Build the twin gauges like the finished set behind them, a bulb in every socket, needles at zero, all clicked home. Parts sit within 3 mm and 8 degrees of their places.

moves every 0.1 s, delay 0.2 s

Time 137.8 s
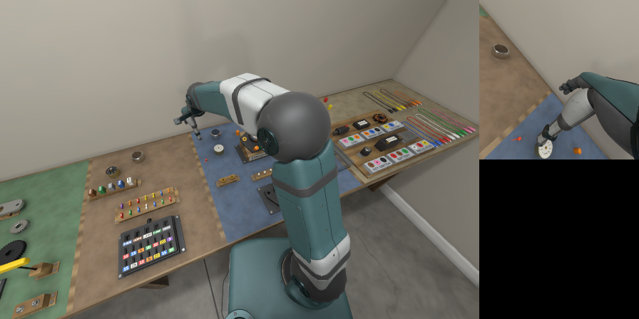C552 R452624388499600499444500583096t515488623i521606624m504606625e519541298

hold
Rm500498500
Ri498500500m500481499
Ri496500500m500456485
Ri495500500m501446462
Rm502460457
Ri498500500m502484470
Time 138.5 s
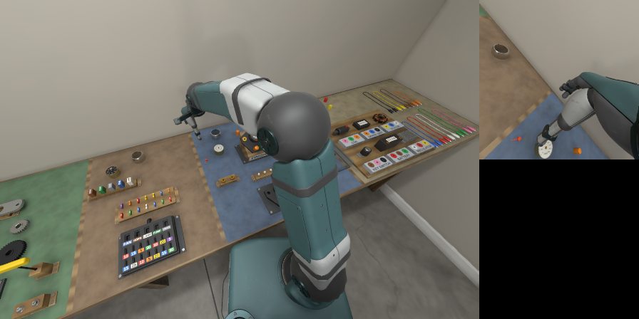C552 R452624388499600499444500583085t515488623i518605624m504571616e519541298

Rm501496488
Rm500499494
Rt500501500i500499500m500500495
R509498503500502500500t500512501i500489501
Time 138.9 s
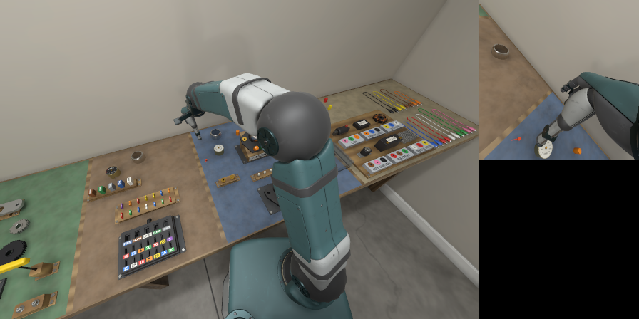C552 R452624388499600499444500583072t515488623i516605624m506544578e519541298

R523495508500504500500t500513501i500487501
R537492511500507500500t500514501i500486501
R547490513500509500500t500513500i500486500
R552490513500509500500t500513500i500487500
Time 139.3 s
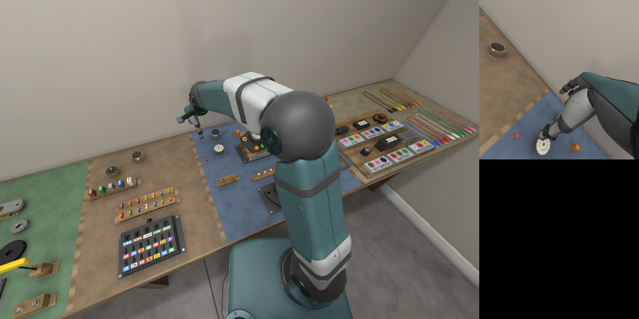C552 R458622390499600499448500585054t515500624i516593625m506544574e523540297

R555491511500510500500t500513500i500488500
R556493509500510500500t500511500i500488500
R557495508500510499500t500509500i500488500
R557497505500510499500t500509500i500489500
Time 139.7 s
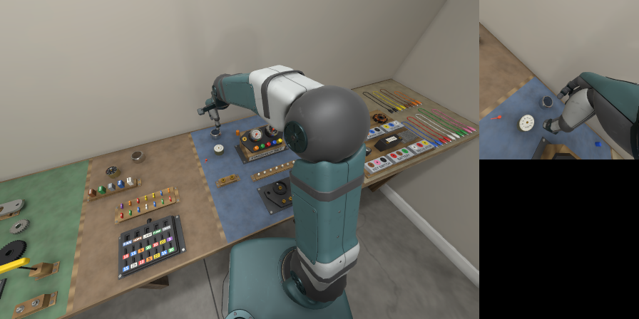C552 R480618395499600500461500592030t515515625i516577625m506544574e531536293

R557499503500510499500t500509500i500495500
R557500500500511499500t500503500i500499500
R558500498500511500500t500506498i500492498m500500499
R558499495500511499500t500504500i500498500m500500501
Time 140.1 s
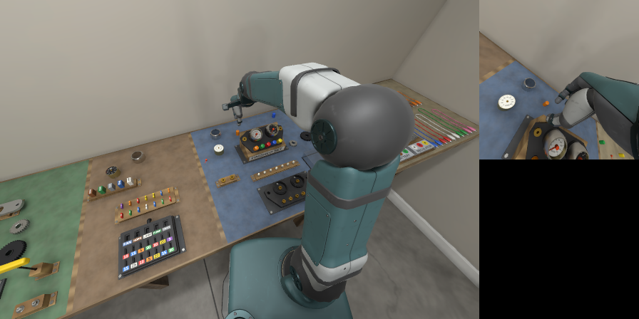C552 R504617396499600500475500597014t515526625i516566626m506544574e537534288

R558500492500511499500t501509498i501492498m500500499
R557500490500511499500t501517495i502485495m500500497
R556500487500511499500t500503499i500497499m500499500
R556500484499512499500t500507498i501494498m500500499
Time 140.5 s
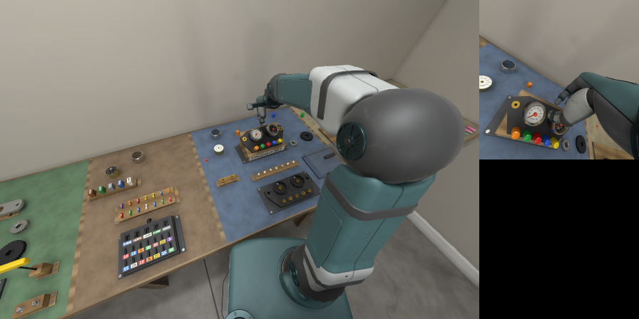C552 R528617393499600500492499600003t516533623i516559624m506544573e542532282

R555500482499512500500t499491503i498511503m500500502
R554500479500512499500
R553500476500512499500
R552499473500512499500
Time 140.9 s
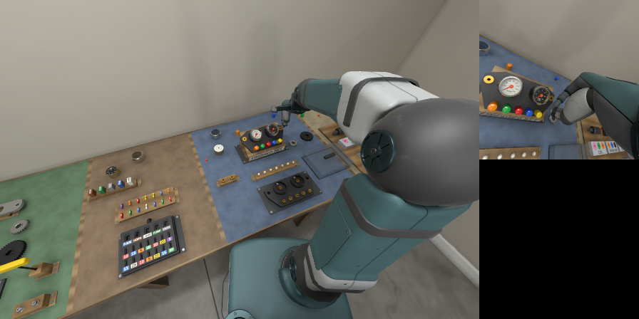C552 R551617386499600500510500600000t515536623i516558624m506544573e545530275

R551499471500512499500
R545500472499511499500
R537500474499510500500
R525500482499507500500
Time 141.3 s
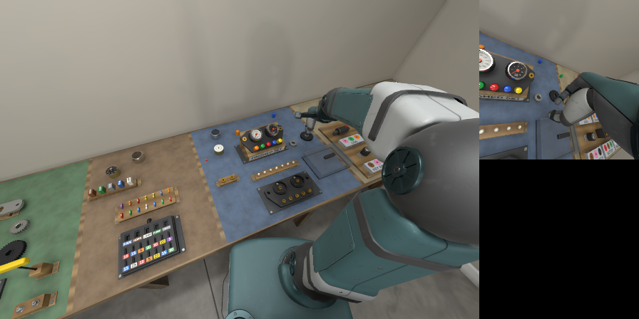C552 R571617375500600501528499596008t515531624i515563625m506544574e545529267

R513500492
hold
hold
hold
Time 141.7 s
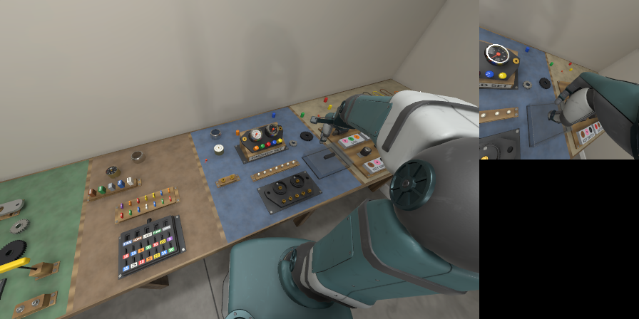C552 R580617369499600500536500593008t515530624i515563625m506544574e545529265

hold
R500500500
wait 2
B497500502
B489500507
B477500515
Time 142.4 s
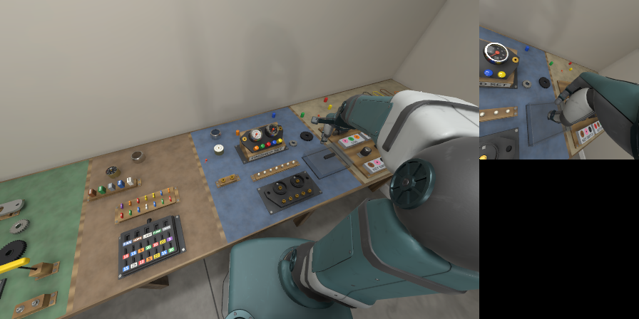C552 R580617368500600500535500594008t515530624i515563625m506544574e545529264

B464499524
B454499531
R499499499 B446498535
B441498538
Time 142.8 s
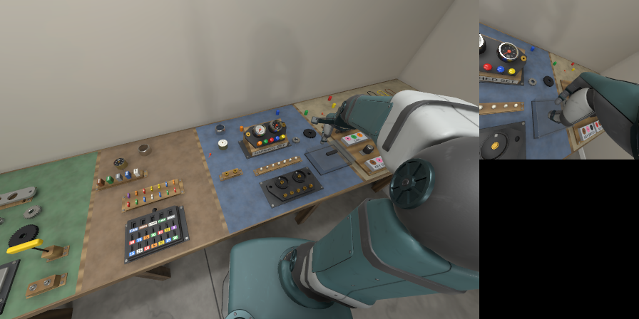C552 R580617368500600499535501594008t515530624i515563625m506544574e545529264

B437498540
B436498540
B438498541
B442498538
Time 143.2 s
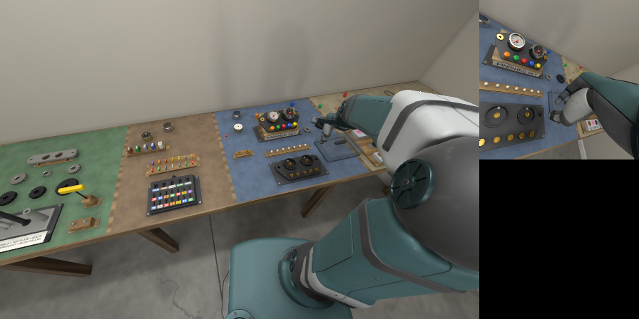C552 R580617369500600500535501594008t515530624i515563625m506544574e545529261

B449498534
B458498527
B468499520
B480499511
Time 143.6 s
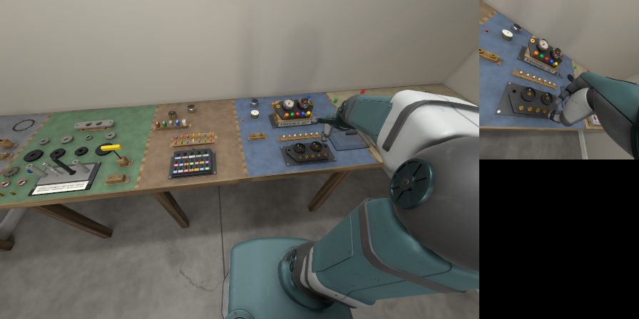C552 R580617369500600500535500594008t515530624i515563625m506544574e545529263

R501501501500500500500 B492499504
hold
hold
hold
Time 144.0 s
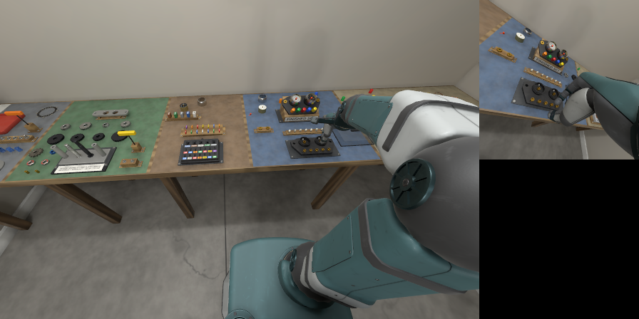C552 R580617368500600500535500594008t515530624i515563625m506544574e545529264

R500499499
hold
hold
R508500512500501500500 B500500500
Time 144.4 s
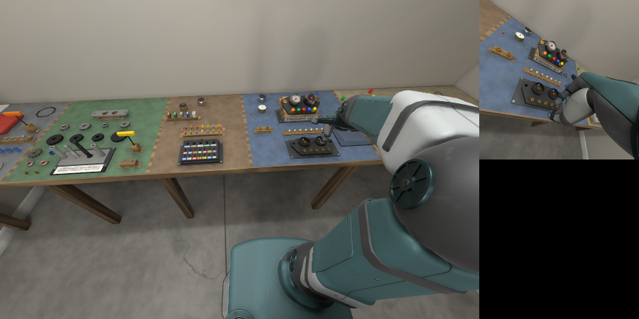C552 R580617368500600500535500594008t515530624i515563625m506544574e545529264

R516500525
R521502532501502500500
R522504532502502499500
R523511533502502499500
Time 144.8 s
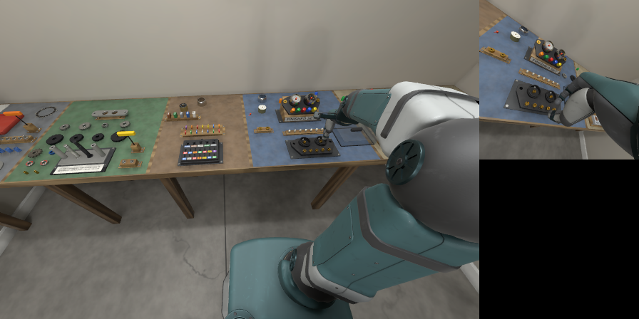C552 R585618377500600500537500593008t515530624i515563625m506544574e548530273

R524520536
R525525539501502499500
R526526539
R526525539502502499500
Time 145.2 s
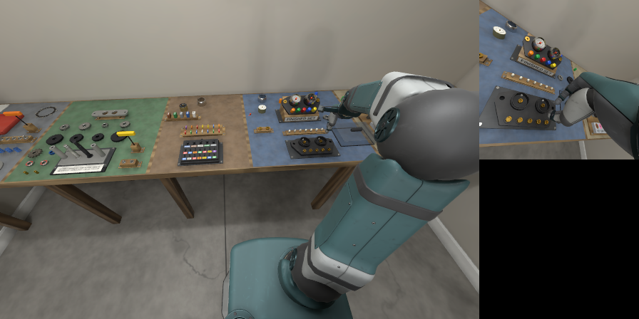C552 R596625393500600501539499592008t515530624i515563625m506544574e556535291

R527525539
R527526539502501499500
R526526539502501499500
R525526538502501499500
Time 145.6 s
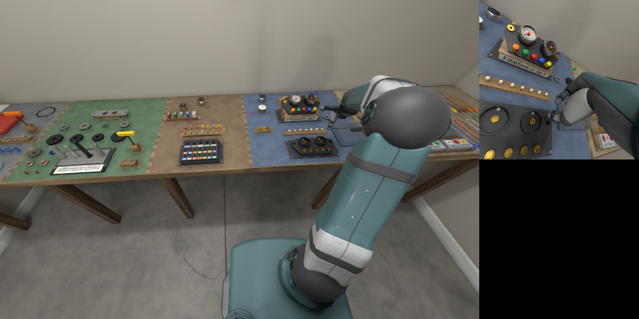C552 R607636410501600502541497591008t515530624i515563625m506544574e565546309

R523527535502501499500
R517528525
R510526514
R504516506
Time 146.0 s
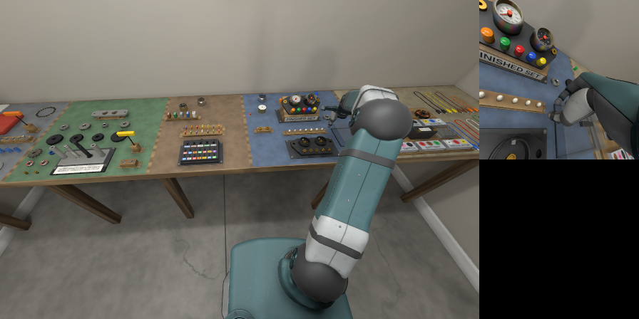C552 R616648425502600503542496590008t515530624i515563625m506544574e572561322

hold
hold
hold
hold
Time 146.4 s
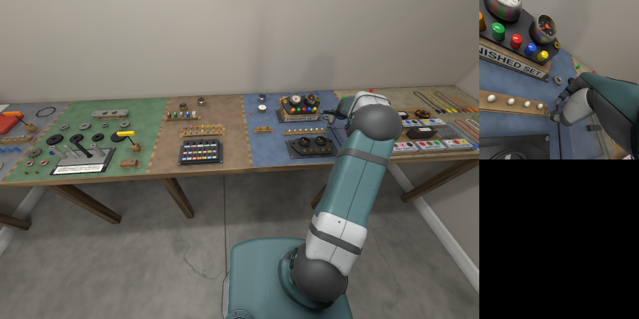C552 R618652426502600504543495590008t515530624i515563625m506544574e573564324

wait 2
R493504503500499500500
R486508507500498500500
R488512507500498500500
R493513504
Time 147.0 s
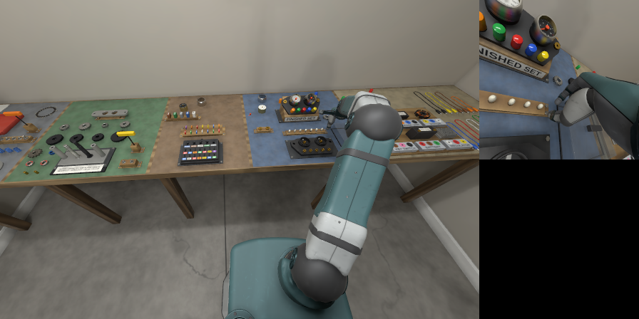C552 R616653427502600504542495591008t515530624i515563625m506544574e572565325

R497513501
R498511500
R499506500
hold
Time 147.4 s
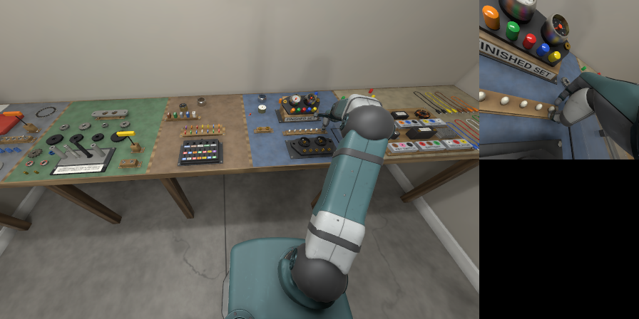C552 R613659429502600504540495591008t515530624i515563625m506544574e572567327

hold
R500500500
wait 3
Rt500505500i500496500
hold
Rt500505500i500496500
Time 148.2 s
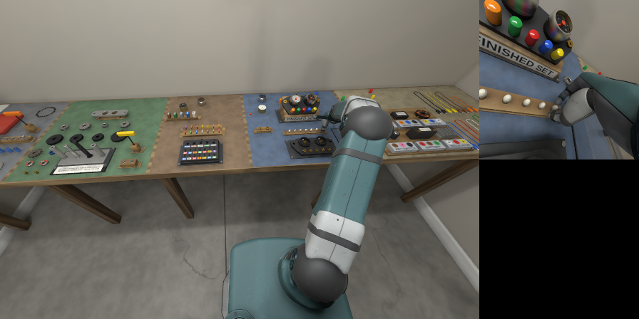C552 R613660429502600505540495591008t515531624i515563625m506544574e572567327

Rt500504500i501496500
Rt500504500i501496500
Rt500501500i500499500
Rt500504498i500496498m500500499
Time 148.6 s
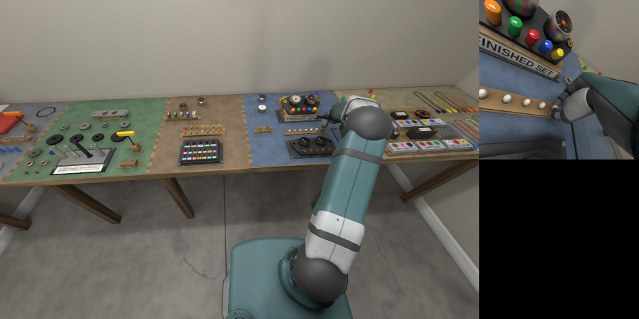C552 R613660429502600505540495591000t515536625i516559626m506544574e572567327

Rt501506498i501494498m500500497
Rt501507498i501494498
Rm500500497
Rm500500497
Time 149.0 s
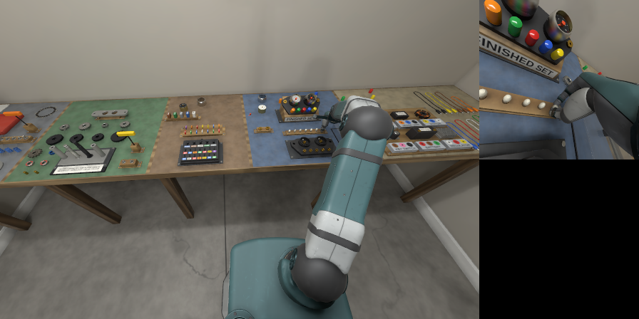C552 R613660429502600505540495591000t515536624i516558625m506544572e572567327

Rm500500497
hold
R500495500m500500497
R500485500
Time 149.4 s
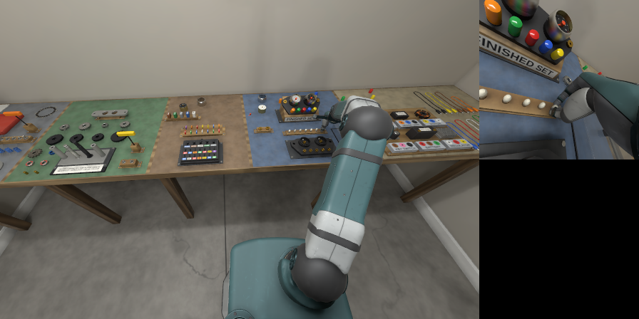C552 R613660429502600505540495591000t515537624i516558625m506544569e572567327

R500473497
R499463491m500501498
R498464484500501500500
R497475477
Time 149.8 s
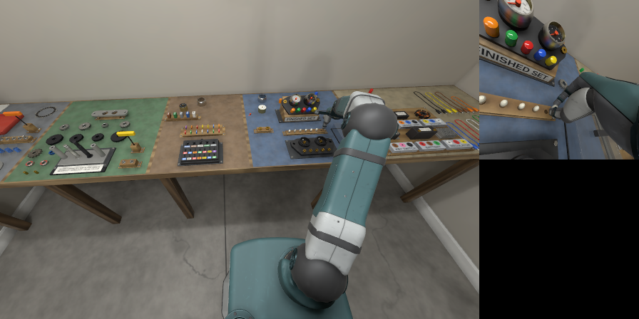C552 R613649427502600505540495591000t515537624i516558625m507544566e571562323

R496488468500502500500
R495495457500502500500
R495498450499503500500
R495500448499503500500
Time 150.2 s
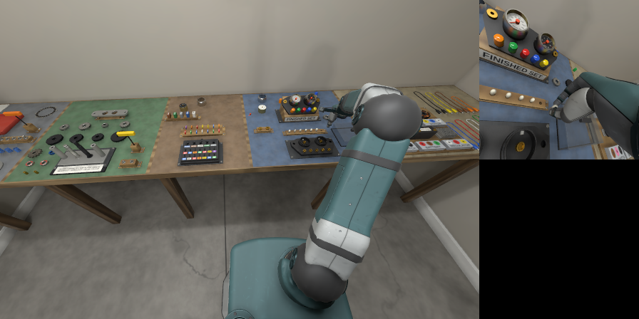C552 R611642413502600505543494590000t515537624i516558625m507545565e567550312

R495504453499503500500
R496510461499503500500
R498516473
R499520485499501500500
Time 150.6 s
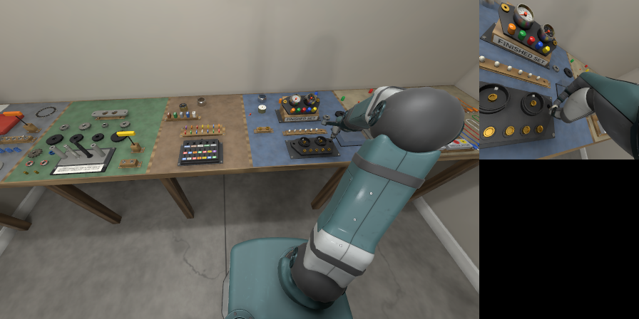C552 R609644393503600505547494588000t515537624i516558625m507545565e564541300

R500517494
R501509498
hold
hold
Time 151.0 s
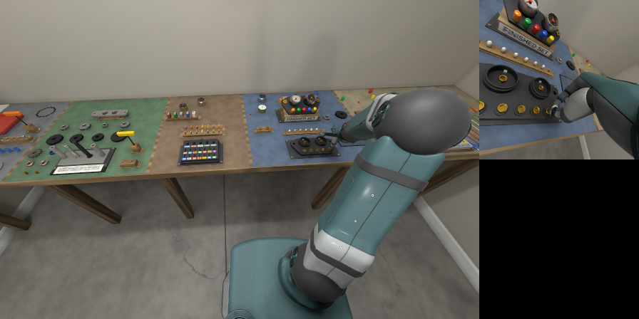C552 R608651389503600504547495588000t515537624i516558625m507545565e565542301

hold
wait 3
R499503501
R499506502
hold
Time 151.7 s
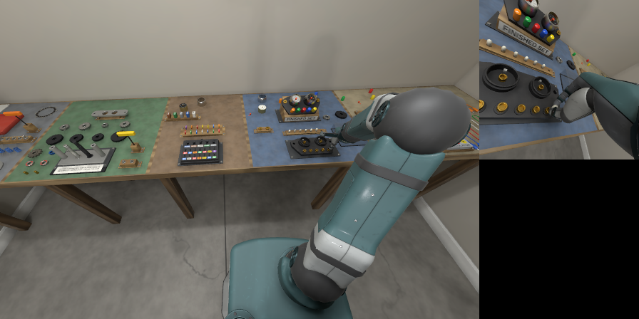C552 R608651389503600504547495588000t515537624i516558625m507545565e565542301

hold
R500501500
hold
R500501500
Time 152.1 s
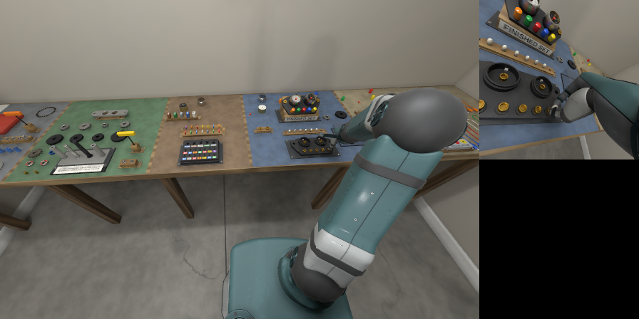C552 R608652389503600504547495588000t515537624i516557625m507545565e565542302

R500503500
R500504500
hold
R500501500
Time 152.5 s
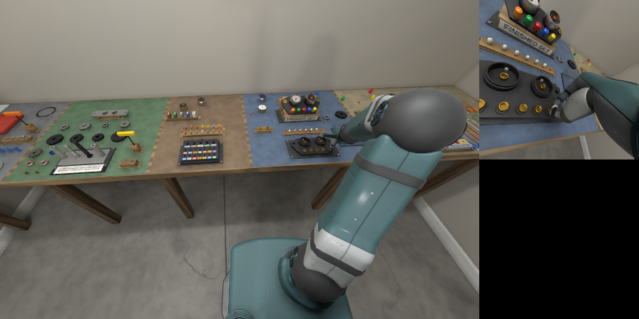C552 R608653389503600504547495588000t515537624i516557625m507545565e566543302

hold
hold
Rt500503499i500497499
Rt500501500i500500501
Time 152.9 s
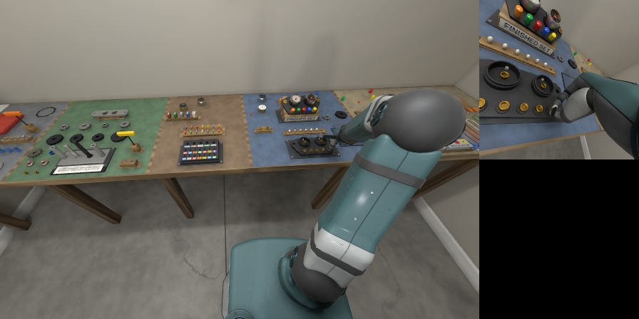C552 R608653389503600504547495588000t515537624i516557625m507545565e566543302

Rt500498500i500502500
Rt500496500i500504500
Rt500496500i500504499
Rt500496500i499502500m500500501
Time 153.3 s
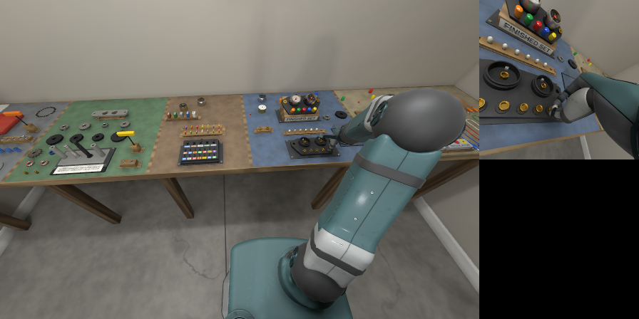C552 R608653389503600504547495588003t515534624i516560625m507545565e566543302

Ri499501500m500501503
Ri500501500m500499506
Ri500501500
hold
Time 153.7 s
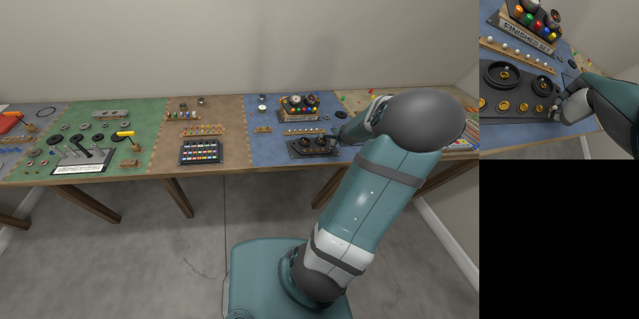C552 R608653389503600504547495588008t515531624i515562625m507545568e566543302

Rm500500502
Rm500500502
Rm500500502
R500494501m500500502
R500484501
R499480508500499500500
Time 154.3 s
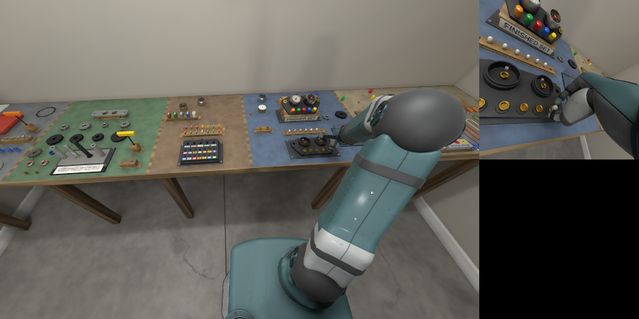C552 R608653389503600504547495588008t515531624i515563625m507544573e565542302

R498481519500498500500
R498487532500497500500
R497494544500496500500
R496499551500496500500
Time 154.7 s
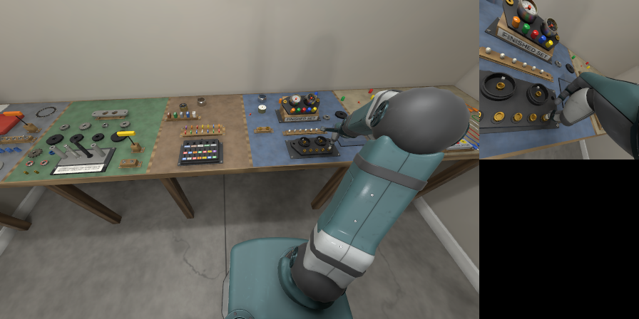C552 R608645395502600504545495589008t515531624i515563625m507544574e565543303

R495501553501496500500
R496503547501496500500
R496507538501497500500
R497517529501498500500
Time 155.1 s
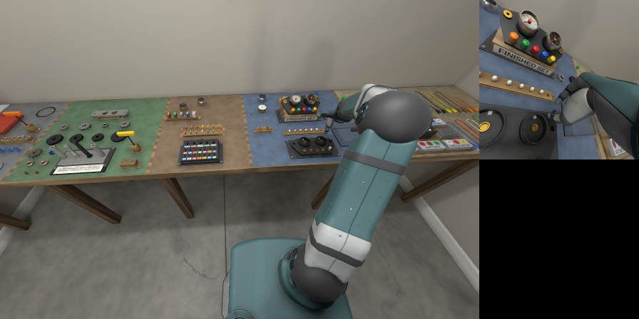C552 R606644416502600504540495592008t515531624i515563625m507544574e567553316

R498530520501498500500
R499533512
R499527505
R499516500
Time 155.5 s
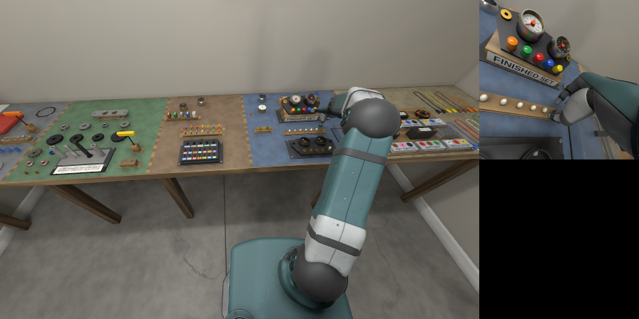C552 R605654428502600504537495593008t515531624i515563625m507544574e569563325

R500507499
R500502499500500500500
hold
R500499500
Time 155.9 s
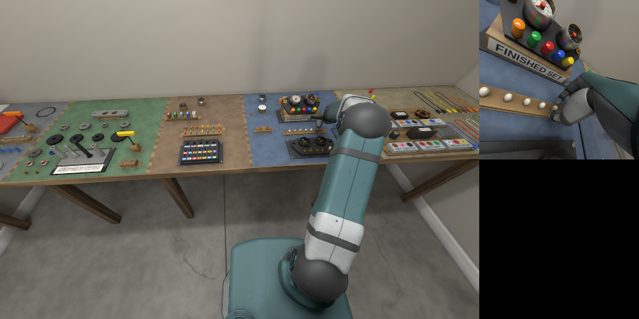C552 R605660428502600505537495593008t515531624i515563625m507544574e569565326

hold
hold
R501499500
hold
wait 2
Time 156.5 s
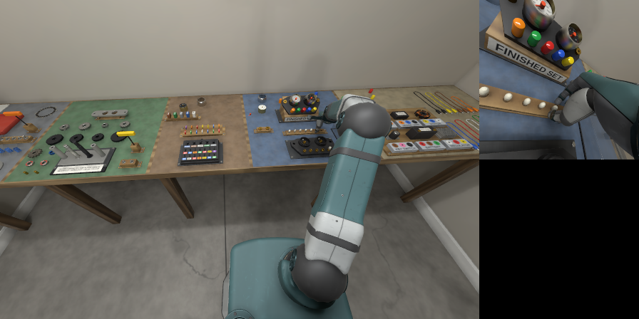C552 R605660428502600505537495593008t515531624i515563625m507544574e569565326

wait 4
Rt500505500i500496500
hold
Rt500505500i501495500
Rt500505500i501495500
Rt500505500i501495500
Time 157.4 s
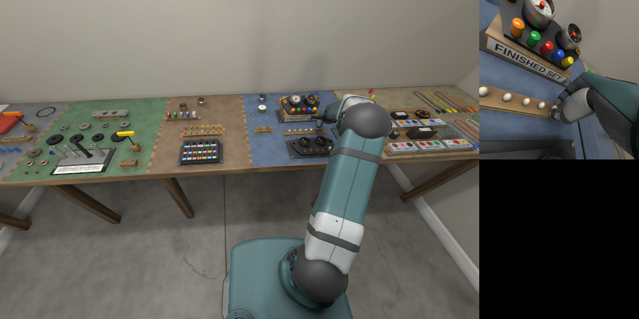C552 R605660428502600505537495593001t515535624i516559625m507544574e569565326

Rt500502499i500498499
Rt501506497i501494497m500500498
Rm500500497
Rt501507498i501493498m500500497
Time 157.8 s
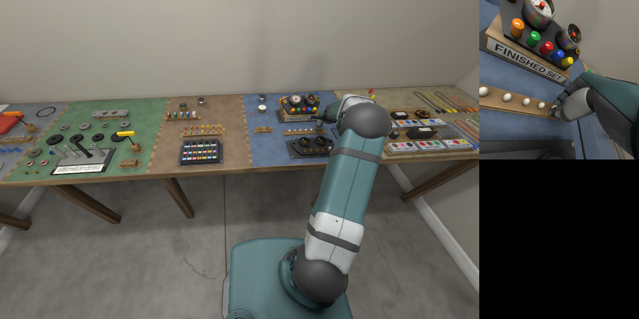C552 R605660428502600505537495593000t515536624i516558625m507544573e569565326

Rt500507498m500500497
Rm500500497
Rm500500497
hold
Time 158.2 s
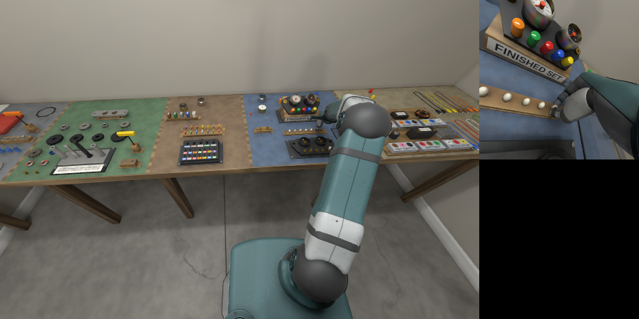C552 R605660428502600505537495593000t515537624i516557625m507544569e569565326

R500499500m500500497
R500491500
R500481499
R499469495
R499462490
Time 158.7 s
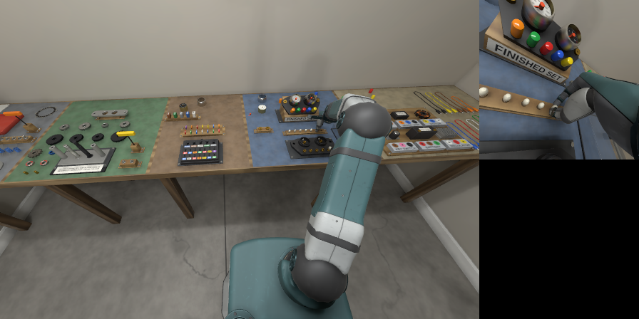C552 R605657428502600505537495593000t515537624i516557625m507544566e569563325

R498468483500501500500
R497479476
R497490467500501500500
R496498460499502500500
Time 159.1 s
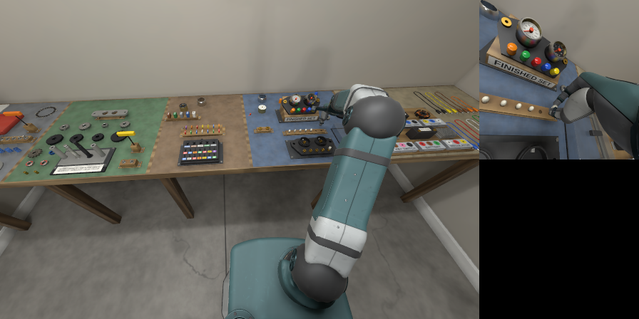C552 R605643423502600505538494592000t515537624i516557625m507544566e566553317

R496506463499502500500
R497514471
R499520482499501500500
R500520491
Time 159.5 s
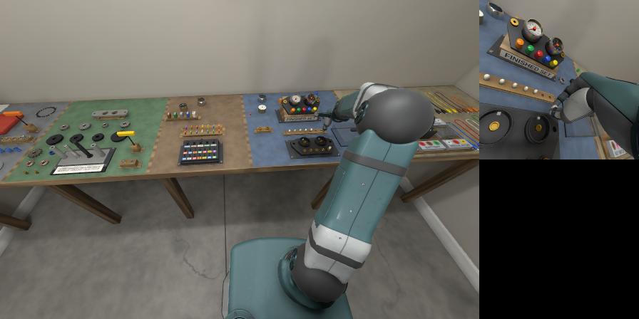C552 R603645406503600505540494592000t515537624i516557625m507544566e564545308

R500513497
R500505500
hold
hold
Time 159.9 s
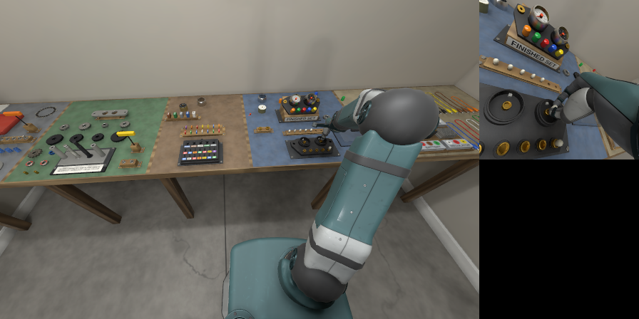C552 R603650403502600504540495591000t515537624i516557625m507544566e565546309

hold
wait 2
R500502499
R500505499
R500507499
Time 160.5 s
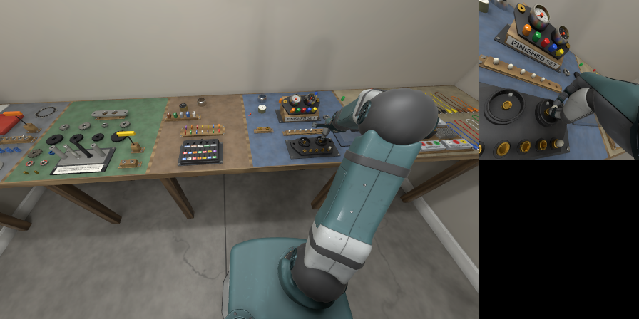C552 R603651403502600504540495591000t515537624i516557625m507544566e565547309

R500506500
hold
R500501500
hold
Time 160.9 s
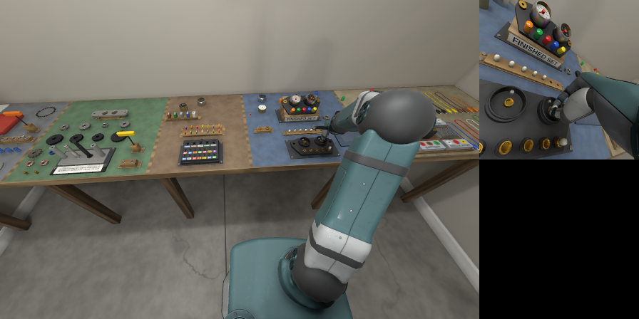C552 R603653403502600504540495591000t515537624i516557625m507544566e565547310

hold
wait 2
Rt500503499i500497499
Rt500501500i500499500
Rt500498500i500502500
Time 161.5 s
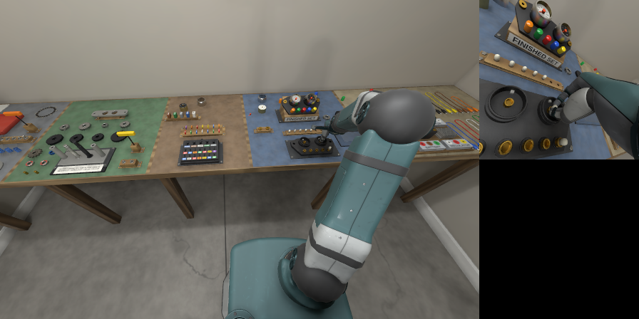C552 R603653403502600504540495591000t515536624i516557625m507544566e565547310

Rt500496500i500504500
Rt500496500i500504500
Rm500500501
Rt500498500i499502500m500501503
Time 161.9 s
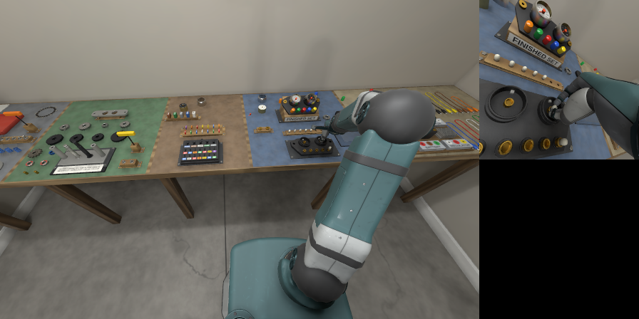C552 R603653403502600504540495591005t515533624i516561625m507544565e565547310

Rm500501504
Rm499501504
Rm499500502
Rm500500502
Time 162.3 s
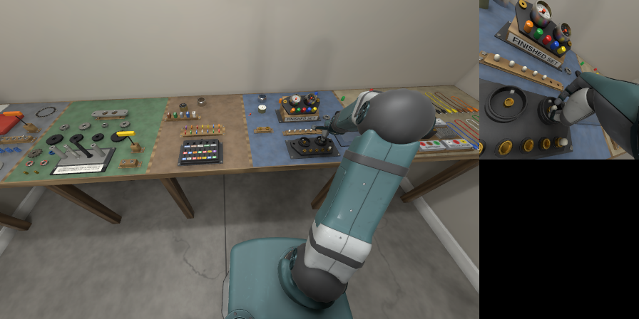C552 R603653403502600504540495591008t515531624i515563625m506545570e565547310

Rm500500502
Rm500500502
R500494500
R500485501m500499501
R499479507m500499501
R496480517500499500500m500499501
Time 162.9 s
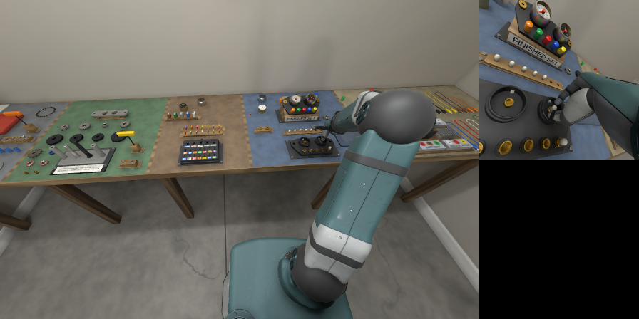C552 R603651403502600504540495591008t515531624i515563625m506545572e565546309

R494486529500497500500m500500501
R492494539500496500500m500500501
R491502540500496500500
R492509534501497500500
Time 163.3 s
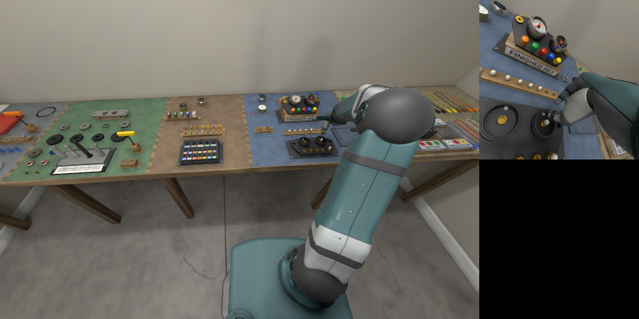C552 R601644413502600504537495593007t515531624i515563625m506544573e564549313

R494519525501498500500
R496530517
R498533510501499500500
R499526504
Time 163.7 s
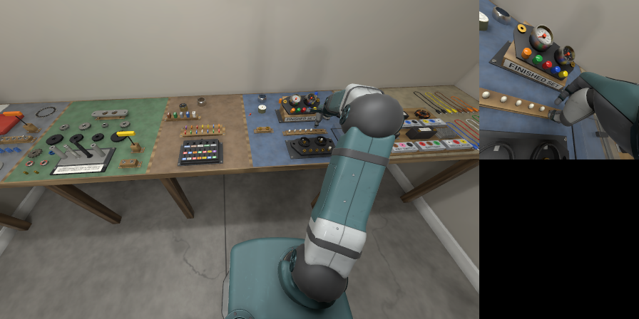C552 R598650426502600505534495594007t515531624i515563625m506544574e565559323

R499515500
R500506499500500500500
hold
R500500500
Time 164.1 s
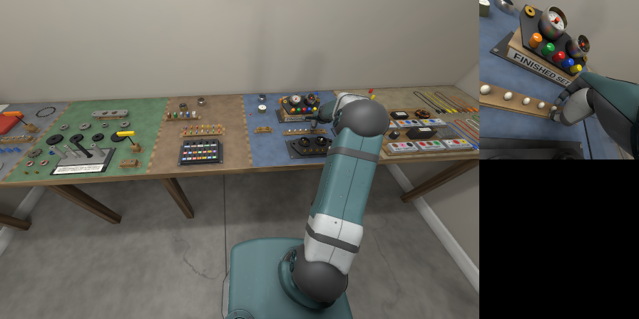C552 R598660428502600505533495594007t515531624i515563625m506544574e566563326

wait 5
Rt500504500i501495500
hold
Rt500504500i501494500
Rt500504500i500495500
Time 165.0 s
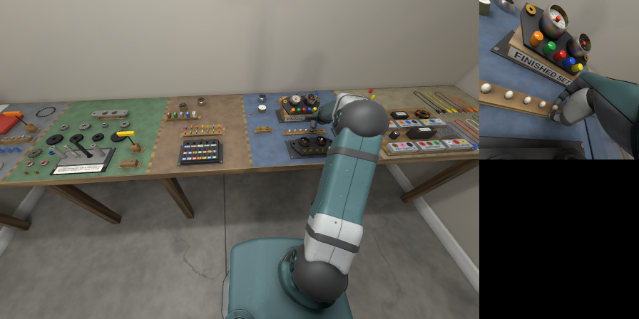C552 R598660428502600505533495594004t515533624i516561626m506544574e566563326

Rt500504500i500494500
Rt500502499i500496498
R500500500t500506498i501493497m500500497
hold
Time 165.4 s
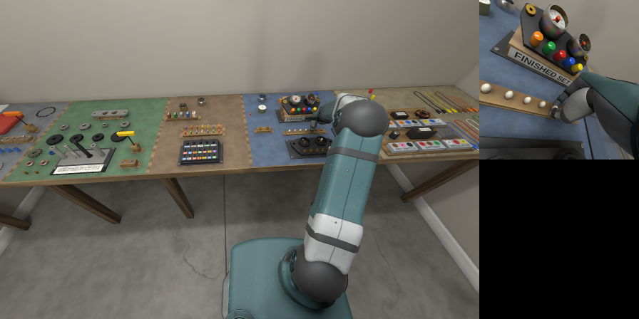C552 R598660428502600505533495594000t515535625i516557627m506544574e566562326

Rt501508498i501493498m500500497
Rm500500497
Rm500500497
Rm500500497
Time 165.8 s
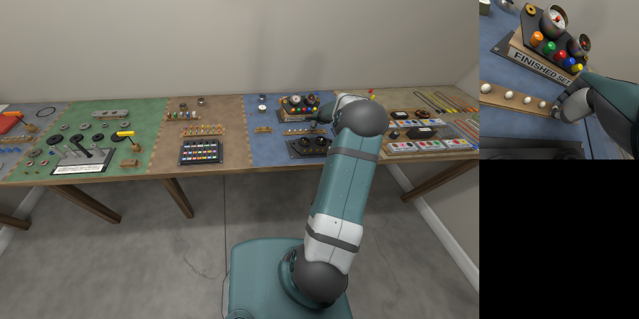C552 R598660428502600505533495594000t515536624i516556626m506544571e566563326

hold
R500495500m500500497
R500486500
R500474497
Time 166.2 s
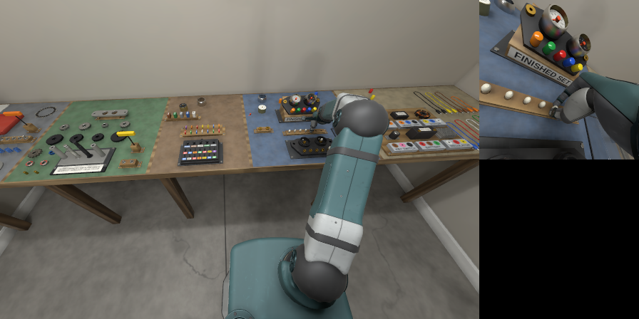C552 R598660428502600505533495594000t515536624i516556626m506544567e566562325

R501463492
R501464485500501500500
R502474478500502500500
R503486468500502500500
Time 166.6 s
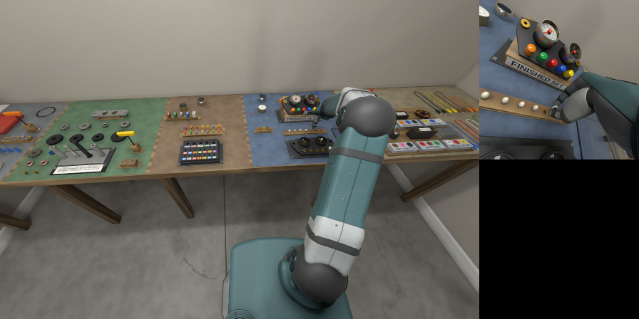C552 R598647425502600505533494594000t515536624i516556626m507544565e564555319

R504495458499503500500
R504499451499504500500
R504500449500504500500
R504503453500504500500
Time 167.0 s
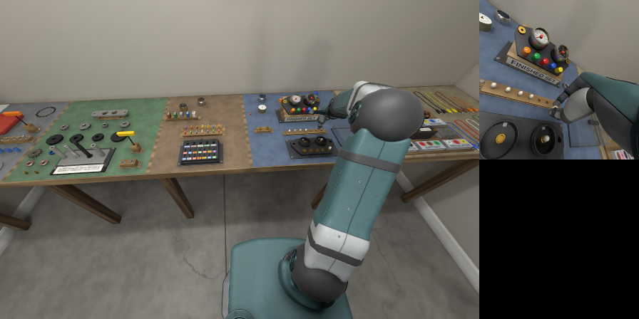C552 R599642410502600505537495593000t515536624i516556626m507544565e562545307

R504509461499504500500
R503516473
R502520486499502500500
R502517494
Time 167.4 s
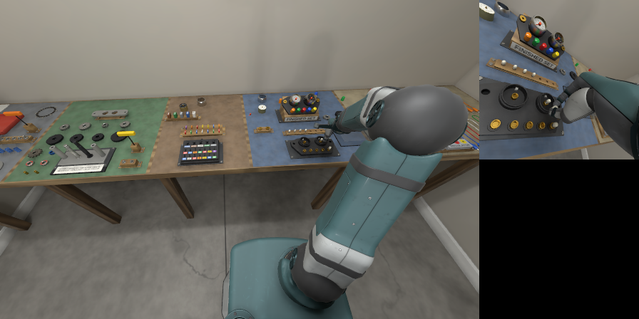C552 R600645391502600505542494590000t515536624i516556626m507544565e561539298

R501509498
hold
hold
R500500500500500500500
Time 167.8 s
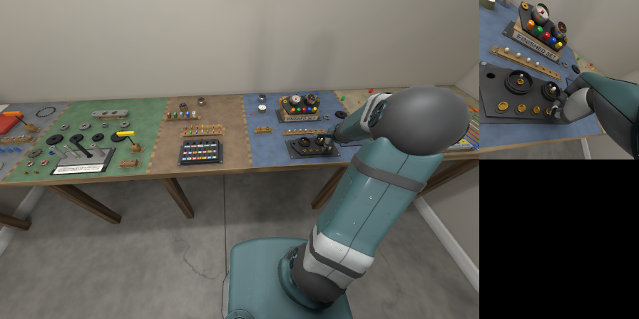C552 R601650389502600505543495590000t515536624i516556626m507544565e562540299

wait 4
R500503501
R500506501
R500506501
R500505500
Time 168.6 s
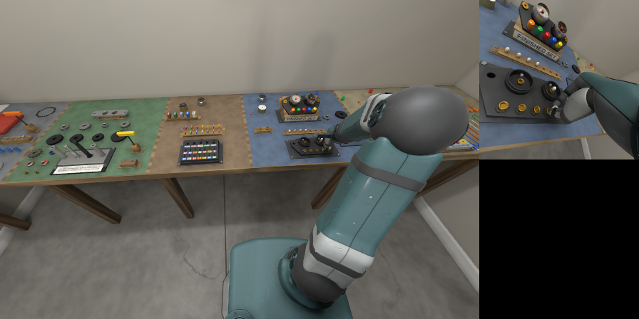C552 R601651389502600505543495590000t515536624i516556626m507544565e562541300

hold
hold
hold
Rt500504499i500496499
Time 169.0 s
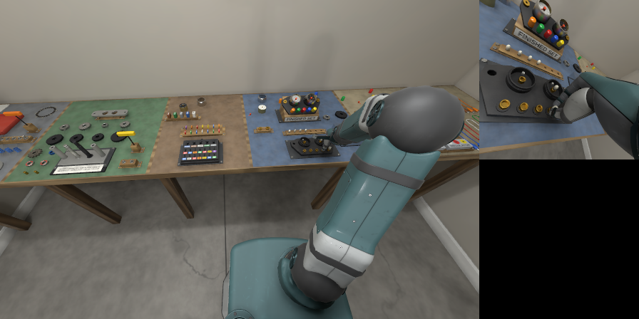C552 R601653389502600505543495590000t515536624i516556626m507544565e563541301

Rt500499500i500499500
Rt500498500i500502500
Rt500496500i499504500
Rt500495500i499507500m500500502
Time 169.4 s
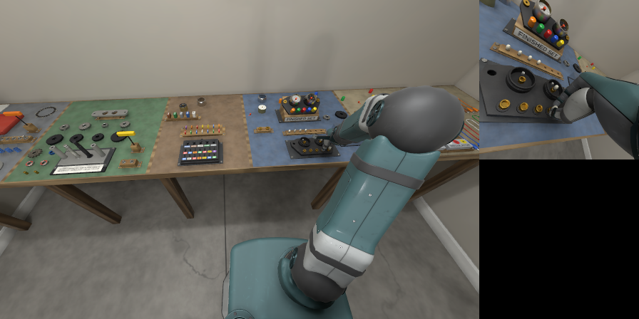C552 R601653389502600505543495590001t515534625i516557626m507544565e563541301

R500501500t500496500m500498504
Rt500499500m500498504
R500500500m500499504
hold
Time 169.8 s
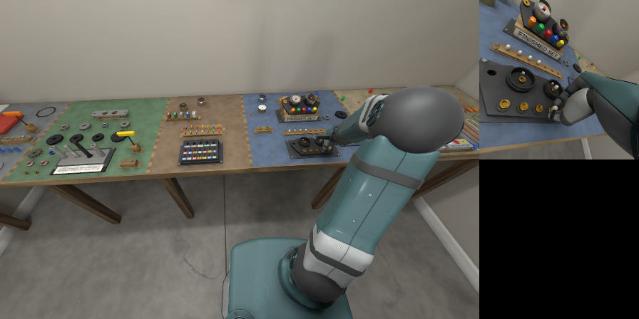C552 R601653389502600505543495590008t515530625i515563626m507543568e563541301

Ri500500499m500500502
Rm500500502
hold
Rm500501502
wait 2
R500490501
R499480503500499500500
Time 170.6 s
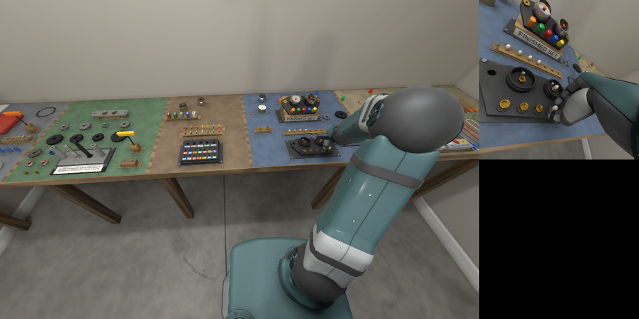C552 R601653389502600505543495590008t515530625i515564625m507543574e563541301

R496478512500498500500
R494482525500497500500
R490491538500495500500
R487497547500494500500
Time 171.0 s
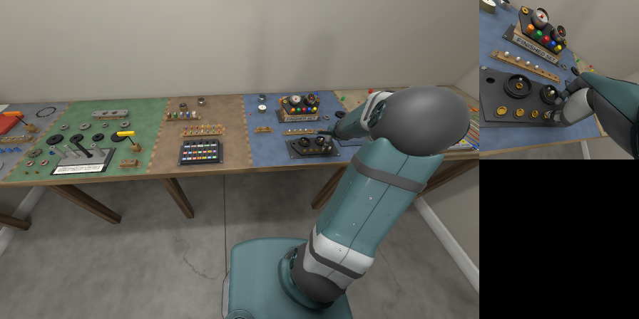C552 R600645393502600505542495591008t515530625i515564625m507543574e561540300

R486500551500494500500
R486501550500495500500
R487505543501496500500
R490511533501497500500
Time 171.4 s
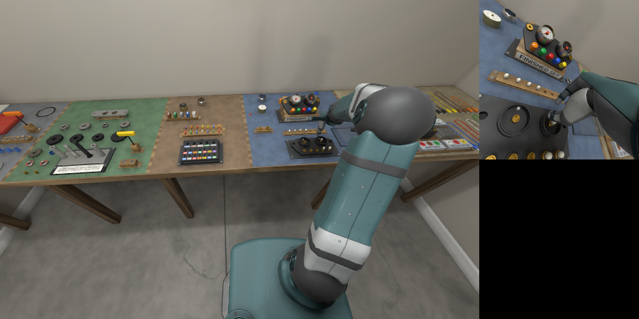C552 R595644413502600504534496594008t515530625i515564625m507543574e562549313

R493523523501498500500
R495534515
R497531508501499500500
R498522503
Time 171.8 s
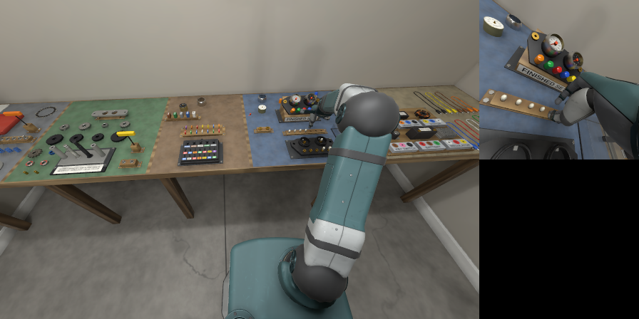C552 R591652426501600504530495595008t515530625i515564625m507543574e563558323

R499511500
hold
hold
hold
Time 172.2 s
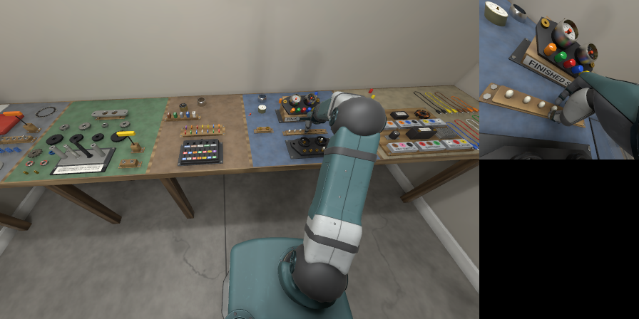C552 R590660427501600505529495596008t515530625i515564625m507543574e563561325

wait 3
Rt500506500i500496500
hold
Rt500505500i500496500
Rt500505500i500496500
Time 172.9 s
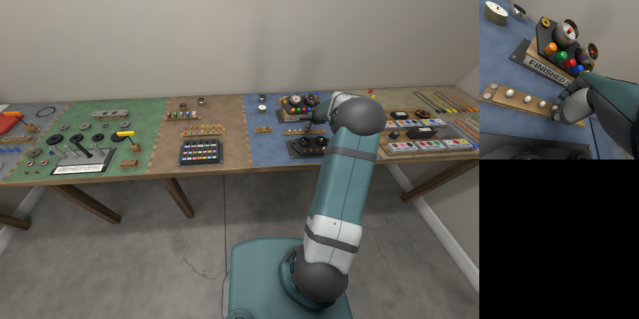C552 R590660427501600505529495595003t515534625i515561625m507543574e563561325

Rt500505500i500496500
Rt500501500i500499500
Rt501505498i501496498m500500499
Rt501507497i501494498m500500497
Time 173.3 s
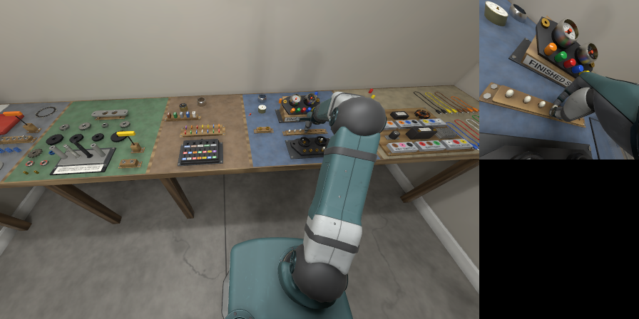C552 R590660427501600505529495595000t515537625i516559626m507543574e563561325

Rt501508497i501493498
Rm500500497
Rm500500497
Rm500500497
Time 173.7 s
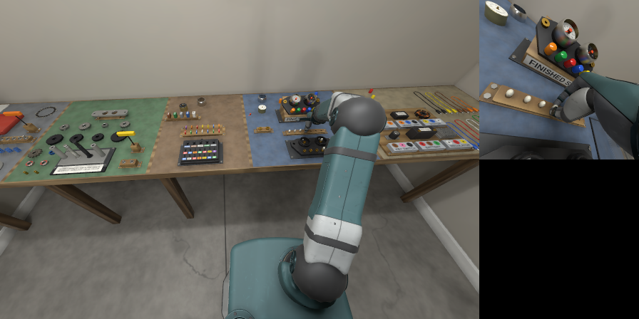C552 R590660427501600505529495595000t515538624i516558625m507543571e563561325

hold
R500495500m500500497
R500486500
R501474497
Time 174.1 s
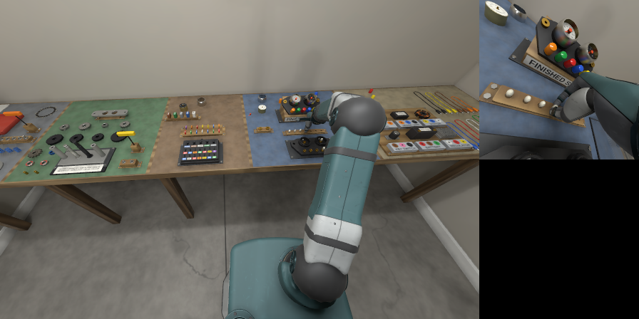C552 R590659427501600505529495595000t515538624i516558625m507544568e563560325

R501463492t500507498m500501498
R501464484500501500500
R501474478
R502486469500502500500
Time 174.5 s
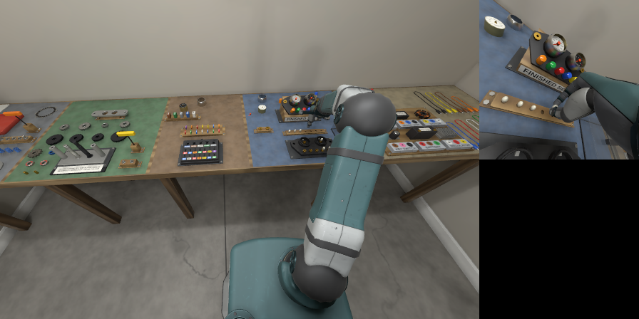C552 R591645424502600505530494595000t515538624i516558625m507545565e561553318

R504495458499503500500
R504499450499504500500
R504500448500504500500
R504504453499504500500
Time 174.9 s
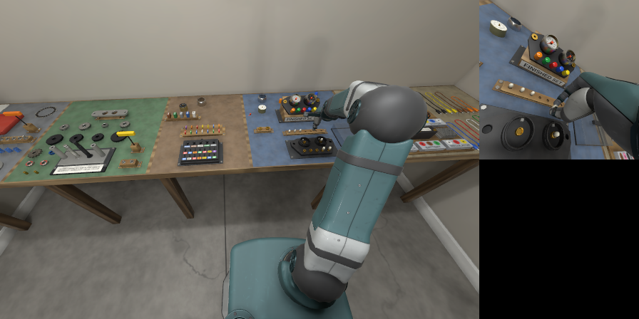C552 R592642406502600505534494594000t515538624i516558625m507545565e559543306

R504510462499503500500
R503516474499503500500
R502520485
R501517494
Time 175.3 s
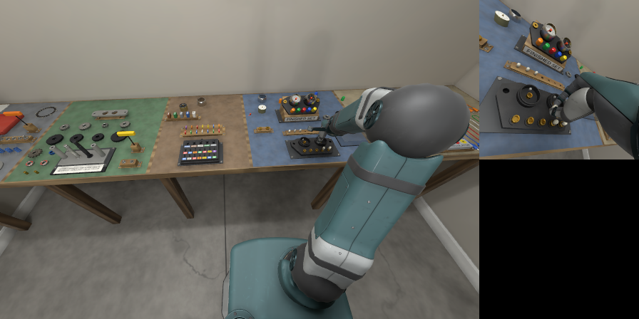C552 R593646390502600505538494592000t515538624i516558625m507545565e558538297

R501509498
hold
hold
hold
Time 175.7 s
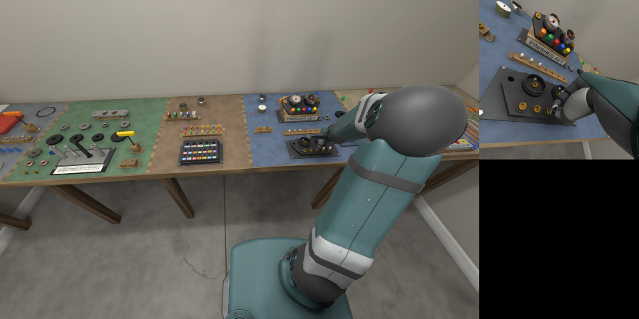C552 R593650388502600505539495592000t515538624i516558625m507545565e559539298

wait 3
R500503501
R500506501
R500506501
R500505500
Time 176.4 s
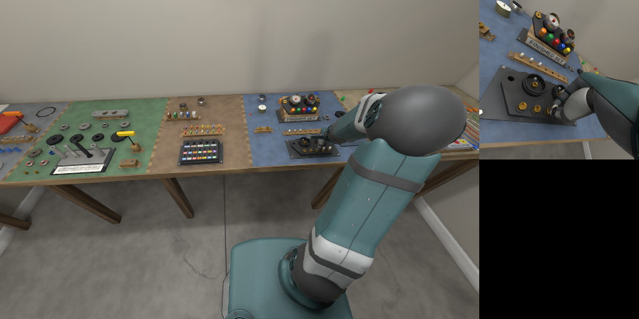C552 R593651388502600505539495592000t515538624i516558625m507545565e560539299

R500504500
R500502500
hold
hold
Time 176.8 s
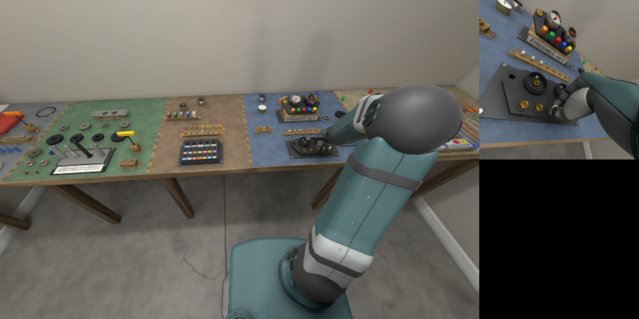C552 R593653388502600505539495592000t515537624i516558625m507545565e560540300

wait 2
Rt501504499i501497499
Rt500499500i500499500
Rt500498500i500502500
Rt500496500i499504500
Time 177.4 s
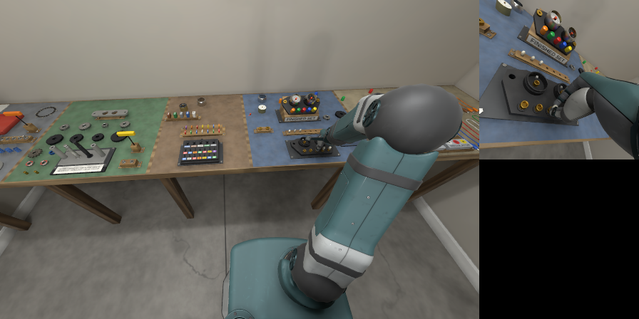C552 R593653388502600505539495592000t515537624i516558625m507545565e560540300

Rt500496500i499505500
Rt500496500i499503500m500500501
Ri500501500m500501503
Rm499499507
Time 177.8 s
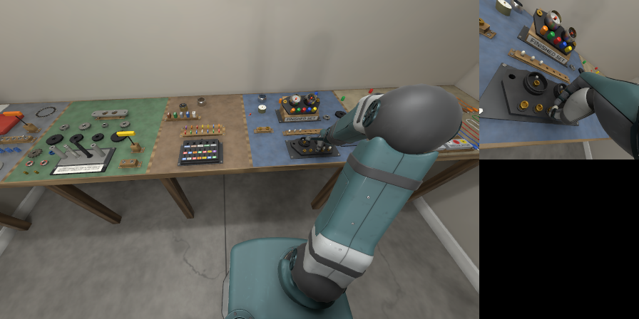C552 R593653388502600505539495592006t515532625i515562625m507545565e560540300

hold
Rm500500502
Rm500500502
Rm500500502
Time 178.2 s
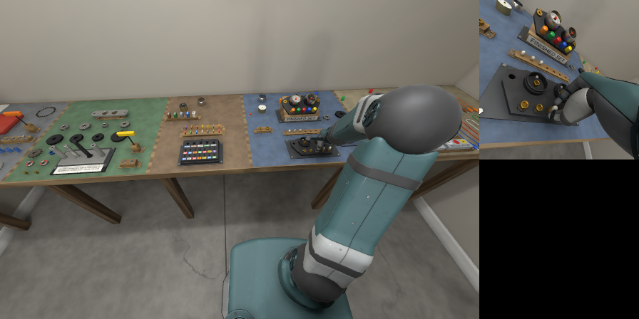C552 R593653388502600505539495592007t515531624i515563625m506544572e560540300

Rm500500503
R500494500
R500484501
R498479508500499500500
R495481519500498500500
R491488532500496500500
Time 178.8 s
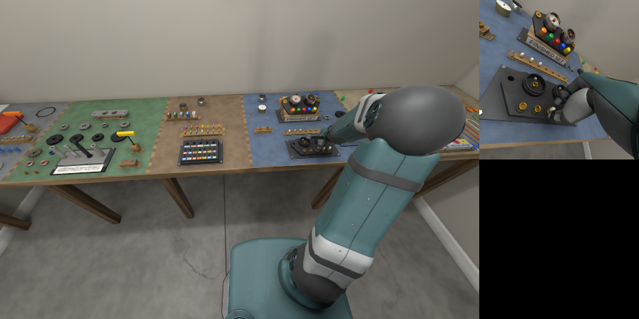C552 R593649389502600505539495592007t515531624i515563625m507544574e559539298

R488495543500495500500
R487499549500494500500
R486500551500495500500
R486502547501495500500
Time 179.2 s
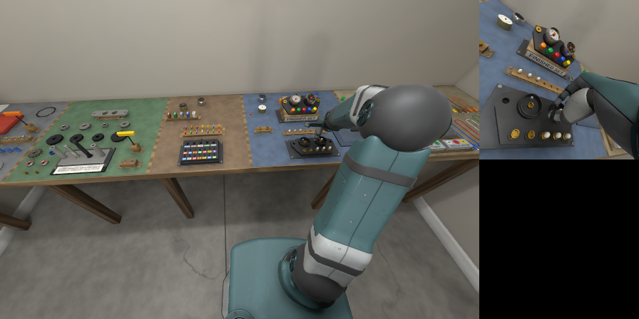C552 R589644404502600505533495594007t515531624i515563625m507544574e559544307

R489507538501496500500
R492517528
R494530519501499500500
R496534511501499500500
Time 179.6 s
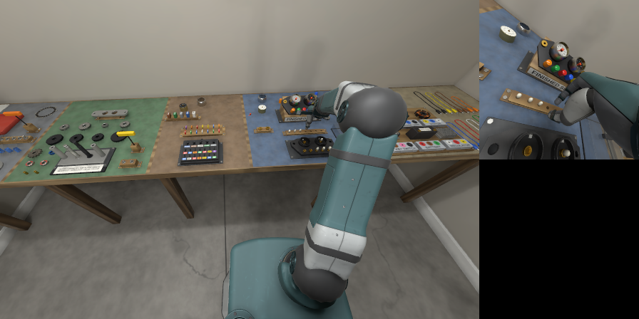C552 R584646423501600504526495596007t515531624i515563625m507544574e559553319

R498527504
R499516501
R500507500
hold
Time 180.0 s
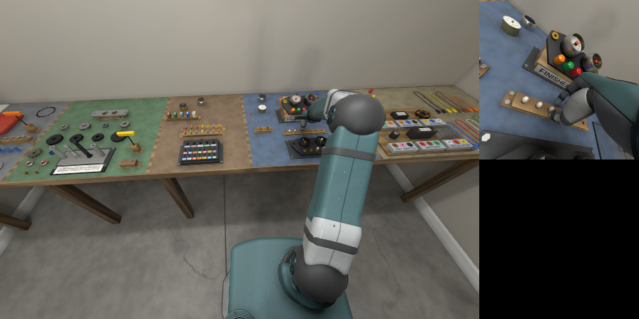C552 R583659427501600505525495597007t515531624i515563625m507544574e560559324

hold
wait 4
Rt500506500i500495500
hold
Ri500495500
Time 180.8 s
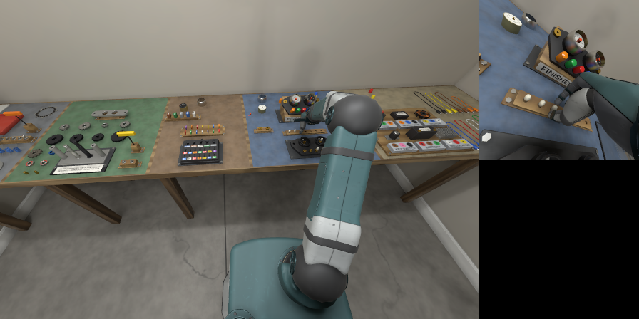C552 R583660427501600505525495597007t515531625i515563625m507544574e560559325

Rt501505500i501494500
Rt500502499i500497499
Rt501506498i501494498m500500498
Rt501507497i501494497m500500497
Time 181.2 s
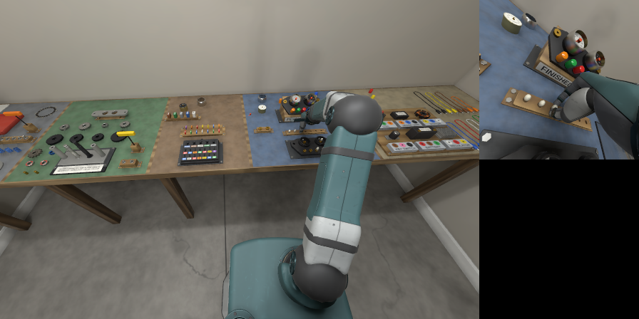C552 R583660427501600505525495597000t515536625i516558626m506544574e560559325

Rt501508498i501493498m500500497
Rm500500497
Rm500500497
Rm500500497
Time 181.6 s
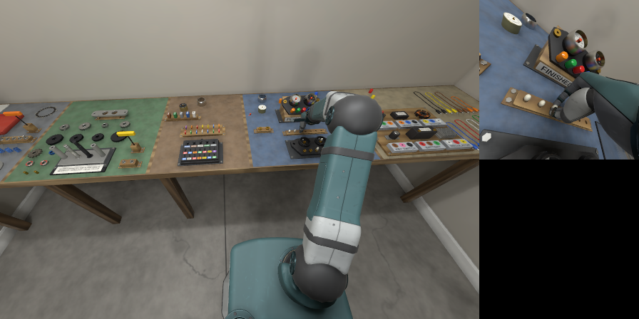C552 R583660427501600505525495597000t515537625i516557626m507544570e560559325

R500495500
R500486500m500500497
R500474497
R501463491
R501464484500501500500
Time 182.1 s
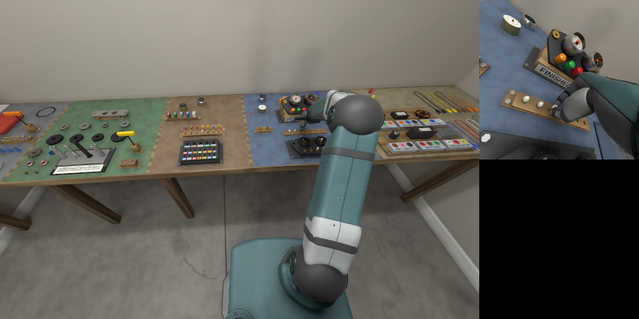C552 R583656427501600505525495597000t515537625i516557626m507544567e560556322

R501475478
R502487469499502500500
R503495458499503500500
R504498451500503500500
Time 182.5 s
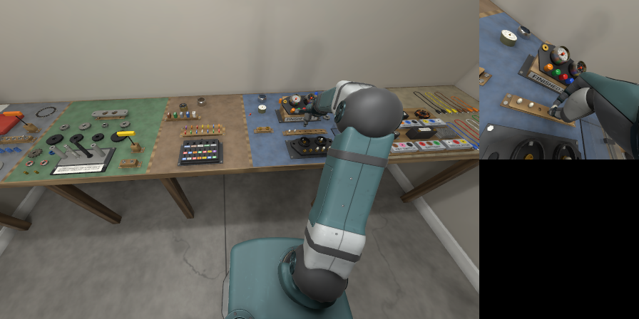C552 R584643419502600505527494596000t515537625i516557626m507544566e558547312

R505500449500504500500
R504504454499504500500
R504510462499503500500
R503516474
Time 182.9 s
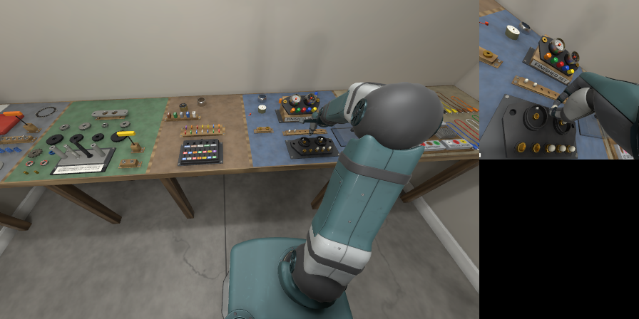C552 R585642398502600506532494595000t515537625i516557626m507544566e556538298

R502520486499501500500
R501517494
R501509498
hold
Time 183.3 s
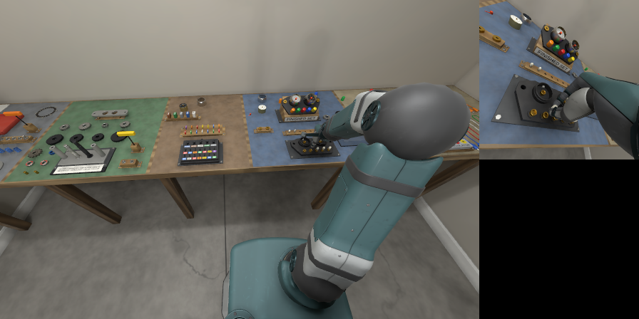C552 R586649388502600505534495594000t515537625i516557626m507544566e557538297

hold
hold
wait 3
R500503499
R500505499
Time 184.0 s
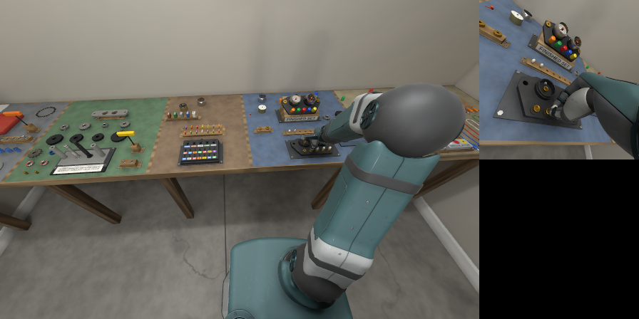C552 R586650388502600505534495594000t515537625i516557626m507544566e557538297

R500506500
R500506500
R500504500
hold
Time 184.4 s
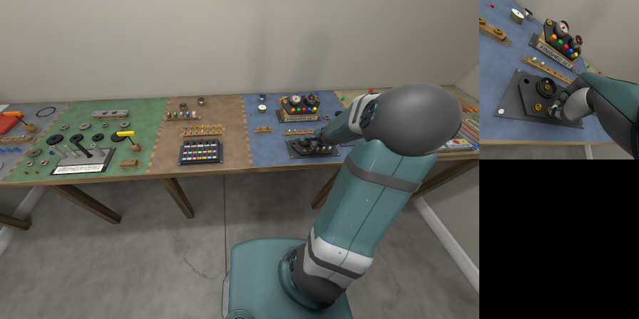C552 R586653388502600505534495594000t515537625i516557626m507544566e557539299

hold
Rt500505498i501495498m500500499
Rt500502499i500498499
Rt500499500i500501500m500500501
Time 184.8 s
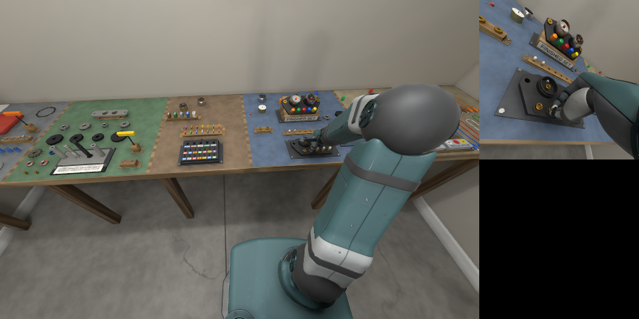C552 R586653388502600505534495594000t515536625i516557626m507544566e557539299

Rt500497500i499503500m500500501
Rt500495500i499505500
Rt500494500i499506500m500500502
Rt500497500i499504500m500501503
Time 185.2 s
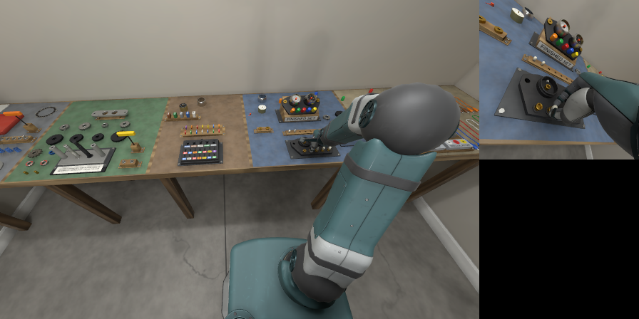C552 R586653388502600505534495594004t515533624i516560626m507544566e557539299

Ri500501500m499501504
Rm500500502
Rm500500502
Rm500500502
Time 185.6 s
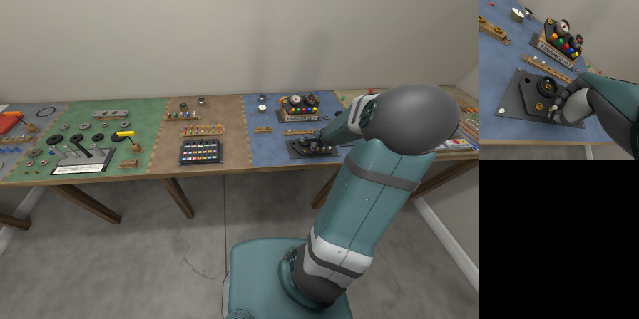C552 R586653388502600505534495594009t515530624i515563626m507545570e557539299

hold
Rm500500502
R500498500
R500489500
R499481503m500499501
R496480513500499500500
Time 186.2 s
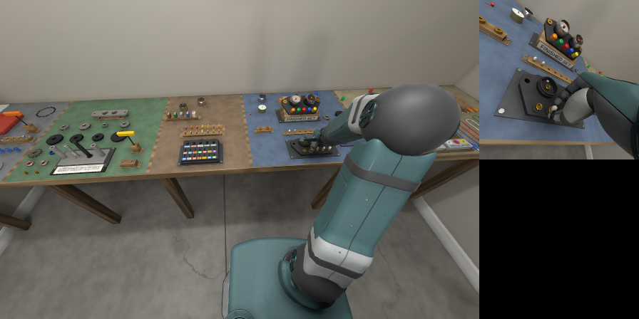C552 R586651388502600505534495594009t515530624i515563626m507545573e557538298

R494483525500497500500
R490491538500495500500m500499501
R486497548500495500500
R485500551500495500500
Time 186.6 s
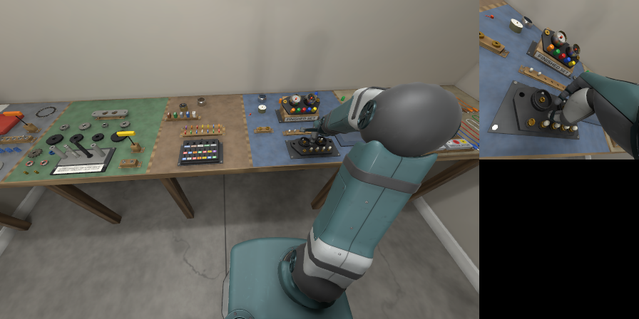C552 R583644401502600505529495596008t515530624i515563626m507543574e556539300

R485501550501495500500
R487504542501496500500
R490511533501497500500
R493524524501498500500
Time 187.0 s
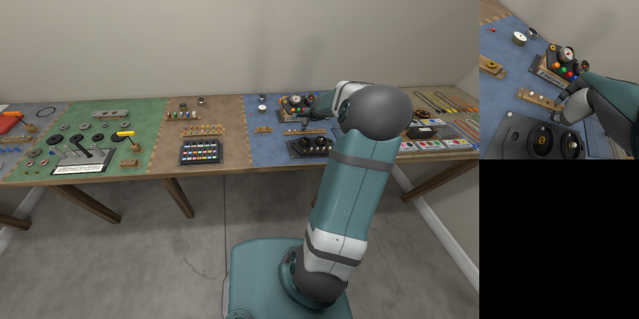C552 R578645418501600504523496597008t515530624i515563626m507543574e556548314

R495533516
R497531508501499500500
R499522502
R500511499
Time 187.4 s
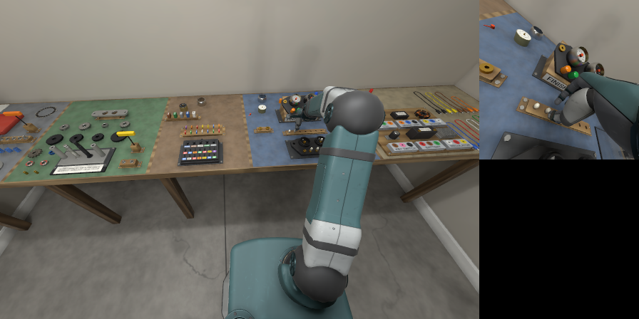C552 R575657426501600505521495598008t515530624i515563626m507543574e557556323

hold
hold
hold
R500500500
hold
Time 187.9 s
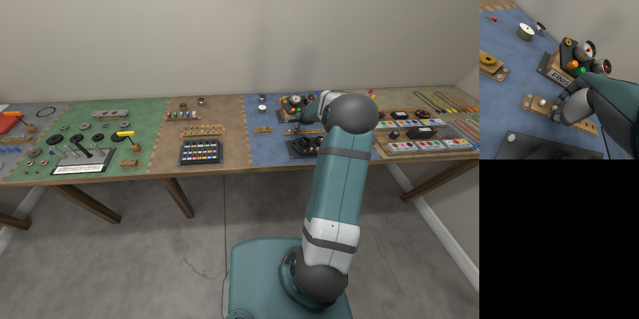C552 R575660426501600505521495598008t515530624i515563626m507543574e557558324

hold
Rt500506500i500495500
hold
Rt500505500i500494500
Rt500505500i501494500
Rt500502500i500496500
Rt501505498i501495498m500500499
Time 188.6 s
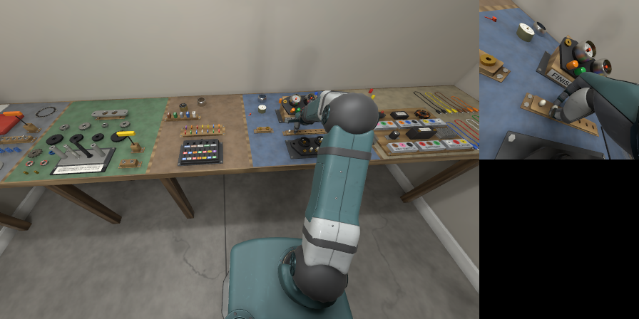C552 R575660426501600505521495598000t515535625i516558626m507543574e557558324

Rt501507497i501493497m500500497
hold
Rt500509498i501492498m500500497
Rm500500497
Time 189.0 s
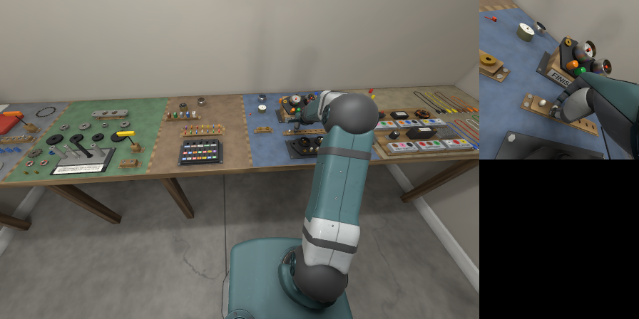C552 R575660426501600505521495598000t515536624i516557626m507543572e557558324

Rt501508498m500500497
hold
Rm500500497
R500495500
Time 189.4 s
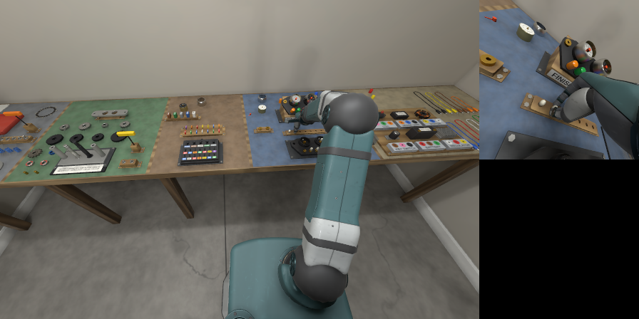C552 R575660426501600505521495598000t515537625i516557626m507543569e557558324

R500486500
R501474497500500500500m500501498
R502464493
R503465487500501500500
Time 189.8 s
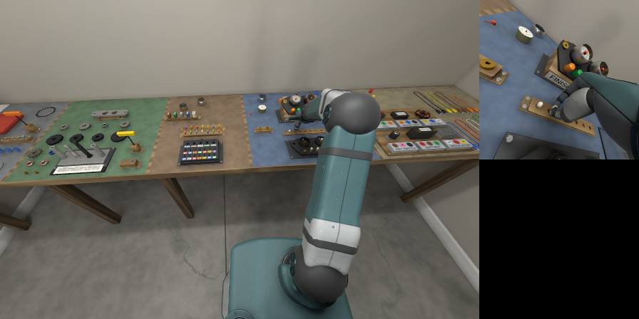C552 R575654426501600505521495598000t515536625i516557626m507544566e557555321

R505474480500502500500
R508485472500503500500
R510494463499503500500
R510503461499504500500
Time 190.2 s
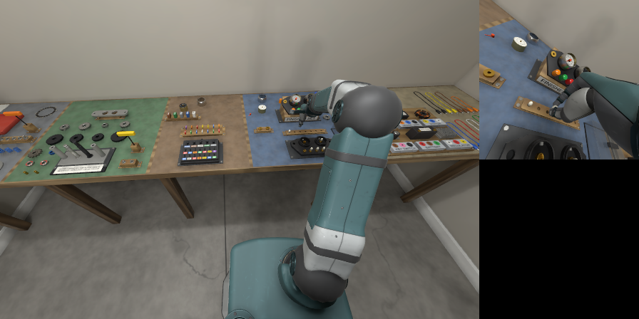C552 R578642417501600506524494597000t515536625i516557626m507545565e556546311

R509511467
R507517477499502500500
R504521488
R502518495500501500500
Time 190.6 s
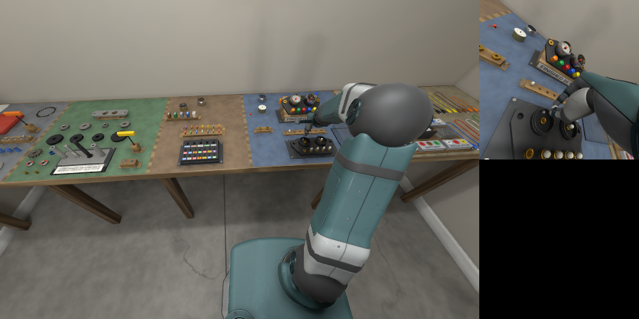C552 R581646403502600505528495596000t515536625i516557626m507545565e556542304

hold
R501502499
hold
hold
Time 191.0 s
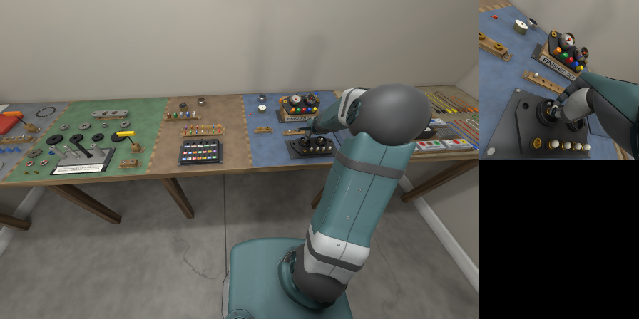C552 R582651402502600505529494596000t515536625i516557626m507545565e557543306

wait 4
R500502500
R500505500
R500507500
R500505501
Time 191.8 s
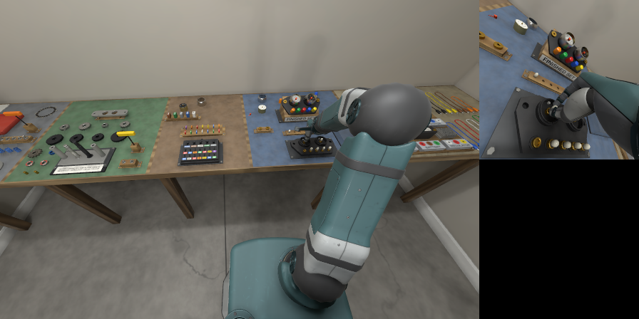C552 R582651402502600505529495596000t515536625i516557626m507545565e557543307

R500503500
R500501500
R500500500
hold
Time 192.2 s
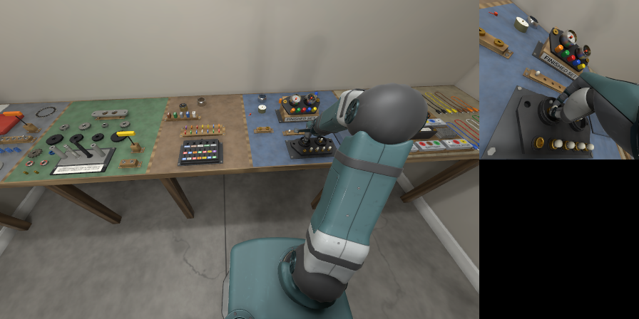C552 R582653402502600505529495596000t515536625i516557626m507545565e557544307

Rt501506499i501494498
Rt500502499i500498499
Rt500499500i500501500
Rt500497500i500503500
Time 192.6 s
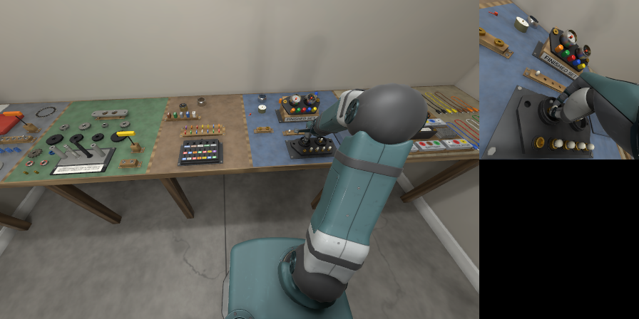C552 R582653402502600505529495596000t515536625i516557626m507545565e557544307

Rt500495500i499505500
Rt500493499i499507499m500499503
Rt500497500i499505500m500499505
Ri500502500m500500504
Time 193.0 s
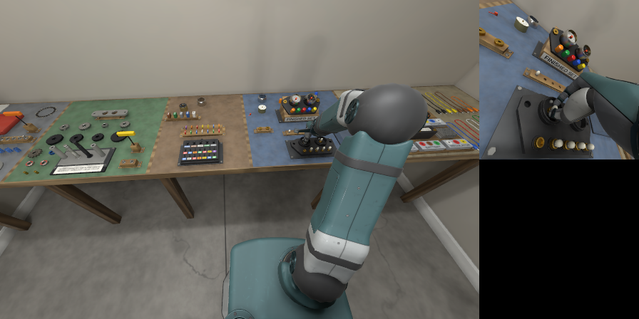C552 R582653402502600505529495596005t515532625i515561626m507544565e557544307

Rm499501504
Rt501500500m499501503
hold
Rm500500502
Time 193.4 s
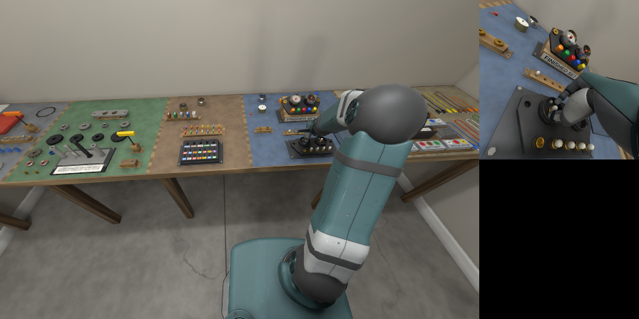C552 R582653402502600505529495596009t515530625i515564626m506544571e557544307

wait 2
Rm500499501
R500494500
R499484501
R496478507500499500500
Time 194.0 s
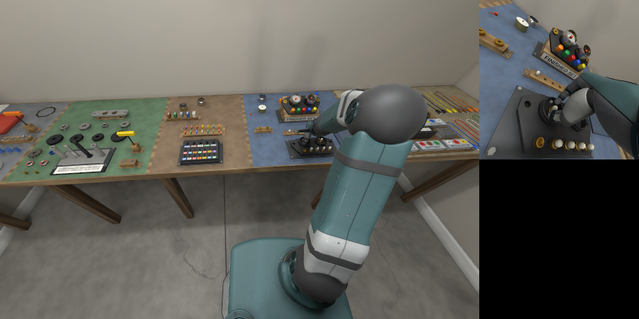C552 R582653402502600505529495596008t515531624i515564626m506544574e557543307

R490480516500497500500
R484487527500496500500
R478494537500494500500
R477502539500494500500
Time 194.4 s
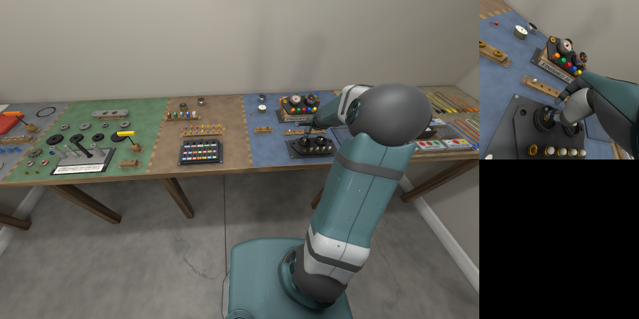C552 R579645407501600505526495596008t515530624i515564626m506543574e555543307

R480508534500495500500
R485517525
R489529516501498500500
R493533510
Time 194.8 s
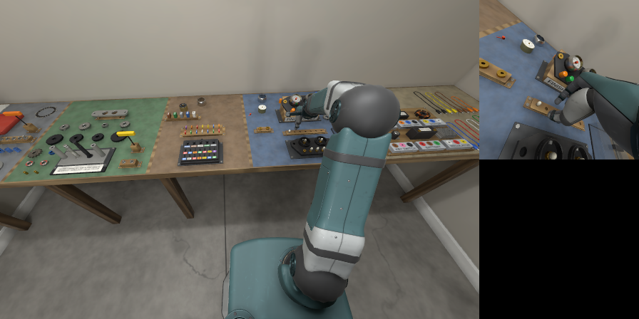C552 R570647422501600505518495598008t515530624i515564626m506543574e554551317

R497527504
R499517501500500500500
hold
hold
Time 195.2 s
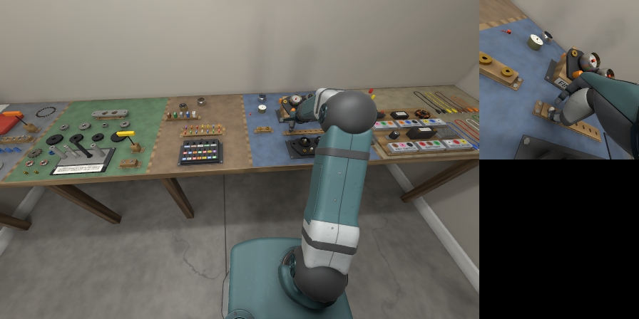C552 R568659426501600505517495598008t515530624i515564626m506543574e554556324

hold
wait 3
Rt500505500i501494500
hold
Rt499505500i500493500
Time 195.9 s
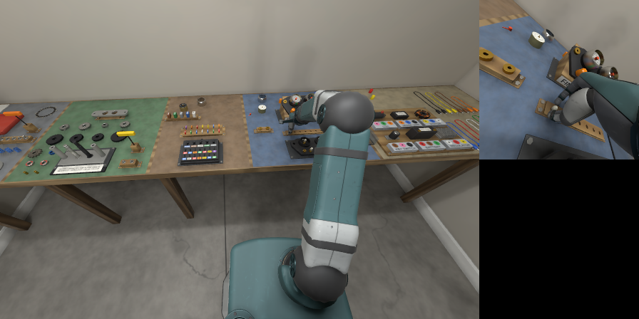C552 R568660426501600505517495598006t516531625i516563626m506543574e554557324

Rt499505500i500493500
Rt500503500
Rt501504499i501495498
Rt501507497i501492496m500500497
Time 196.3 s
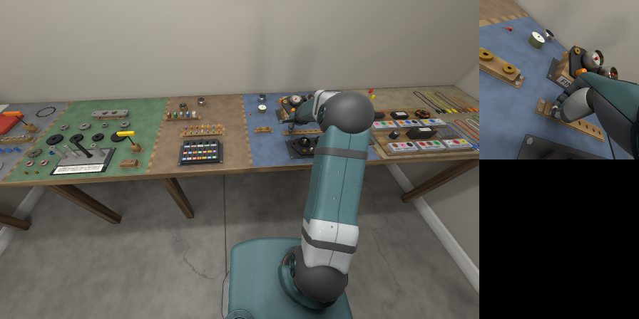C552 R568660426501600505517495598000t515535625i516557627m506543574e554557324

hold
Rt501510497i502490497m500500497
Rm500500497
Rm500500497
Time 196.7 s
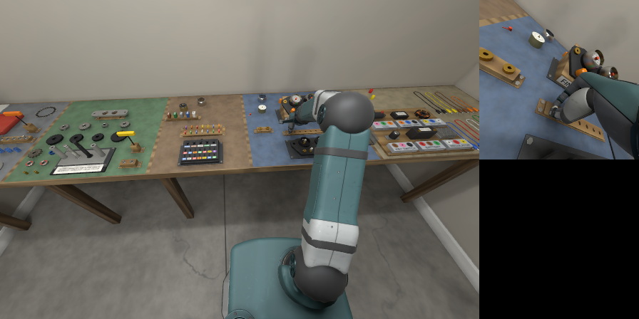C552 R568660426501600505517495598000t515536624i516556626m506543571e554557324

hold
Rm500500497
R500495500
R500486500
R501474497t501509498m500501498
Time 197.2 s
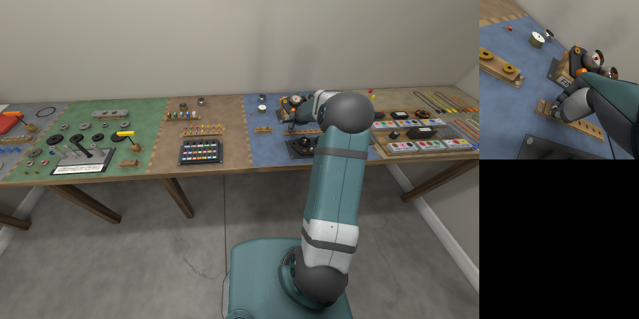C552 R568660426501600505517495598000t515536624i517556626m506544567e554556323

R502463491
R504464484500501500500
R506475478500502500500
R508487470500503500500
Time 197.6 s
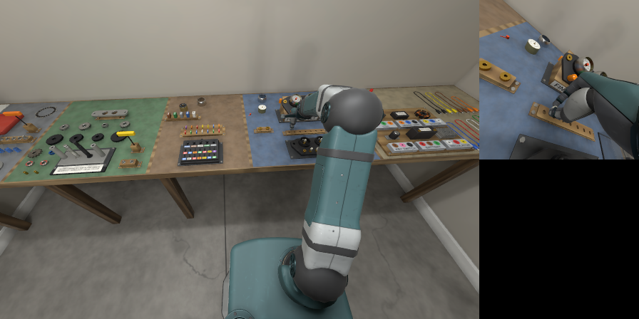C552 R568647423501600505517495598000t515536625i517556626m506545565e554549316

R511495459500504500500
R514499452499504500500
R514500449499505500500
R513504454499505500500
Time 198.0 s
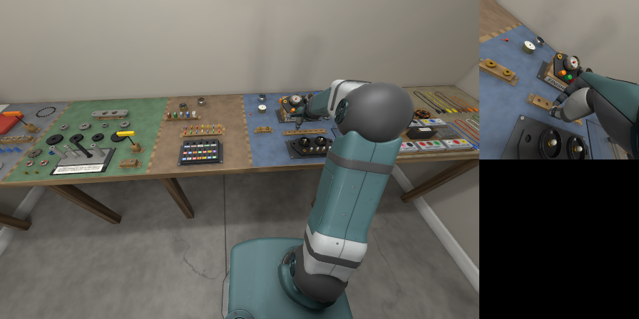C552 R572642408501600506522494597000t515536625i517556626m506545565e553540303

R511509462499504500500
R509515474499503500500
R506520486
R503518494
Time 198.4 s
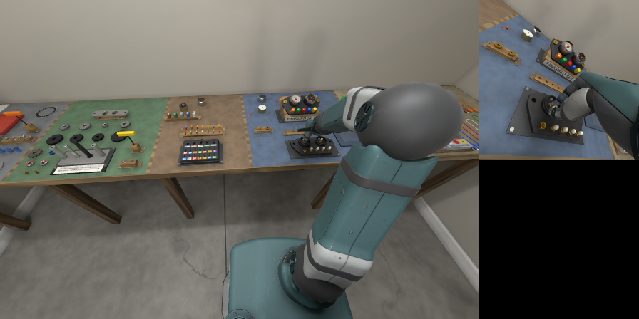C552 R577644390501600505528494596000t515536625i517556626m506545565e553536294

R501509498
R501502499500500500500
hold
hold
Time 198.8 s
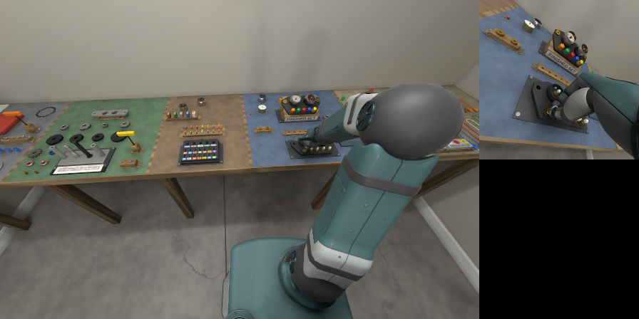C552 R578650387502600505529495596000t515536625i517556626m506545565e554537296

hold
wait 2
R500502501
R499505501
R499506501
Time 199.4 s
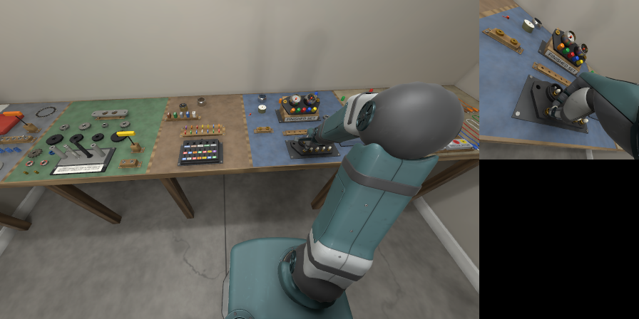C552 R578651387502600505529495596000t515536625i517556626m506545565e554537296

R500506500
Rt502510497i500492497
Rt502509498i500493498
R500500500t502507498i501494498m500500501
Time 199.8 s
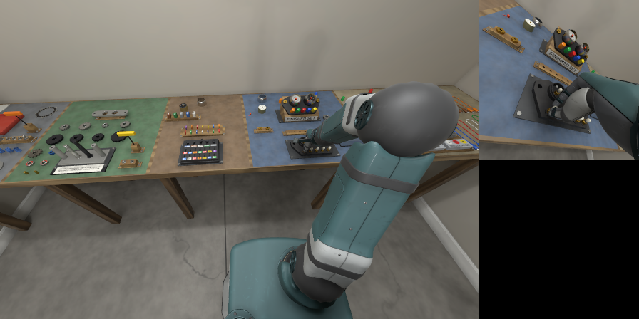C552 R578653387502600505529495596000t515536625i516556626m506545565e555538298

R500500500m500500502
hold
Rm500499502
Rt500504499i500497499m500500501
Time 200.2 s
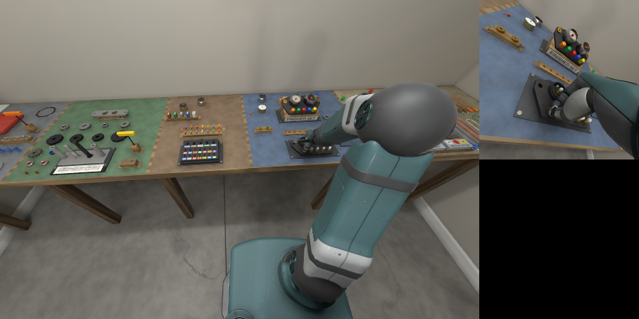C552 R578653387502600505529495596000t516536625i516556626m506545566e555538298

Rt499500500i499500500m500500499
Rt500498500i500502500
Rt500496500i500504500
Rt500493499i499508499m500500502
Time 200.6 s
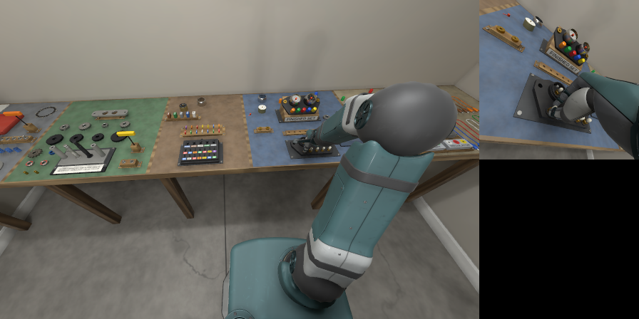C552 R578653387502600505529495596001t516534625i516557626m506544566e555538298

Rt500495499i499506499m500499505
Rt500498500
Rt500501500i500501500m500500505
Rm500500502
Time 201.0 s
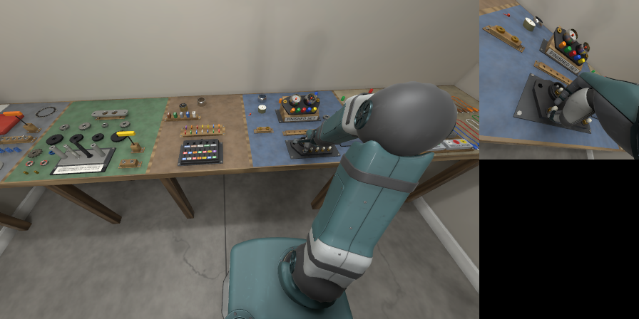C552 R578653387502600505529495596009t516529625i515564625m506543571e555538298

Ri500499500m500500502
Ri500499500m500500502
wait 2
R500491499502500500500
R500482499504500499500
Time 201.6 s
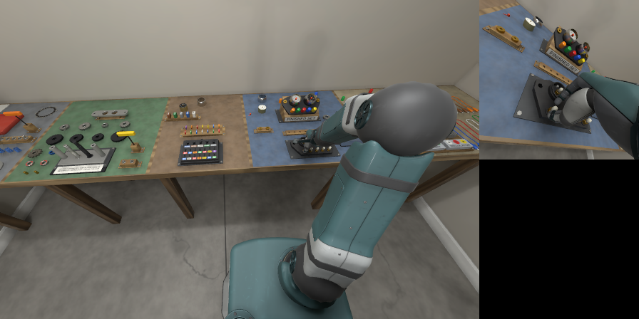C552 R578653387502600505529495596008t516530624i515563625m506543574e555538298

R500480497507500498500
R501482497510500497500
R501485497510500497500
R500488497508500498500
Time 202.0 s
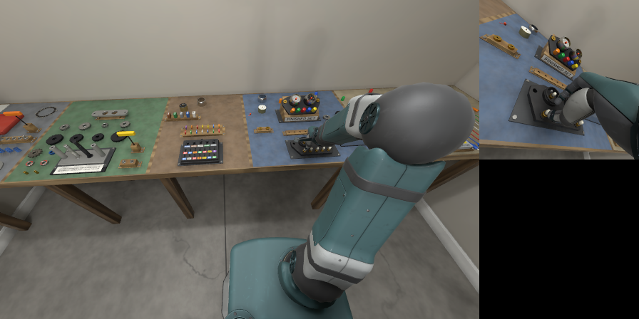C552 R578645387505599515529484594008t516530624i515563625m506543574e553535291

R500494498505500499500
R500498500
hold
R500500500500500500500
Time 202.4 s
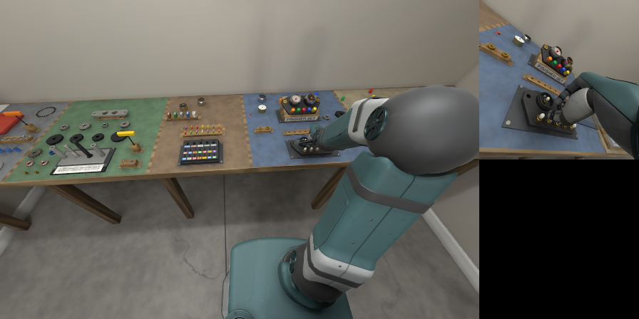C552 R578642386507597523529476593008t516530624i515563625m506543574e552534288

Ri500501500
Rt514506500i499511501m500500502
Rt538523491i500538498m498512532
Rt547540477i503560486m496555551
Rt533552462i510561474m495599527
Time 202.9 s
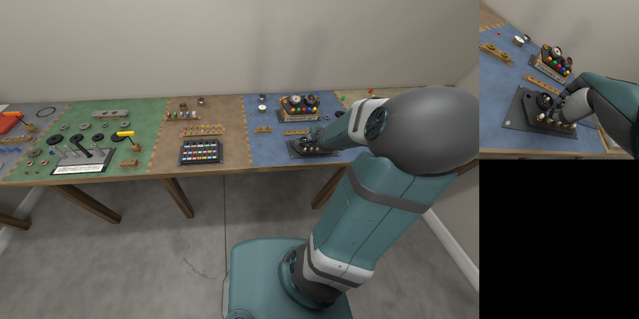C552 R578642386507597523529476593009t533537624i515579627m506544585e552534288

Rt503554456i510536479m500595492
Rt491535471i508516488
Rt491514489i503507494m503511492
Rt500498502i498493507m501495505
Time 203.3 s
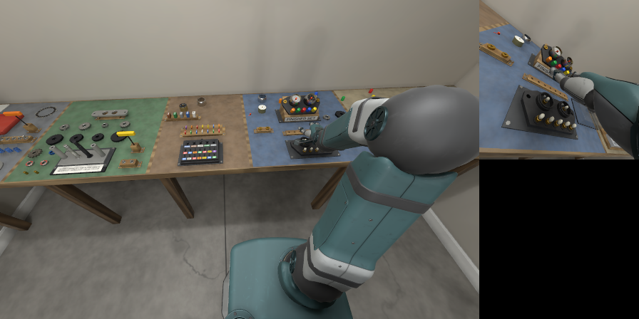C552 R578642386507597523529476593029t563600576i525638603m503649607e552534288

Rt497486510i491463524m499454520
Rt488472513i490430526m500411502
Rt475461507i495423513m502409463
Rt468459496i500450501m503446454
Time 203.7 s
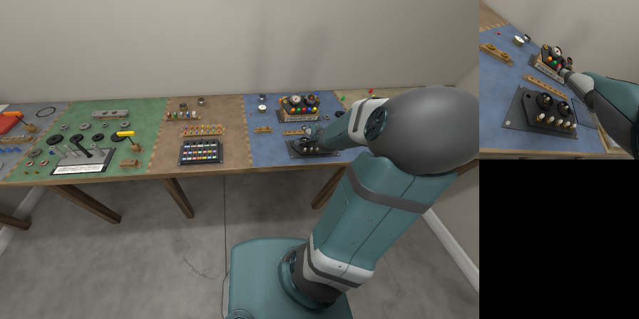C552 R578642386507597523529476593000t555588586i517603625m503597626e552534288

Rt477471493
Rt486483495i500495499m500497491
Rt493496496i500496499m500499494
R500501500t497498498m500500495
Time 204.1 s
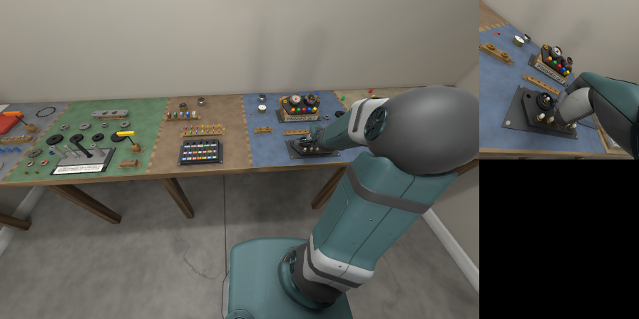C552 R578642386507597523529476593000t525547582i517553626m506543580e552534288

R500506500t498498499i501497499
R500512500i500498499
R500515500
R500514500i500499500
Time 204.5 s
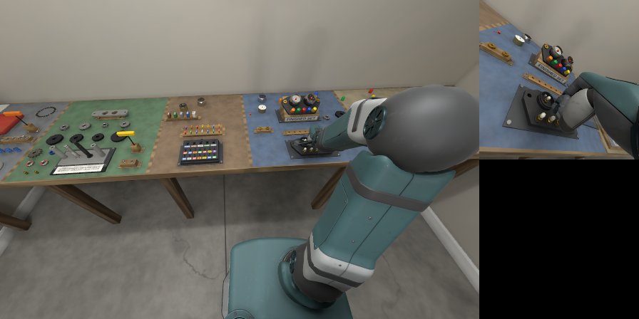C552 R578644386507597523529476593000t521545580i517548625m506543575e553535290

R500508500
hold
hold
hold
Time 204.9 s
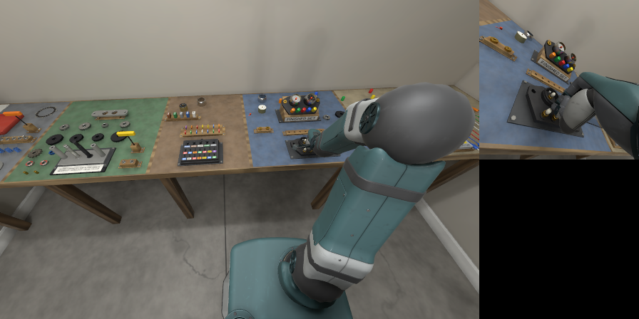C552 R578648386507597523529476593000t521544580i517548624m506543575e554536293

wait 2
R501503500
R501507500
R500511499
R500513498
R499515497i500501500
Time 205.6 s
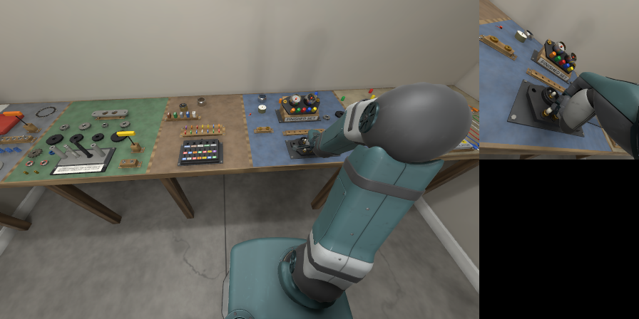C552 R579650386507597523529476593000t521544580i517547624m506543575e554537295

R499519497
R499518497
R499518496i500501500
hold
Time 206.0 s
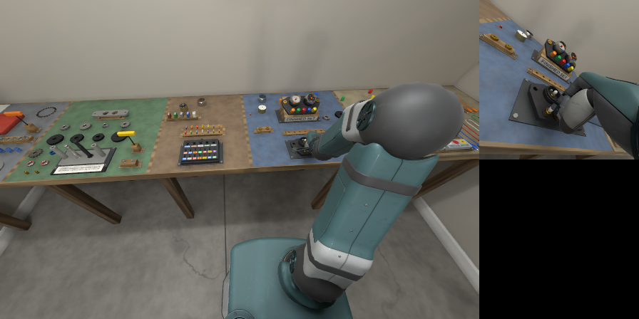C552 R579651387508596525529473592000t521544580i517547624m506543575e555537297

hold
R500506499
R501496501i500501501
R503492502i500501501
R506491500500501500500i499503501
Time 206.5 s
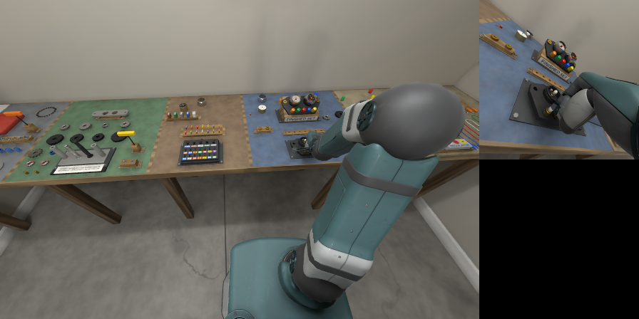C552 R579651386507597524529475592000t521544580i517547624m506543575e554537295

R514494501500503500500i500501500
R520498502500504500500
R516501501500503500500i500499500
R508503500i500499500
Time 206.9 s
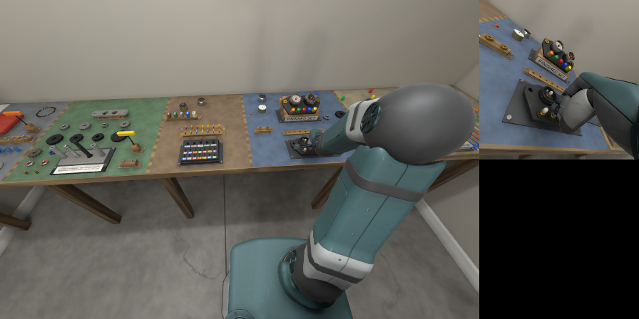C552 R583648387508597523532476592000t521544580i517548625m506543575e555536294

R503504500500501500500
R502506500
R501509499
R499513498
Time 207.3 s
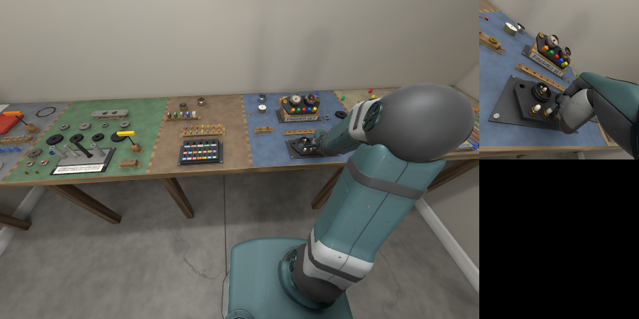C552 R586649387508597523534476591000t521544580i517548624m506543575e556537295

R499515497i500501500
R499519496
R499519497
hold
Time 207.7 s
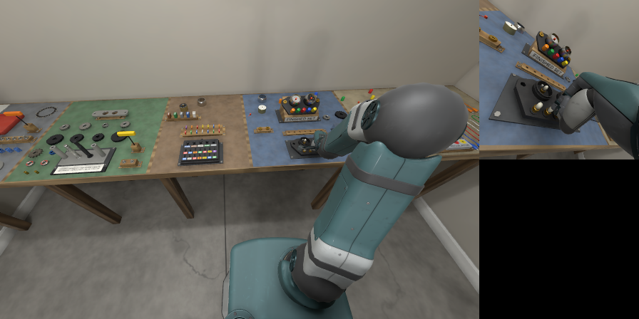C552 R586651387509597525534474590000t521544580i517547624m506543575e557538298

hold
R500507499
R501496501
R503492502
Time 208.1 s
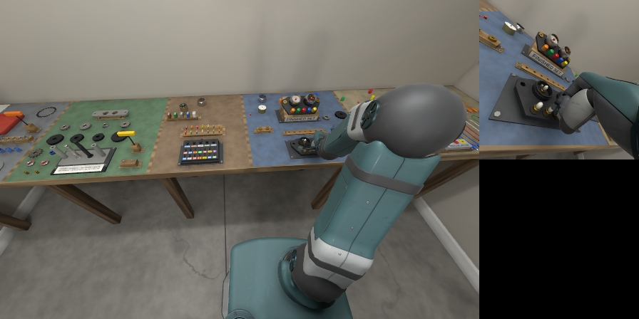C552 R586651387509597524534475591000t521544580i517548624m506543575e557538297

R506491500500501500500
R514494501500503500500i500501500
R520498502500504500500
R516501501i500501500
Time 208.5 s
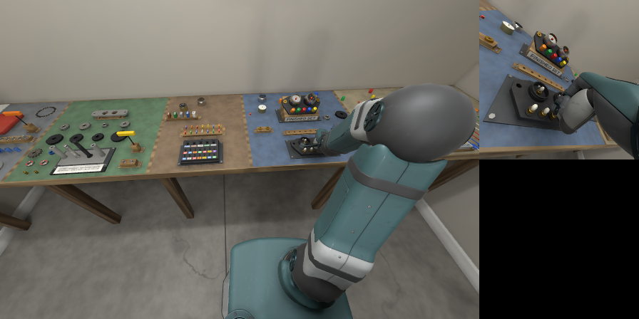C552 R589648387509597523536476590000t521544580i518545624m506543575e557537295

R508503500i500501500
R502504500
R501506500500500500500i500501500
R500510498
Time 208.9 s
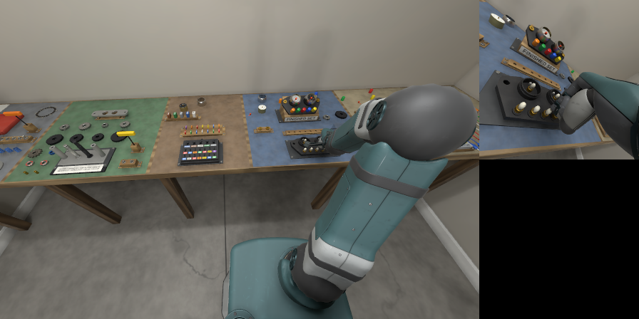C552 R593649388510597522538476589000t521544580i518545623m506543575e558538296

R500513497
R499516497
R499521497i499501500
R499521497
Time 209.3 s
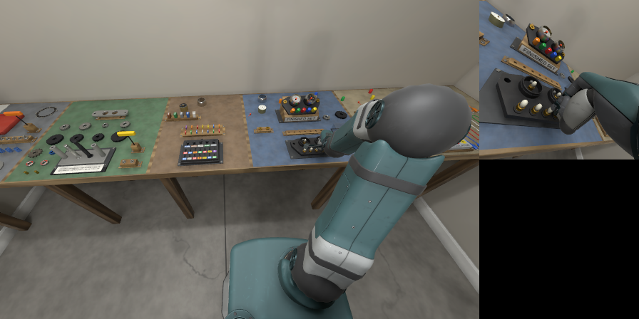C552 R594651388510597524538474589000t521543580i518545624m506543575e559539298

Ri499502501
R500521497
Ri499502501
R501519498i499504501
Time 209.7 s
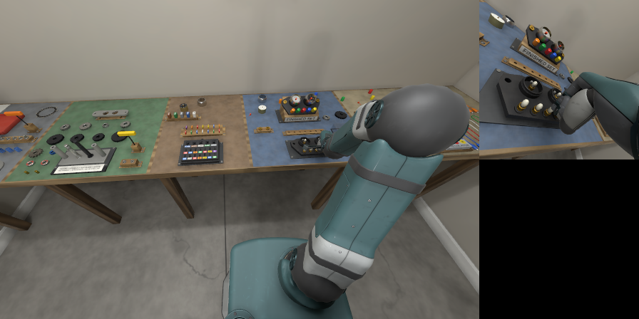C552 R593651388511596525538473588000t521544580i517547624m506543575e560539299

R502509501
R503498502
R505493502498501501500i499503501
R507491501i499504501
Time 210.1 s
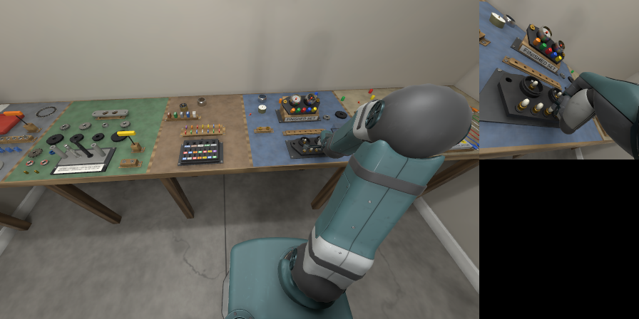C552 R593650387510597523538475589000t521544580i517547624m506543575e559538297

R514494501500502500500i500501500
R520498502500504500500
R516501502
R508503500i500502501
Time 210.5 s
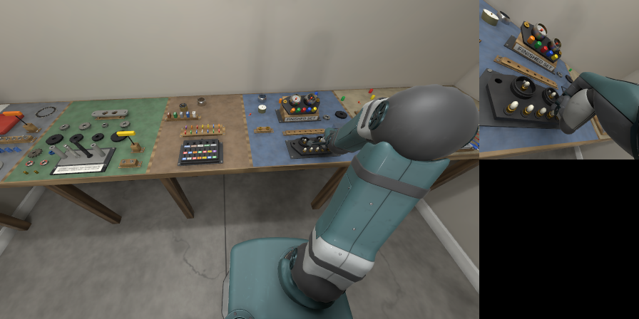C552 R599648388510597522542476588000t521544580i518546624m506543575e560538296

R503505500i500502501
R501506500500500500500
R500509499
R499513498
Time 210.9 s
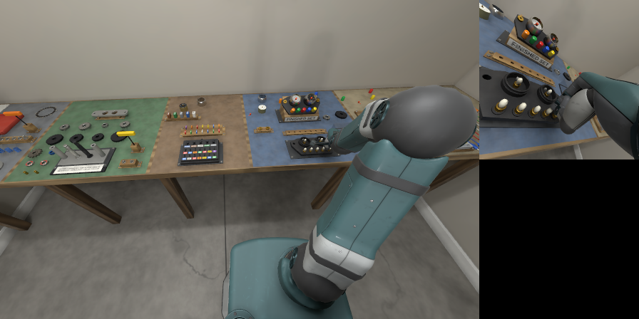C552 R601650388511597522542476587000t521544580i518548624m506543575e561539298

R499516497
R499519496i499501500
R499519497
R499519497
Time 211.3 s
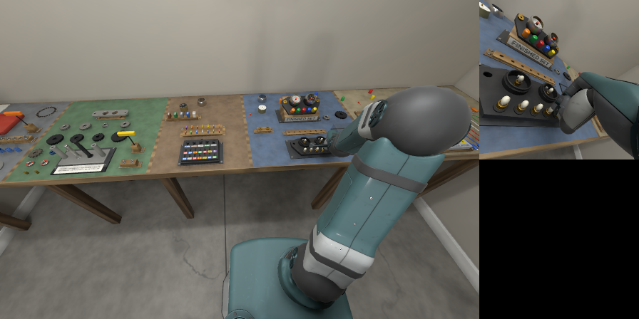C552 R601651388511596524542474587000t521544580i517548625m506543575e562540300

hold
R499519497
R499517498
R500507499
R501496501
R503492501i499502501
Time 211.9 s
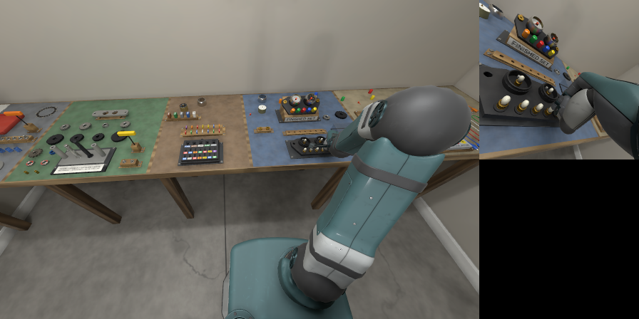C552 R601651388511597524542474587000t521544580i517548624m506543575e562540299

R507491500500501500500
R514494501500503500500i500502501
R520498502500503500500
R516502501500503500500
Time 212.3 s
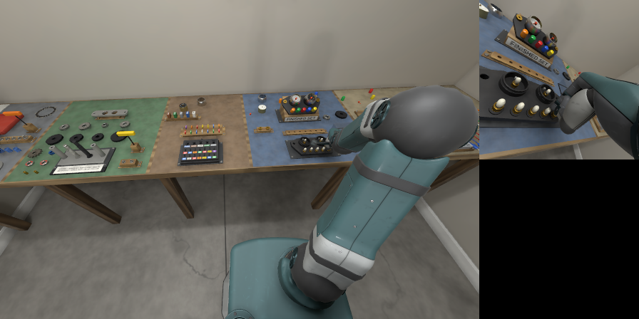C552 R603648388511597522544476587000t521544580i517548625m506543575e562539297

R508503500
R503504500
R501506500
R500510499
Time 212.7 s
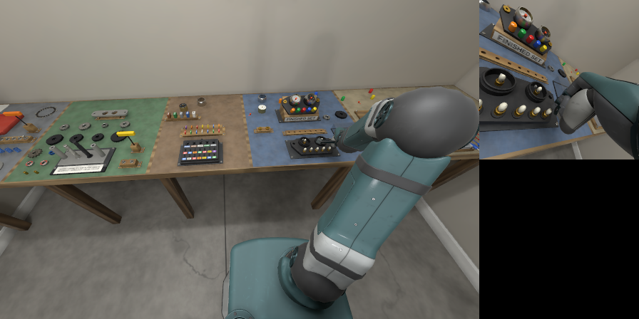C552 R608649389511597521546476585000t521544580i517548625m506543575e564540299

R499513498
R498516497
R498520496
R499520497i500499500
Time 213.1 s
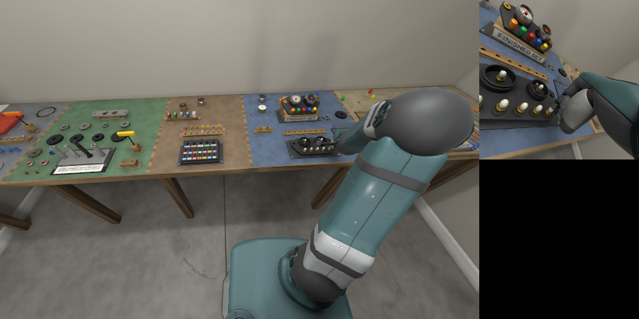C552 R609651389512597523546474585000t521544580i517548625m506543575e565541301

hold
hold
R500507499i500499500
R501496501
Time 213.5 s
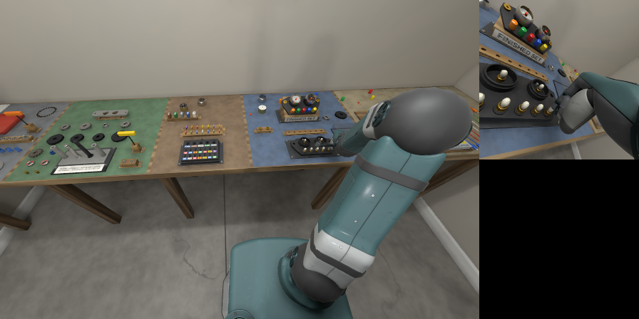C552 R609651389513596524546473584000t521544580i517548625m506543575e565541301

R501492504
R498491506499499500500
R494495515500497500500
R491499524500496500500
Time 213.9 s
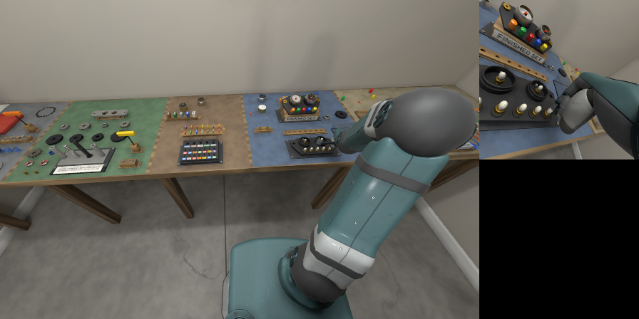C552 R608649389511597521546476585000t521544580i517547624m506543575e563540299

R489501528500496500500i500501500
R489501526500496500500
R492502517
R497503508501499500500
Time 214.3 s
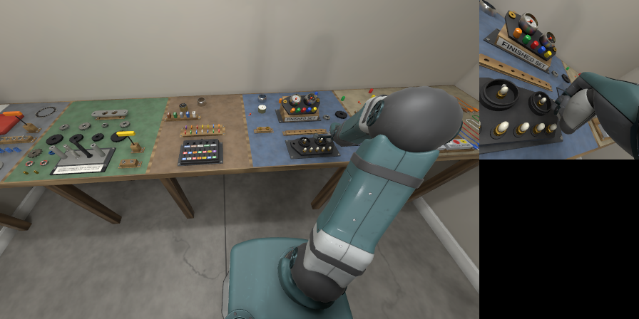C552 R604648399510597522541476588000t521544580i517547624m506543575e563543304

R499504503
R499506500
R499510499
R499514498
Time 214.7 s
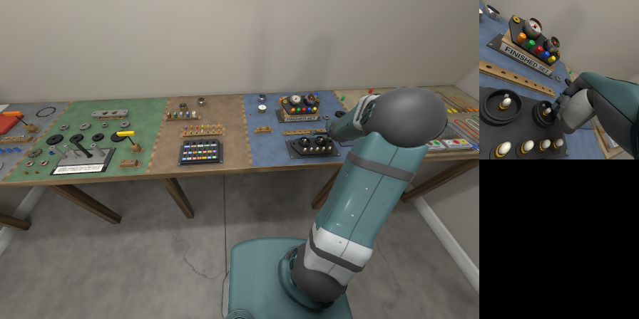C552 R603650403510597522540476588000t521544580i517548624m506543575e564545306

R498517497i499503501
R498521497
R499521497i499503501
hold
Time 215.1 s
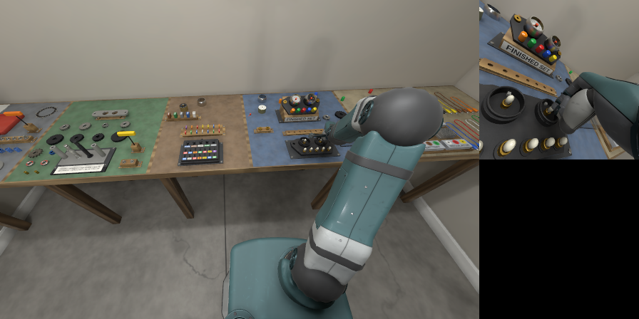C552 R603652403511596524540473588000t521544580i517550625m506543575e565545308

Ri501496499
hold
R500518499
R500508500i501496499
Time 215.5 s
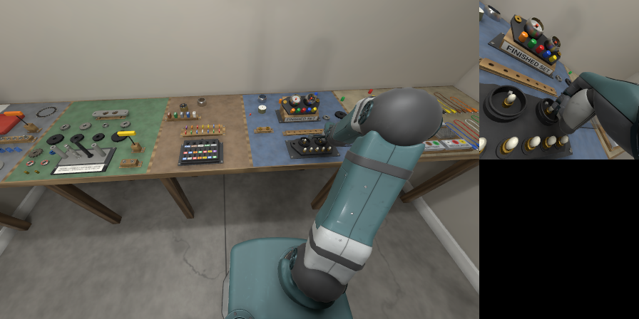C552 R603652403511596525540473588000t521544580i517550625m506543575e565545308

R500497502i500498499
R498492502i500496498
R494491500499499500500
R485494498499497500500i500501500
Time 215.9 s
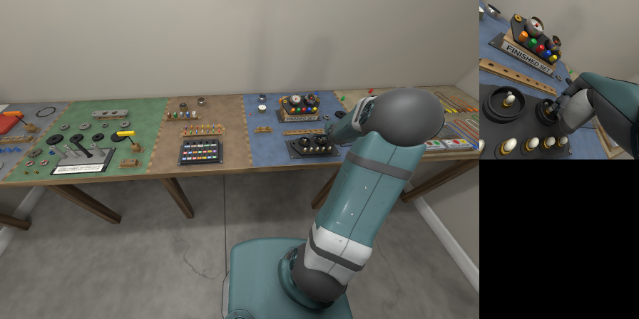C552 R603650403510597523540475588000t521544580i518546624m506543575e563544306

R477498498500496500500
R472499498500495500500
R471500498500495500500
R471500498500495500500
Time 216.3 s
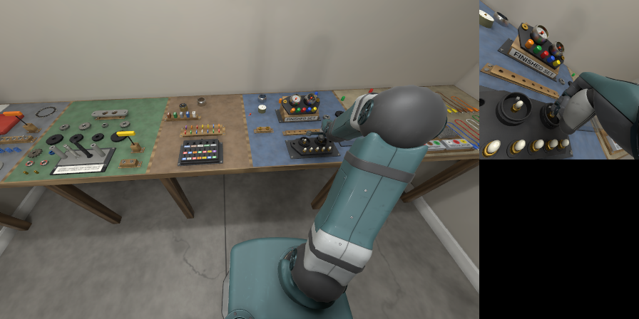C552 R595648402509597523536476590000t521543580i518544623m506543575e560542304

R472500499500495500500
R480502499
R491504500500499500500
R497505501
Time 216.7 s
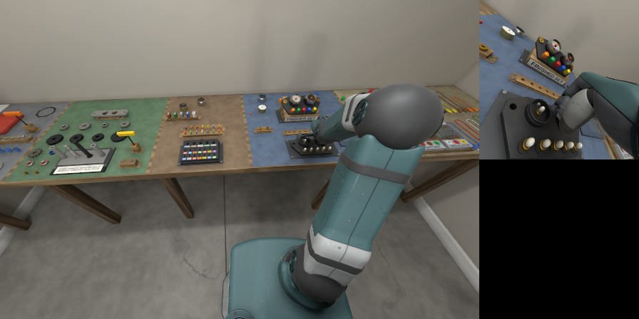C552 R584648401507597523529476593000t521543580i518544623m506543575e557541303

R498506500
R499509499500500500500
R499513498
R499517497
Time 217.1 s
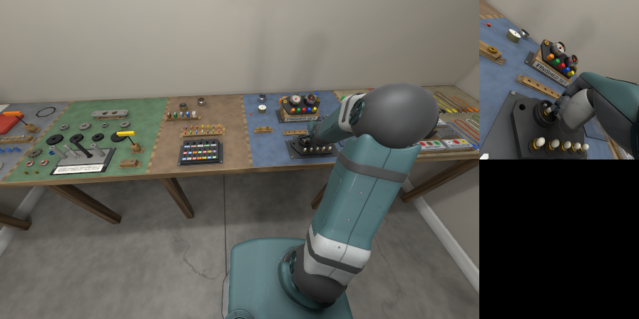C552 R582651401507597524528475593000t521543580i518544623m506543575e557542304

R500521497i499503501
R500522497
Ri499503501
Ri499504501
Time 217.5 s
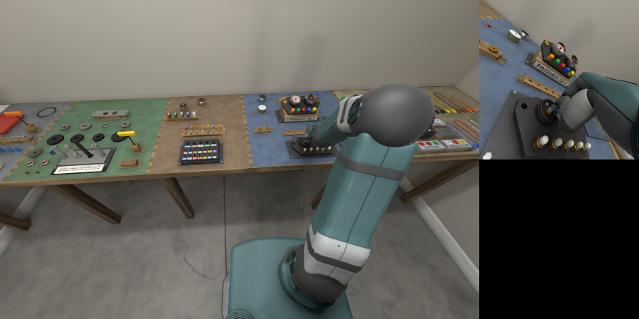C552 R582651402508596526528473592000t521543580i518545624m506543575e557542306

hold
R501520499
R501509501
R502498502i499504501
R504493501i499504501
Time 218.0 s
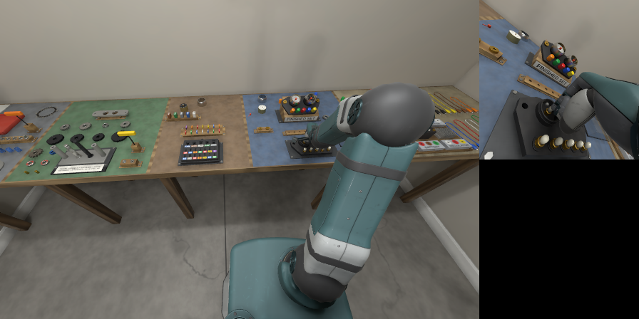C552 R582651401507596526528473592000t521544580i517547624m506543575e557542305

R506491496499501500500
R512494485499503500500i500502501
R520497477500505500500
R524498473500506500500
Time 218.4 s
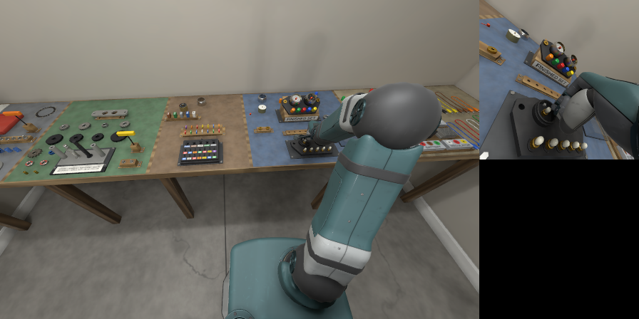C552 R583648399507597523529476593000t521544580i517547624m506543575e557540301

R523499473500506500500
R515502482500504500500
R507503492500502500500i500499500
R503505498
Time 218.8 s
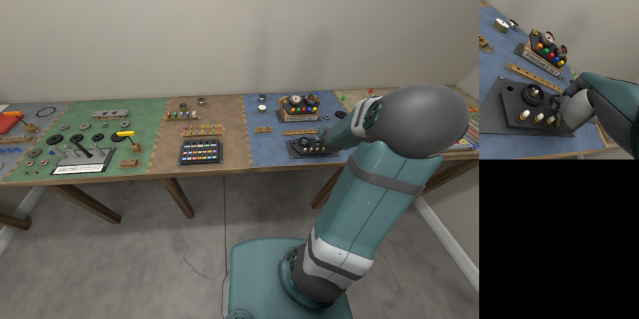C552 R593648388509597523538476589000t521544580i517548625m506543575e558538296

R502506499
R501511499
R499515498
R499518496
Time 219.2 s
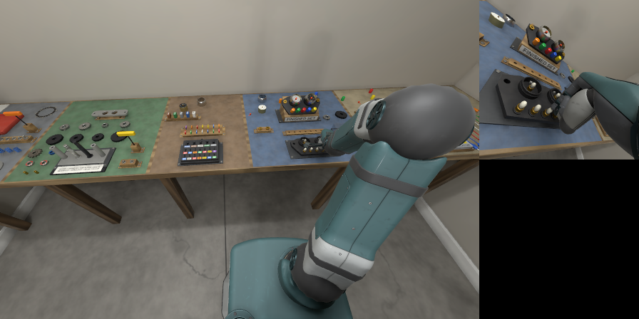C552 R594650387510597522538476589000t521544580i518547624m506543575e559538297

R498523496
R499524496
R499524497
hold
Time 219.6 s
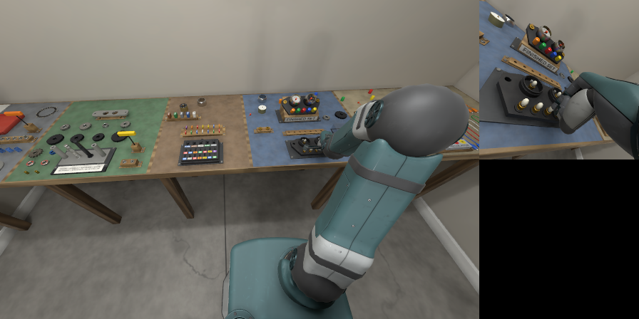C552 R594651388511596525538473588000t521544580i517549625m506543575e560539299

hold
R500510500i500497499
R501497502
R500492504
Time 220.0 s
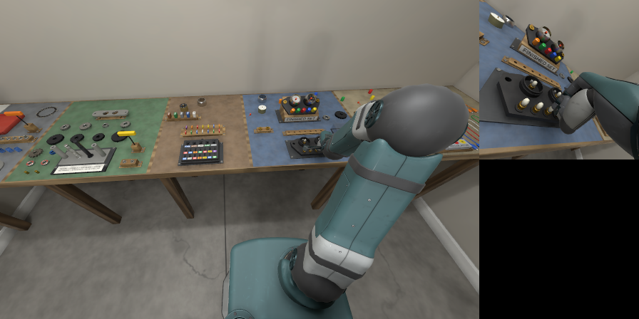C552 R594651388510596525538473588000t521544580i517550625m506543575e559539298

R497491506499499500500i500498499
R488494514500496500500i499500500
R481499524500494500500i500501501
R477501528500494500500
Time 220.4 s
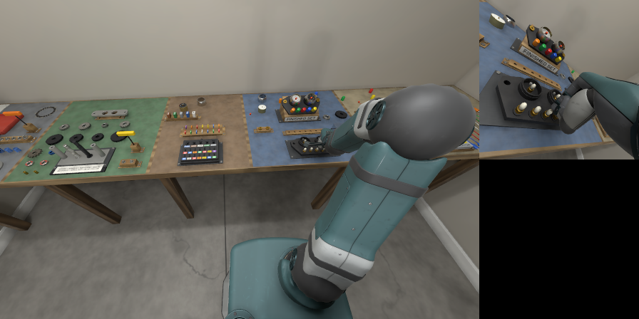C552 R592648389509597522537476590000t521544580i517546624m506543575e558538297

R477501526500494500500
R485501517
R493503508
R497505503501499500500
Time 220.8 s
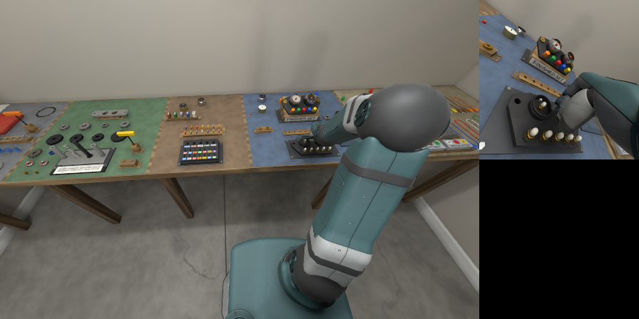C552 R583648400507597523529476593000t521544580i518546624m506543575e556541302

R498506501
R499511499500500500500
R499516497
R499519496
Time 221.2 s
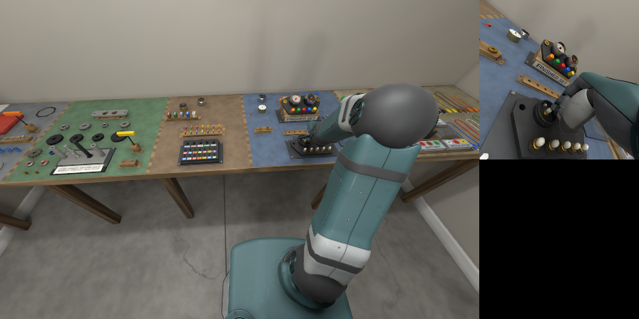C552 R582651401507597523528475593000t521544580i518546624m506543575e557542305

R499524495i499502501
R499525496
hold
R500525497
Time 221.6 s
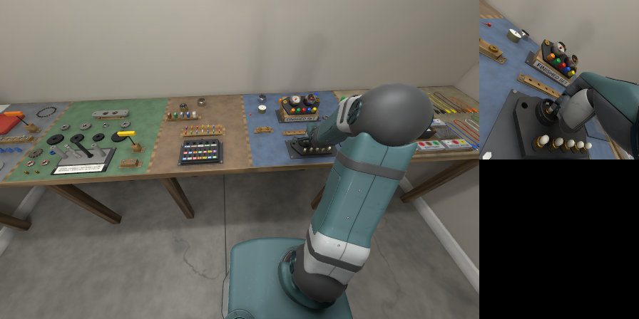C552 R582652402508596526528472592000t521544580i517549625m506543575e557542307

hold
R500524498
R500516498
R500507498i500498499
R501496498
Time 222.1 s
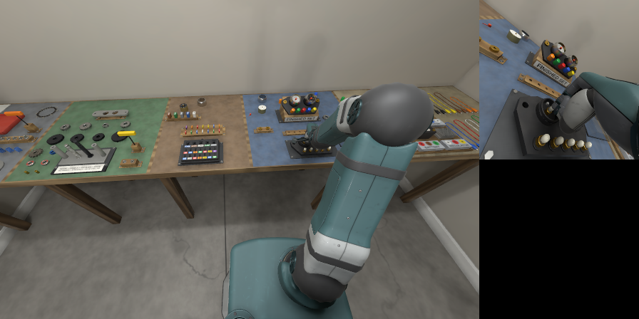C552 R582652402508596526528472592000t521544580i517550625m506543575e557542306

R501486499
R501476499i501496499
R500473500i501496499
R500484500i500498500
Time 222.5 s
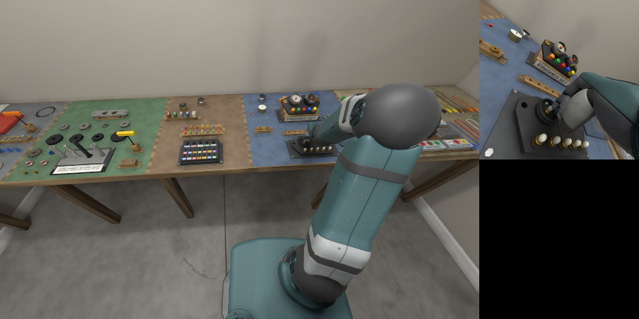C552 R582646400507597523528475593000t521544580i517549625m506543575e555539300

R500495500i500501500
hold
Ri500502501
Ri499502501
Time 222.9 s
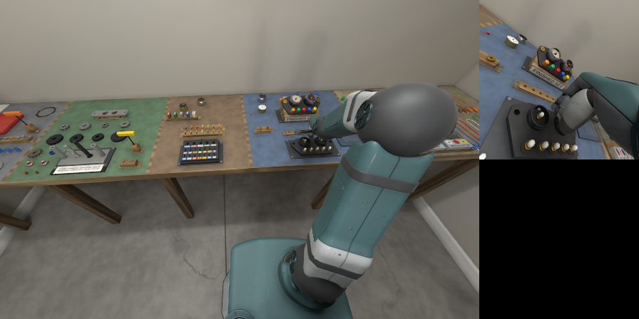C552 R582642400507597523528476593000t521544580i518546624m506543575e555538298

hold
R500501500
R500502500
hold
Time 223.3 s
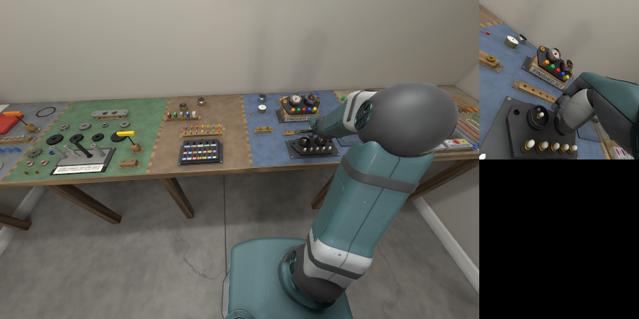C552 R582642400507597523528476593000t521544580i517548624m506543575e555538298

hold
hold
Rt500500502i499503501
Rt499499517i498517504
Rt497482538i497537504
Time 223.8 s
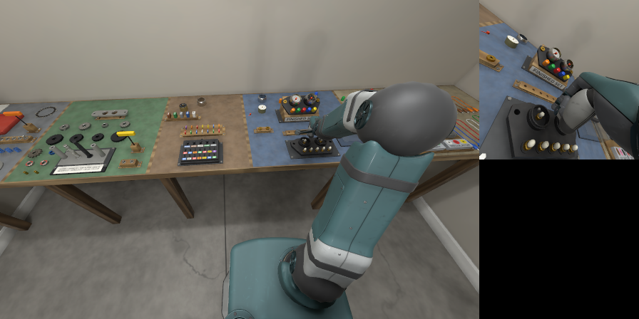C552 R582642400507597523528476593000t521544581i517548625m506543575e555538298

Rt495454540i499548499
Rt496448523i500539495
Rt498464505i501522495
Rt499483497
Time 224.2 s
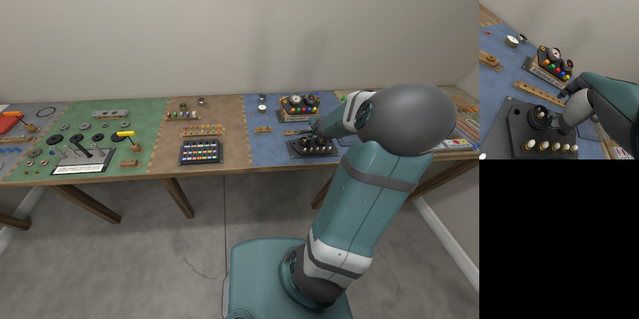C552 R582642400507597523528476593050t516505625i515597626m506543575e555538298

hold
Rt500497499
R498500501t500512501i500493500
R489499507499498501500t500518502i500488501
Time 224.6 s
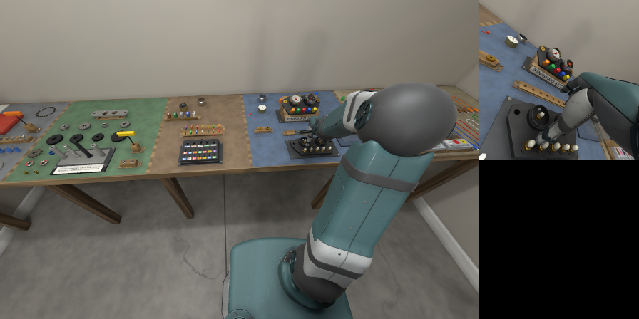C552 R582642400507597523528476593069t515488623i515602625m506543575e555538298

R478499514497495501500t500516501i500489500
R469500520496493501500t500513500i500490499
R462502524495492501500t500512500i500490500
R459503526495491501500t500513500i500488500
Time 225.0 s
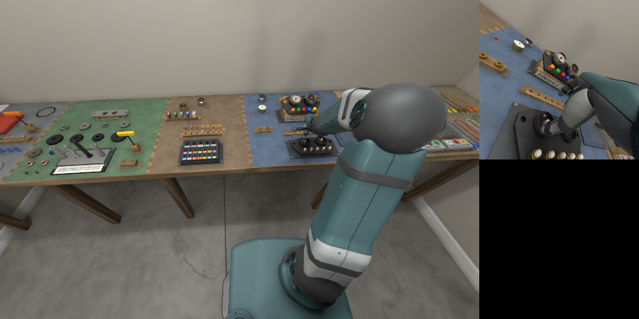C552 R573642405505598520522479595043t515507624i515588625m506543575e553539301

R458503527495491501500t500511500i500488500
R458502526495492501500t500509500i500488500
R458502526495492501500t500499500i500497500m500500499
R458502526495492501500t501509498i501489498m500500497
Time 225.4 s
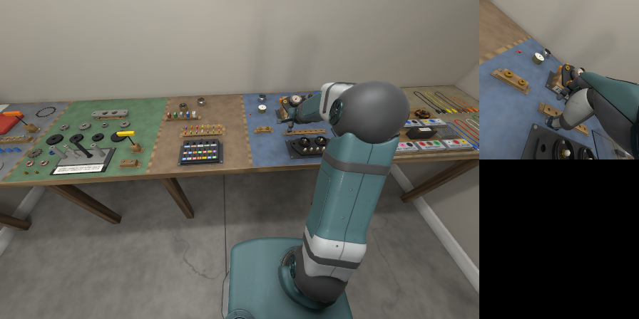C552 R556643416501599512510488599022t515521625i515573626m506543575e549544309

R460503524496493500500t500501500i500498500m500501500
R467508520497494500500t501510498i501490498m500500499
R475513515497496500500t499498501i499502501m500500501
R483518510t500508498i500492498m500500499
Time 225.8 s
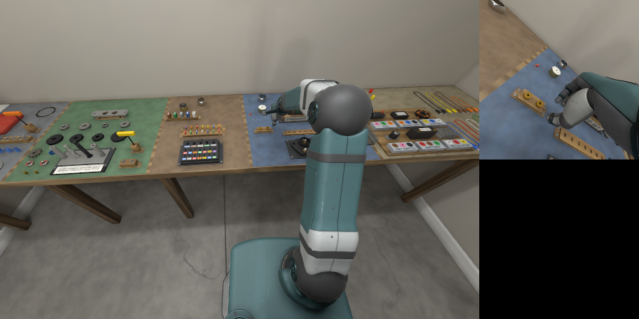C552 R540645426500600505499495600014t516526624i516566625m506544573e544550318

R490520505500499500500t499498501i499504501m500500501
R495513502500499500500
Rt500496501
hold
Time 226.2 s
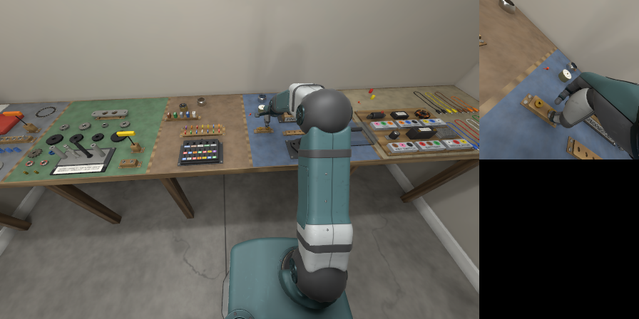C552 R535652429500600503497497600012t515527624i515566625m506543574e542555323

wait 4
R501499500
hold
hold
hold
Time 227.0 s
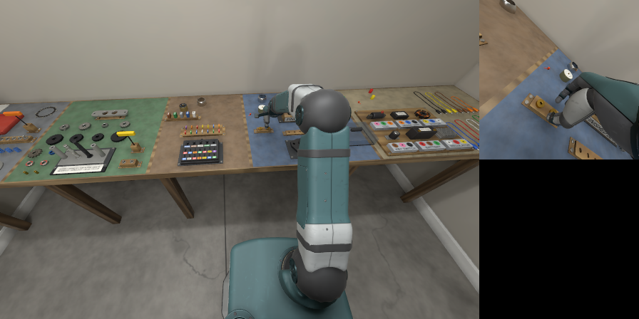C552 R535652429500600503497497600015t515526624i515568625m506543574e542555323

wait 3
R491503501500499500500
R482507502500497500500
R483511503
R490513502500498500500
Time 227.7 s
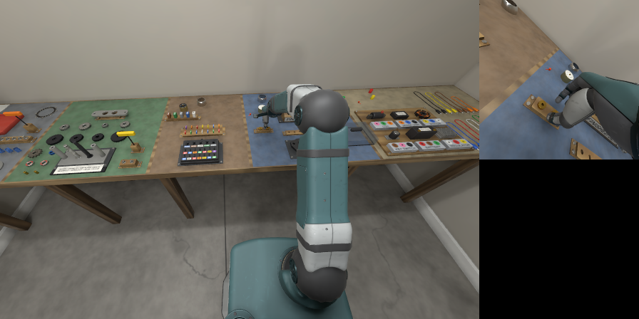C552 R531653430500600503495497600015t515526624i515568625m506543574e541556324

R496513500
R498511500
R499507500
R500502500
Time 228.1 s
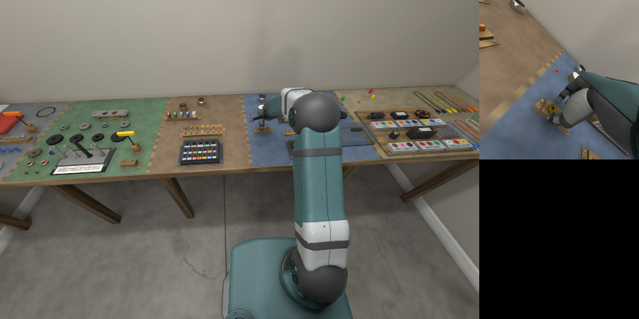C552 R529659430500600503493497600015t515526624i515568625m506543574e540559326

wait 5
Rt500505500i500495500
hold
Rt500505500i500494500
Rt500504500i500494500
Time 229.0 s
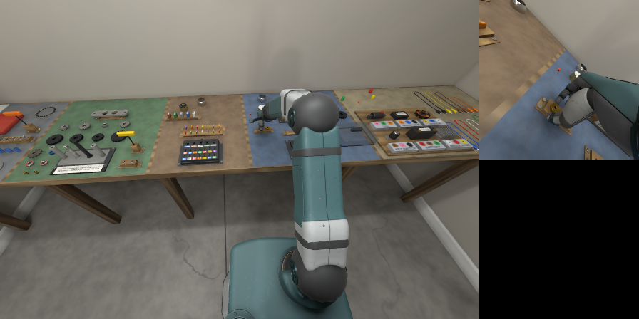C552 R529659430500600503493497600011t515528624i515566626m506543574e540559326

Rt500504500i500496500
Rt500502499i501496499
Rt500506498i501492497m500500497
Rt500507498i501491497
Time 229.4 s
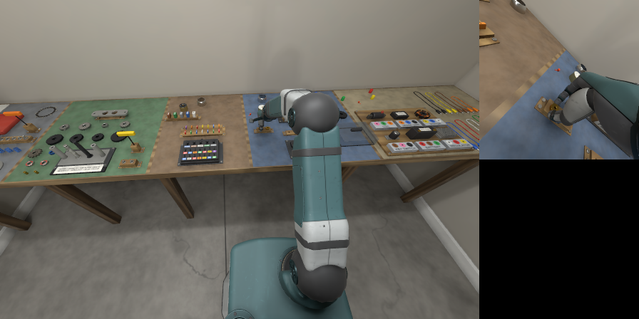C552 R529659430500600503493497600007t515530625i515562626m506543574e540559326

Rt500508498i501490497m500500497
Rt501508498m500500497
Rm500500497
Rm500500497
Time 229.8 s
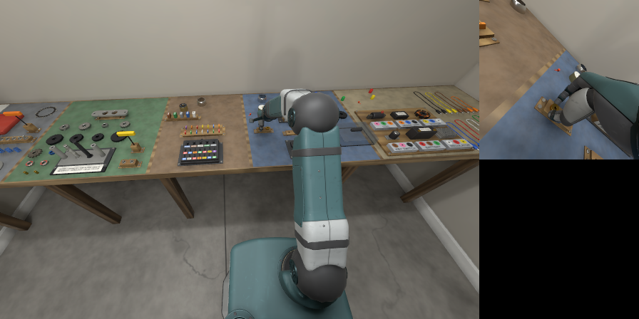C552 R529659430500600503493497600006t515531624i515562626m506544571e540559326

hold
R500498499m500500497
R500494499
R501488500t500506499i501492498m500500497
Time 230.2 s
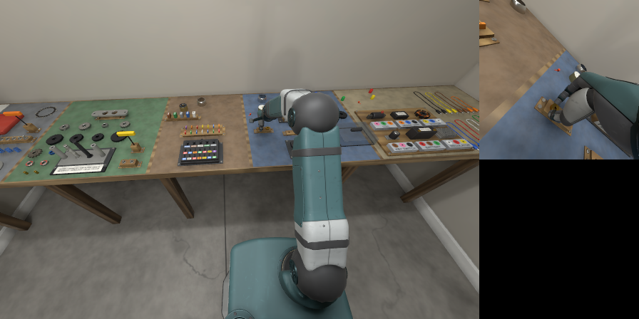C552 R529659430500600503493497600006t515532624i515562626m506544568e540559326

R501483500t500504499i501495498m500501498
R504476497500501500500t500504499i501496499m500500501
R508467494
R514468489500502500500m500500502
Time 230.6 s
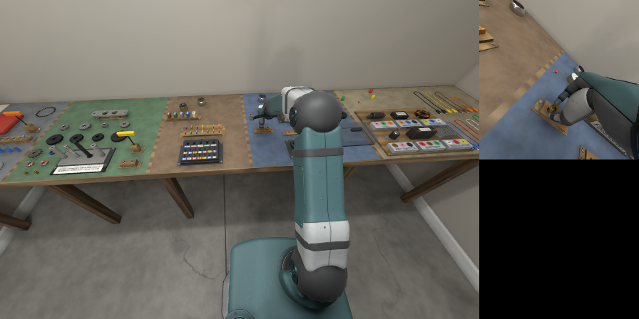C552 R529653430500600503493497600007t515531624i516561625m507544564e540555323

R520479486500504500500
R528491481500505500500
R536497475500506500500m500500501
R541499470499508500500
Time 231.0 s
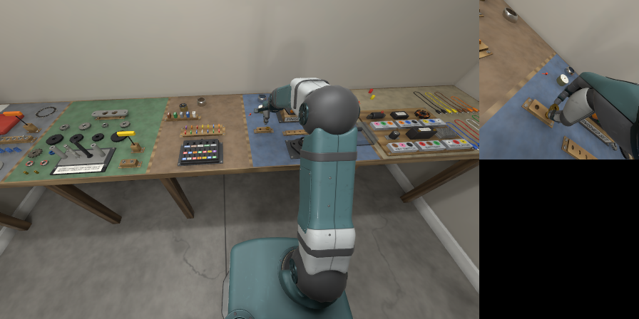C552 R536642425500600504498496600007t515531624i516562626m507544566e543548315

R543500469499508500500
R543500470500508500500
R542500471500508500500t501505499i500494499
R536505475499507500500t501506498i501493498m500500499
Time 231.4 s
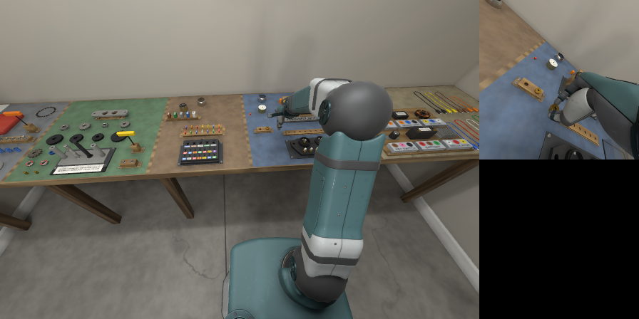C552 R553642412500600504509496600007t515531624i516562626m507544567e548542306

R529514481499506500500t501507498i501492498
R520521487500504500500t501506499i501494498m500500498
R511524493t500504499i500496499m500500499
R505518497m500500501
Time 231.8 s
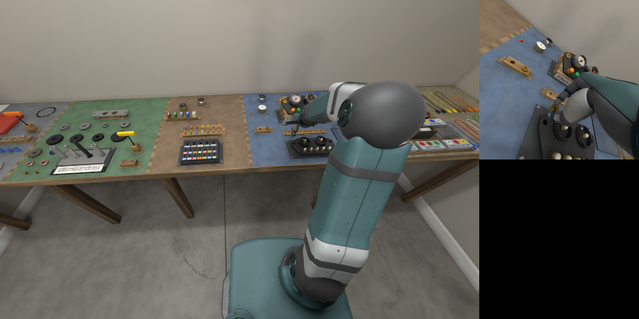C552 R567646402500600504519496598006t515531624i516561626m507544566e552540303

R502508499499500500500
Rt501505499m500500502
R501500500500500500500
hold
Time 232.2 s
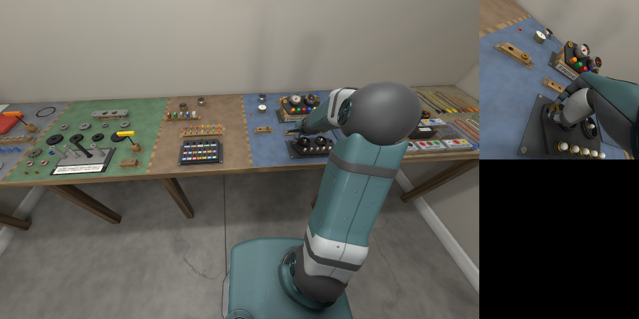C552 R569652401501600503520497598007t515531624i515561626m507544567e553542306

hold
R500499500
hold
hold
hold
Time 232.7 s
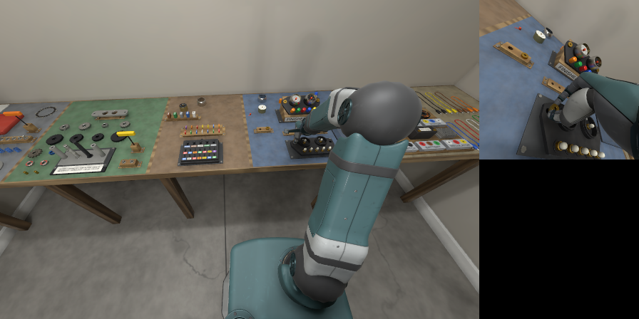C552 R569652401501600503520497598007t516531624i515561626m507544568e553542306

R499504500
R499507500
R499508501
R500507500
R500505500
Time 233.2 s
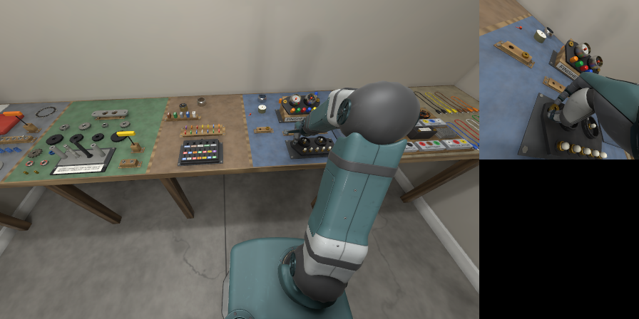C552 R569654401501600503520497598007t516531624i515561626m507544568e553543307

hold
hold
hold
Rt500502499i501498499
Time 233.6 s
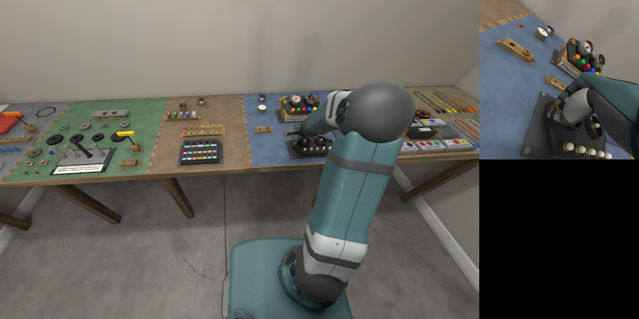C552 R568656401501600503520497598007t516531624i515561626m507544568e553543308

Rt500501500i500499500
Rt500498500i500502500
Rt500496500i499504500
Rt500495500i499505500
Rt500498500i500505500m500500502
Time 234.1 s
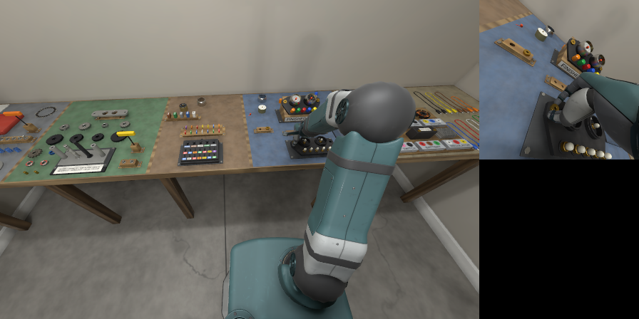C552 R568656401501600503520497598010t516529624i515563626m507544568e553543308

Ri500502500
Rm500500502
Rm499500502
Rm499500502
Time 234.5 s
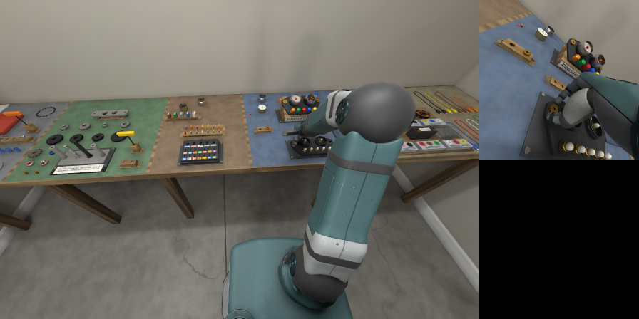C552 R568656401501600503520497598014t516527624i515568626m506544571e553543308

Rm500500502
Rm500500502
Rm500500502
R500493500t499499500i500501499m500500502
R499482501
R495475506500499500500
R489475513500497500500t500499500
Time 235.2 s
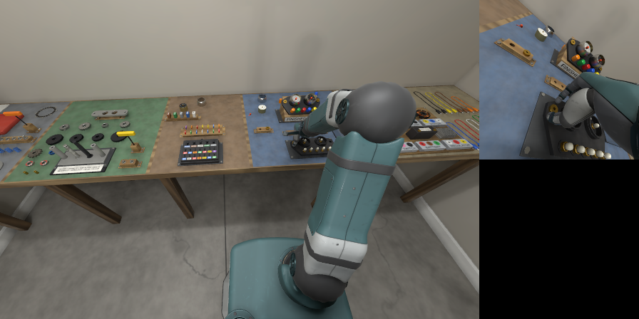C552 R568654401501600503520497598014t515526624i515568625m506544574e553542306

R483483521500496500500
R476492529500494500500
R471498535500493500500
R468500538500493500500
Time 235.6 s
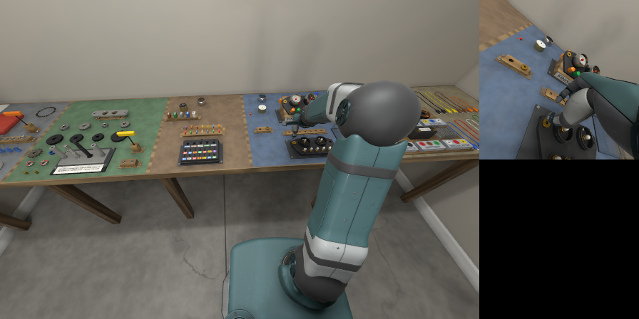C552 R563645408500600503515497599016t515525624i515568625m506544574e550543308

R469502536501494500500
R473506531501495500500
R479512523
R487519515501498501500
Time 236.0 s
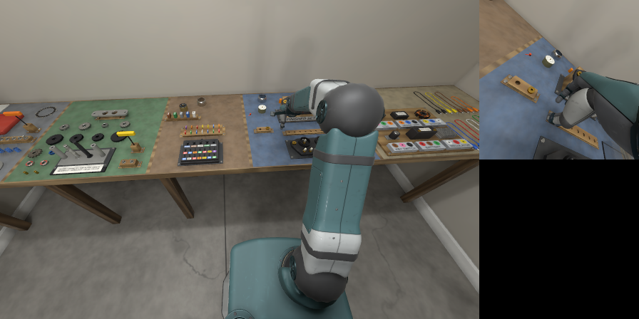C552 R550645424501600503505497600016t515525624i515568625m506544574e547550318

R492518508
R497509502
R499502500500500500500
hold
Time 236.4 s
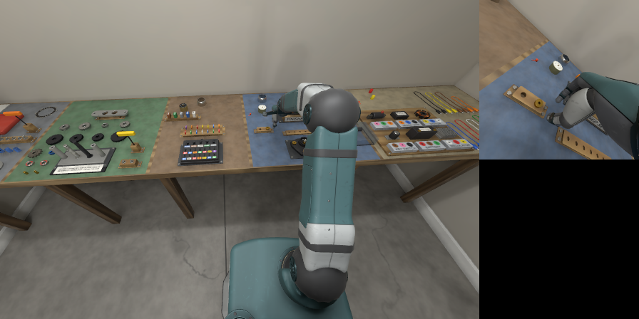C552 R545652429500600503503497600016t515525624i515568625m506544574e546555323

R500500500
hold
hold
hold
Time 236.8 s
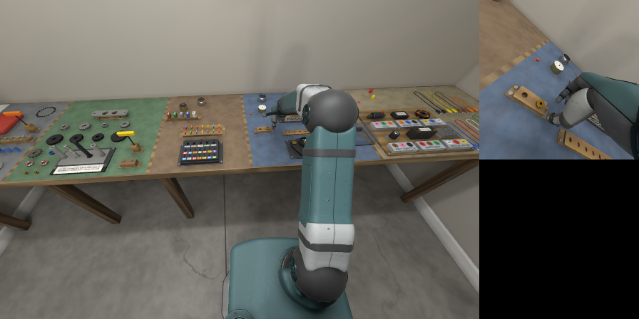C552 R545652429500600503503497600016t515525624i515568625m506544574e546555323

hold
R491503502500498500500
R484506504500497500500
R485510503
R491513502500499500500
R496513501500499500500
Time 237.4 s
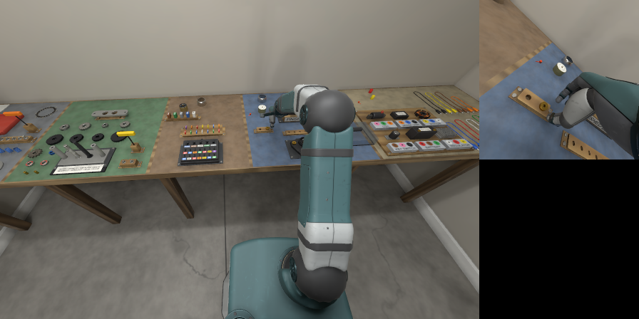C552 R541654431500600503500497600016t515525624i515568625m506544574e544557325

R498511500
R499507499
hold
hold
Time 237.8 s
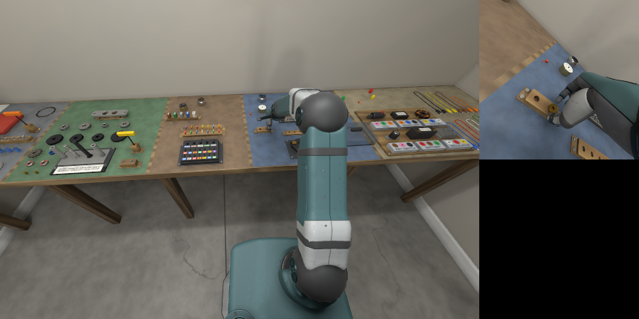C552 R539659431500600503499497600016t515525624i515568625m506544574e543559327

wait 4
Rt500505500i500497500
hold
Rt500505500i500497500
Rt500504500i500497500
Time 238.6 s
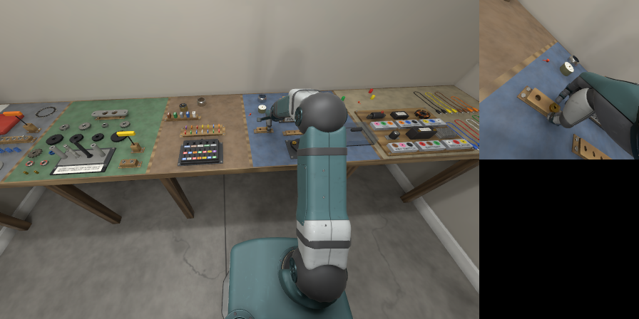C552 R539659431500600503499497600011t515529624i515567625m506544574e543559327

Rt500504500i500497500
Rt500504500i500497500
Rt500501500i500501500
Rt500504498i500497499m500500499
Rt501508497i501493498m500500497
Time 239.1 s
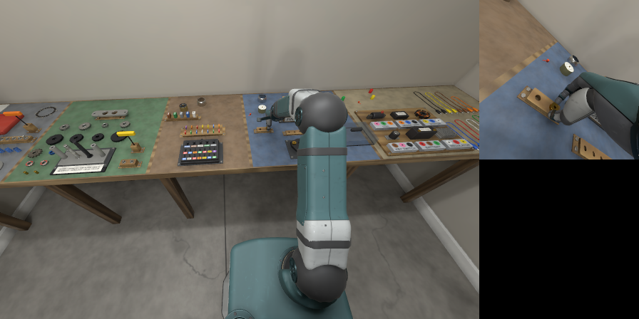C552 R539659431500600503499497600007t515532625i515564625m506544574e543559327

hold
Rm500500497
Rm500500497
Rm500500497
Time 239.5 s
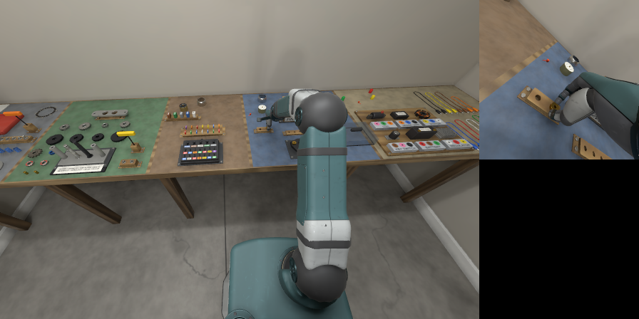C552 R539659431500600503499497600006t515533624i516563625m506544571e543559327

Rm500500497
hold
R500498500m500500497
R500493500
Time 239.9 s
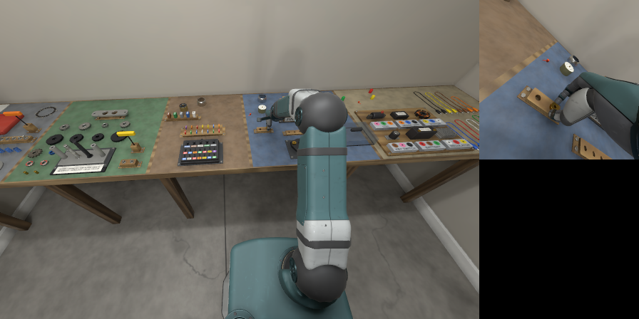C552 R539659431500600503499497600006t515533624i516563625m507544567e543559327

R501487500m500500497
R501483500
R506475498500501500500
R514465495500502500500m500501499
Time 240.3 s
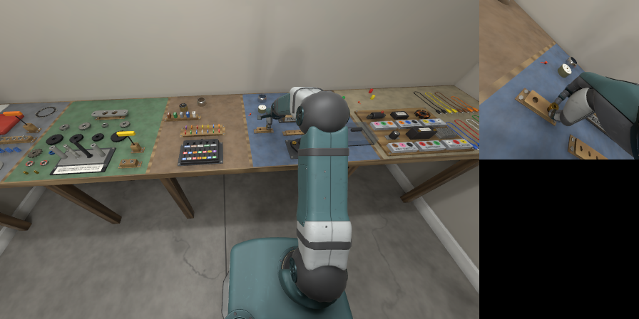C552 R539654431500600503499497600006t515533624i516563625m507544564e544557325

R524464491500504500500
R533472488500506500500
R541483486500507500500
R547494484499508500500
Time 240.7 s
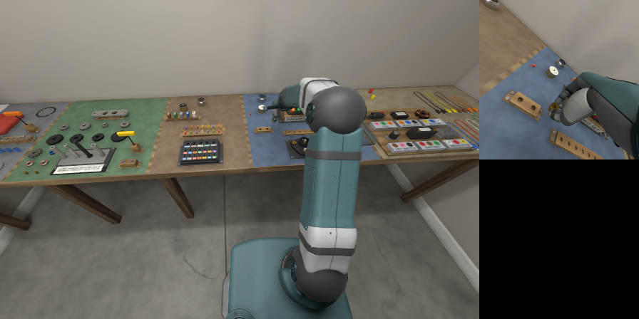C552 R549640427500600504505496600006t515533624i516563625m507545563e547550317

R551499483499509500500
R552500483500510500500
R553500482500510500500
R553500482500509500500
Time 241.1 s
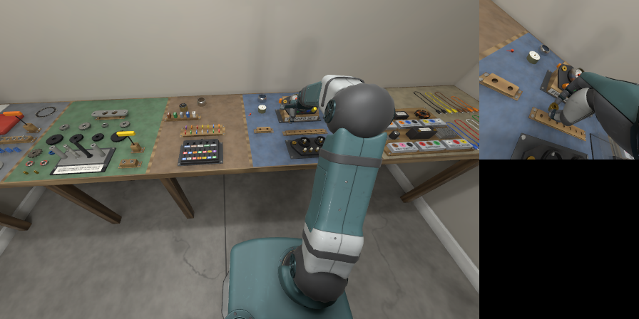C552 R569639420500600503519497598006t515533624i516563625m507545563e553546312

R552500482500509499500
R552500482500509500500
R553501482500510500500
R553503482500510500500
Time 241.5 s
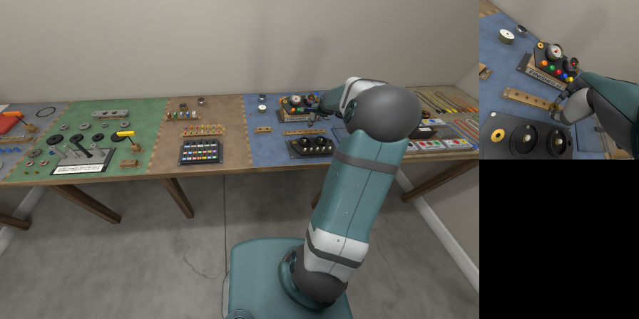C552 R591639413501600504533496594006t515533624i516563625m507545563e560545309

R548511483500509500500
R540521486500507500500
R529526490500505499500
R516527494
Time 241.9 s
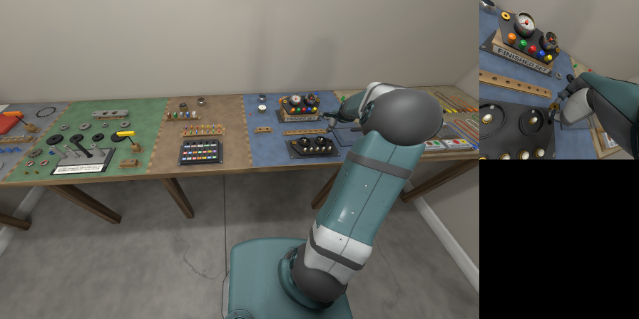C552 R611644406501600503545496589006t515533624i516563625m507545563e567547309

R507520497
R502509499
R501501499500500500500
hold
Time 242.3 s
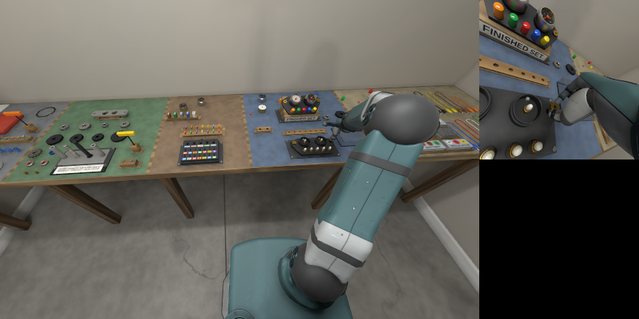C552 R615652404502600503547496588006t515533624i516563625m507545563e570550311

hold
Rt501505499
hold
hold
R500504500
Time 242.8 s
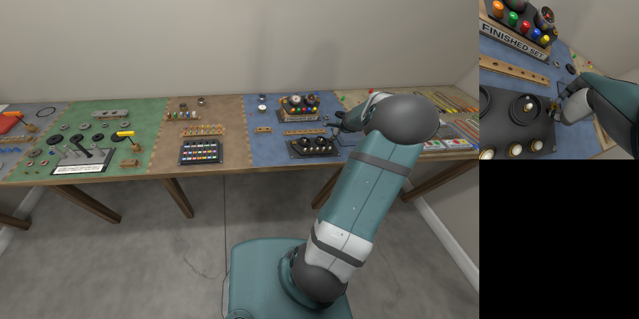C552 R616652404502600503547496588006t515533624i516563625m507545563e570550311

R500508500
R500510499
R500508499
R500504500
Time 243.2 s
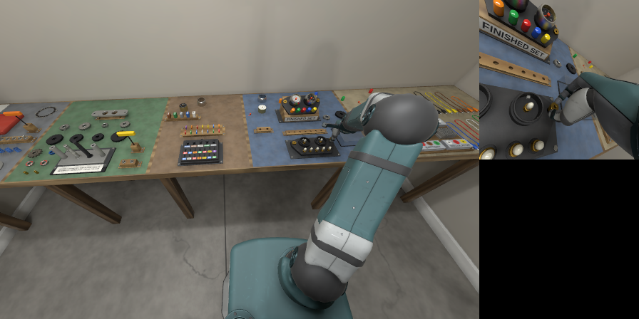C552 R616654404502600503547496588006t515533624i516563625m507545563e571551312

hold
R500500500
hold
Rt501505499i501495499
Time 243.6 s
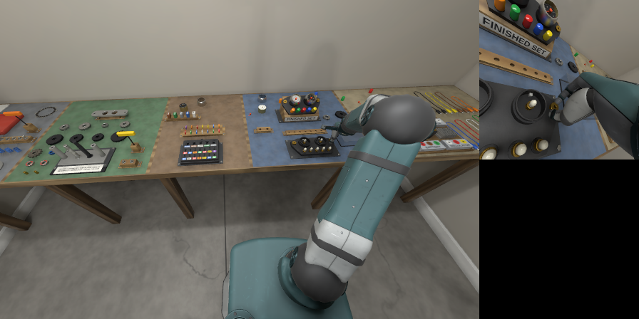C552 R616656404502600503547496588006t515533624i516563625m507545563e571552313

Rt500502500i500498500
Rt500499500i500501500
Rt500497500i500503500
hold
Rt500496500i500501500m500500501
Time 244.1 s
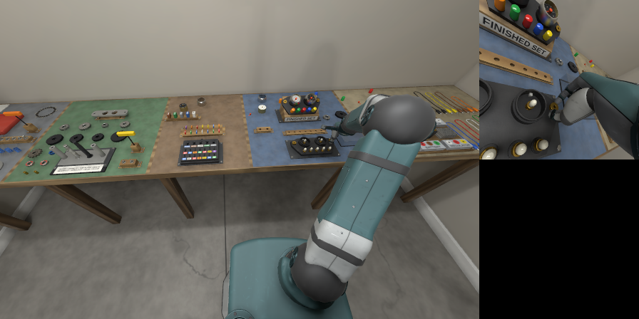C552 R616656404502600503547496588008t515532624i516564625m507545563e571552313

Rm500499505
Rt500497500i499501500m500500506
Rm500499504
Rm500500502
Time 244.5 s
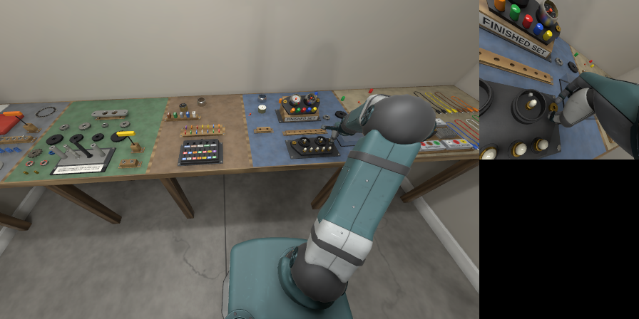C552 R616656404502600503547496588012t515528624i516566625m507544566e571552313

Rm500500502
R500499500m499501503
R500490500m500500502
R500480500m500500502
R500469500m500500502
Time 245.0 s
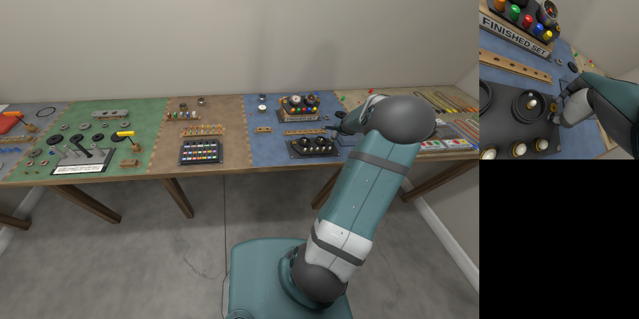C552 R616654404502600503547496588014t515527624i515567625m506544571e571551312

R500461500
R500456500m500500502
R500456500
R500455500m500499501
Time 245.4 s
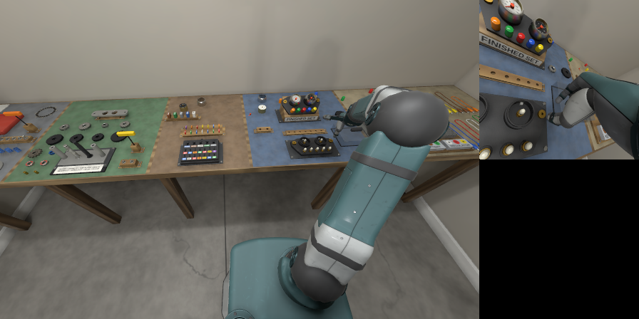C552 R616638404502600503547496588014t515527624i515567625m506544573e568546306

R500457500
R500464500
R500473500
R500485500
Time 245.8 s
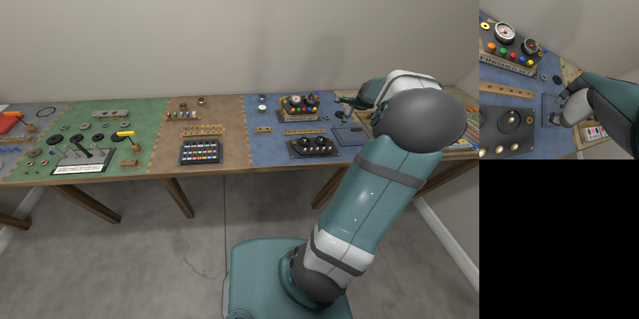C552 R616619404502600503547496588014t515527624i515567625m507543574e565542301

hold
hold
hold
R500500500
B501500501
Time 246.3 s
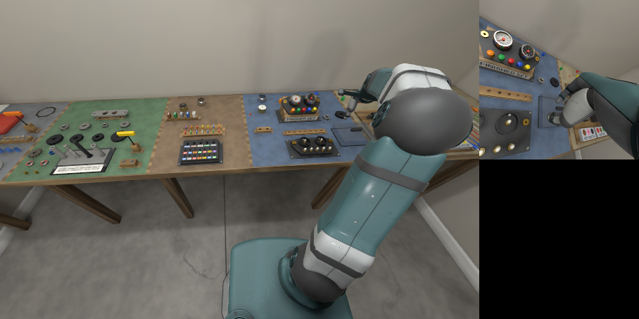C552 R616616404502600503547496588014t515527624i515567625m507543574e564541300

B508500507
B520500518
B534501532
R499502503 B546502543
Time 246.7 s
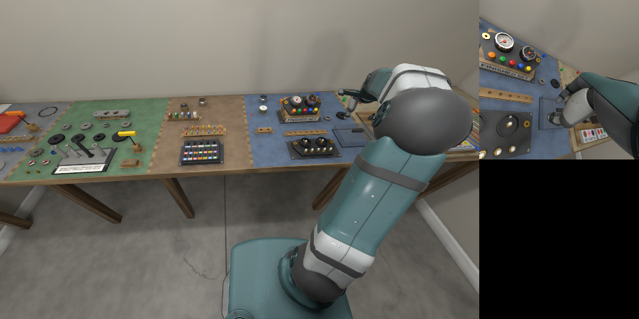C552 R615616404502600504547496588014t515527624i515567625m507543574e564541301

B555502550
B559503552
R500500500 B559503553
B555503549
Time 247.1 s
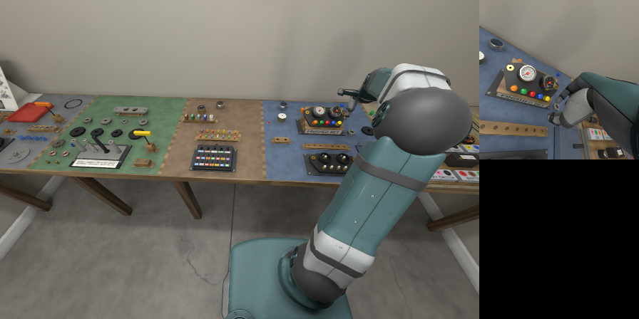C552 R615617404502600503547496588014t515527624i515567625m507543574e564541300

B547502542
B537501533
B524501521
B510500509
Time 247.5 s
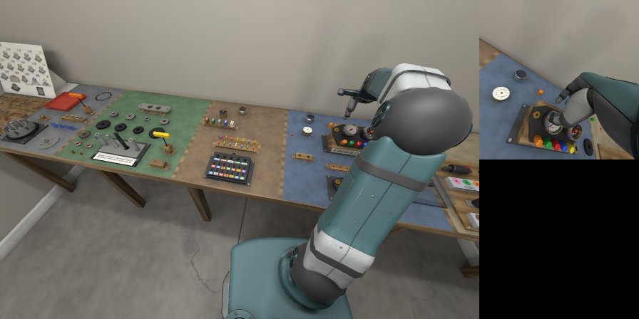C552 R615617404502600503547496588014t515527624i515567625m507543574e564541299

R501499498
hold
hold
hold
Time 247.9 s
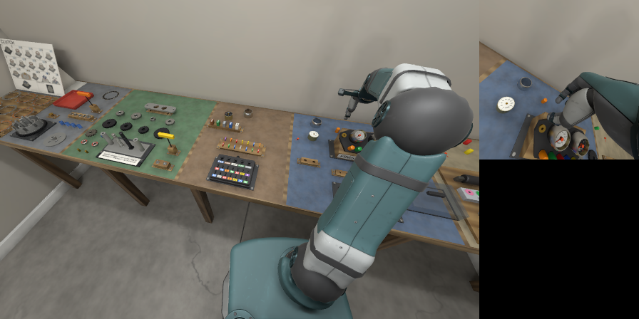C552 R616616404502600503547496588014t515527624i515567625m507543574e564541300

hold
hold
R509500508500501500500t500499500i500501500
R518501515499502500500
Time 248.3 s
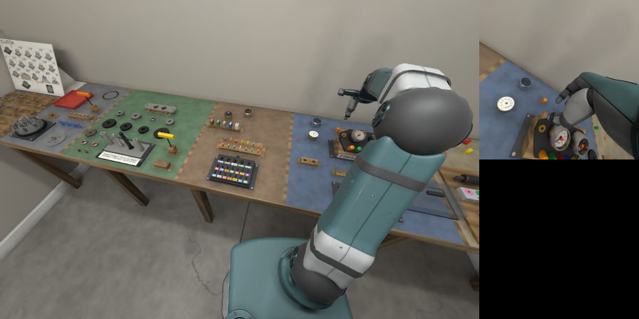C552 R616617404502600503547496588014t515527624i515567625m507543574e564541300

R521508517
R521514517499502500500
R523522519
R527530523499502501500
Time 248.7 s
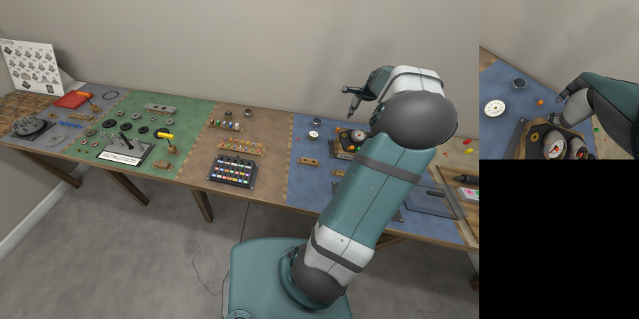C552 R624620411501600502549498587015t515526624i515568625m507543574e570548308

R528533523499502501500
R526533521500502500500
R520536516
R514540512500501500500
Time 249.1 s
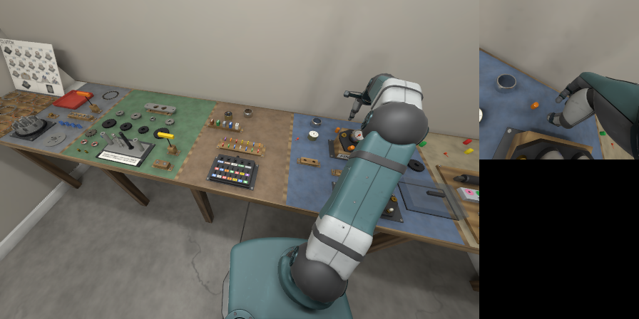C552 R635633420500600500552500586015t515526624i515568625m507543574e579562320

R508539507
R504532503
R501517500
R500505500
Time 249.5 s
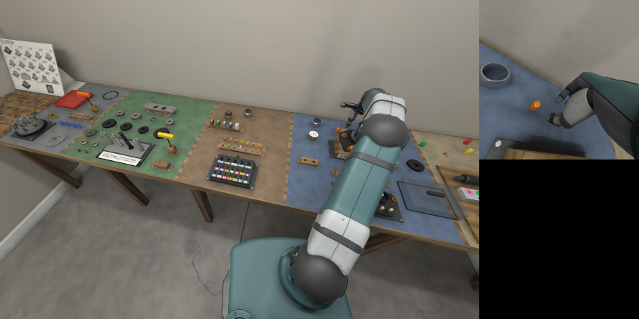C552 R639650424500600499552501585015t515526624i515568625m507543574e583573325

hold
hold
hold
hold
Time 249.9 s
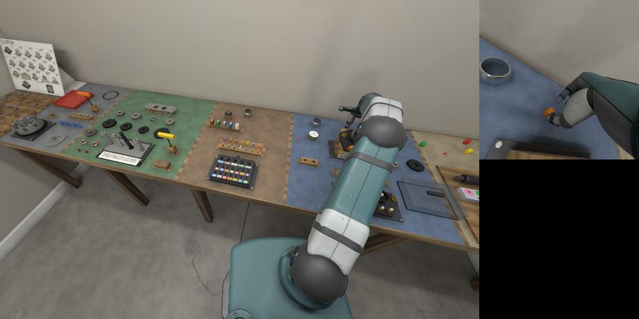C552 R639651424500600500552500585015t515526624i515568625m507543574e583573325

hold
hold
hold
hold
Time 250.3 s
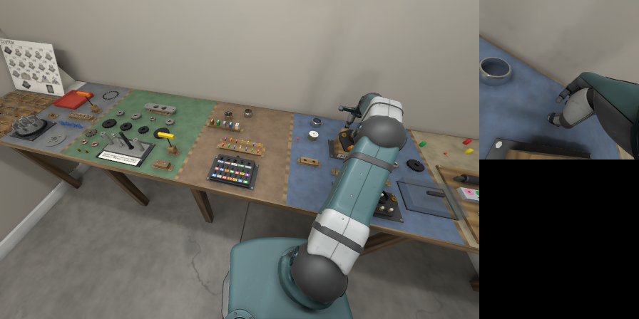C552 R639651424500600500552500585015t515526624i515568625m507543574e583573325

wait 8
R510497494500502500500
R520494488500504500500
R527492484500505500500
R530492483500505500500
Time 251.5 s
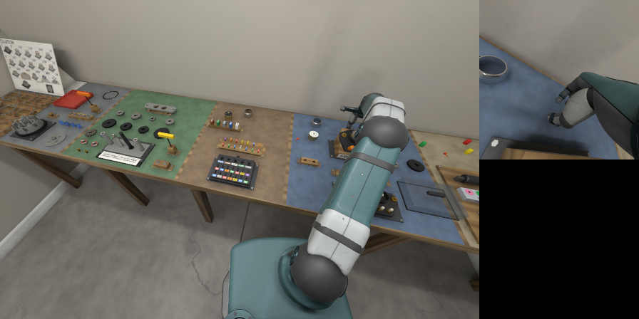C552 R644650421500600500555500584015t515526624i515568625m507543574e585573324

R528493484500505500500
R523494486500504500500
R514496491
R505499497
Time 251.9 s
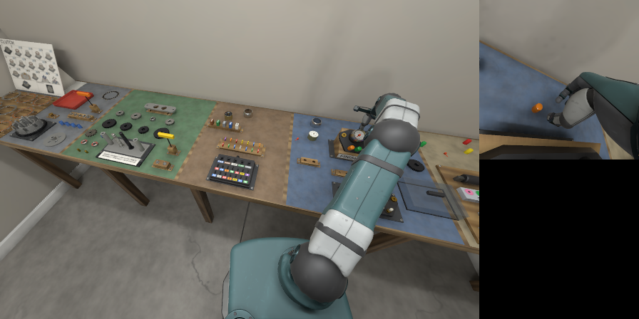C552 R655647415500600500561500580015t515526624i515568625m507543574e589573321

hold
R501500500
hold
hold
hold
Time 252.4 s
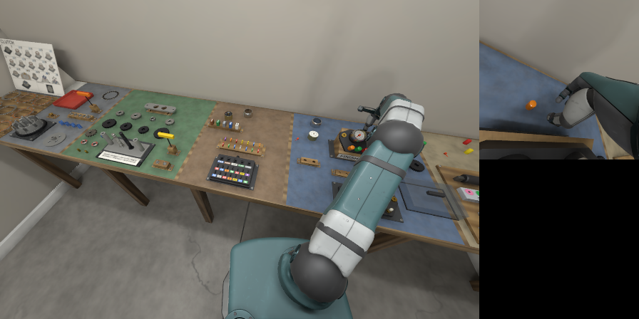C552 R656646414500600500561500579015t515526624i515568625m507543574e589573321

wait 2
R491503507500498500500
R483506514500497500500
R483512514500497500500
R488517510500498500500
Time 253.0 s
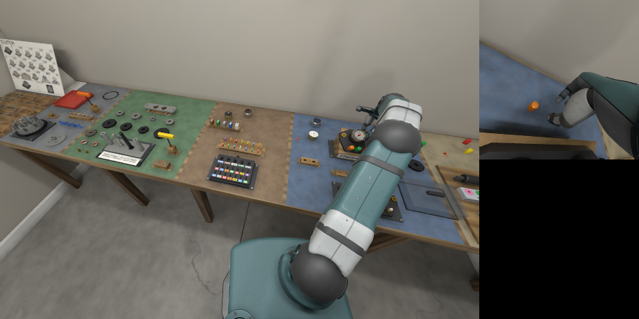C552 R653648417500600500559500581015t515526624i515568625m507543574e588574322

R493520505
R497521502
R499519501
R500514500
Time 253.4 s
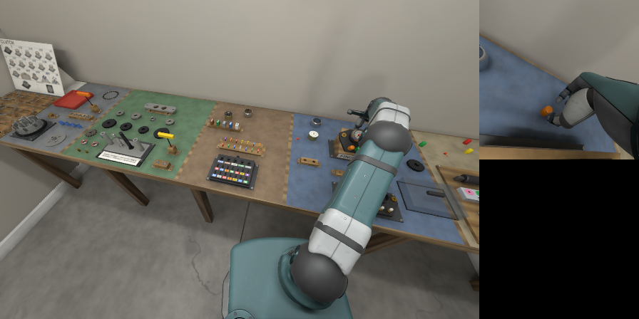C552 R650656420500600500557500582015t515526624i515568625m507543574e588577325

R499507500
hold
R500500500
hold
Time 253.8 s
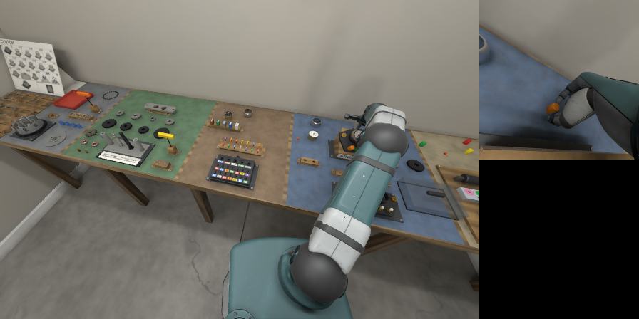C552 R649660420500600500557500582015t515526624i515568625m507543574e588579325

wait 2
Rt500505500i500496500
hold
Ri500496500
Rt500504500i500496500
Ri500496500
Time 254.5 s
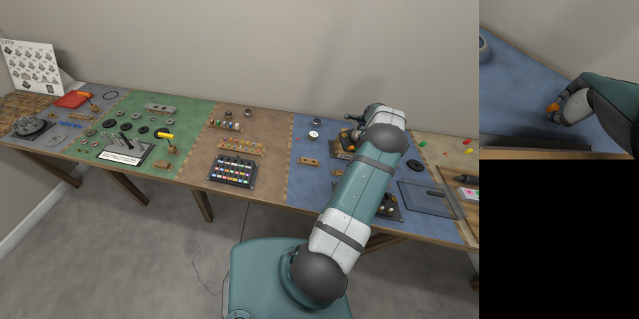C552 R649660420500600500557500582009t515530624i515565625m507543574e588579325

Rt500501500i500498500
Rt501503499i501497499
Rt501507498i501493498m500500497
hold
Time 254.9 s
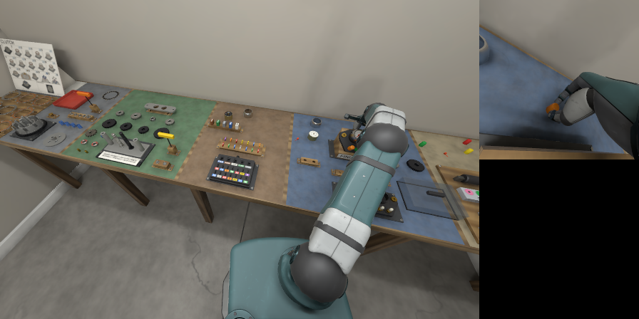C552 R649660420500600500557500582007t515531624i515563625m507543574e588579325

Rt501507498i501493498m500500497
Rm500500497
Rm500500497
Rm500500497
R500495500
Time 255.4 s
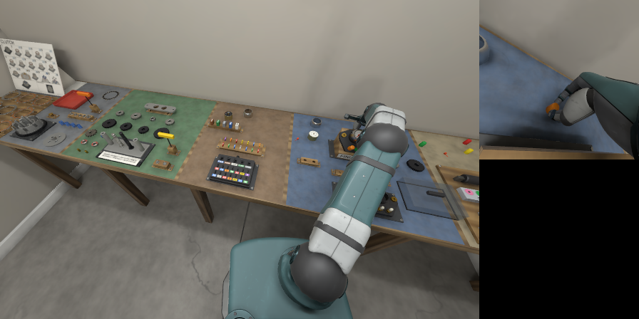C552 R649660420500600500557500582005t515532624i516562625m507544570e588579325

R500487500m500500497
R499475500
R499463499m500500497
R498455497
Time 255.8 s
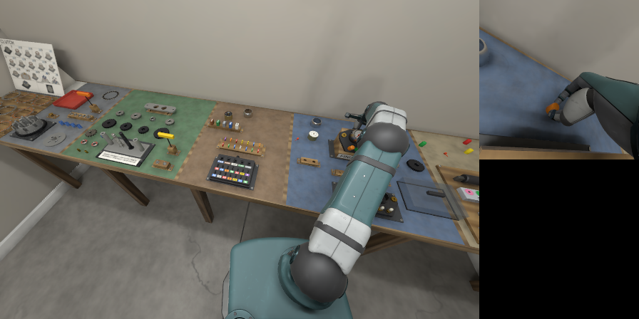C552 R649656420500600500557500582005t515532624i516562625m507544566e587576324

R497453495
R495453492m500501498
R492453489500500500500
R490455485
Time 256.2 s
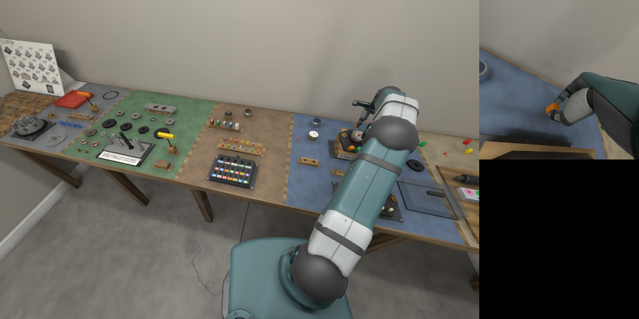C552 R648637418500600500557500582005t515532624i516562625m507544564e585567320

R488457483
R489466483
R490477485
R490488485
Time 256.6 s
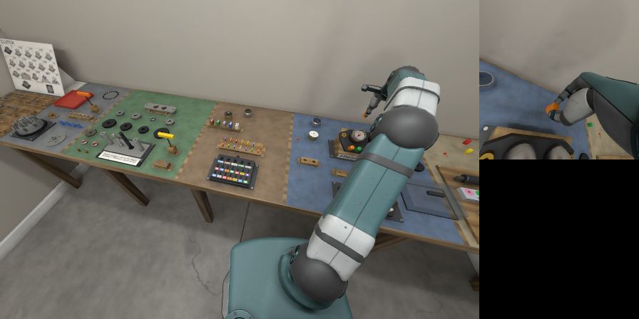C552 R644617412500600500557500582006t515532624i516562625m507545562e579556312

R488495482
R489499483
R494500491
hold
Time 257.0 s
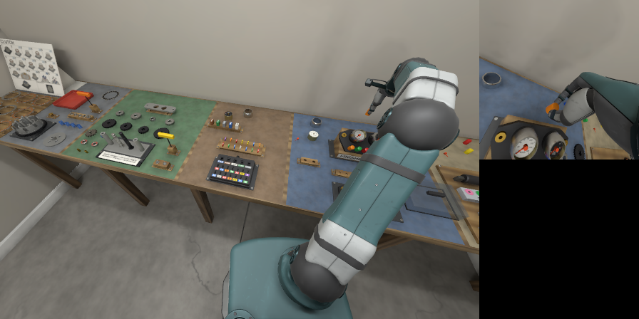C552 R639613404500600500558500582006t515532624i516562625m507545562e575548306

hold
hold
hold
B498500503
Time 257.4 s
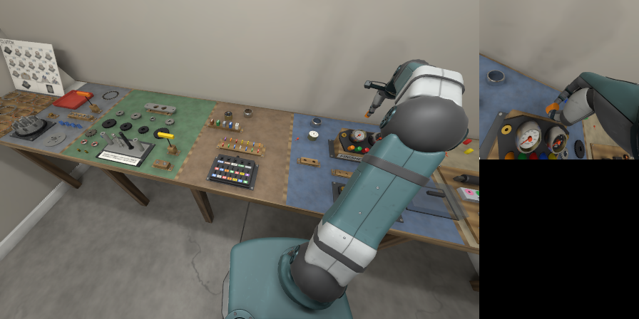C552 R638613403500600500558500582006t515532624i516562625m507545562e574548305

B496500509
B493500516
B490500522
R499499500 B487500529
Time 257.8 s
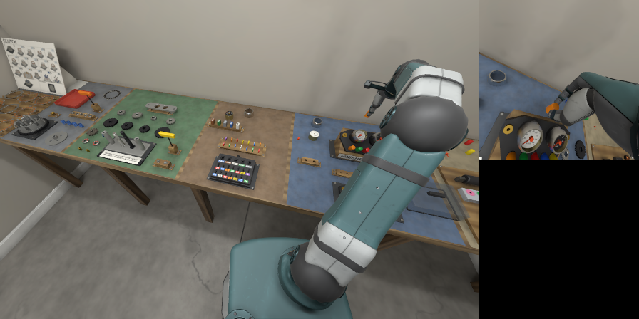C552 R638613403500600500558500582006t515532624i516562625m507545562e574548305

B484500535
B482499541
R500500500 B480499546
B477499551
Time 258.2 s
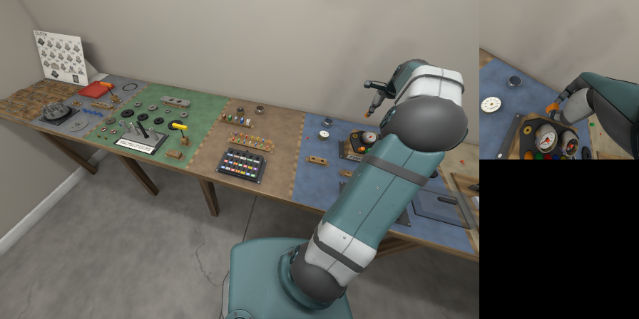C552 R638613403500600500557500582006t515532624i516562625m507545562e573548305

B475499555
B473498561
R499500500 B470498566
B468498569
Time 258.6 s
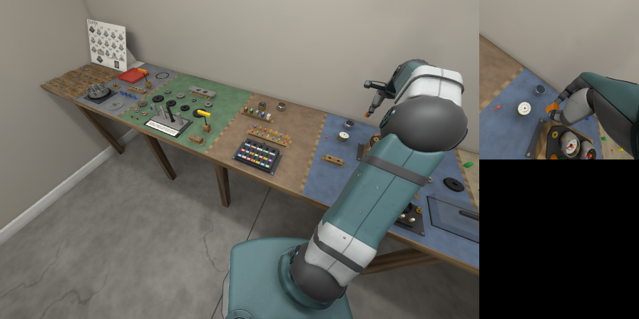C552 R638613403500600500557500582006t515532624i516562625m507545562e573548305

R500499499 B468498571
B467498575
B465497578
B464497581
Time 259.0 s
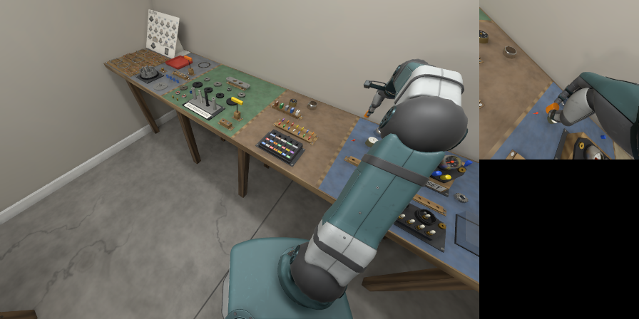C552 R638613403500600500557500582006t515532624i516562625m507545562e574548305

R499499500 B463497582
B462497582
B463497583
B463497583
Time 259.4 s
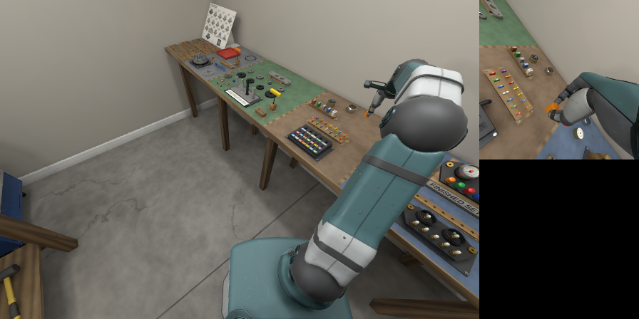C552 R638613404500600500557500582006t515532624i516562625m507545562e572548304

B463497583
B463497582
B464497580
B464497579
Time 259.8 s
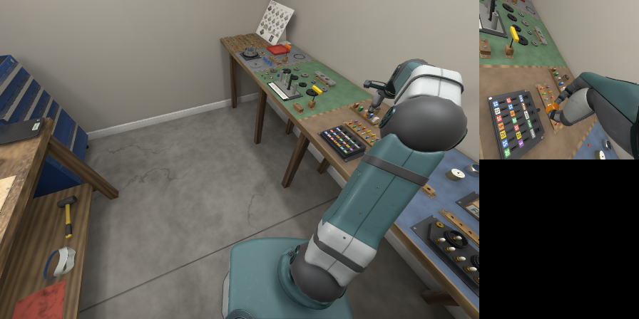C552 R638613404500600500557500582006t515532624i516562625m507545562e574548306

B466497576
B467497573
B469497569
B470497565
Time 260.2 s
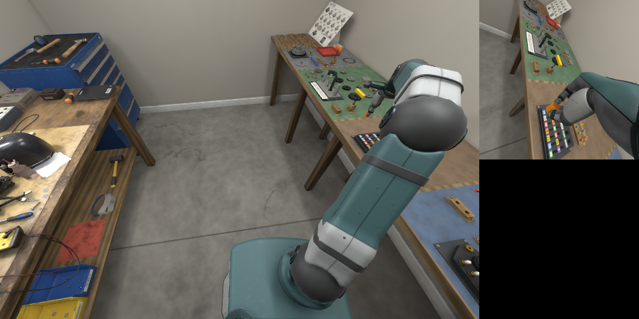C552 R638613404500600500557500582006t515532624i516562625m507545562e573548305

R501500500 B472497560
B474498555
B477498550
B479498546
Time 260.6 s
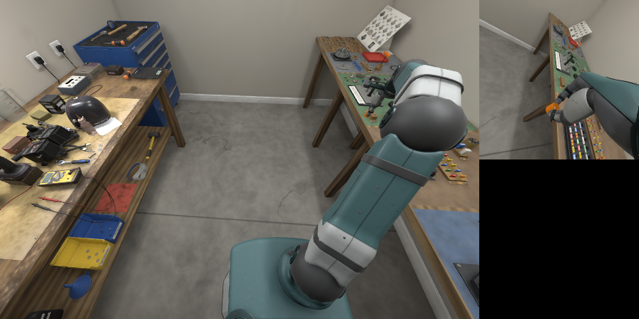C552 R638613404500600500557500582006t515532624i516562625m507545562e573548305

B482498541
R500500500 B484498535
B487498529
R500500500 B490499522
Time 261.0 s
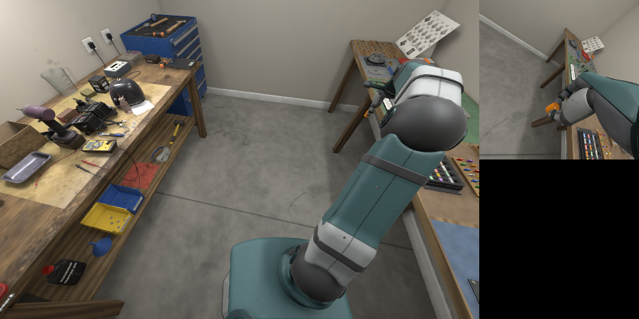C552 R638613404500600500557500582006t515532624i516562625m507545562e574548305

B493499516
R501501500 B495499512
hold
B496499498
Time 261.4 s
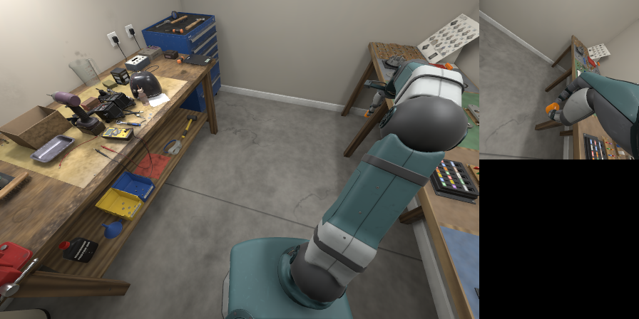C552 R638613403500600500557500582006t515532624i516562625m507545562e574548305

B489499488
R500499499 B479499474
R501498497 B470500457
B462501442
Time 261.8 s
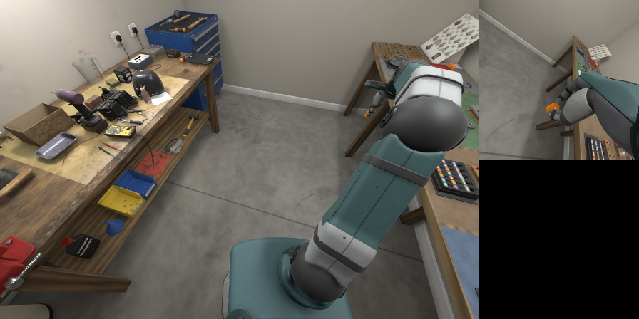C552 R638613403500600500557500582006t515532624i516562625m507545562e575548303

R501499499 B455502432
B449504425
R500499498 B444505420
B440506417
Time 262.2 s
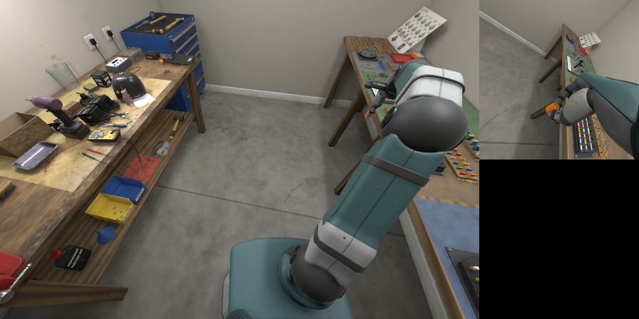C552 R639613403500600500558500582006t515532624i516562625m507545562e576548301

B437506416
B436507416
B436507417
B437507420
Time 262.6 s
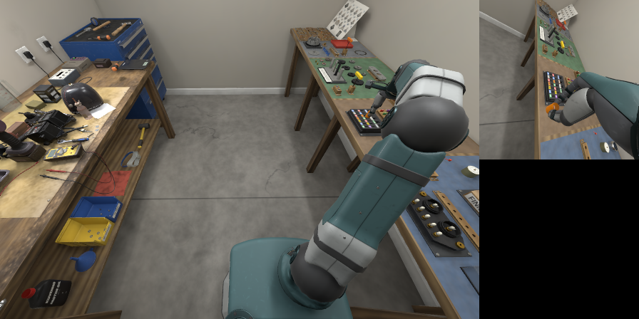C552 R639613403500600500558500582006t515532624i516562625m507545562e576548301

B440506427
Rt502507498 B443506433
B449505440
B455504449
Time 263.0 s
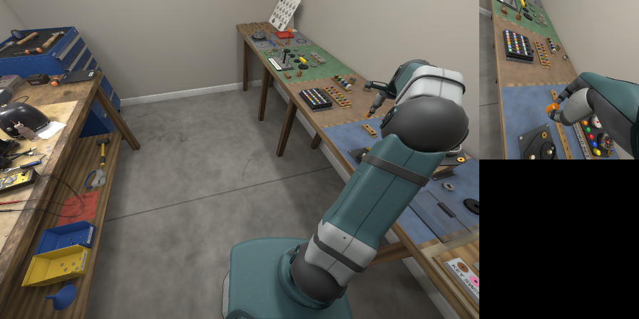C552 R639613403500600500558500582006t515532624i516562625m507545562e576548302

R499500501 B463504459
B470503467
R500500501 B479503479
B488502490
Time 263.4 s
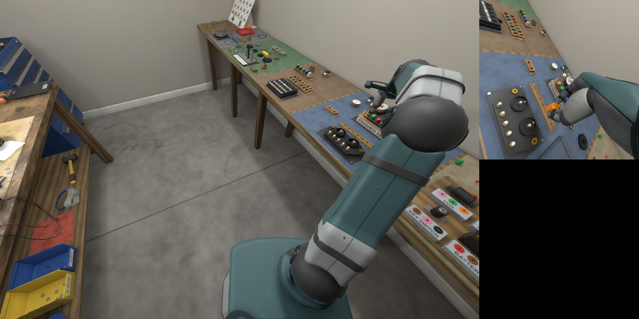C552 R639613403500600500558500582006t516532624i516562625m507545562e575548304

R499501502
hold
hold
hold
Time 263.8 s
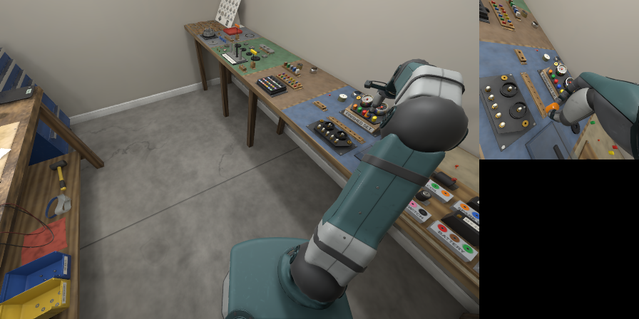C552 R638613403500600500557500582006t516532624i516562625m507545562e574548306

hold
hold
hold
hold
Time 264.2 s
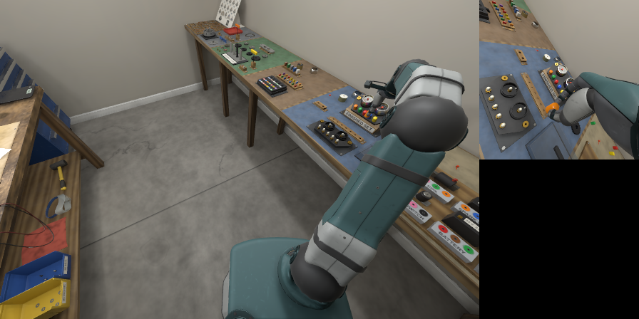C552 R638613403500600500558500582006t516532624i516562625m507545562e574548306

hold
hold
R490500508500498500500 B500500500
R480501515500496500500
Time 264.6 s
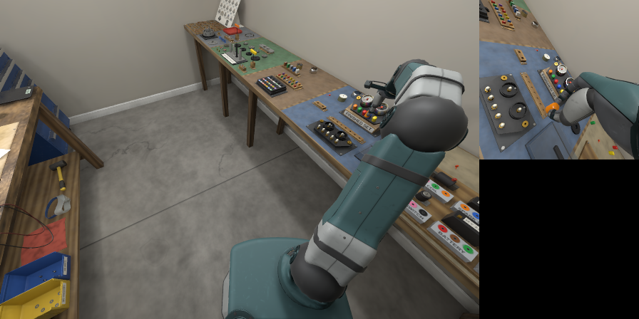C552 R638613403500600500558500582006t516532624i516562625m507545562e574548306

R477509518500495500500t500506499i501493498
R477518518500495500500
R475528521500495500500
R470534524500494500500
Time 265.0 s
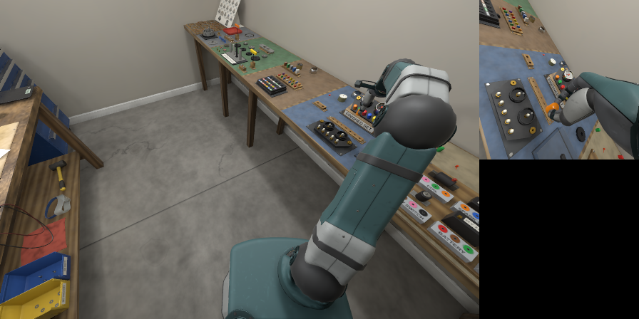C552 R629617410500600500552500586006t516532624i516562625m507545562e572549309

R468536525500493500500
R468536524500494500500
R469535524500494500500
R470534523501494500500
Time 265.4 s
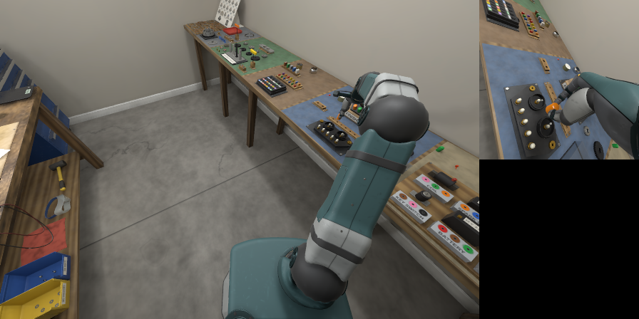C552 R616632420500600499543501590006t516532624i516562625m507545562e570555317

R479528516501496500500
R488521509
R494511504
hold
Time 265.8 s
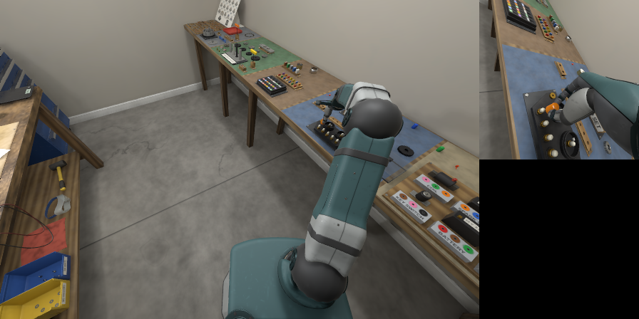C552 R608644428500600500538500593006t516532624i516562625m507545562e569560323

hold
hold
hold
hold
hold
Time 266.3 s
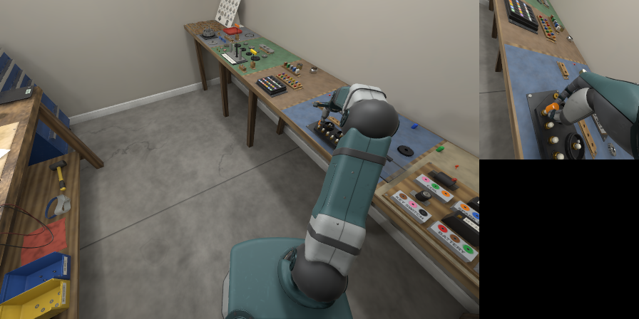C552 R607645428500600500538500593006t516532624i516562625m507545562e569561323

R500508500
R501515500
R501516500
R500511500
R499506499
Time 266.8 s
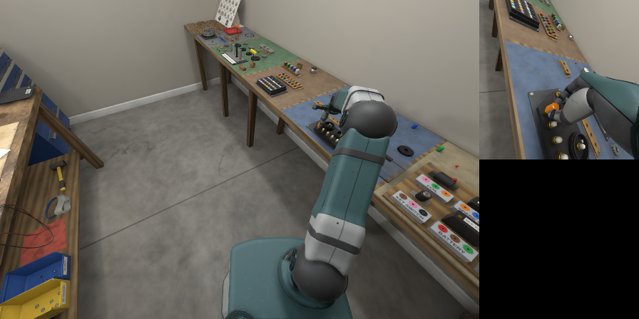C552 R607650428500600500538500593006t516532624i516562625m507545562e569563324

hold
hold
hold
Rt500504499i500497499
Rt500501500i500499500
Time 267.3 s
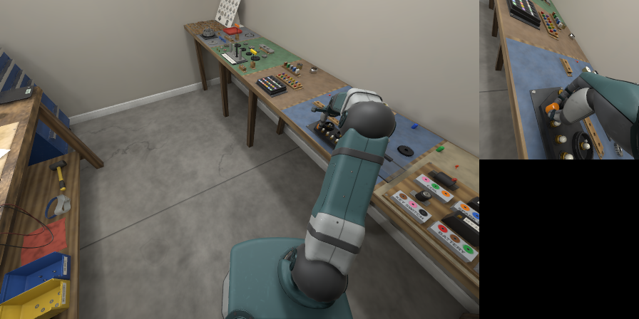C552 R607652428500600500538500593006t516532624i516562625m507545562e569563325

Rt500498500i500502500
Rt500496500i500504500
Rt500495500i500505500
Ri500503500m500500502
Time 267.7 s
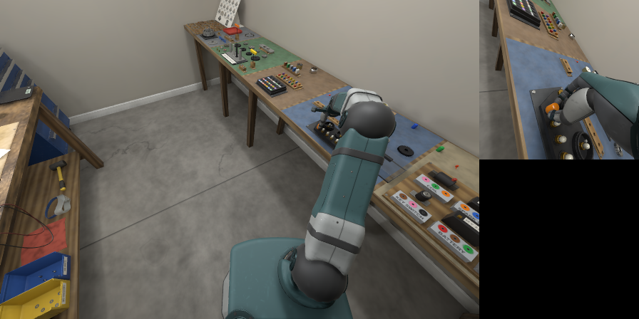C552 R607652428500600500538500593009t515530624i516564625m507545562e569563325

Rt500497500i500502500m500499506
Rm500500507
Rm500500506
Rm499500505
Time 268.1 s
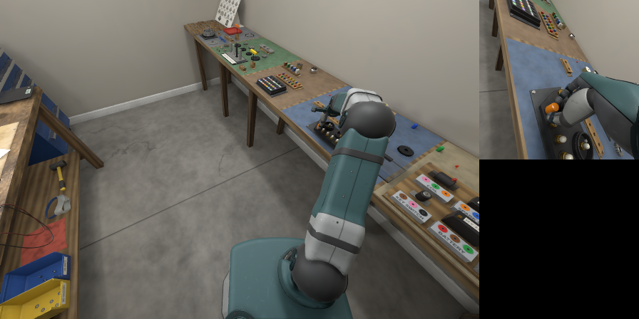C552 R607652428500600500538500593015t515526624i515568625m507544568e569563325

Rm499499504
Rm500500502
Rm500500502
R500494500
R500484499
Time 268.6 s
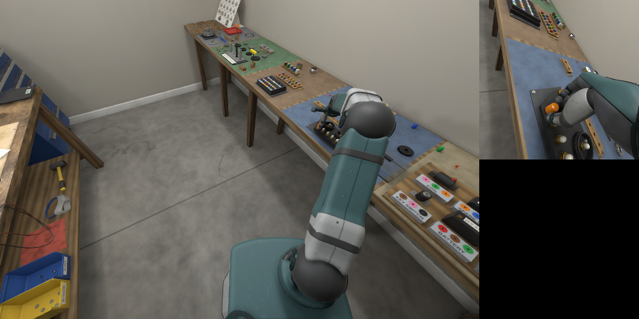C552 R607652428500600500538500593015t515525624i516568625m506543573e569563325

R499475496
R497470491
R495474487
R494485484
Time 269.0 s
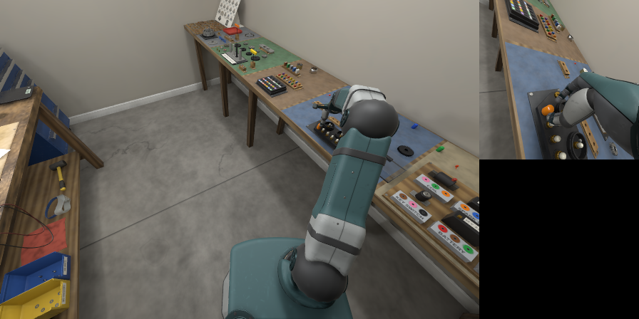C552 R607644427500600500538500593015t515525624i516568625m506543574e568558321

R495495487
R497499494
hold
R500500500
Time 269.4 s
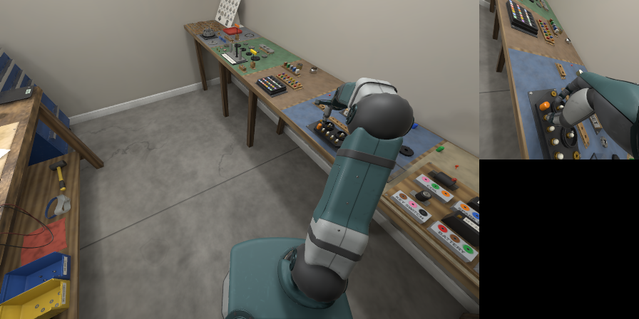C552 R604638421500600500538500593015t515525624i516568625m506543574e566553317

hold
B500500497
B500500489
B500500477
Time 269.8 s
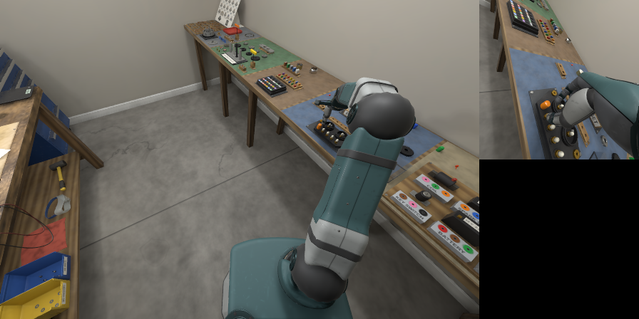C552 R604638421500600500538500593015t515525624i516568625m506543574e566553317

R501500500 B500500465
R501500500 B500500455
R501500500 B500500446
B500500438
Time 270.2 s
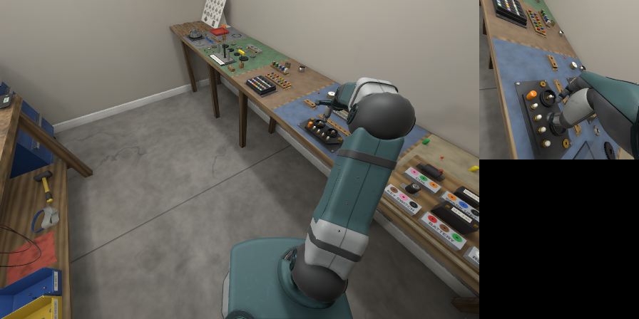C552 R605638421500600500538500593015t515525624i516568625m506543574e566553317

R501500499 B500500431
B500500426
B500500423
B501500423
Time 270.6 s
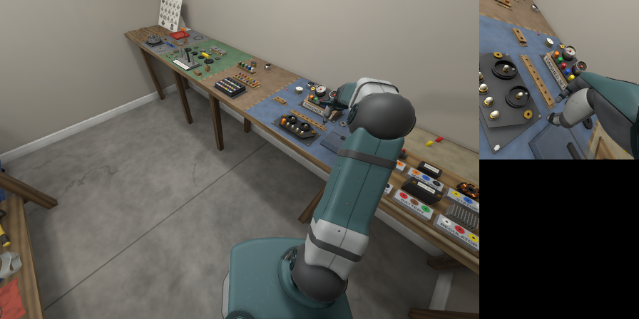C552 R605638421500600500538500592015t515525624i516568625m506543574e566553316

B501500424
B500500427
B500500432
B500500438
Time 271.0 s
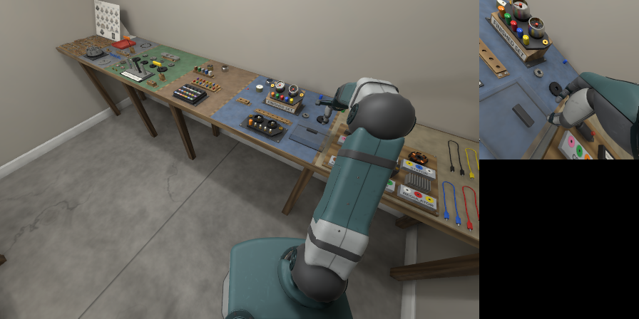C552 R605638421500600500538500592015t515525624i516568625m506543574e564553317

B501500446
R500500500 B501500456
B500500466
R499500500 B500500477
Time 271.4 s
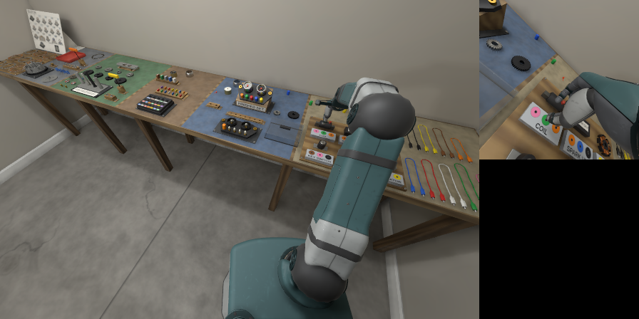C552 R605638421500600500538500592015t515525624i516568625m506543574e566553317

B500500489
R499500501 B504500495
B514500492
B527500483
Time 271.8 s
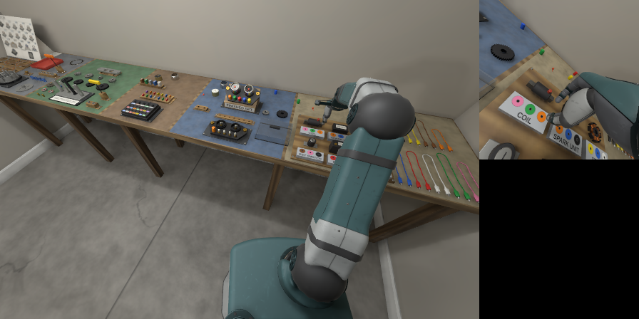C552 R604638421500600500538500593015t515525624i516568625m506543574e566553317

B538499474
R501501501 B548499467
R501500500 B555498464
B561498460
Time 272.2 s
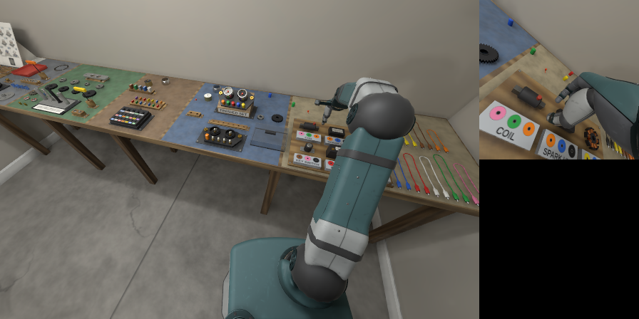C552 R604638421500600500538500593015t515525624i516568625m506543574e566553317

R501501501 B564497459
B564497459
B561497462
B556498466
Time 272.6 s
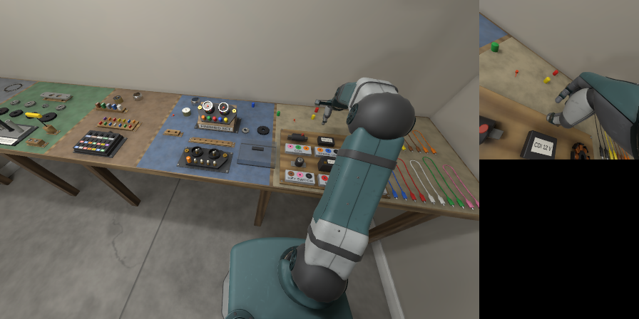C552 R605638421500600500538500593015t515525624i516568625m506543574e566553316

B548498471
B538499476
B528499483
R499499499 B516499491
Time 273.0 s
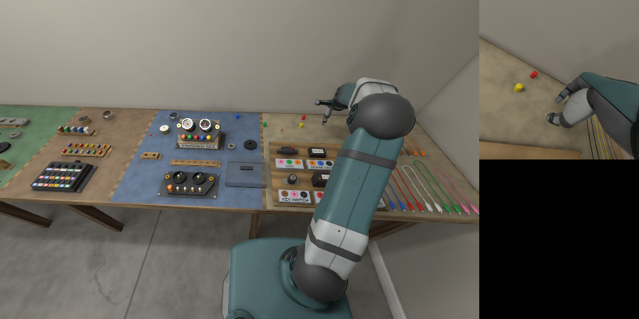C552 R605639421500600500538500593015t515525624i516568625m506543574e566553316

R499499499
hold
hold
hold
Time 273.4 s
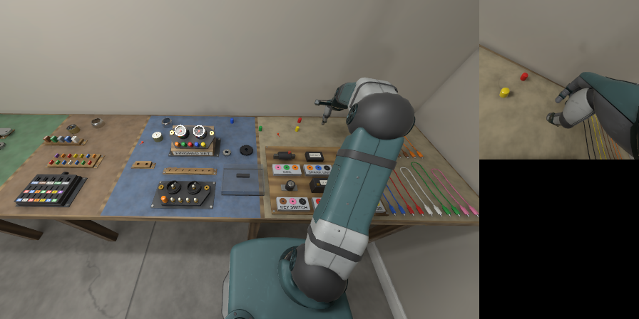C552 R604638421500600500538500593015t515525624i516568625m506543574e566553317

hold
hold
R497500506502503502500 B500500500
R494500513503507505500
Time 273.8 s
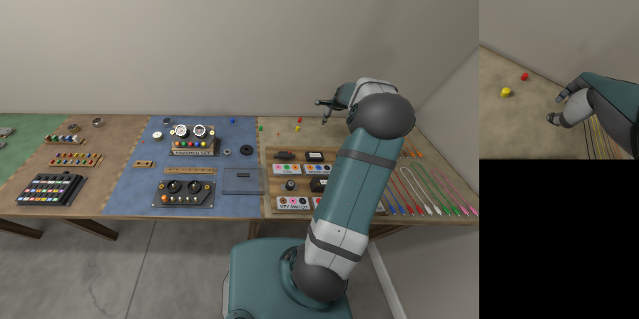C552 R604638421500600500538500593015t515525624i516568625m506543574e566553317

R491501518505509508500
R490503520506511509500
R489505522506512510500
R489508523506511510500
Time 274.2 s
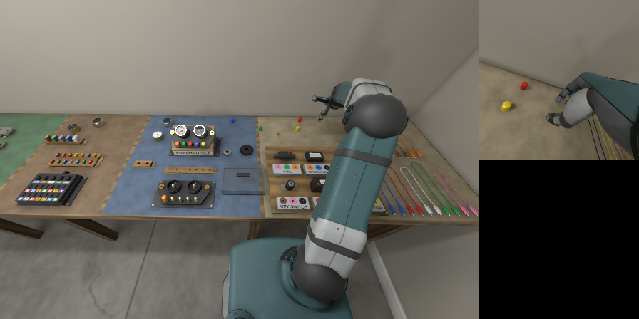C552 R601639428490599507550499587015t515525624i516568625m506543574e566556320

R490513521506510509500
R491518518505509508500
R493523512504506506500
R496525507503504503500
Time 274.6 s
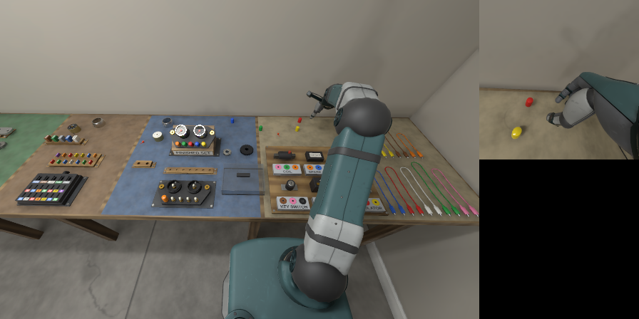C552 R596644438478596518563500578015t515525624i516568625m506543574e565562326

R499516503
hold
R500499500500500500500
hold
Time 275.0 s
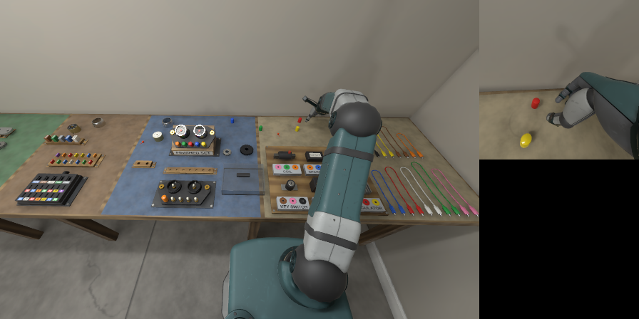C552 R595651440476595521566500575015t515525624i516568625m506543574e566566328

R500500500
hold
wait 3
R494502508500499500500
R488504517500497500500
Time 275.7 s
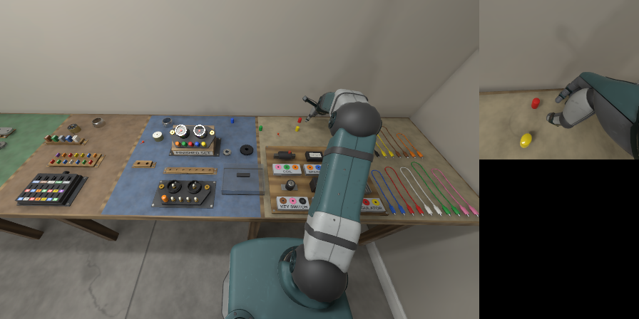C552 R595651440476595521566500575015t515525624i516568625m506543574e566566328

R485506521500497500500
R485508520500497500500
R490512513
R495515506
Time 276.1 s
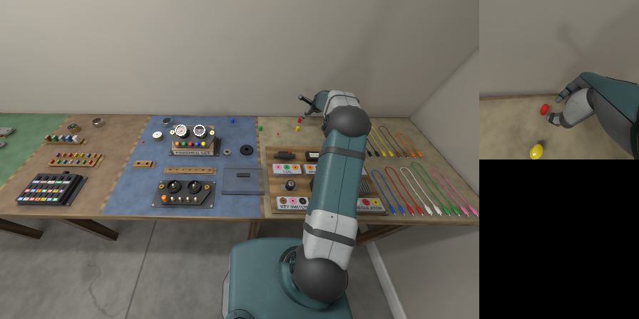C552 R589653448475595519562500578015t515525624i516568625m506543574e564573334

R498514502
R499511500
R500507499
hold
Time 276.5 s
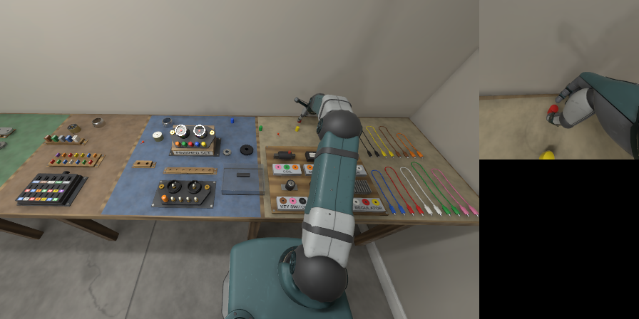C552 R588659449475595519562500578015t515525624i516568625m506543574e564577336

hold
hold
Rt500505500i500496500
hold
Rt500505500i500495500
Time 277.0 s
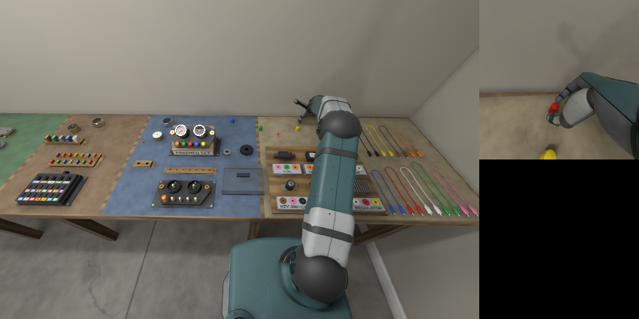C552 R588660449475595519562500578014t515526624i516567625m506543574e564577336

Rt500505500i500495500
Rt500504500i500495500
Rt500501500i500499500
Rt500504498i500496498m500500499
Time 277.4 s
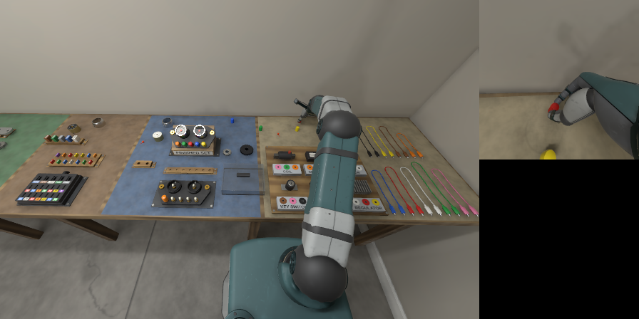C552 R588660449475595520562500578006t515531625i515562626m506543574e564577336

Rt501508497i501492497m500500497
hold
Rm500500497
Rm500500497
Rm500500497
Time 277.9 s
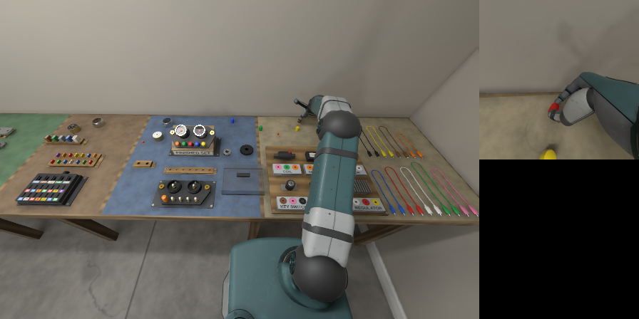C552 R588660449475595520562500578005t515532624i515561625m506544571e564577336

Rm500500497
R500494500
R500484500m500500497
R498472498
R494461495500499500500t500507498m500500497
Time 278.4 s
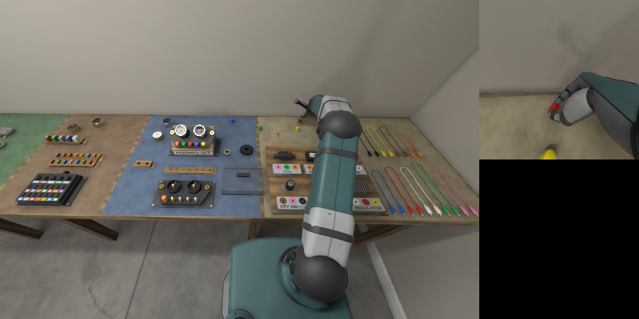C552 R588658449475595520562500578005t515532624i515561625m506544567e564575335

R488455490500498500500
R481458484500498500500
R475468479500497500500m500501498
R470482474499496500500
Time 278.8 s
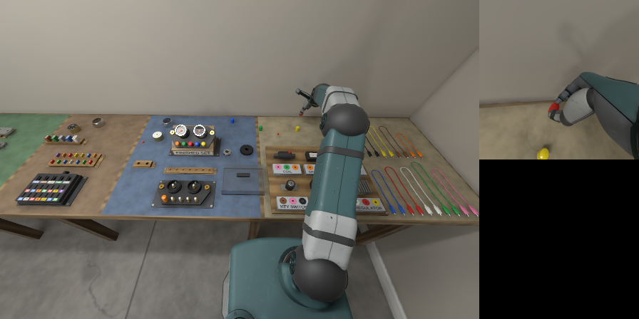C552 R584641446475595520561500579005t515532624i515561625m506544564e561563328

R465492471499495500500
R462497468499495500500
R460499466500495500500
R459500466500494500500
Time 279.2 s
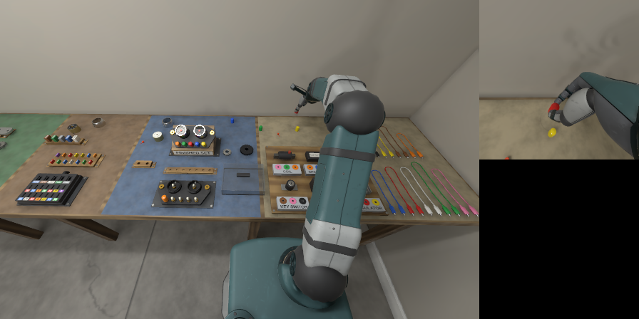C552 R571634434474595518556500583006t515532624i515561625m506545562e554550317

R458500466499494500500
R459500466499494500500
R458500466499493500500
R458500466499493500500
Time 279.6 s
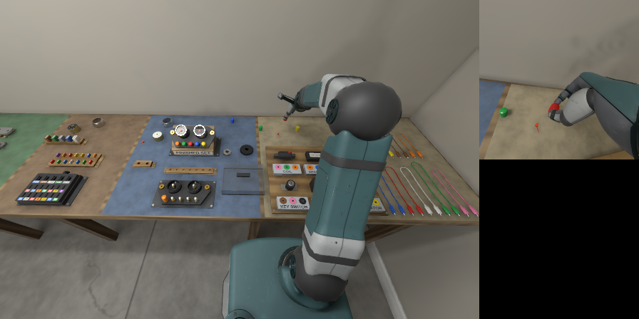C552 R553634419473595516548499588006t515532624i515561625m506545562e548541306

R458500466499492500500
R458500466499492500500
R458500466500492500500
R457500466500491500500
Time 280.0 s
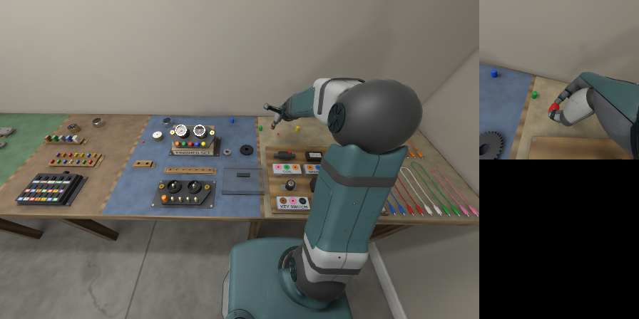C552 R536634404471595512538500593006t515532624i515561625m506545562e543536294

R457500466499491500500
R457500466499490500500
R457500466499490500500
R457500466500490501500
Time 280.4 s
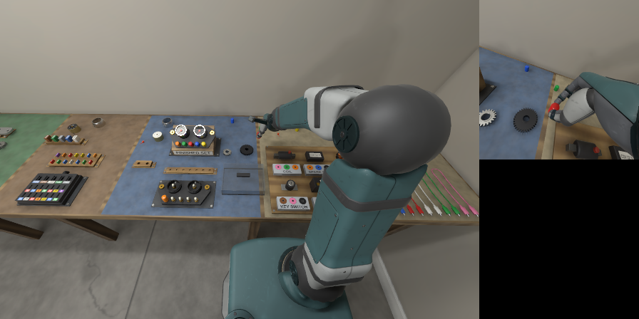C552 R516634387470595508523499597006t515532624i515561625m506545562e540532284

R457500466500489501500
R457499466499488500500
R457499466499488500500
R456500465500487500500
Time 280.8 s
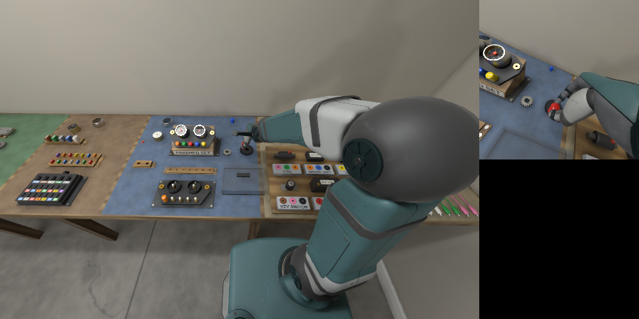C552 R501634374469595503509499600006t515532624i515561625m506545562e539531276

R456500465500487500500
R456499465499487501500
R456499465499487501500
R456500465500487501500
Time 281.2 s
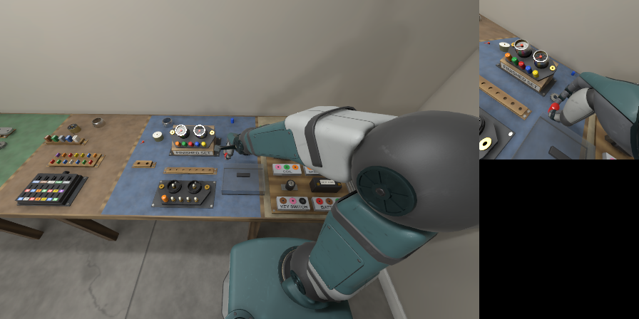C552 R484634359469595497490500599006t515532624i515561625m506545562e539530271

R456500464500486501500
R456499464499486500500
R456500464499486500500
R456502464499487501500
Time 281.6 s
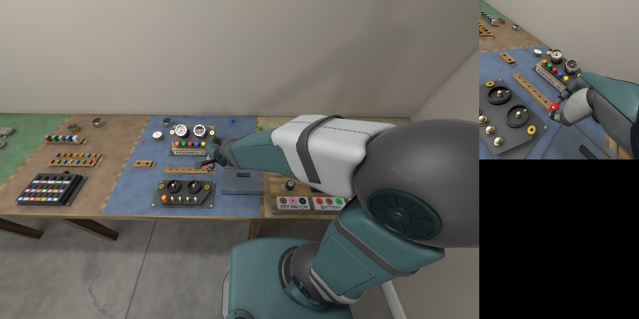C552 R466634344470595491470499595006t515532624i515561625m506545562e538530269

R458508466500488501500
R464517470500489501500
R473523478500492500500
R484524487499496500500
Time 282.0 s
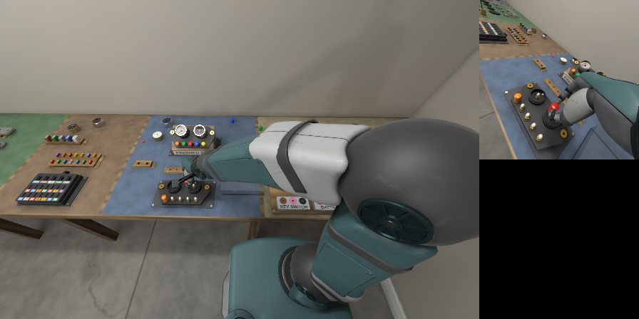C552 R449637329472595485452500588006t515532624i515561625m506545562e531531272

R493519494
hold
hold
hold
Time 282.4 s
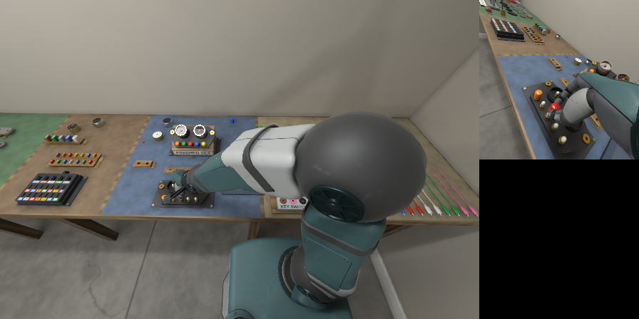C552 R444646324474595483448501585006t515532624i515561625m506545562e525532275

hold
hold
R500500500
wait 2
R500505500
R499510499
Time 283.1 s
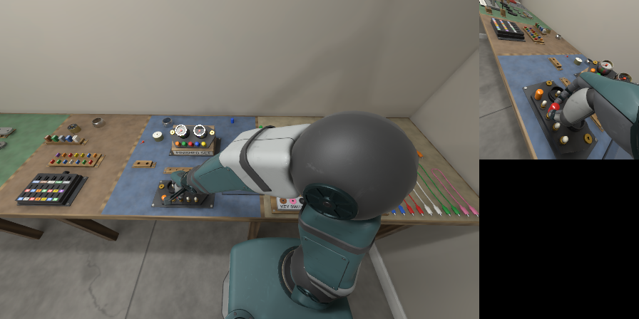C552 R444645324473595483448500585006t515532624i515561625m506545562e525532275

R499512499
R500511500
R501509500
R500507500
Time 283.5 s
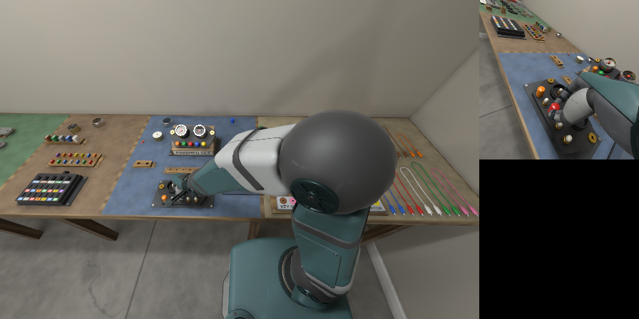C552 R443650324473595483448501585006t515532624i515561625m506545562e522534278

R500504500
hold
hold
Rt501505499i501495499
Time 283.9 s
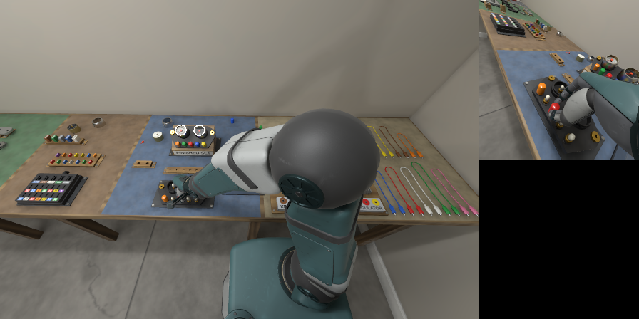C552 R443652324473595483448500585006t515532624i515562625m506545562e520534279

Rt500502500i500498500
Rt500499500i500501500
Rt500497500i500503500
Rt500496500i500504500
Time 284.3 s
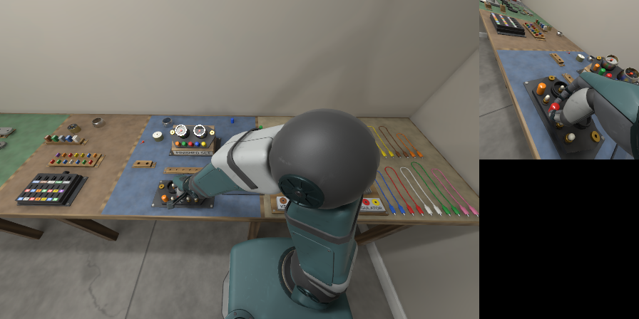C552 R443652324473595483448500585008t515531624i515563625m506545562e520534279

hold
Rt500497500i500502500m500499505
Ri500502500m500498507
Rt501498500m500498507
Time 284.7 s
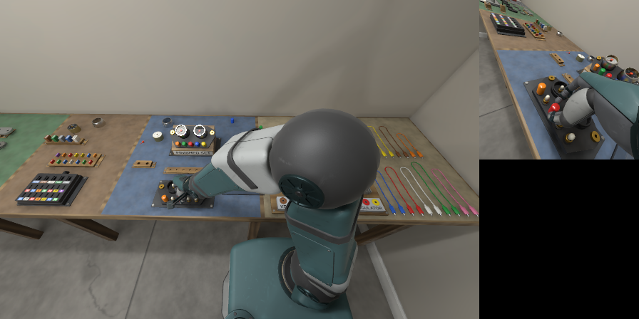C552 R443652324473595483448500585013t515528624i515567625m506544564e520534279

Rm500500502
Rm500500502
Rm500500502
hold
Rm500500502
Rm500500502
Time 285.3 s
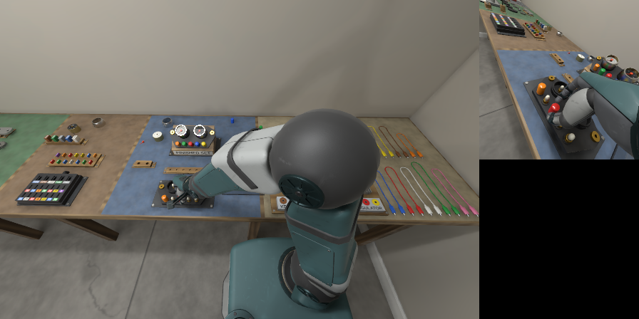C552 R443652324473595483448500585014t515526624i515568625m507542572e520534279

R500498500
R500489500m500501502
R501478502
R505471510501502500500
R510470520501504500500
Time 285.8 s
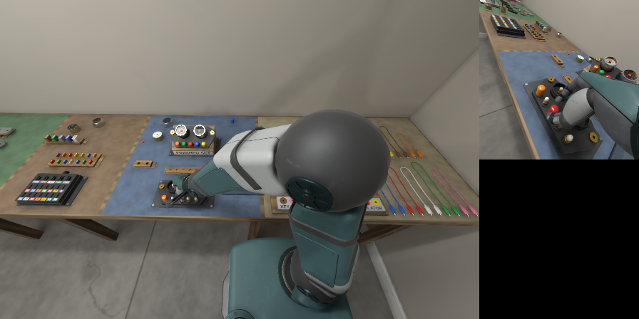C552 R444647325473595483448500585015t515526624i515568625m507543574e524533276

R516477533501507499500
R520484543500509498500
R522490549500510498500
R524494551501510499500
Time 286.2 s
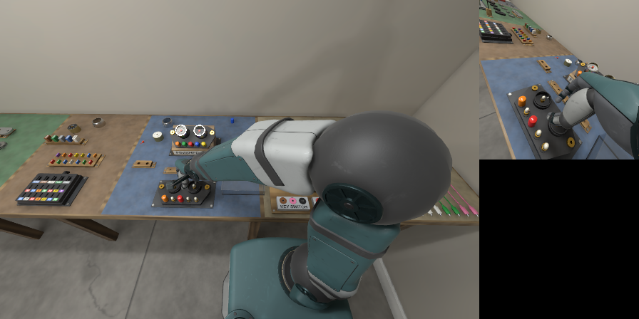C552 R449637338473595487456500590015t515526624i515568625m507543574e530531275

R525495551501510499500
R525495551501509498500
R525495551501509498500
R525495551501508498500
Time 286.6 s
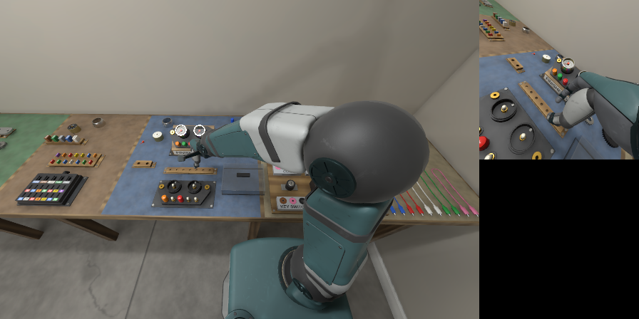C552 R459634359473596491470500595015t515526624i515568625m507543574e529533281

R526495552501508498500
R526496552501508499500
R525499550501507499500
R524501548501506498500
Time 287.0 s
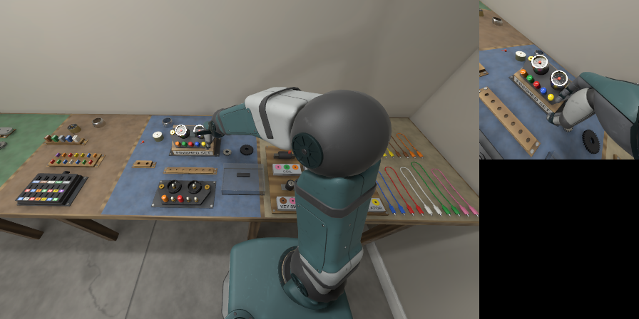C552 R469632381475597495482500598015t515526624i515568625m507543574e528536290

R524504549501506498500
R524507550501506498500
R524508550501505498500
R524507550501505499500
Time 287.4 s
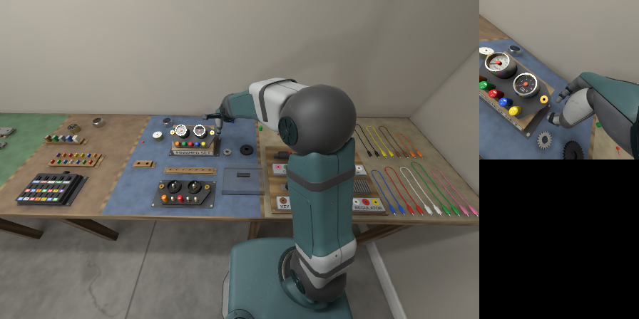C552 R479634402477597497491500600015t515526624i515568625m507543574e527542303

R525507549501505499500
R525508549501504498500
R524508550501504498500
R523509549501504499500
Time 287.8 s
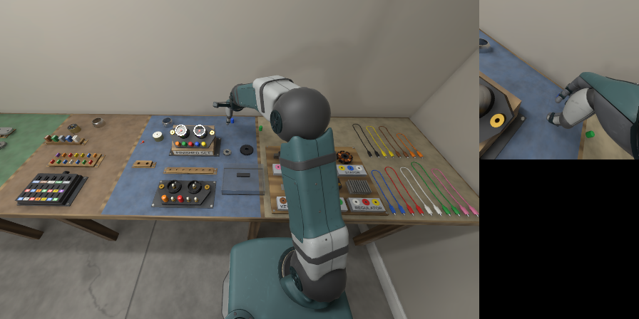C552 R489637424480598499497500600015t515526624i515568625m507543574e527552317

R521514545501503499500
R519521539501503499500
R513527527
R507528515
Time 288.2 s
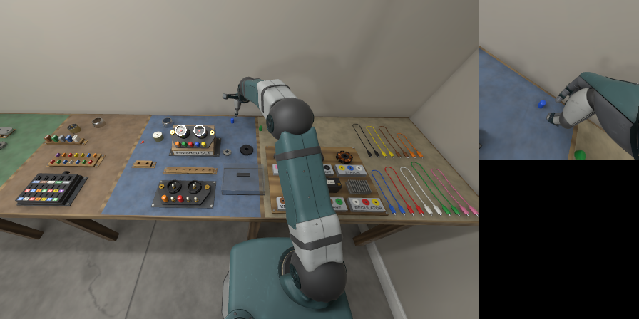C552 R498643443481598500503500600015t515526624i515568625m507543574e529567331

R503517506
R501506501500500500500
hold
hold
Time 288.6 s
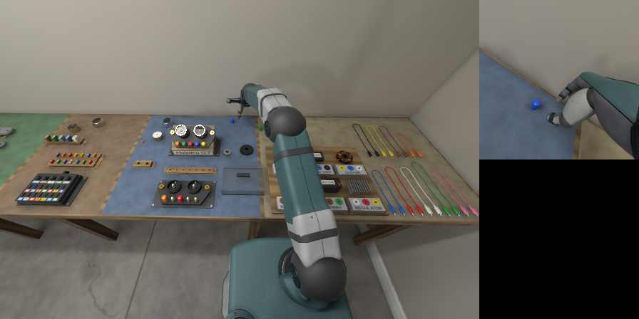C552 R500651447482598501503500600015t515526624i515568625m507543574e529574335

hold
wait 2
R487502502500498500500
R476506504500496500500
R477513504500497500500
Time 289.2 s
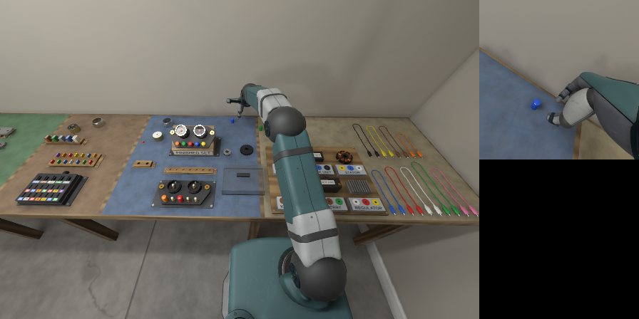C552 R497651448482598500502500600015t515526624i515568625m507543574e528575336

R485516503500498500500
R493516501
R497514500
hold
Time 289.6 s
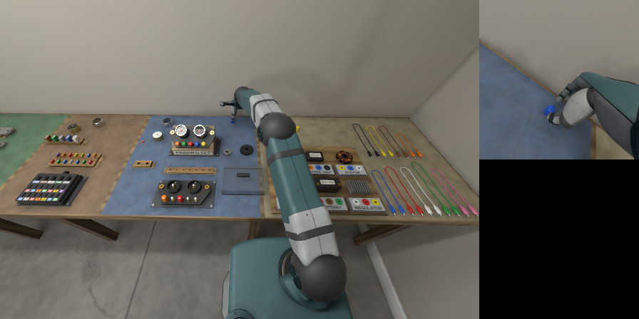C552 R490657449482598500499500600015t515526624i515568625m507543574e525581338

R500502500
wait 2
Rt500504500i500495500
hold
Ri500495500
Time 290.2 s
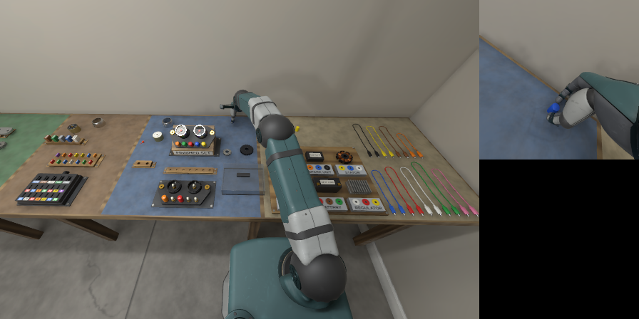C552 R490660449482598500499500600015t515526624i515568625m507543574e525582338

Rt499503500i500494500
Rt499503500i500494500
Rt500501500i500496500
Rt501503499i501496498
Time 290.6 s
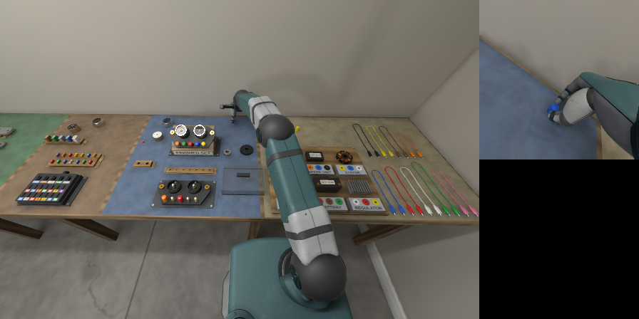C552 R490659449482598500499500600007t515530624i515561626m507543574e525582338

Rt501507498i501493497m500500497
Rt501508498
Rt501508498i501493498m500500497
Rm500500497
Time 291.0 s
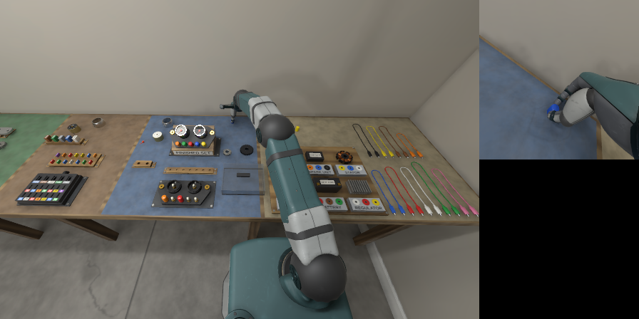C552 R490659449482598500499500600006t515530624i516560625m507544573e525582338

Rm500500497
Rm500500497
R500495500
R500485500m500500497
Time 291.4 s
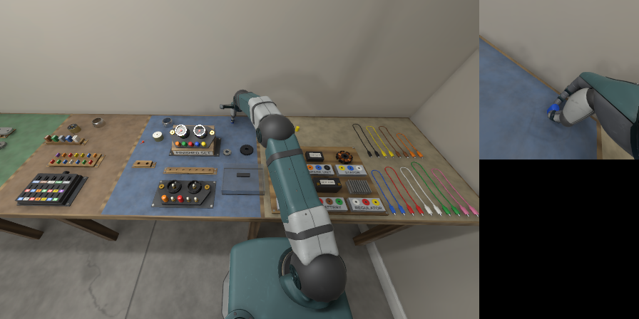C552 R490660449482598500499500600006t515530624i516560625m507544569e525582338

R500473497
R498462491500499500500m500500497
R495457484
R492460475500498500500m500501498
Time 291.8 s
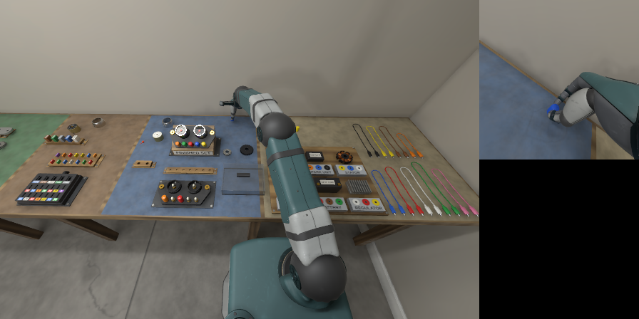C552 R490651448482598500499500600006t515530624i516560625m507544566e525576335

R489470467500497500500
R487481460500496500500
R485488455499496500500
R484490452499495500500
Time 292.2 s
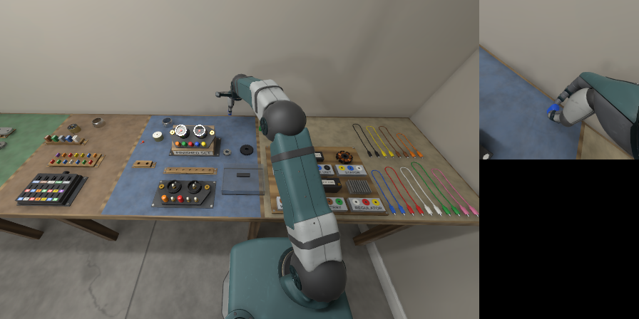C552 R486636436482598500495499600007t515530624i516560625m507545564e525559324

R484490451499495500500
R484490451499494500500
R483491451499494500500
R482491451499494500500
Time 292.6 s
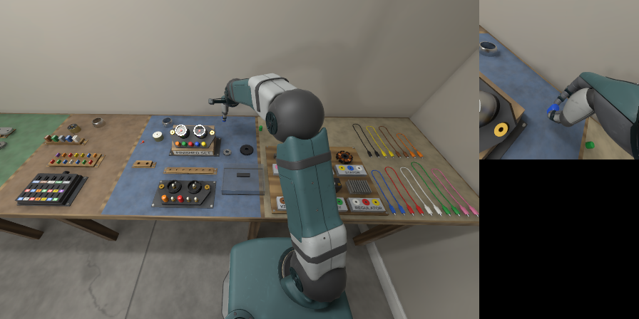C552 R480631415482598499488499599007t515530624i516560625m507545564e526546309

R483492452499494500500
R484495452499493500500
R483499452499493500500
R482503452500492500500
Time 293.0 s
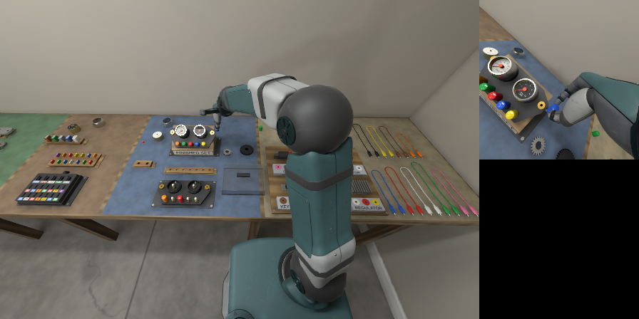C552 R473628394482598497479499598007t515530624i516560625m507545564e527538295

R482506451499492500500
R482507450499492500500
R482507450499491500500
R482508450499490500500
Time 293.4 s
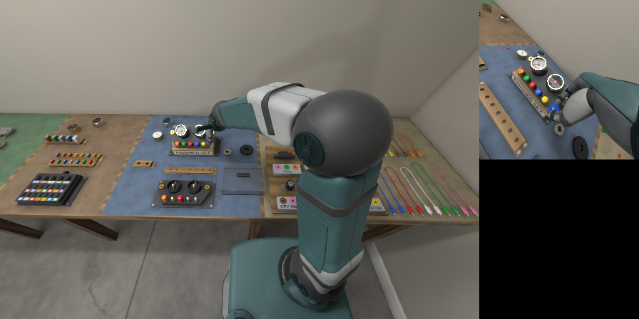C552 R467630373483598495468499595007t515530624i516560625m507545563e529533284

R482508450500490500500
R482508450500490500500
R482508450499490500500
R482508450499489500500
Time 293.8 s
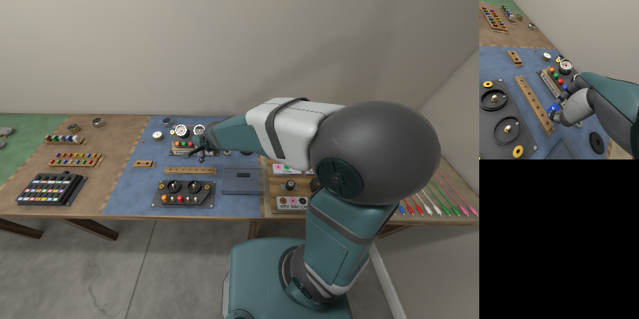C552 R460633352484598493454499589007t515530624i516560625m507545564e532531276

R483511453499489500500
R484516457499490500500
R487520468499492500500
R492522481
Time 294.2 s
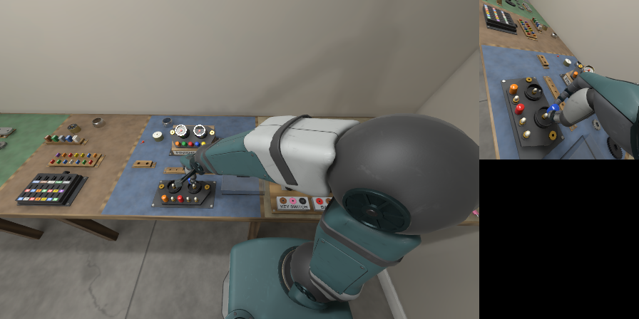C552 R453638331485598490441500581007t515530624i516560625m507545564e532531272

R496517491500498500500
R498507497
hold
R500500499
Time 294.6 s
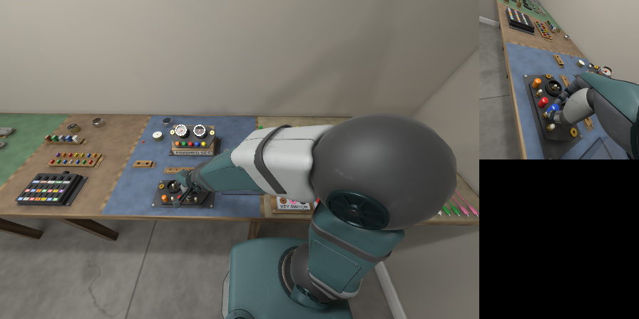C552 R451645324486598489436500577007t515530624i516560625m507545564e529531273

hold
hold
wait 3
R500508500
R500515501
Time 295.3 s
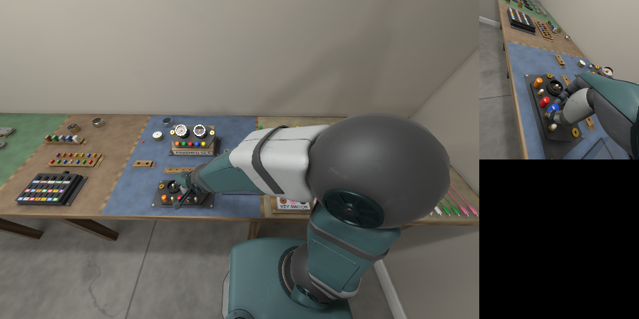C552 R451646324486598489436500577007t515530624i516560625m507545563e529531273

R499514501
R500510500
R501505500
R500502500
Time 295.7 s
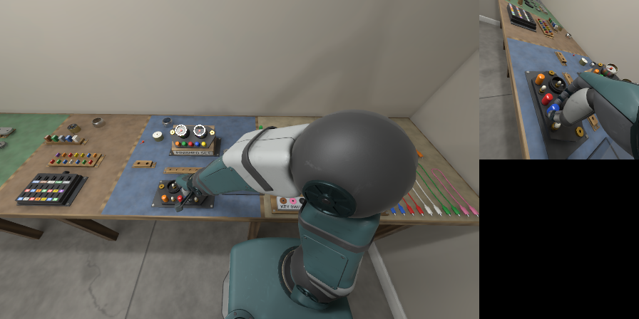C552 R450651324486598489436500577007t515530624i516560625m507545563e525533276

hold
hold
Rt501506499i501495499m500500499
Rt500502500i500498500m500500499
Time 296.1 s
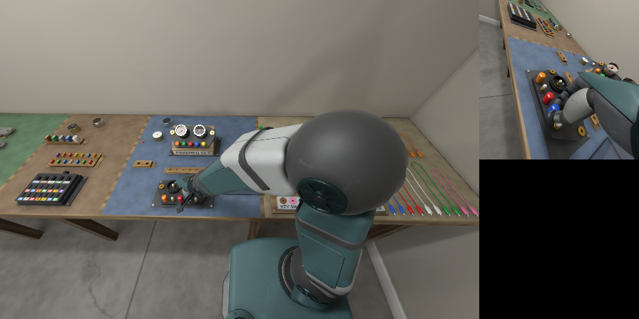C552 R450652324486598489436500577007t515530624i516560625m507545563e524533277

Rt500499500i500501500m500500501
Rt500497500i500503500m500500501
Rt500495500i500505500
hold
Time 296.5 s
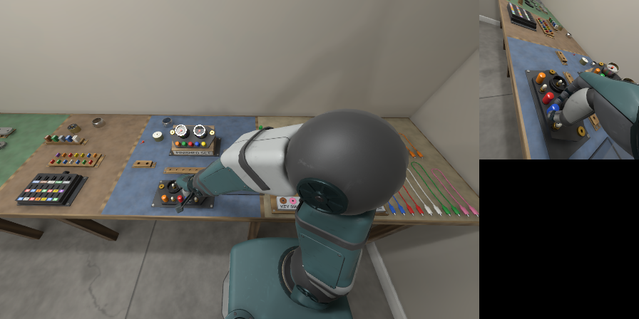C552 R450652324486598489436500577009t515529624i516562626m507545564e524533277

Rt500498500i500504500m500498503
Rm500499503
Ri500502500m499499507
Rm499500506
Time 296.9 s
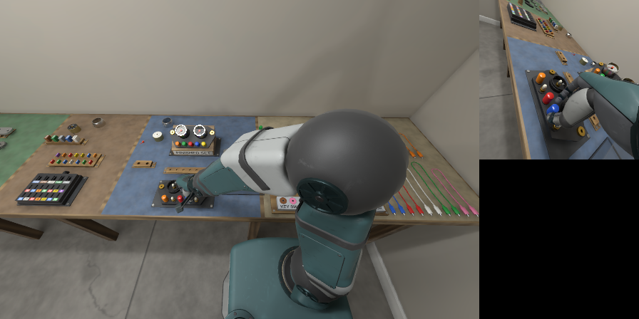C552 R450652324486598489436500577015t515525624i516567626m507543566e524533277

Rm500500503
Rm500500502
Rm500500502
hold
Rm500501502
R501498500
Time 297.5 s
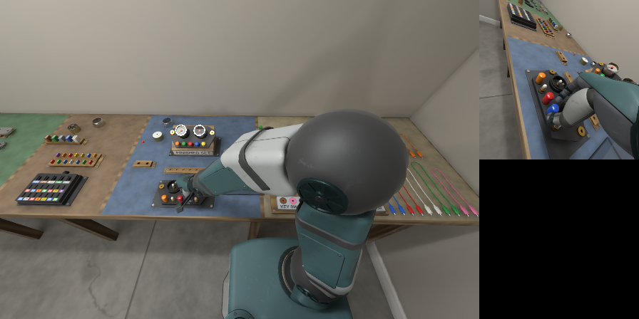C552 R450652324486598489436500577015t515525624i516568626m506543573e524533277

R501489500
R503479502500501500500
R511475508500504500500
R520476515500507500500
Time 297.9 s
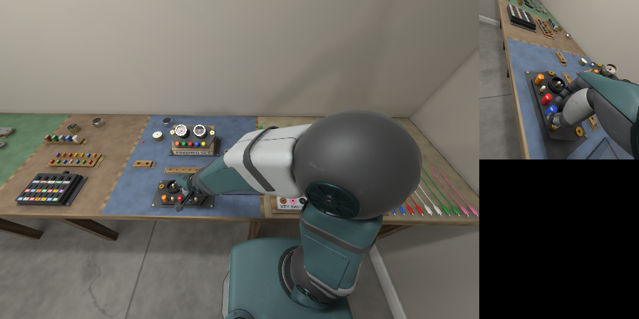C552 R451647325486598489436500577016t515525624i516568626m506544574e528532274

R527483526500510500500
R532490534500512500500
R536496539500513500500
R540499540500514500500
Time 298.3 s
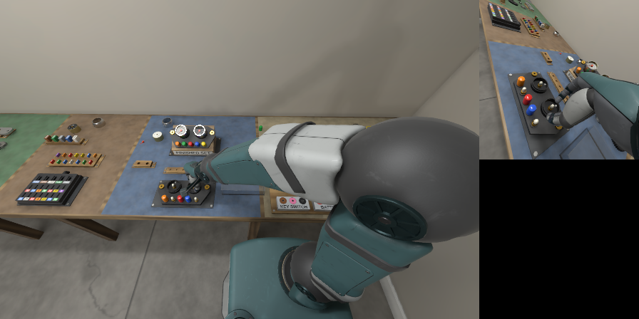C552 R461639335484598490448500585016t515525624i516568626m506544574e535530271

R543500538500514500500
R546500536500514499500
R548500534500514499500
R550501532501515500500
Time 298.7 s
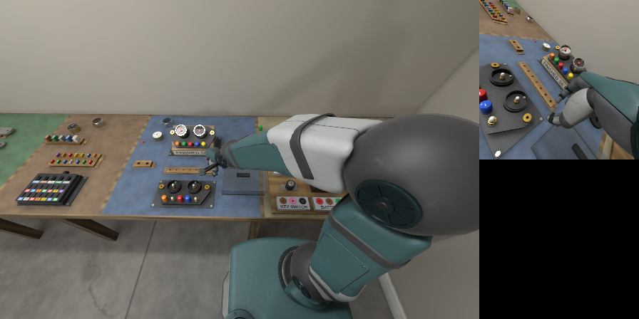C552 R478639350483598494467500594016t515525624i516568626m506544574e537530272

R552501529501515500500
R553501526500514499500
R551500526500514499500
R549500526500513500500
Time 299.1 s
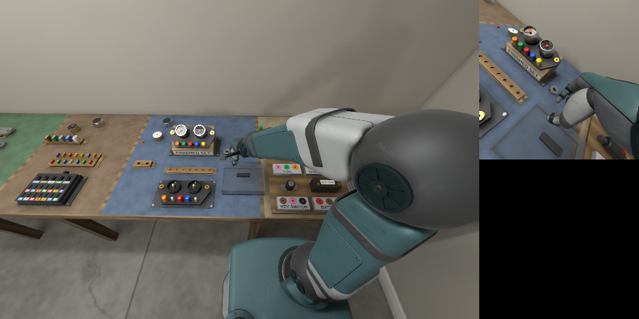C552 R499639362482598497488500599016t515525624i516568626m506544574e540530273

R549501529501513499500
R549501532501513499500
R548501534500512499500
R548501533500512499500
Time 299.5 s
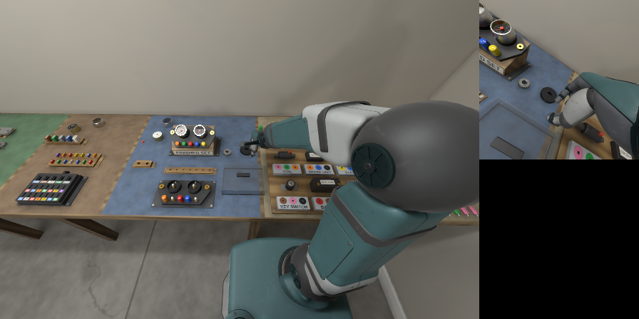C552 R518639375481598501507500600016t515525624i516568626m506544574e541531278

R548500533501511500500
R549500533501511500500
R548501533500510499500
R548501533500509499500
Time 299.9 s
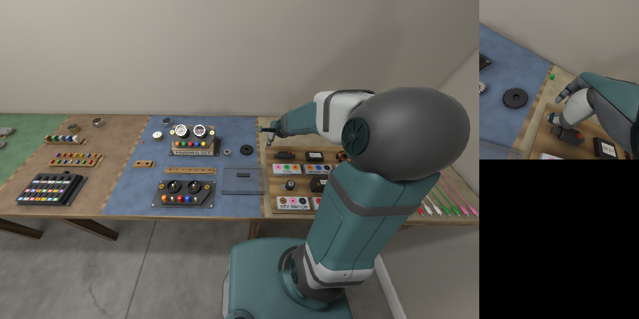C552 R538639389482598504524500597016t515525624i516568626m506544574e544533288

R548501533501509500500
R547500532501509500500
R547500532500508500500
R547501532500507499500
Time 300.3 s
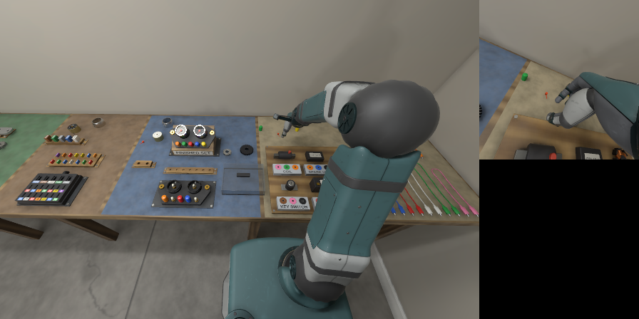C552 R557639403483598507537500593016t515525624i516568626m506544574e549538299

R547502533501507499500
R546503532501507500500
R542510529501506500500
R536520525501505499500
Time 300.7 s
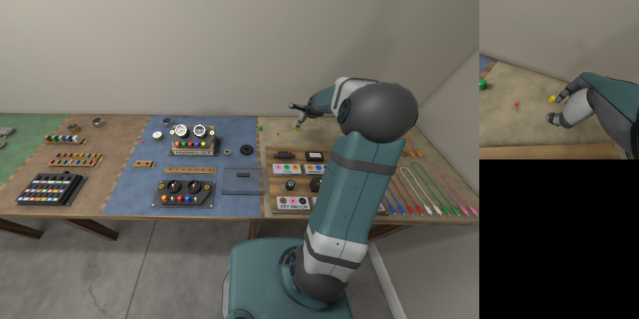C552 R576639417484598508547501588016t515525624i516568626m506544574e556546311

R526527517
R515528510500502500500
R507517504
hold
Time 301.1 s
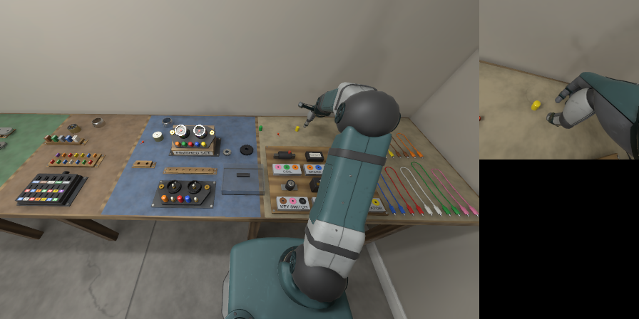C552 R588649425484598509551501586016t515525624i516568626m506544574e562555320

R500500499
hold
hold
hold
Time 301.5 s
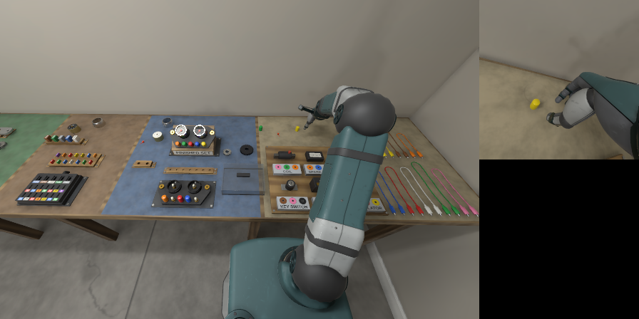C552 R588651425484598509551500586016t515525624i516568626m506544574e562556321

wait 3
R490503508500498500500
R480507516500496500500
R480513516500496500500
R487516510501497500500
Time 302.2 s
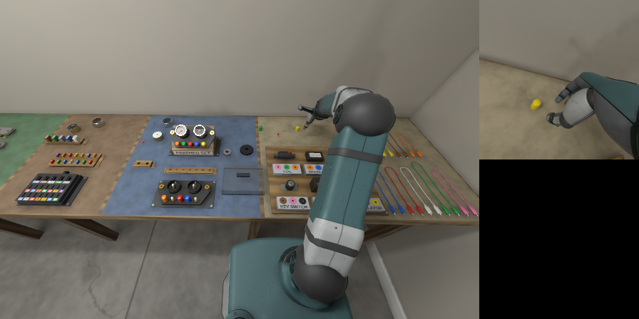C552 R585652428484598509549500587016t515525624i516568626m506544574e561558323

R494516504
R498514501
R500509500500500500500
hold
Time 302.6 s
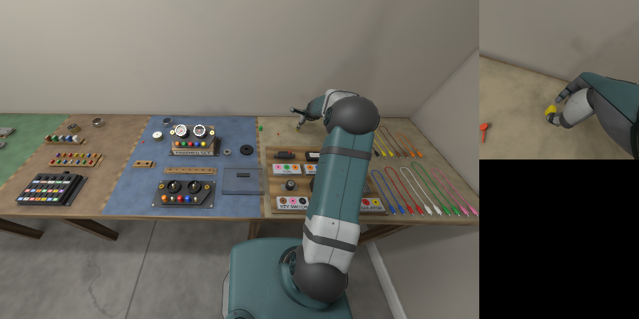C552 R581658431484598509547500589016t515525624i516568626m506544574e560562327

hold
hold
Rt500505500i500494500
hold
Ri500493499
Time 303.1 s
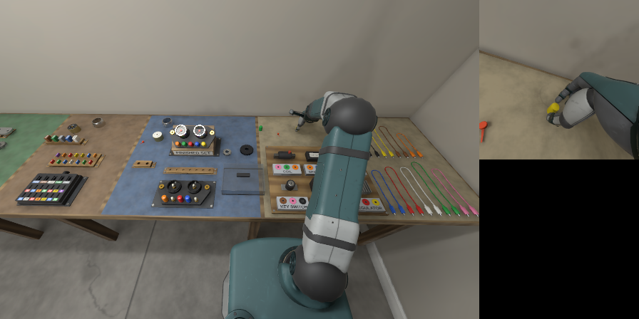C552 R581660431484598509547500589015t515526624i516568626m506544574e560562327

Rt500504500i501493499
Rt500504500
Rt500502499i500498499
Rt500506498i500494498m500500498
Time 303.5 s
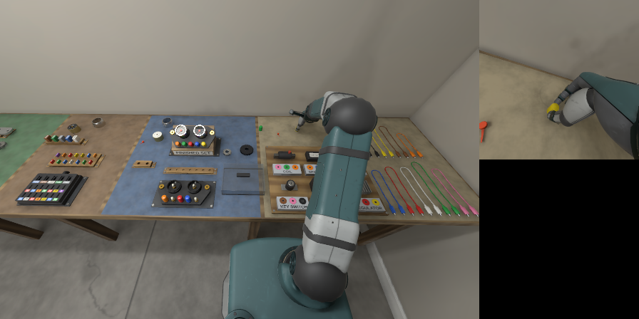C552 R581660431484598509547500589007t515530625i516561626m506544574e560562327

Rt501507498i501493498m500500497
Rt501508498i501493498m500500497
Ri501493498m500500497
Rm500500497
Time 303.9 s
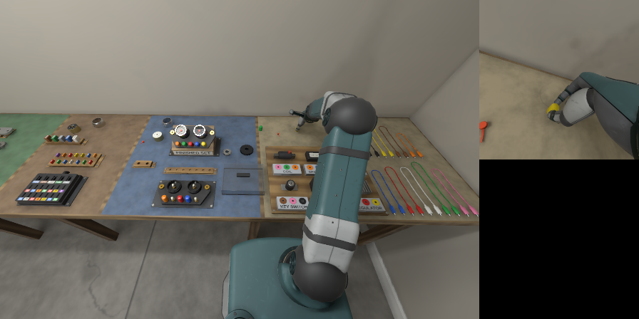C552 R581660431484598509547500589006t515530624i516560625m506544572e560562327

Rm500500497
hold
R500494500m500500497
R499484500
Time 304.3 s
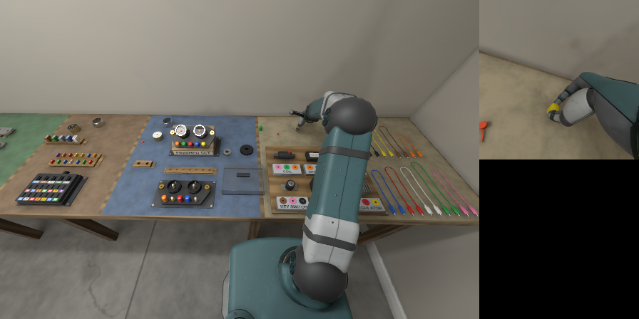C552 R581660431484598509547500589006t515531624i516560625m506544568e560562327

R497471497
R493459493500499500500m500500497
R486456488500498500500
R478461482500497500500
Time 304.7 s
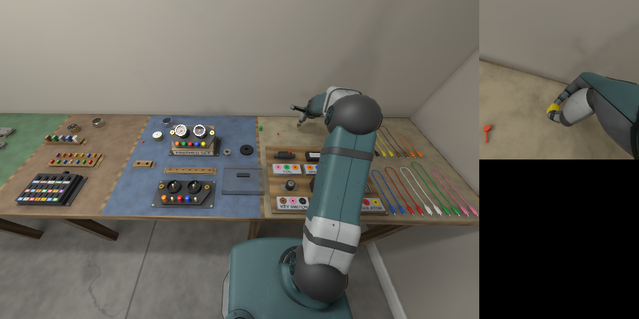C552 R579648430484598509546500589006t515531624i516560625m507544565e559556322

R471473475499496500500
R466486470499495500500
R462496468500494500500
R460500466500494500500
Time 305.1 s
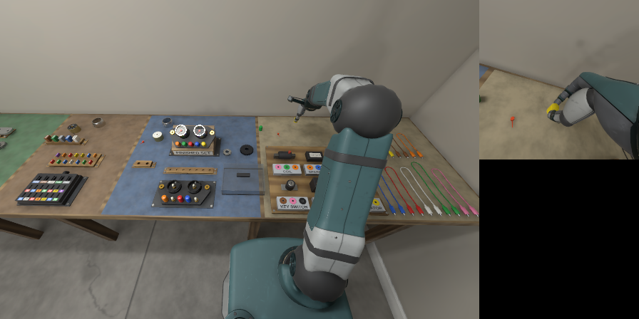C552 R567636420484598508541499591006t515531624i516560625m507544563e553545310

R458500465499493500500
R458500465499493500500
R458500465499493501500
R458500465499492501500
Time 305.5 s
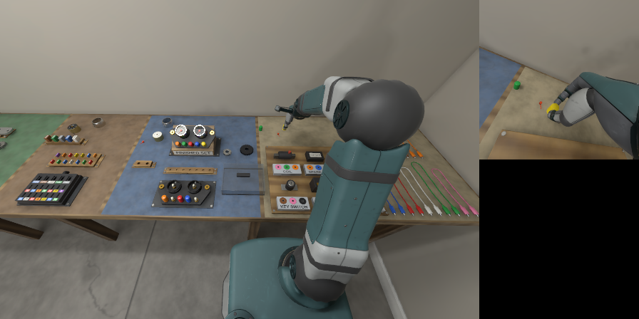C552 R550636404483598506531499595006t515531624i516560625m507544563e547537298

R457500465499491500500
R457500465499491500500
R457500465500490500500
R457500464500490500500
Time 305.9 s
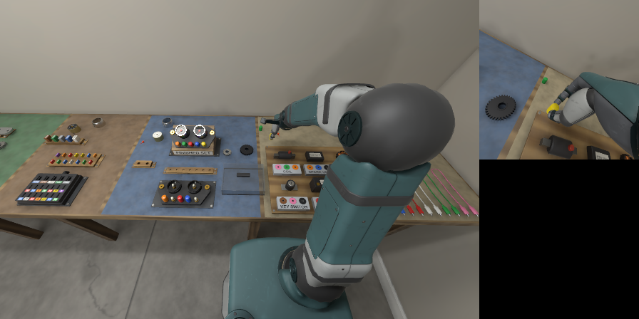C552 R533636389483598504519500598006t515531624i516560625m507544563e543533286

R456500464499489501500
R455500465499489501500
R456500465499488500500
R456499464500487500500
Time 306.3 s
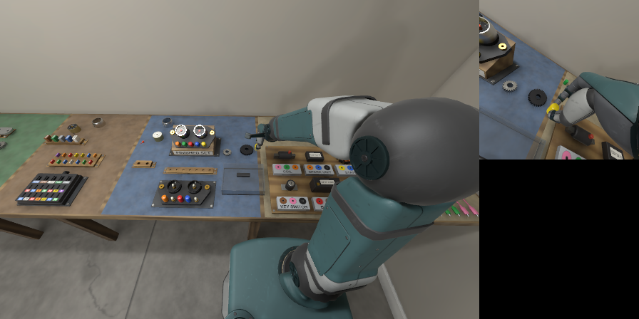C552 R515636373482598501503499600006t515531624i516560625m507544563e541530276

R455499464500487501500
R455500465499487501500
R454500467499486500500
R452500469500485500500
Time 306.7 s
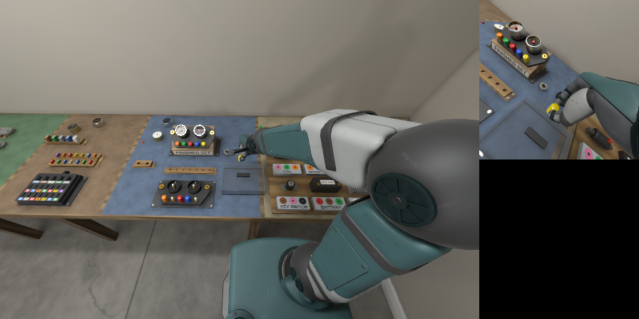C552 R497636358482598498484499599006t515531624i516560625m507544563e541530268

R451500469500485501500
R452499467499485501500
R454500464499485500500
R455501462499485501500
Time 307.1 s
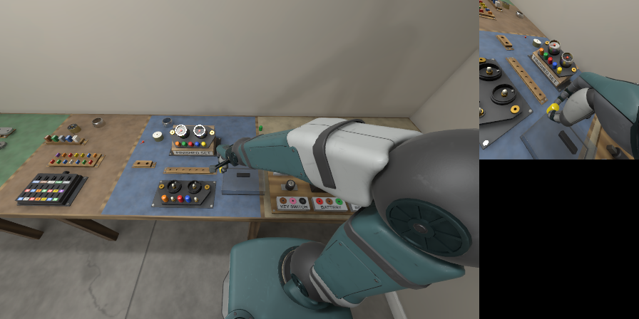C552 R479636344484598494462500593006t515531624i516560625m507544563e541529266

R459505462500486501500
R465512463500487501500
R473519470499490500500
R484522482499494500500
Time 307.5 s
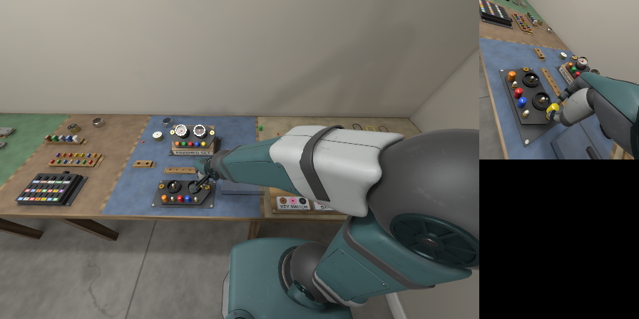C552 R463639329485598491444499583006t515531624i516560625m507544563e538530267

R492518492
hold
hold
R499500499
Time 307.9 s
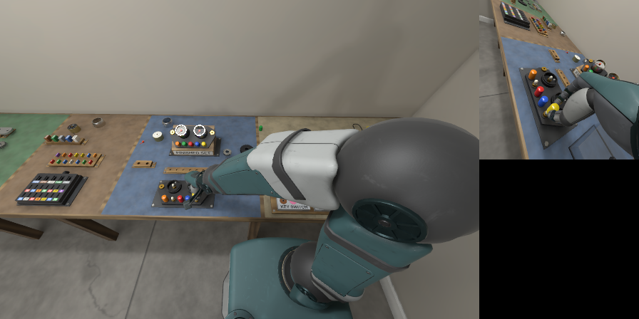C552 R459646324486598489440500580006t515531624i516560625m507544563e533530271

hold
hold
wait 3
R500504501
R500509501
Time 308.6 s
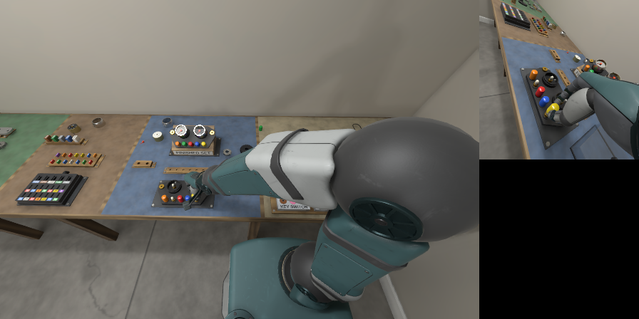C552 R458646324486598489440500580006t515531624i516560625m507544563e533530271

R500511501
R500511500
R500509500
R500507500
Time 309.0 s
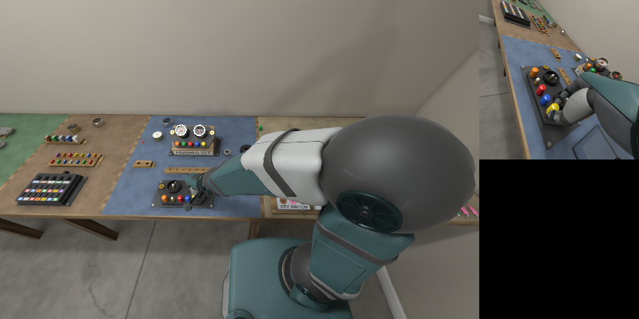C552 R458649324486598489440500580006t515531624i516560625m507544563e530531273

hold
hold
hold
Rt500504499i500496499
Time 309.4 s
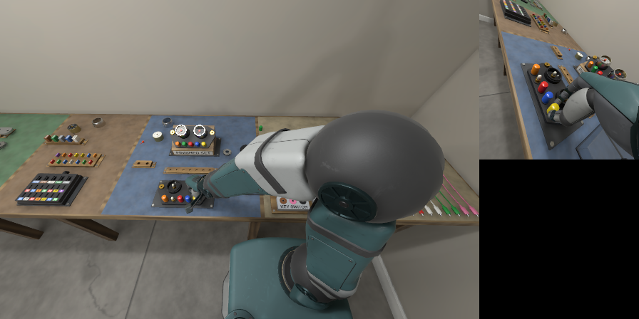C552 R458652324486598489440500580006t515531624i516560625m507544563e529532275

Rt500499500i500499500
Rt500498500i500502500
Rt500496500i500504500
Rt500495500i500507500m500500502
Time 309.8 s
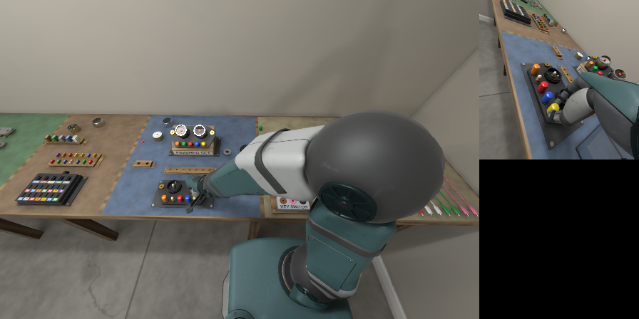C552 R458652324486598489440500580008t515529624i515561626m507544563e529532275

Rt500497500m500499505
Rm500499504
Rm500500506
hold
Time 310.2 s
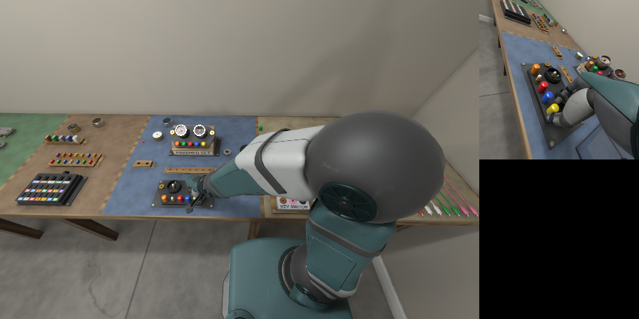C552 R458652324486598489440500580015t515525624i515568626m507544567e529532275

Rm500501504
hold
Rm499500502
hold
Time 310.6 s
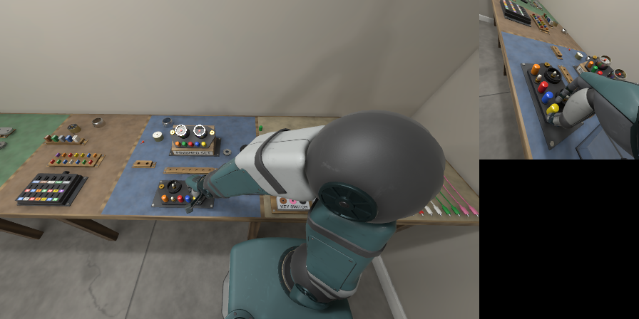C552 R458652324486598489440500580016t515525624i516568626m507544572e529532275

R500495500
R501485501m500500501
R504477505500502500500
R510474513501504500500
R517478524501506499500
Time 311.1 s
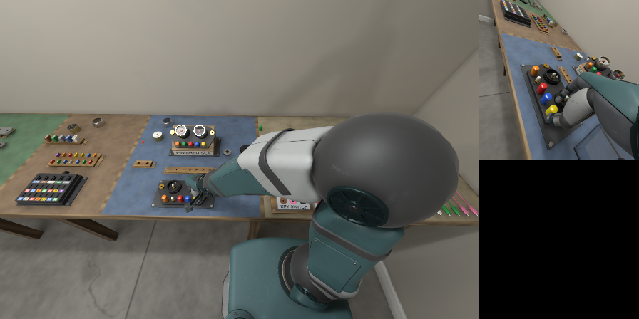C552 R459646325486598489441500580016t515525624i516568626m506544574e533531271

R525485534501509498500
R530493540501510498500
R531498543502510498500
R532501544502510498500
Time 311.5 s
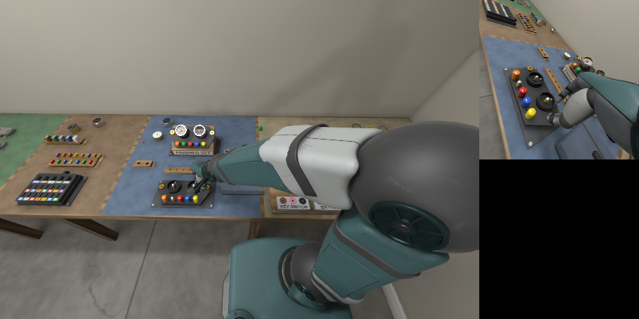C552 R467639336486599492449500586016t515525624i516568626m506544574e537530269

R533501544501510498500
R534501544501510498500
R534502544501509498500
R533502544501509498500
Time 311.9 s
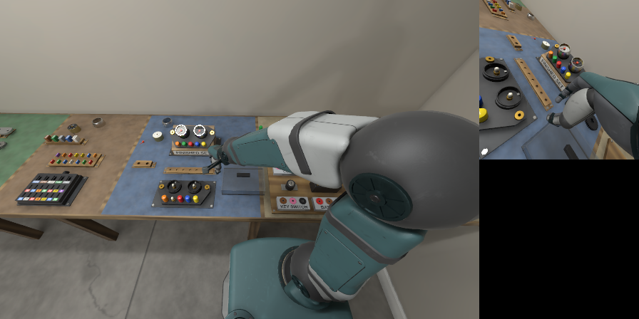C552 R479639354488599495463500593016t515525624i516568626m506544574e536531275

R534501545501508498500
R534501544501508498500
R534502544501507498500
R534502544501506497500
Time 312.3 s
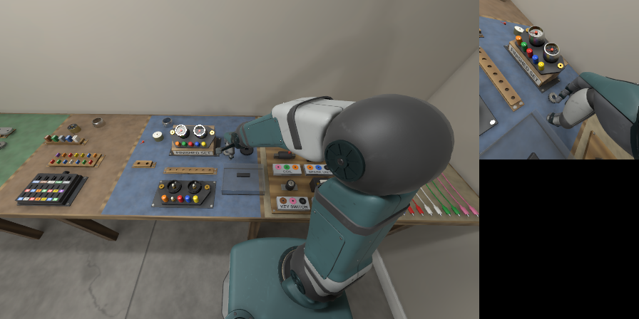C552 R493640373490599497475500597016t515525624i516568626m506544574e535533285

R534502544501506498500
R533502543501506498500
R533502543501505498500
R533501543501505498500
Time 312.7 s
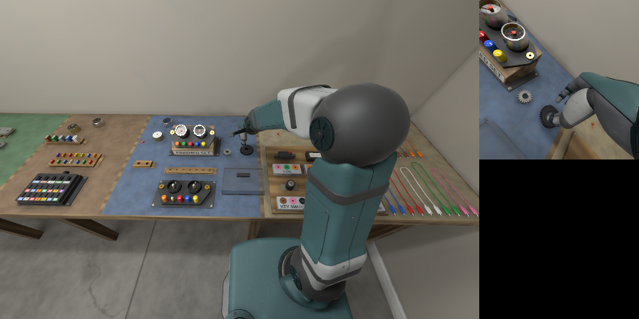C552 R506640391493600499485500599016t515525624i516568626m506544574e536537296

R533501542501505498500
R533501542501504498500
R533502543501503498500
R531506541501503498500
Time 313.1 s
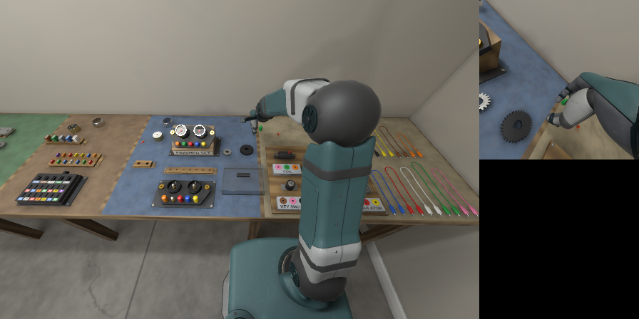C552 R520641410496600499492500600016t515525624i516568626m506544574e538543308

R529512538500503498500
R523519530
R515524519501501499500
R508519510
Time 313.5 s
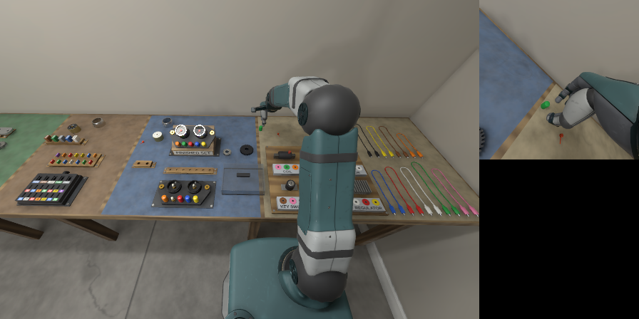C552 R533644427499600499497501600016t515525624i516568626m506544574e542553321

R504509503
hold
hold
R500499500500500500500
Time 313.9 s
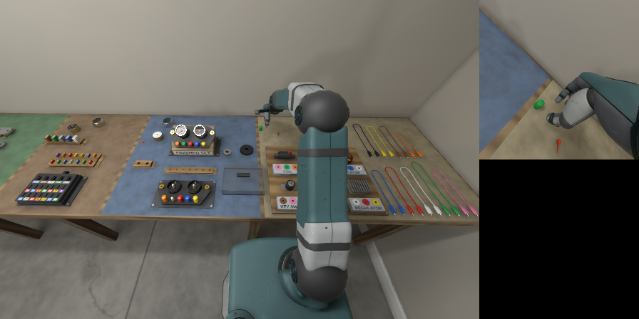C552 R536651431500600500497500600016t515525624i516568626m506544574e542556324

hold
R500500500
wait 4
R491504502500499500500
R482508505500497500500
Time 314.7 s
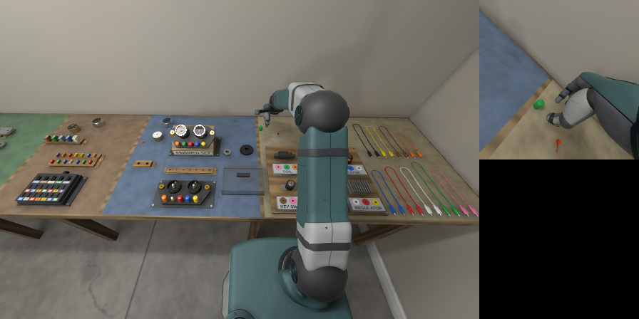C552 R536651431500600500497500600016t515525624i516568626m506544574e542556324

R484513504
R491517502500499500500
R497516501
R499512500
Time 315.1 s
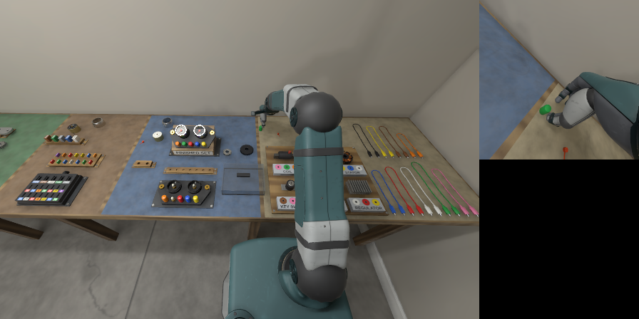C552 R530655432500600500494500600016t515525624i516568626m506544574e540560327

R499507500
R500502500
hold
hold
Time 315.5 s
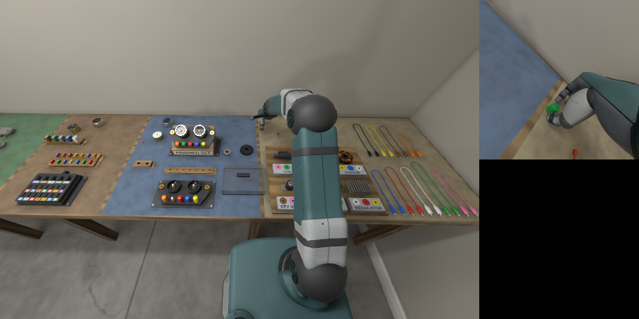C552 R529660432500600500494500600016t515525624i516568626m506544574e540561329

Rt500505500i500494500
hold
Ri500494500
Rt500504500i500494500
Ri500494500
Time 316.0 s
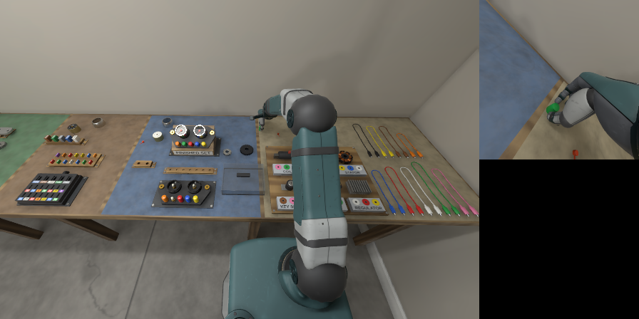C552 R530660432500600500494500600009t515529624i516563626m506544574e540561328

Rt500501500i500497499
Rt500505498i501494497m500500498
Rt501508498i502492497m500500497
Ri501493498m500500497
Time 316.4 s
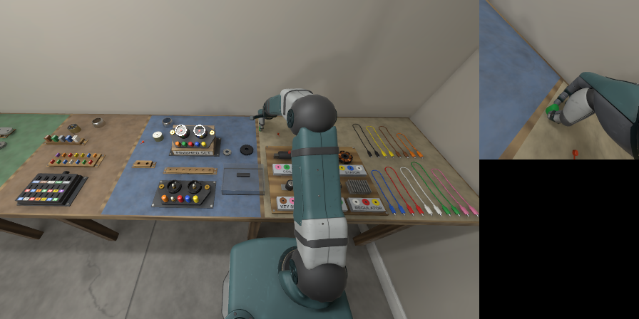C552 R530660432500600500494500600008t515529625i515560626m506544574e540561328

Rt501509498m500500497
Rm500500497
Rt501508498m500500497
hold
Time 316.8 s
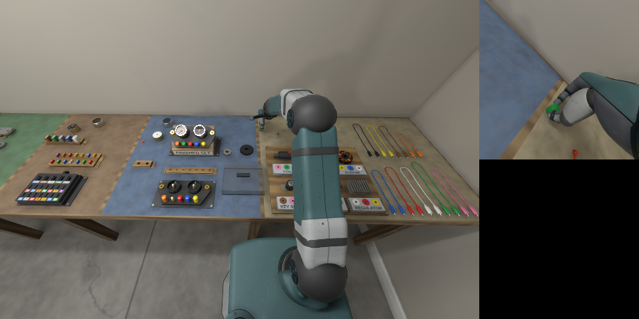C552 R530660432500600500494500600007t515530624i516560625m506544570e540561328

R500498500i501492498m500500497
R500490500
R500479499
R500465499m500500497
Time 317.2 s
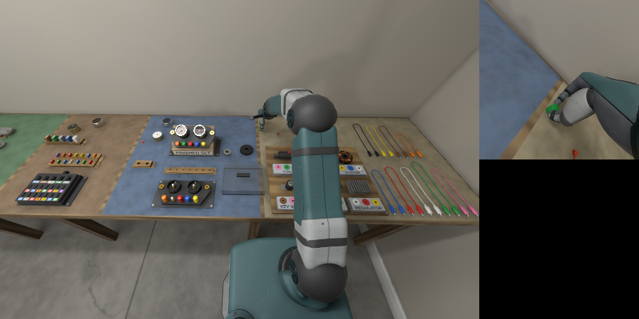C552 R530658432500600500494500600007t515530624i516560626m506544567e540561328

R500456499
R500458497
R500467496
R500482498
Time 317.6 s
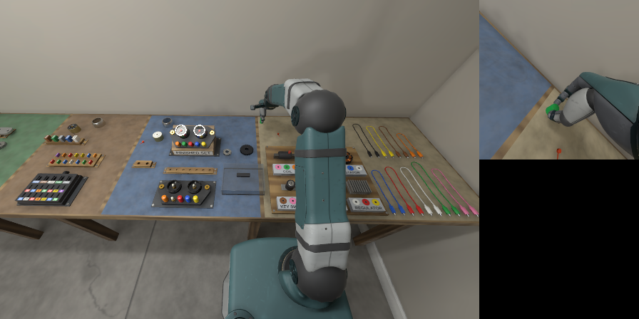C552 R530641432500600500494500600007t515530624i516560626m506544564e540554322

R500494500
hold
hold
R500495500
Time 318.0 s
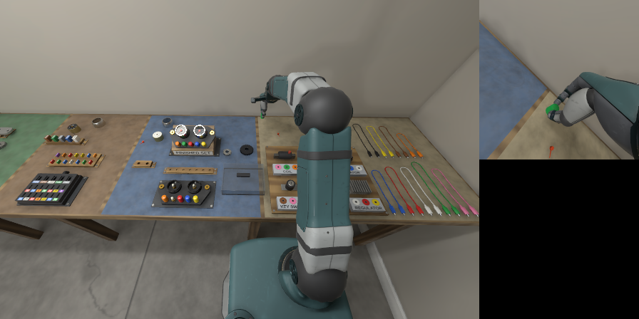C552 R530636431500600500494500600007t515530624i516560626m506544564e540552320

R500491500
R500493500
hold
hold
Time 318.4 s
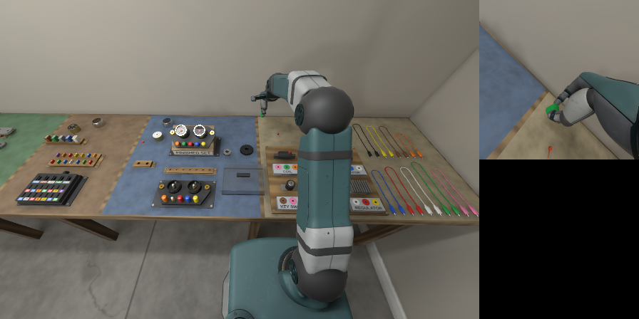C552 R530634431500600500494500600007t515530624i516560626m506544564e540552320

hold
B499500497
B497500493
B495500487
B493500482
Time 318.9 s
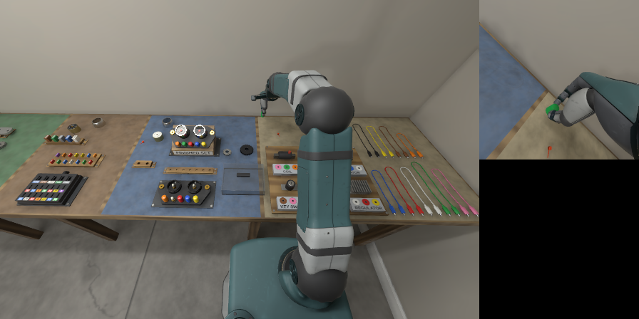C552 R530634431500600500494500600007t515530624i516560626m506544564e541552319

B491500477
R501500500 B489500473
B487500468
B484501463
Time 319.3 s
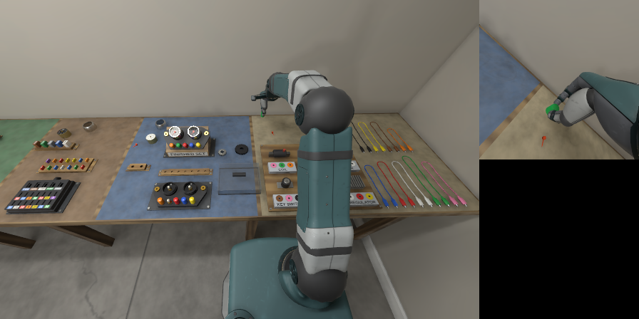C552 R530634431500600500494500600007t515530624i516560626m506544564e541552319

R501499499 B482501457
R501499499 B481501454
B480501451
B478501446
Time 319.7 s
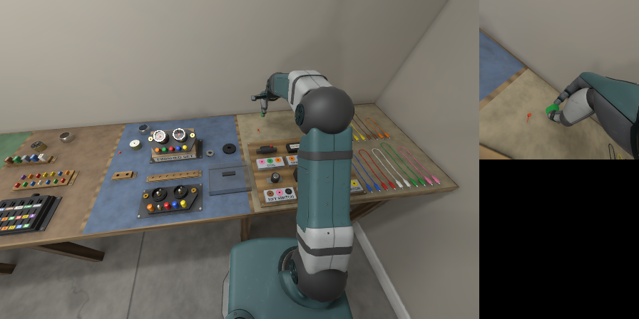C552 R530634431500600500494500600007t515530624i516560626m506544564e542552319

B476501442
B475502438
R501500500 B474502435
B472502432
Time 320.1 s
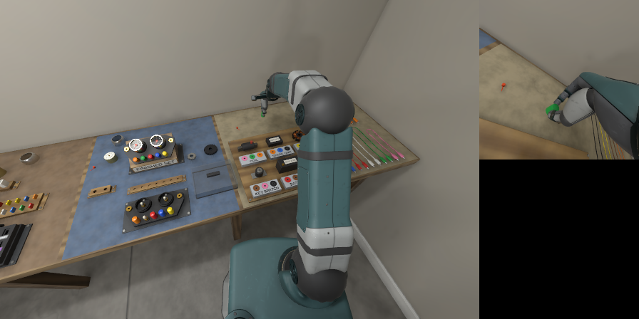C552 R530634431500600500494500600007t515530624i516560626m506544564e542552318

B471502430
R500499499 B470502427
B469502425
B467503422
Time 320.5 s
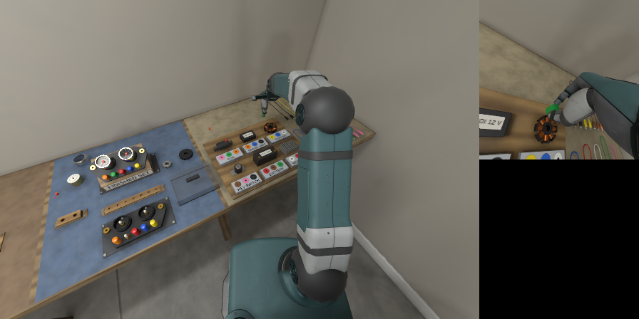C552 R530634431500600500494500600007t515530624i516560626m506544564e543552318

B467503419
B467503419
B466503418
B465503417
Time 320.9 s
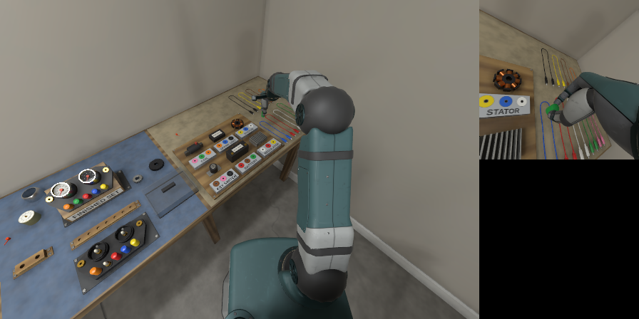C552 R530634431500600500494500600007t515530624i516560626m506544564e543552318

B465503416
B465503415
R501500500 B465503415
B466503416
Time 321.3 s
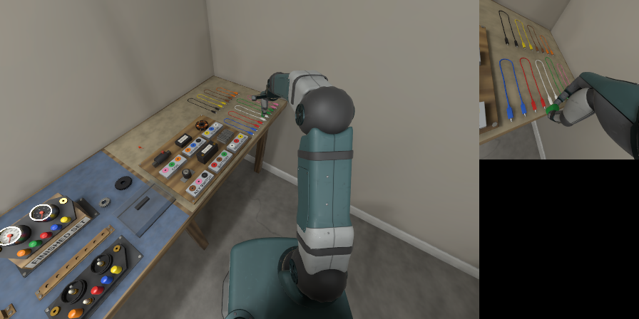C552 R530634431500600500494500600007t515530624i516560626m506544564e543552318

B466503415
B466503416
B466503418
B467503420
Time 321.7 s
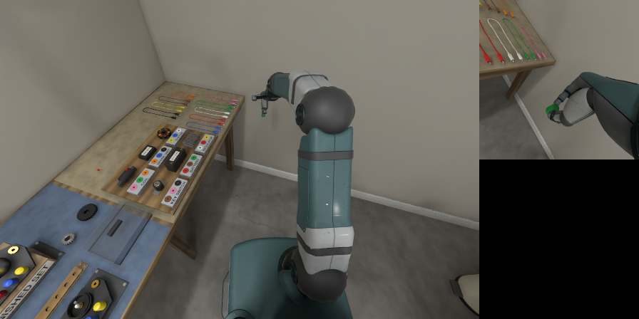C552 R530634431500600500494500600007t515530624i516560626m506544564e543552317

B467503421
R500500500 B468503423
B469503425
B470503428
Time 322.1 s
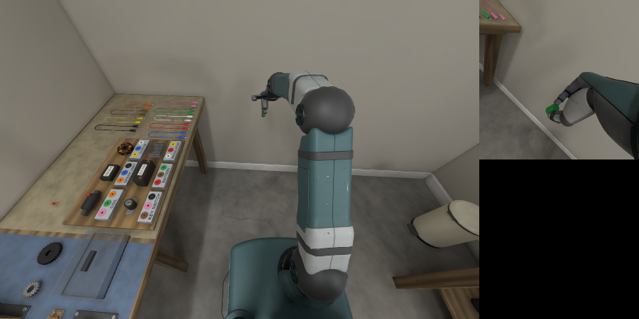C552 R530634431500600500494500600007t515530624i516560626m506544564e543552318

B472503432
B473503435
B474503439
R500500500 B476502444
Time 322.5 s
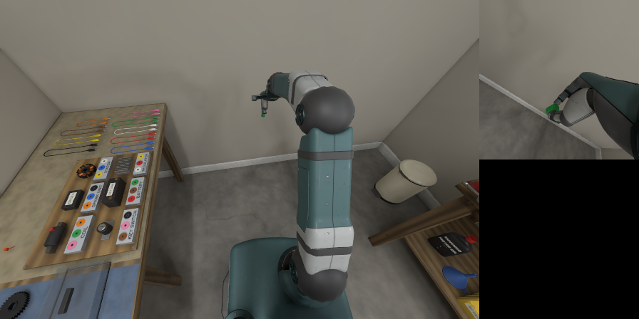C552 R530634431500600500494500600007t515530624i516560626m506544564e542552318

B477502448
B479502450
R500500500 B481502454
B483502459
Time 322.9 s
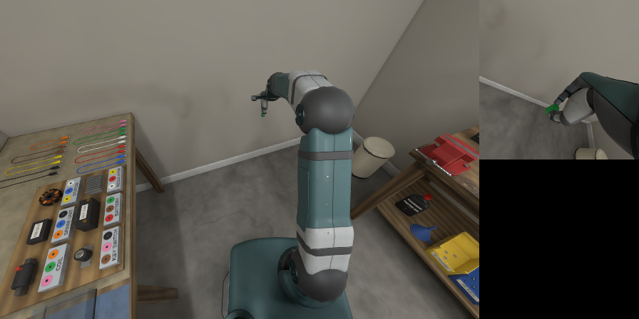C552 R530634431500600500494500600007t515530624i516560626m506544564e542552318

B484502463
B486502468
B488502473
B490501477
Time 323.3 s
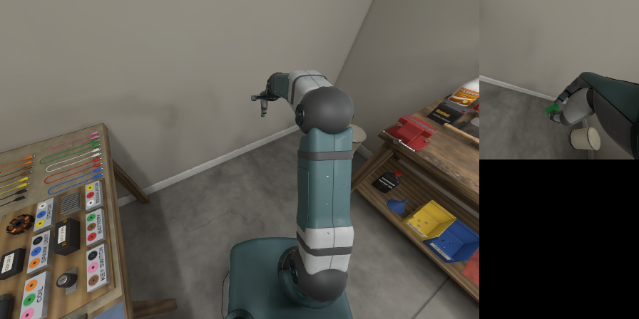C552 R530634431500600500494500600007t515530624i516560626m506544564e541552319

R500500500 B492501481
B494501485
R499500500 B496501489
B498501494
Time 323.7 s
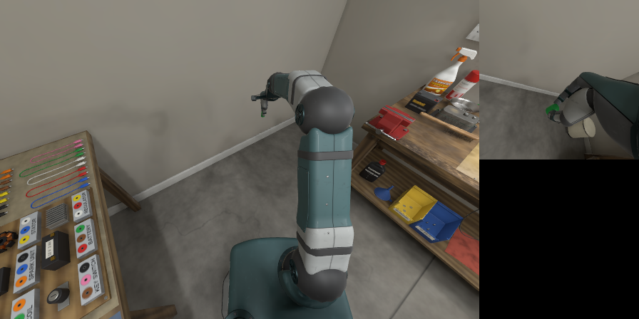C552 R530634431500600500494500600007t515530624i516560626m506544564e541552319

B497501499
B492501507
B483501520
R499498499 B473500536
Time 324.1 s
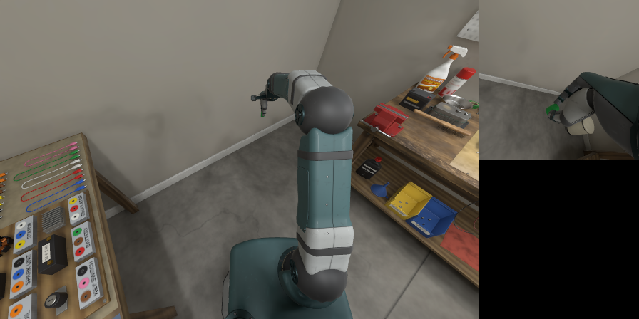C552 R530634431500600500494500600007t515530624i516560626m506544564e540552318

B464499552
R498499498 B457498564
B450497571
B443495578
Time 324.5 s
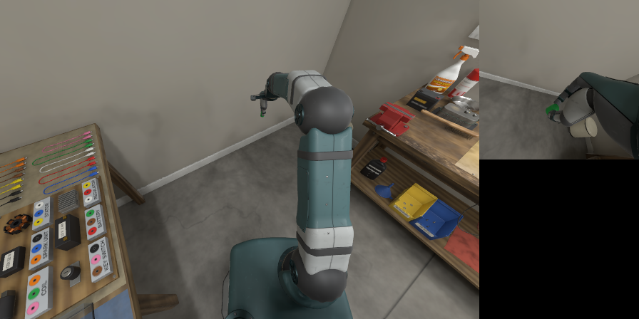C552 R529634431500600500494500600007t515530624i516560626m506544564e540552319

R500499499 B438494582
R499499499501499500500 B434493584
B432493585
R501499499500500500500 B431493584
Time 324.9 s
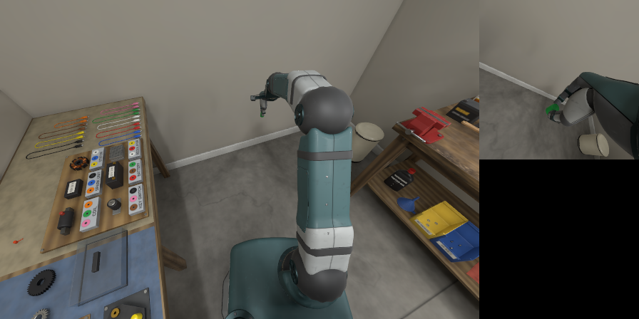C552 R529634431500600500494500600007t515530624i516560626m506544564e540552319

R501499500 B430492582
B431493580
B434493574
B439494567
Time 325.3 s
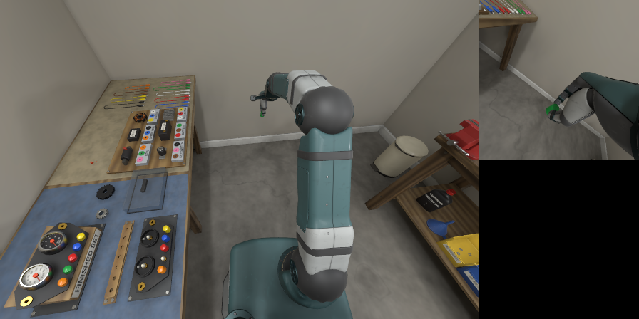C552 R529634431500600500494500600007t515530624i516560626m506544564e538552315

B445494560
B451495553
R501501500 B458496544
B465497534
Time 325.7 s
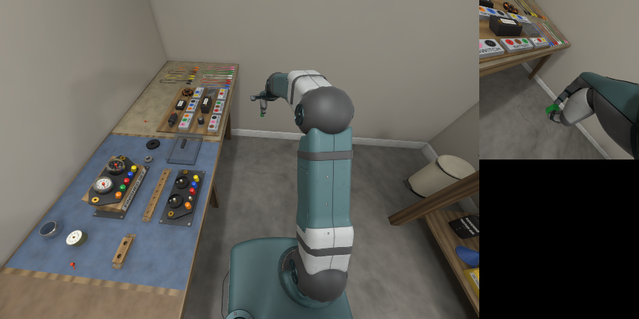C552 R529634431500600500494500600007t515530624i516560626m506544564e539552317

R501500501 B474497525
B483498515
R501501501 B493498504
hold
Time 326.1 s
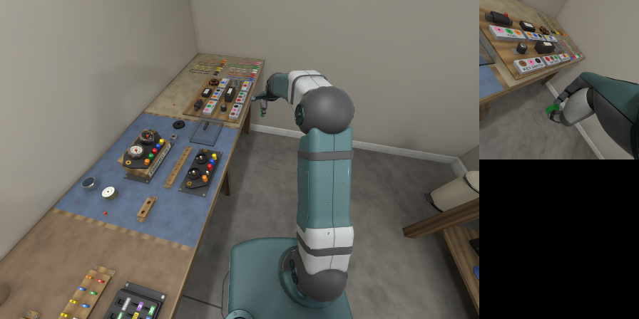C552 R530634431500600500494500600007t515530624i516560626m506544564e540552319

hold
hold
hold
hold
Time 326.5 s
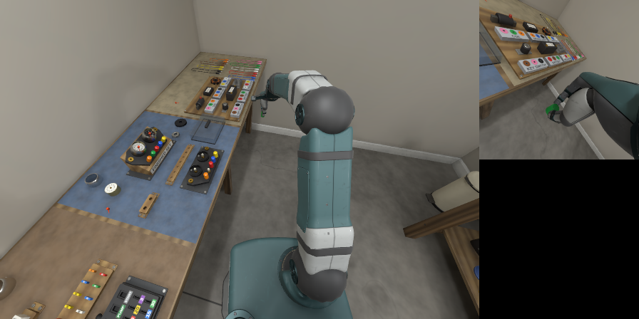C552 R530634431500600500494500600007t515530624i516560626m506544564e540552319

hold
hold
hold
hold
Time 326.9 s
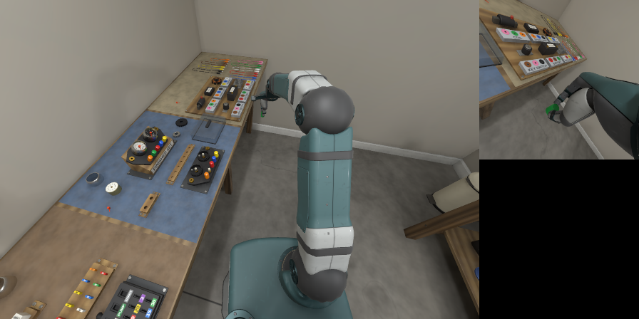C552 R530634431500600500494500600007t515530624i516560626m506544564e540552319

R491500490500498500500 B500500500
R482500478500497500500
R474500469500495500500
R469501464500494500500
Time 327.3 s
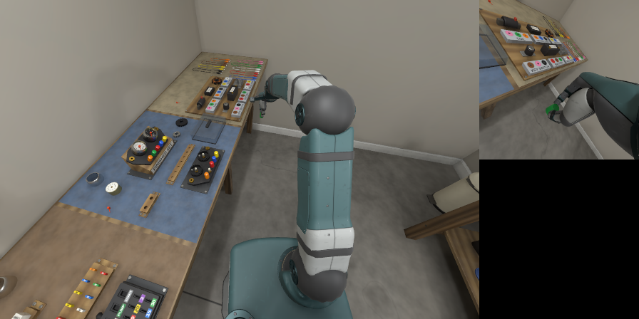C552 R525634425500600500491500600007t515530624i516560626m506544564e539549316

R466502462500493500500
R466502461499493500500
R466503461499492500500
R465503461499492500500
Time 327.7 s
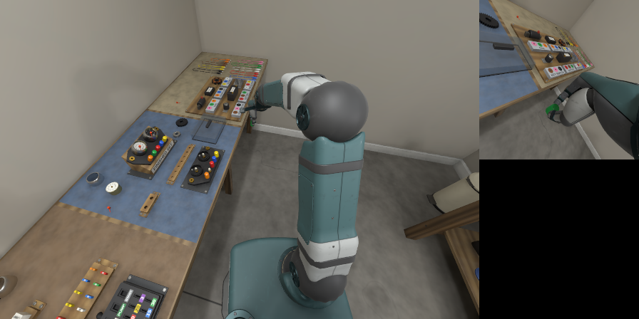C552 R512635411500600501481499598007t515530624i516560626m506544564e536542306

R465503461499492500500
R465503461500492500500
R465504461500491500500
R465503461499491500500
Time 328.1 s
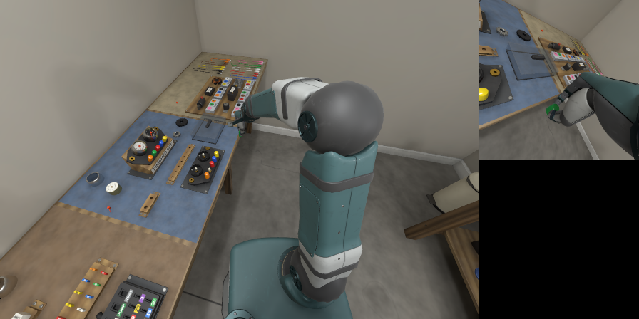C552 R498636394500600501469499595007t515530624i516560626m506544564e533537296

R465503461499490500500
R465503461500490500500
R465503461500490500500
R465504461499490500500
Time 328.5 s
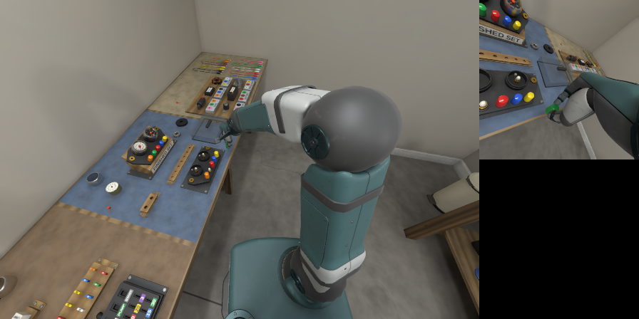C552 R484638377500600501455499589007t515530624i516560626m506544564e531534288

R466508463499490500500
R470512467499491500500
R479515478500494501500
R489516488500497501500
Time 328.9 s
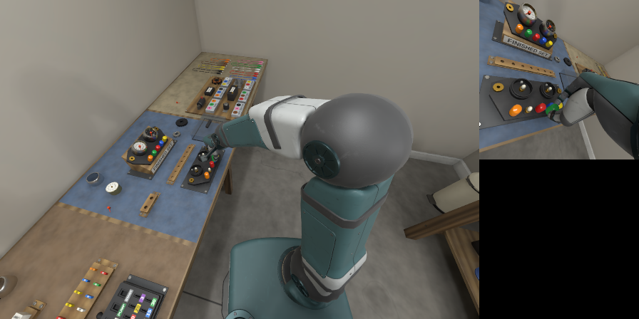C552 R470641362501600500442500582007t515530624i516560626m506544564e529533283

R495510495
R498503498
hold
hold
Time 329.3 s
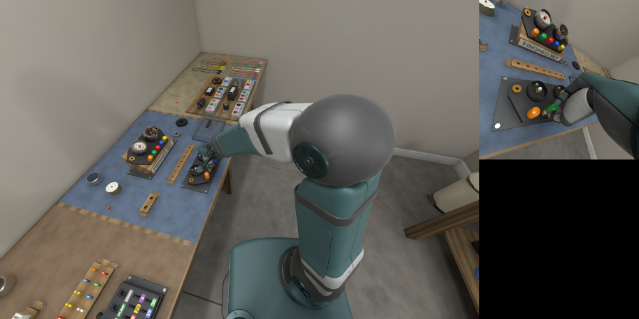C552 R468645359500600500440500580007t515530624i516560626m506544564e527534285

hold
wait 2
R500507501
R499514501
R499515501
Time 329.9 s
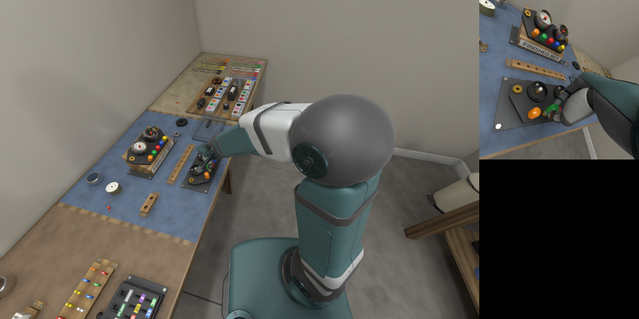C552 R467646359500600500440500580007t515530624i516560626m506544564e526534286

R500511500
R501506500
hold
R500500500
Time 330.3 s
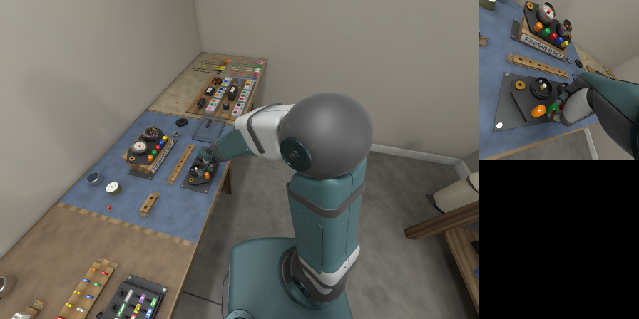C552 R467651359500600500440500580007t515530624i516560626m506544564e524536288

hold
Rt501506498i501495498m500501499
Rt500502500i500498500m500500499
Rt500499500i500501500m500499500
Rt500497500i500503500m500499501
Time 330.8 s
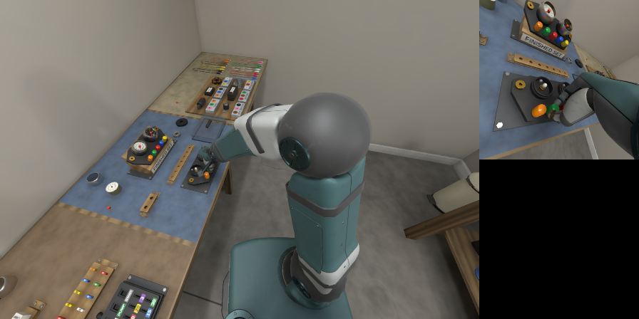C552 R467652359500600500440500580007t515530624i516560626m506545563e524536288

Rt500495500i499505500
Rt500494500i499508500m500500502
Rt500498500i500505499m500499507
hold
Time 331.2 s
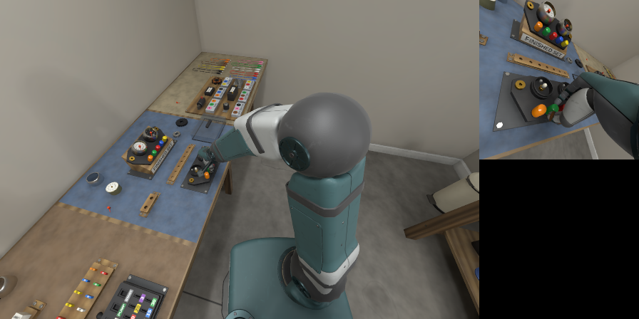C552 R467652359500600500440500580013t515526624i515565626m506544564e524536288

Rm500500503
Rm500500502
Rm500500502
hold
Rm500500502
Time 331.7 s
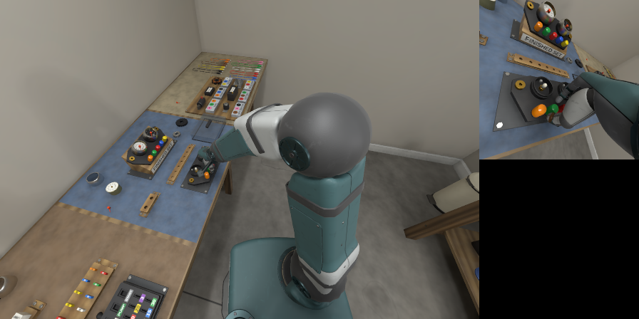C552 R467652359500600500440500580015t515525624i515569625m506543572e524536288

R500499500m500500502
R500492499
R500486497502499501500m500501502
R500485493505499503500
R499488489507499505500
R499490488508498507500
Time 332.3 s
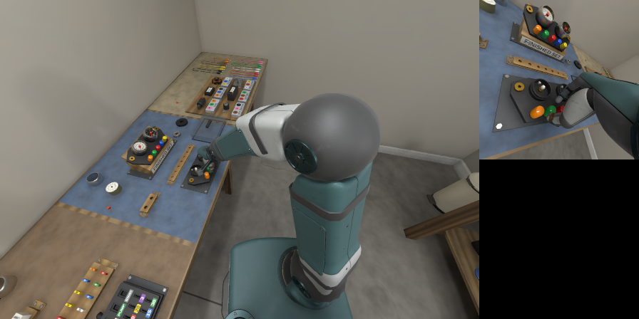C552 R467648358498600503440497580016t515525624i515569625m506543574e527534284

R499491487509498507500
R499492488508498506500
R499494491506498505500
R499497495503499503500
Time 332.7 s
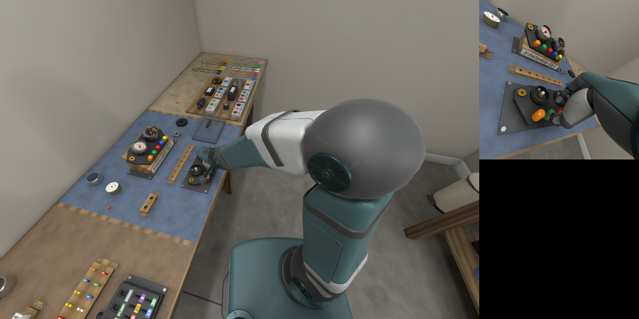C552 R466643353488598515439481577016t515525624i515569625m506544574e531532278

hold
hold
hold
R500499500t505502500i500503501m500500501
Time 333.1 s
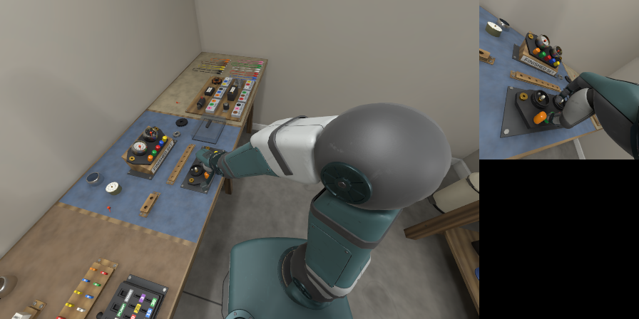C552 R466642351485597519439476575016t515525624i515569625m506544574e531532277

Rt529515497i500521501m499501514
Rt547535485i501549491m497530546
Rt544551469i505559479m495583542
Rt518558458i508545477m499600512
Rt493547463i509523484m501572484
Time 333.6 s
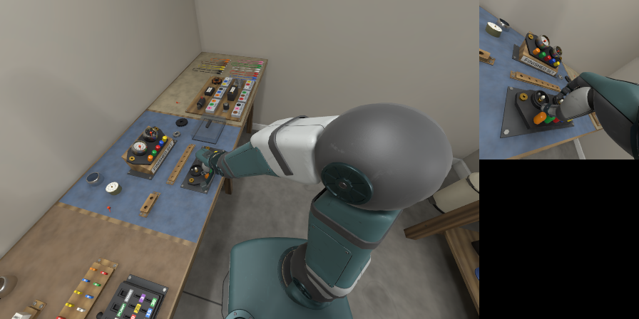C552 R466642351485597519439476575018t555547617i516605622m504557611e532532277

Rt487526479i506509492
Rt492508495i502500501m501506495
Rt498494505i495478517m500479513
Rt494479512i491445527m500431515
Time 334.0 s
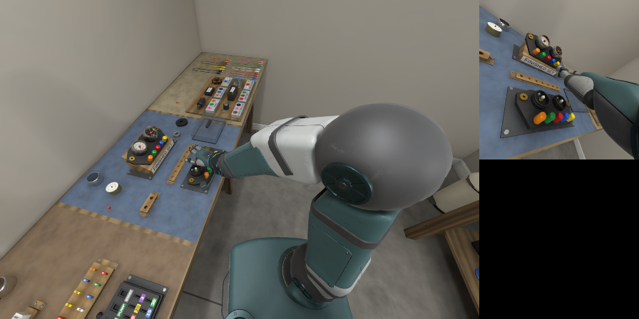C552 R466642351485597519439476575027t560601575i525639602m504647608e532532277

Rt484465511i493423519m501405481
Rt471457501i498438506m502427453
Rt471463493i501467498m502469456
Ri500490498
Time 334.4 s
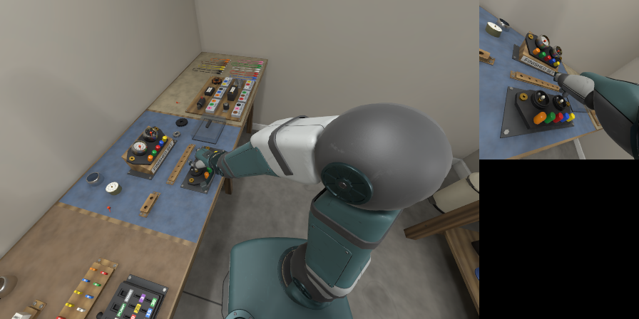C552 R466642351485597519439476575000t541569588i516564628m505550596e532532277

Rt491492496i500497499m500499493
Rt497497498i500497499
R500503500t498498499i500494498
R500508500
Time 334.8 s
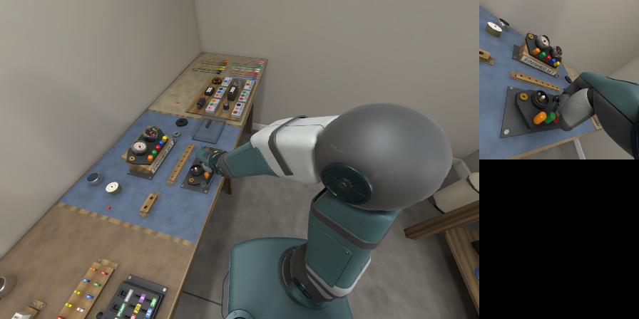C552 R466642351485597519439476575000t522547581i517553626m506544575e532532277

R500511500
R500512500t500499500
R500509500
hold
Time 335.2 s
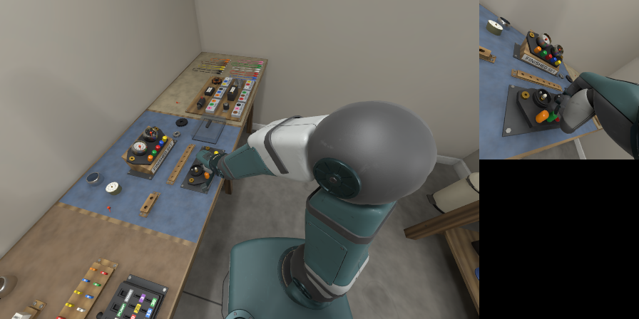C552 R466645351485597519439476575000t521545580i517548624m506544574e529533280

R501501500
hold
hold
hold
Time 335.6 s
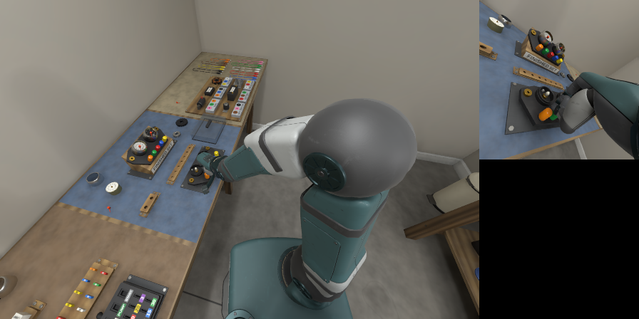C552 R466647351485597519439476575000t521544580i517548624m506544574e528533281

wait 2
R500503500
R500507500
R500511500
R501513499
R503515497500500500500i500501500
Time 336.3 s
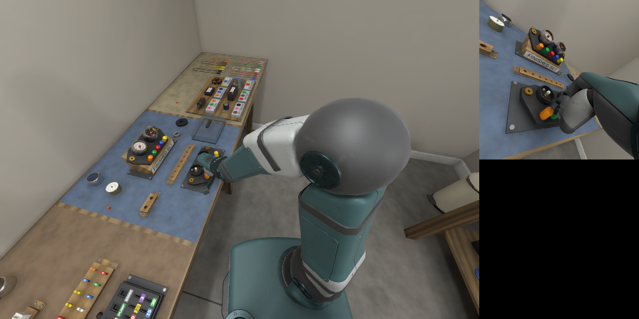C552 R466649351485597519439476575000t521544580i517548624m506544574e527534283

R504518496i500501500
R503519497i500501501
Ri501495499
hold
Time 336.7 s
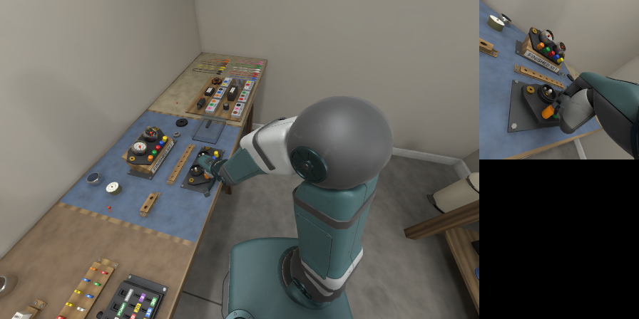C552 R466650352483596521439473575000t521544580i517552625m506544574e525534285

Ri501494498
R502516499
R501506500i501494498
R500495502i501495498
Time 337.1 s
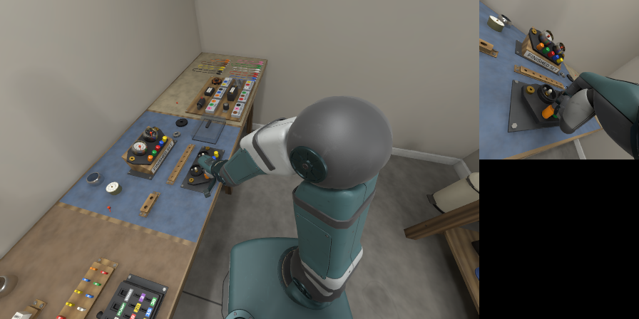C552 R466650352483596521439473575000t521544580i517551625m506544574e526534284

R500491504i501495498
R501491506499501499500
R503494514500503500500
R505498520500504500500
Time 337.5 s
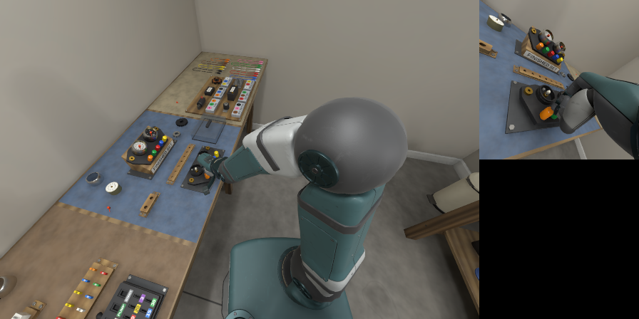C552 R466647352485597519439476575000t521544580i518545623m506544574e528533282

R505501515500503500500
R503503507
R501504502
R501506501
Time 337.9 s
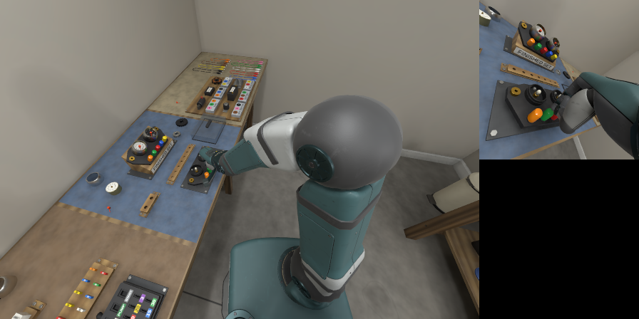C552 R468647359486597519442476578000t521544580i518545623m506544574e527534284

R501509500
R502513499
R503517497i500501501
R503521497i500502501
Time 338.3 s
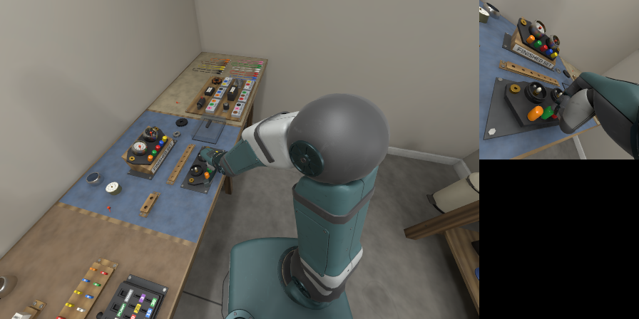C552 R467649359485597520442475578000t521544580i518545623m506544574e526535286

R503522497i500501501
Ri499503501
Ri499503501
Ri499503501
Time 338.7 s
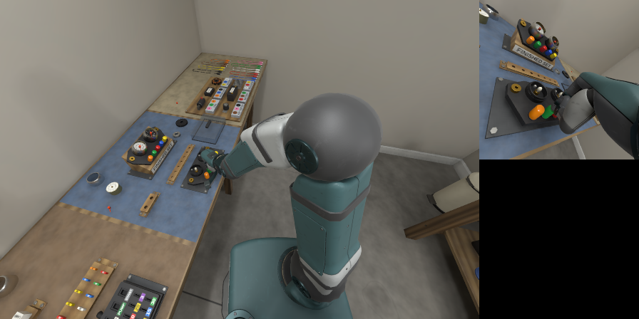C552 R467650359484596522443473578000t521544580i518546624m506544574e525535287

R501520500i499503501
R500509502
R499498504i499503501
R499493506
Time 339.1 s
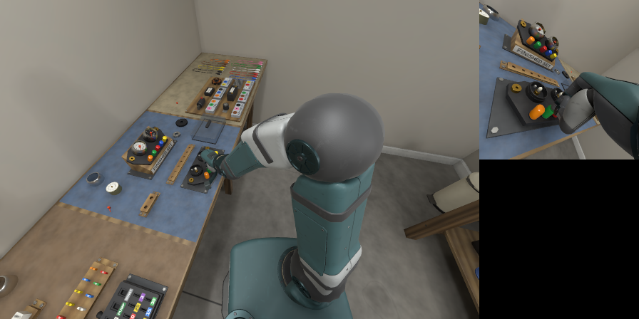C552 R468649358484597521443474578000t521544580i517548624m506544574e526535286

R501491508500501500500
R504494514500503500500i500499500
R505498520500504500500
R504502515
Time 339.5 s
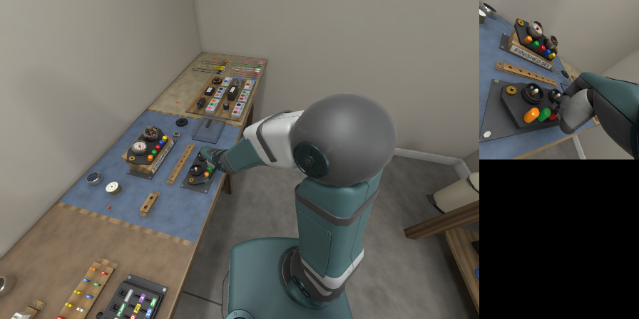C552 R468646362486597520444475579000t521544580i517549625m506544574e527534286

R503503507i500499500
R502504503
R501506501
R501510499
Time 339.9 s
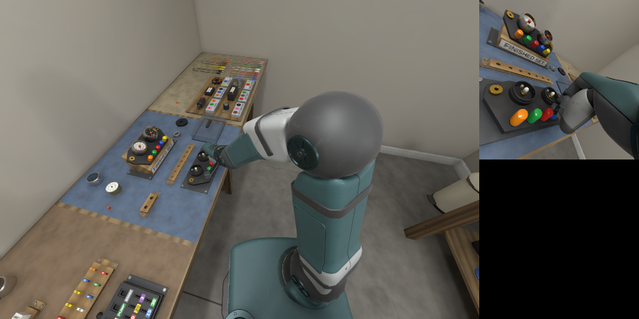C552 R470648366486597520446475580000t521544580i517548624m506544574e526535288

R502513498
R502516497
R503520497
R503520497
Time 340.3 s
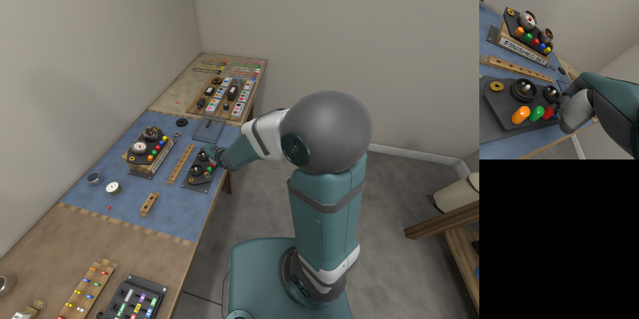C552 R469650366485596522446474580000t521544580i517549625m506544574e525536291

Ri500500501
R502520498497500498500
Ri500498499
R502518499i500499500
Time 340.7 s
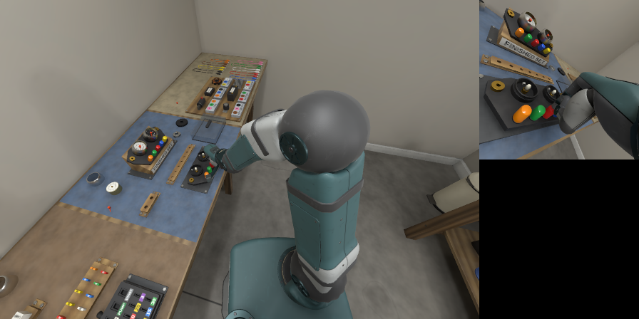C552 R469650366485596523447473580000t521544580i517551625m506544574e524536291

R501507501i500499500
R499496503
R500491506i501496499
R501490507500501500500i501496499
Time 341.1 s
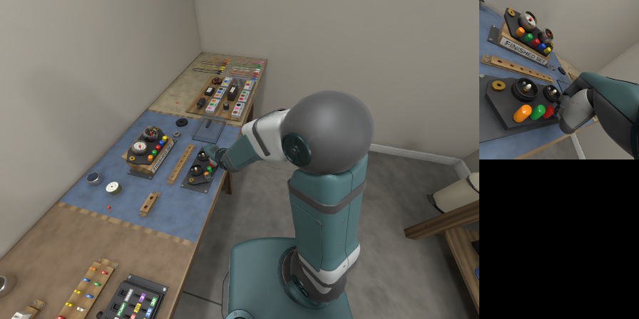C552 R470648366486597520446475581000t521544580i517550625m506544574e526536289

R504494513500502500500i500498499
R505499519500503500500
R504502516500503500500
R503502508
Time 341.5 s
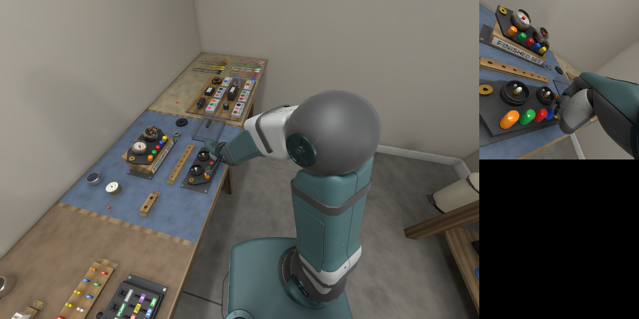C552 R471647371487597521448475582000t521544580i517547624m506544574e526536290

R502504502i500499500
R501506500
R501510499i500501500
R501514498
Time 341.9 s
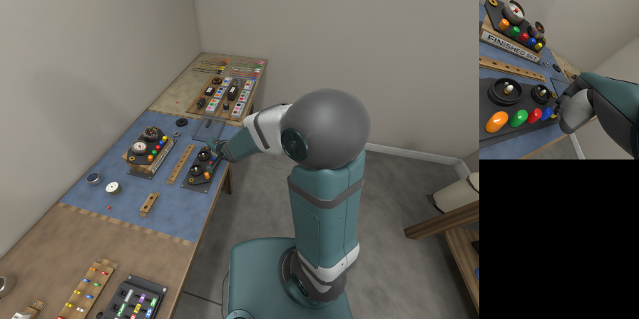C552 R472648373487597521450475583000t521544580i517547624m506544574e526537292

R502516497
R502520497i500501500
R502521497
R502520497497500498500
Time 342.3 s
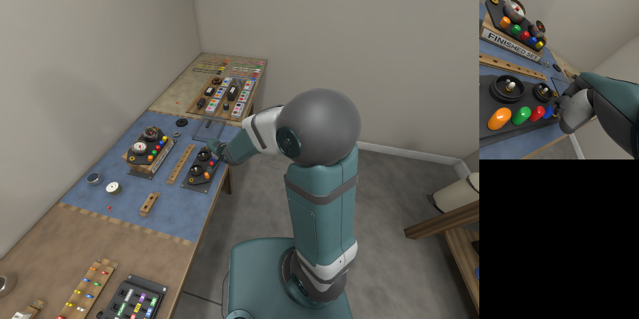C552 R471650374486596523450473582000t521544580i517547624m506544574e524538294

Ri500501500
hold
R501518498
R500507499
R499496501
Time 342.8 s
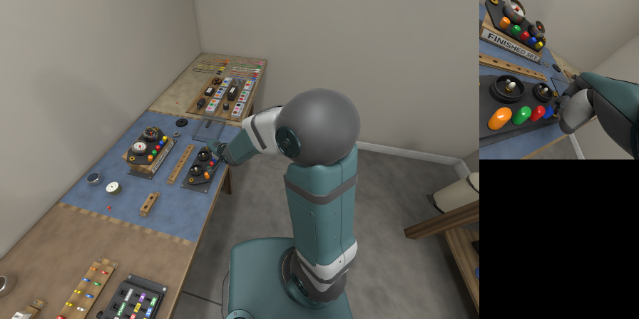C552 R471650374486596523450473582000t521544580i517548625m506544574e524538294

R500491504
R502490506500501500500
R504494514500502500500i500501500
R505498520500503500500
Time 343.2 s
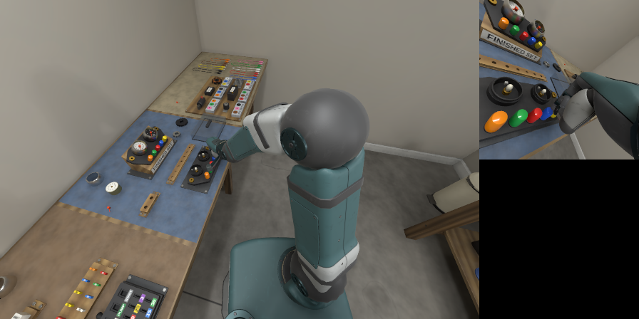C552 R472647374487597521450476583000t521544580i518546624m506544574e526537292

R504501516i500501500
R502503507500501500500i500501500
R501505502
R501506501i500501500
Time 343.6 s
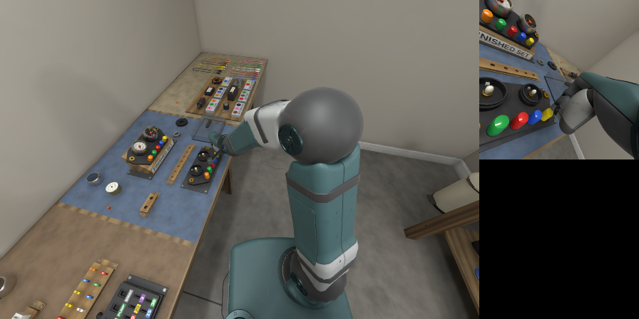C552 R473647380488597521453476585000t521543580i518545623m506544574e526538295

R501510499
R502514498i500501500
R502517497
R503522497
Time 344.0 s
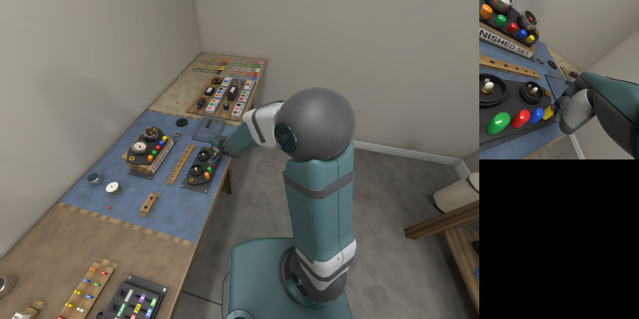C552 R473649381488597522453474585000t521543580i518545623m506544574e524539297

R503523497i499501500
hold
Ri499502501
hold
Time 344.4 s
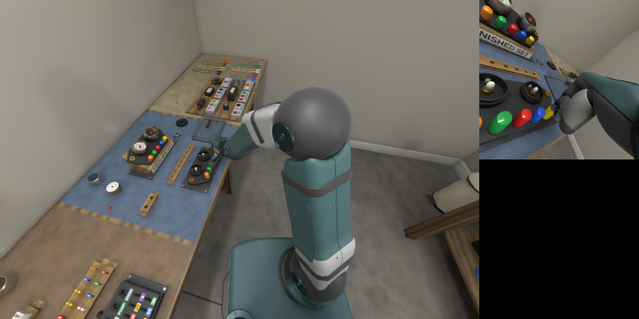C552 R473650381486596524453472584000t521543580i518546624m506544574e524539298

R503520499i499502501
R501509501i499504501
R500498503
R499493501
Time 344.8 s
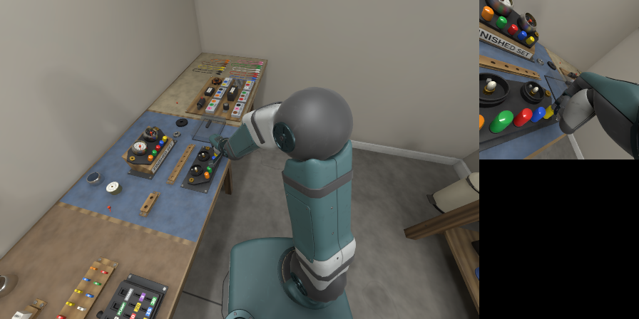C552 R473649380487597523453474584000t521544580i517548625m506544574e525539297

R499491496500499499500i499500500
R497494484500497500500i501496499
R494498475500496500500i501497499
R492499471500495500500i500499500
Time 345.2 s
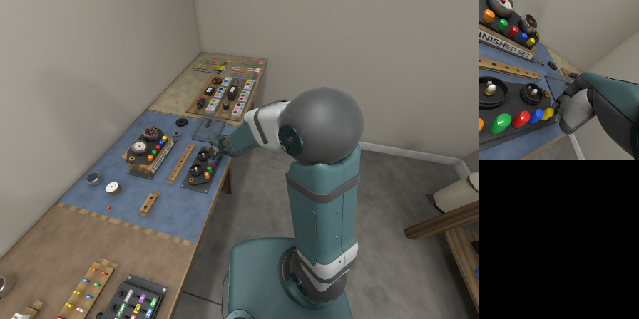C552 R473647377488597521451476584000t521544580i517549625m506544574e526537293

R491500470500495500500
R491500469499495500500
R492501471499495500500
R494502481
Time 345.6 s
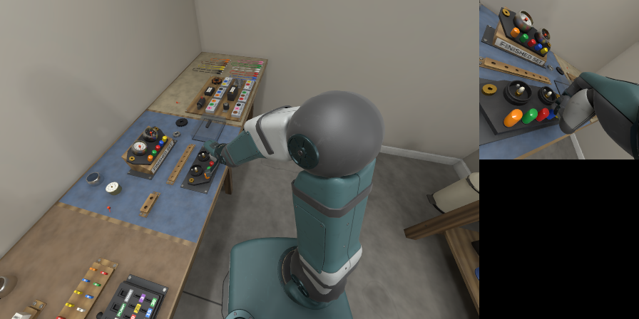C552 R469647364486597520445476580000t521544580i517548625m506544574e527535286

R497503491500498500500
R498504497
R499506499
R501511499
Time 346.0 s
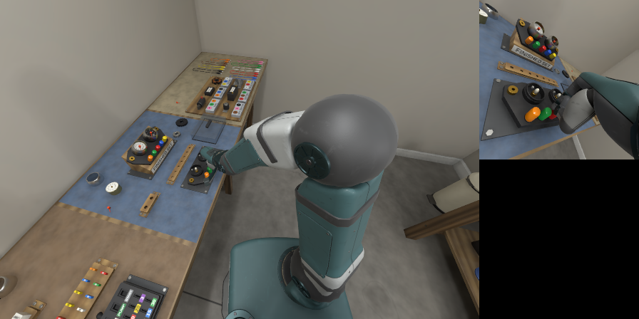C552 R468648359486597520442476578000t521544580i517548625m506544574e527534285

R502516498
R502518497
R503523496
R502524497
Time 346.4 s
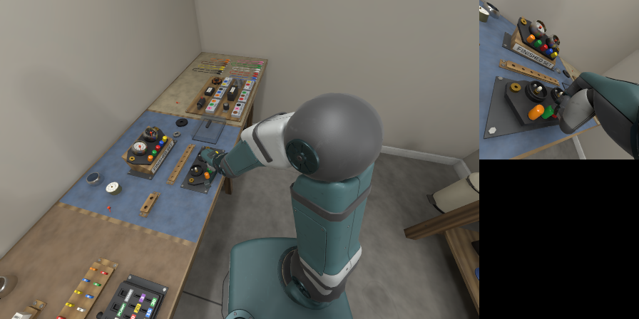C552 R468650359484596521443474578000t521544580i517549625m506544574e525535288

Ri500497499
R502524498i501496499
hold
R501522499i501495498
R500509500
R499496502
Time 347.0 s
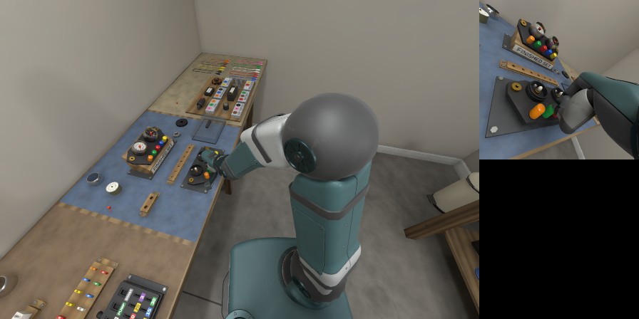C552 R468650359483596522443472577000t521544580i517550625m506544574e525535288

R499491504i500497499
R501489507499501500500i500499500
R505494516500503500500
R507498526500505500500i500502501
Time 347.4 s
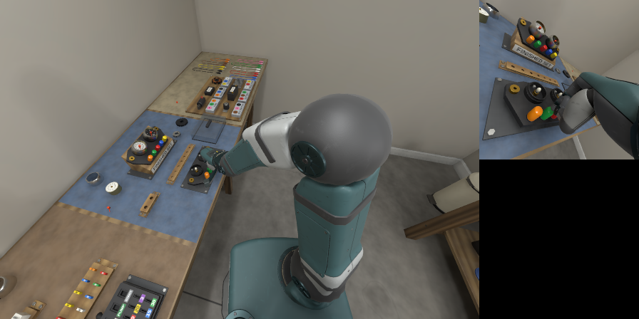C552 R468647360486597520443476578000t521544580i518545623m506544574e527534285

R508500530500505500500i500503501
R509500531500505500500
R509500530500505500500
R509500529501505500500
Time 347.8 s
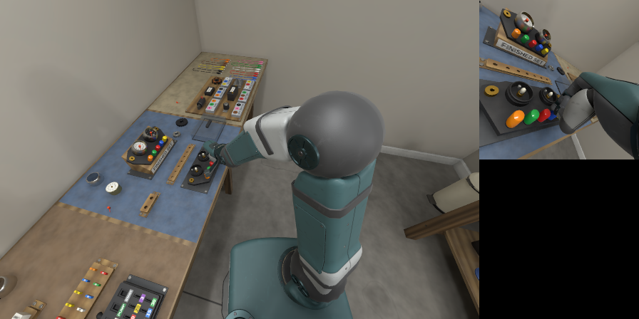C552 R471647370487597520448476582000t521544580i518546624m506544574e526536290

R506502519
R503503509
R502504503
R501506501
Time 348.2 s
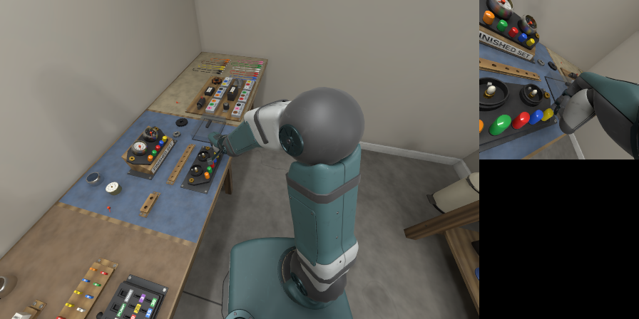C552 R473647380488597521452476585000t521544580i518546624m506544574e525538295

R501511499
R502516497
R503520496
R503525496i499502501
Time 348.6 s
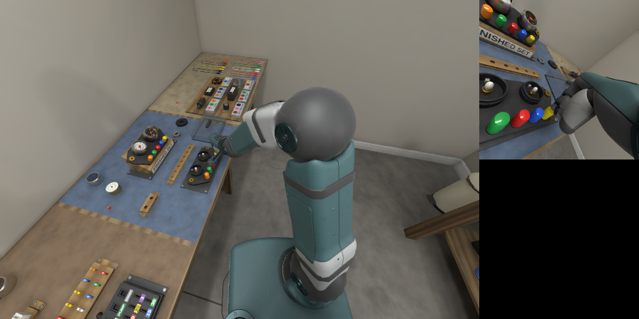C552 R473650381488597522453475584000t521544580i518547624m506544574e524539297

R503526497
R502526497496500498500i499500500
Ri500498499
R502526499i500497499
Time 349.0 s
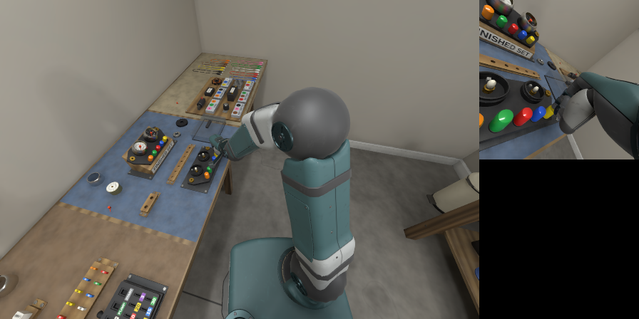C552 R473650381486596525453472584000t521544580i517551626m506544574e524540299

R502525499
R502517499i501495499
R502508499i500497499
R502499500i501494498
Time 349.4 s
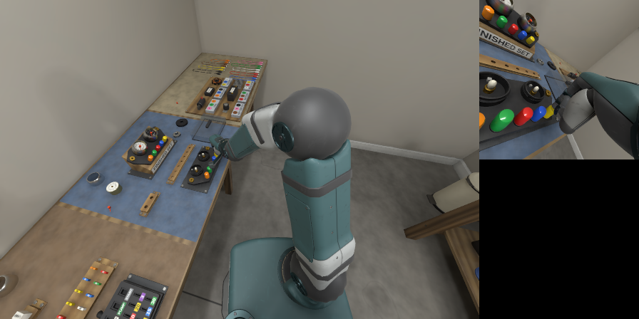C552 R473650380487596524453473584000t521544580i517552626m506544574e524539298

R502489499
R502480499
R501476500
R500485500i500501500
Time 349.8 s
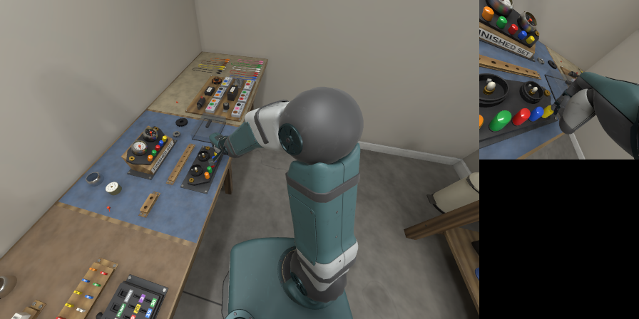C552 R474645379488597521453476585000t521544580i518545624m506544574e527537293

hold
hold
hold
Rt500501502i499505502m500500501
Rt499500516i498519505m500501512
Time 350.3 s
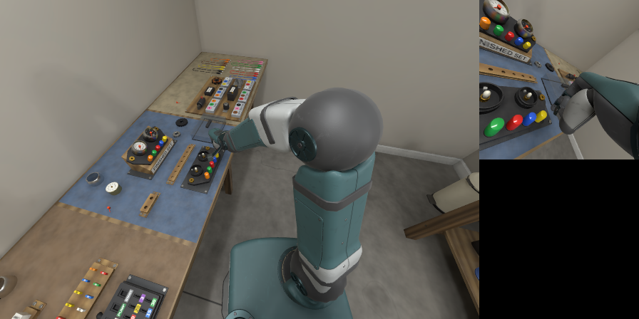C552 R474641379488597521453476585000t521543580i518544623m506544574e528536290

Rt497483537i499538505m499510532
Rt495454540i504549501m499539546
Rt496450525i506537498m501559536
Rt498462505i506527495m501545515
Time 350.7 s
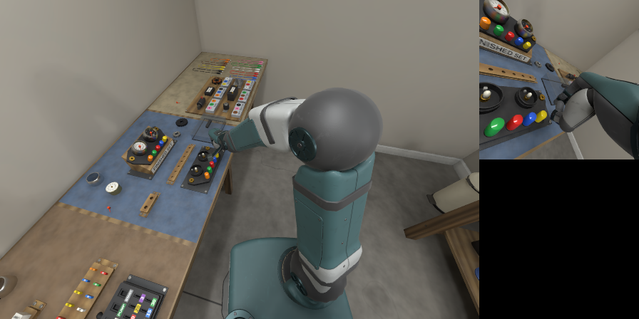C552 R474642379488597521453476585026t518527618i517579629m505556610e528536290

Rt499482497m502527501
Ri502506498
hold
R497498499t500513501i501492501m500490500
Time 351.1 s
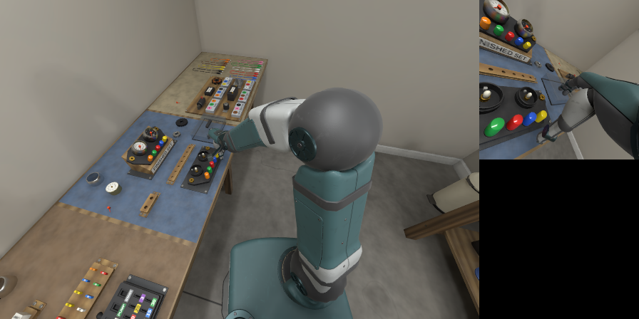C552 R474642379488597521453476585096t515489623i523606624m506605625e528536291

R488493496499497500500t500518501i500485501m500487500
R476489492499495499500t500516501i500486500m500488500
R464488488498492499500t500507500i500489500m500488500
R456488485497491498500t500506500i500495500m500494500
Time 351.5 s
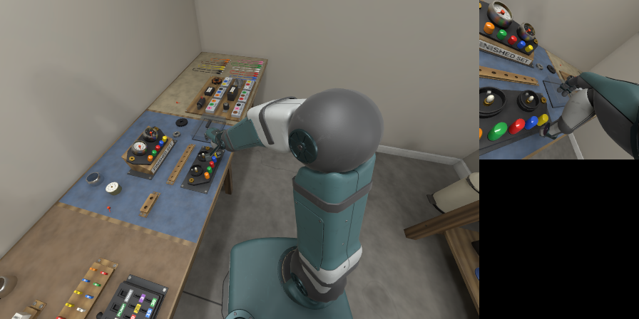C552 R469639378488597520449477583073t515504624i524591625m507594625e527535289

R452488483497490498500i500495500m500495500
R451488482498490499500i500499500m500499500
R451488482498491499500t500510500i500495500m500495500
R451489483497491498500t500502500i500499500m500499500
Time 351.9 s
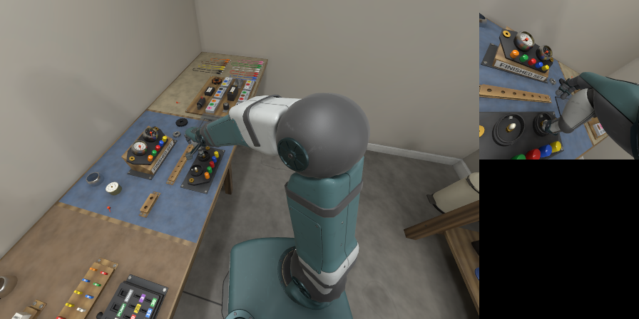C552 R449634371489598514437482576061t515510624i524585625m507586625e522536288

R451489483497491498500t500498500i500499500m500498500
R451488482498491498500t500496500
R452488482498492498500
R452489482498492499500
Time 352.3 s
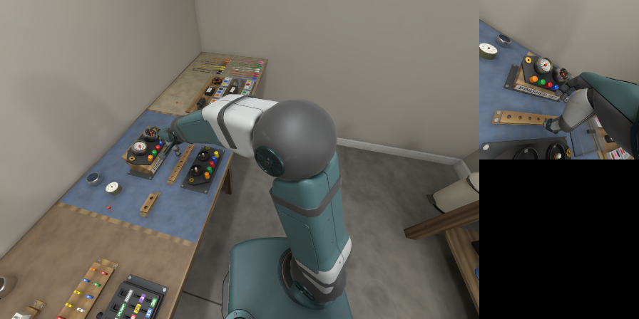C552 R429629364491599509427487567057t515511624i524583625m506584625e515539289

R452490482498493498500
R453494483498493498500
R454503483498493498500
R454510483499493498500
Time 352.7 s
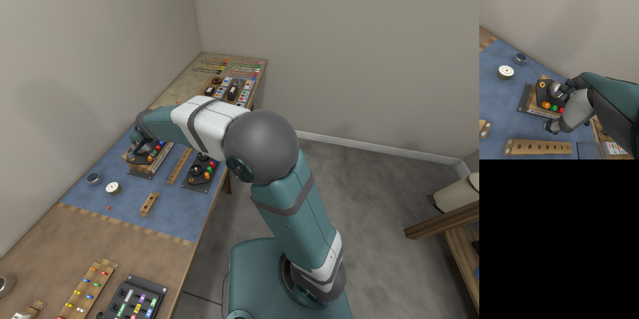C552 R408625356494600505419492559058t515511624i524583625m506583625e504545291

R453514483499494498500
R453515483498494498500
R455517483499495498500
R459521485499495499500
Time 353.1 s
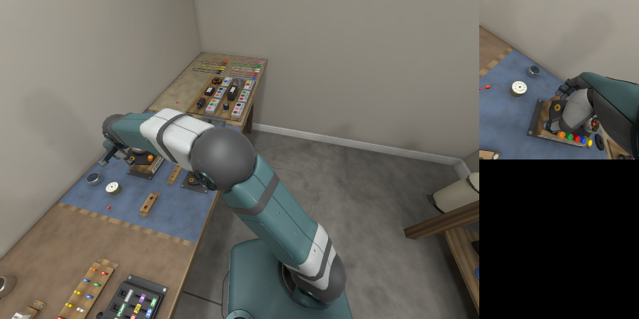C552 R388630349498600502414497550058t515511624i524583625m506583625e490556294

R466530487499496499500
R474537490499497499500
R484536494
R493528497
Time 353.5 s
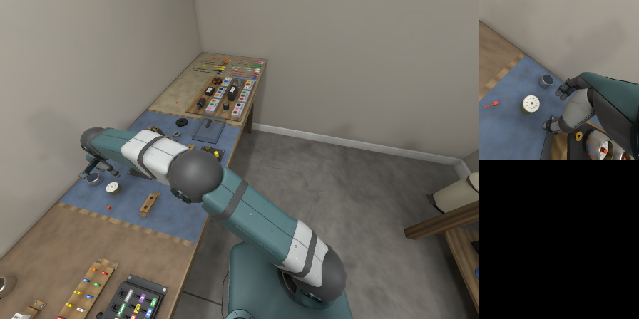C552 R373643344501600500411501545058t515511624i524583625m506583625e478572295

R499515499
hold
hold
hold
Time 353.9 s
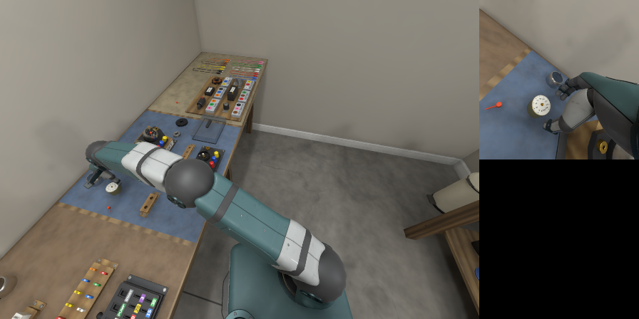C552 R371650343500600500411500545058t515511624i524583625m506583625e476576296

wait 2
R495504493500498500500
R490509487500497500500
R491514489
R496516495
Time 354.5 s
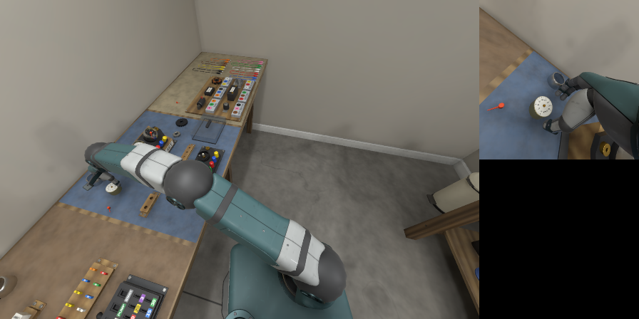C552 R369652340500600500410500543058t515511624i524583625m506583625e474578295

R499515498
R500511499
R500506500
R500502500
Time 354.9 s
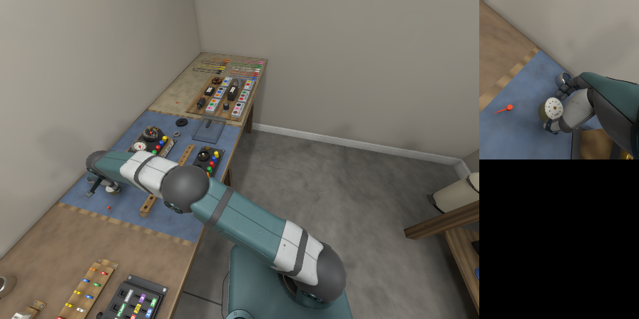C552 R368659339500600500409500542058t515511624i524583625m506583625e473580295

hold
hold
R501500500t500505500i500495500m500495500
hold
Rt500505500i500495500m500495500
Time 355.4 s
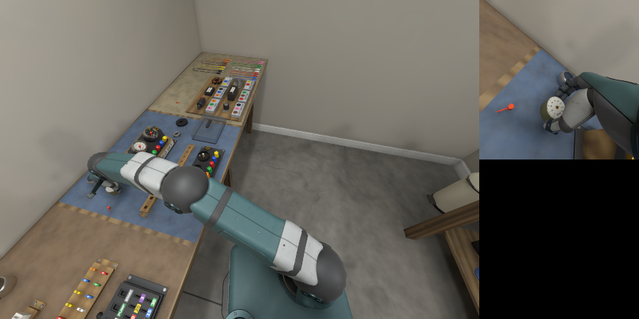C552 R368659339500600500409500542056t515511624i524582625m506582625e473581295

Rt500504500i500495500m500495500
Rt500504500i500495500m500495500
Rt500504500i500495500m500495500
Rt500501500i500499500m500499500
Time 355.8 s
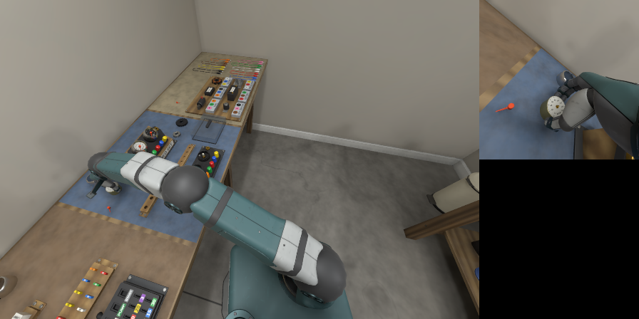C552 R368659339500600500409500542044t515516624i524576625m506576625e473581295

Rt500507499i500498499m500498499
Rt501513498i499495499m500495498
Rt501516497i499493499m500493498
hold
Rt501516497i499491499m500492498
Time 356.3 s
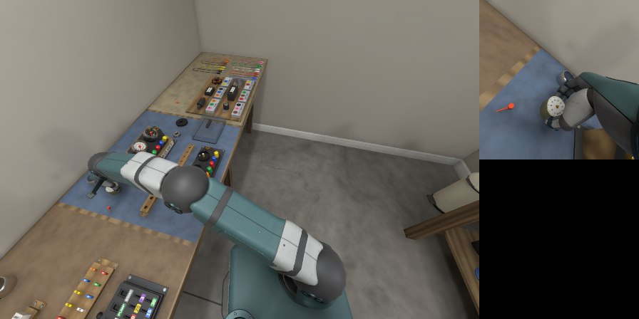C552 R368659339500600500409500542041t515518624i524575625m506575625e473581295

hold
hold
R500490500
R501480500
R505468498
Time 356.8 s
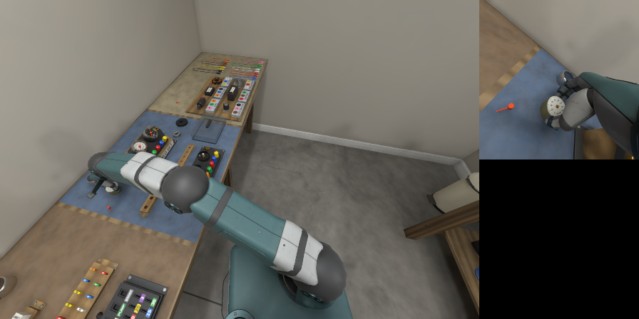C552 R368658339500600500409500542041t515518624i524574625m506574625e473580295

R510461496
R518464492
R525471489
R528478488
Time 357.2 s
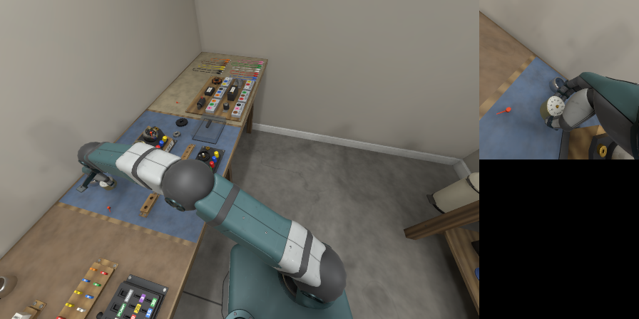C552 R373643337500600500409500542041t515518624i524574626m506574625e478569292

R528484488
R527492488
R525497489
R515499494
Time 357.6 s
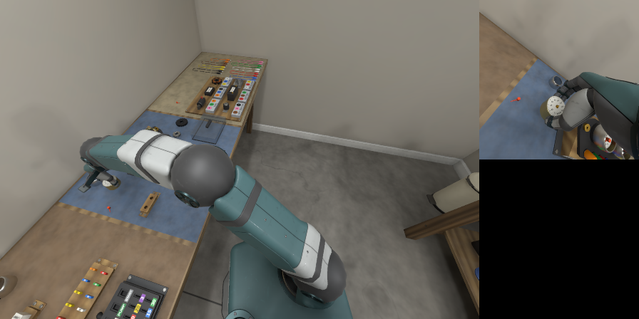C552 R385636332499600500409499542041t515518624i524574626m506574625e488555288

hold
R500500500
hold
B499500499
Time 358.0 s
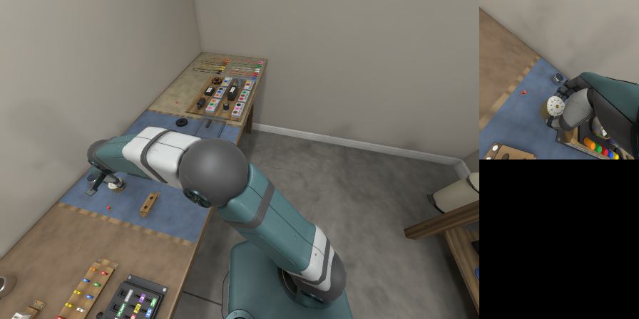C552 R388636330500600500409500542041t515518624i524574626m506574625e491552287

R500500500 B493500491
B481500477
R501499500 B468501461
B457502447
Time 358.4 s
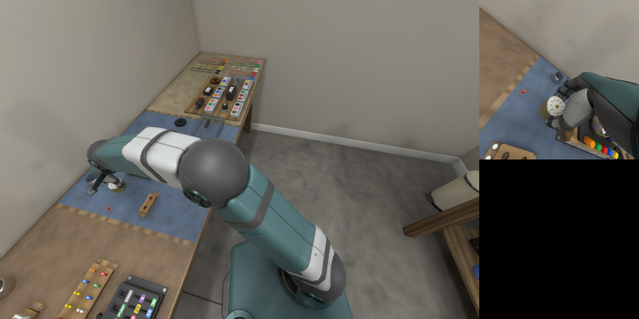C552 R388637330500600500409500542041t515518624i524574626m506574625e491552286

R501499500 B450503437
B446503433
B445503433
B446503435
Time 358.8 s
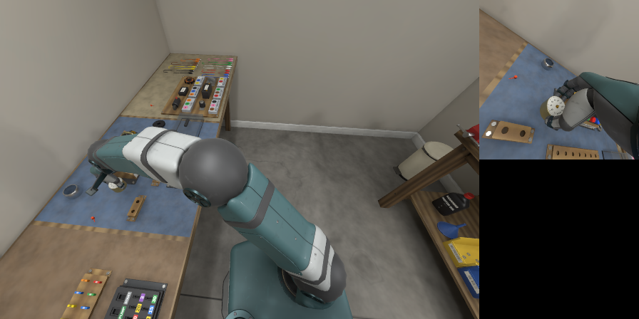C552 R389636330500600500409500542041t515518624i524574626m506574625e491552287

B453503442
B463502454
B474501470
B487501487
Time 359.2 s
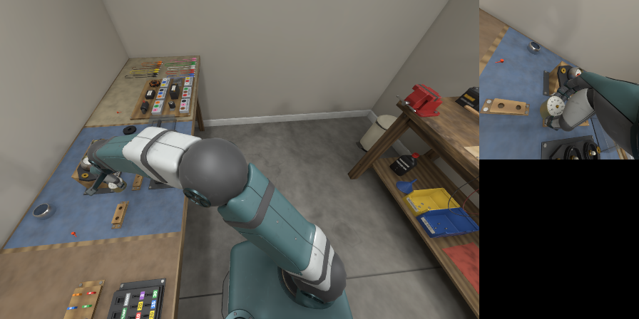C552 R388636331500600500409500542041t515518624i524574626m506574625e491552287

R499500500
hold
R500500500
hold
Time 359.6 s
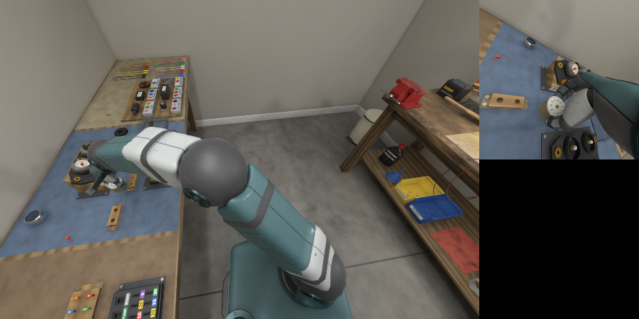C552 R388636330500600500409500542041t515518624i524574626m506574625e491552286

hold
hold
R506500511500502500500 B500500500
R513500522500505501500
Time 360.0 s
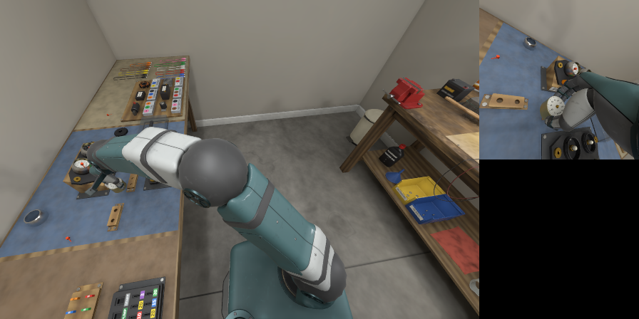C552 R389636331500600500410500543041t515518624i524574626m506574625e491552287

R519503531499507501500
R522506536499509501500
R523508539500509501500
R524509541500509501500
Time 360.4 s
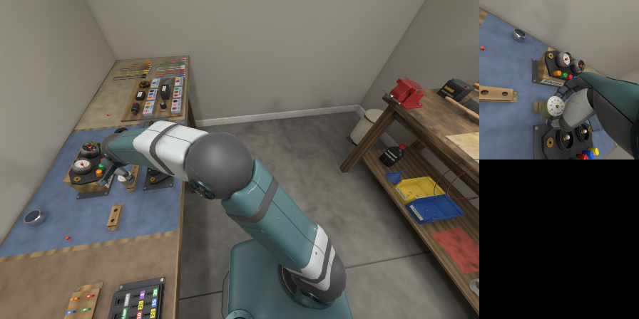C552 R395638342499600499414499551041t515518624i524574626m506574625e494552291

R523510538500509501500
R519511532500507501500
R512513520500504500500
R506514510500502500500
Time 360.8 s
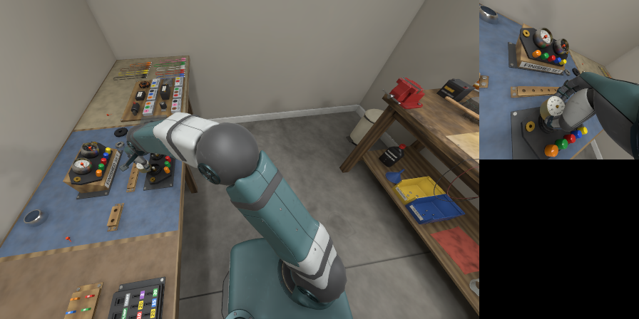C552 R404642358497600499421498562041t515518624i524574626m506574625e496553297

R503509505
hold
hold
hold
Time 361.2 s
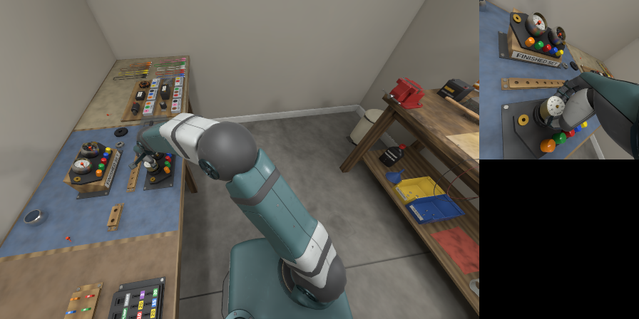C552 R406647361497600499422498563041t515518624i524574626m506574625e495555299

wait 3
R501502499
R501505499
R501507499
R500506500t500515497
R500503500
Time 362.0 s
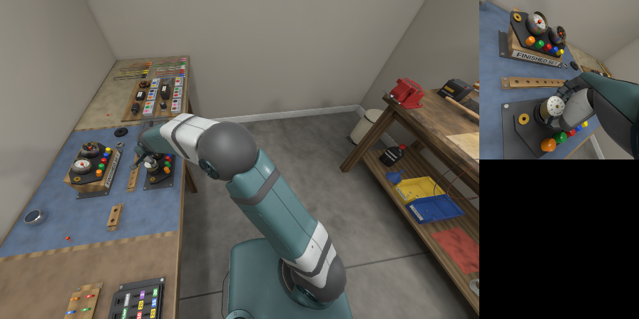C552 R406648360497600499422498563041t515518624i524574626m506574625e495555299

hold
hold
hold
R501504500
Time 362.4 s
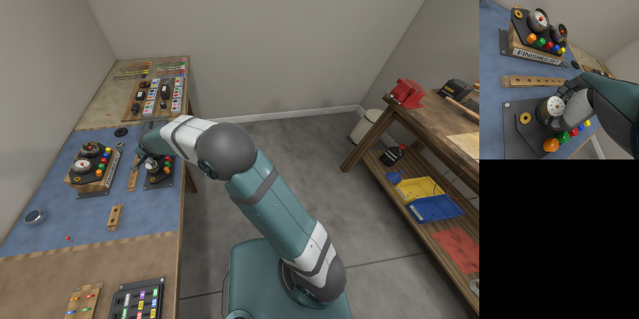C552 R406649360497600499422498563041t515518624i524574625m506574625e495555299

R501508500
R500506500
hold
hold
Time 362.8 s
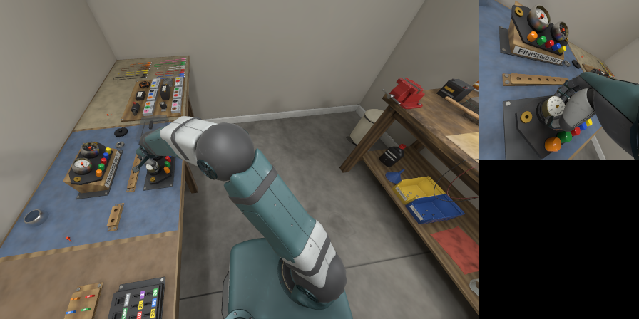C552 R406652360497600499422498563041t515518624i524574626m506574625e494556299

Rt501512498i500494499m500494499
Rt500504500i500498500m500498500
Rt500499500i500501500m500501500
Rt500497500i499503500m500503500
Rt500495500i500505500m500505500
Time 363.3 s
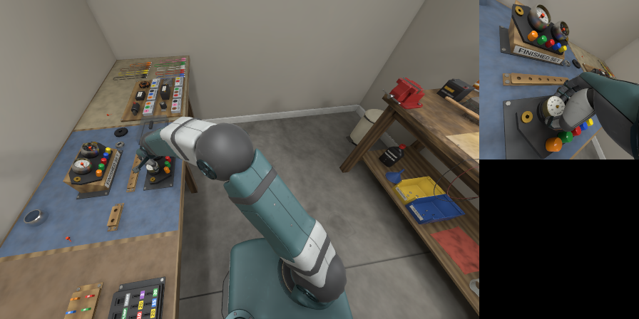C552 R406652360497600499422498563042t515517624i524575626m506575625e494556299

Rt500494500i500507500m500507500
Rt500496500i500505500m500505500
Rm500502500
hold
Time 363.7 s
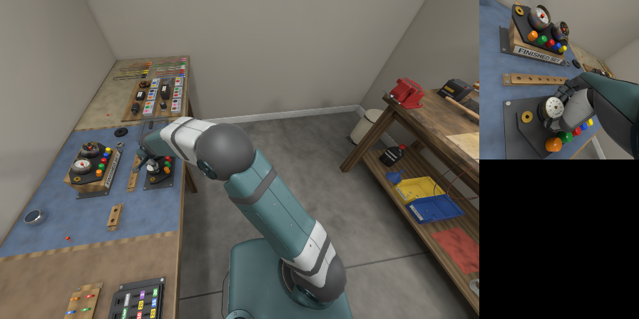C552 R406651360497600499422498563054t515512624i524581626m507581625e494556299

hold
R500491500
R500480500
R501467500
R501460500
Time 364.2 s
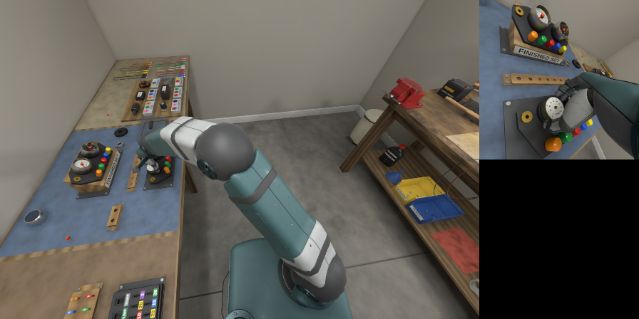C552 R406649360497600499422498563056t515511624i524582626m507582625e495555298

R500462500
R500470500
R500483500
hold
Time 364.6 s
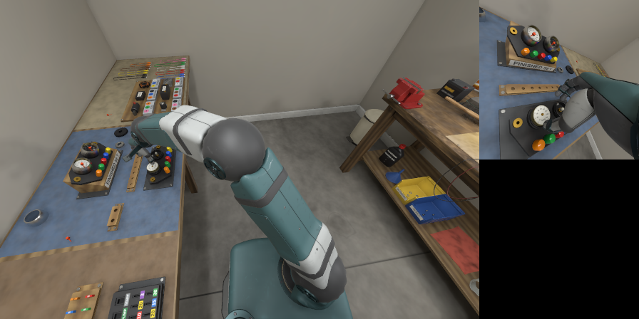C552 R406632360497600499422498563056t515511624i524582626m507582625e499550296

hold
R500500500
hold
B501500504
B504500512
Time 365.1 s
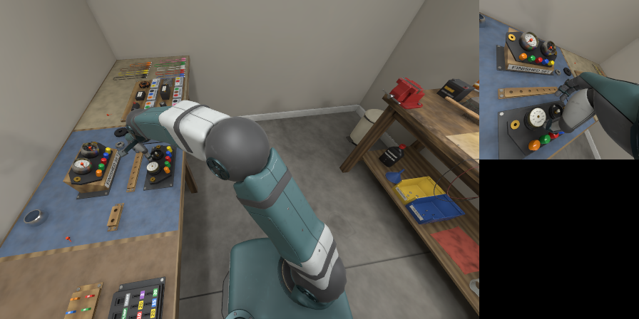C552 R406631360497600499422498563056t515511624i524582626m507582625e500550295

B507500522
R500500500 B509500531
R499500499 B511500539
B514501546
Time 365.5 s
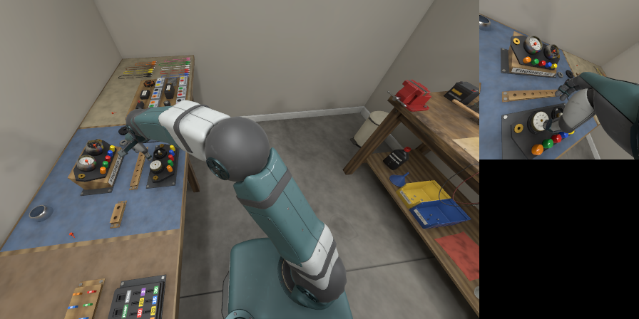C552 R406631360497600499422498563056t515511624i524582626m507582625e499550295

B517501553
B518501558
R500500500 B520501564
B521501570
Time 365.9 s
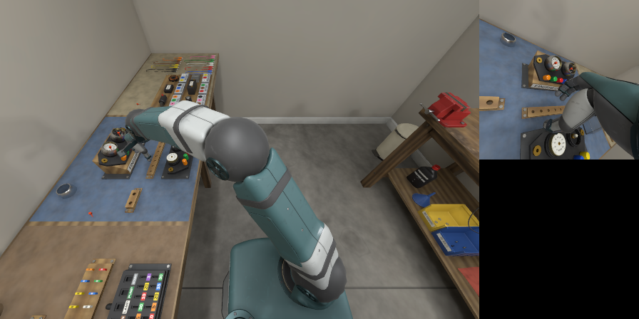C552 R406631360497600499422498563056t515511624i524582626m507582625e498550295

B523502574
R500500499 B523502577
B524502578
B525502580
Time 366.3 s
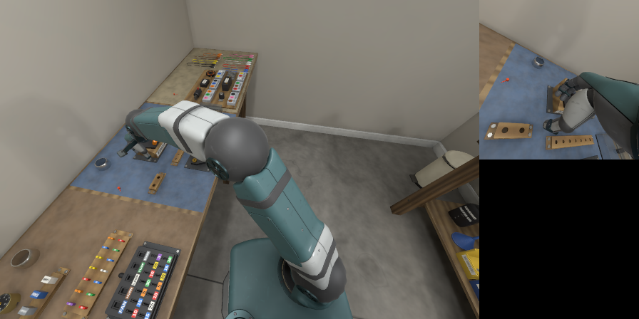C552 R406631360497600499422498563056t515511624i524582626m507582625e498550295

B525502581
B525502580
B524502579
B523502576
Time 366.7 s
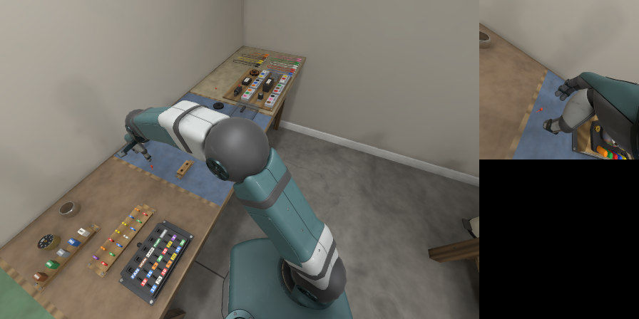C552 R406631360497600499422498563056t515511624i524582626m507582625e498550295

B522502572
B521502567
B519502562
R500500500 B517501557
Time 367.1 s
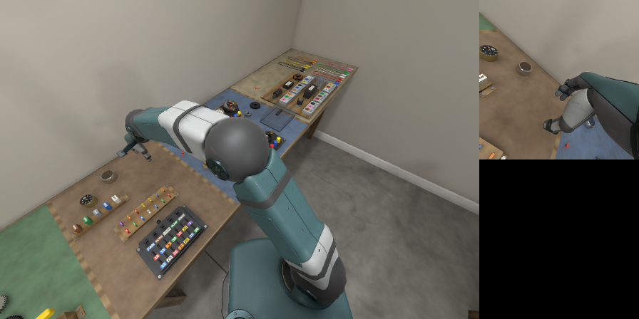C552 R406631360497600499422498563056t515511624i524582626m507582625e498550295

B515501550
B513501544
R501499500 B511501536
B508501527
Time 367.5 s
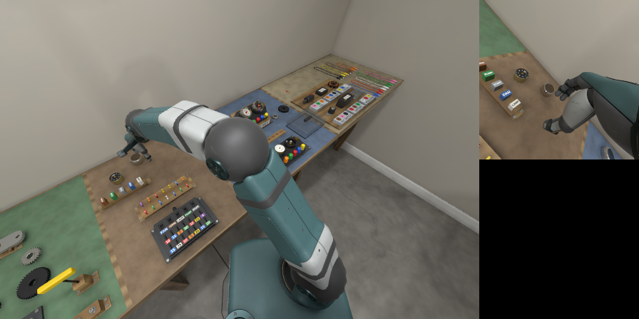C552 R406631360497600499422498563056t515511624i524582626m507582625e499550295

B505501519
R500500500 B503501511
R501500501
R501500501
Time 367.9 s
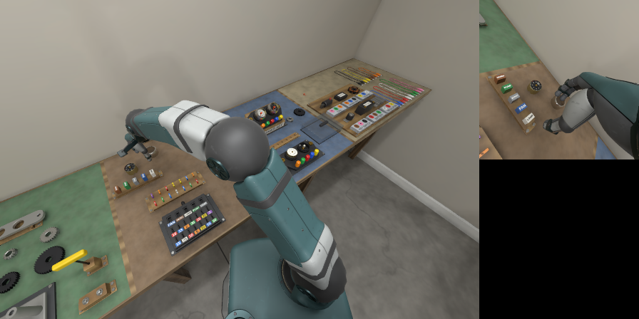C552 R406631360497600499422498563056t515511624i524582626m507582625e499550295

hold
hold
hold
hold
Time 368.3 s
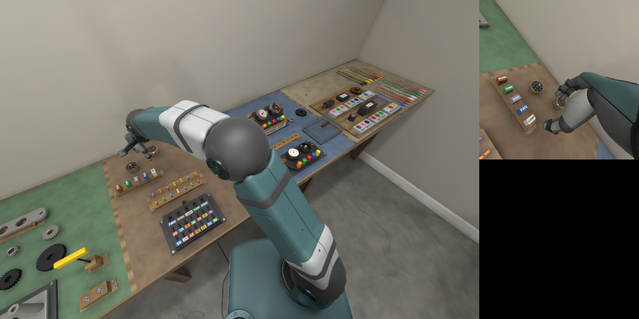C552 R406631360497600499422498563056t515511624i524582626m507582625e500550295

R491500504499501501500t500499500i500501500m500501500 B500500500
R481501508498502501500
R479505510497503501500
R480509509498503501500
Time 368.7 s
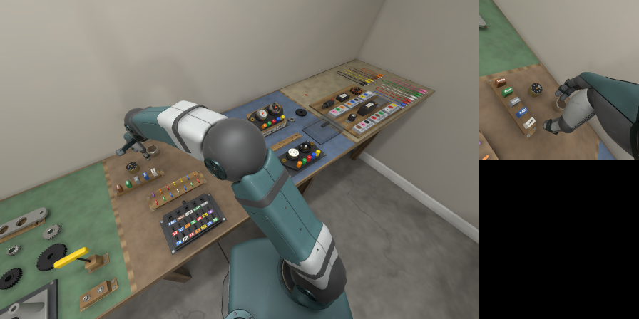C552 R401631362496600497424499565057t515510624i524583626m507583625e497553297

R478517510498503502500
R474526512497504502500
R472530513497504502500
R474529512497503502500
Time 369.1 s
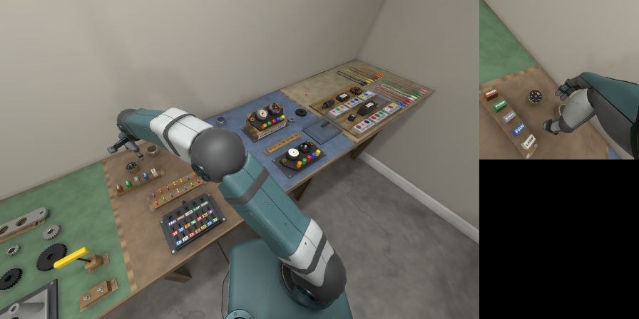C552 R392638366494600493427500568058t515510624i524583626m507583625e488564303

R482526508498502502500
R490521505499502501500
R496512502
hold
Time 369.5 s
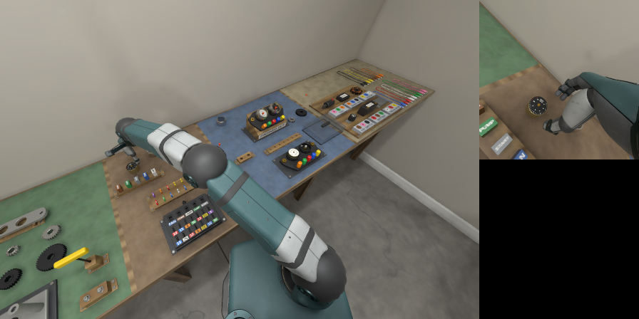C552 R384649370493599490429502571058t515510624i524583626m507583625e481579307

hold
hold
hold
hold
hold
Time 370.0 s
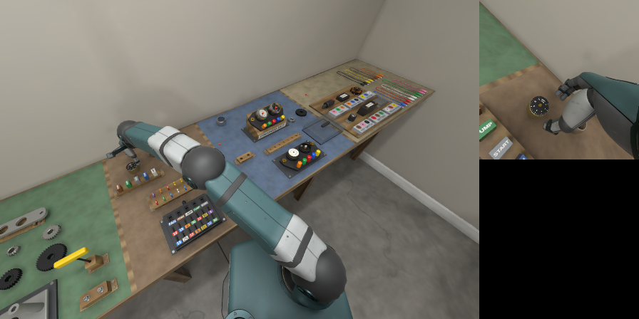C552 R383650370492599490430501571058t515510624i524583626m507583625e481579307

hold
R492503493500498500500
R486507487500497500500
R488513488
R493517494500499500500
R497515498
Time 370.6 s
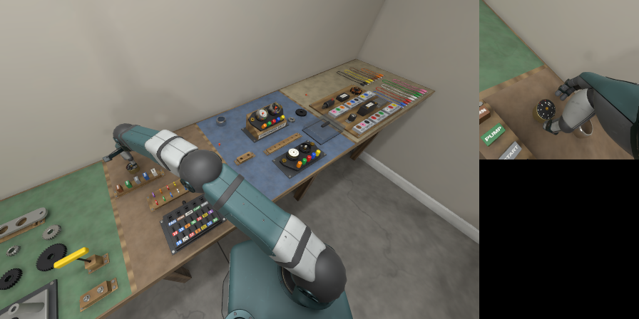C552 R379654366493599490428502569058t515510624i524583626m507583625e479582306

R499513499
R500507499
hold
hold
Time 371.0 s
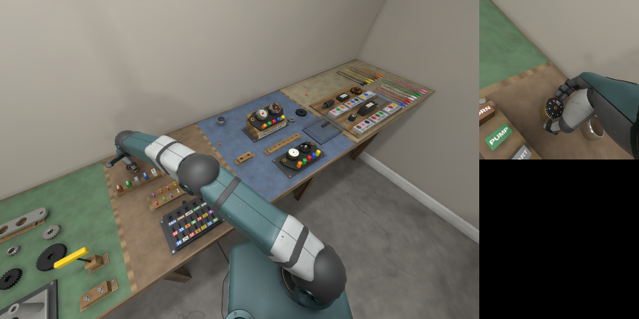C552 R378659366493599490427502569058t515510624i524583626m507583625e477585306

hold
Rt500506500i500495500m500495500
hold
Rm500495500
Rt500504500i500495500m500495500
Rt500504500i500495500m500495500
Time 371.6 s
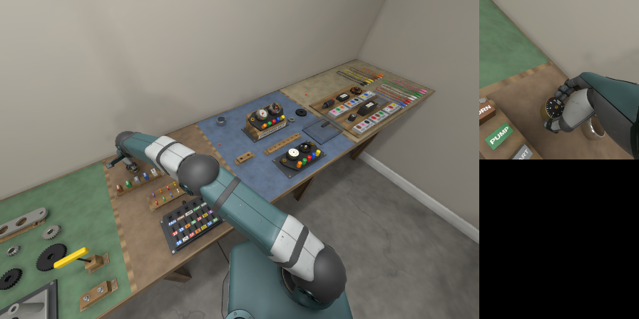C552 R378659366492599490427502569049t515515624i524579626m507579625e477585306

Rt500504500i500494500m500495500
Rt500499500i500494500m500500499
Rt501505499i500497499m500497499
Rt501513498i499496498m500495498
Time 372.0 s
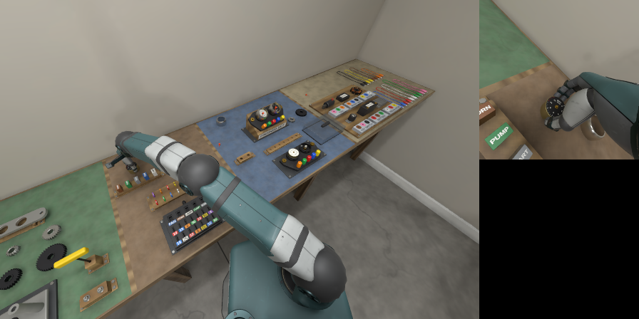C552 R378659366492599490427501569043t515516625i524574626m507575626e477585306

Rt502518497i499494498m500493498
hold
Rt501516497i499492499m500492498
hold
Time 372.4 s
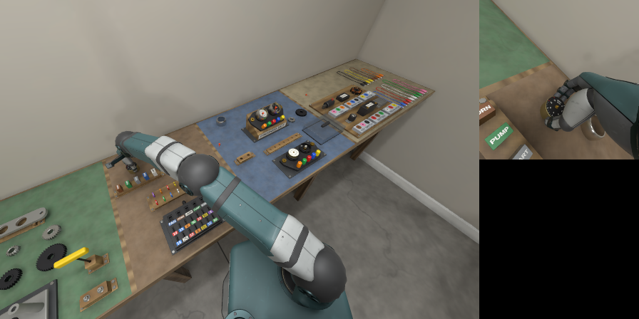C552 R378659366492599490427502569041t515518624i524574625m506574625e477585306

hold
R500490500
R501478499501499500500
R503465498501497498500
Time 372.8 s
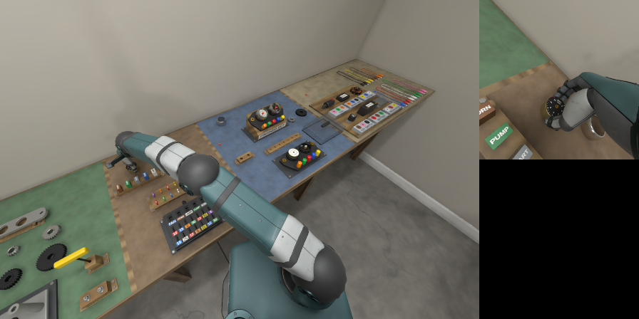C552 R378658366493599490427502569041t515518624i524574625m507574625e478584306

R506458496502494495500
R508462493503491493500
R511472491503488491500
R512482491503487490500
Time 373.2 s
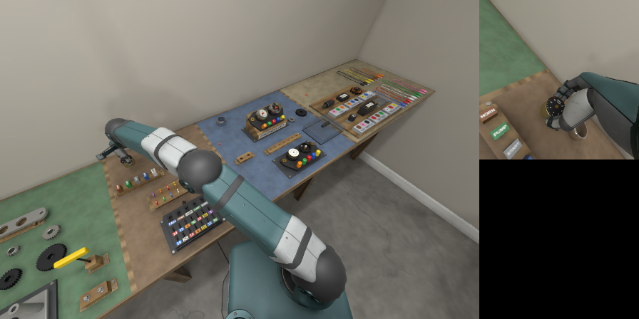C552 R381642364499600493422504562041t515518624i524574625m507574625e480578304

R512489491503486490500
R513493490503485490500
R513494490503485490500
R513494490502485491500
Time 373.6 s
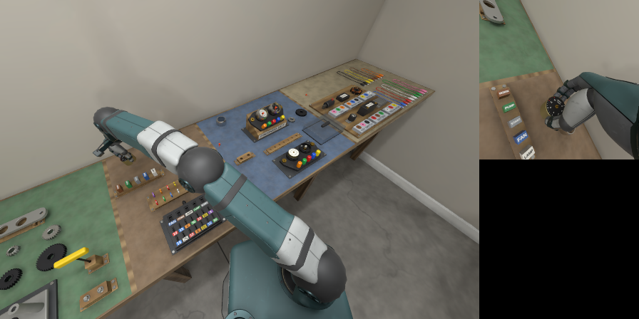C552 R387636360515599499412514545041t515518624i524574625m507574625e481575303

R513494490502485491500
R513495490502485491500
R513495490501485491500
R513494490501485491500
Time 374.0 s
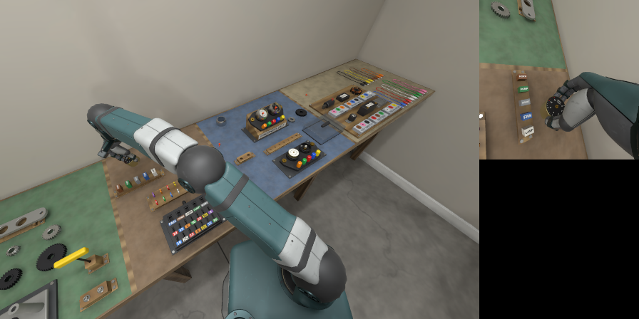C552 R393634356528596508406525525041t515518624i524574625m507574625e481572301

R514494490501485491500
R514495490501484492500
R513494490501484492500
R513494490500485492500
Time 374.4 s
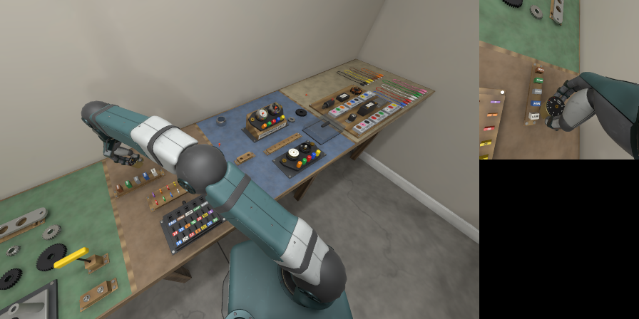C552 R399631352537591518407537503041t515518624i524574625m507574625e483569300

R514495490500485492500
R514495490500484492500
R514494490499484492500
R514494490499484493500
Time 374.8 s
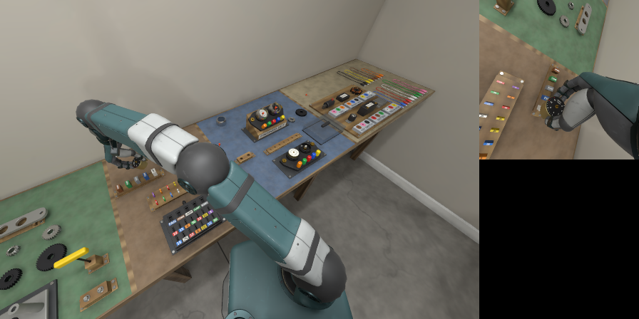C552 R405629348542587528414547481041t515518624i524574625m507574625e484566298

R514495490499484493500
R515495490498484493500
R514496490498484493500
R514498490498484494500
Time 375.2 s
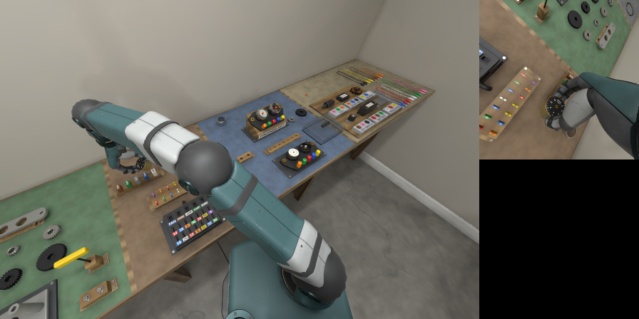C552 R411627344543583537427555460041t515518624i524574625m507574625e486562296

R514499491498484494500
R513500492497486494500t500515497
R510500494498490496500
R506500496499494498500
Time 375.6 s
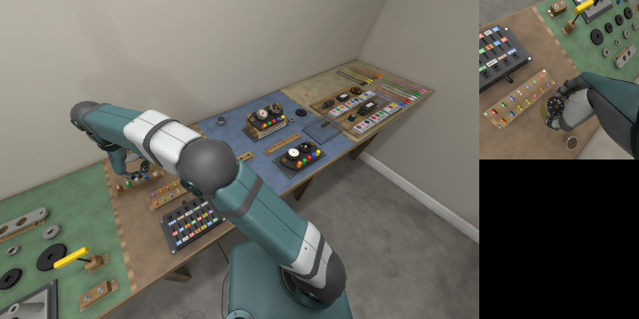C552 R417626341540580544443560443041t515518624i524574625m507574625e487559294

hold
R500500500
hold
R500498500
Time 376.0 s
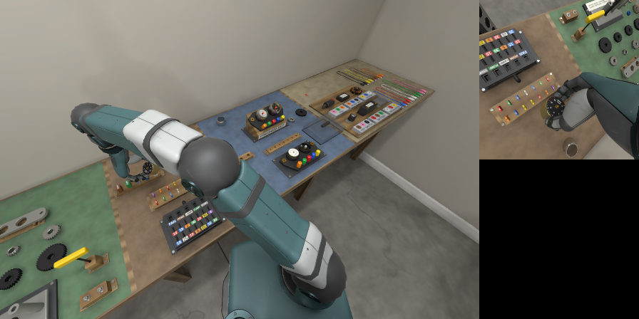C552 R419626340539580546448560440041t514518624i524574625m507574625e488558293

R500491500
R500482500
R501473500
R501468500
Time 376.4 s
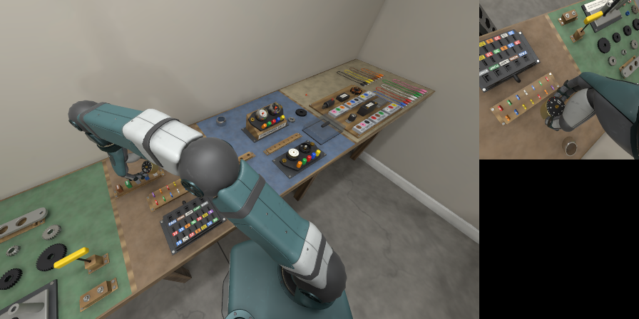C552 R419622340539580546448560440041t514518624i524574625m507574625e488558293

R500471500
R500478500
R500488500
hold
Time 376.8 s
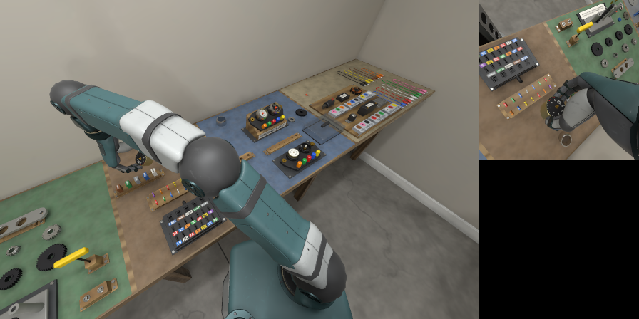C552 R419611340539580546448560440041t514518624i524574625m507574625e488558293

hold
hold
B500500498
B500500491
B500500481
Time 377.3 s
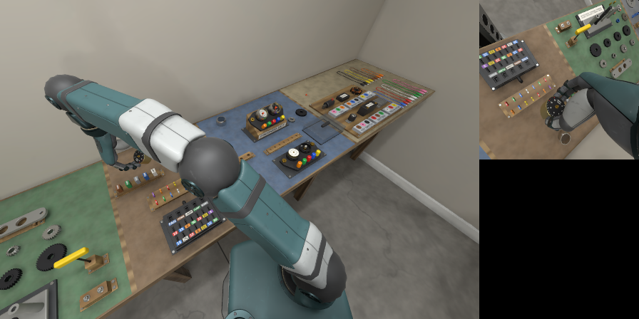C552 R419610340539580546448560440041t514518624i524574625m507574625e488558293

B500500470
R501499501 B500500461
R501499501 B500500453
R501500501 B500500446
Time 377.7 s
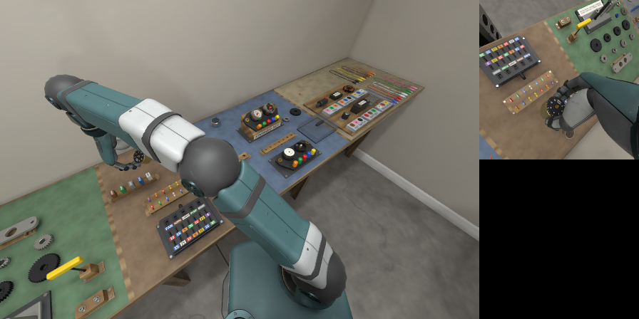C552 R419610340539580546448560440041t514518624i524574625m507574625e489558294

R501500501 B500500438
B500500432
R501499501500501500500 B500500427
B500500424
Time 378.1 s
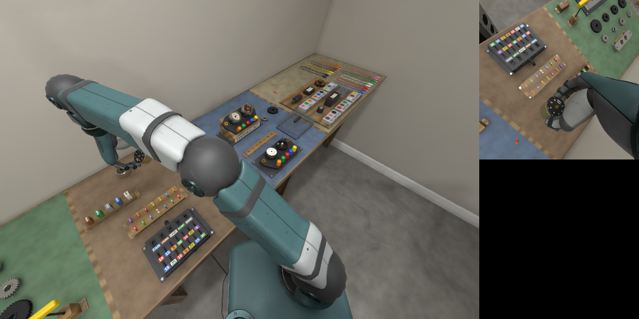C552 R419610340539580546448560440041t514518624i524574625m507574625e490558295

R501500500 B500500421
B500500420
Rt502515498 B500500420
B500500421
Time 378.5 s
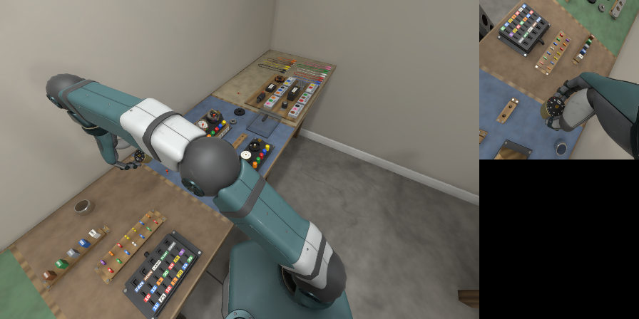C552 R419610340540580545447560440041t514518624i524574625m507574625e490558295

B500500423
B500500428
B500500433
B500500439
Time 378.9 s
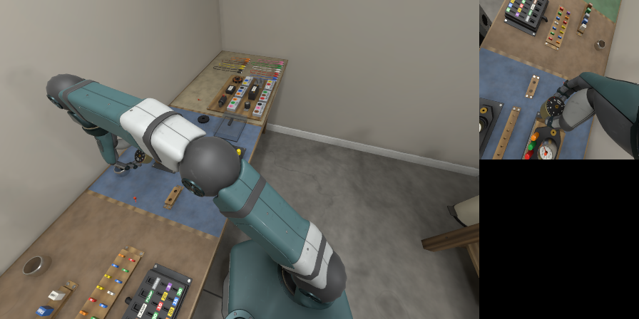C552 R419610340540580545447560440041t515518624i524574625m507574625e490558294

B501500445
R500499499 B501500453
B500500462
B499500472
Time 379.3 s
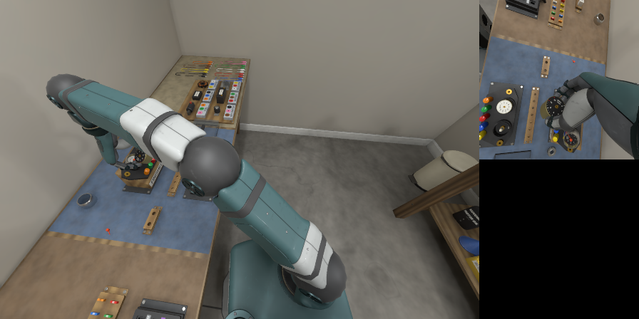C552 R419610340540580545447560440041t515518624i524574625m507574625e489558294

R499500498500499500500 B500500481
R499500499 B500500491
B503500498
R500499499 B510500501
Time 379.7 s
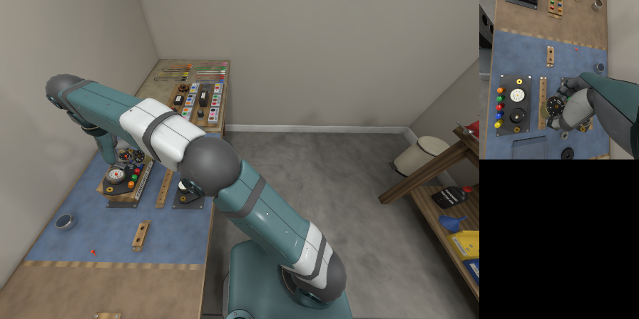C552 R419610340539580546448560440041t515518624i524574625m507574625e488558293

B519500501
B527500500
B535500499
B543500499
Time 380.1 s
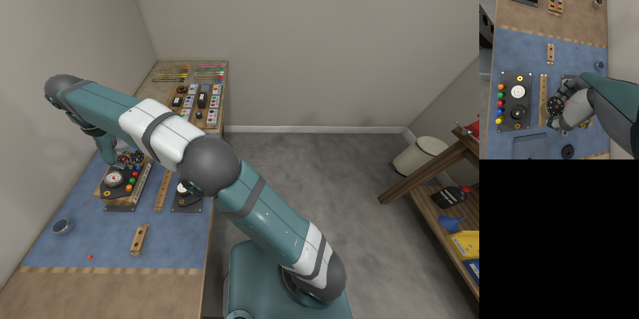C552 R419609340539580546448560440041t515518624i524574625m507574625e488558295

B549500500
B555500500
B560500500
B564500500
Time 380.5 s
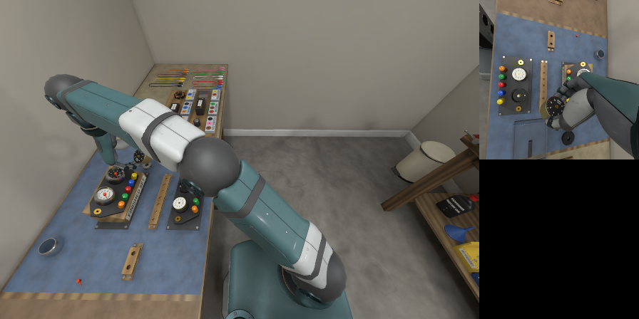C552 R419610340539580546448560440041t515518624i524574625m507574625e488558296

B567500500
B569500500
B570500500
B569500500
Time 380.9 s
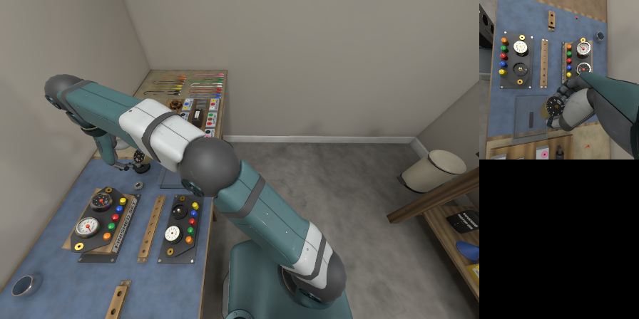C552 R419610340539580546448560440041t515518624i524574625m507574625e488558297

B567500500
B565500499
B561500500
B556500500
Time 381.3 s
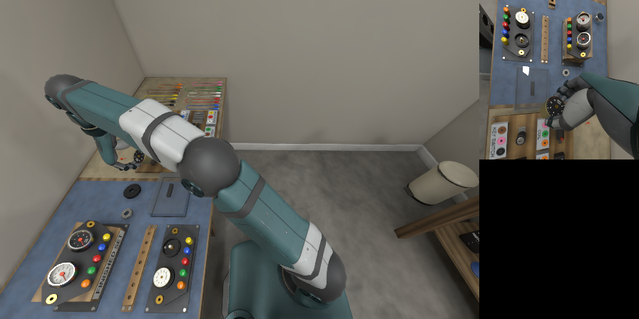C552 R419610340539580545448560440041t515518624i524574625m507574625e488558296

B550500500
B544500500
B537500500
B529500500
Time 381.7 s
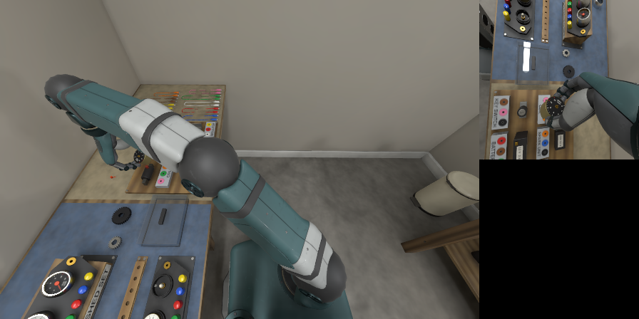C552 R419610340539580545448560440041t515518624i524574625m507574625e488558295

B520500500
B511500500
B504500501
B500500506
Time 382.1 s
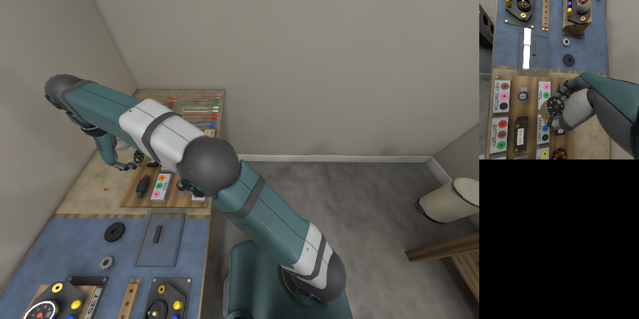C552 R419610340539580545448560440041t515518624i524574625m507574625e488558293

B499500514
B500500522
R500500499 B500500530
B500500537
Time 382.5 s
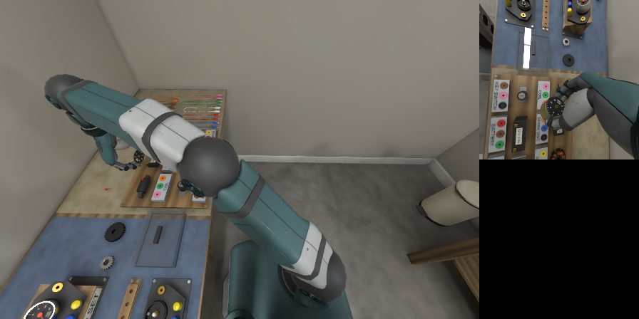C552 R419610340539580546448560440041t515518624i524574625m507574625e488558292

B500500544
R499499499 B500500550
B500500556
R500500499 B500500562
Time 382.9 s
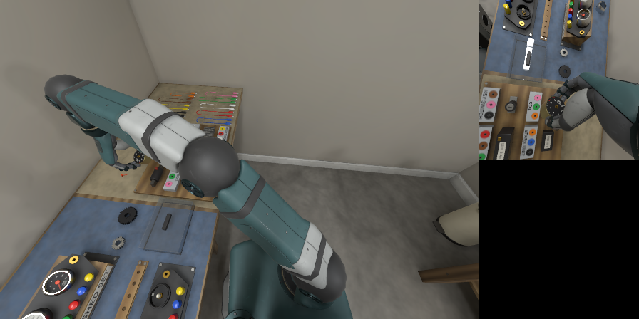C552 R419610340539580546448560440041t515518624i524574625m507574625e487558292

B500500567
B500500572
B500500575
R500499499 B500500578
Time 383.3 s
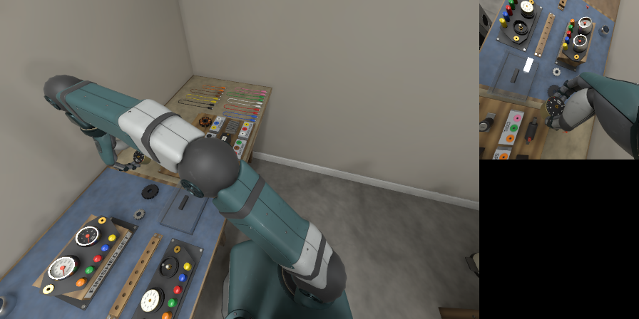C552 R418610340539580545448560440041t515518624i524574625m507574625e487558291

B500500580
B500500582
B500500583
B500500583
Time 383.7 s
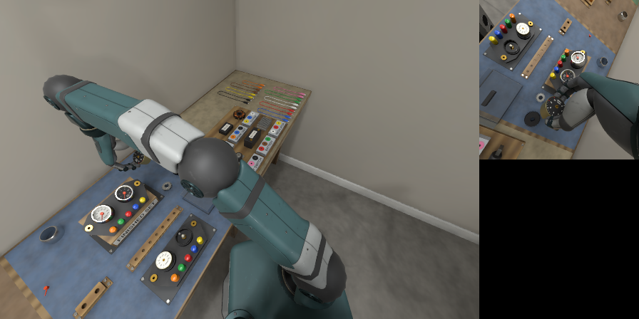C552 R418610339539580545448560440041t515518624i524574625m507574625e487558291

Rt500516497 B500500582
B500500581
B500500578
B500500575
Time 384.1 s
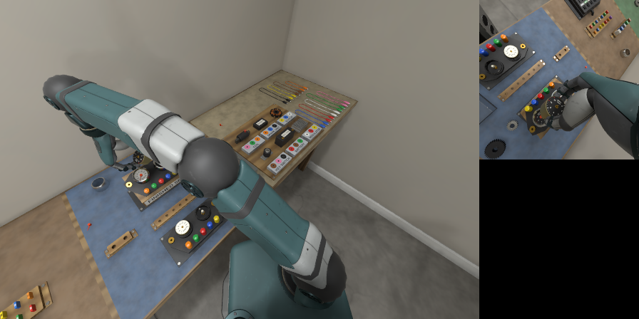C552 R418610339539580545448560440041t515518624i524574625m507574625e487558291

B500500572
B500500567
B500500562
R501500501 B500500557
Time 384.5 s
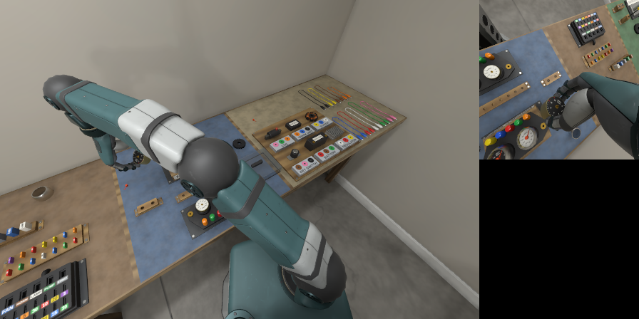C552 R418610339539580545448560440041t514518624i524574625m507574625e487558291

B500500551
B500500544
B500500536
B500500529
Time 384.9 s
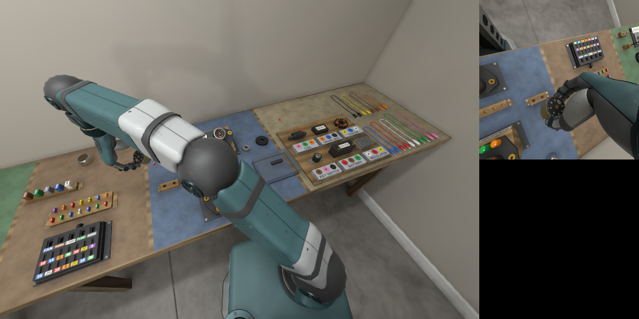C552 R418610340539580546448560440041t514518624i524574625m507574625e488558293

R501499501 B500500522
Rt502516497 B500500515
R501500501
hold
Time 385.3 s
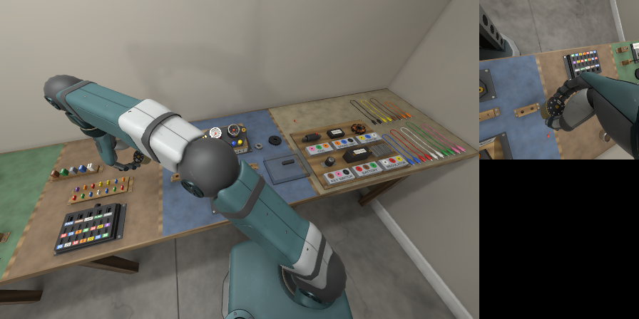C552 R419610340539580546448560440041t514518624i524574625m507574625e488558293

hold
hold
hold
R511500500499496498500
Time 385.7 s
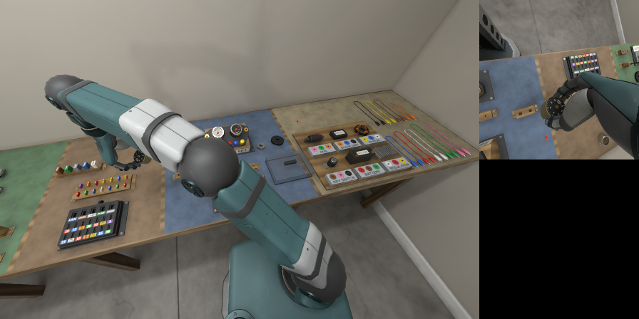C552 R419610340539580545448560440041t515518624i524574625m507574625e488558293

R523500500498491496500
R532499500496487495500
R537499500495485494500
R538504501495485494500
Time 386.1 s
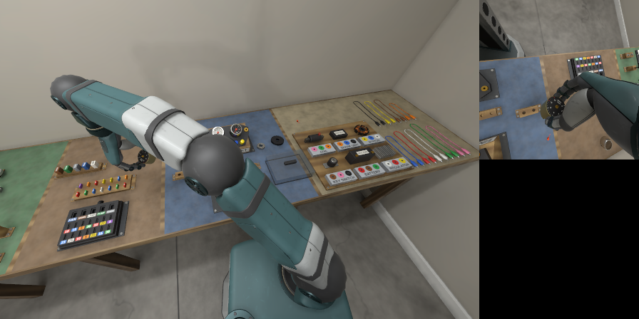C552 R425610340538580547456560434041t515518624i524574625m507574625e493553292

R538509501494486495500
R540512501493486495500
R542513501492485495500
R544513501491485495500
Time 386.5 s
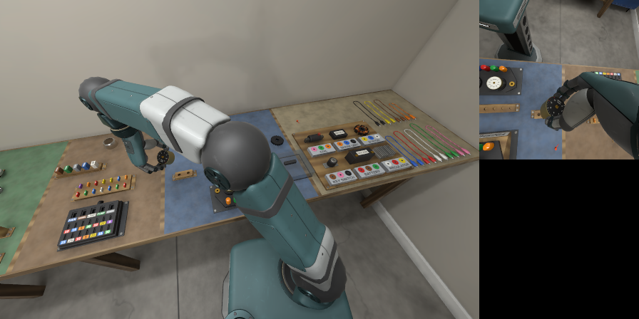C552 R441613341534581549477557421041t515518624i524574625m507574625e503545290

R545514502490486495500
R545515502489486496500
R546515502488486497500
R548515502487487498500
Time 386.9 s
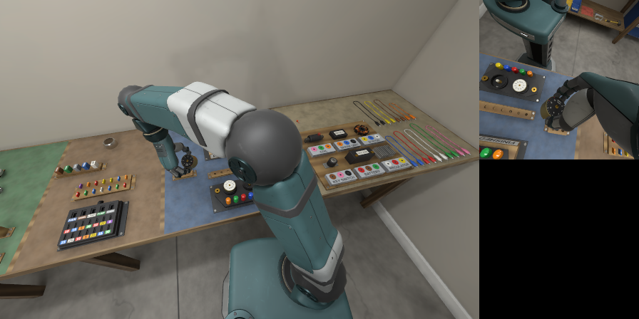C552 R461619341528585544499546411041t515518624i524574625m507574625e511541290

R548515502487489499500
R549515502486490500500
R550516503485490501500
R550516503484492503500
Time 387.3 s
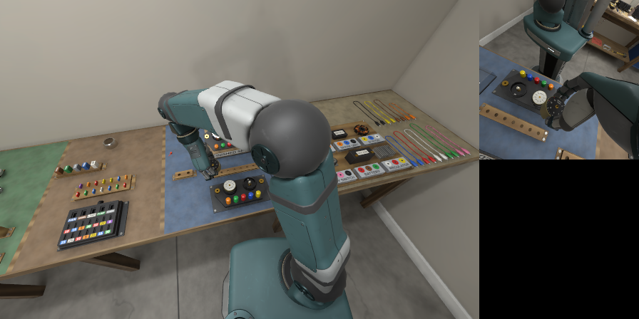C552 R482626342522592532518528406041t515518624i524574625m507574625e519538291

R548517503484494504500
R541523502487496504500
R532528501490497504500
R518528500493498503500
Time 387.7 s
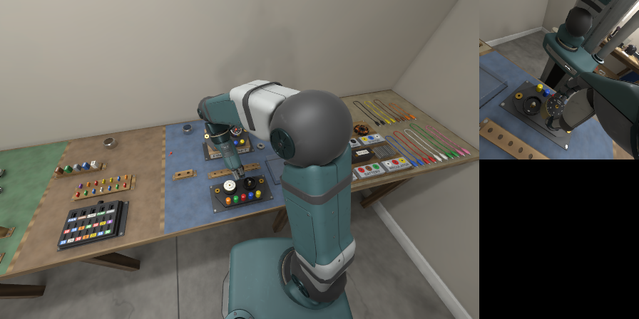C552 R504634343514598512528507404041t515518624i524574625m507574625e525539297

R507525500
R501515500
hold
hold
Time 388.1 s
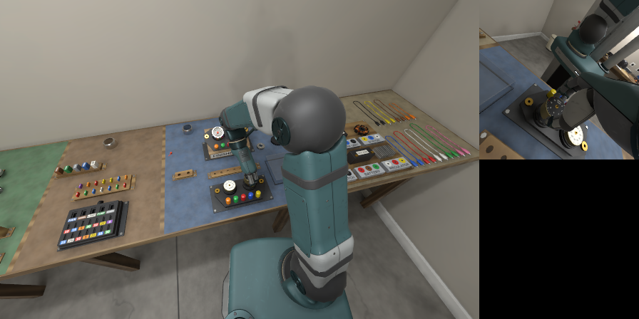C552 R511646343510599503530500405041t515518624i524574625m507574625e525542302

hold
hold
hold
hold
hold
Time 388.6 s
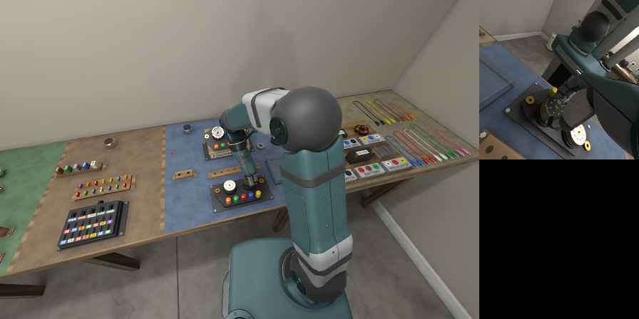C552 R511646343510599504530501405041t515518624i524574625m507574625e524542302

hold
R500503499499500500500t503516497
R501506499
R500507500499500500500
R500507500
hold
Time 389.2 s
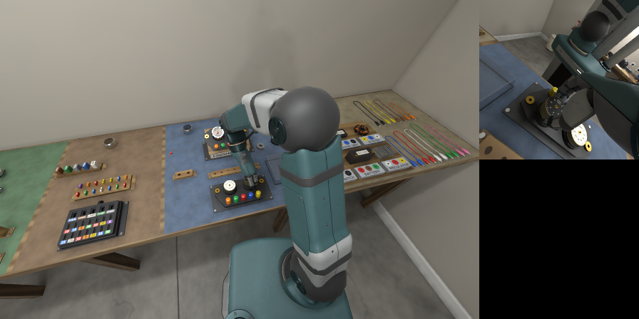C552 R511648342511599503530500405041t516518624i524574625m507574625e524543303

R500502500
hold
R501501500
hold
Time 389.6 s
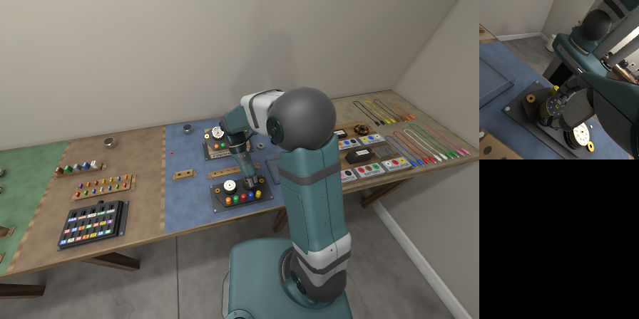C552 R511649342511599503530499405041t515518624i524574625m507574625e524543304

R501501501
R501501502
R500501502t501515497
R499501501500500500500
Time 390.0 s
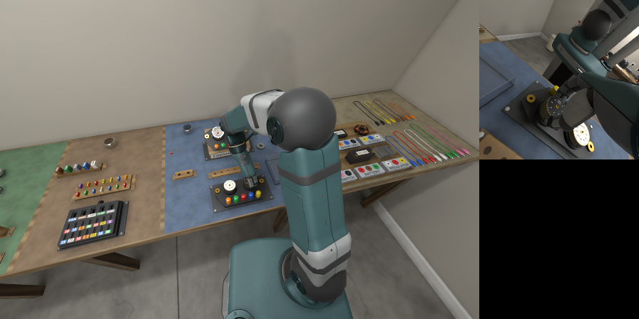C552 R511649343511599503530499405041t515518624i524574625m506574625e524543304

R499501500
R499501499
hold
R501500498
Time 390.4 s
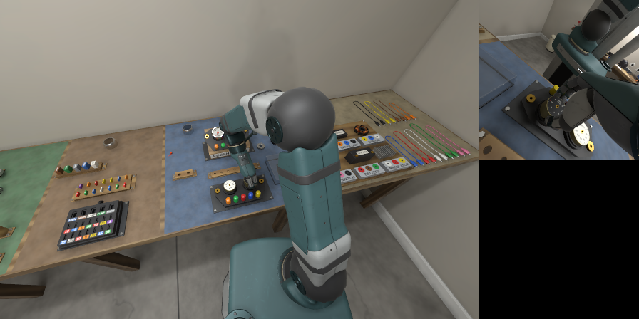C552 R510649342511599503530499405041t515518624i524574625m507574625e523543304

hold
R502499499
R503499500
R502500501
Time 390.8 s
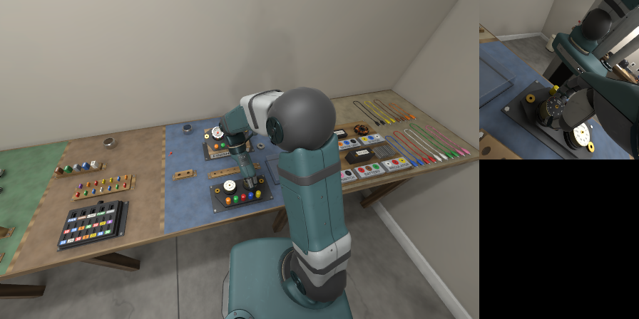C552 R511649342511599503530499405041t515518624i524573625m507574625e524543304

R501500501500501500500
R501500502
R500500502
R498500501
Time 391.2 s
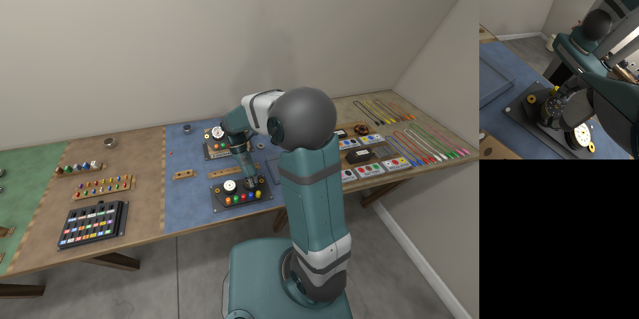C552 R511649342511599503530499404041t515518624i524573625m506574625e524543304

R498500500
R499500499500499500500
hold
hold
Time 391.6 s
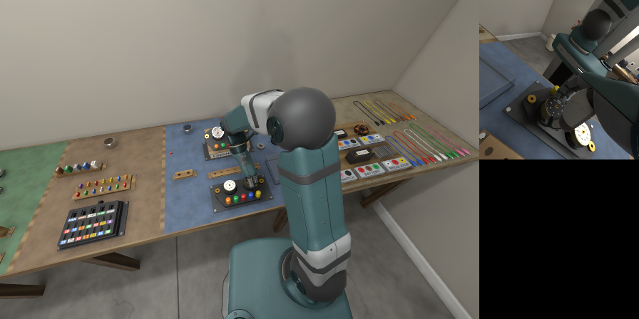C552 R511649343511599503530499404041t515518624i524573625m506574625e524543304

hold
hold
R500504500
R500508500
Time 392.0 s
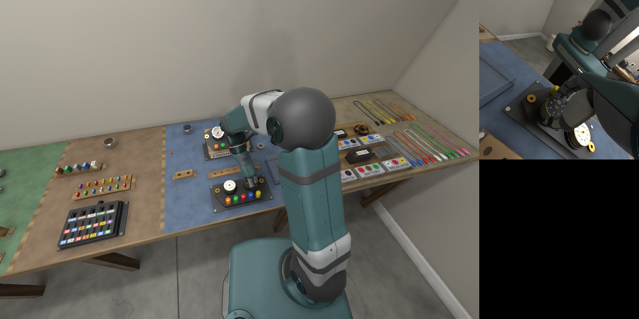C552 R511649342511599503530499405041t515518624i524573625m506574625e524543304

R500506500
hold
hold
Rt501512498i499495499m500494498
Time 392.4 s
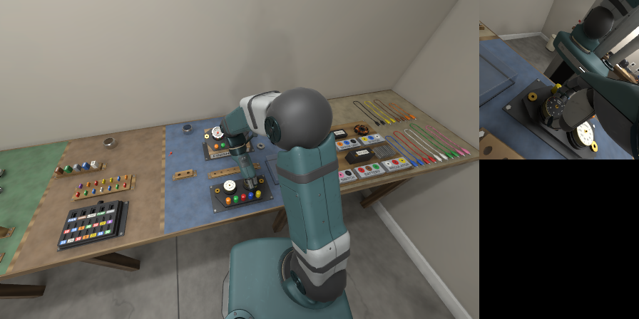C552 R511652342511599503530499405041t515518624i524573625m506574625e523544305

Rt500504500i500498500m500498500
Rt500499500i500501500m500501500
Rt500497500i500503500m500503500
Rt500495500i500505500m500505500
Rt500494500i500508500m500507500
Rt500496500i500506500m500505500
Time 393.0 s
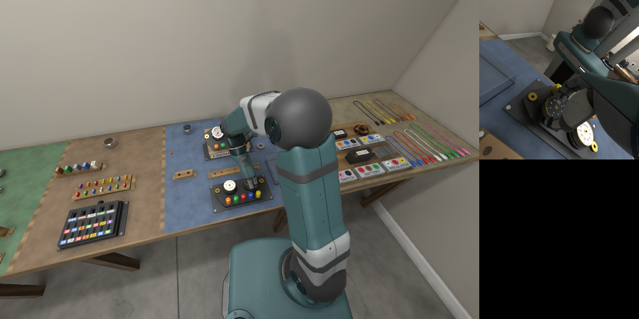C552 R511652342511599503530499405046t515515624i524576625m507577625e523544305

Rt501499500i500503500
hold
hold
R500491500
R500482500
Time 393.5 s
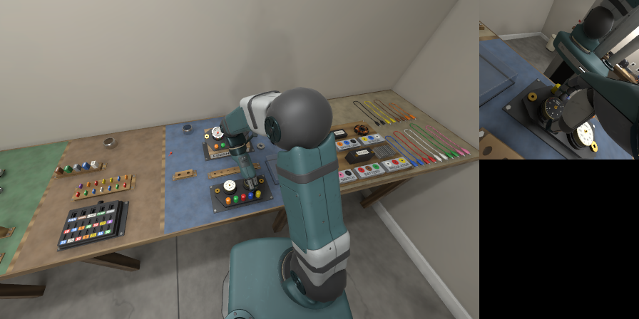C552 R511652342511599503530499405056t515511624i524583626m507582625e523544305

R500477500
R500478500
R500486500
hold
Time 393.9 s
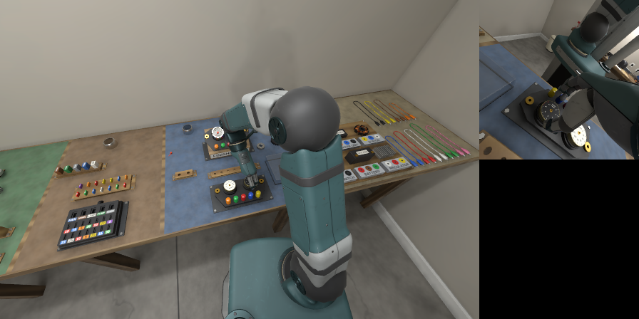C552 R511644342511599503530499405056t515511624i524583626m507582625e525541301

hold
hold
hold
hold
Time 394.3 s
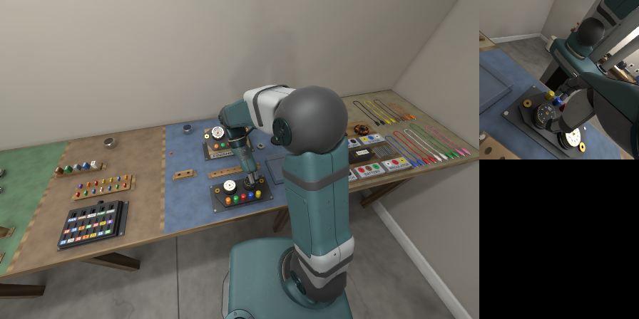C552 R511642342511599503530499405056t515511624i524583626m507582625e525541301

Rt500497501i499503501m499495499
Rt500490501i497511501m498482490
Rt500483500i494518499m499464468
Rt500481498i493518497m500469460
Rm501484464
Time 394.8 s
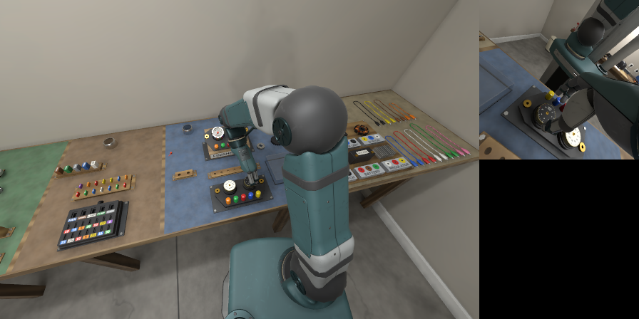C552 R511642342511599503530499405061t515501625i521594626m505560611e525541301

Rm501496481
Rm501499492
hold
Rt500505501i499495501
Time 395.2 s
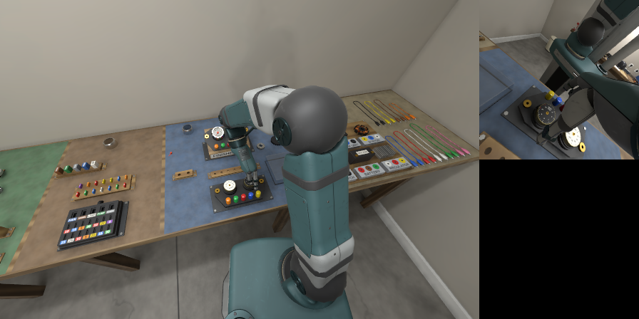C552 R511642342511599503530499405071t515488623i516605624m506543575e525541301

R503496503502504499500t500515500i499482497m500500499
R506492507504508498500t500515499
R509492511506511497500t500512494i500485488
R511494514508514496500t500511488i501488486
R511496515509515496500t500511485i501489489
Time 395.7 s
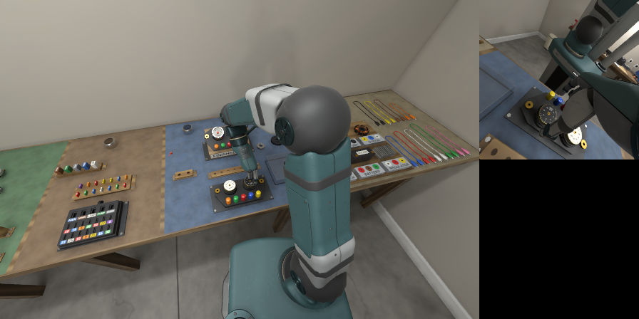C552 R513640345514599506523503403047t515503623i515587621m506543574e527540300

R511497515509516495500t501512489i502490495
R511498515508516495500t501512494i501491499
R510500516508516496500t501509498
R510500515508516496500t501510499i501495500
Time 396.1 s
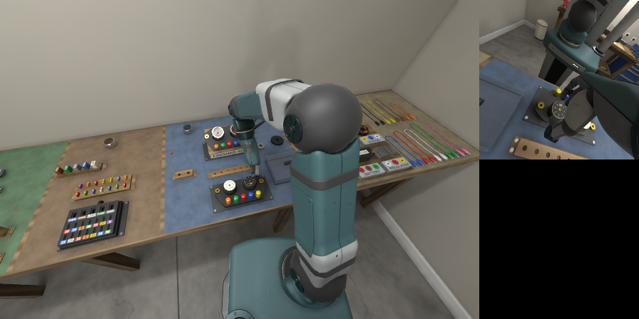C552 R518638351523596514500515401025t516518608i517572608m506543574e530540301

R511499515508516496500i501495499
R511499515507516496500t500500499i500498499
R511499516507516496500t500498499i501494498m500500498
R511499516508516497500t500501500i500499500m500501500
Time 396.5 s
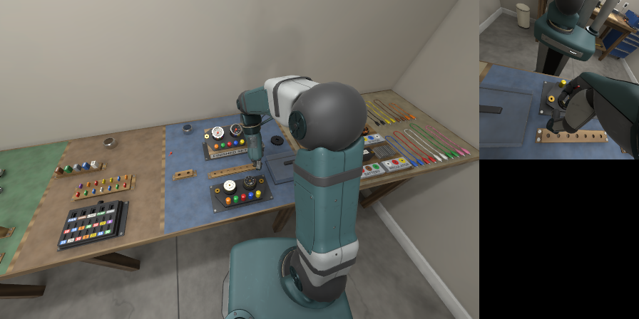C552 R524637359533593518477527406010t517529607i518565608m506543574e532540302

R510499516508516497500m500500501
R510499516507516497500t500503499i500498499m500500501
R511500516507516497500t501501500i500500501
R511500516507517497500
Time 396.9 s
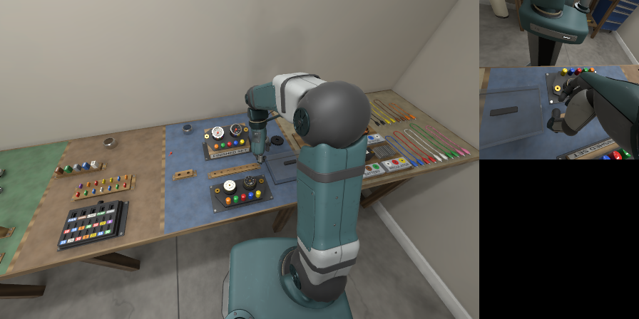C552 R529637366542589519457538418009t517529606i518563607m506544574e534541304

R511499516507517497500t500500501
R511499516507517498500i500501500
R511499517507516498500
R512499517507516498500
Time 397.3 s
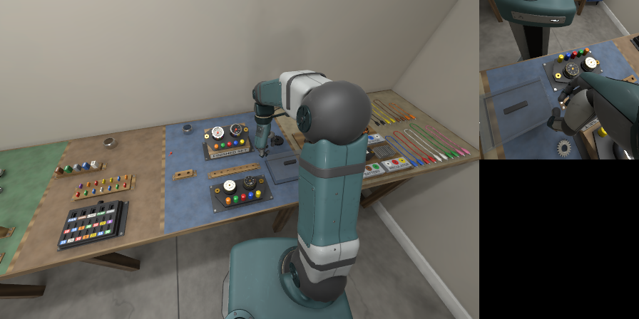C552 R534637373551585516440548436008t518530607i518563608m506543574e537542306

R512499517507517498500
R511499516506517498500
R512499517507517499500
R512500517507517499500
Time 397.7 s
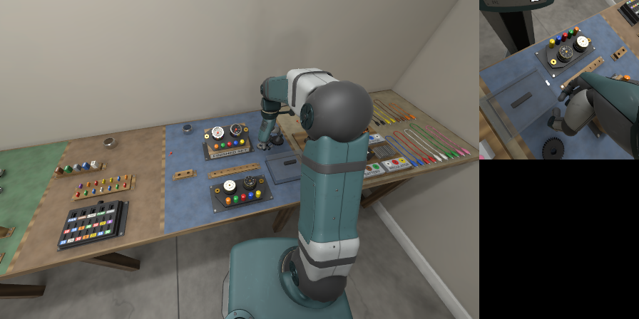C552 R540636380557582510428555458008t518530607i518564608m506543574e539544309

R512500517506517499500
R512500517506516499500
R513499518507516500500
R513499517507517500500
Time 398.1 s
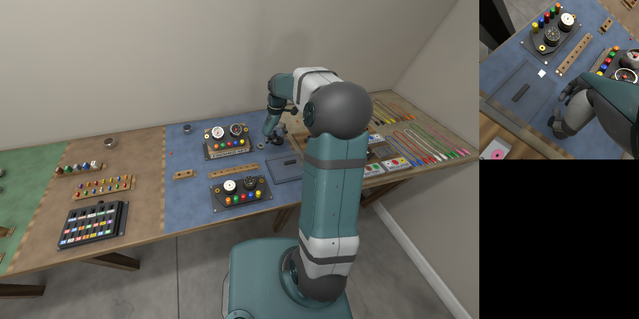C552 R545636387560580502421559483008t518530607i518564608m506543574e541545312

R513500517507517500500
R513500517506517500500
R513500518506517501500
R513501518507517501500
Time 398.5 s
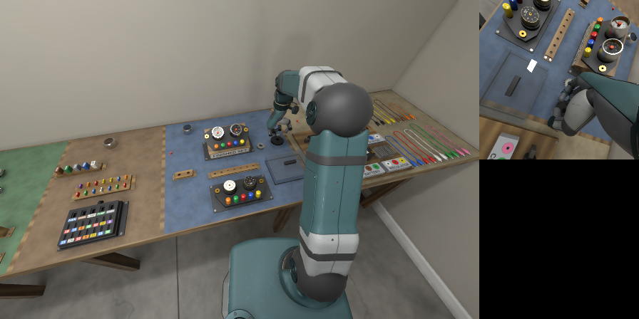C552 R551636395560580495421560510008t518530607i518564608m506543574e544548315

R513501517507516501500
R514501517507516501500
R514501518507517501500
R514500517507517502500
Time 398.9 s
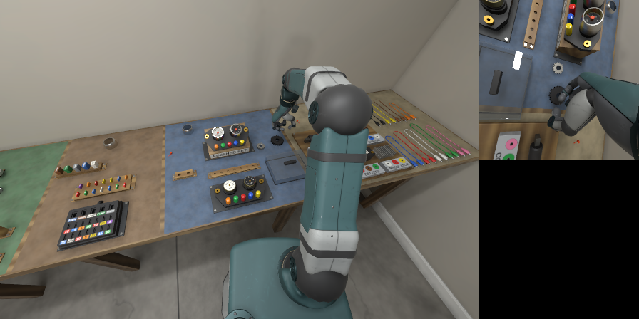C552 R557636402556582487426557536008t518530607i518564608m506543574e547550318

R514501517507517502500
R514501517507516502500
R514501518507516502500
R515501517507517503500
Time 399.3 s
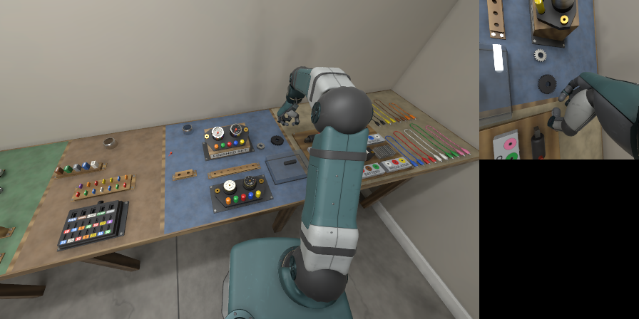C552 R563637410550585482437550559008t518530607i518564608m506543574e549553320

R515501517507516503500
R515501517507516503500
R515501517508516504500
R515501518508516504500
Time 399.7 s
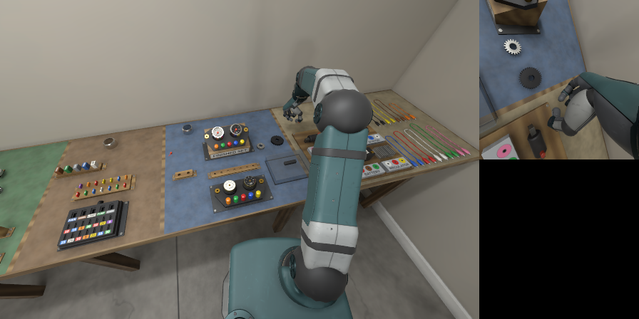C552 R569637417541589479452541578008t518530607i518564608m506543574e553556323

R515501517508516504500
R515501517508516504500
R515501517508515505500
R515501517508515505500
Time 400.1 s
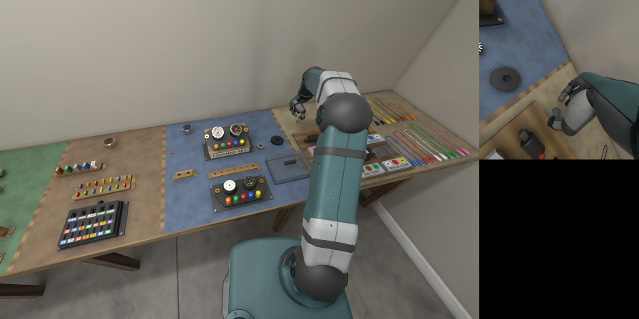C552 R575638426529594481474527593008t518530607i518564608m506543574e556559326

R515501517508515505500
R515502517508515505500
R516503517509515506500
R516508517509515506500
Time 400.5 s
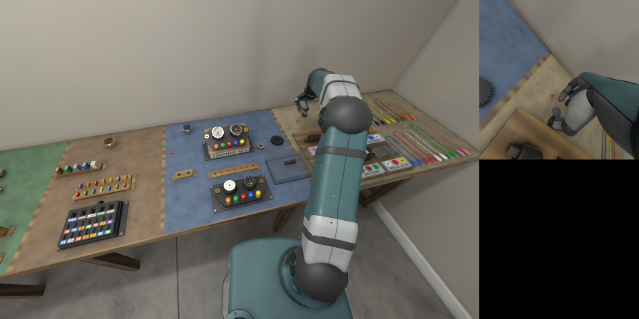C552 R581639433519597486492516598008t518530607i518564608m506543574e559563328

R516512517509515506500
R515522516509514506500
R514530515509513506500
R511534511507510505500
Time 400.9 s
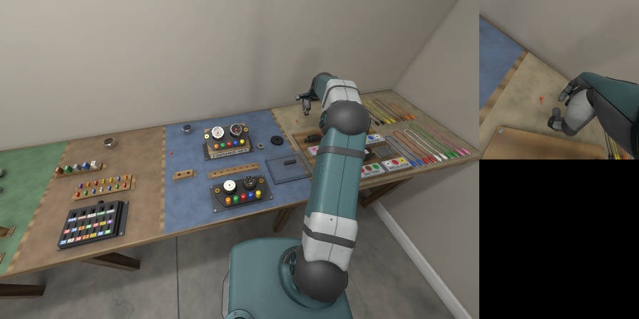C552 R587643441507600495514504599008t518530607i518564608m506543574e562568331

R506533507504506503500
R503522503
R501509501
hold
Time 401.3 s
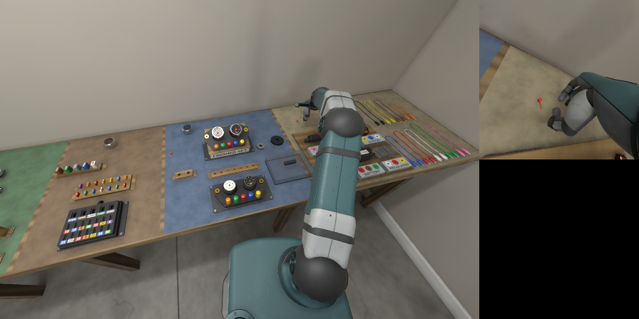C552 R590657445501600503527497596008t518530607i518564608m506543574e564575335

hold
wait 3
R499500500
hold
hold
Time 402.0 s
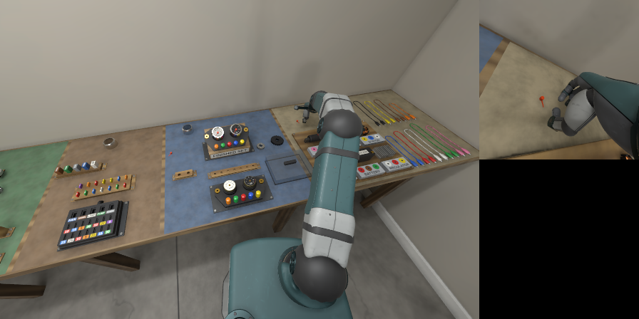C552 R591658445501600503527497596008t518530607i518564608m506543574e564575335

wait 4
R492503508500499500500
R485508515500497500500
R486515513
R493518507500499500500
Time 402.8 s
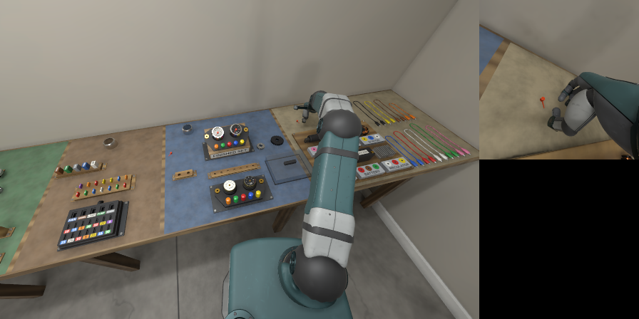C552 R588659448501600503525497597008t518530607i518564608m506543574e563579337

R497517503
R498514502
R499508500
hold
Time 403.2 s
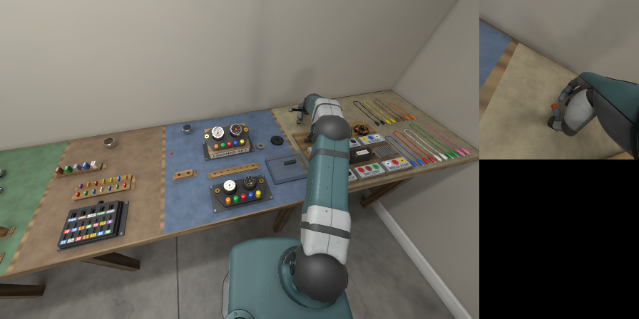C552 R585666451501600503524497597008t518530607i518564608m506543574e562584340

hold
hold
hold
R500500500
hold
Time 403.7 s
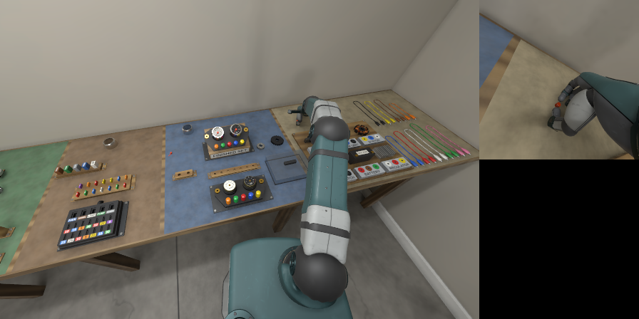C552 R585667451501600503524497597008t518530607i518564608m506543574e563584340

hold
Rt500505500i500495500
hold
Ri500495500
Ri501495500
Rt500501500i501495500
Ri500497500
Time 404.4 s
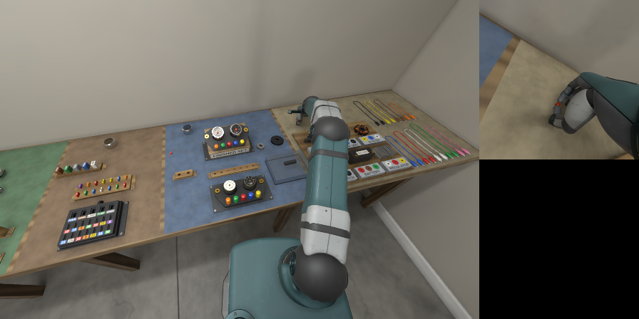C552 R585667451501600503524497597001t518535607i518558608m506543574e562584340

Rt500500498i500499498m500500499
Rt500501498i500498498m500500497
hold
Rt501503499i501497499m500500497
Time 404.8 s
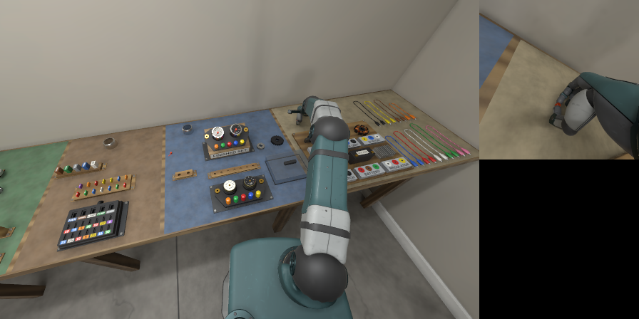C552 R585667451501600503524497597000t517534606i519556607m506544573e562584340

Rm500500497
Rm500500497
Ri500497499m500500497
R500497500m500500497
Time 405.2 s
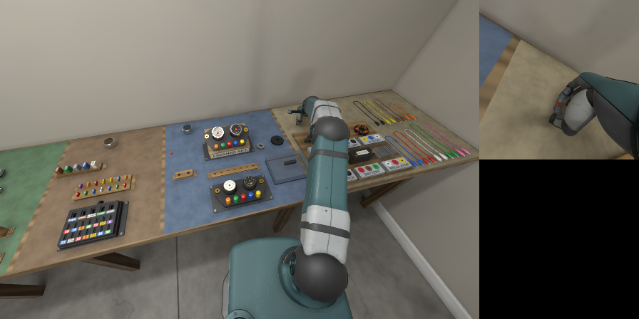C552 R585667450501600503524497597000t518535606i519555607m506544569e562584340

R500493500t500503499
R500487500
R500482499
R499474495
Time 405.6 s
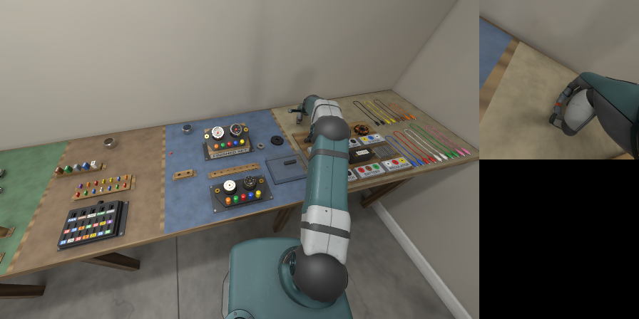C552 R585664451501600503524497597000t518535606i519555608m507544566e562583339

R497464489
R496460481
R494463472
R493470469
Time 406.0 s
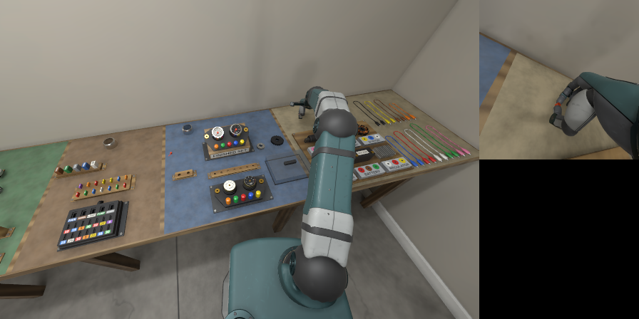C552 R584650446501600504524496597000t517535606i519555608m507544566e561571333

R494477472
R494486475
R494494474
R495499479
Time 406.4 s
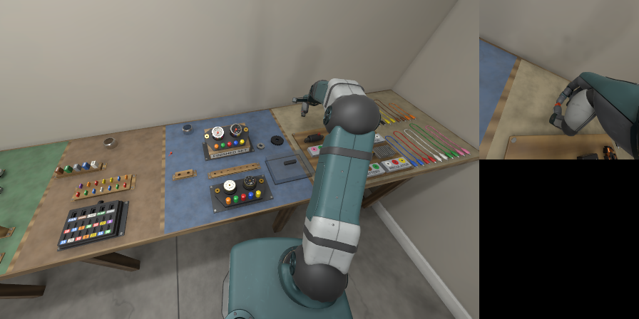C552 R581640433501600504524496597000t517535606i519555608m507544566e559556323

R498500490
hold
hold
hold
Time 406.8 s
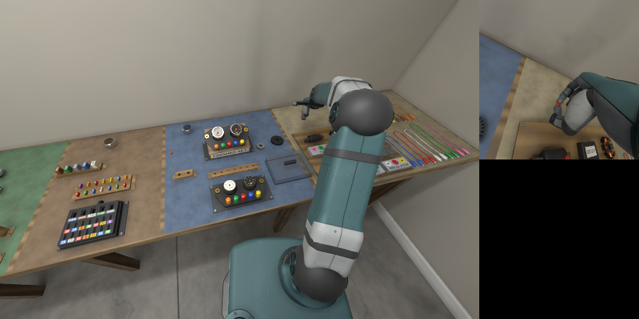C552 R580640428501600503524497597000t517535606i519555608m507544566e558552319

B500500499
B500500494
B500500487
B500500479
R501500500 B500500472
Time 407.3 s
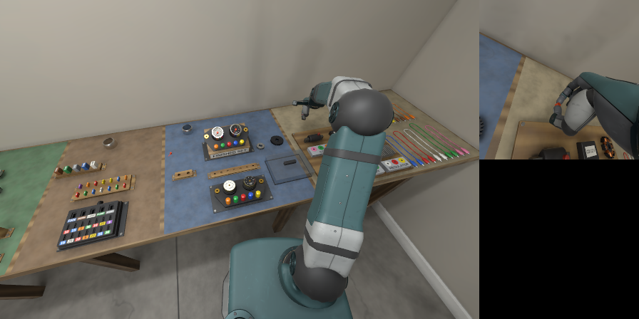C552 R580640428501600503524497597000t517535606i519555608m507544566e558552319

B500500466
B500500460
B500500454
R501500499 B500500448
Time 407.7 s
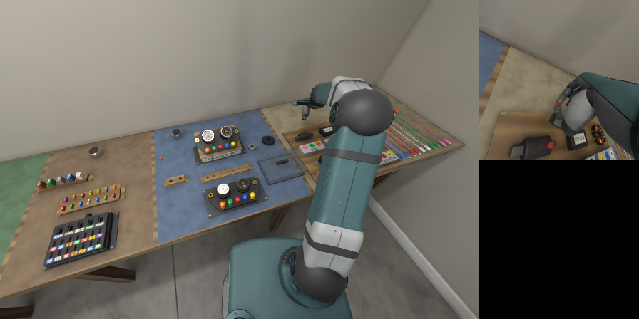C552 R580640428501600503524497597000t517535606i519555608m507544566e559552319

B500500443
B500500438
B500500434
B500500430
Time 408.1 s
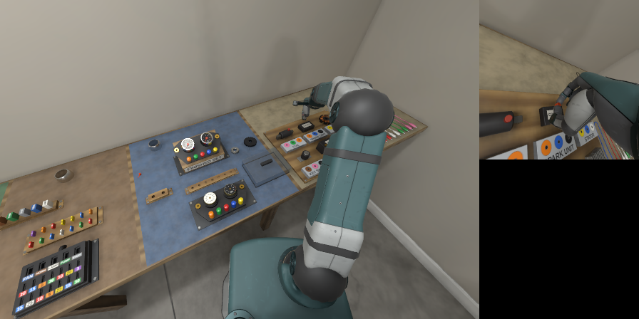C552 R581640428501600503524497597000t517535606i519555608m507544566e560552318

R501500500 B500500425
B500500423
B500500421
B500500419
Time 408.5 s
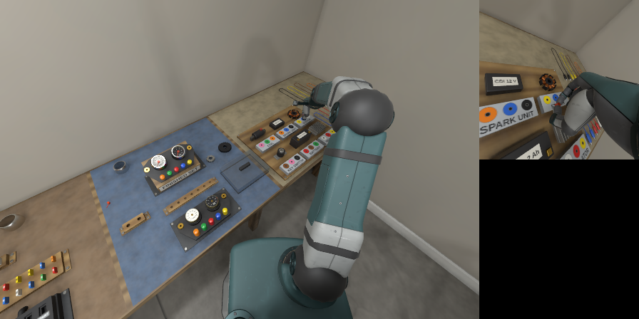C552 R581640428501600503524497597000t517535606i519555608m507544566e560552318

B500500416
B500500416
B500500416
B500500416
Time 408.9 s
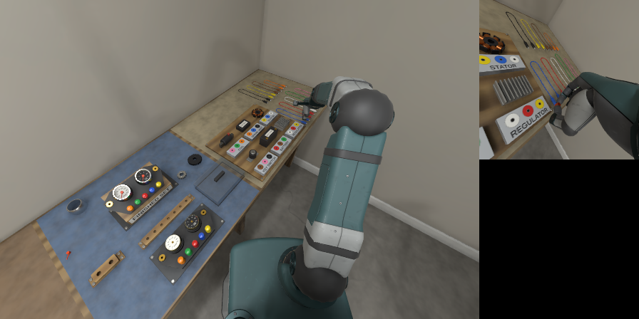C552 R581640428501600503524497597000t517535606i519555608m507544566e558552319

B500500417
B500500419
B500500421
B500500424
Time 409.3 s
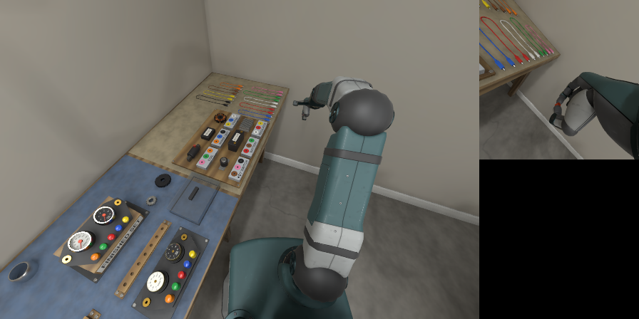C552 R581640428501600503524497597000t517535606i519555608m507544566e560552318

B500500427
B500500431
B500500435
B500500439
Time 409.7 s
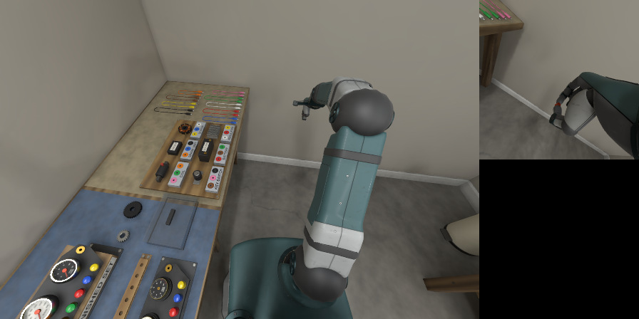C552 R581640428501600503524497597000t517535606i519555608m507544566e560552318

B500500444
R500500500t502503499m500501499 B500500450
B500500456
B500500462
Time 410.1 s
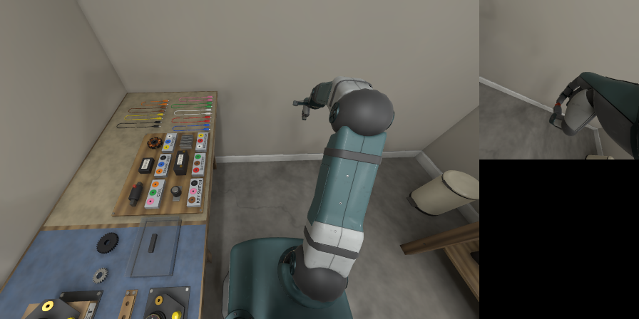C552 R581640428501600503524497597000t517535606i519555608m507544566e559552318

R500500500 B500500469
R499500500 B500500476
B500500482
R499499500 B500500489
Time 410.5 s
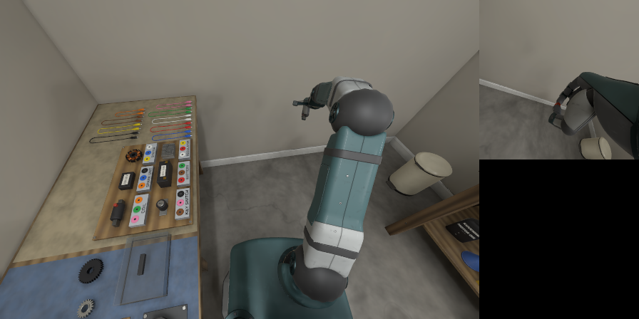C552 R580640428501600503524497597000t519535606i519555608m507545565e558552319

hold
B496500503
B489500511
B481500520
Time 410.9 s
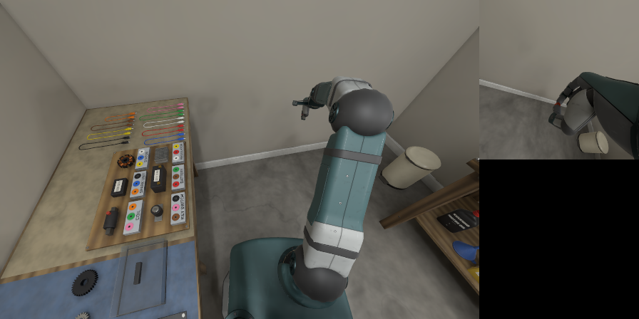C552 R580640428501600503524497597000t519535606i519555608m507545565e557552318

B474499528
R499500499 B467499535
B461499540
R500499499 B454498546
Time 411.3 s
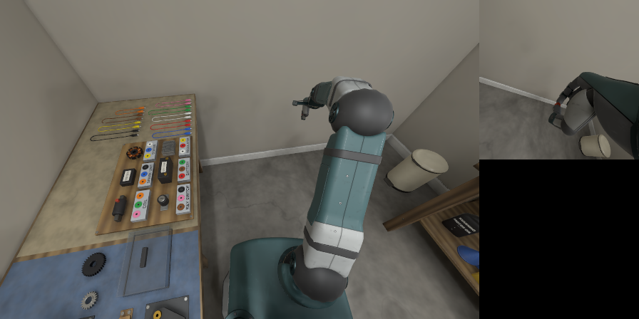C552 R580640428501600503524497597000t519535606i519555608m507545565e557552317

B448497553
R499499500 B443497558
B439497561
R500500500 B435496565
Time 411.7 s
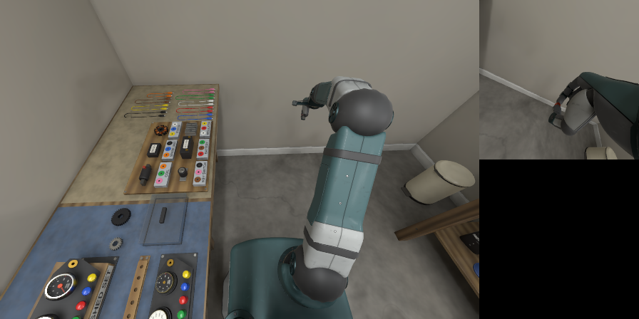C552 R580640428501600503524497597000t519535606i519555608m507545565e556552316

B433496569
B431495571
B429495571
B429495571
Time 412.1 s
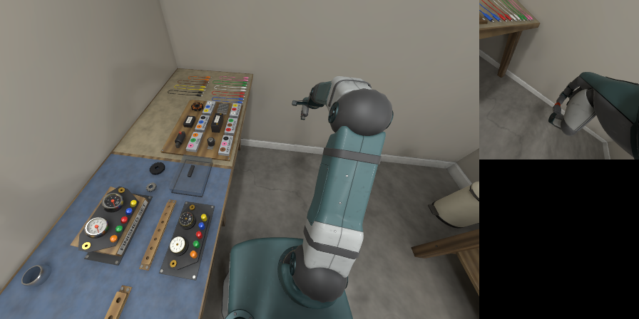C552 R580640428501600503524497597000t519535606i519555608m507545565e556552315

R500500499 B429495570
Rt499503499 B431495569
B433495567
B436496564
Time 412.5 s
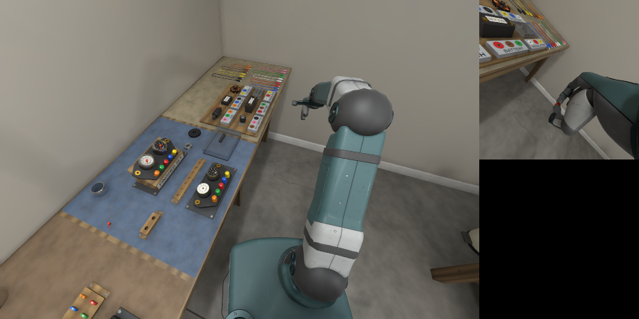C552 R580640428501600503524497597000t519535606i519555608m507545565e556552315

B440496559
R501500501500500500500 B444496556
B449497551
B455497543
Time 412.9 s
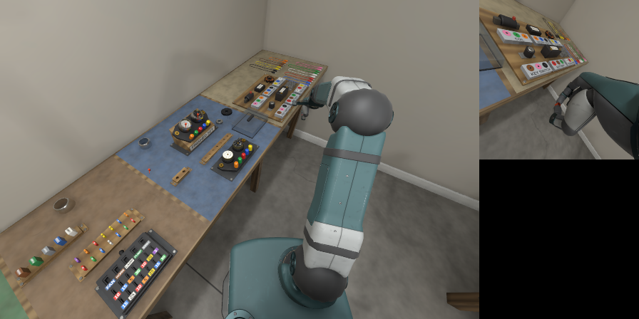C552 R580640428501600503524497597000t518535606i519555608m507545565e556552316

B462498538
R500501501 B468498531
B475499523
B483499515
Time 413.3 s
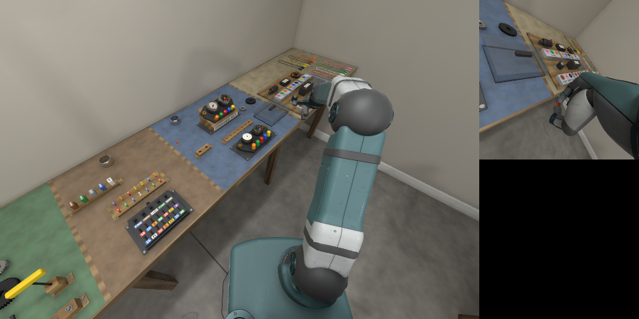C552 R580640428501600503523497597000t518535606i519555608m507545565e557552318

R502501501 B490499509
R501501501
hold
hold
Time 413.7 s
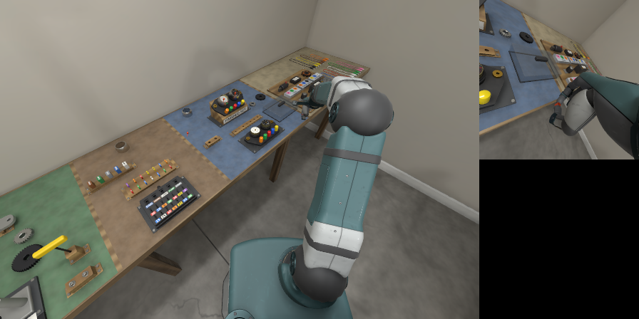C552 R580640428501600503524497597000t518535606i519555608m507545565e558552319

hold
hold
hold
hold
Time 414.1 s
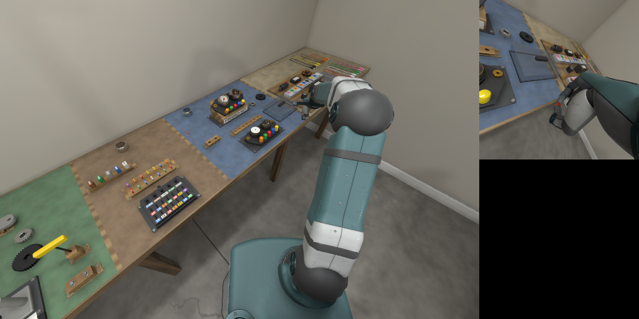C552 R580640428501600503524497597000t518535606i519555608m507545565e558552319

hold
hold
R486500501500498500500
R470501503500495500500
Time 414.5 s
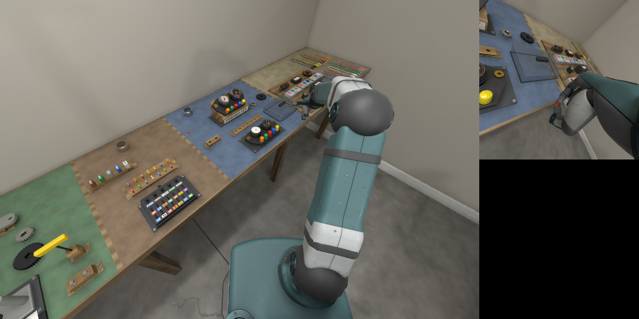C552 R580640428501600503524497597000t518535606i519555608m507545565e558552319

R458504505500493500500
R451508506500492500500
R447510506500491500500
R446511505500491500500
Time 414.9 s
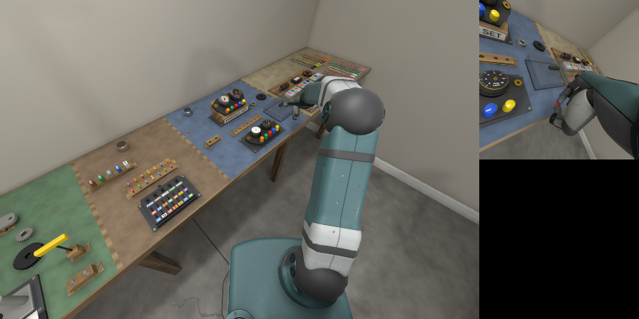C552 R564642430500600503514497599000t518535606i519555608m507545565e552552320

R448511505500491500500
R453511505500492500500
R467514503500495500500
R482516502
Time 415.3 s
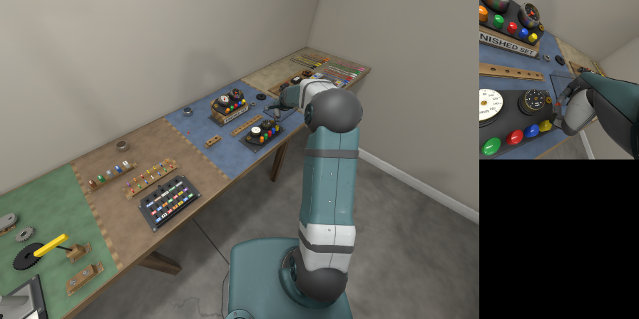C552 R542646432500600503501497600000t518535606i519555608m507545565e545555323

R493510501501499501500
R497503500
R499500499500500500500
hold
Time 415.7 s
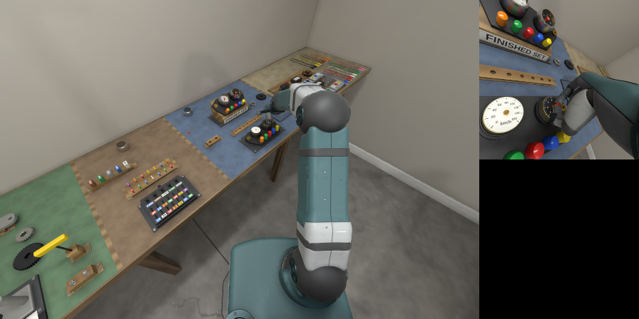C552 R537651432500600504498496600000t518535606i519555608m507545565e543557324

R500500500
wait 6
R501500500
hold
hold
hold
R500500501
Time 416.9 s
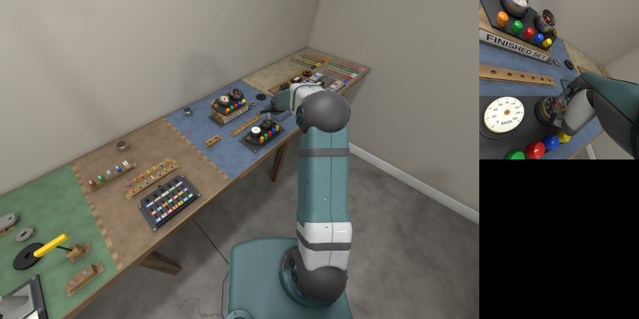C552 R538651432500600503499497600000t518535606i519555608m507545565e543557325

hold
R499501501
R499502501
R500502501
R501501501
hold
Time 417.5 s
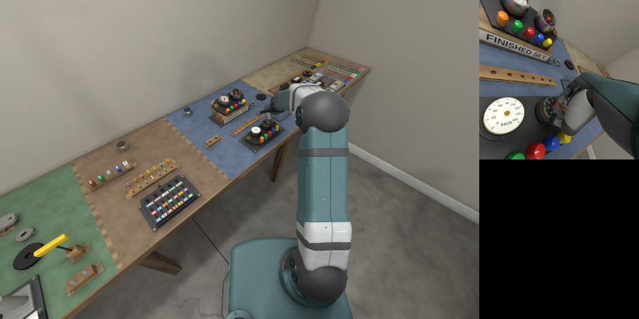C552 R537652433500600503498497600000t518535606i519555608m507545565e543557325

R501500499
R501500498
R500500498
R499500499
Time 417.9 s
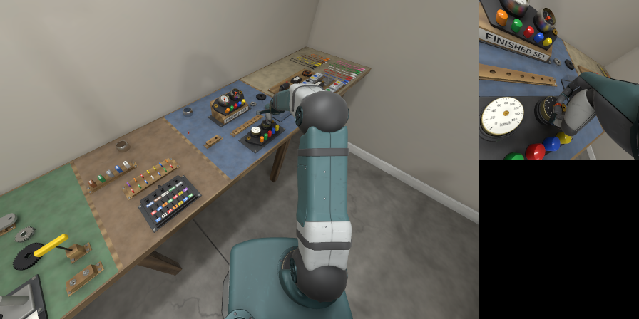C552 R538652433500600503499497600000t518535606i519555608m507545565e543557325

hold
R499501501
R499501502
R500500502
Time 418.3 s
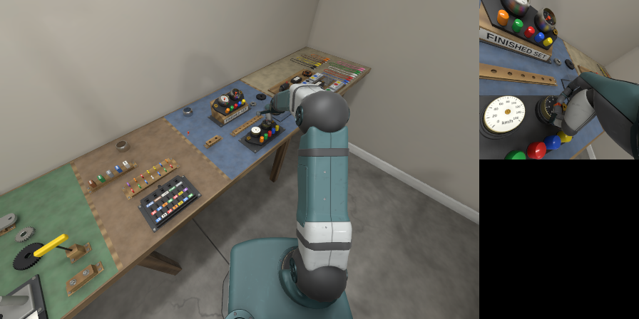C552 R537652433500600504499496600000t518535606i519555608m507545565e543557325

R501500501
hold
R501501499
R501501498
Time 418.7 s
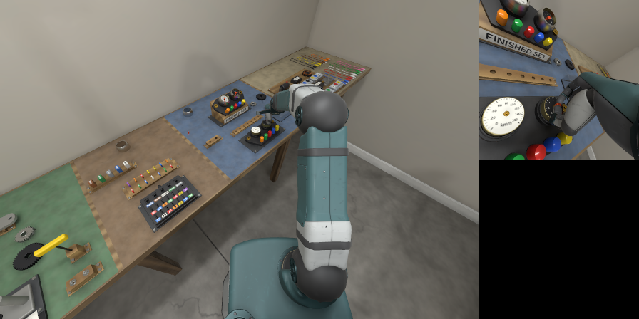C552 R537652433500600503498497600000t518535606i519555608m507545565e543558325

R500500498
hold
R499500500
R500501501
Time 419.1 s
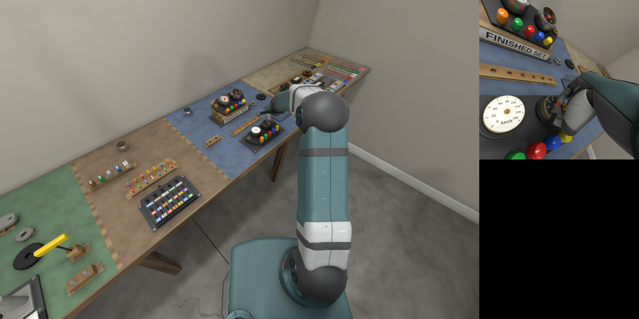C552 R538652433500600504499496600000t518535606i519555608m507545565e543557325

hold
R500500500
hold
Rt501502500
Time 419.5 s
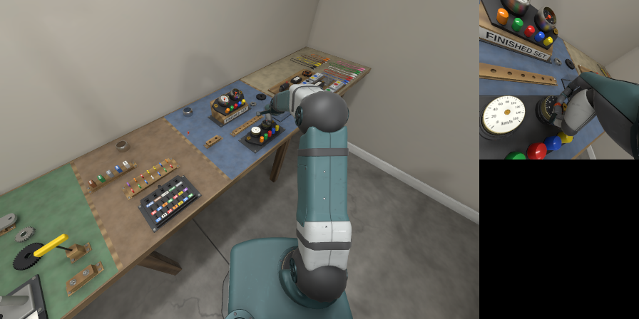C552 R538653433500600503499497600000t518535606i519555608m507545565e543557325

Rt500501500i500499500
Rt500499500i500501500
Rt500497500i500503500
Rt500495500i500505499
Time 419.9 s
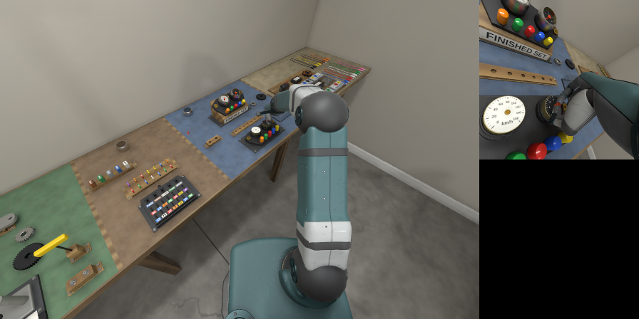C552 R537652433500600503498497600000t518535607i519556608m507545565e543557325

Rt500494501i499508500m500499504
Rt500498500i499505500m500500506
Rm500500506
Rm500500505
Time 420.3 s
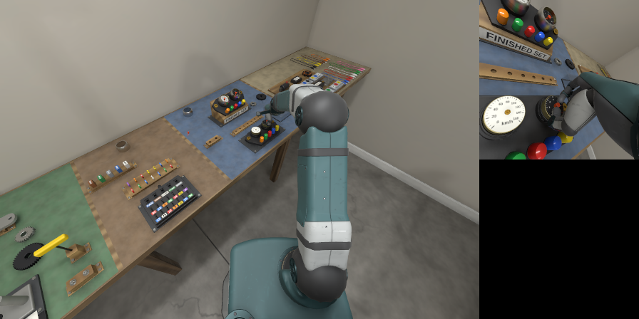C552 R537652433500600503498497600009t518529607i518562608m507544567e543557325

hold
hold
R500490500
R499480500
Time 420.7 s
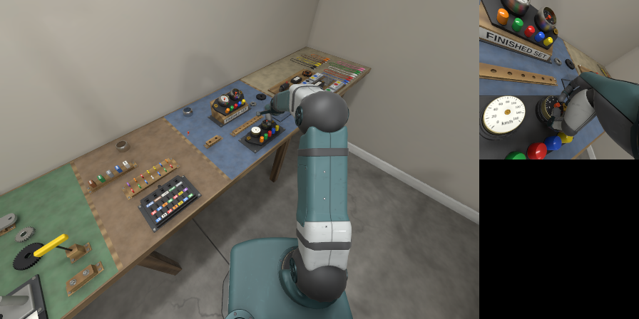C552 R537652433500600503498497600009t518530607i518563608m507544573e543557325

R494478499500499500500
R486482499500497500500
R471487499500495500500
R458490498500493500500
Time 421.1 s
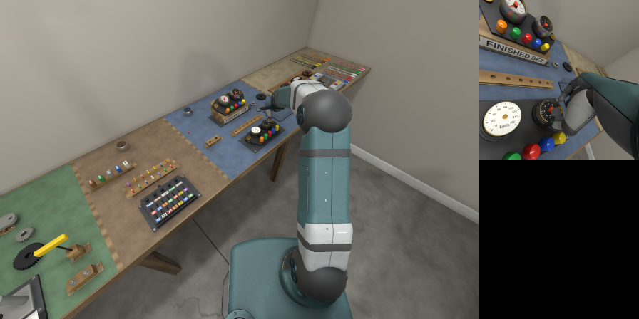C552 R535645433500600504497496600009t518530607i518563608m507544574e542554322

R450492497500492500500
R447493497500491500500
R447493497500491500500
R447493496500492500500
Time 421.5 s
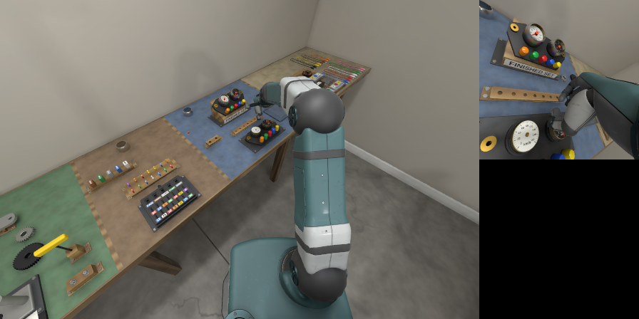C552 R517641432500600504486496599009t518530607i518563608m507544574e535554321

R446493496500492501500
R446494496500492500500
R449494497500492500500
R452496497500493500500
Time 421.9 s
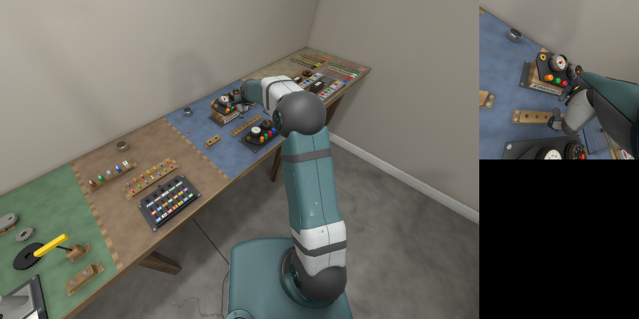C552 R495638430499600503474496596009t518530607i518563608m507544574e527556322

R452501497500493500500
R451508496500493500500
R449511497500493500500
R448511497500493501500
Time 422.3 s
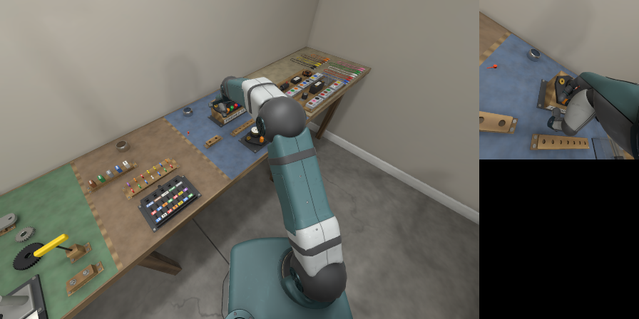C552 R474637429499600503463497593009t518530607i518563608m507544574e518562324

R449511496501493501500
R451514496501493500500
R457522497500494500500
R465530498500496500500
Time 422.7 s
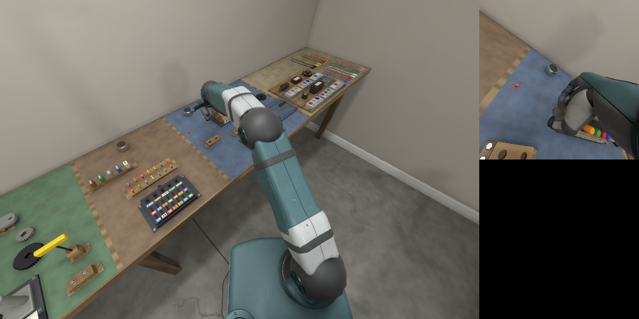C552 R452642428499600503453497588009t518530607i518563608m507544574e509572327

R477533498500497501500
R488530499
R495518499
hold
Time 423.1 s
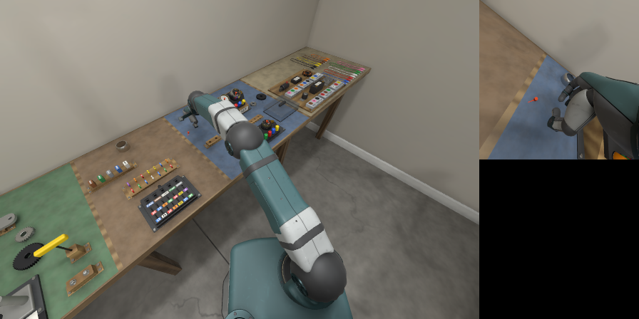C552 R439655427499600502448497585009t518530607i518563608m507544574e503584330

hold
hold
R500500500
hold
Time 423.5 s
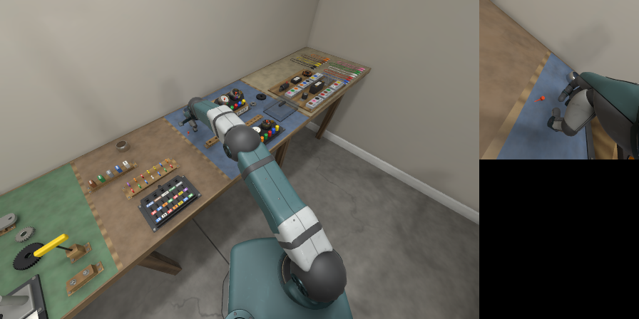C552 R438658427498600503448497585009t518530607i518563608m507544574e502584330

hold
R489503500500498500500
R479508500500497500500
R481515500
R489518500500499500500
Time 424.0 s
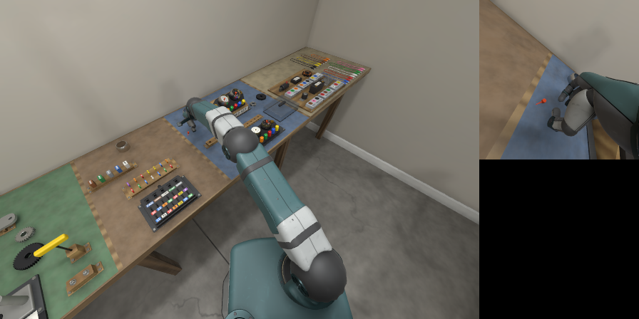C552 R434659427498600503446497584009t518530607i518563608m507544574e500589331

R495517500
R498515500
R500508500
hold
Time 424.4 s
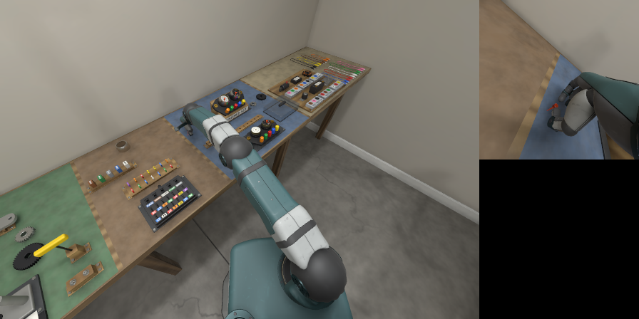C552 R431667427498600503445497584009t518530607i518563608m507544574e498596332

hold
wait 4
Rt500505500i501495500
hold
Ri500495500
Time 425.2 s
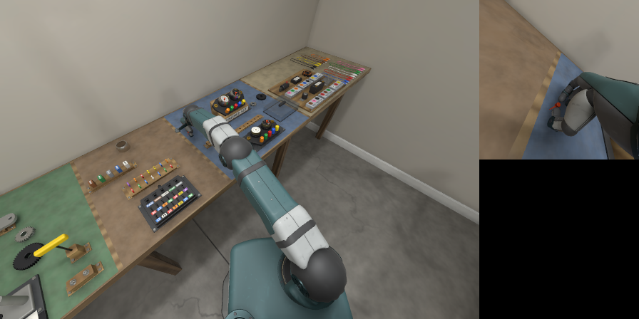C552 R431667427498600503445497584008t518530607i518563608m507544574e498596332

Rt500502500i500495500
Ri500495500
Rt500502500i500497500
Rt500500499i500499499
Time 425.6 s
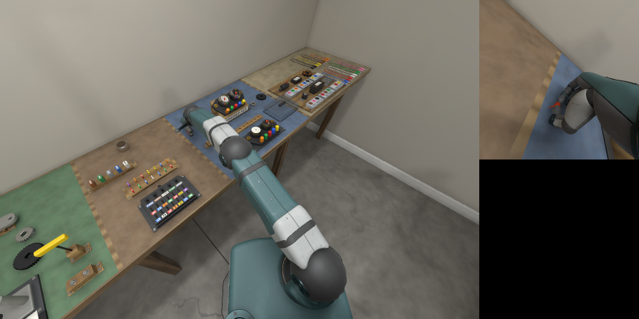C552 R431667427498600503445497584000t518535607i518557608m507544574e498596332

Rt500501498i500498498m500500497
Rt501502498i501496498
Rt501503499m500500497
Rm500500497
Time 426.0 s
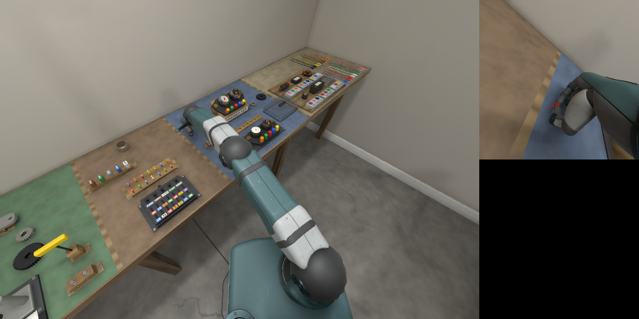C552 R431667427498600503445497584000t517535606i519555608m507544572e498596332

Rm500500497
Rt500503499m500500497
R500498500m500500497
R500493500
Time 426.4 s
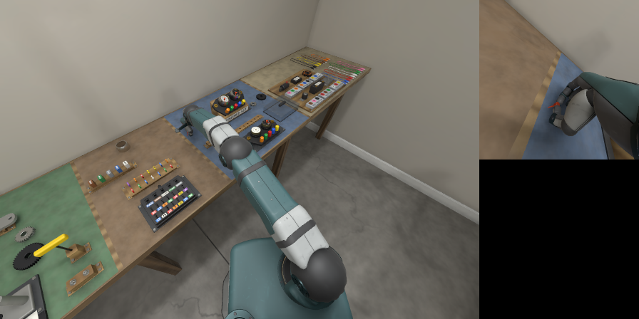C552 R431667427498600503445497584000t518535606i519555608m507544568e498596332

R500486500
R501480499
R506470499
R513460499500501500500
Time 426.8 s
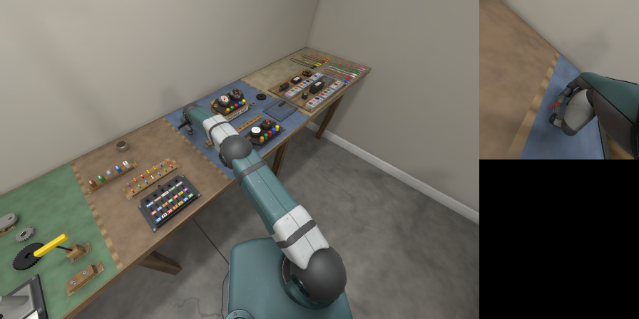C552 R431663427498600503445497584000t518535606i519555608m507544566e499593331

R522458498500503500500
R531466497500504500500
R539477497500505500500
R545490496500505500500
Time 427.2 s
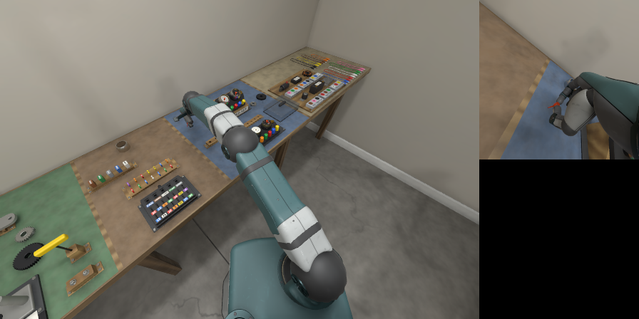C552 R438647426498600503448496585000t518535606i519555608m507544566e504577328

R550497496500506500500
R552499496499507500500
R553500496499507499500
R553500496500507499500
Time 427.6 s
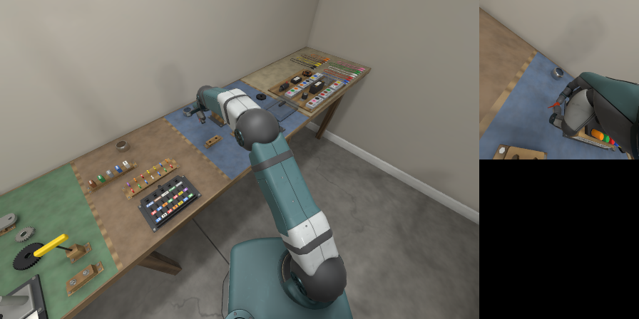C552 R458643425498600504455496589000t518535606i519555608m507544566e514563323

R553500496500507500500
R554500496499508500500
R554500496499508500500
R554500496500508500500
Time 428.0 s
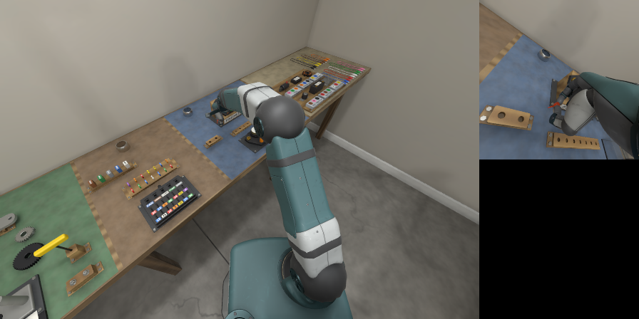C552 R480643422498600504465496594000t518535606i519555608m507544566e524554319

R554500496500508499500
R554500496499508499500
R552504496499509500500
R549509496500508500500
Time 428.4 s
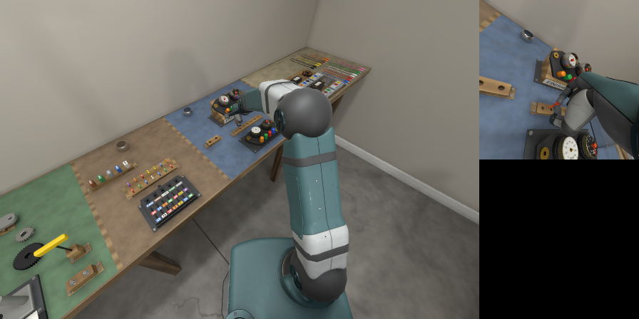C552 R503643420499600504477496597000t518535606i519555608m507544566e532549315

R539514497500506500500
R523517499500504500500
R511514500
R504507500
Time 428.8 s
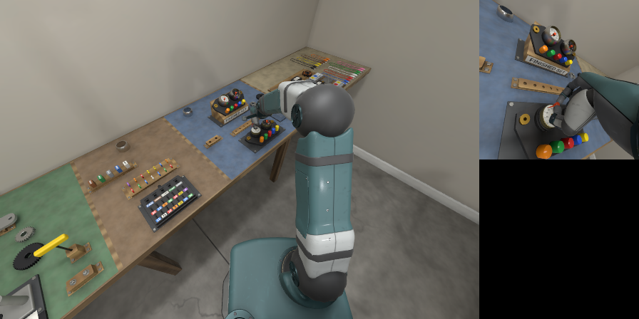C552 R521649419499600503489496599000t518535606i519555608m507544566e537549316

hold
hold
hold
hold
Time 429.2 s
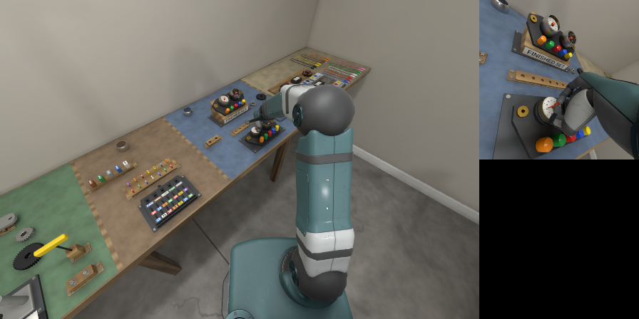C552 R523651419500600503489496599000t518535606i519555608m507544566e538549316

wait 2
R500501500
R500502500
R500502501
hold
R501500501
R502500499
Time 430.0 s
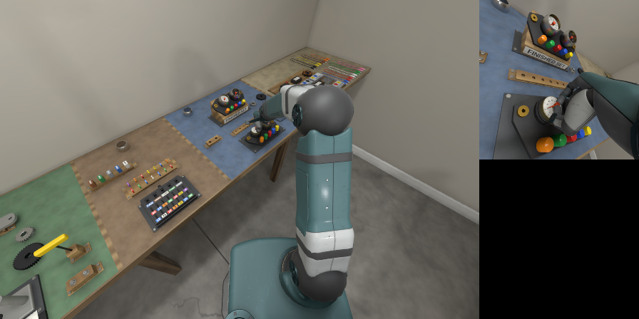C552 R523651419500600503489497599000t518535606i519555608m507544566e538549317

R501501498500500500500
R500500498
R499500498
R499500499
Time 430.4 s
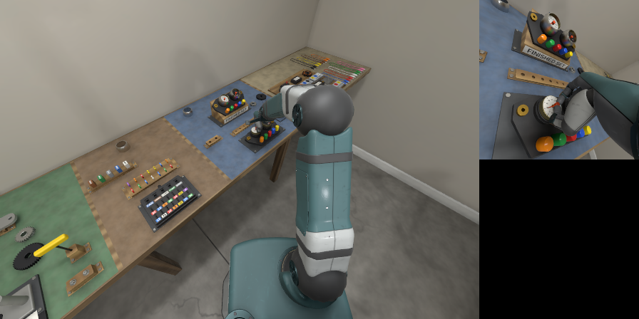C552 R523652418500600503489497599000t518535606i519555608m507544566e538549316

R499501501
R499501503
hold
R501500501
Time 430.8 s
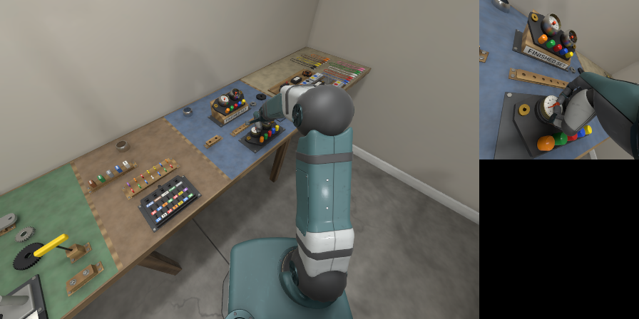C552 R523652418500600503489497599000t518535606i519555608m507544566e538550317

hold
R502500499
R501500498
R500500498
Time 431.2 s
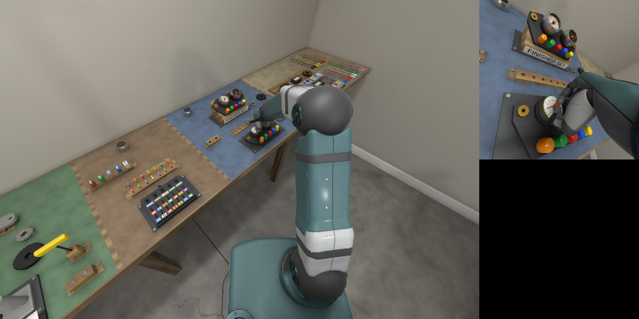C552 R523652419500600503489497599000t518535606i519555608m507544566e538550317

hold
R499501501
hold
hold
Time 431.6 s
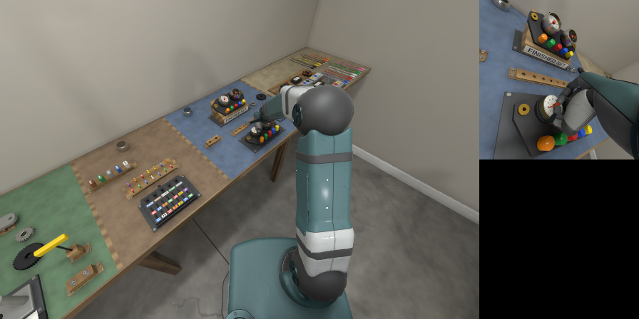C552 R523652418500600504489496599000t518535606i519555608m507544566e538550317

hold
Rt501503499i500498499
Rt500501500i500499500
Rt500499500i500501500
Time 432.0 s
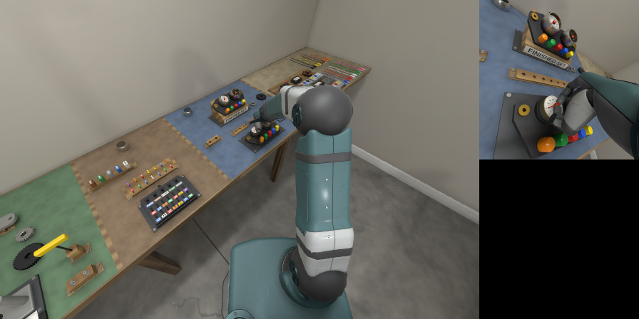C552 R523652419500600503489497599000t518535606i519555608m507544566e538550317

Rt500496501i500503500
Rt500495500i500505499
Rt500494501i499508500m500500504
Rt500499499i499506500m500500506
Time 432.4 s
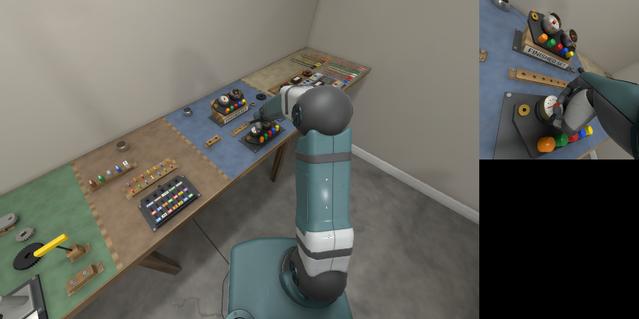C552 R523652418500600503489497599003t518532607i519557608m507544566e538550317

Rm500500506
Rm499500504
hold
Rm500500502
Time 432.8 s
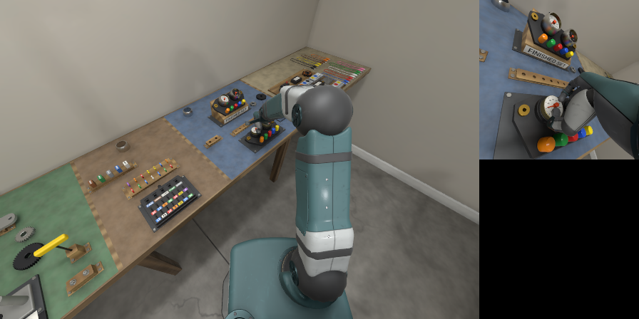C552 R523652419500600503489497599008t518530606i518564608m507544572e538550317

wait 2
R500491500
R501483500
R503481499503500500500
R505483498506501501500
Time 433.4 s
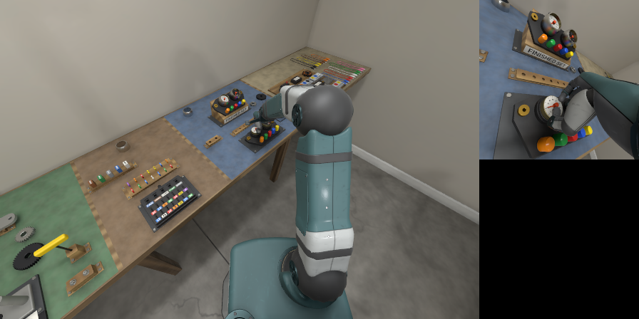C552 R523650419500600504489496599008t518530606i518564608m506544574e538548315

R508485497509501501500
R510488497511502501500
R510491497510502501500
R508492498508501501500
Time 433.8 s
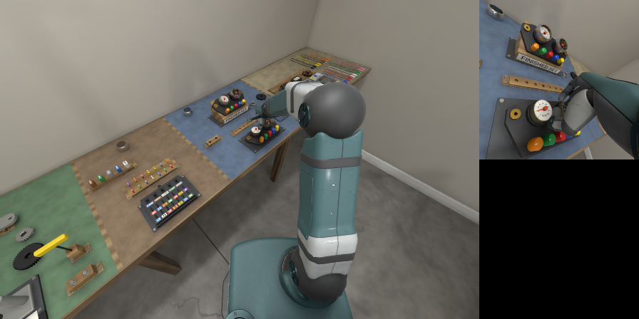C552 R525643418499599514490486599008t518530606i518564608m506544574e540544310

R505495499505501500500
hold
R500501500500500500500
hold
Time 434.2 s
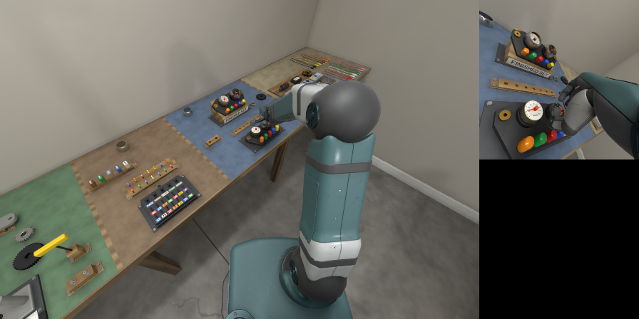C552 R528640418498597524492476597008t518530606i518564608m506544574e540542307

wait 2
Rt503502501i500502501m500500501
Rt524513503i498519509m499502517
Rt541530496i500552507m497527544
Rt542546482i506567492m497579543
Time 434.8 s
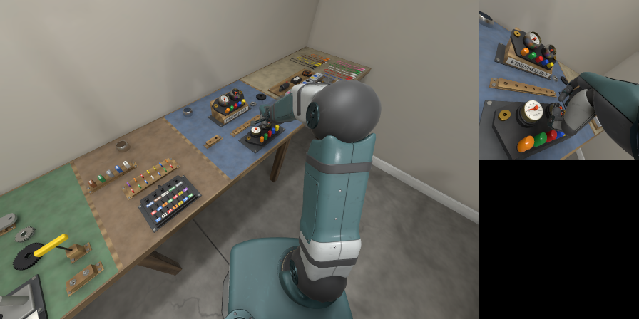C552 R528640418498597524492476597008t520532607i518566609m506543576e540542307

Rt521553470i507550483m499598513
Rt498545470i508523486m501579481
Rt487529480i505509492
Rt491512492i502501500m501509491
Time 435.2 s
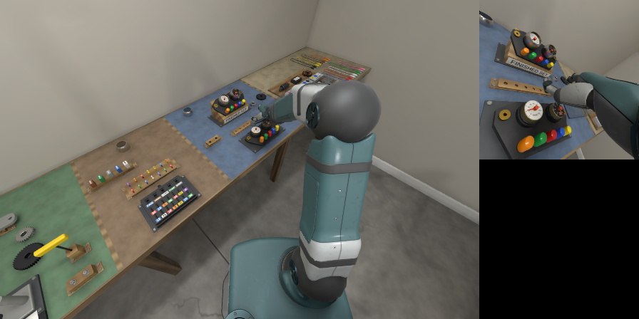C552 R528640418498597524492476597034t569584587i522635605m503631620e540543307

Rt497496503i495479517m499480514
Rt495478512i491446528m499428519
Rt485464513i492422520m501401485
Rt472456503i497437507m503423454
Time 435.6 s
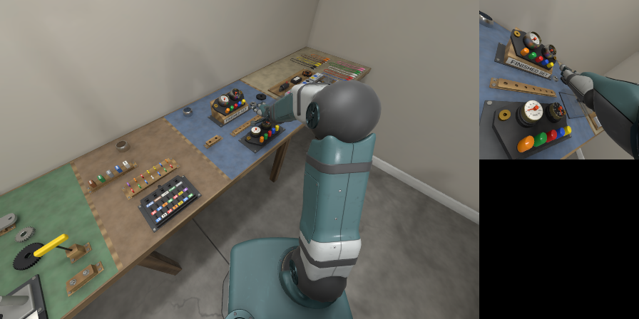C552 R528640418498597524492476597017t557600578i522627613m504637616e540542307

Rt473463496m502467455
Rt480477496
Rt490489497i500496499m500499494
Rt497497498i500496499m500500497
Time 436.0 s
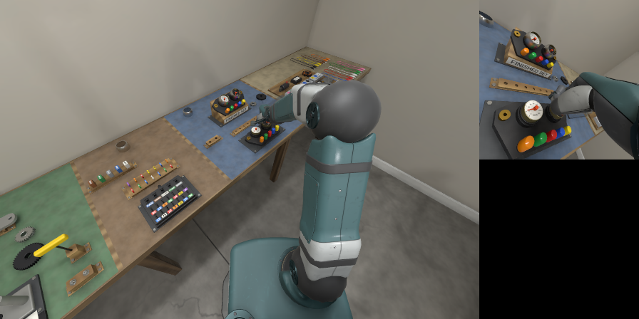C552 R528640418498597524492476597000t529551584i517555626m506544578e540542307

Rt498498499i500496499
Rt498499498i501496499
hold
hold
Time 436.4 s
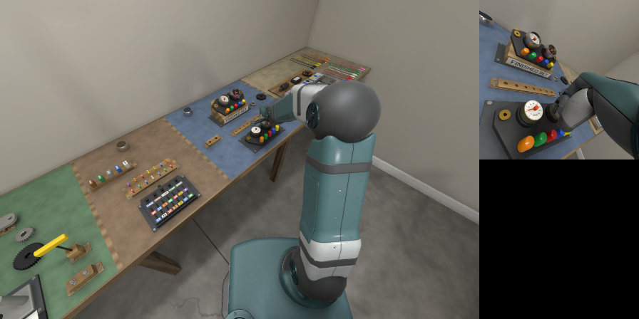C552 R528640418498597524492476597000t521545581i517549625m506544574e540542307

R491500499500498500500
R481502498500496500500
R477511498500496500500
R479520498500496500500
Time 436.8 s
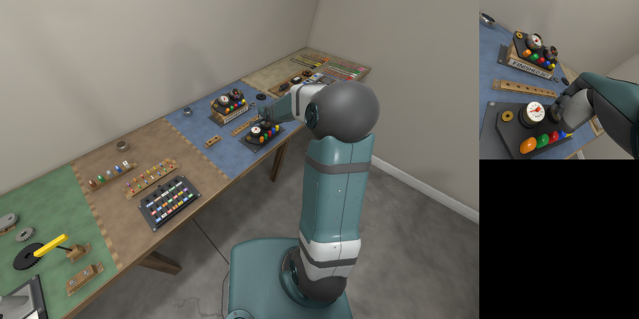C552 R524640417498597524490476596000t521545580i518548625m506544574e539543308

R487520499
R495514499
R499508499
R500504499
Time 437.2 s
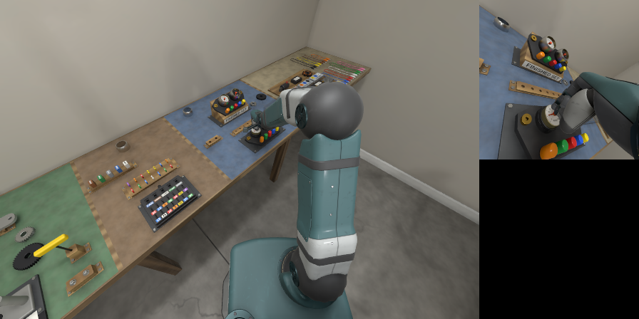C552 R518648417497597524486476596000t521545580i518548625m506544574e537545311

R501502497
R502501495
R504500494
R505500495500501500500
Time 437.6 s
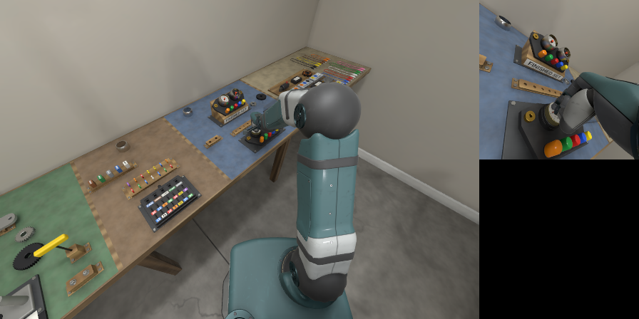C552 R519649416497597524486476596000t521545580i518548625m506544574e537545311

hold
hold
R501499500
hold
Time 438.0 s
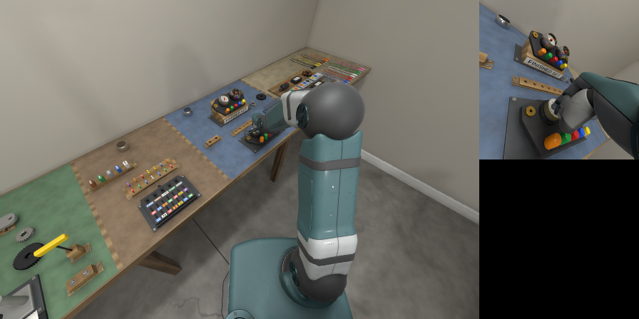C552 R520649414497597524487476596000t521545580i518548625m506544574e537545311

R499498500
R498496501
R499492501
R501490501
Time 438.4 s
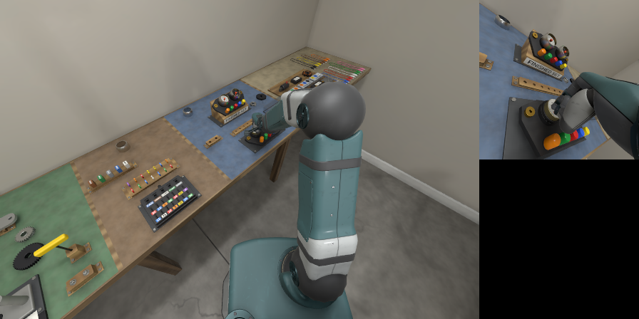C552 R520648414497597524487476596000t521545580i518548625m506544574e537545310

R505490506500501500500
R508492511500502500500
R506496509
hold
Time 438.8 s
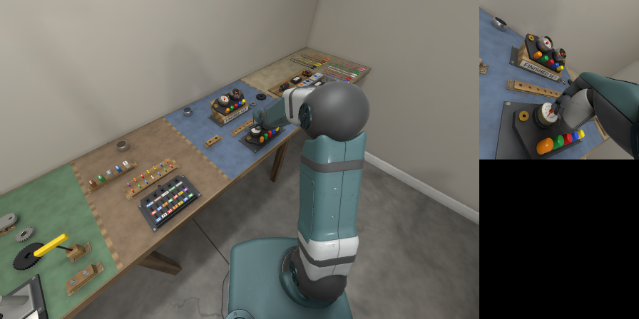C552 R521644417497597524488476596000t521545580i518548625m506544574e538544309

hold
hold
hold
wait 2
R500503500
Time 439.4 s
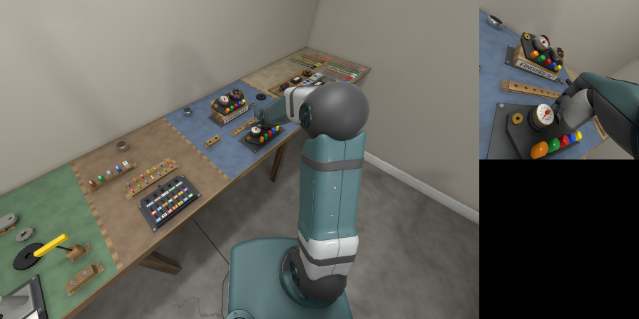C552 R522644418497597524489476596000t521545580i518548625m506544574e538544310

R500506499
R500506500
R500506500
R501510499
R501516497
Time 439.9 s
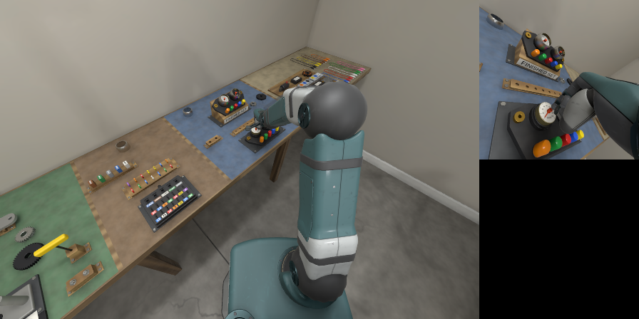C552 R522646418497597524489476596000t521545580i518548625m506544574e538545311

R500520496
R500525496
R501526496
Ri500499500
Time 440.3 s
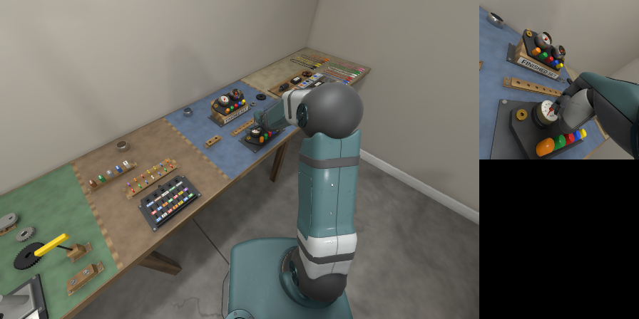C552 R522648418497596527489473596000t521545580i517549625m506544574e538546314

hold
Ri500497499
R501522498
R501507498i500496499
R503491500
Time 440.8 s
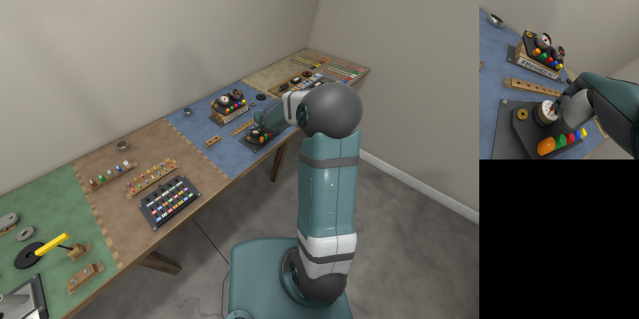C552 R522648418497596527489472595000t521545580i517550625m506544574e538546313

R514486509498503500500i501495498
R526487518500505500500i500498499
R532494524500506500500i500501500
R532499525500506500500
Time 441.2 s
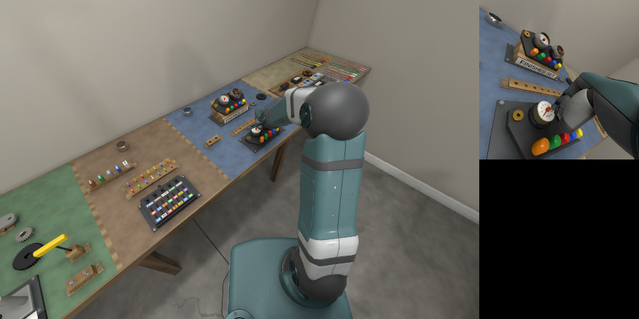C552 R526644419498597524492476597000t521544580i518545624m506544574e540545311

R532500523500505500500
R531499521500505499500
R520500514
R508500505
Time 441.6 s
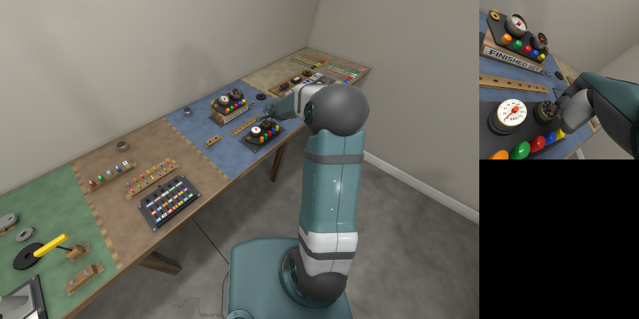C552 R539643430500597524500476597000t521544580i518545623m506544574e544549317

hold
hold
hold
hold
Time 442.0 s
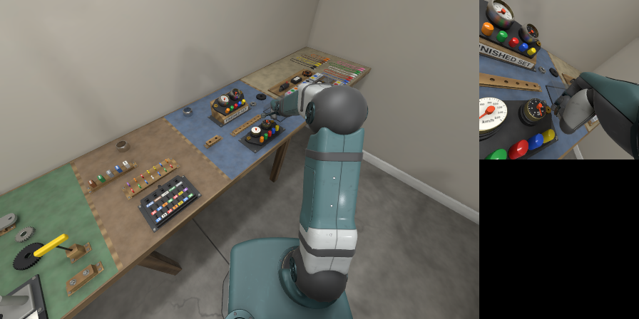C552 R543643432501597524501476597000t521544580i518545623m506544574e545550318

hold
R496505500
R493511501500499500500
R495513501
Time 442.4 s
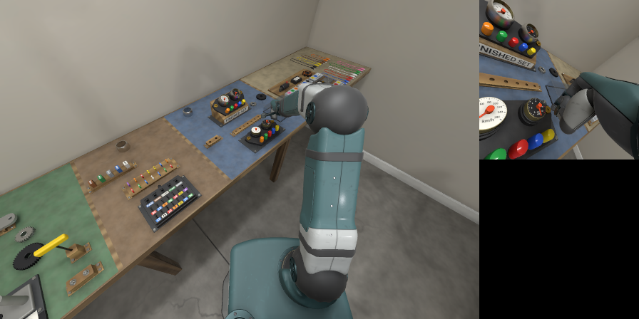C552 R542644432501597524501476597000t521544580i518545623m506544574e545550318

R499511500
R500507499
R500505499
R499503497
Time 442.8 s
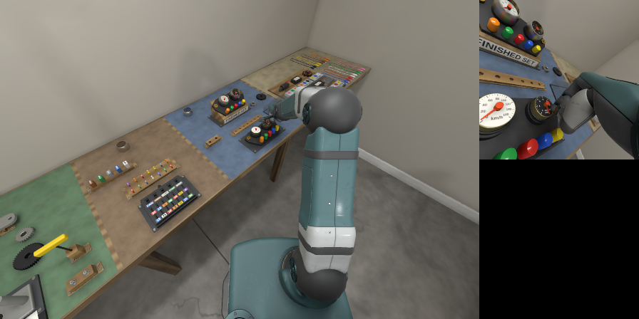C552 R541648432500597524500476597000t521544580i518545623m506544574e544552320

R499501495
R498500494
R497500495500500500500
R496500495
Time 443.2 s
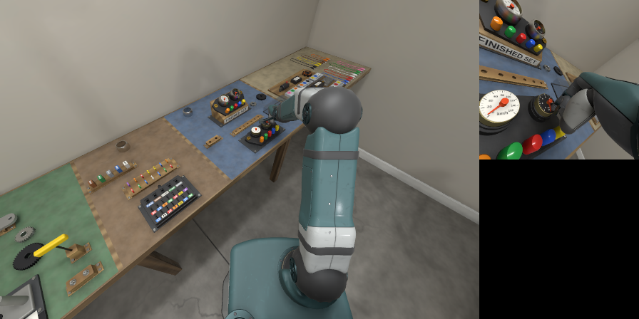C552 R541649430500597524500476597000t521544580i518545623m506544574e544552320

R496499496500499500500
R497499498
hold
hold
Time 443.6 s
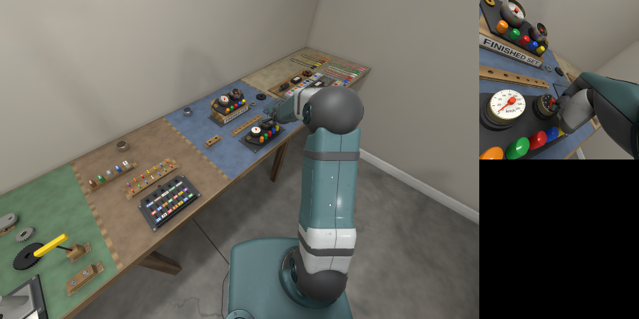C552 R539649429500597524499476597000t521544580i518545623m506544574e544551319

hold
R501498500
R501496501
R501492501
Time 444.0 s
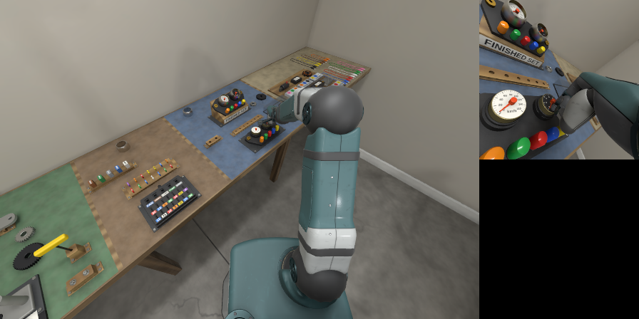C552 R539649429500597524499476597000t521544580i518545623m506544574e544551318

R500490501
R496490506
R493492511500499500500
R494496508
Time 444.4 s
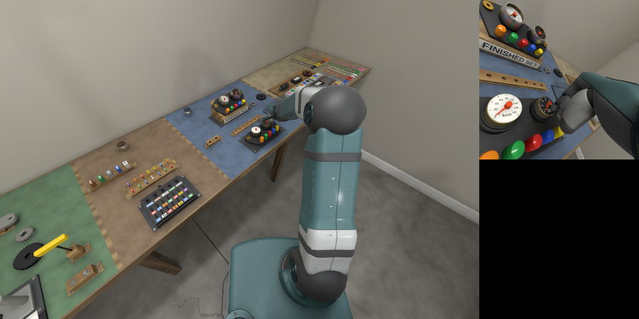C552 R539645430500597524499476597000t521544580i518545623m506544574e543550318

hold
R500500500
hold
hold
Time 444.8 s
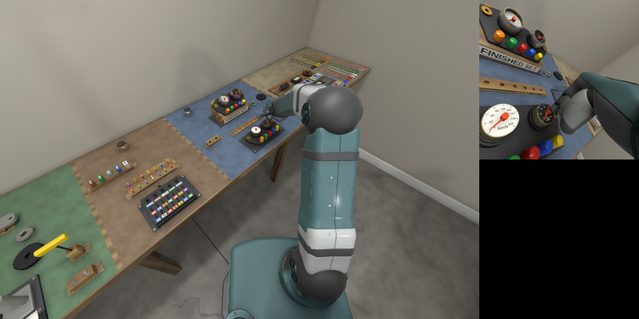C552 R537644432500597524498476597000t521544580i518545623m506544574e543551318

hold
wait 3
R499503500
R499506500
R499507501500500500500
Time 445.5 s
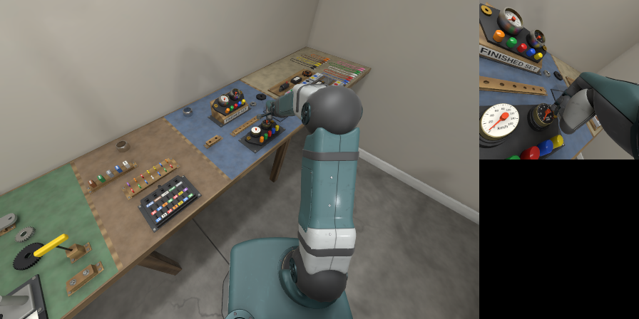C552 R537645432500597524498476597000t521544580i518545623m506544574e543551319

R500506500
R500511498
R500516497
R501523496i500502501
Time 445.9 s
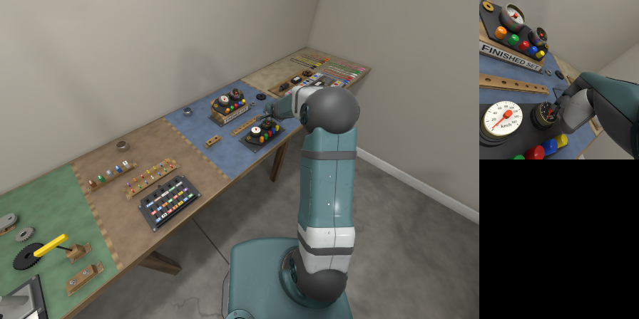C552 R537647432500597525498475597000t521544580i518545624m506544574e543552320

R501529496
R501530496i499502501
R501531498i499502501
hold
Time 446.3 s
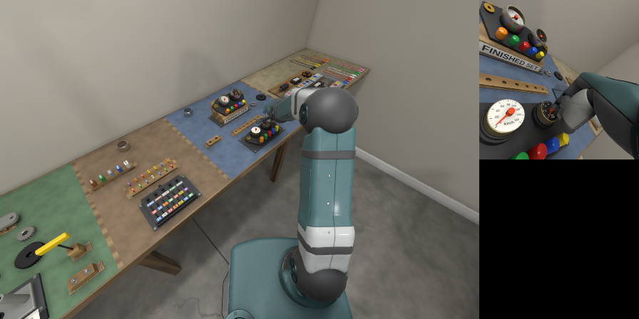C552 R537648433499596528498472596000t521544580i517549625m506544574e543552322

hold
R501513502i500499500
R501499504
R501497505i500498499
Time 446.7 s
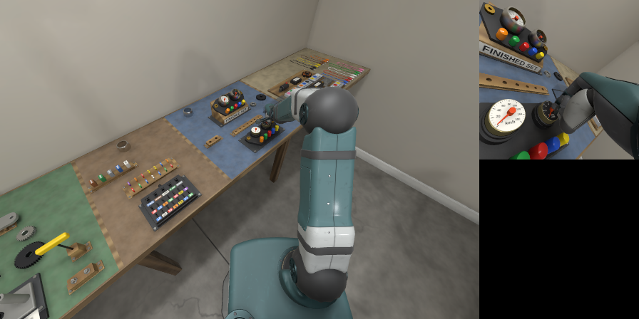C552 R537647432499596527498473596000t521544580i517550625m506544574e543552321

R501500501
R501509498
R501518497
R501527496
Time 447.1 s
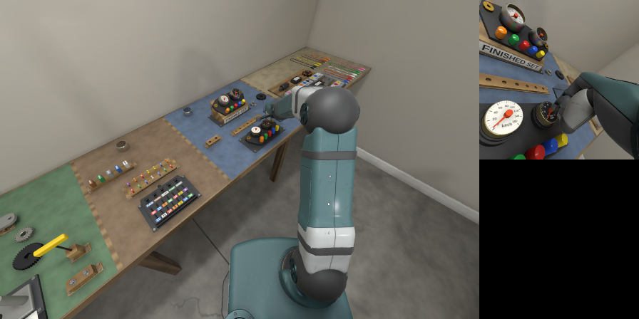C552 R537647432500597525498475597000t521544580i518546624m506544574e543552320

R501534495
R501536496i500502501
R501536497i500502501
Ri500502501
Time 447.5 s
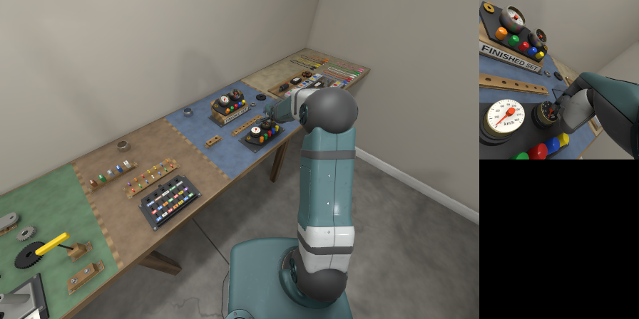C552 R537648433499596529498471596000t521544580i517548624m506544574e543552322

hold
R501535499
R501528500
R501520501i500499500
R501512502
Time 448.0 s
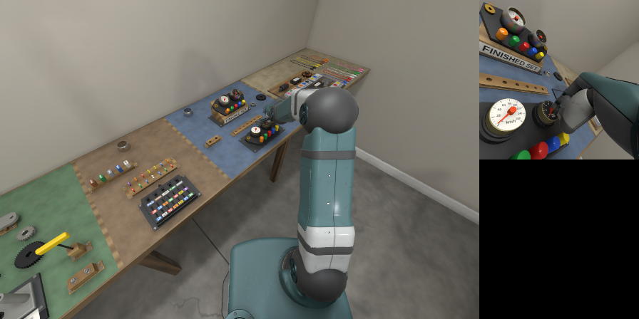C552 R537648433499596529498471596000t521544580i517550625m506544574e543552322

R502504502i500498499
R502496503
R501490503i500498499
R501489501i500498499
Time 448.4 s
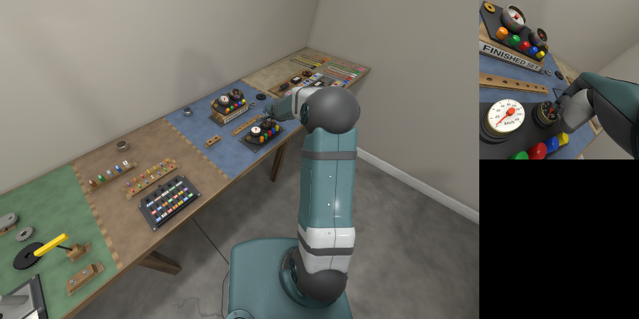C552 R537647432500597525498475597000t521544580i517549625m506544574e543551319

Ri500500501
hold
hold
hold
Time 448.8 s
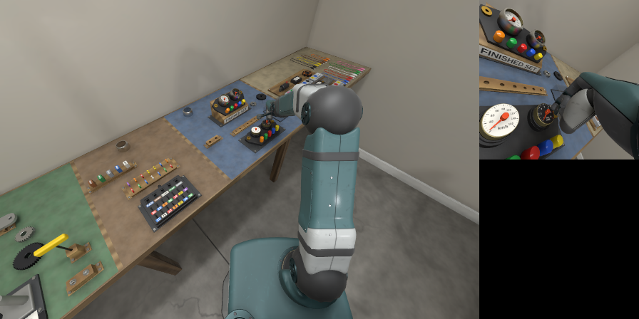C552 R537644432500597524498476597000t521544580i517548625m506544574e543551318

hold
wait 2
R500486500
R500471500
R500458499
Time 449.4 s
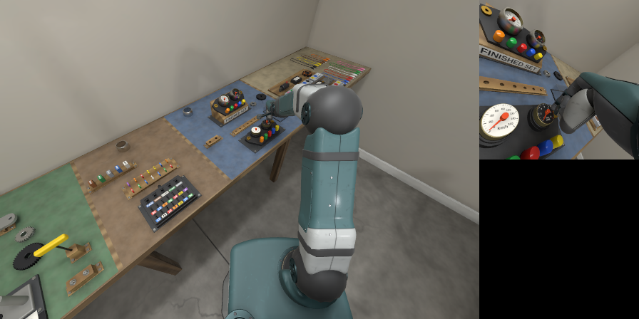C552 R537644432500597524498476597000t521544580i517547624m506544574e543550317

R500453499
R500458499
R500467499
R500482500
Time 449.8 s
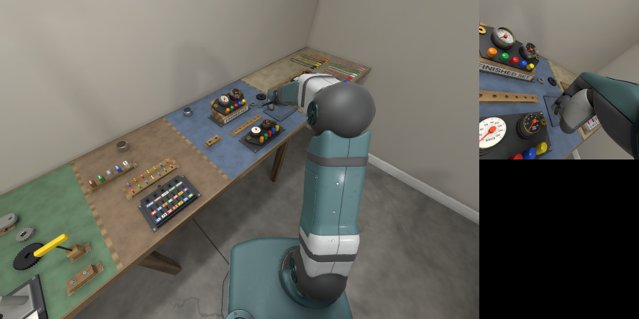C552 R537625432500597524498476597000t521544580i517547624m506544574e543544310

R500494500
hold
hold
hold
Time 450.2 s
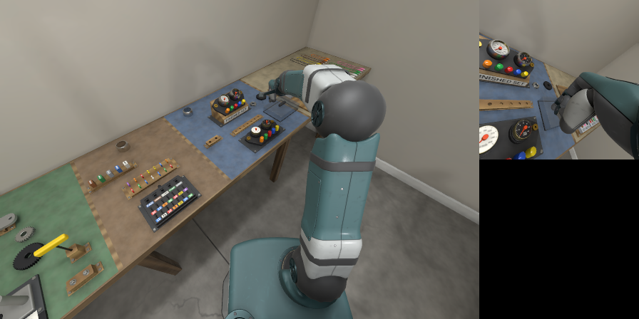C552 R537618432500597524498476597000t521544580i517547624m506544574e543543308

hold
R500501500
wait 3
B502500503
B507500512
B514500527
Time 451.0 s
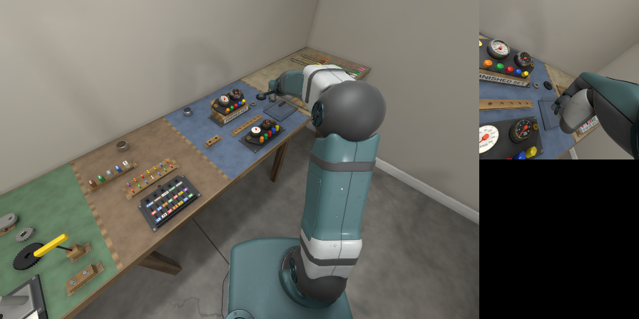C552 R537619432500597524498476597000t521544580i517547624m506544574e543543309

R499501501 B522501545
R498501501 B529502561
B534503573
R499501501 B538504580
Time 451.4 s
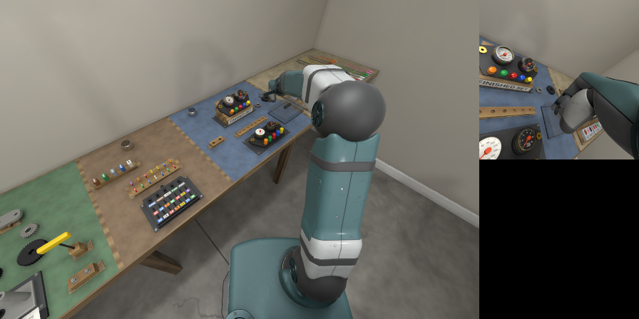C552 R537618432499597524498476597000t521544580i517547624m506544574e541543311

B541505584
R499500500 B543505585
B543505582
B542505579
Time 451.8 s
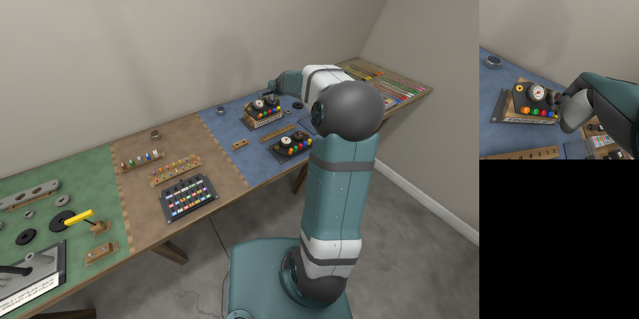C552 R536619432499597524498476597000t521544580i517547624m506544574e541543311

R500500500 B539505573
R500500500 B534504563
B528504550
R501499499 B522503538
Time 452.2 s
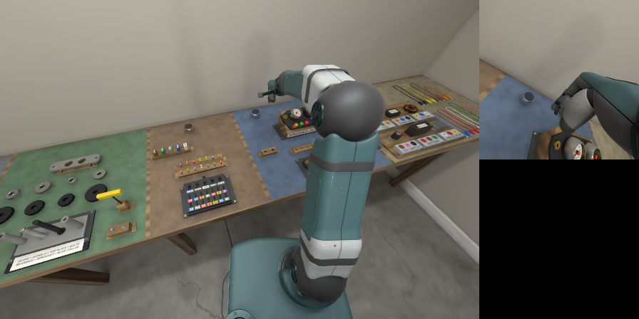C552 R536619432500597524498476597000t521544580i517547624m506544574e542543310

B515503524
R501500500 B508503510
R502499499
hold
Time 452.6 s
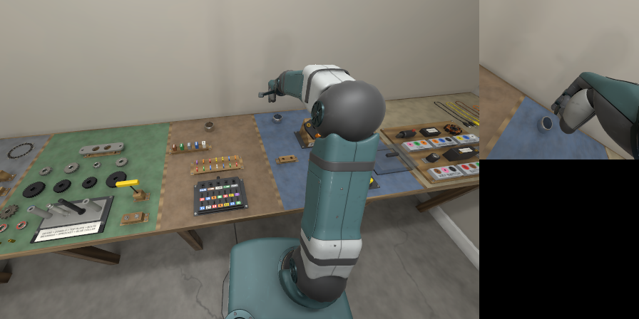C552 R537619432500597524498476597000t521544580i517547624m506544574e543543309

hold
hold
hold
hold
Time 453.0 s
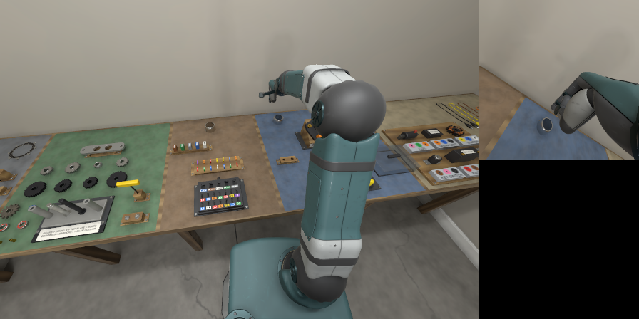C552 R537619432500597524498476597000t521544580i517547624m506544574e543543309

Rt500500501i500502501 B500500500
Rt500501509i499513504m500500507
Rt498489532i499529505m499507527
Rt496463542i503546501m499533545
Rt495445530i505539498m500555540
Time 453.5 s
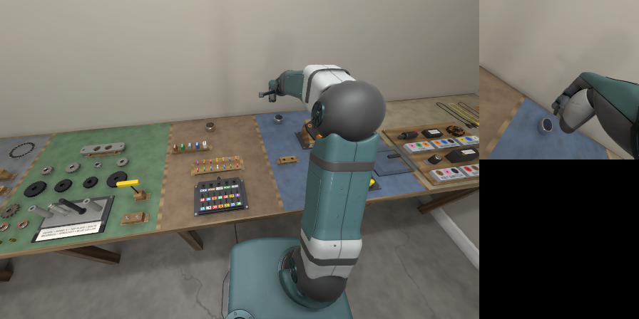C552 R537619432500597524498476597000t520544594i517561628m506544585e543543309

Rt497459512i506529495m502546522
Rt499477499i504515497m502529504
Rt500491498m501514500
Rm500508499
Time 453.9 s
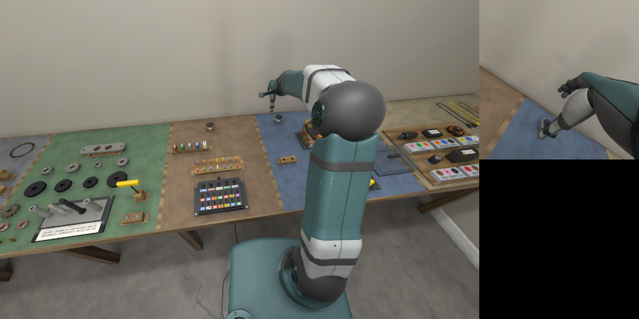C552 R537619432500597524498476597094t516492624i523604625m506598626e543543309

R499500500t500506501i501496501m500495500
R487500501499498500500t500516501i501487501m500489500
R472500502497495500500m500488500
R463501503496494500500t499504500i500493499m500495500
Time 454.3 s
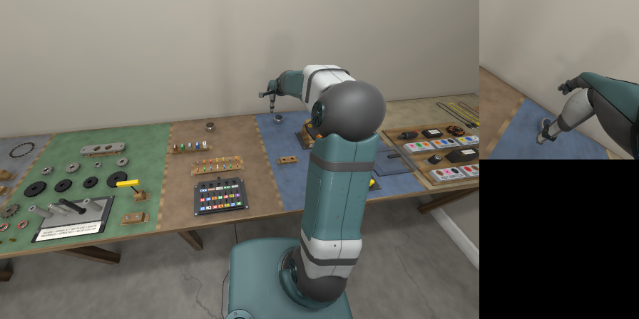C552 R535619432499597523497477597087t516496625i524598627m506598626e542543309

R459503503496493500500t499502500i500500499m500495500
R456510503496493500500t500502500i500502500m500499500
R452516504496492500500t500509500i500499500m500497500
R450520504496492499500t500501500i500497500
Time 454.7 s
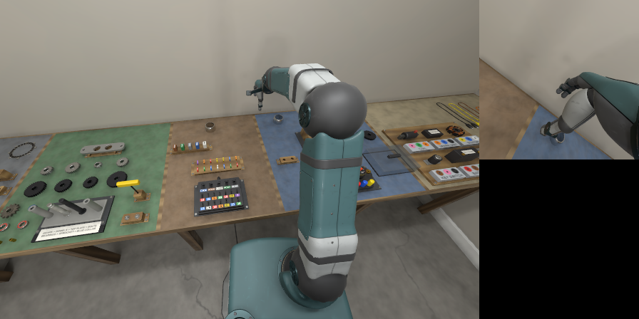C552 R518621433498598517487483598073t515503625i524592626m506591625e537547313

R449521504495492499500t500506500i500496500m500495500
R448521504495492499500t500497500i500498500m500499500
R448521503496492499500
R448521503496493499500
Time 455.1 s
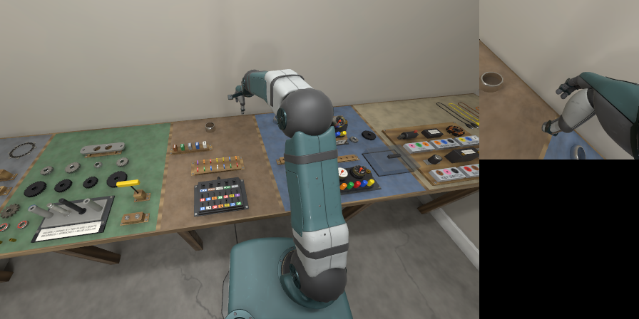C552 R496630435498600509475490596065t515508625i524589626m506588625e529555321

R448521503496493499500m500501500
R451523503496493499500
R456525503496494499500
R468527502498496500500
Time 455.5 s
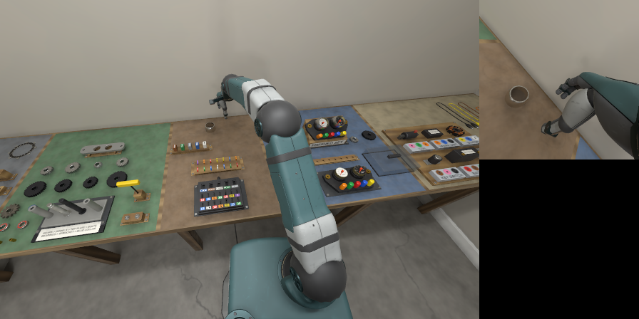C552 R475639436500600503464497593069t515505625i524589626m506589625e519567328

R481528501499498500500
R491518500
hold
R500500500
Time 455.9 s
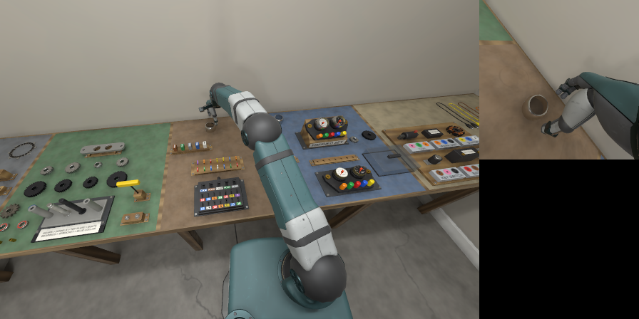C552 R465650436500600500461501592069t515505625i524589626m506589625e514577332

hold
hold
hold
hold
hold
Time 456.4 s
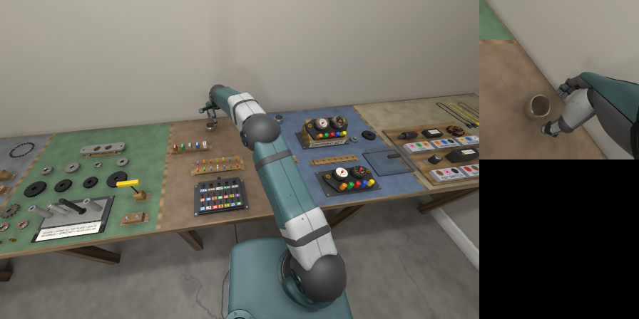C552 R465650437500600500461500592069t515505625i524589626m506589625e514577332

hold
hold
hold
R500499500
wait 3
R492504497500499500500
R484510495500497500500
R486517496
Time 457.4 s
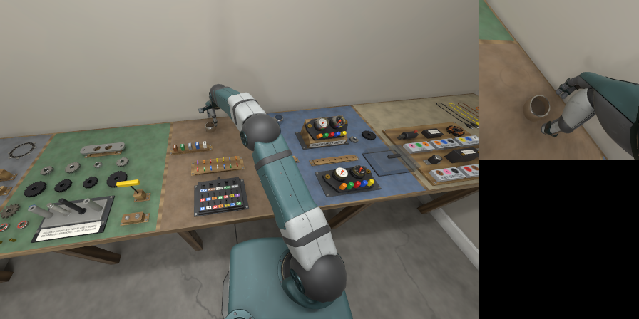C552 R465650436500600500461500592069t515505625i524589626m506589625e513577332

R493520498
R498518500
R500513500
R500507500
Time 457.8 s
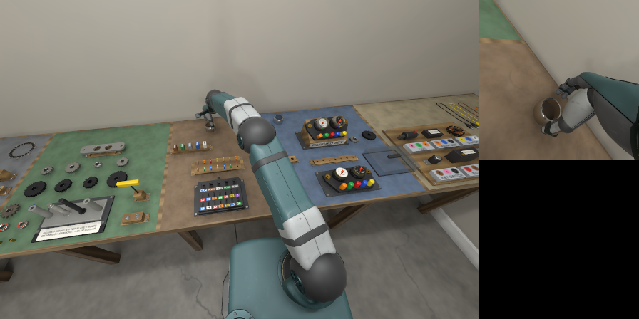C552 R460657435500600500458500591069t515505625i524589626m506589625e511581333

hold
hold
hold
hold
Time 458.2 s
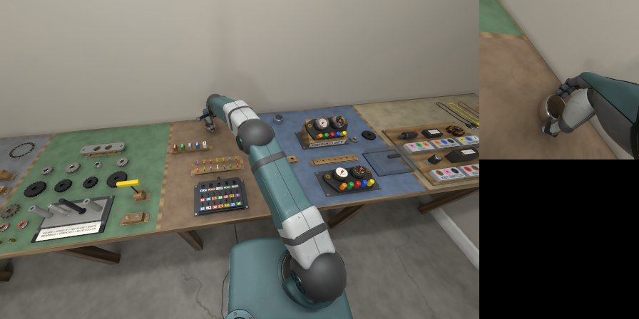C552 R460660435500600500458500591069t515505625i524589626m506589625e511582334

hold
Rt500504500i500496500m500495500
hold
Rt500504500i500496500m500495500
Rt500504500i500496500m500495500
Ri500496500m500495500
Rt500504500i500496500m500495500
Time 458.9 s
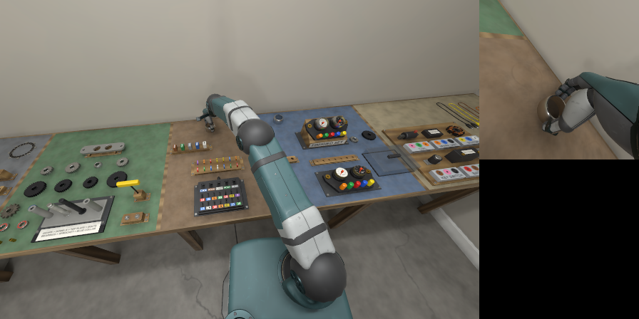C552 R460660435500600500458500591058t515510625i524583626m506582626e511582334

Rt500499500i500495500m500499500
Ri500500499
Rt500505499i500499499m500497499
Rt501511499i500497500m500495499
Rt501513499i499495500m500494499
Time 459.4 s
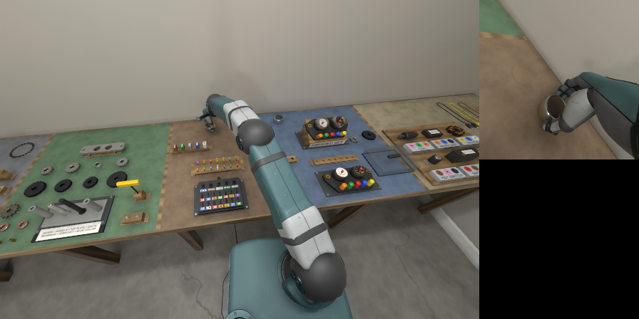C552 R460660435500600500458500591056t515509624i524581625m506580625e511582334

hold
Rt500513499i499493499m500492498
Rt500512499
Rm500492499
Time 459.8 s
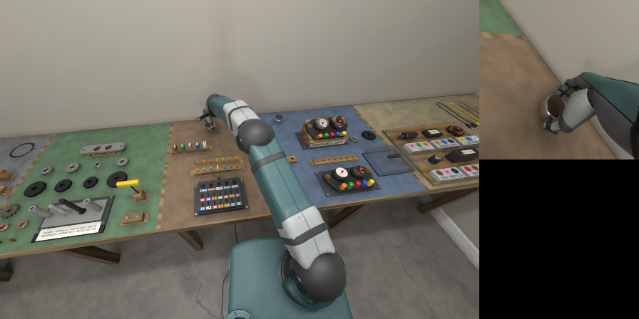C552 R460660435500600500458500591054t515511624i524580625m506580625e511582334

hold
hold
R500490500
R501478499
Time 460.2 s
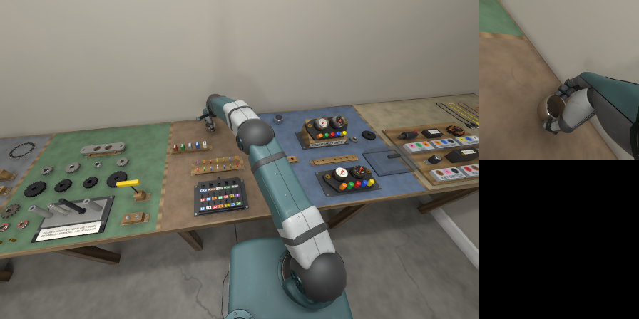C552 R460660435500600500458500591053t515511624i524580625m506579626e511582334

R506465496
R512458494500501500500
R520459489500502500500
R527466485500503500500
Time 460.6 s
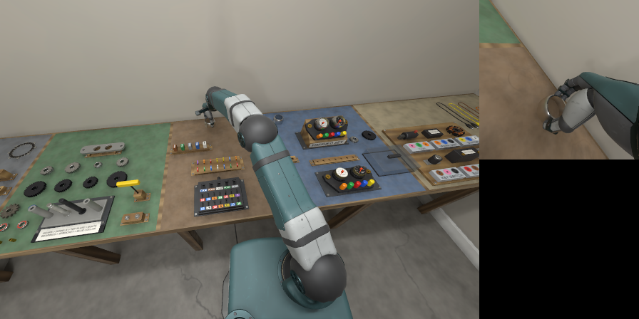C552 R462646434500600500459500591053t515511624i524580625m506579626e513574330

R534478481500504500500
R540490479499504500500
R543497477499505500500
R546499476499506500500
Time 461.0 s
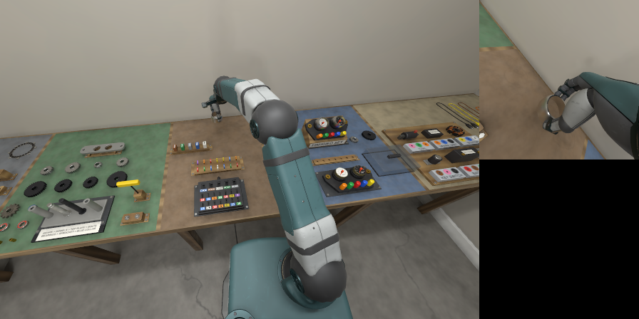C552 R476636426500600501464499593053t515511624i524580625m506579626e521558321

R547499475499506500500
R547500475499506499500
R548500475500506499500
R548500475500507500500
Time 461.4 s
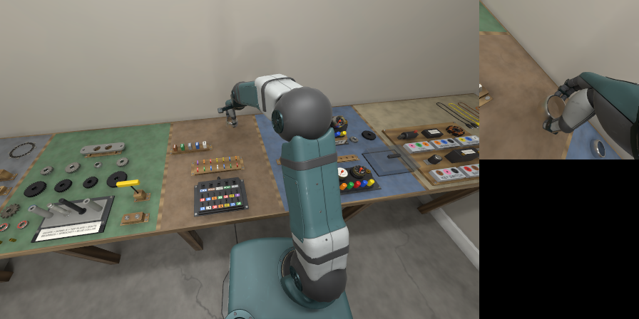C552 R496636415500600500473500596053t515511624i524580625m506579626e530546311

R547500475499508500500
R547500476499508500500
R548500476499508499500
R548500475499508499500
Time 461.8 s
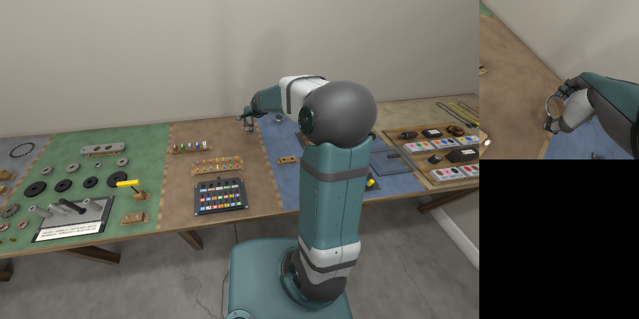C552 R516636404499600501484499599053t515511624i524580625m506579626e537539301

R548499475500509500500
R548499476500510500500
R548500476499510500500
R548500475499510499500
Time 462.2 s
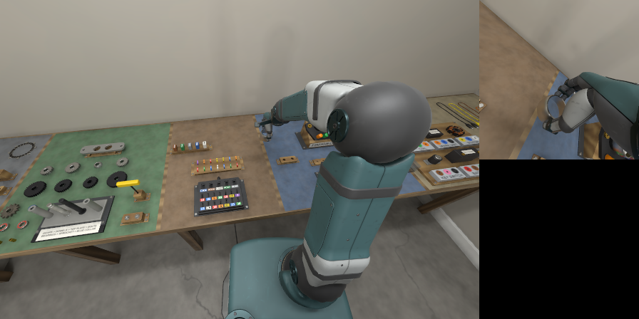C552 R536636393499600501498499600053t515511624i524580625m506579626e543534291

R549500475500510499500
R549499475500511499500
R549499475499512500500
R550500475499513500500
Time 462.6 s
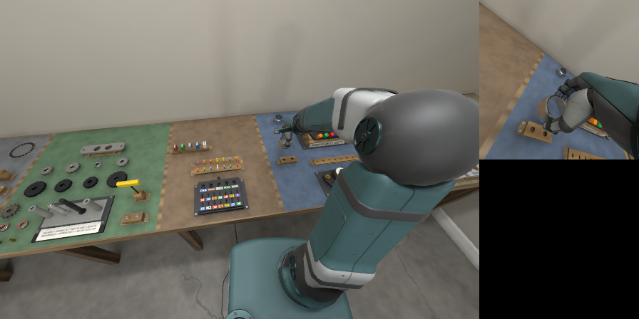C552 R558636380500600501516499599053t515511624i524580625m506579626e546532282

R550500475499513500500
R550500475500513499500
R550500475500513499500
R550499474499513499500
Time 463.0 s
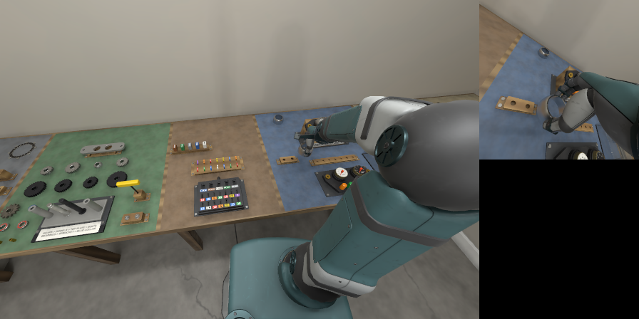C552 R576636371499600500533500595053t515511624i524580625m506579626e548530275

R550500474499513499500
R549502475500513499500
R547507476500513500500t499513499i500495500m500493498
R541513478499511500500
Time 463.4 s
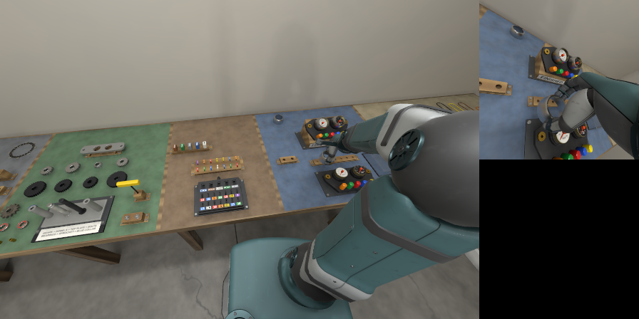C552 R596637360500600500550500586053t515511624i524580625m506579626e550530273

R529518485500507499500
R516518493500504499500
R507511497
hold
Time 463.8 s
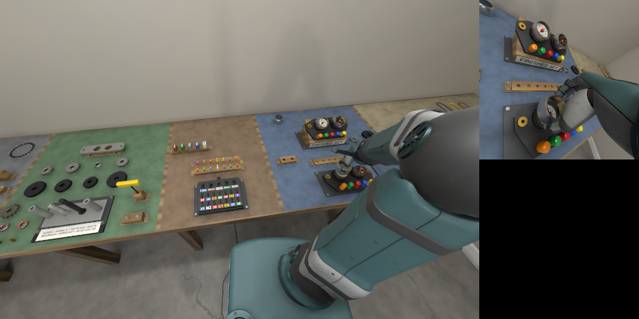C552 R608644354500600500560500580053t514511624i524580625m506579625e555531276

R501501499
hold
hold
hold
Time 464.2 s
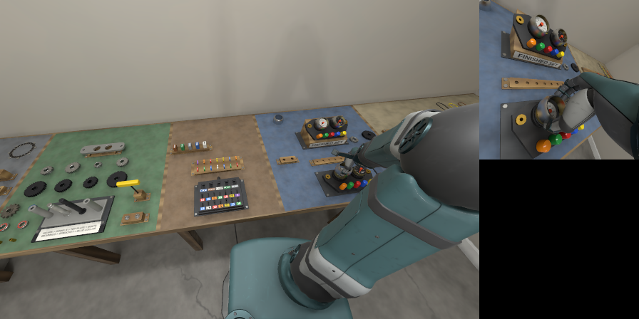C552 R608645353500600500561500580053t514511624i524580625m506579625e555531277

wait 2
R500501499t501513499
R500503499499501501500
R500507499
R500509500
R500509500
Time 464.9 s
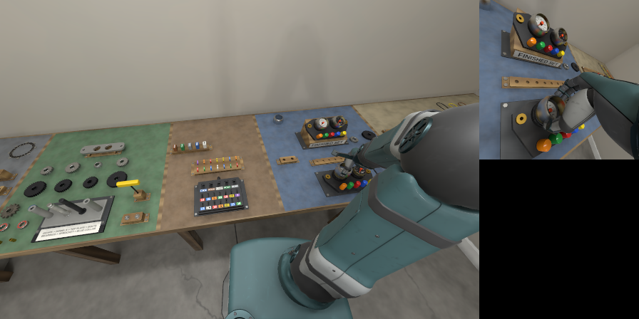C552 R609646353499600499561501579053t515511624i524580625m506579625e556532278

R500508500
hold
hold
hold
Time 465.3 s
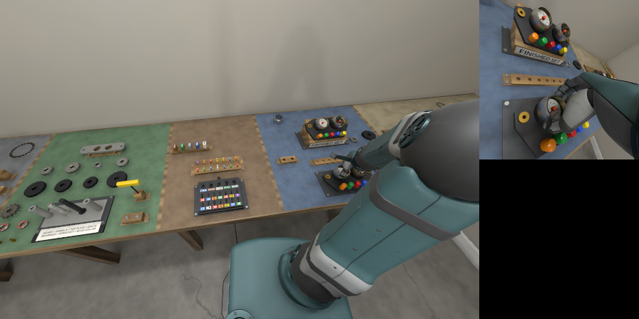C552 R608650353499600499561501579053t515511624i524580625m506579625e558532280

R500500500t501507500i499497500m500496499
Rt499500500i500499500m500499500
Rt500498500i500502500m500502500
Rt500496500i500504500m500504500
Rt500495500i500507500m500508500
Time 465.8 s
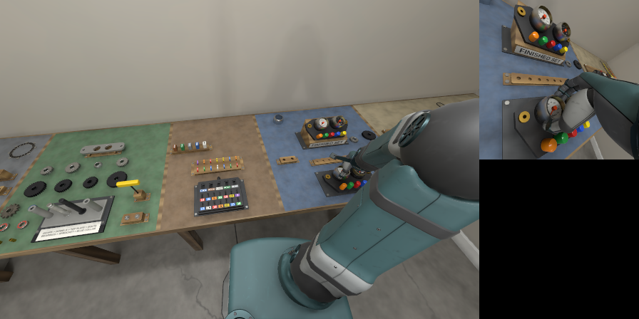C552 R609650353499600499561501579056t515509624i524581625m506580625e558532280

Rt500497500
Rt500499500m500504500
hold
Rt501501500
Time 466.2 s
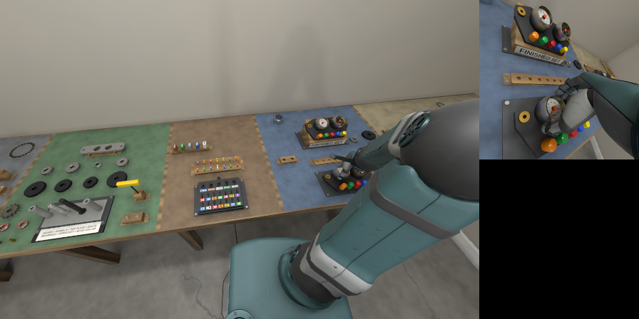C552 R609649353499600499561501579067t515506624i524587625m506588625e558532280

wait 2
R499489500t500498500i500502500m500502500
R498479502500500500500
R494477511500497500500
R489478524500494500500
R484478535500492500500
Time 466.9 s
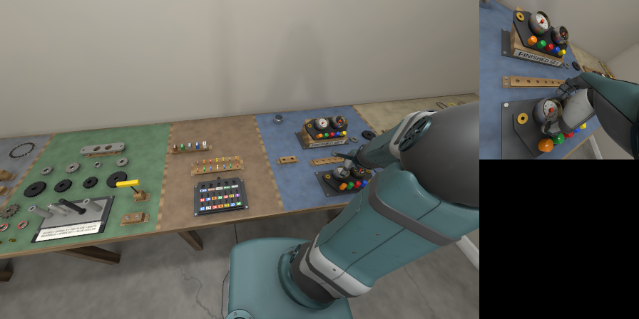C552 R608644354499600500561501580069t515504624i524589625m506589625e555531277

R479477542500491500500
R477477545500490500500
R477477546500490500500
R476477545501491500500
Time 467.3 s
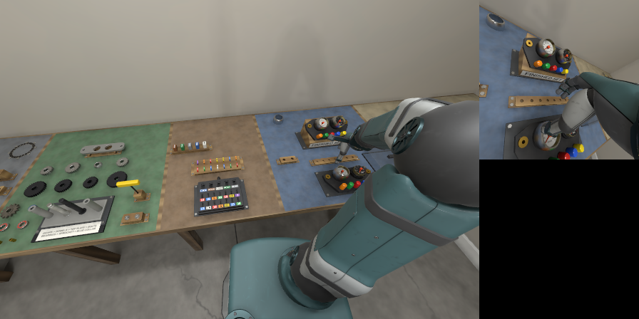C552 R600633372499600499548501588070t515504624i524589625m506589625e554532280

R476478545501492500500
R476481545501492500500
R477487546501493500500
R476499546501493500500
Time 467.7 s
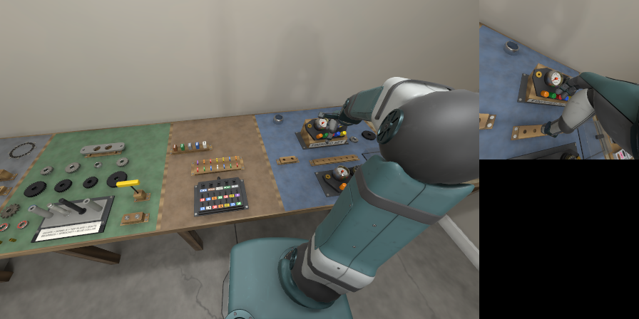C552 R592624389500600499538501593070t515504624i524589625m506589625e554534288

R476510546500493500500
R476517545500493500500
R477520545501494500500
R477522545502494500500
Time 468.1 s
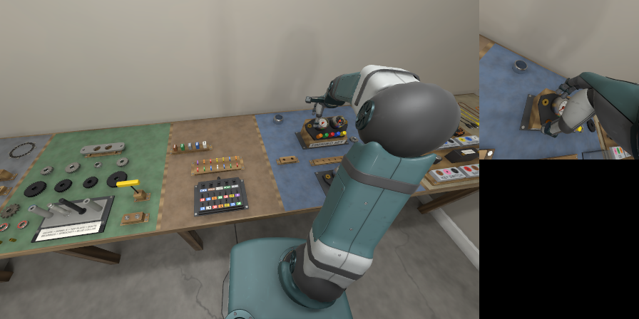C552 R582625409500600498527502596070t515504624i524589625m506589625e555541303

R477522546501495500500
R477522546501495500500
R477523545501495500500
R478523543501496500500
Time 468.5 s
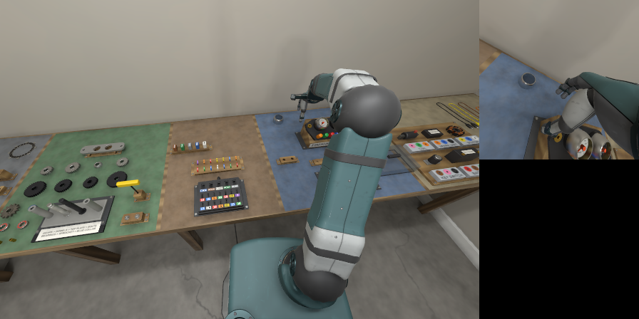C552 R572634429500600499519501598070t515504624i524589625m506589625e554553320

R480524539501496500500
R486527528501497500500
R492526516
R497516507
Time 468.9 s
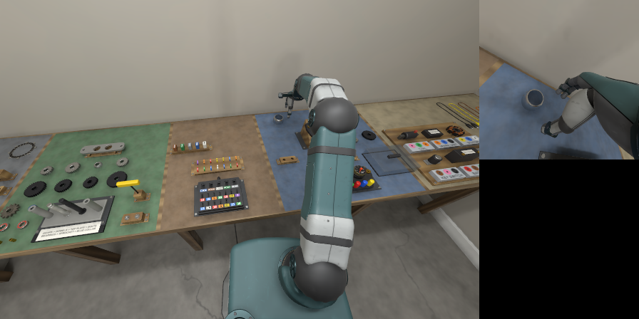C552 R563644446500600499512501599070t515504624i524589625m506589625e553569334

R499506502
hold
hold
hold
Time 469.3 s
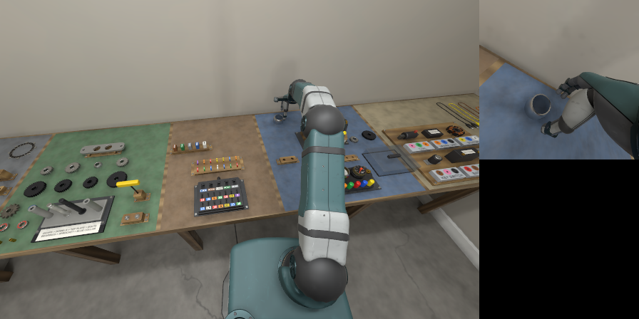C552 R562650449500600499512501599070t515504624i524589625m506589625e552573336

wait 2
R492504504500498500500
R485510508500497500500
R487517506
R494520503501499500500
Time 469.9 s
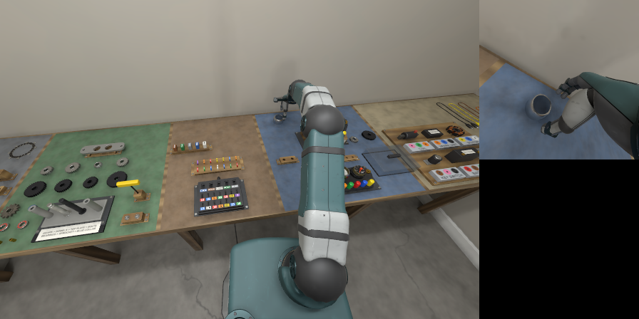C552 R559651450500600500510500599070t515504624i524589625m506589625e551575337

R498518501
R499513500
R500508500
hold
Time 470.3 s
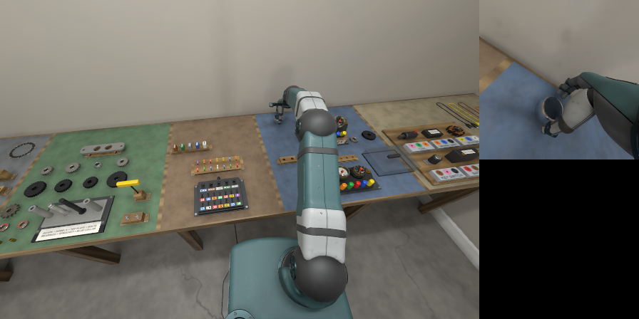C552 R557659452500600500509500600070t515504624i524589625m506589625e551578339

hold
hold
Rt500505500i500495500m500495500
hold
Rt500505500i500495500m500495500
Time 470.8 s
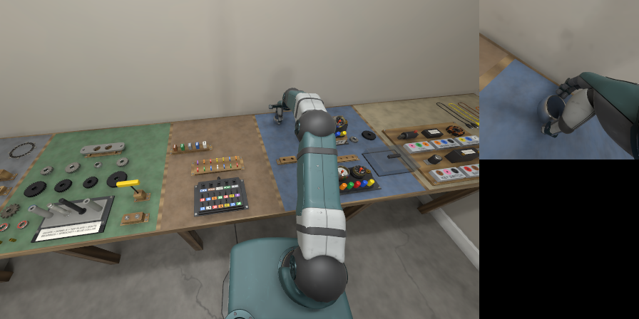C552 R557660452500600500509500600065t515506624i524586625m506587625e551579339

Rt500505500i500495500m500495500
Ri500495500m500495500
Rt500504500i500495500m500495500
Rt500499500i499500500m500499500
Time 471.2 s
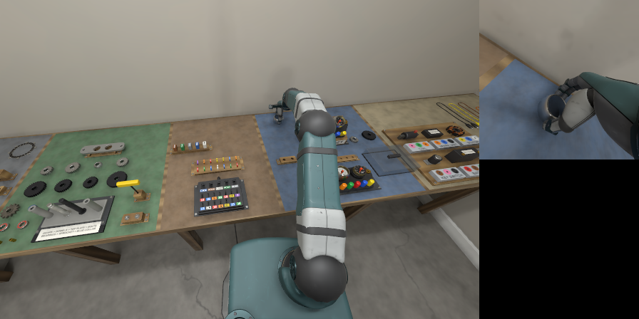C552 R557660452500600500509500600055t515510624i524581625m506581626e551579339

Rt500505500i499498500m500499500
Rt500510499i499496500m500497499
Rt501513499i500494500m500495499
hold
Rt501513499i499493499m500493499
hold
Ri499493499
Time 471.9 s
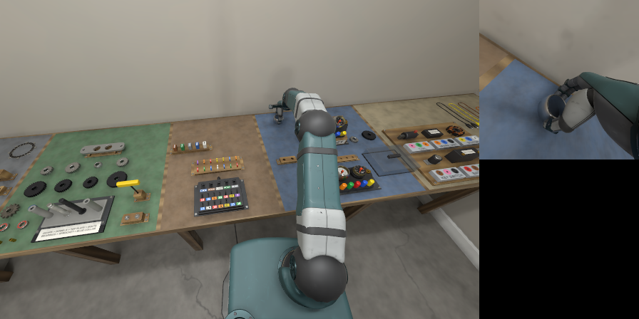C552 R557660452500600500509500600054t515512624i524581626m506580625e551579339

hold
R500498500
R500489500
R500478499
R502466497
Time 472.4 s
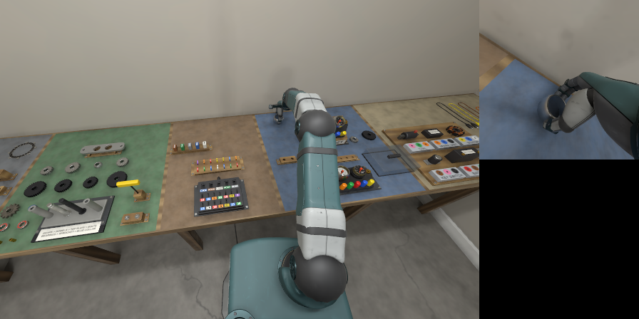C552 R557659452500600500509500600053t515512624i524580625m506580625e551578339

R504456495
R507451491499501500500
R511452486499502500500
R516459479500503500500
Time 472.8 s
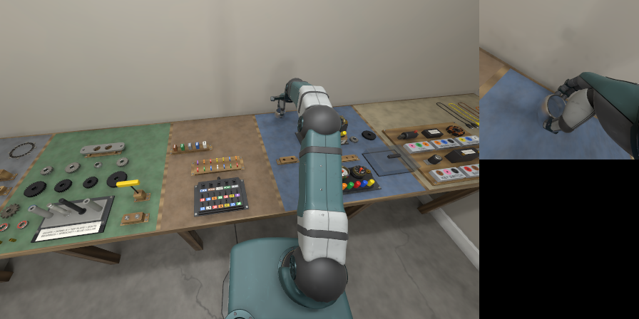C552 R558643450500600500509500600053t515512624i524580625m506580625e551570334

R520467474500504500500
R524475468500505500500
R528481463499506500500
R530482461499506500500
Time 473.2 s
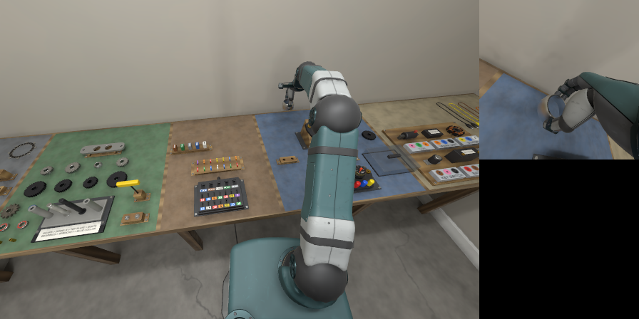C552 R565627440500600501514499599053t515512624i524580625m506580625e553556323

R531483461499506500500
R532483460500506500500
R532483460500507500500
R532485460499507500500
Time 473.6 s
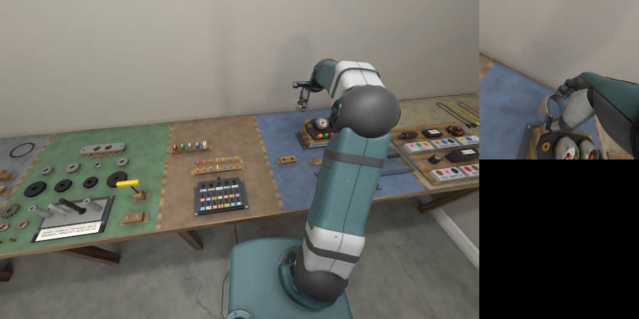C552 R578619423500600500523500597053t515512624i524580625m506580625e556544308

R532490460499507500500
R533499459499508500500
R533507459499508500500
R532514461499508500500
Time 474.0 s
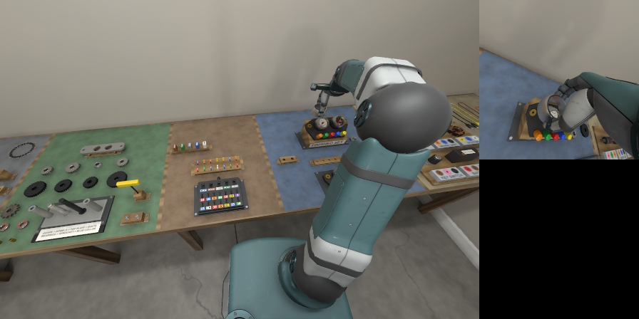C552 R593614403500600501536499593053t515512624i524580625m506580625e556537295

R531520462500509500500
R531522462500509500500
R531522461499509500500
R531522461499509500500
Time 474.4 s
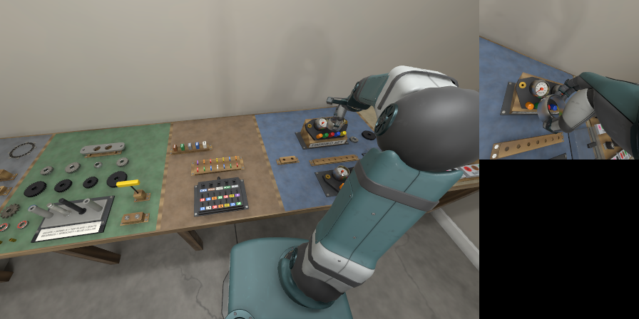C552 R604621389500600501546500589053t515512624i524580625m506580625e558534288

R531523461499509500500
R531523461500509500500
R531522462500510499500
R529521463500510500500
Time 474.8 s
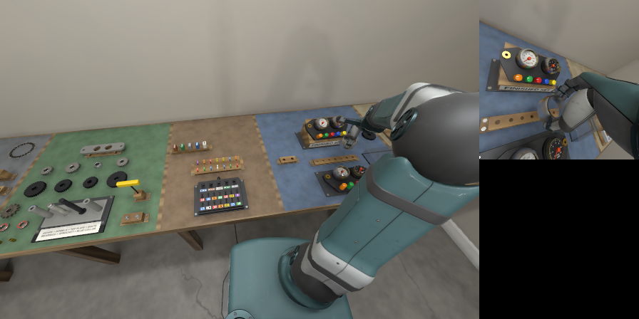C552 R617631372500600500558500582053t515512624i524580625m506580625e560534284

R526522466499509500500
R518521477499505500500t500513499i500494500
R510519488500503499500
R505512495
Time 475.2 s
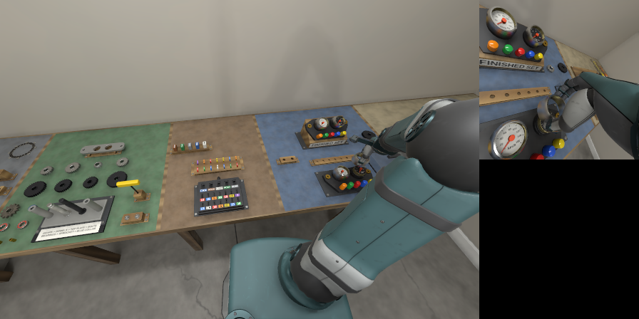C552 R628641358499600500569500573053t515512624i524580625m506580625e564534283

hold
hold
hold
hold
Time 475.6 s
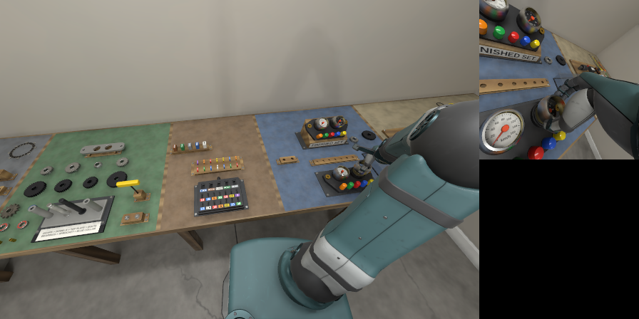C552 R630645356500600500570500572053t515512624i524580626m506580625e565535284

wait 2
R499505499
R499511499
R499512499
R499510500
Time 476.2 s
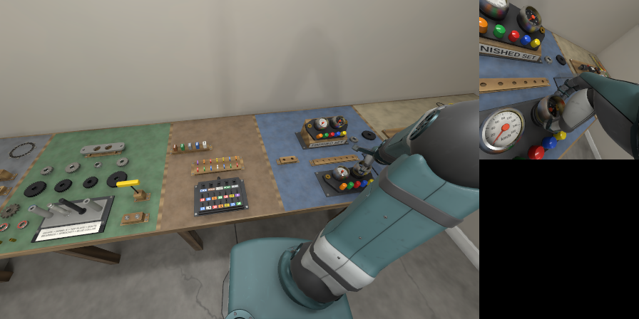C552 R629647356500600500570499572053t515512624i524580626m506580625e566536285

R499505500
hold
hold
R500500500t501510499i499495499m500495499
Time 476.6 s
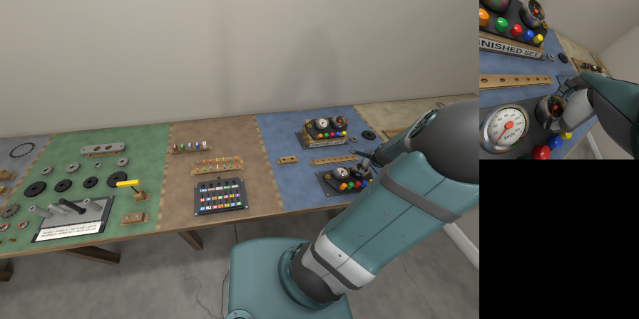C552 R629650356500600500570499572053t515512624i524580626m506580625e567536286

Rt500503500i500498500m500498500
Rt500499500i500501500m500501500
Rt500497500i500503500m500503500
Rt500495500i500505500m500505500
Rt500495500i500506500m500507500
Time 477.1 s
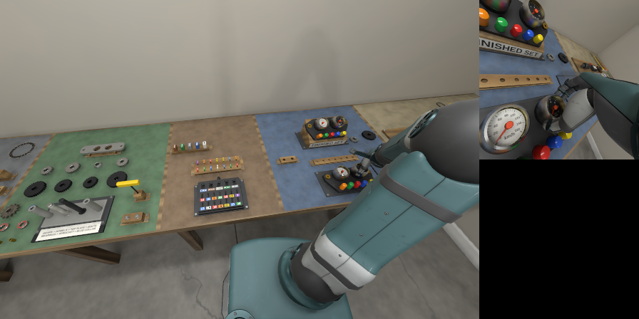C552 R629650356500600500570499572057t515510624i524582626m506582626e567536286

Rt500498500m500505500
Ri499502500m500502500
hold
hold
R500492500501500499500
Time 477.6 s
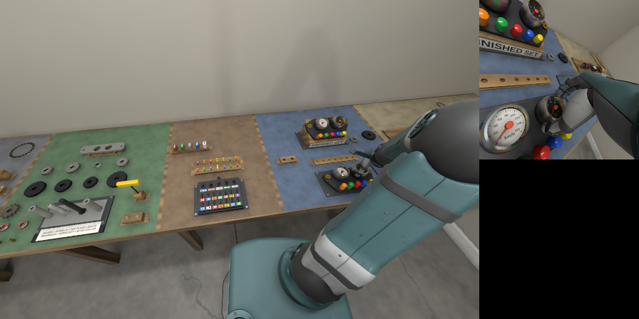C552 R629650356500600500570499572067t515506624i524588626m506588626e567536286

R500484499
R499482498504500497500
R499485499506500494500
R499487499507500493500
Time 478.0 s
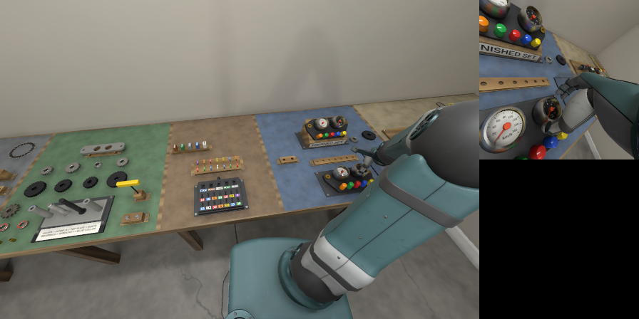C552 R629644356503600503570496572066t515506624i524588626m506588626e564535283

R499488498508500492500
R499490498508500493500
R499492498506500494500
R499496499
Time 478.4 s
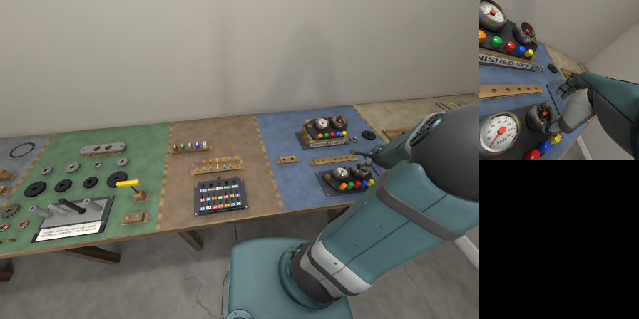C552 R629639355514598515568480570066t515506624i524588626m506588626e560533279

R500498500501500499500
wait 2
Rt501500500
Rt517509501i501509499m500504500
Rt543530495i502526493m500516500
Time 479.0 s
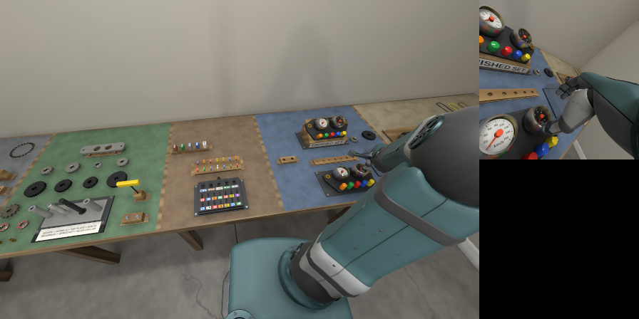C552 R629638355517597517568476570066t515506624i524588626m506588626e559532278

Rt553554478i502540483m499544493
Rt536570461i502542475m498551484
Rt496571454m498538482
Rt487544470m499518487
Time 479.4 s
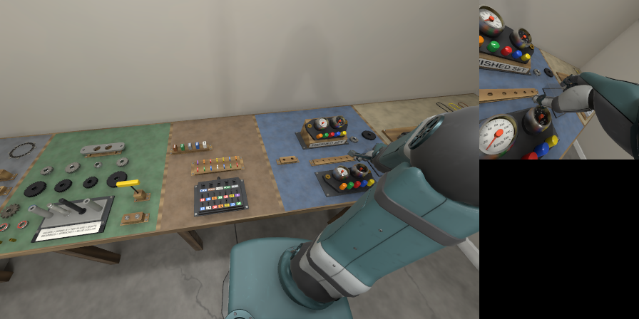C552 R629638355517597517568476570057t574558605i526629610m505630620e559532278

Ri500504496m500508493
Rt494502500i496492509m500497503
Rt495488509i491462526m499460519
Rt489473513i491430528m500413505
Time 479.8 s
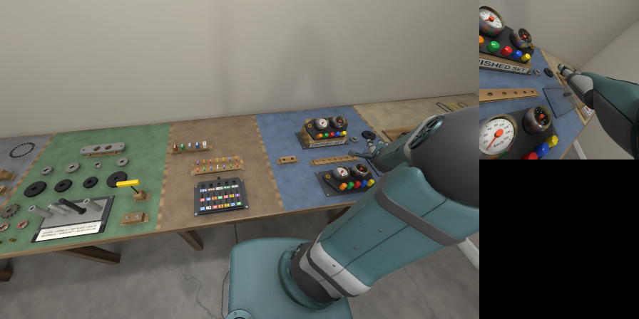C552 R629638355517597517568476570027t560601576i526640601m504648608e559532278

Rt479461508i494426515m502409467
Rt468456496i499446500m502444449
Rt475468493i501474496m502482464
Rt485483494
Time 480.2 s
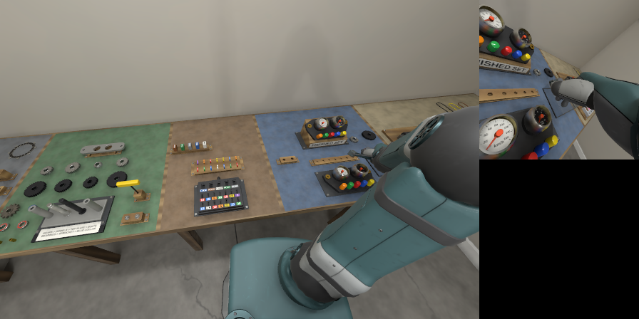C552 R629638355517597517568476570000t531556585i516554626m506545581e559532278

Ri501497499m500499496
R500501500t498497499i501496499
R500505500
R500510500i500498500
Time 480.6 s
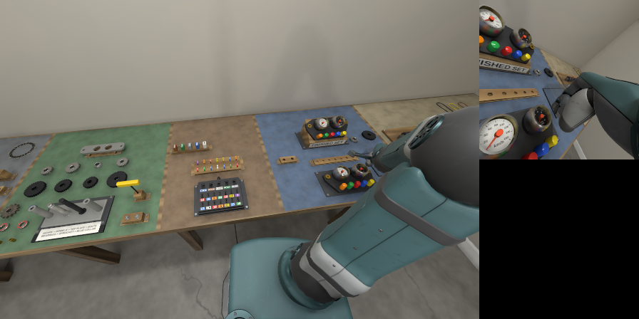C552 R629638355517597517568476570000t522545581i517549625m506543574e560532278

R500512500
R500512500
R500507500
hold
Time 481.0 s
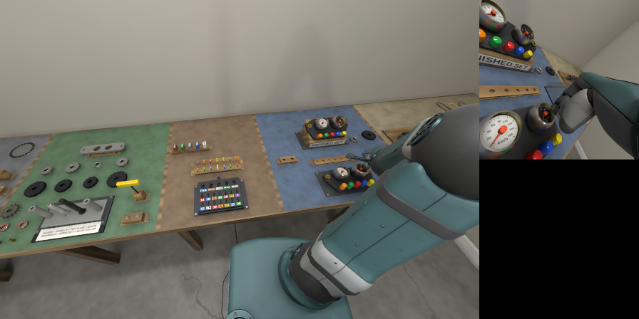C552 R629643355517597517568476570000t521544581i518546624m506543574e562533281

hold
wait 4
R500504500
R500508500
R500511500
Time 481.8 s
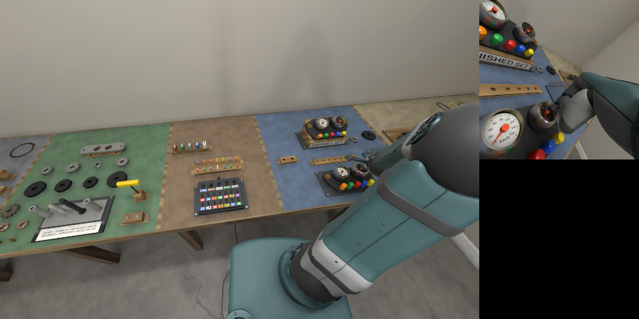C552 R629643355517597517568476570000t521544581i518546624m506543574e563534281

R499513499
R498514498
R497519497
R498519498i499502501
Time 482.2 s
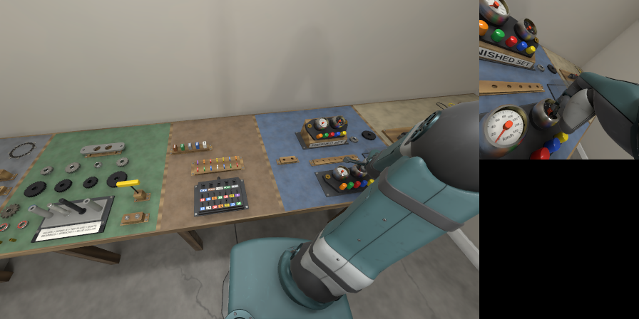C552 R629646356518597518567475569000t521544581i518546624m506543574e565535284

R499519498i499503501
hold
Ri500501500
R500517499
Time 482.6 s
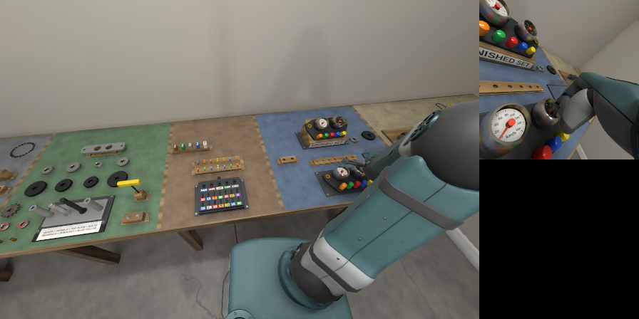C552 R629647356519596520567473569000t521544581i517548625m506543574e565535284

R501507500i500499500
R502496502i500499500
R501491502i500502501
R495489499499499500500i500499500
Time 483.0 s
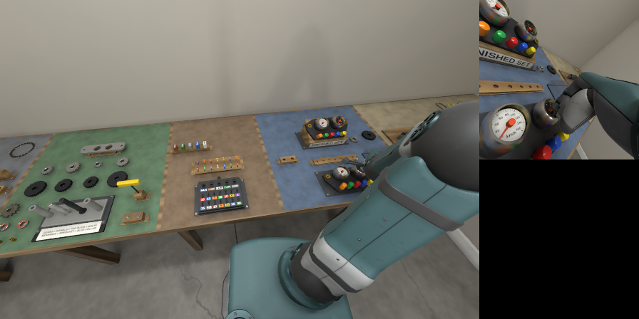C552 R629646355517597518568475569000t521544581i517549625m506543574e564534283

R485493497500498500500
R477498497500496500500
R472500496500496500500
R471500495500495500500
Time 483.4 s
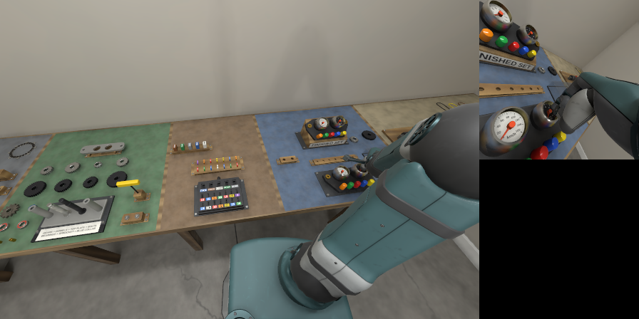C552 R624643355516597518566476571000t521544581i517548625m506543574e559532279

R471500496500495500500
R473500497500495501500
R482502498
R491504499
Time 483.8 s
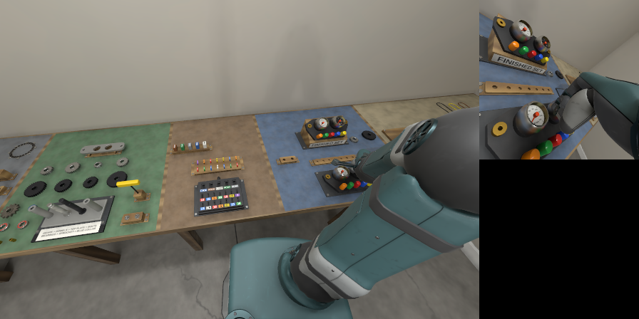C552 R612643352516597519561475576000t521544581i517548625m506543574e554531274

R497505501500499500500
R499506501
R499509499
R499512498
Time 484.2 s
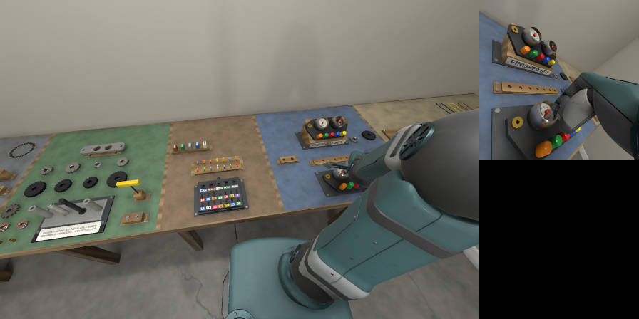C552 R609645352515597519559476577000t521544581i517548625m506543574e554531275

R499514498
R498518497
R498518497
hold
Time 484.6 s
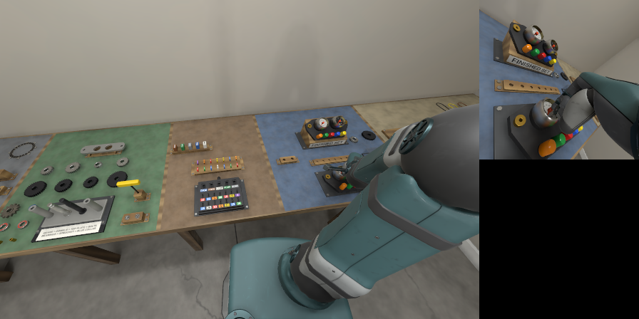C552 R609647353516596521559473576000t521544581i517548625m506543574e556531278

hold
hold
R500506499i501497499
R501495498496500502500i501496499
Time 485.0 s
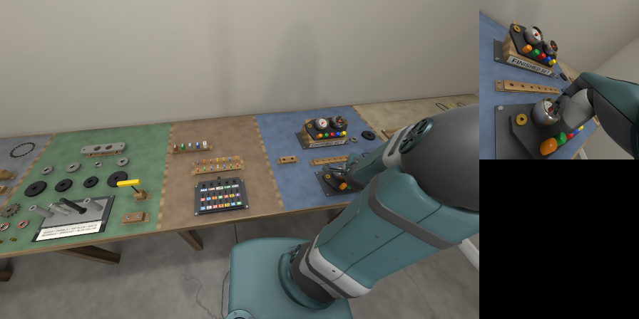C552 R608647352517596522559473576000t521544581i517550625m506543574e556531278

R505483494497502502500
R509473487497504503500i500498499
R515472477494507504500i500501500
R522475469493509506500i500501501
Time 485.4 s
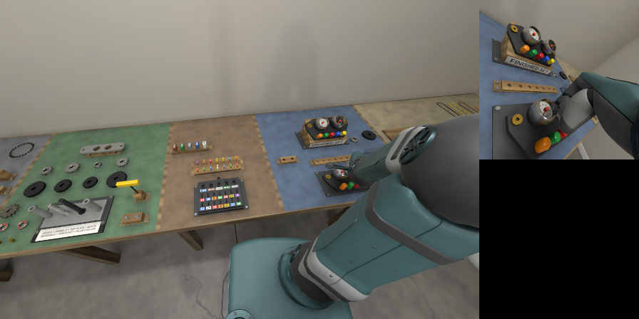C552 R610640349514598517562478575000t521544581i518546624m506543574e550530270

R525476464492511507500t500501500
R525476463492512508500i499502501
R523480467493511507500
R519484473495508505500
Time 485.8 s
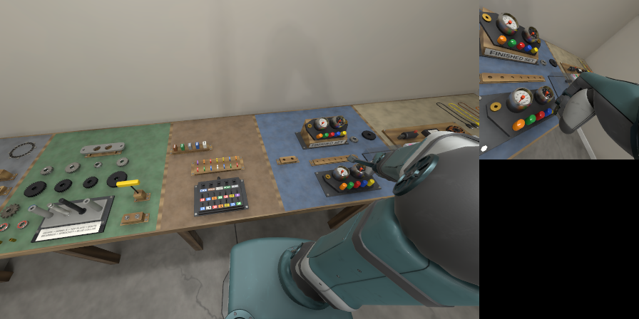C552 R618630334505600505574493566000t521544581i518547624m506543574e543529261

R512491484497505503500
R505497493
hold
hold
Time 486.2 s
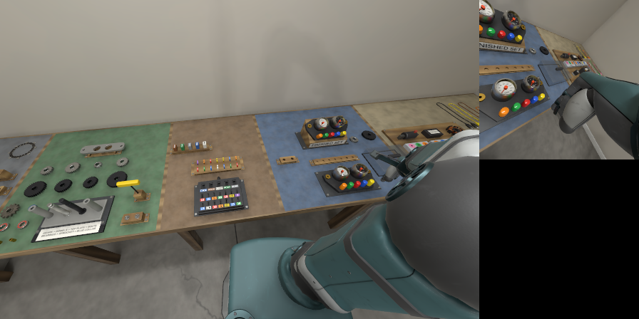C552 R623625327500600500580500560000t521544581i517547624m506543574e541529260

hold
hold
R501501500
hold
hold
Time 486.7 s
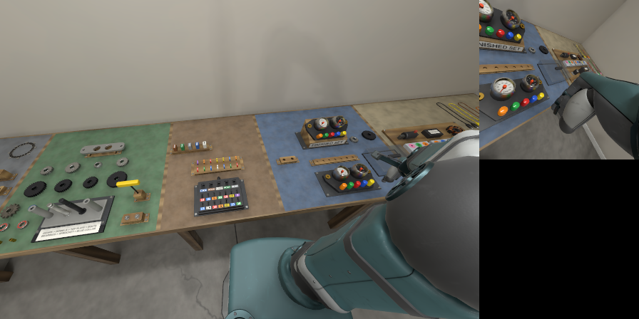C552 R623625327500600500580500560000t521544581i517547624m506543574e541529260

hold
Rt500500502i499504501m500500501
Rt499498517i498518504m500501511
Rt497481538i498537504m499514535
Rt495458540i501546501m498537546
Rt495449523i503540497m498557535
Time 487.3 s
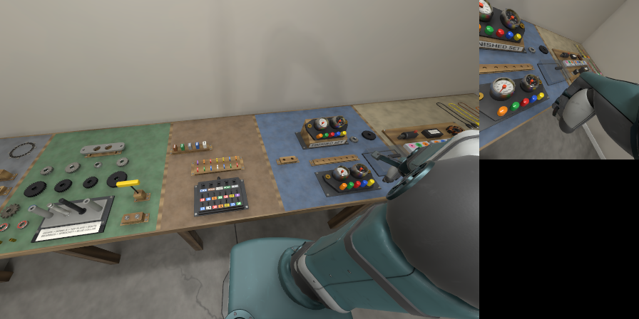C552 R623625327500600500580500560000t520541600i516562628m505545590e541529260

Rt497464506i503528495m500542515
Rt499481498i504516496m500526502
Rm500512500
hold
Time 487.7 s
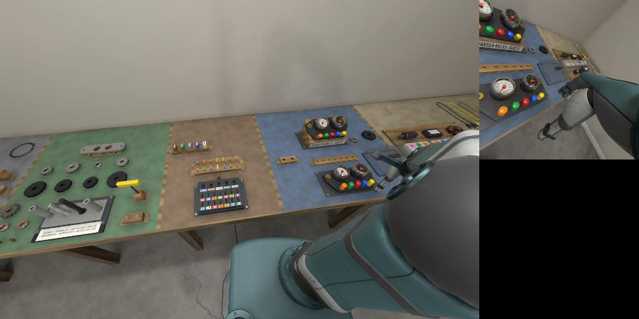C552 R623625327500600500580500560095t515491624i519602625m504600626e541529260

hold
hold
hold
hold
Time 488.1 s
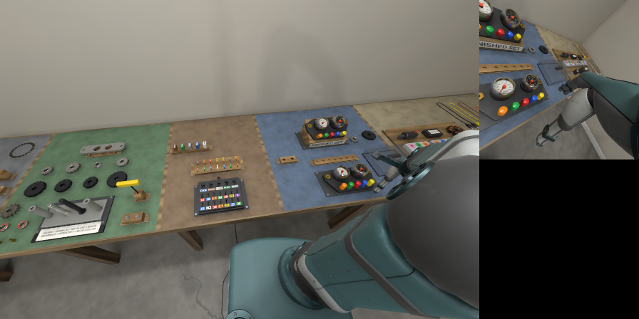C552 R623625327500600500580500560096t515488623i521603625m504606626e541529260

hold
hold
hold
hold
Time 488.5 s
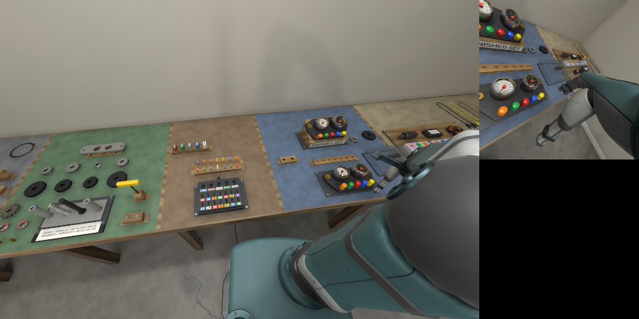C552 R623625327500600500580500560096t515488623i521603625m504606626e541529260

hold
hold
hold
hold
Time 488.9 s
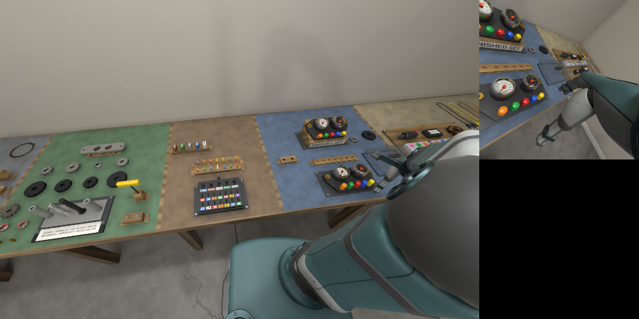C552 R623625327500600500580500560096t515488623i521603625m504606626e541529260

done
